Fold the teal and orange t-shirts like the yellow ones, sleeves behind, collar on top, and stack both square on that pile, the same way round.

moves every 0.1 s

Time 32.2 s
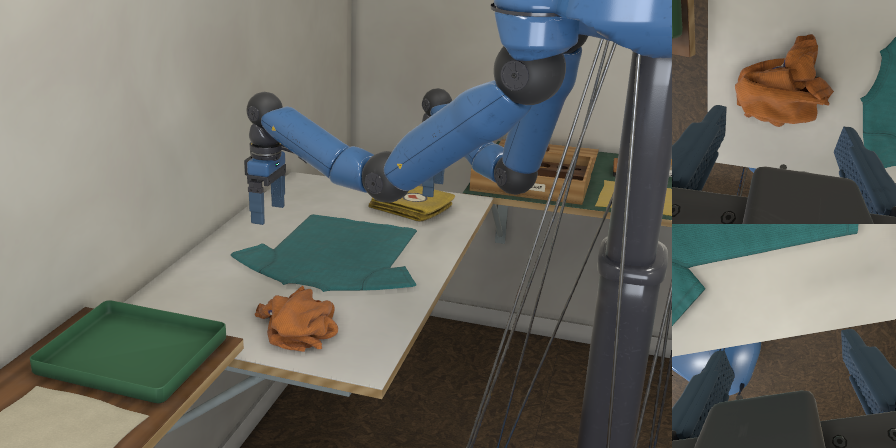C523 R567698779500600500534500594094e606664714 L466676679500600500535500594094e528637632

hold
B501498500
B503491500
B505482500
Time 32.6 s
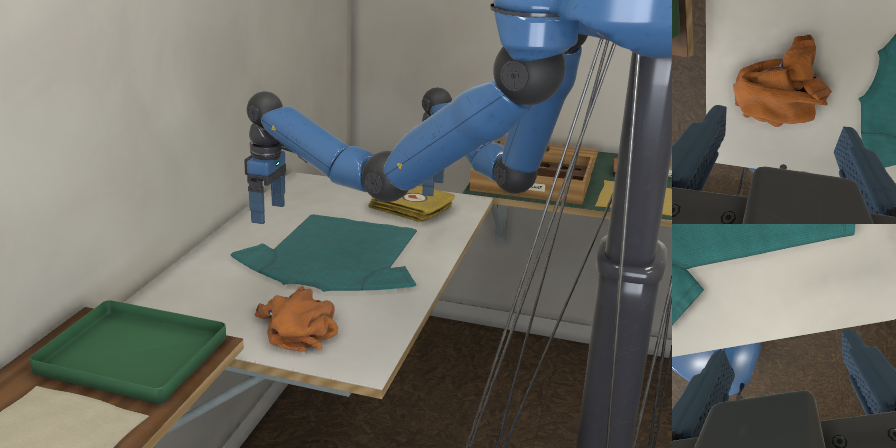C523 R567698780500600500534500594094e606664715 L466676681500600500535500594094e528637634

B508473500
L501500505 B511465501
B513458501
B515452500
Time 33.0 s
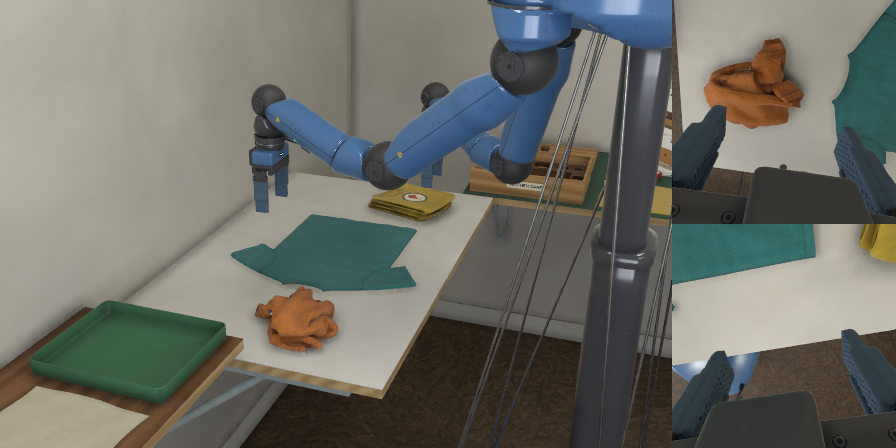C523 R567698798500600500534500594094e607664731 L467676698500600500534500594094e529637649

R500500501 B517446500
B518442501
B519439501
B519437501
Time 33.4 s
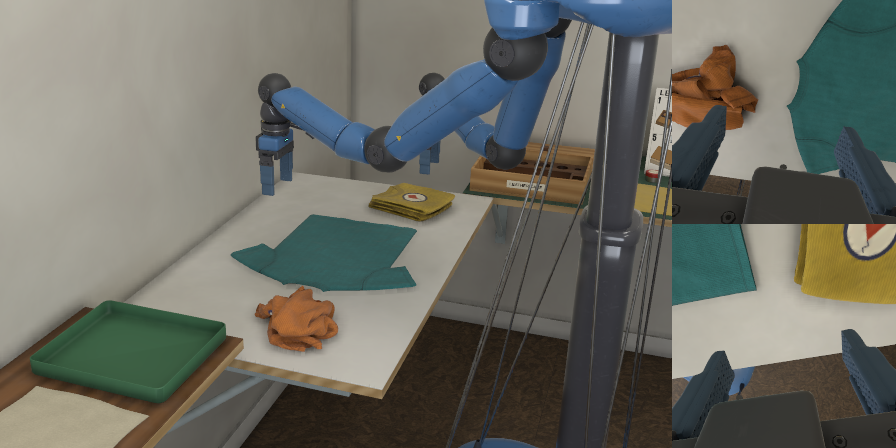C523 R568698826500600500534500594094e608664758 L468676726500600500534500594094e530637676

B520436501
B520436501
B519437501
B518440501
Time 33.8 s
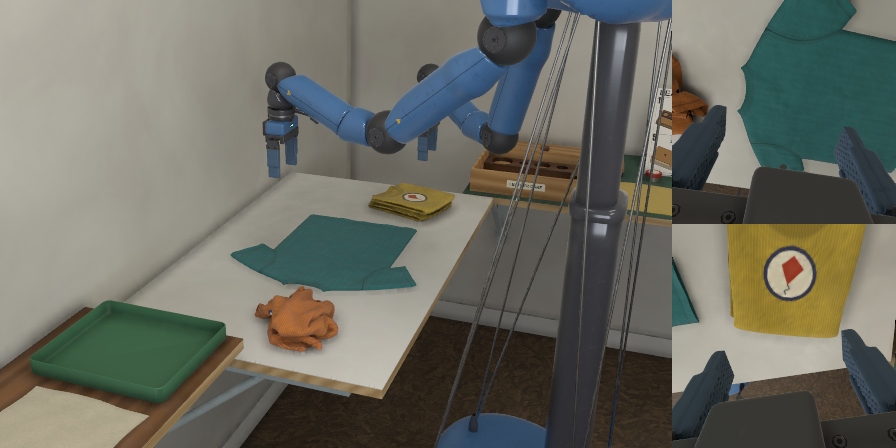C523 R569699856500600500534500594094e610664788 L470676755500600500534500594094e532637706

B518444500
B516448500
B514454501
B512461501
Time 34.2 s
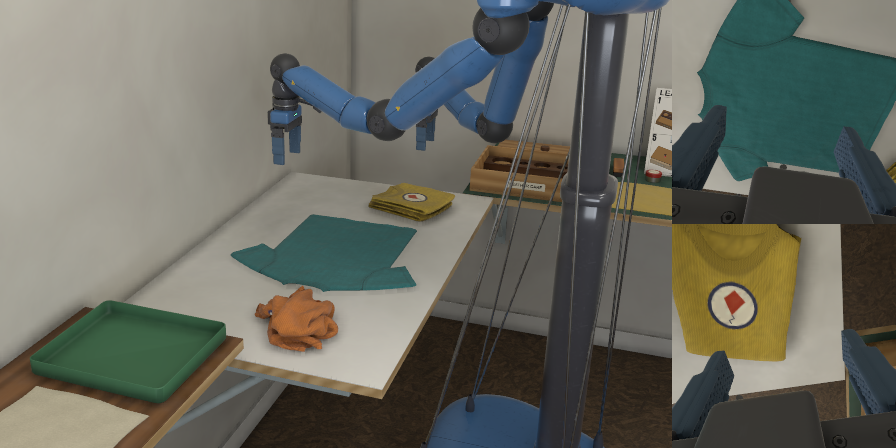C523 R570699880500600500534500594094e611664812 L471676779500600500534500594094e533637730

B510468500
B507476500
B505485500
B502494500
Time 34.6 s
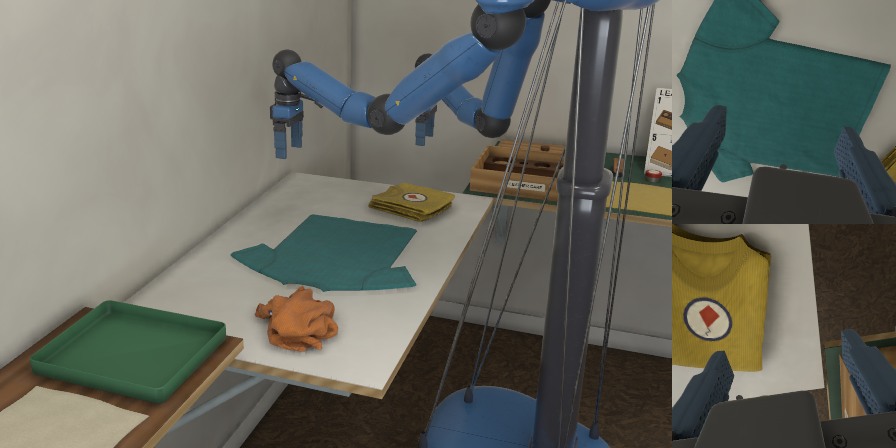C523 R571699890500600500534500594094e611664824 L471676789500600499534501594094e533637742

hold
hold
hold
hold
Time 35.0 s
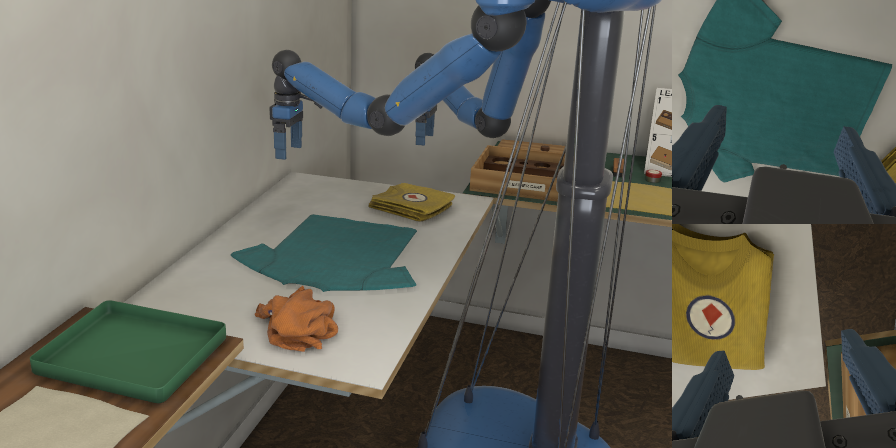C523 R571698888500600500534500594094e611664824 L471676787500600500534500594094e533637742

hold
R499504496 L505507499 B500500500
R498507488500500500495 L509514495500499500495
R498508482 L512518491500498500500
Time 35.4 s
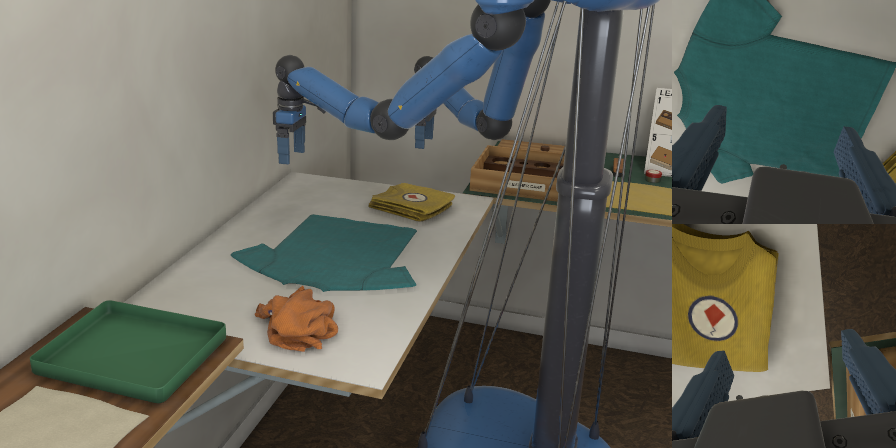C523 R570701885500600500534500594094e612664822 L473680787500600500533500594094e535640740

R498508479500500500492 L513519489500498500492
R498509479 L516522489500498500500
R497511479500500500496 L517523490500498500496
R496512477 L518523490500498500500
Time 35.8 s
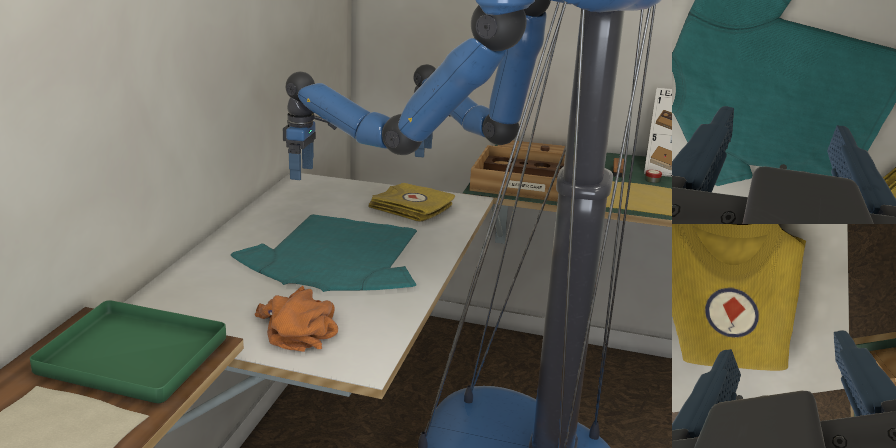C523 R569705875500600500534500594082e615666815 L480690781500600500530500595082e542647735

R496512475500501500495 L520524488500498500496
R496512473 L522525486500497500500
R496512471500500501496 L523524484500497500496
R495511470 L524523483500497500500
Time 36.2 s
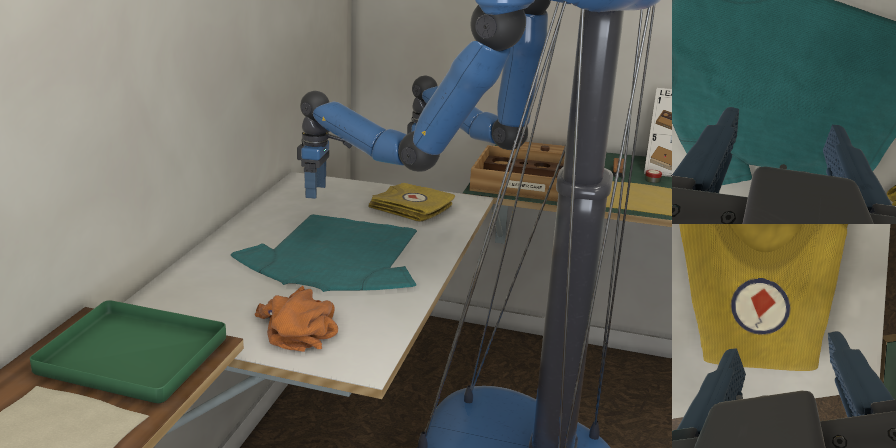C523 R567711863500600500534500594073e620667807 L490701775500600500526500597074e552655729

R494511469499500500497 L526522482500497500496
R494511467 L528520481500497500500
R494510466500500500496 L529518479500496500496
R494508465 L530517477500496499500
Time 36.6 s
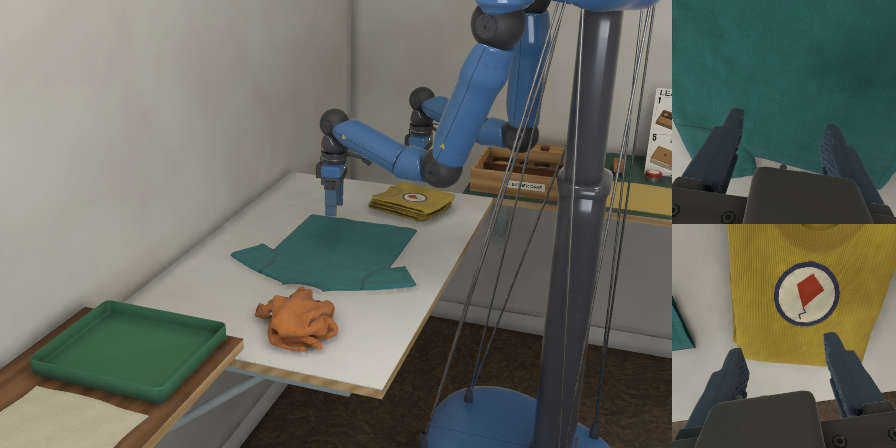C523 R564715848501600500534500594066e626667801 L503709766500600500520500598066e564662719

R493508464500500501497 L532516475500496499496
R493508464 L533515475500496500500
R493508465499500500496 L532515475500495500497
R493509467 L531515476499496500500
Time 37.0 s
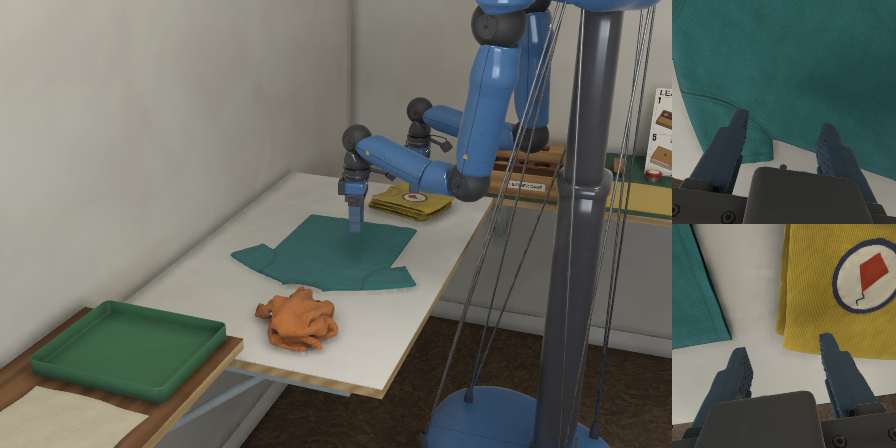C523 R561719833500600500534500594059e632667799 L517716755500600500513500599059e579666708

R493509469499500500497 L531515478499496500496
R493510472 L530515480500496500500
R494511473500500501497 L528516481500496499497
R494513476 L526517483500496499500
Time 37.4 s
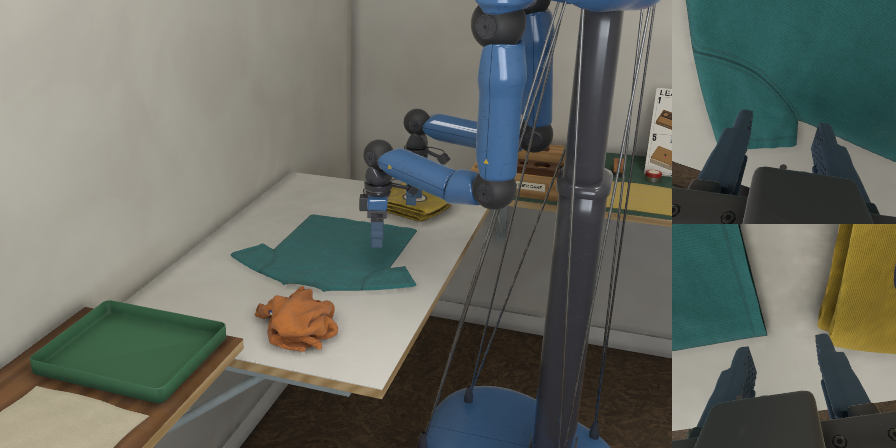C523 R558724820500600501535500594053e635666800 L530723746500600500508500600052e592667698

R495514478499500500497 L525518485500497500500
R495515481 L523518487500497500500
R496517483 L521518488500497500495
R496518485 L519517490500498500500
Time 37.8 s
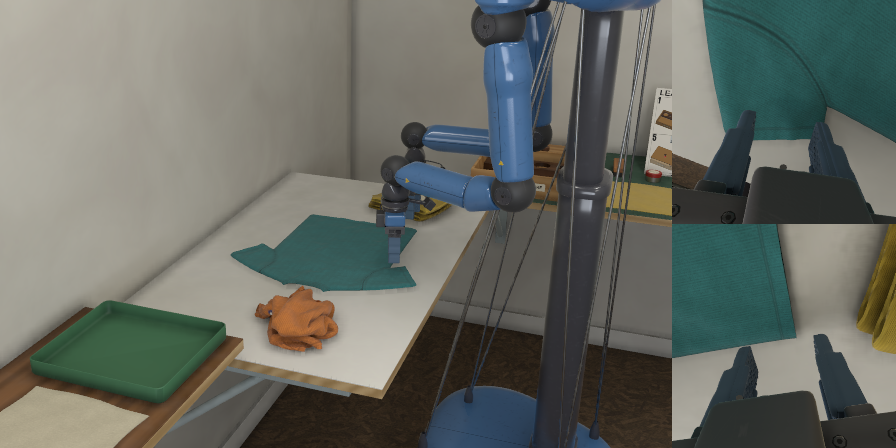C523 R556731812500600500535500594050e635667801 L540732740500600500503500600047e601666691

R496517487500500500496 L518516491500498500500
R497515489 L516514492500498500500
R497513491 L513512493
R498507495 L507507496500499500500
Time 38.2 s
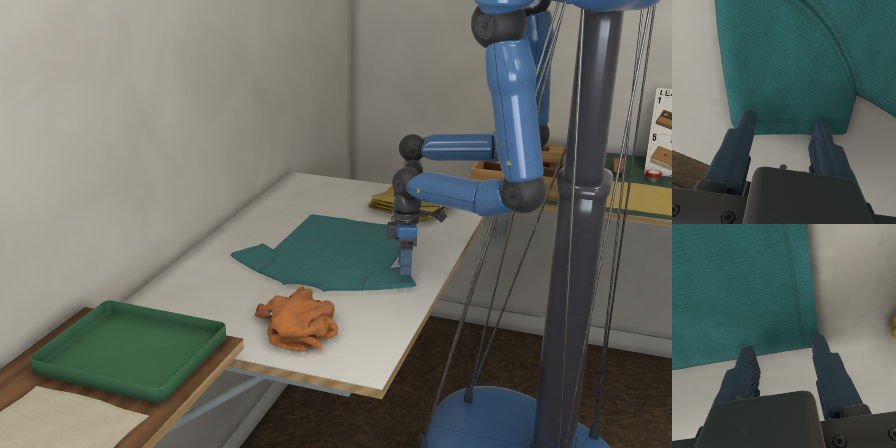C523 R555738807501600500535500594046e633667802 L547738737500600499501501600047e605664686

R499502498 L502502499
R500500500
hold
hold
hold
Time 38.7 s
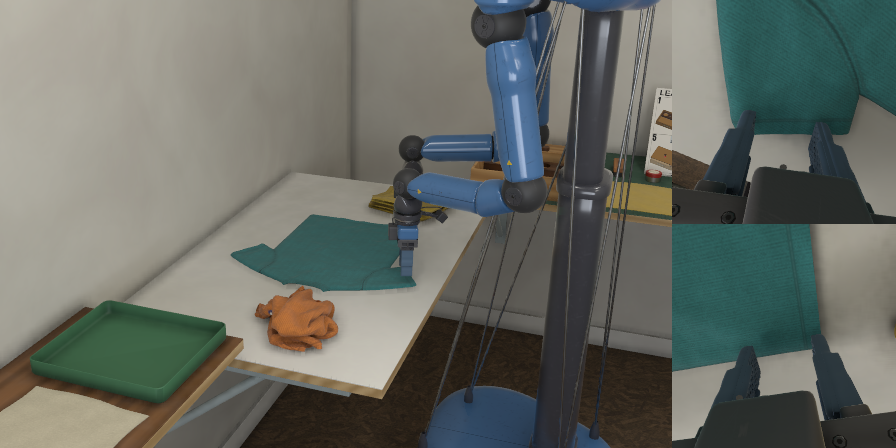C523 R555738807500600500535500594046e633667802 L547738737500600500500500600047e606664686

R500502500 L500502500
R500504499 L500505500500499500500
R500506499 L500506500500498500500
R500507500 L500507500500498500500
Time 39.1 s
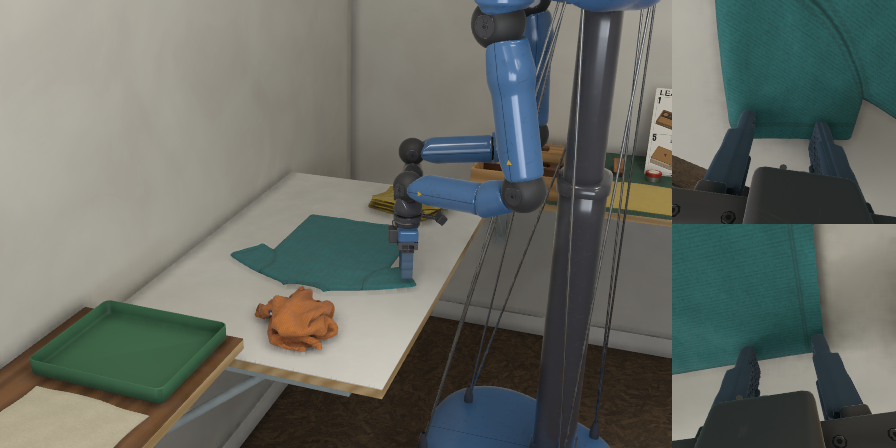C523 R555740807500600500535500594046e633667802 L547740737500600500498500600047e606664686

R500507500500500501500 L500508500501498500500
R500507499 L500508501
R501506499 L501507500500499500500
R500504499 L501505500500498500500
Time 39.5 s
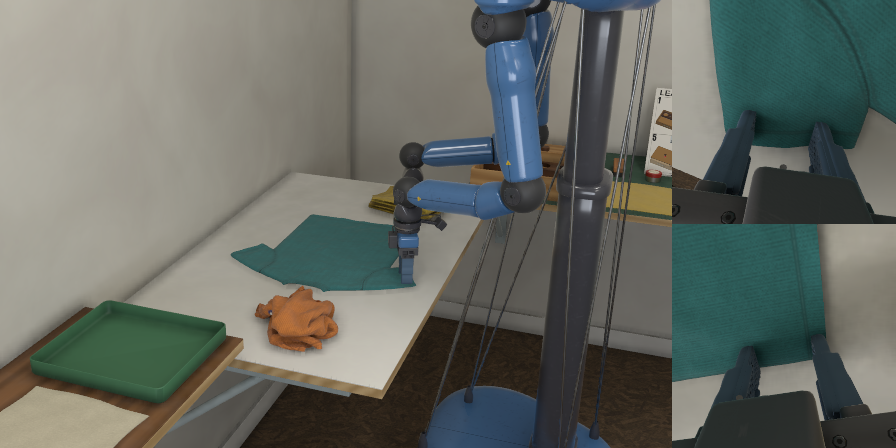C523 R555743807500600500535500594046e633667802 L547743737500600500496500600047e605664686

R500502500 L500502500500499500497
R500501500
hold
L501502500500500500496
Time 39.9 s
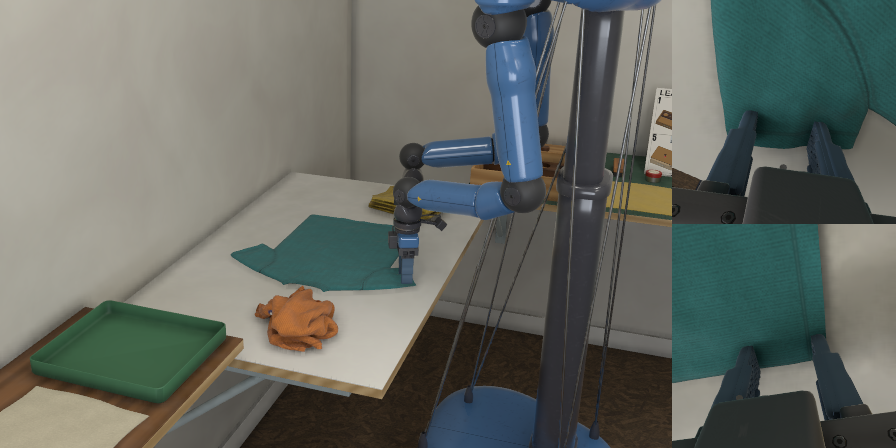C523 R555743807499600500535500594046e633667802 L547743737500600500495500600044e605664686

hold
hold
R500501500500500500490 L500501499500500499493
R500501500500500500490
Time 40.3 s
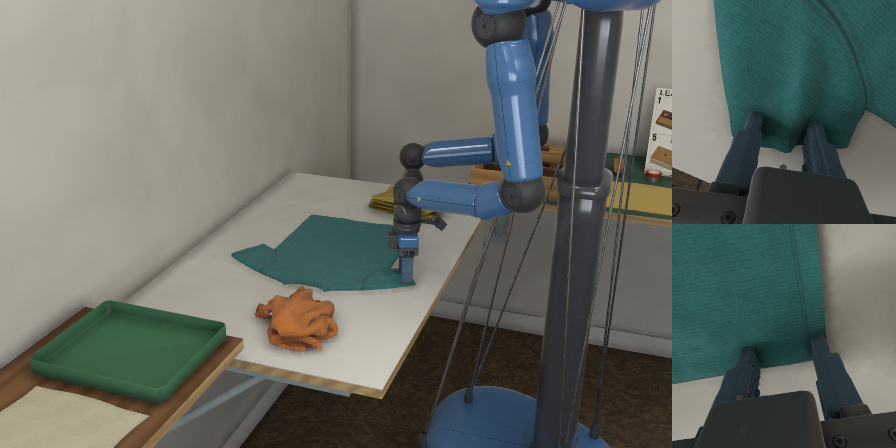C523 R555743807499600500535500594046e633667802 L547743737500600500495500600037e605664686

R500501500500500500490
hold
hold
hold
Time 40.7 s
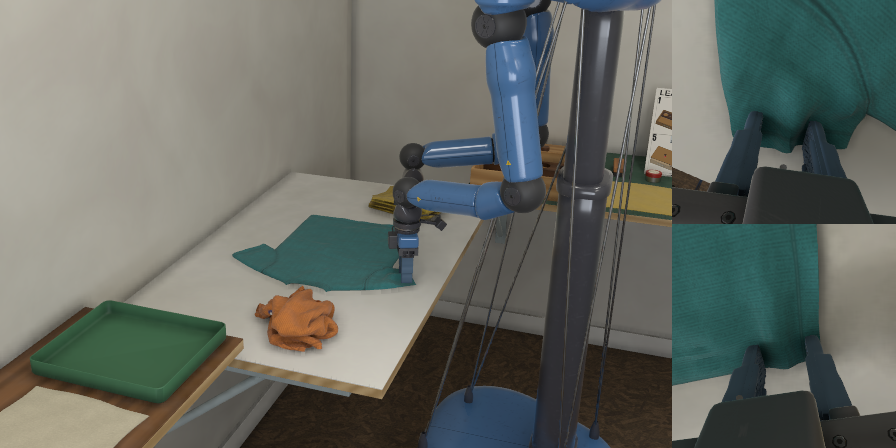C523 R554743807499600500535500594036e633667803 L547743737500600500495500600037e605664687

R501501500499500500494 L501502500500500500493
hold
R500501500500500499494
L500502500500500500504
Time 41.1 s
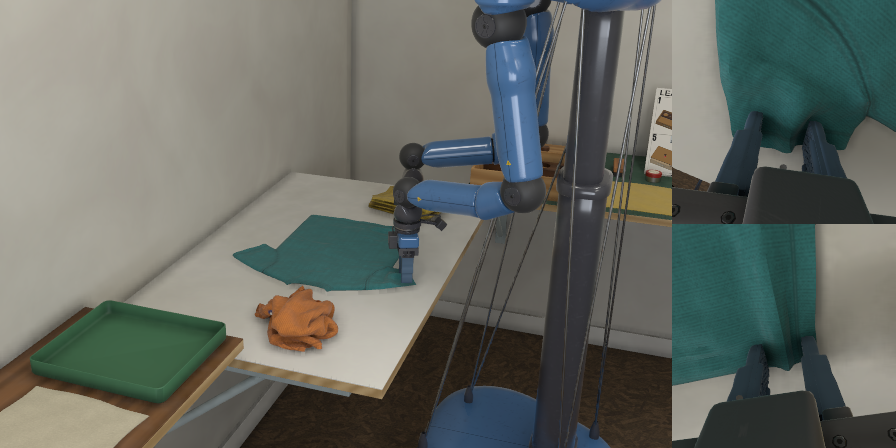C523 R554743806500600500534500594030e633667802 L547743737500600500495500600035e605664686

hold
hold
R500501500500500500492 L501501499500500500492
hold
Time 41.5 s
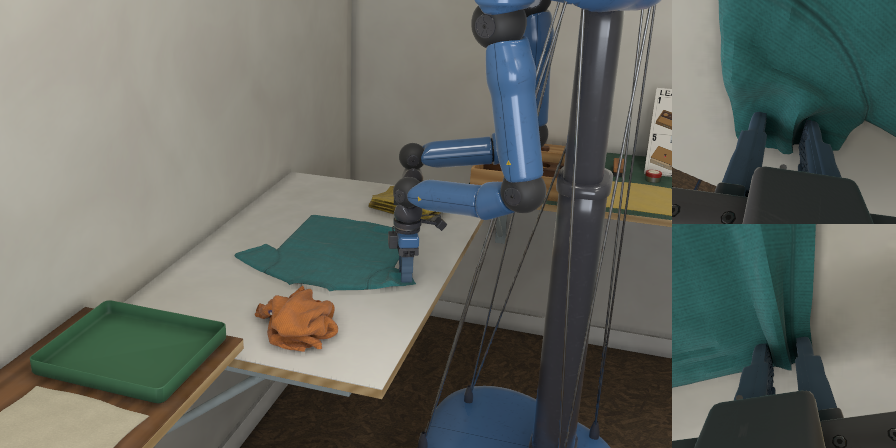C523 R554743806500600500534500594023e632667803 L547743737500600501495499600031e605664686

hold
hold
L500502500499500500490
hold
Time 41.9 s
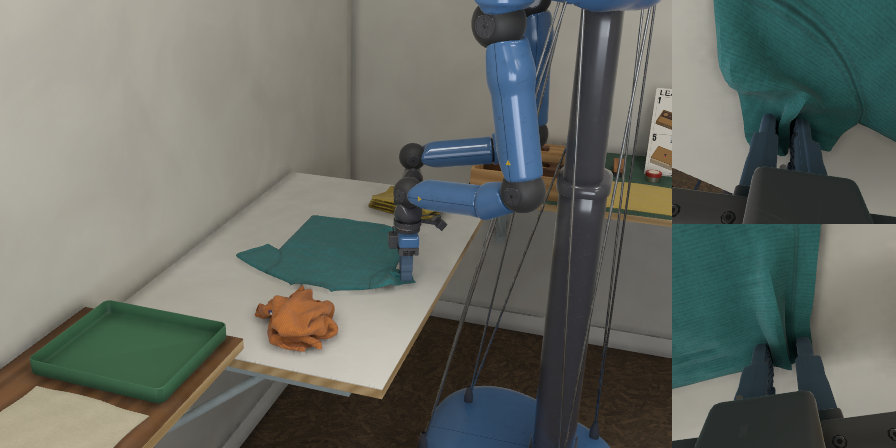C523 R554743806500600500534500594023e632667803 L547743738500600500495500600015e605664686

L500502499500501499509
hold
L500502499500500500500
hold
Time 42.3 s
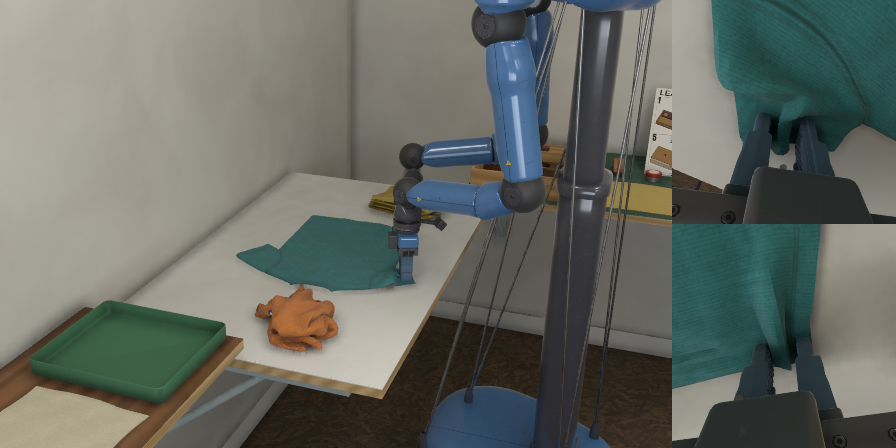C523 R554743806500600500534500594023e632667803 L547743738500600501495499600024e605664687

hold
hold
R501501500500500500493 L501501499499500500491
hold
L501502499500500500490
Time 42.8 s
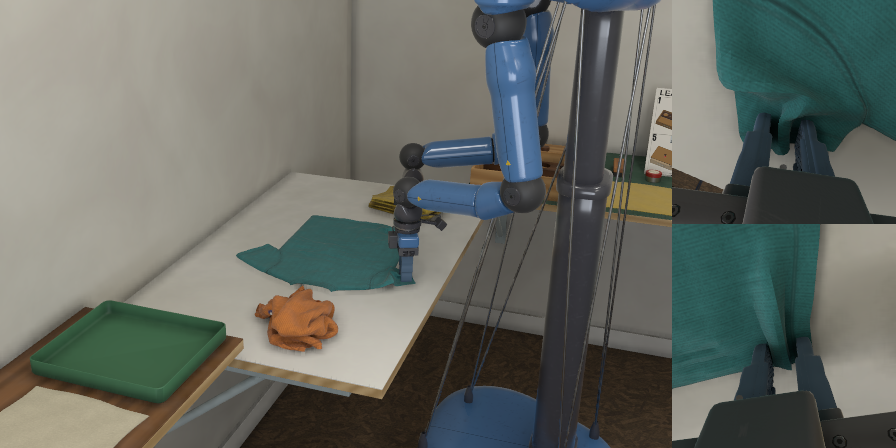C523 R555743806499600500534500594019e633667803 L547743737500600500495500600017e605664686

R500501500500500500504
hold
hold
R500501501500500499493 L500502499500500499495
hold
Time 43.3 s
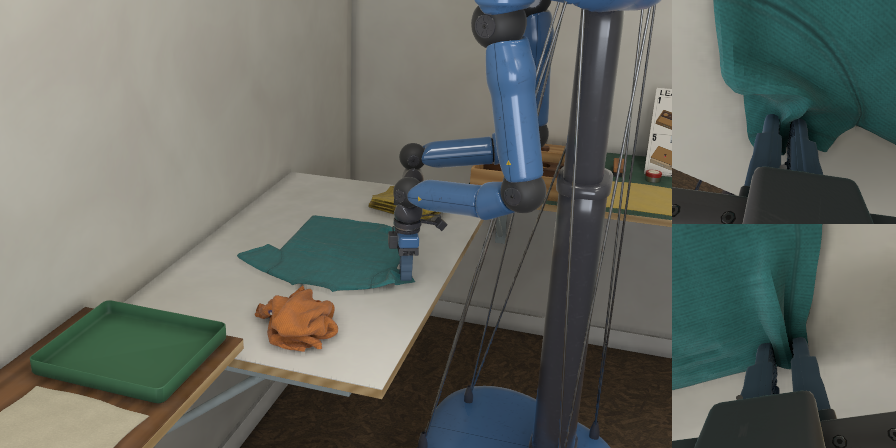C523 R554743806500600500534500594017e632667803 L547743737500600501495499600010e605664686

R501501500500500500493
R501501500 L501502499499500500500
hold
hold
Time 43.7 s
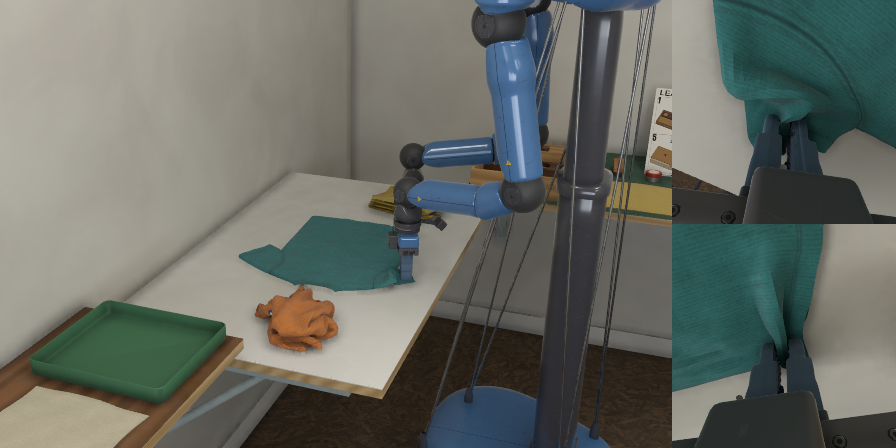C523 R555743806499600500534500594010e633667803 L547743737500600500495500600010e605664686

R500501500500500500495 L500502499500500500495
R500501500500500500495 L501502499500500500495
L501502499500500499495
hold
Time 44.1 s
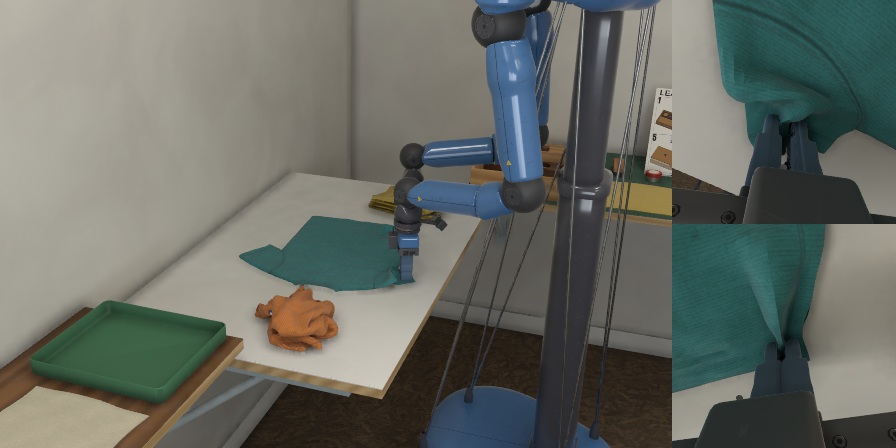C523 R554743806499600500534500594005e633667803 L547743737500600501495499600010e605664686

L500502499499500500500
R501501501500500499490
hold
hold
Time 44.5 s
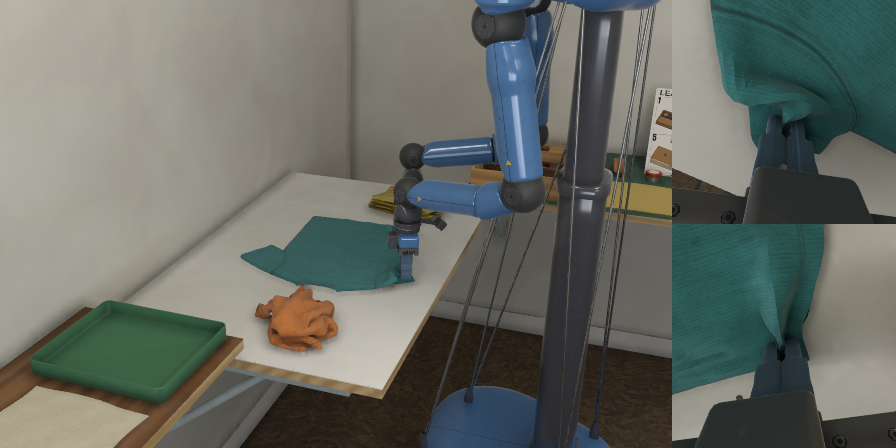C523 R555743806500600500534500594005e633667803 L547743738500600500495500600005e605664686

L501502499500500499490
hold
hold
L501502499499500500500
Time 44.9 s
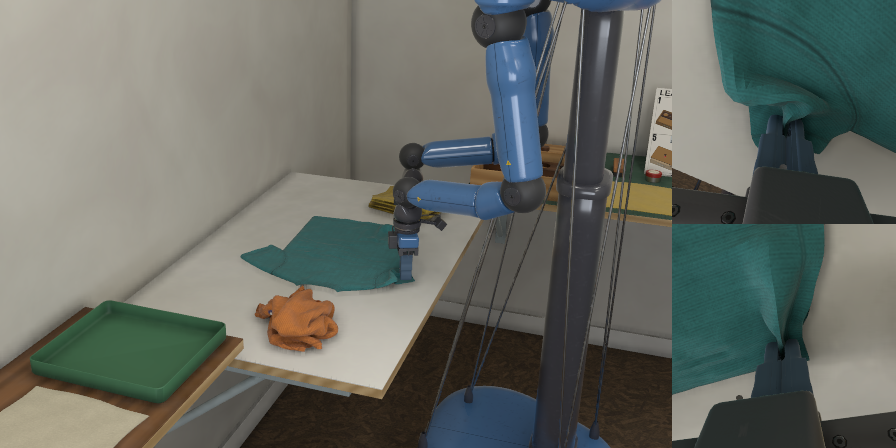C523 R555743806500600500534500594004e633667803 L547743738500600501495499600004e605664686

hold
hold
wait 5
R500500500 L500501499
R499498500 L498496500500501499500
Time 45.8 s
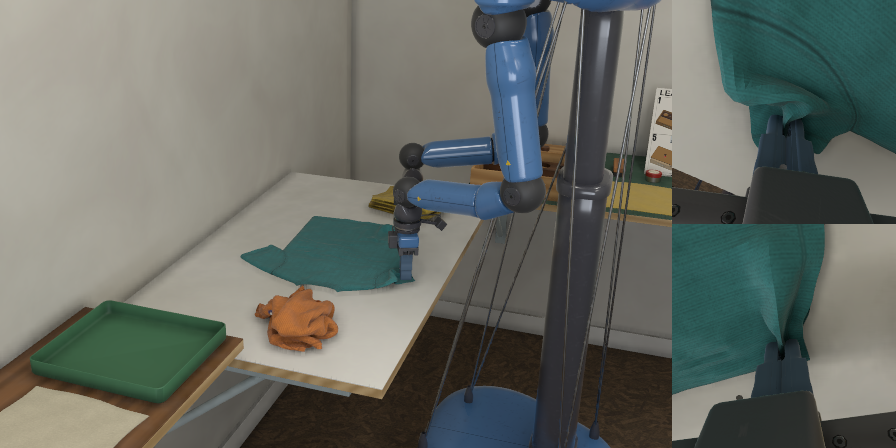C523 R554743806500600500534500594004e633667803 L547743738500600500496500600004e605664686

R497495500499500499500 L496491502500503499500
R496493500499500498500 L493487504499504499500
R495492500500500498500 L492485505499504499500
R495491500500500498500 L492484505499504499500
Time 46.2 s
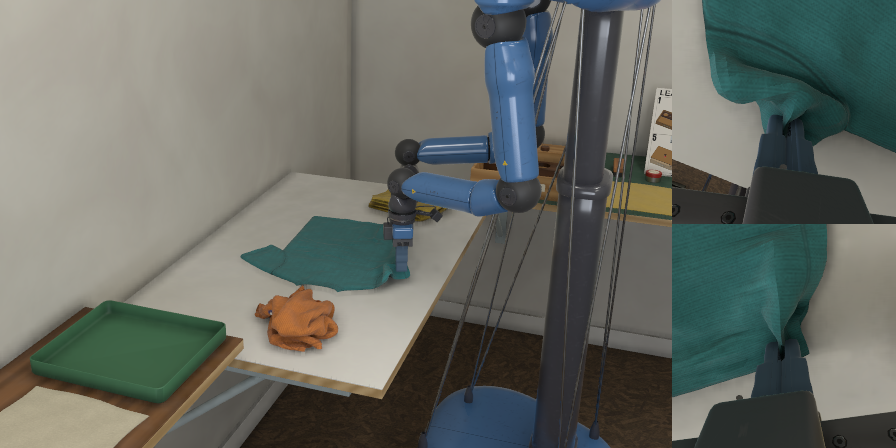C523 R553740806502600499534500594004e630667803 L544737740502600500501500600004e603665688

R494490500499499498500 L490483506500504499500
R494490500499499497500 L489482507500504499500
R493490500499500497500 L487482507499505499500
R492491500499500497500 L486482508499506498500
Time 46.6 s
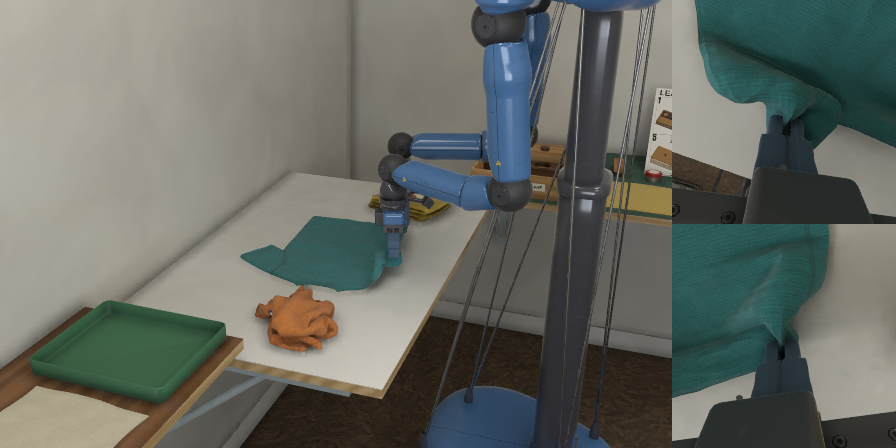C523 R550735806506600498533500594004e626667803 L538729742503600499509501600004e599666692

R492491500499499497500 L485483509500506498500
R490491500499499497500 L483484510500506498500
R490491500499499497500 L482485510499506498500
R490492500499499497500 L482486510499506499500
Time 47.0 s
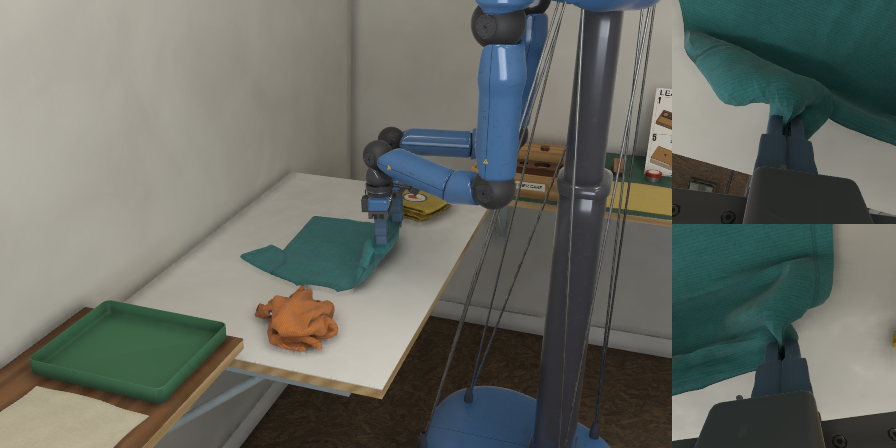C523 R545732806511599496532500595004e619667803 L531722747506600498518501598004e591667699

R490493501499499496500 L481489510499506499500
R490495502499500496500 L479492509499506498500
R490496503499500497500 L478494508500507498500
R490498504499499497500 L478497508500507499500
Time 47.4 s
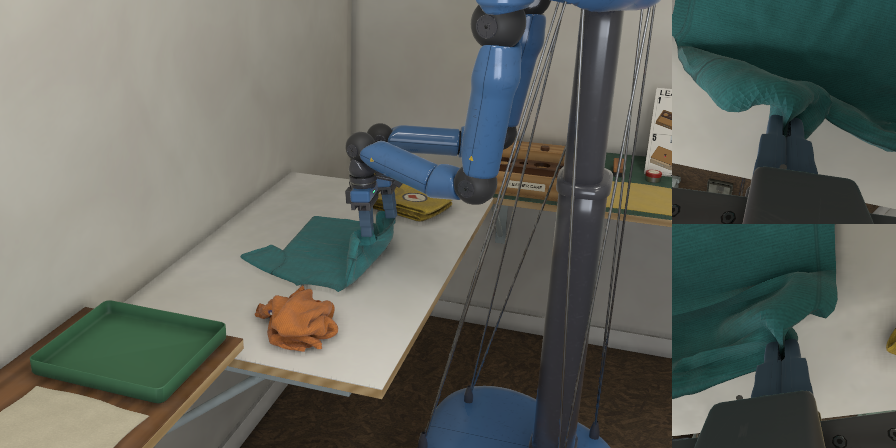C523 R541730807517598495531500595004e612666804 L521719751509600496528501596004e582667706

R490500504499499497500 L478501508500507499500
R490501504499499497500 L479504508499507498500
R490502504499499497500 L480506508499506499500
R491504503499500497500 L480509508500506499500
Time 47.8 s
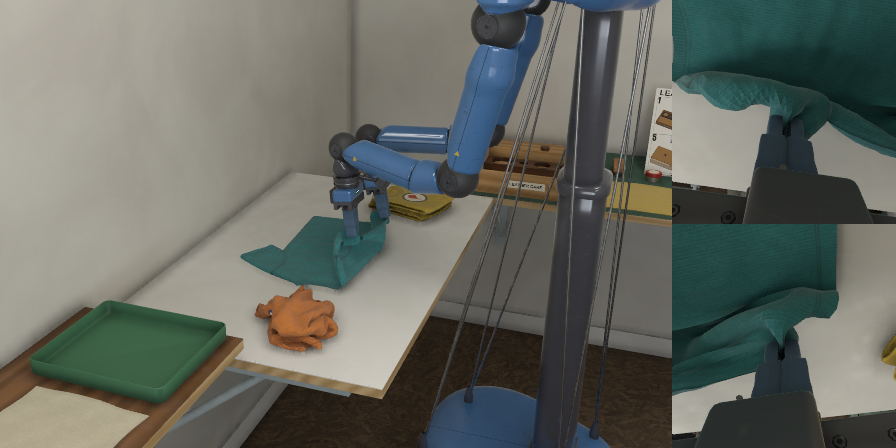C523 R536730809522597493530500595004e604665805 L512721754510599494537501593004e573665712

R491505503499500497500 L481511507500506499500
R492506503499499497500 L482512506500506499500
R493506503499499497500 L483514506500506499500
R493506502499499497500 L485515506500506499500
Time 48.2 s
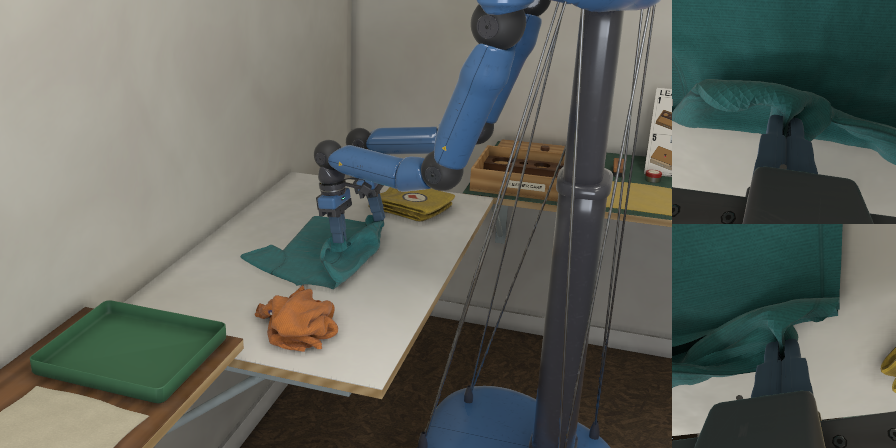C523 R533733810527596492529500596004e597663806 L504727757512599493546501589004e564663717

R493507502499499498500 L487515505500505499500
R495507502499500498500 L488514504500505499500
R496506502499500498500 L489514504499505499500
R496506502499500498500 L490513504499504499500
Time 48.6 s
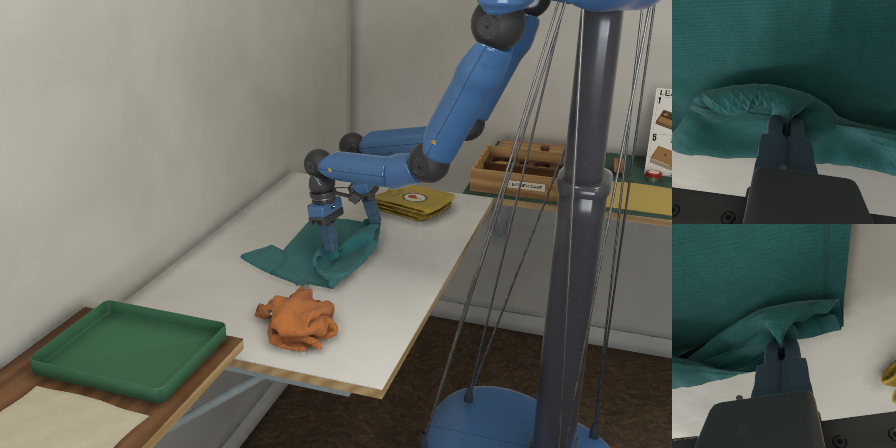C523 R531736811530595491528500596004e590661807 L499734759514599491552501585004e557660721

R496506502500499498500 L491513504500504499500
R496505501500499498500 L492512503500503500500
R497504500 L494510502500503500500
R499502500 L497505501
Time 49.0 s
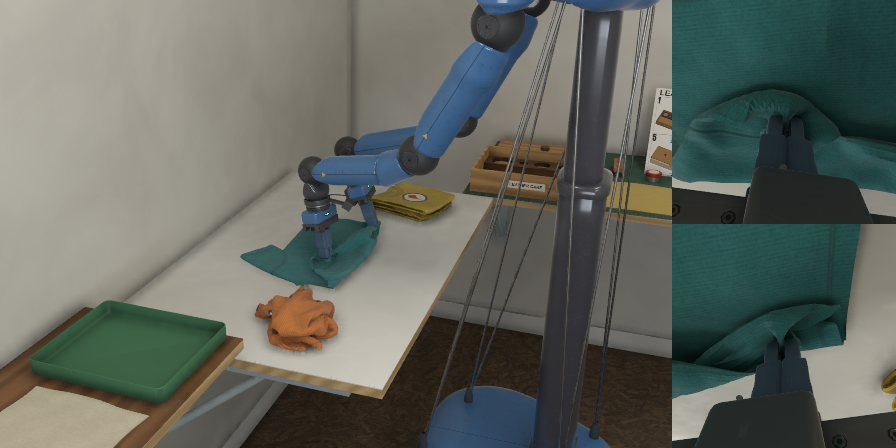C523 R529739812532594491528500596004e586659808 L496739760515598490556500583004e551656725

hold
hold
R500500500
hold
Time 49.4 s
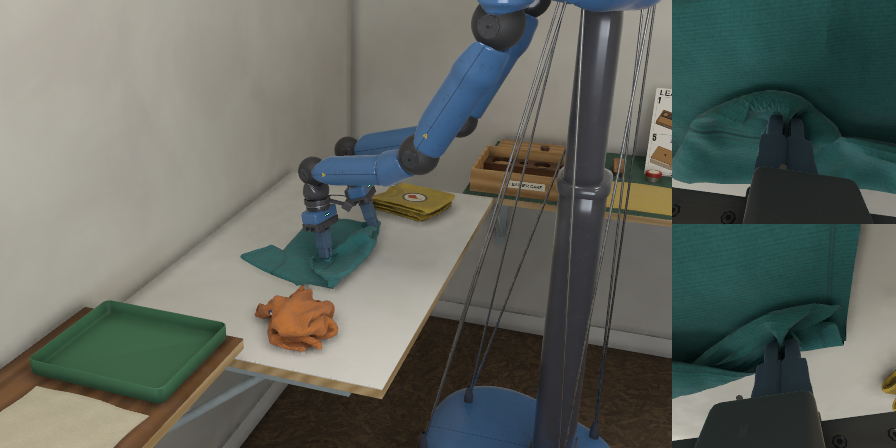C523 R529739812532594491528500596004e586659808 L496739760514598490556500583004e551656725

hold
hold
hold
hold
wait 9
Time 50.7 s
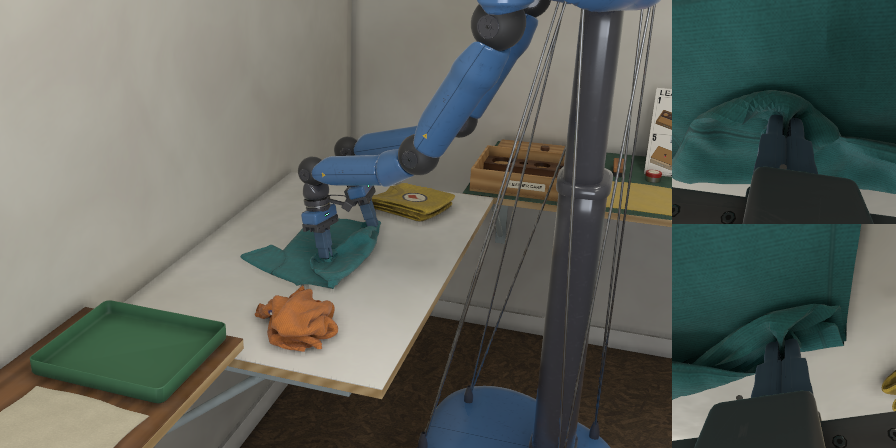C523 R529739812532594491528500596004e586658808 L496739760514598490556500583004e551656725

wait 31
R502499500499500499500 L502498499499500498500
R503498500499500498500 L503496498499500497500
R504497500499500497500 L504494497498499497500
R505496499499500496500 L506493496497499496500
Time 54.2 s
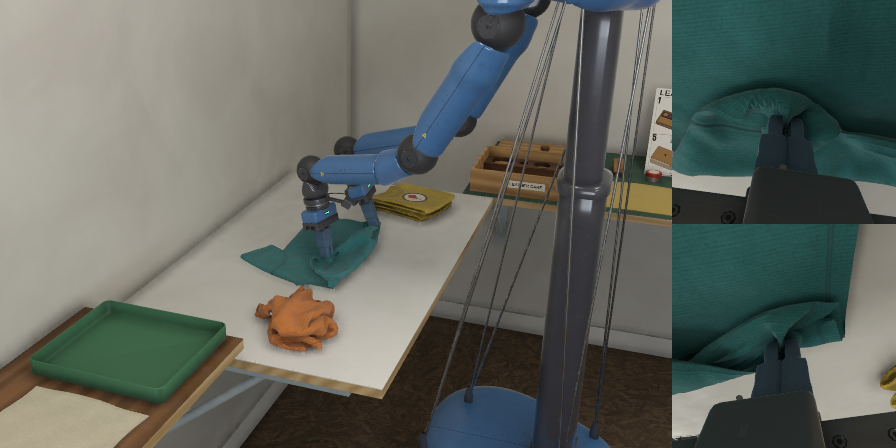C523 R530738812535593490528500596004e585658808 L497737760518598489556500583004e551656725

R505495499499500496500 L506492496497499495500
R505495500499500496500 L506492495497499495500
R505495500499500496500 L507492495497499495500
R506495499499500496500 L507491495497499495500
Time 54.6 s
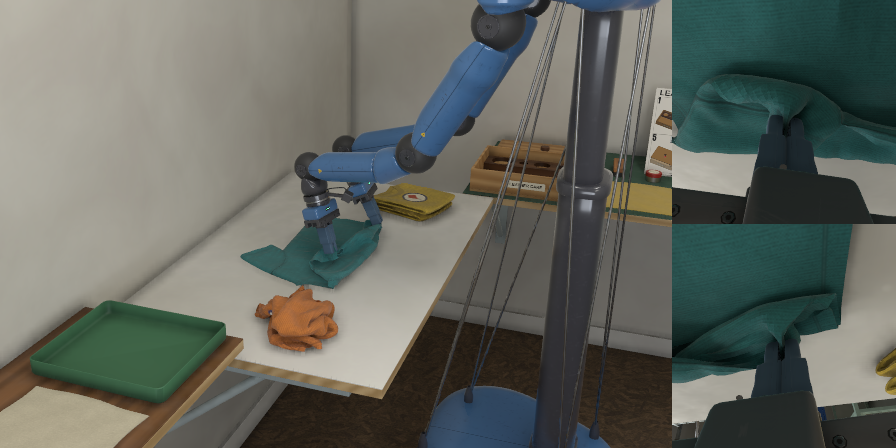C523 R532736811541591488528500596004e584658808 L500734758525596484554499584004e550655726

R506495499498500496500 L507491495496499494500
R506494500498500495500 L508491495496498494500
R506495500499500495500 L507491496497498495500
R506496499499500496500 L506492496497499495500
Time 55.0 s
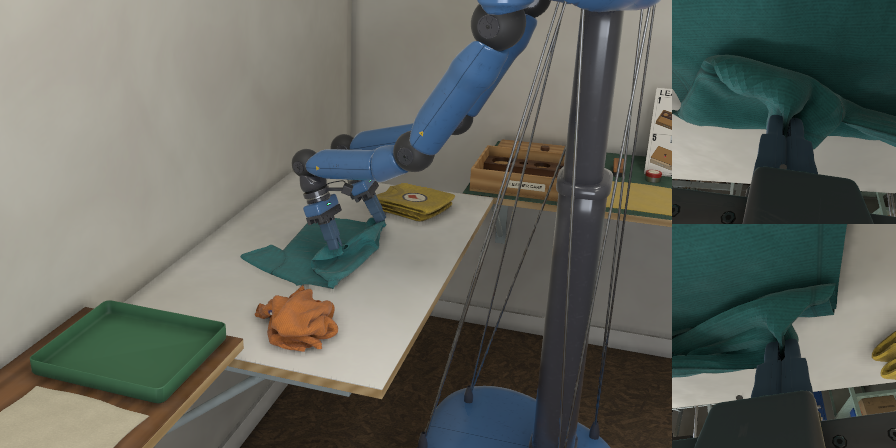C523 R535734811547587486528500596004e583657809 L503730755533592480552499585004e548654726

R506496499499500496500 L506492496497499495500
R505495500499500496500 L506493496497499496500
R504496500499500497500 L505494496498500497500
R503497500 L504495497498500497500
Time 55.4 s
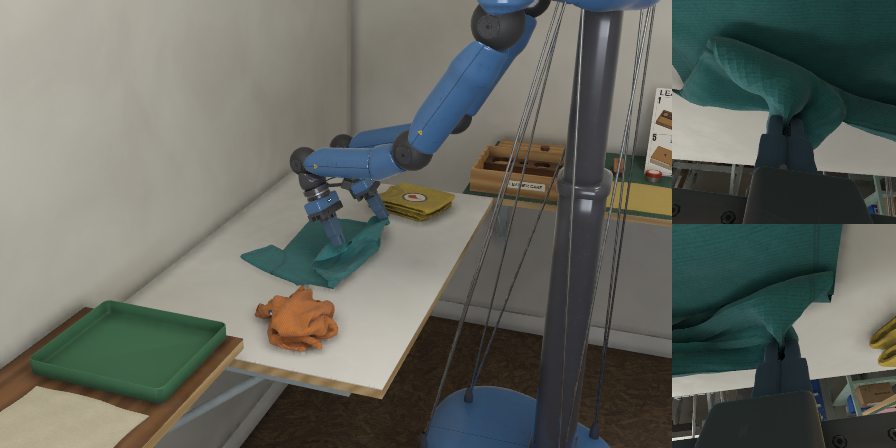C523 R537732811551584485528500596004e582657809 L505727754539589477551500586004e548654726

R502499500500500499500
hold
hold
hold
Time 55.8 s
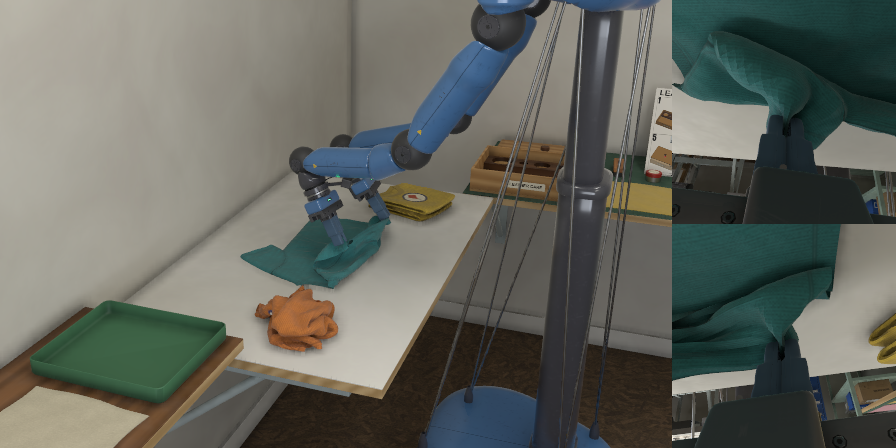C523 R538732811552584485528500596004e582657809 L506726753541588476551500586004e547654727

R501497499501500502500 L504495499501498502500
R502495499501500504500 L507490499502496504500
R504495498501500505500 L510488497502496506500
R504494498502500506500 L512487497502495507500
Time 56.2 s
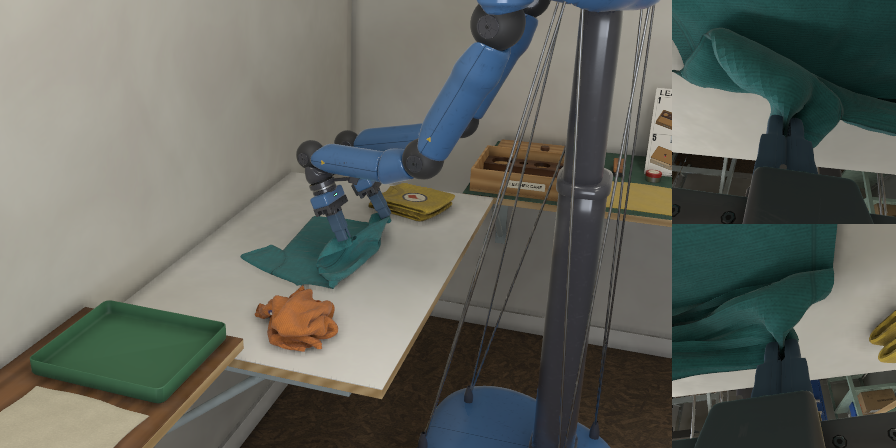C523 R538730810547587486528500596004e587659808 L509722753535592481546501589004e554658723

R504494498502500507500 L513488497503494507500
R505495497502500507500 L514489497503494507500
R505497497502501507500 L515490496503494507500
R506497497502501508500 L516491495504493508500
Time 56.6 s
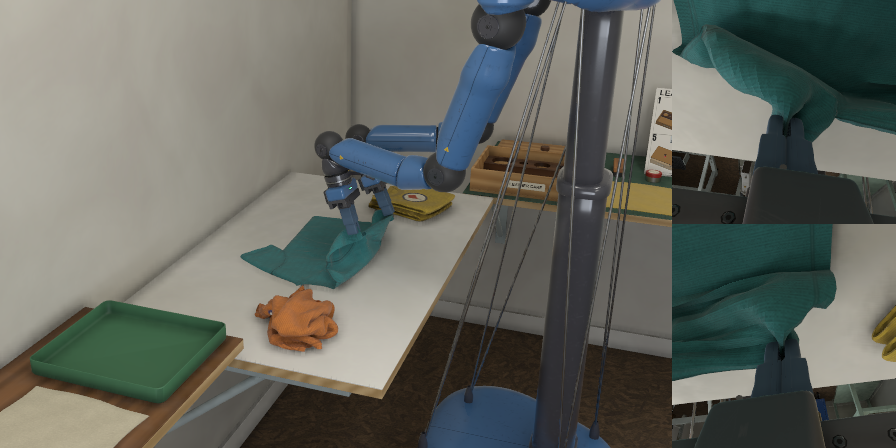C523 R540728809536593489529500596004e596663806 L515717751526596489537501593004e566663716

R507497496503500509500 L518493495504492509500
R508498496503500509500 L521496494504492509500
R508499496502500508500 L522499493503492508500
R509501496502500508500 L523501493502491507500
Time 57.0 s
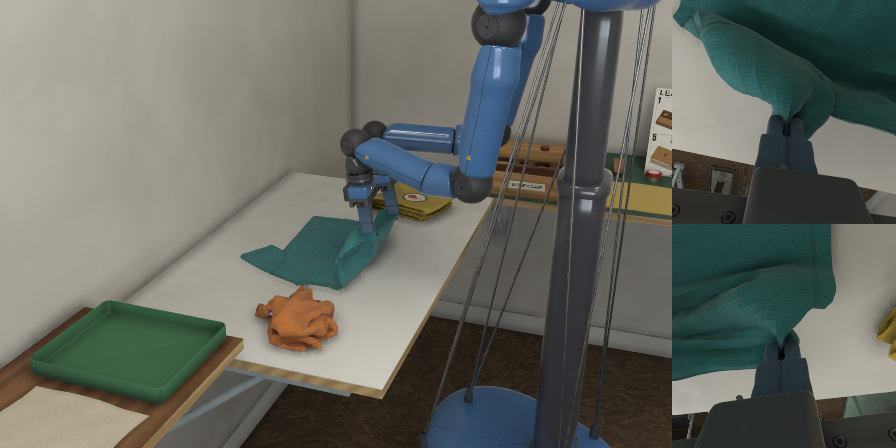C523 R544727808523597492529500596004e608666805 L524716749513599496525500597004e580667707

R510504495502500508500 L525506492501491506500
R512507494502501507500 L528511491501491505500
R513508494502501507500 L529514491501491505500
R513509495503500507500 L529515490501491505500
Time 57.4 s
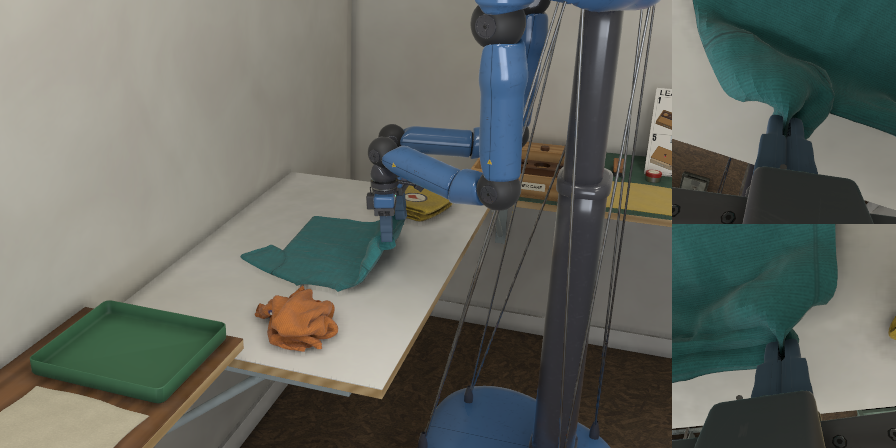C523 R549730805512599496530500595004e620667803 L537721745505600499511500599004e594667697

R511510495503500507500 L526516491501490505500
R509510495502500507500 L522517492501491504500
R508510496501500505500 L518517493500493502500
R507509498 L515516494500495501500
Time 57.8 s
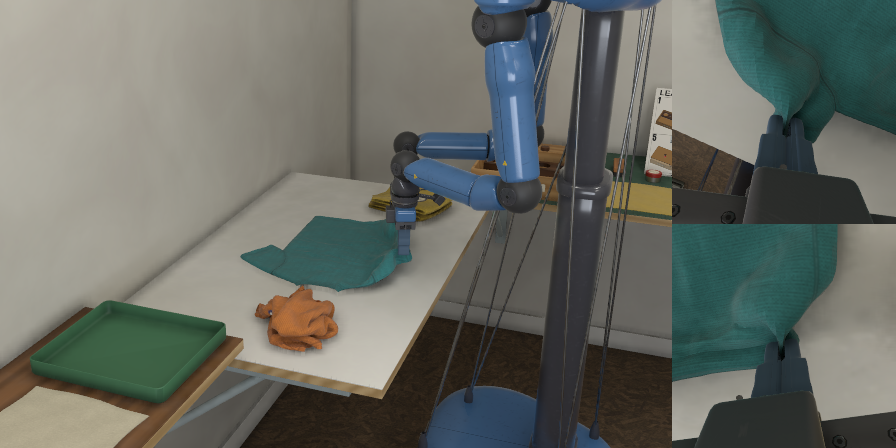C523 R553735803504600499530500595004e630667803 L546728741500600500499500600004e603665687

R506509498500500501500 L513516496500497500500
R505509498500500502500 L512517496500497500500
R504509498 L511516496500497500500
R504508498501500501500 L510515496500497500500
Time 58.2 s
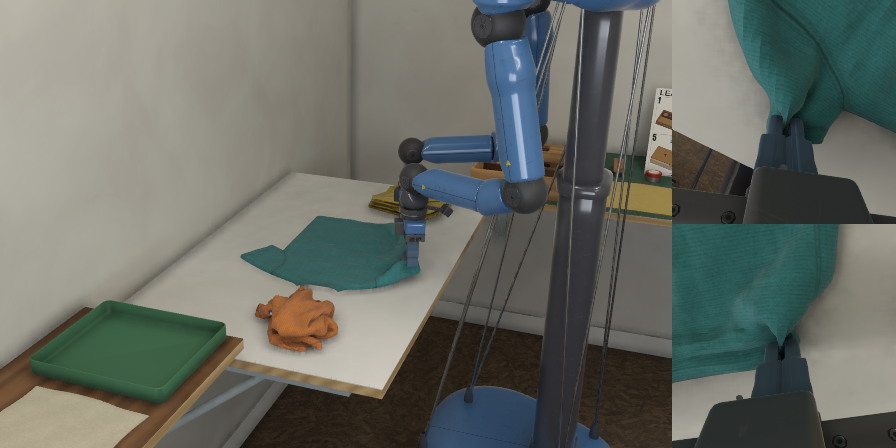C523 R555739802502600499530501595004e633667803 L551736739500600500494500600004e606664683

R503507498501500502500 L508514497501497500500
R503507499 L506513498
R502507499 L504512498500498500500
R501506500500500501500 L503511499
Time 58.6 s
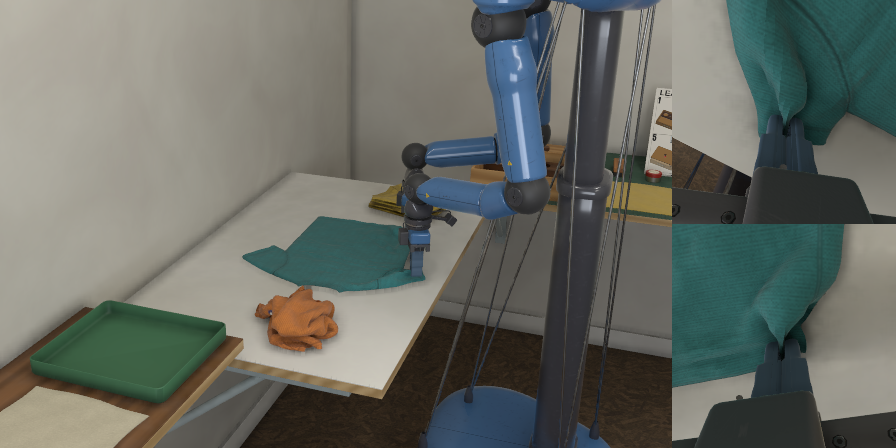C523 R556742802500600500530500595004e634667803 L553742738500600500491500600004e606663682

R500503500 L502506499500499500500
hold
hold
L500500500
R501500500500500500510 L500500500500500500510
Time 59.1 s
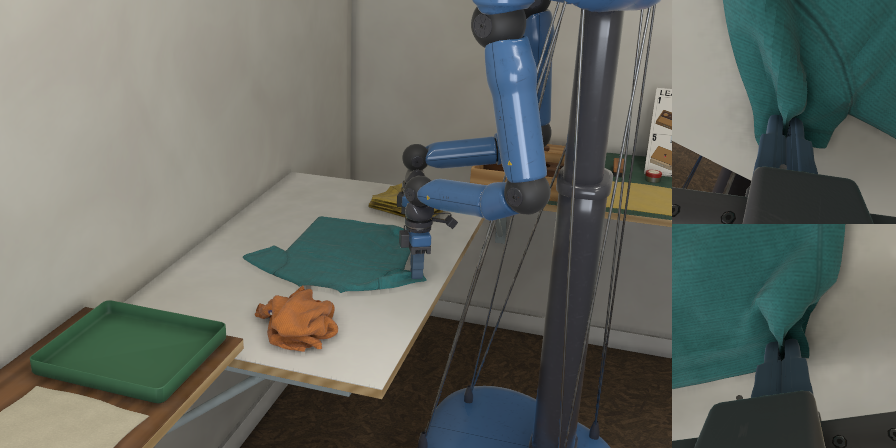C523 R556743802499600500530500595004e635667803 L554743738500600500491500600004e606663681

R501500502500500500506 L500500499500500500505
R501500503500500500514 L501501497500500500513
R501500504 L501501496
R502500504500500500518 L500500496500499500513
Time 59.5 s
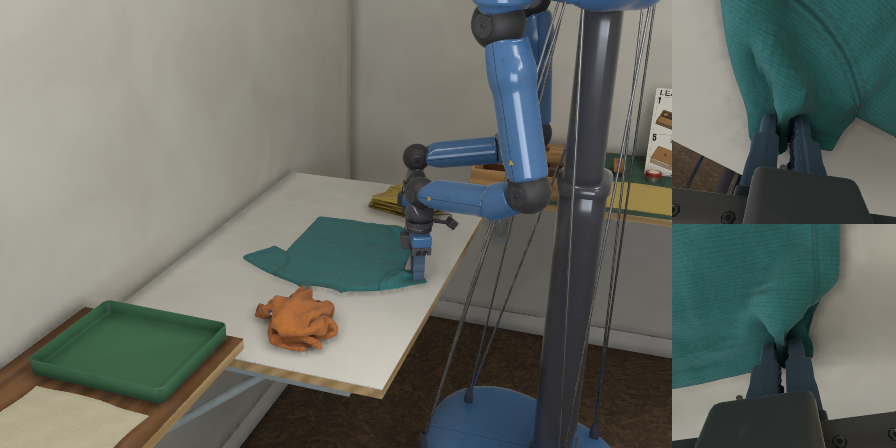C523 R557743803499600500530501595010e635667803 L554743737500600500490500600012e607663681

R502500503 L500500496
R501500504500499500526 L501500496500500500525
R501500504 L500500496
R501500504500500500509 L500500496500500500509
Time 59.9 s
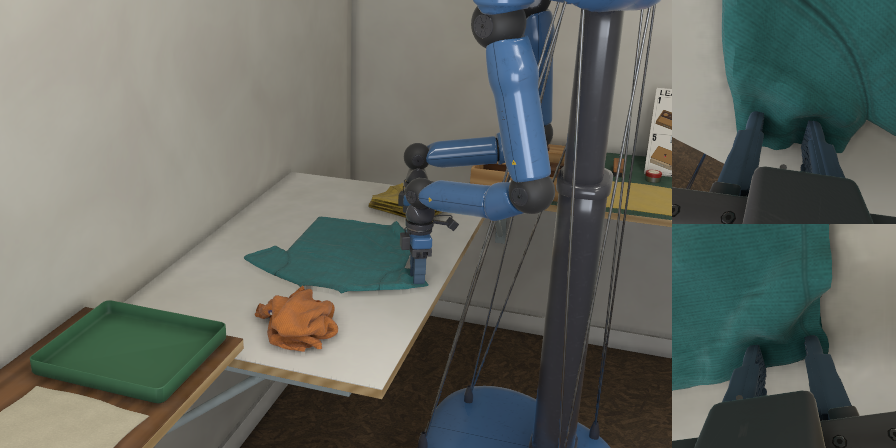C523 R558743805499600499529501596042e636666803 L554743735500600501490499600041e609662681

R501500504 L501500496
R501500503 L501500496
R501500502
hold
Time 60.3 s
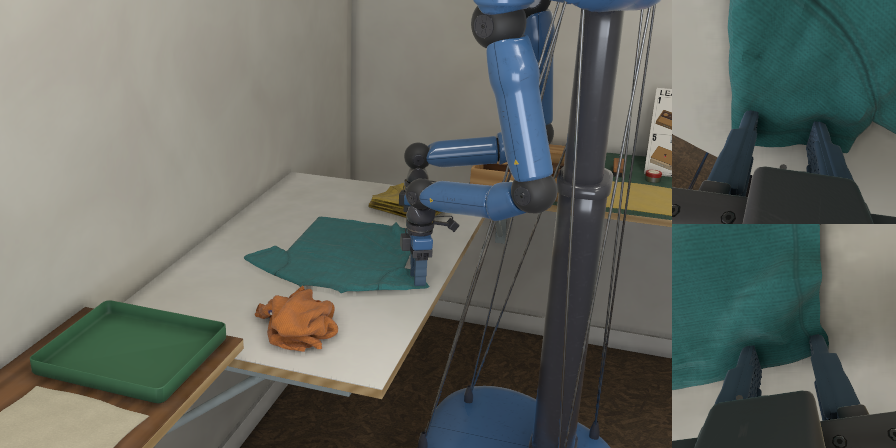C523 R558743806499600499529501596044e636666802 L554743734500600501490499599044e610662680

hold
R500498500
R500493500500498500500 L500494500499498500500
R500487500500496500500 L500488499500497500500
R500485500500495500500 L500487500500496500500
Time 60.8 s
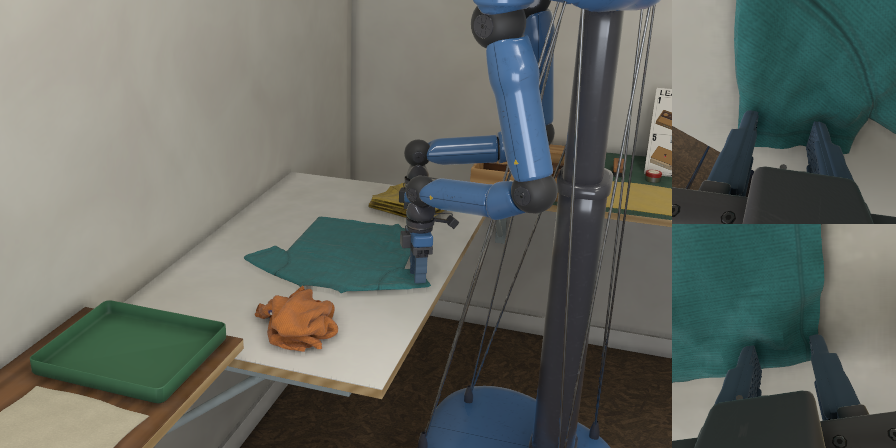C523 R558740806499600500526501596044e637666802 L554740734500600500488500599044e610662680

R500487500500494500500 L500488500500496500500
R500491500500493500500 L500490501500496500500
R501494500500492499500 L500492500500495500500
R500497500501488499500 L499495500500493500500
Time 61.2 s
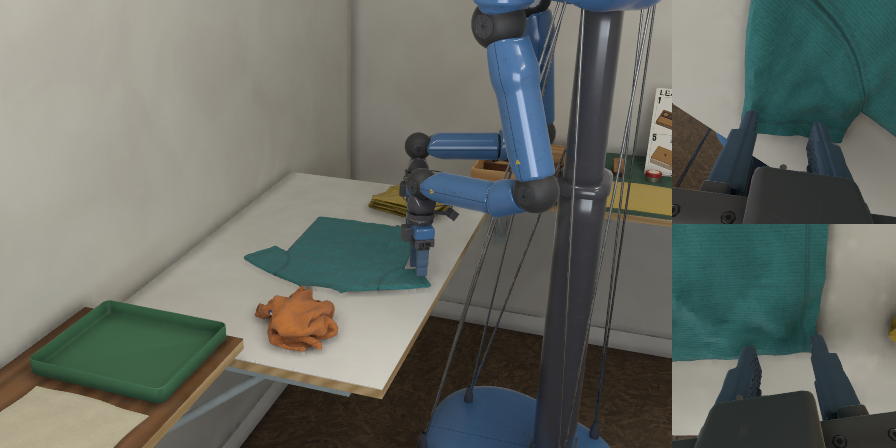C523 R558735806500600499516501599044e637666802 L554736734500600500481500598044e611661679

R500499500501484500497 L500499500500490500497
R500500500500482500500 L500500500500487500500
R500500501499482500500 L501500499500486500500
R501500501500482500500 L500500500500487500500
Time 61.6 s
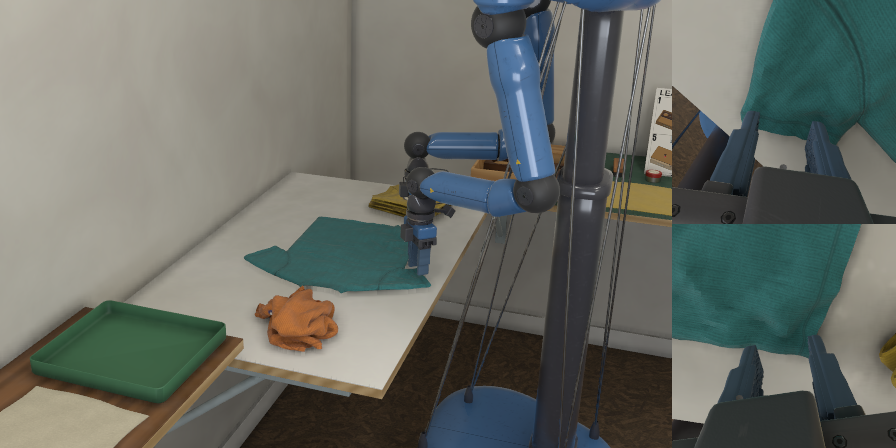C523 R558735806500600500489500599041e637666802 L554736734500600500463500593041e611661679

R501500501500482500500 L500500500500487500500
R501500501500482500500 L500499499500486500500
R501500502500482500497 L501499499500486500497
R501500502500482500500 L501500499500486500500
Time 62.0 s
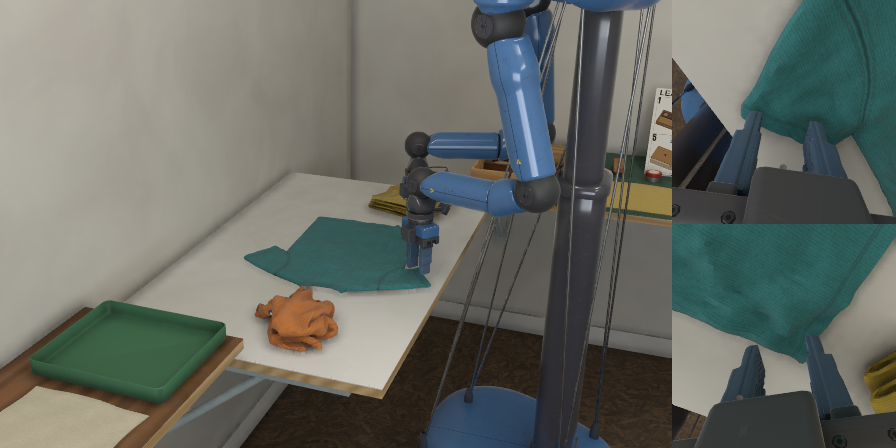C523 R558735807500600500462500593038e637666802 L554735734500600500444500583038e611661679

R501500502500482500500 L500500499500486500500
R501499502500482500500 L500500499500487500500
R501499503500482500500 L501500499500487500500
R501500503500482500500 L501500499500486500500
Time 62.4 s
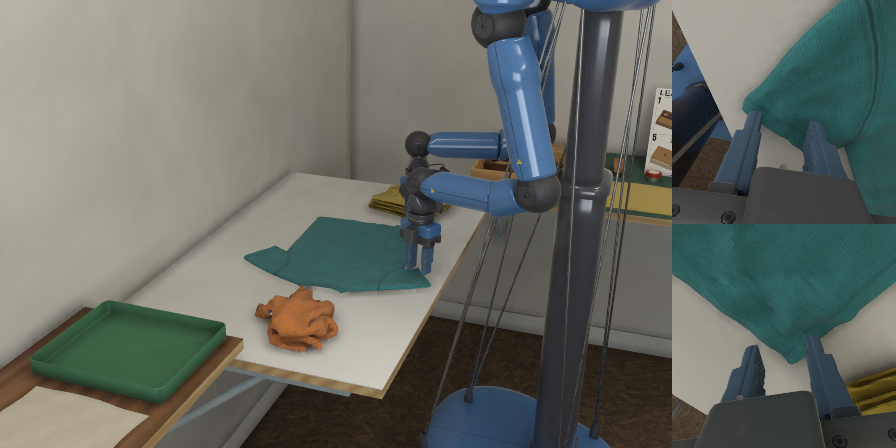C523 R559735808500600499438500578038e638666802 L555736733500600500428500569038e611661679

R501500503500482500497 L501500499500486500497
R501500503500482500500 L500500499500486500500
R501500503500482500500 L500500499500486500495
R502500504500482500500 L501500499500486500500
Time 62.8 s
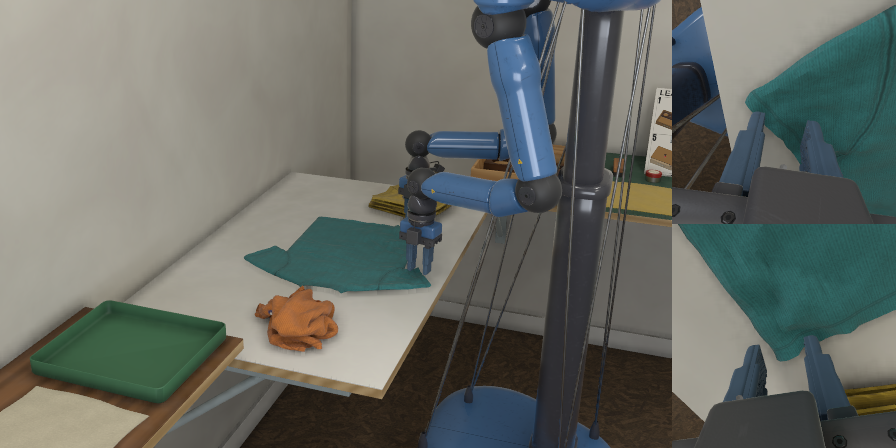C523 R559735809500600499418501558035e638666801 L555736733500600500415500552033e612661679

R502500504500482500497 L501500499500487500500
R501500504500482500500 L501500499500487500500
R501500503500484500500 L501500498500487500500
R501500502501490500500 L500499499500492500500
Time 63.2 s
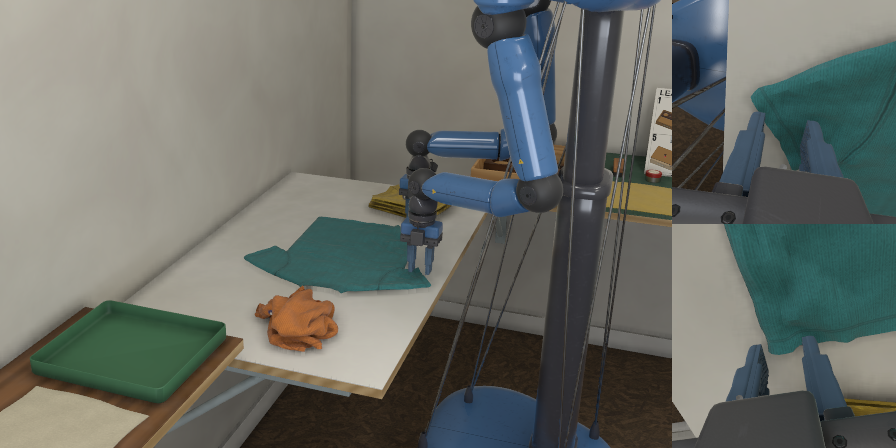C523 R560735811500600499406501534032e638666801 L555736732500600500406500533033e612661678

hold
L500500500
hold
hold
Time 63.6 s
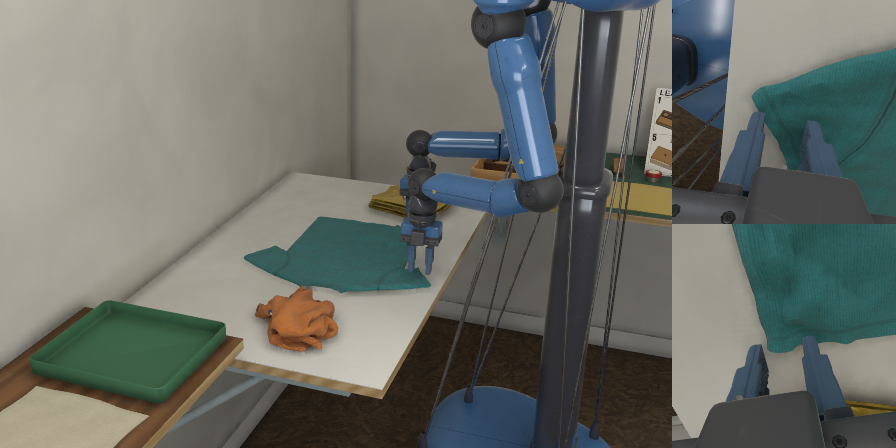C523 R560735811500600500405500531032e638666801 L555736732500600500405500531033e613661678

R499503500 L500503500
R499506500 L500506499
R498508501 L499508499
R498510501 L499510499
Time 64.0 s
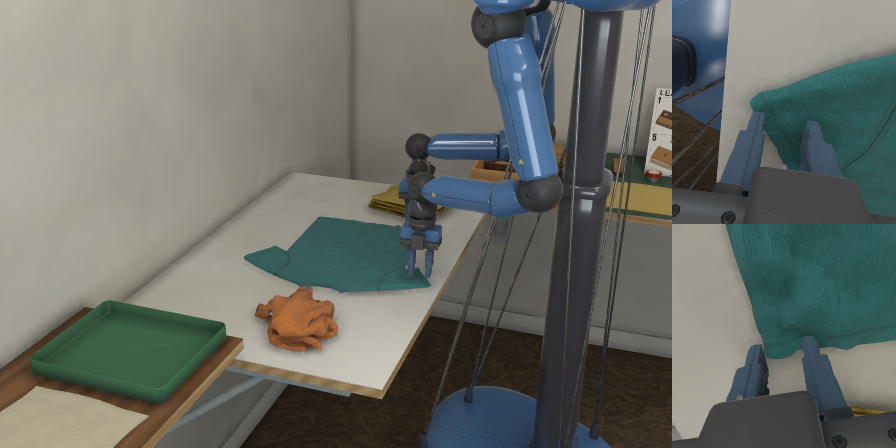C523 R559738811500600500405500531032e637666801 L555739732500600500405500531033e612661679

R498511501 L500511498
R498510501 L500510498
R498509500 L500509498
R498507500 L499507499
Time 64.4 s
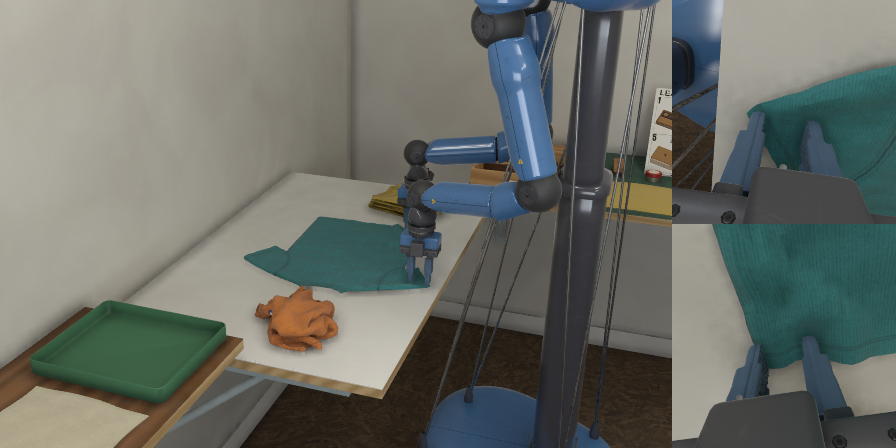C523 R558743812500600500405500531032e636666801 L555743731500600500405500532033e612661680

L500504500500500500497
R500501500500500500492 L500502500500500500490
R499501501 L498502500
R498501501499500500490 L497502501
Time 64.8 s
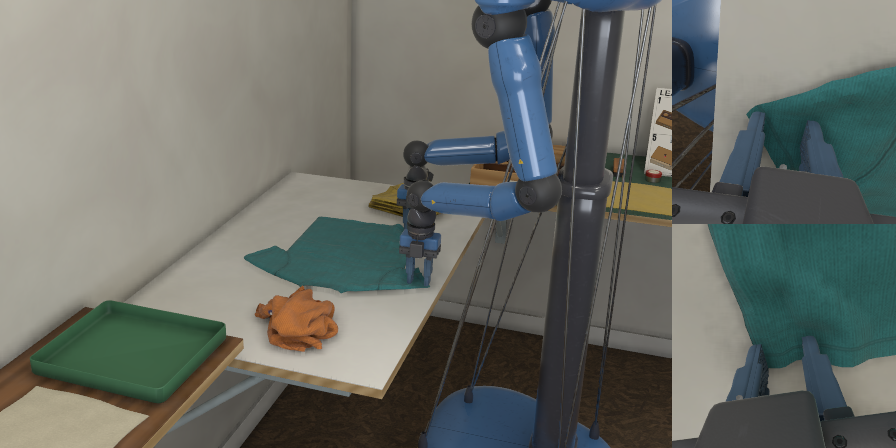C523 R558743812500600500405500531025e635667801 L554743731500600500405500532028e612661680

R497501501 L496502501
R496501501500500500490 L496502501500500500490
R496501502 L496502501
R497501502500500500496 L497502501500500500493
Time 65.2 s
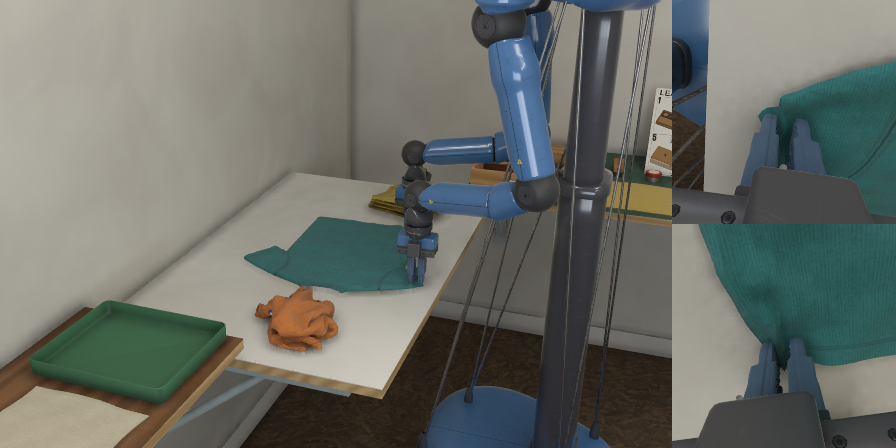C523 R556743812500600500405500531007e634667802 L553743732500600500405500532008e611662681

R496501501 L497502501
R496501501500500499495 L497502501
R497501501 L497502501
R498501501500500500500 L497502500
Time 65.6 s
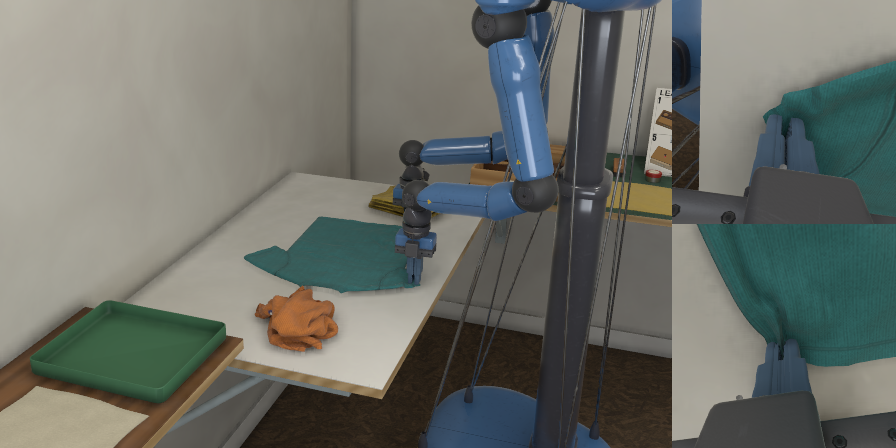C523 R555743813500600499405500531003e632667802 L552743732500600500405500532006e611662682

R499501501
hold
L500502500
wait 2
R499499501500500498500 L497497501499500499500
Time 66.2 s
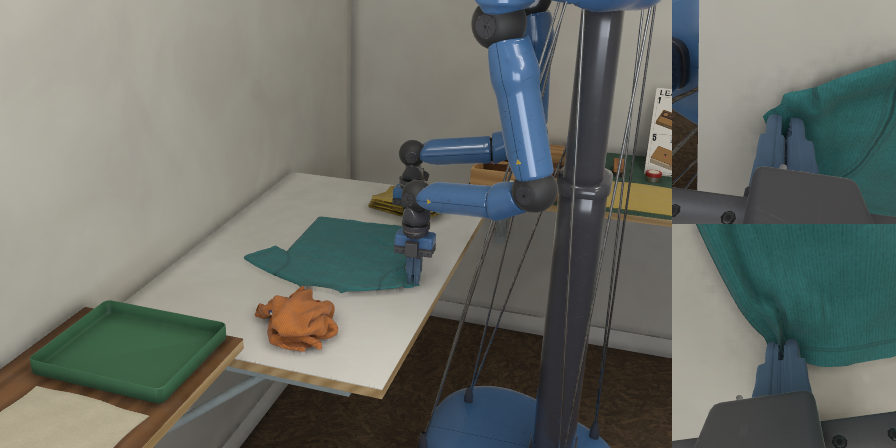C523 R555743813500600499405500531003e632667802 L552743732500600501405500532006e610662683

R499498501499500497500 L494492502499500498500
R498497501499500497500 L492488503
R497495501499500496500 L491486503499500498500
R497494501499500495500 L491485503499500497500
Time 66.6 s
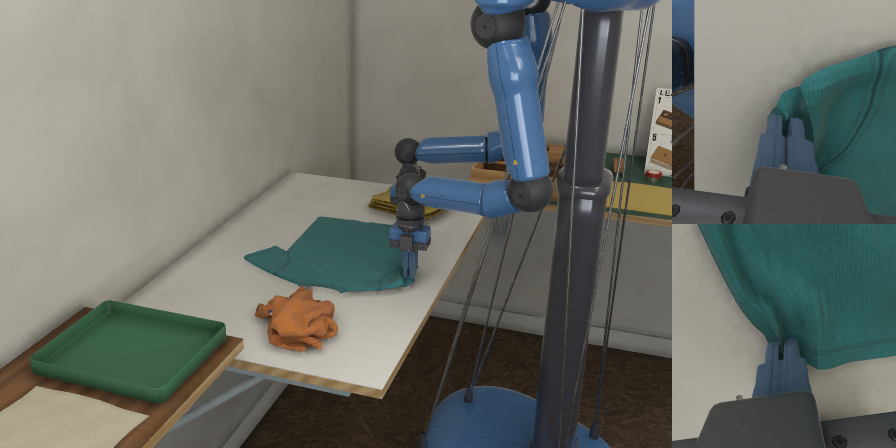C523 R554742813505600498405505531003e629667802 L548738733503600499405503532005e609663685

R497494501498500495500 L489484503499500497500
R497494501498500495500 L488484504499500497500
R497494501498500495500 L486483505499500497500
R495494501498500495500 L485483505499500496500
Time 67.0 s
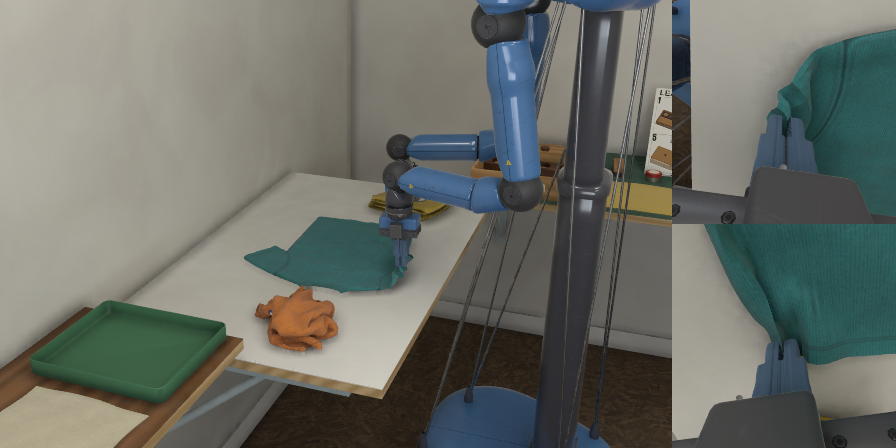C523 R553739814512599495406513531003e623667803 L543731735507600498405508531005e604665690

R495495501498500494500 L483484505498500496500
R495495502498500493500 L482485506498500496500
R495495502498500493500 L481486507499500496500
R495495502498500494500 L480488507499500496500
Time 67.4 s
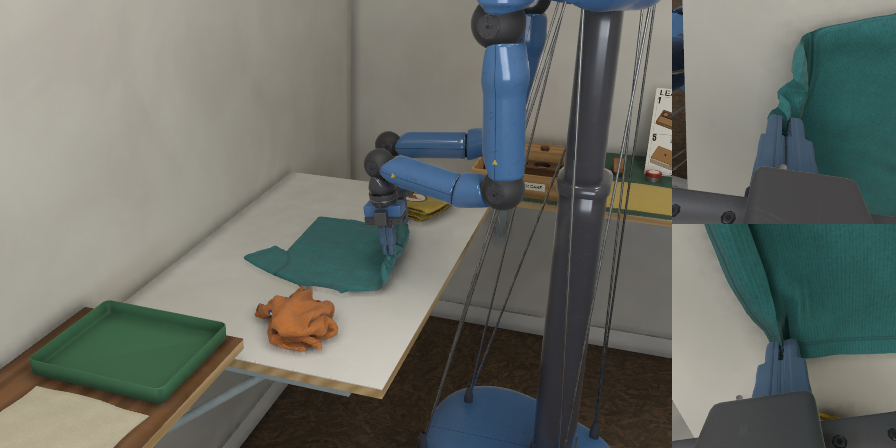C523 R551737814522597492408523530003e615667805 L535724737514599496406514531005e595667697

R495495502498500494500 L479490507498500496500
R494496502498500493500 L479492507498500496500
R494497502498500493500 L478495507499500496500
R494498502498500493500 L477498507499500496500
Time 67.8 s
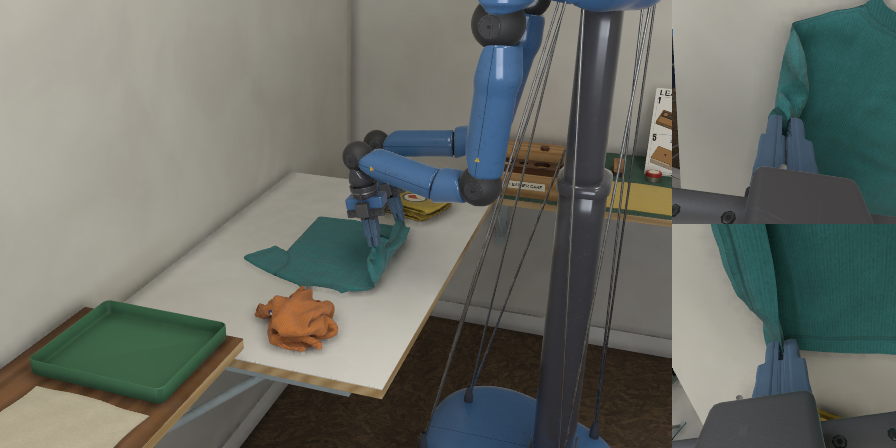C523 R548735815532594489410533529003e607665806 L526721741520598494407521531005e583667704

R494499501497500493500 L478501507498500496500
R494500501497500493500 L479503507498500496500
R494500502498500493500 L479506507499500496500
R494501502498500494500 L480508507499500496500
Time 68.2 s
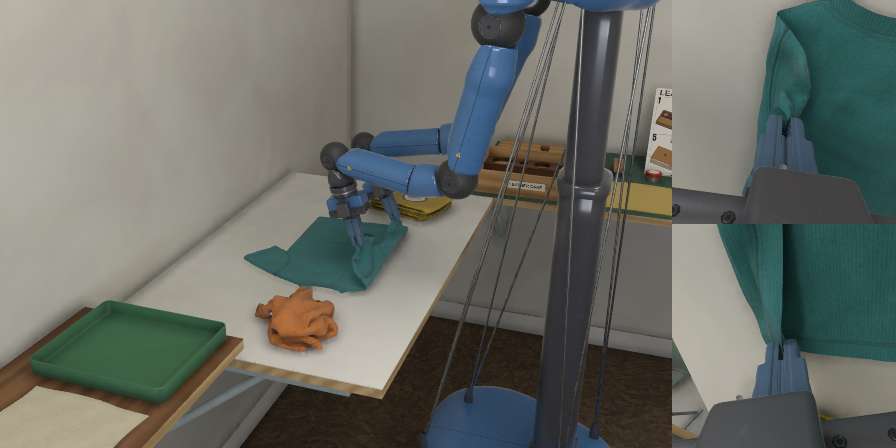C523 R545735816542590486415544528003e597663809 L516722744527596491409528530005e571665711

R495502502498500494500 L481510507499500496500
R495502502498500494500 L482512506499500497500
R495502502498500494500 L483513505499500497500
R496502501498500495500 L484513505499500497500
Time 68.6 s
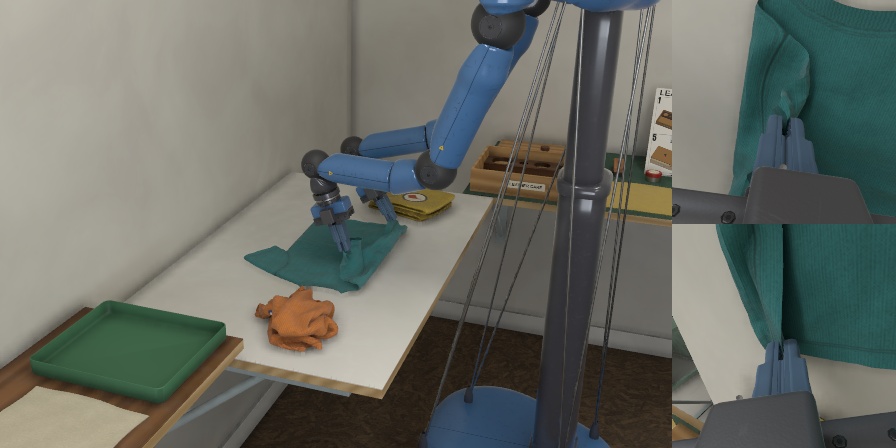C523 R543736817550585483419553526003e587659811 L508728746532594490411534530005e559661716

R497503501499500495500 L485514505499500497500
R497503501499500495500 L488514504499500497500
R497502501498500495500 L489513504499500498500
R497503501498500496500 L490512504499500498500
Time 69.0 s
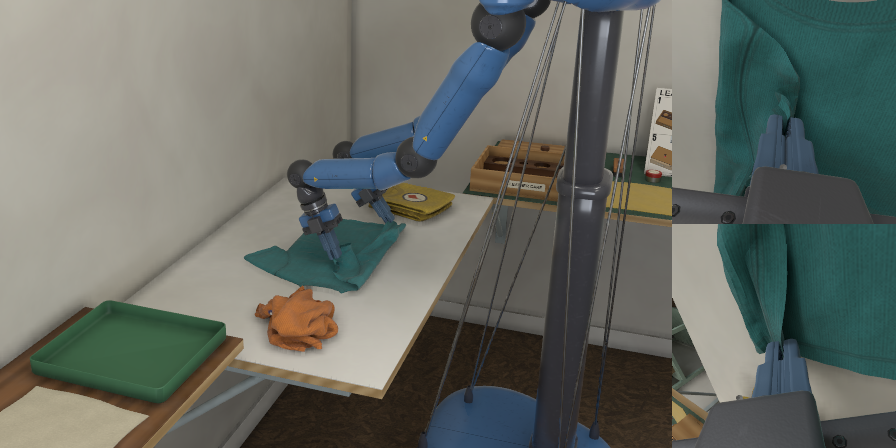C523 R542738817557580481424560525003e578654813 L502734748537592488413539529005e548656721

R497503500499500496500 L491511503499500498500
R498502500499500497500 L492511503500500498500
R499501501499500497500 L494509502500500499500
L497505501
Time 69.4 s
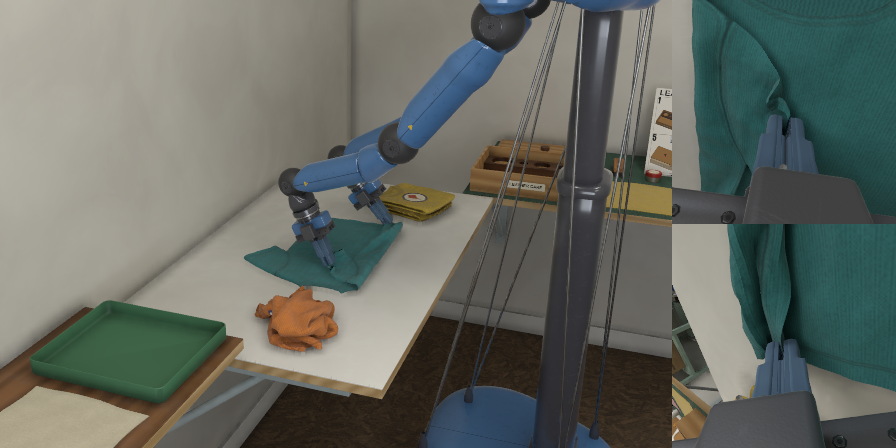C523 R541739817561577479427564524003e568647815 L498739750540591487414542529005e539649726

L499501500500500500500
R501500499 L500499500
hold
hold
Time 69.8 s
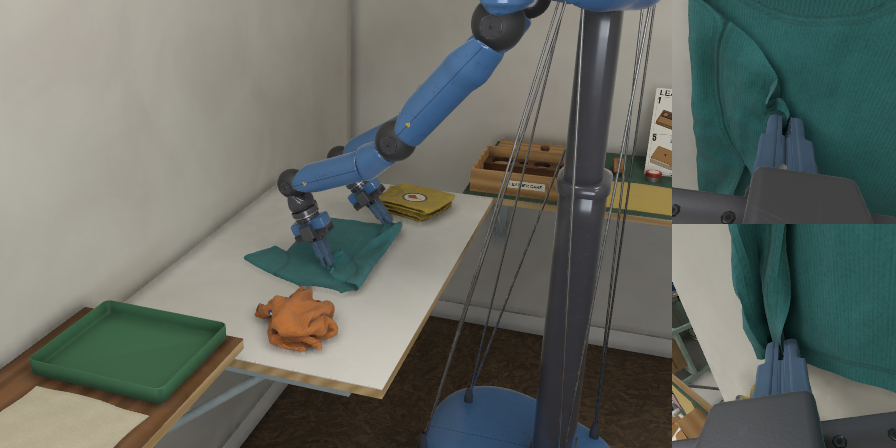C523 R541739817561576479427564524003e567646816 L498739750540591487414542529005e538648726

hold
R498500501501500502500
R496500502501500504500
R495500502501500505500
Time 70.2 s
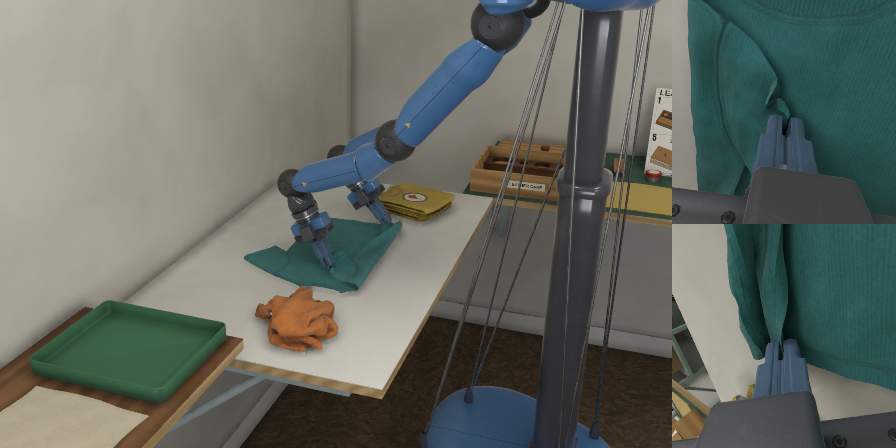C523 R540739818559578480425562524003e570648815 L498740750540591487414542529005e538648726

R495500502502500506500
R495500502502500506500
R494500502502500506500
R494500502502500506500
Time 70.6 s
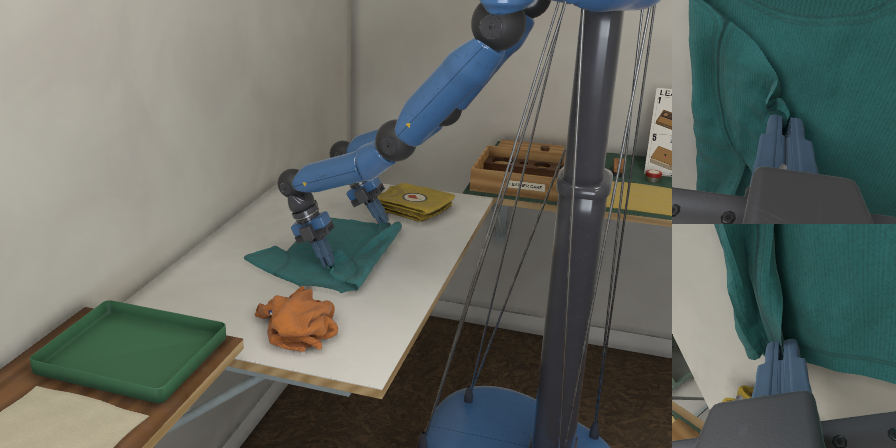C523 R537739819551584483420554526003e576653814 L498739750540591487414542529005e538648726

R496500501502500505510 L500500500500500500504
R498500501502500506507 L500500500501500503500
R499500500503500508514 L499500500502500506511
R500500500503500509500 L500500500502500507500
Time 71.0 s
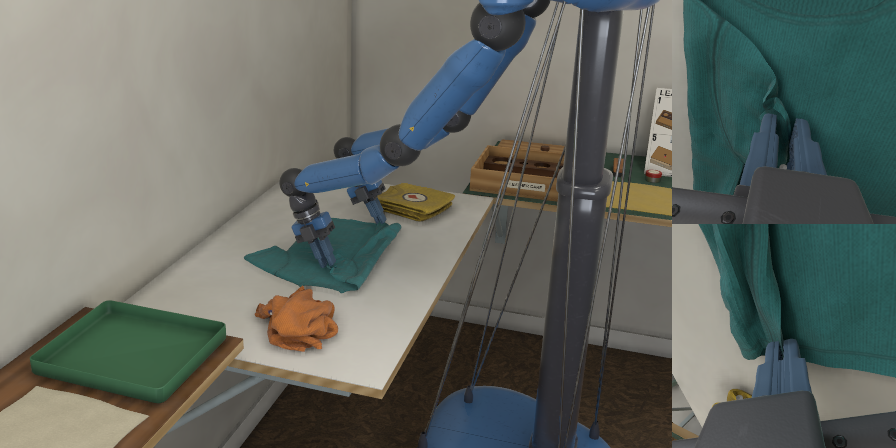C523 R535739819543589486415545528007e583657812 L498740750536593488412538529016e542651724

R500500500503500508517 L500500500502500507508
R500501501503500508500 L500500500503500507500
R499501500502500508500 L499500501503500507500
R500500500501500505500
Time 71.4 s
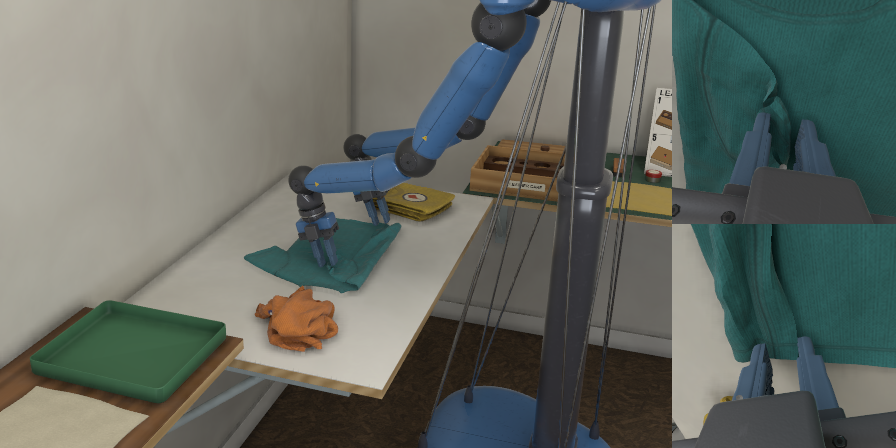C523 R535739819531595489410533529024e592661810 L498740750526596492409527530024e550657721

R499500500 L499500500500500502500
R496500502501500501500 L496501501500500502500
R492500503501500502500 L492501503501500502500
R490500503501500504500 L489500504501500503500
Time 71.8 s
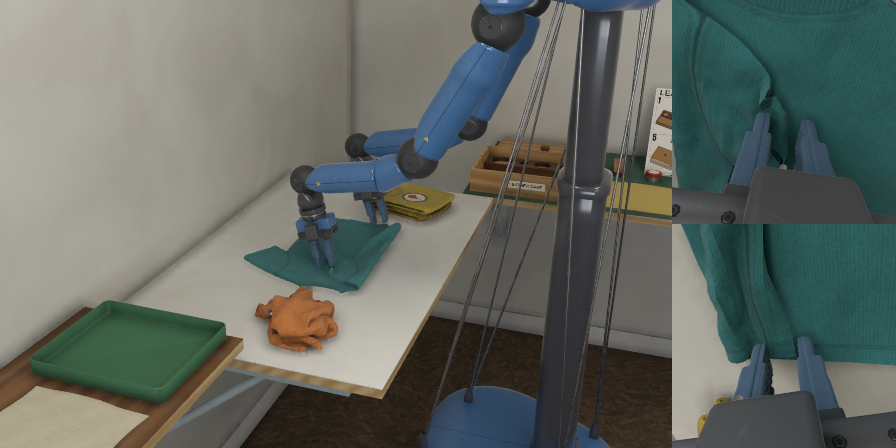C523 R534739820528596491409529530024e592661810 L496740751523597493408524531024e550657721

R488500504501500504500 L488500504501500504500
R487500505502500504500 L486500505502500505500
R486500505502500505500 L485499505502500506500
R487500504502500506500 L486500505502500506500
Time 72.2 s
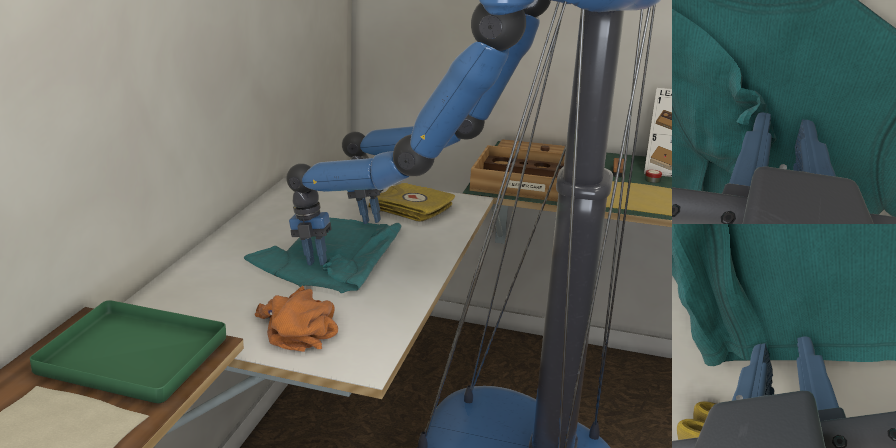C523 R528740822521597493407522530024e591660810 L489740753515599495406516531024e548655721

R487499505502500506500 L486499505502500506500
R487497504501500505500 L486497505502500506500
R487494504501500505503 L487495505502500507503
R488492504502500505500 L488492504502500506500
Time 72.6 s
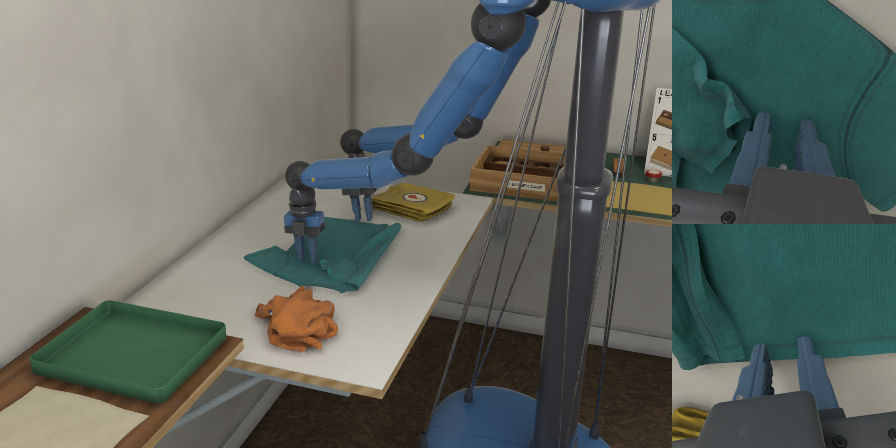C523 R522738824513599495406514531024e590660810 L483739755506600498405506531024e548655722

R490490504502500504505 L490490504502500505505
R492488503501500504500 L491488503502500505500
R492487503501500504500 L493488503501500505500
R494489502501500503500 L494489502501500504500
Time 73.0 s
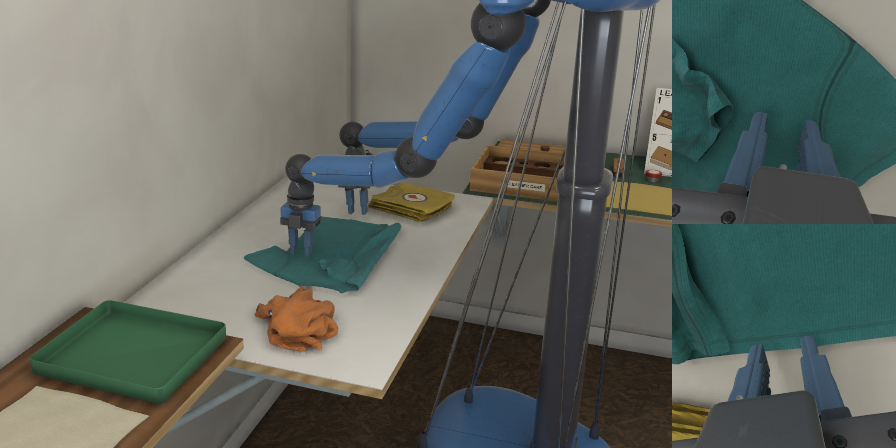C523 R518733825507600497405507531029e591660810 L479734756498600501405498532029e550656721

R495491501501500502500 L495491502501500503500
L497494501501500502500
hold
hold
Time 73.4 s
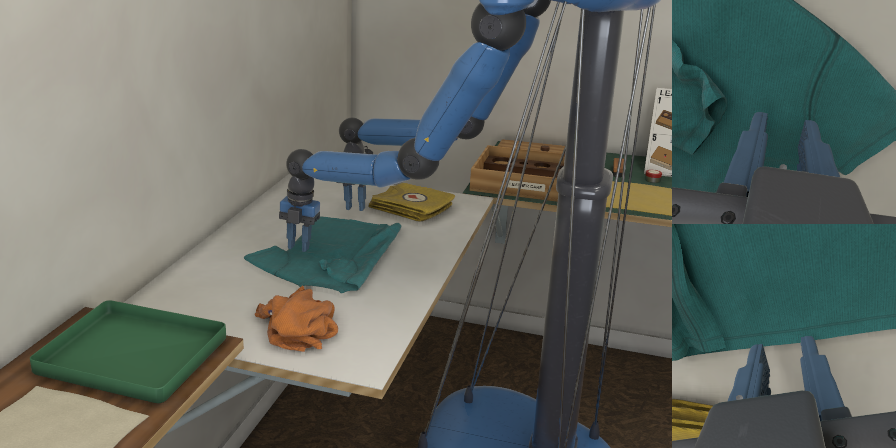C523 R516731826505600498405505531029e591661810 L478731757495600502405495532029e551657720

hold
R492499503500500501503 L494500502
R482499506 L488500504499500499503
R474500508501500501500 L484500505499500498500
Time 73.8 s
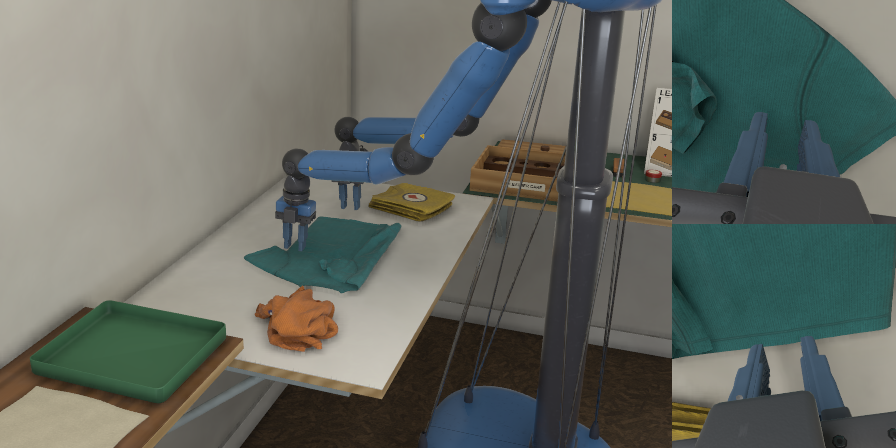C523 R511731827504600498405504531029e587659811 L474731758496600501405496532029e547655722

R470500509501500502505 L482500507500500498500
R468500509 L481500507500500498500
R469499509500500502507 L481500507499500498500
R474498508501500502500 L484499506
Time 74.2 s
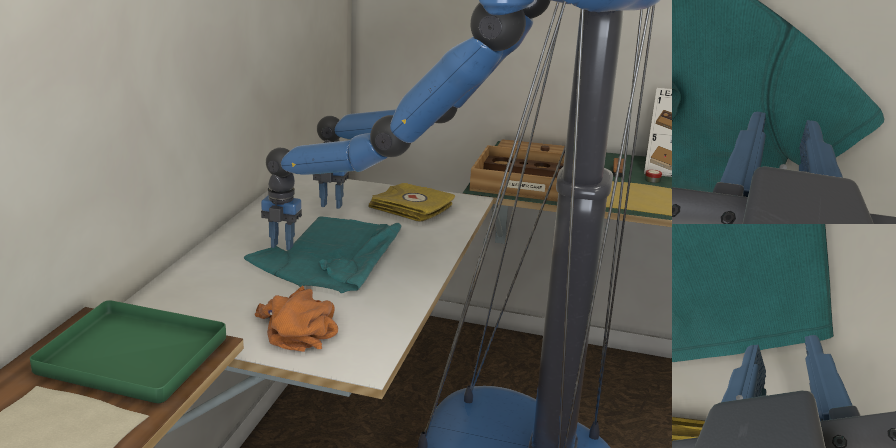C523 R497731831502600499405502531036e573650815 L466732761499600500405499532032e535646727

R480499506501500502500 L488498504500500499500
R489499503 L494499502
hold
hold
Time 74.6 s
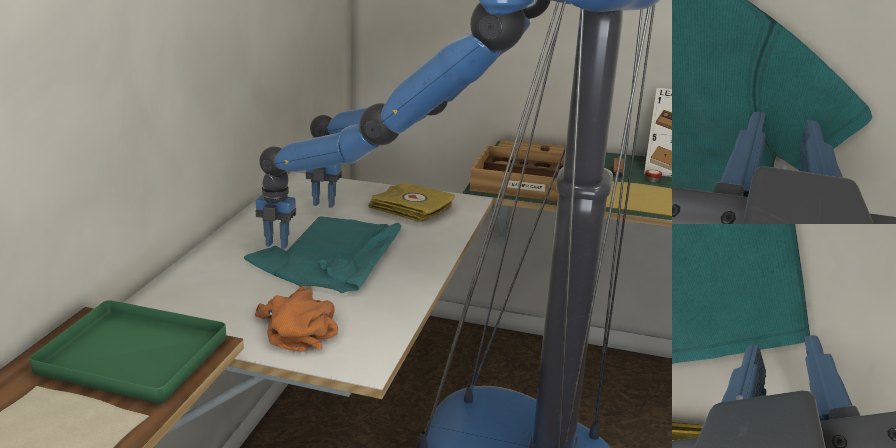C523 R493731833500600500405501531036e566645816 L463732762500600500405500532032e529639730

hold
hold
hold
L500499500
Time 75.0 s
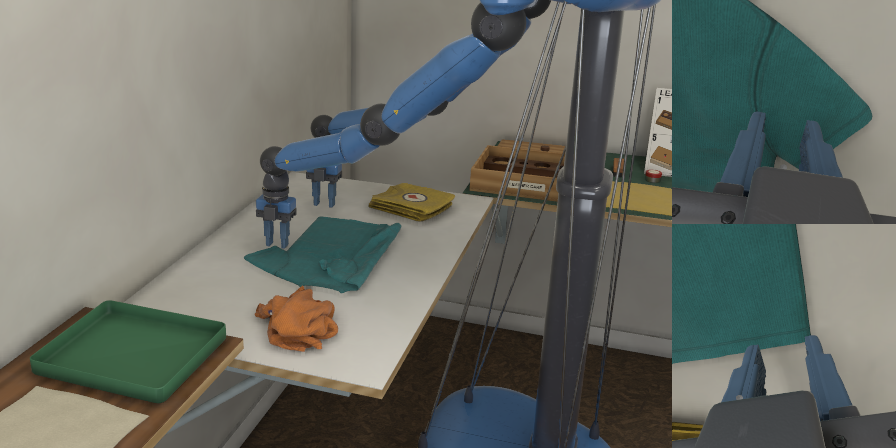C523 R493731833500600500405500531036e567646816 L464731762500600500405500532032e529640730

Re502506499 Le503507499
Re504511499 Le505513498
Re504514499 Le506516497
Re504515499 Le506518497
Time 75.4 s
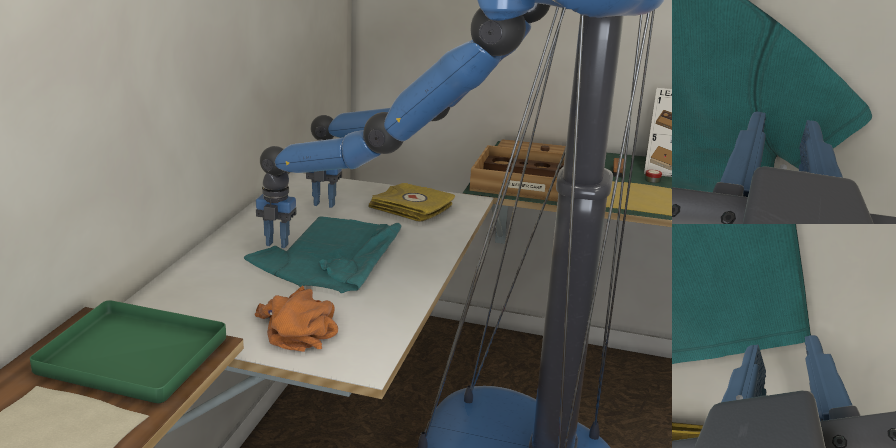C523 R493731833500600500405500531036e568649816 L463731762500600500405500532032e531644729

R500499500e505518499 Le506520497
Re505520499 Le506522497
R500499500e504521499 Le505523498
Re504522499 L500499500e505524498
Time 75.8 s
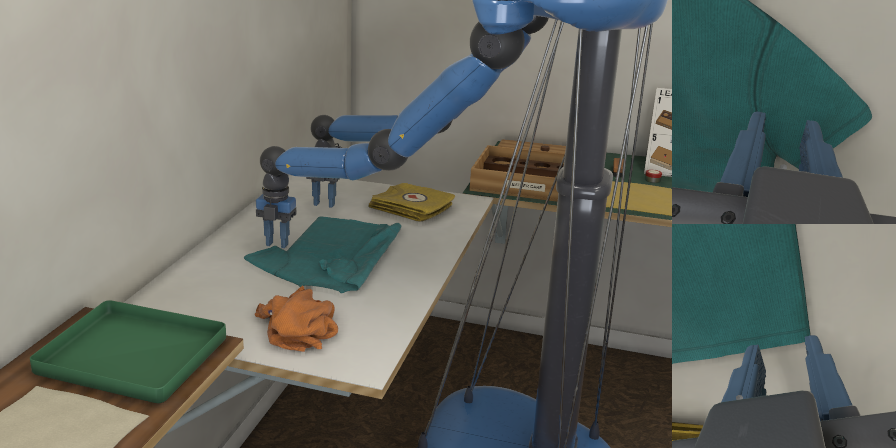C523 R493731833500600500405500531036e570658815 L463731762500600500405500532032e534654728

Re503522499 Le504524498
Re502522500 Le503523499
Re501521500 Le502522499
Re501520500 Le502521499
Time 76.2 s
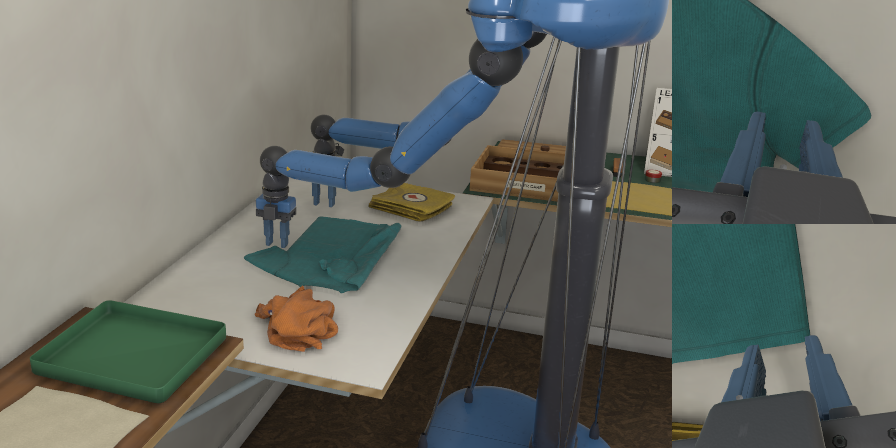C523 R493731833500600500405500531036e571668815 L463731762500600501405500532032e535665727

Re500520500 Le501520500
Re500520500 Le500520500
Re499520500 Le500520500
Re498519500 L500500500e499520500
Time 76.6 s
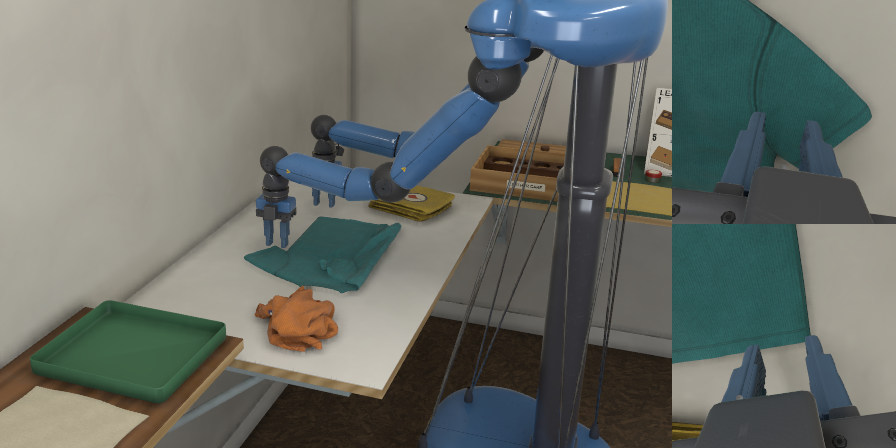C523 R493731833500600500405500531036e571677815 L463731762500600501405500531032e536674727

R500500500e498517500 Le499517501
Re498514500 Le499514501
Re498511500 Le499511501
Re499509500 Le499509501
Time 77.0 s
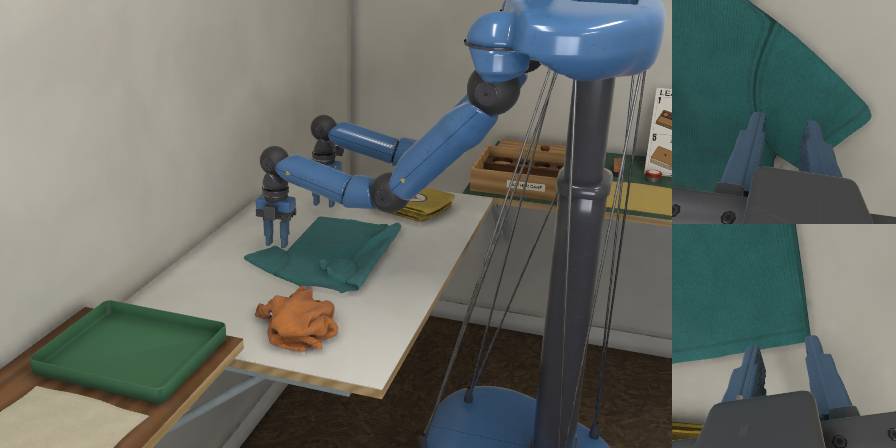C523 R493731833500600500405500531036e570684815 L463731762500600500405500531032e535681727

Re499507500 Le499507501
L500501500
R500501500
R500501500
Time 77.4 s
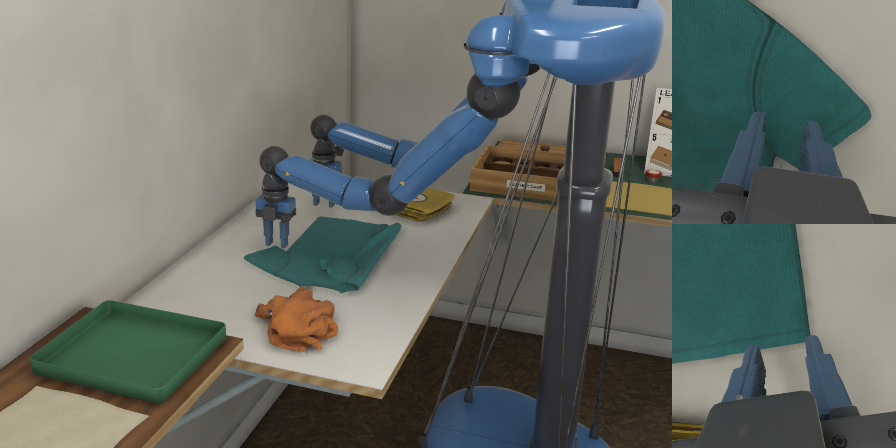C523 R493731833500600500405500531036e570685815 L463731762500600500405500531032e535683727

L501500499
hold
hold
L499500500
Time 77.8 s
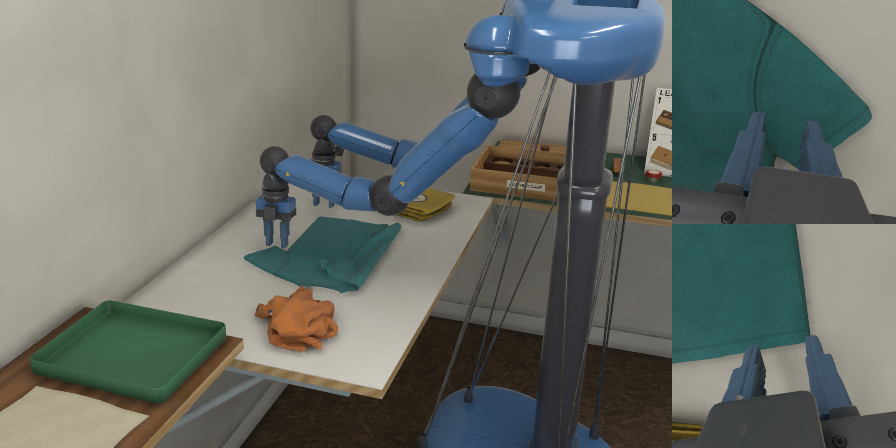C523 R493731833500600500405500531036e570685815 L463731762500600500405500531032e535683727

R500502500 L494501502
R500505500 L489501505
R500507500 L485502506
R500509500 L482504506
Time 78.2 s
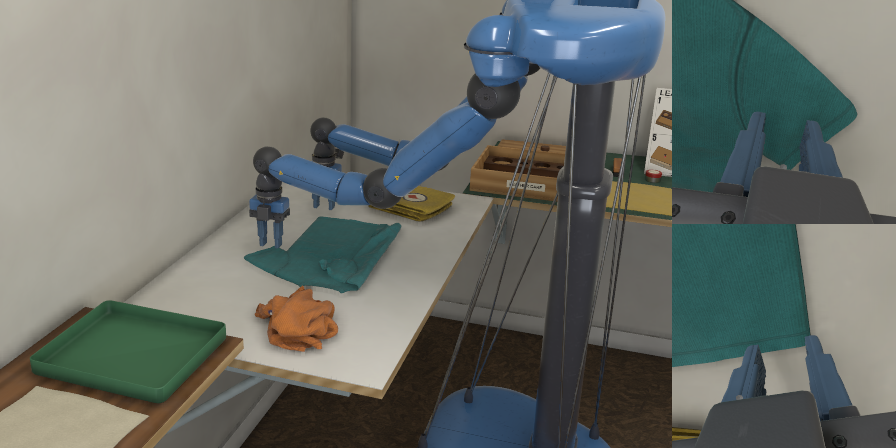C523 R493733833500600500405500531036e570685815 L458732764500600500405500532032e531679729

R500510500 L482507506
R500510500 L483508507
R500509500 L485509506
R500508500 L487510504
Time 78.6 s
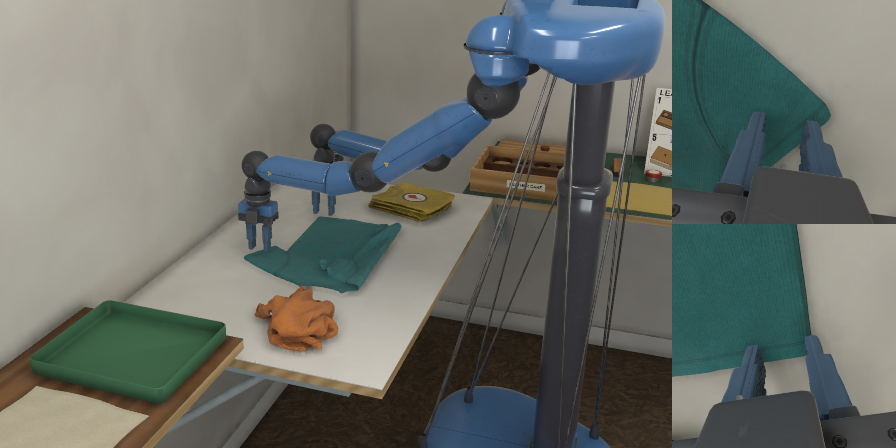C523 R493738833500600500405500531036e571686815 L451737766500600500405500532032e523670732

R500507500 L491511503
R500506500 L494510503
L497506502
hold
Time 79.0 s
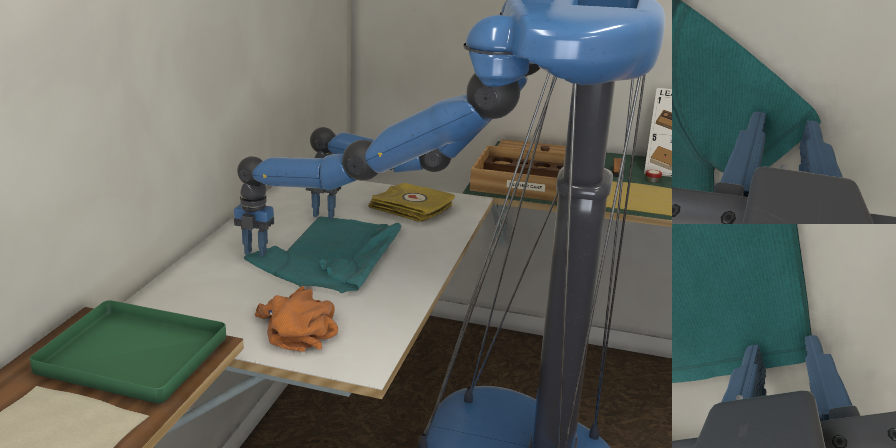C523 R493740833500600500405500531036e571686815 L448740767500600500405500532032e519663734

hold
hold
hold
R500502500 L500502499499500500500
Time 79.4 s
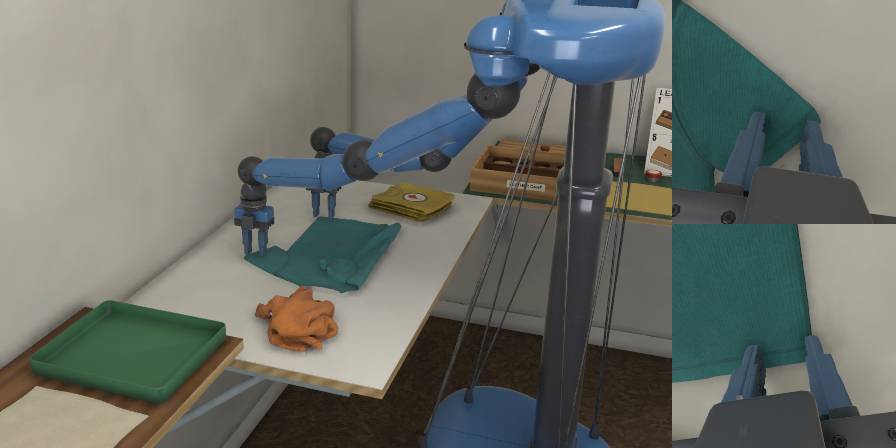C523 R493740833500600500405500531036e571686815 L448740767500600500405500532032e519663734

R501504500 L500504499
R501506500 L500505500e499501500
R501506500 L501506500e499502500
R501506500 L501506499e499499500
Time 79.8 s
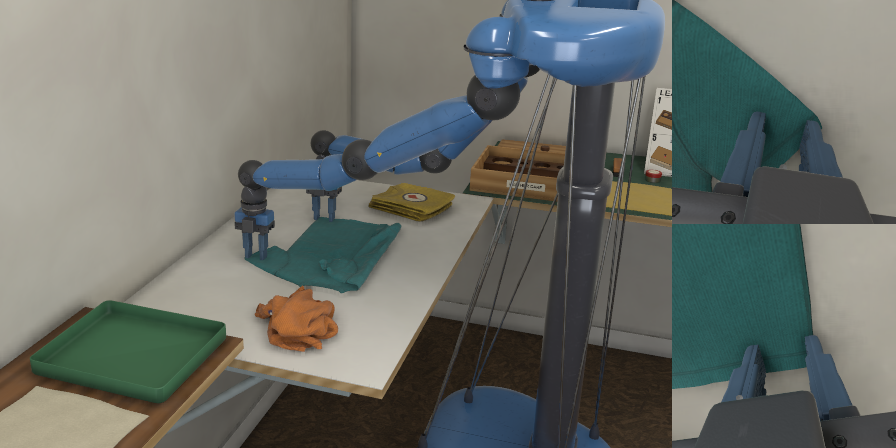C523 R493743833500600500405500531036e571687815 L449743767500600499405500532032e518663734

R501505500 L500504499e498496500
L500503499500500500497
R501502499500500500490 L501503499500500500492
R502502499500500500490 L502503499
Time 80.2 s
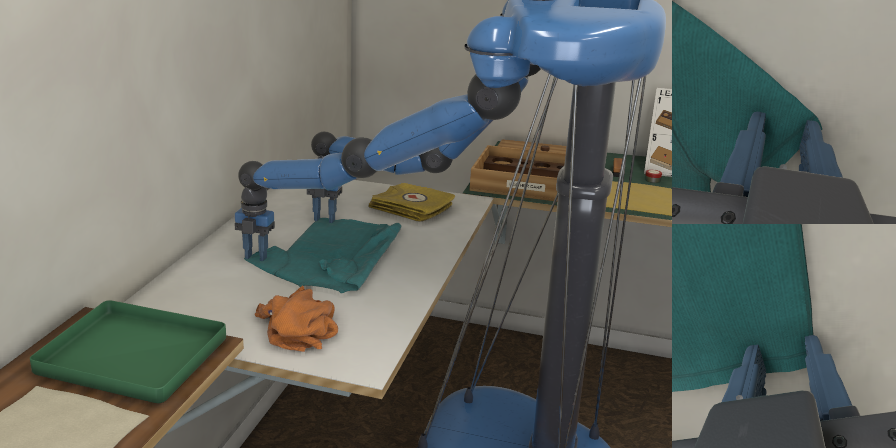C523 R494743833500600500405500531036e571687815 L449743767499600500405500532032e518661735

R503502499500500500490 L504503498500499499490
R504502498 L505503498
R504501498500500500490 L505503498500500500490
R504502498500500500490 L505503498
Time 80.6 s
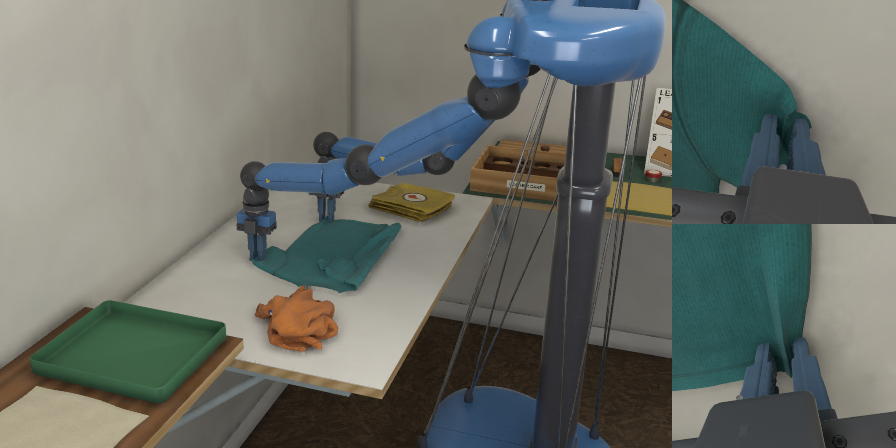C523 R495743832500600500405500531016e573688815 L450743767499600500405499531013e520666733

R504502499500500500491 L504503499500500499494
R504502499 L505503499
R504502499 L505503498
R504502498
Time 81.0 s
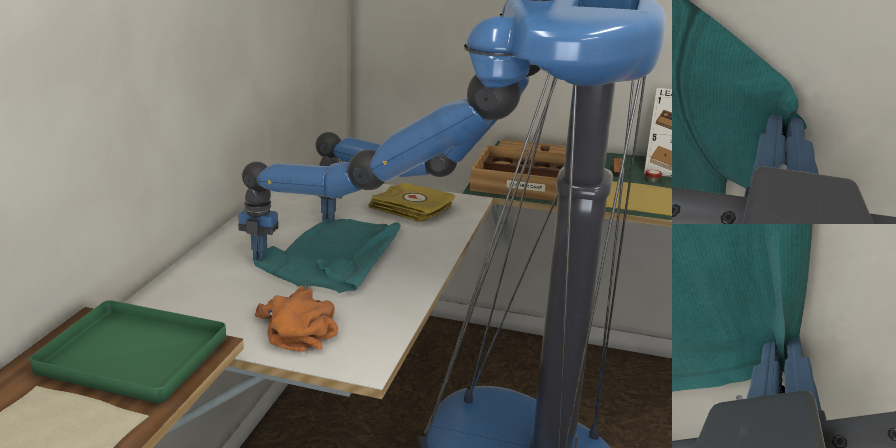C523 R497743832500600500405500531008e574689814 L451743766500600500405500531005e522668732

R503502499 L503503499499500500495
hold
hold
hold
hold
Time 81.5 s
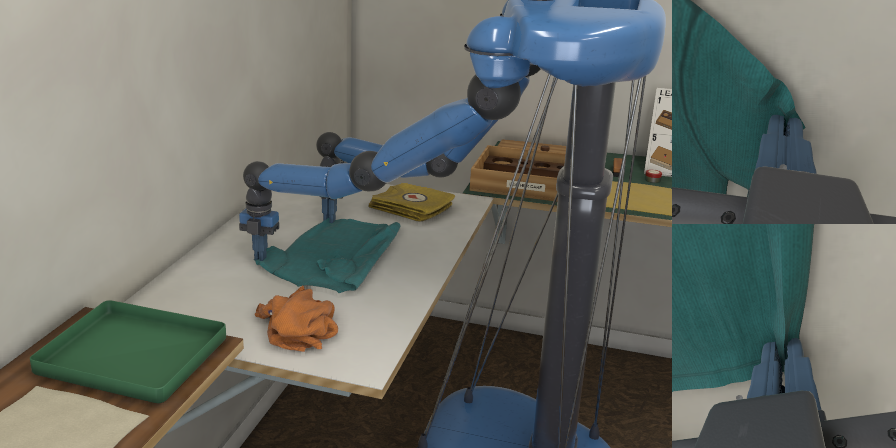C523 R497743832500600500405500531008e575689814 L452743766499600500405500531003e523669732

R501500499500500501500 L504498498500501500500
R502498499501500502500 L507493497501501502500
R503497499501500502495 L508489497501500503500
R504495499501500503500 L509486497501500503500
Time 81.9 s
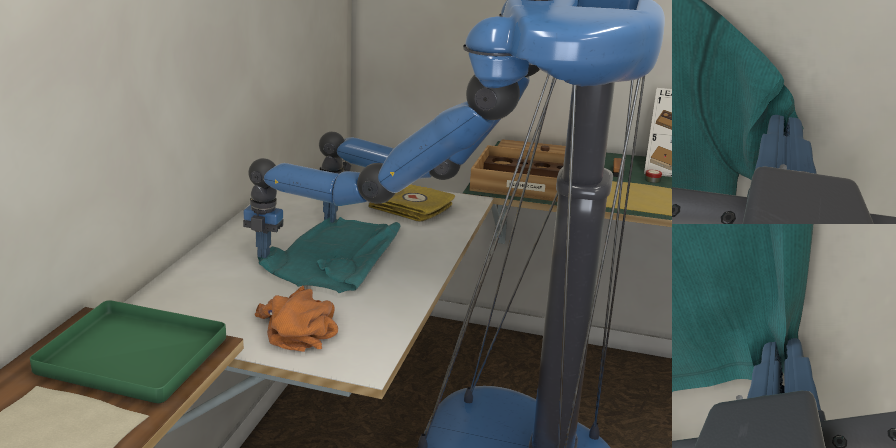C523 R498742831497600501405497531008e577691813 L454740765496600501405496531003e528676730

R503494499501500503500 L510485497501500504500
R503494499501500503500 L512485496501500504500
R503495499501500504500 L513484496501500504500
R503494499501500504500 L514483496502500504500
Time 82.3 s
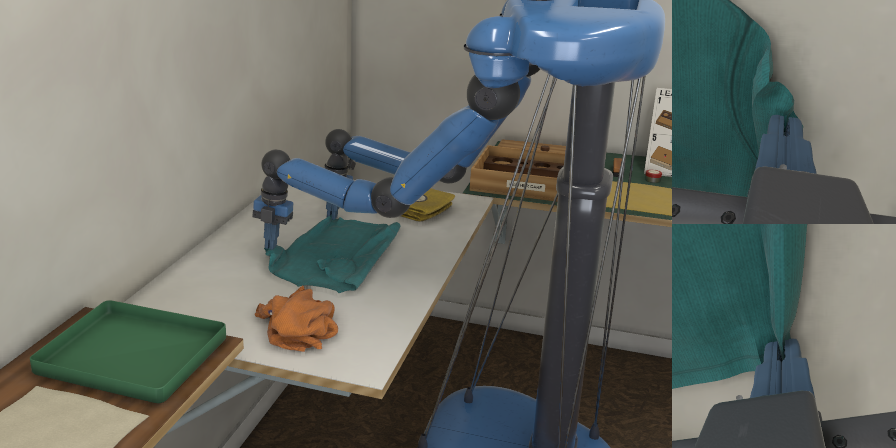C523 R499740831491600503405491531005e581693813 L460732763490599503406489531003e536684727

R504494498502500504500 L515484495502500504500
R505494498502500504500 L517484494501500505500
R505494498502500505500 L519485494501500505500
R505494499501500505500 L520486494502500505500
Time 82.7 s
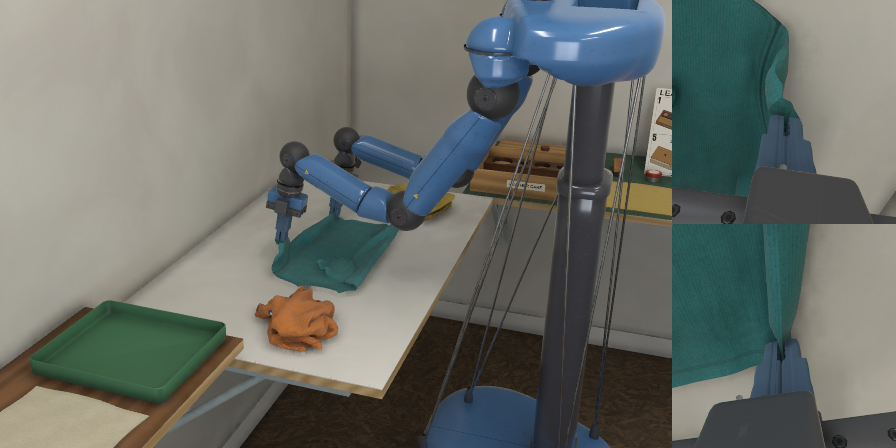C523 R501737830484599505406483531005e586696811 L467725761482598506407481531003e545691723

R505495499501500505500 L520488493502500506500
R505496499502500505500 L521490493502500506500
R506497498502500505500 L522492493502500505500
R506497498502500505500 L522494492502500505500
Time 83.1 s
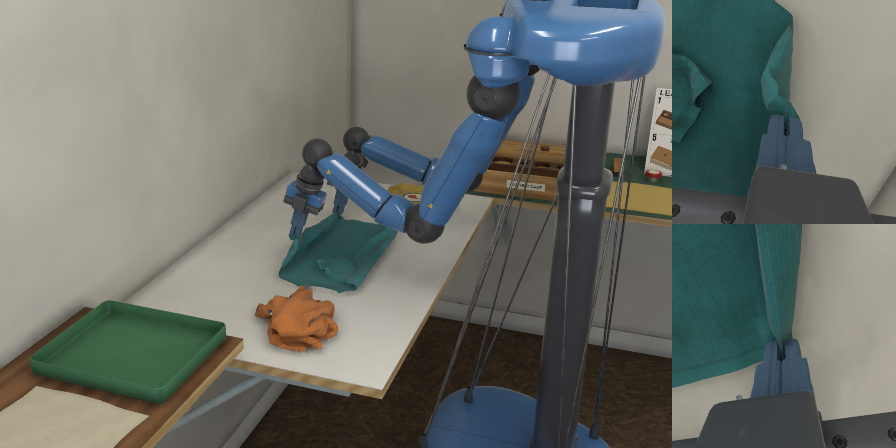C523 R504736829477597508408476530005e592699810 L477721758473596509409472530003e556697719

R506498498502500505500 L522497492502500506500
R505499498502500505500 L522500493502500506500
R505500498501500505500 L522502493502500506500
R506501498501500505500 L522505493501500506500
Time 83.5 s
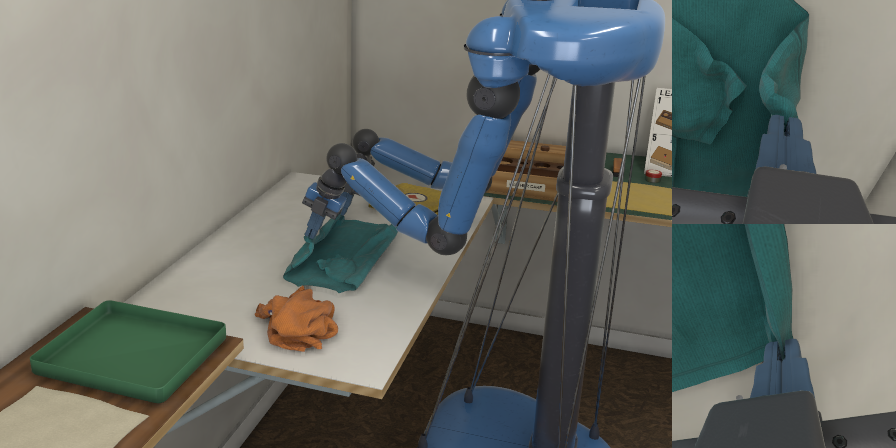C523 R506735829470595510410468530005e598701808 L487721754464593512412462529003e568702713

R506501498502500505500 L521507493501500505500
R505501498502500505500 L519509494502500505500
R504502498502500505500 L518511494502500506500
R504503498501500505500 L517512494502500505500
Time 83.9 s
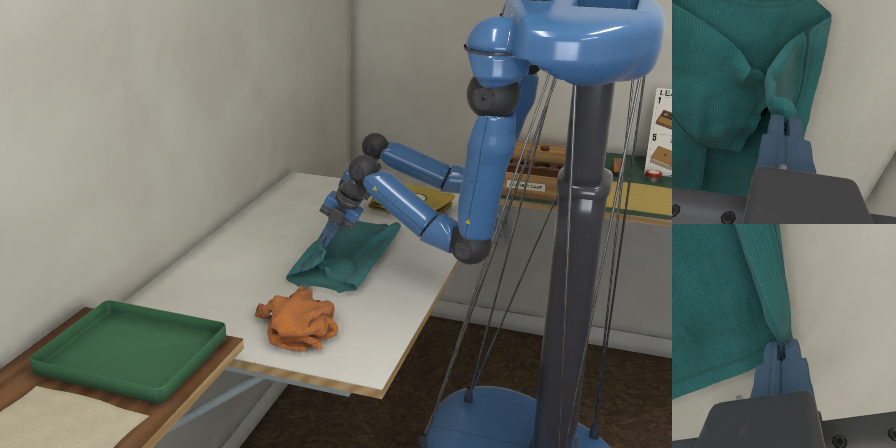C523 R508736828463592513413460528004e605703806 L495726752457589514416455528003e582704705

R504503499501500504500 L516512495502500505500
R504503499502500504500 L514512495502500505500
R503503499502500504500 L513512496502500505500
R503503499501500504500 L512512496501500504500
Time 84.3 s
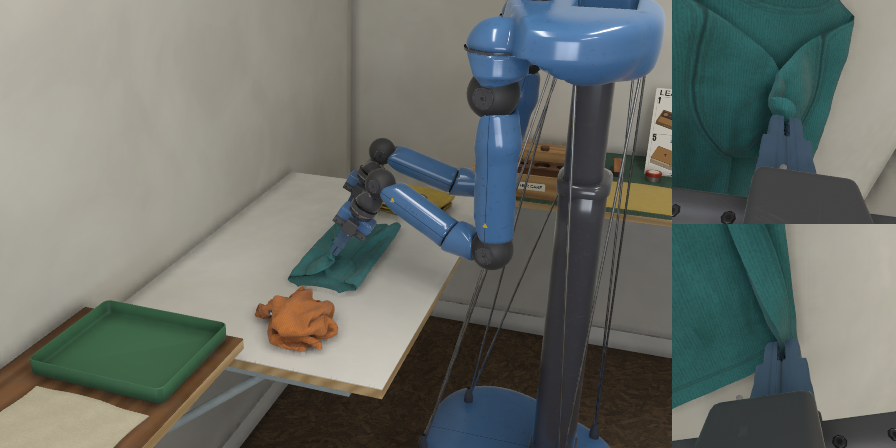C523 R510738827457589515415455528004e611704805 L502731750450585516419448527003e593705698

R503503499501500504500 L510512497501500504500
R502503499501500503500 L508511497501500503500
R502503500501500502500 L508510497501500503500
R501502500501500502500 L507508498501500503500
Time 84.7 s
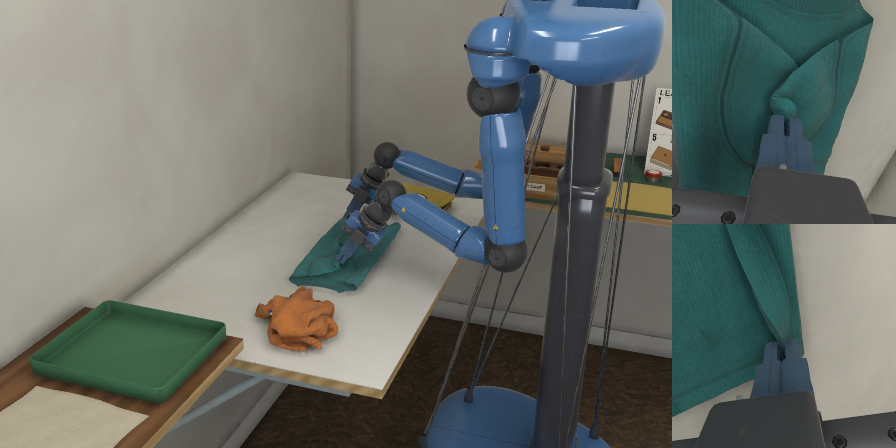C523 R511739827453587516417451527004e615704805 L505736748446582518422443526003e600704693

R501501500500500502500 L504505499
hold
hold
hold
hold
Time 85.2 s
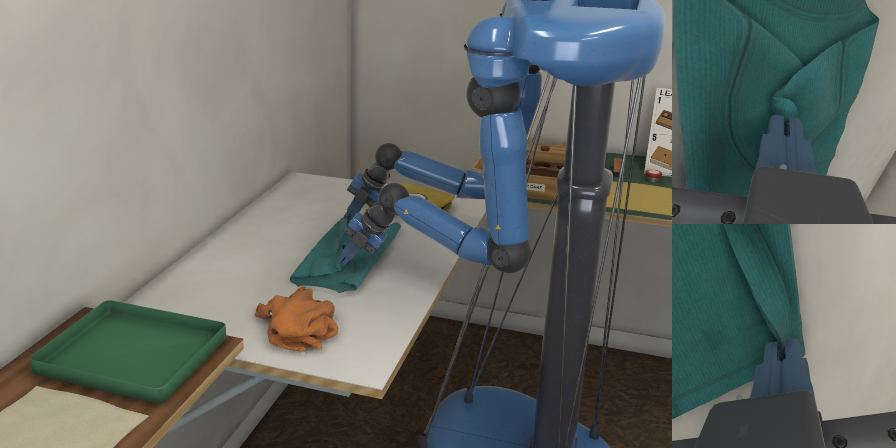C523 R511739827452586516418450527004e616704804 L506737748446582518422443526003e602703691

hold
R501500499499500495510 L500500500499500496510
R502501499497500491512 L501500500497500492513
R501501500496500489500 L500500499497500491500
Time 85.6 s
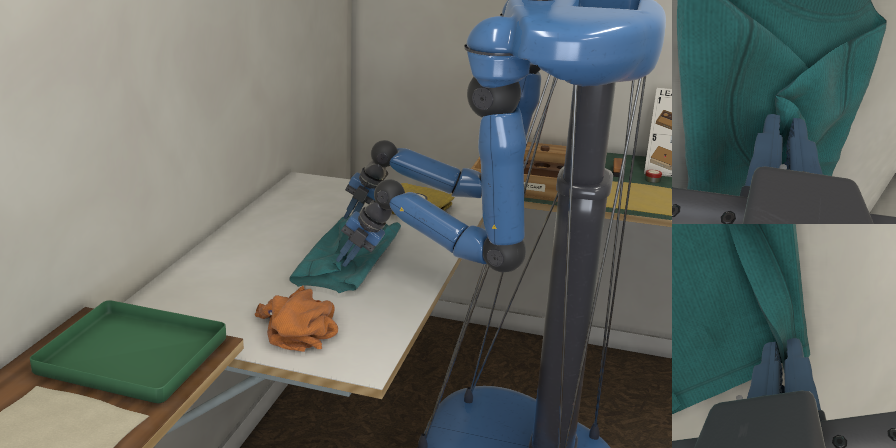C523 R511739827460591513414458528014e612704805 L506737748452586516418449527015e599704694

R501501500496500489516 L500501500497500490515
R502500499497500489500 L501500500497500490500
R502500499497500490500 L501499500497500492500
R501500499498500494500 L501500499498500495500
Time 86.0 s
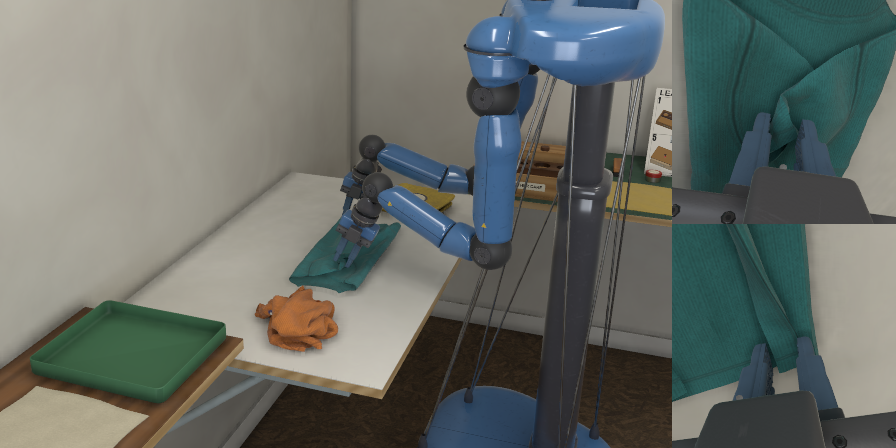C523 R512740827475596509408473530024e604702807 L506737748464592512412462529024e592705698

R501500499 L501500499
R505500498499500498500 L505500498499500498500
R509500497499500497500 L509500497499500498500
R512501496499500497500 L512501496499500497500
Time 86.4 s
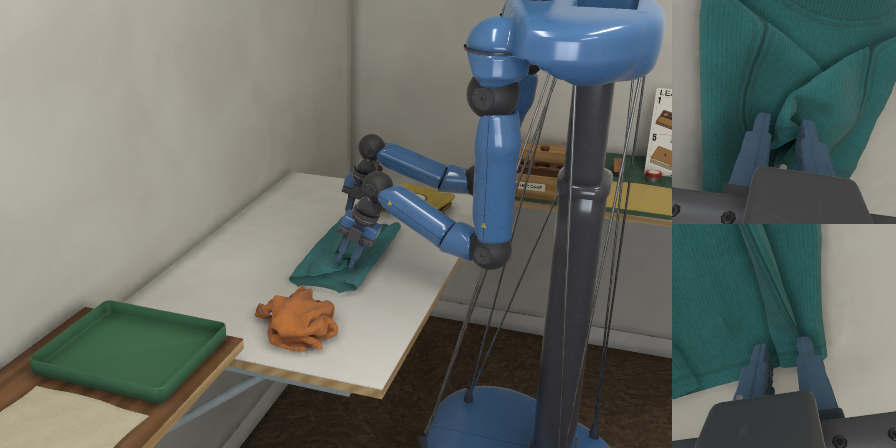C523 R515740826478597507407477530024e603702807 L509737747467594511411465530024e592705698

R513501495499500496500 L513501495499500496500
R514501495498500495500 L513500496499500496500
R515500495498500495500 L513500496498500495500
R515500495498500494500 L510500497498500495500
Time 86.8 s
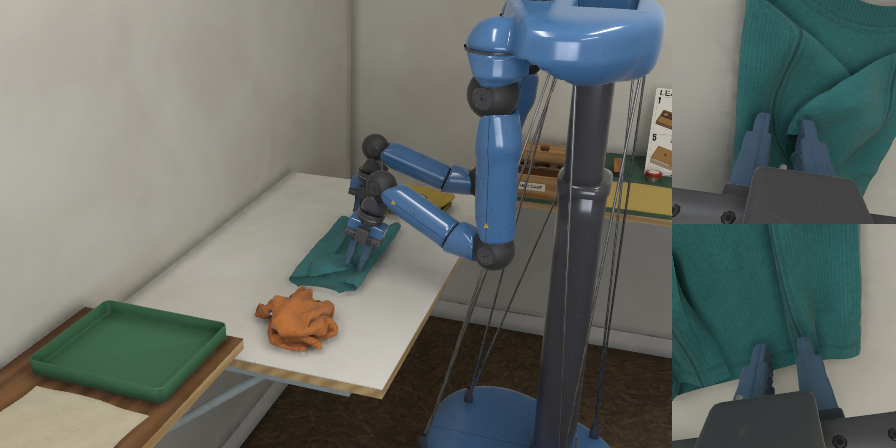C523 R521740823485599505406485531024e605703806 L515737745473596509409472530024e594704697

R514499495498500494503 L507500499498500495500
R512497496499501497500 L504498501
R511495497500502501504 L501495502500500500503
R511491497501503503500 L501491502
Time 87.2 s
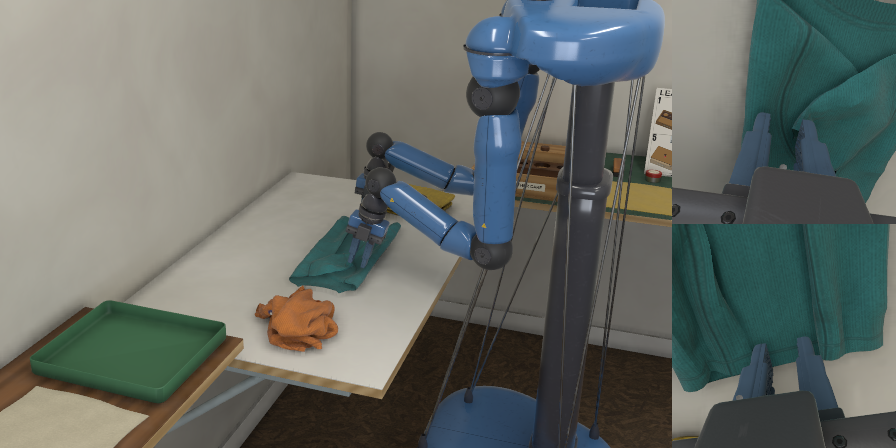C523 R526739822488599504406487533028e608703806 L516736746476597508408475531024e593705698

R510487497501503503505 L502487503501500501505
R508486498501502502500 L502486504
R506486498501502501500 L501486504500500501500
R505487498501502501500 L501487503500500501500
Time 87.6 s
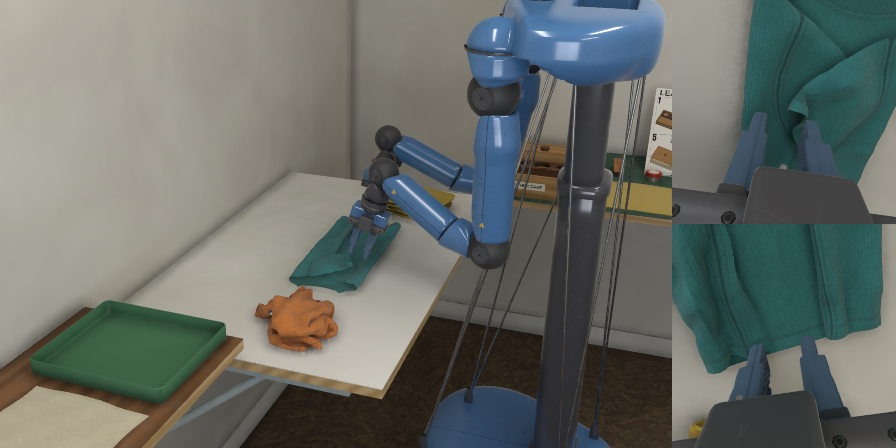C523 R530732821485599506408484536029e612704805 L517730747474596508409473530029e591705699

R504489499 L501490503
R503493500500501501500 L501494502
hold
R500500500
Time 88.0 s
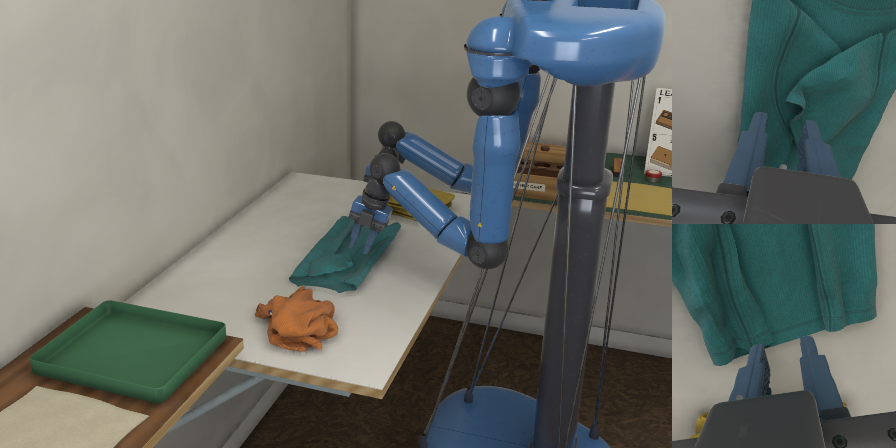C523 R531730821484598507409482537029e613704805 L517728748474596508409473530029e590705699

hold
L499499500
R500495500e499495500 L500495500e501495499
R500487500e500486500 L500487500e501486499
R500480500e500480500 L500480500e501480499
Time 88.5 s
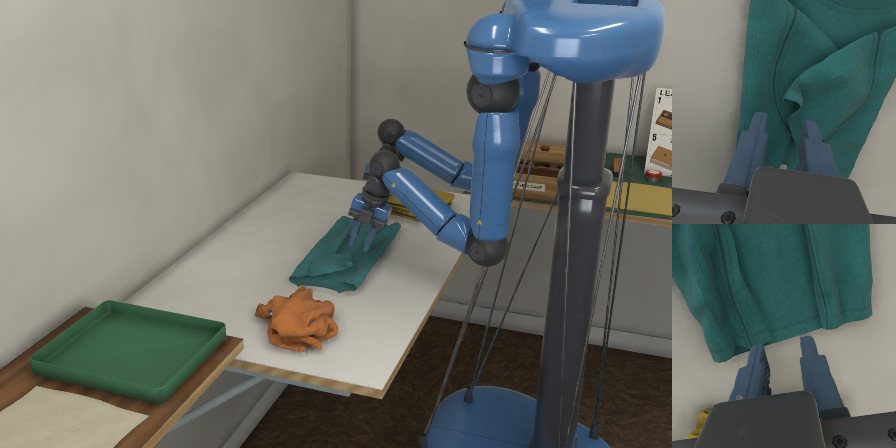C523 R530727821484598507409482537029e612701805 L517725748474596508409473530029e590702700

R500477500e499479500 L500477500e500479500
R500478500e499480500 L501478500e501480499
R500483500e501481500 L500483500e502481498
R501492500e501489500 L500492500e502489498
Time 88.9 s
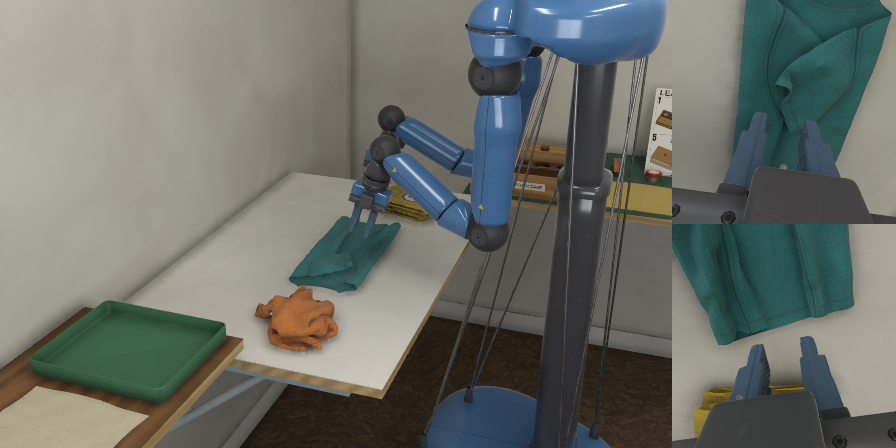C523 R530718821484598507409482537029e612692805 L517715748474596508409473530029e590693700

hold
R500500500
hold
hold
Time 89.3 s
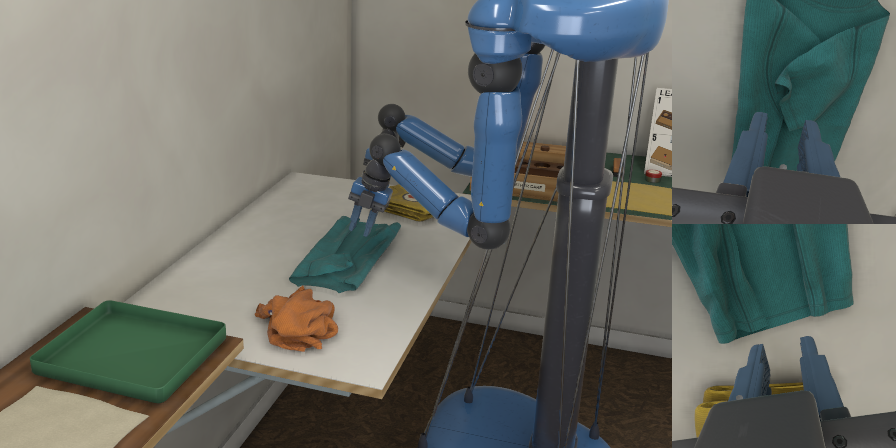C523 R531718821484598507409482537029e613691805 L517715748474596508409473530029e590692700

R502500499499503500503 L496501503499503500500
R504501498499506500500 L491502507499506499503
R505502498499508500500 L488502510499508499500
R504502498499509501500 L488502511498509499500
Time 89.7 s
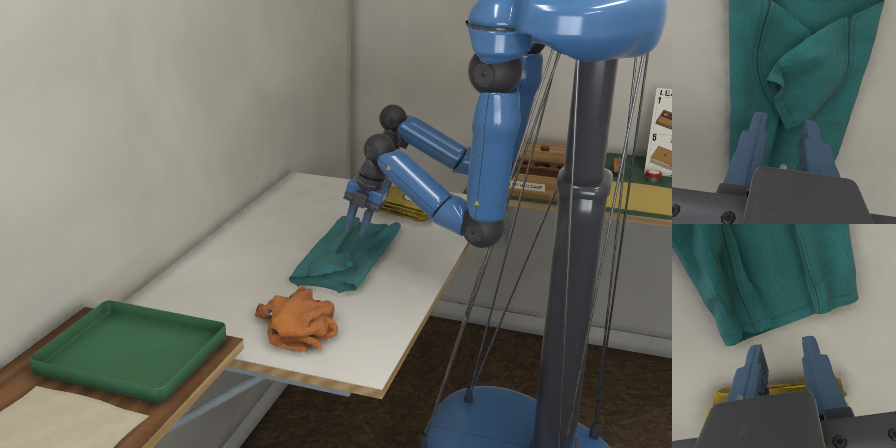C523 R532718820484599507412483545032e614692805 L514716751476597509411474538029e587692702

R505503497498510501500 L488502512497510498500
R506503497498510500500 L487503514497511498500
R506503497498511500500 L486503515498511498500
R506504497498512501503 L486503516498512498500
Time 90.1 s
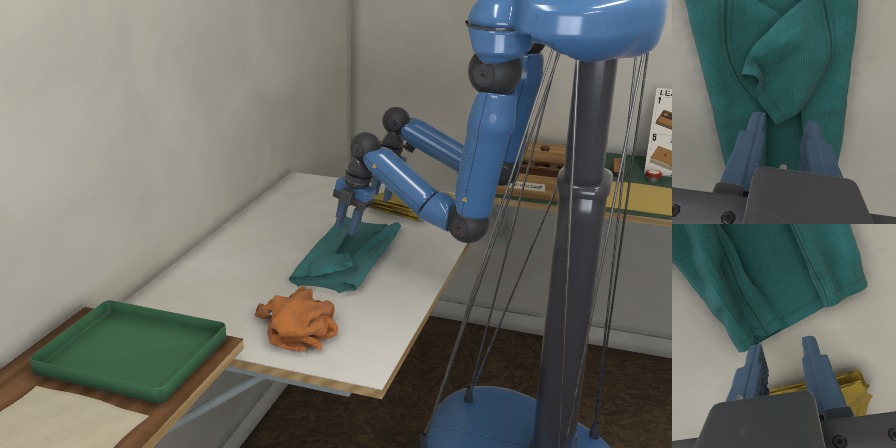C523 R534720819484599506421484559032e617692804 L508718757481598508418479553032e579691708

R506504497498513501500 L487504518497513498500
R507504497498514500500 L488504519497514498504
R506504497497514500500 L488504520497514498500
R506505497497514501504 L488505521497515498505
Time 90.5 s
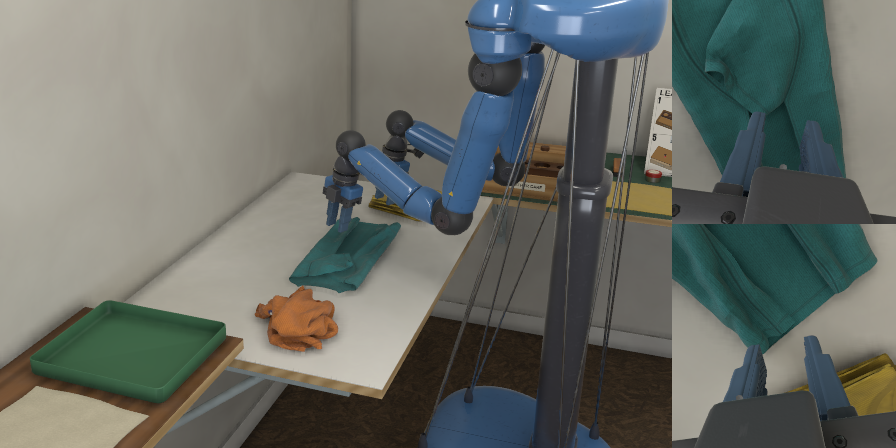C523 R537722817485599506435485574035e620692804 L502720765486599507430485570032e570689715

R506505497498515501500 L490505522497515497500
R506505497498516501500 L492505523497515497507
R505506497497516501500 L494505523497516497500
R504506497497515501500 L496505523497516497500
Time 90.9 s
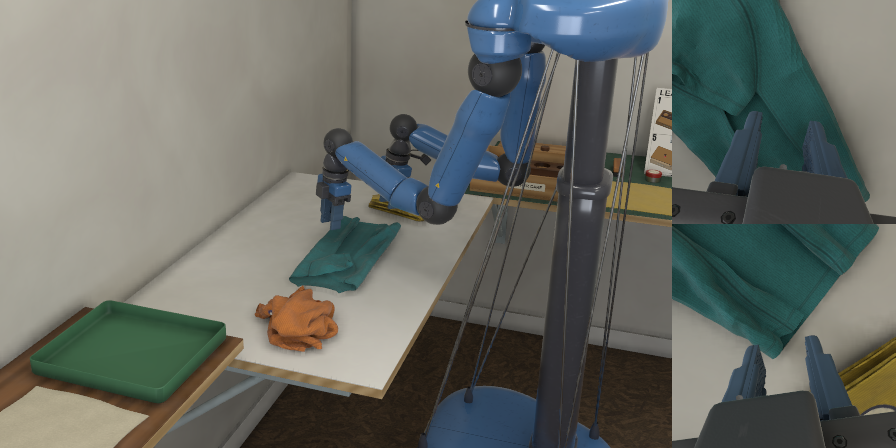C523 R539724816485599506455488588036e623692803 L498722775492600505449492585039e562686723

R504506497497515501500 L498505523497516498500
R504506498497516501503 L500506524497516499500
R503506498497516500500 L502506527498515499500
R502506498498515500504 L504506529499514499500
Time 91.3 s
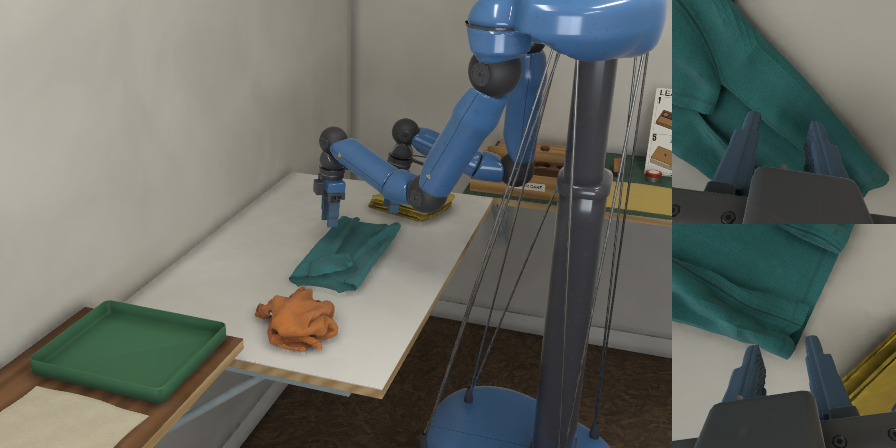C523 R541727815485599505478491597036e626692803 L498725786495600502471497596039e557682731

R502506498498514501500 L505506531500513499500
R502506498497514501500 L506506534500514499500
R502506499498513500500 L507506534500514499500
R501506499498512499500 L508506533500513499500
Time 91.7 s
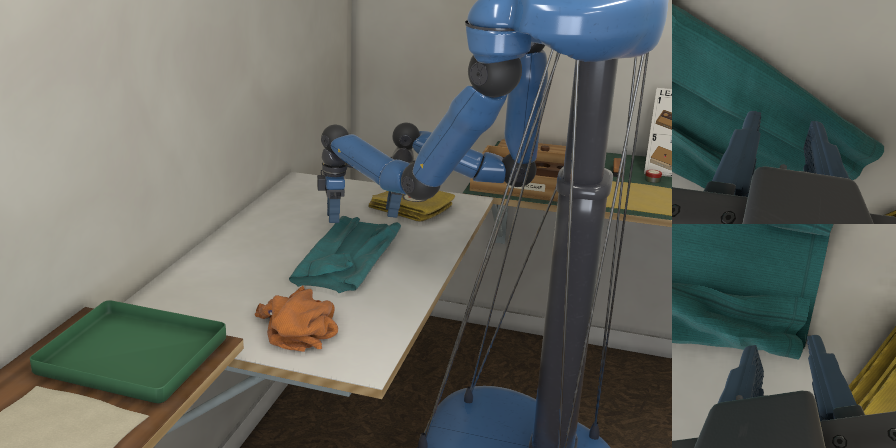C523 R542730814486599505499494600040e627692803 L500728801498600502492498600039e554676740

R500506499498511500500 L508506531500512499500
R500506499498511500500 L508506529500512499500
R501506498498510499500 L507505526500512500500
R501505498499509500500 L507505523500512500500
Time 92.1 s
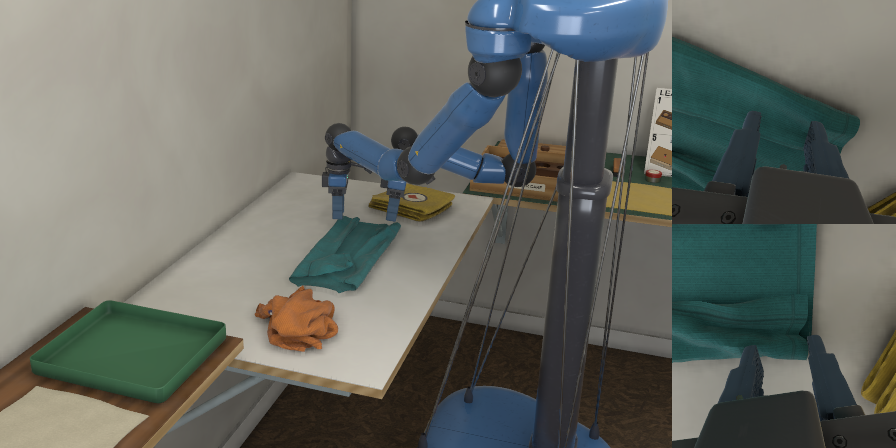C523 R542733814488599505516497599040e627692803 L504731814499600501511499599039e552670749

R500505499499508500500 L506506519500511499500
R500505499498508500500 L505506516500510499500
R500504499499507500500 L504505512500507500500
R500503500499506500500 L504505510500504500500
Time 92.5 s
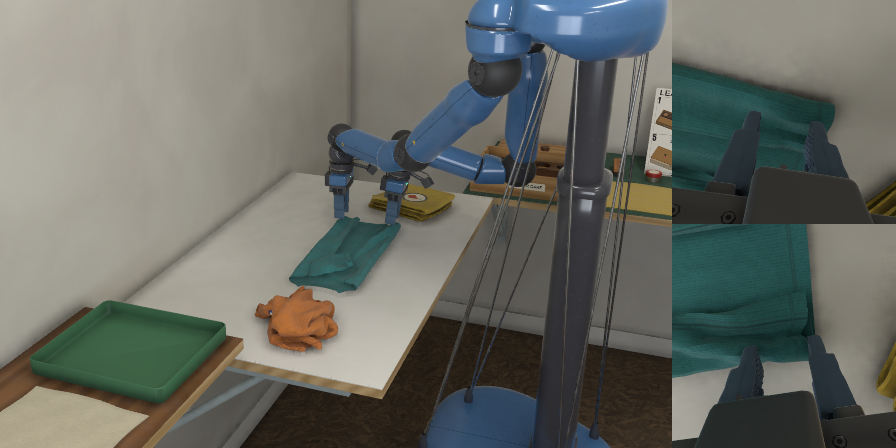C523 R542735813488599504528499596040e627692803 L506734821500600501525499597039e551664755

R500501500 L504505508500503500500
L502504507500503500500
L502504505500503500500
L502503504
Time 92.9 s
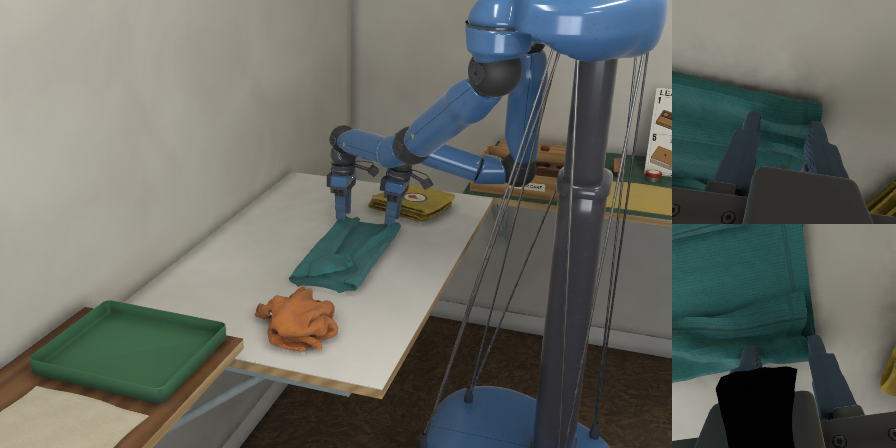C523 R542735813488599504531500595040e627692803 L507736825500600500530500595039e550661759

L501502502500501500500
hold
L500500500
hold
R500501500 L500500500
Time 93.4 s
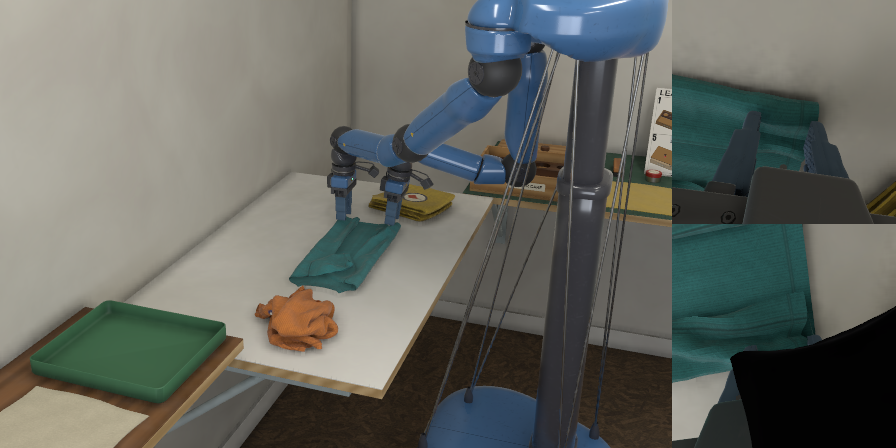C523 R542735813488599504531500595040e627692803 L508737825500600500531500595039e550660760

R500503500 L500502500
R500505499 L500505500
R500508499 L500507500
R500509500 L499508500
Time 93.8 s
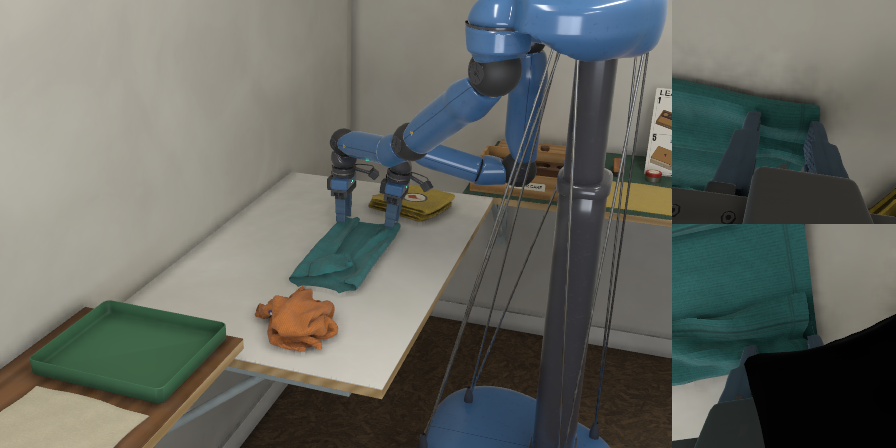C523 R542738813488599504531500595040e627692803 L508739825500600500531500595039e550659760

R500509500 L499508499
R500510500 L500508499
R499509500 L500507499
R499506500 L500506500
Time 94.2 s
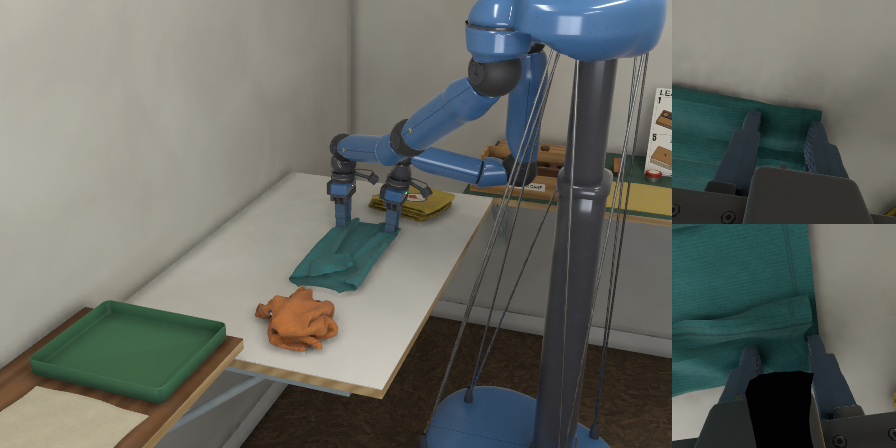C523 R542742813488599504531500595040e628692803 L507742825500600500531500595039e548657762

R500503500
R500501499500500500490 L500503499500500500492
R499501498500500499490 L500503498
R499501497500500499490 L499503496500500500490
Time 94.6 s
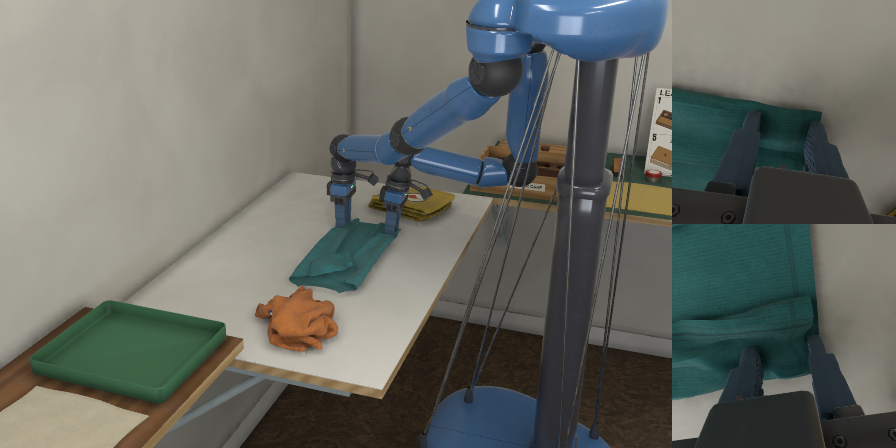C523 R542743813489599504531500595040e627692803 L507742825500600501531499595039e548657762

R498501497 L499503495
R498501496 L499503494
R499501496500500500490 L499503494
R499501496500500500490 L499503494
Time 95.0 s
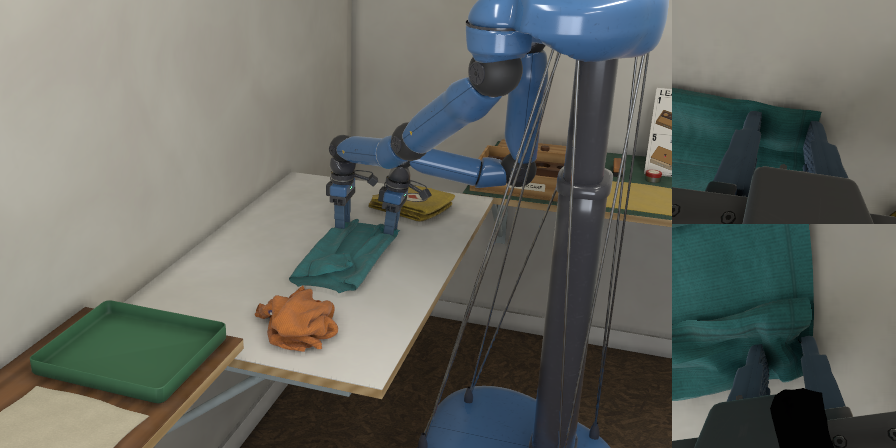C523 R541743811489599504531499595030e627692803 L507742824500600501531499595032e549659760

R499501496500500500490 L499503494499500500490
R499501496 L499503495499500500490
R499501497500500500490 L499503495500500500490
R499501497500500500490 L499503494500500500490
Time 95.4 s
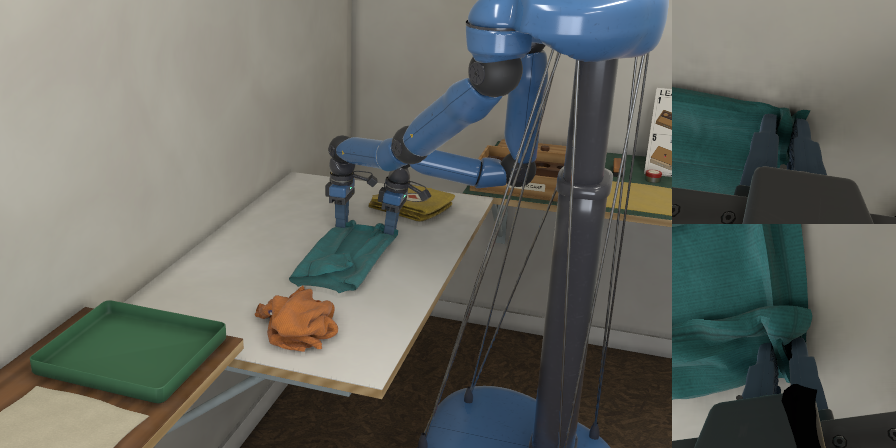C523 R541743810488599504531499595013e627692803 L506742822500600501531499595013e549661758

R499501497500500500494 L499503495499500500493
R499501498500500500494 L499503497499500500494
hold
L500503498
hold
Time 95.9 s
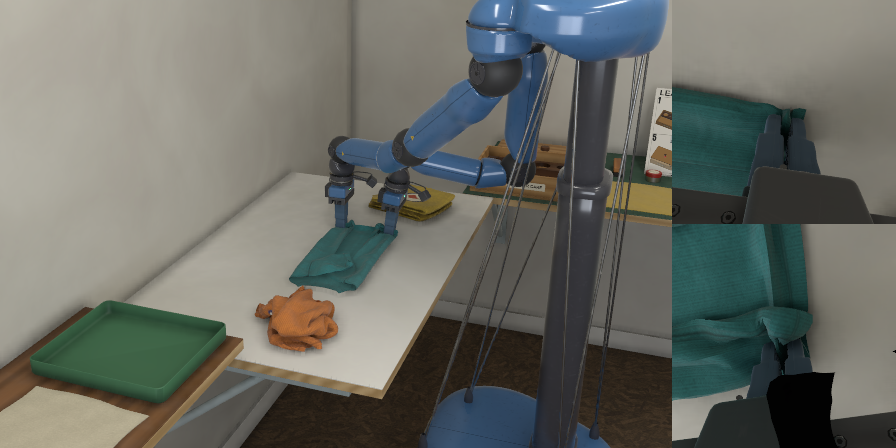C523 R540742809488599505531499595009e626692803 L506742821500600501531499595007e549662757

hold
R499497497499500501500 L499498495501500499500
R498492493499500502500 L498493492502500499500
R497489491500500503500 L497490490502500499500
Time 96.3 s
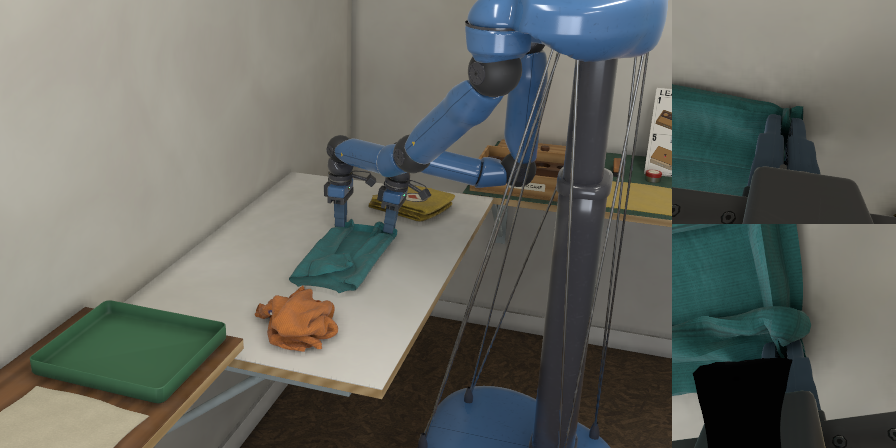C523 R539740807486599504531501595008e627692803 L505740819501600503531497595007e550665754

R497487490500499503500 L497487490503500499500
R497486490500499504500 L497485489504500499500
R497485489500500504500 L497485489504500498500
R496484487499500504500 L495485487504500498500
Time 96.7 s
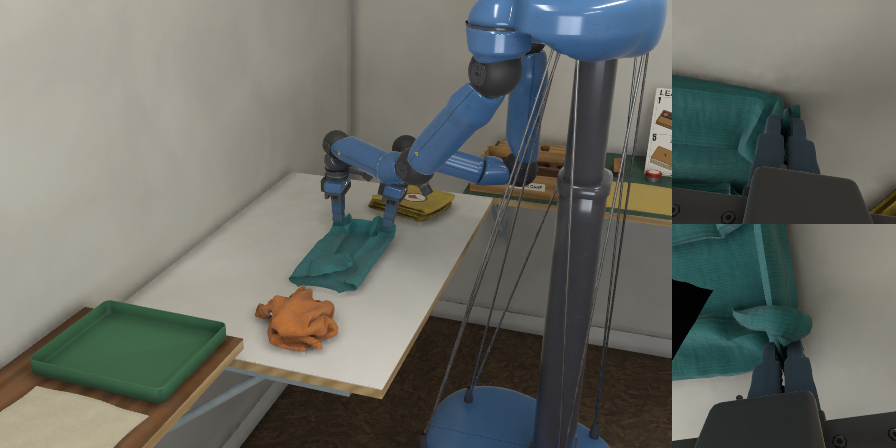C523 R538734802480598504530502595008e628692803 L504734814503600509530491595007e552671747

R495484486499499504500 L495484486504500498500
R494484485500499504500 L495484485504500498500
R494483483500500505500 L495484484504500498500
R494483482500500506500 L494483482504500499500
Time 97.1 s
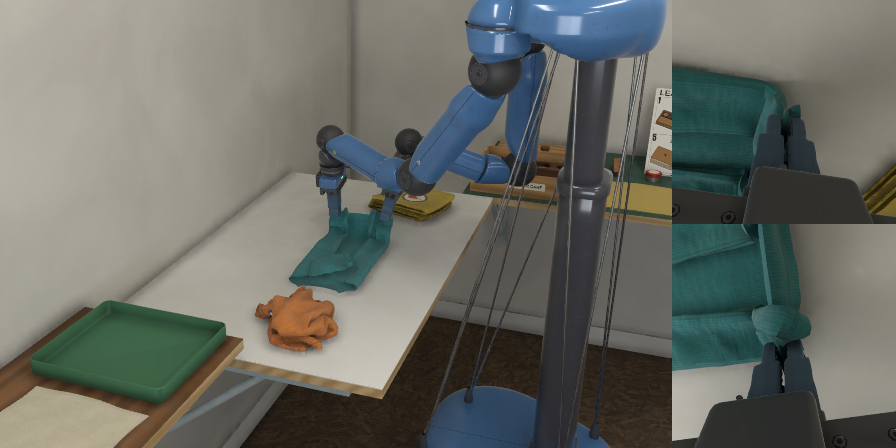C523 R536726795473596503529505595008e627692803 L501727807506599515530484594007e552675740

R494484481499499505500 L494483481505500499500
R493484480499499505500 L493485479505500498500
R493485478500499506500 L492485478505500497500
R492487477500499506500 L492487478506500497500
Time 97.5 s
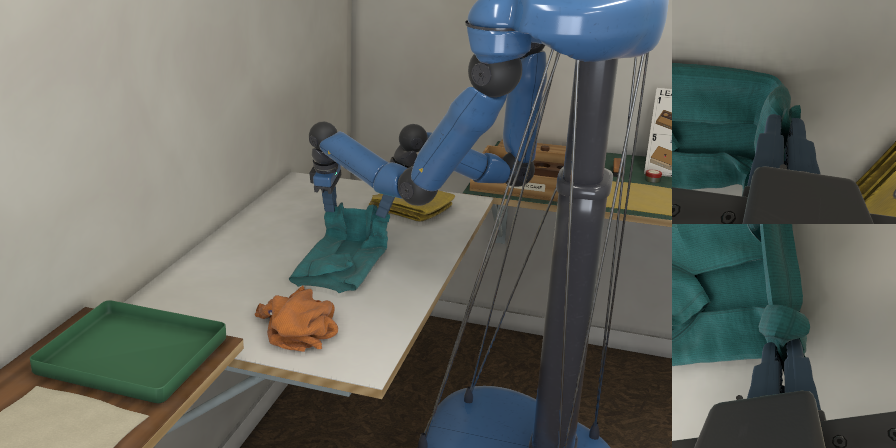C523 R533720786465594502527508596008e626692803 L498720798509597524529475592007e552679733

R492488476499500506500 L492488477506500498500
R492489475499500506500 L492489475506500498500
R492491475500499506500 L492490475506501498500
R491493475500499504500 L492494474505500498500
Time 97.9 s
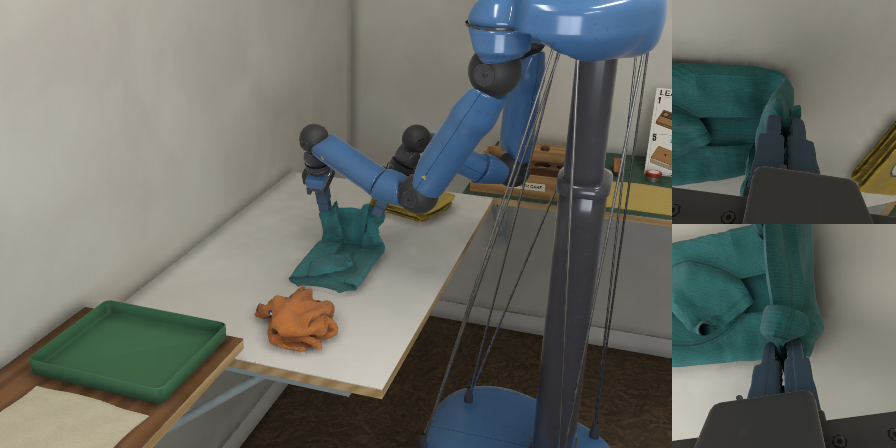C523 R529715775457590502526510596008e623692802 L494715787511594532529466589007e552681726

R491495474 L491496474504500498500
R491497473499500500500 L491498474503500498500
R491500474499500499500 L491499474503500498500
R492502475 L491502474504500499500
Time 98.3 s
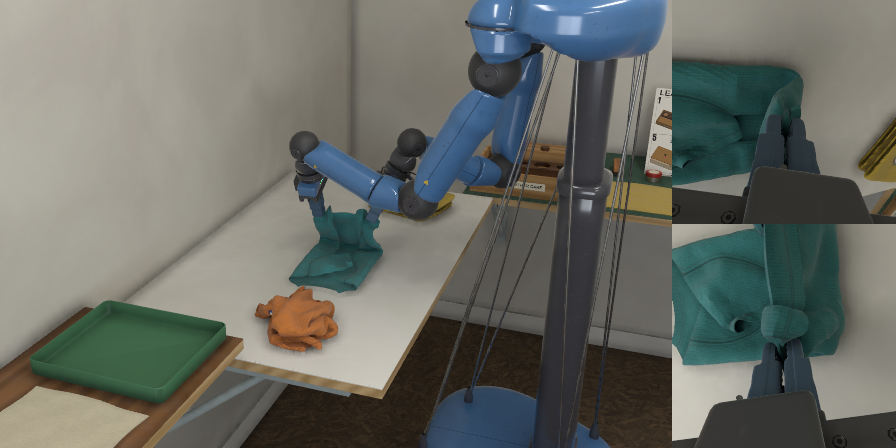C523 R525715763457590501526511596008e616692798 L490714775514592538528460587007e551683720

R492503475499500499500 L491504474504500499500
R492505475499500498500 L492506475503500499500
R492508476 L492507476503500499500
R492509477499499499500 L493509478503500499500
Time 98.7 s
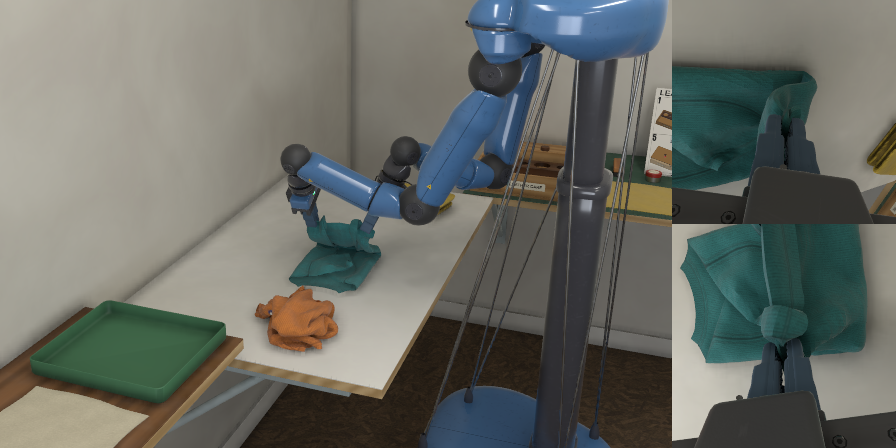C523 R521718752459591501526511596008e609690793 L487717764515589543527455585007e551684714

R493510478 L493511478503500499500
R493511479499500499500 L493512479503500499500
R494512480 L493512480503500499500
R494512482499500499500 L494512482503500499500
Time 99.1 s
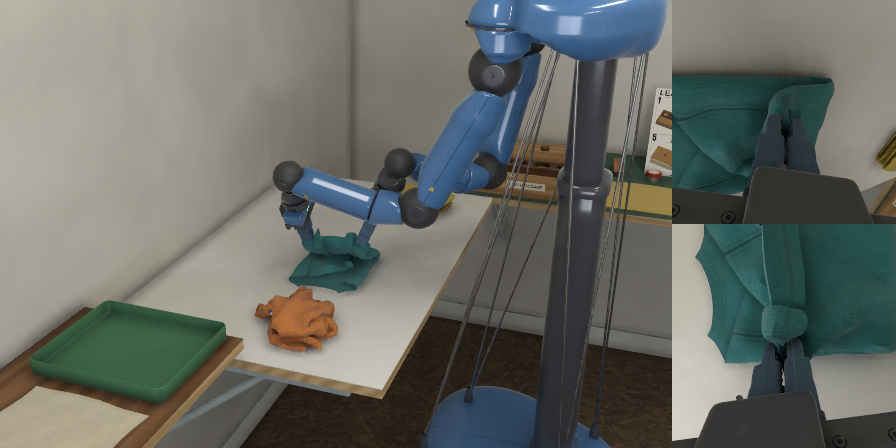C523 R518723743461592500526511596008e604689789 L484723755517587547526450582007e551684710

R494513484 L495513484503500499500
R495513485499500499500 L495513485503500499500
R496512486 L495512486502500499500
R498507492 L495512487502500499500
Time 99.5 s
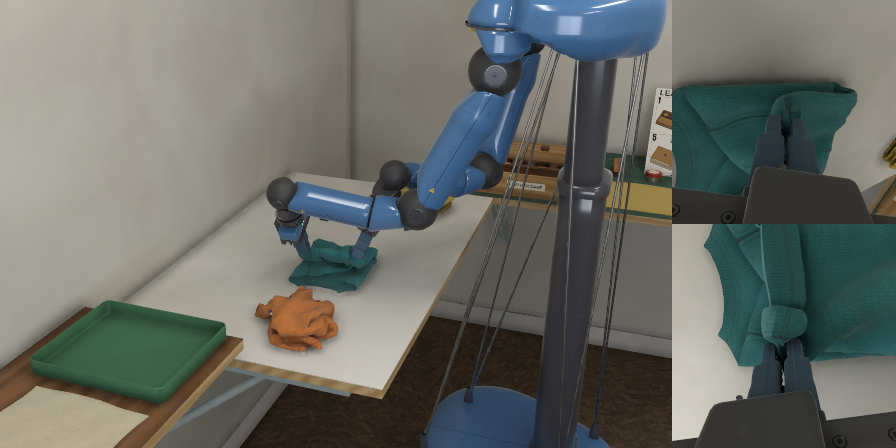C523 R516728737462592499526512596008e601687785 L481729748519584551526446580007e550684707

R500502498 L496511489502500499500
L498507493
L500502498
hold
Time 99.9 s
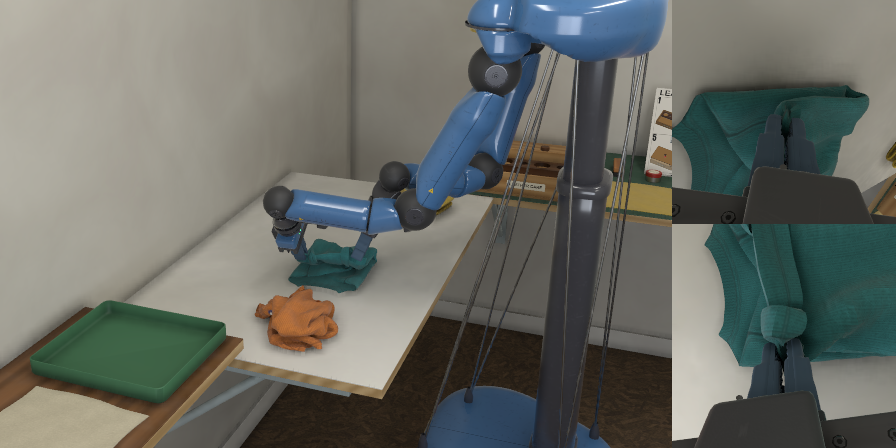C523 R516729737462592499526512596008e601687785 L481731746519583552525445579007e549683706

hold
R500501498500500498500 L500501499
R499504497500500496500 L499502498501500500500
R498505495500500495500 L499503497
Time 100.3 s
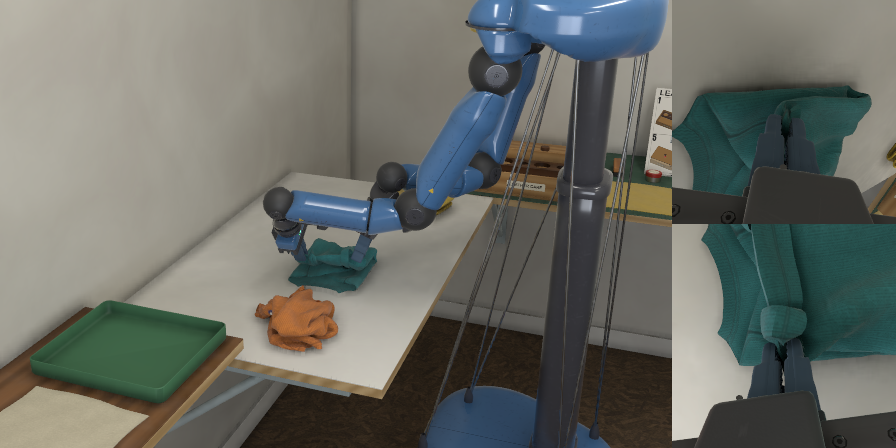C523 R515730736466594499527511596008e599687784 L480732745519583552525444579007e549683706

R498506495501501495500 L499504497
R498507494501501494500 L499505496
R498507494500501494500 L499505496501500500500
R498507494500501494500 L499505496
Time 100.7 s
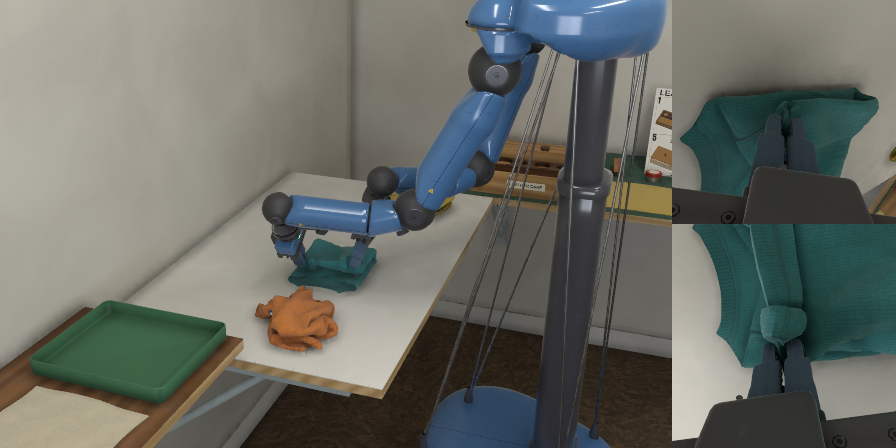C523 R514733733474597500529507595008e594684781 L480734743520582553525443579007e548683705

R498508494500501493500 L499505496
R498507494500500494500 L499505496
R498506494501500495500 L499504497501500500500
R499505495501501495500 L499503498
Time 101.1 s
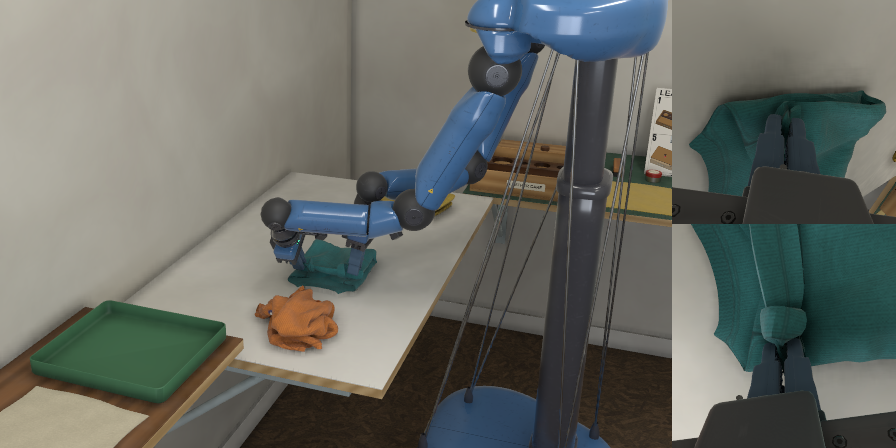C523 R513736730483599502530504595008e589681777 L479736742520582554525443578007e548683704

R499503496500501496500 L499502498
R500502498
hold
L500500500
hold
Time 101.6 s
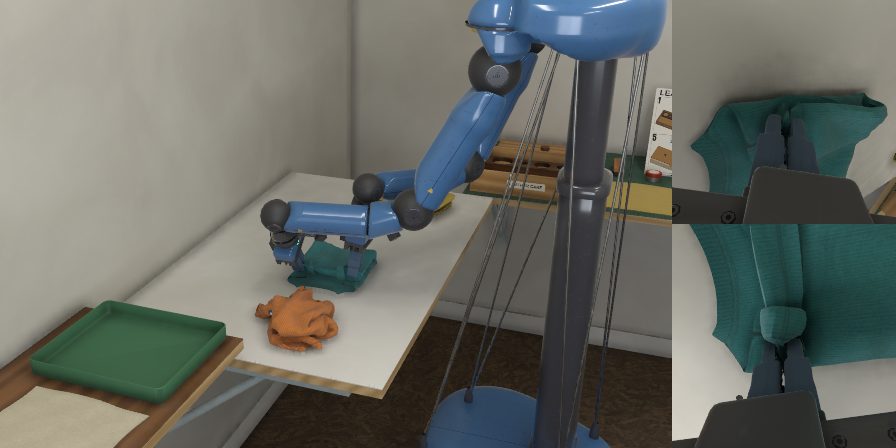C523 R513737730486599502531503595008e587679776 L479737741520582554525443578007e547683704

R500500500
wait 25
R500500500497499500500 L500500500497500501500
R500500500494499501505 L500500499494500502506
R500500500493499501500 L500500499493500503500
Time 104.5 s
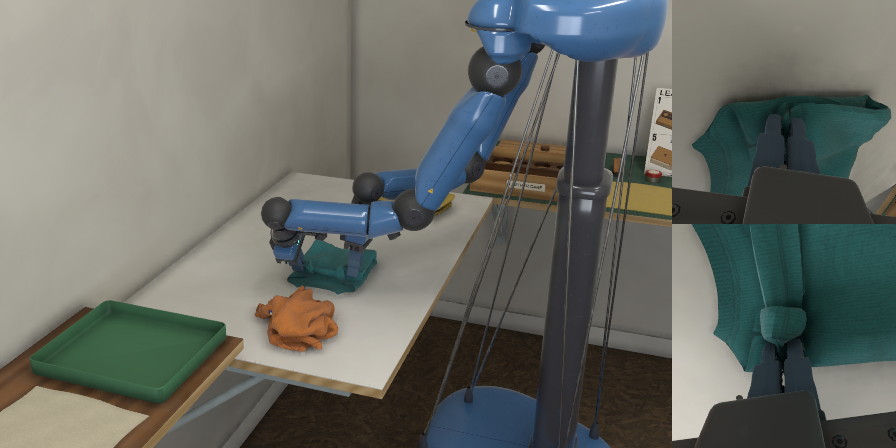C523 R513737730485599497530507595008e588680777 L479737741518585550526447581007e548683705

R500500500493499501512 L501500500493500503512
R500500500494500501500 L501500500493500502500
R500500499494500502506 L500500500494500502507
R500501499493499502500 L499500500494500503500
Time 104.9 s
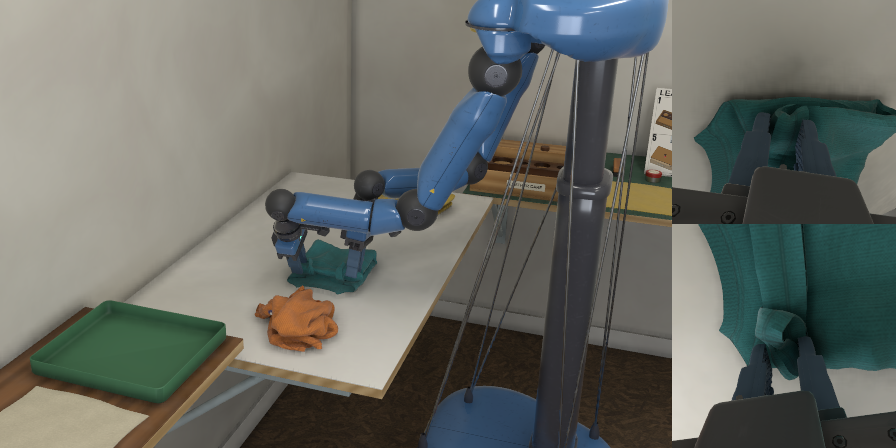C523 R513737730483598487529517594026e590683781 L479737741515590541528456586026e550684706

R499500500493499501500 L500500499493500503500
hold
R500500499 L500500499
R499500494499500500500 L498501495
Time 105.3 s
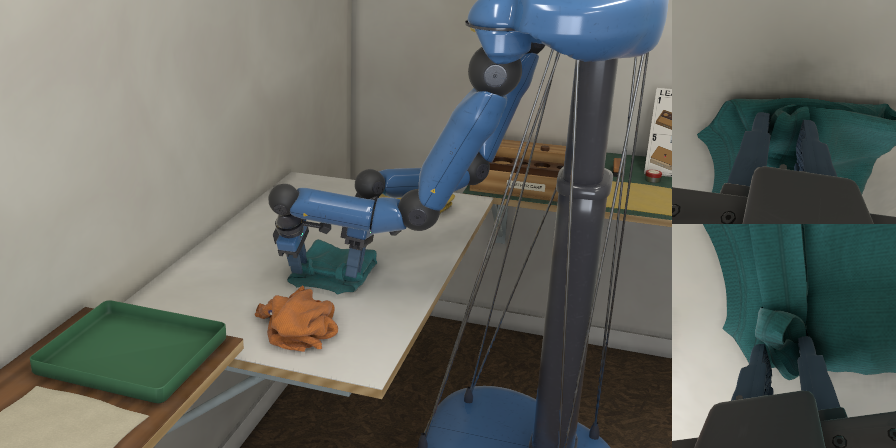C523 R513737729482597481528523593026e591683783 L479737741512593535529462588026e551684707

R497501490 L497501491499500500500
R496502487498499500500 L496501488
R495501486 L496501487499500500500
R495500485498500500500 L495500486499500501500
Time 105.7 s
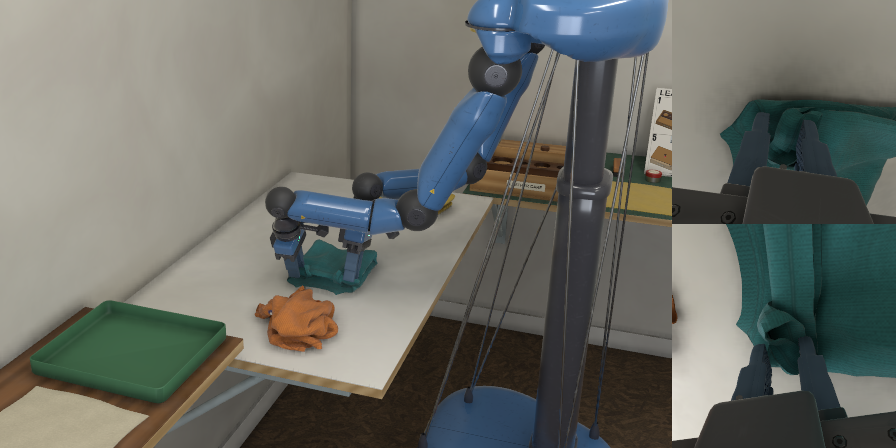C523 R511738724483596479527526593026e589682780 L477738736513593534529463589026e550684706

R495500485497500500500 L495500486498500501500
R495500486497500500500 L496500487
R496500489497500500500 L496500488498500500500
R497500492496500500500 L497500490
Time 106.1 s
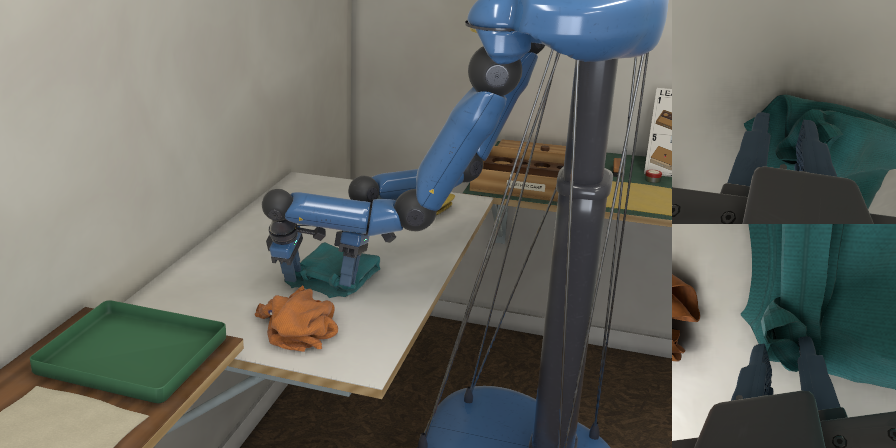C523 R509738718483595475528529592026e586680777 L475738730512594532529466589026e548683705

R499499495496499501503 L498499492
R500495499496499501500 L498494494502500498500
R500490501495500502500 L498488495503500497503
R500486500494500502500 L498483497504500496500
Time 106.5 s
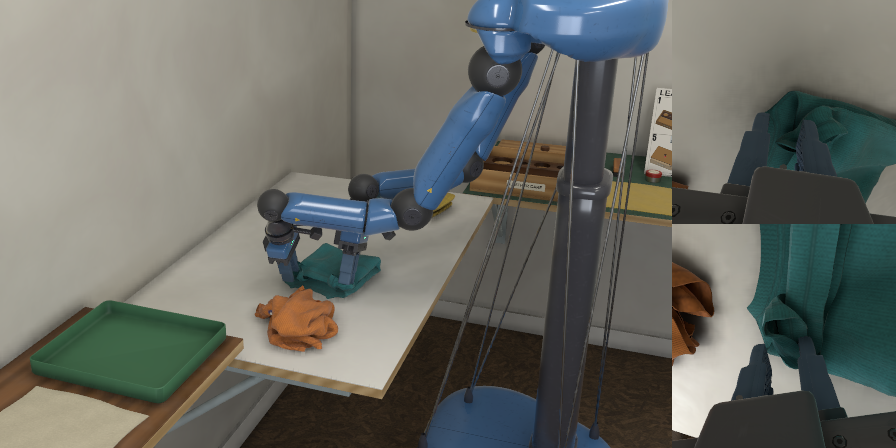C523 R509736717481593468526536590026e587681779 L474735727514593534528463589026e546682703

R501485501495500502505 L499480498504500496505
R501486501496499502500 L500481498504500496500
R501488503497499502507 L500483499503500497500
R503491509498500501500 L500486500501500497500
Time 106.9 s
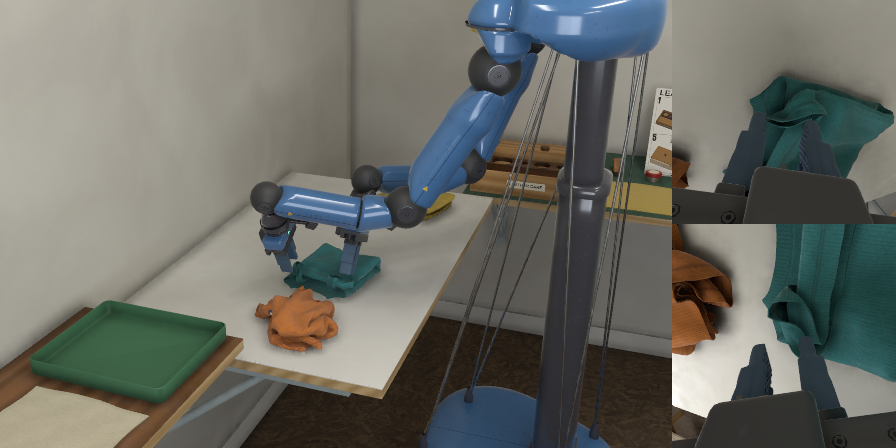C523 R509730718479590462524542587032e590683782 L474727726519590539526457586031e543680702

R505492514499500501503 L500488500500500498504
R506494519500500501500 L500490501
R507495521501500502500 L499492501500500499500
R507496520 L499493501499500498500
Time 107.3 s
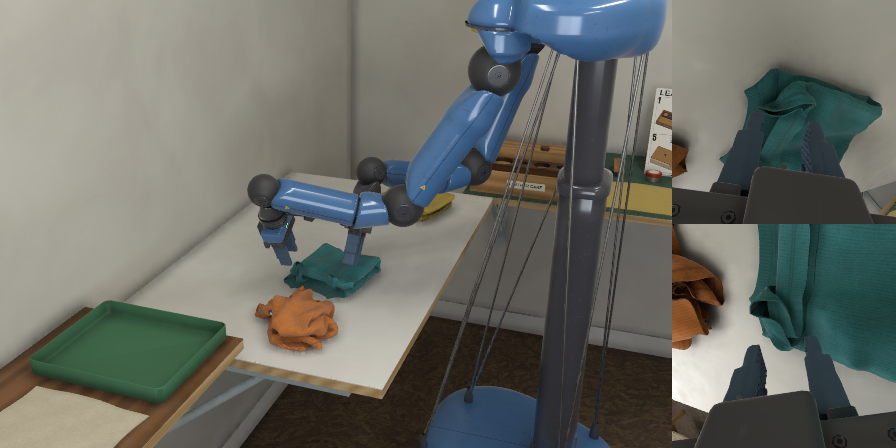C523 R512727726477589462523543587035e594686786 L474723726521590539525456586035e541679702

R506497517 L500494500
R504499510
R501500504 L500499500
hold
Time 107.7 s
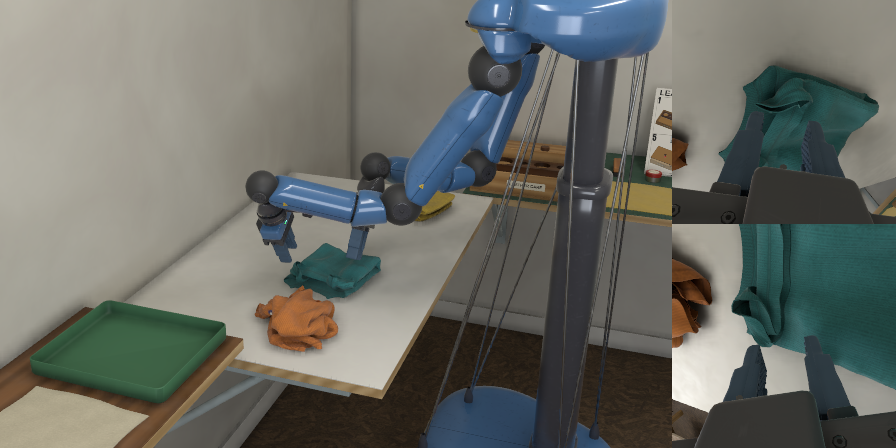C523 R513726730477589462523543587035e597687789 L474721726522590538524457587035e540679702

hold
R503499505501501500503 L502499504499501501500
R505499511501502500504 L505499509497501502496
R507500515501502500500 L508500511496502503500
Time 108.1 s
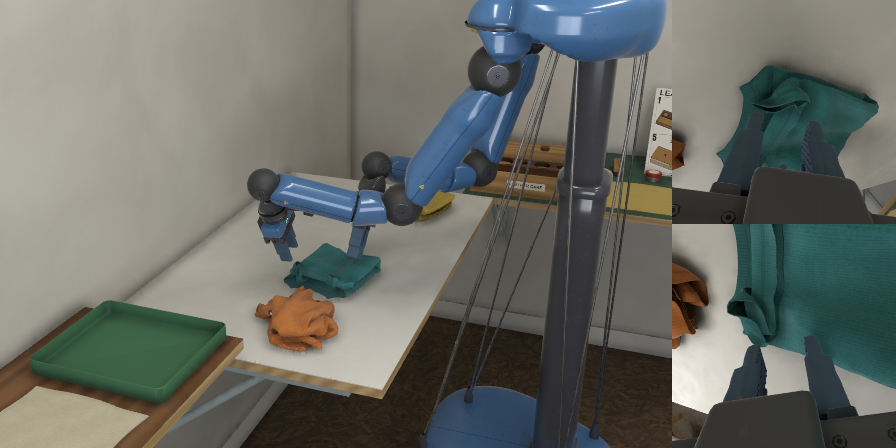C523 R514726733476590463525542587035e598688790 L474721728521591536526459587035e541679704

R509499518501502499506 L509501512496502503492
R509499520501503499500 L508500513496503503500
R509499521501503499500 L508501513495503504496
R510499522501503498500 L509501514494503504500
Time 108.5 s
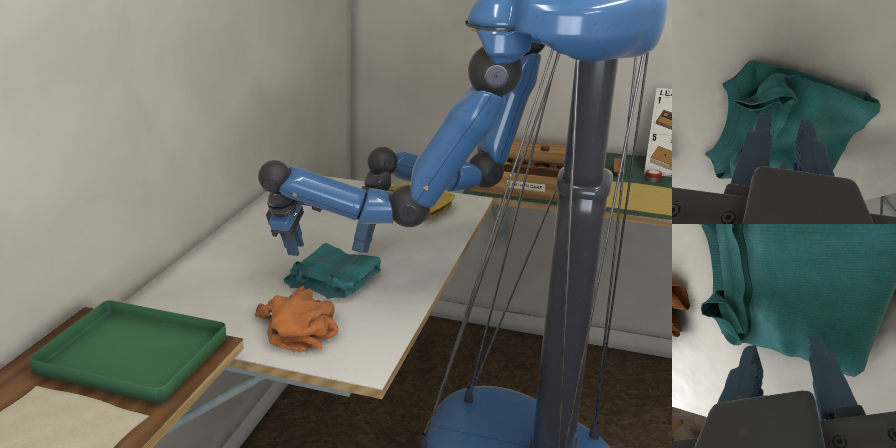C523 R518726741476591465529541587041e604689794 L478722734517594529531467589023e546682707

R511499524501504498504 L509502514494503504495
R512499524502504499500 L509502514494503504500
R511499524502503499500 L509502514494504505496
R511499523501503499500 L508503512494504505500
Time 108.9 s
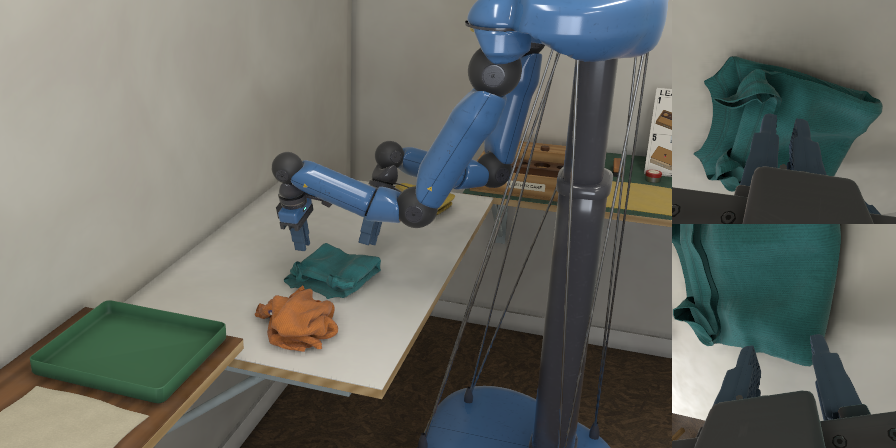C523 R523725752476592469534538586045e610691798 L482723740512597519538478590014e551684711

R510499522501504499504 L507504510493504505495
R509500520502503499500 L506504509493504505500
R508500518502502499500 L505504508494504505500
R507499515501502499500 L503505506494503505500
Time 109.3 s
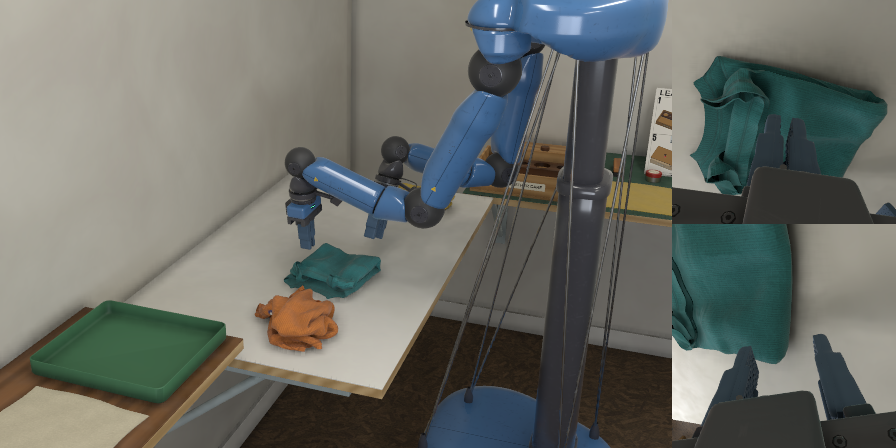C523 R527725761476593471538536585049e615692800 L485724744505599509545490589008e555685713

R506499513501502499500 L502506504494503505500
R503500507 L502507502495503503500
L501508500496503502503
L500512500498502501503
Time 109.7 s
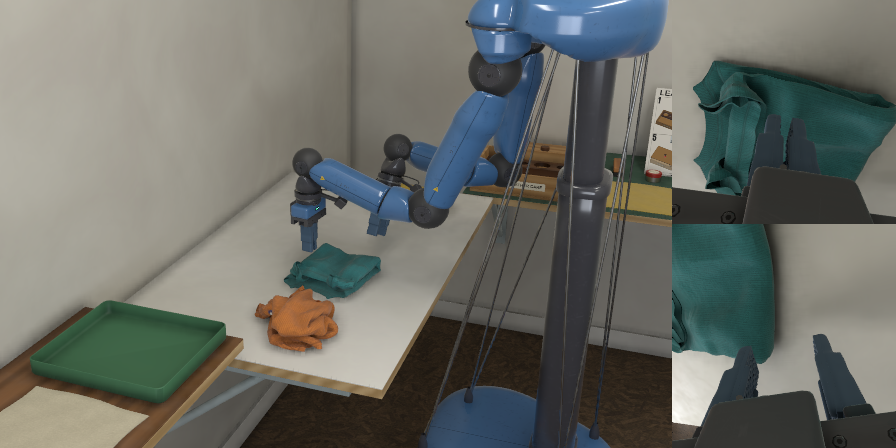C523 R529725765476593473540535585049e617692801 L485728746500600500549500587008e557686715

L500516500500502500503
L500517500500502501503
L500517500500501501496
L500516500
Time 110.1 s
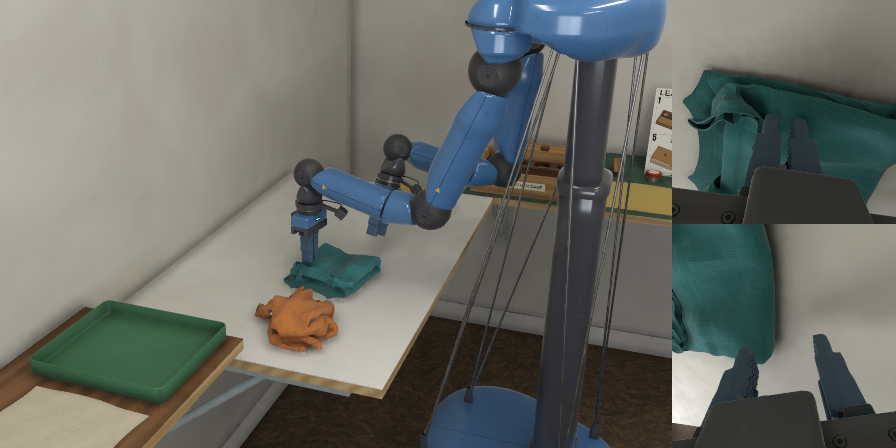C523 R528725765476593473540535585049e617692801 L485735746499600500551500586011e558686714

L501514499500501500500
L501508500
L500502500500500500497
hold
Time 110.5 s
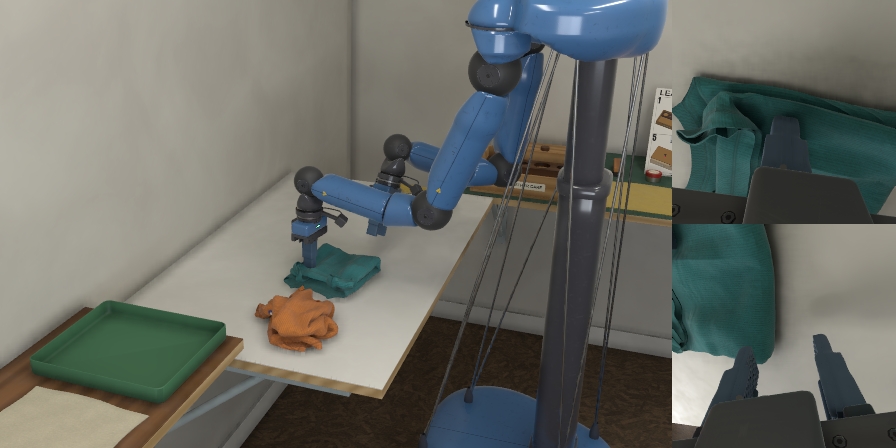C523 R528725765476593473540535585049e617692801 L485739746499600500552500585000e559687714

L500500500500500500506
hold
hold
hold
L500501500
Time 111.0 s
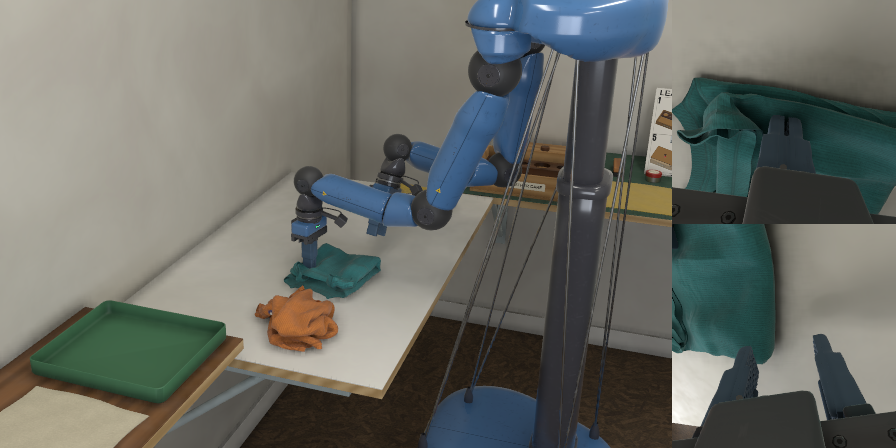C523 R528725765476593473540535585049e617692801 L485739746500600500552500585002e559687714

L500502500
L500503500499500501500
L500504500
L501504500499500500500
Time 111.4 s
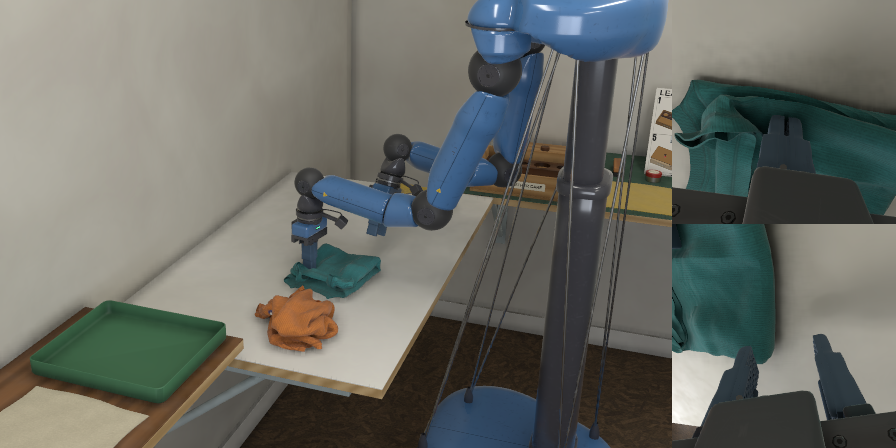C523 R529725765476593473540535585049e617692801 L485741746499600499552502585002e559687714

L500503499499500500500
hold
L500501500500500500508
L499501498
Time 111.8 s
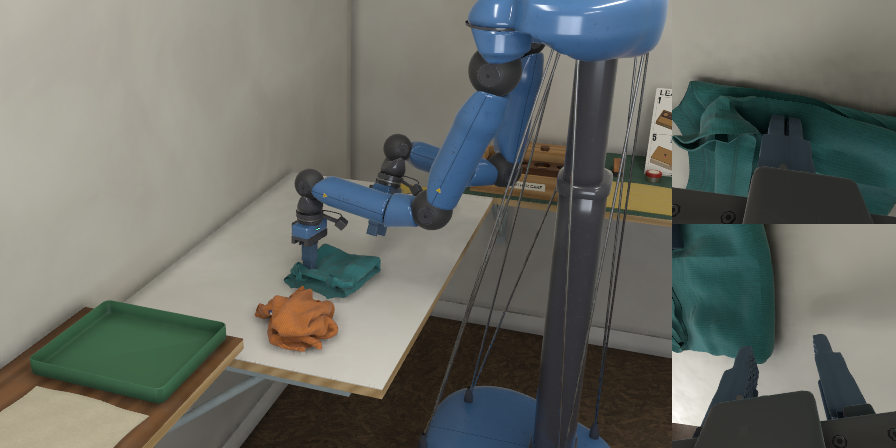C523 R529725765476593473540535585049e617692801 L485741746499600498552502585002e559687714

L498501496500500500518
L497500495
L497500495500500500528
L497501495
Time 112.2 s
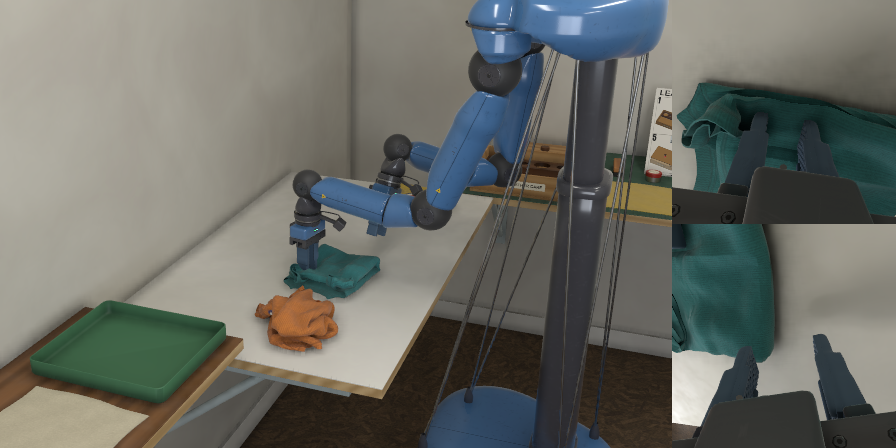C523 R529725765476593473540535585049e617692801 L484741743499600498552502585030e559686714

L497501495500500500512
L497501495
L497501495500500500510
L497501495
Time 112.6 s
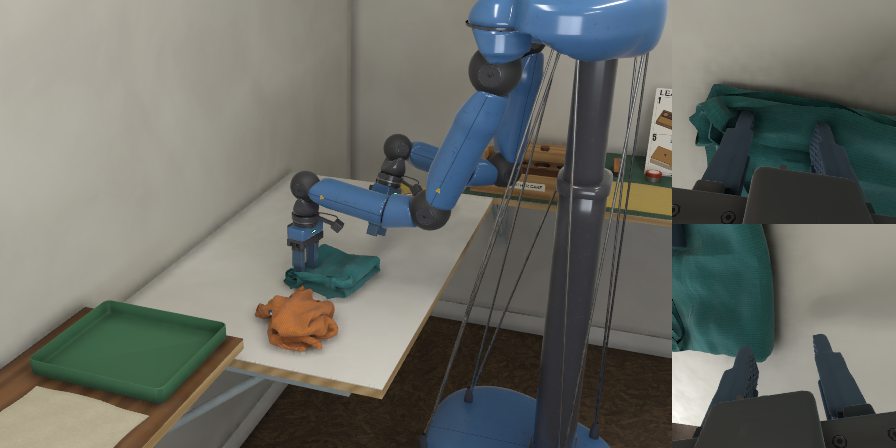C523 R529725765476593473540535585049e617692801 L483741741499600498552502585049e558686713

L497501495500500500511
L497501495
L497501495499500500510
L497500495
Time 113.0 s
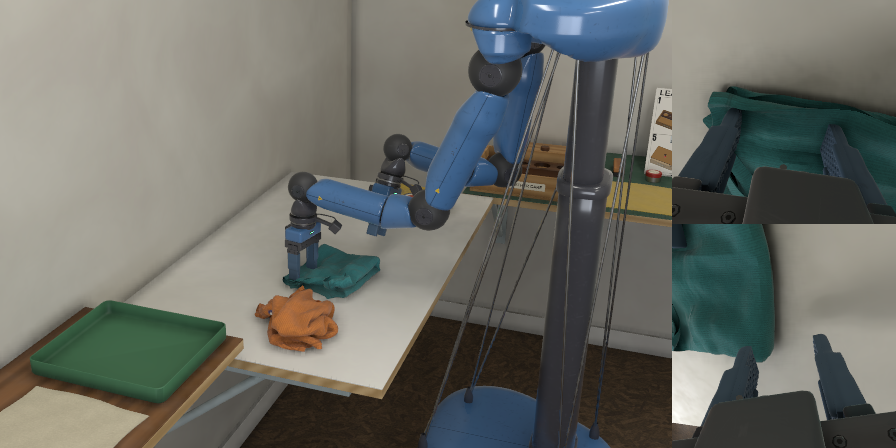C523 R529725765476593473540535585049e617692801 L481741739499600498552503585069e557686713

L497501495500500500511
L497501495
L497501495500500500510
L497500495
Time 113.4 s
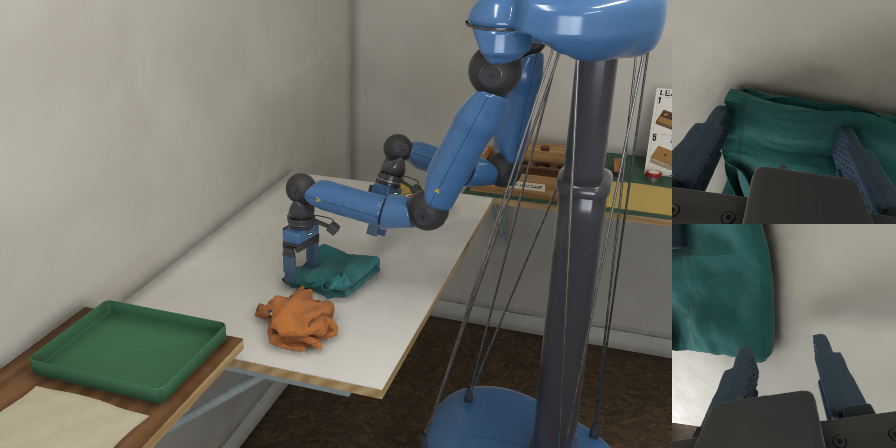C523 R529725765476593473540535585049e617692801 L480741737499600498552502586090e557686712

L497500496
L497501497
hold
L500500499
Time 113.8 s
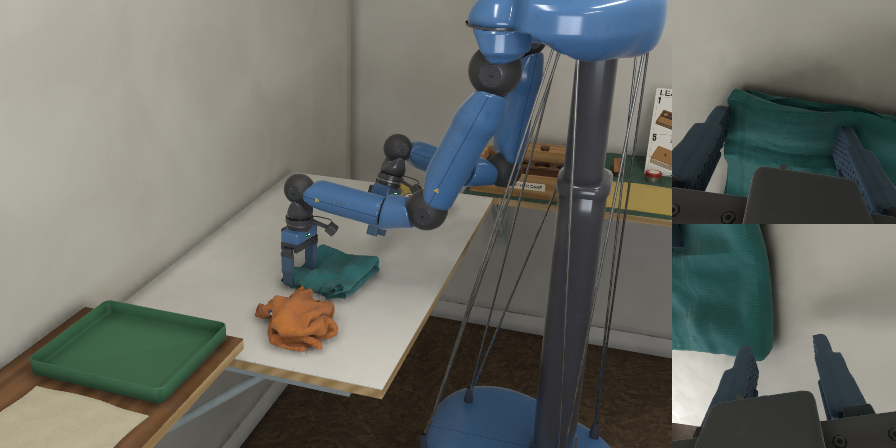C523 R529725765476593473540535585049e617692801 L479741736499600498552502585090e556686712

hold
hold
hold
hold
L500495500500500501497
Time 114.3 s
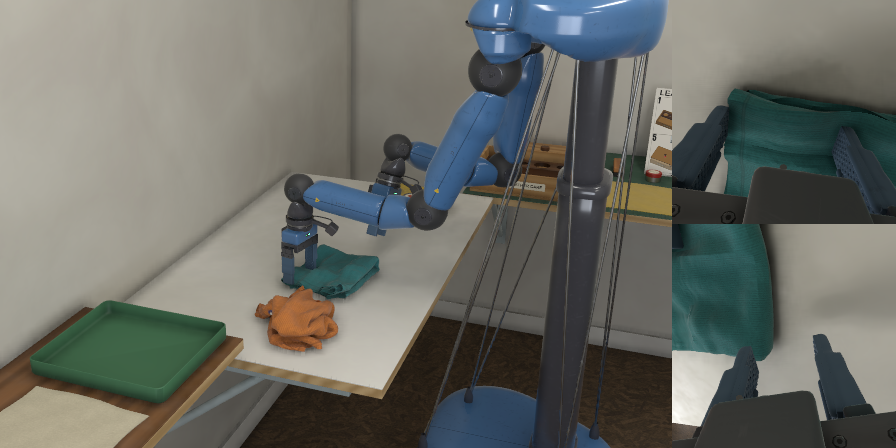C523 R529725765476593473540535585049e617692801 L480741736499600498552502586090e556686712

L500488500500500501493
L500484500
L500482501499500500490
L500482502499500500497
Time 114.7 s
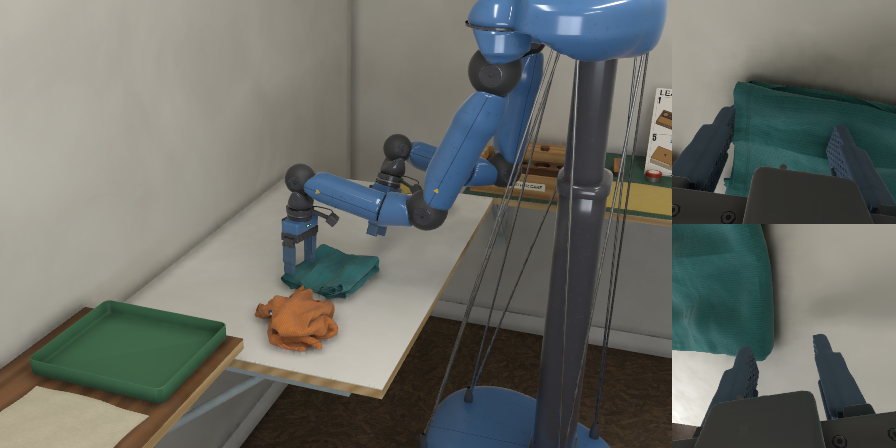C523 R528725765476593473540535585049e617692801 L479734736498600498552503586080e556686712

L501484502500500500491
L502486504
L504489506499500500479
L506490510
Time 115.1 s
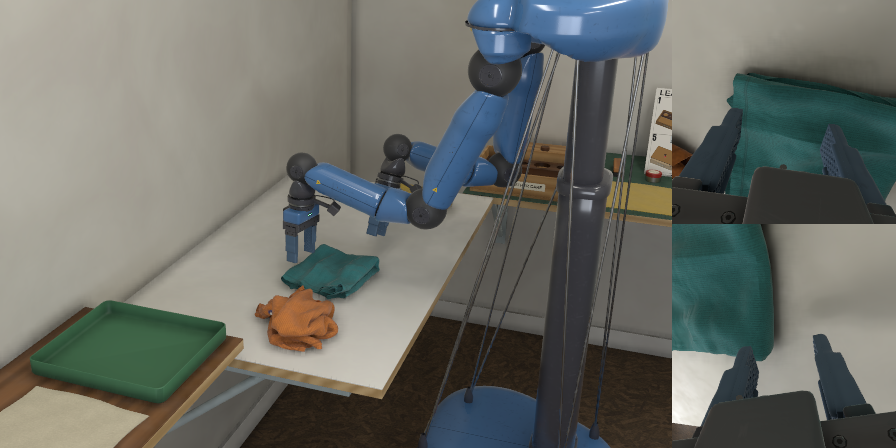C523 R528725765476593473540535585049e617692801 L481728738498600497552504586061e556685713

L509492514498500501483
L510494516
L510496517499500500494
L509497516499500500500
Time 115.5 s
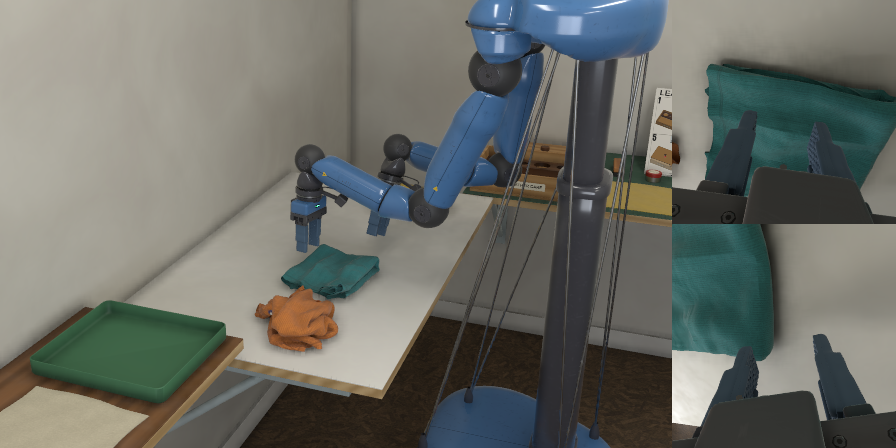C523 R529725765476593473540535585049e617692801 L485725746497600495551506586045e557686715

L507498513
L504499507
L502500502
hold
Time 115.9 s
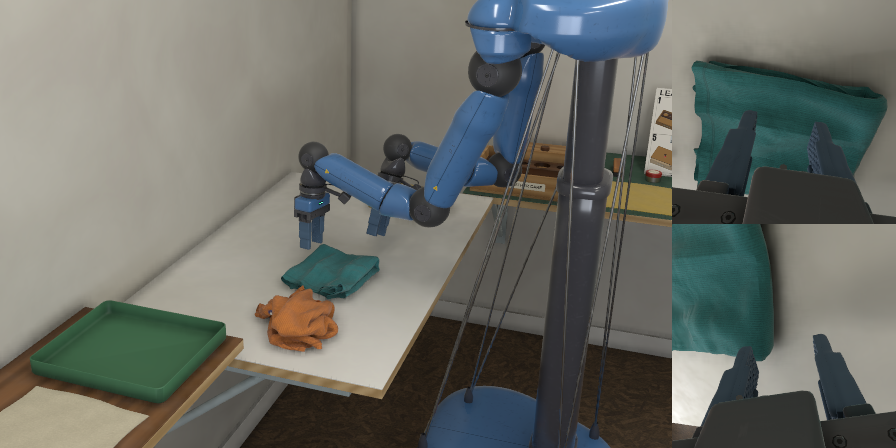C523 R528725765476593473540535585049e617692801 L487725748497600494551507585045e558686717

L500500500
hold
R501500501 L500499501 B500501500
R501500503 L501499502 B500502500
R501500504 L502500504 B500504500
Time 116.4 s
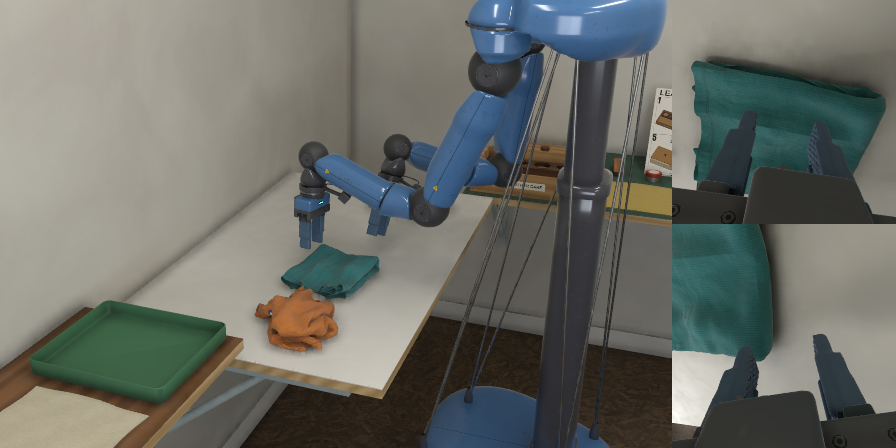C523 R529725765476593473540535585049e617692801 L487725749497600494551507585045e558686716

R502499504 L502500505 B500505500
R503499505 L502500505 B500506500
R503500507 L502500506 B500508500
R503501509 L503500509 B500509500
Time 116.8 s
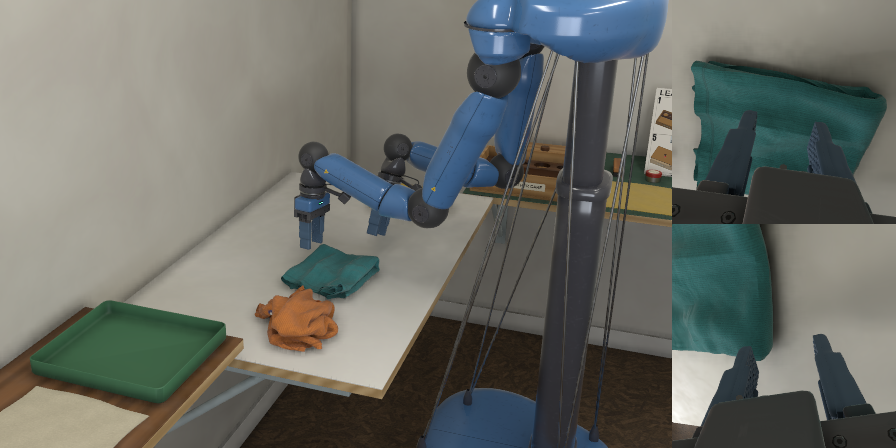C523 R529725765476593473540535585049e618692799 L486725749497600494551507585045e557686715

R504500510 L504500510 B500510500
R504499510 L504500510 B500511500
R504500511 L504499511 B500513500
R504500512 L505499513 B500514500
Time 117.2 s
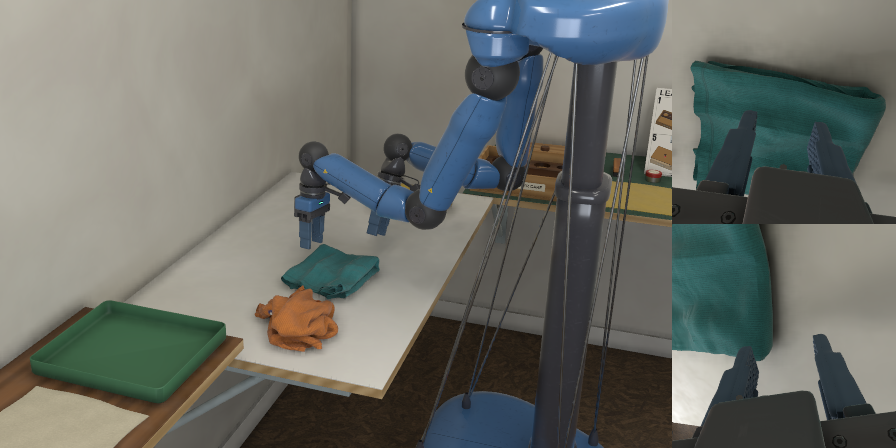C523 R529725765476593472540535585049e618692795 L487725749496600494551507585045e555685712

R505500513 L505500513 B500514500
R505500514 L505500513 B500514500
R505500515 L505500515 B500515499
R506500515 L505499516 B500516499
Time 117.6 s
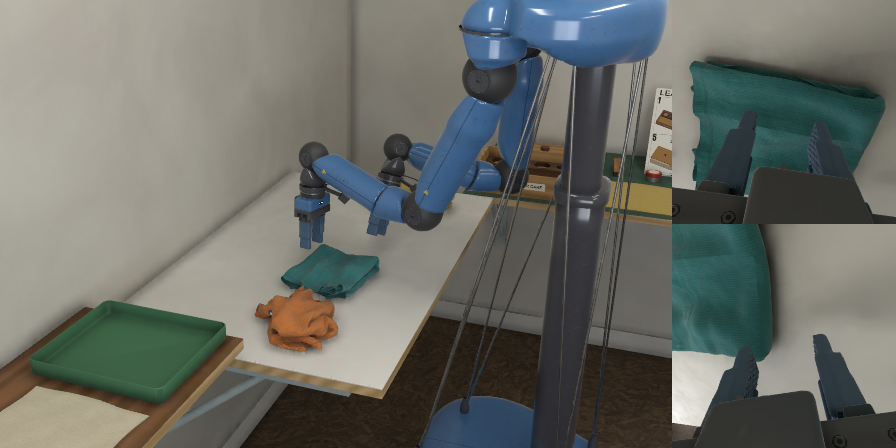C523 R529725765476593473540535584049e619692789 L487725749497600494552507585045e553685708

R506500515 L505499515 B500516500
R505500515 L506500514 B500516500
R505500515 L506500515 B500517500
R506500515 L506500515 B500517500
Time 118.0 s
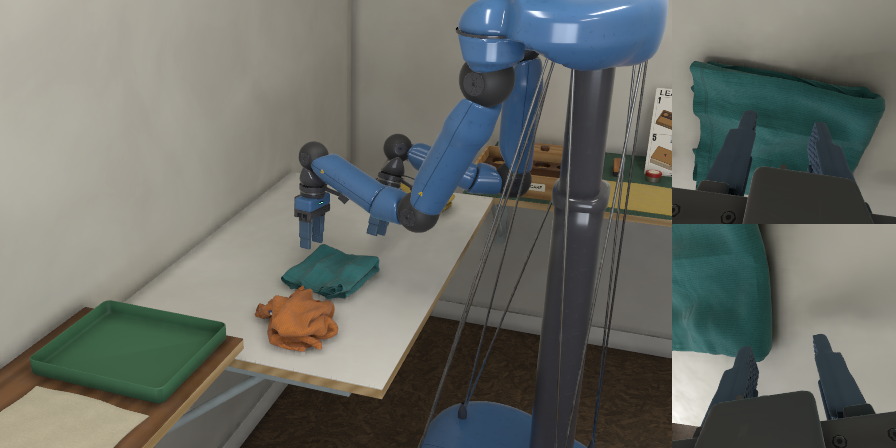C523 R529725765476593472540535584049e620692782 L487725749497600494552507585045e550684704

R506500514 L505500515 B500516500
R505499514 L505500514 B500515500
R505499515 L506499514 B500515500
R505500514 L505499514 B500514500
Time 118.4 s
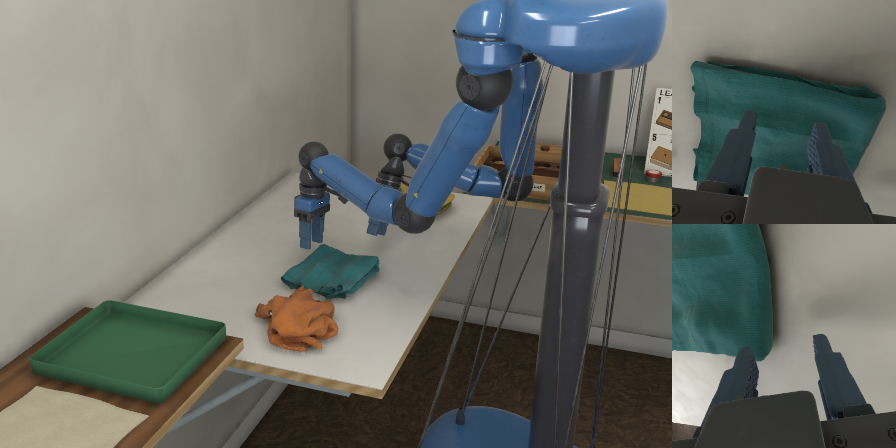C523 R529725765476593472540535584049e619692775 L487725749496600494552507585045e548683700

R505500512 L505500513 B500513500
R505500512 L505500512 B500513500
R504500511 L504499511 B500512500
R504500510 L504499510 B500511500
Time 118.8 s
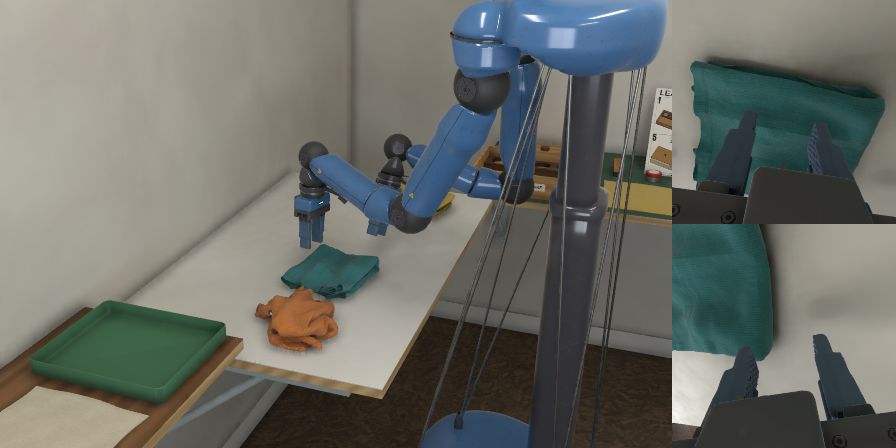C523 R529725765476593473540535584049e619692769 L487725749496600495552507585045e545682698

R504500509 L503500509 B500510500
R503500508 L503500508 B500508500
R502500507 L503500507 B500507500
R502500506 L502500506 B500505500
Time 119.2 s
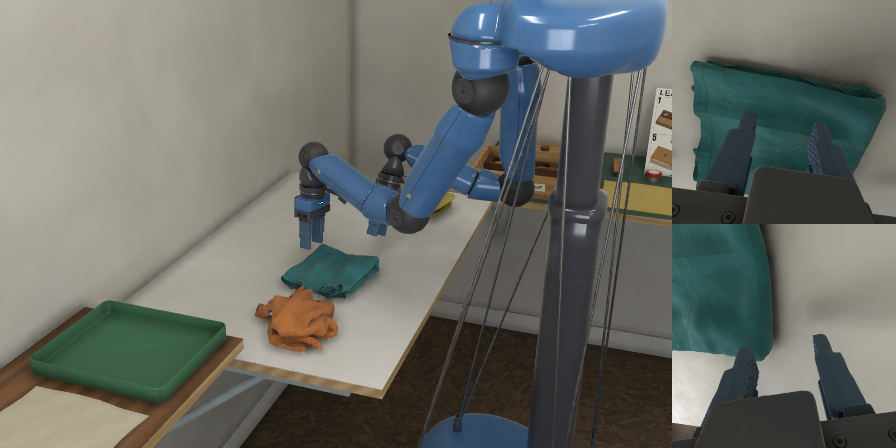C523 R529725765476593473540535584049e618692765 L487725749497600495552506585045e544681696

R501499504 L501499504 B500504499
R501499502 L501499502 B500503500
L501500501
hold
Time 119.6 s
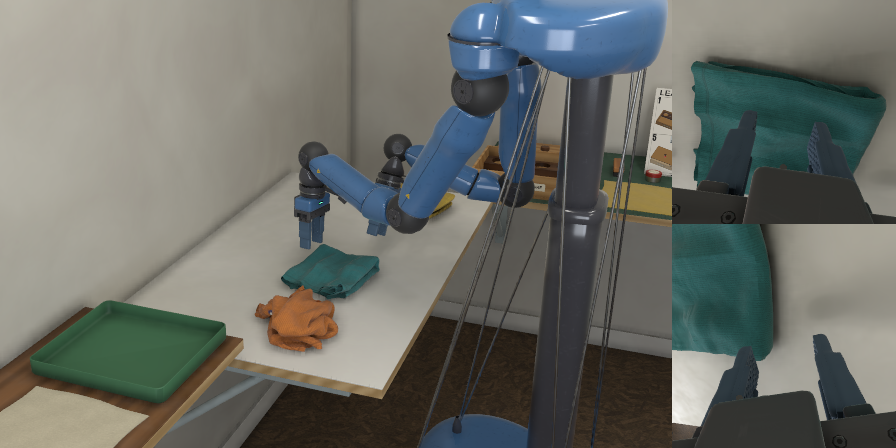C523 R529725765476593473540535585049e618692764 L487725749497600495552506585045e544681695

hold
R500500497501500500500 L503500506
R499500493502501500500 L505500512499500501500
R498500491503502500500 L506500516
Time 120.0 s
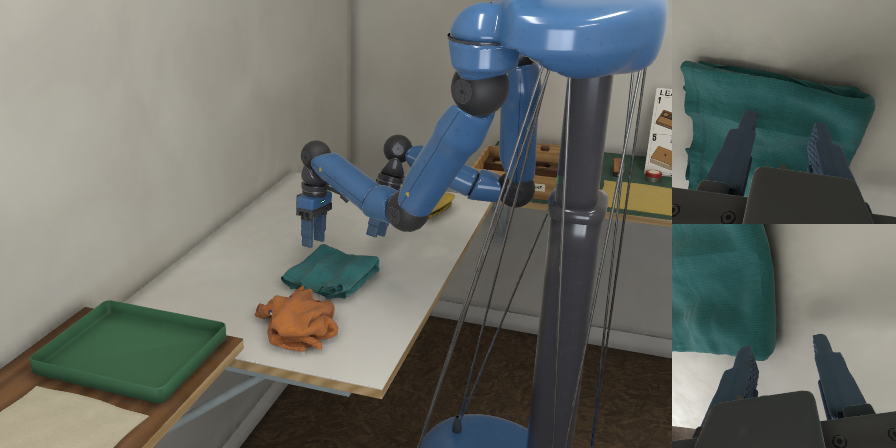C523 R528725763476594475541533585049e618692764 L488725752496600494552508585045e544680697

R498501490503501500497 L507500517499500501500
R498502489503501500500 L508501518498500501500
R498503489504502501500 L509502519498500501497
R498504489504502501500 L509502519
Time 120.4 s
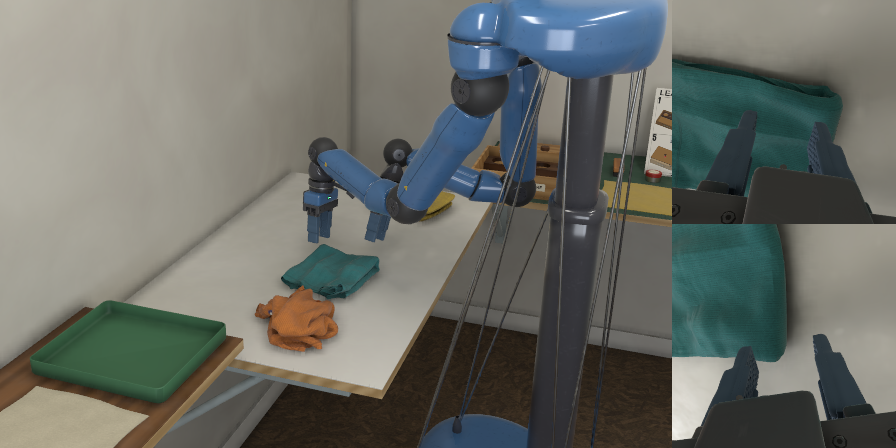C523 R527726758475595481543528586047e619692765 L492726760494599491551510585045e544678702

R499504490504502500500 L508502519499500501500
R498505490504502500500 L507504518498500501500
R498506491504502500497 L506505516498500501500
R499507494505502500500 L506506514498500501500
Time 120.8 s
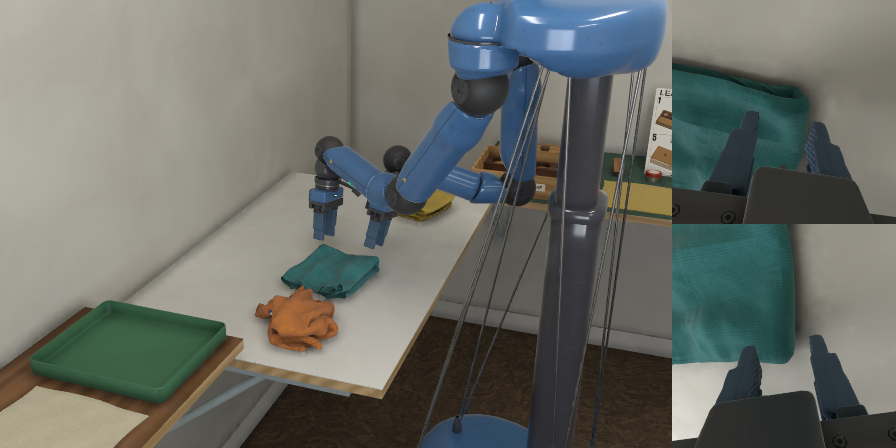C523 R526729754474596488546523586043e619692766 L495728768493599488551514585042e544675708

R499507496505502500500 L506506512498500501500
R500508498503502500500 L504506508498500501500
R500508499 L502506505499500501500
R500510500 L501508502499500501500
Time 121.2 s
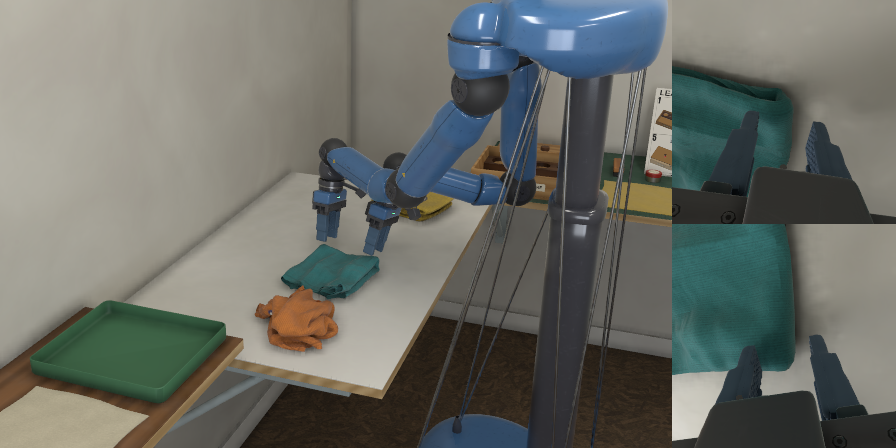C523 R526733753474596493548519586043e619692766 L496731771491599485551517584042e544672712

R501511500501500500500 L500510501
R500511500 L500512500
R500512499 L500514500
R500511499 L500515500
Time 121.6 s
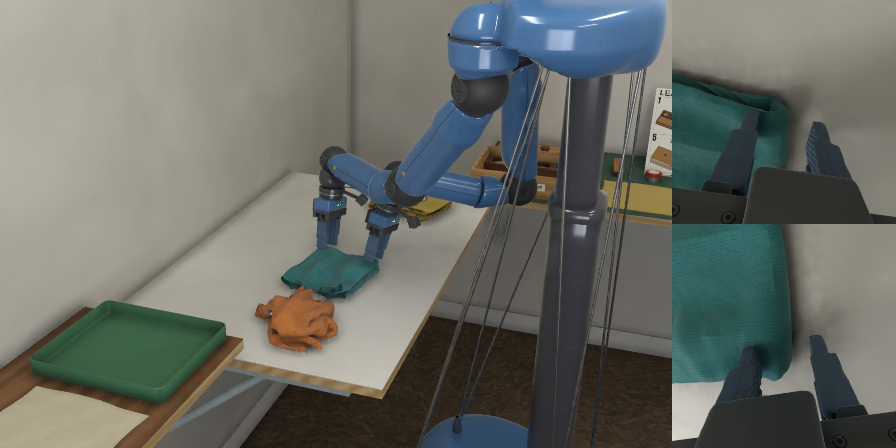C523 R526738753474596494548518586043e620692766 L496737771491598485551518584042e544672713

R500510500 L500514500
R500509500 L500512500
R501508500 L501510500
R500505500 L501506500
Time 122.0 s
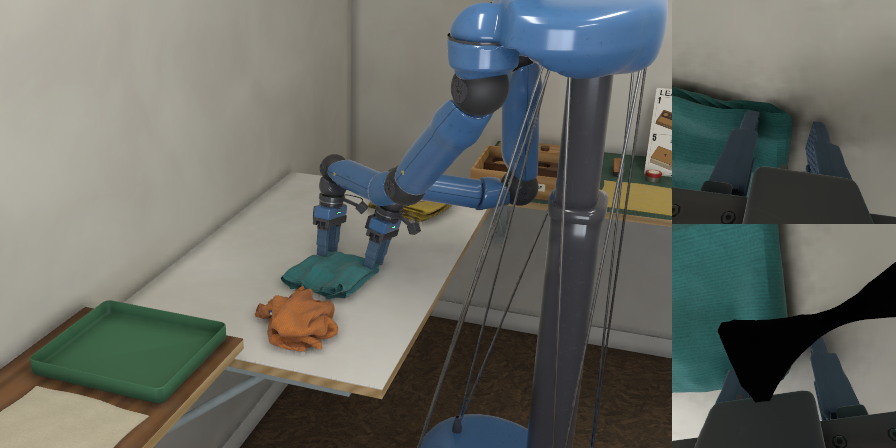C523 R526742753474596494548519586043e621692767 L496742772491598485551517584043e543671713

hold
hold
R499501499498500501492 L499501498499500501492
R498500497497499502485 L498501497498500501485
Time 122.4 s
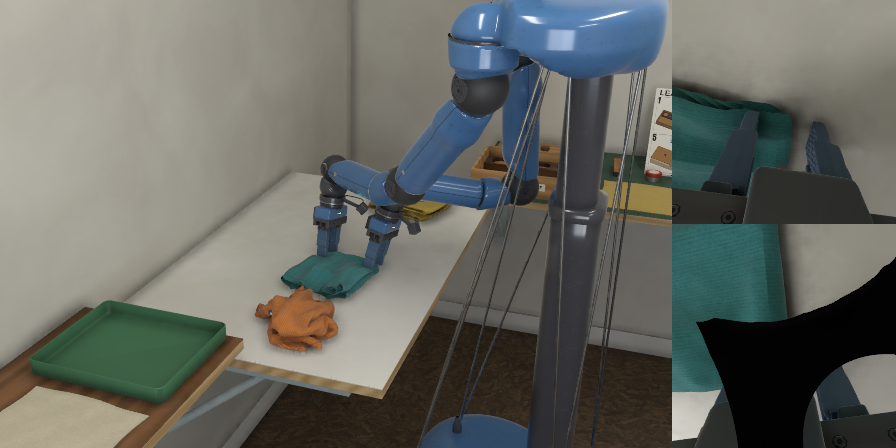C523 R526742753473596492547520586044e621692767 L496742771490598484551519584042e543671714

R497501496496499503500 L497501496497500502500
R497501496495499503478 L497500496496500503478
R498500496494499503500 L497501495495500503500
R498500496493498504490 L497500497494500503485
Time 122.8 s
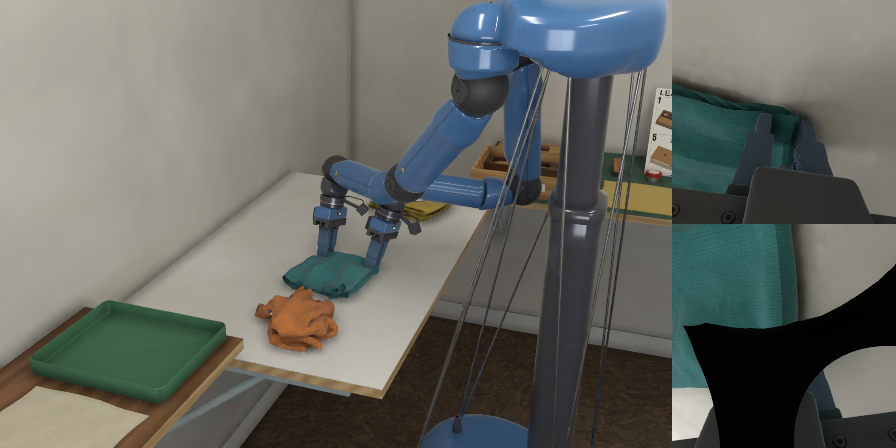C523 R525742751469594484545530584016e623691766 L495742769486596477550526583017e543670715

R498500497492498505490 L498500497492500505500
R498500498491498506494 L499501497491500506492
R499500498493498505500 L499501498493500504500
R500501499496499502500
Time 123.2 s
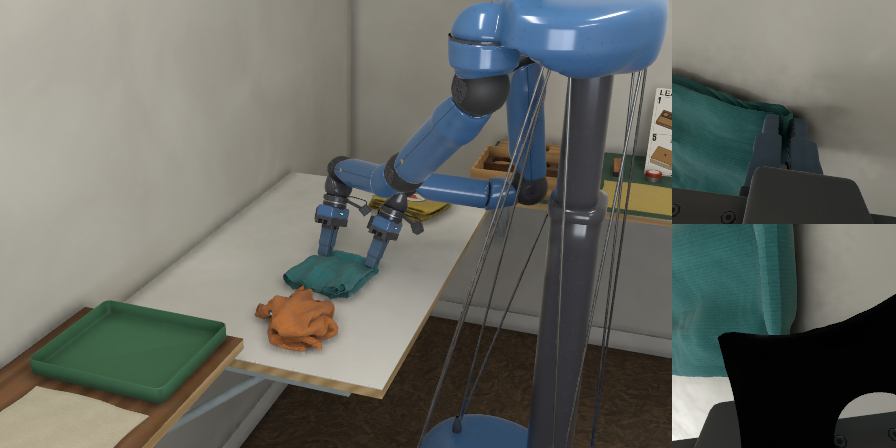C523 R525741750463589473540542582009e626691765 L494742769480592467548539579010e543665720

R499501499 L499501499499500500500
hold
hold
R500501500500500500495 L500502500500500500495
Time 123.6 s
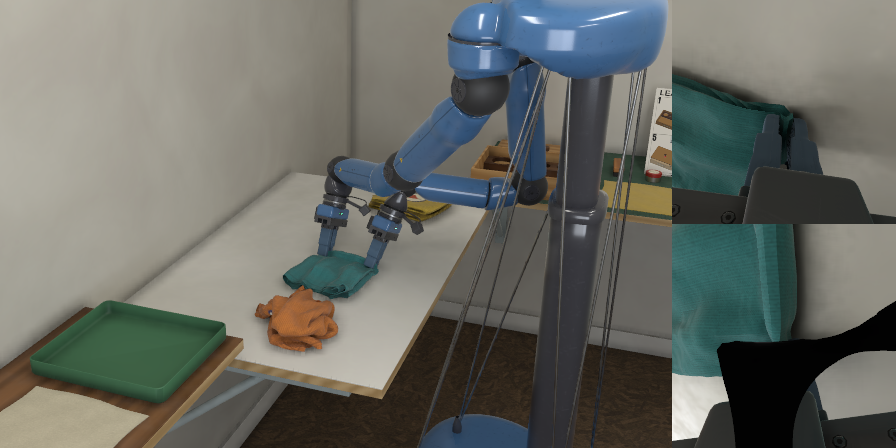C523 R524741750463588472540543581009e626691765 L494742768480592466547539579010e543665721

R500501500500500500495
R500501500500500500495
hold
hold
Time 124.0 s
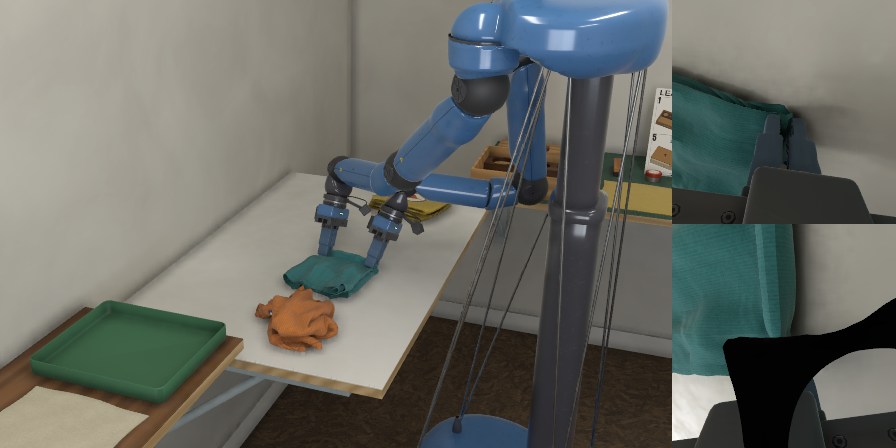C523 R524741750462588472539543581008e627691765 L494742768480592466547540579008e543664721

hold
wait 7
R500500500 L500501499
R500496500e499495500 L500497499e501497498
R500490500e499488500 L499491500e500489499
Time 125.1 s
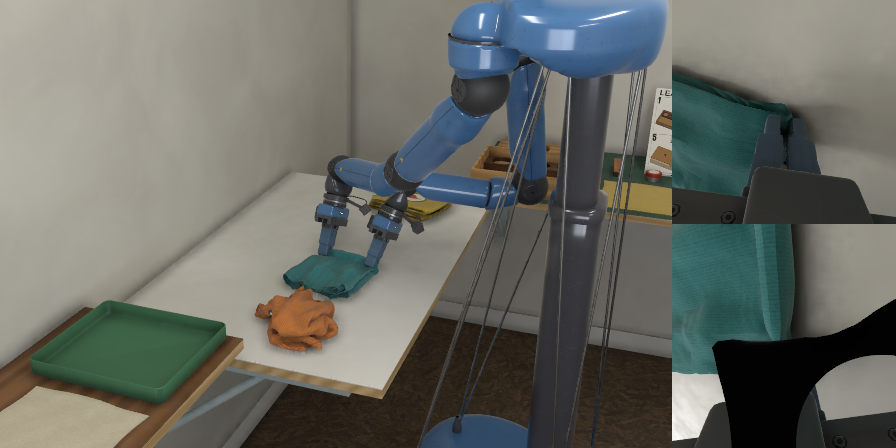C523 R525740750462588472539543581008e627690765 L494741768480592466547540579007e543664721

R500483500e499483500 L499483500e500484499
R500477500e499481500 L500477500e501484497
R500476500e499480500 L501476500e501483498
R500479500e499480500 L501479500e501481499
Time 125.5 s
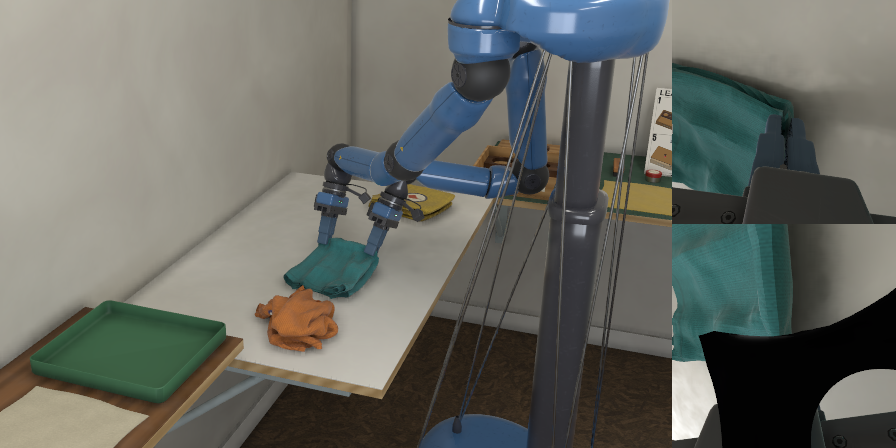C523 R524731750462588472539543581007e626682765 L494732768480592466547539579007e543657720

R500481500e499480500 L500481500e500480500
R500481500e500480500 L500481500e500480500
R500481500e500480500 L500480501e500480500
R500481500e500480500 L500480500e500480500
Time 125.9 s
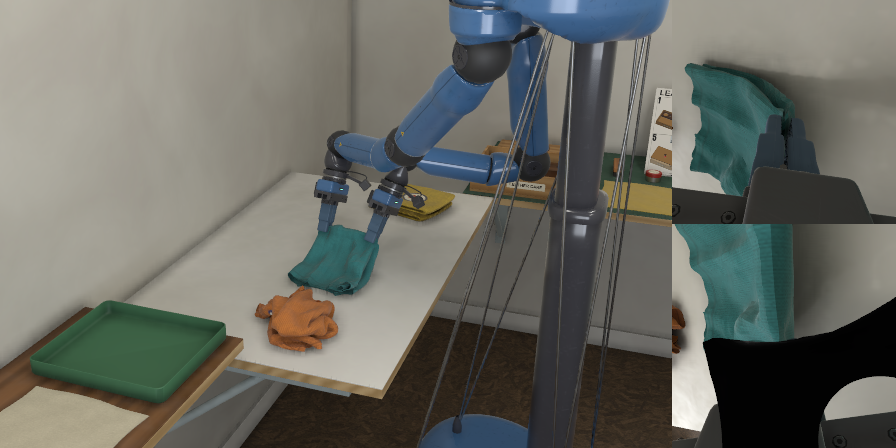C523 R524722750462588472539543581007e626673765 L494723768480592466548539579007e543648720

R501480500e500480500 L500480500e500480500
R501480499e500480500 L500481500e500480500
R500480499e500481500 L500481500e500481500
R500481500e499481500 L500481500e500481499
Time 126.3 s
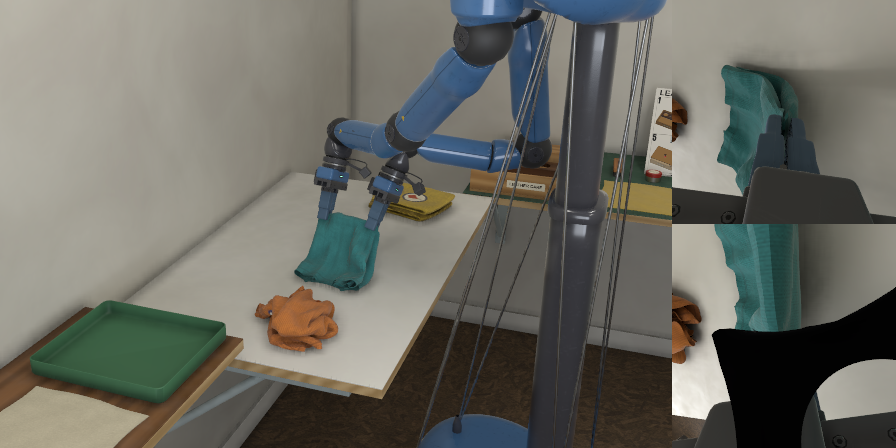C523 R525714750462588472540543581007e626665765 L494714768480592466548539579007e543639720

R500483500e499481500 L500482500e500481500
R500487500e500481500 L500486500e499479501
R500493500e500486500 L500493500e499484502
hold
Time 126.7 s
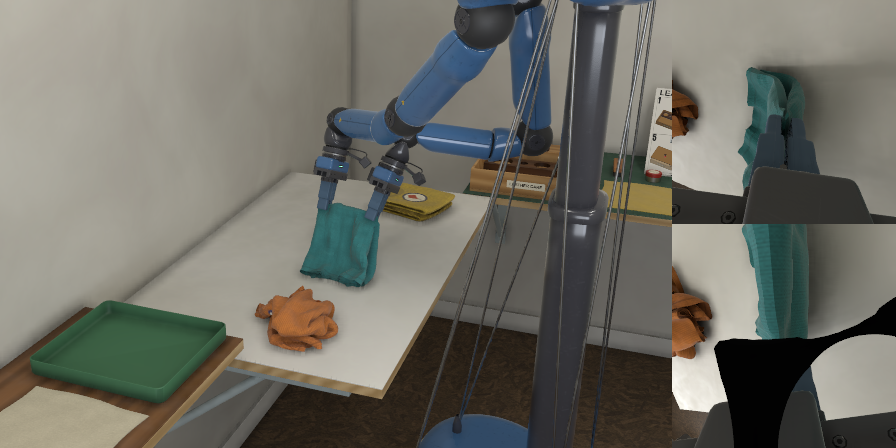C523 R524708750463588472539543581007e626657765 L494708768480592466548539579007e543631721

hold
L500499500
hold
hold
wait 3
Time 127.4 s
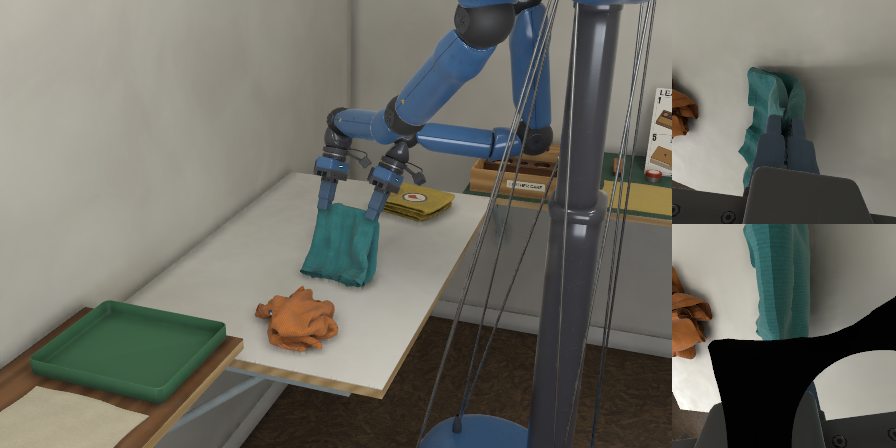C523 R524708750462588472539543581007e626657765 L494708768480592466548539579007e543631721

hold
R500497500502503498500 L499497498501499500500
R500495500504506496500 L498494496502498500500
R500493499505502497500 L497493495503496500500
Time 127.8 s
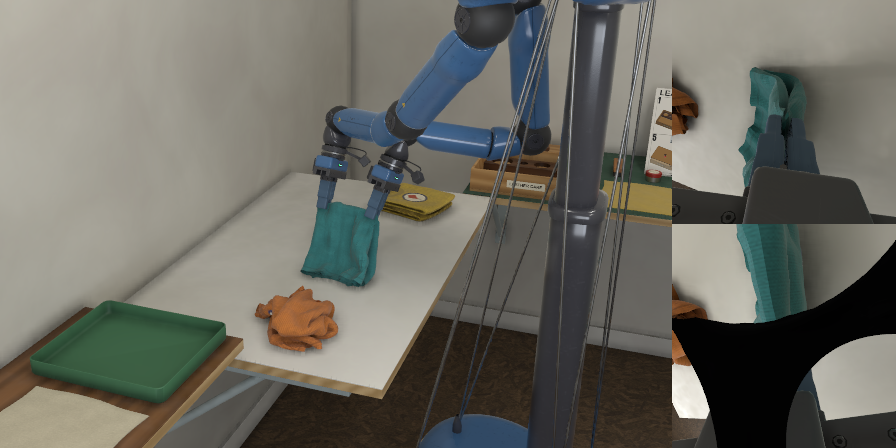C523 R524707750464591477545538581007e625657766 L494707767481593468546537581007e543633719

R500492499505498498500 L497492495505496499500
R500493500506496498500 L497492495506496498500
R500492501506495498500 L497492495506495498500
R499491501506494498500 L497492494506494498500
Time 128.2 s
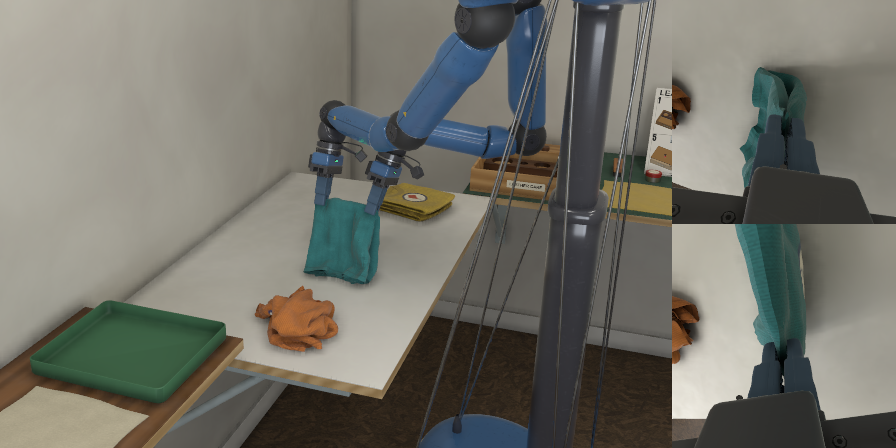C523 R524703750468593483540529587007e623658766 L492703765485596475540529587007e543637713

R499491502507494498500 L497492494507494498500
R500492502508494498500 L496491495507493498500
R500491502508493498500 L496491494507493498500
R499490503508492498500 L496490495508493499500
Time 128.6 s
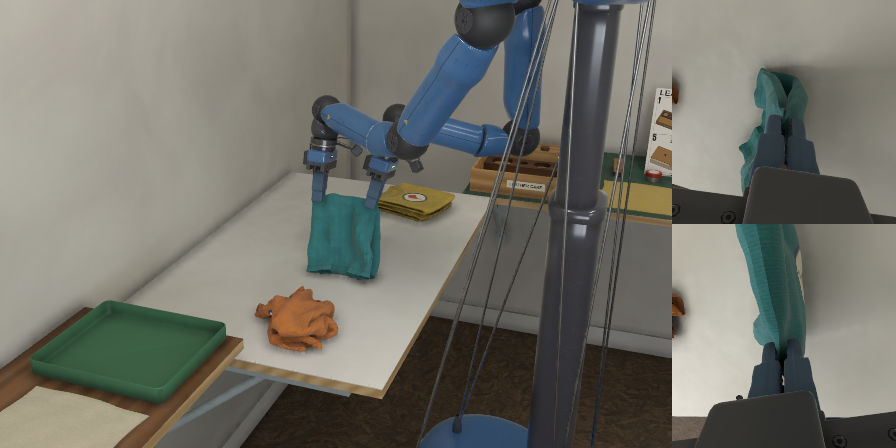C523 R524699751472596491531517593007e619658766 L491700763490598485532517593007e543641707

R499490504508492498500 L496490495508492499500
R499490505508492498500 L496490495508492498500
R499490506508492498500 L497491495508491498500
R499490506508491498500 L497490495508491499500
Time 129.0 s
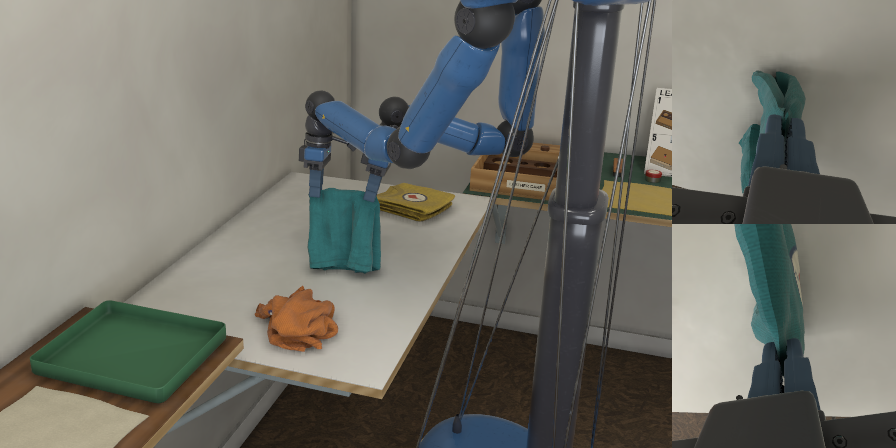C523 R523695754476597500520505598007e615658766 L489695760494600497519504598006e543644702

R499490506509490499500 L497490495508491499500
R499490507509490499500 L497490496508490498500
R499490509509490499500 L497490496509490498500
R498489510509490499500 L497489497509490499500
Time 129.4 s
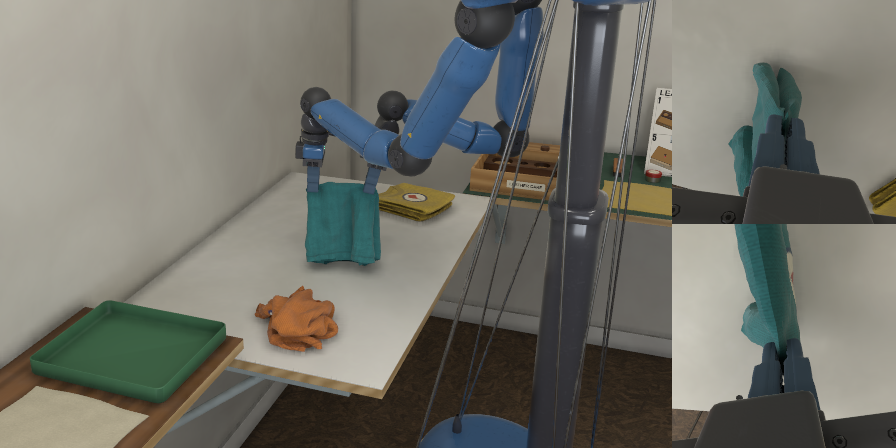C523 R523691757477597510504491600007e612658766 L487691759495599509504491599006e544647697

R498489511509490499500 L498490498508489499500
R498490513509489499500 L498490500509489499500
R498490514509489499500 L498490500509489500500
R497490515509489499500 L499491500508489500500
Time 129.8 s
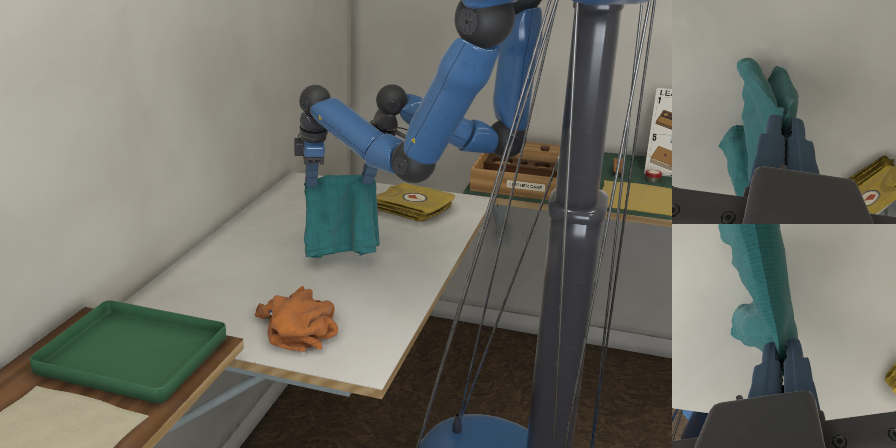C523 R522686763476595518487478597007e610658765 L487686758494597521487478597006e545649692

R497491515509489500500 L500491502508489500500
R497491515508489501500 L499491502508489500500
R496491516508489501500 L499491502508489500500
R495492516507489500500 L500492502507489501500
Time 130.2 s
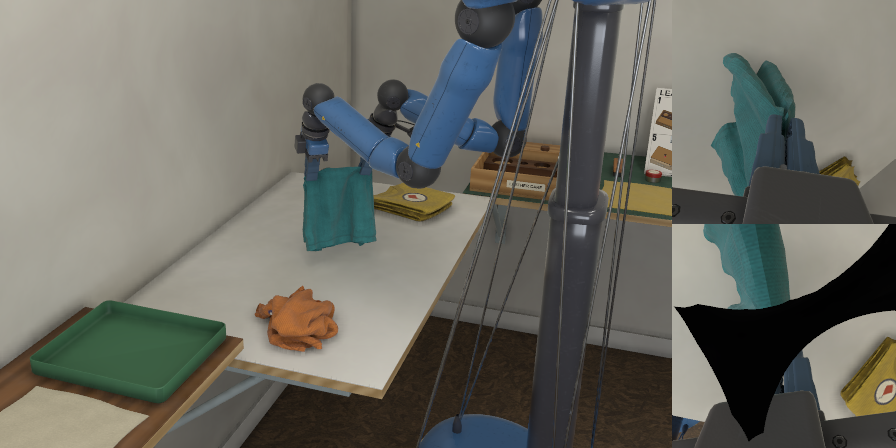C523 R520682770471592525471466590007e610658765 L486683759489594532471467590006e548651689

R495492516507489501500 L500493503507489501500
R495492516507489501500 L499493503506489501500
R495493516506489501500 L499493503506489501500
R493494516506490502500 L500493504506490502500
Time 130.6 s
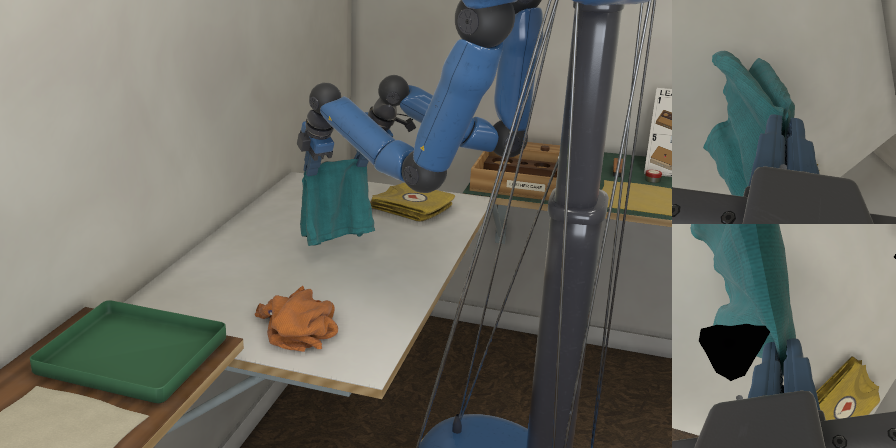C523 R517679777465589528458458580007e611658765 L486679761481591538458458580006e551653686

R493494516506490502500 L500494505505490502500
R493494516505490501500 L500494505505490501500
R493494517504490501500 L500494506505490501500
R492495517504490502500 L499495507504490502500
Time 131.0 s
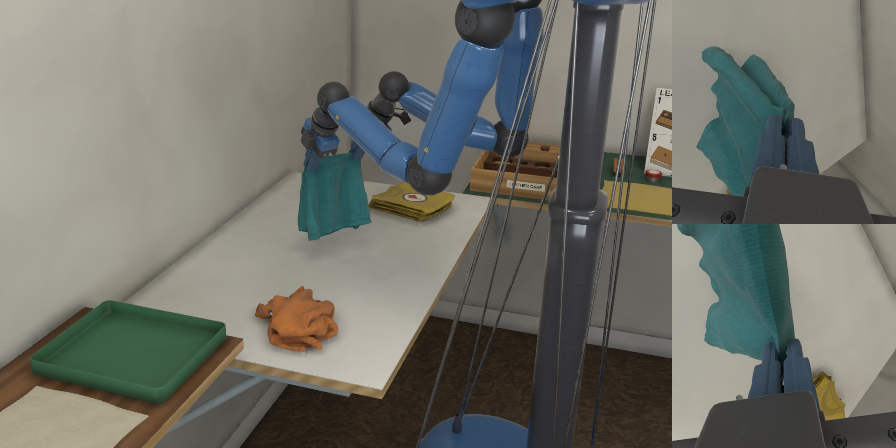C523 R514677785459586529447452570007e611658765 L486677763473587541447451569006e553653685

R492495516504491502500 L500496507504491502500
R492496515504492501500 L501496506504492501490
R492496515504492501500 L500496506503492501500
R493496514504492502500 L500496507503492501500
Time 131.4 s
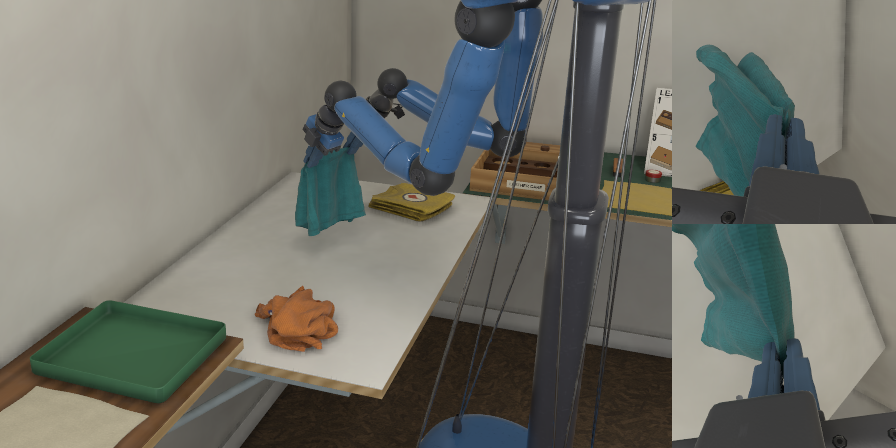C523 R510675792453584528439447559007e610658765 L486675766466584541440447559006e555654685

R494496513503492502500 L500496507503492501500
R494497513502493501500 L500497506502493502500
R494497512502494501500 L501497506502494501500
R494497511502494501500 L501497506502494501500
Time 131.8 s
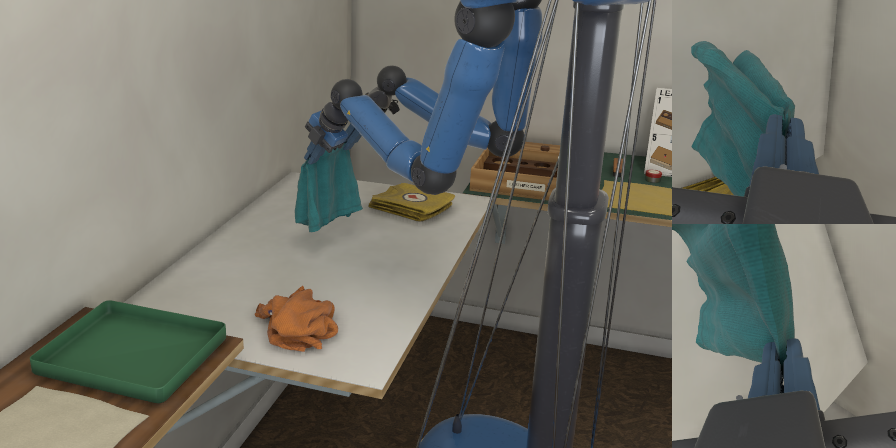C523 R508674797449582525435444551007e609658766 L486674769460582541435444551005e556654687

R494498509502495501500 L500498505502494501500
R497498505502497501500 L500499503
R500499502
hold
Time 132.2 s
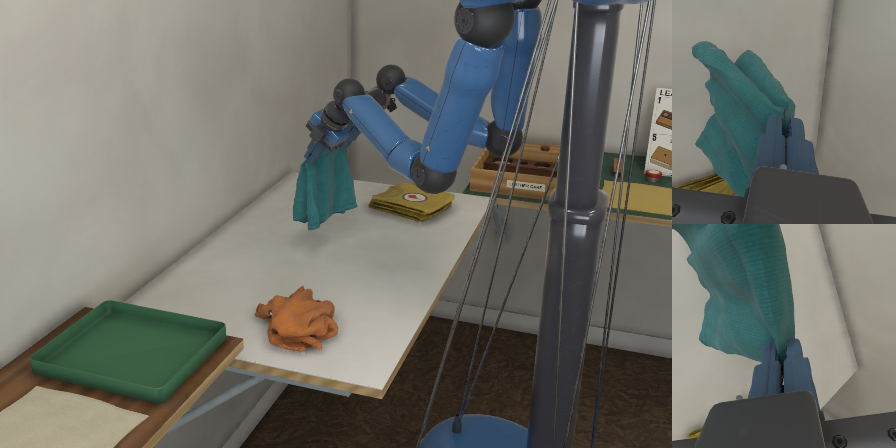C523 R506674799447581525433442547007e608658766 L486674770458582540433443547005e556654687

hold
hold
hold
hold
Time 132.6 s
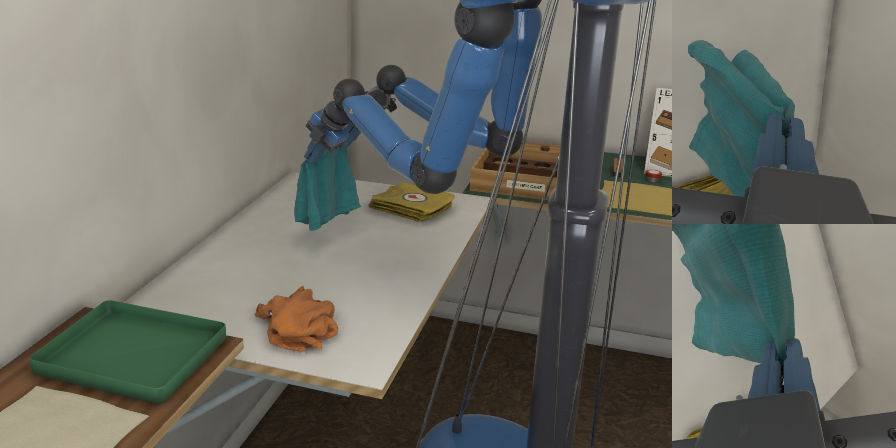C523 R506674799447581525433442547007e608658766 L486674770458582540433443547005e556654687

hold
hold
hold
hold
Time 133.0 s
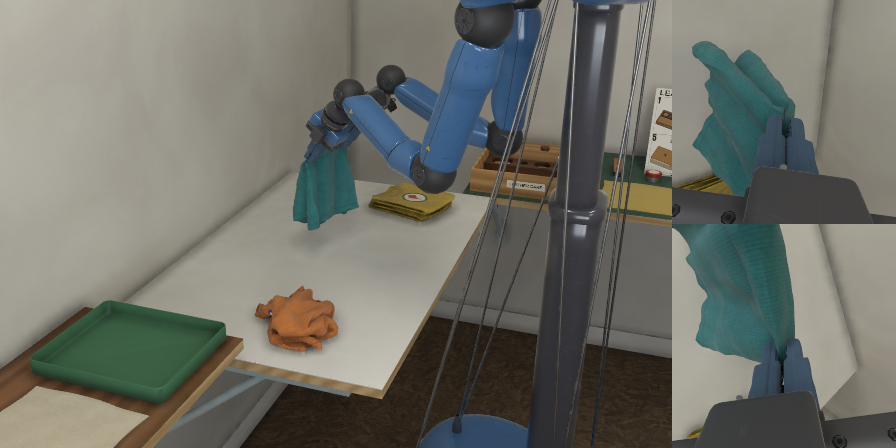C523 R506674799447581525433442547007e608658766 L486674770458582540433443547005e556654687

hold
hold
hold
hold
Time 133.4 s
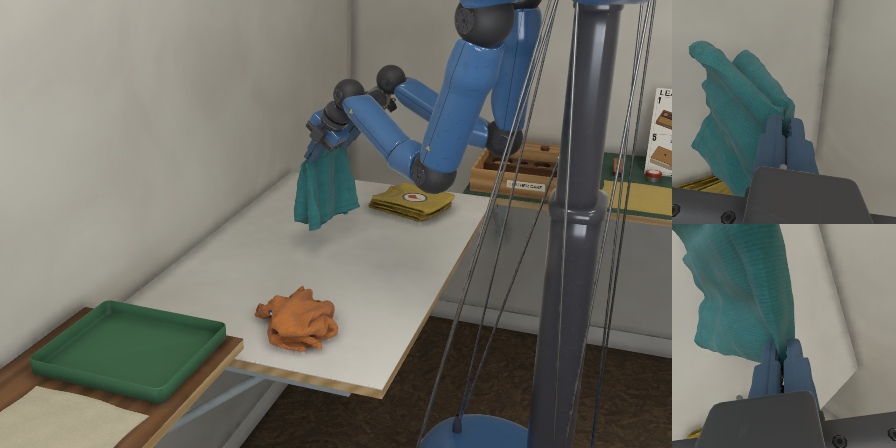C523 R506674799447581525433442547007e608658766 L486674770458582540433443548005e556654687

hold
hold
hold
hold
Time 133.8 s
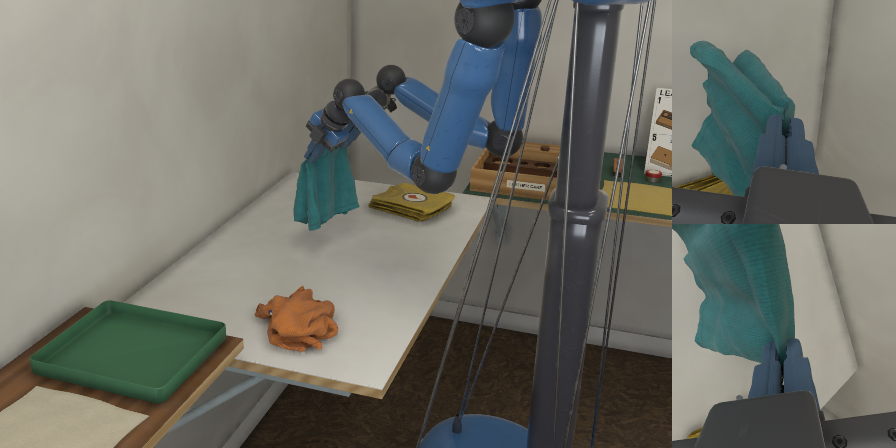C523 R506674799447581525433442547007e608658766 L486674770458582540433443548005e556654687

B499496500
B497491500
B494485500
B492479500
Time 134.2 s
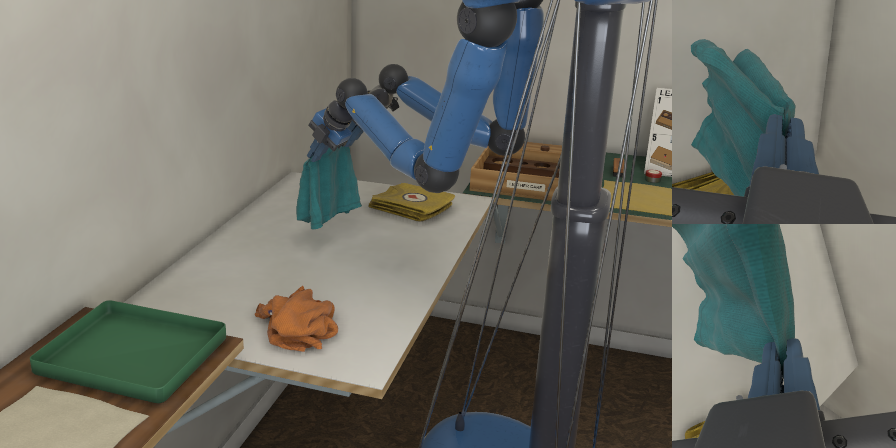C523 R509674803448581525433442547007e610658769 L488674773459582540433443547005e559654690

B490473500
B489469500
B487466500
B486462501
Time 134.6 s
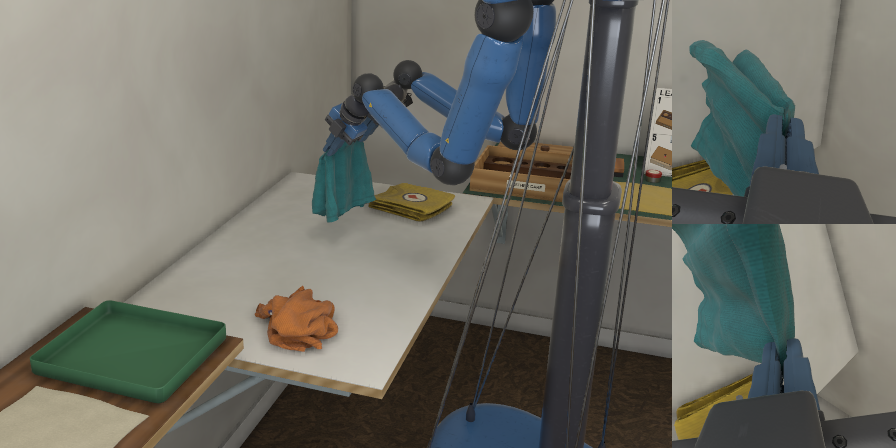C523 R519674815447581525433442547007e619658780 L499674786458582540433443548005e568654701

B485459501
B484457500
B483456500
B483454500
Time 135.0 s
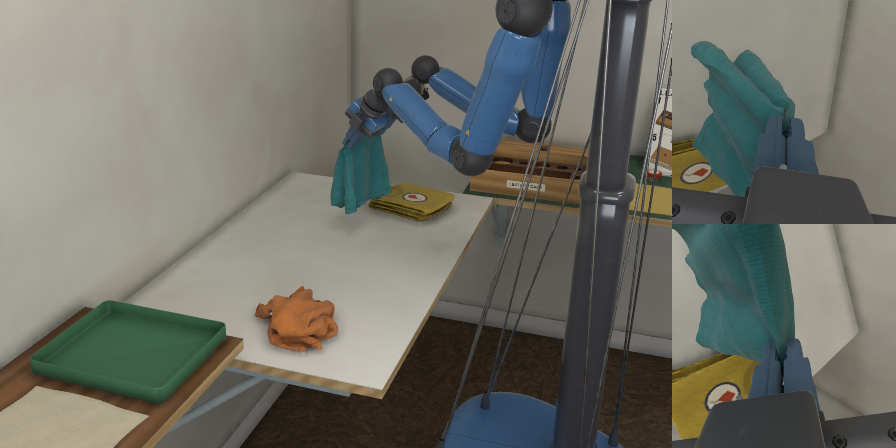C523 R533674831447581525433442547007e633658795 L512674801458582540433443547005e581654717

B483453501
B483454501
B484456500
B485457500
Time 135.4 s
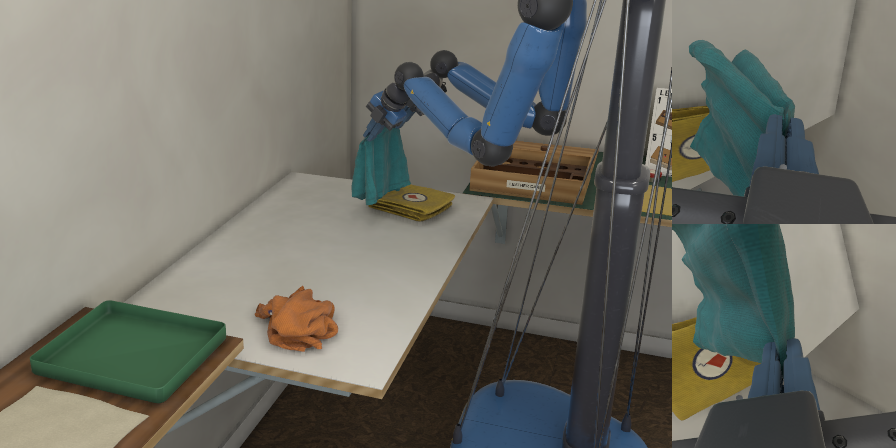C523 R547674847447581525433442547007e646658812 L526674818458582540433443547005e595654733

B485460500
B486463500
B488467500
B490471501
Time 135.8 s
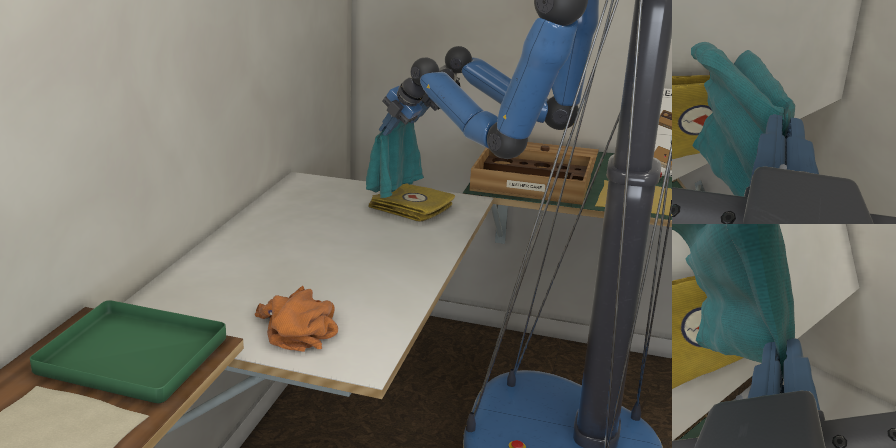C523 R558674861447581525433442547007e658658826 L537674831458582540433443547005e606654747

B491476500
B493481500
B495487500
B497493500
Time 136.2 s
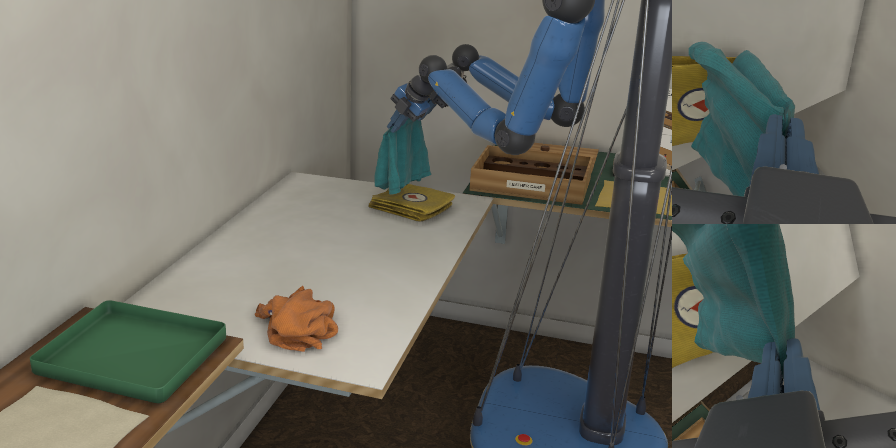C523 R563674867447581525433442547007e664658833 L542674838458582540433443547005e613654754

hold
hold
hold
hold
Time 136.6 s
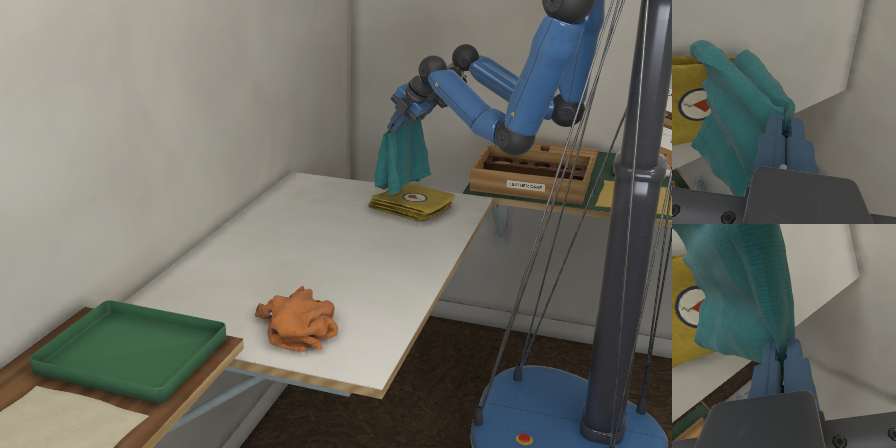C523 R562674866447581525433442547007e664658834 L542674837458582540433443547005e613654755

hold
hold
hold
hold
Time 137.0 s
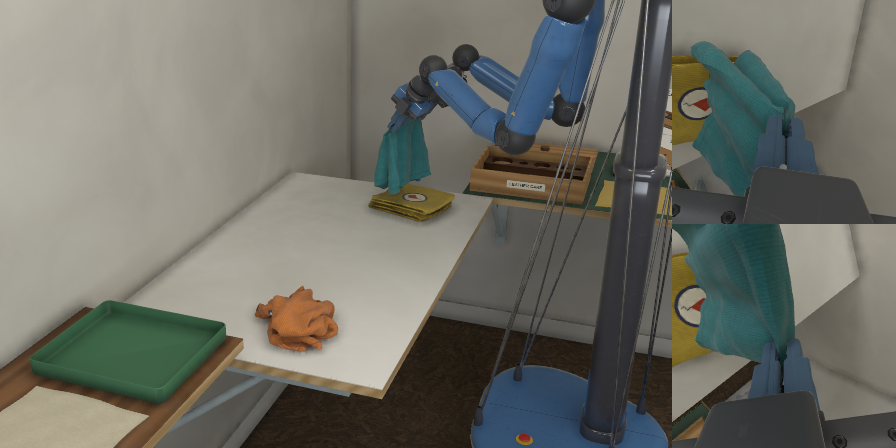C523 R563674867447581525433442547007e664658834 L542674838458582540433443547005e613654755

hold
hold
hold
hold
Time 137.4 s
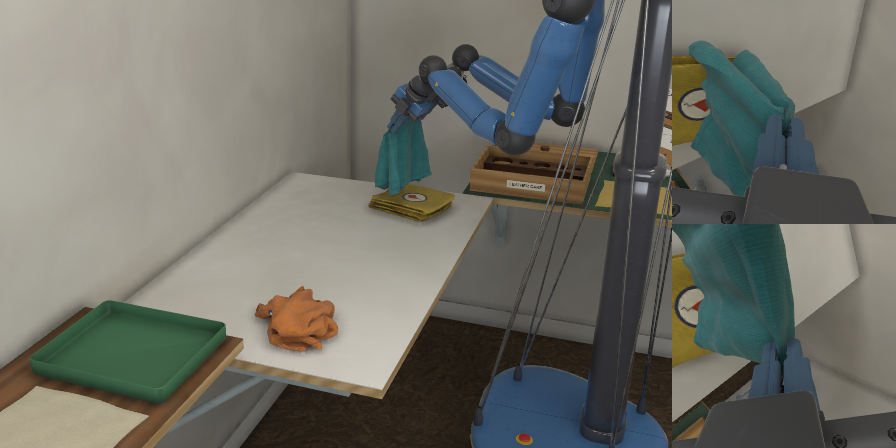C523 R563674866447581525433442547007e664658834 L542674837458582540433443547005e613654755

R498500508 L498499508
R494500516499499500500 L495499517
R492500521 L492500522
R490501523500500499500 L490501524500500499500
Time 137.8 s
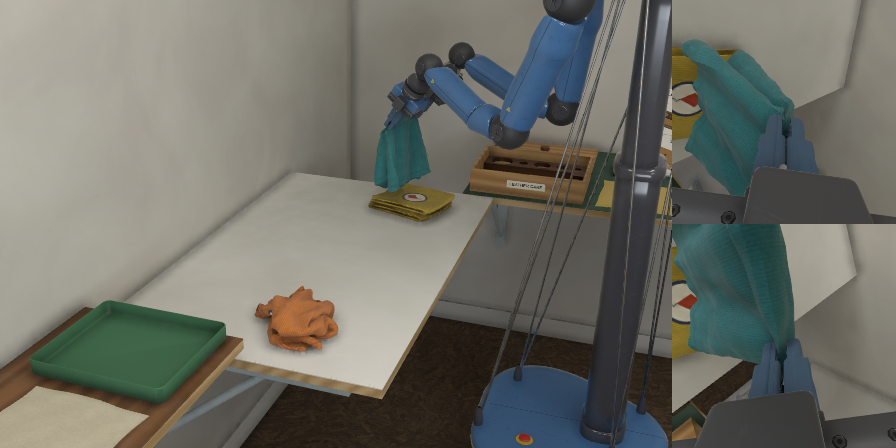C523 R560674874447582524433443547007e661658835 L540674845458582540433443547005e610651759

R489501524500501499500 L489501525
R489501525499500499500 L488501525499500499500
R488502525499500498500 L488501524499500498500
R487502524499500498500 L487502523499500498500
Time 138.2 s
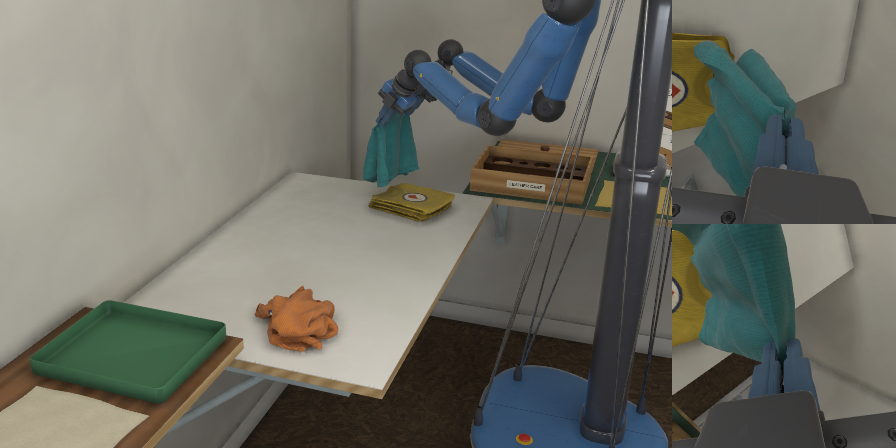C523 R554675885450583523431445548007e652657840 L534675856460583538432445548005e604646769

R487503521498500498500 L486503521499500498500
R486504519498500497500 L486503519498500497500
R486505516499500497500 L486504516498500497500
R487506513498500497500 L486506514498500497500
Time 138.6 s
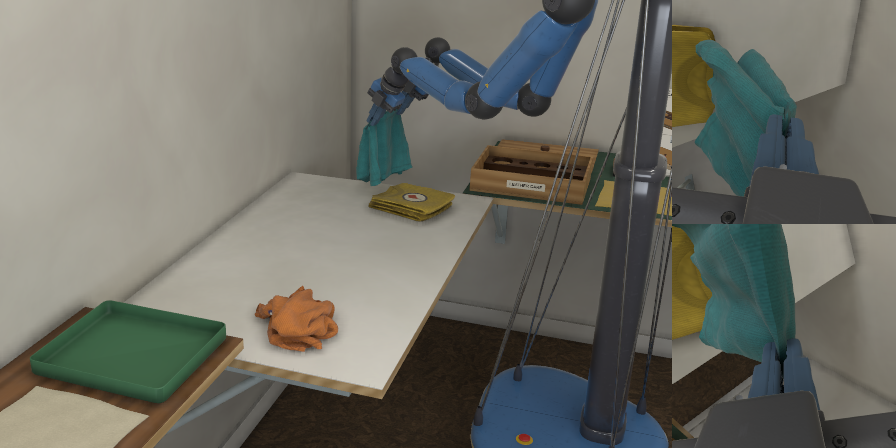C523 R548677893453586520429450550007e643654846 L528677864464586536429450550005e597637778

R488509511497500496500 L488510511498500496500
R489513509498500496500 L489513508498500496500
R491515506498500496500 L491514506497500496500
R493514504498500497500 L493513504497500496500
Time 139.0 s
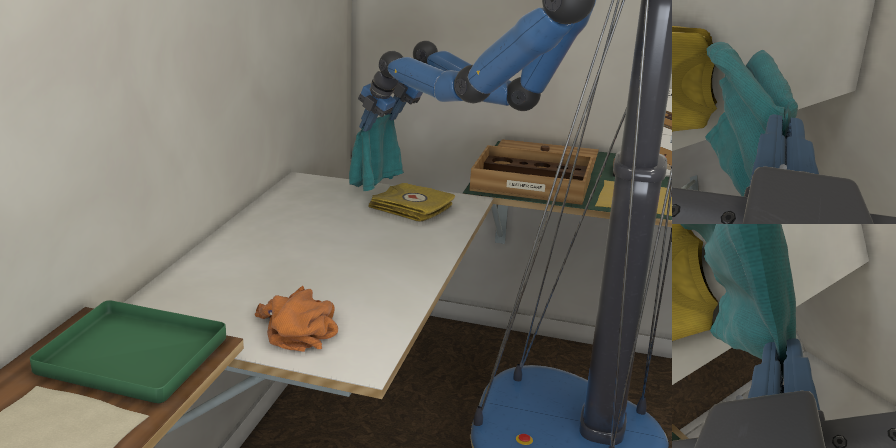C523 R543683896459590516426457552007e636651850 L523683868470590532427457552005e590629785

R498512501499500498500 L498512501
R503511498 L502512498
R506510496500500500500 L506510495
R507508495 L508508494
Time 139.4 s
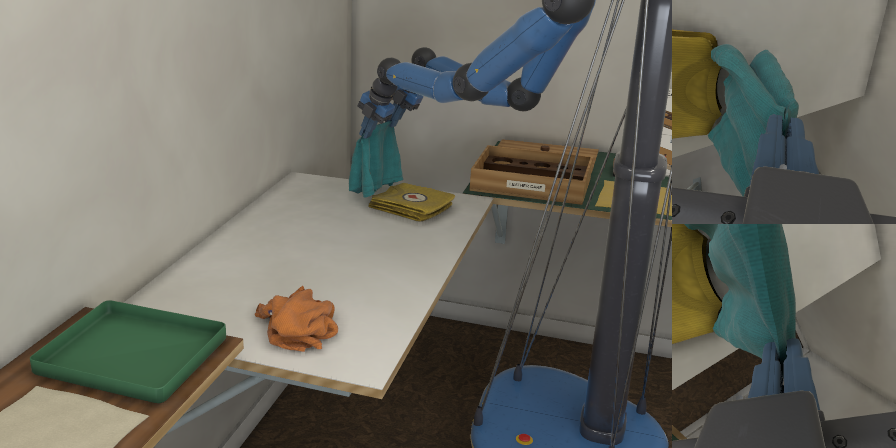C523 R544688896460590516426458552007e637652850 L524688867471590531426458553005e589627786

R509506493500500501500 L510506493
R512504491 L511504492501500501500
R515503490501500502500 L514503490502500502500
R517503488502500502500 L517503488502500502500
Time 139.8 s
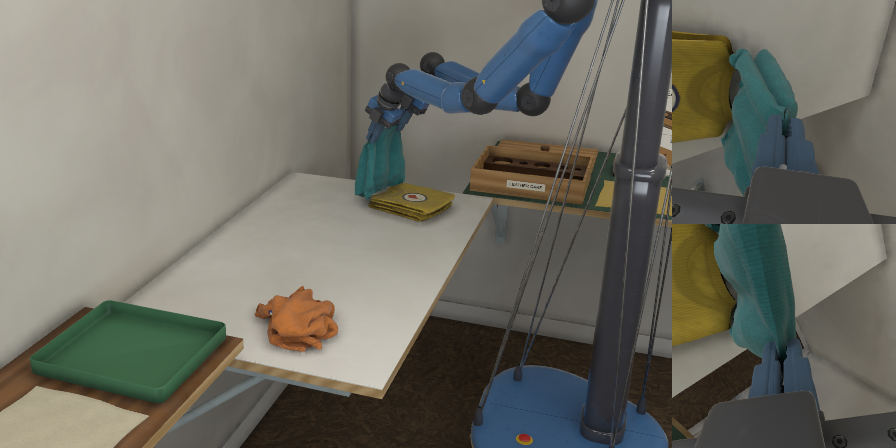C523 R550691892458589517427456552007e643654846 L529690863469589533427455552005e594635780

R518503487502500502500 L518503487502500503500
R518503487502500503500 L518504487502500503500
R518506487502500504500 L518506487502500503500
R517509487503500504500 L518509487502500504500
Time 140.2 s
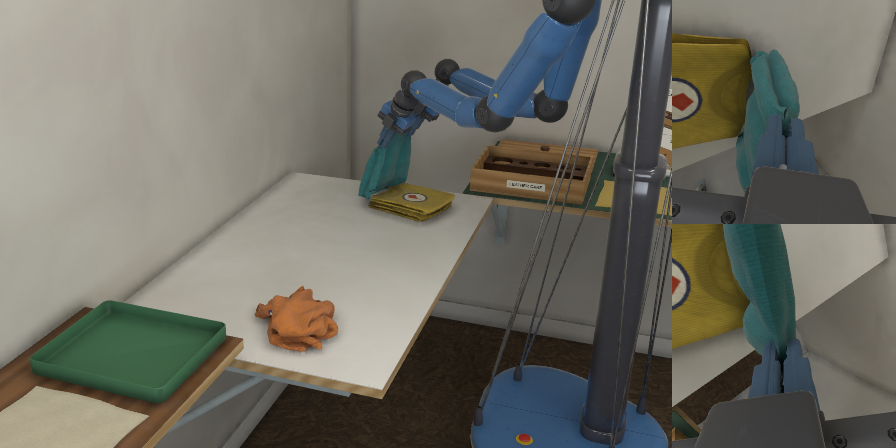C523 R558693886453586520430450551007e654657840 L537693857465586536429450550005e603644772

R517511488503500503500 L517511488502500504500
R516511489502500503500 L516511489502500503500
R510506493 L510506493
L503502498501500500500
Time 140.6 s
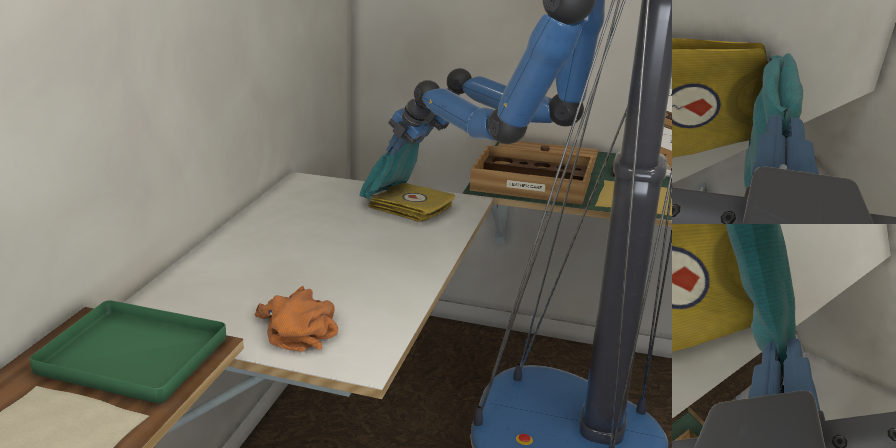C523 R563696882450584522431446549007e664658835 L543696853461584538432446549005e609649764

hold
R499501501
hold
hold
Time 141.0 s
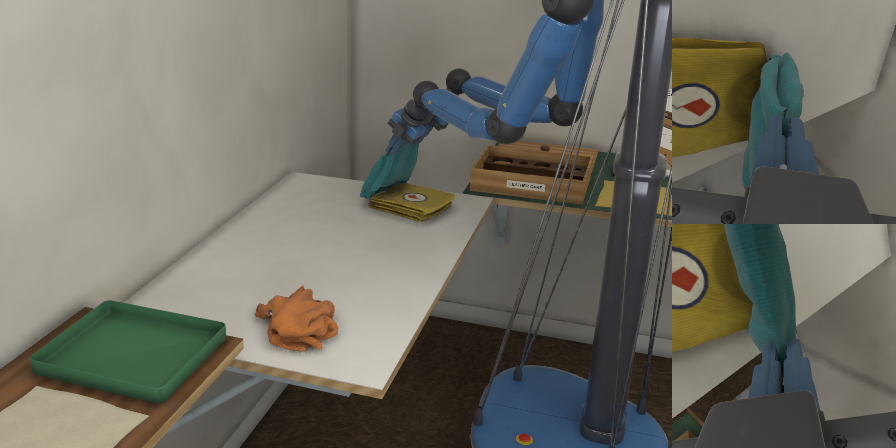C523 R563697883451584522431447549007e663658835 L542696854462584538431447549005e609649764

hold
hold
hold
R507507495501500501500 L507507495501500501500
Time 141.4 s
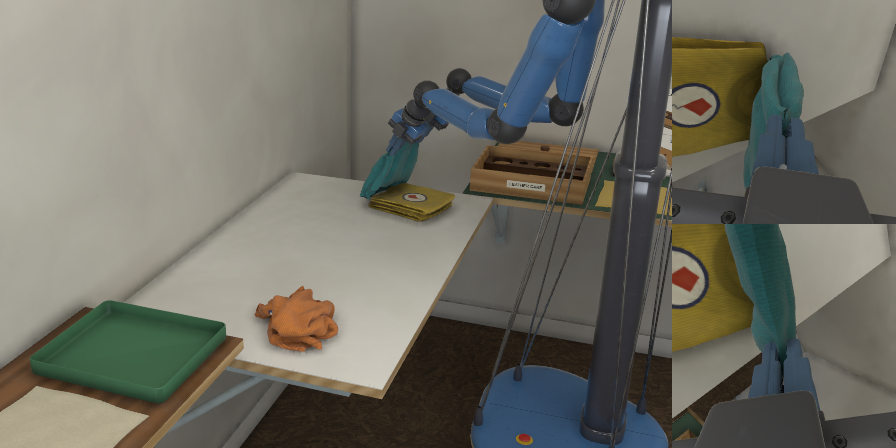C523 R563697882450584522432446549007e663658835 L543696853462584538431446549005e609649764

R513514490502500502500 L513514490502500502500
R517516488502500503500 L516516488502499503500
R516516488502499503500 L516516489502499503500
R515517489502499502500 L516517489502500503500
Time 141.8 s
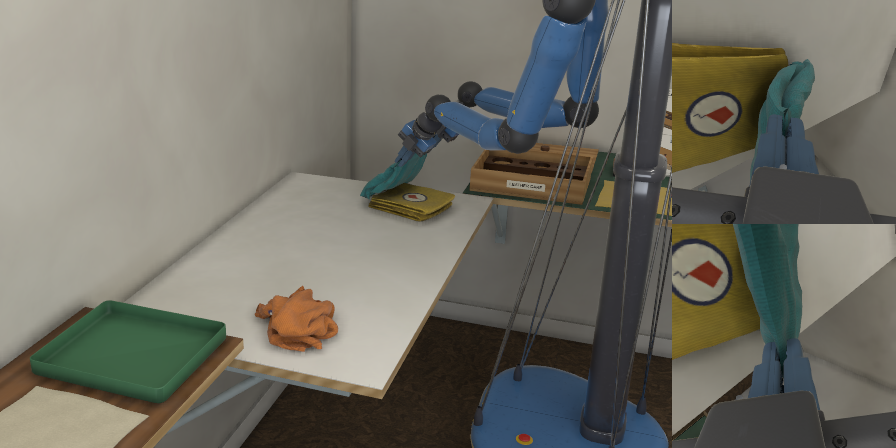C523 R570704877447581524433442547007e673658830 L550704848458581540433442547005e615653757

R514518490502500502500 L514517490
R514518491502500503500 L513517491502500502500
R513517491502500503500 L513518491502500502500
R512516491 L512517491502500502500
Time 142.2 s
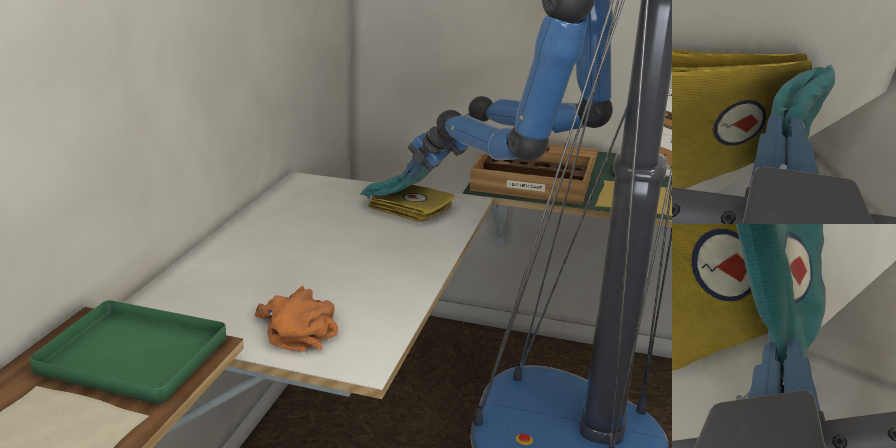C523 R576712873444579527436439546007e682657827 L556712844456579542435439546005e620656751

R512516491501500502500 L512516491501500502500
R512515491502500502500 L512515491501500503500
R511514492502500502500 L511514492502500502500
R510514493501500502500 L510514493502500502500
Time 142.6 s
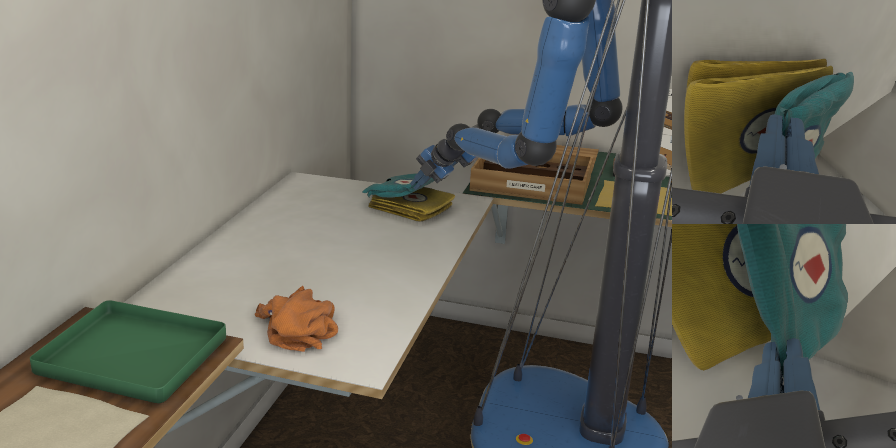C523 R581719869442576528438436544007e687656825 L561719841453576544437436544005e624657746

R509513494501500502500 L509513494
R508512494 L508512494501500501500
R507511494501500501500 L507510495501500501500
R507510495501500502500 L507510495501500501500
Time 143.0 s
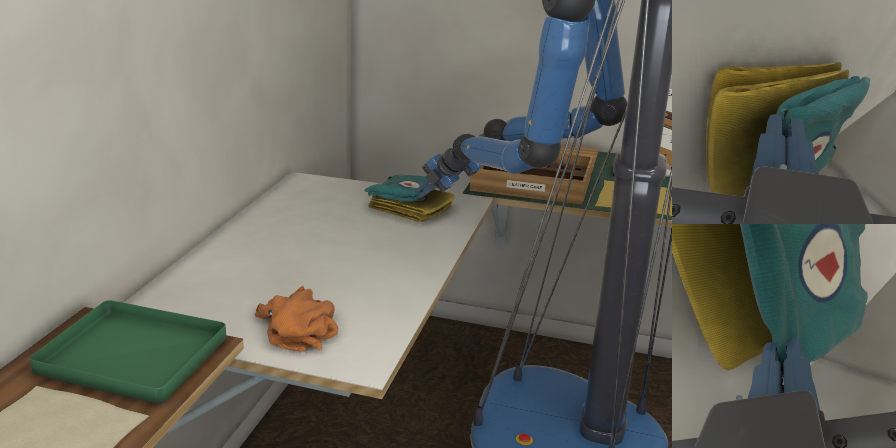C523 R585724867440575530439434544007e691655825 L564724838451575545439434543005e626658743

R506508496 L506509495
R504504498 L504505497500500501500
R501501499
hold
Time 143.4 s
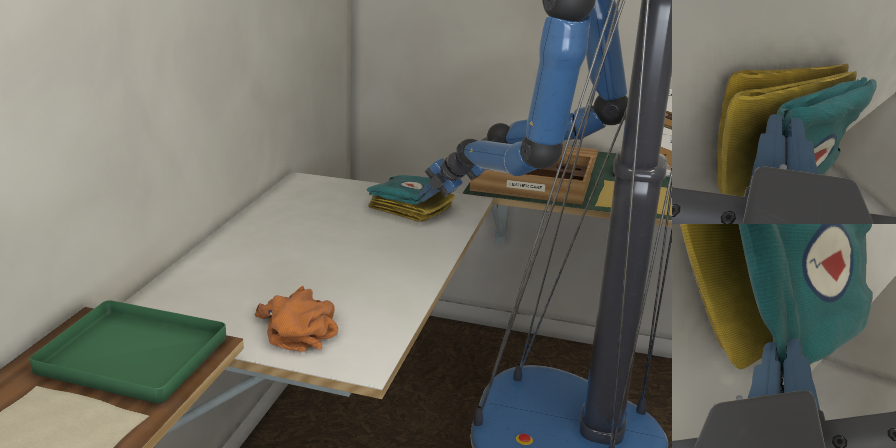C523 R586726866440574530440433544007e692655824 L566726837451574546440433543005e627658741

hold
hold
hold
R500499500 L499499500
hold
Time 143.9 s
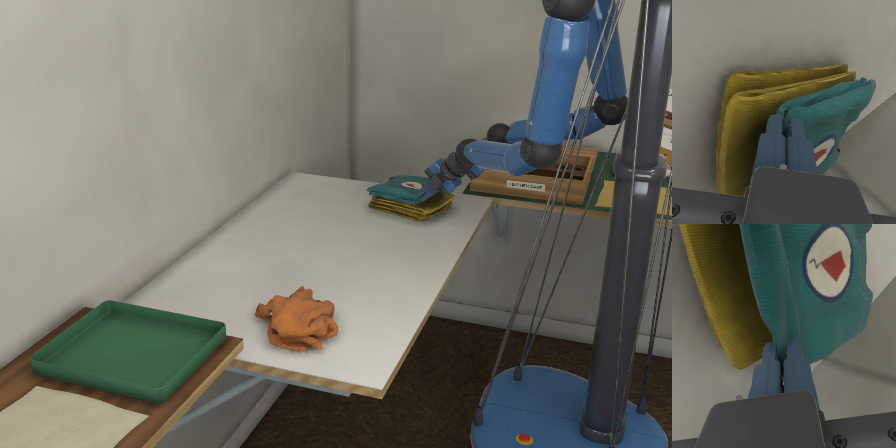C523 R586726866440574530440433544007e692655824 L565726837451574546440433543005e626658742

R499499500
L500499499
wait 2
L500500500
hold
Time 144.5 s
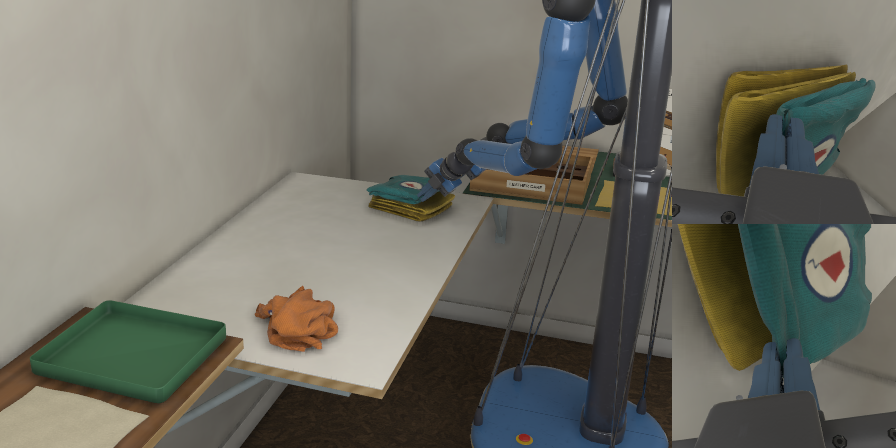C523 R586726866440574530440433544007e692655825 L565726837451574545439433543005e626658741

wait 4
R501499498501499500500 L501499498
R502499497 L502499496501499500500
R502499496500499501500 L503499495501498501500
R502499495500498501500 L504499494500498501500
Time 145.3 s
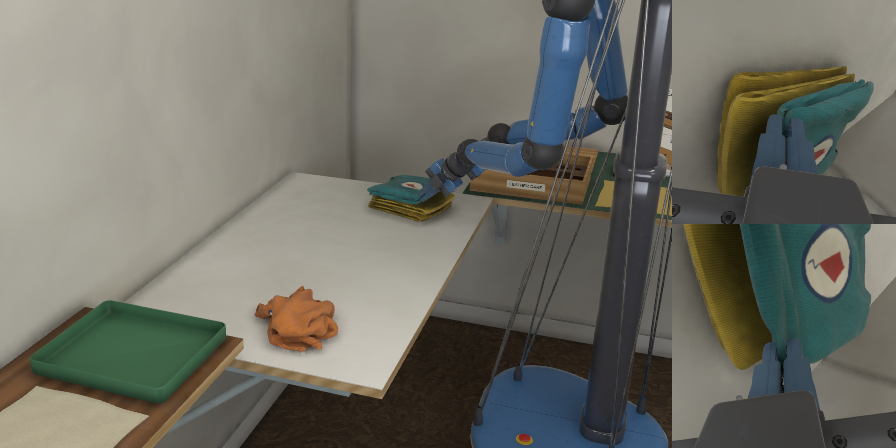C523 R586726865439574529439433543007e693654824 L566726836450574545439433542005e627658740

R502499495501498501500 L504499494500498501500
R502499495501498501500 L504499495
R502500496 L504499495501499500500
R502500497 L504500495501499500500
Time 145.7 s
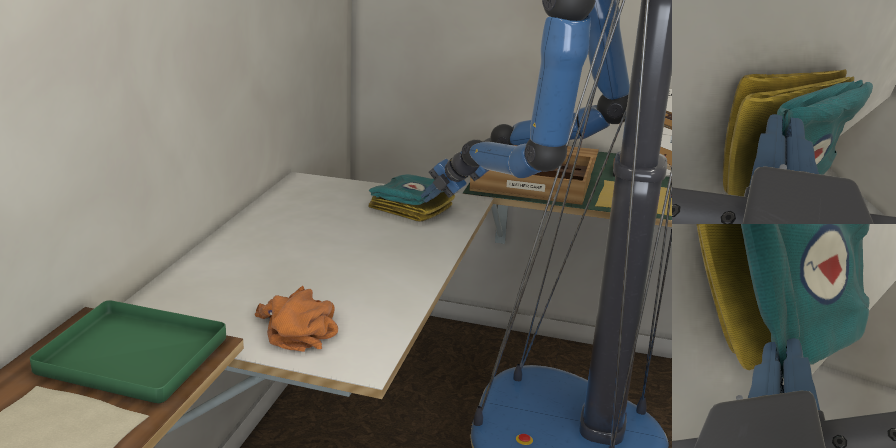C523 R587725863437573528439432540007e695654824 L568725834448573545439432540005e629658737

R503502497500499501500 L503503496500499501500
R503503497501499501500 L503504497
R502505497 L503504497
R502505497 L502505497501500501500
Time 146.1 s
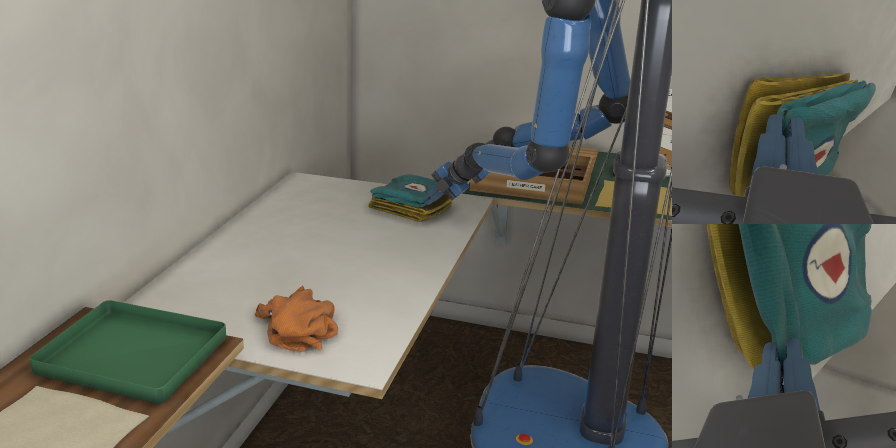C523 R588727862437572528439431539007e696653825 L569727832447573544439431540005e629658736

R502505498 L501505498
R502504499 L501504499
R500502500
L501500500
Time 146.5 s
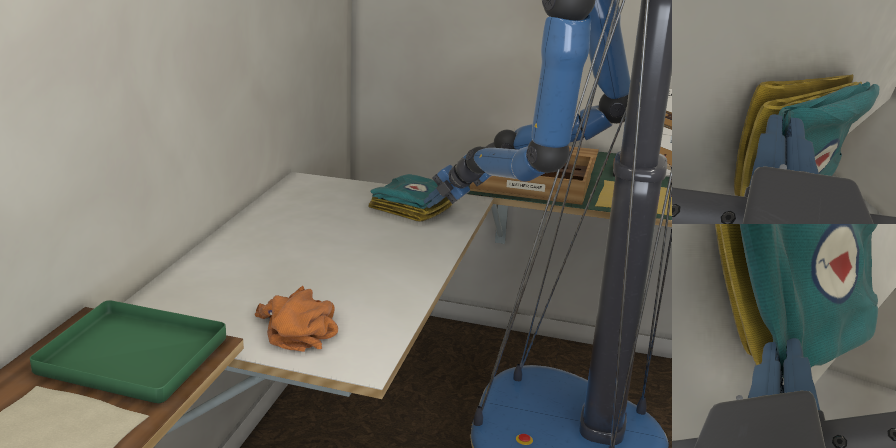C523 R589729861437572528439431539007e696653825 L569729832446572545440430539005e629658736

hold
hold
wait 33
R500500500500500501508 L500500500500500500510
hold
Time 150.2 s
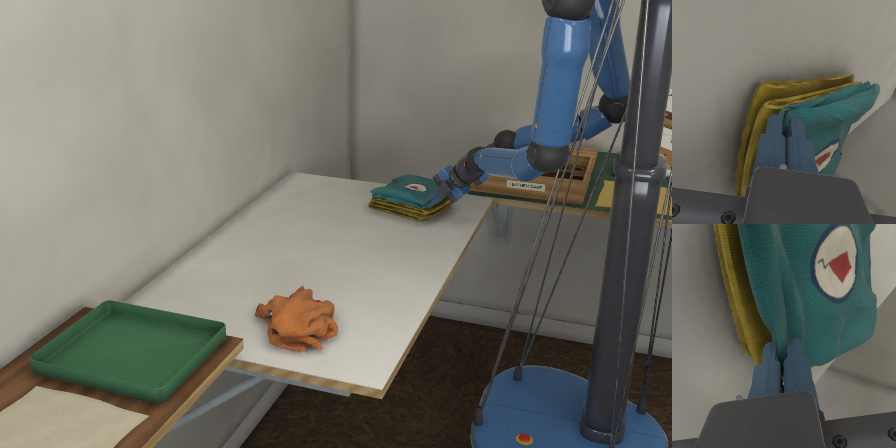C523 R589729861436571528440431539007e696653825 L570729832447572545440431539005e629658736

hold
hold
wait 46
R500500500500500500511 L500500500500500500511
hold
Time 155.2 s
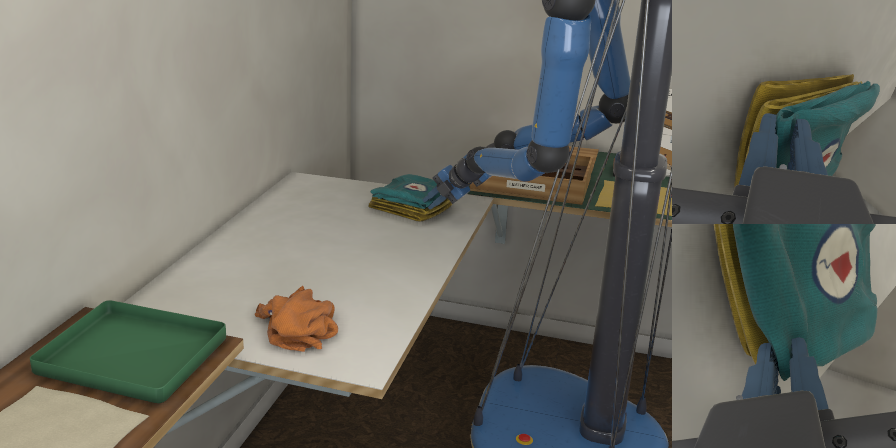C523 R589729861436571528440431539015e696653825 L570729832447572545440431539015e629658736

hold
hold
hold
hold
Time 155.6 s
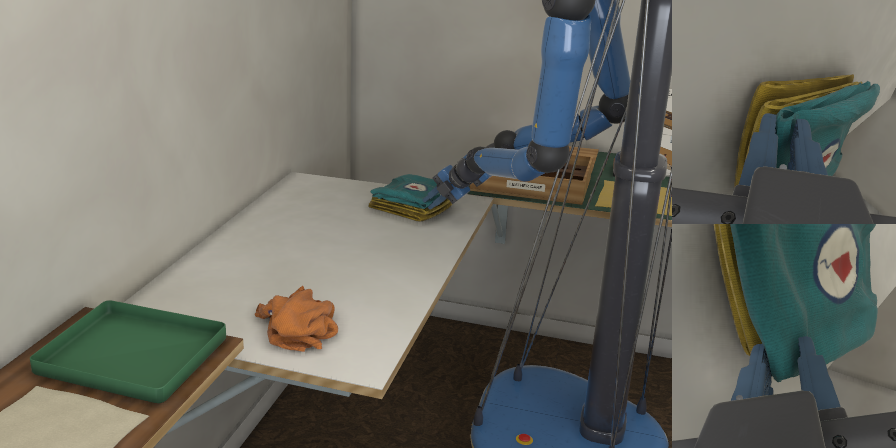C523 R589729861436571528440431539026e696653825 L570729832447572545440431539015e629658736

hold
hold
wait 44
R501498499 L501499499
R505495498 L504495497
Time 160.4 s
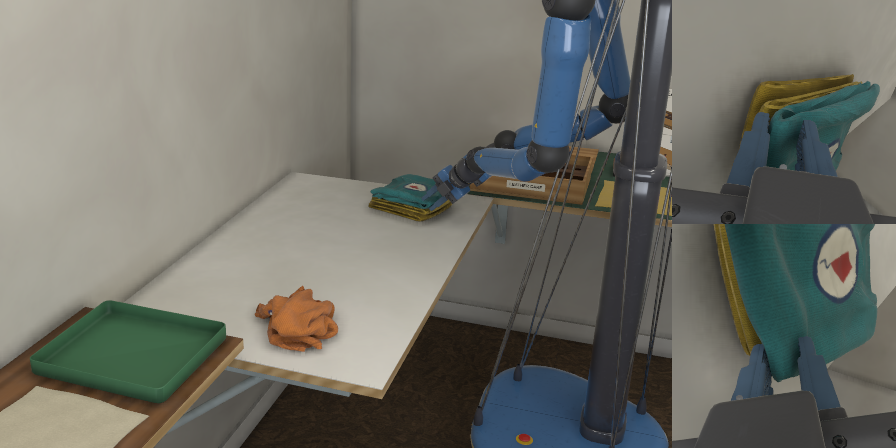C523 R589728861436571528440431539026e696653825 L570728831447572545440431539026e629658736

R508492496 L507491494
R510489495 L509488492
R511485495 L509486492
R510483496 L507484493
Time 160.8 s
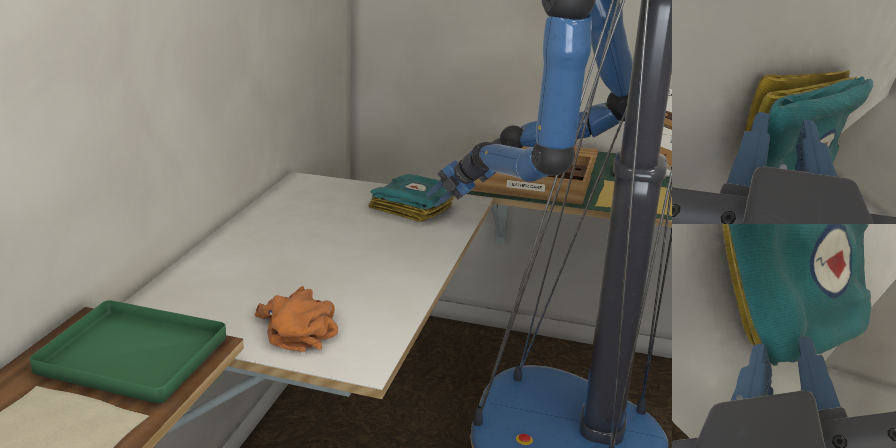C523 R593724859436571528440431539026e702651824 L573724828447572545440431539026e632658730

R507482497 L506482496
R505480498 L505480497
R504479498 L503479497
R503478498 L502479497
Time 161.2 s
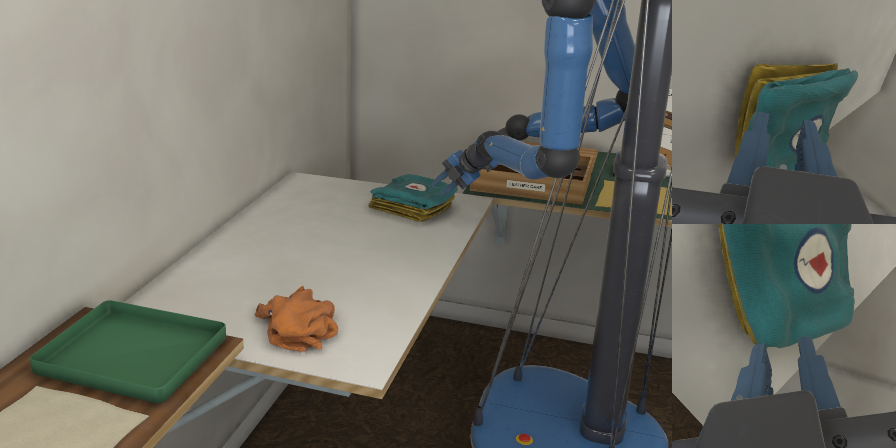C523 R596715858436571528440431539026e707649823 L576715827447572545440431539026e633658726

R503479499 L502478498
R502479499 L502479499
R501481499 L501481499
R501484500 L500483500
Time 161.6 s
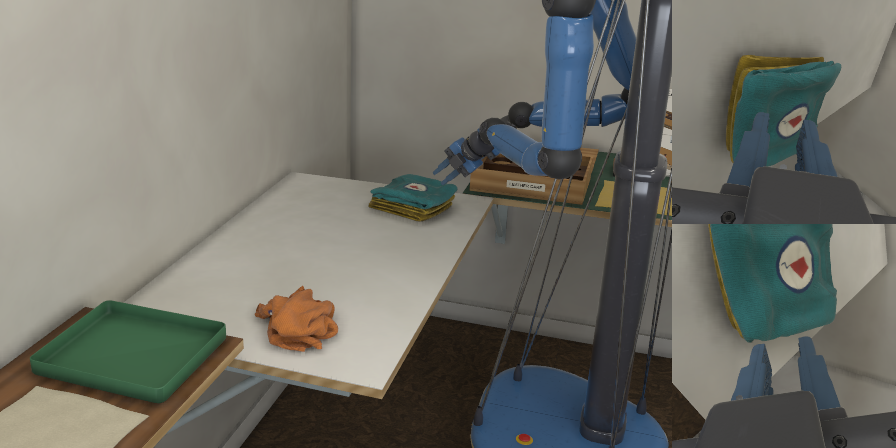C523 R597706857436571528440431539026e710647823 L576706826447572545440431539026e634658724

R500487500 L500487500
R500492500 L500493500
hold
hold
hold
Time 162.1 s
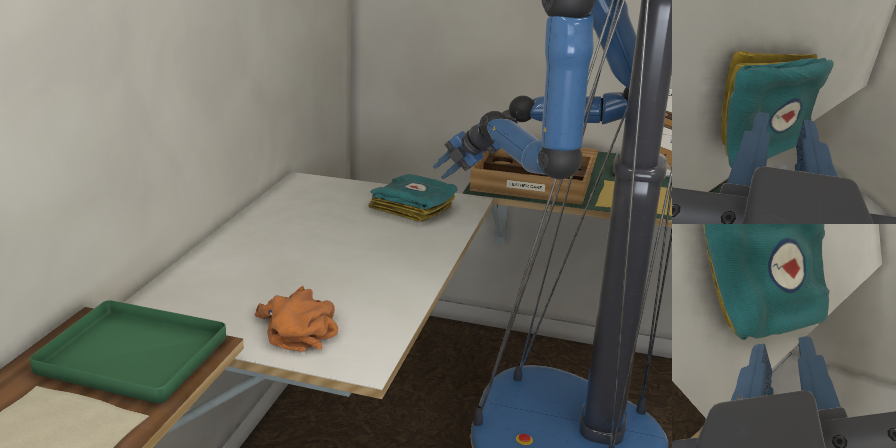C523 R597702858436571528440431539026e711647822 L576702826447572545440431539026e634658724

B501503500
B503510500
B505519500
B508529500
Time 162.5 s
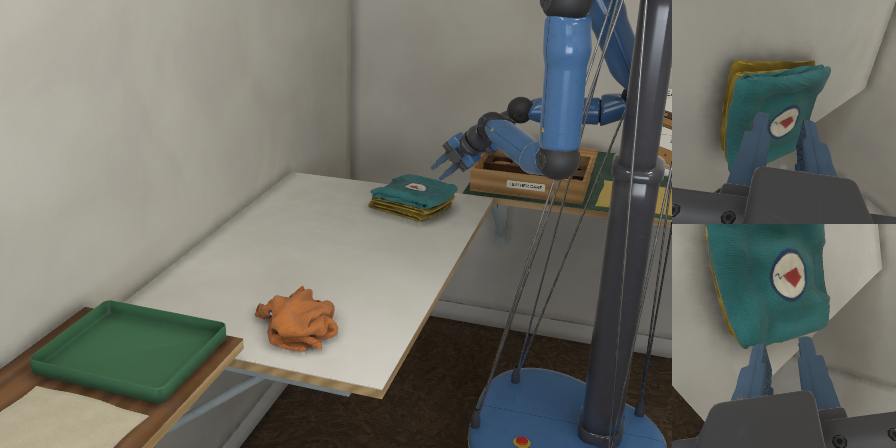C523 R594702854436571528440431540026e709647819 L573702822446572544440430539026e631658720

B511537500
B513545500
B514551500
B516556500
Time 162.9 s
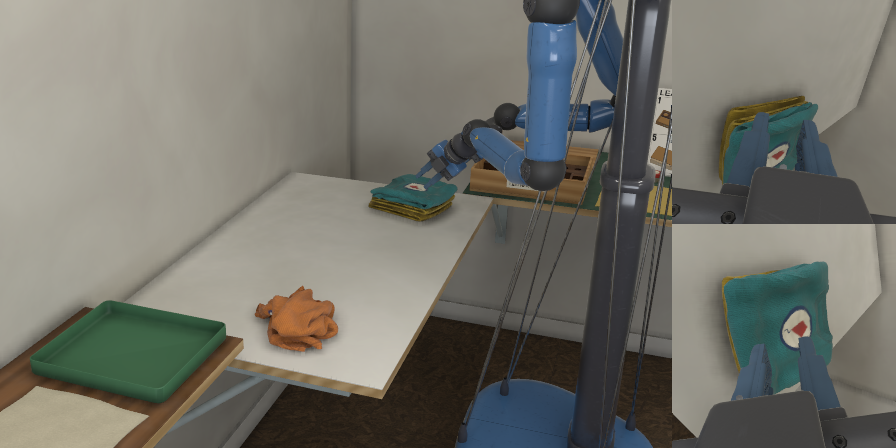C523 R581702835436571528440431539026e697647802 L560702803446572545440431539026e620658704

B517559499
B518562499
B518563500
B518563500
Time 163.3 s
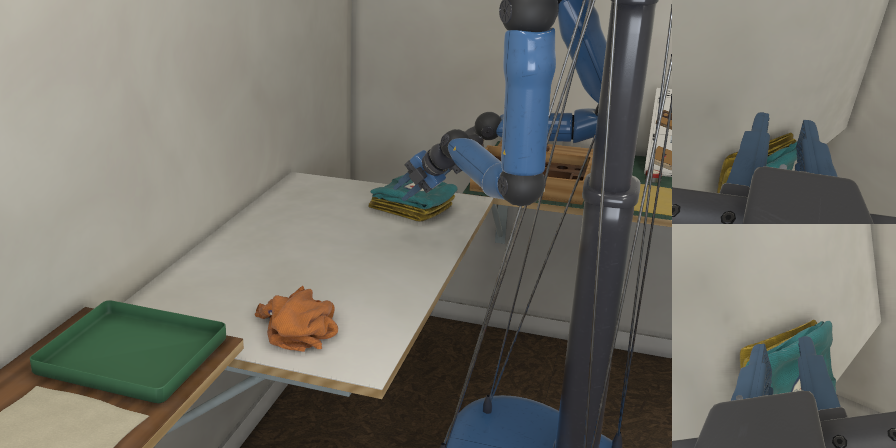C523 R564702812436571528440431539026e680647779 L543702780447572545440431539026e603658681

B518562500
B517560500
B516555500
B514549499
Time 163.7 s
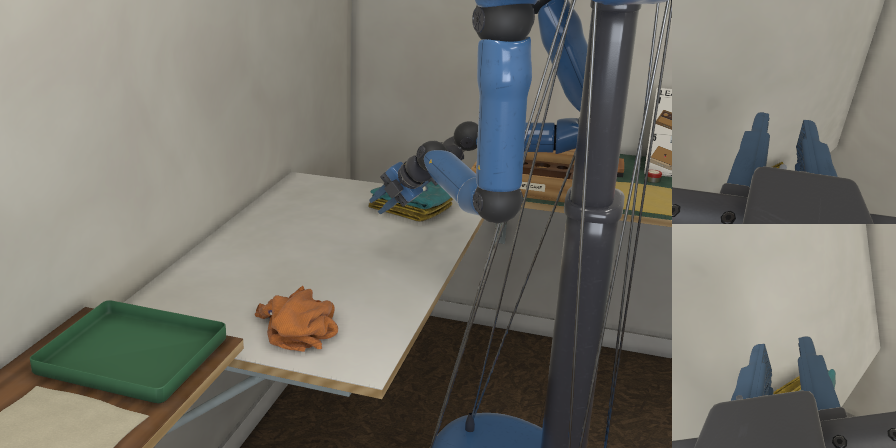C523 R548702789436571529440430539026e664647757 L527702757447572545440431539026e587658658

R501500502 B512543499
B510536500
B508527500
B506518500
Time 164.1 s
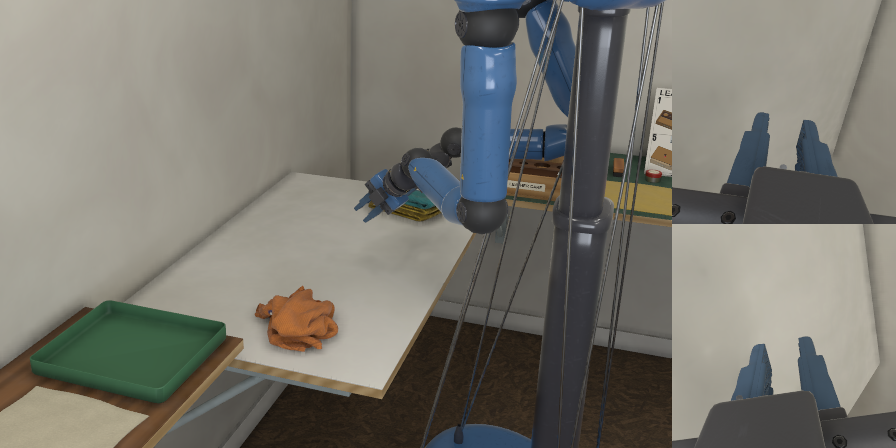C523 R539702777436571529440430539026e654647743 L518702745447572545440431539026e577658644

B503509500
hold
hold
hold
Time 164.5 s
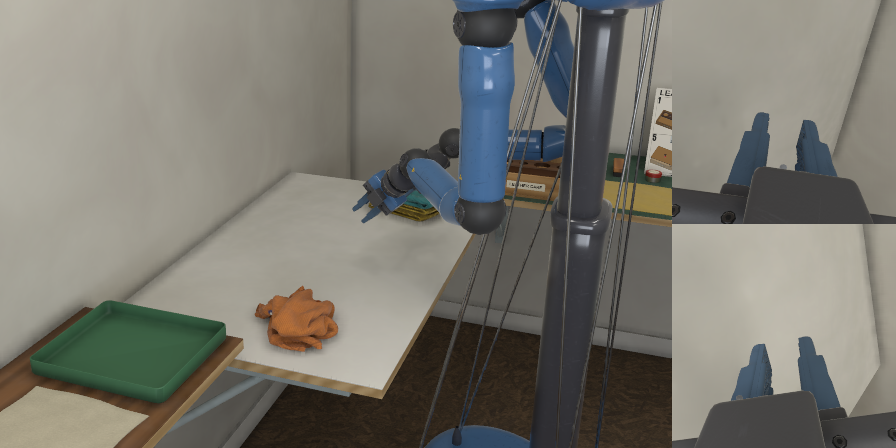C523 R539702777436571528440431540026e653647741 L518702745447572545440431539026e575658643

hold
hold
L498500497500500500503 B500500500
R501500501500500499500 L493500494499499498500
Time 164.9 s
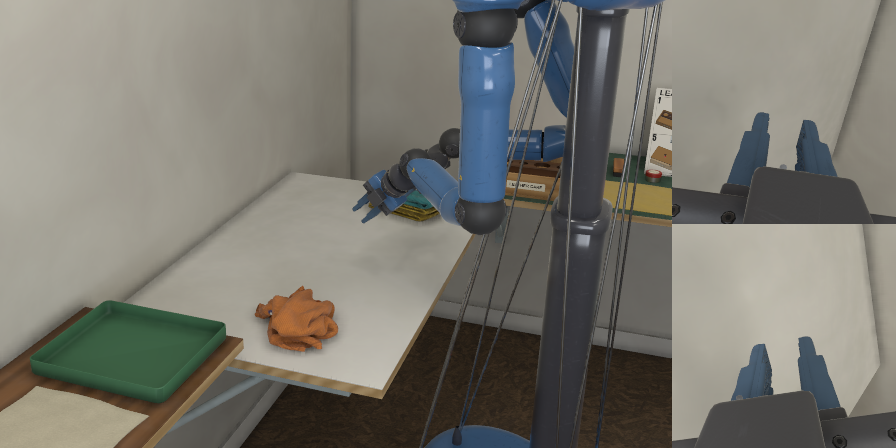C523 R539702776436572529440431539026e653647741 L517702744447572545439431539026e575658643

R503501504499499498503 L488499490497499497505
R504501505499499497500 L484498487496498496500
R504501505499499496500 L482498484496498496503
R504501505499499496500 L479499480496498495500
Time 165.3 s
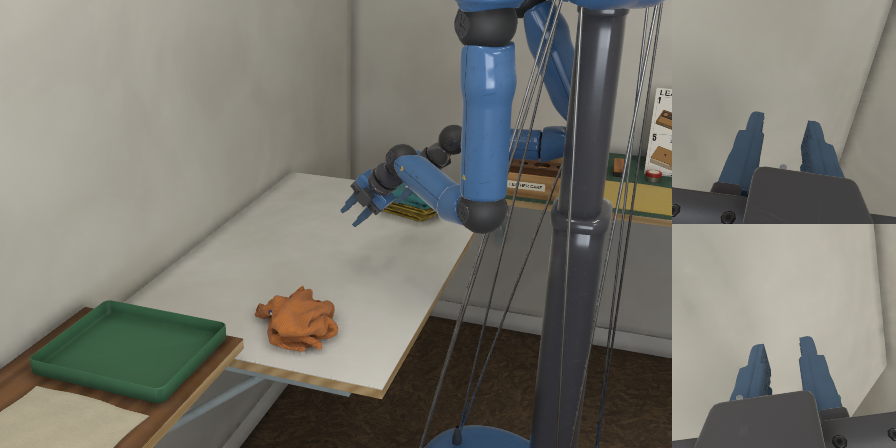C523 R540703779439575526436434540029e651647738 L510702738451578539434437542034e576658644

R504501506499499496500 L477499478496497495504
R505501506499498495500 L476499476495497494500
R506502506499498495503 L476500475494497494505
R506502507499499495500 L476499474494497494500
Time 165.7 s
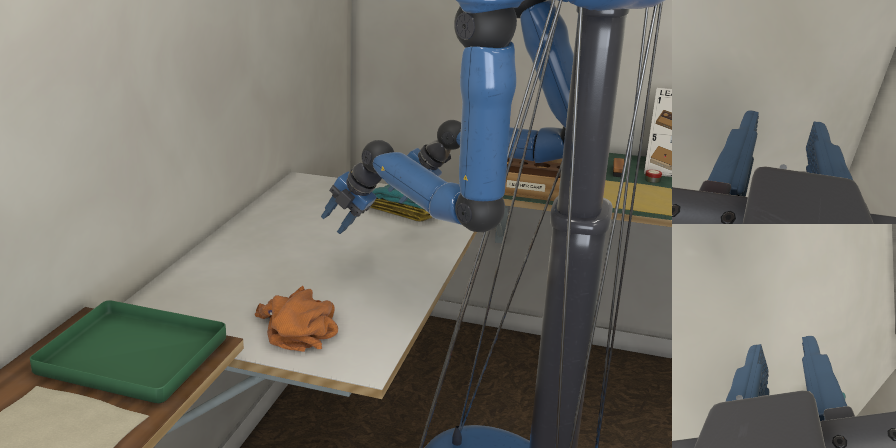C523 R543704781444580524430440539032e648648734 L499702727457585531427447543043e575658646

R506502508499499494500 L476499472494497493504
R506502508498498494500 L476499470493496493500
R506501508498498494503 L476500468493496493504
R506501508499498494500 L477501467494496493500
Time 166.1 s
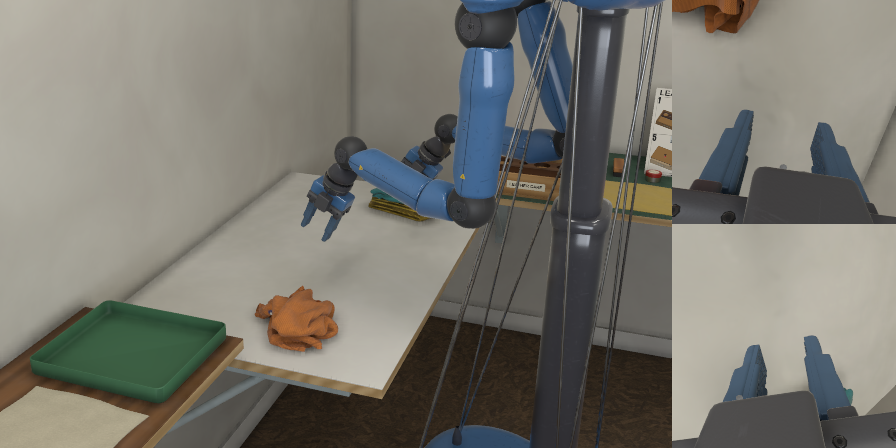C523 R545704785451585520424447538035e643650732 L489701713465592520419460543051e572658651

R506502508499498494500 L479501466495496493500
R507502507498499495500 L480500467496496493500
R507501507498499495500 L481500468496496494504
R506501507499498495500 L482501469496496494500
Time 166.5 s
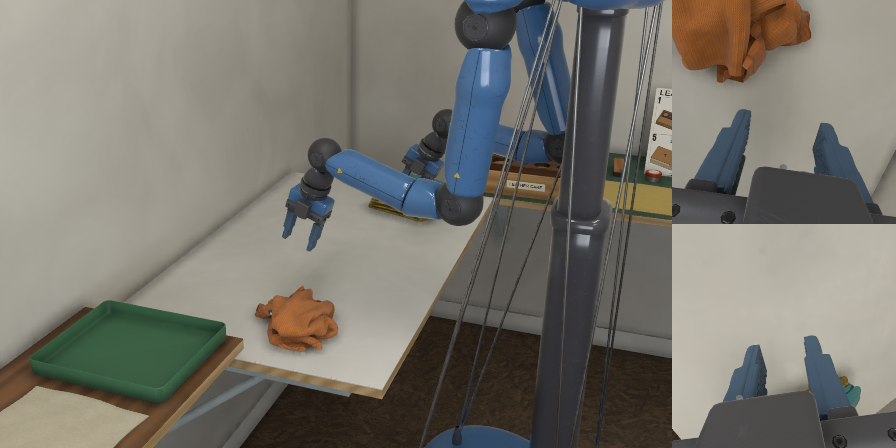C523 R548705788458589517419454538035e638651731 L480702698474596513413471540055e566658654

R505502507499498495504 L483502469497496494500
R505502507499499495500 L484503471497497495500
R505501506499499495500 L486503472497497495504
R505501505499499495500 L488502474497497495500
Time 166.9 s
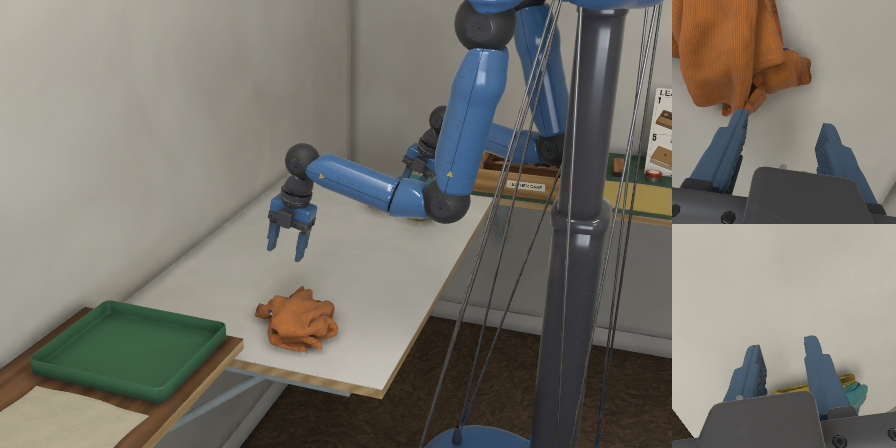C523 R550706791464592515415461536039e634653731 L473703685482598508409480537059e559657655

R504501505499499496505 L489501477498497496500
R504501504499499497500 L491502479498497497500
R503501503500499497500 L493502482498498497500
R502501502 L496500490
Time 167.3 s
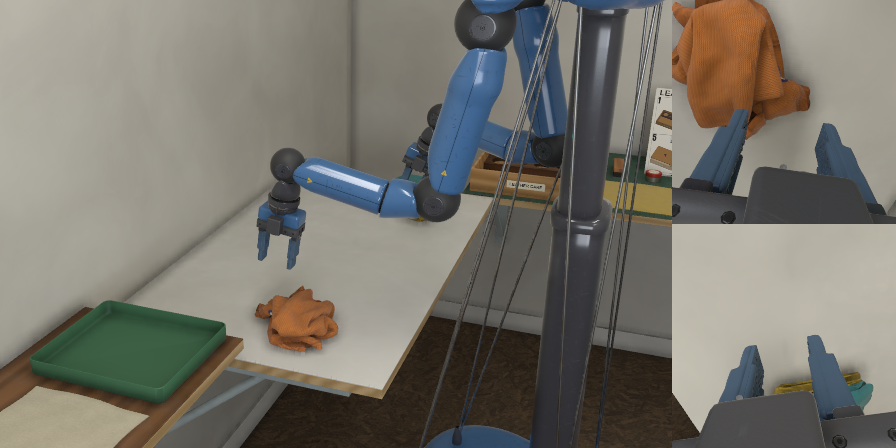C523 R552706793468594513413466535040e631654733 L469704677487599505407486534059e554657655

L499500497
hold
hold
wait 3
L500500501
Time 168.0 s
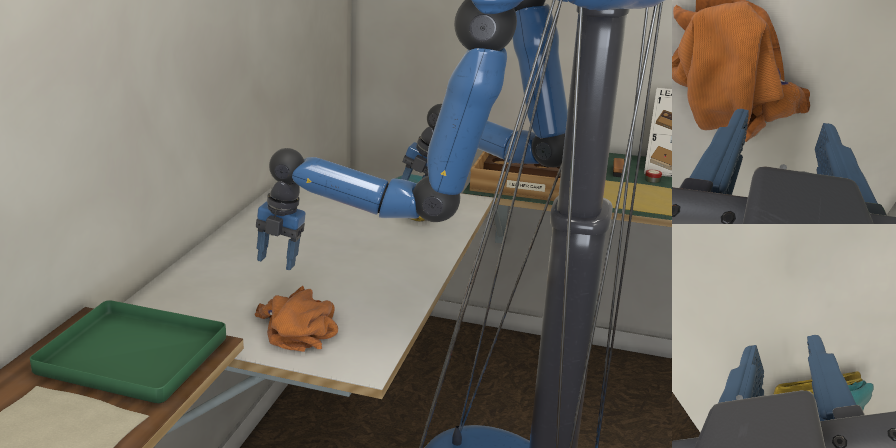C523 R552706793468594514413466535040e631654733 L469704677487599505407486534059e554656655

hold
hold
hold
L497503504500500499500
L494507508499500498495
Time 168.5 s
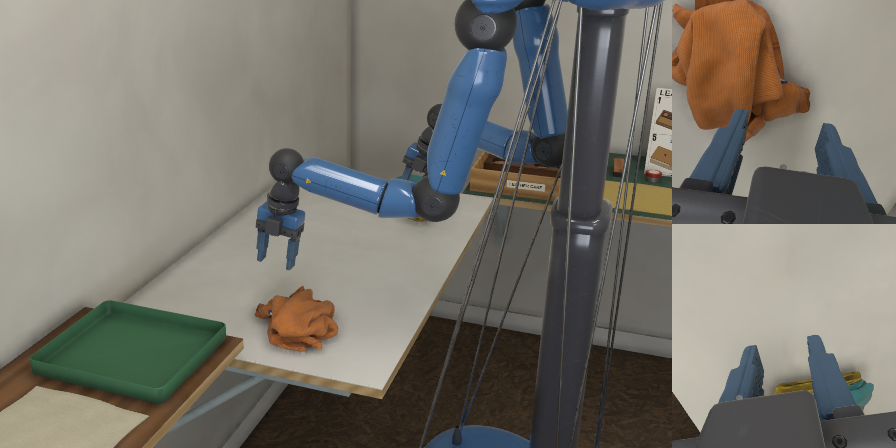C523 R552706793468594514413466535040e631654733 L469705678487599505407486534059e553656655

L492510510499500498500
L492512511499499498491
L491514513499500498500
L491515513499500497495
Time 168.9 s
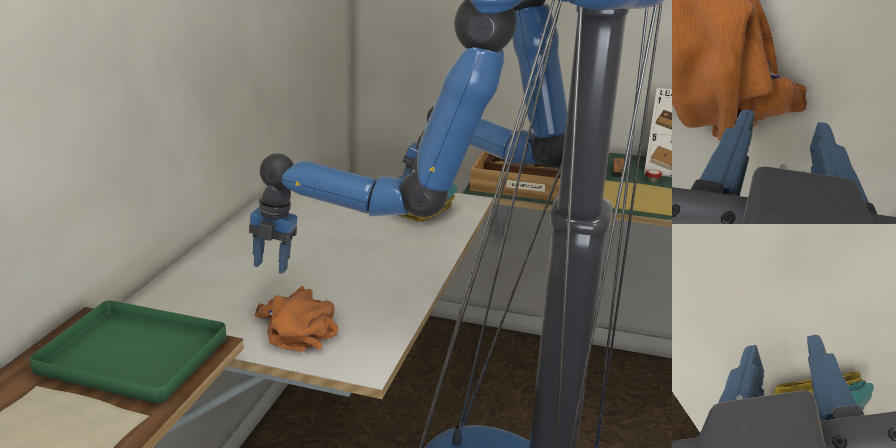C523 R552706793468594514413466535040e631654733 L465710683491600503407490534050e547655658

L491516512499500497500
L492518512499500497496
L493520510499500497500
L494520508499500497496
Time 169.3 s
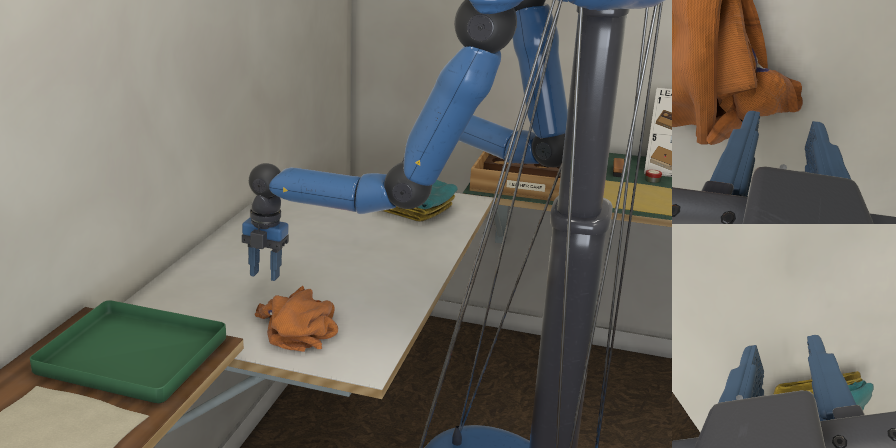C523 R552706793468594514413466535040e631654733 L461718688496600501406496534041e539651661

L496521505499500497500
L498521503500500497500
L499521501
L500522500500500500500
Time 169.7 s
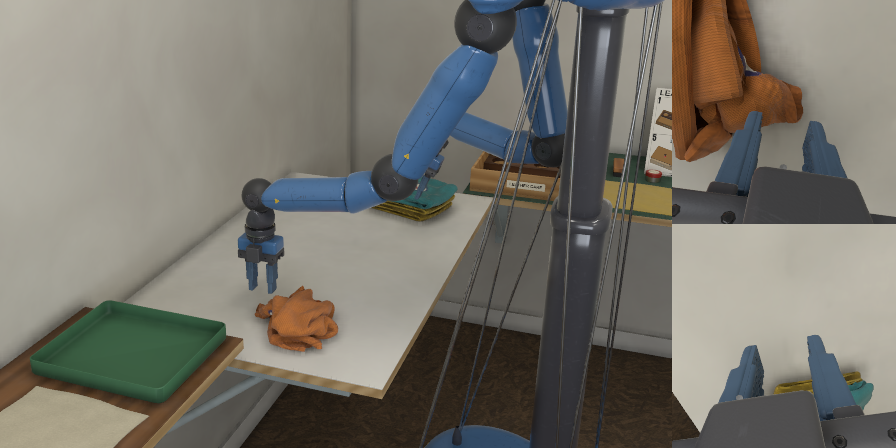C523 R552706793468594514413466535040e631654733 L460728689500600501406500534037e533648664

L500521500
L500520500
L500518500
L501517500
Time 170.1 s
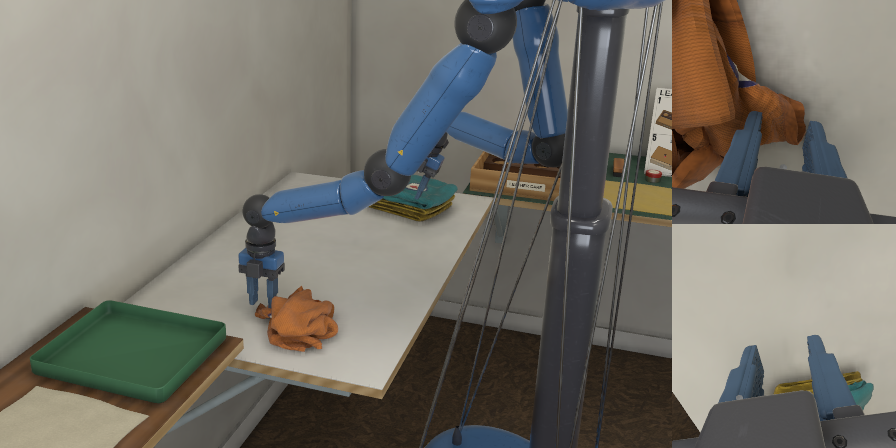C523 R552706793468594514413466535040e631654733 L460737689500600500406500534037e529646665

L500515500
L500513500
L500507500
L501503500500500500490
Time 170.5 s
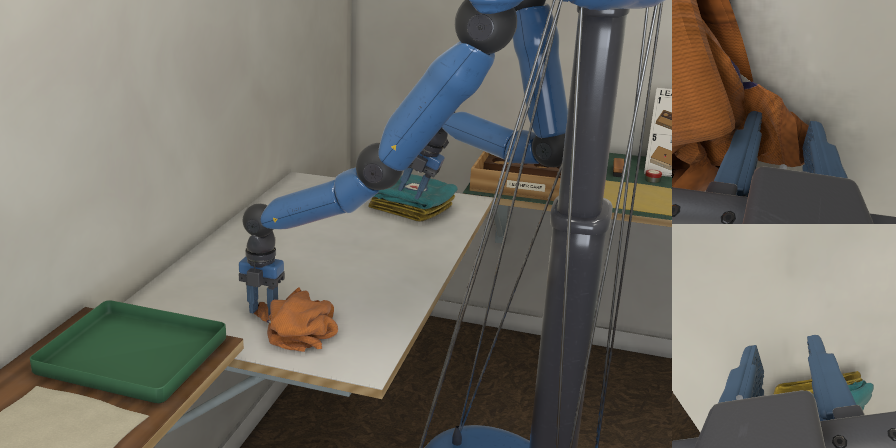C523 R552706793468594514413466535040e631654733 L460742689500600500406500534038e525643667

L501503500500500500490
L501503499500500500490
hold
L502503499500500501490
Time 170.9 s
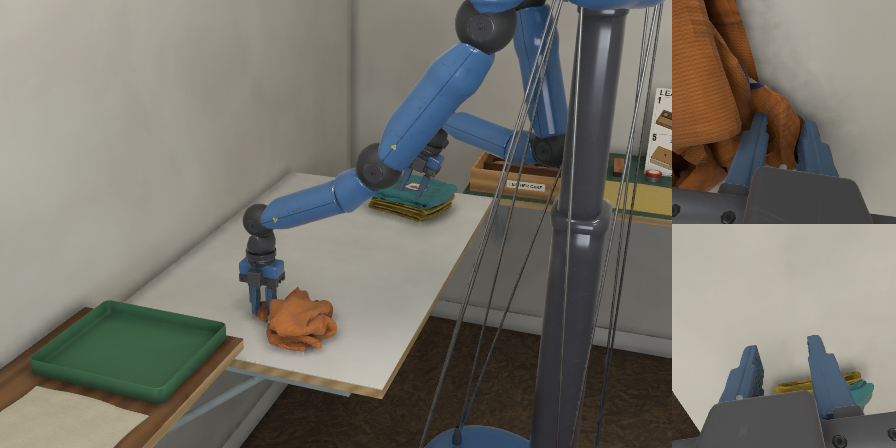C523 R552706793468594514413466535040e631654733 L460742689501600500406501534028e525643667

L502503499501500501490
L502503500501500500490
L501503500500500500491
L501503499500500500494
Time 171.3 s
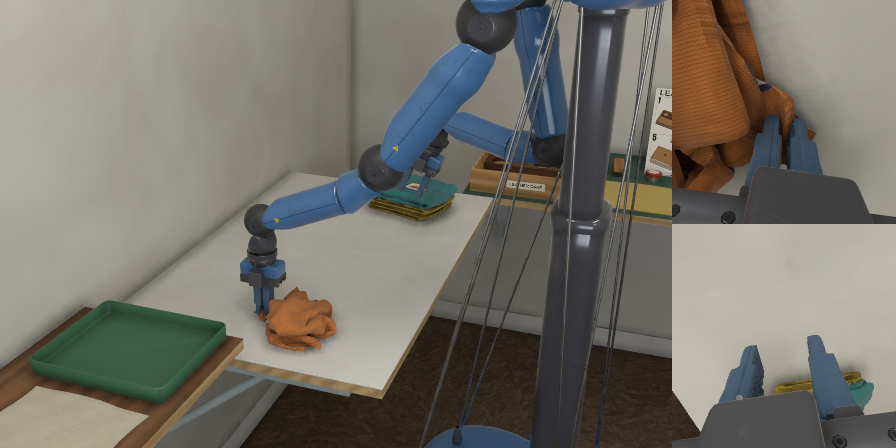C523 R552706793468594514413466535040e631654733 L461742689500600500406500534010e526644666

L501503499500500500495
hold
hold
hold
hold
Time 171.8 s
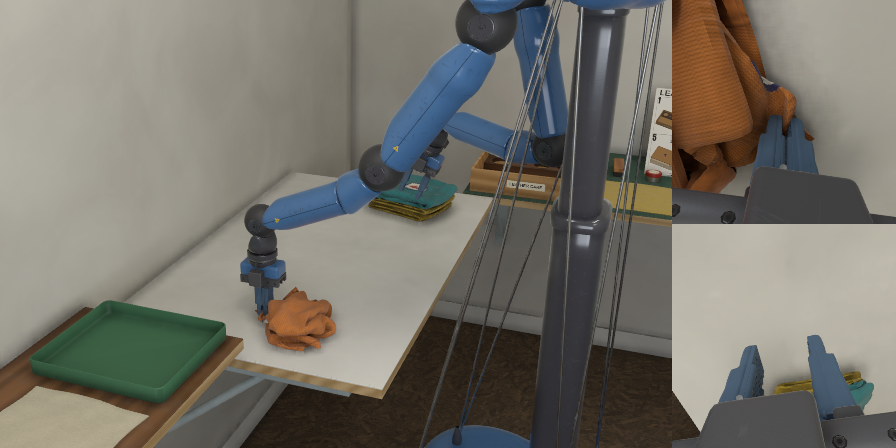C523 R552706793468594514413466535040e631654733 L461742689500600500406500534005e526644666

L501503500500500500490
hold
hold
hold
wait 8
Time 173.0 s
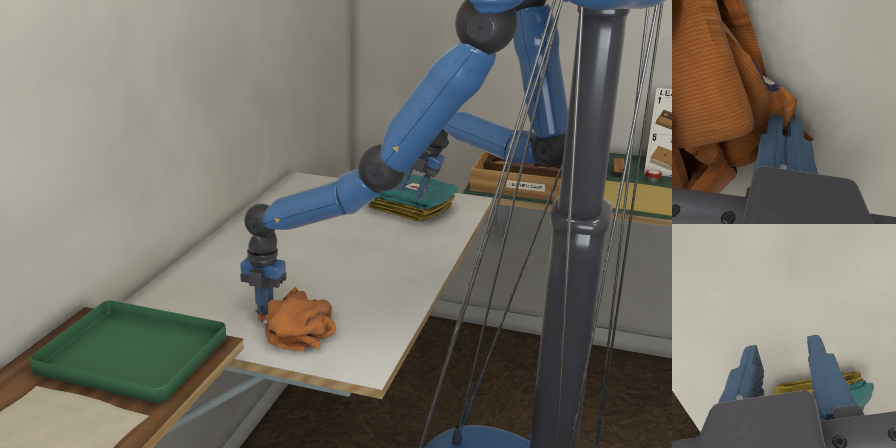C523 R552706793468594514413466535040e631654733 L461742689500600500406500534004e527644666

L501496501501500501500
L502490502501500502500
L501486502501500502500
L501482503501500502500
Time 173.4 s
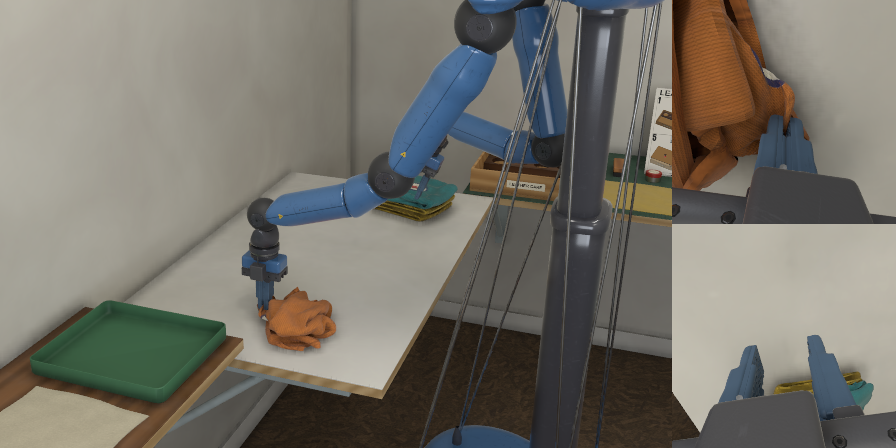C523 R552706793469594514413466535040e631654733 L461737690498600501406497534004e532648665

L501480504501500502500
L501480504501500502500
L501479504501500502500
L502478504501500503500
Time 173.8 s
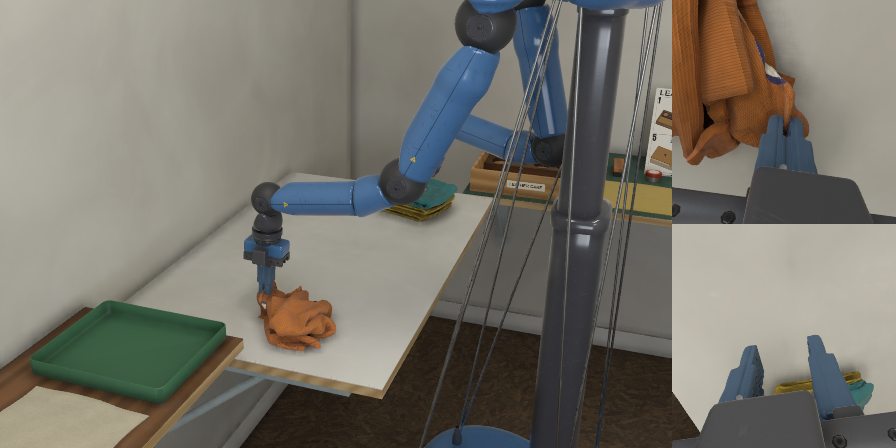C523 R552706793468594514413466535040e631654733 L462728692494600503406493534004e538650663

L501476504501500503500
L502475505501500503500
L502474506501500503500
L502473506501500503500
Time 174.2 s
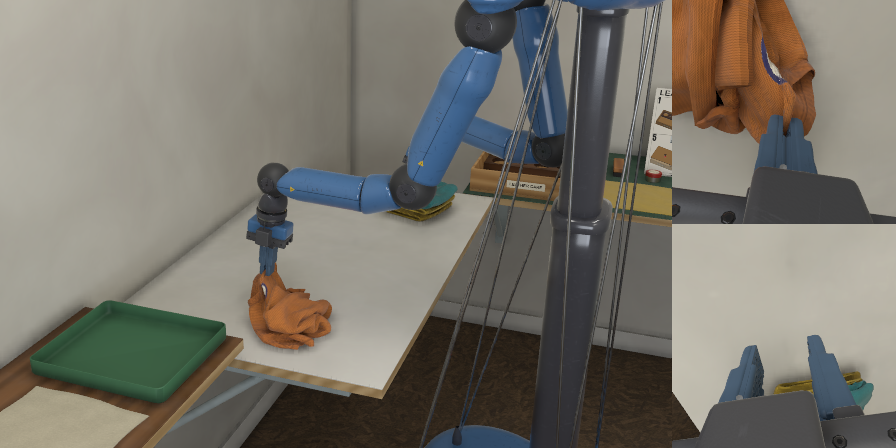C523 R552706793468594514413466535040e631654733 L463717694489599504407488534004e543653662

L502472506502500504500
L502472507502500505500
L503471507502500507500
L504470507503500508500
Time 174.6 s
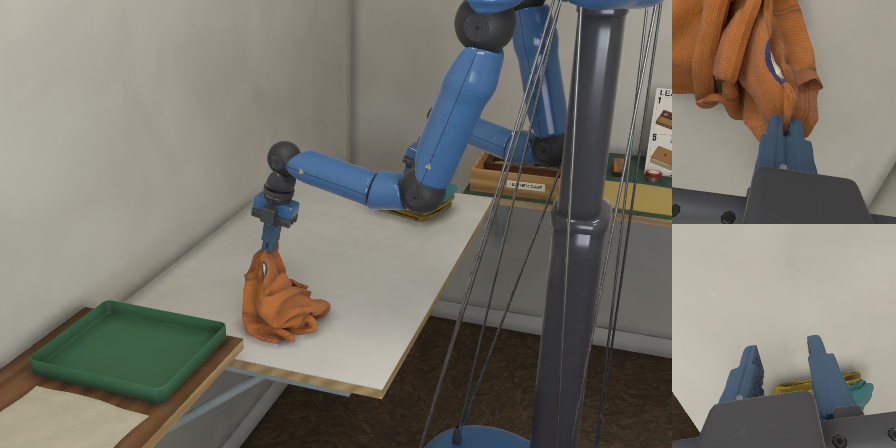C523 R552706793468594514413466535040e631654733 L464704697480598508408478534004e548654661

L504470508503500508500
L504469508503500508500
L504468509503500508500
L505469509503500508500
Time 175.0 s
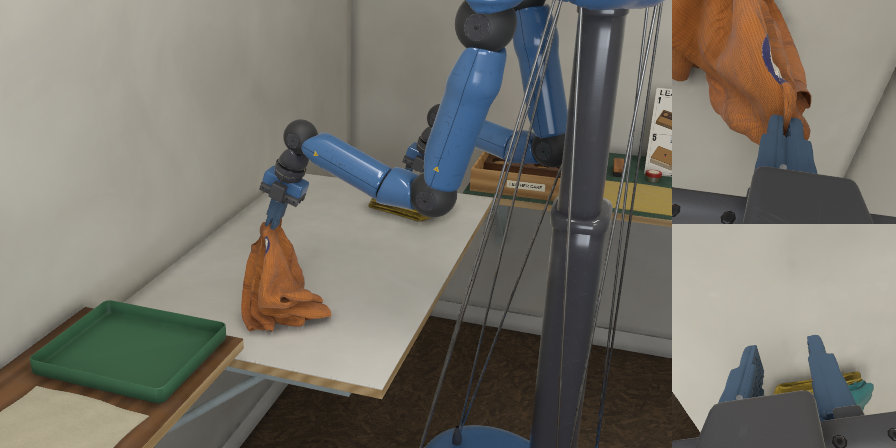C523 R552706793468594514413466535040e631654733 L466690701468594512412466532004e553656660

L505469509503500509500
L506468509503500509500
L506467509504500509500
L506468510504500508500
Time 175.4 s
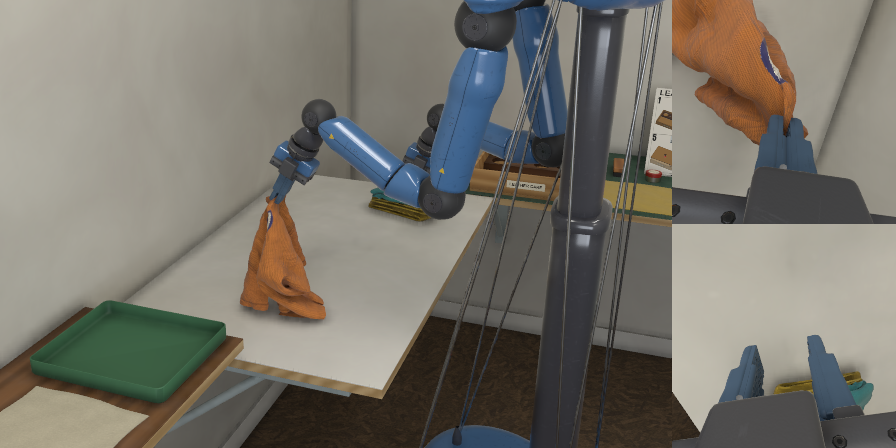C523 R552706793468594514413466535040e631654733 L468675705455588517418452530004e557657659

L506469510503500508500
L506469510503500509500
L505469509503500508500
L505469509502500507500
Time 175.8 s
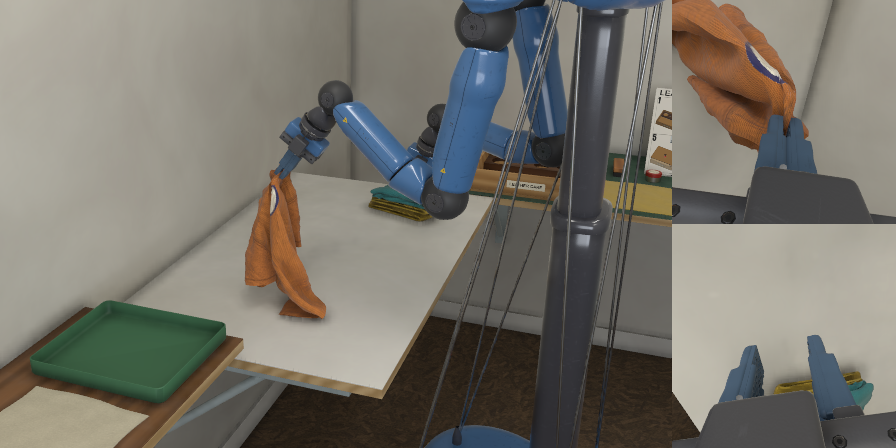C523 R552706793468594514413466535040e631654733 L471661709445581521424441528004e559657659

L506469510502500507500
L506470509502500506500
L506471509502500506500
L506472509503500506500
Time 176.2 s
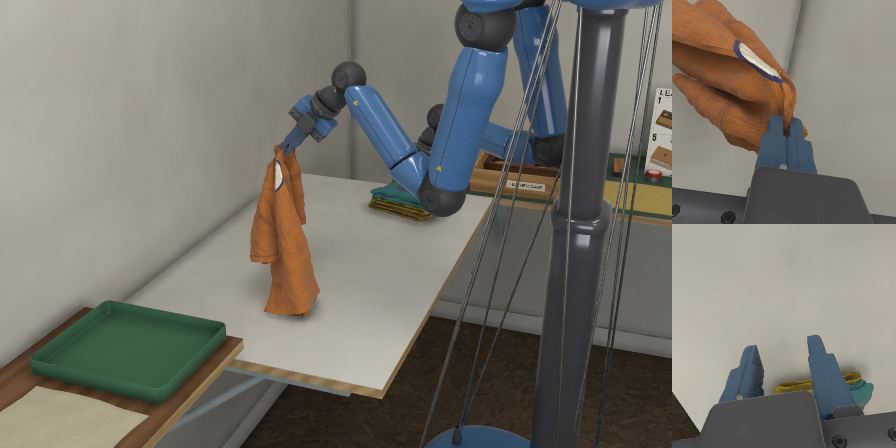C523 R552706793468594514413466535040e631654733 L474648713437574523430433526004e558657662

L506473509503500506500
L506474509502500506500
L506475508501500505500
L506476508502500505500
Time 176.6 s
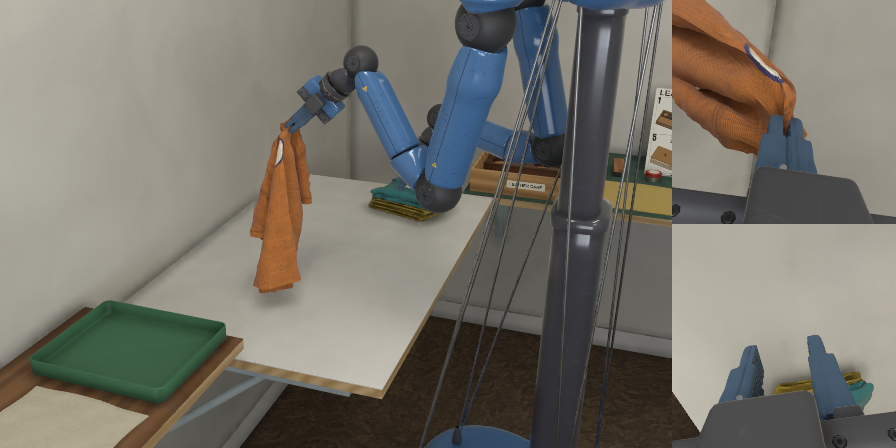C523 R552706793468594514413466535040e631654733 L476637717432568525436427523004e556656665

L506477508502500505500
L506478507502500505500
L505480506502500505500
L505481506501500504500
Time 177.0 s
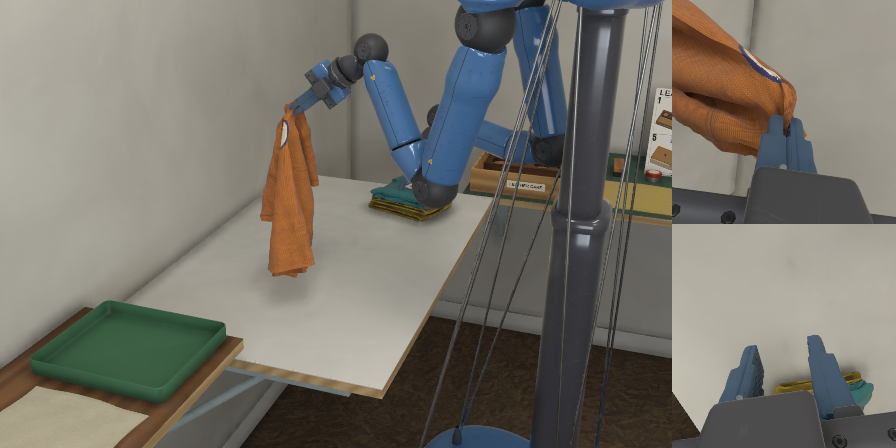C523 R552706793468594514413466535040e631654733 L479627720427562527441422521004e555655669

L505482506501500504500
L504483506501500504500
L504484506501500503500
L504487505501500503500
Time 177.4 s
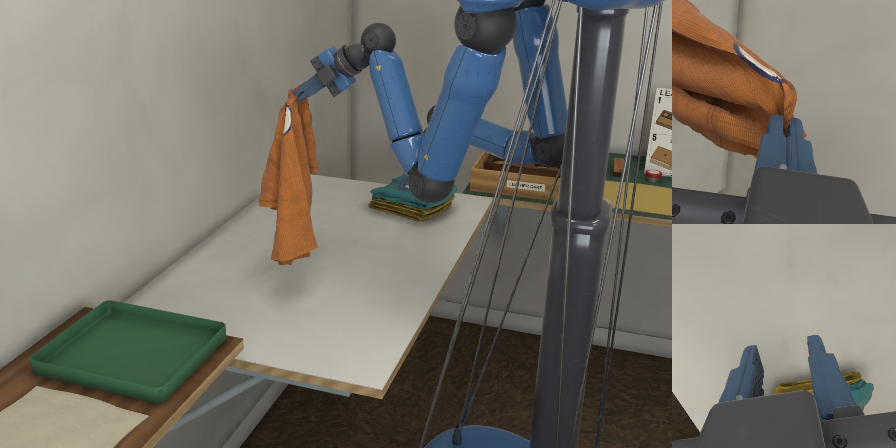C523 R552706793468594514413466535040e631654733 L481620723424558528445419520004e553653673

L502492502
hold
hold
hold
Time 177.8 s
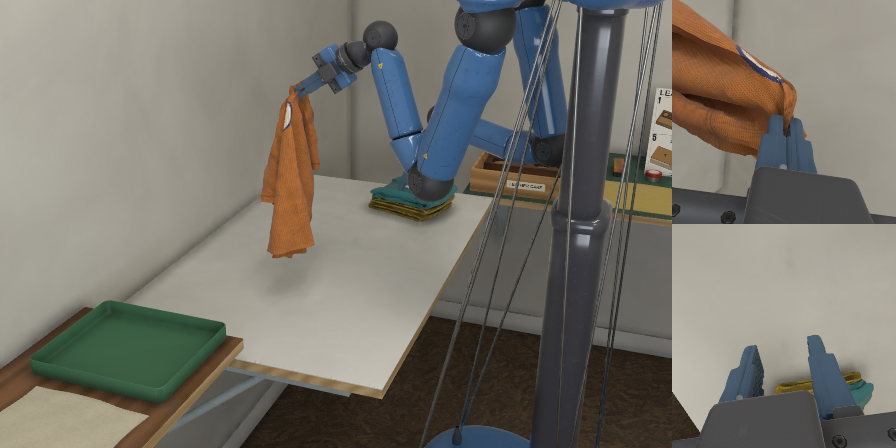C523 R552706793468594514413466535040e631654733 L481619723423557528446418520004e553653674

hold
hold
hold
hold
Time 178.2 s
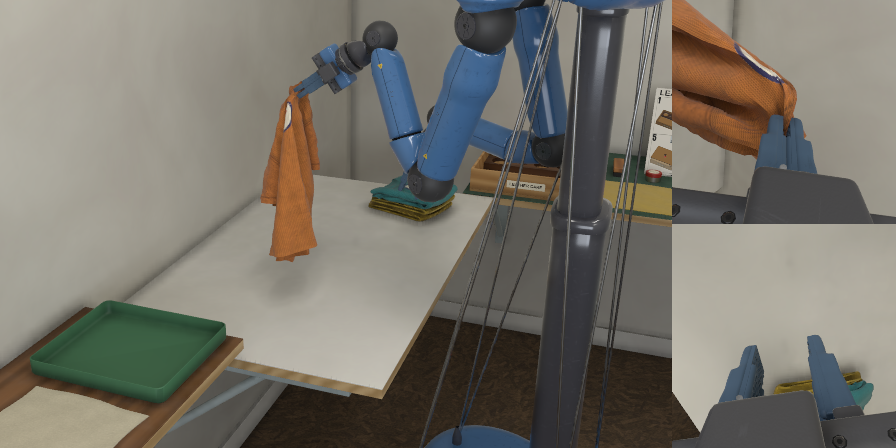C523 R552706793468594514413466535040e631654733 L481619723423557528446418520004e553653674

hold
hold
hold
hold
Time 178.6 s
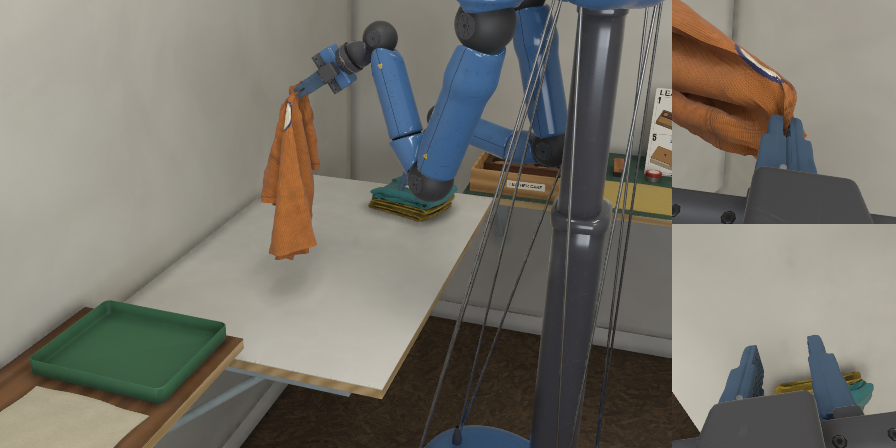C523 R552706793468594514413466535040e631654733 L481619723423557528446418520004e553653674

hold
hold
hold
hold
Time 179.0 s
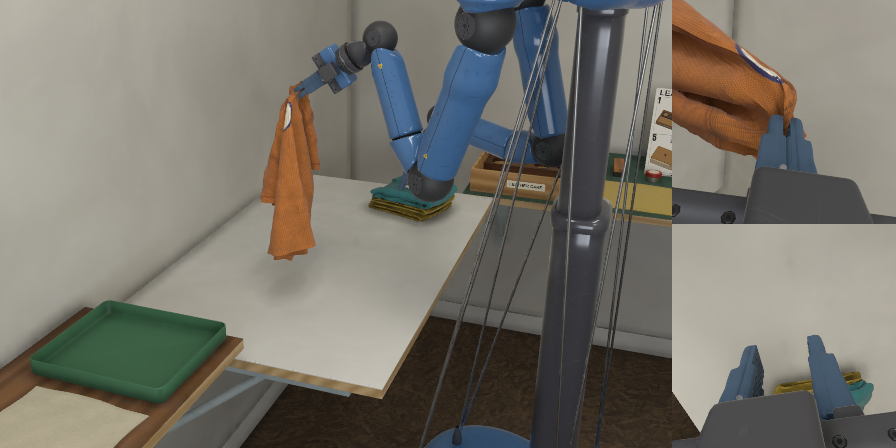C523 R552706793468594514413466535040e631654733 L481619723423557528446418520004e553653674

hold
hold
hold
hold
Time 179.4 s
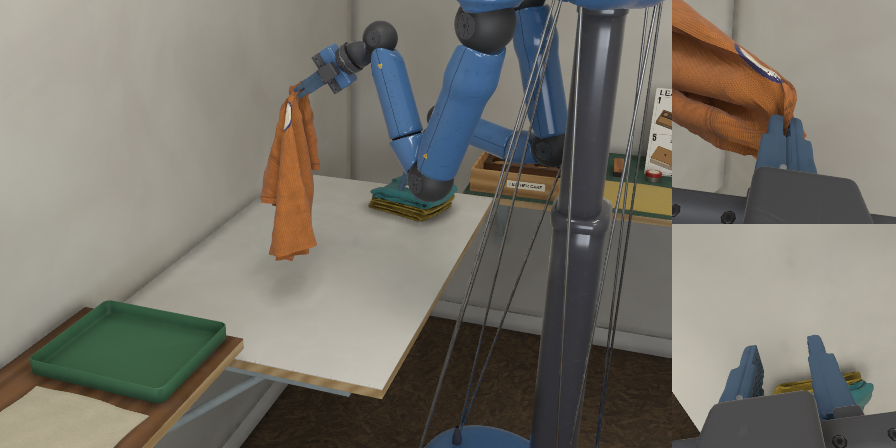C523 R552706793468594514413466535040e631654733 L481619723423557528446418520004e553653674

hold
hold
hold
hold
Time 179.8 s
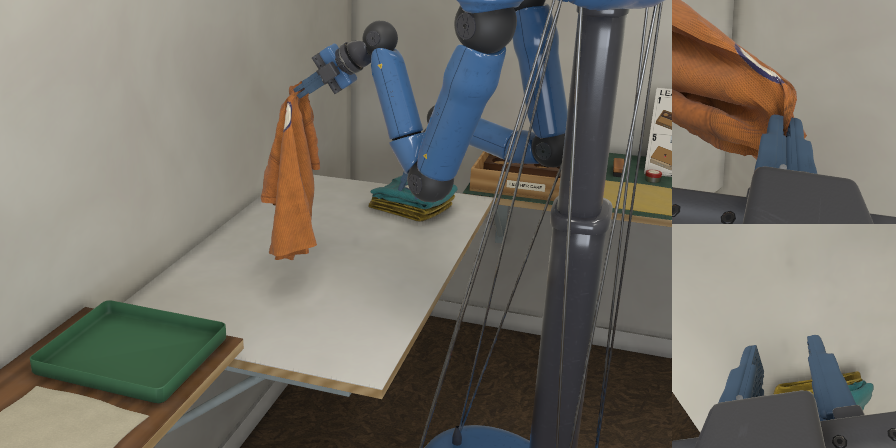C523 R552706793468594514413466535040e631654733 L481619723423557528446418520004e553653674

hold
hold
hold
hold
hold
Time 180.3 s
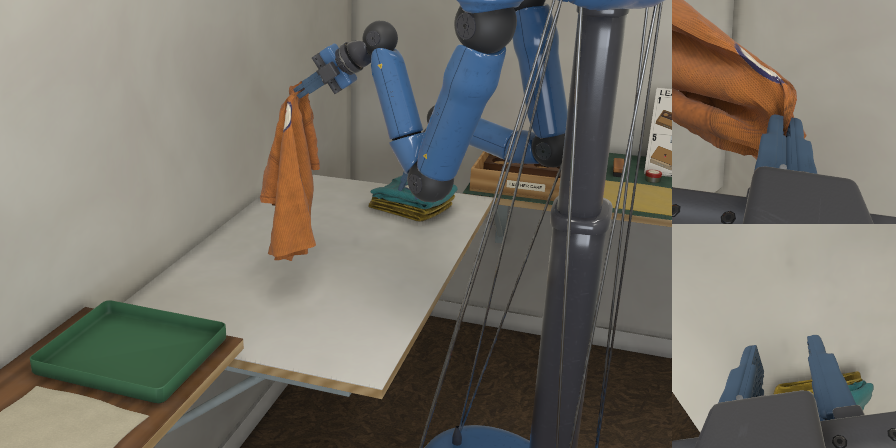C523 R552706793468594514413466535040e631654733 L481619723423557528446418520004e553653674

R497497497498501501500
R495494494496502501503
R494493493495502502500
R493493492494502502504
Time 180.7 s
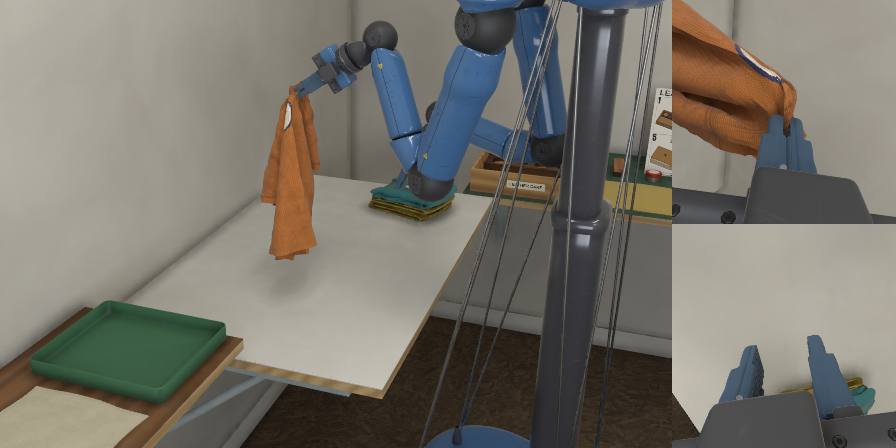C523 R550704790467594509415466540042e630654734 L481619723423557528446418520004e553653674

R492492491494503502500
R491491490493503503500
R491490489493503503500
R490489489493504502504
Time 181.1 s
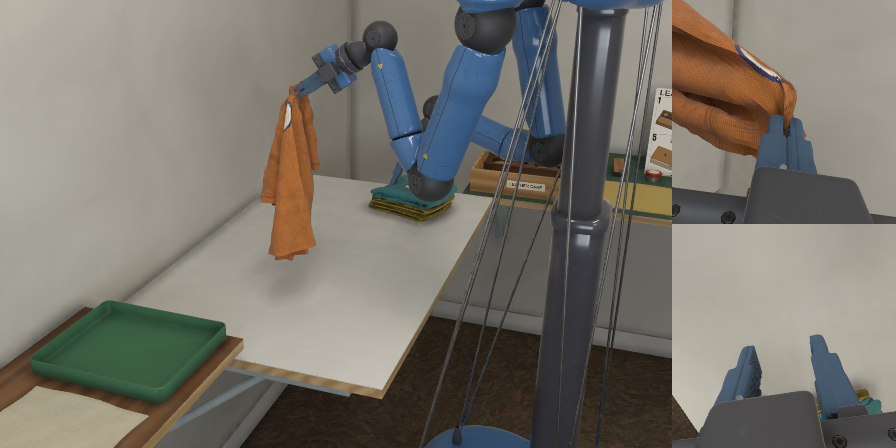C523 R546700786463593501418467547048e629655735 L481619723423557528446418520004e553653674

R490488488492504503500
R489487488491503503503
R489487487491504503500
R489486487491504503500
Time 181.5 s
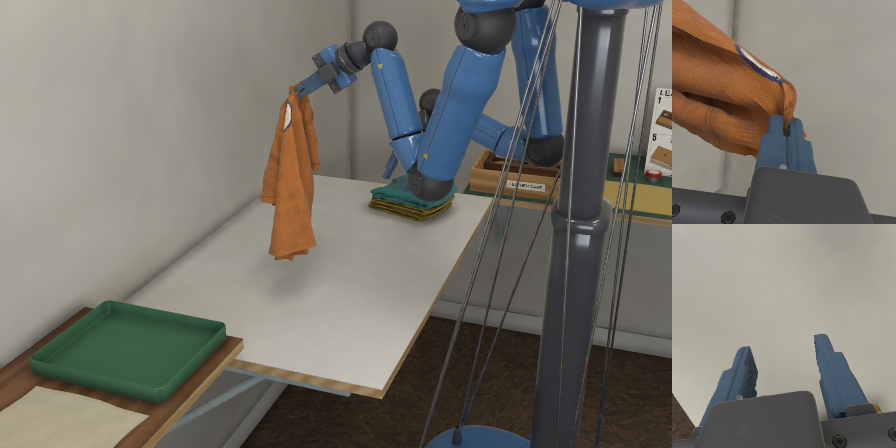C523 R541694780459591491423471557051e628655737 L481619723423557528446418520004e553653674

R488485487491504504500
R488485486491505504505
R488484485490505504500
R487483485490504504500
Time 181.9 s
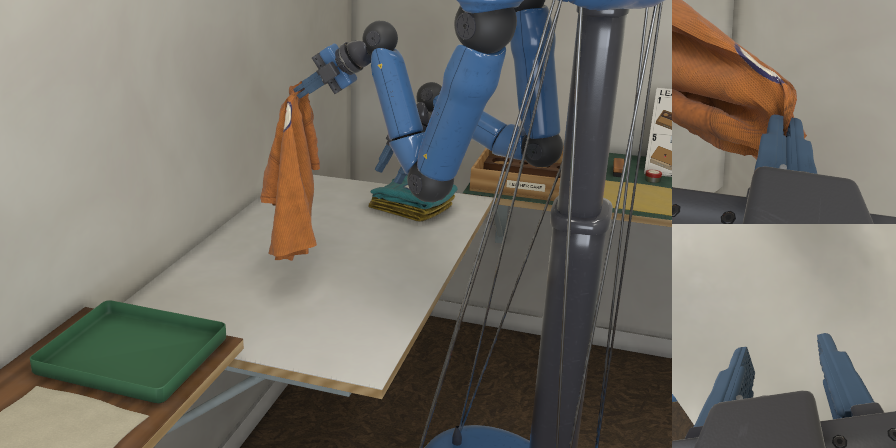C523 R535687774453586482429475566056e626656739 L481619723423557528446418520004e553653674

R487482485490504504500
R487482485489505504505
R487482484489505504500
R487481484490504505500
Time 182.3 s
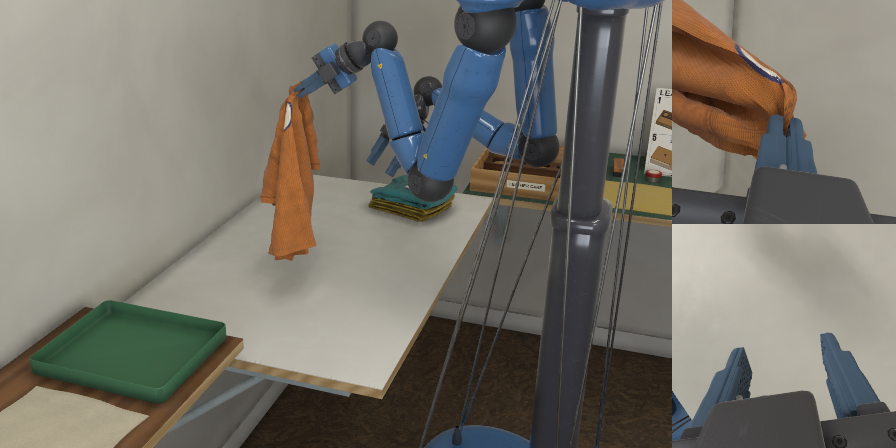C523 R529679767446579472435482574061e625657741 L481619723423557528446418520004e553653674

R486480484491503507500
R487480484492503508503
R487480485492503508500
R487479485491503509500
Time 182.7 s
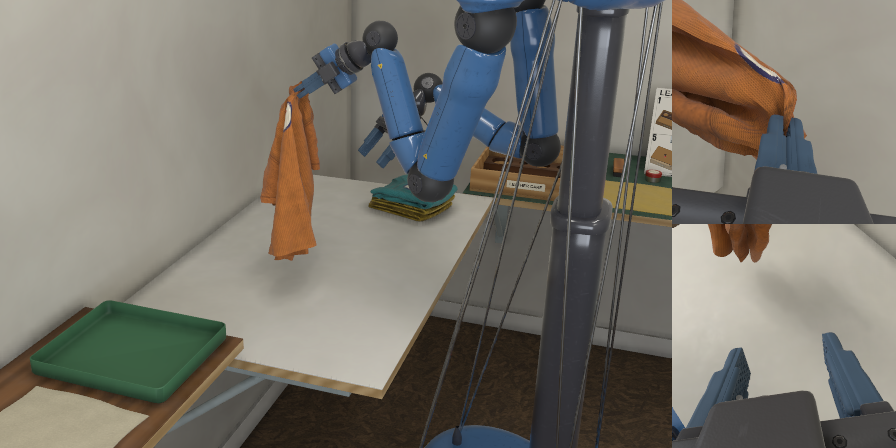C523 R523670760436568465441485579064e625656742 L481619723423557528446418520004e553653674

R487479485491503509500
R488479485492503508504
R488479485492503508500
R488479485492503508500
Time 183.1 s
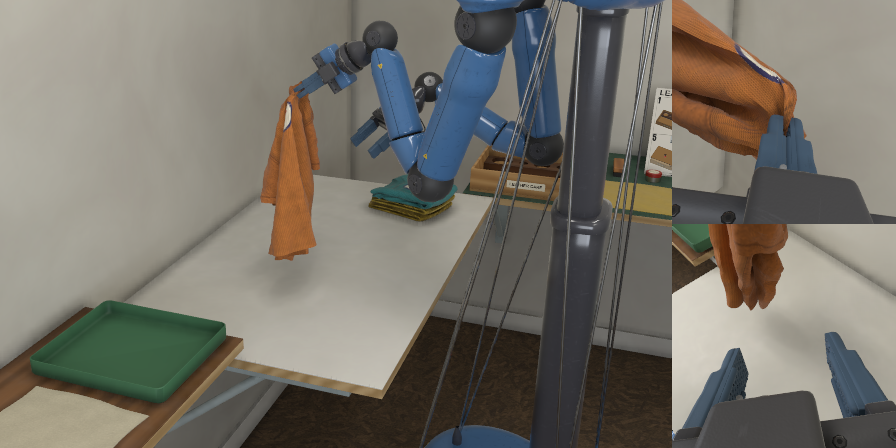C523 R518661753426555461447489584068e627656742 L481619723423557528446418520004e553653674

R489479486493503507500
R490479487493503507503
R490480487493503507500
R490481487493502507500
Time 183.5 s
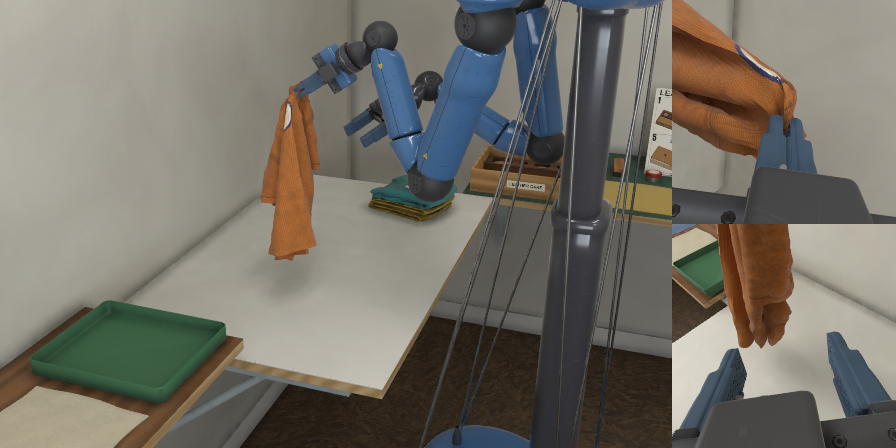C523 R513652747419543459452493587071e629656743 L481619723423557528446418520004e553653674

R490481488494502507500
R491482489494502506500
R492483490494502506500
R492484490495502506503
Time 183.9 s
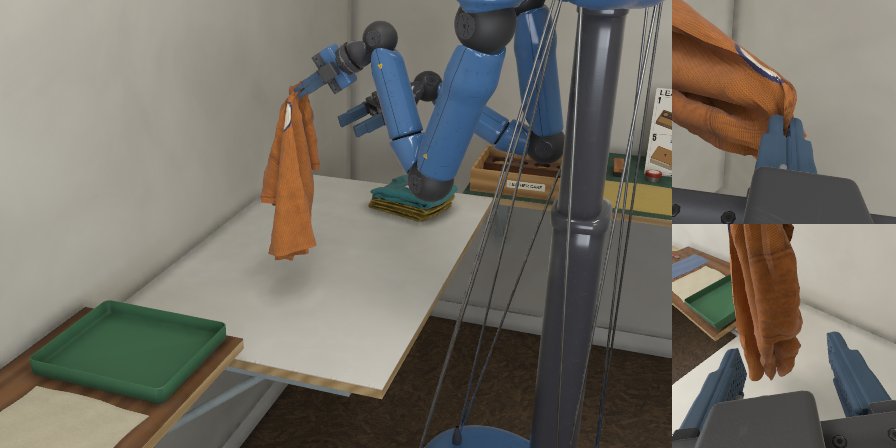C523 R509644742415531458455496589071e630656745 L481619723423557528446418520004e553653674

R493485490495502505500
R493485492495502505504
R494487493496502504500
R495489493497501503500
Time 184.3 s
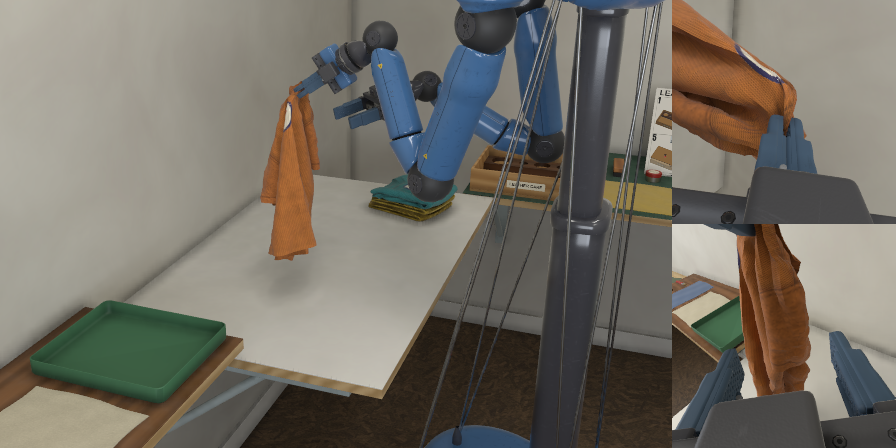C523 R506638739412523459458499591075e630656747 L481619723423557528446418520004e553653674

R497493496498500502500
R499497499499500501500
hold
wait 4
R501501500
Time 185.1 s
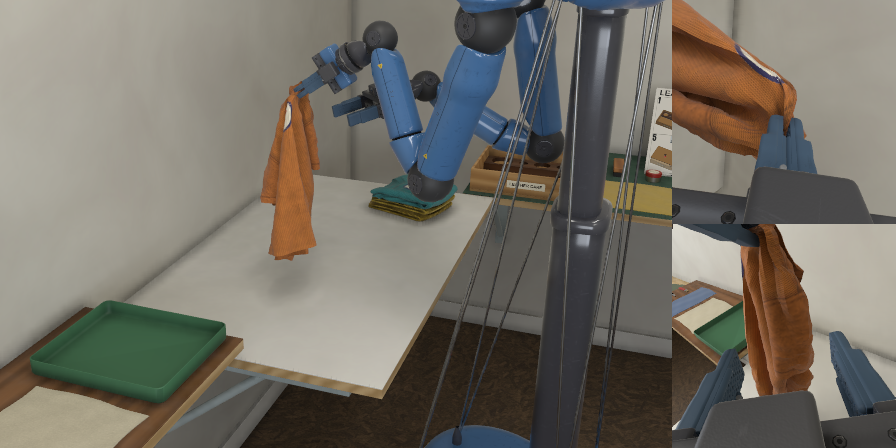C523 R505637738411521459458500591075e629656747 L481619723423557528446418520004e553653674

hold
hold
hold
R496500499
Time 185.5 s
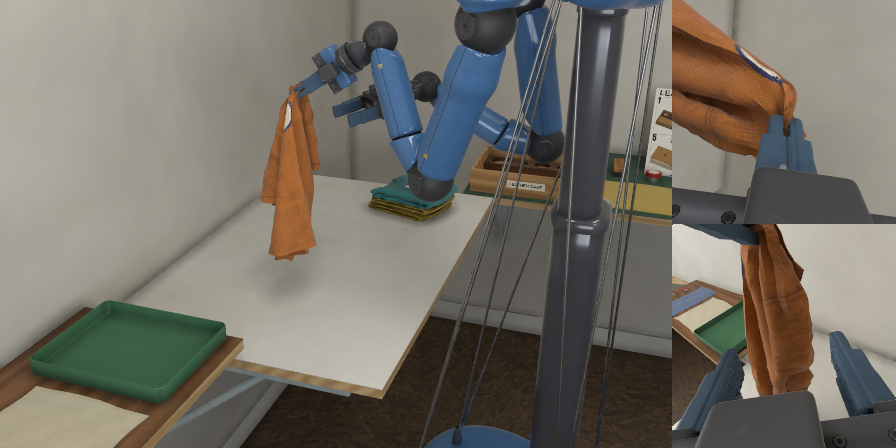C523 R505637738411521459458500591075e630656747 L481619723423557528446418520004e553653674

R491500497
R488501496
R487502495500500500497
R486501494
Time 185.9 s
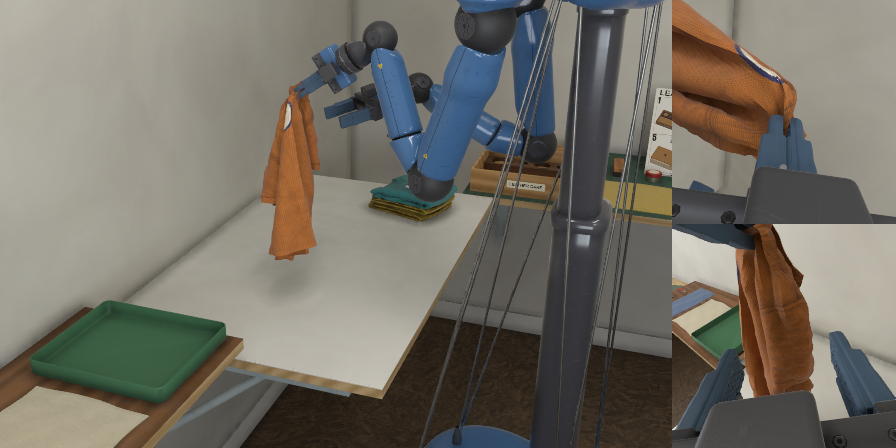C523 R500638736411521459458500591075e625657749 L481619723423557528446418520004e553653674

R485502494
R483502494
R483502493500500500495
R483501494
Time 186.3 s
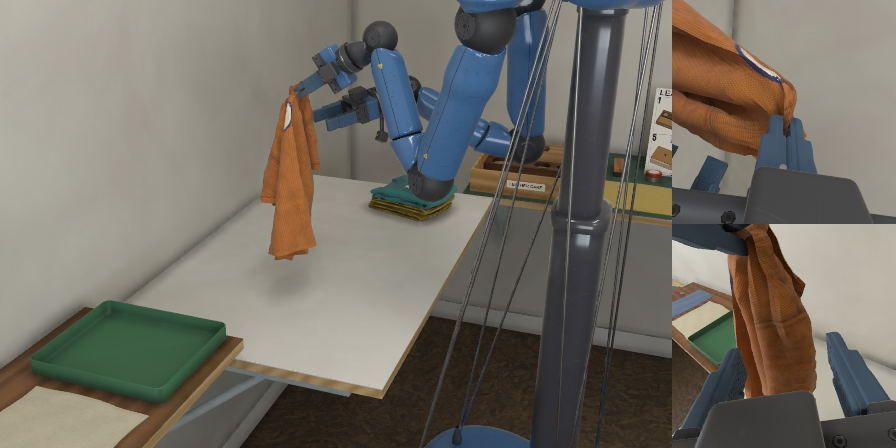C523 R492639733411521459458500591070e618658751 L481619723423557528446418520004e553653674

R484501494
R485502494
R487501495
R489501496
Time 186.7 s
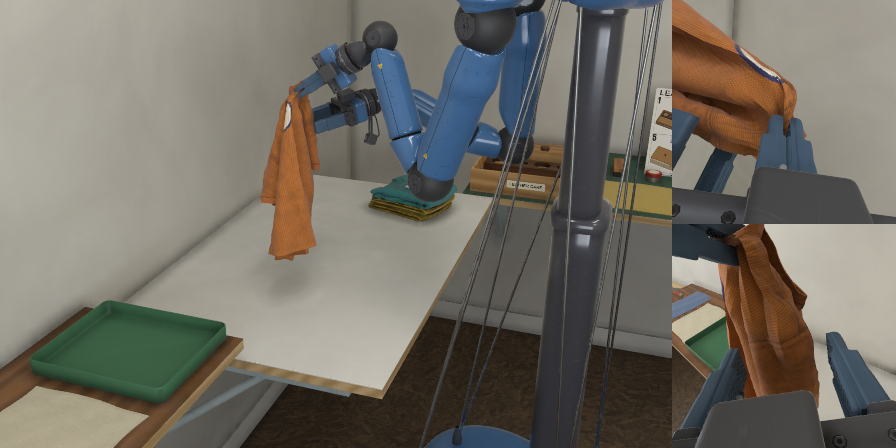C523 R486640731411521459458500591070e612658751 L481619723423557528446418520004e553653674

R491501497500500500497
R495501498
hold
hold
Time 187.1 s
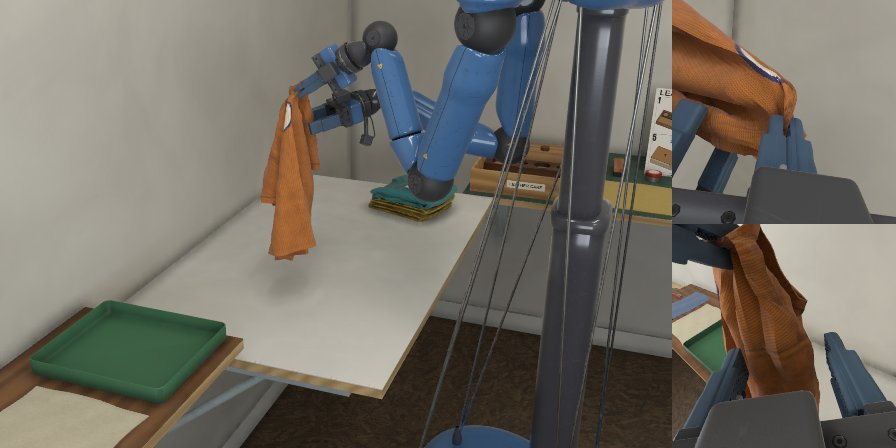C523 R484640730411521459458500591067e609658752 L481619723423557528446418520004e553653674

R501499500500500500489
hold
hold
R500500500500500500488
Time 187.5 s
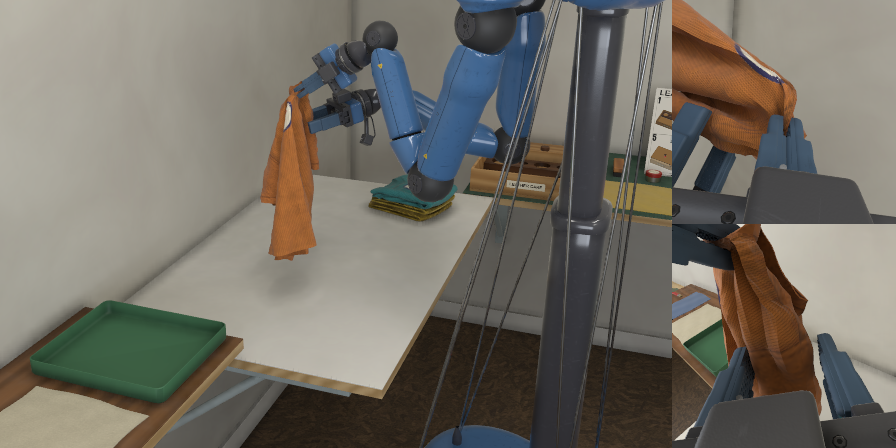C523 R484640730411521459458500591049e609658752 L481619723423557528446418520004e553653674

hold
R500500500500500500488
hold
hold
hold
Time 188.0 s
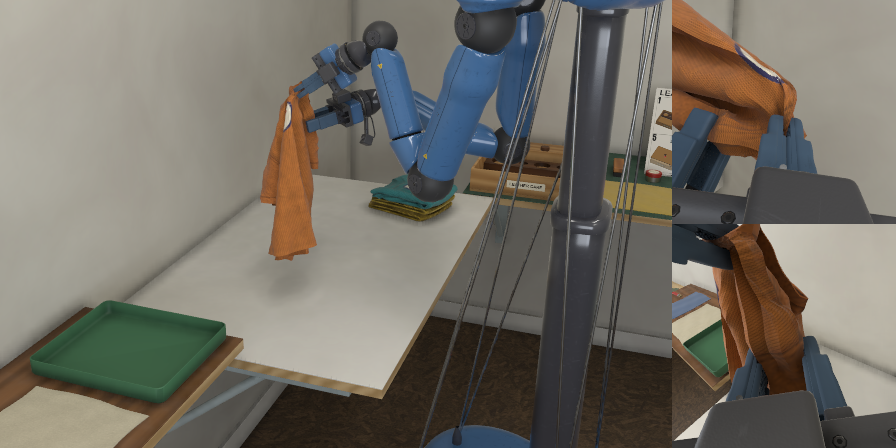C523 R484640730411521459458500591032e609658752 L481619723423557528446418520004e553653674

R501499499500500500490
R501499499500500500490
R500500500500500500497
hold
hold
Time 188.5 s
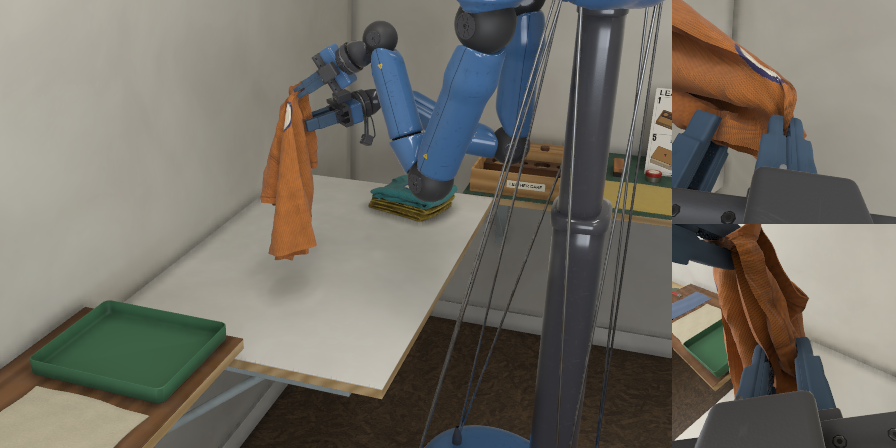C523 R484640730411521459458500591022e609658752 L481619723423557528446418520004e553653674

hold
hold
hold
R501500500500500500491
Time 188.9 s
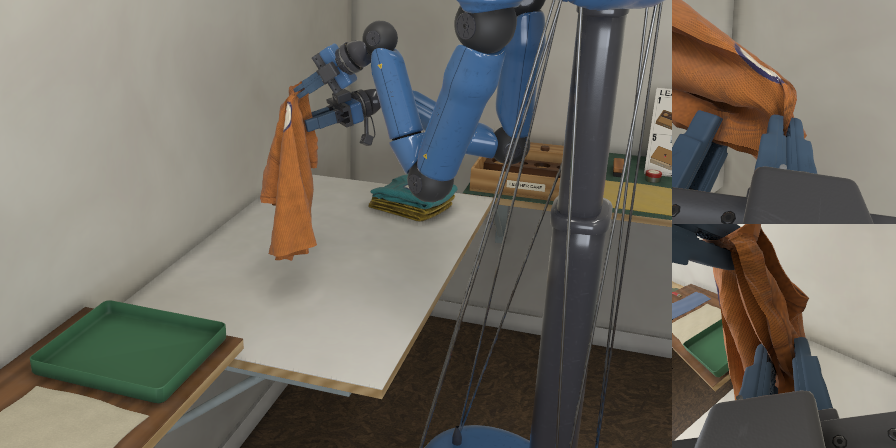C523 R484640730411521459458500591012e609658752 L481619723423557528446418520004e553653674

hold
R500499500500500500497
hold
R500500500500500500505
R500500500500500500495
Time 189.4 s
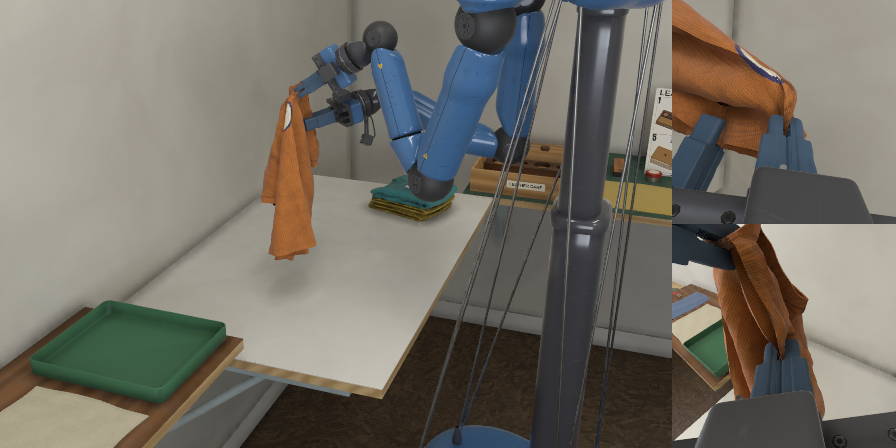C523 R484640730411521459458500591005e609658752 L481619723423557528446418520004e553653674

hold
hold
hold
hold
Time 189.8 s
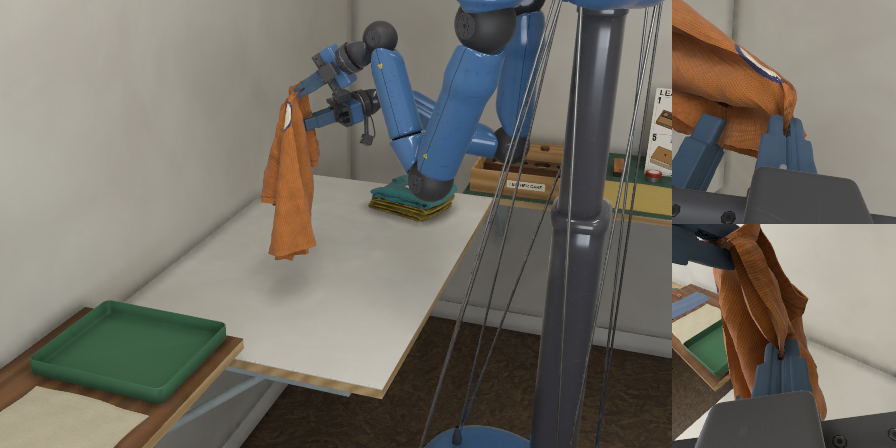C523 R484640730411521459458500591004e609658752 L481619723423557528446418520004e553653674

hold
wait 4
R501496500502500500500 L498499498
R502492501503500500500 L495498497
R502489501504501500500 L493497495
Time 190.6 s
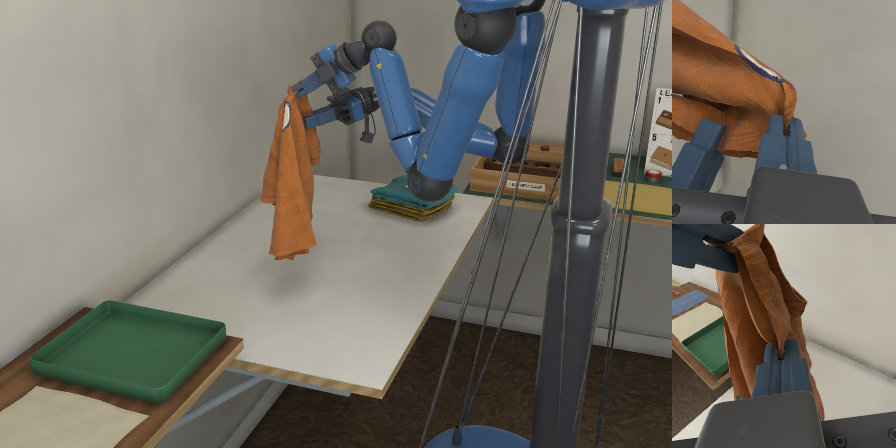C523 R484638730411522459458498591004e609658752 L480619723423557528446418520004e552653674

R502487502505501500500 L492497494
R502485502506500499500 L491497493
R502485502506500499500 L490497493
R502485502505500499500 L490497493
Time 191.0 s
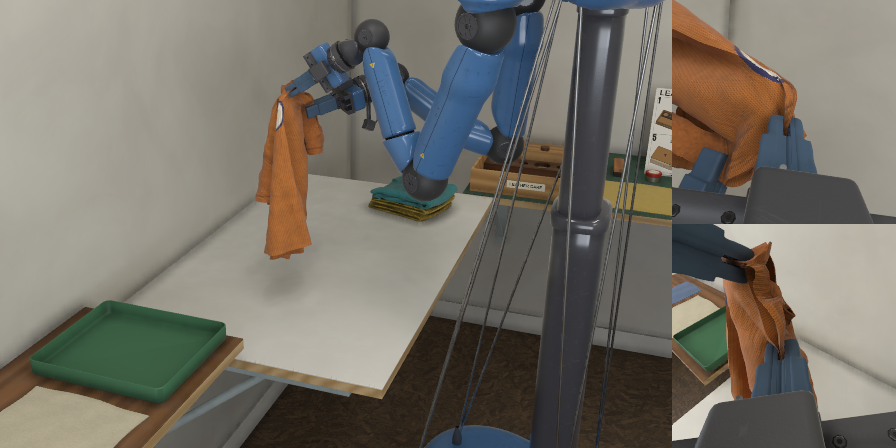C523 R485632731411526462459491591004e605658752 L476618720423557528446418520004e550652674

R502486502505500500500 L491497494
R502488502505501500500 L493497495
R502490501503501500500 L494498496500500500516
hold
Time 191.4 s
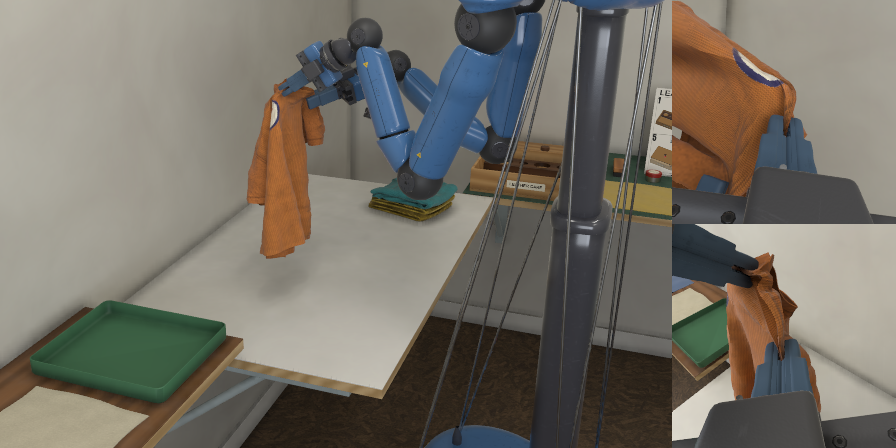C523 R486627732411529464459485590004e601658752 L473617718423558529446418520004e547652673

R501498501501500500500 L499500498
hold
hold
hold
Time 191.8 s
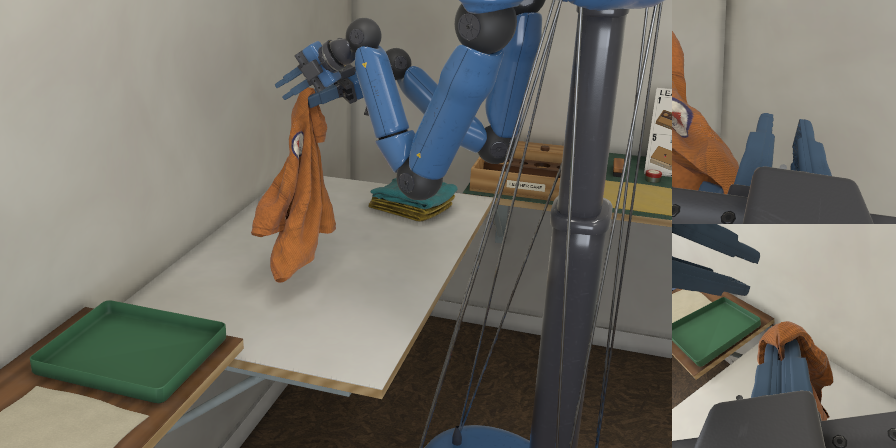C523 R486626732411530465459485590004e601658752 L472617717423558528446418520020e547652673

L500500500500500500515
hold
hold
L501499500
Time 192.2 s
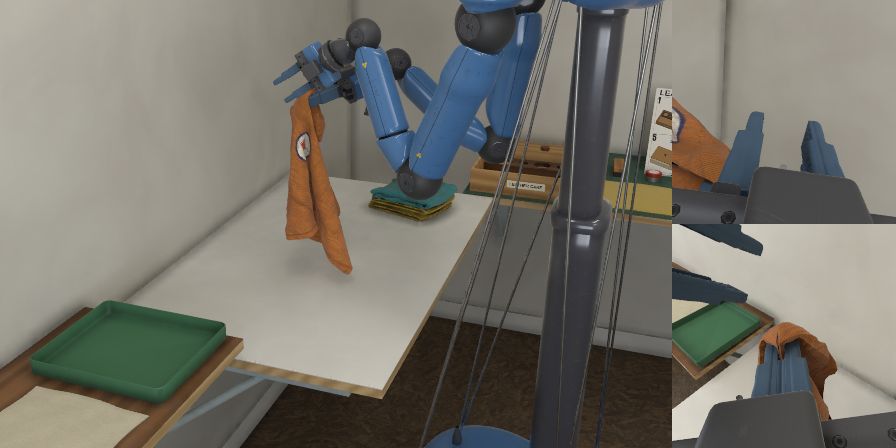C523 R486626732411530465459485590004e601658752 L472617717423558528446418520035e547652673

hold
R501499500501500500500 L499500496499501501500
R501498501502500500500 L498500492499502502504
R501498502503500500500 L497500490499502502500
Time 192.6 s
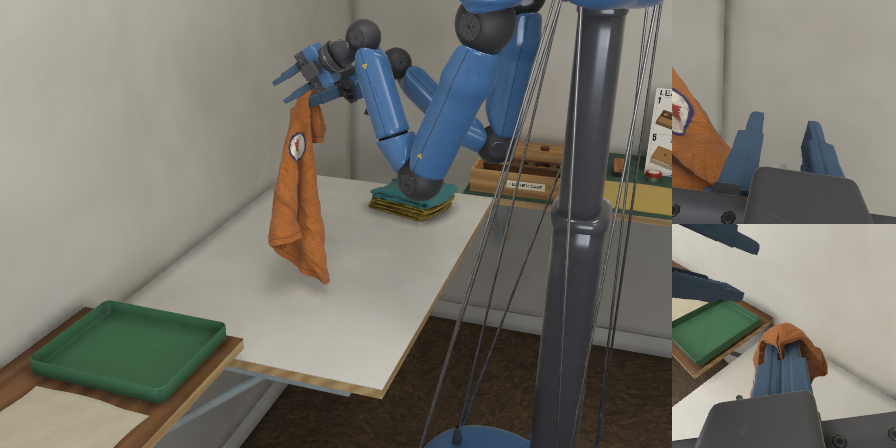C523 R486626732411530465459483590004e601658752 L472617716423557529447418521035e548652672

R501498502504500500500 L497500489498502502507
R502497502504500499500 L497501488498503503500
R502497502504501499500 L497501488498503503510
R502497502505501500500 L497501488498503503500
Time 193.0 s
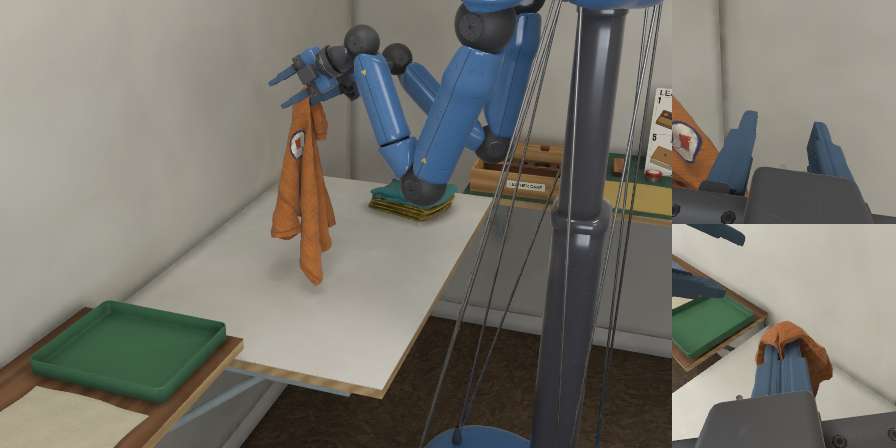C523 R486625733411533468459478589004e599658752 L470617710422555531452416526045e549654668

R502497502505500500500 L497502488497503503503
R502497503505500499500 L497503488497503503500
R501496503505500499500 L498503489497504503504
R501496503505500500500 L499504490496505504500
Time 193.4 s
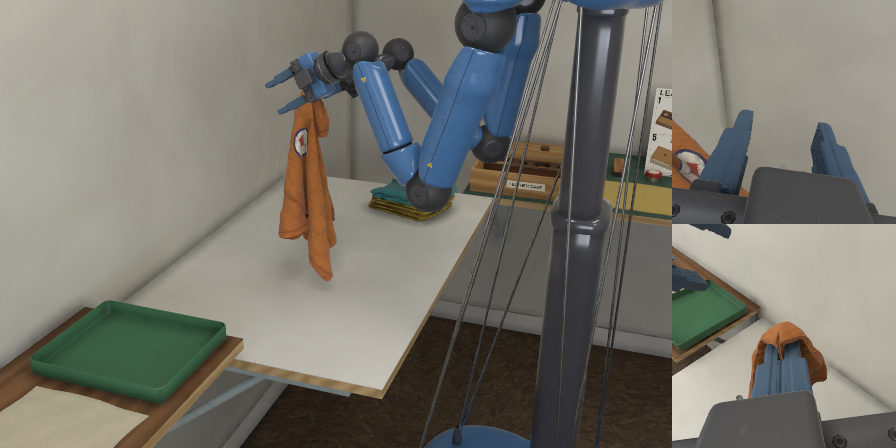C523 R487624735412536470459472587004e597658752 L469618705421552532457416532052e552655663

R502496503506501500500 L499505491495506506500
R502495503506501500500 L499508492494507507500
R502494503506500499500 L500511492494509508506
R502494504509500499500 L500516492493510509500
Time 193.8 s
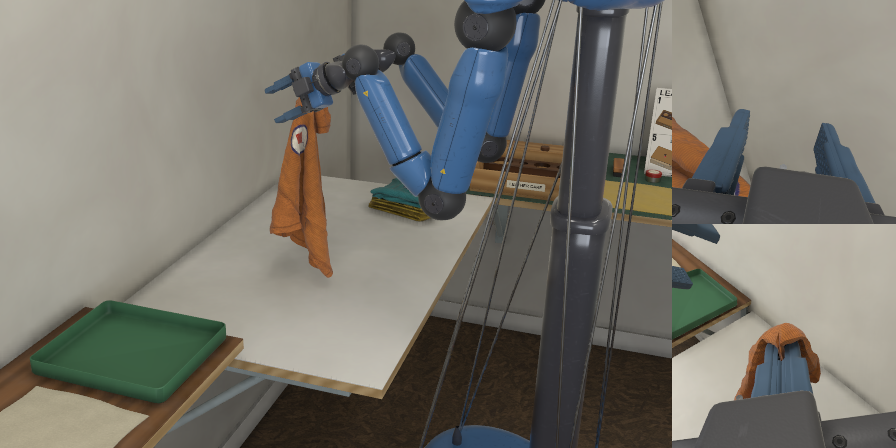C523 R488622736412539474460465584004e594657752 L469622702420547537470415544058e559657657

R501495504511501499500 L500517493493509509500
R501497502507501499500 L501511496496506506500
hold
L500500500
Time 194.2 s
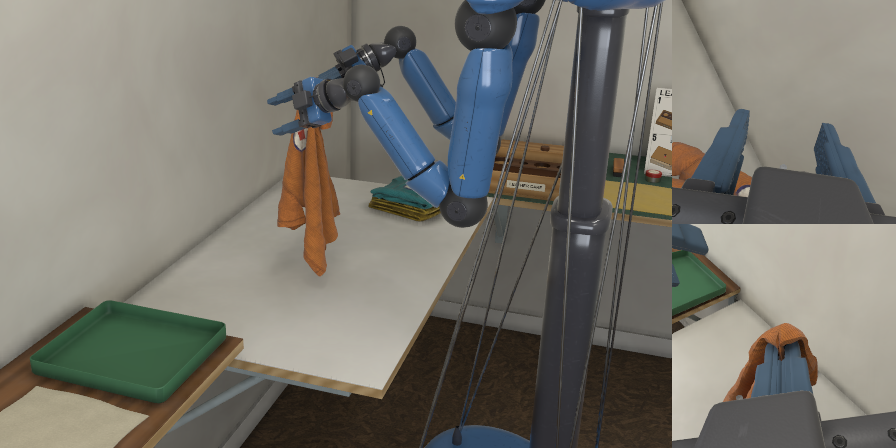C523 R488621737412543479460456581004e591657751 L469627699420543542482416551058e568658652

hold
hold
R500497501506500500500 L500511497496504504503
R501495503513501499500 L501522493493509508506
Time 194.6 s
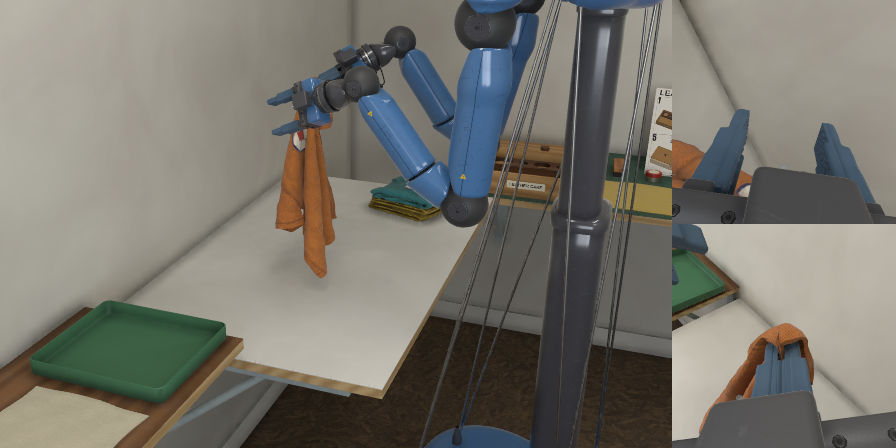C523 R488620738412544481460454579004e590657751 L468629699420542543486417554058e570658651

R502493503516501498500 L502526492492510509500
R502493503516501498500 L503526492492510510509
R501494504515501499500 L503527494492511510500
R501494504515501499500 L503527496491511510512
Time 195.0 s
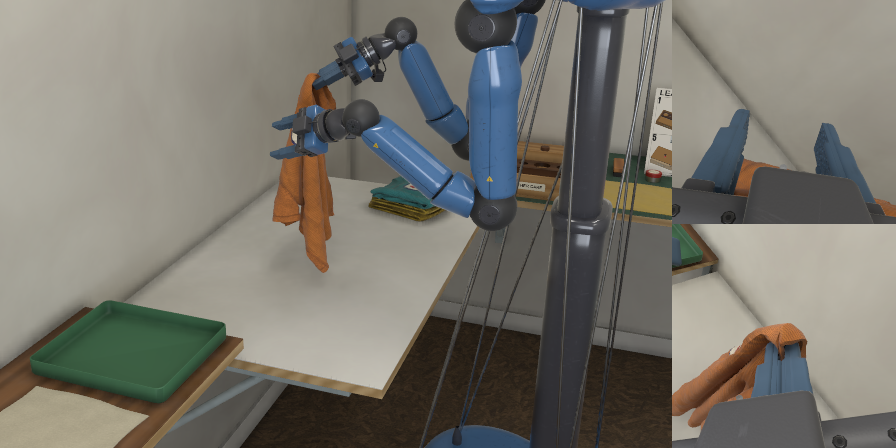C523 R489618739413549493460437567004e585655749 L469641696422536551507424564058e583658647

R500493504515501498500 L504525497491511510500
R500494504514501498500 L505522497491511510505
R500494503514501499500 L505520498492510510500
R501494503514501499500 L506519498492510510500
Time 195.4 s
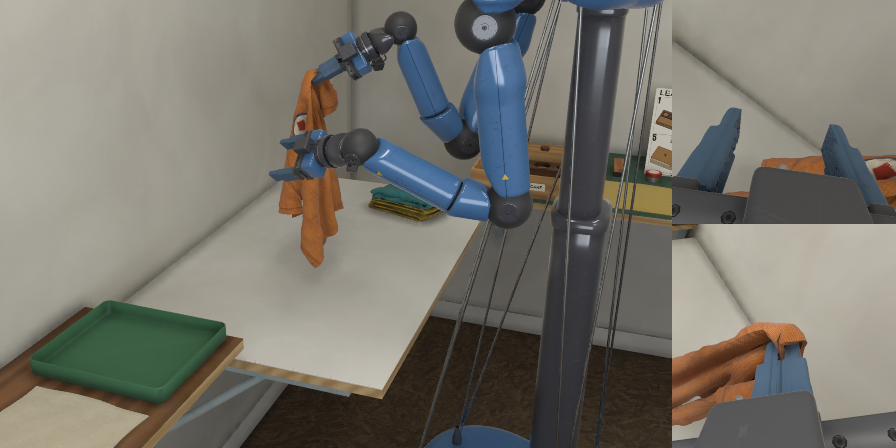C523 R489615741414551506459425552004e580653746 L471651695426531559529436571071e590657647

R501493503513501498500 L508518499492511510500
R500493504512501499500 L509518500492511509500
R500495504512501499500 L509518501492510509500
R500495503512501499500 L509517502492510509503
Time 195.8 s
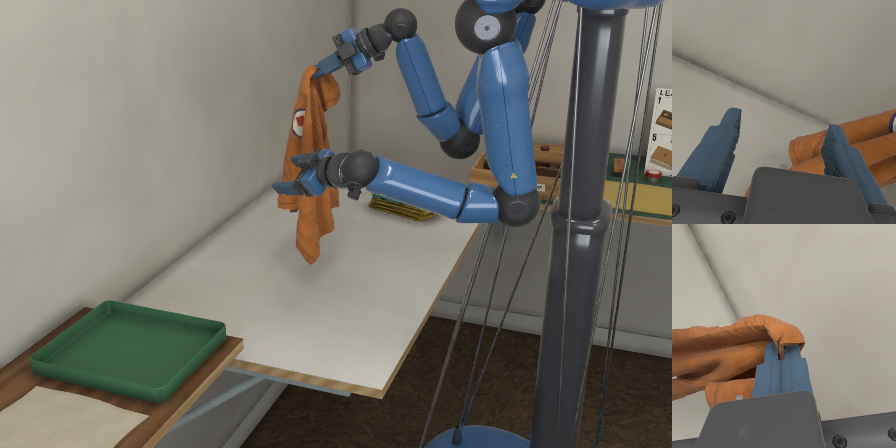C523 R489613742415551517458417537004e577652743 L475659695431528567549450571071e594656648

R500494503511501499500 L510516502492510509500
R500495502510501499500 L510515502492509509500
R500495502509501499500 L510515502493509508500
R501495502508501499500 L511514503493509508500
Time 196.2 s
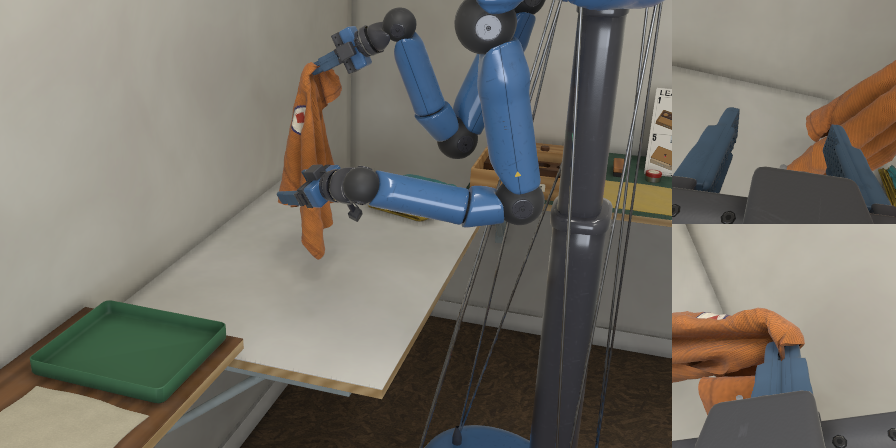C523 R489610744417549526457413524004e575651741 L479666696438528573565466568074e596656649

R500496502508500499500 L511513504493508508500
R500496502507500500500 L511512504494508507500
L511512504494508507500
R500499500501500500500 L511511504494507507500
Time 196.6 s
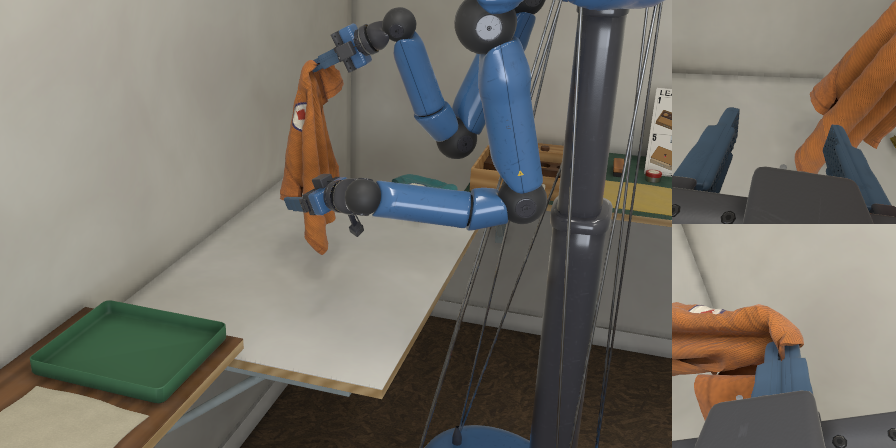C523 R489609744417547531456412516004e575651739 L484672697444528578576481562074e597655649

L511510504495507506500
L510509504495507505500
L509508504495506505500
L509508504496505505500
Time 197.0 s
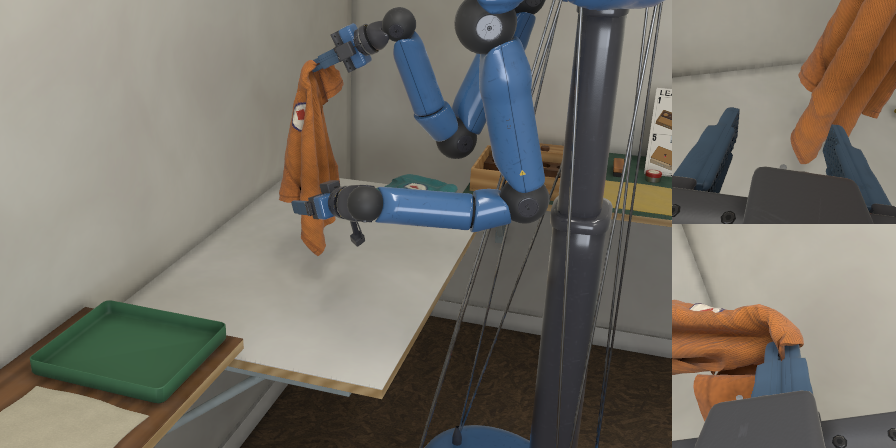C523 R489609744417547531456412516004e575651739 L489676699450530581583492555074e598655649

L509507504496505505500
L507506503496505504500
L504503502
hold
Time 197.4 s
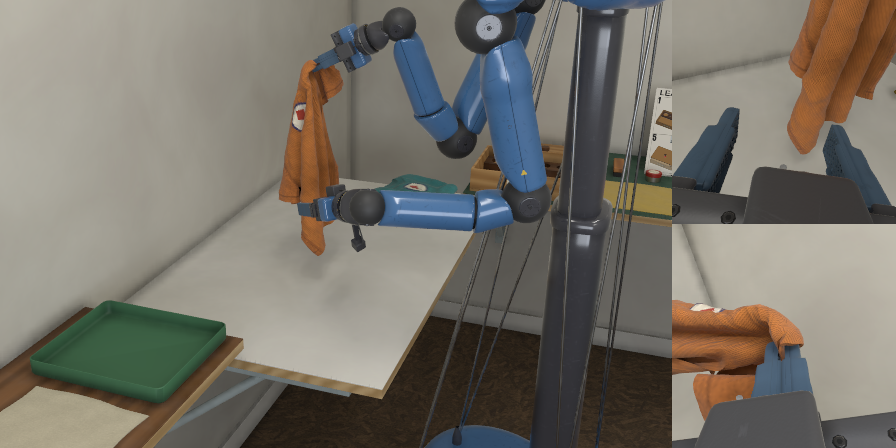C523 R489609744417547531456412516004e575651739 L492679701453531583587500550074e599655649

L500500500500500500500
hold
hold
hold
hold
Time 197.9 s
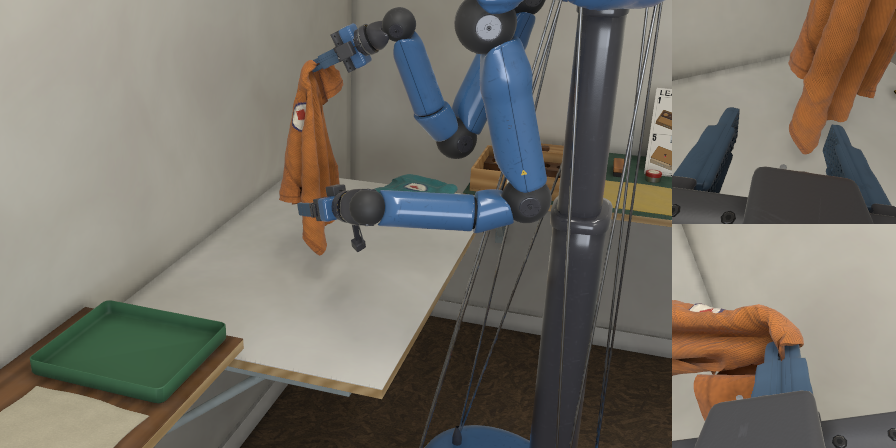C523 R489609744417547531456412516004e575651739 L491679701453531583587500550074e599655649

hold
hold
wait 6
R499500501500497500500
R497500502500495501500
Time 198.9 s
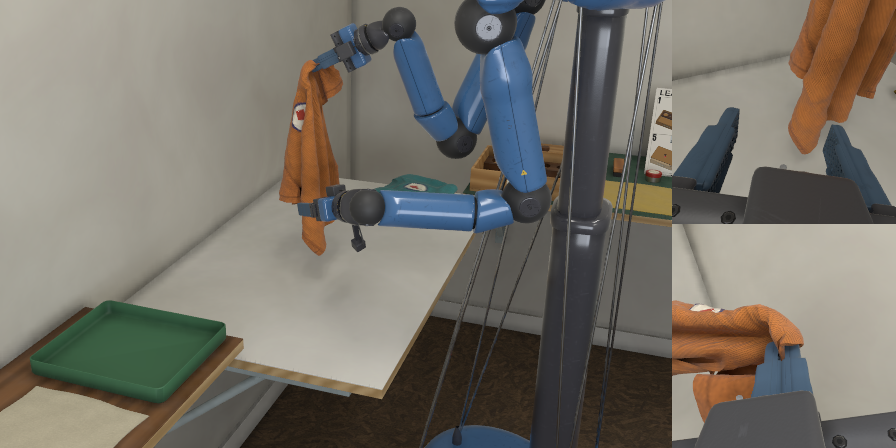C523 R488609744416547528456412515004e575651740 L491679701453531583587500550074e599655649

R495500503500494502500
R494500503500493502500
R494501503500492502500
R494501503500492502500
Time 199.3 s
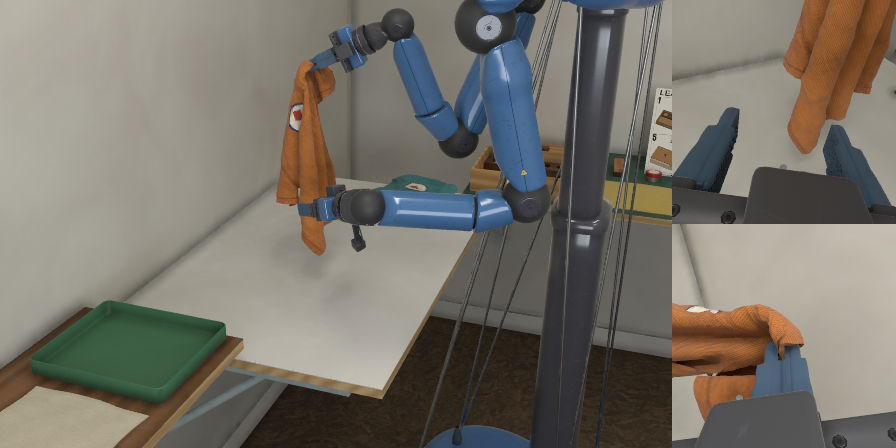C523 R486609746412544519457410510004e576652743 L491679701453531583587500550074e599655649

R494500503501491502500
R494500503500491502500
R494500504500490502500
R493501505500489502500
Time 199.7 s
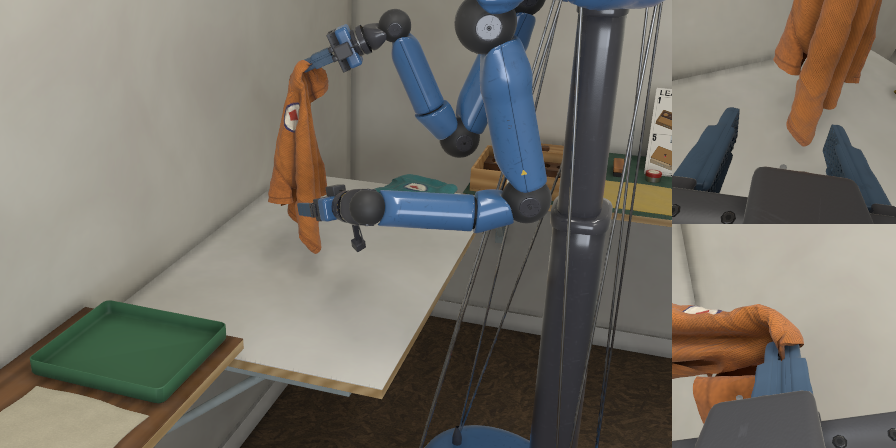C523 R483610747409542506458409504004e578653748 L491679701453531583587500550074e599655649

R493501505500489502500
R493501504500489503500
R492501504500489503500
R492502504500488502500
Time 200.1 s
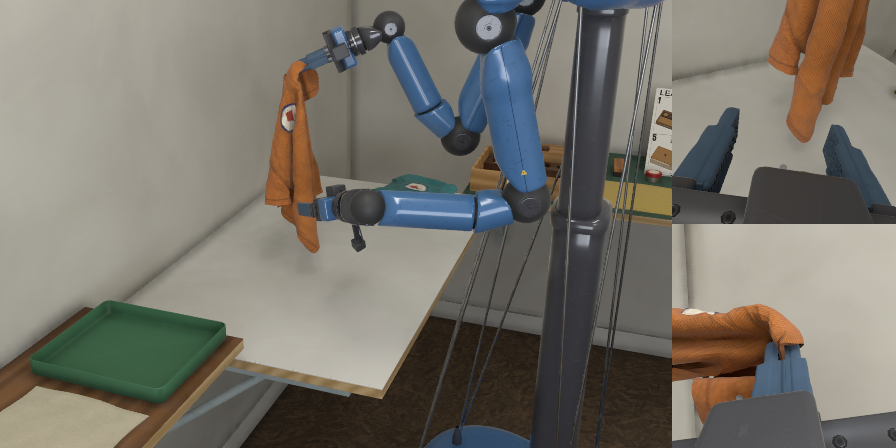C523 R479610749408539490461408497004e579653752 L491679701453531583587500550074e599655649

R493501504501488503500
R494501505501488503500
R494501505500487503500
R494501504499487503500
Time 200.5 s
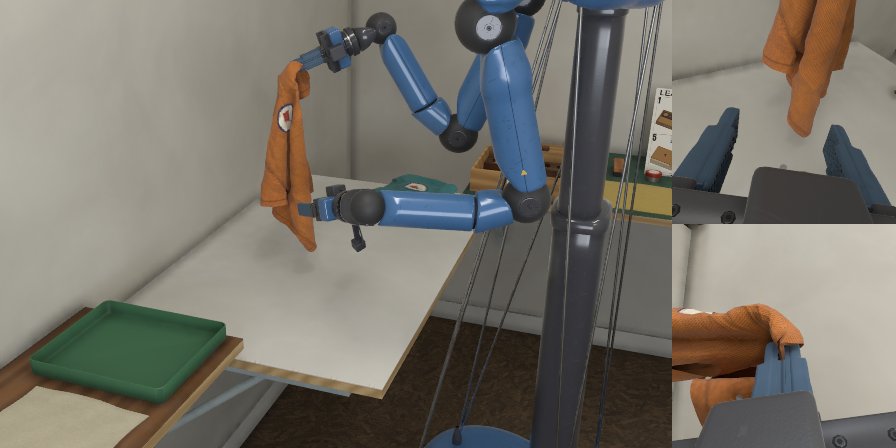C523 R476611751410535472467406490004e578653757 L491679701453531583587500550074e599655649

R494502504499487502500
R495502504499487502500
R495502504499487502500
R495502504499486501500
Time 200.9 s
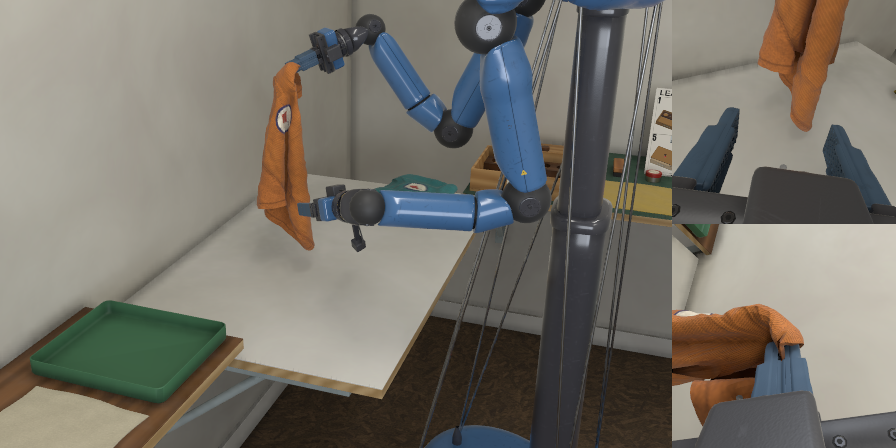C523 R474612753417532454472405485004e576651762 L491679701453531583587500550074e599655649

R495502504499486501500
R495502504498487501500
R496502504498488502500
R496502504499488502500
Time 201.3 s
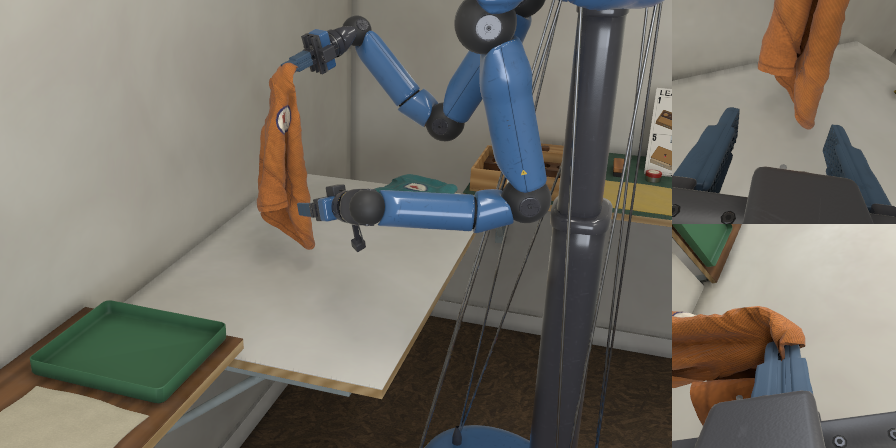C523 R472613755427529437477404482004e571649767 L491679701453531583587500550074e599655649

R496501504499487501500
R497502504499488501500
R497502504499489502500
R497501504499489502500
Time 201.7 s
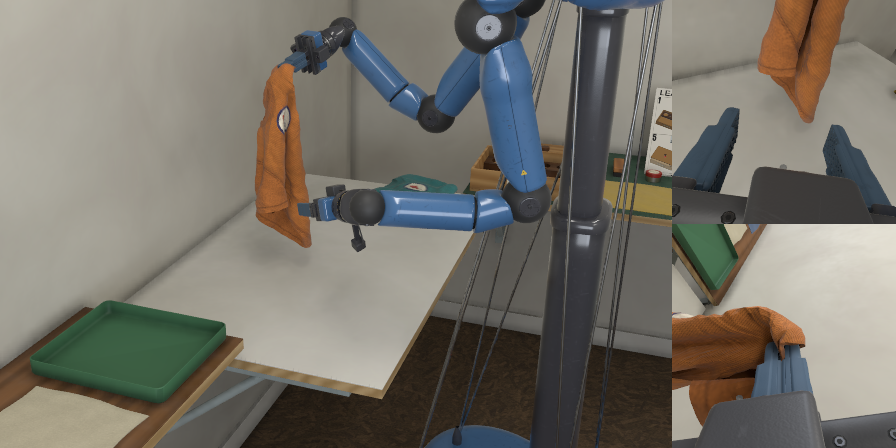C523 R470614757440526425483403480004e566645772 L491679701453531583587500550074e599655649

R498501503499489501500
R498502503499489501500
R498502503499490501500
R498502503499491501500
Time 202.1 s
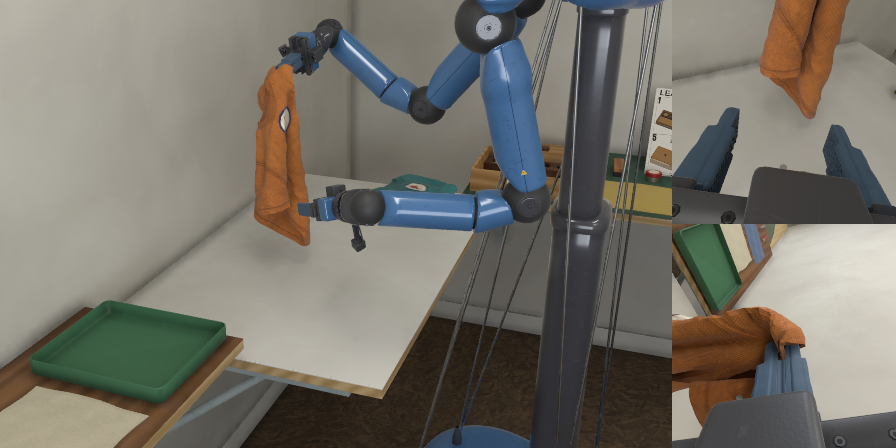C523 R469615758452524415488403480004e560640776 L491679701453531583587500550074e599655649

R499502503499491501500
R499501502499492501500
R499501502499492501500
R499501502499493501500
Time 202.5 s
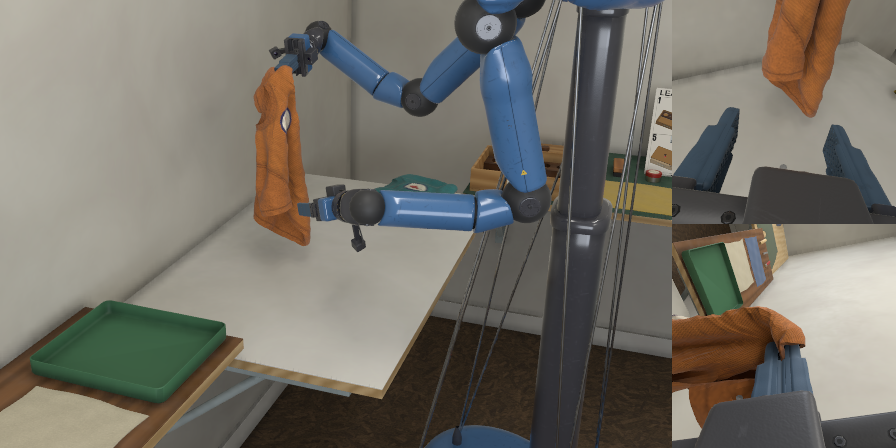C523 R468616759463521409492402480004e556636779 L491679701453531583587500550074e599655649

R499501502500494501500
R500501501500494500500
hold
hold
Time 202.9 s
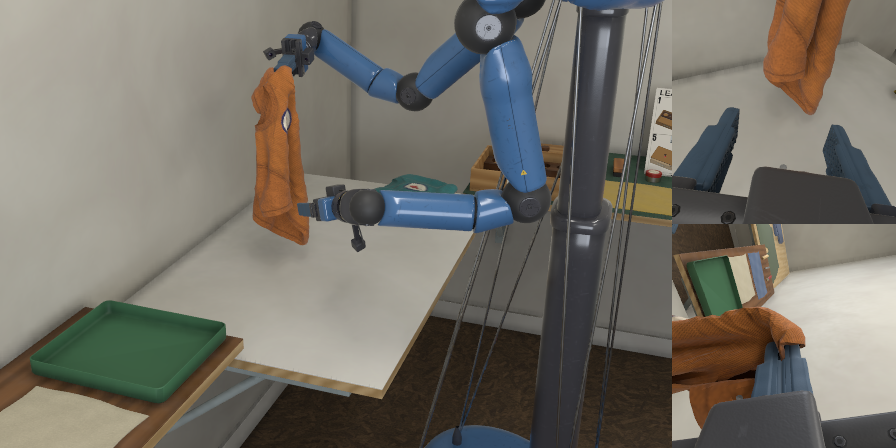C523 R468616760469521407493402480004e553633780 L491679701453531583587500550074e599655649

hold
hold
hold
hold
hold
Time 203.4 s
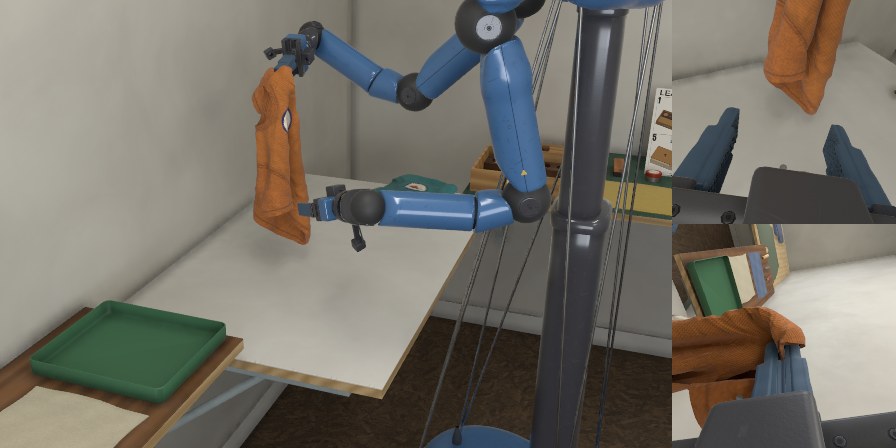C523 R468616760469521407493402480004e553633780 L491679701453531583587500550074e599655649

hold
hold
hold
hold
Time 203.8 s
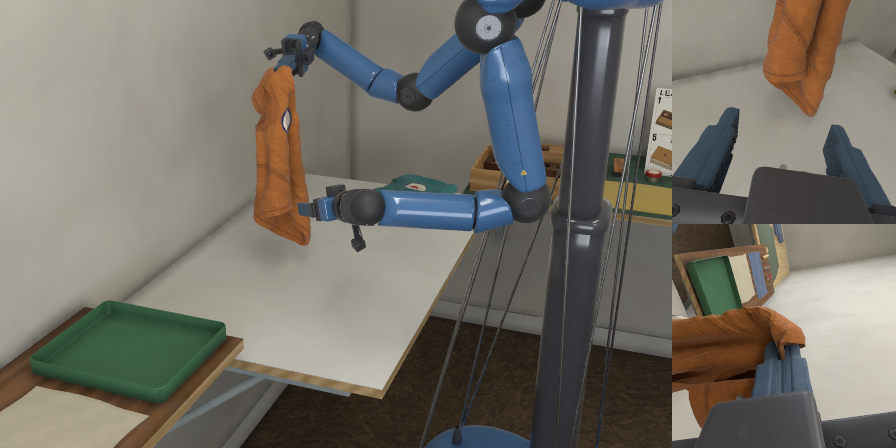C523 R468616760469521407493402480004e553633780 L491679701453531583587500550074e599655649

hold
hold
hold
hold
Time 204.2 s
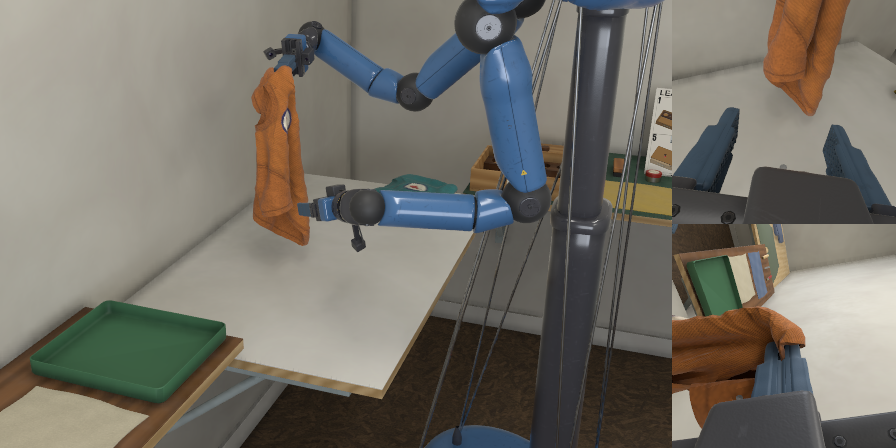C523 R468616760469521407493402480004e553633780 L491679701453531583587500550074e599655649

hold
hold
hold
hold
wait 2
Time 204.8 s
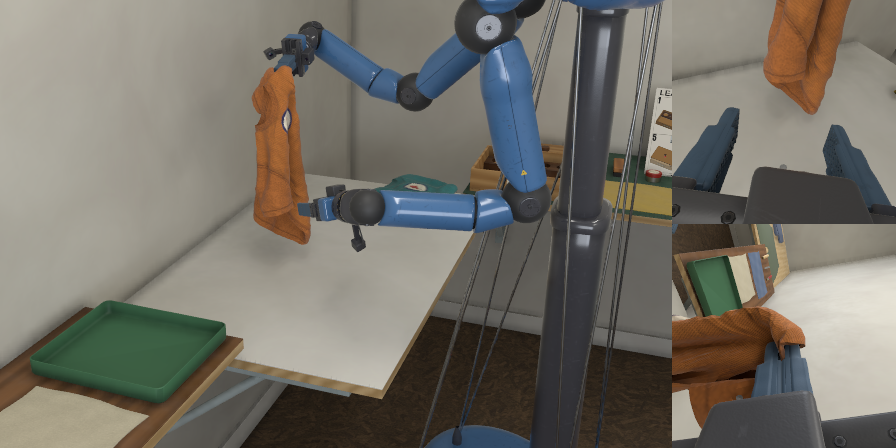C523 R468616760469521407493402480004e553633780 L491679701453531583587500550074e599655649

R502500499 L499499501500502500500
R504500498500499501500 L496498501499505500500
R505500498 L494498501499506500500
R505501497500499500500 L494498502499507500497
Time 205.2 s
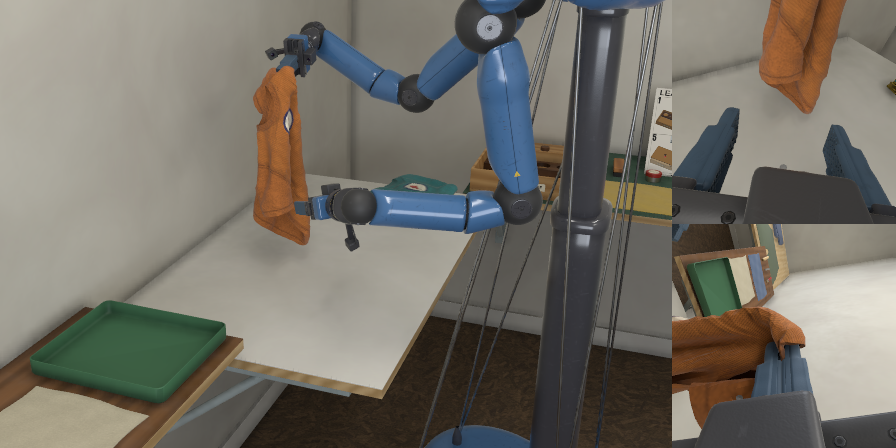C523 R470616759470521407494402480004e553634780 L490678701459532585590500543074e595656650

R506501497 L494497503498508500500
R507500497500499500500 L493497503498508500500
R508500497500498500500 L493497503499509499500
R508500496 L493497503499510499497
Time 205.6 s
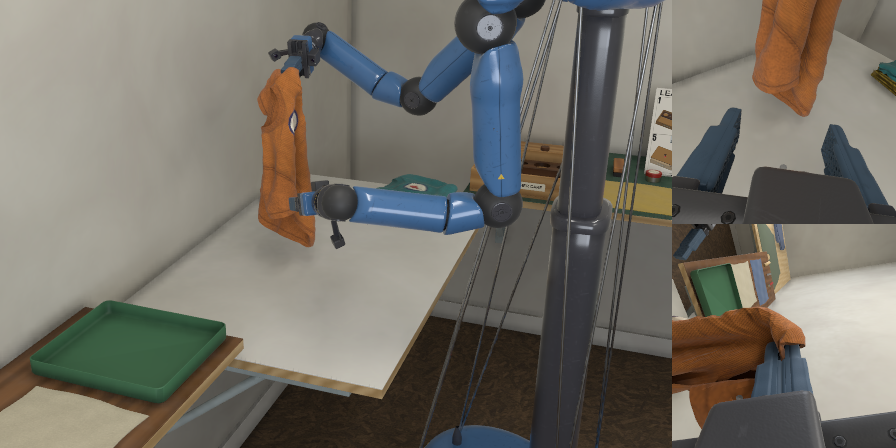C523 R473617758472521406494402480004e555635779 L487677703471534589595500531068e585658650

R508500496 L492497502498510500500
R509501496499499500500 L491496503498510500500
R509500496499498500500 L491496503498511499500
R509500496500498500500 L492497503498511499495
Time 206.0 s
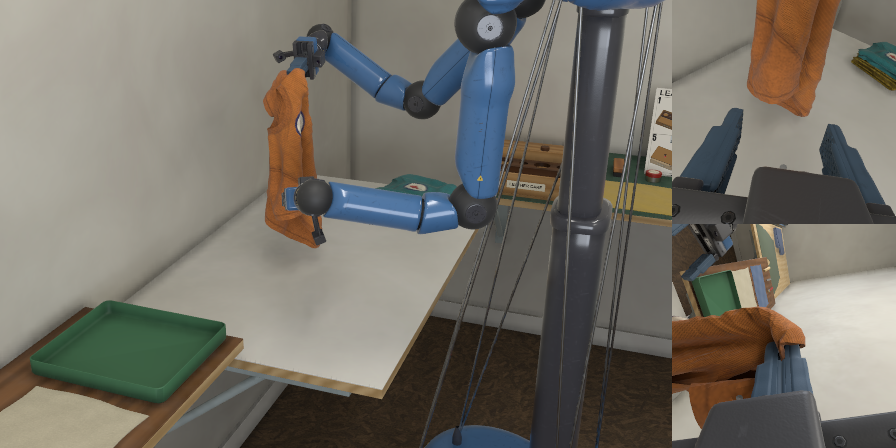C523 R476617756473521406494402480004e557637778 L482676704486537592599500515063e572658650

R509501495 L491497503498511500500
R510501495500498500500 L491496504498512500500
R510500495 L492496503498512500500
R510500496500498501500 L492497503498512499496
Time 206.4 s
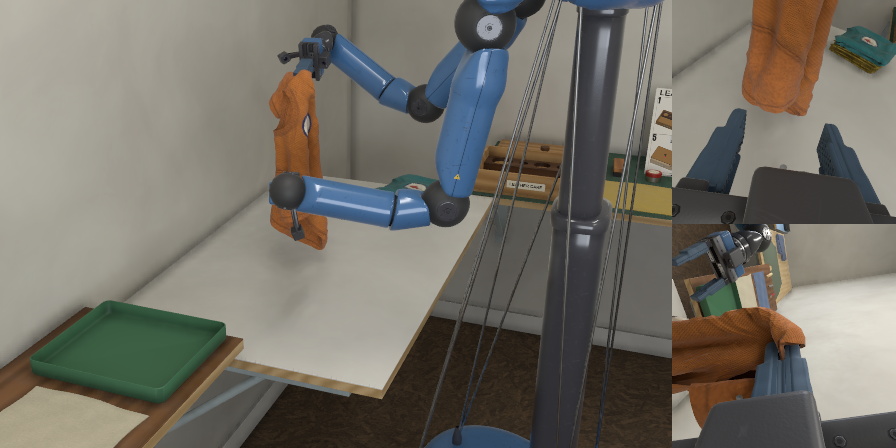C523 R481618754475521405495402480004e559639777 L479674705503540592600500497059e558657650

R510500496 L492497504497512500500
R510500496500498500500 L492497505497512501500
R511501495 L493497507498512501500
R510501495500499500500 L494497508498512501497
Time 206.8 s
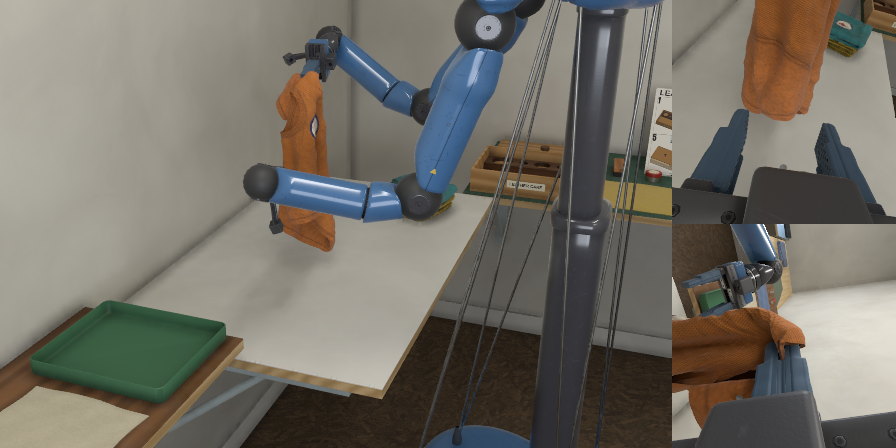C523 R485618752477521405495402480004e562641776 L475673708520543588598500478056e545654652

R510500495500498500500 L496497510498512501500
R510500496 L497497511498511500500
R509501496500499500500 L497497512498511500500
R508500496 L497497512498511501497
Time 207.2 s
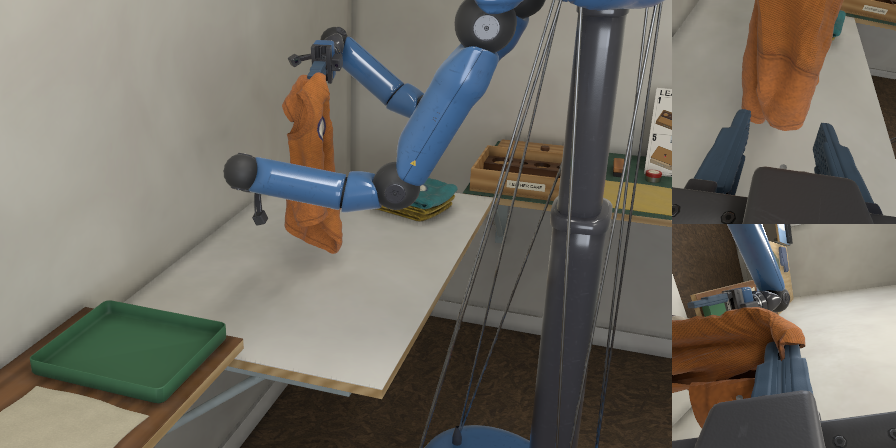C523 R489618750479521405495402479004e564643774 L474672713535545582592500461053e534650655

R508500496499498500500 L498498513498510501500
R508500497 L498498513498509501500
R508500497500499500500 L498498512498509501500
R507500497 L499498511499508501500
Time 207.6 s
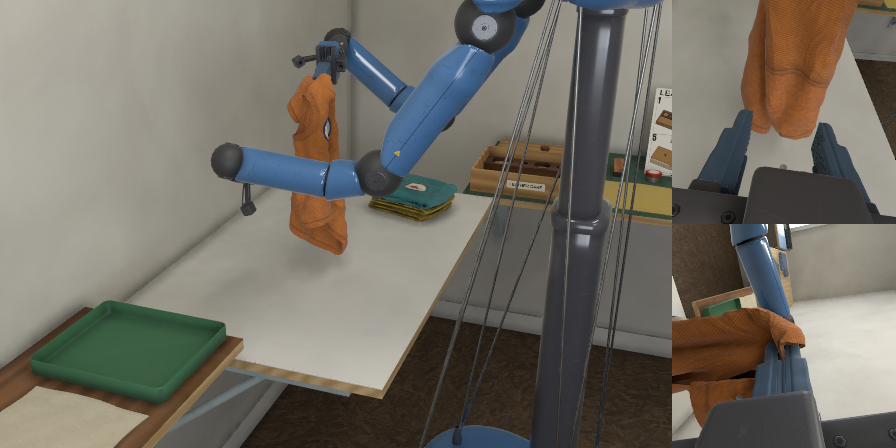C523 R492619748481521404496402480004e566645773 L473671719546548575585500448053e525645659

R507500497500499501500 L500499511499507501500
R506500497 L500499510498507501497
R505500497500499500500 L500498510499506500500
R505500498 L500498508499505500500
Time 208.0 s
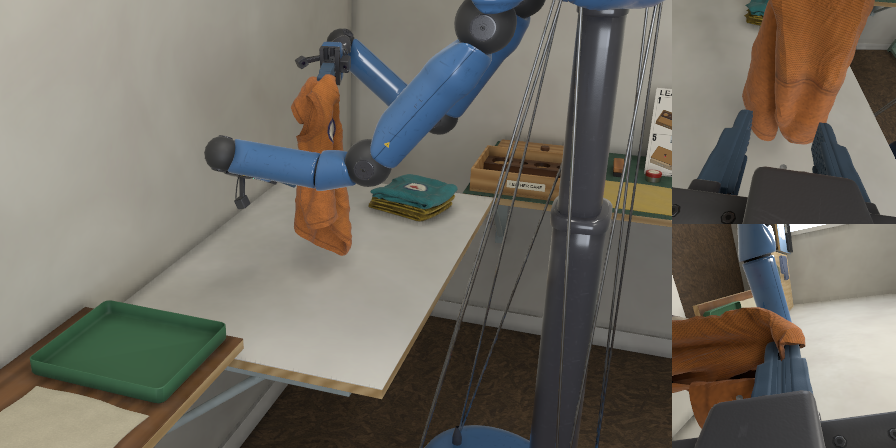C523 R495619747482521404496402480004e568646773 L472671723553550569580500440053e520640663

R503500499500499500500
L500499501
hold
hold
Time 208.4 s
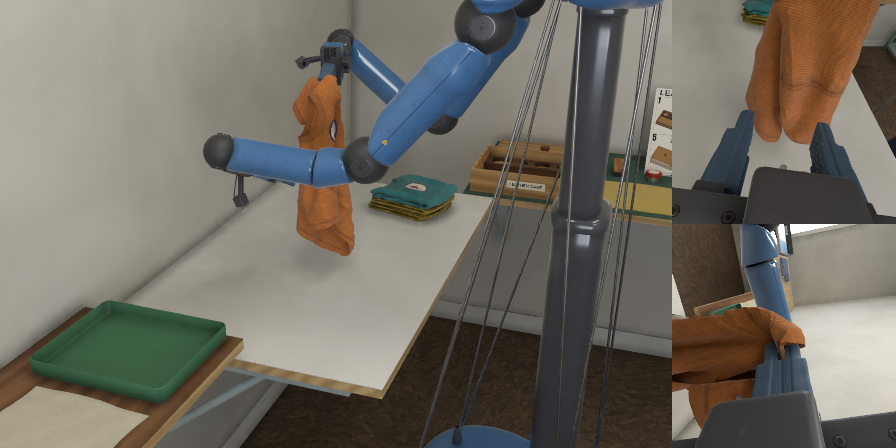C523 R495619747483521404496402480004e568646772 L472671724553550568579499438050e518639664

hold
hold
hold
hold
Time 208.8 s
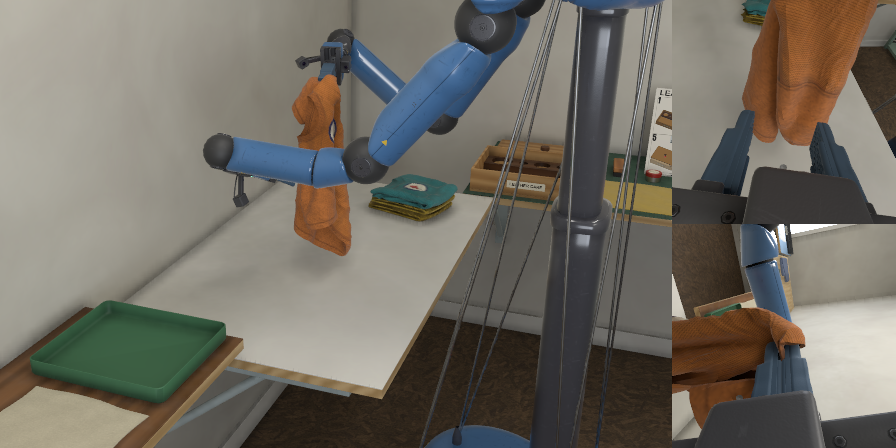C523 R495619747483521404496402480004e568646772 L472671724553550568579500439050e519639664

hold
hold
hold
hold
hold
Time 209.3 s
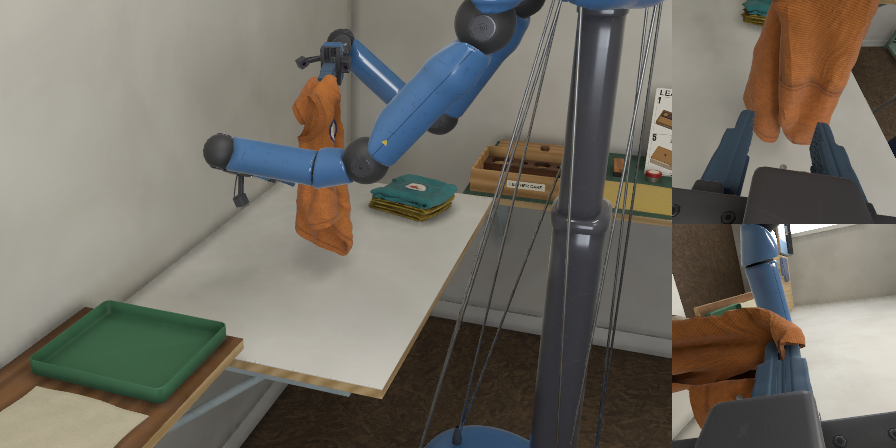C523 R495619747483521404496402480004e568646772 L472671724553550568579500439050e519639664

hold
hold
hold
hold
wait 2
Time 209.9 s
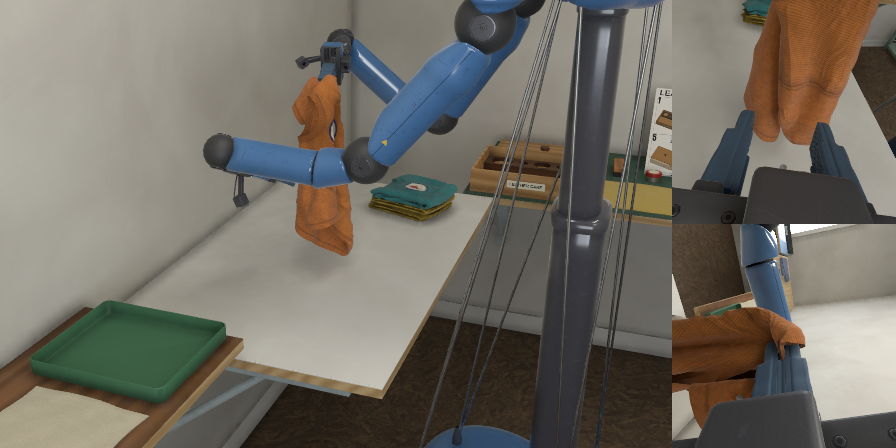C523 R495619747483521404496402480004e568646772 L472671724553550568579500439050e519639664

hold
hold
hold
hold
L501500502500502500500
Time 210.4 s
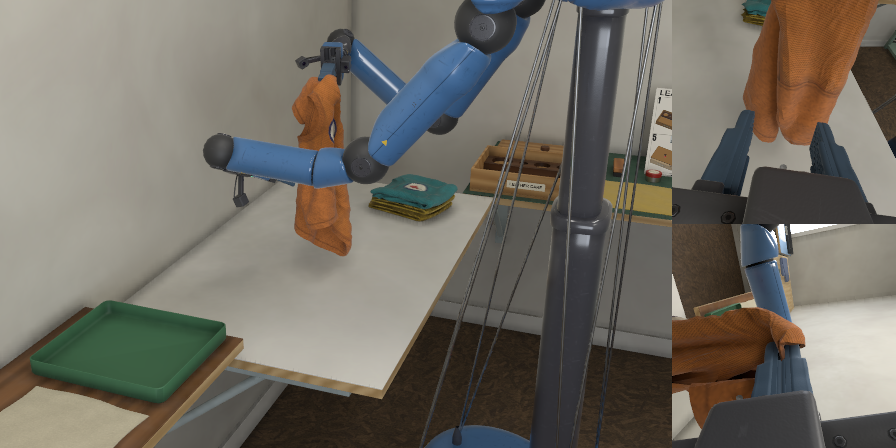C523 R495619747483521404496402480004e568646772 L472671724553550568579500439050e519639664

L502501504500503500497
L502502506500504500500
L503502507500504500500
L503502507500505500500
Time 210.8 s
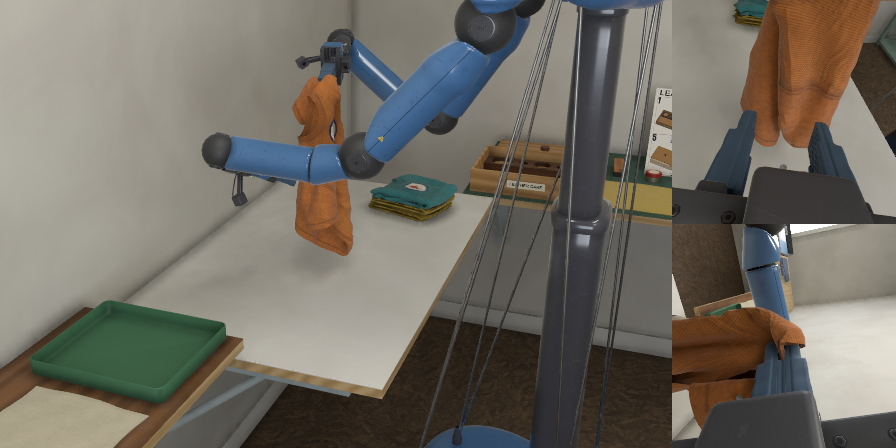C523 R495619747483521404496402480004e568646772 L473671727557550565575500434047e516637666

L504503508500505500496
L504504508500505500500
L504504509501506500497
L504504510501506500500
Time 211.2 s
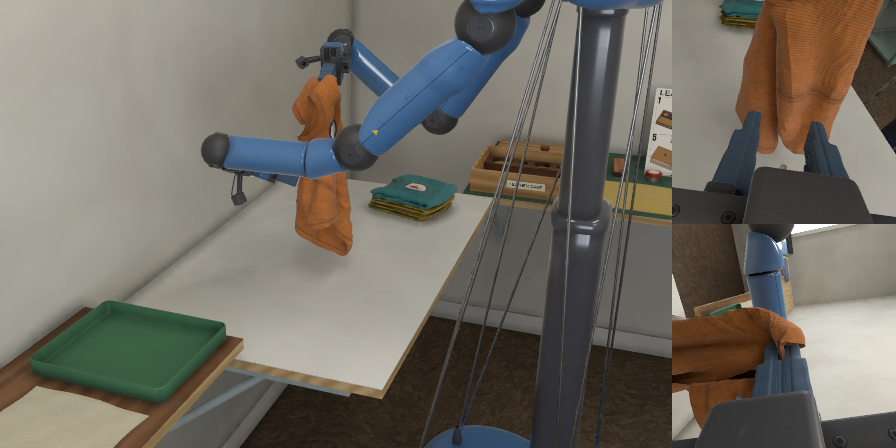C523 R495619747483521404496402480004e568646772 L475673730563549560569500428040e513634670

L504505510500506500497
L505506510500507499500
L505505510500507499500
L506505509500506500500
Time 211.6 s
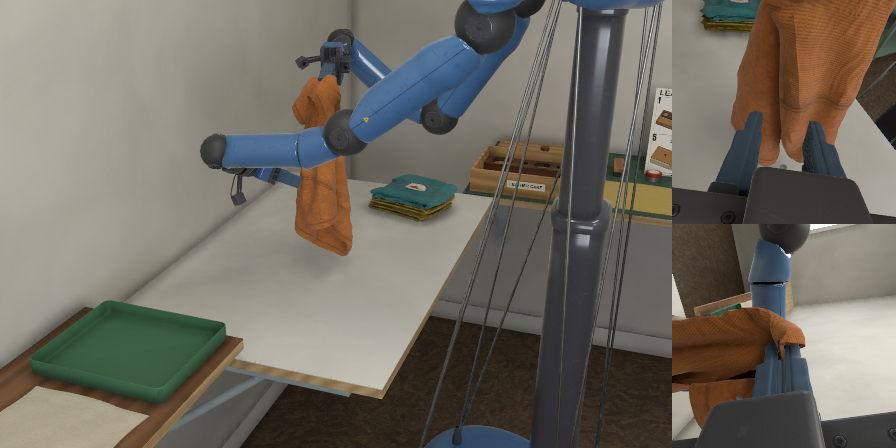C523 R495619747483521404496402480004e568646772 L477676735569548554561499421037e508627675

L508506508500505500500
L510506506500505500500
L512506505501505500500
L511505505501504500500
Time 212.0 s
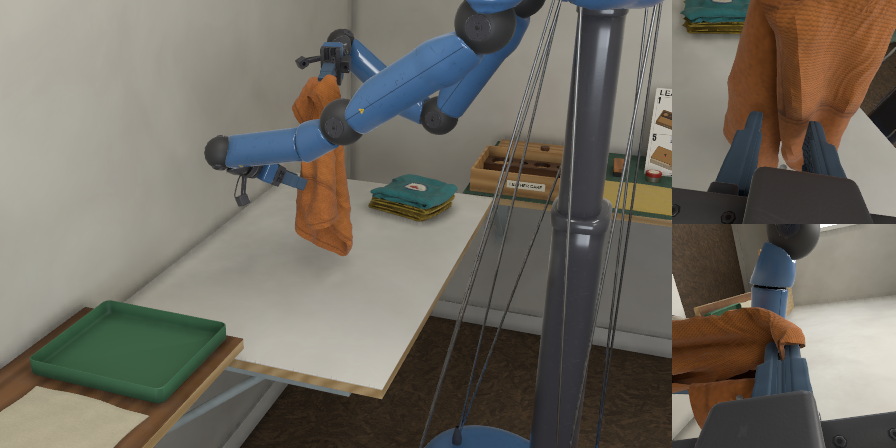C523 R495619747483521404496402480004e568646772 L481679738574548548555500416037e507623679

L510505505500504500500
L510505504500504500500
L509504503500503500500
hold
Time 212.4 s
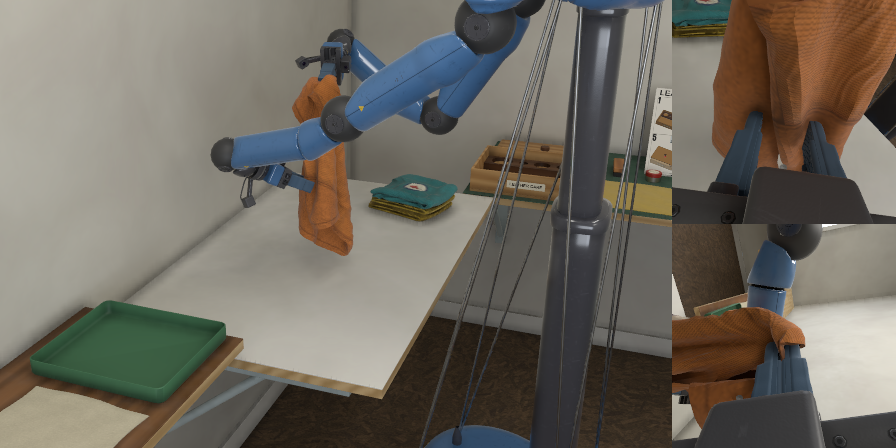C523 R495619747483521404496402480004e568646772 L485681740576547544550500413037e507623682

L501500500500500500490
L501500498
L502500496500500500490
L503500496
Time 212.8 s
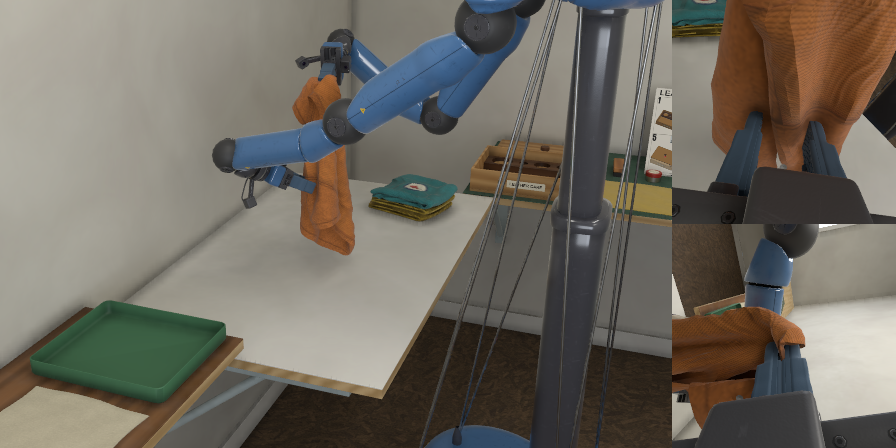C523 R495619747483521404496402480004e568646772 L486681739576547544550500413037e509624681

L502499496
L502500496500500500490
L502500497500500500490
L502500497500500499492
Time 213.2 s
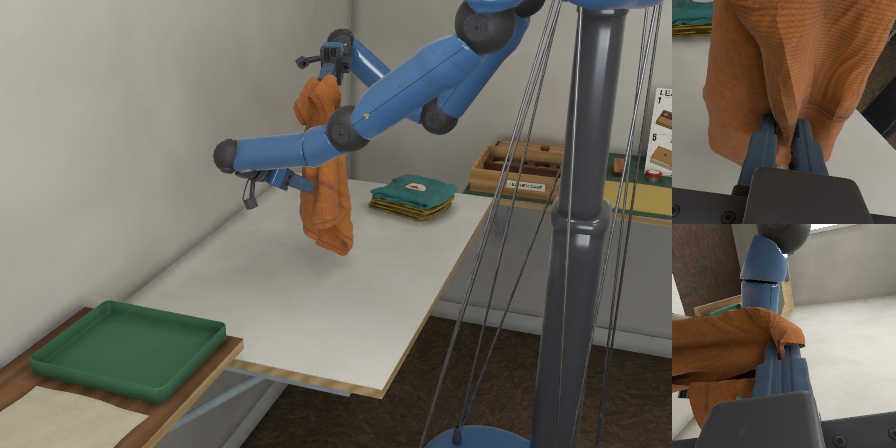C523 R495619747483521404496402480004e568646772 L487681738576548544550500413017e510627679

L502499498500500499492
L501499499500500500492
hold
hold
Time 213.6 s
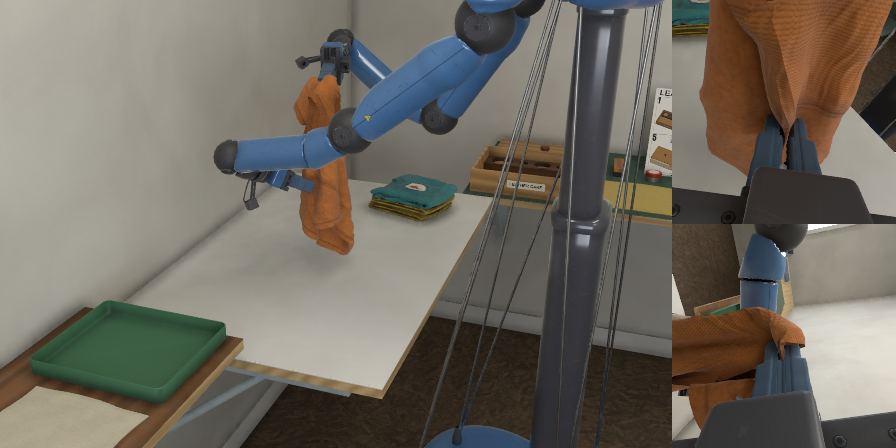C523 R495619747483521404496402480004e568646772 L487681737577547544550499413007e511628679

L500500500500500500495
hold
hold
hold
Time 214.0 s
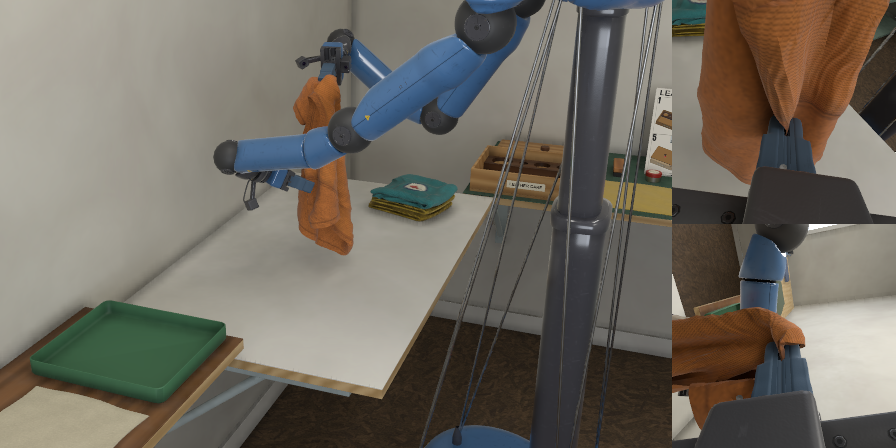C523 R495619747483521404496402480004e568646772 L487681737577547544550499413002e511628679

hold
hold
hold
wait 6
R500499502500503500500 L498498499500496501500
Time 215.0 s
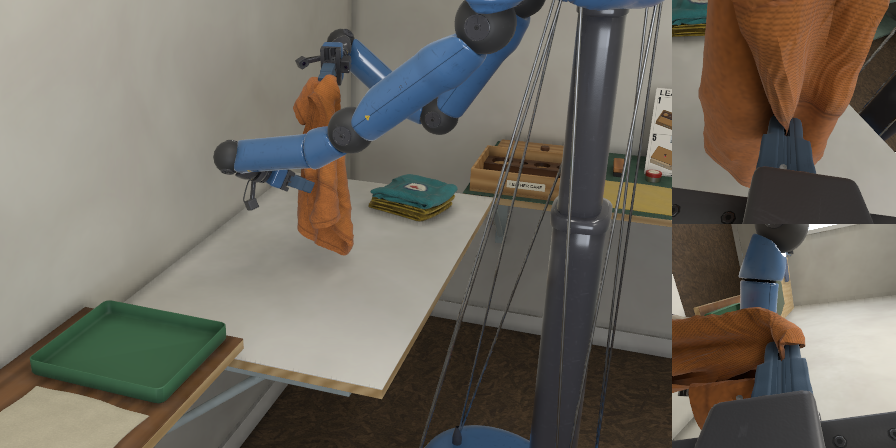C523 R495619747482521404496402480004e568646772 L487681737576547545551499414002e511628679

R498499504501505500500 L496496498500492502500
R498499505501506499500 L496496497500490502500
R498499504501506499500 L496496497500490502500
R498499505501506500500 L495495497500489501500
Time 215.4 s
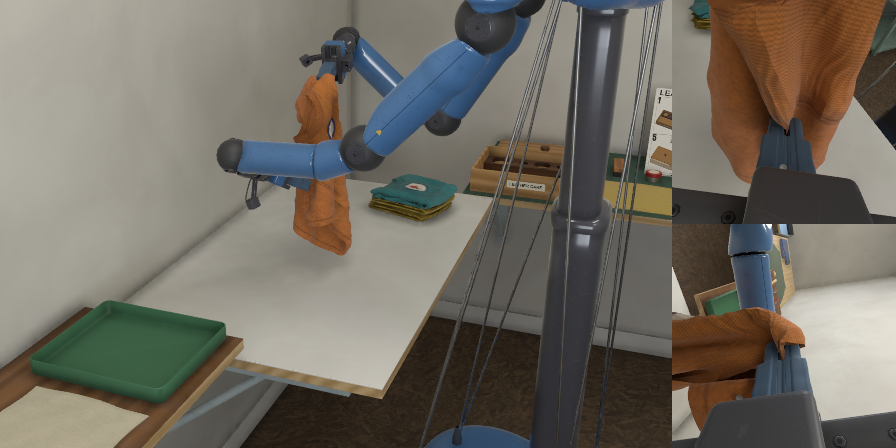C523 R494619749474522406493403479004e570647773 L485679736567550555563501422002e517636674

R497500506501507500500 L495495497501488501500
R497500506501507499500 L495495497501488502500
R497499506501507499500 L494495497500488502500
R497499506501508499500 L494494497500487502500
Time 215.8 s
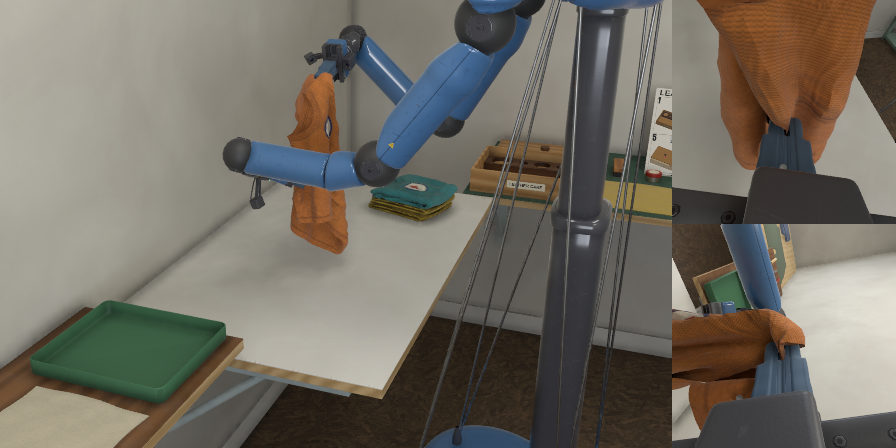C523 R493619752464524410490403478004e572648772 L482677735554551567577503436002e524643668

R497499506501508499500 L494494497500487502500
R498500506501508499500 L494494497500486503500
R497500506501508499500 L494494497500486503500
R497499507501508499500 L494494497500486502500
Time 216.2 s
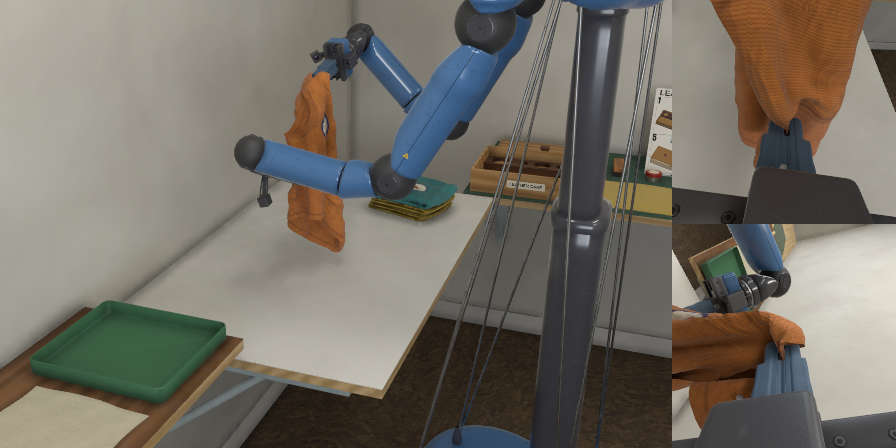C523 R491619755453526416485404478004e574649772 L479674733536553576588507453002e533648664

R497500507501509499500 L493493497500485502500
R496500506501509499500 L493493497500484503500
R496500506502509499500 L493493497500484503500
R496500507502510499500 L493493497500484503500
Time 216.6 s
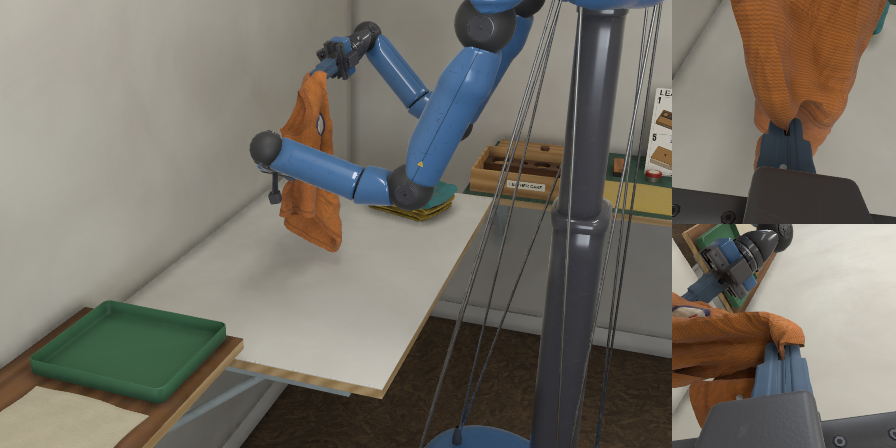C523 R489619758442529424480404478004e577650771 L476671732515555582597510476002e541652660

R497501507501510499500 L493493496500484503500
R497501506501510499500 L494492497500483503500
R497500506502510499500 L494492497500483503500
R497500507502510498500 L494492497500483504500
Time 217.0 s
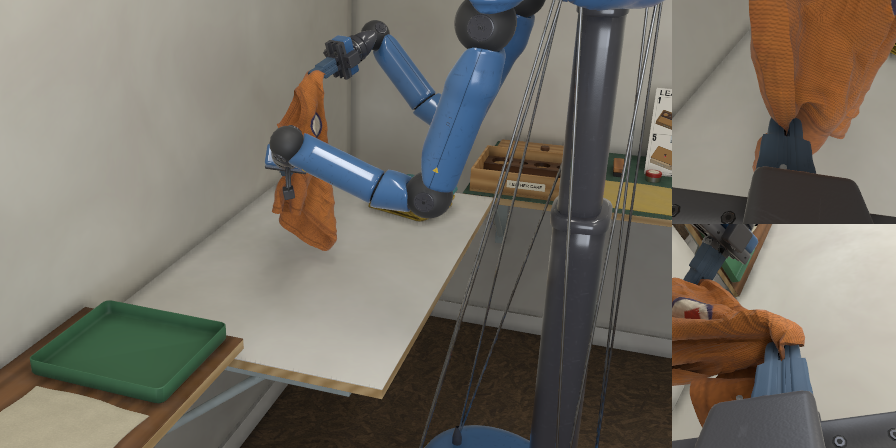C523 R488619761432532434475405480004e580652769 L473668730490555583599515501002e551656657

R497501507501510498500 L494491497500482504500
R497501506501510499500 L494491496500482503500
R497501506502510499500 L494491496500482503500
R497501506502511498500 L494491497500482504500
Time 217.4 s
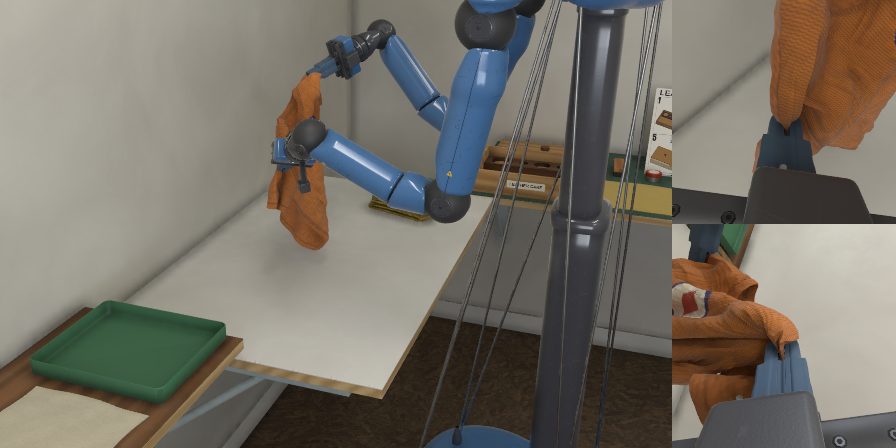C523 R486620764423535446470406482004e582653767 L470664729465554576594520529002e560657655

R497501506501511499500 L494491497500482504500
R497501506501511499500 L495491496499484503500
R498501506502511498500 L495491496498487504500
R498501506502510498500 L495491496496493505500
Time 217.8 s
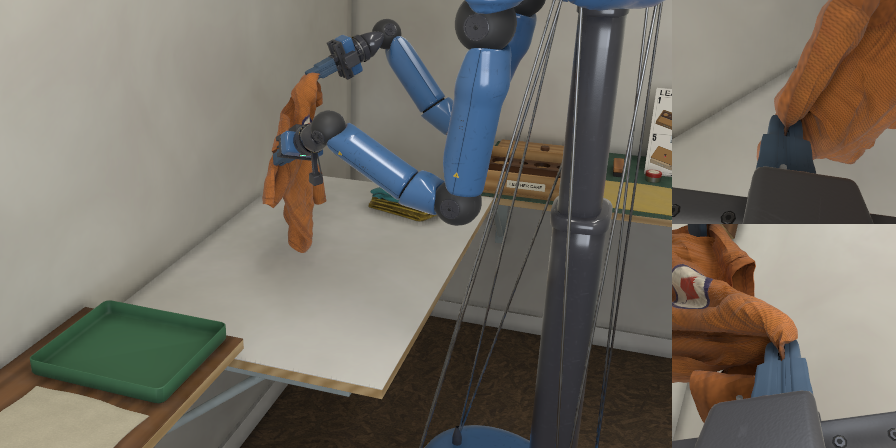C523 R485620767416538461465408485004e585654764 L468660727446553566584526548002e565658654

R498501505501510499500 L495491497494499505500
R499501503 L497494498495501503500
R500501501501502500500 L499498499498500501500
L500500500
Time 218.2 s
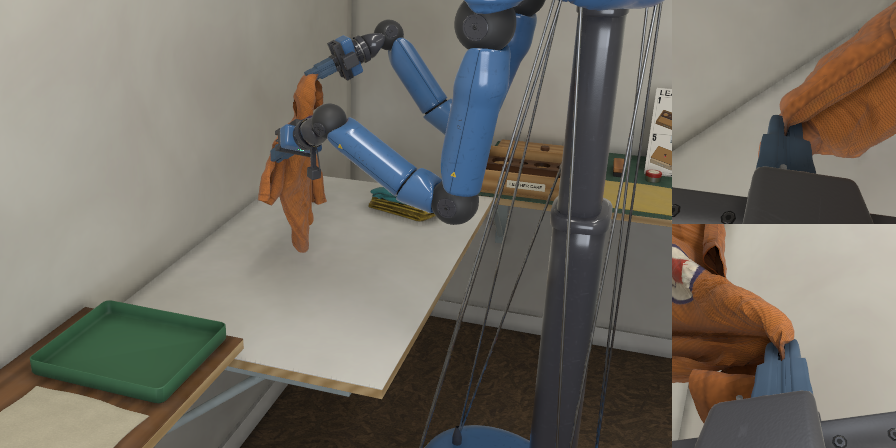C523 R485621768414539468463408487004e586655763 L466658726444555562583532546002e564658655

R500499500
hold
hold
R500501501500504499500 L499496499497501502500
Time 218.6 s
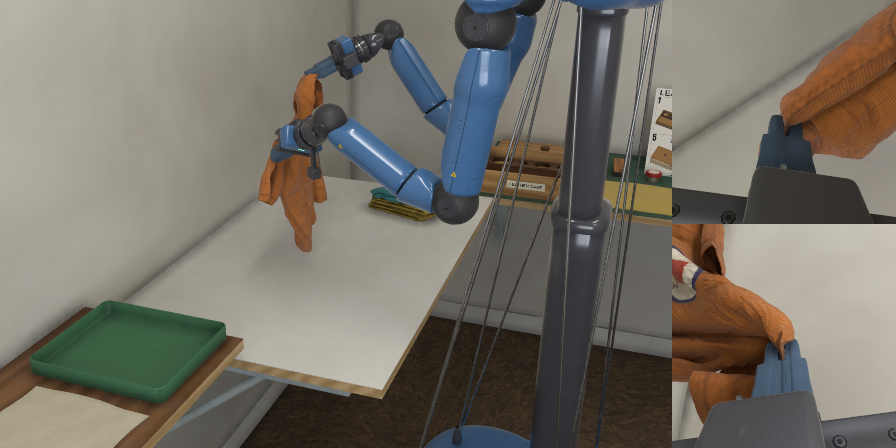C523 R484621768414539468463408487004e586655763 L466658726444555562583533546002e564658655

R499501504501508498500 L497492497493502505500
R499501505501509498500 L496490496492502506500
R499502505500509498500 L497490496492502505500
R499502504500508498500 L497490496492502505500
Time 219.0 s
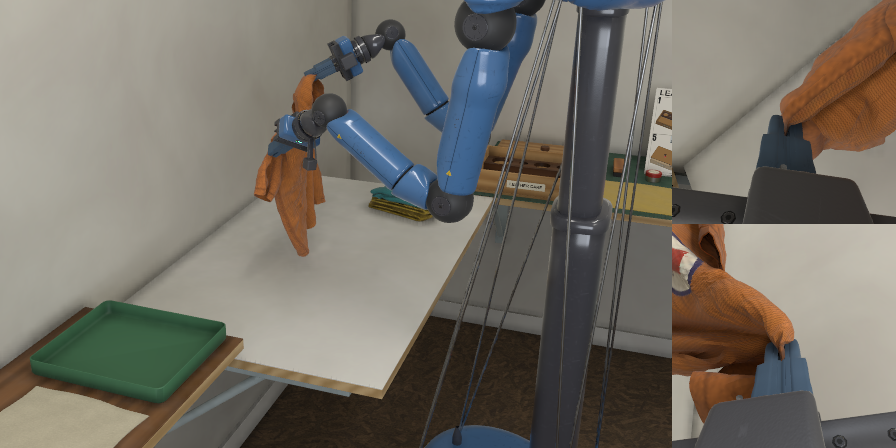C523 R484622770411542480459409492004e587655761 L465654725442557557581544538002e561658656

R499501505500507498500 L497490497491502506500
R500501505500507498500 L497490497491502506500
R500502504500507498500 L497490496492502505500
R500503503500507498500 L498490496492502505500
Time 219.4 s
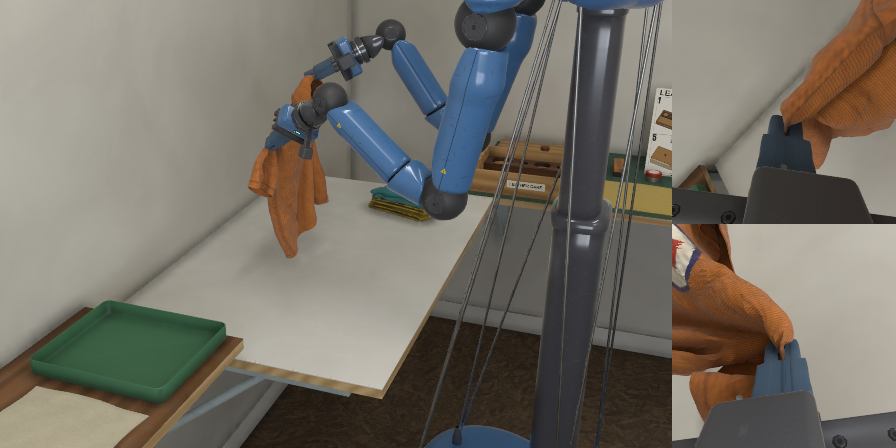C523 R484623772411545490456410496004e587655760 L464649723438560552578555529002e559657658

R500502503500507498500 L499490497492502506500
R501502503500507498500 L499490497492502506500
R501502504500507498500 L498490496492501505500
R501502503500506498500 L499490496493501505500
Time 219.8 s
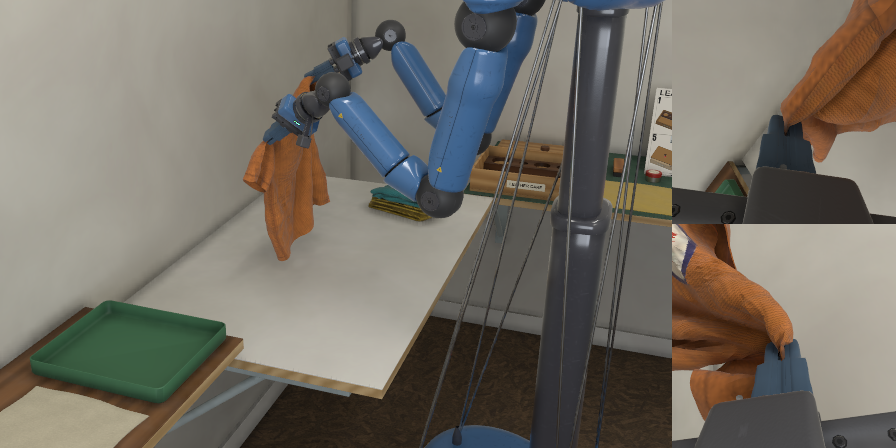C523 R484624774412547499453412501004e587655759 L463645722435560546574565520002e557657660

R500502503500506498500 L499490497493502505500
R500502503500507498500 L499490497492502505500
R501502502500506498500 L499490497492502505500
R501502502500506499500 L500491497493502504500
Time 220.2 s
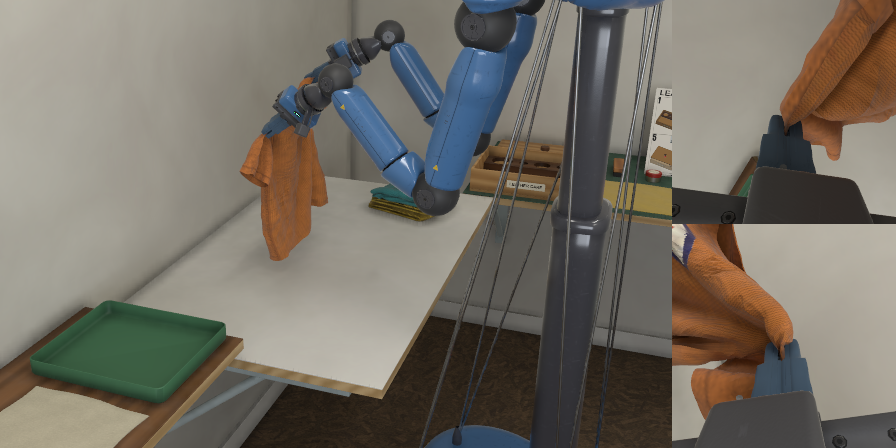C523 R484625775414550508451413505004e586655758 L462641720431560541569572509002e555656662

R501503502500506499500 L500491497494502504500
R501503502500506498500 L500491497494501505500
R501502502500505498500 L501491498493501505500
R501502501500505498500 L500491498493502504500
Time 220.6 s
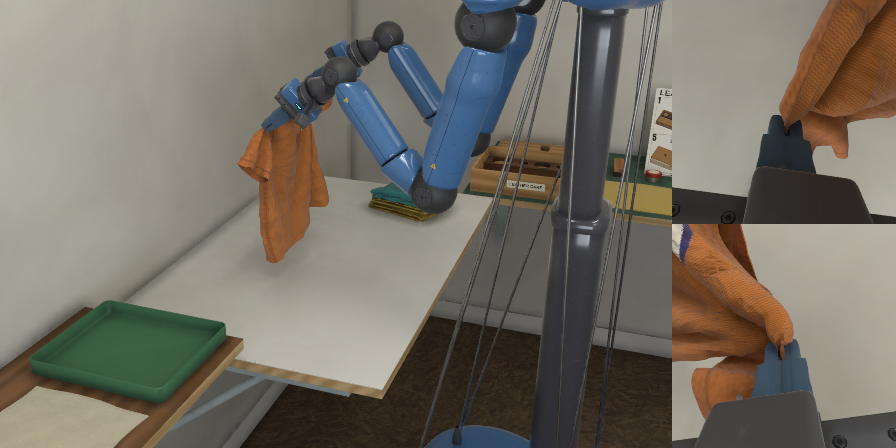C523 R484626776416552515449414510004e586655756 L463637719428559536564577500002e554656663

R501503501500505498500 L500491498494502504500
R501502501500505499500 L500492498494501504500
R501502501499505499500 L500492498494501504500
R501502501499505499500 L501492498495501504500
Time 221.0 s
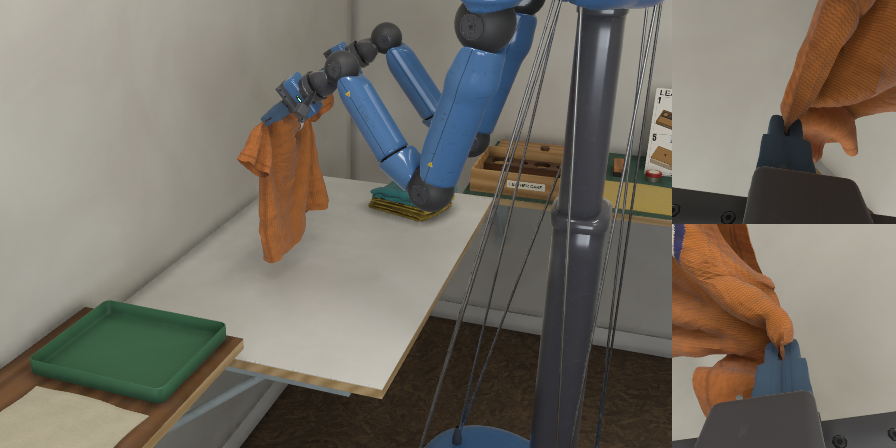C523 R484627776418554521448416514004e585655756 L462633718425558533559580492002e553655665

R501502501500505499500 L501492498495501504500
R501502501500504498500 L501493498495502503500
R501502501500504498500 L500493498495502503500
R501502501500504499500 L500493499495501503500
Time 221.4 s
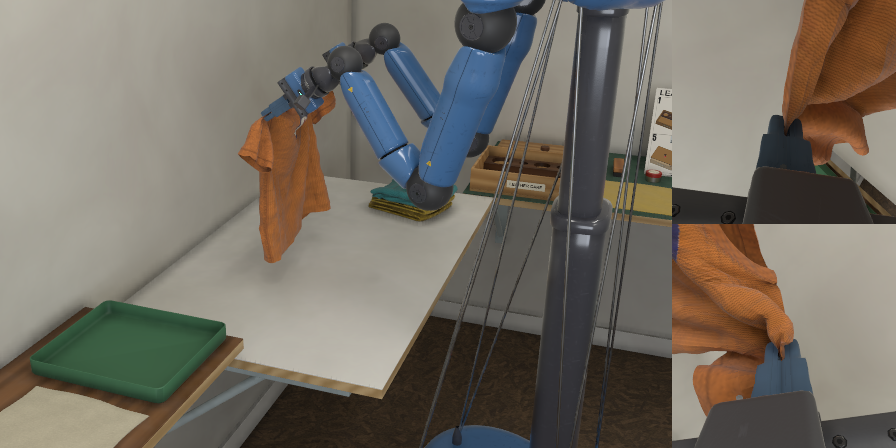C523 R485628777421555527448417518004e585655755 L463630717423557530555582484002e552655666

R501501500500504499500 L501494499496501503500
L501496499497500502500
R500500500 L501498499499500501500
hold
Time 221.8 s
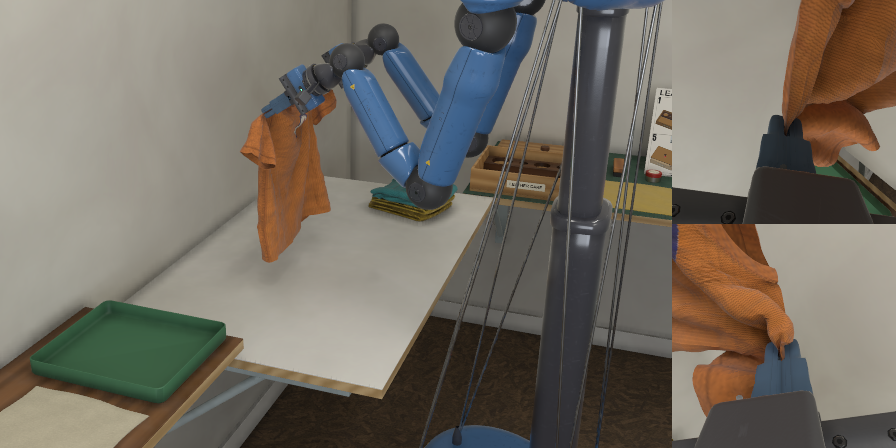C523 R485629777422556529447417519004e584655754 L463629717422556528553583481002e552654667

L500500500
hold
hold
hold
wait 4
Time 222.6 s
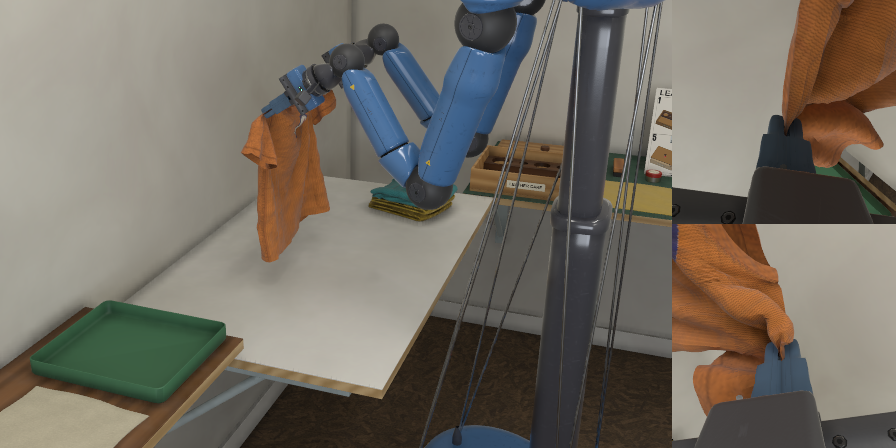C523 R485629777422556529447417519004e584655754 L463629717422556528553583481002e552654667

hold
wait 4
R499500502 L498500499499500499500
R498501504499500499500 L496501498
R497502505499500498500 L494501498500500498500
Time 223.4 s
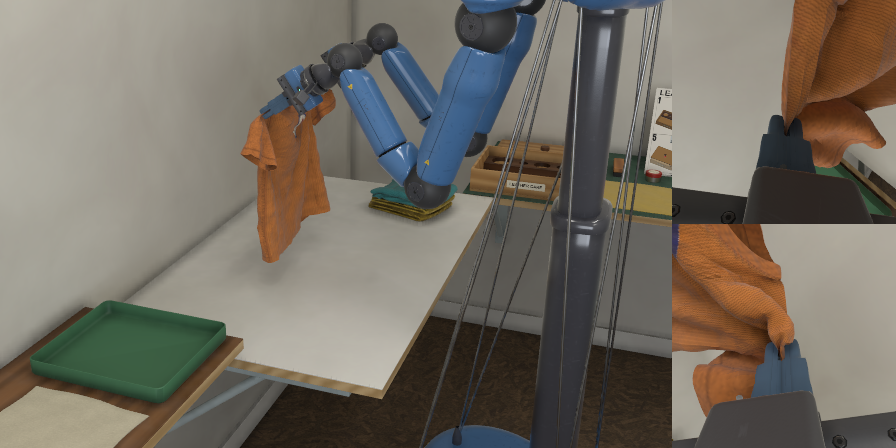C523 R484629778423557528447418520004e583655755 L462630717423557528554582481002e551654667

R496502506499500497500 L493501499500500498500
R496501506499500497500 L493502498499500498500
R496501507499500498500 L492502497498500498500
R496502508499501498500 L492501497499500497500
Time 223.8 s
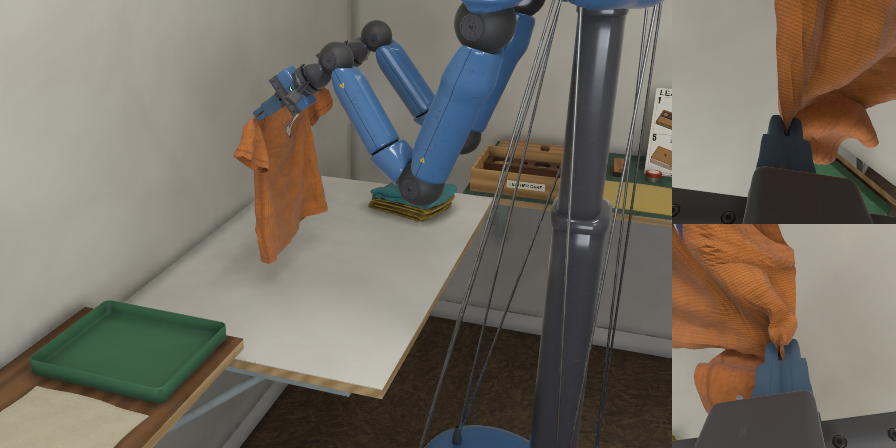C523 R482630781425560527444420521004e580654756 L458630716425560527557580479002e548653668

R496502507499501497500 L493502498499500497500
R496502506499500497500 L493502498499500498500
R496502506 L493501498499500498500
R497501506500500498500 L494501498
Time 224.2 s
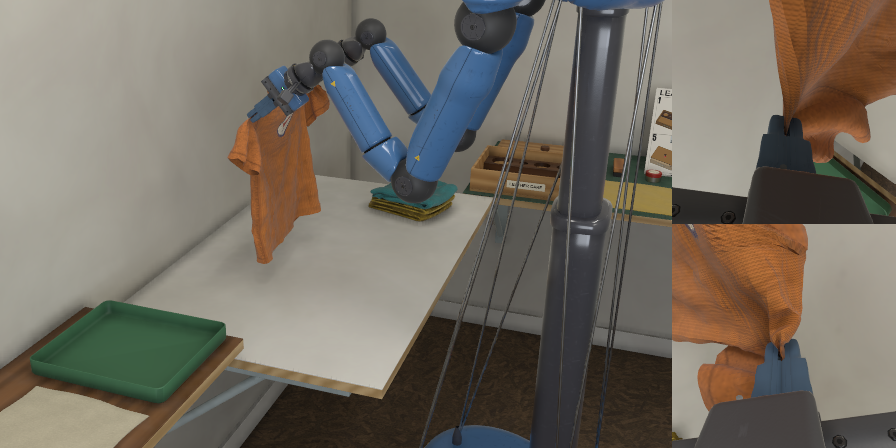C523 R480631784427563527441422522004e577652758 L455631715427563526560577478002e544652669

R498500504500500498500 L496501498500500499500
R499500502 L498500499500500499500
hold
hold
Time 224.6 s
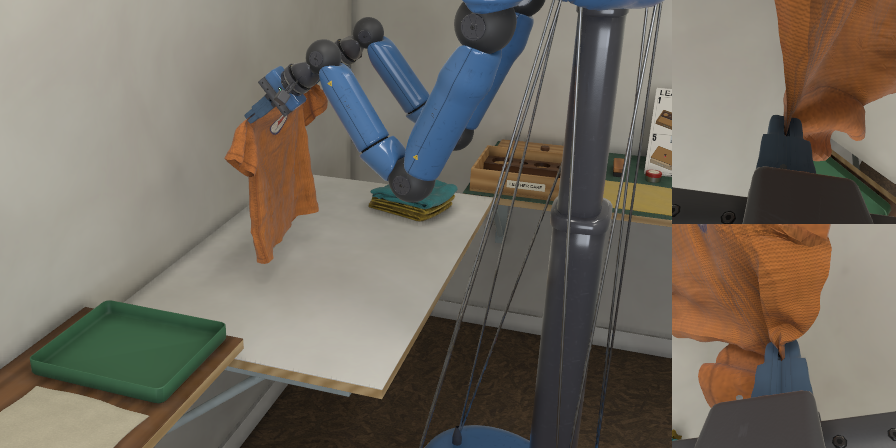C523 R480631785428564527440423522004e576652758 L454632715428564526561577478002e543651669

hold
hold
hold
hold
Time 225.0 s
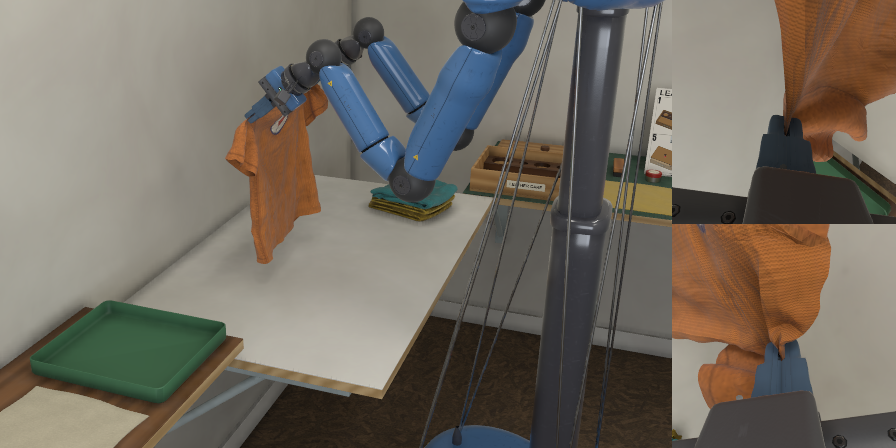C523 R480631785428564527440423522004e576652758 L454631715428564526560577478002e543651669

hold
hold
hold
hold
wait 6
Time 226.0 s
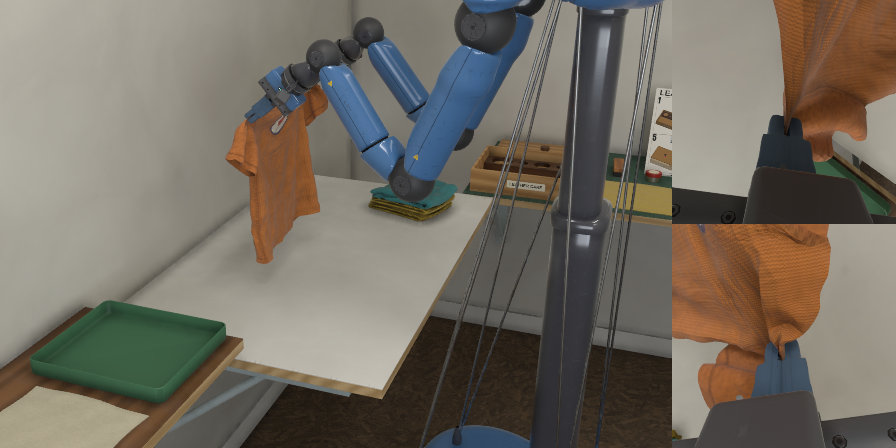C523 R480631785428564527440423522004e576652758 L454631715428564526560577478002e543651669

R490500504 L489500504
R478500508 L478500508
R473501510 L473501509
R472502511 L471502510
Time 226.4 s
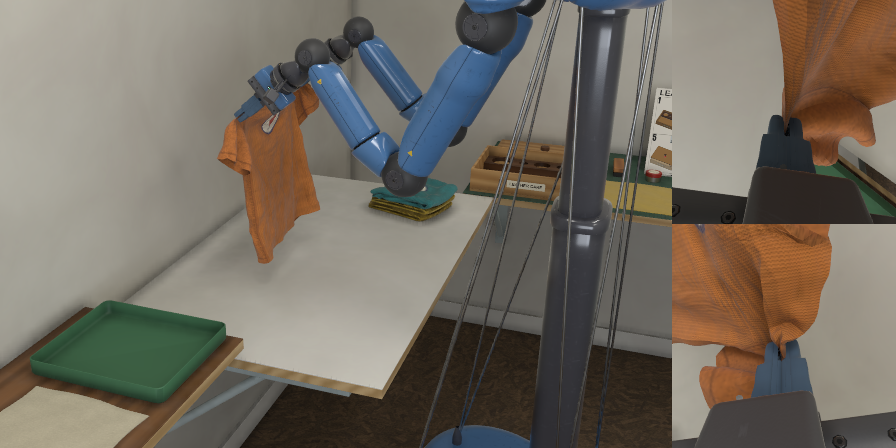C523 R472632788428564527440423522004e570649760 L446632717428564526561577478002e538649672

R472502511 L472503510
R474502511 L474503509
R475503510 L475503509
R476504509 L476503509
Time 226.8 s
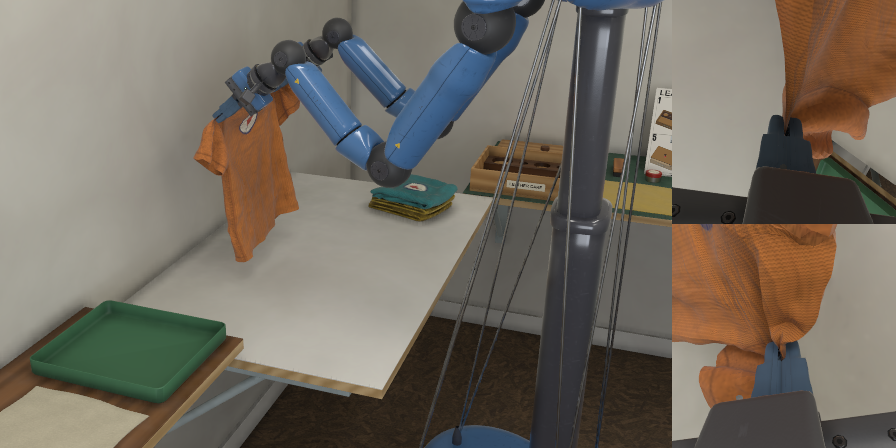C523 R460633793428564527440423522004e563645762 L434633722428564526561576478002e531644675

R478505509 L477505508
R479507508 L479507507
R482508507 L482508506
R486509506 L485509505
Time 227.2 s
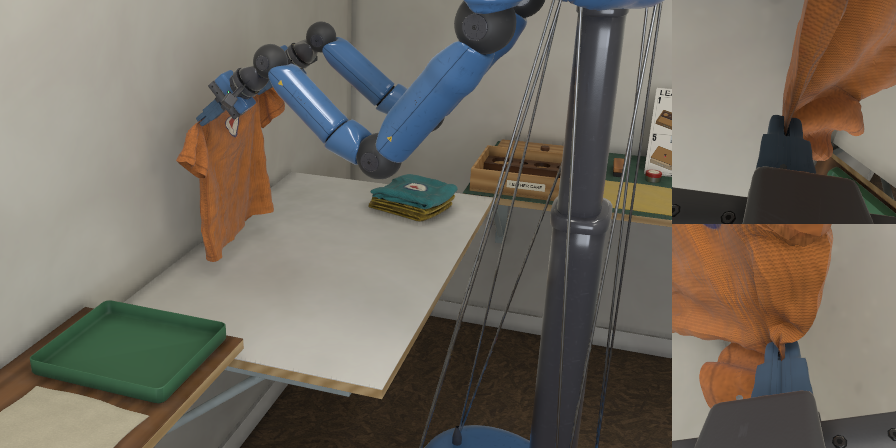C523 R450637796428564527440423522004e558642764 L424637725428564526561576478002e526641676

R491510504 L491510503
R496512501 L496512501
R502518499499500499500 L502519499499500499500
R506525498499500498500 L506526498499500498500
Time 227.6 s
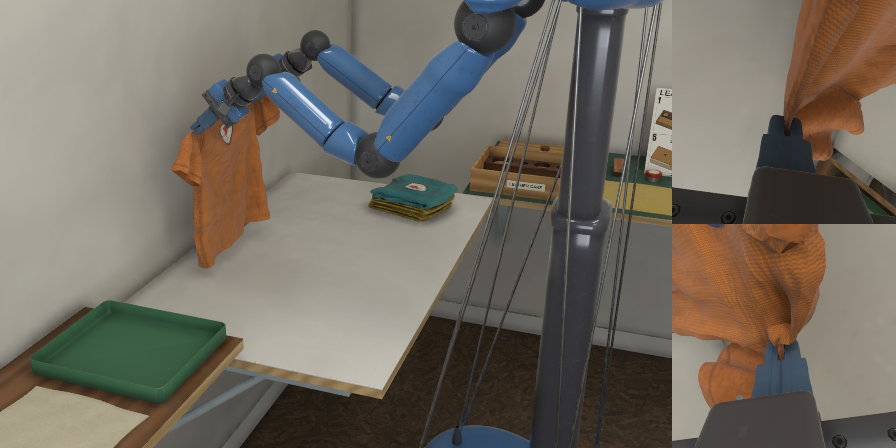C523 R448643797429565526439424522004e558642764 L421643726428565526561576478002e526641676

R510531497 L510531497
R512535495499500498500 L512534496500500498500
R514533494499500498500 L514532494499500498500
R516529494499500498500 L516529494499500498500
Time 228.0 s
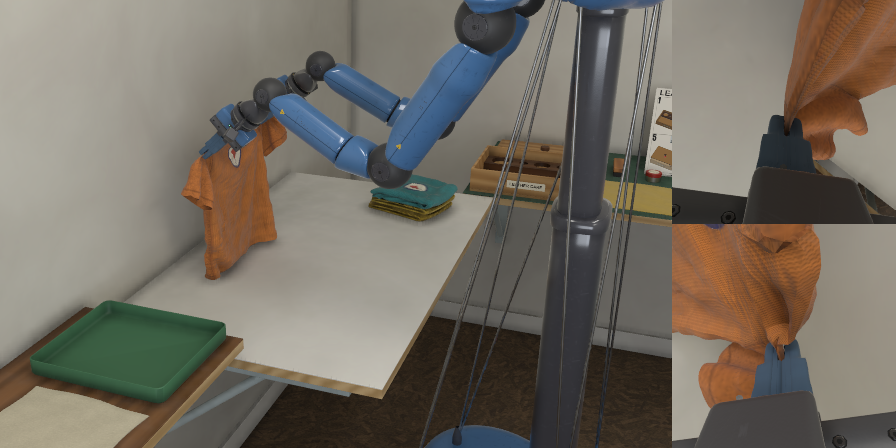C523 R452658795430567526437426523004e566647762 L426658724430567525563574477002e532646673

R519526494500500498500 L519527493499500498500
R521525493500500498500 L521525492499500498500
R523525491499500498500 L523524491499500498500
R525524490499500498500 L525524491499500498500
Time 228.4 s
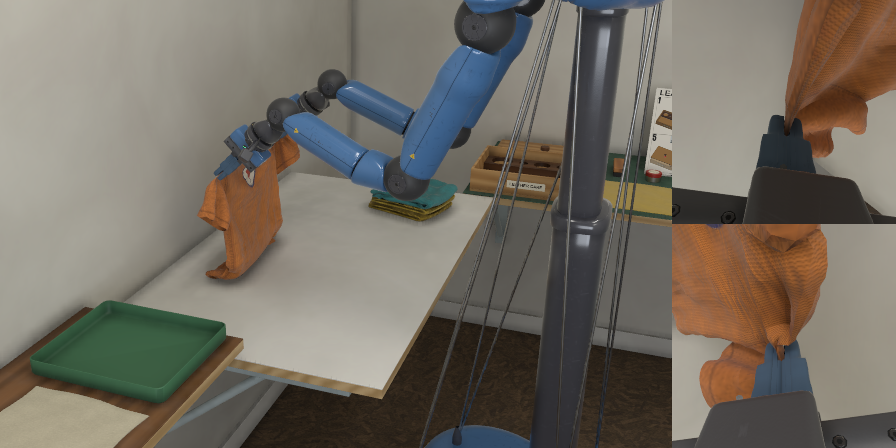C523 R461669792432569525435428524004e576652760 L435669721432570524565572476002e541651668

R527524490499500498500 L527524490499500498500
R528523490499500497500 L528523490499500498500
R529522489 L529522490500500498500
R529522489499500498500 L529522489500500498500
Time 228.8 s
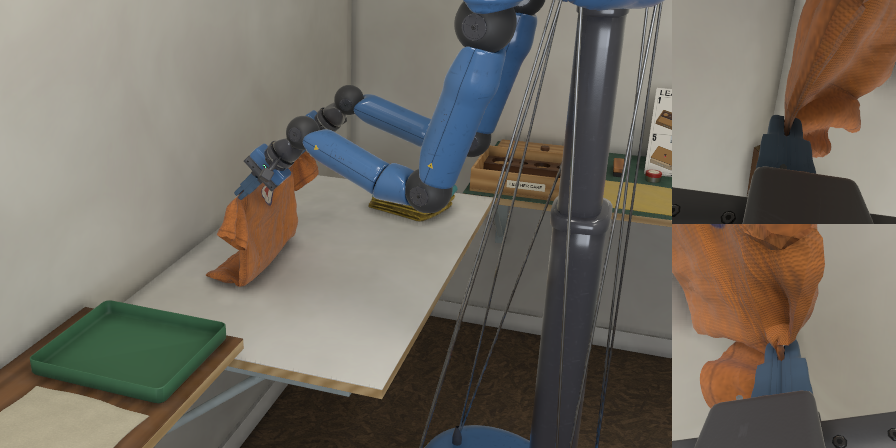C523 R474680788435572524433430525004e588656756 L447680717435572524568570476002e553655662

R528522489499500498500 L529522489499500498500
R528521490499500498500 L528521490499500498500
R527520491499500497500 L526521490499500497500
R525520491499500497500 L525520490499501497500
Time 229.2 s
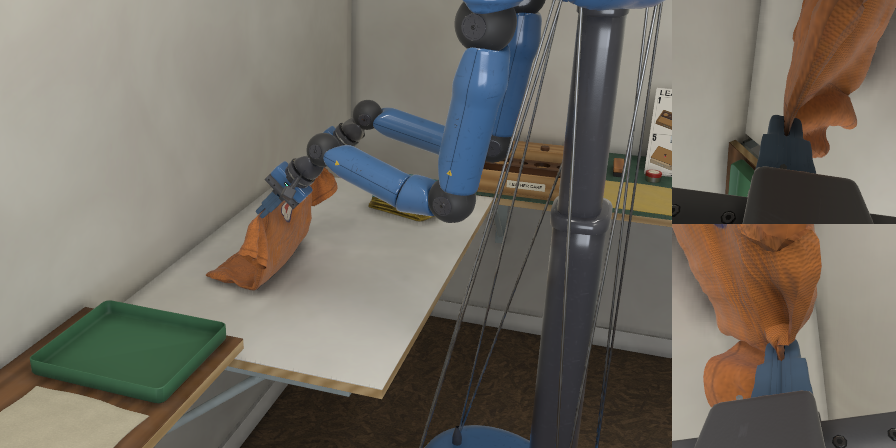C523 R486689783437574523430433526004e601658753 L460690712437574523570567475002e564658656

R525520491499500497500 L525520491499500497500
R524519491499500497500 L525519491499500497500
R524518491499500497500 L524518491499500497500
R524518491499500496500 L524518491499500496500
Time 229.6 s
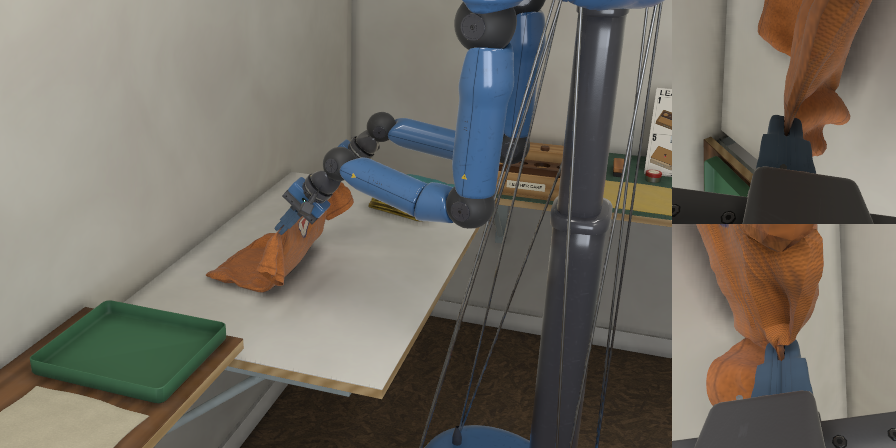C523 R497698779440577522427437527003e611658751 L471698708440577522573563474002e572658650

R523516491499500496500 L523516491498500497500
R522516492499500497500 L522515492499500497500
R522515492499500497500 L521515492499500497500
R521514492499500497500 L521515492499500497500
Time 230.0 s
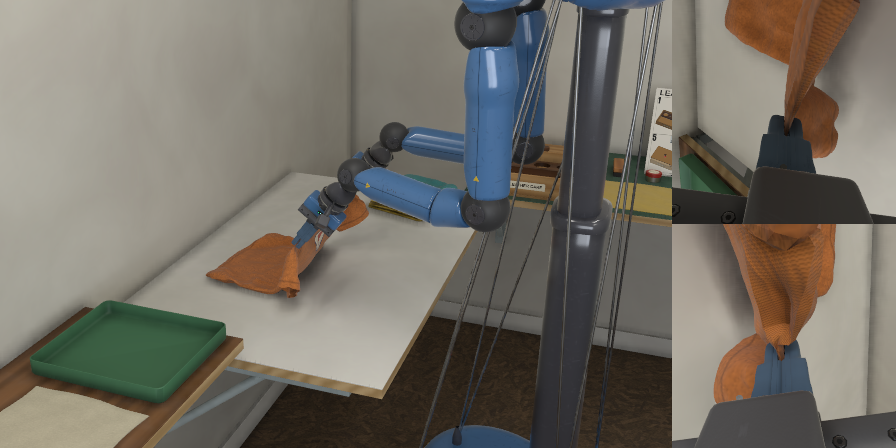C523 R507705775444580521424441527003e619658750 L481705704444580520576559473002e579658646

R520513493499500498500 L521514493499500497500
R520513493499500498500 L520512493
R518512493499500497500 L518511493499500498500
R517511493 L517511493499500497500
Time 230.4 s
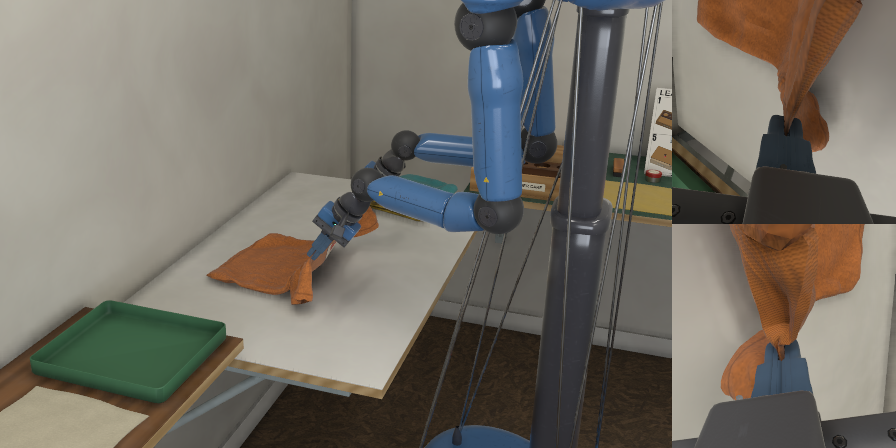C523 R516711772447583520422444528004e626657749 L490711701447583519578557472002e584657641

R517510494499500498500 L516510494
R515509495499500498500 L515509495499500498500
R514509495499500498500 L514509495499500498500
R512507495499500498500 L513508495
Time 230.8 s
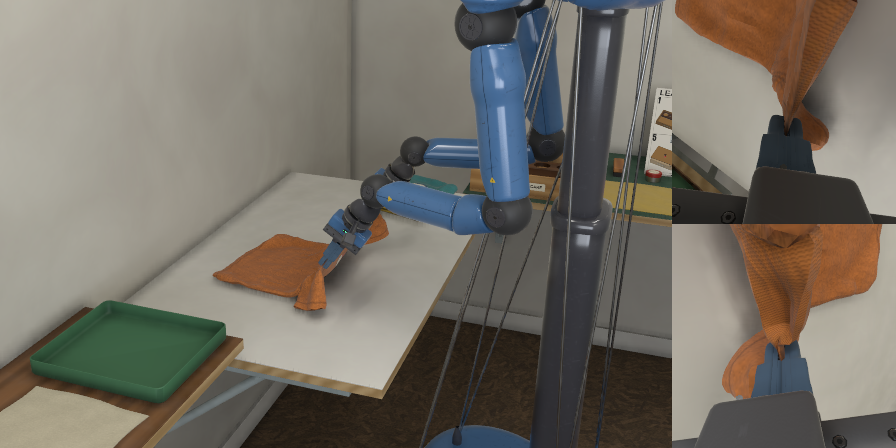C523 R523715770450584519421446529004e631656749 L496715698450584518579554471002e588656638

R508504497 L508504497500500499500
hold
hold
hold
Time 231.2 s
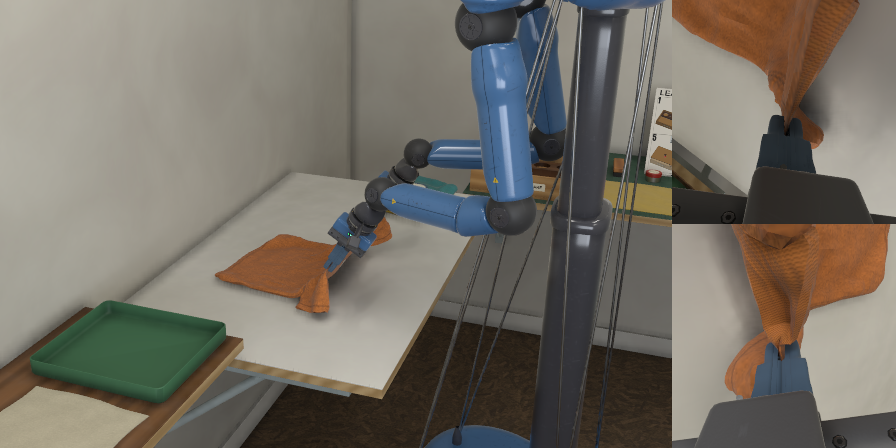C523 R525716769450585518420447529004e633655749 L499717698450585518580553471002e589656637

hold
hold
hold
hold
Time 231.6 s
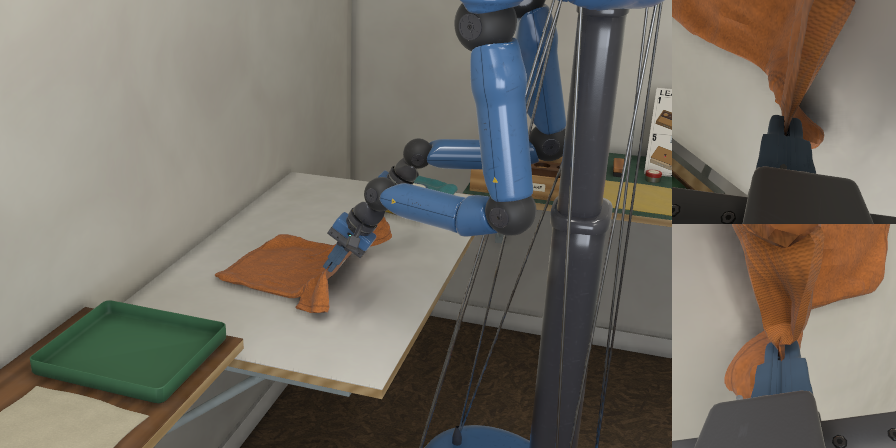C523 R525716769450585518420447529004e633655749 L498717698450585518580553471002e589656637

hold
hold
hold
hold
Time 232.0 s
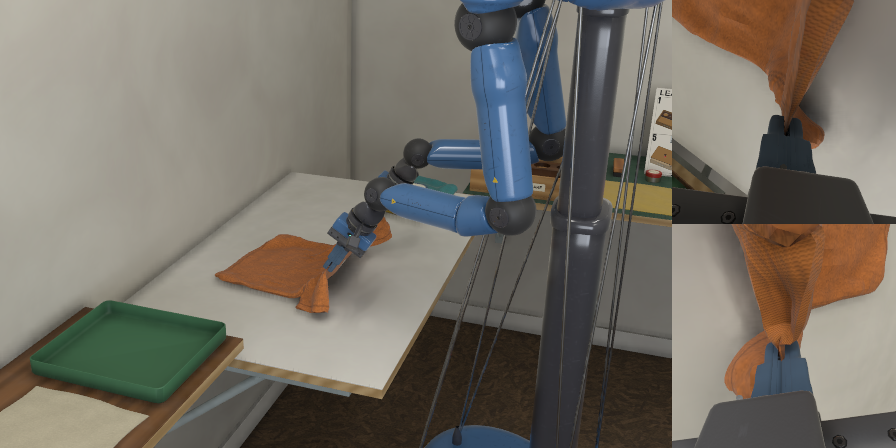C523 R525716769450585518420447529004e633655749 L498717698450585518580553471002e589656637

R502503499501500501500 L504503498
R505506497 L508506496
R508508496500499502500 L510509495500500501500
R509509496500499502500 L511510495
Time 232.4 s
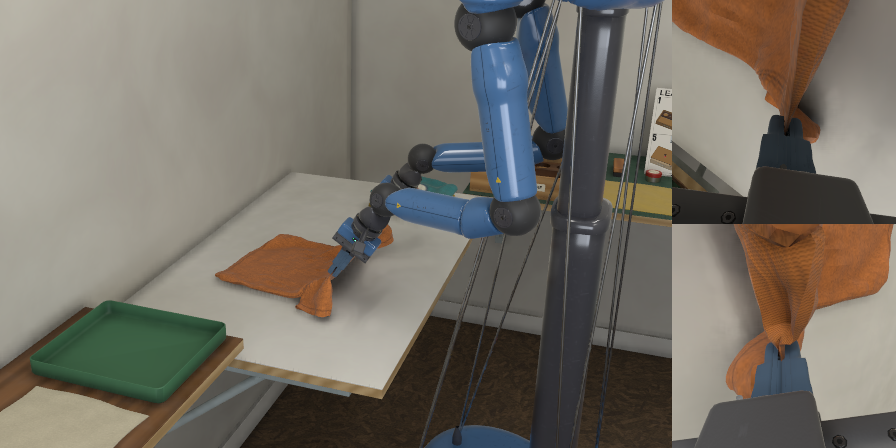C523 R527719768448584518421445528004e635655749 L502720696450584518579554471002e591655635

R510510496501499502500 L513511494
R510511496501499503500 L515512494501500501500
R511513496501499503500 L516512494
R511513495501499503500 L517513493
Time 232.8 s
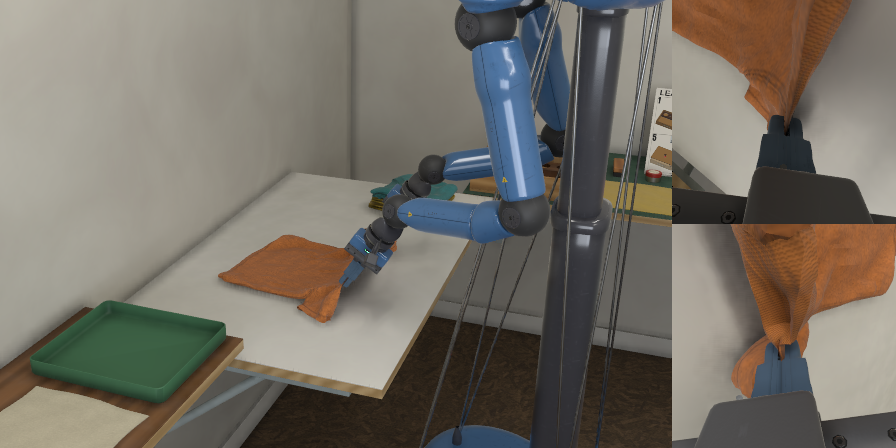C523 R532725766444581519423441526004e640653749 L508725693449584519579555472002e594654630

R512514495501499503500 L517514493500501501500
R511514496501499503500 L517514493
R511514496501499502500 L517514493501499501500
R511513496501498502500 L517514493
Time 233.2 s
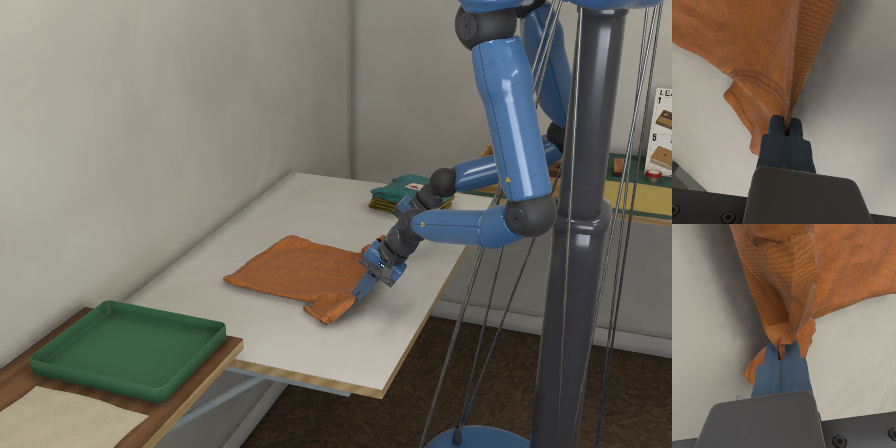C523 R537731764441578519425438524004e644652751 L516731690447583519578556473002e596652625

R511513496 L516513494500499501500
R510513497500499501500 L516512495500499501500
R509511498500499501500 L514511495500499501500
R508510498500499501500 L512509496500499501500
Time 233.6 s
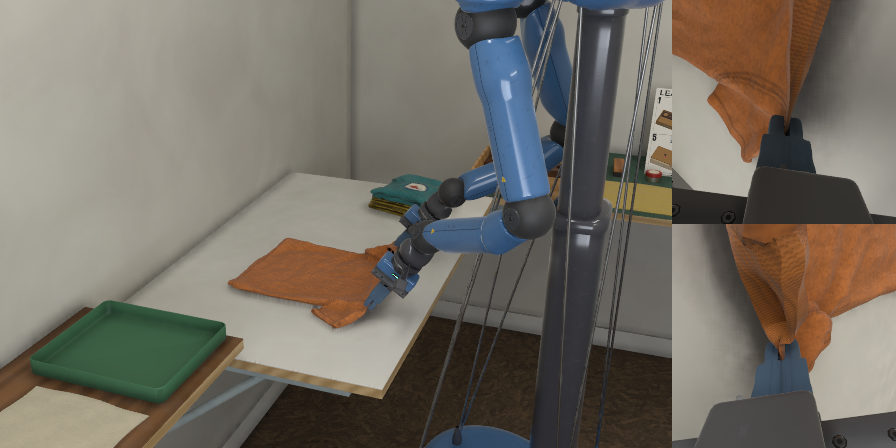C523 R541736763439577518426436522004e646651751 L522737688445582518577558474002e594650619

R507509498 L511508496501499501500
R505507498500499500500 L510507497
R503504499 L506504498500499500500
hold
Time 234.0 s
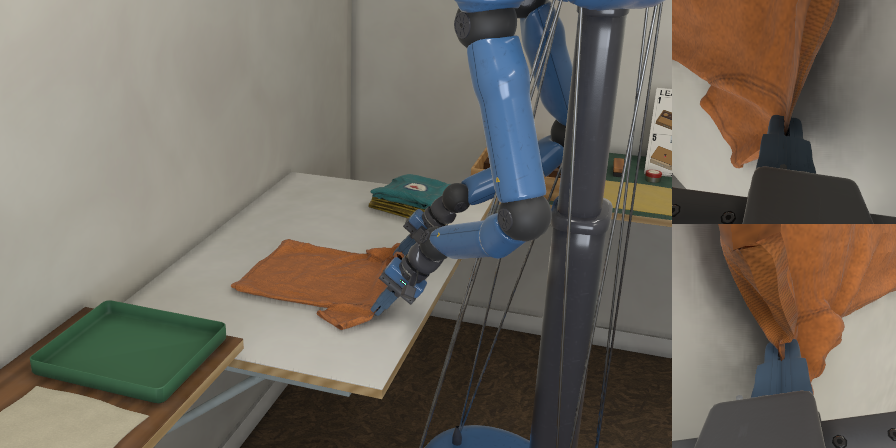C523 R543739762439577518426436522004e646651752 L526739687444581518577559475002e591650616

hold
hold
hold
hold
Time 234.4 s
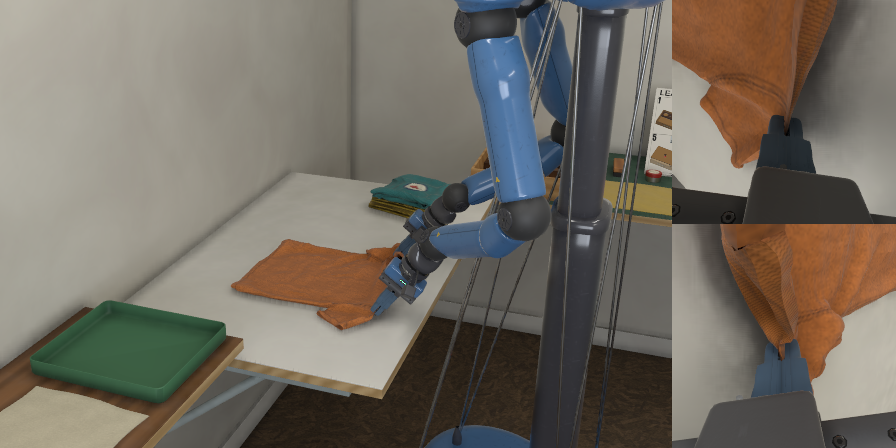C523 R543739762439577518426436522004e646651752 L526739687444581518577558475002e591650616

hold
hold
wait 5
L500500500
R500500500501500501522 L500500500500500500522
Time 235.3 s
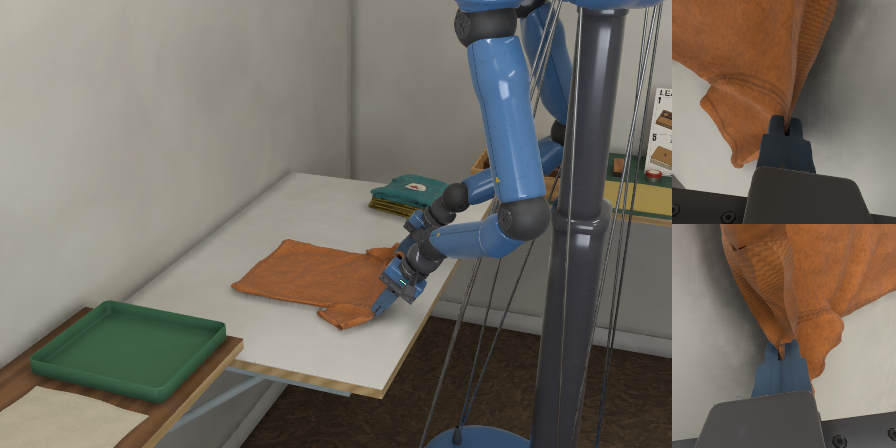C523 R543739762438577518426436521004e646651752 L526739687444581518577558475002e591650616

hold
R501500500500500500500
hold
hold
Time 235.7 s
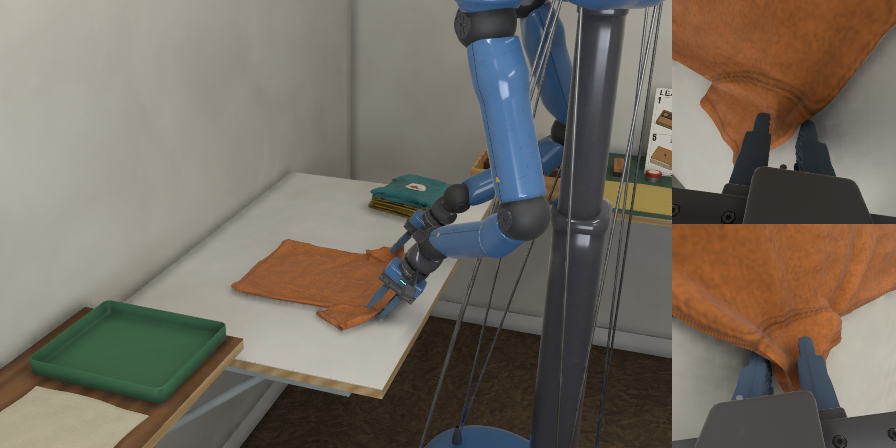C523 R543739762438576518427436521026e646650752 L526739687444581518577558475024e591650616

hold
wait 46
R501500500500500499500 L502500500
R505500498499500497500 L505499498499500498500
R509499497498500496500 L507499497499500496500
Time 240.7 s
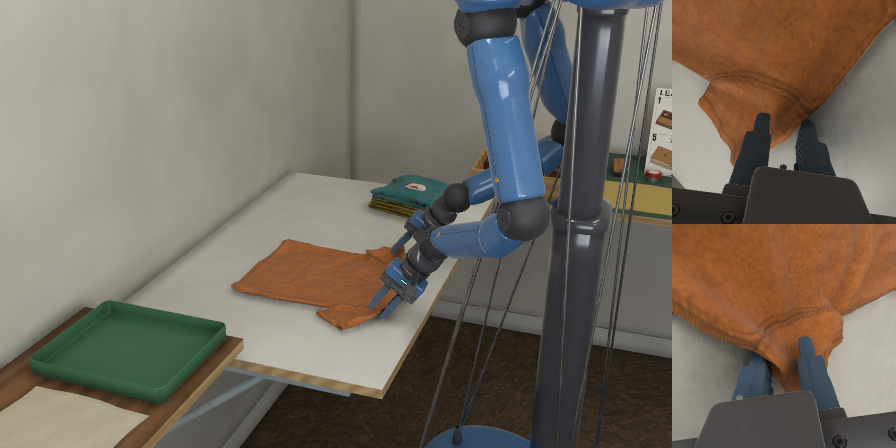C523 R544739762440578518425437521026e647650752 L527739687445582517578557475024e591650616

R511499496498500495500 L509499496499500496500
R511498496499500494500 L509498495498500495500
R510497496498500493500 L508497495498500494500
R508497497498500492500 L506496496498500494500
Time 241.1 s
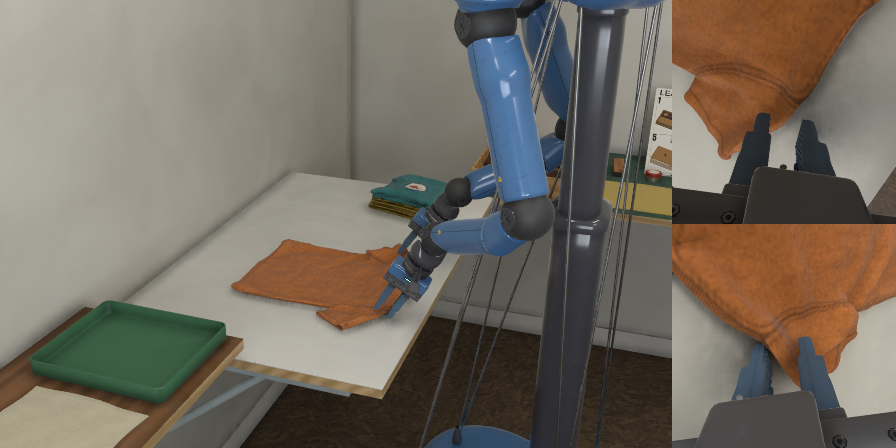C523 R549738760447583515420445523026e649649753 L530738685452586516582551474024e592649614

R505496499498501492500 L503495496498500494500
R502493502497501493503 L499493496498500494503
R502491505497500493500 L497491494498500494500
R502488508498500493506 L496489492498500494504
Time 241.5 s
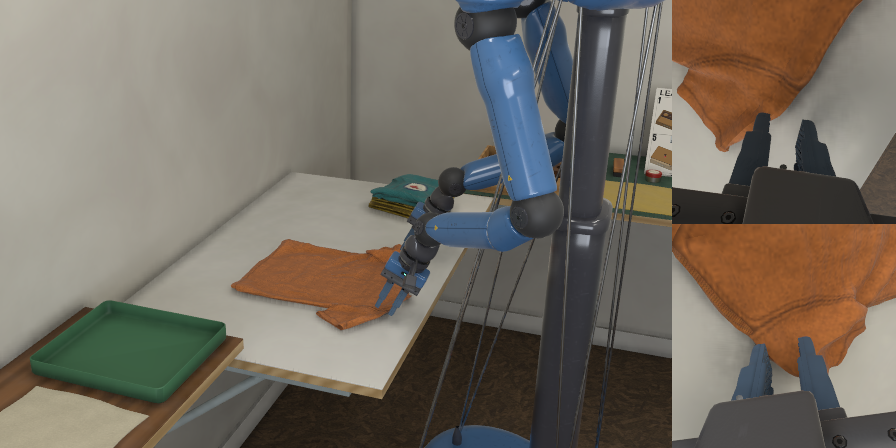C523 R550735761457589512414455526028e648650749 L531735683460591513586542472024e598648617

R503485511498501493500 L496487490498500494500
R504483514498501493500 L495485488498500494506
R503481516498501493500 L494485487498500495500
R503481516499501494503 L494485487498500495500
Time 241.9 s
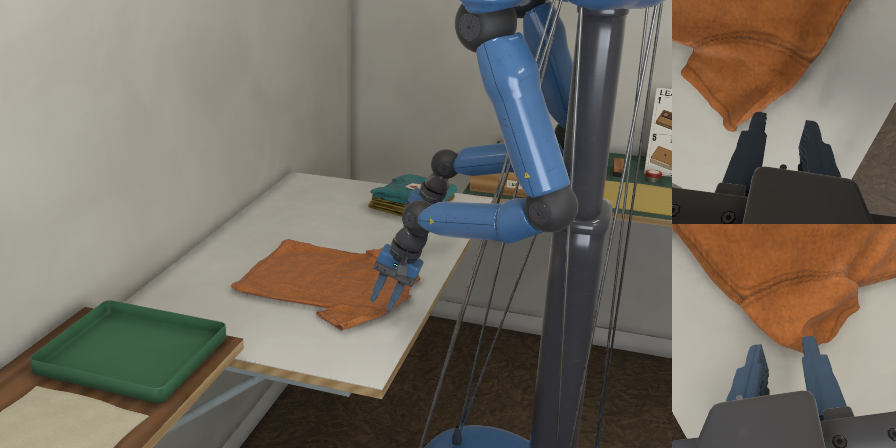C523 R552728767467594510410466528032e646650743 L528729677468594510590533471030e605648623

R502482516499501495500 L494485487498500495500
R502483516499501495500 L493486489499500496500
R501485514499501496500 L494488490499500497500
R501489510499501497500 L495490492499500498500
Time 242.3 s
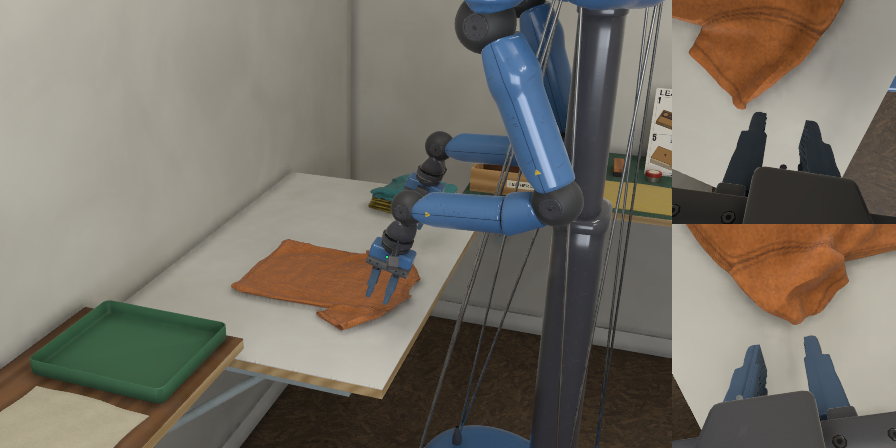C523 R553720773474596509409472530035e641652739 L526723672475596508592527470030e610648630

hold
R500499501
hold
hold
R500502500 L500502500
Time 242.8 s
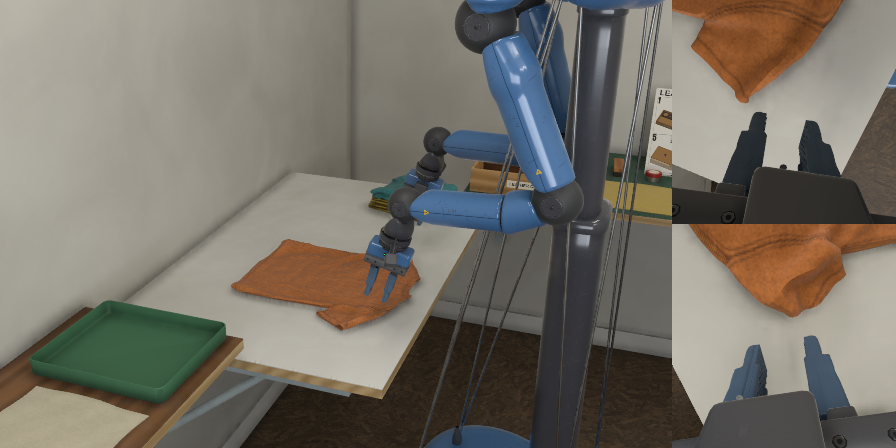C523 R553719774475597508408474530035e640652738 L525722671475597508592526470030e610648632

R500508500e499508500 L500508500e500508500
R500515500e500517500 L500515500e500517500
R500519500e500521500 L500519500e500521500
R500517500e500518500 L500517500e500518500
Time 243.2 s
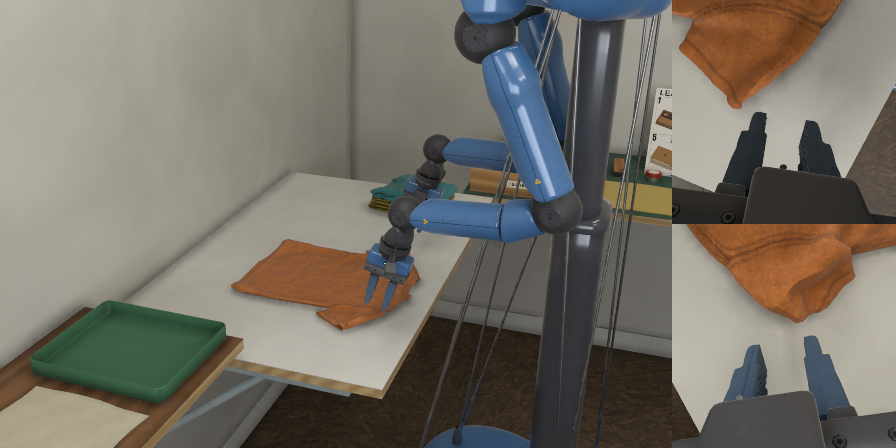C523 R553725774475597508408474530035e640658738 L525728671475597508592526470030e610654632

R500510500e500511500 L500510500e500511500
hold
hold
hold
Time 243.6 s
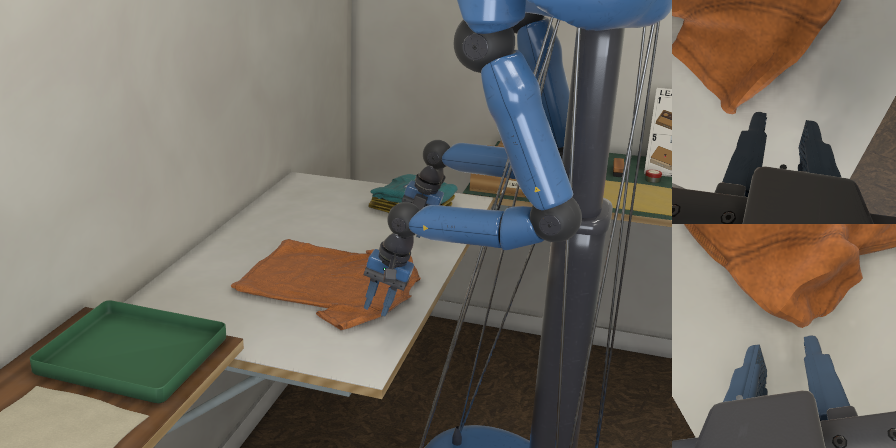C523 R553728774475597508408474530035e640661738 L525730671475597508592526470030e610657632

hold
hold
R499500500499502500500 L497499503501498499500
R498500500499505500500 L495498505502495498503
R498500500498507501500 L493497507503494498500
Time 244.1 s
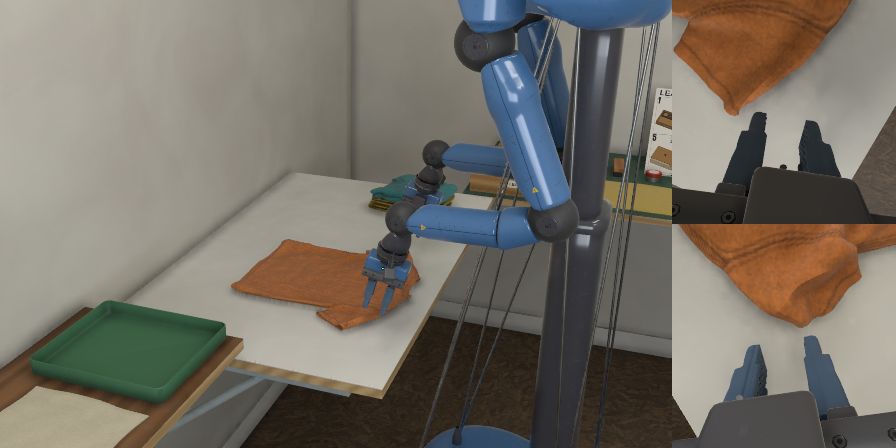C523 R552728774475597508410474534035e640661739 L524730672476597509593525474030e608658632

R498500501498508501500 L493497508504493498500
R498500501498509501500 L492497509504493497500
R498500500497509501500 L491497510504492497500
R498500500497509501500 L490497512505491497500
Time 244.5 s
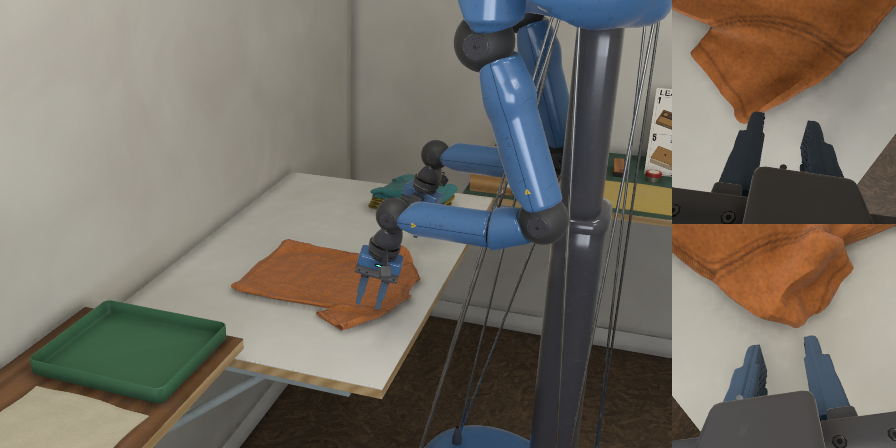C523 R551728775475596508415474546035e639661739 L520729676479597512596523486033e604660635

R498500500497510501500 L490497512505491497500
R497500500497511501500 L490496513505491497500
R497500501497512501500 L489496515505490496500
R497500501497512502500 L488497517506490496500
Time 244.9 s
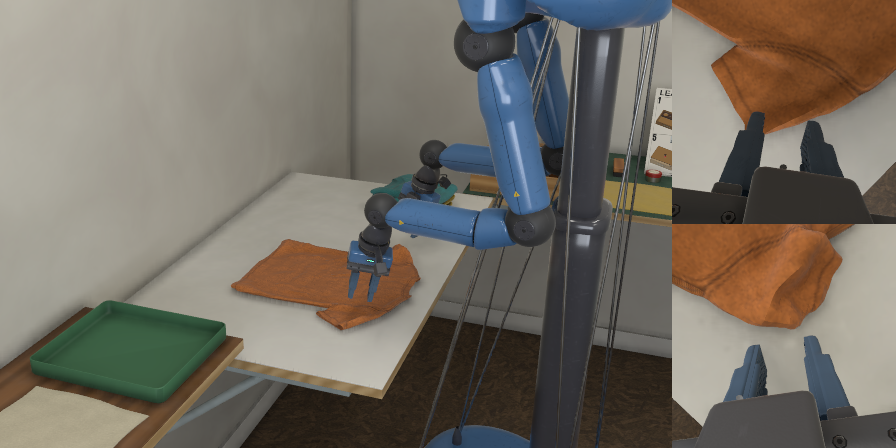C523 R550728775475596508425475561035e638662739 L516727682482597516598518502033e598663638

R496499500497512502500 L488497518506489496500
R496499500497513502500 L488497518506489496500
R497500501497513502500 L487497520507489496503
R497500501496513501500 L486497521507488496500
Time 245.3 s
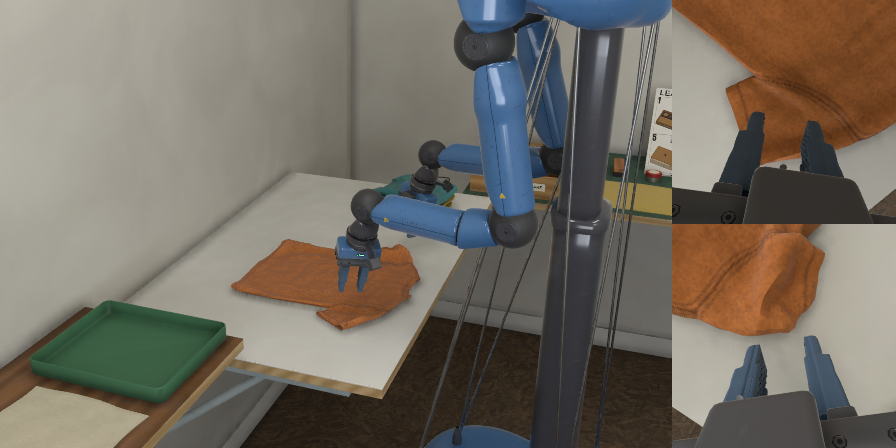C523 R549728775473596508439476576035e638662740 L510726691484596523597511520033e591665641

R496500500496514501500 L486497522506488496500
R496500500496514502500 L486499522506488496500
R497500501496513502500 L486499523507488496500
R497499501496514502500 L486499524505487497500
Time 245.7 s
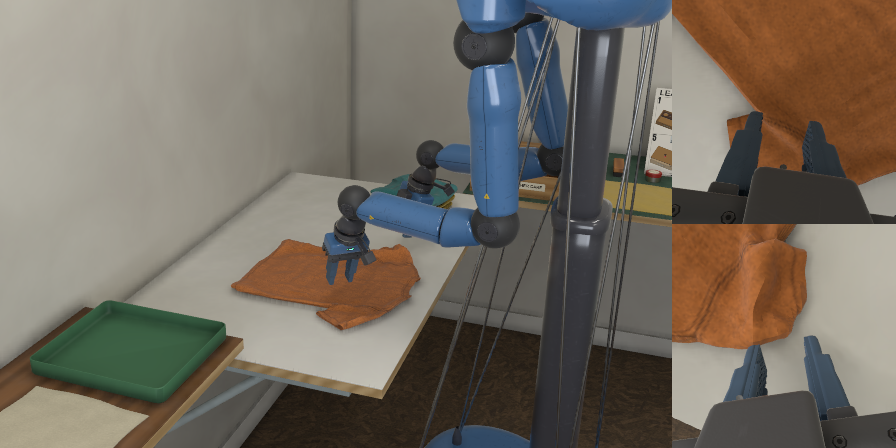C523 R547728775473596508457480588035e636662740 L504725701485594530592502539036e582667645

R496499500496514502500 L486499524502486499500
R496500500497514502500 L486499525501486500500
R497500501497514501500 L486500526501486501500
R497500501496513501500 L486500527501486501500
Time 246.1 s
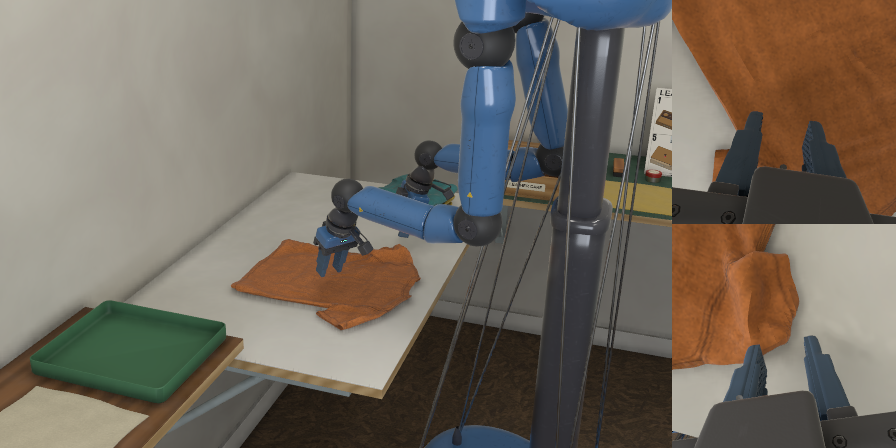C523 R545728776472596509478485596035e636663741 L497725712480594528581500558036e574667649

R496500500496513502500 L486500527501486501500
R497500500497513502500 L487500527500486500500
R497500500497512501500 L488500528500487500500
R497500501496512501500 L488500528501488501500
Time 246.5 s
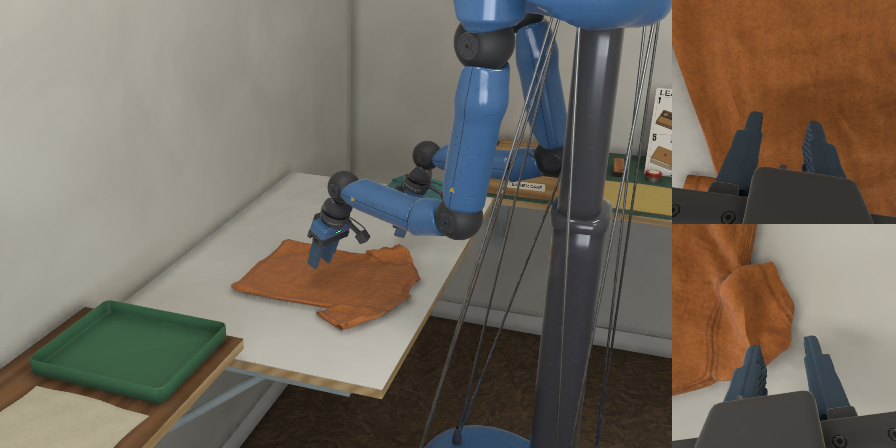C523 R544728776472595509498490599035e635663742 L491725725473594523567500574036e566667657

R497499501497512502500 L488500527501488501500
R497499500497511502500 L489500526500488500500
R498500500497510501500 L490500525500489500500
R498500501497510501500 L490500524501490501500
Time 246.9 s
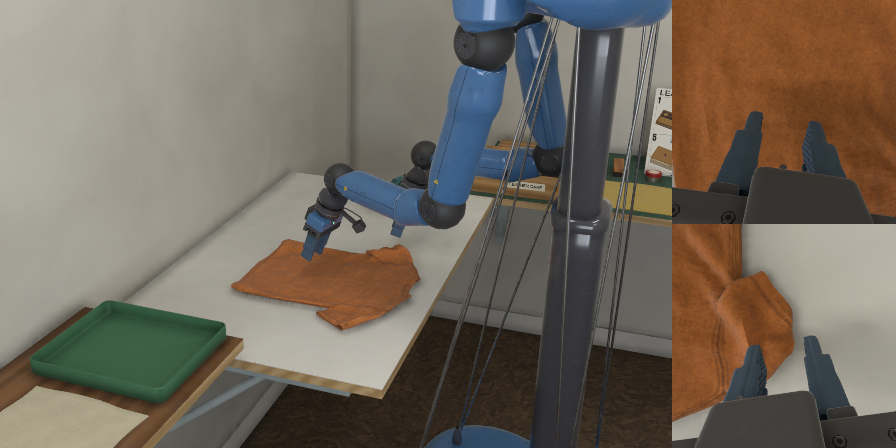C523 R543728776471595510516495599035e634663742 L486726736469593518552501585036e558665666

R497500500498509501500 L490500523501491501500
R497500500498508501500 L492501521500491500500
R498499500498508501500 L492501520500492500500
R499499500498507501500 L493500518501493500500
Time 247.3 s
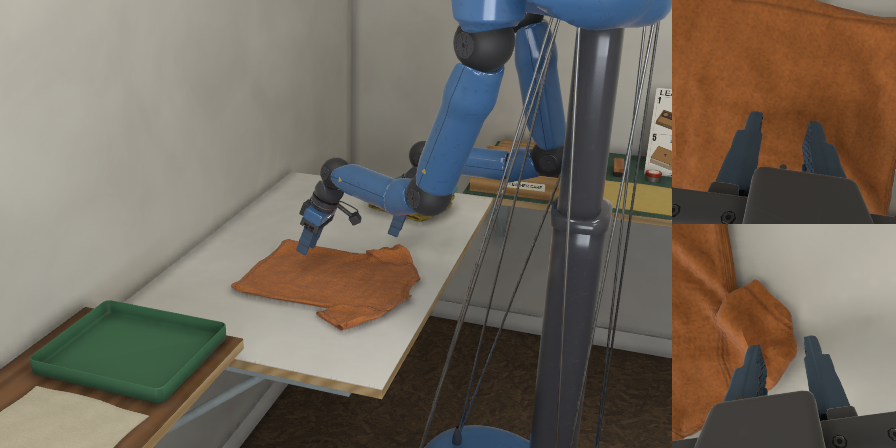C523 R542728776471595510529498596035e633663743 L482726746466593514540501592036e552661676

R499500500498505501500 L494500515501494500500
R499500500499503501500 L497500509
L499500503500499500500
hold
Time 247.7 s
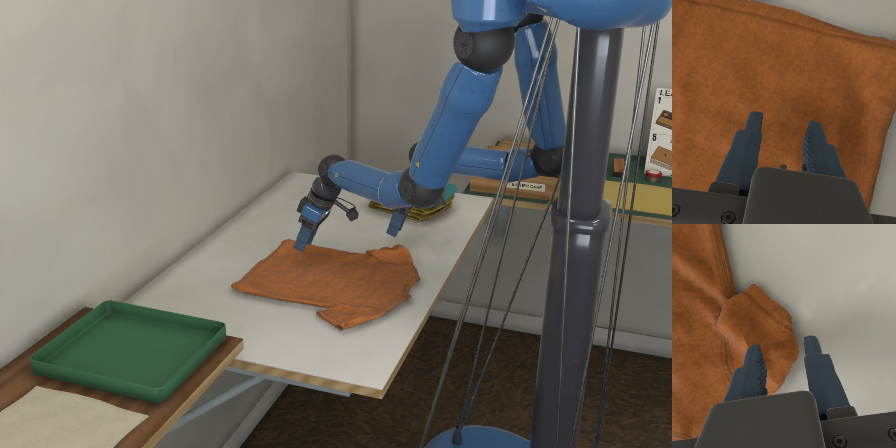C523 R541728776471595510534500594035e633664743 L480727751465593513535500594036e549659680

hold
hold
L500499500
Re500504500 Le501504499
R500499500e500507500 Le501508499
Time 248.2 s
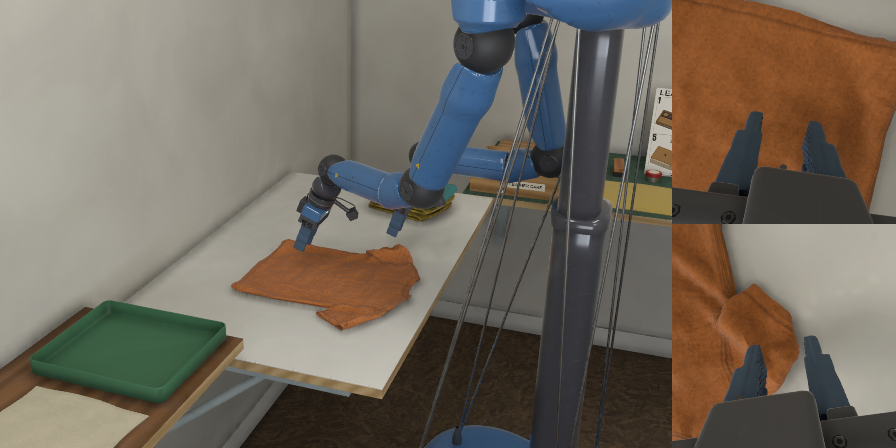C523 R541728776471595510534500594035e633664743 L480726750465593513535500594036e549659680

Re500509500 Le501510499
Re500510500 Le501511499
Re500513500 Le501513499
Re500515500 Le501515499
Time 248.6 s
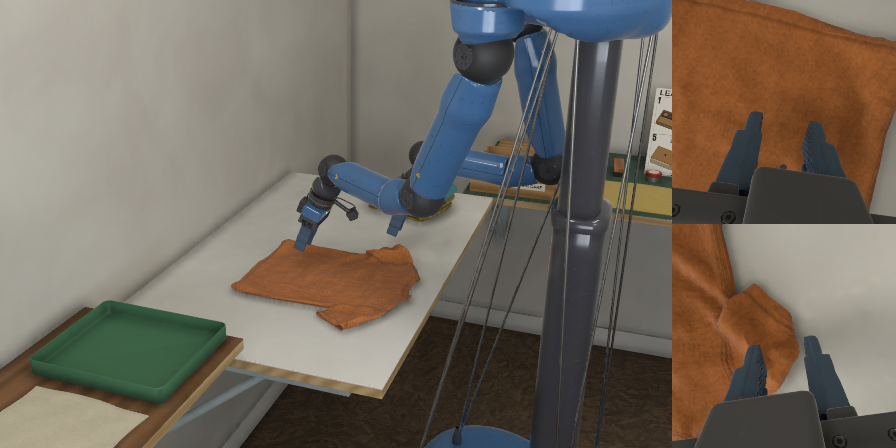C523 R541727776471595510534500594035e633669743 L480726750465593513535500594036e550665680

Re499517500 L500499500e501517499
R500499500e499518500 Le501518499
Re498520501 Le500519500
Re498521501 Le500520501
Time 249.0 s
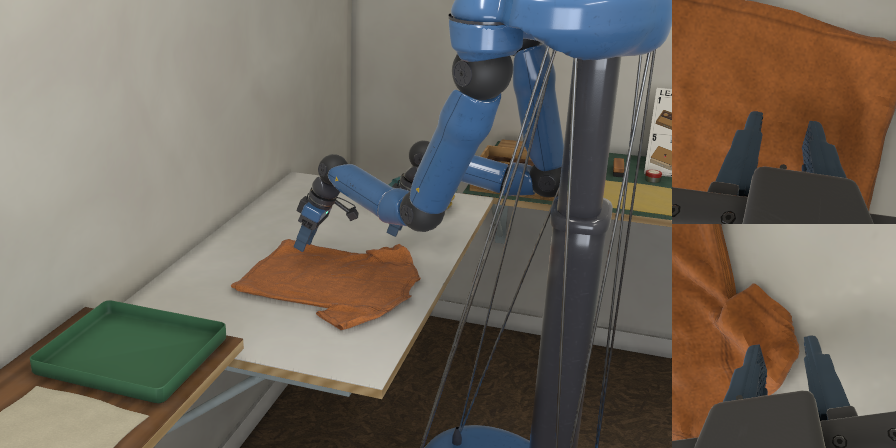C523 R541727776471595510534500594035e633677743 L481726750465593513535500594036e550673679

Re497521501 Le500520501
Re496521501 L500499500e499519501
Re496521502 Le499519502
Re495521502 Le499519502
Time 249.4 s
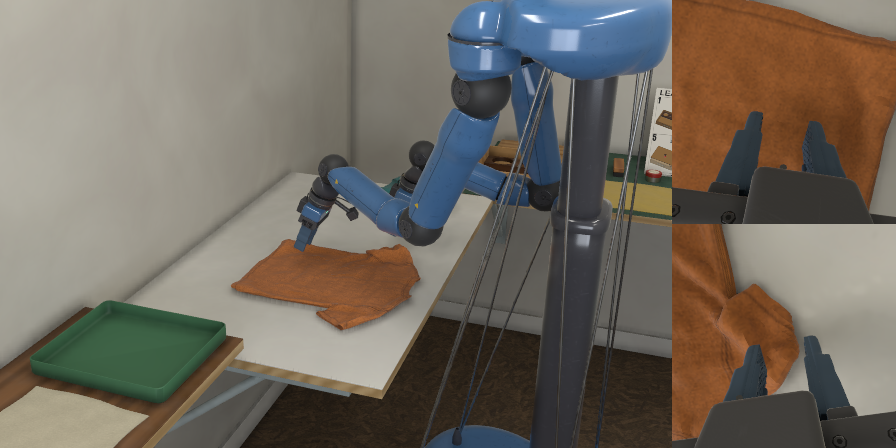C523 R541727776471595510534500594035e632686743 L481726750465593513535500594036e550681680

Re494522502 Le498519503
Re494523502 Le498519503
Re493523503 Le498519504
Re492523503 L500500500e497519504
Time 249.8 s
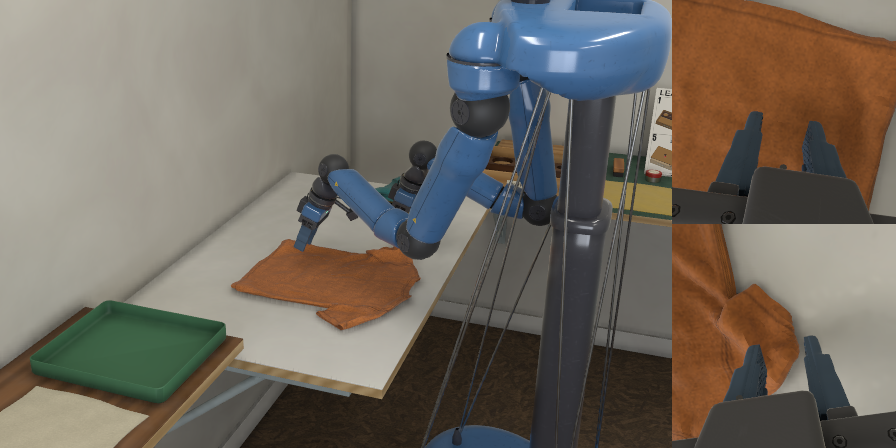C523 R541727776471595510534500594035e630696744 L481726750465593513535500594036e549690681

Re492521503 Le497516504
R500500500e493517503 Le498513503
Re493515502 Le498511503
R500501500e494513502 Le498510503
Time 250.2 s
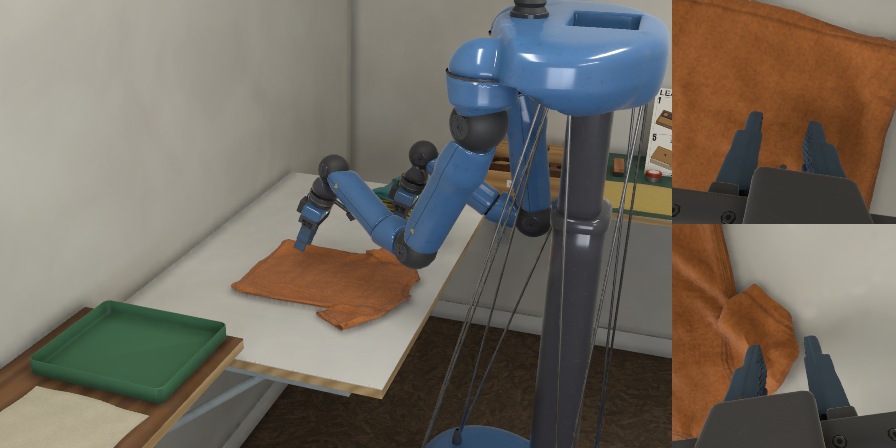C523 R541727776471595510534500594035e627704745 L481726750465593513535500594036e548697682

Re495510502 L500500500e498508502
Le499506502
R500501500 L500501500
hold
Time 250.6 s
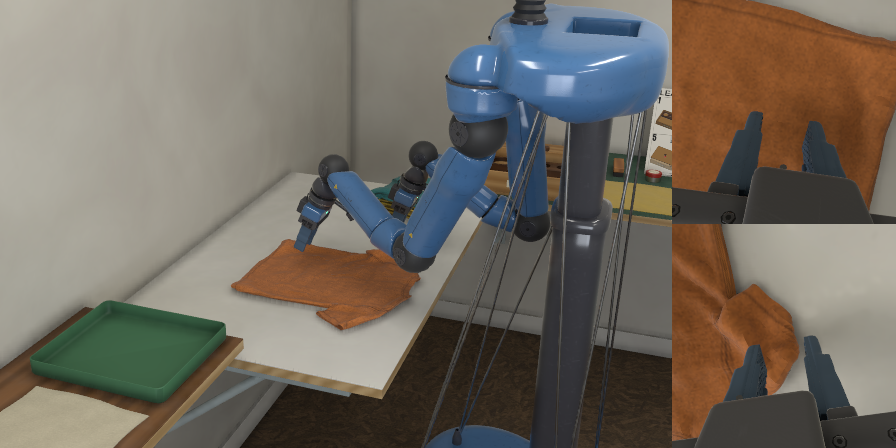C523 R541727776471595510534500594035e625708746 L481726750465593513535500594036e547699683

hold
hold
R500501500500500499500 L498502506
R500502500 L495503513
R500503500499500498500 L492504519
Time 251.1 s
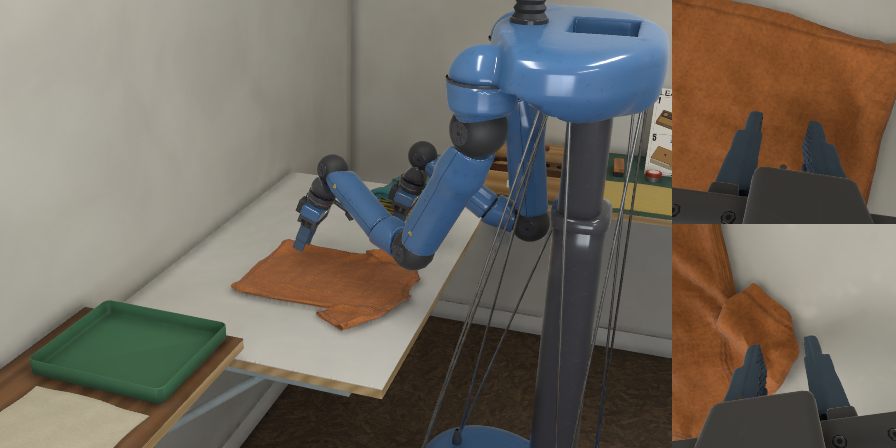C523 R541728776471595510534500594035e625708746 L480727753465593513535500594036e546698685

R501503500 L491505521
R500503500499501498500 L490505524500500499500
R500503500499501498500 L490506526
R500503500499500498500 L489506527
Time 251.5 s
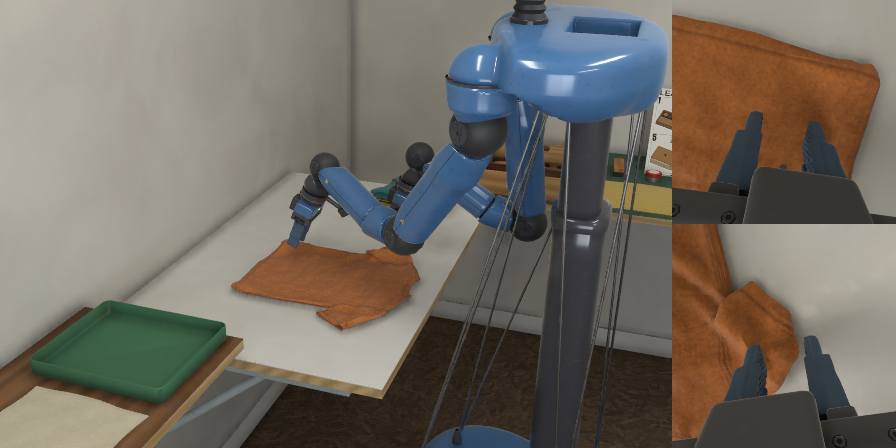C523 R541729776475596509535500594035e623708746 L475730764466593513535500594036e541692693

R501504500499500497500 L489506527499500499500
R500504500 L489506527
R500504500500500498500 L489506527
R500503500499500498500 L490505525
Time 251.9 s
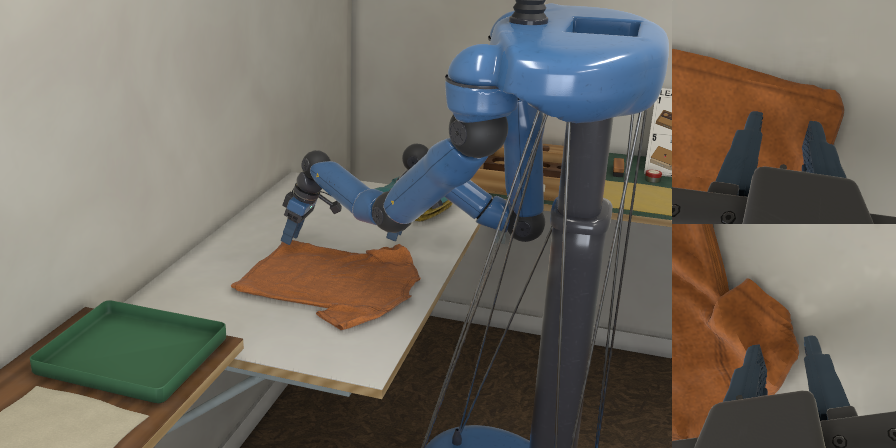C523 R541731776478597508535500594035e622708747 L470733776467594511534501594036e535682704

R500503499499500498500 L491504522
R501503499 L493504518
R501502500500500499500 L495503515500500499500
L497501509
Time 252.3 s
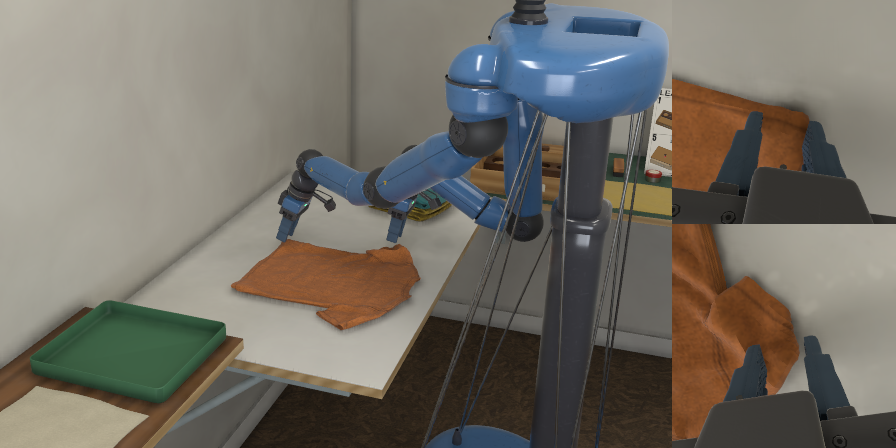C523 R541732776480598507535500594035e621708747 L466735784468594511534501594036e530670712

hold
hold
hold
hold
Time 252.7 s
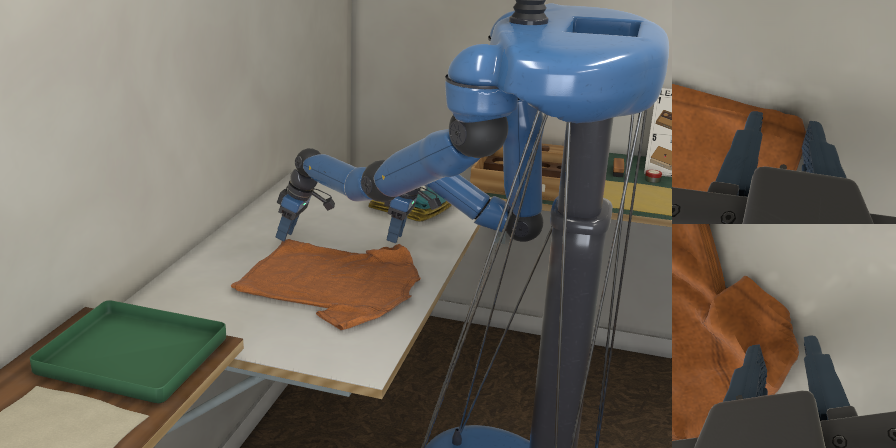C523 R541732776481598507535500594035e621708747 L466735785468594511534500594036e530668713

R500503499 L500502499
R499506499 L500505499
R499508498 L500507499
R500510498 L500507499
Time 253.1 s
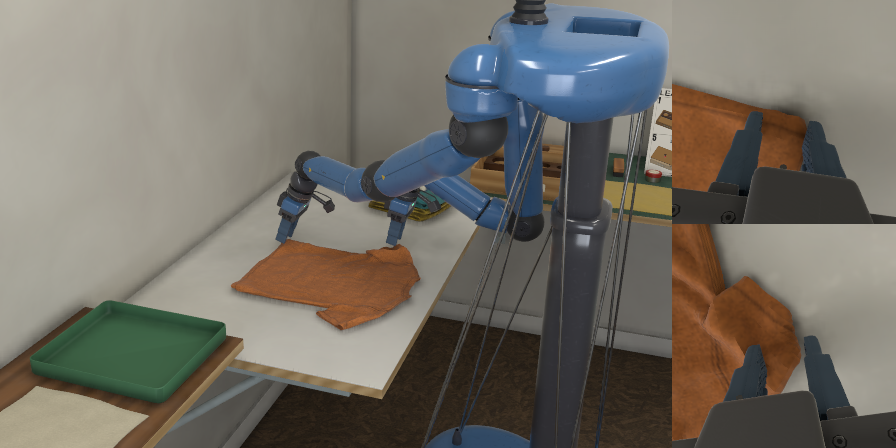C523 R541735776480598507535500594035e622708747 L466737785468594511534501594036e530668713

R500511498 L500508499
R499511498 L500509499
R499510498 L500508499
R499510498 L500507499500500500497
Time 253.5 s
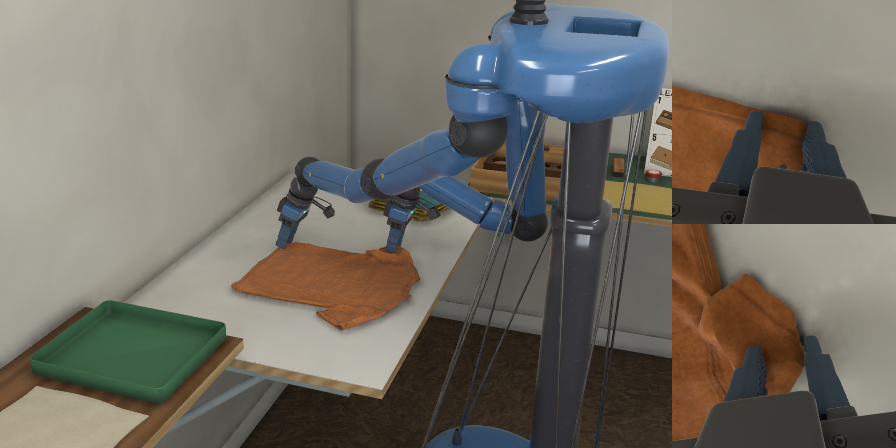C523 R541740775481598507535500594034e624708747 L466740784468594511534501594036e529668713

R499509498 L500506499500500500496
R499507499 L500505499500500500509
hold
R500501500500500500493 L500503499500500500492
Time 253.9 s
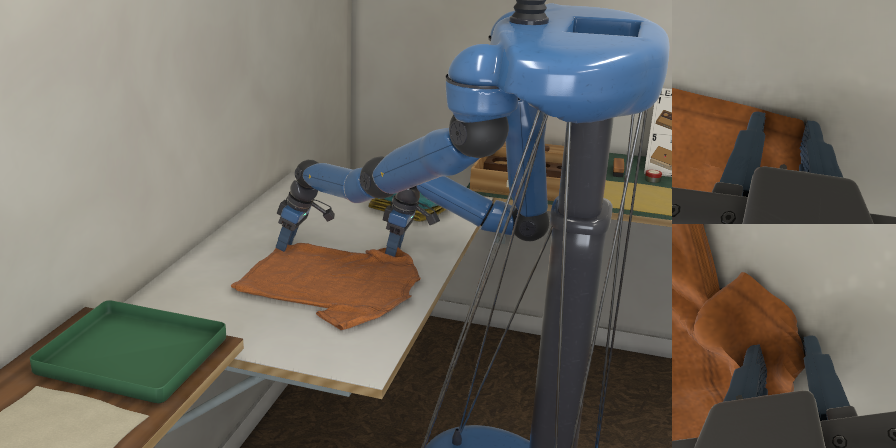C523 R540742774480598507535500594034e625708747 L466742784468594511534500594033e529666714

R500501498 L500503498
R499501497500500499490 L499503496500500500490
R498501496500500499490 L499503495500500500490
R498500496500500500490 L499503495500500500490
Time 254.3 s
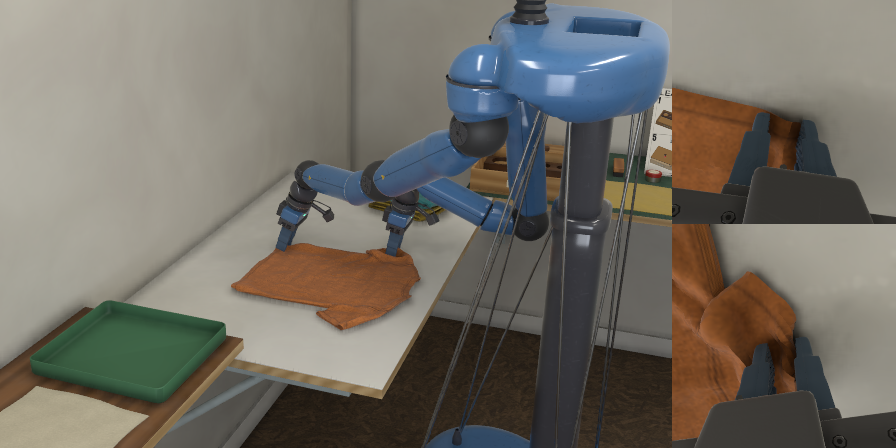C523 R540742773481598507535500594021e625708747 L466742783467594512534500594025e529669712

R498500497 L499503495500500499490
R499501497500500500493 L499503494499500499490
R498501496 L499503495499500500490
R498501496 L498503495500500500492
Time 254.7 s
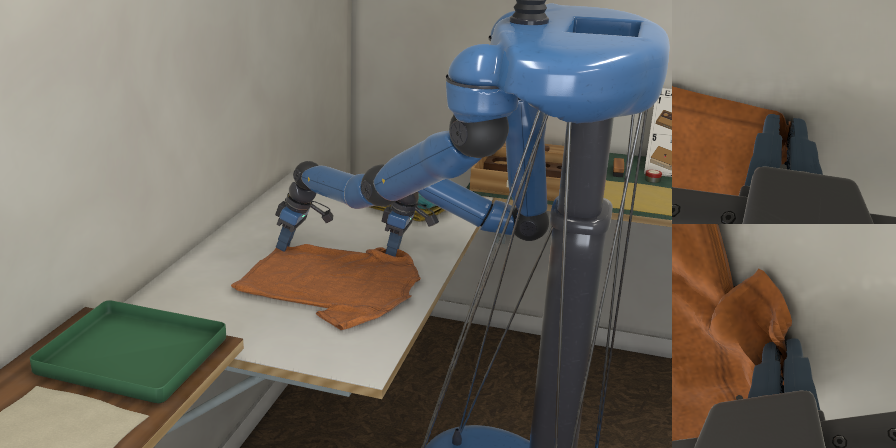C523 R539742771481598507535500594007e625708747 L465742782468594512535500594009e529671711

R499501497 L499503496
R499501498 L499503496
hold
hold
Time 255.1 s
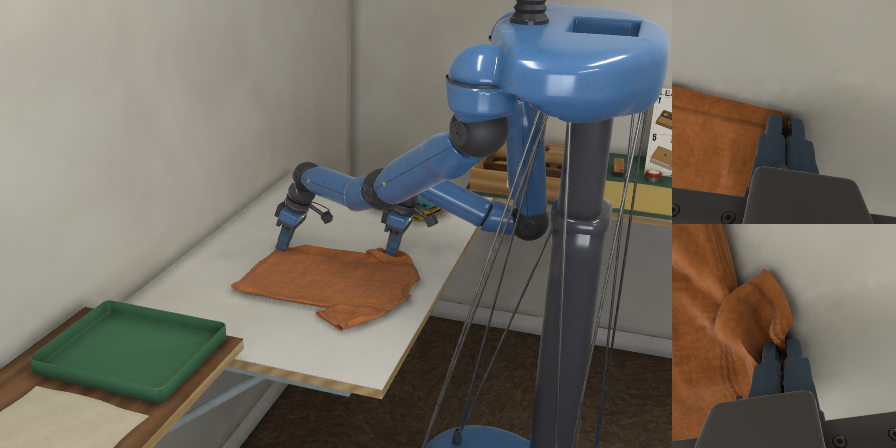C523 R539742771481598507535500594007e625708748 L465742781468594512535500594006e530672710

hold
hold
R499496498500500501500 L500501498
R498491495499500502500 L500500498500500500500
R498489494499500502500 L499499498501501499500
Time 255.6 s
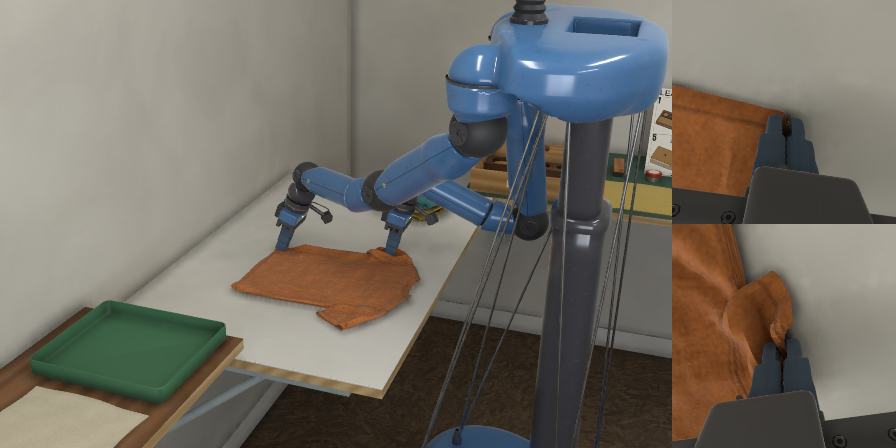C523 R539740769479598507535501594007e625708748 L465742780468594513535499594006e530673709

R498487493500499502500 L499497497
R497485492500499503500 L500496497502500500495
R496485491499500504500 L500496498502500500500
R496485489499500504500 L499495498502501499500
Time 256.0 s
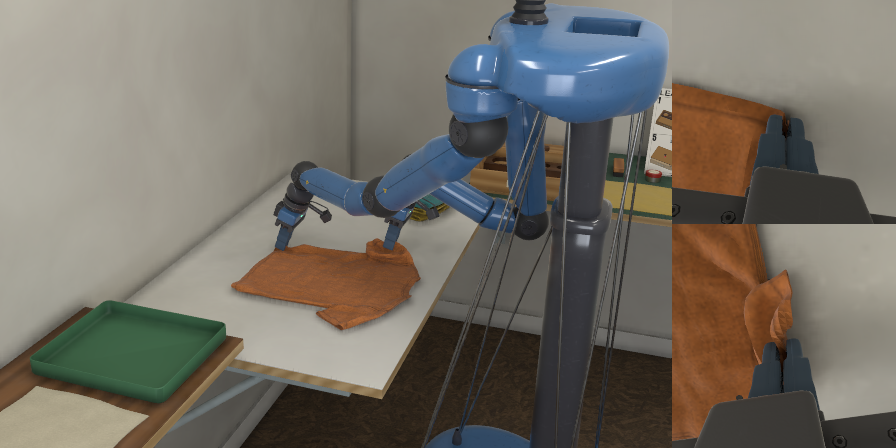C523 R537734765474596506534503594007e625708749 L464740779469594515535497593005e530676707

R496485488499499504500 L499495498502501499500
R495486488499499504500 L499495497502501499500
R495486486499499504500 L499495497502501499500
R495487485499499504500 L499496497503501499500
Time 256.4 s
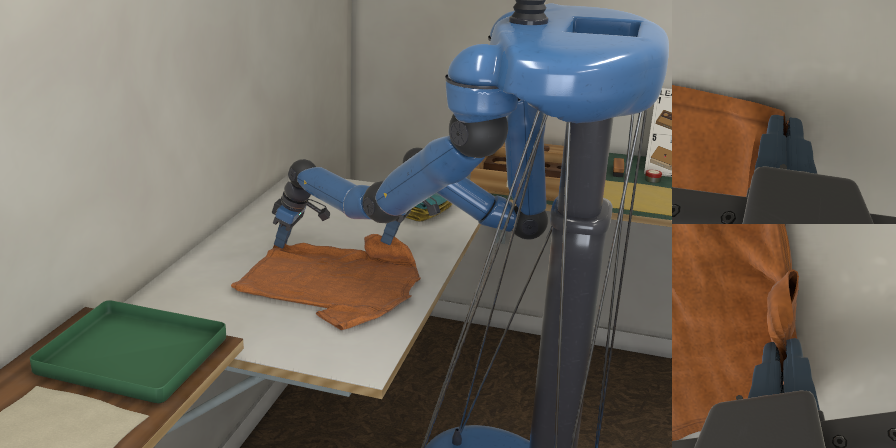C523 R535727760468595504532507594007e625708750 L464738778471594519537493593004e530678704

R494489484499499505500 L499497497503501499500
R494492483499500505500 L499497497502501499500
R494494483499500504500 L499497497502501499500
R494497483498499502500 L499498497503501499500
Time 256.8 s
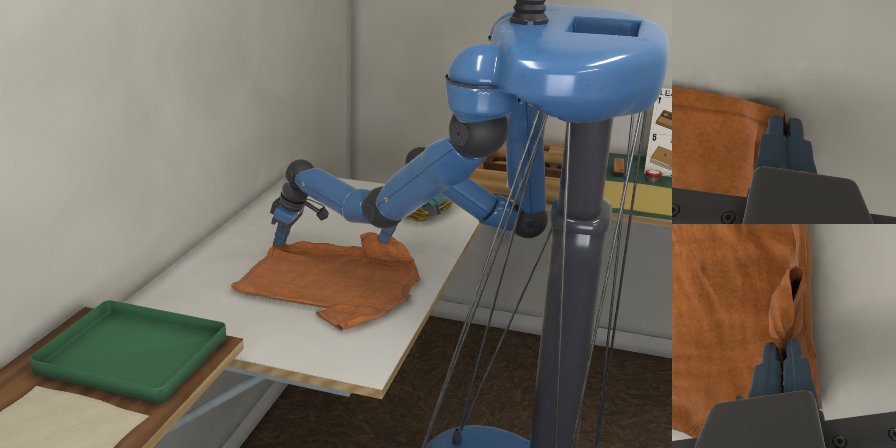C523 R533724752462593503531510594007e625708752 L464737777472593523538489592004e530680702

R494500483496499499500 L499500496503501499500
R494502483496499498500 L498500496503501499500
R494504484496499498500 L499500497
R495507485496498498500 L499501497502501499500
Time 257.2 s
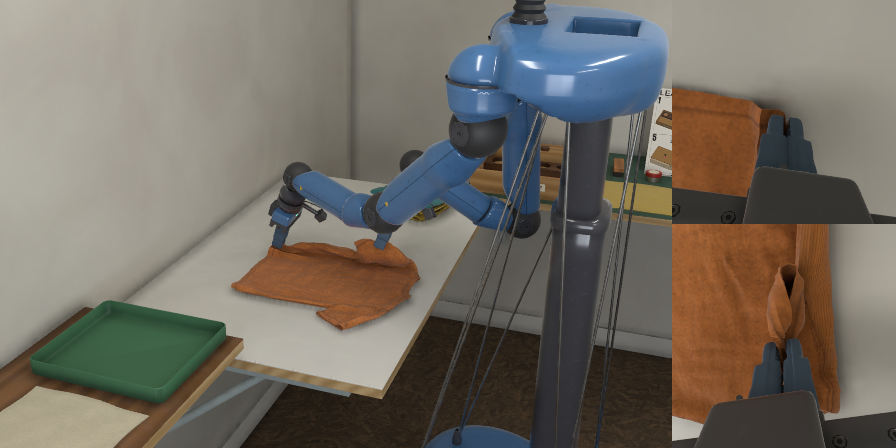C523 R530726745465594497530515594007e621709753 L463737775474593527539485591004e530682699

R495509486496498498500 L499501497503501499500
R495510487496499498500 L499501497503501499500
R496510488496500499500 L500502498
R496511489497499499500 L500503498502501500500
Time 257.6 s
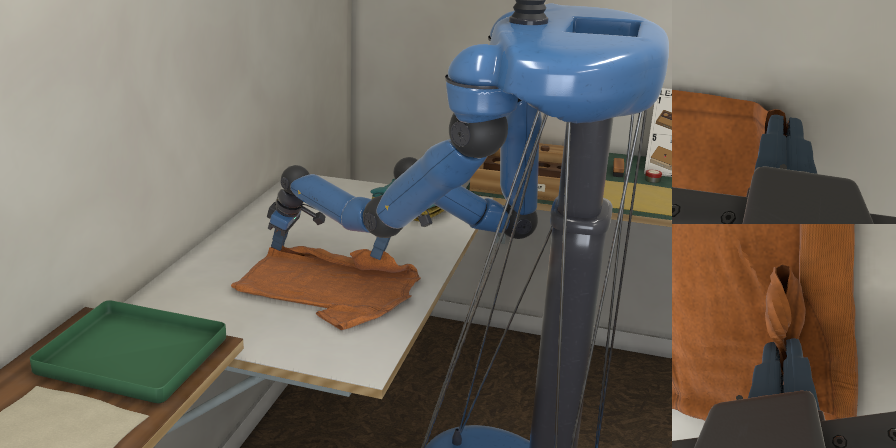C523 R528730739467594491529519594007e619709753 L463738774475592530540481590004e530684697

R497511490497499499500 L500502498502501500500
R497510491497499499500 L499502498502501499500
R498509493497499499500 L499501499
R498508494498500499500 L499502499502500499500
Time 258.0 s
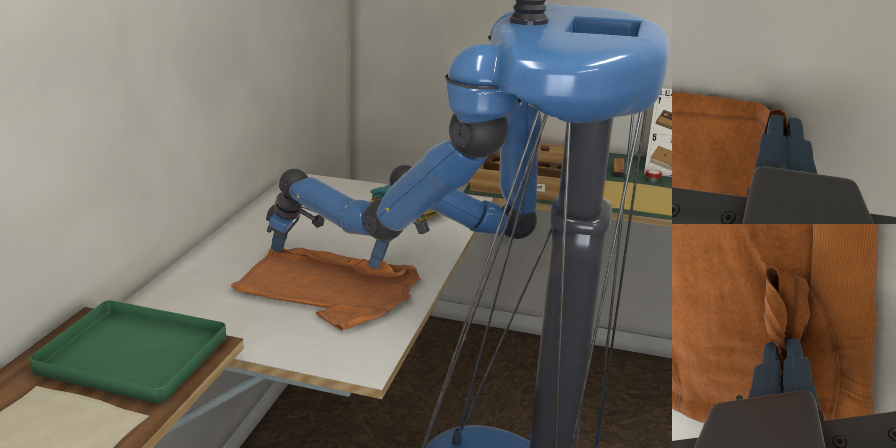C523 R527735736469594487529522593007e618709753 L462739773477592533541479589004e530685696

R498508495498500499500
R499504497
L501500500
hold
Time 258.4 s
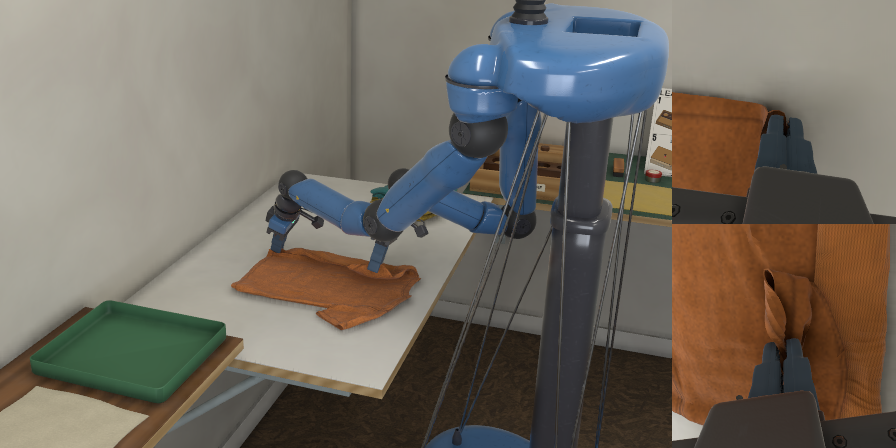C523 R526736734470594485529524593007e618709753 L462739773477591534541478588004e530685695

hold
R499501498
R499502496501500500500 L499500499
R498502495 L499500499499500501500
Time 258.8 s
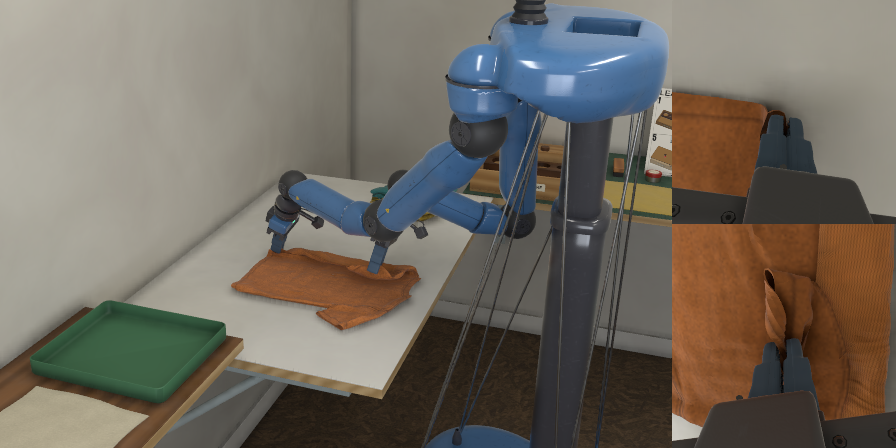C523 R526737733470594486529523593007e618709753 L462739773477591534541478589004e530685695

R498502495501500499500 L500500499
R498502495501500499500 L500500499499500500500
R498502494 L500500499498499500500
R498502495501501500500 L499500499
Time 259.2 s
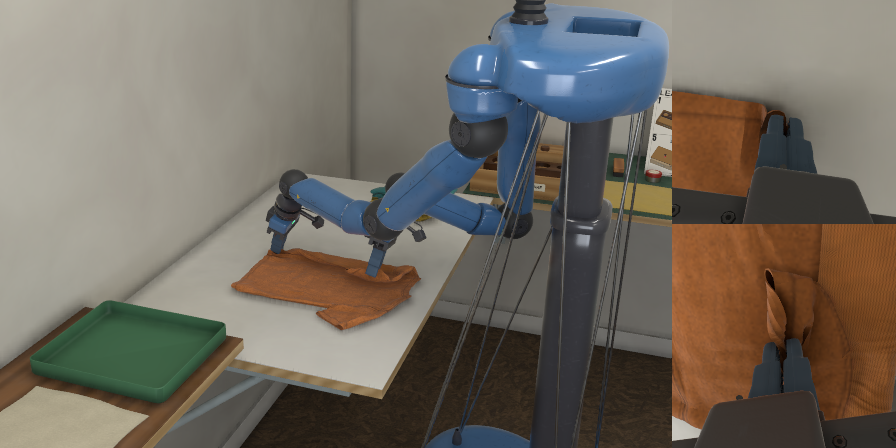C523 R525738731471595488529521593007e616709753 L462739773476592531540480589004e530685696

R499501496 L500500499499500501510
R500500498501500500500 L500500499499500500505
R500500499 L500500499499499499512
L499500499498499499500
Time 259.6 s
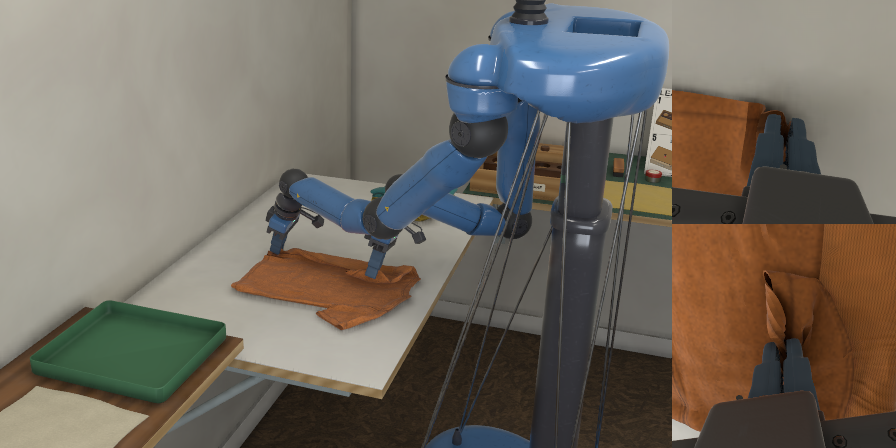C523 R525738730471595489529520593007e615709753 L462740772476593529540482590012e530685696

L500501499498500499516
L500500500498500499500
L500500499
hold
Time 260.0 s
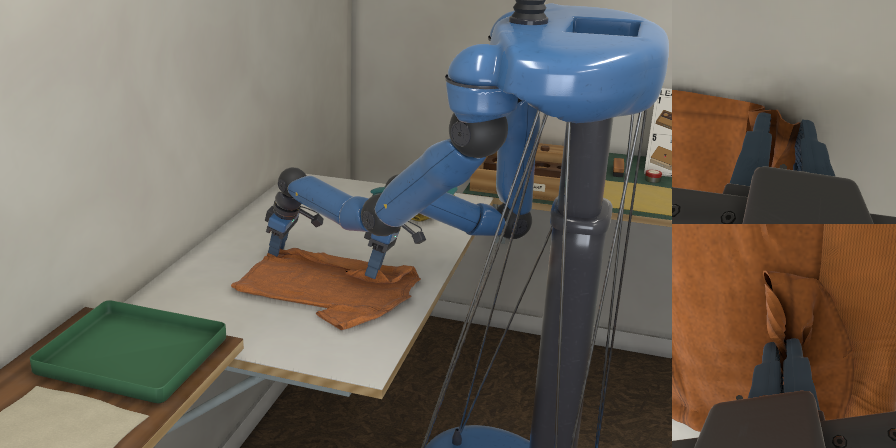C523 R525738730471595489529520593007e615709753 L462740772477594527539483590024e529683697

L500500499499500500500
L498500495498499499500
L497500491498499499500
L495501487498499499500
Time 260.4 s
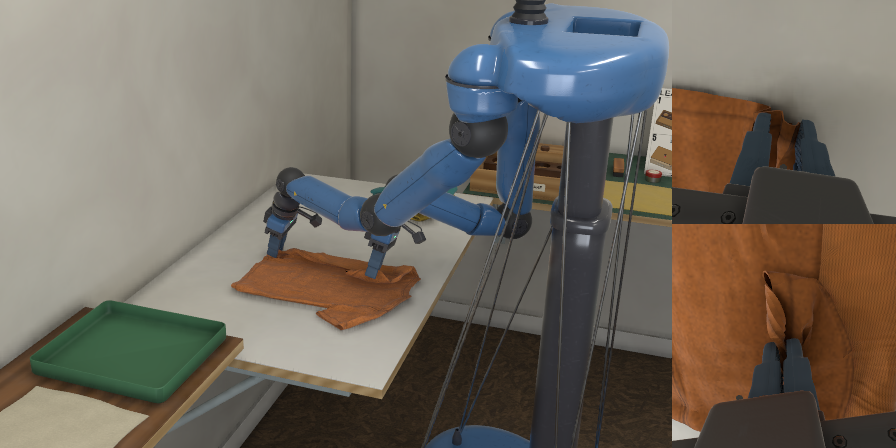C523 R525738730471595489529520593007e615709753 L461740769478594524538485591024e529683697

L495501485497499499500
L495501485496500499500
L494500485496500499500
L494500484496499499500
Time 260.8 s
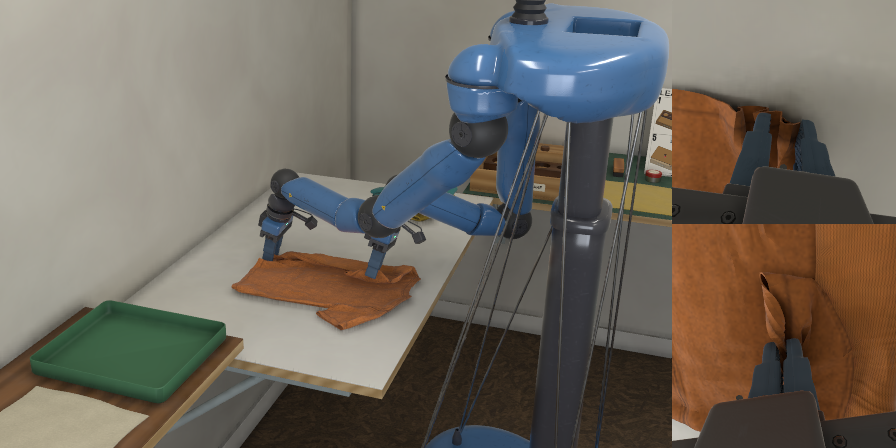C523 R525738730471595489529520593007e615709753 L458740762479596519537490592024e527683695

L494498484497499499503
L495493484
L495488486500500501500
L497491491
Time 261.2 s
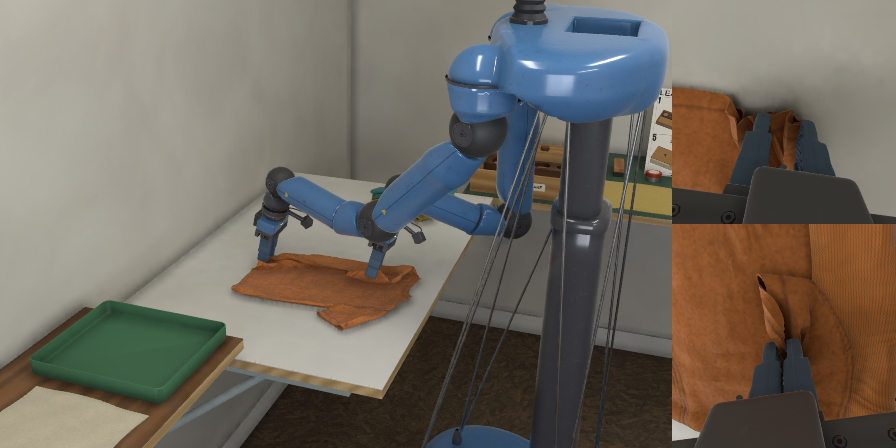C523 R525738730471595489529520593007e615709753 L456737756479596517537491593027e527685692

hold
hold
hold
hold
hold
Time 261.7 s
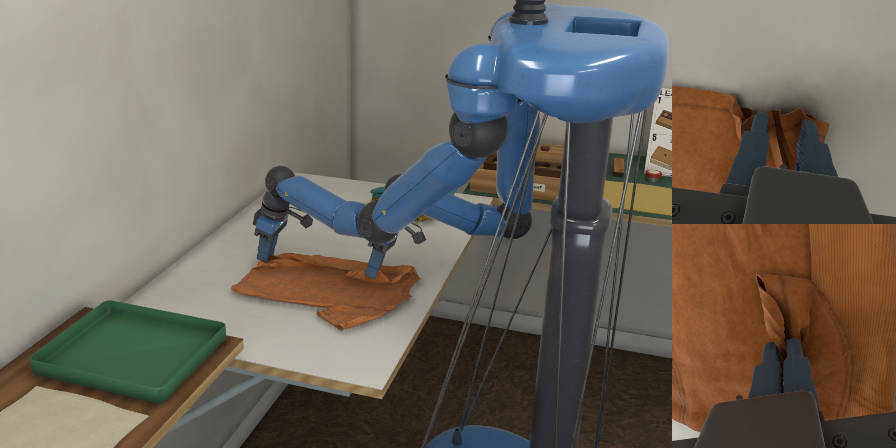C523 R525738730471595489529520593007e615709753 L456737756479596517537492593027e527685692

hold
R500500500502501498496 L498489494
R500500500505501497506 L496480488500500501503
R500500499506501497500 L495482484500499502500
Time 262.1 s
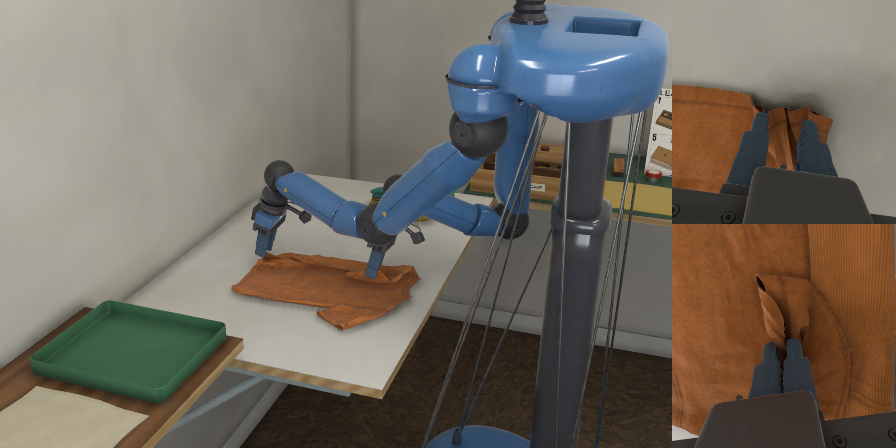C523 R525738730473596494531515594007e613709753 L455731752478596517537492593027e527686690

R500500499506502496511 L495488483500499501505
R500500500506502496500 L494494483499500501500
R500500500506501497517 L493498482498500501500
R500500500505501497500 L493500481498499501500
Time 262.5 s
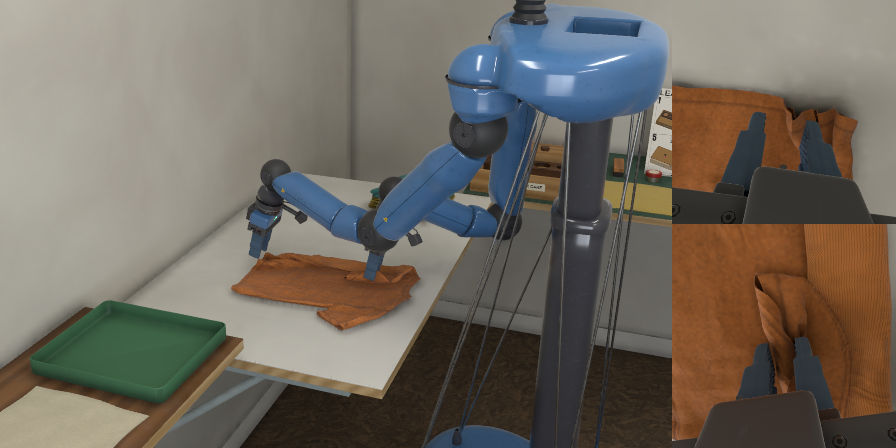C523 R524739730478598503534504594024e609709752 L452729744476596515536494593032e527688687

R500500500505502497500 L493500481498499501500
R500500500503501498500 L493500480498500500500
R500500499501500499500 L493500481498500500503
R499501495 L494500482498499501500
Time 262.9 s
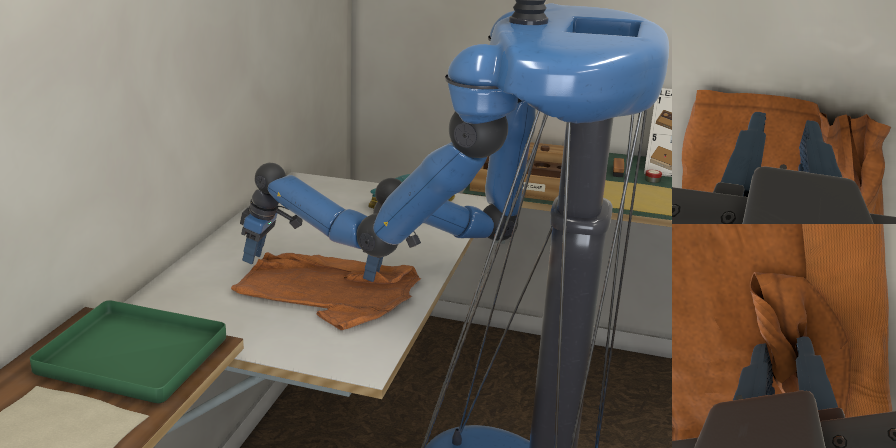C523 R524739730481598507535500594024e606709751 L449729736475596513535497593032e527690683

R497501490 L494500482498499501500
R495501487500500499500 L494500483
R494501485 L494499484499500501500
R494501484499500499500 L495499486498500501500
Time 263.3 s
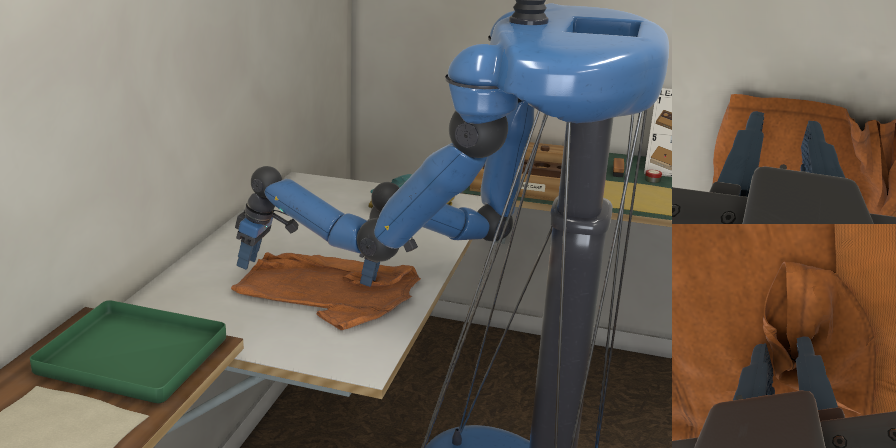C523 R522739724482598507535499594024e602709749 L446729729474596510535499594035e527691680

R495501486499500499500 L496500489
R496500487499500499500 L498500494
R497500489499500500504
R496496491499499503500 L500500500
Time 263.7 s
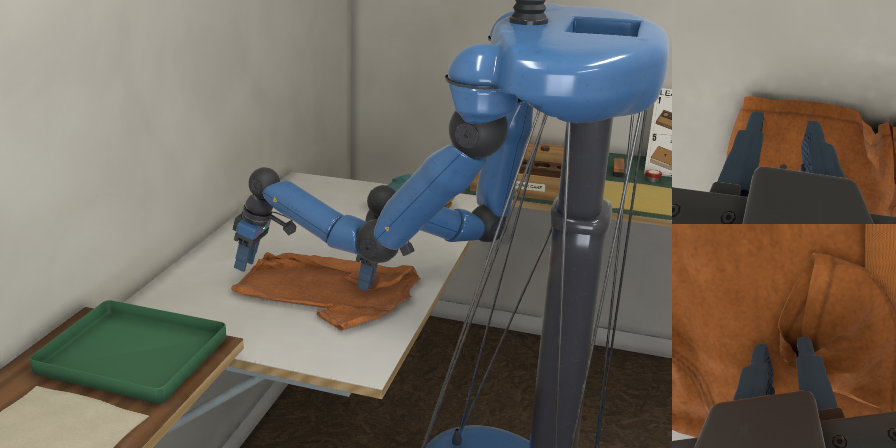C523 R520739718482598506535501594024e599709747 L445729726474596509535500594035e526691679

R497493493498499505507
R498490494498499506500
R498487495498499506500
R498485496498499506500
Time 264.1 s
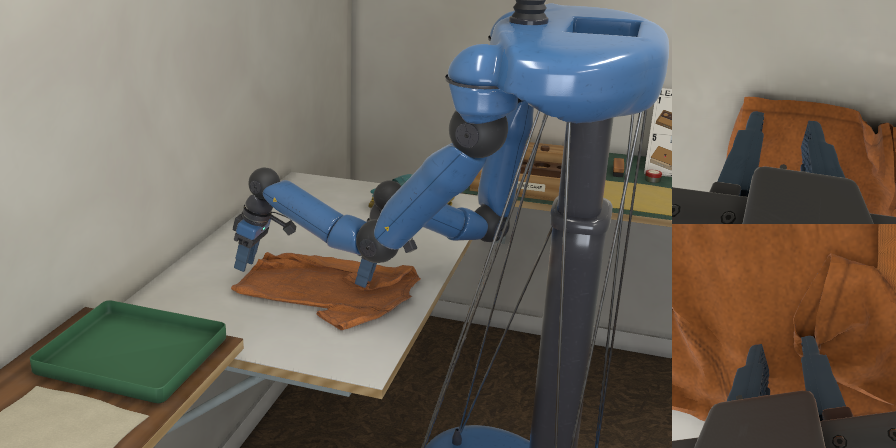C523 R519734716474596503533506594031e600709747 L445729726474596509535500594035e526691679

R498485497499499505503
R499486499499499504500
R499489500499500503500
R500494500499500502500
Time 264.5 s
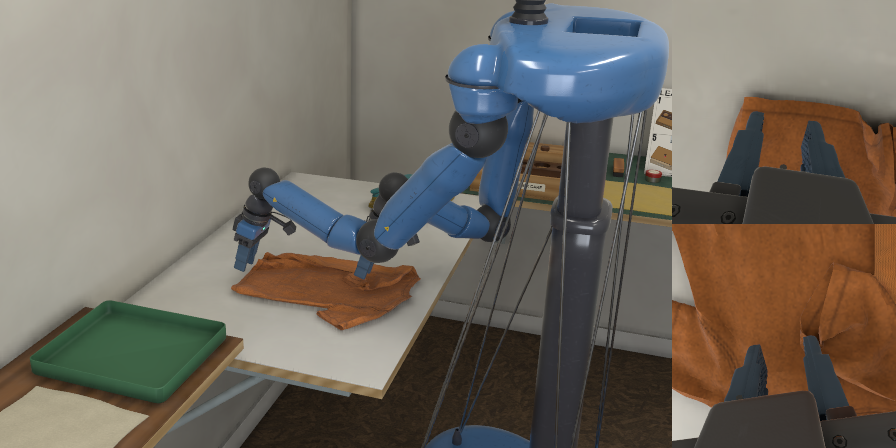C523 R518729715468595501532510594034e601709747 L445729726474596509535500594035e526691679

hold
hold
hold
R500498508501500500500 L502499492
R499497517 L505498485
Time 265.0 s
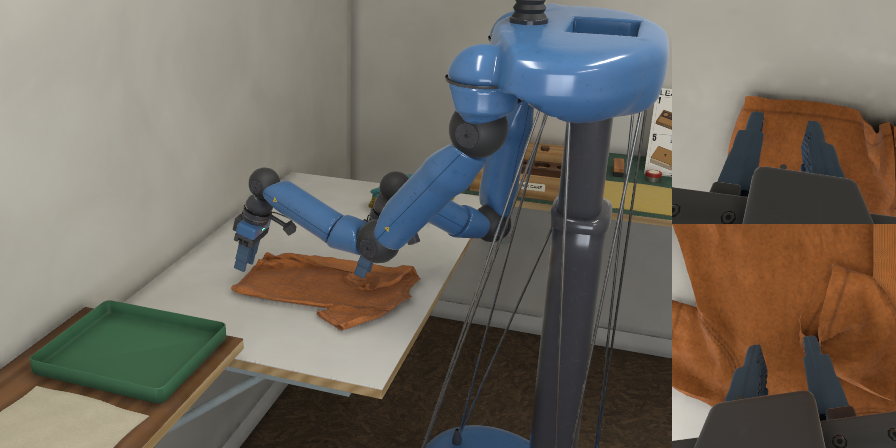C523 R518729717468595501532510594034e601709748 L445729725474596509535500594035e527692678

R499496522501501499500 L506498481
R499495524502501499500 L506497479
R498495526 L508497477
R496496528502501499500 L509498476
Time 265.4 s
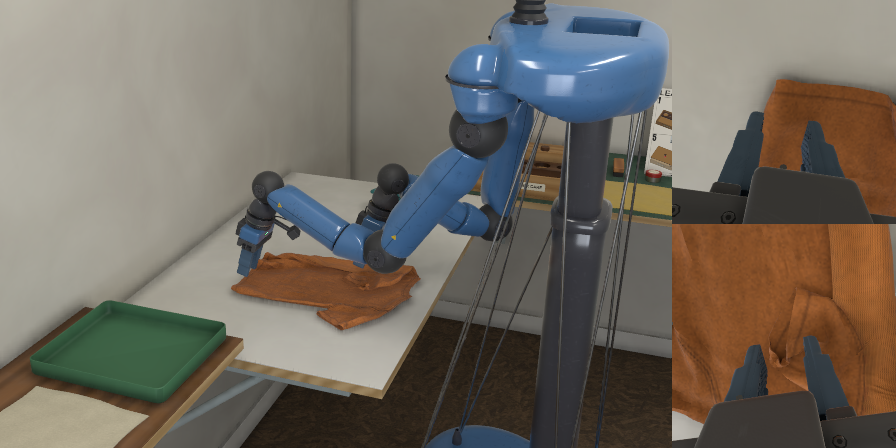C523 R518727727469595503532508594034e602709749 L449728716474596510535500594035e531696673

R495495530503501499500 L510498474
R494495532 L512498473
R493496533502501500500 L514498473
R491496533503501499500 L516498474
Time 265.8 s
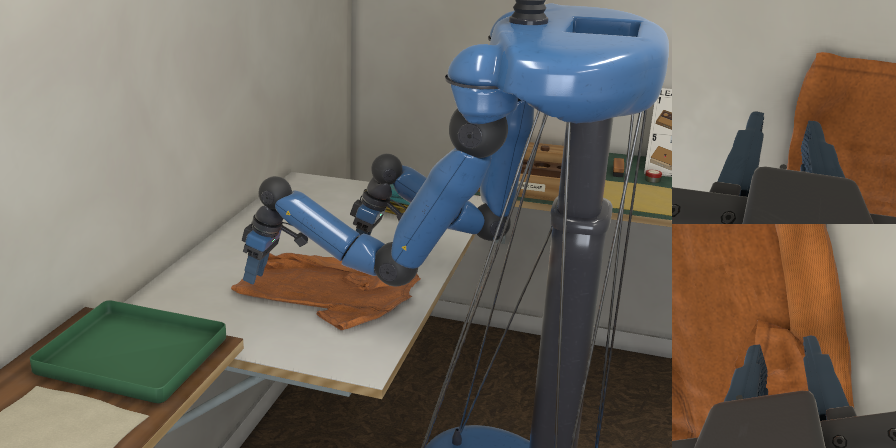C523 R515725741470595506534505594034e601709750 L454727704474596510535500594035e537700667

R489496533503501499500 L518498476
R487498533503501499500 L519499478
R485499532501501499500 L521500480
R484499532499500498500 L524500483
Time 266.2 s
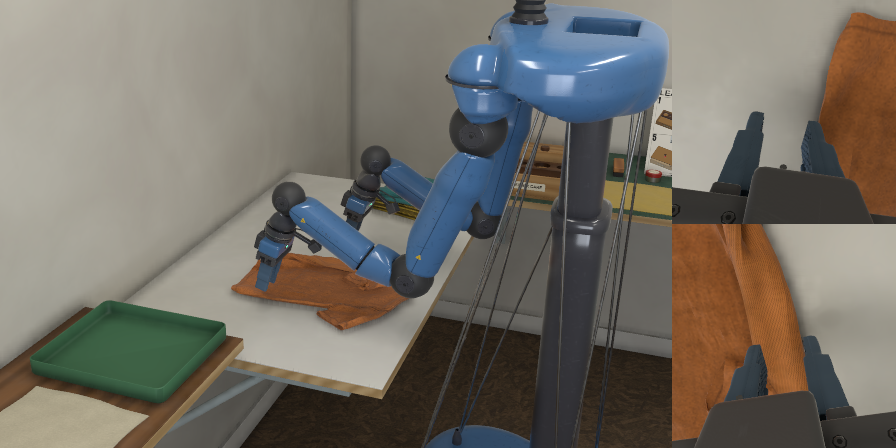C523 R509724756472596509535501594034e595708751 L462727694474596510535500594035e545704661

R482499532498500498500 L526500485
R481500531497500498500 L526500487
R480500530496499498500 L527501487
R479500529497499498500 L528501487
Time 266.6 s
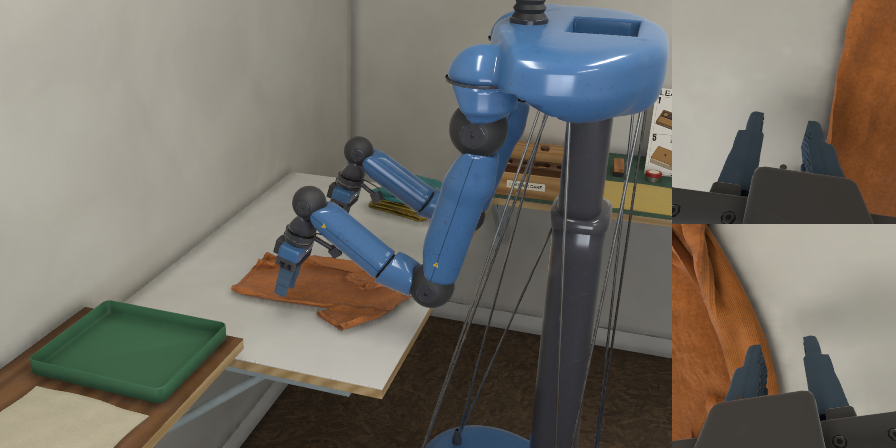C523 R501724770475597504534505594034e584706756 L474727688474596510535500594035e556708657

R477500528497499498500 L528501487
R477500527497500498500 L527502488
R476501525497500498500 L527502488
R476501523497499498500 L526502489
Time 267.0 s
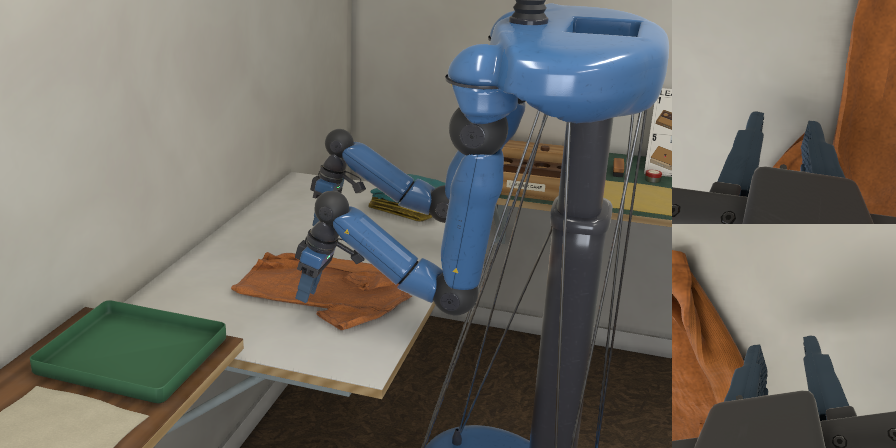C523 R490725782479598499533509594034e572701762 L487727682474596510535500594035e568709652

R477501522497499499500 L525502490
R478502520497500499500 L524502490
R479502517498500499500 L522502491
R480501516498500499500 L520502492
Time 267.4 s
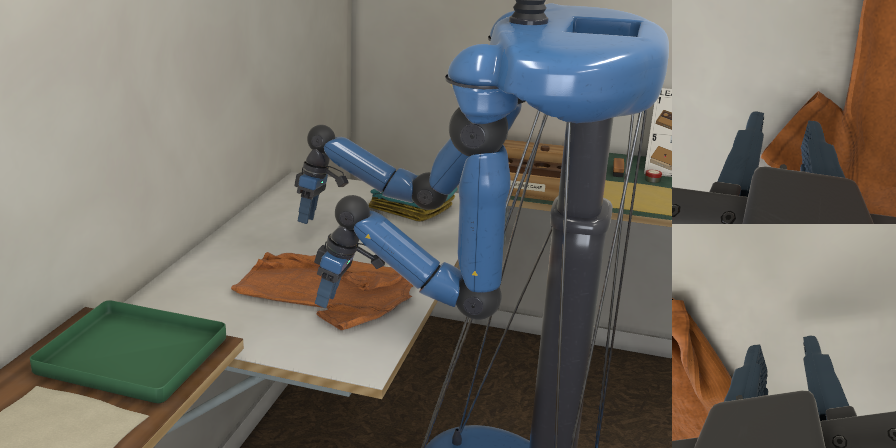C523 R480726791481598494533512594034e562694769 L497728678474596509535500594035e579709648

R482502513498500499500 L518502493
R485502511499500499500 L515502494
R491501507 L509501497
L503500499
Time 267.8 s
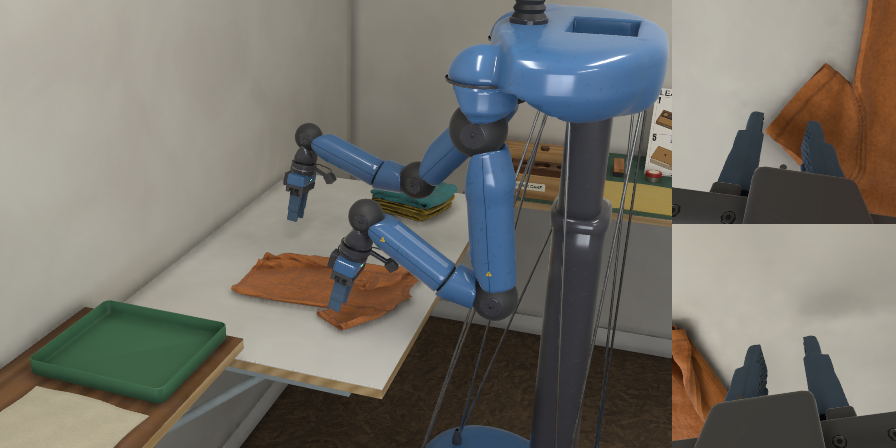C523 R474726796483598492533514593034e556689772 L504729675474596509535500594035e586708645

hold
hold
R496500492
R492500483500500499500
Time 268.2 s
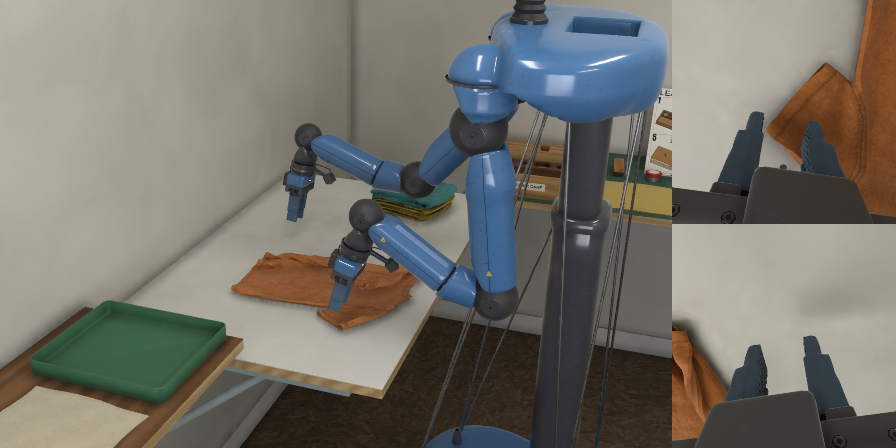C523 R473727794483598492533513593034e555689772 L504729675474596509535500594035e586708645

R490500479500500498500
R489500477500500498500
R488502475501500498500
R487503474501500498500
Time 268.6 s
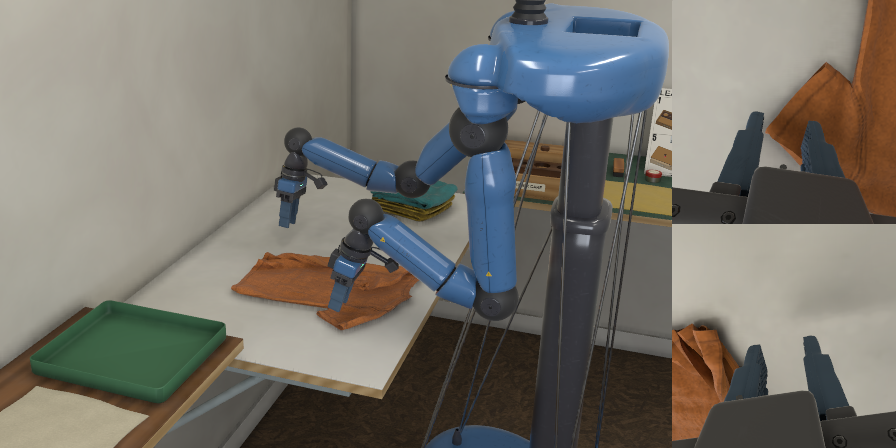C523 R468727784486599493534512593034e551687768 L504729675474596509535500594035e586708645

R488503474500500497500
R489504475500500497500
R489506478501500497500
R491507480501500497500
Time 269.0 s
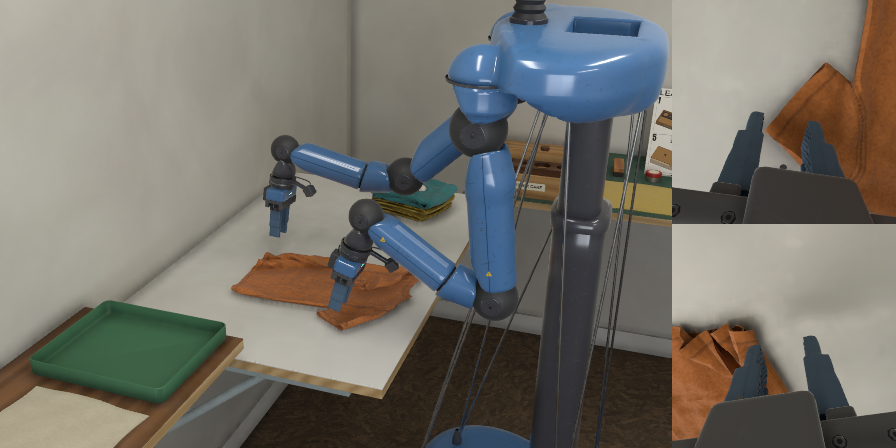C523 R463729773491599494534509594034e546683763 L504729675474596509535500594035e586708645

R492507482500500498500
R494508486500500498500
R495509489500500498500
R497512491500500498500
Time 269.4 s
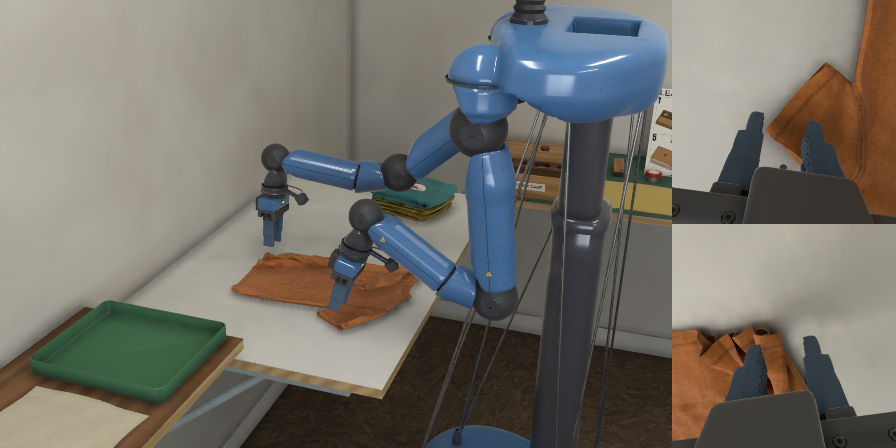C523 R460733767494600494534507594034e542680760 L504729675474596509535500594035e586708645

R498516493500500498500
R498518495500500498500
R499517497499500498500
R499515498
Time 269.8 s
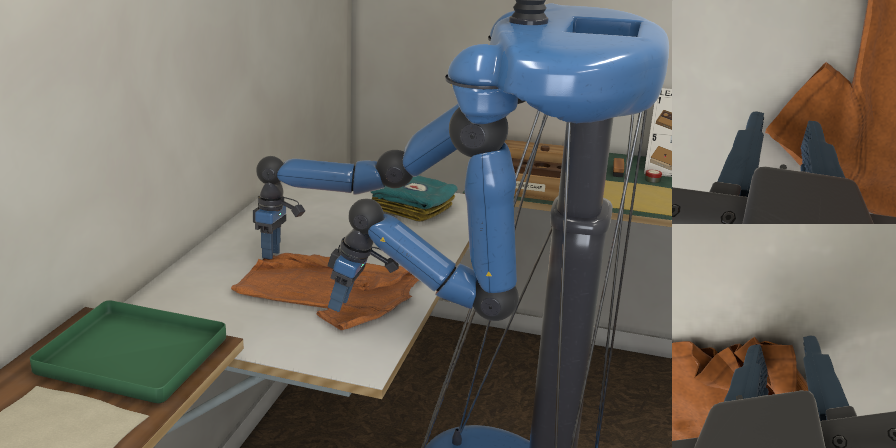C523 R459741764498600494535507594034e539677759 L504729675474596509535500594035e586708645

R499508500
R500503500500500500492
R500501499
R500501498500500500486
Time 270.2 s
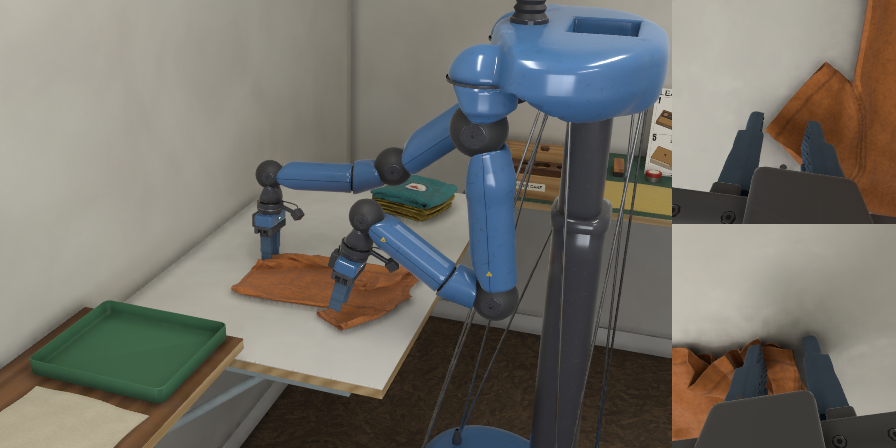C523 R459743764498600493535507594034e539675759 L504729675474596509535500594035e586708645

R499501497
R499501497500500500486
R500502498
R500502498501500500493
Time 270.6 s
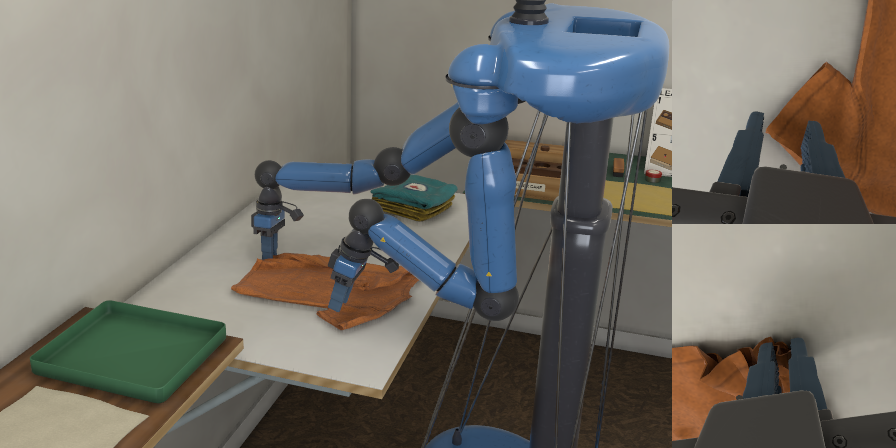C523 R458743763498600493535507594014e538675759 L504729675474596509535500594035e586708645

R500501497501500500493
R500502497
R500502497
hold
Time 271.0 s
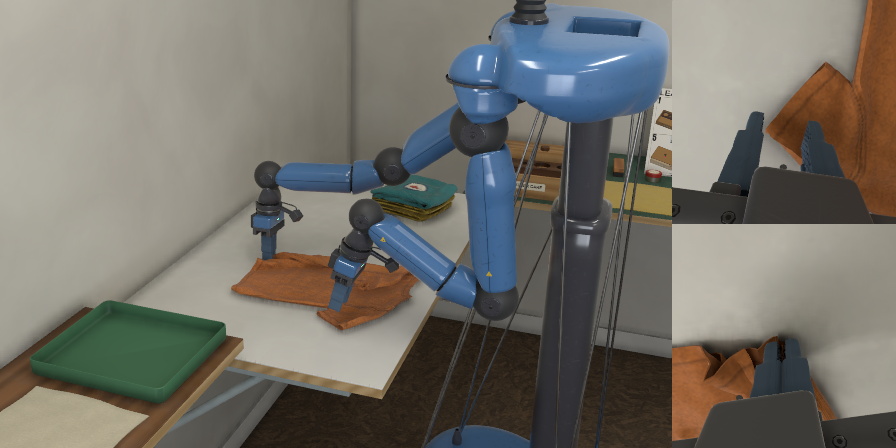C523 R458743762498600494535507594005e538675758 L504729675474596509535500594035e586708645

R500502499
hold
hold
hold
R502499502
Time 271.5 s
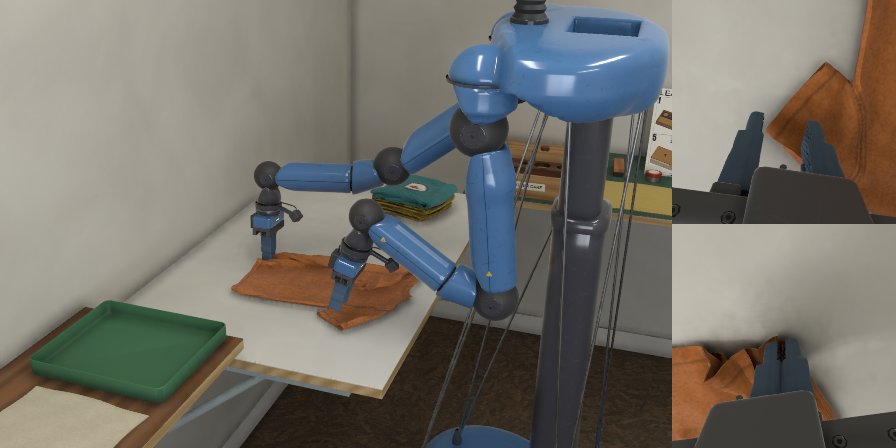C523 R458743762498600494535507594005e538675758 L504729675474596509535500594035e586708645

R503497505
R503495508501500499500
R504493510501500499495
R505493511501500500500
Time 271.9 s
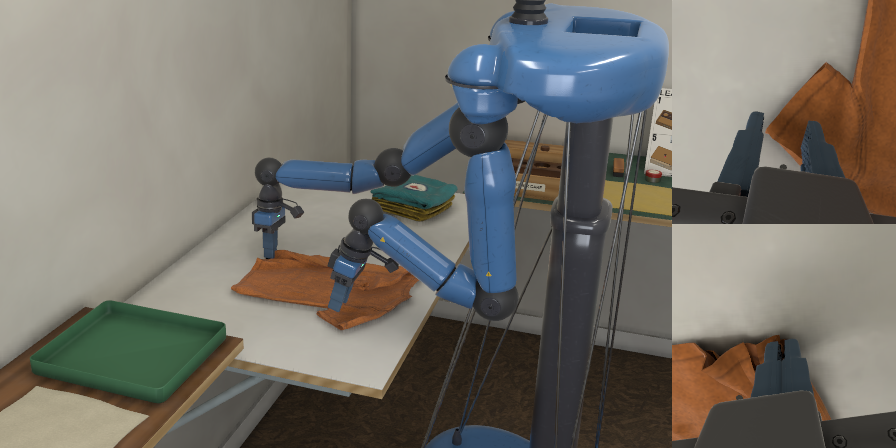C523 R459740765499600495535506594004e539676759 L504729675474596509535500594035e586708645

R505495513502500500500
R505496514
R505497514501500499500
R505500514501500499500
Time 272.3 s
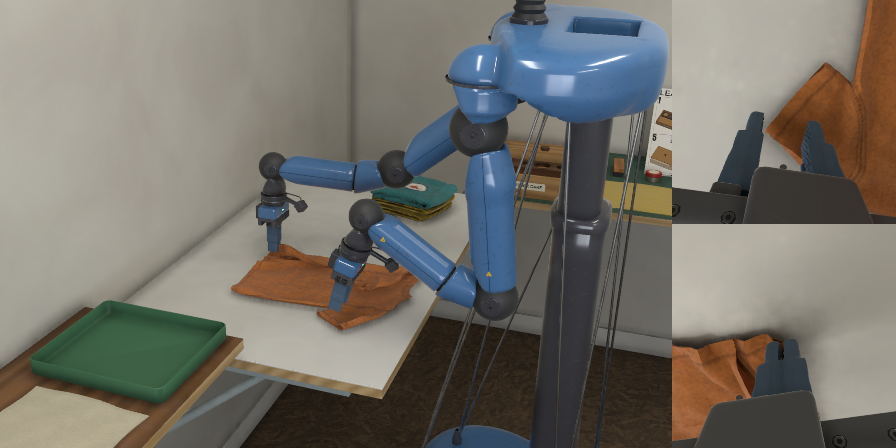C523 R461739771499600497535504594003e541678761 L504729675474596509535500594035e586708645

R506501514502500499500
R506501514
R506502513501500500500
R506503512501500500500
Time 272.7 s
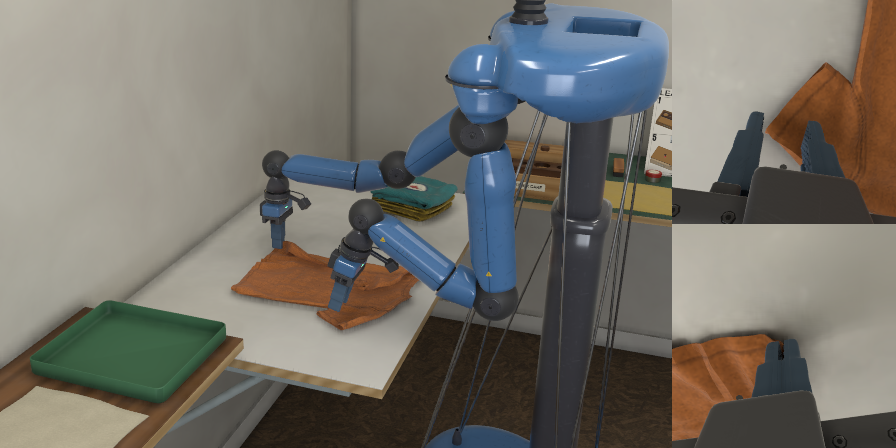C523 R464740777500600498535502594003e542679764 L504729675474596509535500594035e586708645

R505503511
R504503510501500500500
R503504508
R502502504
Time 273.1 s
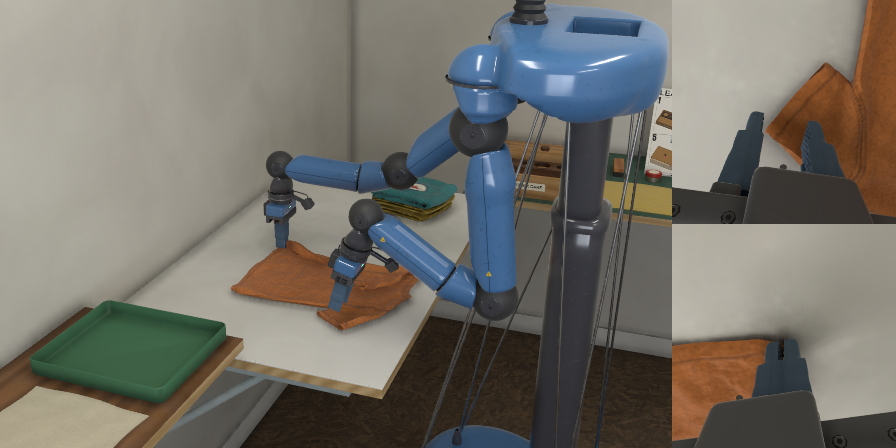C523 R465741781500600500535500594003e544680765 L504729675474596509535500594035e586708645

hold
hold
R500500500
hold
R499497499502500499500
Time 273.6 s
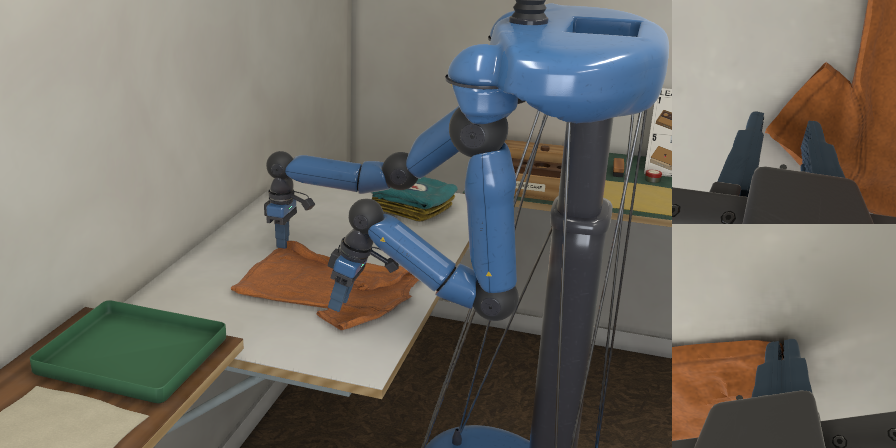C523 R466741782500600500535500594003e544681765 L504729675474596509535500594035e586708645

R499495497503501499500
R499494496504501500500
R499494495505500500500
R498493494505500499500
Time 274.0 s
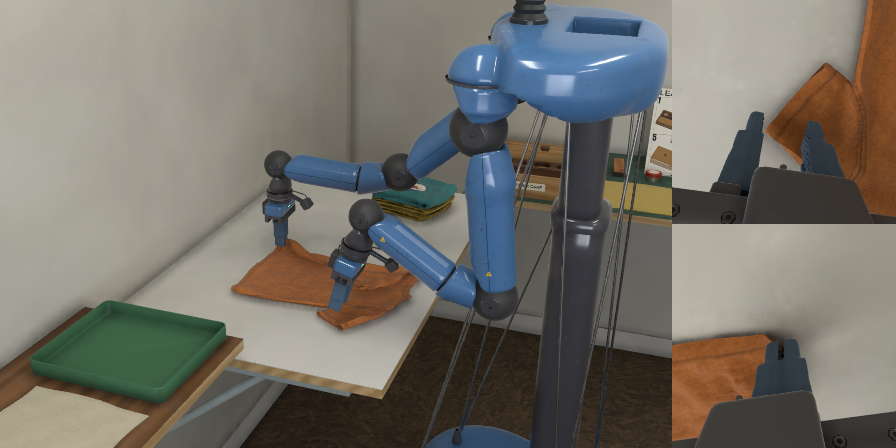C523 R465739780501600507535494593003e544681763 L504729675474596509535500594035e586708645

R498492494505500499500
R498492493505500500500
R497493492506501500500
R497494491507501499500
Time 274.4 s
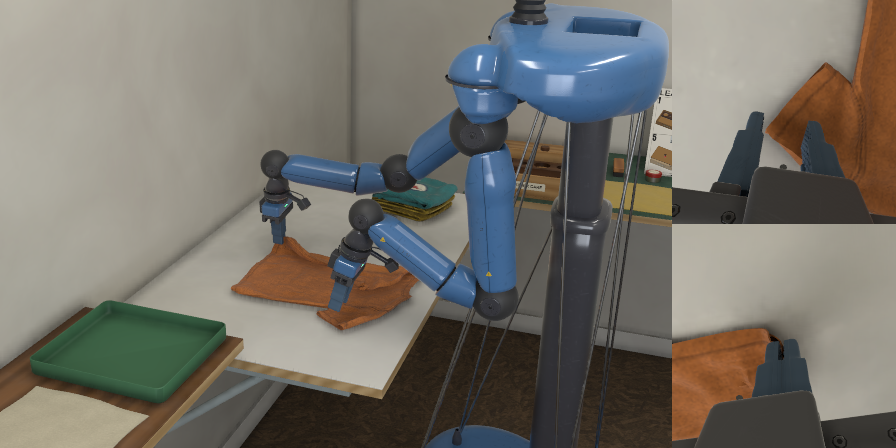C523 R464735776502599515536485592003e543680760 L504729675474596509535500594035e586708645

R497494490507500499500
R497495490507500500500
R496496490507500500500
R496498489507501499500
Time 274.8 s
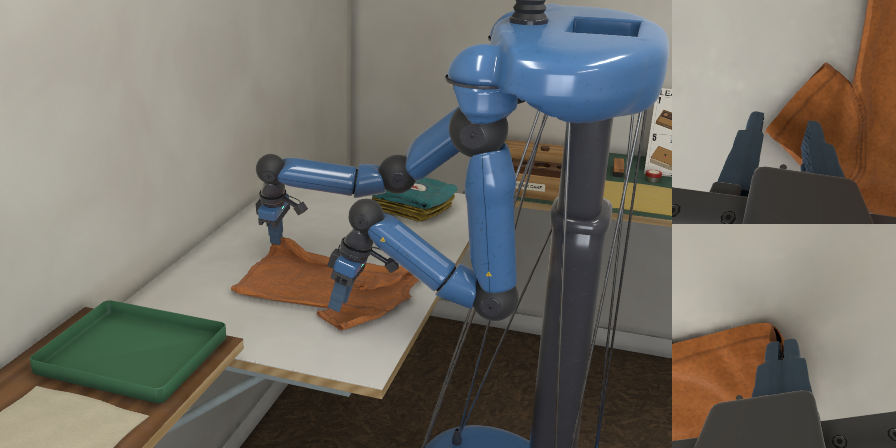C523 R462734772502597526536475590003e541679755 L504729675474596509535500594035e586708645

R496500490507501499500
R497502490506500500500
R497503490506500500500
R497504491507500499500
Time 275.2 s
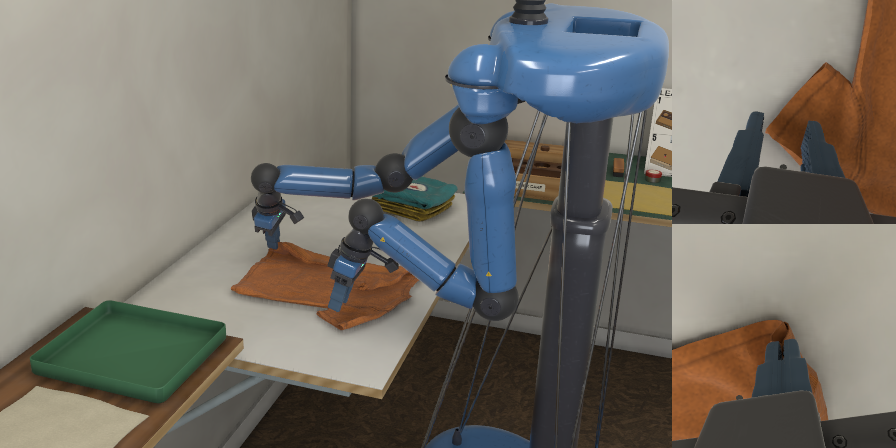C523 R461735767503594535537466587003e539676750 L504729675474596509535500594035e586708645

R497504492506501499500
R498505492505501500500
R498505494505500500500
R498506494505500500500
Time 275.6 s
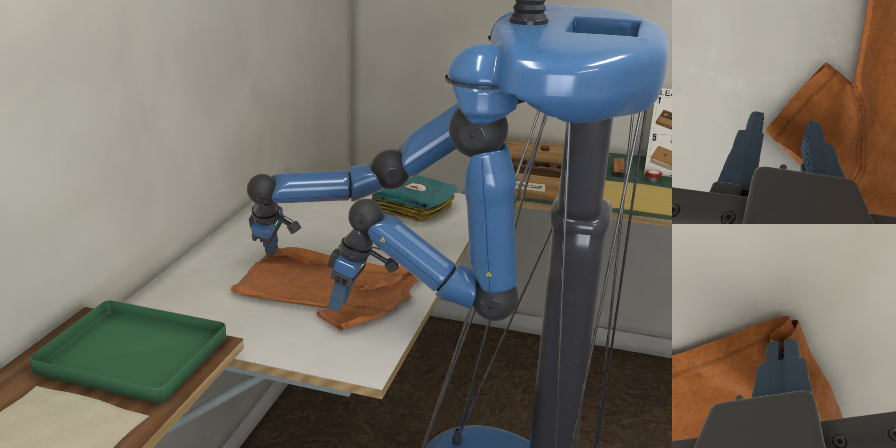C523 R460737764504590543537458583003e536673746 L504729675474596509535500594035e586708645

R498504495505500500500
R499504496504500500500
R499504497503500500500
hold
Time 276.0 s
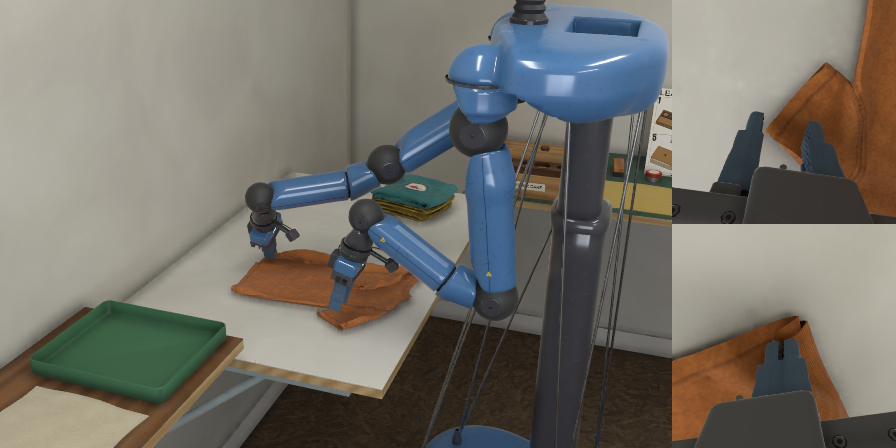C523 R459739763504588548537454581003e534669743 L504729675474596509535500594035e586708645

hold
hold
R500500500497500500510
R500500499494500502512
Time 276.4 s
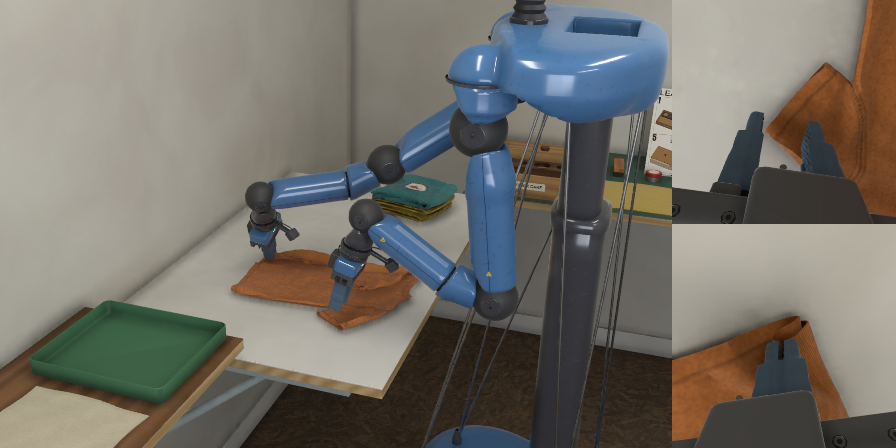C523 R459739763504589545537457582003e534669744 L504729675474596509535500594035e586708645

R500499499493499503500
R500499499493499502519
R500499499493499502500
R500500499494499503500
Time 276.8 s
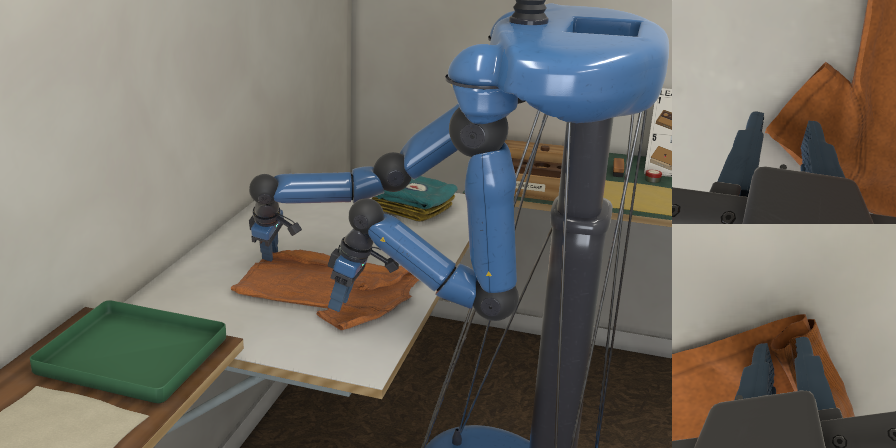C523 R459739762500594535537467587022e538675746 L504729675474596509535500594035e586708645

hold
R500500499499500500500
R499500496498500500500
R498500494497499501500
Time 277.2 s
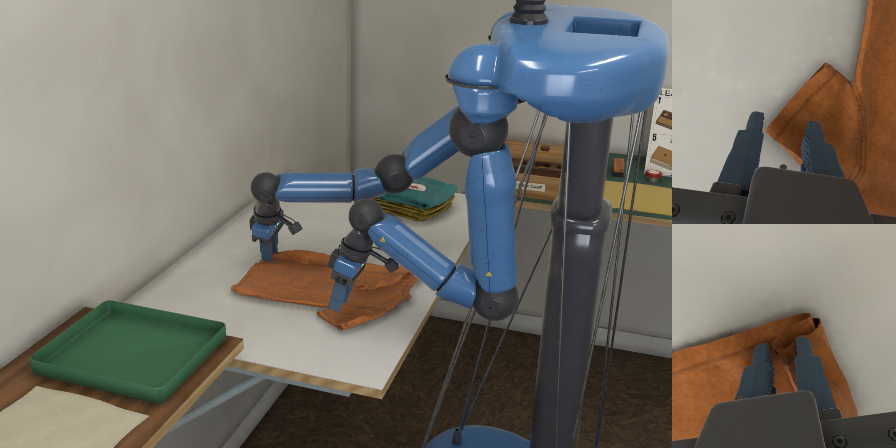C523 R458739761498595532537471588022e539676747 L504729675474596509535500594035e586708645

R497500492496499502500
R496500490495499502500
R496500489495499502500
R496499489495499502500
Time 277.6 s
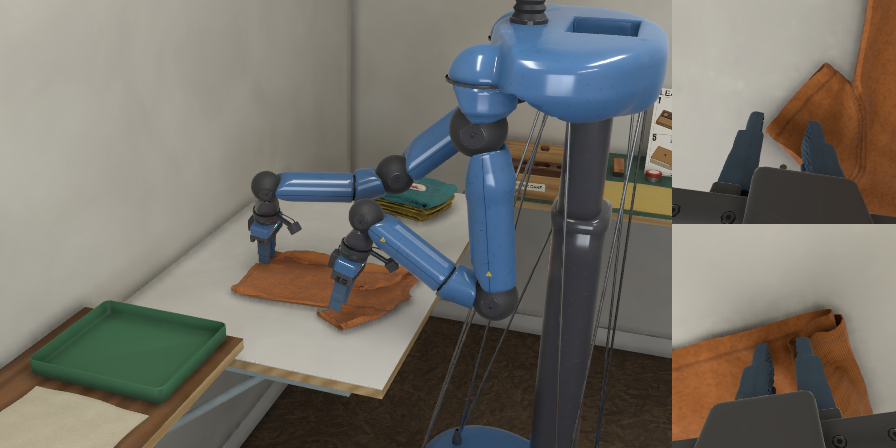C523 R457739757495597525537478591022e539676747 L504729675474596509535500594035e586708645

R496499488495500503500
R495497486495500504503
R494493485496499504500
R494488485496499504500
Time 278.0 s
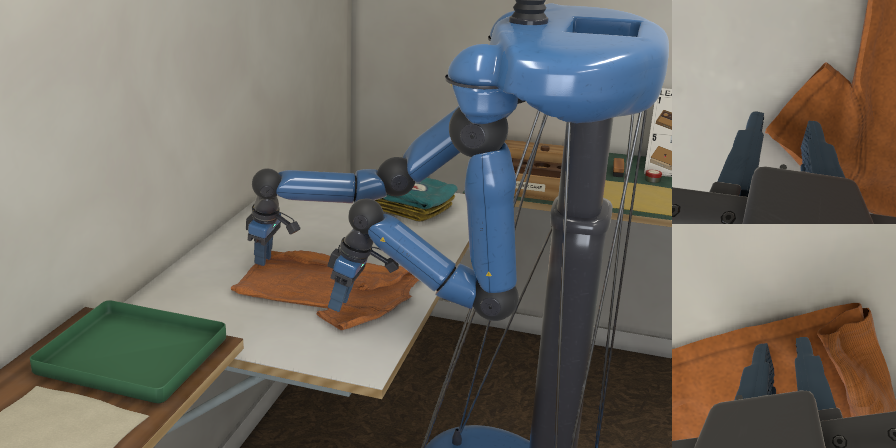C523 R454737750489598518537487592022e540678746 L504729675474596509535500594035e586708645

R494486484496499505500 L501501500
R494486483497499505500 L502502501500500499500
R494490483497499505500 L502503502499500498500
R493494482497499505500 L502503502499500498497
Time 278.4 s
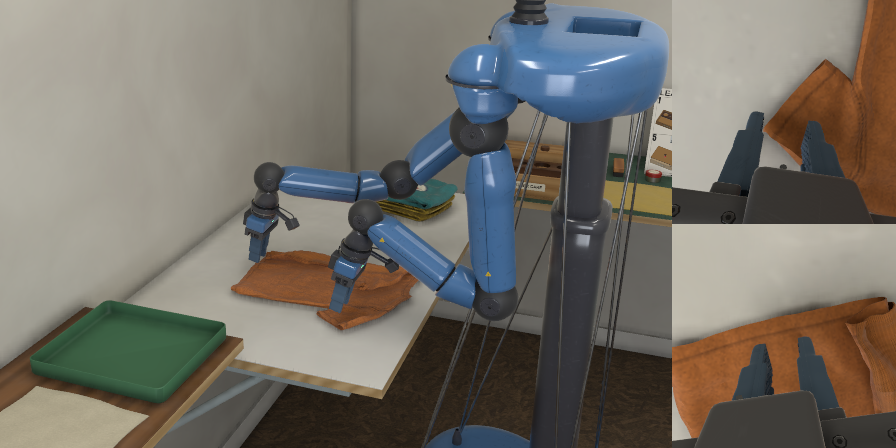C523 R452732743482597513536494593025e541679744 L504730676476597509535500594035e586708645

R492498482498499504500 L502503502
R492499482500499503503 L502504503500500499500
R492500482500500503500 L503504503499500498500
R493500482500500503500 L503504503499500498500
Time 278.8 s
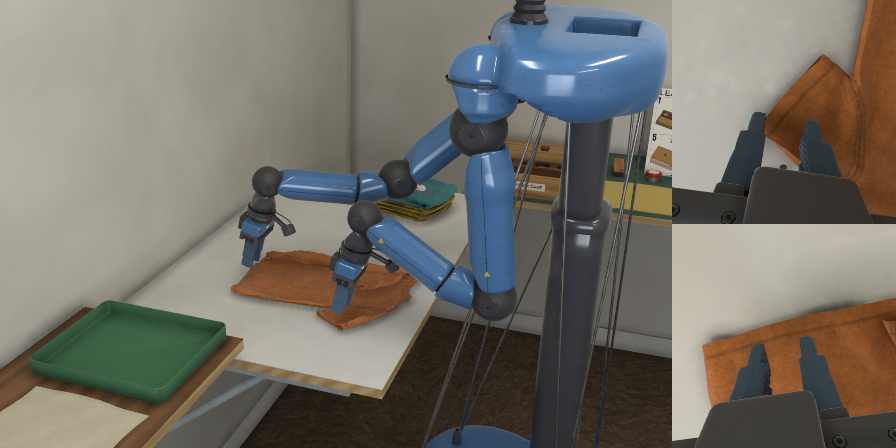C523 R448732735477596512536497593028e541677741 L505732677478597508535501594032e586708645

R493501482500499503500 L502505503499500498500
R492501483499500503500 L502505503499500498500
R493501485499500502500 L503504502500500498500
R494502485500500502500 L503504502500500498500
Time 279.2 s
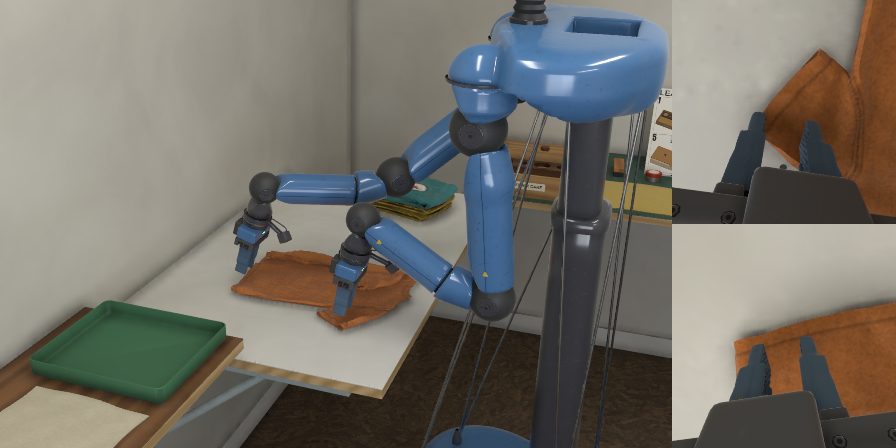C523 R445732727473596512535499593028e539675737 L506734678481598507535500594032e585708645

R494502486500500502500 L503504502499500498500
R494502487500499502500 L502503502
R495503489500499502500 L501503502500500499500
R496502491 L502502502500500499500
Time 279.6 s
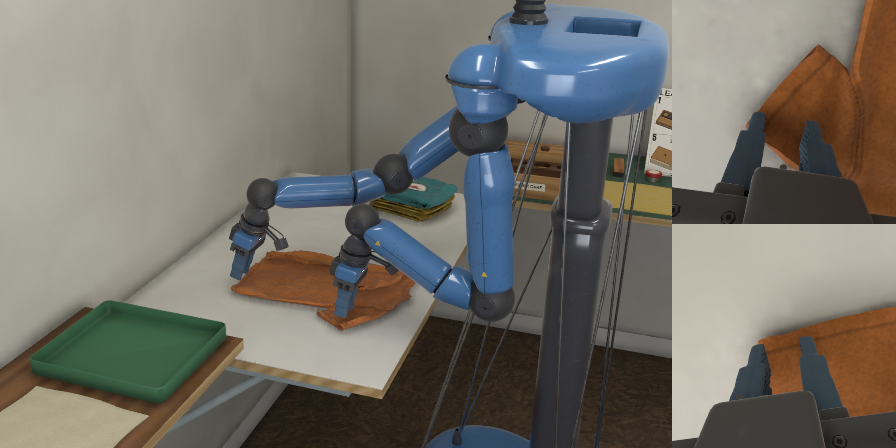C523 R442734722471595512535499594028e537672734 L507736679483598506535500594032e584708645

R498501495499500501500
R499500498
L500500500
hold
hold
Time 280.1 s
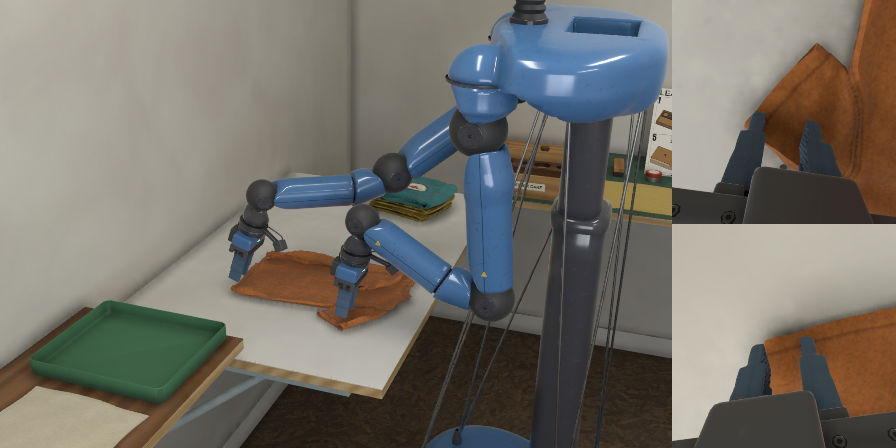C523 R442734721470595511535500594028e537671734 L507736679483598506535500594032e584708645

R500503500 L500503500
R500507500 L499506500
R500509500 L498508501
R500511500 L498509501
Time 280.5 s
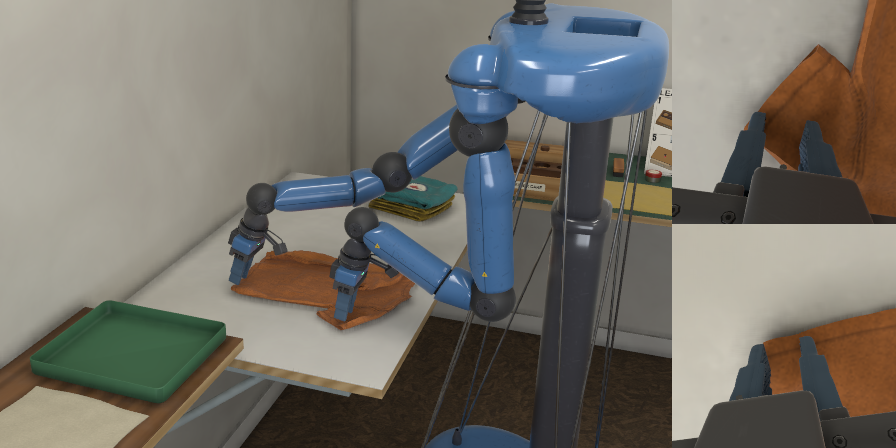C523 R442737721470595511535500594028e536670734 L507738680483598506535500594032e585708645

R500511500 L499510500
R500511500 L499510500
R501510499 L499508501
R501508499 L499506501
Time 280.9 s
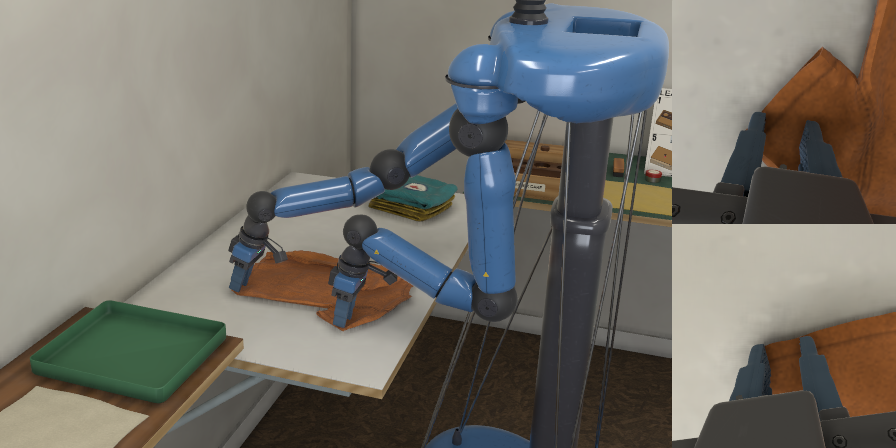C523 R442742721470595511535500594028e535668733 L506743680483598506535500594032e585708644

R500504500 L499503500500500500497
R500502500500500500493 L499503500500500499490
R500502501 L500503502
R501502503500500500490 L500503503500500500500
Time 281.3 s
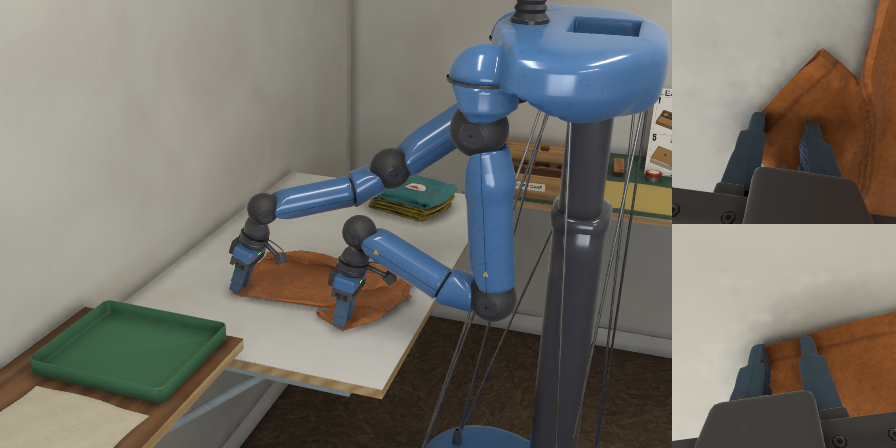C523 R442742721469595511535501594028e535668733 L506743680484599506535500594027e585708644

R501502504 L501503503500500500490
R502502504501500499490 L501502503500500500490
R502502504501500499491 L501503504
R501502504 L501503504501500500495
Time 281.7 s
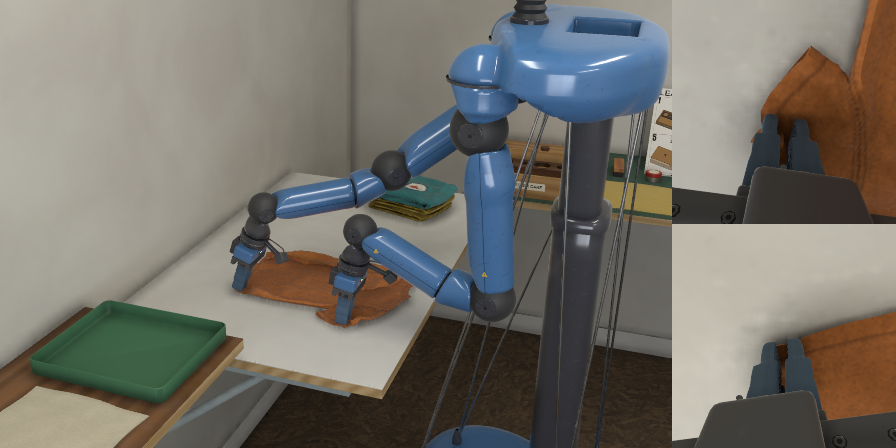C523 R442742722470595511535500594009e536669734 L506743681483598505535501594012e584708644

R501502504500500500497 L502503504
R502502504 L502503503500500499495
L501503503
R501503503
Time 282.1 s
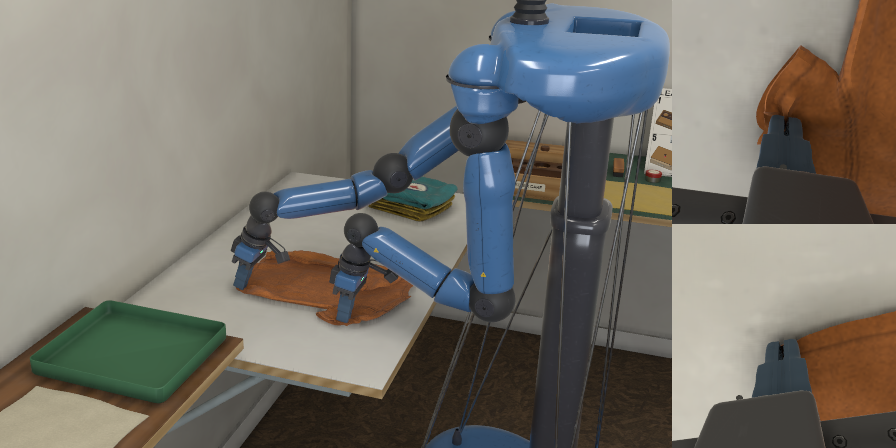C523 R443742723469594511535500594003e537671735 L507743683484598505535501594002e584708644

hold
hold
hold
R501501502499500499500 L502498503501500501500
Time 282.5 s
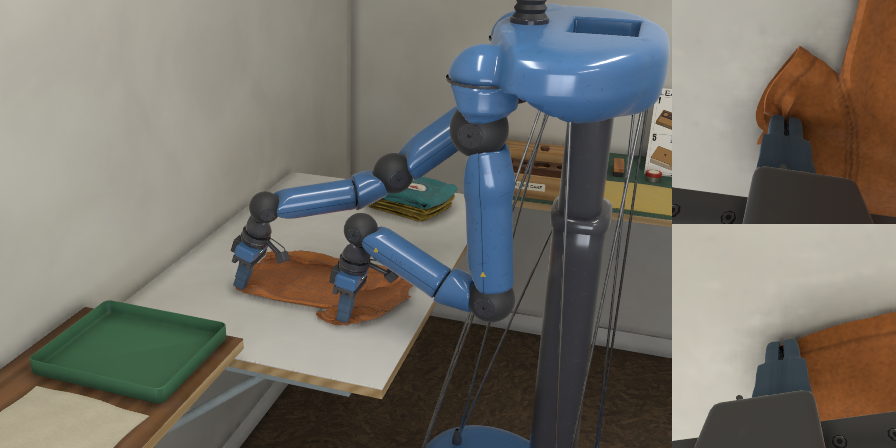C523 R443742723469595511535501594003e537671735 L507743683483598505535501594002e584708644

R502499503 L503494506502500502500
R502497504499500500500 L503490507502500502500
R501495503498499500500 L503487508502500502500
R501494503498499500500 L503486509503500502500
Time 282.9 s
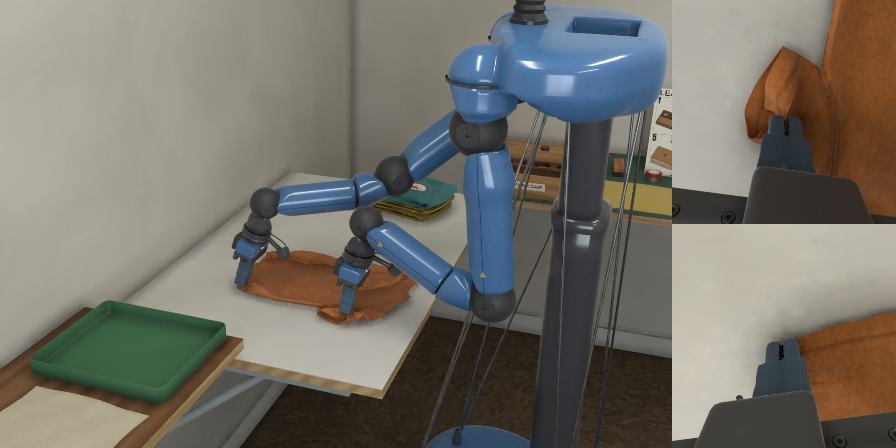C523 R443741725470595508534503594002e538674736 L508738686480598509535499594002e585708643

R502494503497499501500 L504486510503500502500
R502495504497499501495 L505485512503501503500
R502494505497500500500 L505485513503501503500
R502494505497500500500 L506485514503500503500
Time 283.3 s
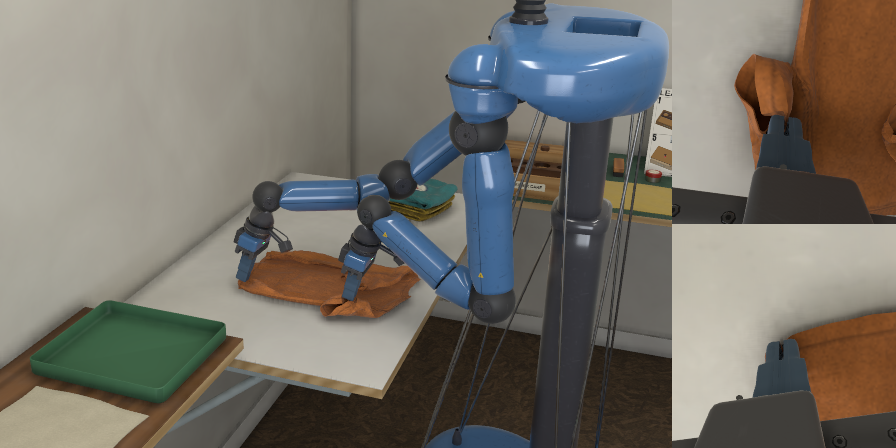C523 R444738727469595504533507594002e541677739 L510731692476596513536496593002e584708642

R502494505497499500500 L506485515503500504500
R502494506497499500500 L507486516503501504500
R503495506497499500500 L507487517503501503500
R503496506497499501500 L507488519504501503500
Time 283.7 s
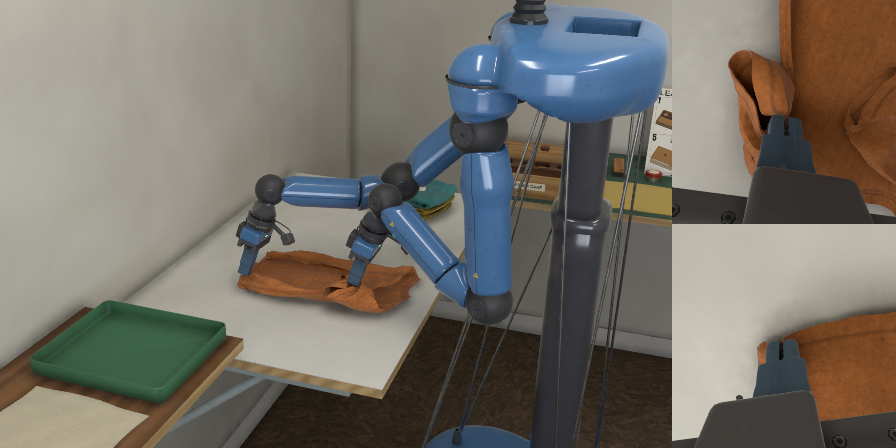C523 R445736729469595499532512594002e542679741 L513725699471594518537494593002e583708641

R503496507497499501500 L508490520504500504500
R503497507496499500500 L508493520504500504500
R503497507496499500500 L508495521504501503500
R503498507496499500500 L508497521503501500500
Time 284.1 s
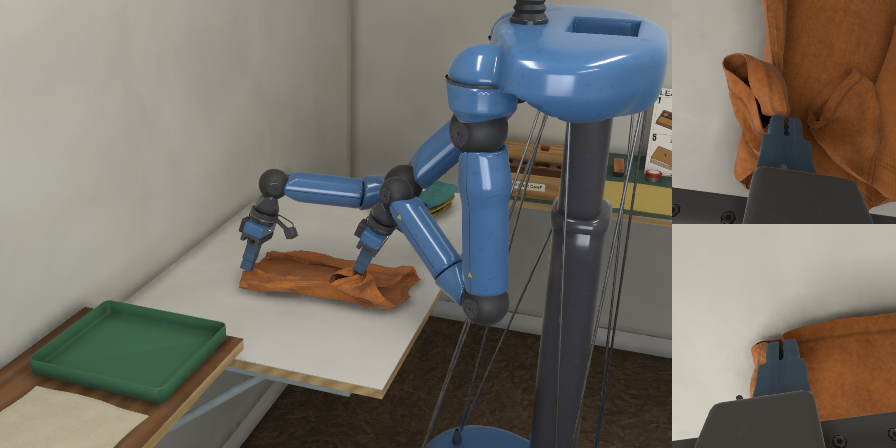C523 R446734732468594493530517594002e544682744 L517722708466591523538491592002e581709640

R503500507497499500500 L509499520501501497500
R502501507497499501500 L508501520501501495500
R503501507496499501500 L508504520502501495500
R503501507496499500500 L508506519501501495500
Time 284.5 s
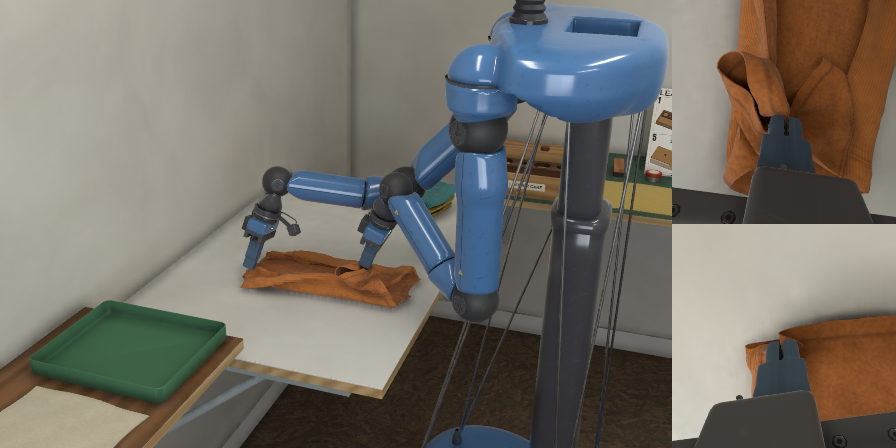C523 R447735735467594487529523593002e546684747 L521724717473593525538487591002e576709645

R503502506497499500500 L507507518501501495500
R502503505497499500500 L507509517502501495500
R502504505497499500500 L506510516502501495500
R502504505497499500500 L506510514501501496500
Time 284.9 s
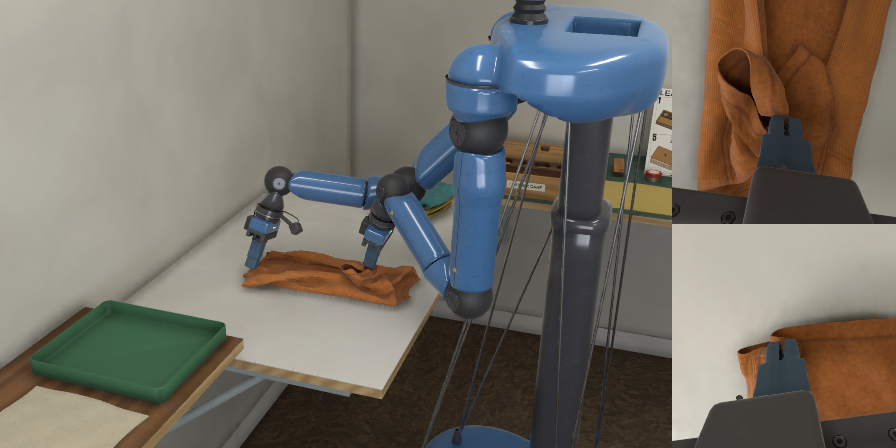C523 R448736738468593482527527592002e547685750 L523728725480594527538482591002e574709649

R502504504497499501500 L506510513501501496500
R502503504497499501500 L505510512501501496500
R502503504 L504510510501501497500
R501503504498500500500 L504510509501501497500
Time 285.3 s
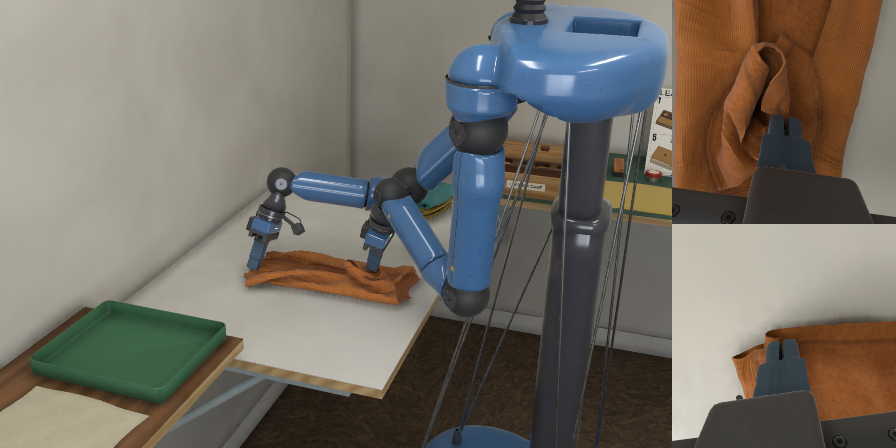C523 R449738740467592479526530592002e548686752 L525733730485595528539479590002e572709651

R501503502497500500500 L503510508501500497500
R501503502498499500500 L503508507501500497500
R501503502499499500500 L503506505501501498500
R501501501 L502504503
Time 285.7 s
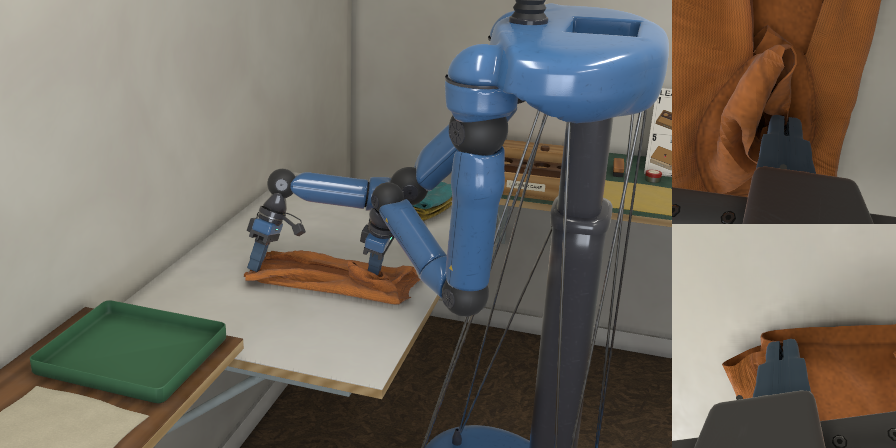C523 R449739741468591476525533591002e548686753 L527736732489595529538477589002e572709652

hold
hold
hold
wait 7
L500500500501500499510
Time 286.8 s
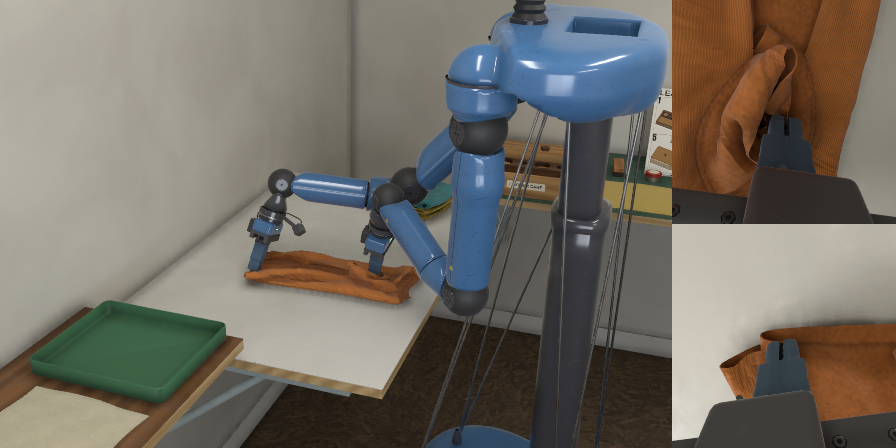C523 R450739741468591476525533591002e549686753 L527736733489595529538477589002e572709652

L500500500503500499514
L500500500503500499500
L500500500503501499520
L500500500503501499500
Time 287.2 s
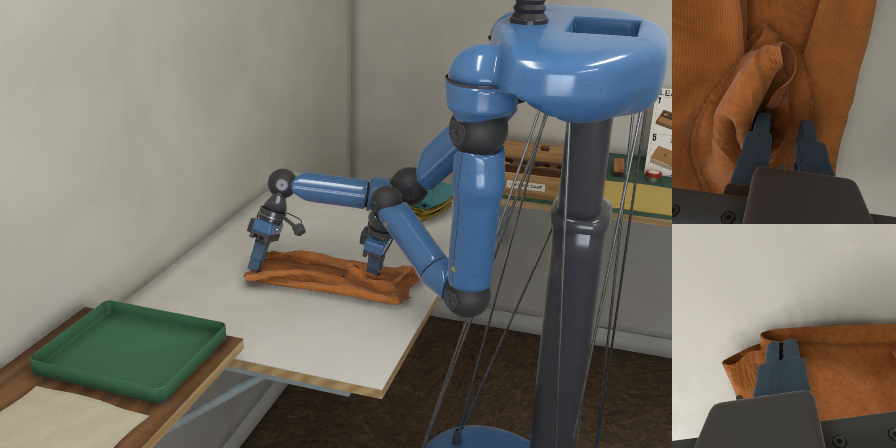C523 R450739741467591476525533591002e549686753 L527736732491594534539472588023e573709650

L500500500502500499500
L500500500501500499500
hold
L501500504501500500500
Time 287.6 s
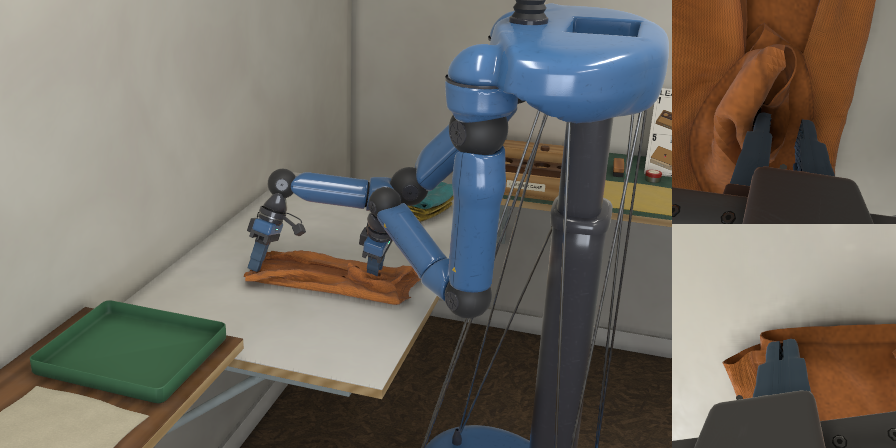C523 R450739741467591476525533591002e549686753 L527736733492593535538470587023e573709650

L503501508502501500500
L504501509
L504500509501500499500
L504500509502500499500
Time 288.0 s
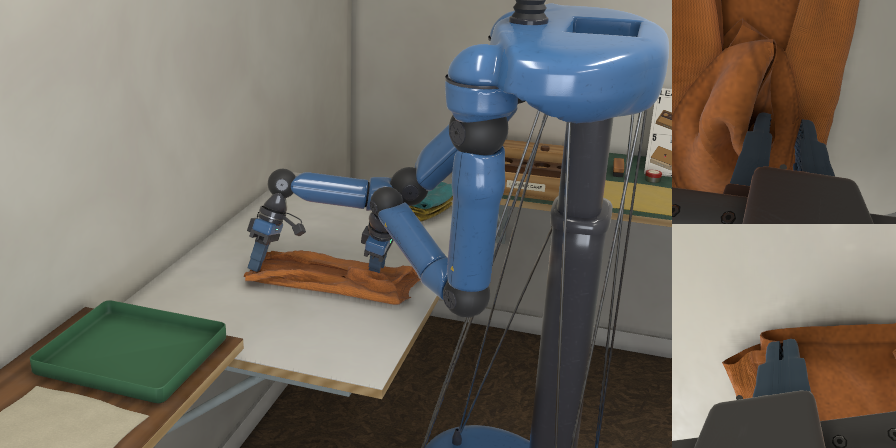C523 R450739741467591476525533591002e549686753 L528737737493592538539468586023e572709651

L503501509502500499500
L503501509502501499500
L503500508502501498500
L503500507502500498500
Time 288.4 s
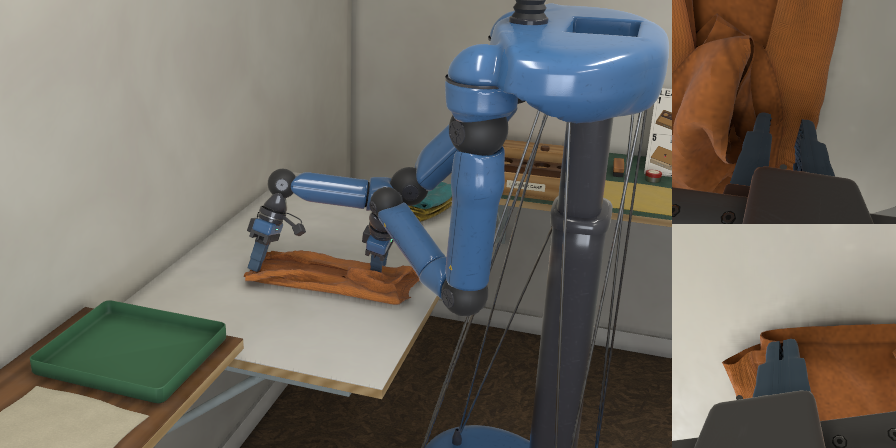C523 R450739741467591476525533591002e549686753 L530737741496591540539464585023e572709652

L502500506502500499500
L502499504503501499500
L501499502503501499503
L500496500502500501500
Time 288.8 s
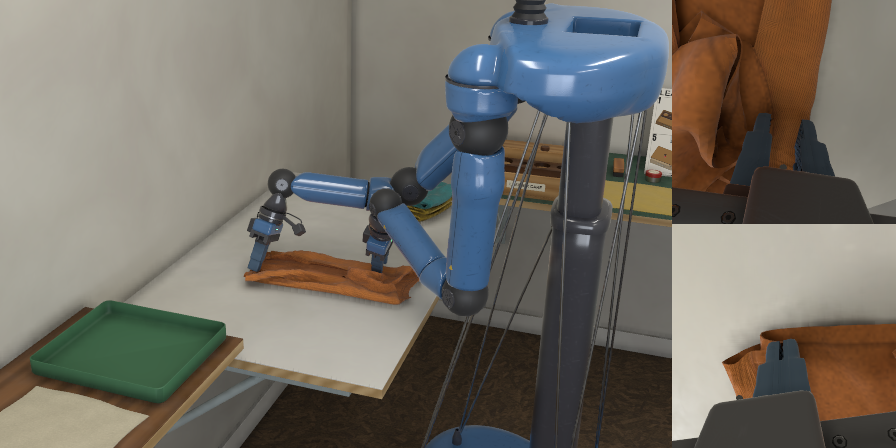C523 R450739741467591476525533591002e549686753 L530737742497590544539461583023e572709652

L499492499502500503504
L497487496502500504500
R500500500500500500510 L496483494502500505506
R500499501501501500508 L494482492501500505500
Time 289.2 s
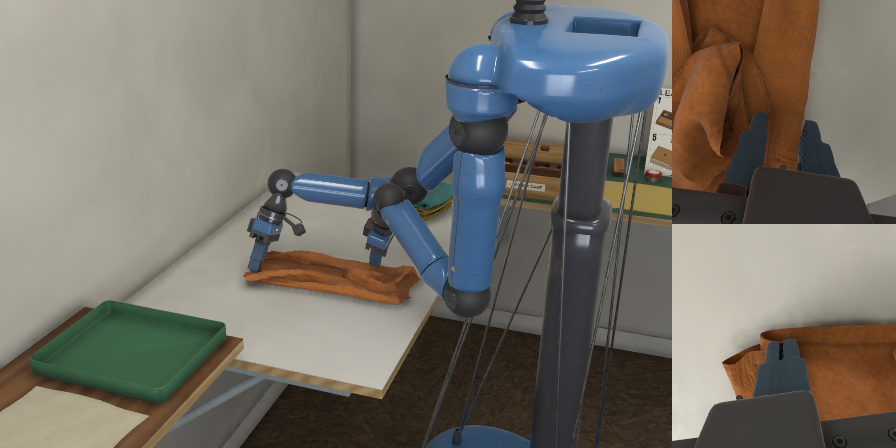C523 R450739741468592476525533591004e549686753 L529731740491588546542461582029e573709650

R501498501503501499519 L493483490501500504500
R501499500504501498500 L492488489500500504500
R501499501504501499500 L491493488498499504503
L489496484496498503500
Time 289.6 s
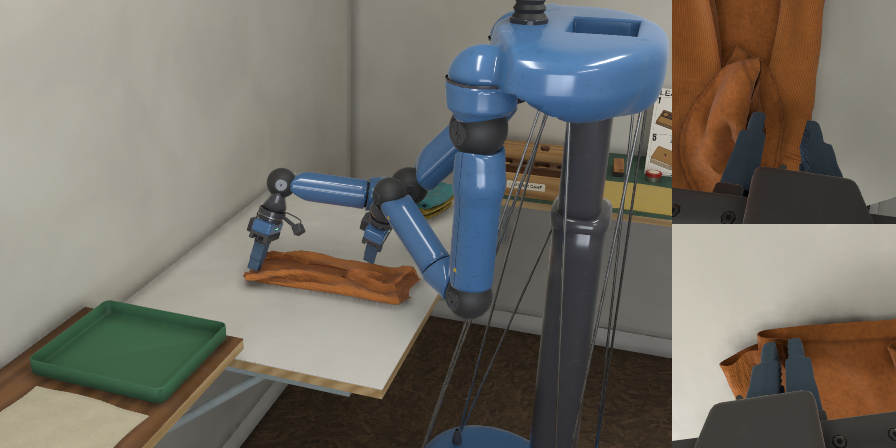C523 R450739741469593482527527592013e548686752 L525726735485588545543465583032e573709649

R500498500501500500510 L488498481496498502500
R500494499502500500500 L486498478496498502500
R500488498503501500497 L484498475495498502503
R500485496505501500500 L483498473495499502500
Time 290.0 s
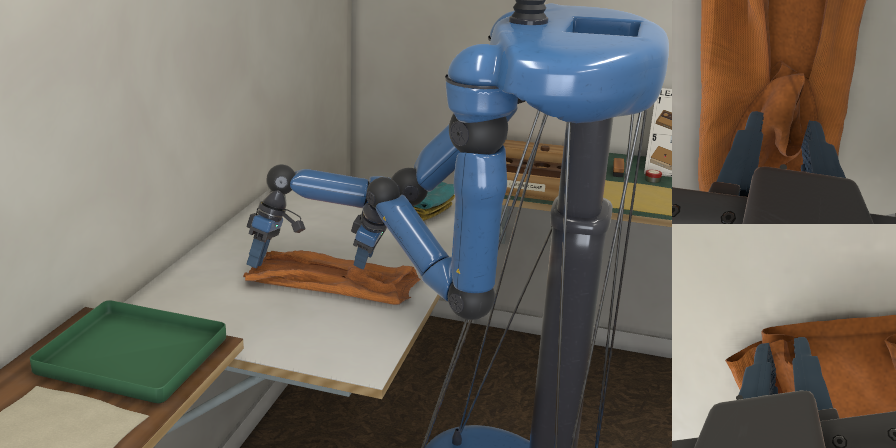C523 R450735741468594485528524593018e548686751 L518725724482590539542472586035e574709648

R499484495505501500497 L482498471496499503500
R498486494505502501500 L481498470496498503500
R497490492506502501500 L480498469496498502500
R496495488506501500500 L481499468496498502500
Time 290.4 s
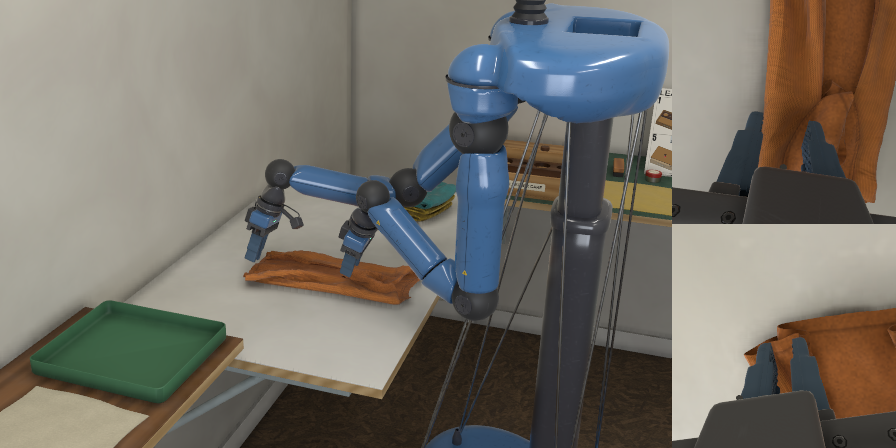C523 R449730737467594494530516594016e547685747 L509724711478592533541478589035e576709647

R495499484505501500497 L481500469496498502503
R494500480505502501500 L481500470496499502500
R494500478504502501500 L482499472497499502500
R496500485 L490499483
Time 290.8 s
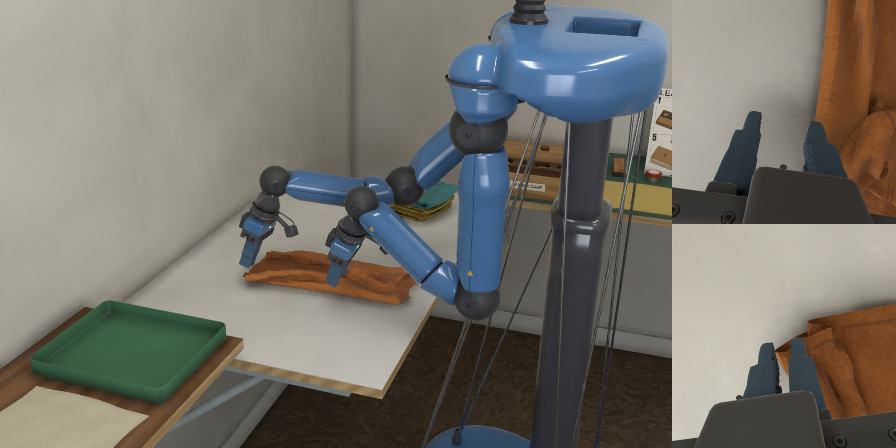C523 R446730729467594501532510594013e545682742 L502724698475592529540483590038e577709648

R499500496501500500500 L497499495
hold
hold
hold
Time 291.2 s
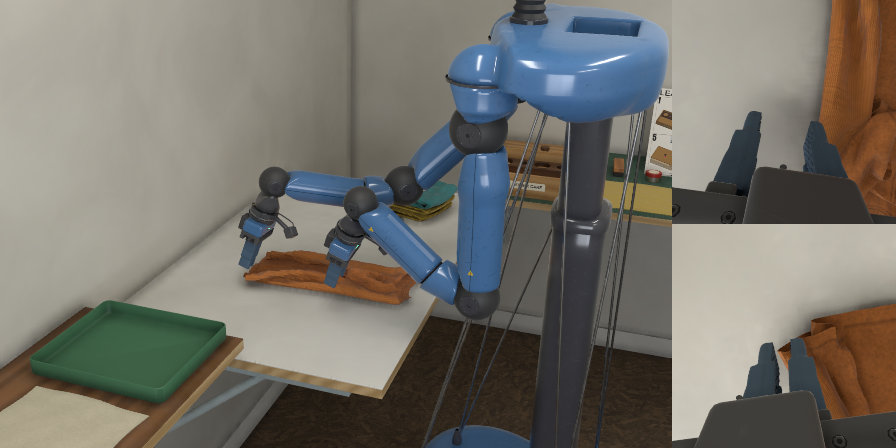C523 R446730729467594502532510594013e544682741 L501724698475593528540483590038e577709648

hold
hold
R497500491502500500503 L493500488499500500500
R494501483504501500497 L486500477498499501500
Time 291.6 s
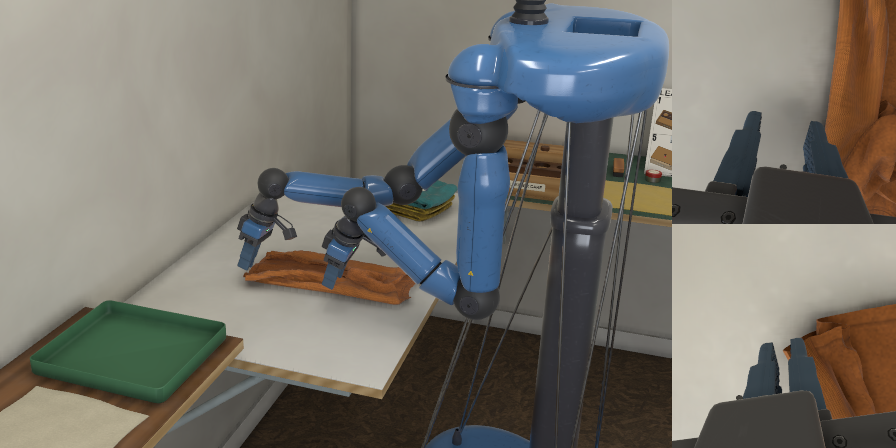C523 R445730726467594504532508594013e544681740 L499724694474593527539484591038e577709648

R494503483504501500500 L484500474497499501500
R496505487 L486500477498499501500
R498509491 L492499487
R498512495 L498499497499500501500
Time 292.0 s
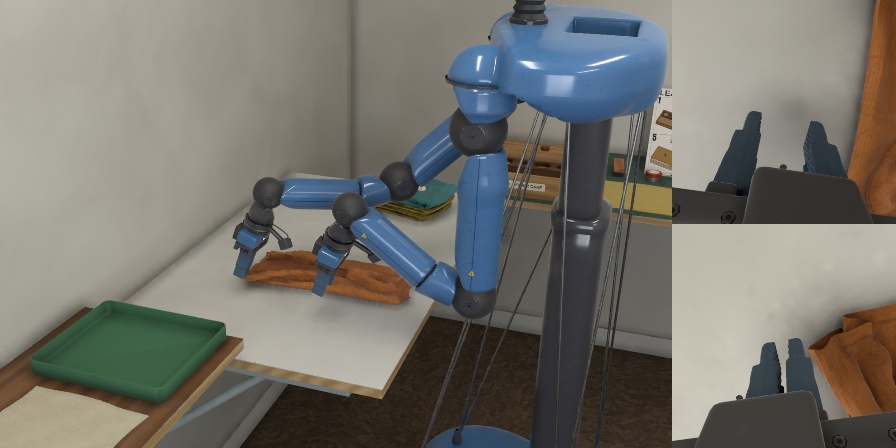C523 R444734721467594506533505594010e541677736 L494724686473593525539487591038e576709649

R499513497
R500512498
R502508503
R503502508499500500500
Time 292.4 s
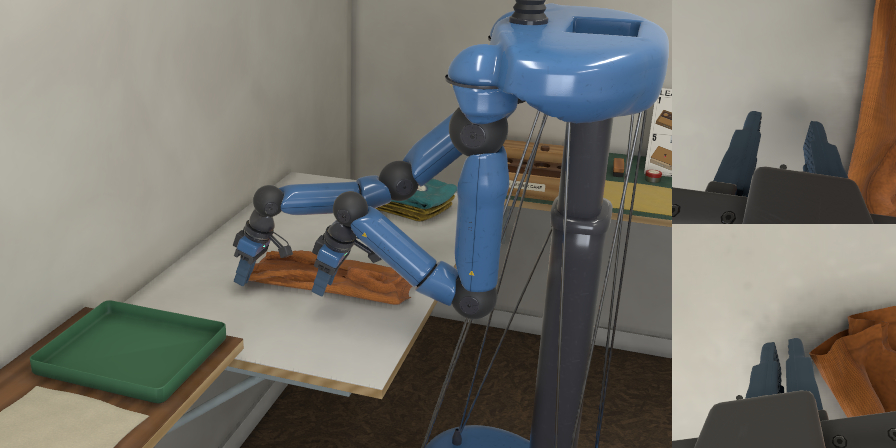C523 R444738721467594506533505594010e541676735 L494724687473593525539487591038e576709649

R504500511497500500500
R505500513497499499500
R506501515497499499500
R505500516497499500500
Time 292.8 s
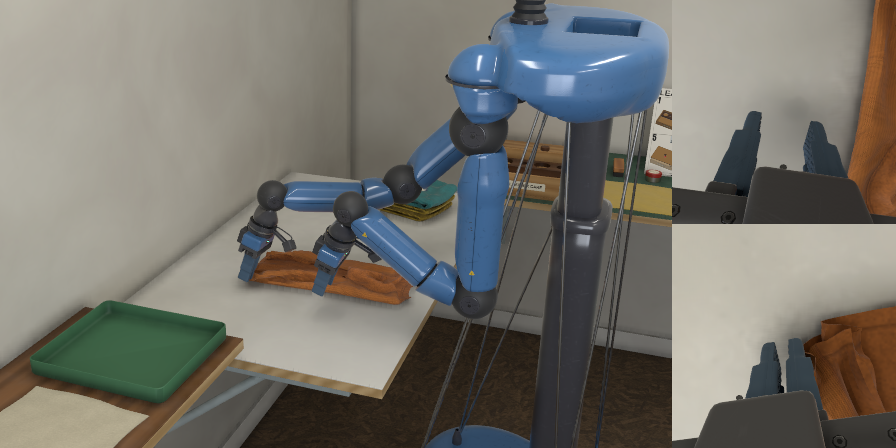C523 R446738727467595501532510594010e543680740 L495724687473593524539487591038e576709649

R506500516497499499500
R507500517496499499500
R507501519497499499500
R508502521498500499500
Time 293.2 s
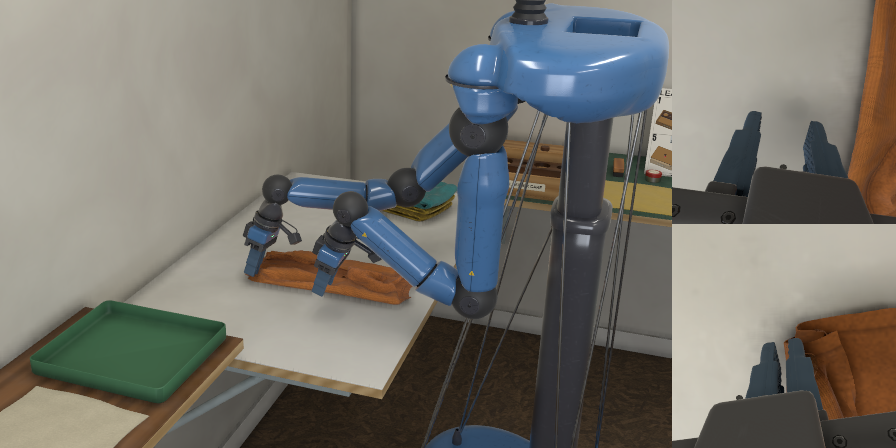C523 R449738735469595496531514594010e546684745 L495724687473593524539487591038e576709649

R508502521498500499500
R509503522498499498500
R508501522498499498500
R508501521498500498503
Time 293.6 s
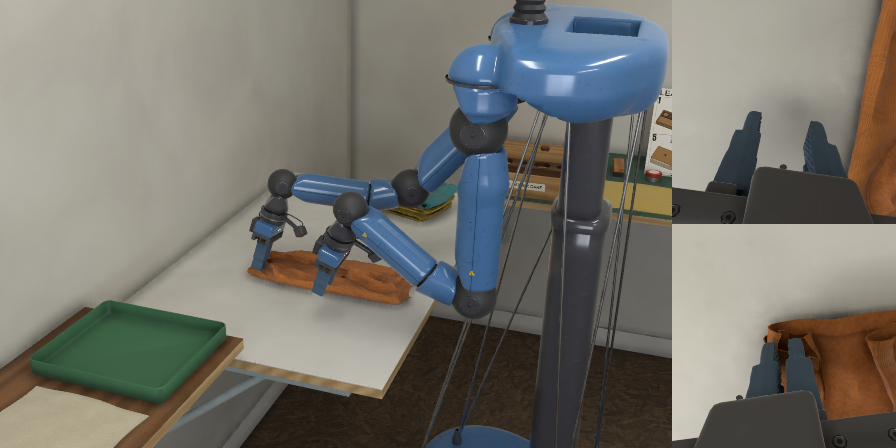C523 R452739745471595493530516594010e549687750 L495724687473593524539487591038e576709649

R508498520
R507493519500500499507
R508485517501500499500
R508480516502500499510
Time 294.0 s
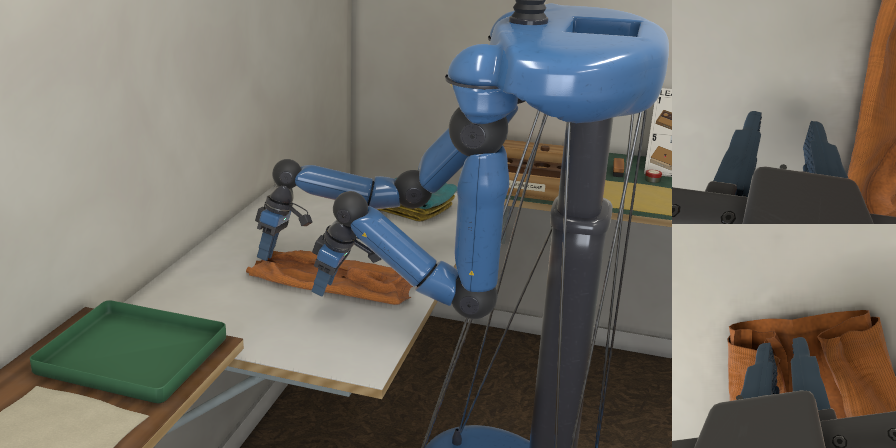C523 R456735753473596493531515594020e551689754 L495724687473593524539487591038e576709649

R508480515
R507483516501501499500
R508489517501501499500
R508493517501500499504
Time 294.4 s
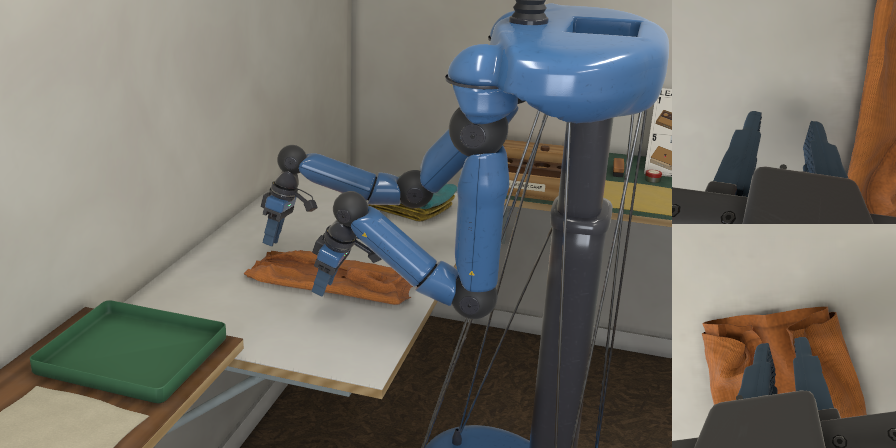C523 R459728760474596495531513594024e552689756 L495724687473593524539487591038e576709649

R508496518501500499500
R508497518501501498500
R508497518
R508497518501500499504
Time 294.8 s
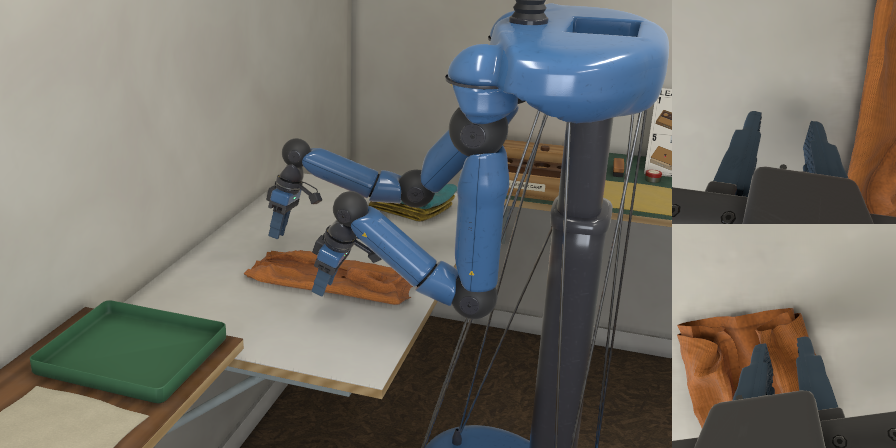C523 R463727769475597496532512594028e554690759 L495724687473593524539487591038e576709649

R507498516502500499500
R507498516
R507499515501500499500
R506499514501500498500
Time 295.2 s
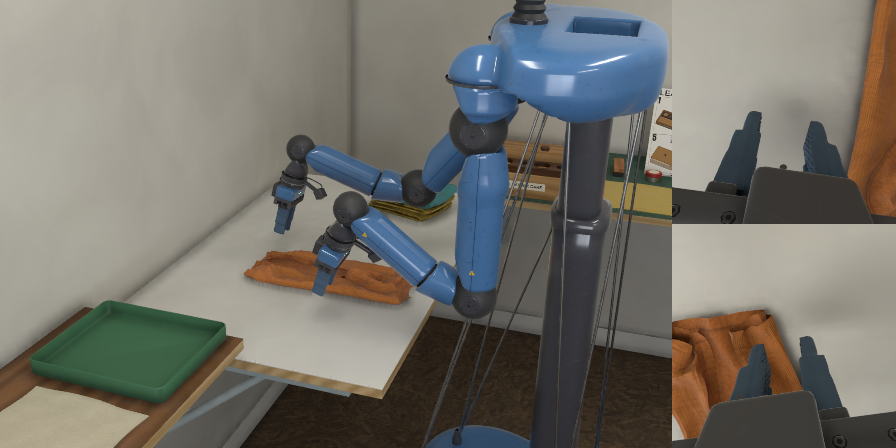C523 R466727776477597498533509594028e555691762 L495724687473593524539487591038e576709649

R505499513
R504499511500500499503
R503500506
hold
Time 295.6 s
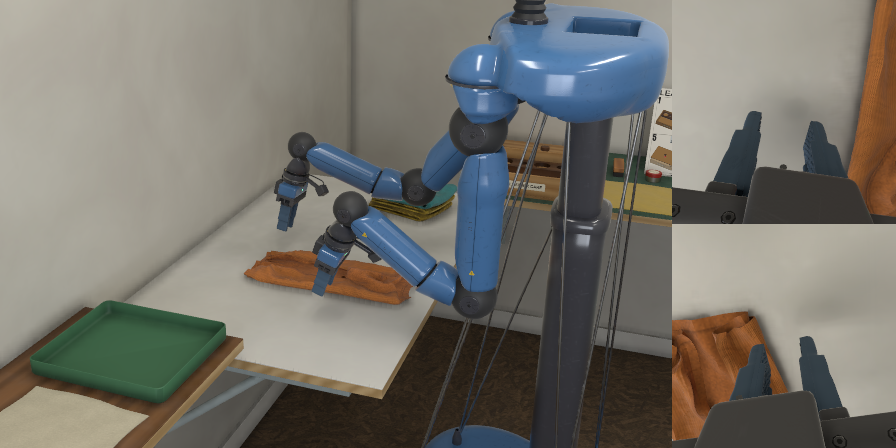C523 R468726779478598498533509594028e555691764 L495724687473593524539487591038e576709649

hold
R500499500
hold
hold
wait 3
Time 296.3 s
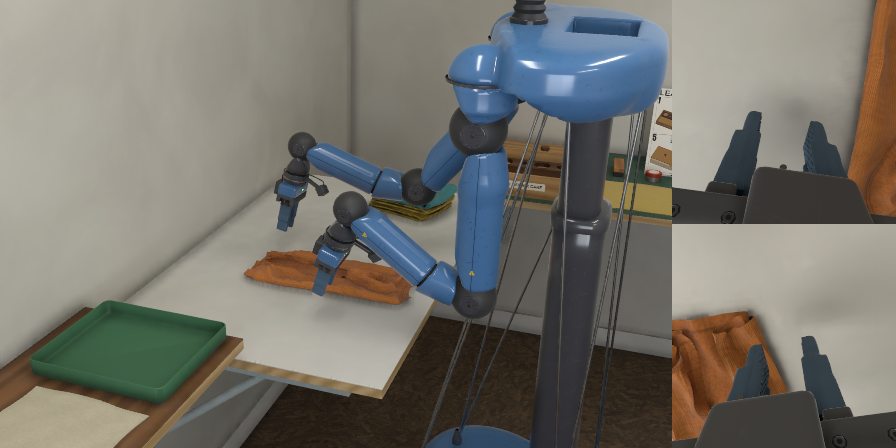C523 R467726779478598499533509594031e555691764 L495724687473593524539487591038e576709649

R500500499501497500500 L496500505499503500500
R500500498501494500500 L491500511498506500500
R499500498501492499500 L488500514498508500500
R499500498501491499500 L487500515497509501500
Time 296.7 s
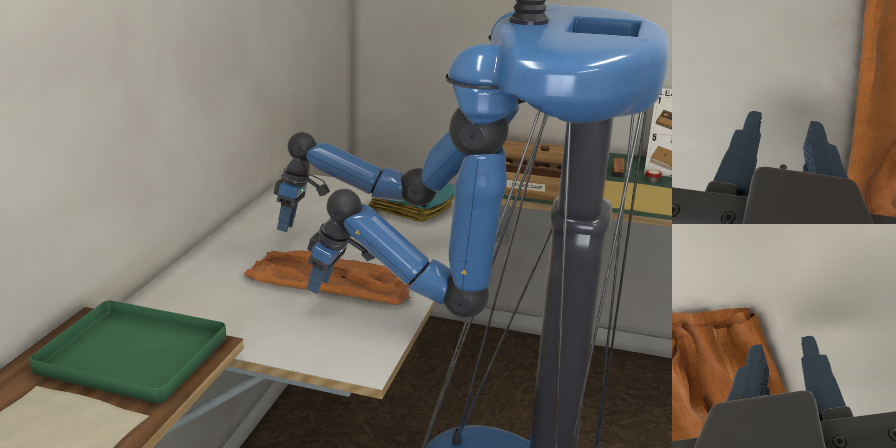C523 R467726779479598498525507596031e555691763 L491724691474594524546489588038e571709651

R499500497501490500500 L486500516497509501500
R499500497502490499500 L485499517497510501500
R499500497502489499500 L485499518497511501500
R499500497502488499503 L484499519496512501500
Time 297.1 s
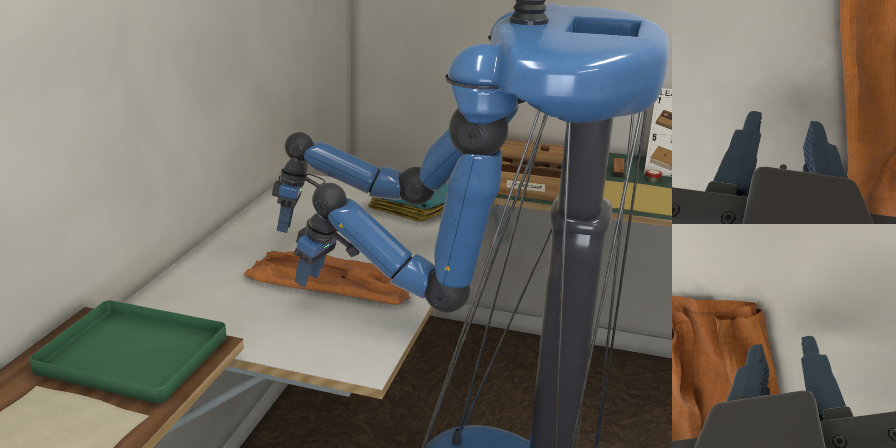C523 R467726777480598497510505599031e554690763 L484724698477594523559495580038e561709655

R499500496502487499500 L483500520496513501500
R499500496502486499500 L482500520496513501500
R499501496502486499500 L483499520496513502500
R498501496502485499500 L483499521496514502500
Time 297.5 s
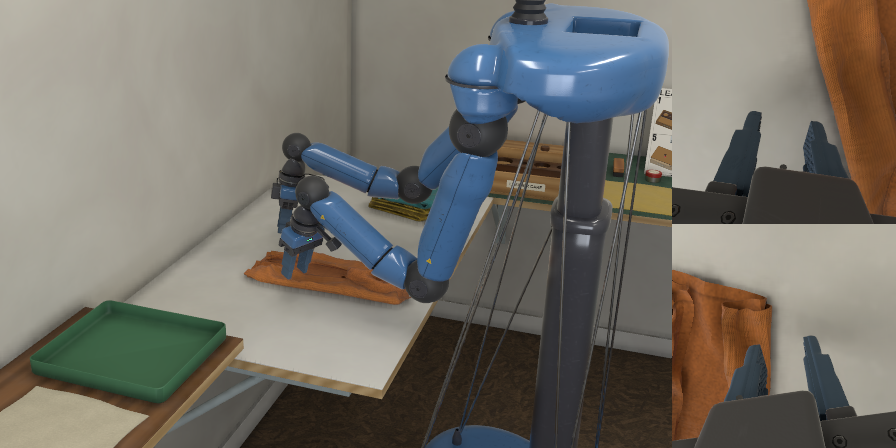C523 R466727776483598496489502599034e552689763 L477724707480596521574501567038e551706662

R498500495502485499500 L483499520496515501500
R499500495502485499500 L483499520495515501497
R499501495502485498500 L484500520495515502500
R499501496502484498503 L485500520496515502500
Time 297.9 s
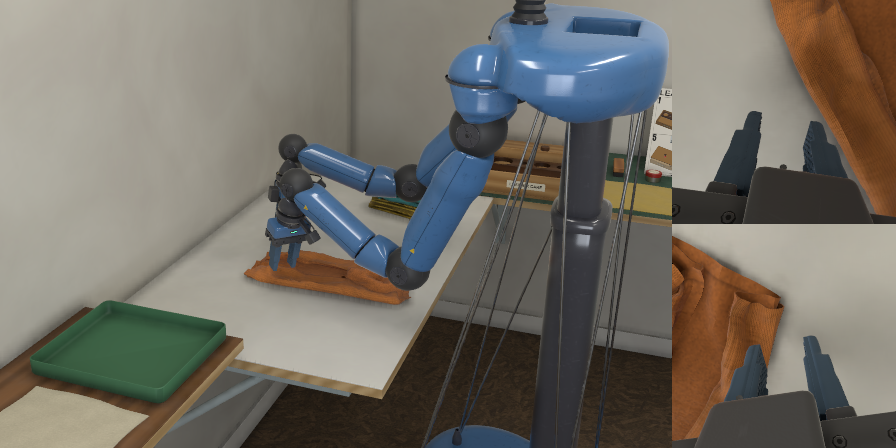C523 R465727774486599496466499594034e550687762 L469724716483597519588507548035e541702669

R498501496502484499500 L485499519496515501500
R498501495502484499500 L486499517496515500500
R498502495501484499500 L487501516496515499500
R498502495501485499500 L488503516497515499500
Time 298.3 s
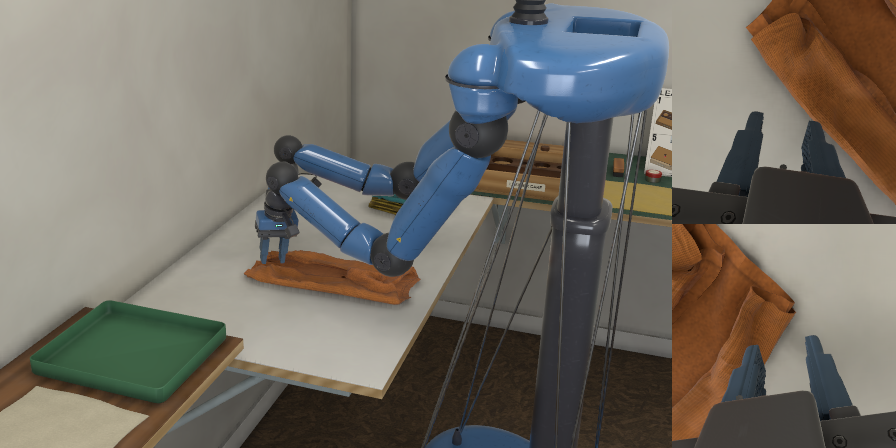C523 R465728772489599495443498582037e549686762 L463724724487598516596509525035e533696675

R498502495501485499500 L488504516497515499500
R498503495501485498500 L489505515497515498500
R498504496500486498500 L490506513497514498500
R498504496500486499500 L491506512498513498500
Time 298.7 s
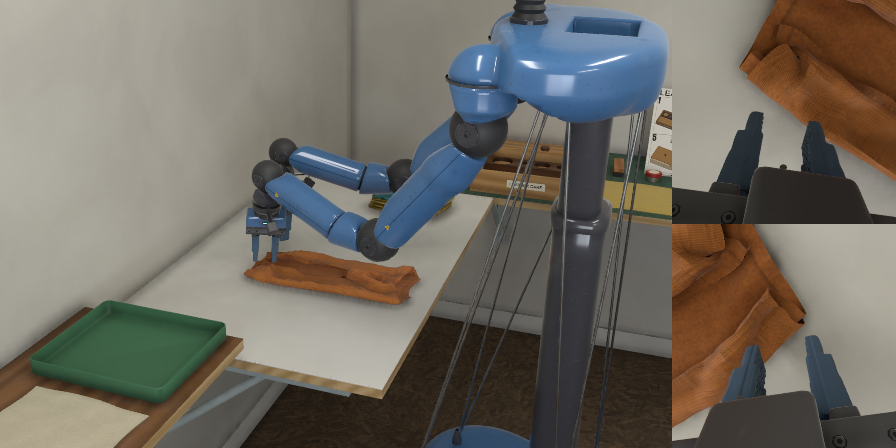C523 R464730770493600494426499567037e546683761 L458727731493599513600506502035e526690681

R498504496501487499500 L491507511498513499500
R498504496501488499500 L492507511498512499500
R498504497501488499500 L494507510497511499500
R498504497500489499500 L495507508498511499500
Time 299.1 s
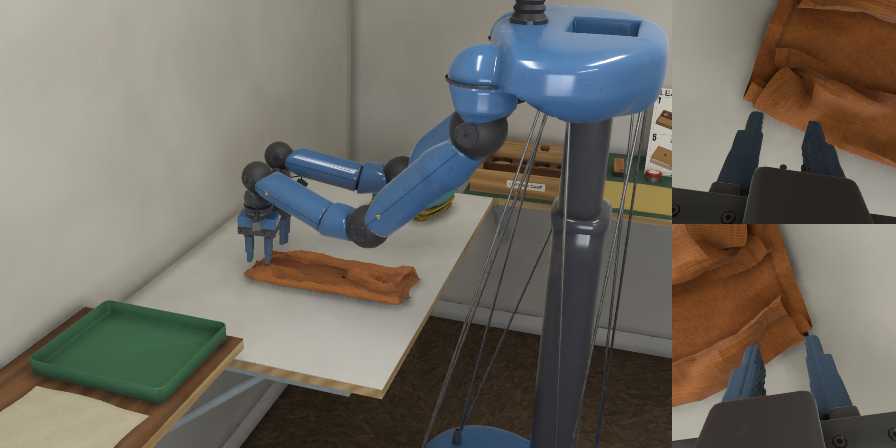C523 R463732768495600494414499551037e544681761 L454730736498599510598504483035e521684685

R498504497500490500500 L495506507498510499500
R498503497501491500500 L495506507498509499500
R499503497501492499500 L496505506498508499500
R499502498500493499500 L497504504499507499500
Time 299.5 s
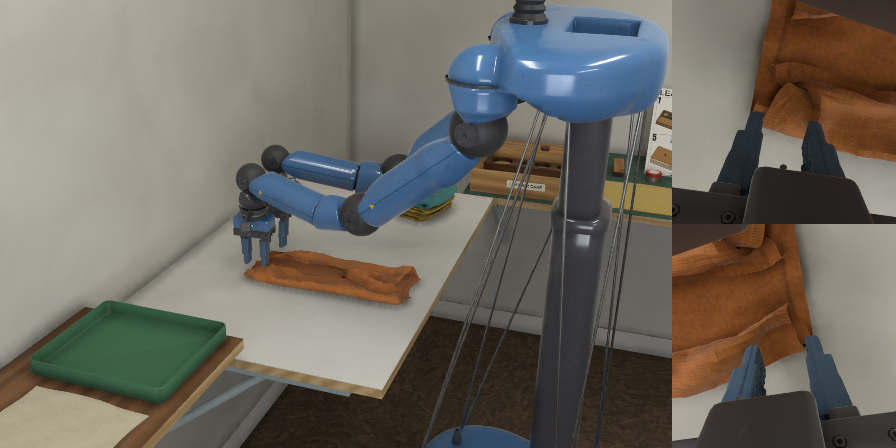C523 R462733767497600494408500538037e542680760 L452733739501600507595501469035e517679689

R499501499500496500500 L498502502
hold
hold
hold
R501500500 L501500500
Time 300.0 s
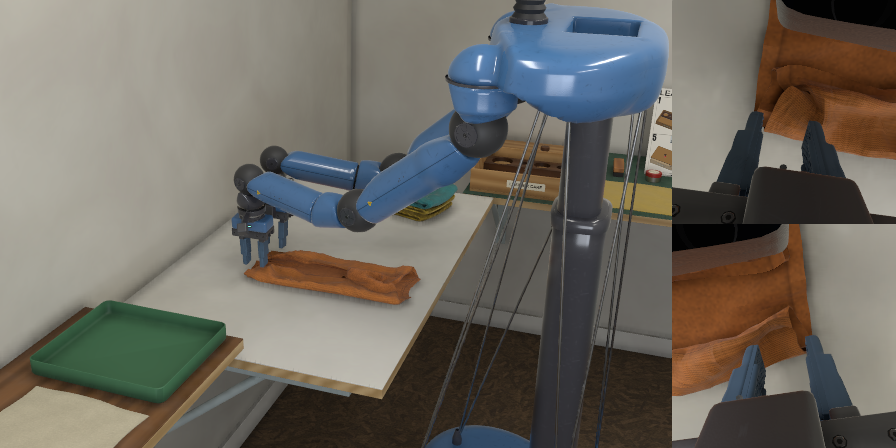C523 R461734766498600494406500535037e542679760 L451734739502600507594500466035e516677690

hold
hold
L501500500
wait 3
R500502499 L500502500
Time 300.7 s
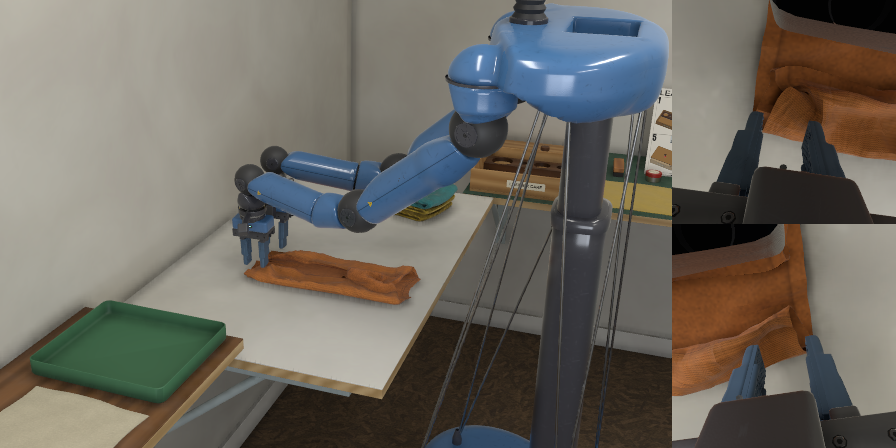C523 R461734767498600494406500535037e542680760 L452734740502600507594500466035e516678690

R501505499 L501505499
R501507499 L502507499
R501509499 L502508499
R502510498 L501509499
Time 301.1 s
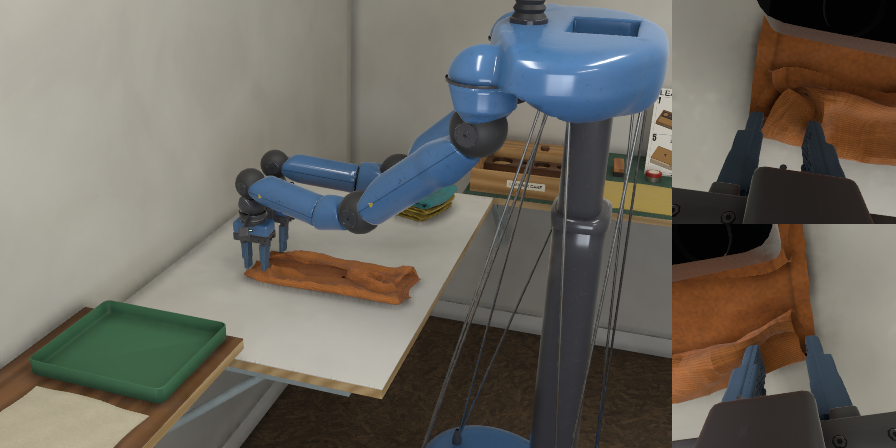C523 R462737766498600494406500535037e542680760 L452737739502600507594500466035e516678689

R502510498 L501509499
R502509499 L502509499
R501509499500500500497 L502508499
R501508499 L501507499
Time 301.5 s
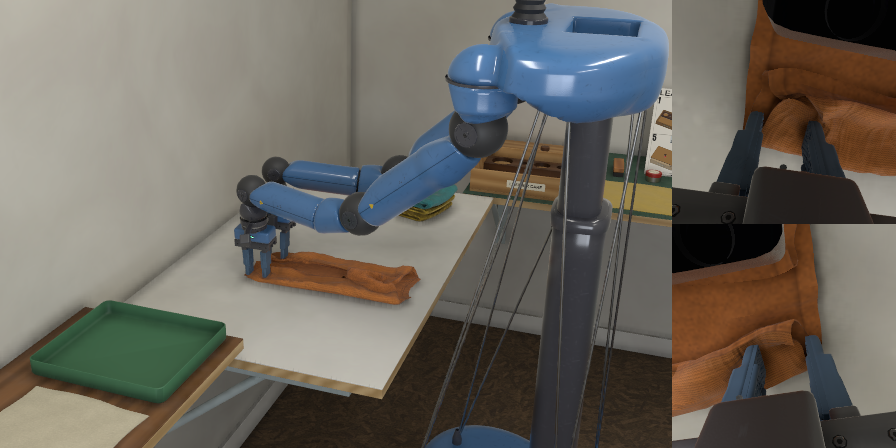C523 R462741765498600494406500535037e543681760 L453741739502600507594500466035e517679689

R501505499 L501506499
R501503499
R501501500500500500495 L501502499500500500493
R502501499 L501502499
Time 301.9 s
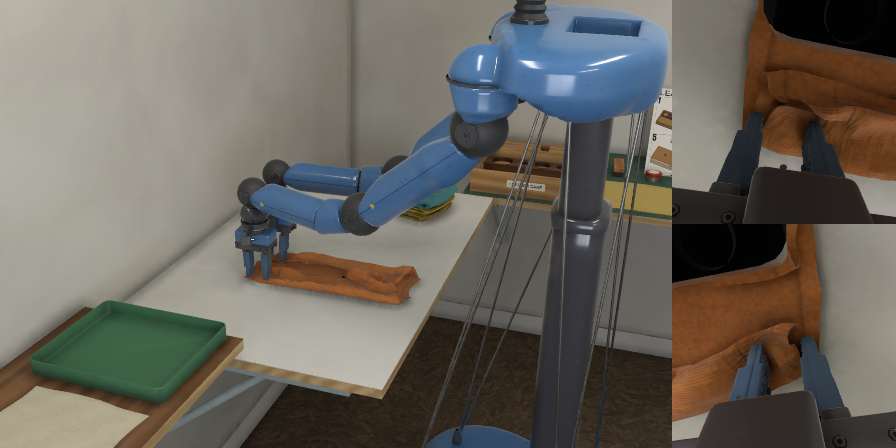C523 R463743765498600494406500535029e543681759 L453742739502600507594501466035e517679689

R502501499500500500494 L502502499500500500490
R503501499 L504502499
R503501499500500500493 L505502498499500500490
R504502499 L504502498499500499490
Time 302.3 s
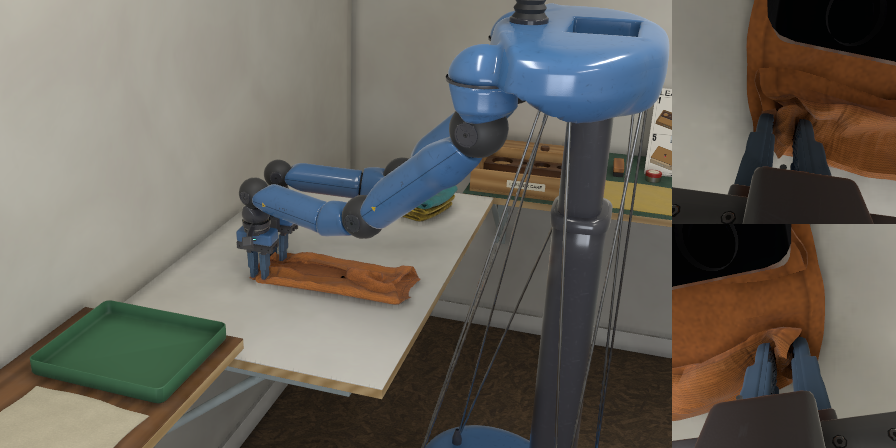C523 R464743765497600494406500535017e545682759 L454742738501600507594501466016e518681688

R504501499500500500494 L504502499500500499494
R503501499 L504502499
R503501499500500499496 L504502498500500500496
R504501499 L504502498
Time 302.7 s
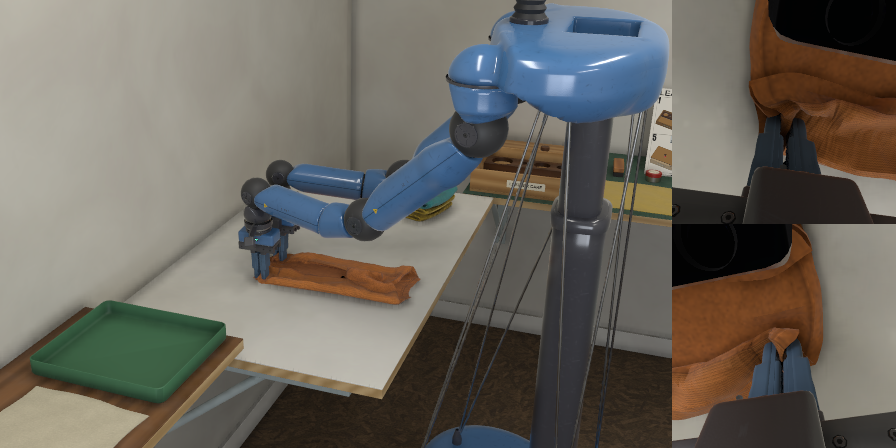C523 R465743764498600494406500535006e546684759 L455742738502600507594501466008e520682688

R504501499 L504502499
L504502499
R502502499
hold
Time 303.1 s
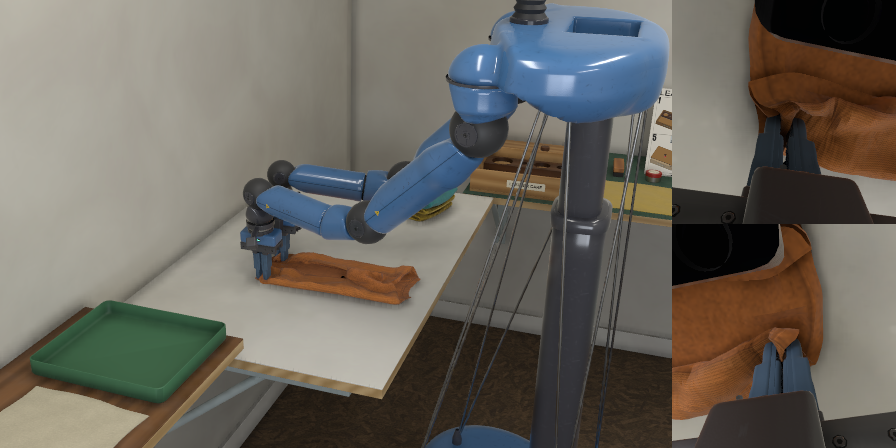C523 R466743764498600494406500535006e547684759 L456742737502600507594501466008e521683687

hold
hold
hold
R503497499500500501500 L504498499500500501500
R506493498501500503500 L507494498501500502500
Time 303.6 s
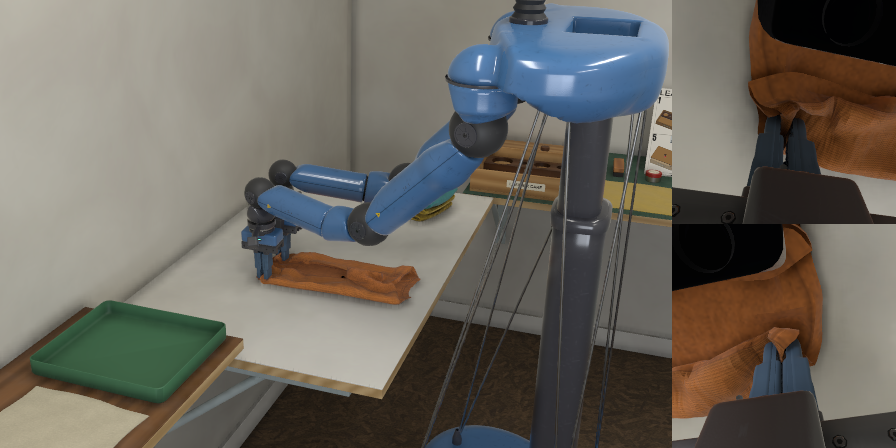C523 R467742764497600495406499535006e548685758 L457742737501600507594502466008e521684687

R508489498501500504500 L508490497502500503500
R509487497501500504500 L509487497501500504500
R510487496501500504495 L510487497501500504500
R510486497502500504500 L510487496502500504500
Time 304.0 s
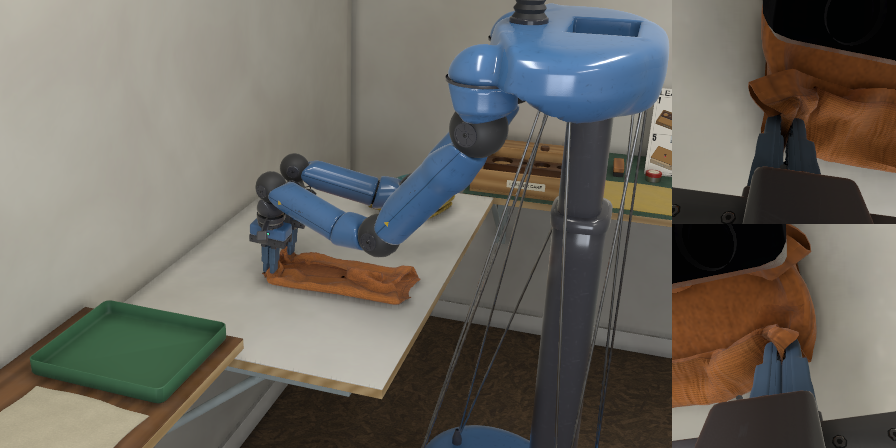C523 R471736762490599496407492535005e554691757 L461736736495599510594508466008e527690684

R511486497502500504500 L511486496502500505500
R512486495502500505500 L512485496501500505500
R514485495502500505500 L513484495502500505500
R515484495502500505500 L515484495502500505500
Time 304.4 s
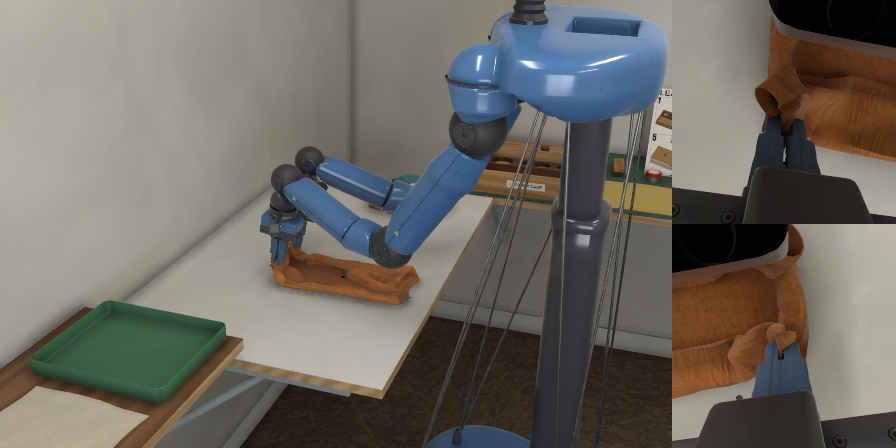C523 R477730760482598500408484535003e562696755 L467729734487598513593517466008e534695680

R515484495502500506500 L516485495502500506500
R516485494502500506500 L517486494502500506500
R518486494502500506500 L518486494502500506500
R519487494503500506500 L519486494502500506500
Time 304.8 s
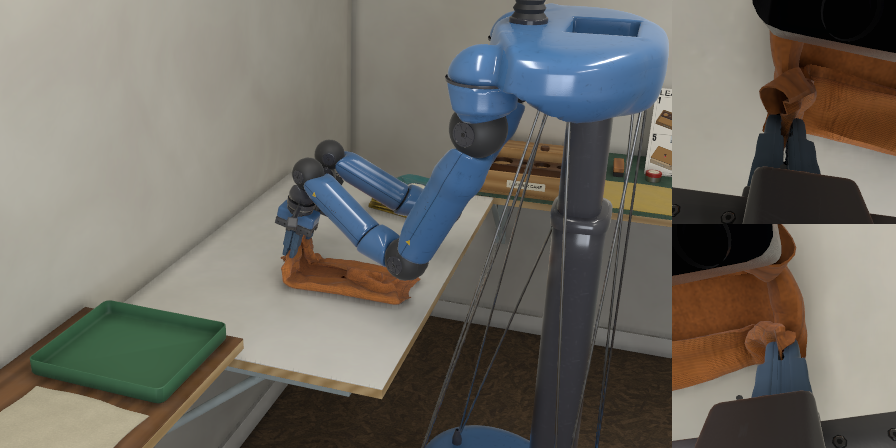C523 R484723758473596503410474534003e571701753 L475723731477596516590527467007e542700676

R521488493503500507500 L520487493502500506500
R521488492502500507500 L521489493503500507500
R521490493502500506500 L521490492503500507500
R522492493503500506500 L522491492502500507500
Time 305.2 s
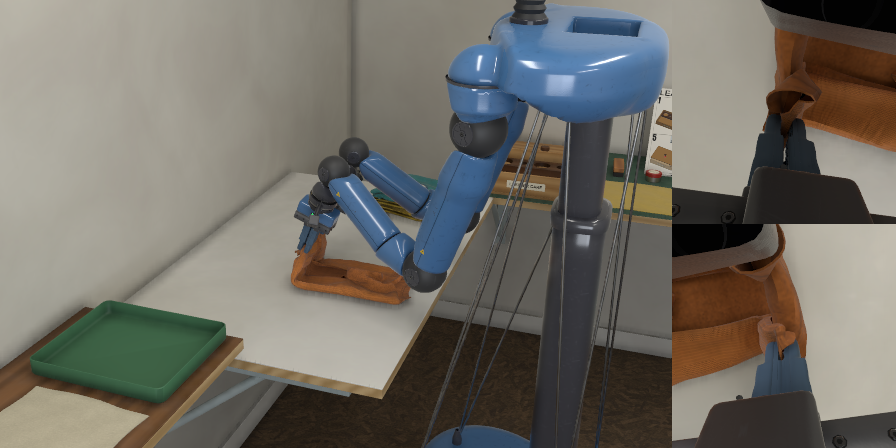C523 R494718755463593507413463533003e582705752 L484718728467592520587538469007e552705670

R523494492502500506500 L522494492502500506500
R523495492502500504500 L523496492502500504500
R523497492501500503500 L523498492501500503500
R522500493501500503500 L523500492500501502500
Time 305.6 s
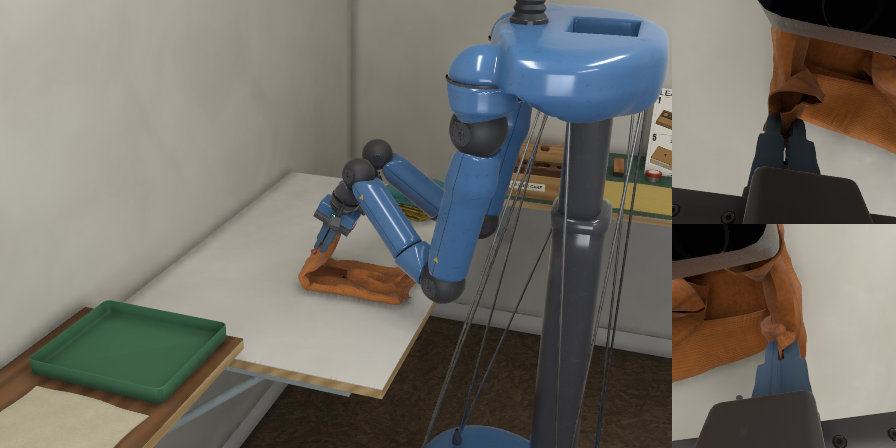C523 R504716751457590509416456532003e594708751 L494716724461589522584544469007e561708663

R522502492501499503500 L522502492501500502500
R522503492501500502500 L522503493501500502500
R522505493501500502500 L522505493501500503500
R521506493501500503500 L521506493501500503500
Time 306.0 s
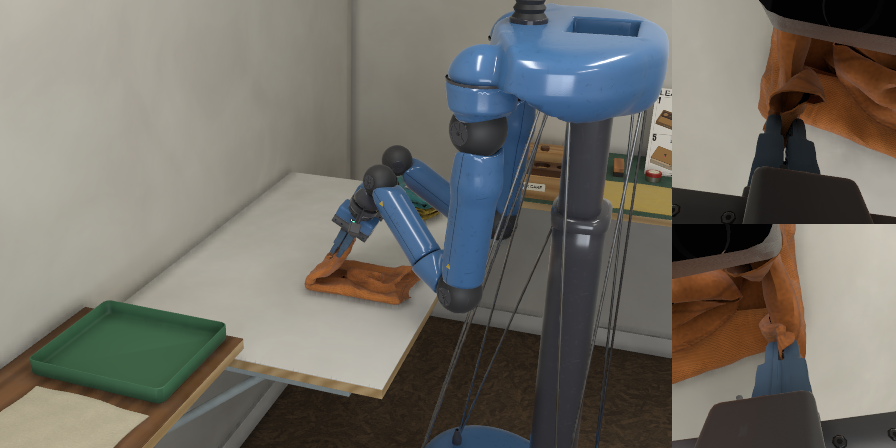C523 R514718748454588510417453531003e606709751 L504718721457587523582548470007e569709655

R520508493501500503500 L520508493501500502500
R519509493501500502500 L519509493501500502500
R518510494501500502500 L518510494501500502500
R517511494501500503500 L517511494501500502500
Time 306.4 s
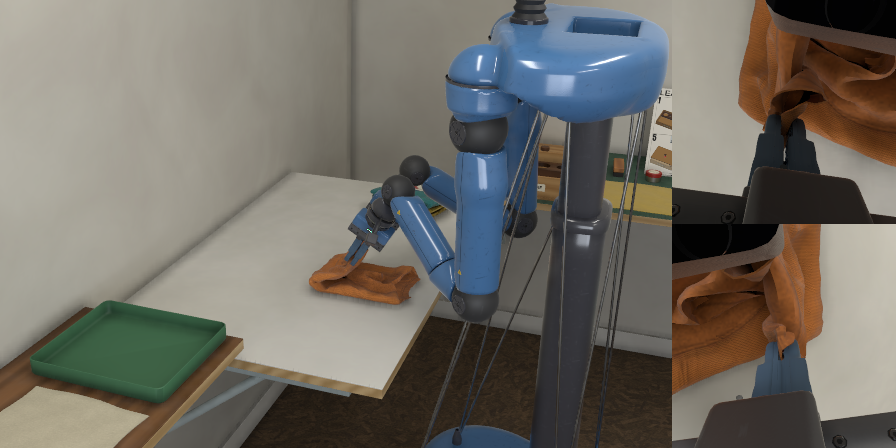C523 R522722745450586512419449530003e619709754 L512722718455586524581551471007e576709645

R516511494 L516512494501500502500
R515511495500500502500 L515512495500500502500
R514512496500500502500 L514512495500500502500
R512512496501500502500 L513512495501500502500
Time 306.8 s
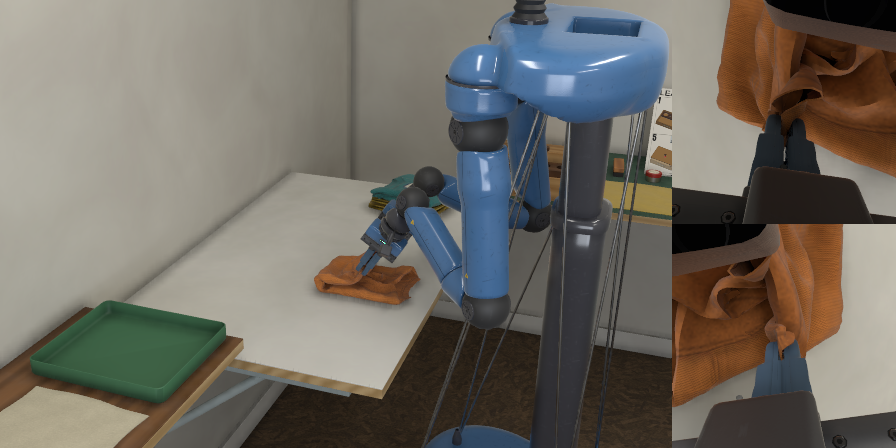C523 R529727743447584512421446530003e630707758 L519728716452584525579554471007e580708635

R511511496501500502500 L511511496
R510511496501500502500 L510510497501500502500
R509510497 L509510497
R509509497500499502500 L509510497500501501500
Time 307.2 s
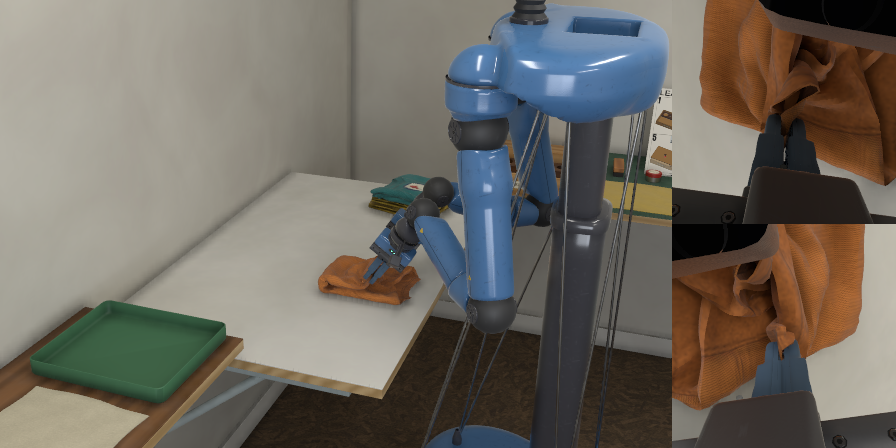C523 R533732741445583513422444529003e636705763 L523732714450582526578556472007e582706628

R508508497 L507509498500501501500
R506507498500500501500 L506507498501500501500
R503504499 L504504498
R501502500
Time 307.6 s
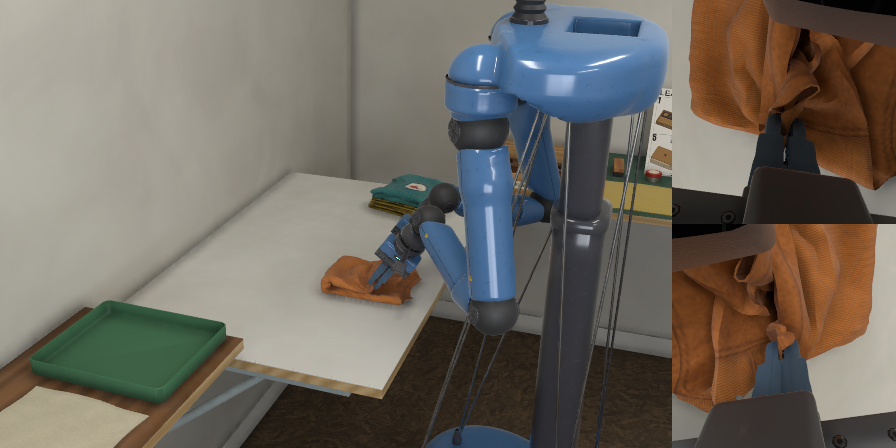C523 R535735741444582513423443529003e639703765 L526735713449582527577558472007e582705624

L500500500
hold
hold
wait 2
R502500500 L502500499
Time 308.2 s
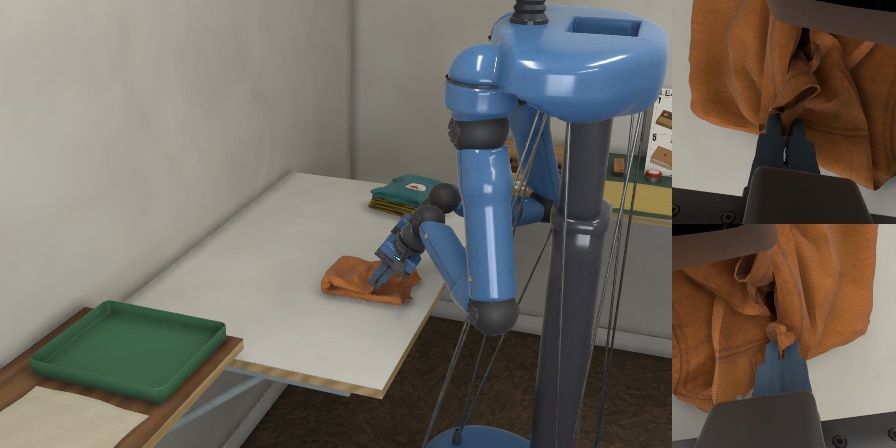C523 R535735741444582513423443529003e639703765 L526735713449582527577557472007e582705624

R504500499 L503501498
R506501499 L505501497
R507501500 L506501496
R508501500 L506501496
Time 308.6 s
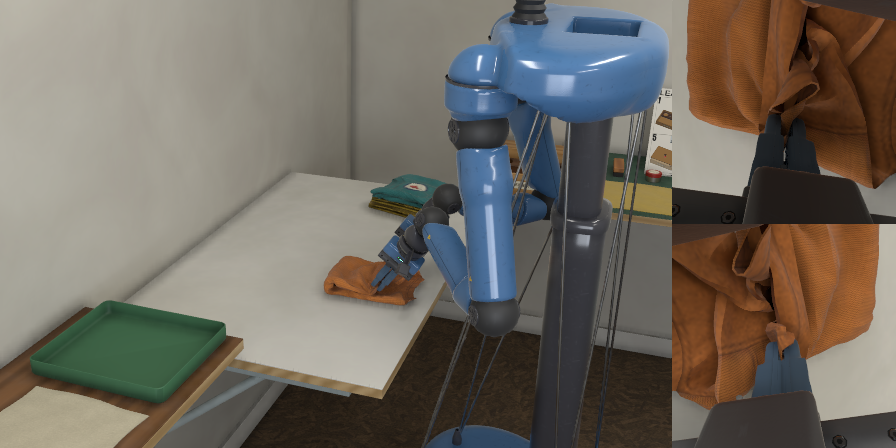C523 R538735740444582513423443529003e641702767 L528736712449582527577557472007e582704622

R508501499 L506501496
R506501499 L505501496
R504501500 L504500497
R503500500
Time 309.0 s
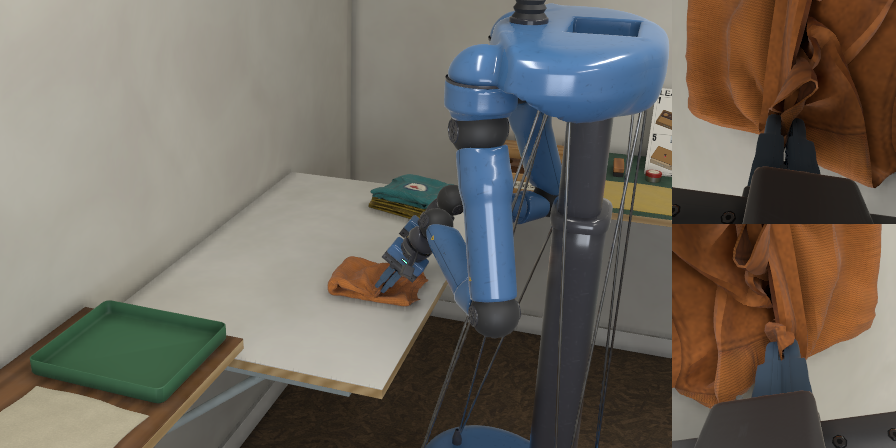C523 R541736740444582513423443529003e643701770 L530736711449582527577558472007e581704619

hold
R500500500
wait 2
R499497500 L499498500
R498494501 L499494500
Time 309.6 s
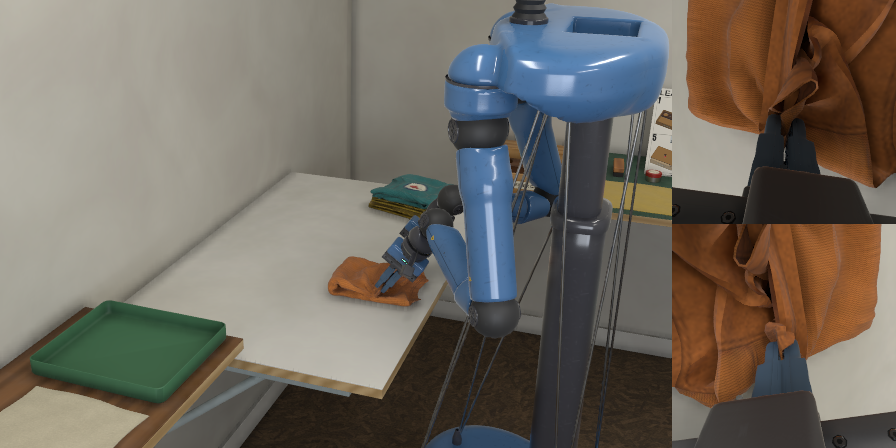C523 R541735740444582513423443529003e643701770 L530736711449582527577557472007e581704619

R498492501 L498492501
R498491501 L498491501
R498491501501500500500 L499490500
R498490501 L499489500
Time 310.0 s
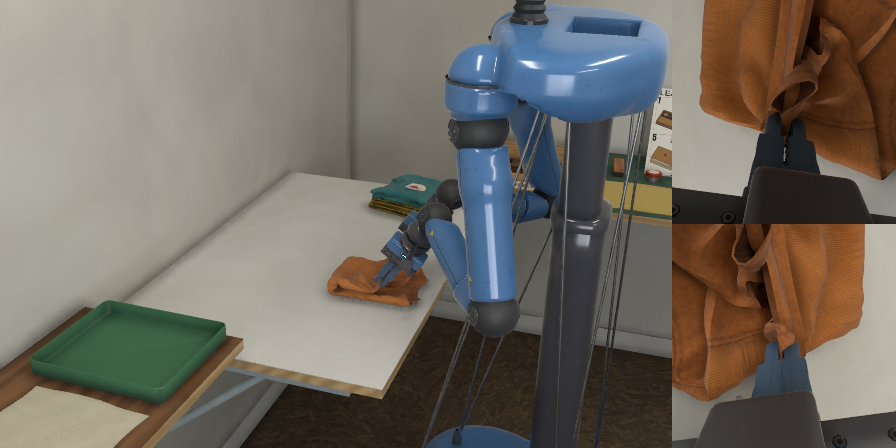C523 R540732741444582513423443529003e642702769 L529732711449582527577557472007e581704621

R499489500 L499489500
R500488500 L500488500
R501486500 L501487500
R502485499 L502485500
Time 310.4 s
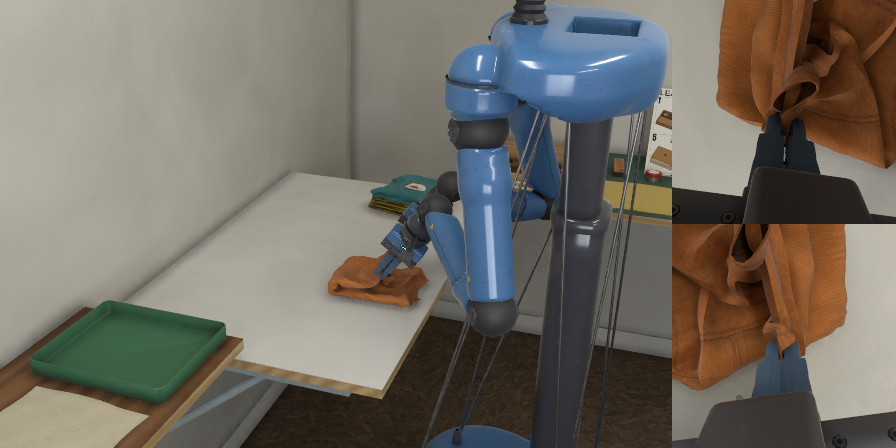C523 R540726741444582514423443528003e640702768 L529726711449582527577557472007e581705623

R503486499 L504487499
R505491499 L506491498
R507499497 L508499497
R508506496 L509506496
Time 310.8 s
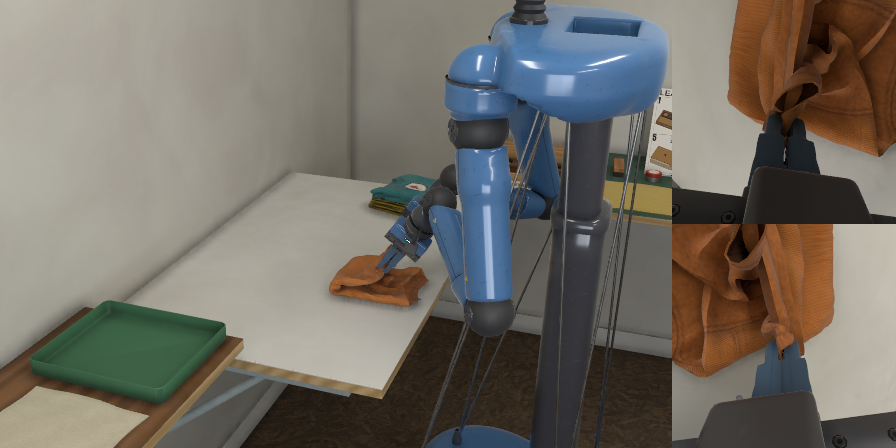C523 R542723740444582514423443528003e639702769 L532723710449582527577557472007e580705622

R508510497 L507510497
R506512498 L505512498499500500500
R504512499499500499500 L504512499
R503512500 L503511499500500499500
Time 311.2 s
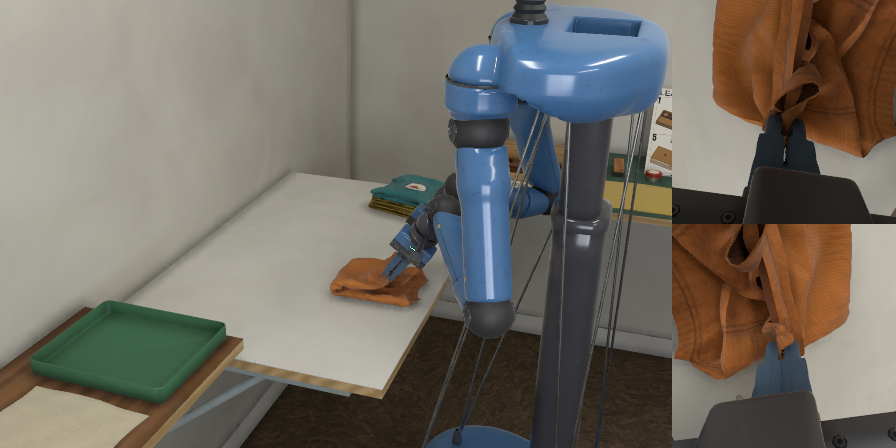C523 R545728739445582513423443529003e642701773 L534728709449582526577557471007e579704619

R502511500 L502511499500500498500
R501510499500500499500 L501511499
R501509499 L501510499499500499500
R500509500500500499500 L501509500
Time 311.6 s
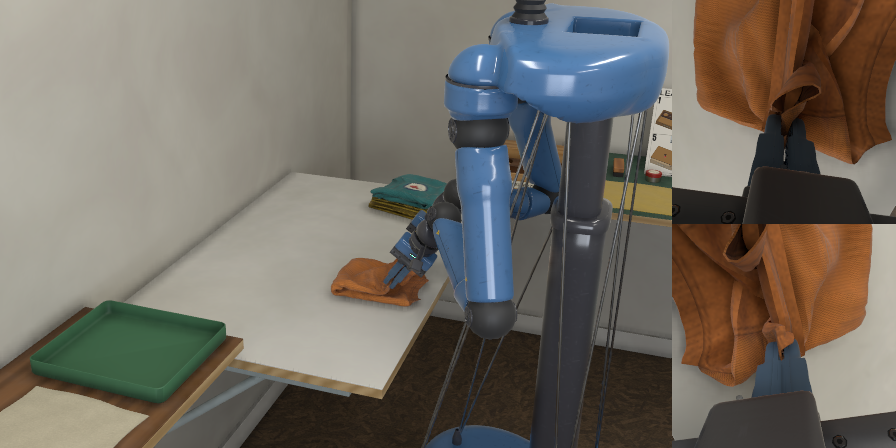C523 R545732738446583513422445529003e643700773 L535733709451583526578555471007e579703617

R500508500 L500508500
R500507500499500499500 L500506500500500499500
R501504500 L500503500
R501501500500500500500 L500501500
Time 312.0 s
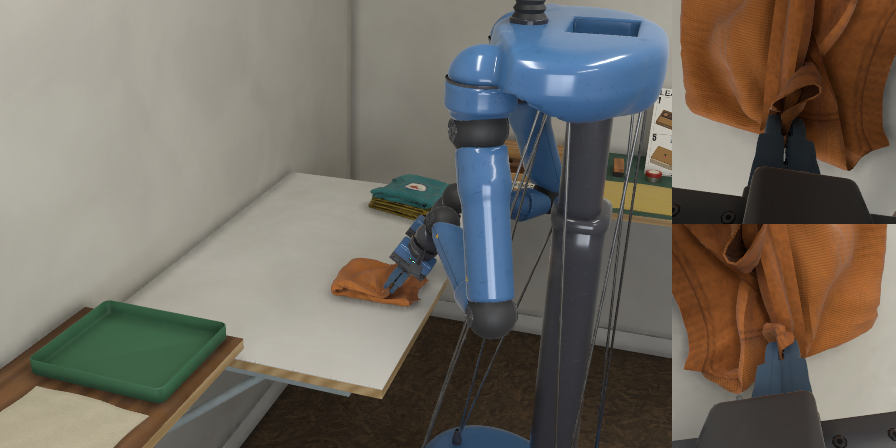C523 R545735739447584512421446529003e643700773 L535735709451584526579555471007e580703617

hold
hold
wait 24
R500500500500500500510 L499500500500500500506
hold
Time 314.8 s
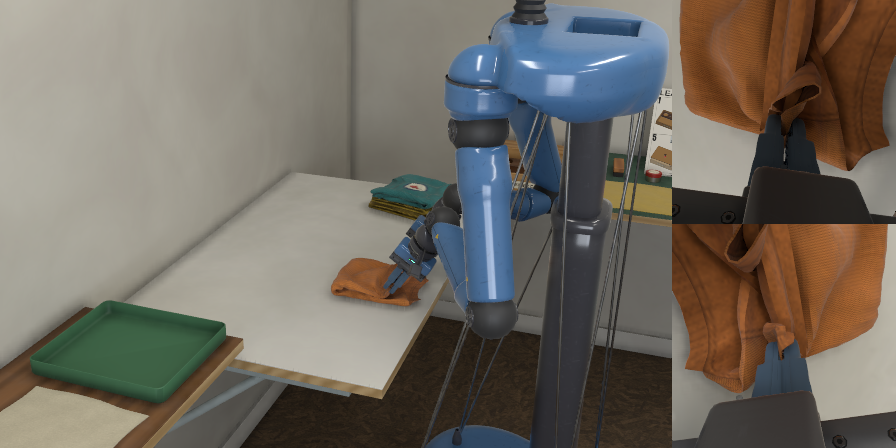C523 R545735739447584513421446529003e643700773 L535736709451584526579555471007e580703617

L500499500
hold
R500500500500500500511 L500500500500500500511
R500499500 L500500500
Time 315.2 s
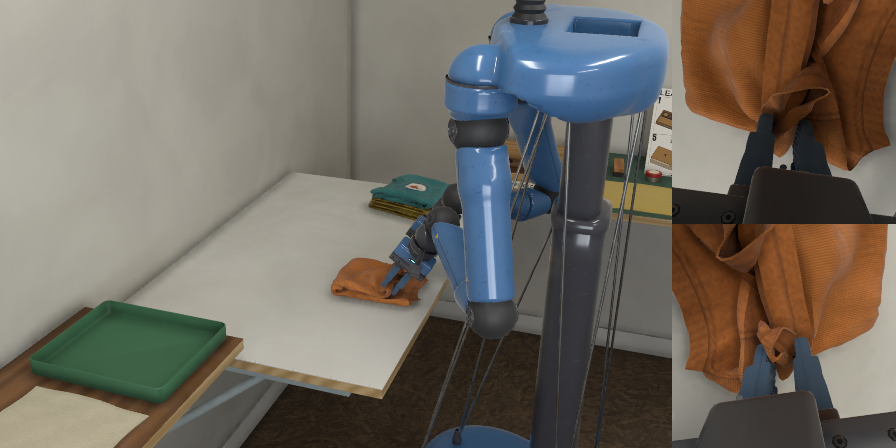C523 R545735739447584513421446529024e643700773 L535735709451584526579555471024e580703617

L500499500
hold
R499498500 L500499500
L500499500
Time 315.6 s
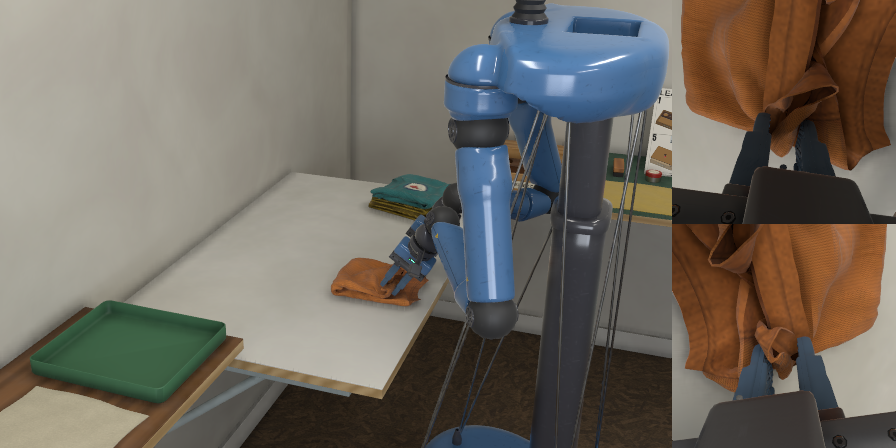C523 R545735739447584513421446529024e643700773 L535735709451584526579555471024e580703617

L500499500
R501498499 L501497499
R503494499 L502494499
R504491499 L503492499
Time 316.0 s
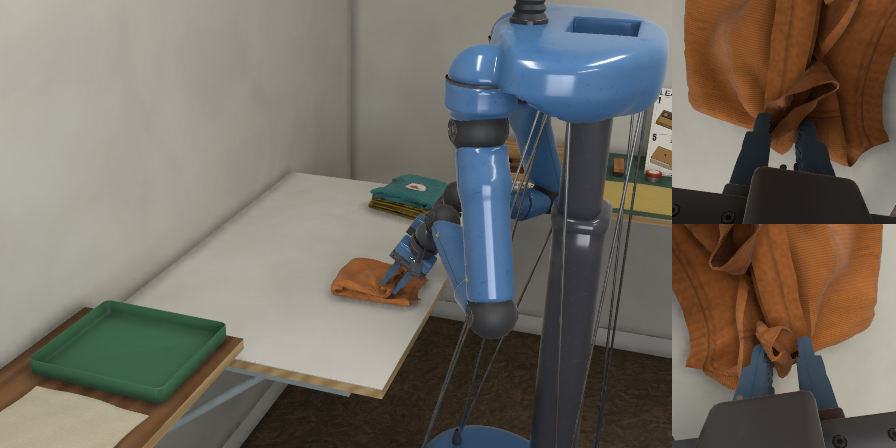C523 R546734738447584512421446529024e643700773 L535734708451584526579555471024e580703617

R504490500 L503490498
R503491500 L503490498
R503492499 L503491499
R502494499 L502494500
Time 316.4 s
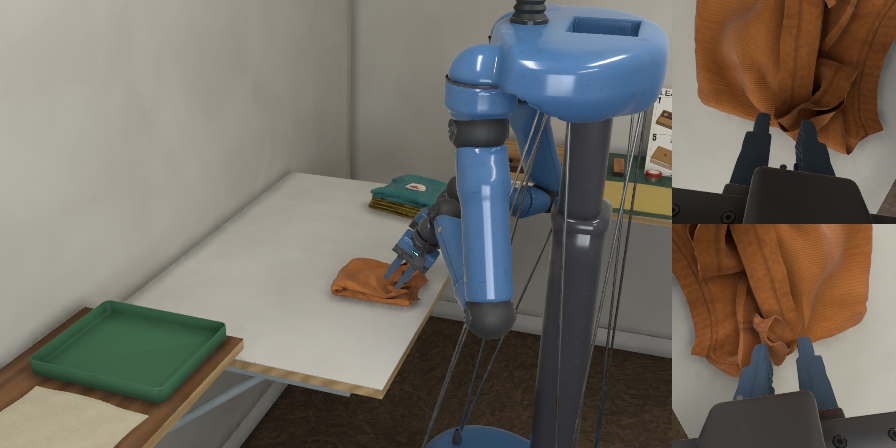C523 R547730738447584512421446529024e642700774 L536730708451584526579555471024e579703617

hold
hold
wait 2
R500498500 L500498499
R500492500e499494500 L500492499e500493500
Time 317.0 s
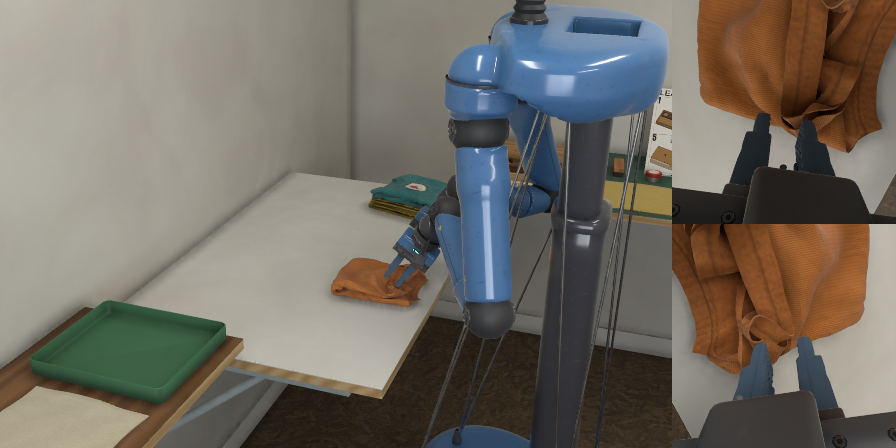C523 R547729738447584513421446529024e642700774 L537729708451584526579555471024e578703617

R500484500e500485500 L500484500e500485500
R500478500e499480500 L500478501e499480501
R500474500e498480499 L500474500e499480502
R500476500e499480500 L500477500e499480501
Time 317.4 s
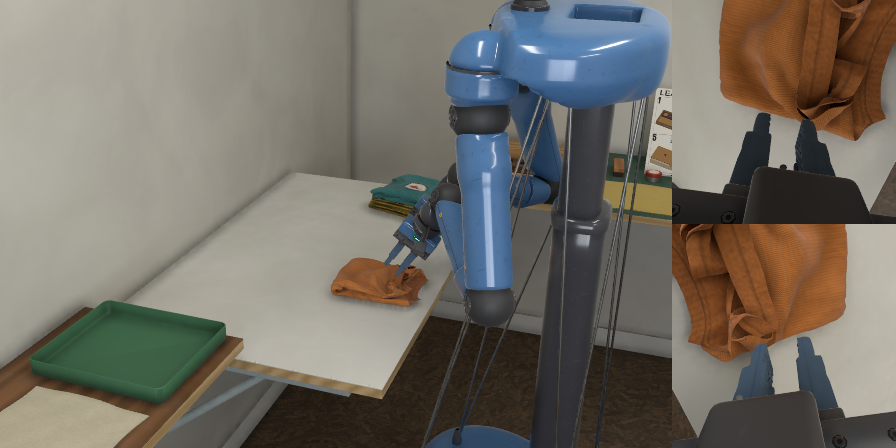C523 R547719738447584513421446529024e642692774 L537719708451584526579555471024e578695618

R500480500e500480500 L500480500e500480500
R500480500e500480500 L500480500e500480500
R500480500e500480500 L500480500e500480499
R500482500e500480501 L500482500e500480499
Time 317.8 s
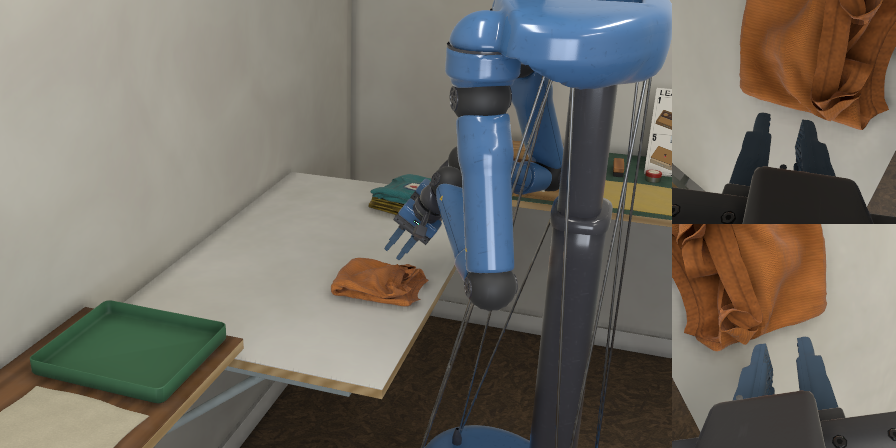C523 R547710738447584512421446529024e642683774 L537710708451584526579555471024e578686618

R500487500e501479502 L500486499e500479497
R500493500e501486501 Le500486497
L500499500
hold
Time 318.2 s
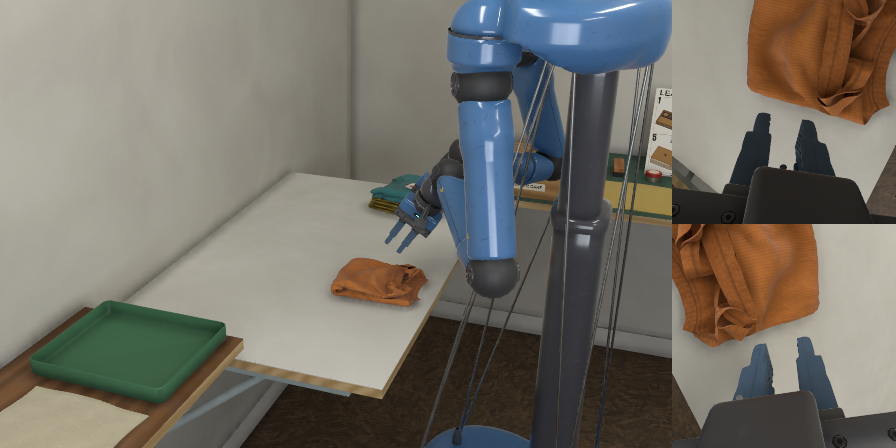C523 R547707738447584513421446529024e642678774 L537707707451584525579555471024e578681617

hold
hold
R497503498500500498497 L496500499
R493505496499500497495 L491500497500500499503
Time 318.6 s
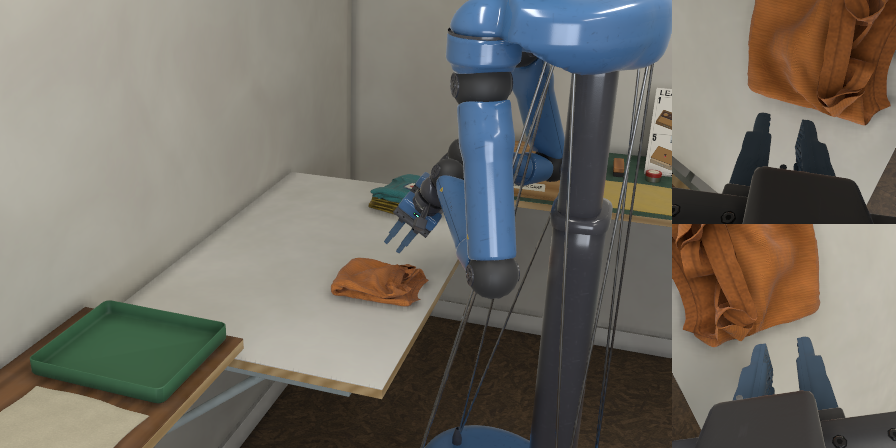C523 R547707738448584513421447529024e641678773 L536707707451584526579555471024e579681617

R491506495498500496500 L488501496499500497500
R490508495498500494500 L487502496499500497500
R490509494498500494500 L486502495499500497500
R490509494498499494491 L484502495499500497505
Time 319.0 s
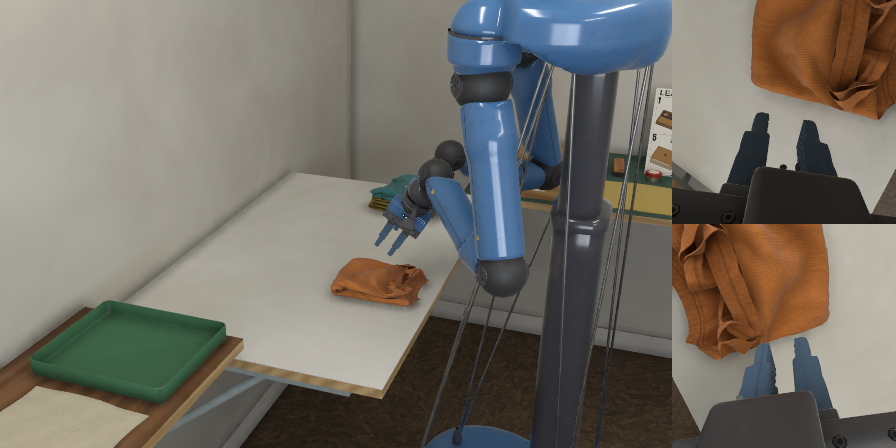C523 R543711735455589510417454531019e636682767 L530708705455586524581550470027e584681620

R489510494498499493500 L482502495499500497500
R489511494498500492500 L482502494499500497500
R490511494498500492500 L481503493499500496500
R491511494497500492490 L480503493499500496504
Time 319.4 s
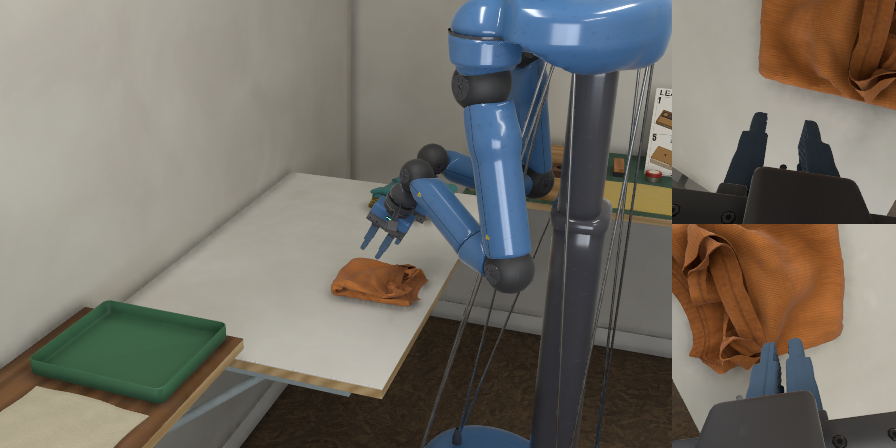C523 R538716733465593507412465531010e628685760 L522709703460589523584545469029e589683627

R492512495497500491500 L479503494499500496500
R493512495497499491500 L479503494499500496500
R494511495497499491500 L478503493499500496500
R495511495498500491500 L478502493499500496504
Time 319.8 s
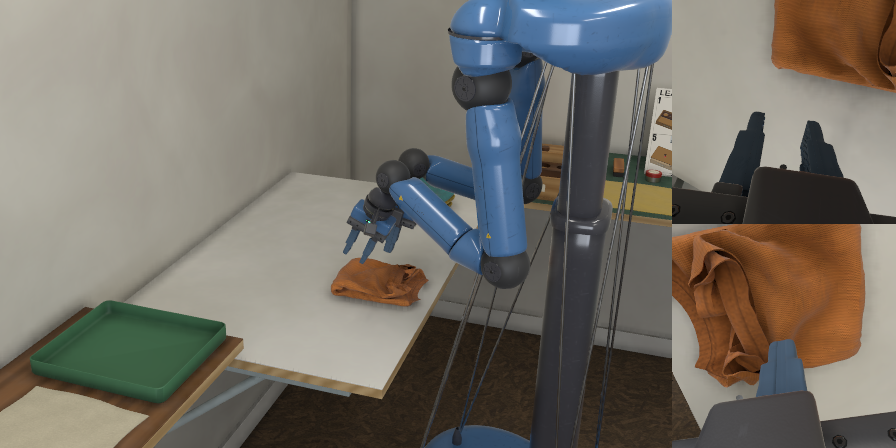C523 R535721730479598502408479532000e619687755 L512710700466591522586540469033e588685637

R495510496498500491500 L479503493499500497500
R496510496497499492500 L480503493498500497500
R497510497497499492500 L481503494498500496500
R498511498498500492500 L481502494499500496503
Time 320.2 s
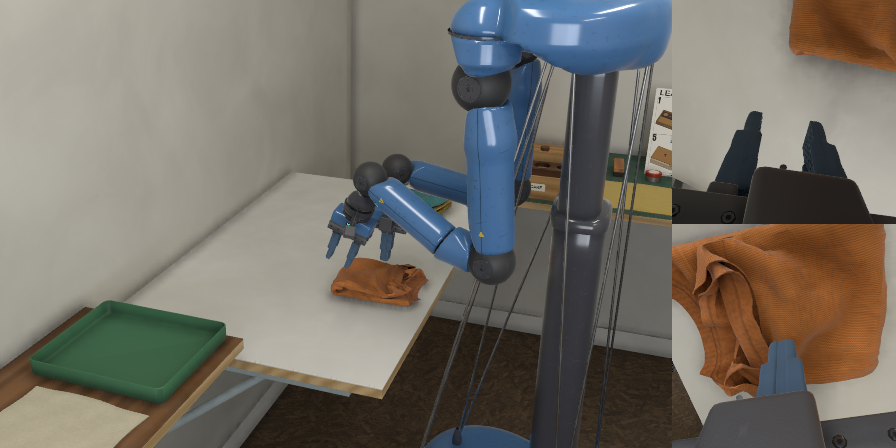C523 R533726729492600498405493532000e612687753 L503712697472594520588534468037e582686644

R498511498498500492500 L482502494499500497500
R499512499498499493500 L484502495499501497500
R500514500 L486502496499500497500
R500515500 L487501496499500498500
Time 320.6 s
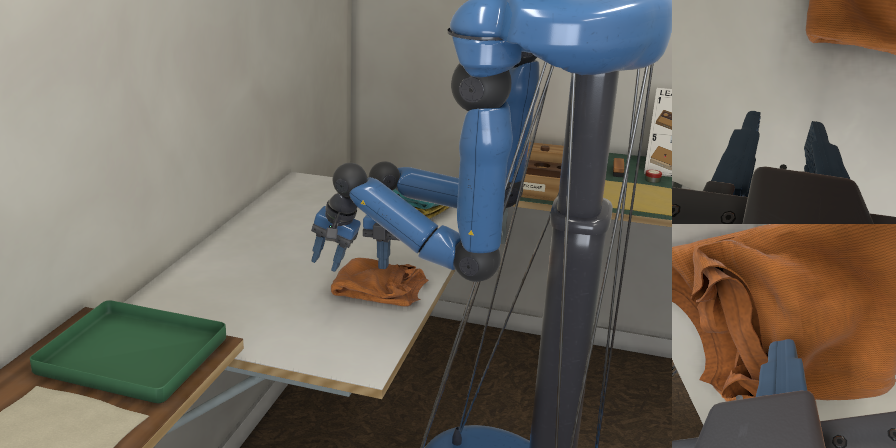C523 R532732728501600496405502531000e608687751 L496713695477595519590529467040e575687649

R500515500 L488501496499500498500
R501515500 L490501496500500498500
R501514500 L494500498500500499500
R500513500
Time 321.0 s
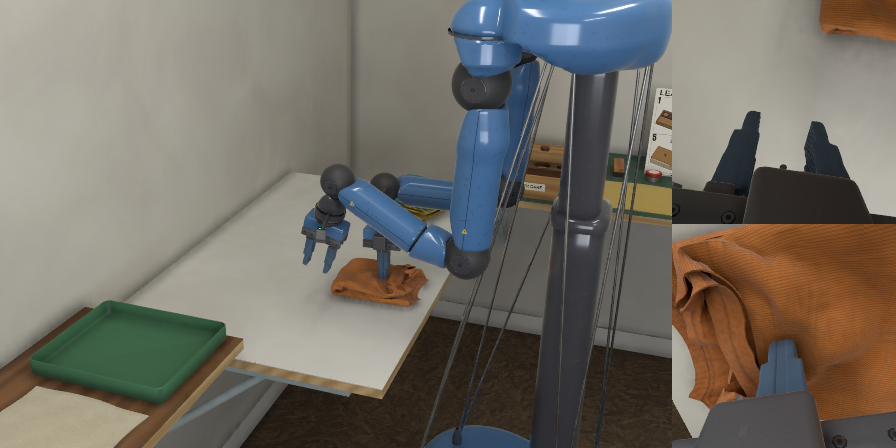C523 R532739728501600496405502531000e609687751 L491714693479596519591526467040e571687651

hold
R500502500
hold
hold
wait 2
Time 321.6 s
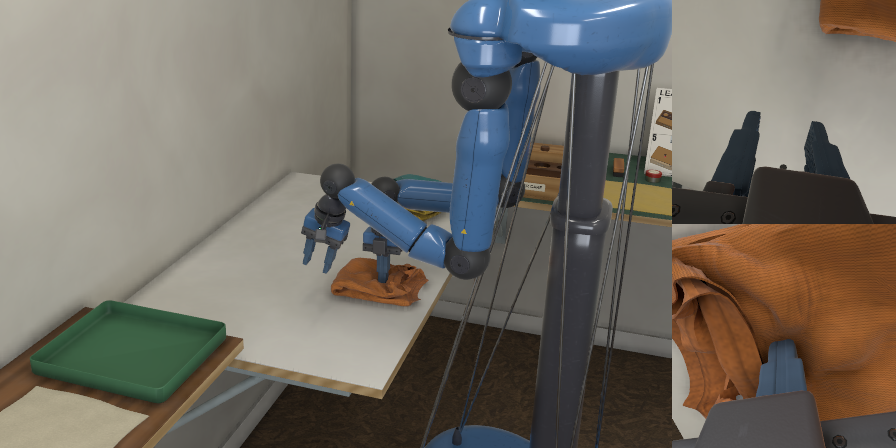C523 R532741728501600496405502531000e609687752 L491714693479596519591526467040e571687651

R500501500
R500503500
hold
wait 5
R501501500500500500510
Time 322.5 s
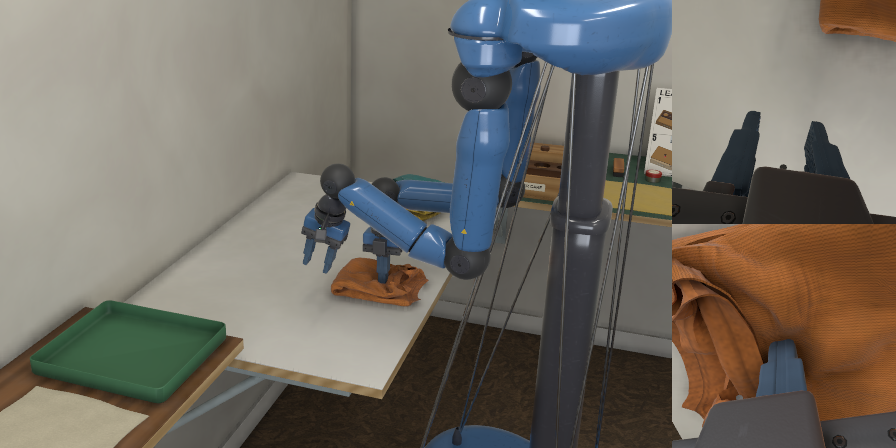C523 R532741728501600496405502531000e609687752 L492714693479596519591526467040e571687651

R503501499
R504501498500500500519
R505501498
R506501498500500500528
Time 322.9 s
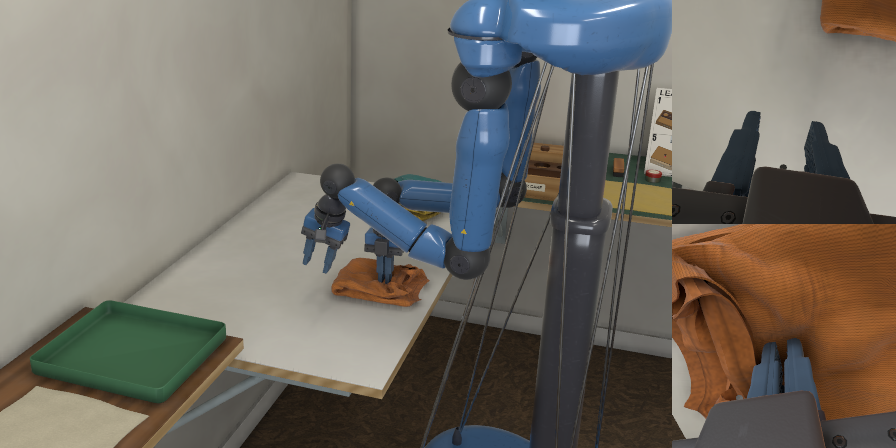C523 R534741728501600496405502531015e610687752 L491714693479596519591526467040e571687651

R506501498
R505501498500500500510
R506501499
R506501499500500499510
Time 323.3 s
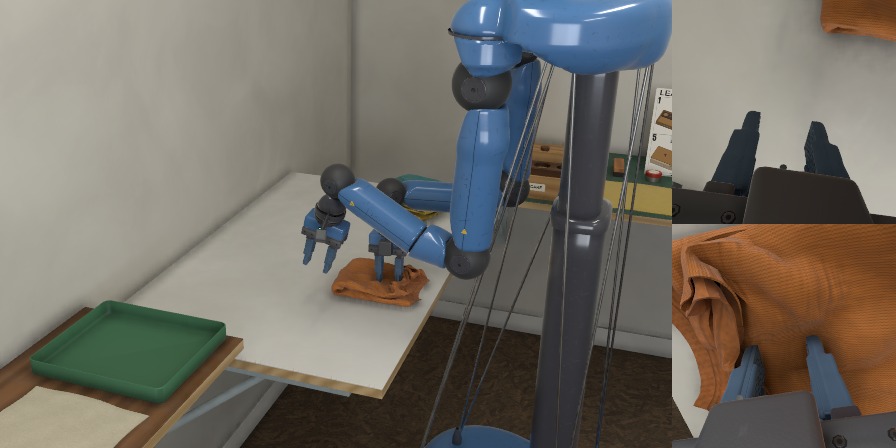C523 R536741727500600496405502531038e612687753 L492714693479596519591526467040e571687651

R506501498
R505501498500500500510
R505501498
R505501498500500500510
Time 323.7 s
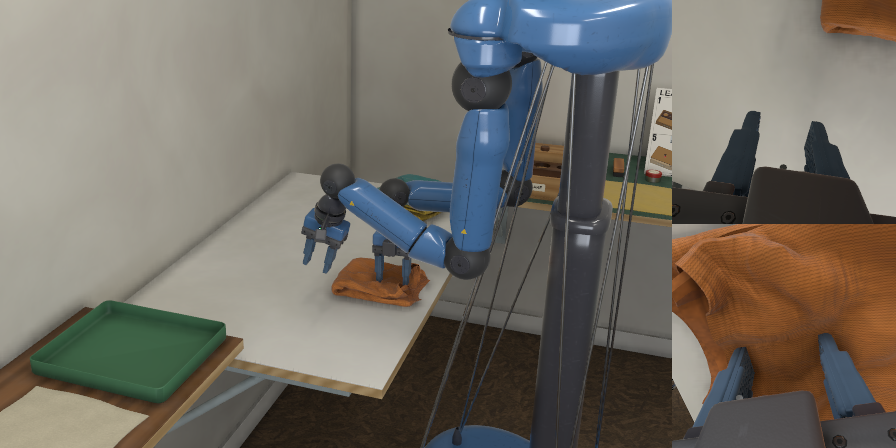C523 R538741726501600496405502531057e614687753 L492713693479596519591526467040e571687651

R506501498
R506501499500500499510
R506501499
R505500498500500500509
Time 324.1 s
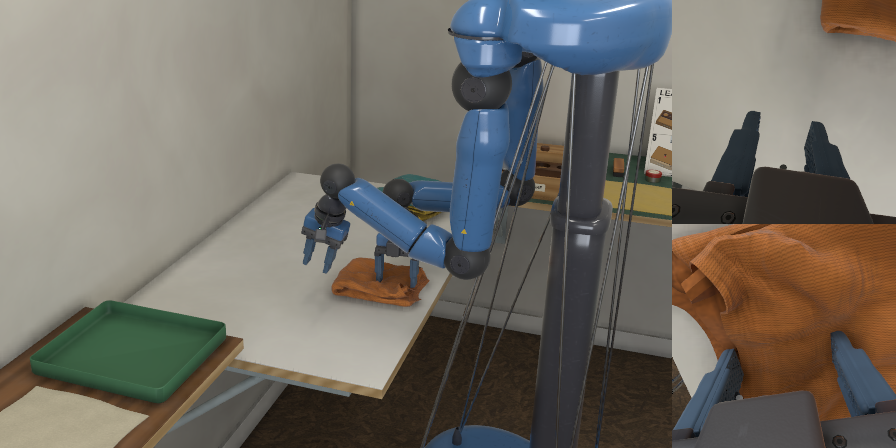C523 R541741726501600496405502531077e616687754 L492713693479596519591526467040e571687651

R505501498
R505501498
hold
L500500500
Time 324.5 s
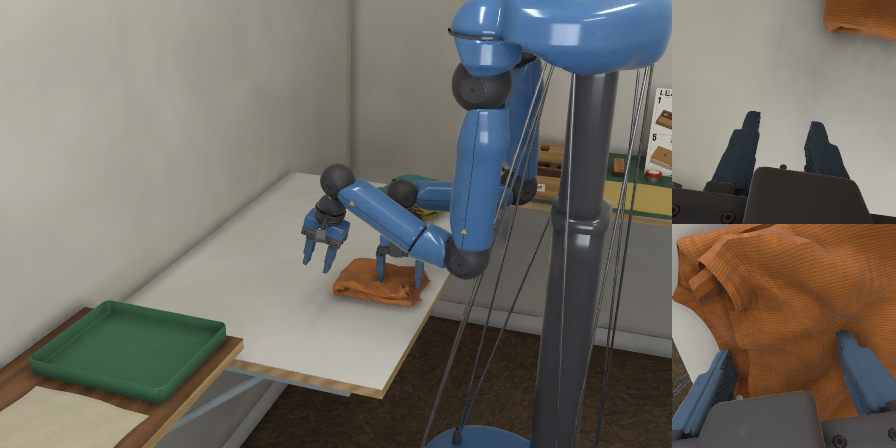C523 R542741725500600496405501531086e617687755 L491714693479596519591526467040e571687651

hold
hold
R501495500 L501501502499500499500
R501490500 L503502505
R500487500 L504502507499500498500
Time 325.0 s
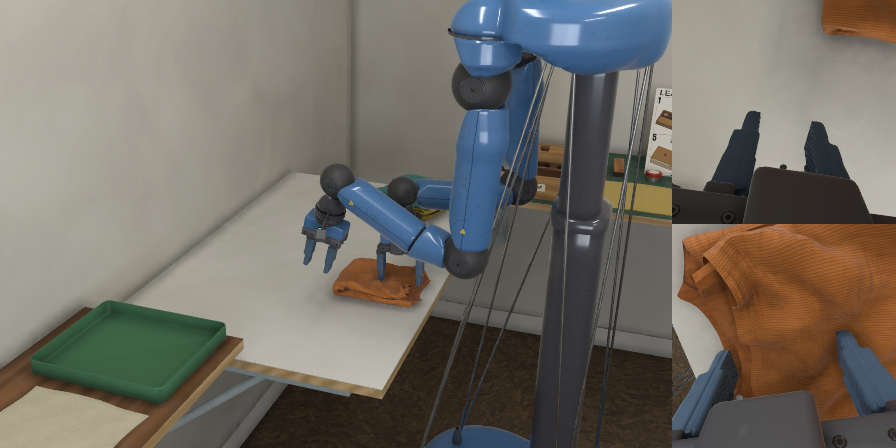C523 R543739725501600496405502531086e617687755 L492714694480596518591525466040e571687651

R498485500 L504503507499499497500
R498485501 L504503508499499497500
R497486501500500500493 L505503508498500497500
R495485504 L505503509498500497500
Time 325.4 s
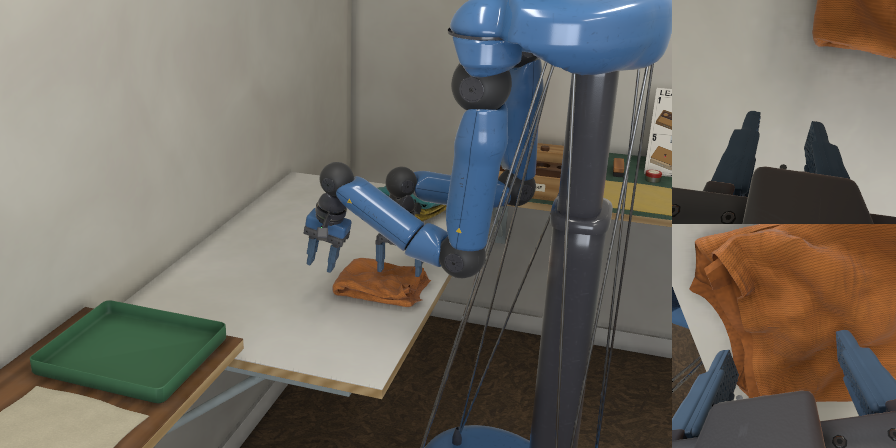C523 R542732725501600496405502531086e616687754 L494715698484598515592520467040e568687652

R493484507500500501486 L506504510498500497500
R489485511 L506504510498499497500
R486486514500500501481 L506504511498499496500
R485489515499500501500 L506505511498500496500
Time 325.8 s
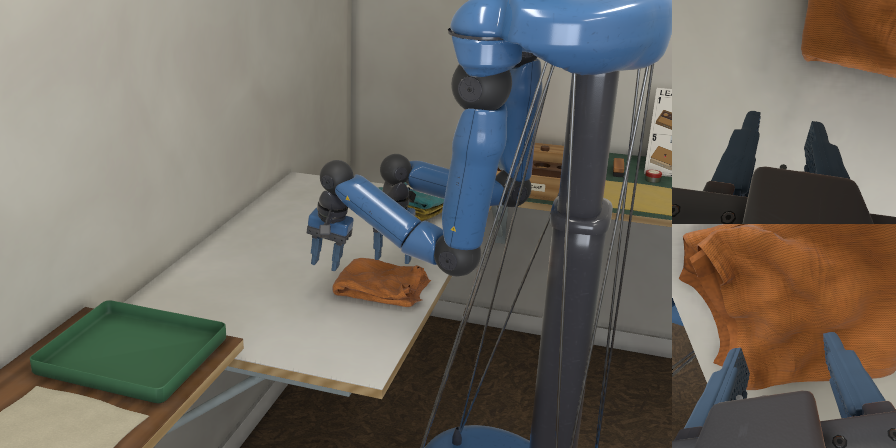C523 R537726730499600496405501531065e612687752 L497717702489599512593514467040e566687654

R484493516499500501495 L506505511499500496500
R485497516 L506504511499499496500
R485499515500500500496 L506504511498499496500
R485500514500500499500 L507504511498500496500
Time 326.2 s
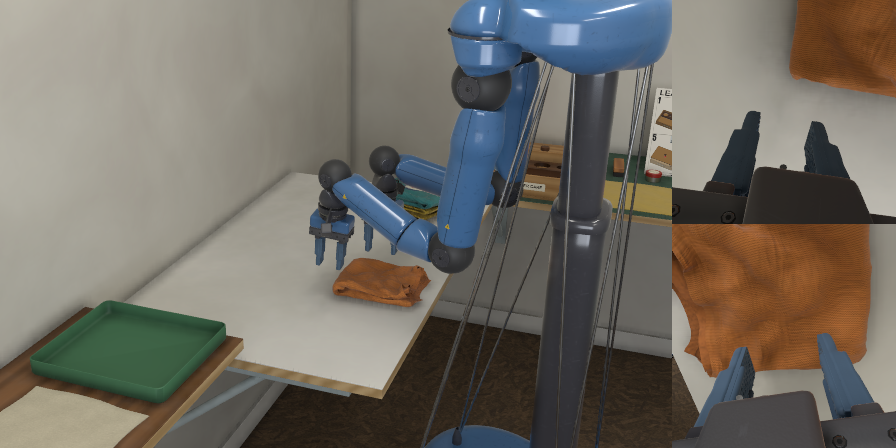C523 R530724737499600494405501531056e607687751 L499720707495599509594508467040e563686657

R485499514500500498495 L506504511498500497500
R485500514 L506505510498499497500
R485500514500500499497 L506504510498499496500
R486499513 L505503509498500496500
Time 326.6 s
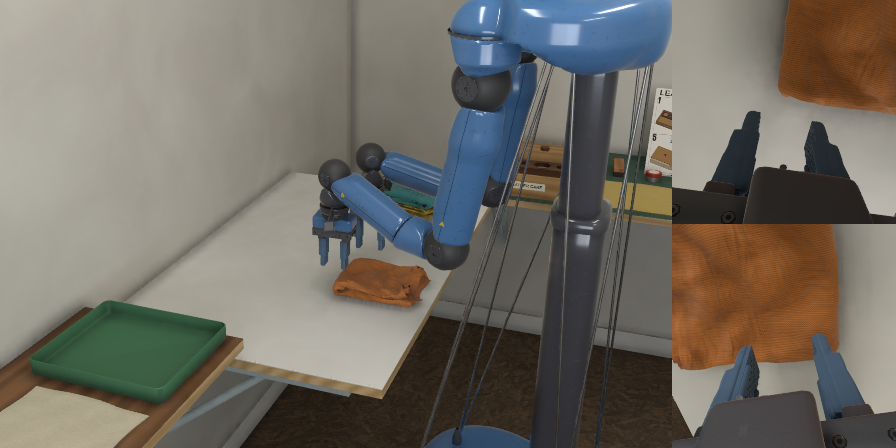C523 R523724743501600494405503531048e600687751 L502722712501600506595501468040e561686660

R487499512500500499497 L505503509499500497500
R488500512 L505503508499500498500
R490500511500500499497 L504503507499500498500
R490500509 L503503506499499498500
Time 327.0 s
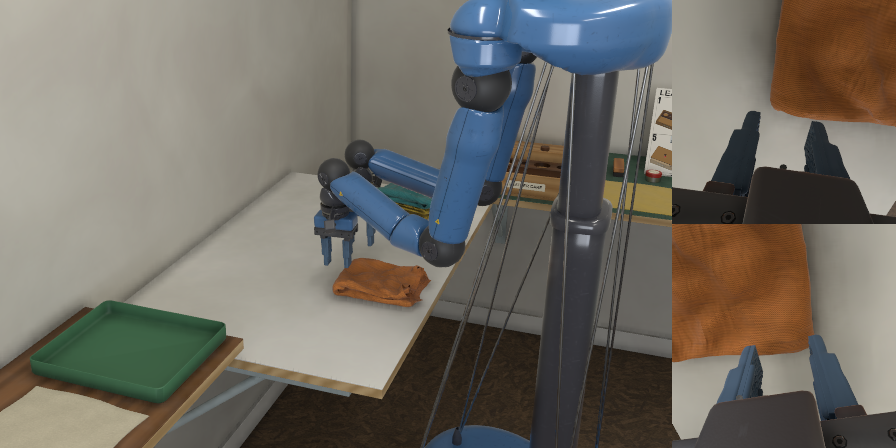C523 R518724748503600494405505531042e594686752 L504723715504600504595497468040e559685662

R492500508 L503502505499499498500
R495499505 L502501503
hold
hold
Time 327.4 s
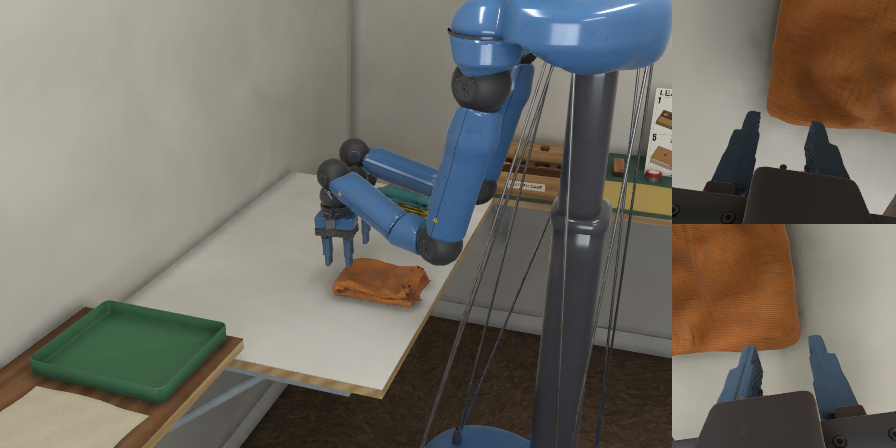C523 R515724751503600494405505531042e591685752 L505724717506600503595495469040e558685663

hold
hold
R499503500500500498500 L499503501499500499500
R498507501500500497500 L498506501498500498500
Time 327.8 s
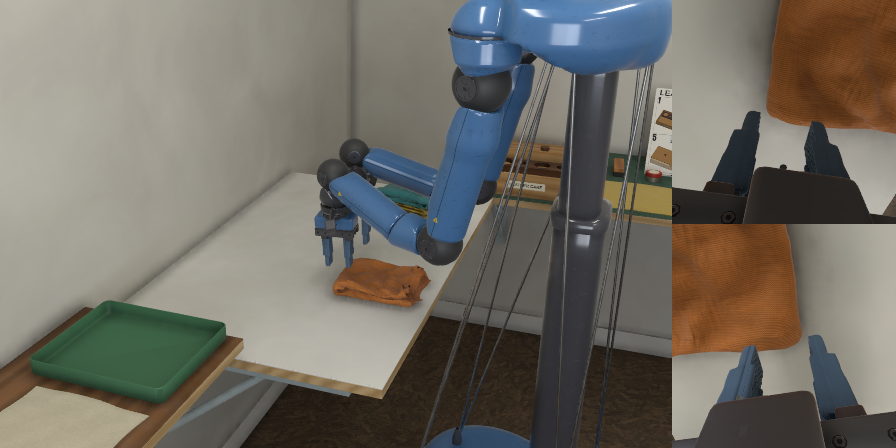C523 R516724750504600494405506531042e591685752 L505724717507600503595494469040e558685663

R496509501500500496500 L497509501498501497500
R496511501500500496500 L496511501497501496500
R497512501500500495500 L496512501497500496500
R497513501500500495500 L497513501497500496500
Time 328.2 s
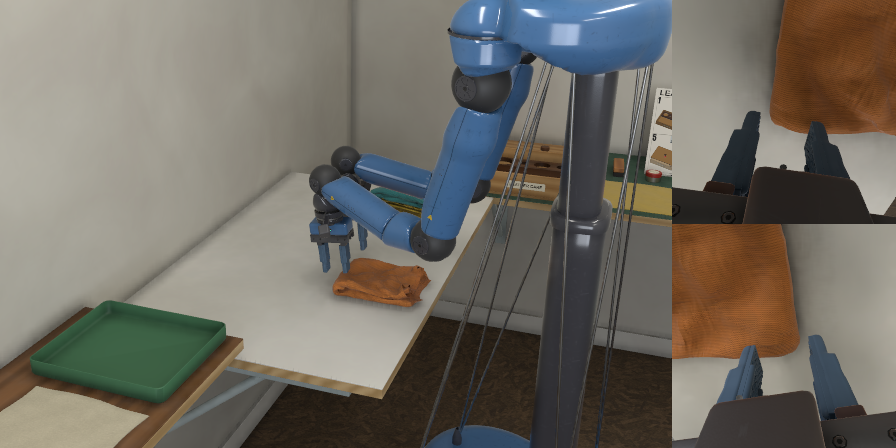C523 R514729751511599494406512531042e586684752 L503729718512599498594488469040e555684666

R497514501500500495500 L498514500497500496500
R499515500501500495500 L498514500497500497500
R500514500 L499515500498500498500
R500514500 L501514500
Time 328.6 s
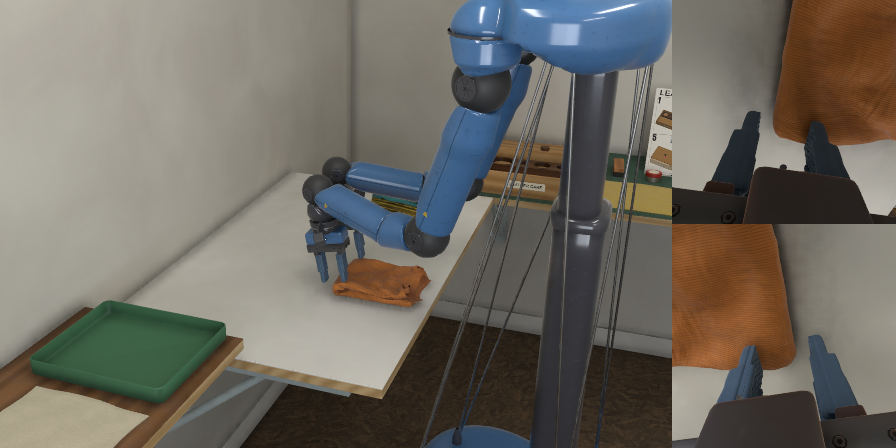C523 R513736751517598495407518531042e583683752 L502736718518598494593482469040e552683668

R501513500 L501513500
R501512500 L501512500
R500510500 L500510500
R500508500 L500508500
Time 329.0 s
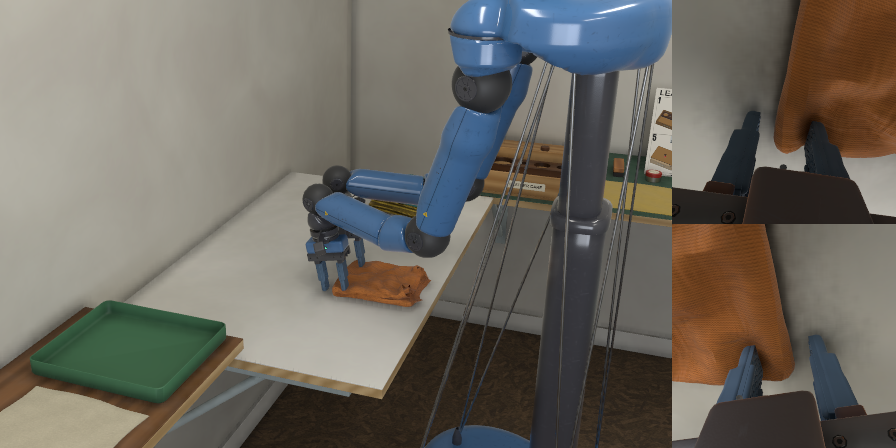C523 R513741751517598495407518531042e583683752 L502741718518598494593482469040e552683668

R500505500
L500501500
hold
hold
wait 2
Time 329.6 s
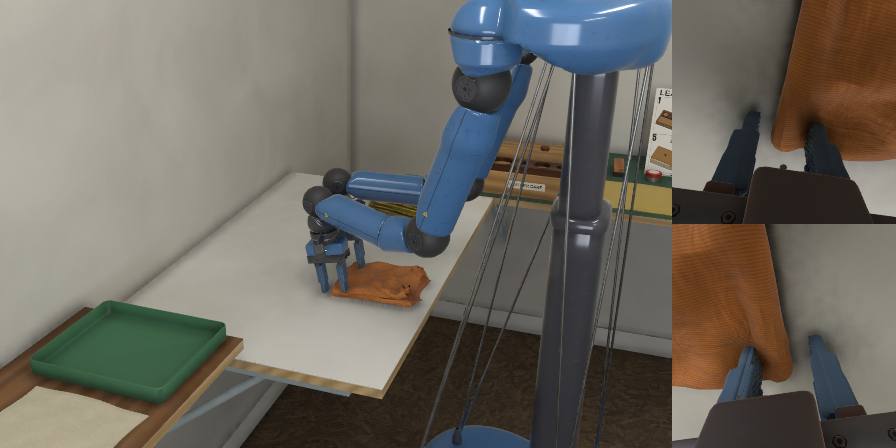C523 R513742751517598495407518531042e583683752 L502742718517598494593482469040e552683668

R501500499499500499493 L502501499499500498495
R503500499499500497486 L503501499499500496488
R504500499499500496500 L503500499499500495500
R504500499498500495486 L504501498498500495481
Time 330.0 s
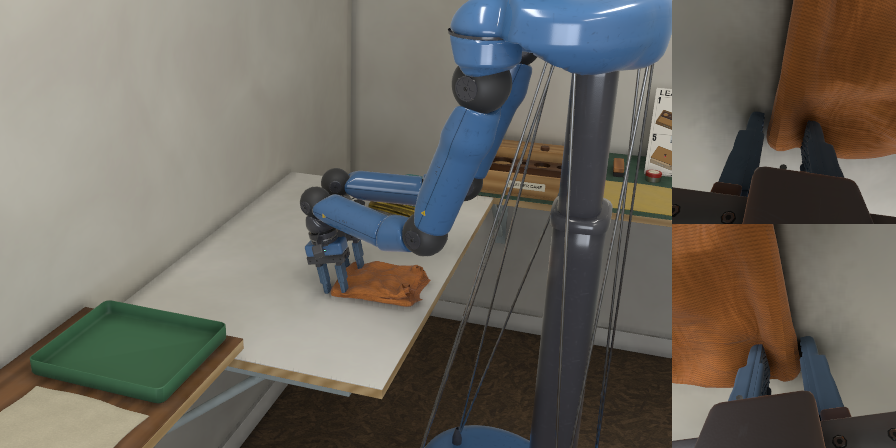C523 R514742751521598493408522531028e582683752 L503742717522597493592476469029e551682669

R503500499498500494500 L504500499498500494500
R503501499498500493490 L504501499497500492490
R504501499497500491490 L504501499496500490490
R503500499496500490493 L504500498497500489493
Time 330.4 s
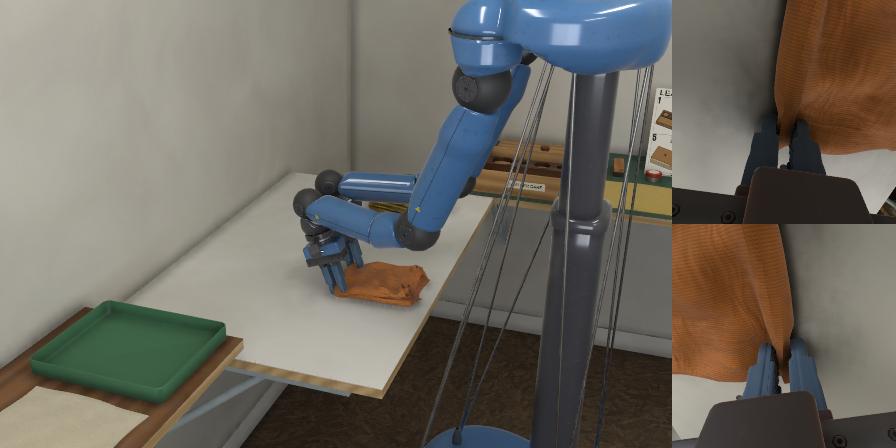C523 R516742750532594490411533530014e577681753 L505742717534593488589464471014e546680672

R503501499497500492500 L503501498498500492500
R502501499499500496500 L501502499498500496500
hold
hold
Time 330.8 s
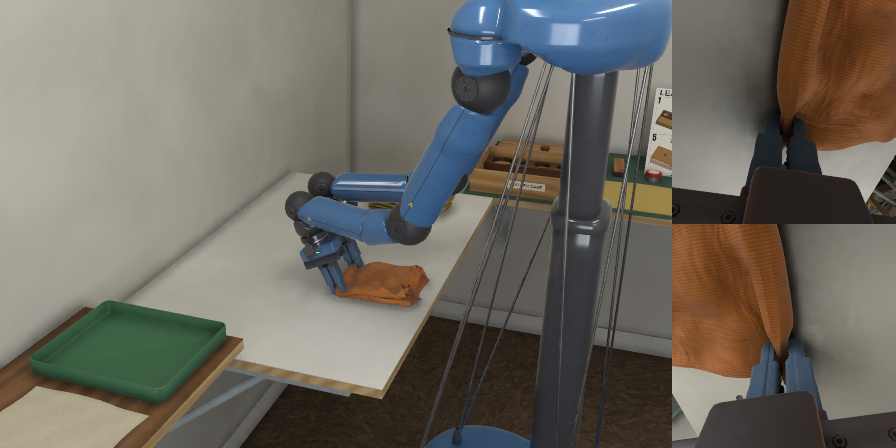C523 R517742750539591487413541529009e573680754 L505742717541590486586457472009e543679675

hold
R500501500500500500495 L501501500500500500495
hold
hold
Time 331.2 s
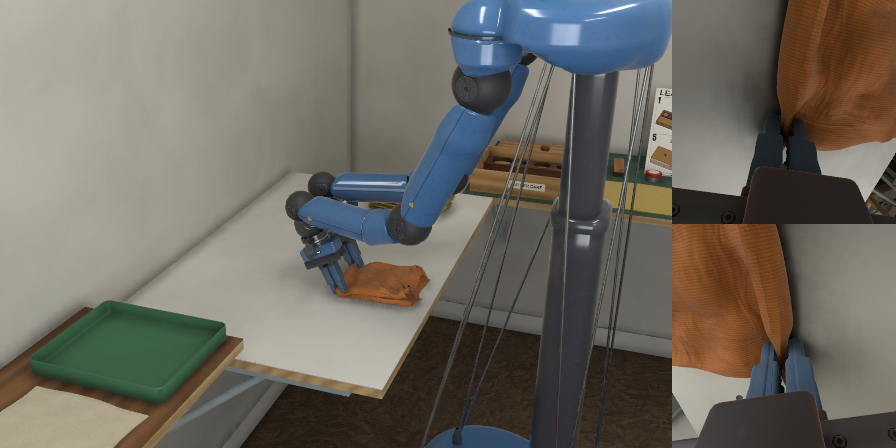C523 R517742750539591487414541529009e573680754 L506742717541590486585456472008e543679675

hold
hold
hold
hold
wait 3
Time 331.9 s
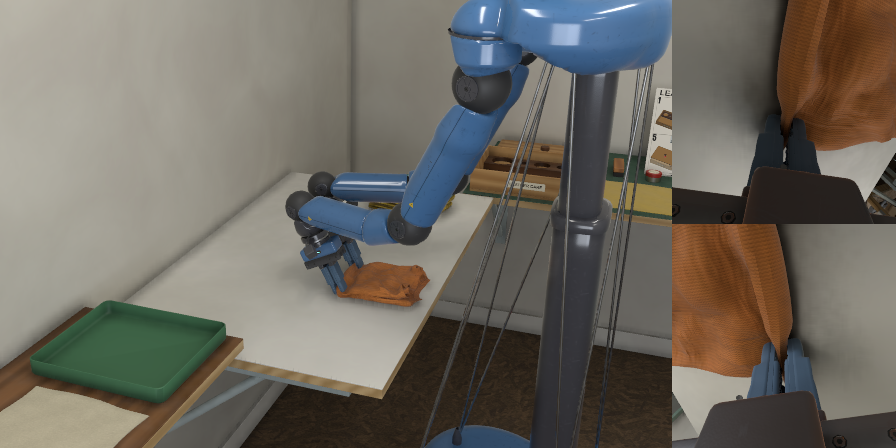C523 R517742750539591487414541529008e573680753 L506742717541590486585456472008e543679675

R501500500 L500500500
R500495500e500493500 L500495500e501494499
R500487501e500485500 L500487500e501485499
R500480501e500480500 L500480500e501480499
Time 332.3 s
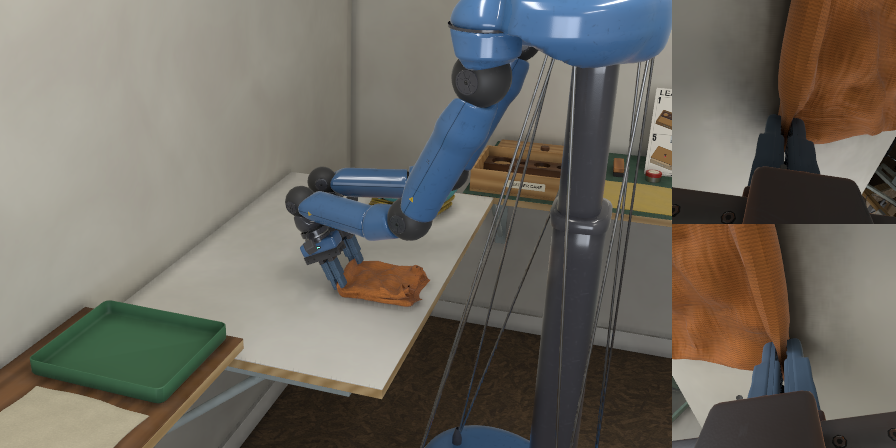C523 R517737750539591487414541529007e573677754 L506737717541590486586457472007e543676674

R501475500e500479500 L500474500e501480499
R500475499e500479500 L500475500e500480499
R500478500e499479500 L501479500e500480500
R500479500e499479500 L501480500e500480500
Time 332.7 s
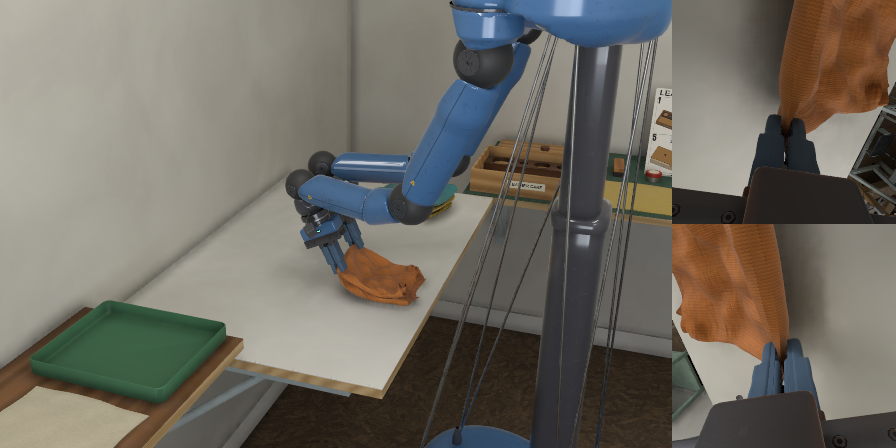C523 R517727750539591487413541529007e574668753 L506727717541590486586457472007e543667674

R500480500e499479500 L500480500e500480500
R500481500e499480500 L500480500e500480500
R500480500e499480500 L500480500e500480500
R500480500e499480500 L500480500e500480500
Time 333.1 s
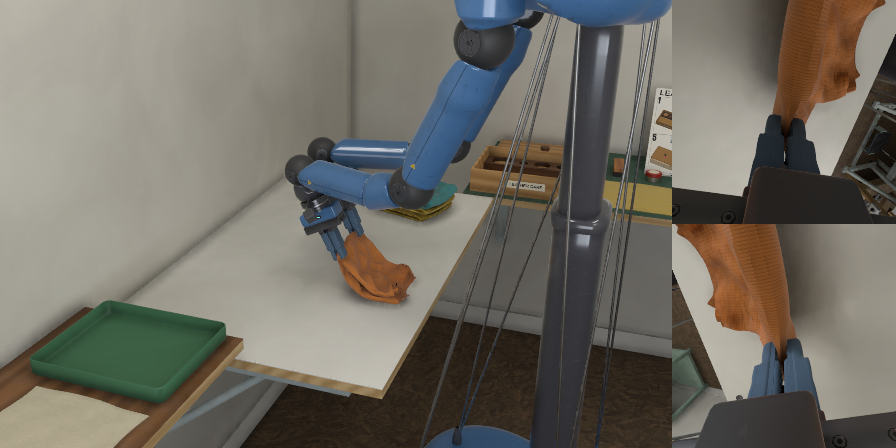C523 R517718750539591487413541529007e573659753 L506718717541590486586457472007e543658674

R501483500e499480500 L500483499e499480500
R501489500e499481500 L500489499e499481500
R500495500 L500495500
hold
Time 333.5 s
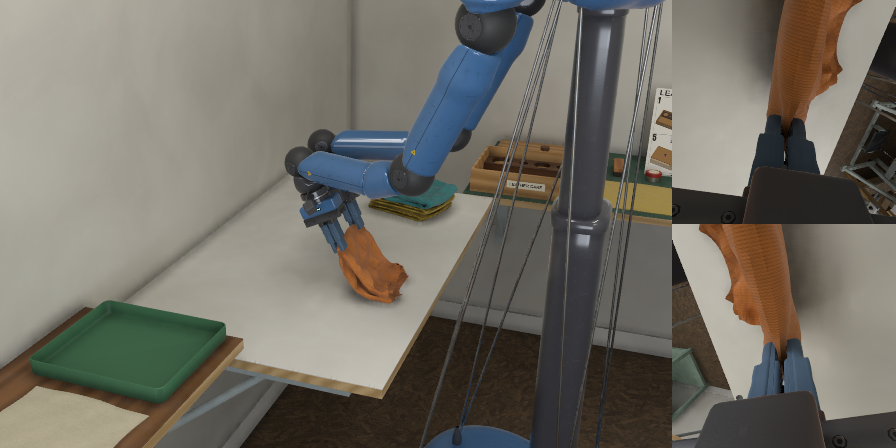C523 R517714750539591487413541529007e573651754 L506714716541590486586457472007e543650674

hold
hold
hold
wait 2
R502497499500499501500 L501498500501500502500
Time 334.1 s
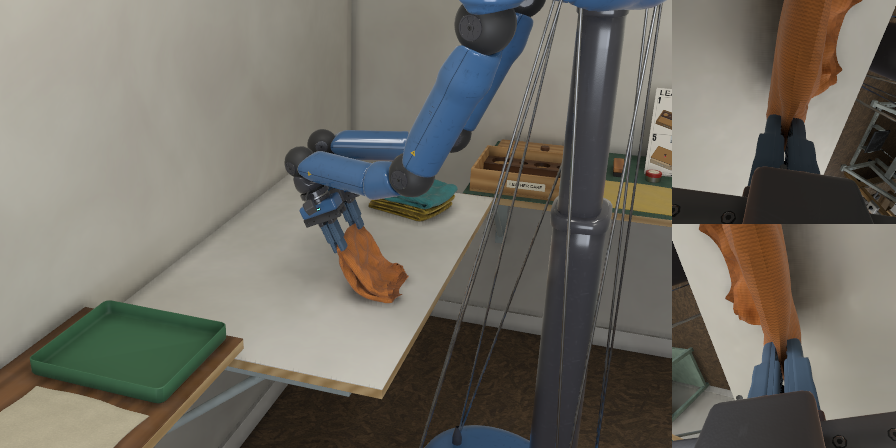C523 R517714750539591487413541529007e573652754 L506714717541590486586457472007e543651674

R503495499501499502500 L502496499502500505500
R503494499502500504500 L504494498502500506500
R504493499502500505500 L504493498502500506500
R505492498502500506500 L504492499503500506500
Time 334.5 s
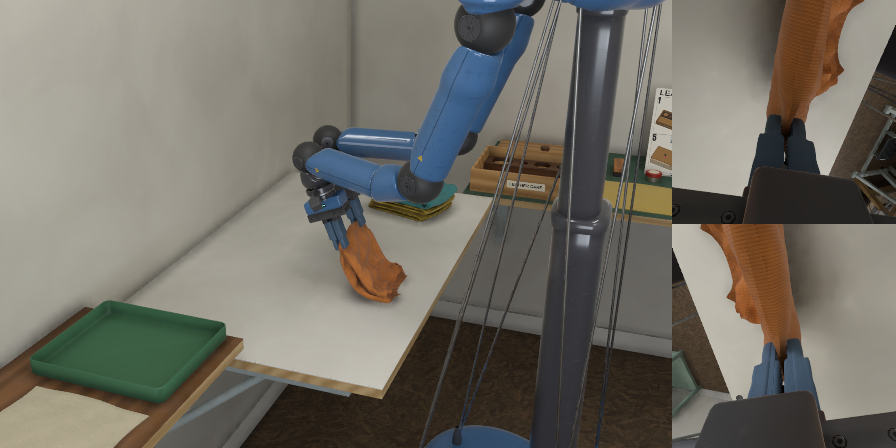C523 R518712750533594489411535529007e578654753 L507712716533594489589465471007e548653671

R505492498502500507500 L504492499503500507500
R504491499502500507500 L504491499502500508500
R503490499502500508500 L504489499502501508500
R504488499503501508500 L503488499503501508500
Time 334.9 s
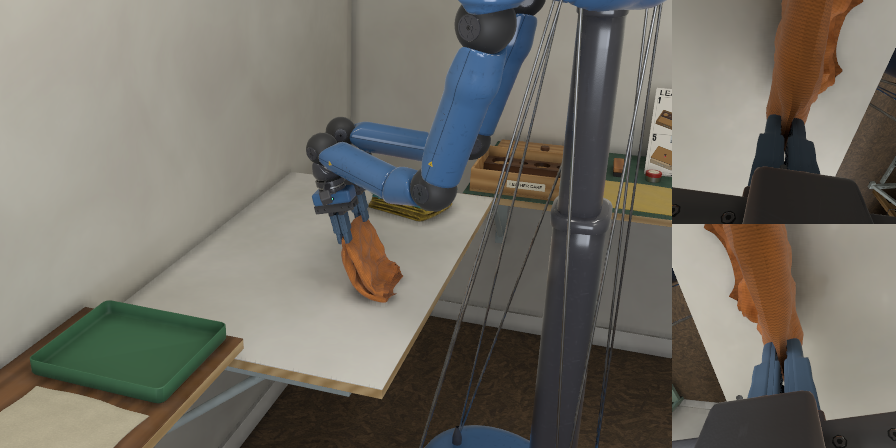C523 R520708749522597492408524530007e586656752 L509708716522597493592477469007e555656666

R504487499503501509500 L503487499503501508500
R504486499503501509500 L503486499503501509500
R503485499503501509500 L502486500503501509500
R503484499504501510500 L501484500503501509500
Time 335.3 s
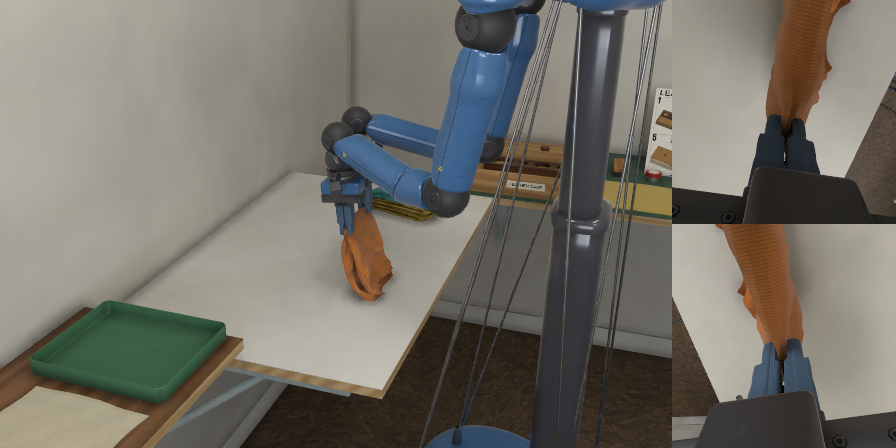C523 R521701749509600497406509533007e595658751 L510702715508600497594491467007e561657662

R503483500504501510500 L501482500504501510500
R503481500504502510500 L502481501504502511500
R503479500504502510500 L501480501504502511500
R504478501504502510500 L501478502504502510500
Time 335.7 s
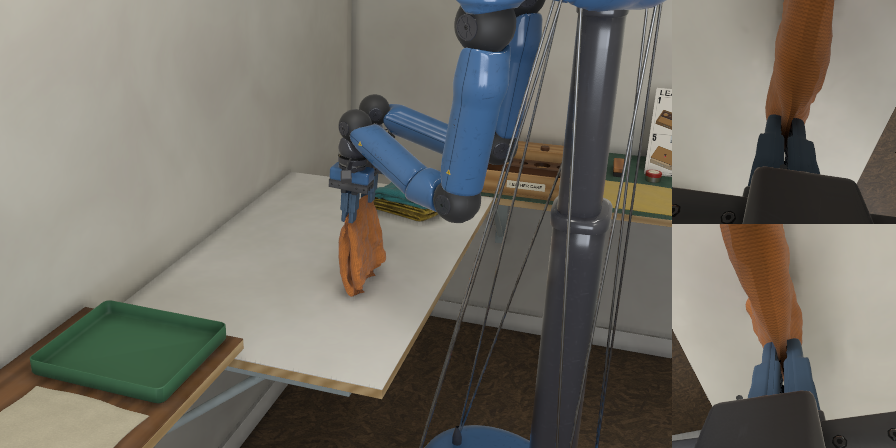C523 R523693749493600503407492535007e603659751 L510693716492600503593508465007e566658657

R504478501504503510500 L500478502504503510500
R503478502504503510500 L499478503504503510500
R502477503504503510500 L498477504504503510500
R500476505505504511500 L496476507505504511500
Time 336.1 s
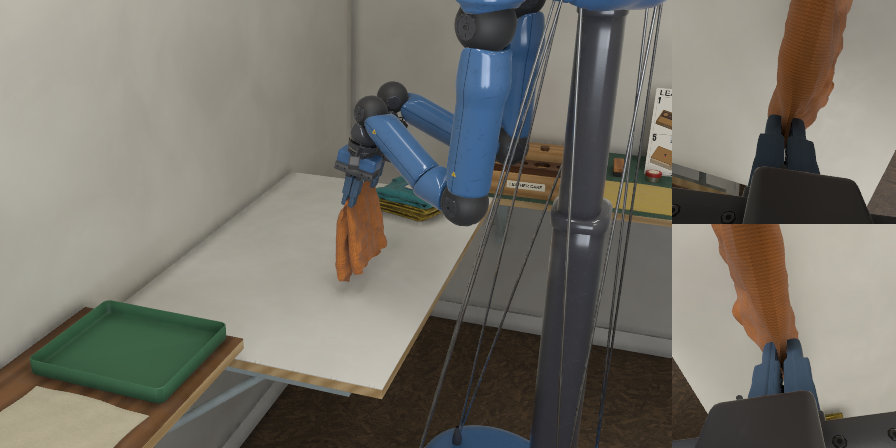C523 R524683750478597510411476538007e609659752 L510683717477597510589525461007e569659654

R497475508505505511500 L493474511505504511500
R495475511505505510500 L490475514505505510500
R494477513505505509500 L488476516505505509500
R493481514504504507500 L488481517503504507500
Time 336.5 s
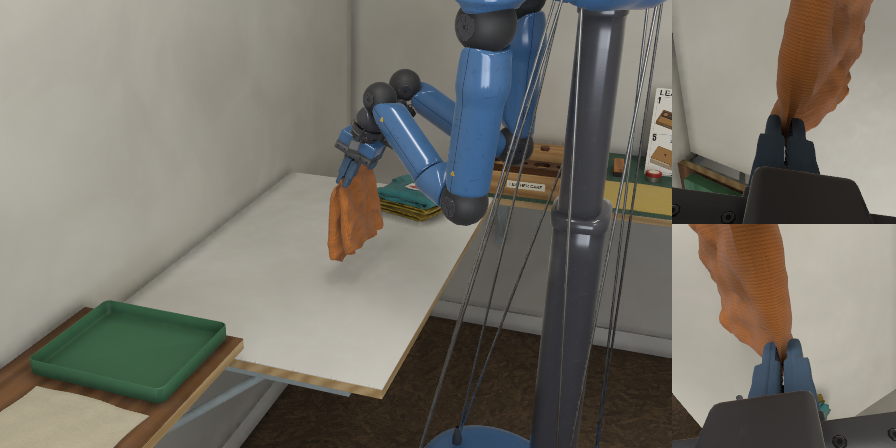C523 R522672754464591519419459542007e612659752 L506672723464591519581541458007e568659656

R493485515503504505500 L489485518503504505500
R493487516502504503500 L489488518502504504500
R493489516501503502500 L490490517501503503500
R493491516501503502500 L491491518501503502500
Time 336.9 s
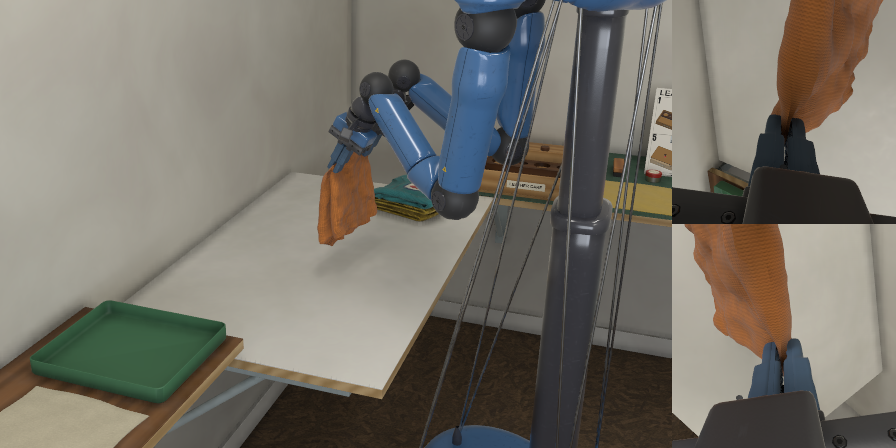C523 R519666761460589524424453545007e608659752 L501666731459588524576547455007e564658662

R493493516501503502500 L491492518502503502500
R493494517501502502500 L491493518
R494495517501502502500 L491494518501502501500
R494496516501502501500 L492496518501503501500
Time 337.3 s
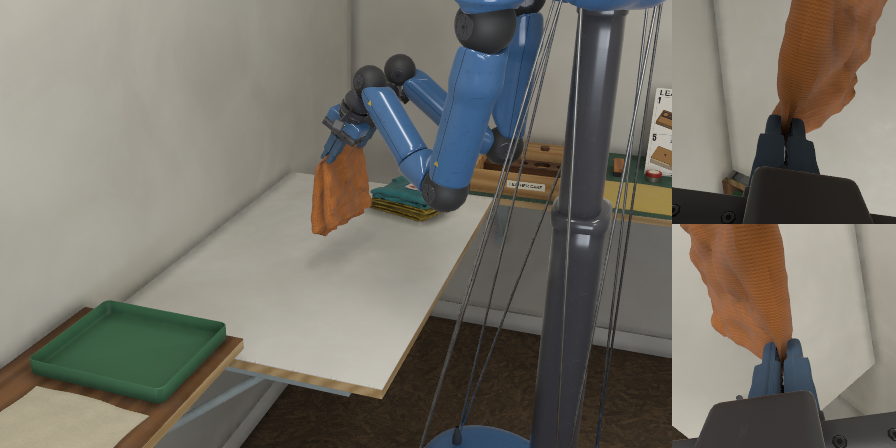C523 R516663768459587526427451547007e605659752 L497663739459587527573549453007e560656668

R494497515501502501500 L493497516
R494497514 L493498515500501501500
R495498512 L494498513500501501500
R498499507500501500500 L497499507
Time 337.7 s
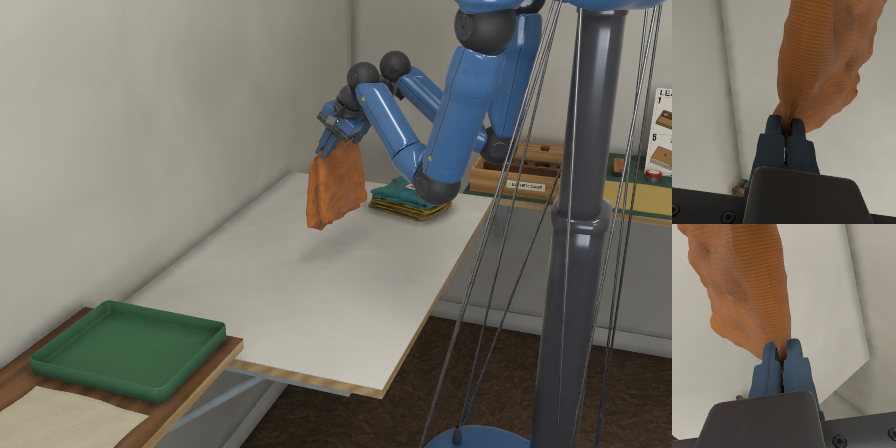C523 R513663775459587528428450548007e602659752 L494663746459587528572550452007e556654673

R500500502 L499499502
hold
hold
hold
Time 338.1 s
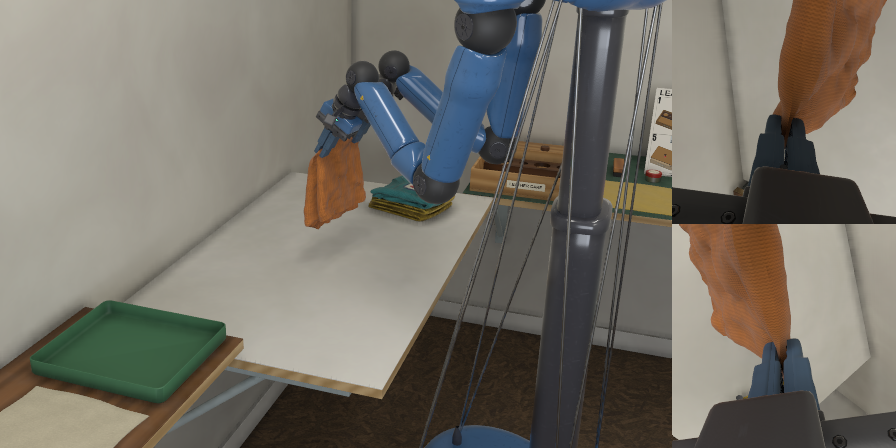C523 R513663775459587528428450549007e602659752 L493662746458587528572550452007e556654674

hold
hold
hold
hold
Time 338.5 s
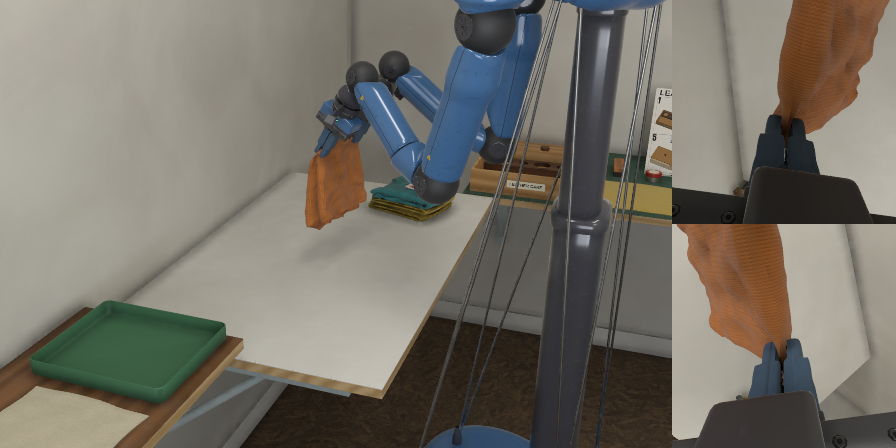C523 R513663775459587528428450549007e602659752 L493663746458587528572550452007e556654674

hold
hold
hold
hold
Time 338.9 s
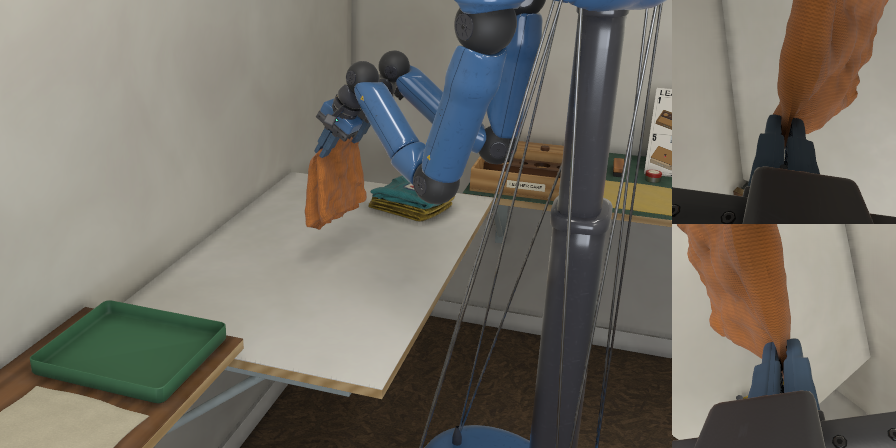C523 R513663775459587528428450549007e602659752 L493662746458587528572550452007e556654674

hold
hold
hold
hold
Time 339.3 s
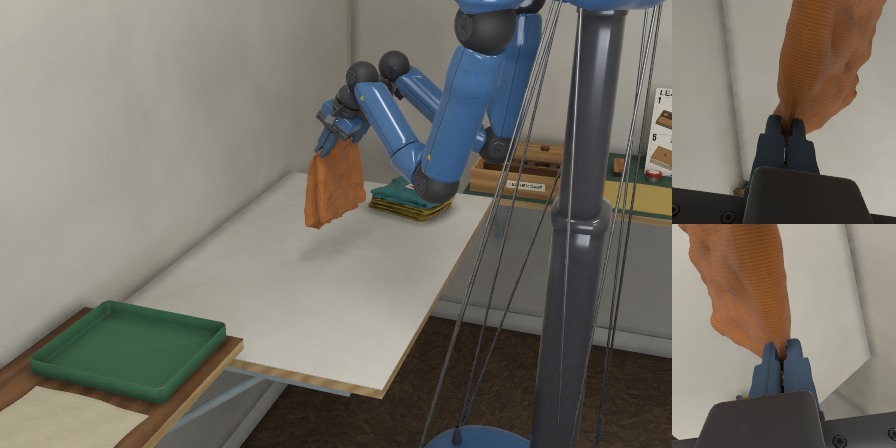C523 R513663775459587528428450549007e602659752 L493663746459587528572550452007e556654674

hold
hold
B499497500
B498491500
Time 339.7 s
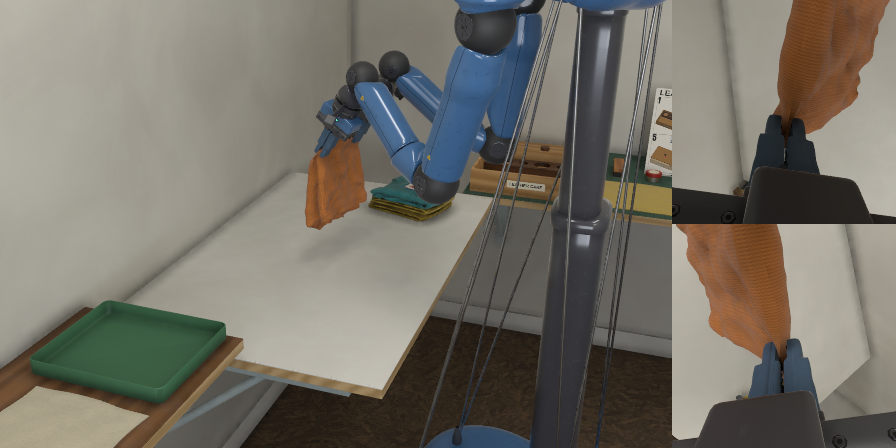C523 R513663775459587528428450549007e602659753 L493663746459587528572550452007e556654674

B496485500
B494480500
B493475500
B492470500
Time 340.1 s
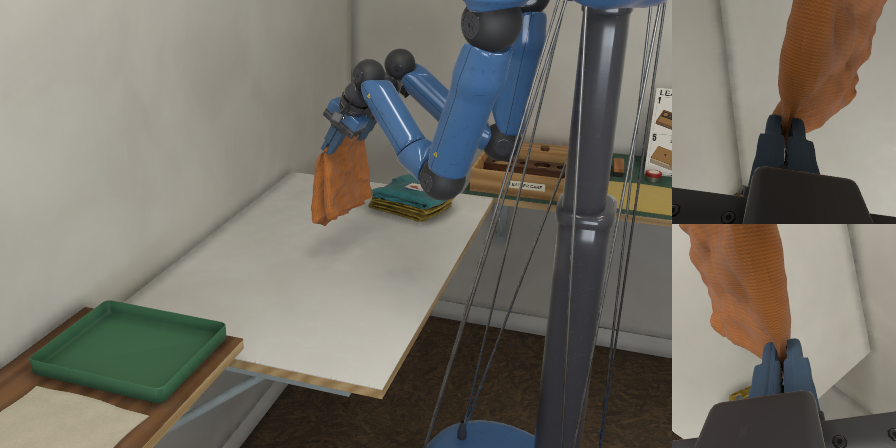C523 R518663782459587528428450549007e607659760 L498663753459587528572550452007e561654681

B490466501
B489463501
B488459500
B488456500
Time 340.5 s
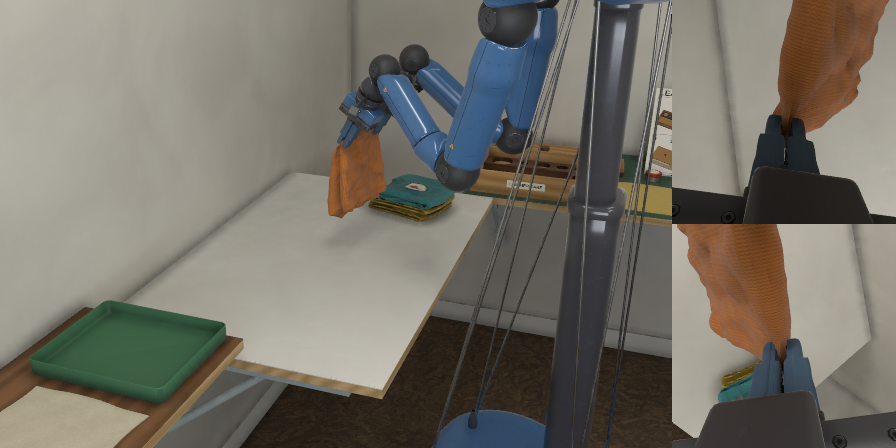C523 R528663796459587528428450549007e617659774 L508663767459587528572550452007e572654695

B487454501
B487453501
B486452500
B486451500
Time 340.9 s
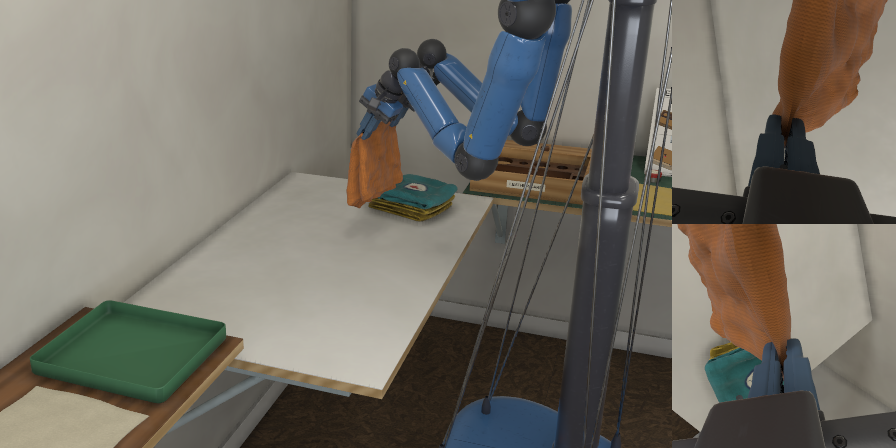C523 R541663814459587528428450548007e630659792 L521663785458587528572550452007e584654713

B486451500
B487453501
B487455501
B488457500
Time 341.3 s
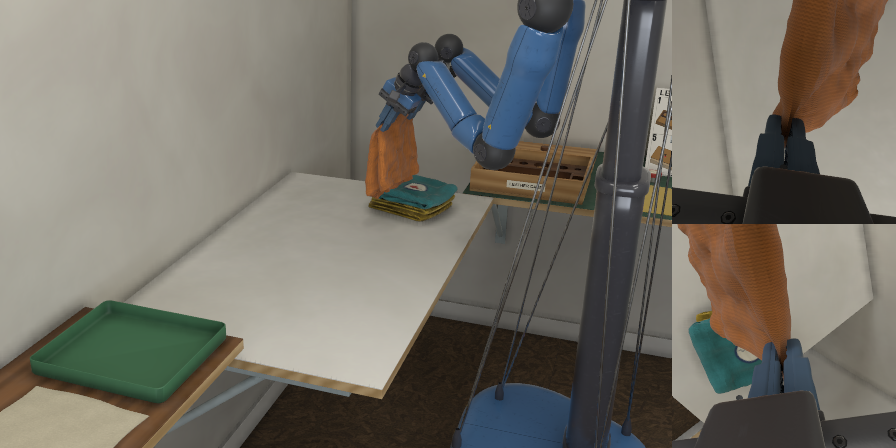C523 R554663832459587528428450548007e642659810 L534662803458587528572550452007e597654731

B489460500
B490463500
B490467501
B492471500
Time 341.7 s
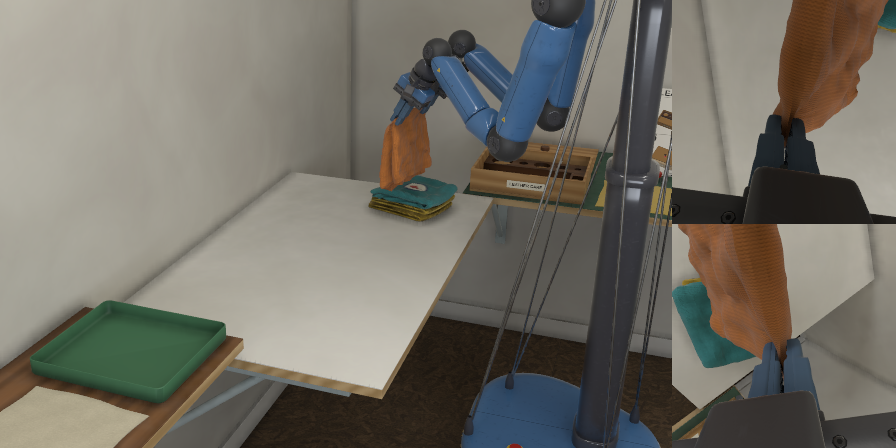C523 R564663847459587528428450548007e652659824 L544663817458587528572550452007e607654745

B493476500
B495482500
B496487501
B498493500
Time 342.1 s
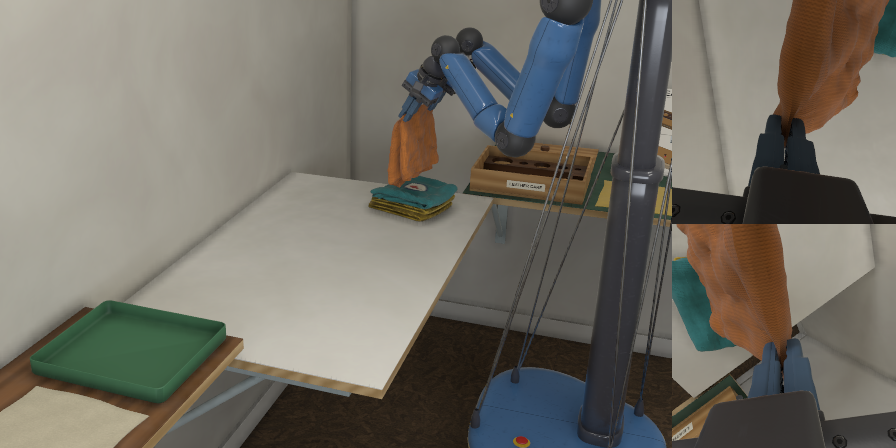C523 R569663854458587528428450548007e657659831 L549662825458587528572550452007e612654752

hold
hold
hold
hold
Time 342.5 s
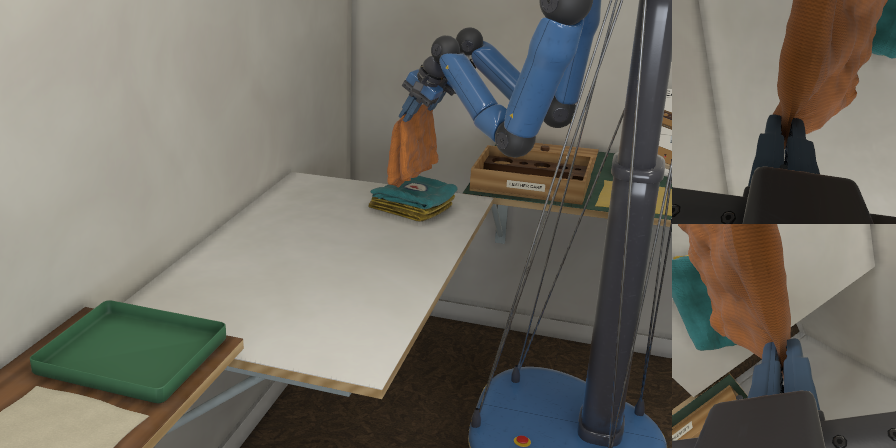C523 R569663854459587528428450548007e658659832 L549663825458587528572550452007e613654753

hold
hold
hold
hold
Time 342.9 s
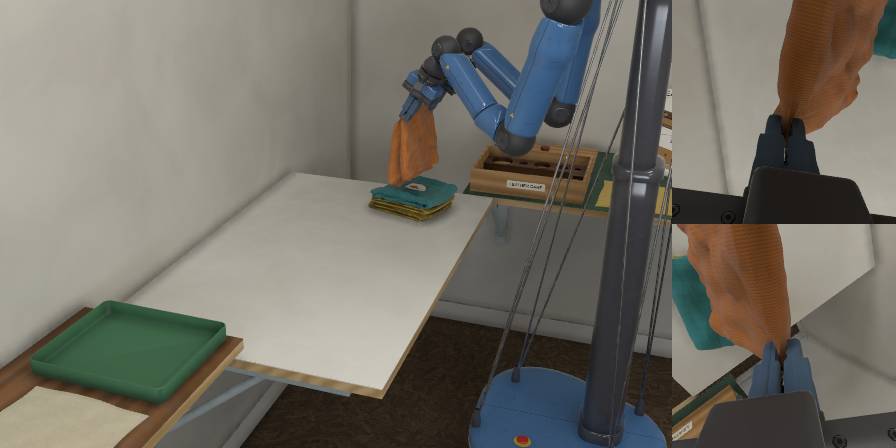C523 R569663854459587528428450548007e658659832 L550662825458587528572550452007e613654753

hold
hold
hold
hold
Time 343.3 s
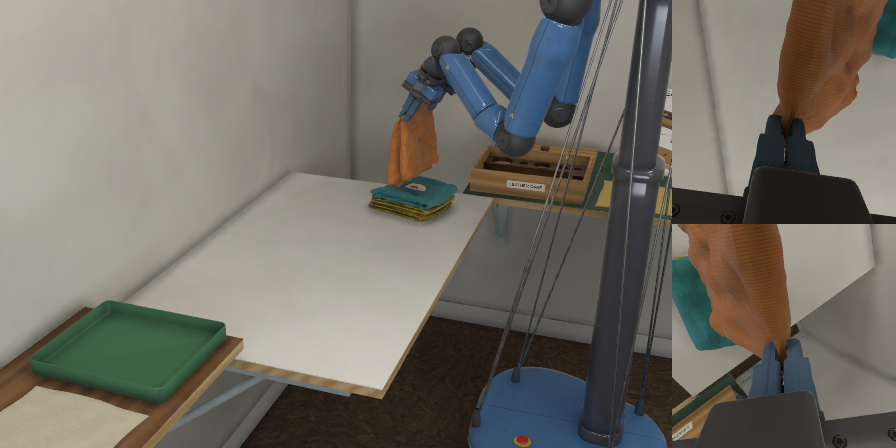C523 R569663854459587528428450548007e658659832 L549663825458587528572550452007e613654753

R499500505 L499500505
R496499509 L497500509
R495499512 L495500511
R494500513 L494500513
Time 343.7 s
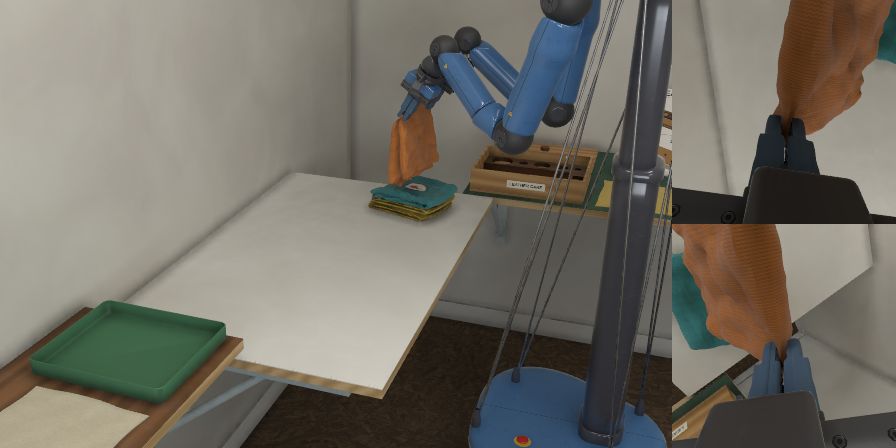C523 R568662857459587528428450548007e656658832 L548663828458587528572550452007e611653755

R494501513 L493500514500501500500
R494500514 L493500514
R493500515 L493500515
R492501516 L492500516
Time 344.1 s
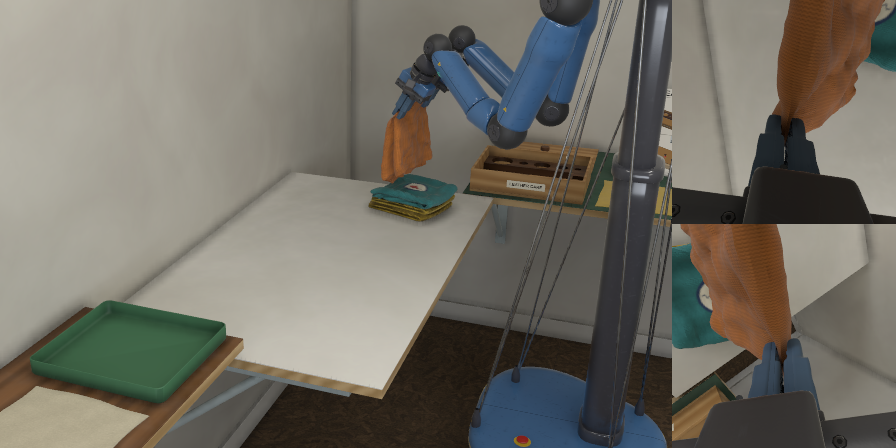C523 R565663864459587528428450548007e653658834 L545663835459587528572550451007e608651760

R492501517 L491501517
R491501517500501501500 L491501518
R490502517 L491502517
R490502518 L490502517
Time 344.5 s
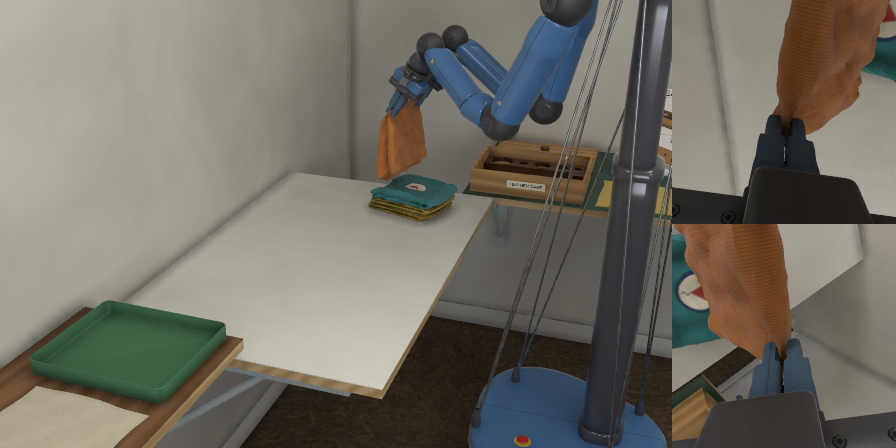C523 R561664871458587528428450549007e649657836 L541664842459587528572550451007e605648766

R490502518501501500500 L489502518
R490502518 L489502518500501500500
R489503517 L489503517
R489504517 L488503517
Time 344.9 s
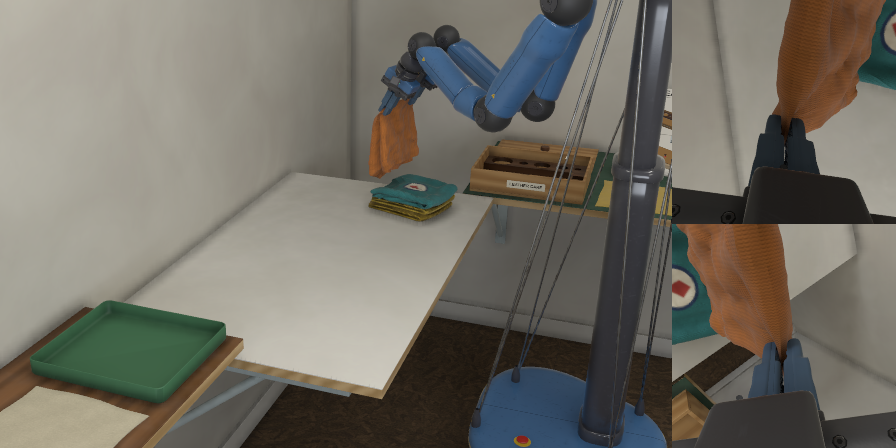C523 R556665879459587529429450549007e644656839 L536665850459587528572549451007e601643772

R487504518 L487504518501501501500
R486505519 L486506519
R485507518500501500500 L485507519
R486509518 L485508518
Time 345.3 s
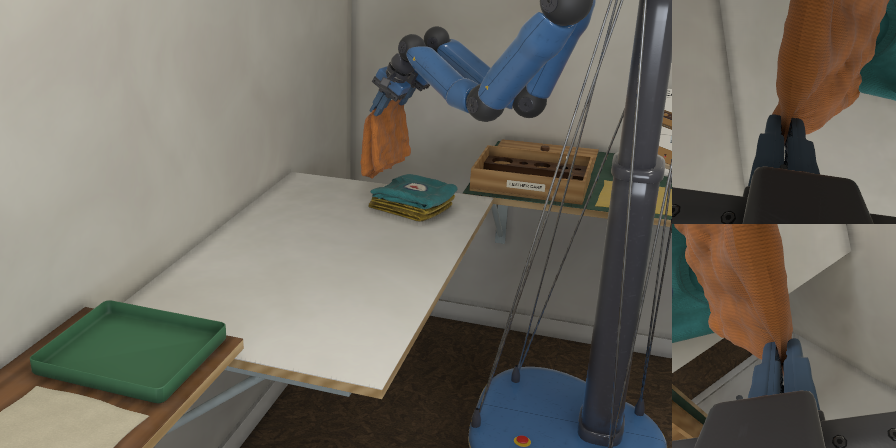C523 R549668888459587529429450550007e638654843 L529668859459587529571550450007e597638778

R487510515 L487510515
R489510512 L489510512
R493511508 L493510508
R497511505 L496511505
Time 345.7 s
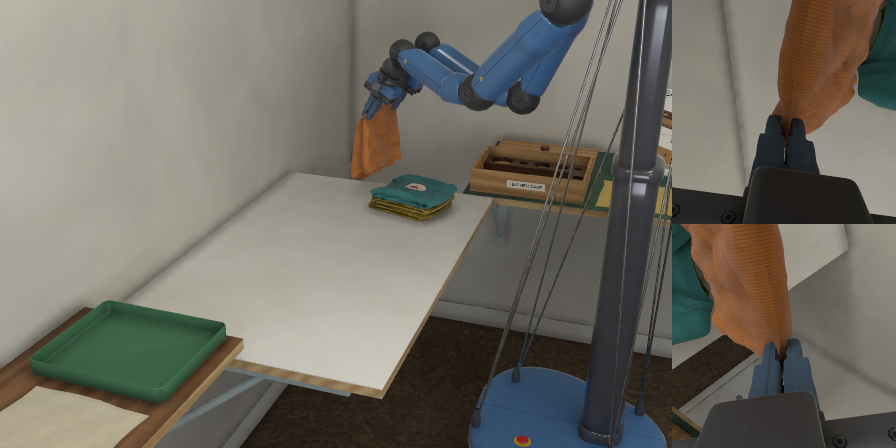C523 R544673893460587529429450550007e635653845 L524673865459587529571550450007e593633782

R499511502 L499512502
R500512500 L500512500
R500513499 L501513499
R500513499 L500513499
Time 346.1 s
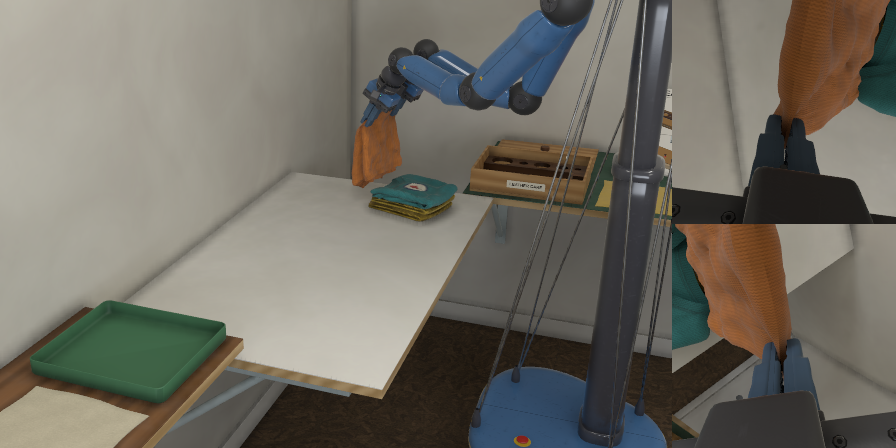C523 R544679894459587529429450550007e636653845 L524679865459586529571550450007e593633782

R501512499 L500512500
R501511500 L500511500
R500506500 L501506500500501500500
R500501500
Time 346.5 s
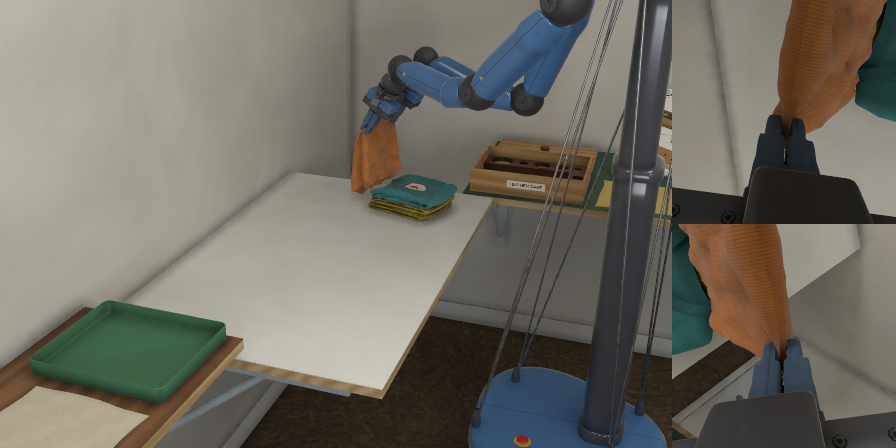C523 R544683894459587529429450550007e638654844 L524684865459587529571550450007e593633782

hold
hold
hold
hold
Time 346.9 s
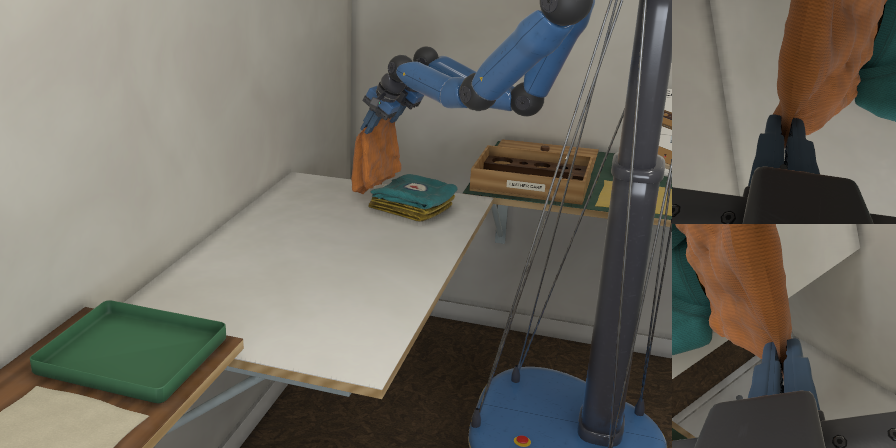C523 R544683894459587529429450550007e638654844 L524683865459587529571550450007e593633782

hold
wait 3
R504501498 L503501498
R507502496 L506502496
R509503495 L509503495
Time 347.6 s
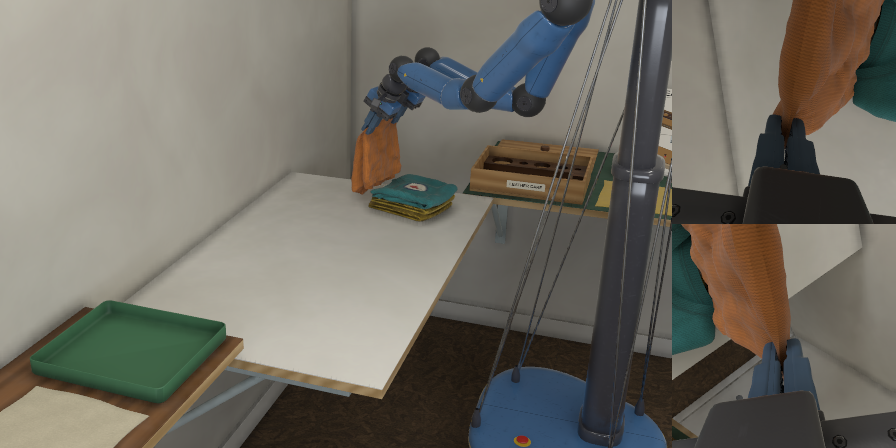C523 R546684893459587529429450550007e639654843 L525684864459587529571550450007e594634781

R510504494 L511504494
R510506493 L511506493
R511507493 L511507493
R512508493 L511508493
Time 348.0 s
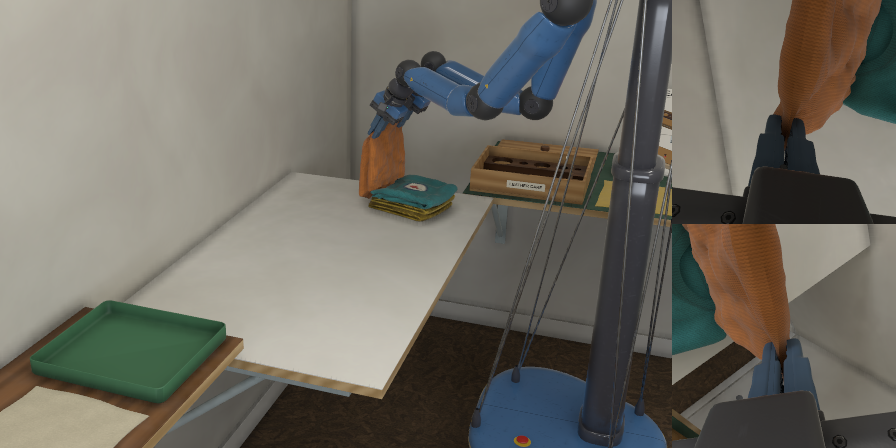C523 R550687890459587529429450550007e644656841 L530686861459587529571550450007e598638777

R512509492 L512510493
R512509491 L512510492
R513509491 L513508491
R513508491 L514508490
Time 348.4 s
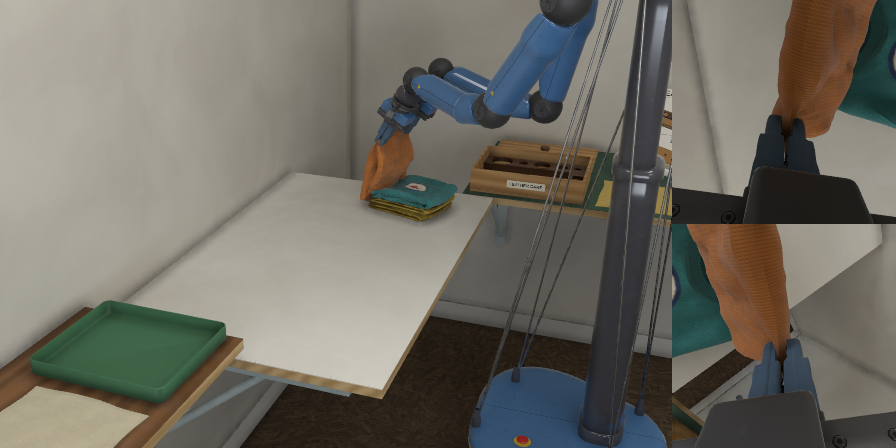C523 R556691887459587529429450550007e651658838 L535691858459587529570550450007e602643773

R514507490500500501500 L513507490500500501500
R514507490 L513507490
R513507491501500501500 L513507491501500501500
R511507492 L512507492
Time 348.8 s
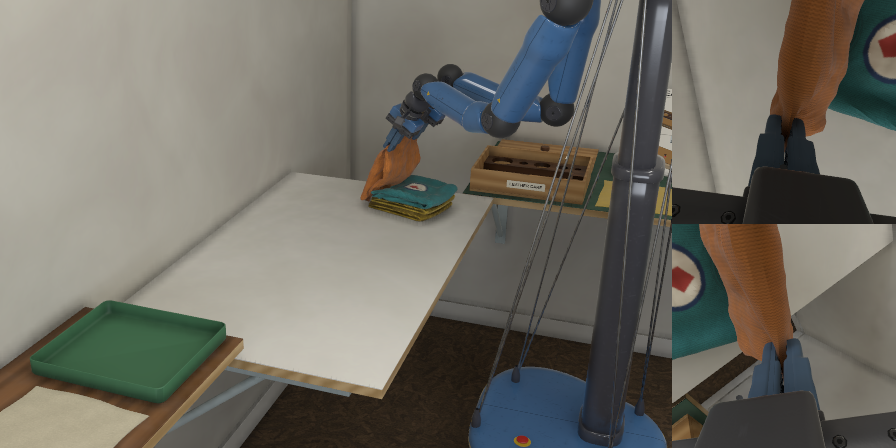C523 R562694882458586529429449549007e658659834 L541694854458586530570551450007e607647768

R511507492501500501500 L511507492
R510507493 L510507493501500501500
R509506494500501501500 L509506493
R508505494500501501500 L508505494
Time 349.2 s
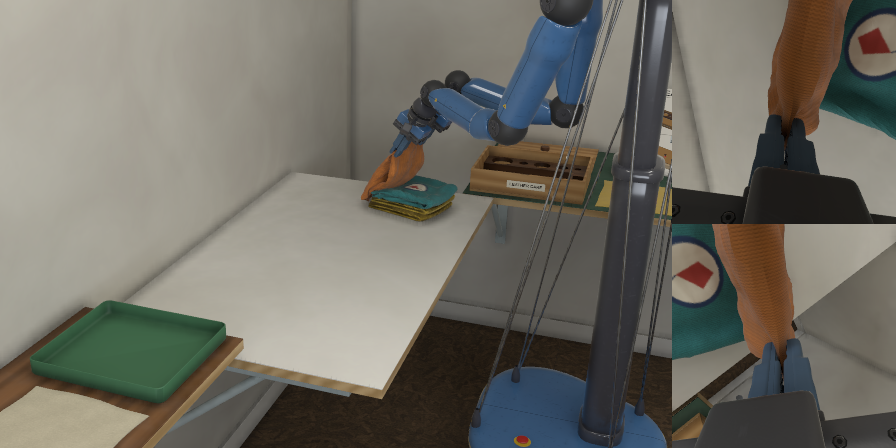C523 R566697879458585530430448549007e664659831 L546697850457585531570553451007e610650763

R506503495 L506504496500500501500
R503502498 L503502498
R501501500
hold
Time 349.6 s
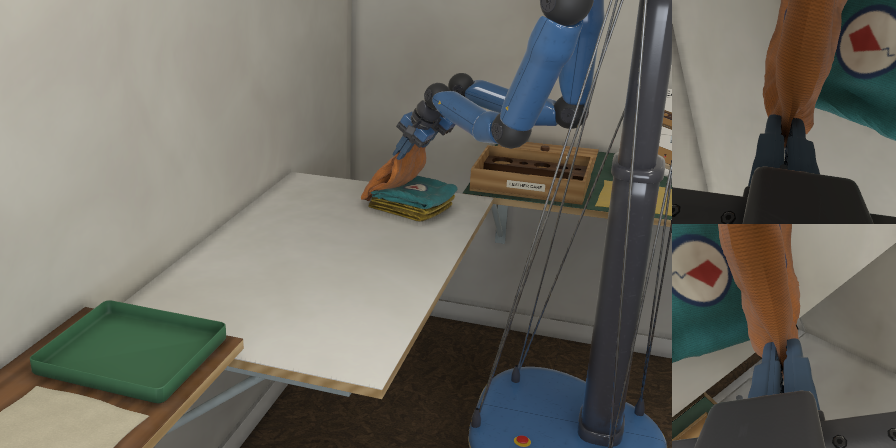C523 R568698878457585531431447549007e666659831 L547698849457585531569553451007e612651761

L500500500
hold
hold
hold
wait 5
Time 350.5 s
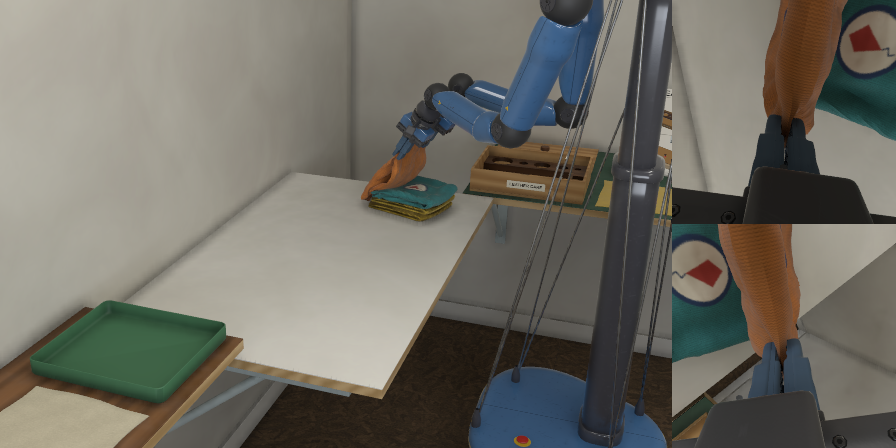C523 R568698878457585530431448549007e666659831 L547698849457585530569553451007e612651761

hold
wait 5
R503501498501500501500 L503501498
R506503495 L506503496501500501500
R508505494501500502500 L508505494
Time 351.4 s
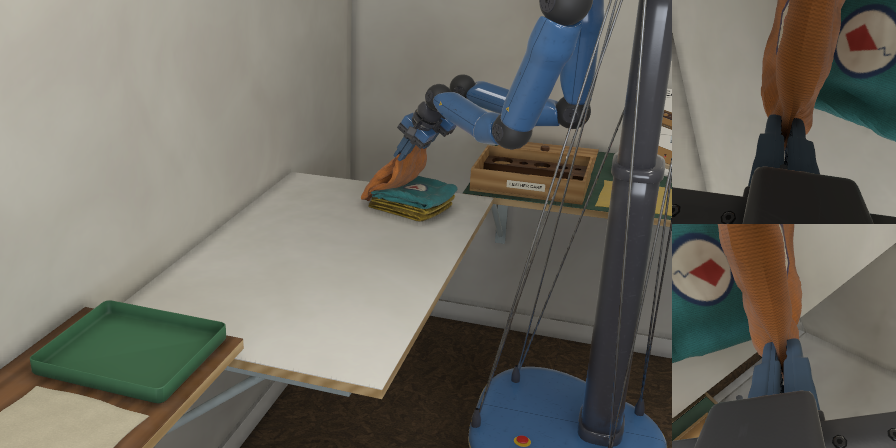C523 R569699877457585531431447549007e668659830 L548699849456585531569553451007e613652760

R509505494 L509505494501500502500
R510506493501500501500 L510506493501500502500
R510507493501500502500 L510507493
R510508492501500502500 L510509493501500502500
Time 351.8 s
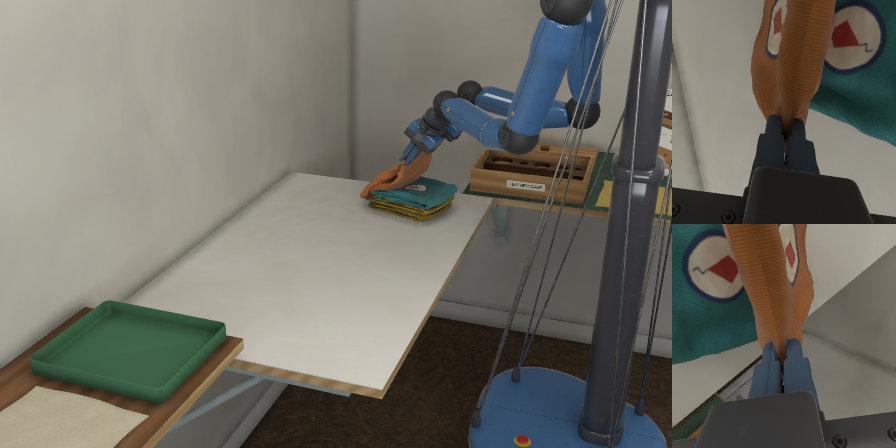C523 R573702874454583532432444548007e674658828 L553702845455583532568555452007e616654756

R511509492501500502500 L511509492502500502500
R512510492501500502500 L512510491502500502500
R512510492502500502500 L512510492
R511511492502500502500 L511511492501501502500
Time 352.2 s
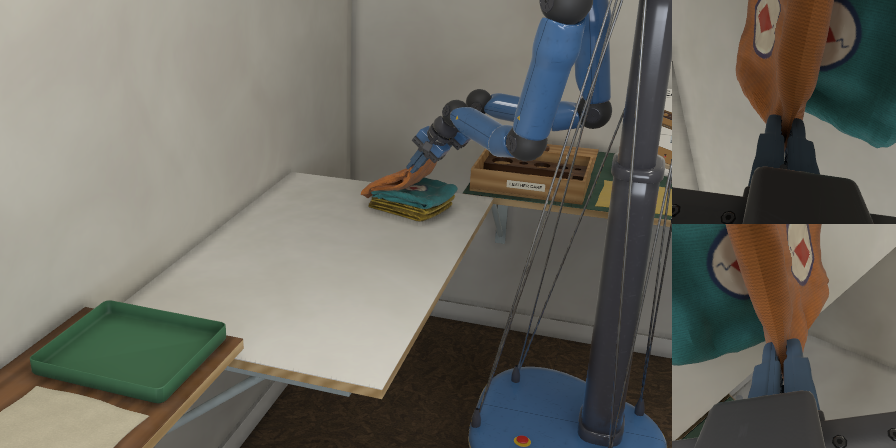C523 R578706871452581534434441547007e682657825 L558707842452581534567558453007e620656750

R511512492501500502500 L511511492501501502500
R510511492501500502500 L511511493502500502500
R510511492501500502500 L510511493502500502500
R510511493501500502500 L509511493501500502500
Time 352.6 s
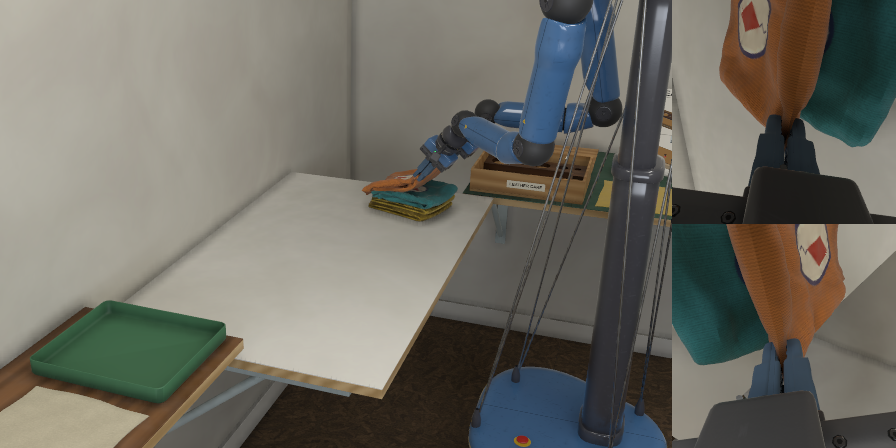C523 R583712867450579535435439546007e688656824 L562712839450579536564561454007e623657744

R509510494502500502500 L509510493501500502500
R508509494502500502500 L508509494501500502500
R507508495501500502500 L507509495502500502500
R507508496501500502500 L506508496502500502500
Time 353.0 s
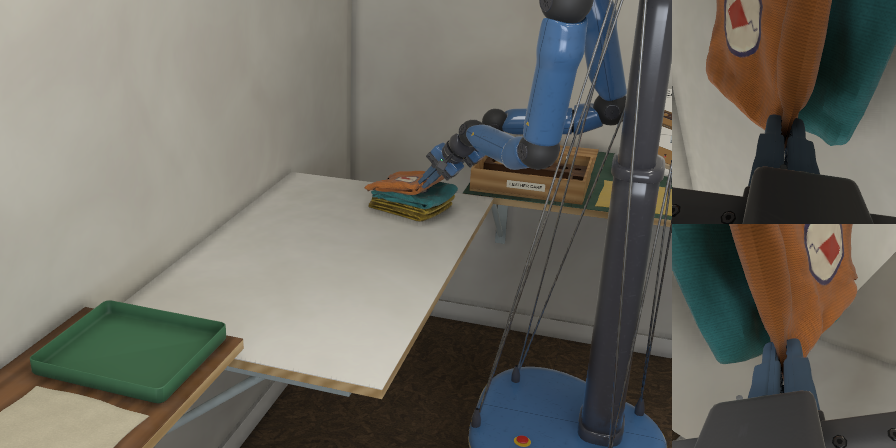C523 R586716865448577537437436544007e693654824 L566716836448577537563564456007e625658741

R505506496501500502500 L505506496501500502500
R502503498 L503502498
hold
L500500500
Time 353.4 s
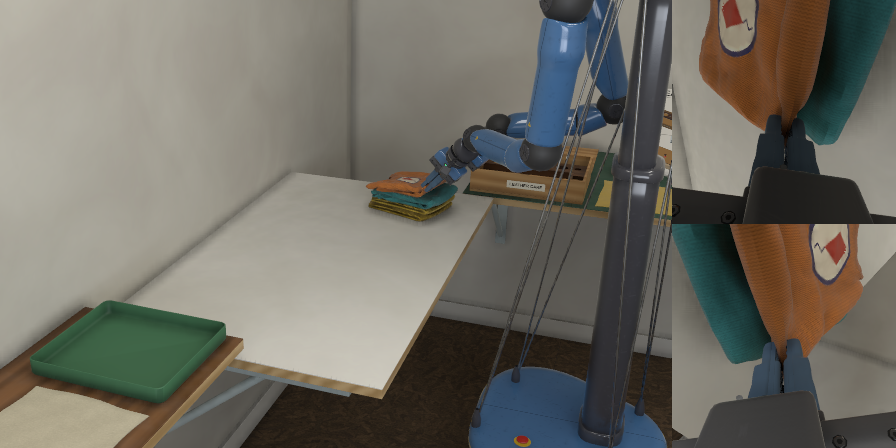C523 R588718864446576538438434544007e694654824 L567718835446575538562566456007e626658739

hold
hold
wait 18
R501500499 L501501499
R502502498501500501500 L502502498501500501500
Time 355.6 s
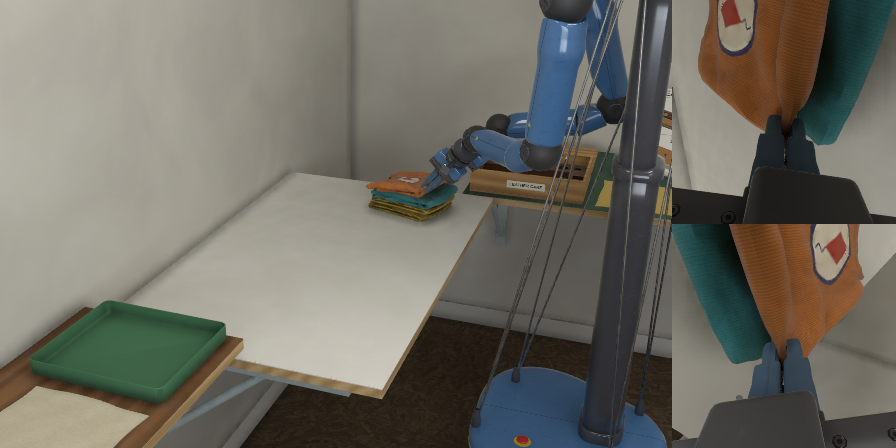C523 R588718864446575538438434544007e695654824 L568718835446575538562566457007e626658739

R503503498 L502502498
R503503498501500501500 L503503498501500501500
R503503497501500502500 L504503497501500501500
R504503497 L504504496501500502500
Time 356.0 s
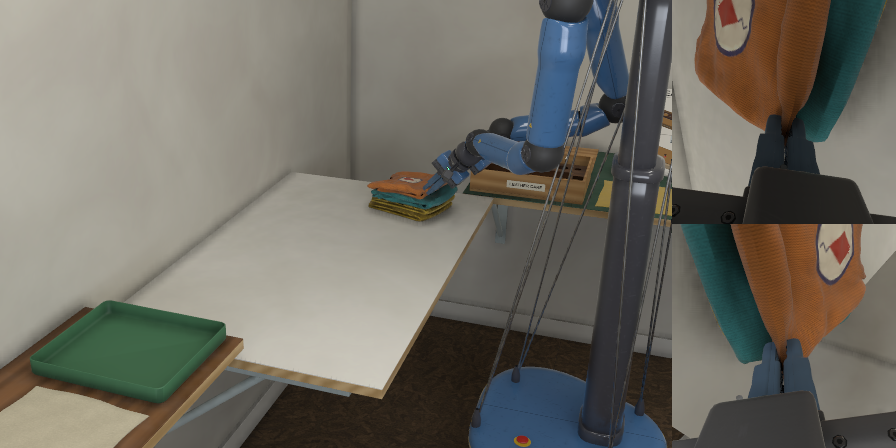C523 R589720863445574539440432543007e696653825 L569720834445574539560568458007e627659737

R504503497501500501500 L503504497
R503503497501500501500 L503504497
R503503497 L503503498501500501500
R503503498501500501500 L503503498
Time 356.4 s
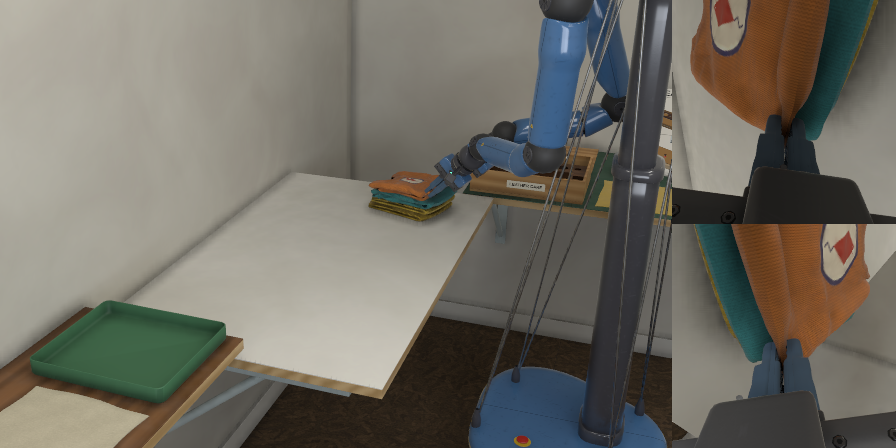C523 R590721861444573540441431542007e698653825 L570721833444572540559569459007e627659736

R503503498 L503503497
R502502498500500501500 L502502498500500501500
R501501499
hold
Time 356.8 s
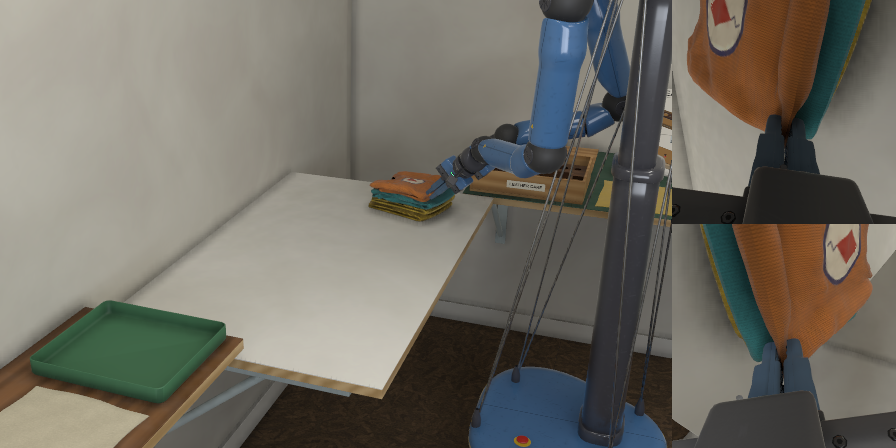C523 R591722861443572540441431541007e699652826 L571722832443572540559570459007e627659735

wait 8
L501500499
hold
hold
L500499500
hold
hold
hold
hold
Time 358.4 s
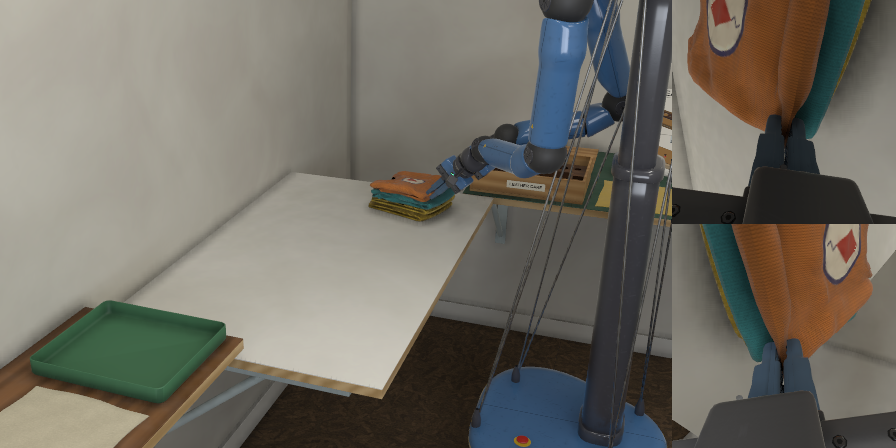C523 R591722861443572540441431541007e699652826 L571722832443572540559570459007e628659735

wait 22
R500499500500500500506 L500500500500500500506
hold
R500500500
hold
hold
hold
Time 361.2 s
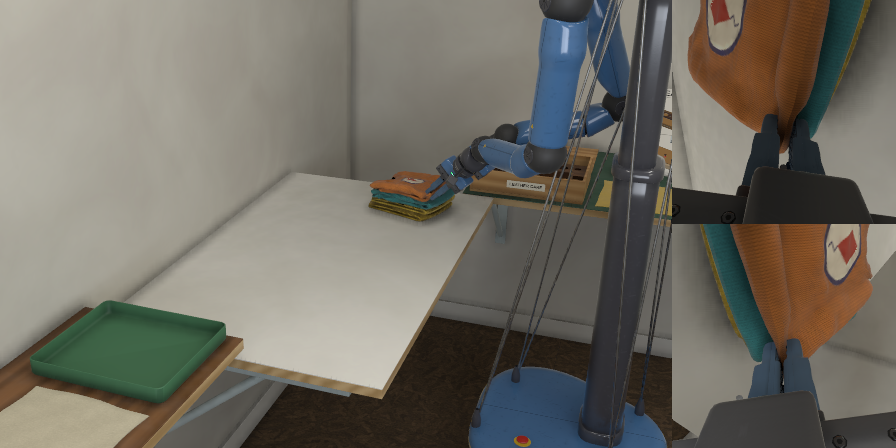C523 R591722861443572540441431541007e699652826 L571722832443572540559569459013e628659735

hold
hold
R500499500500500500513 L500499500500500500513
hold
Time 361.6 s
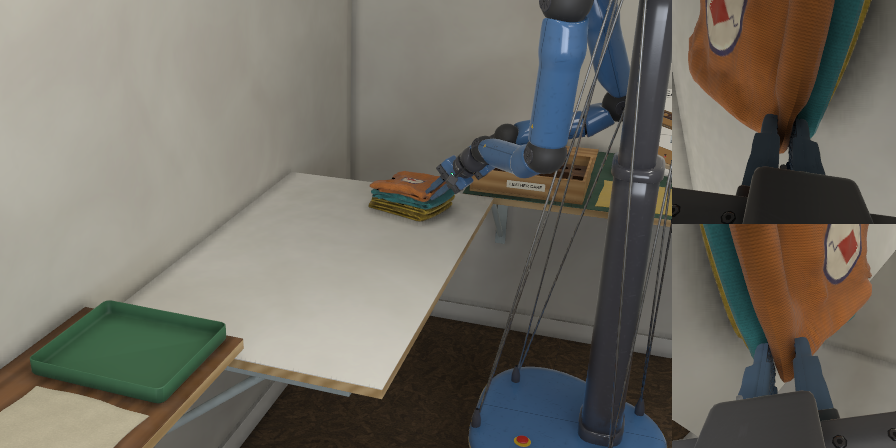C523 R591722861443572540441431541026e699652826 L571722832443572540559570459013e628659735

hold
R500499500 L500499500
hold
hold
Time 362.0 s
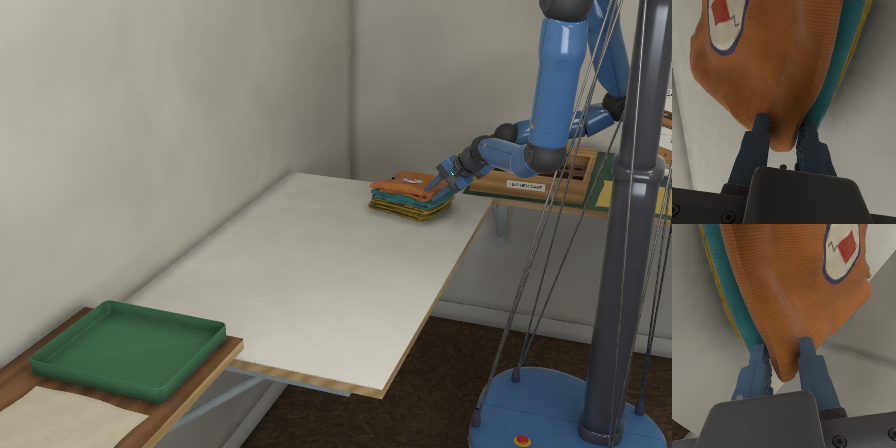C523 R591722861443572540441431542026e699652826 L571722832443572540559569459026e628659735

R501499499 L501499499
R503497497 L503497498
R506495496 L506495496
R507493495 L507494495
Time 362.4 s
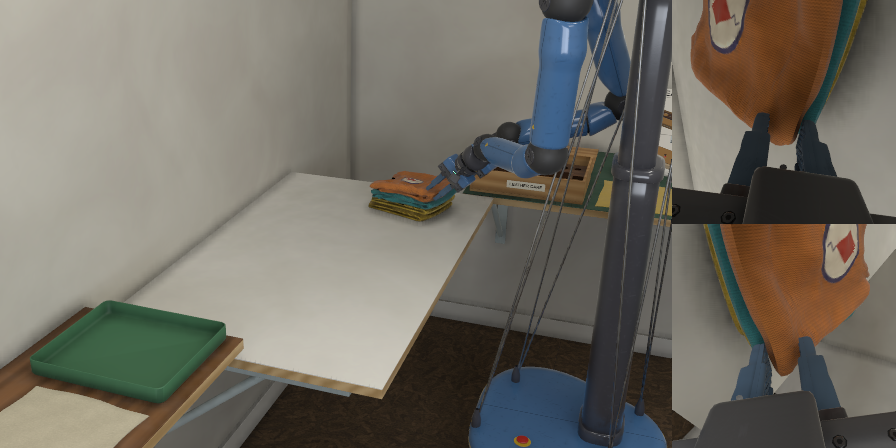C523 R593720860443572540441431542026e701652826 L573720831443572540559569459026e628659733

R508493495 L508492495500500500503
R509492494 L508491494
R509490494500500500507 L508491494500500500507
R508489494 L509490494
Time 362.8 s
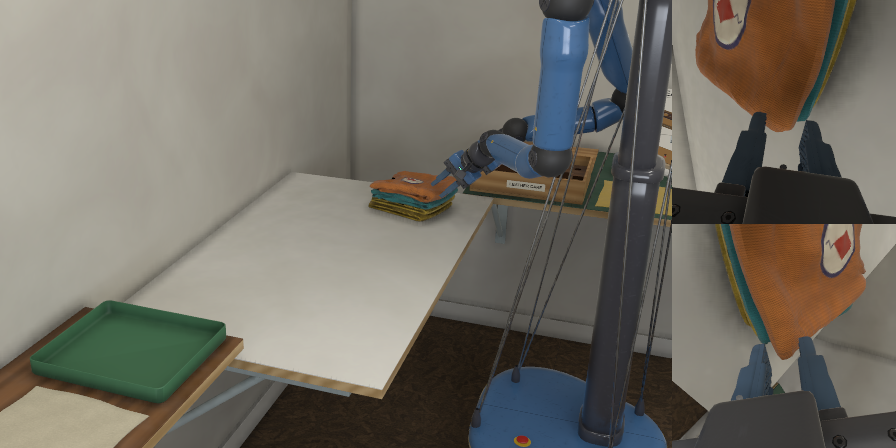C523 R597716857443572540441431542026e705650828 L576716828443572540559569459033e629659729

R508488494500500500515 L509488494500500500510
R509487493 L509486494
R508485493500500500509 L509485494500500500509
R509484494 L508484494
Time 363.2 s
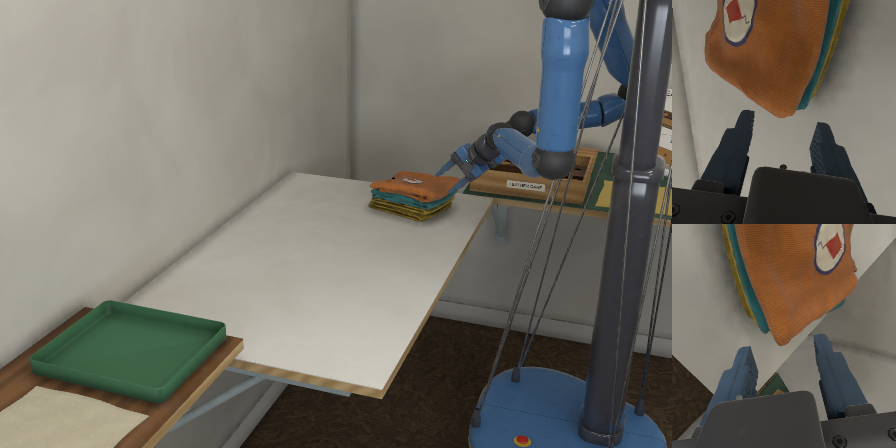C523 R600710854443572540441431541050e710647831 L580710826443572540559569459050e630659725

R508484496500500500508 L507484494500500500508
R508484497 L506484494
R507483497500500500508 L504483495500500500508
R507483498 L503483494
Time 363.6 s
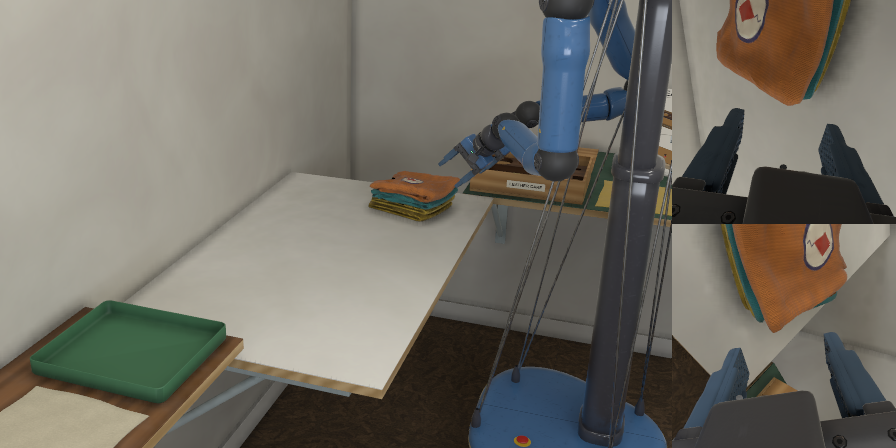C523 R604702853443572540441431542066e715644834 L583703823443572540559569458066e631659721

R507483499500500500507 L503483493500500500507
R508483499 L503483493
R507483499500500501507 L502483494500500500507
R507484501 L501484494
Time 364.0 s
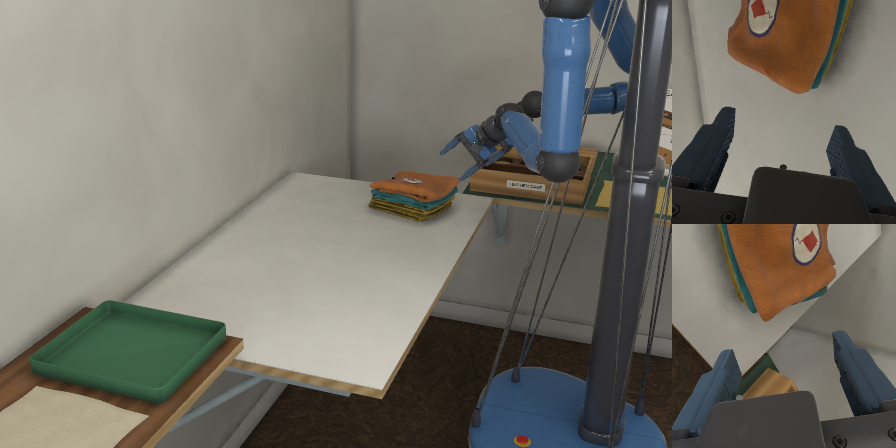C523 R607695852443572540441431542080e719641835 L584695820443572540559569459080e631658718

R506485502500500500505 L501485494500500500506
R505486502 L500485494
R505486502501500500505 L500486494500500500504
R504487502 L499488494
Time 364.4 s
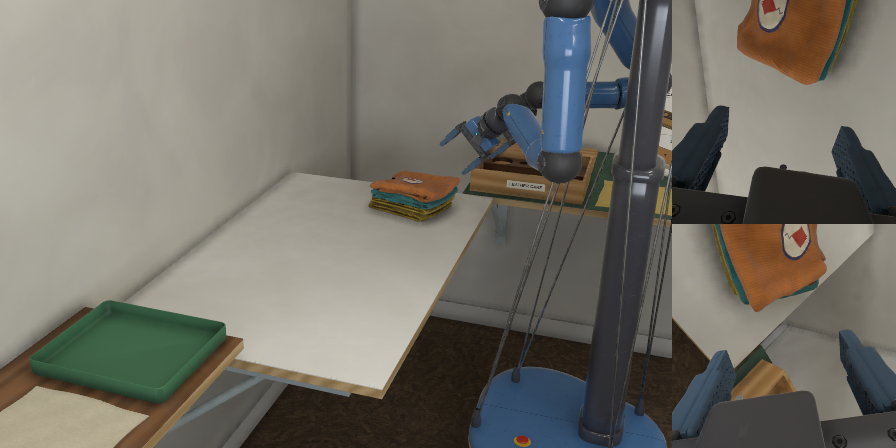C523 R610689853443572540441430541090e722639834 L584689817444572540559569458090e632658716

R504488502500500500504 L499489495500500500504
R504490503 L499489496
R503491503 L499491496
hold
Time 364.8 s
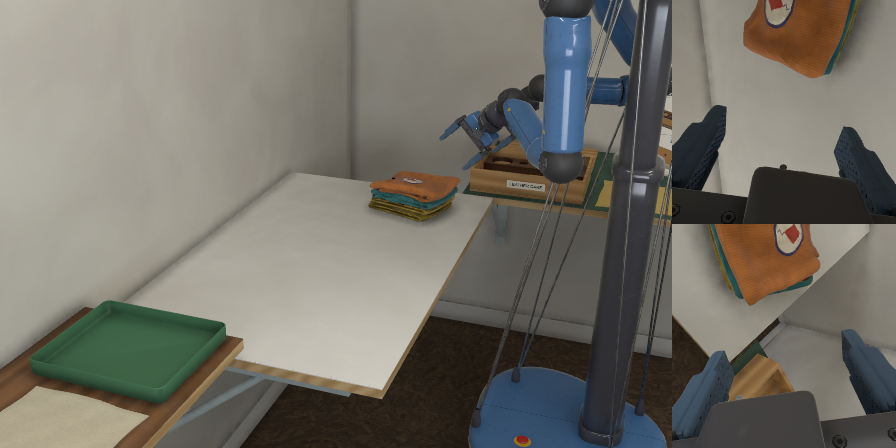C523 R611684854443572540441431541094e724637831 L584685815444572540559569458094e632658715

hold
L500499501
L500499501
hold
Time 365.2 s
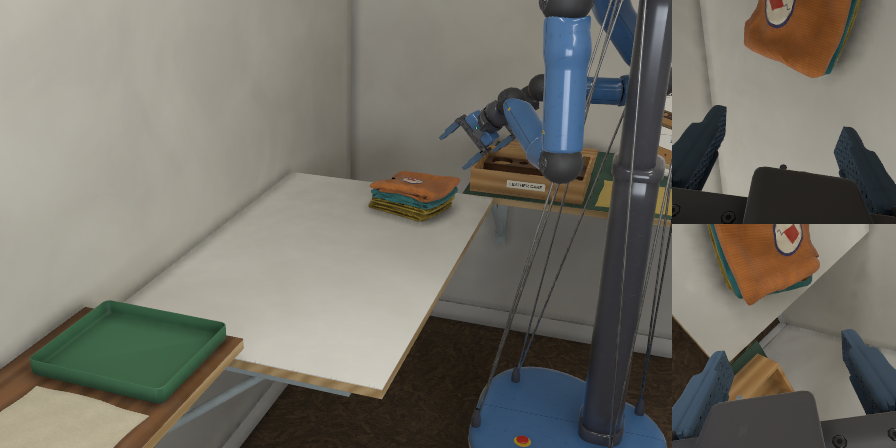C523 R611685854443572540441431541094e724637831 L584685815444572540559569458094e632658715

hold
hold
hold
hold
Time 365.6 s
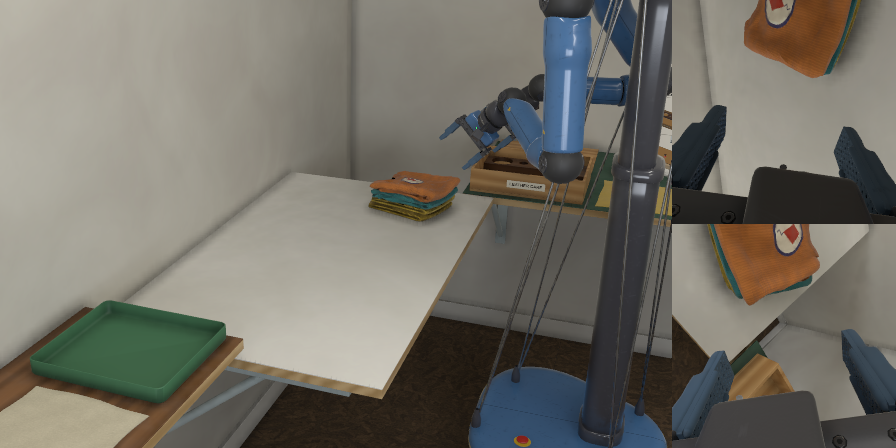C523 R611685854443572540441430541094e724637831 L584685815444572540559569458094e632658715

hold
hold
hold
hold
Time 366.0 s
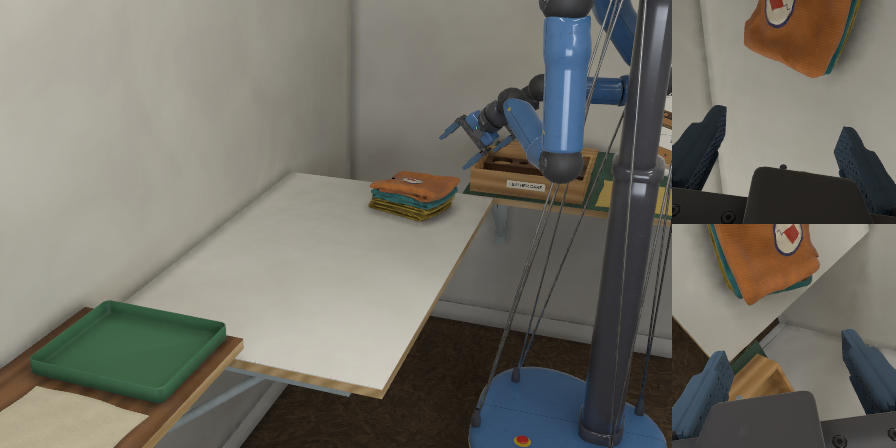C523 R611685854443572540441430541094e724637831 L584685815444572540559569458094e632658715

done
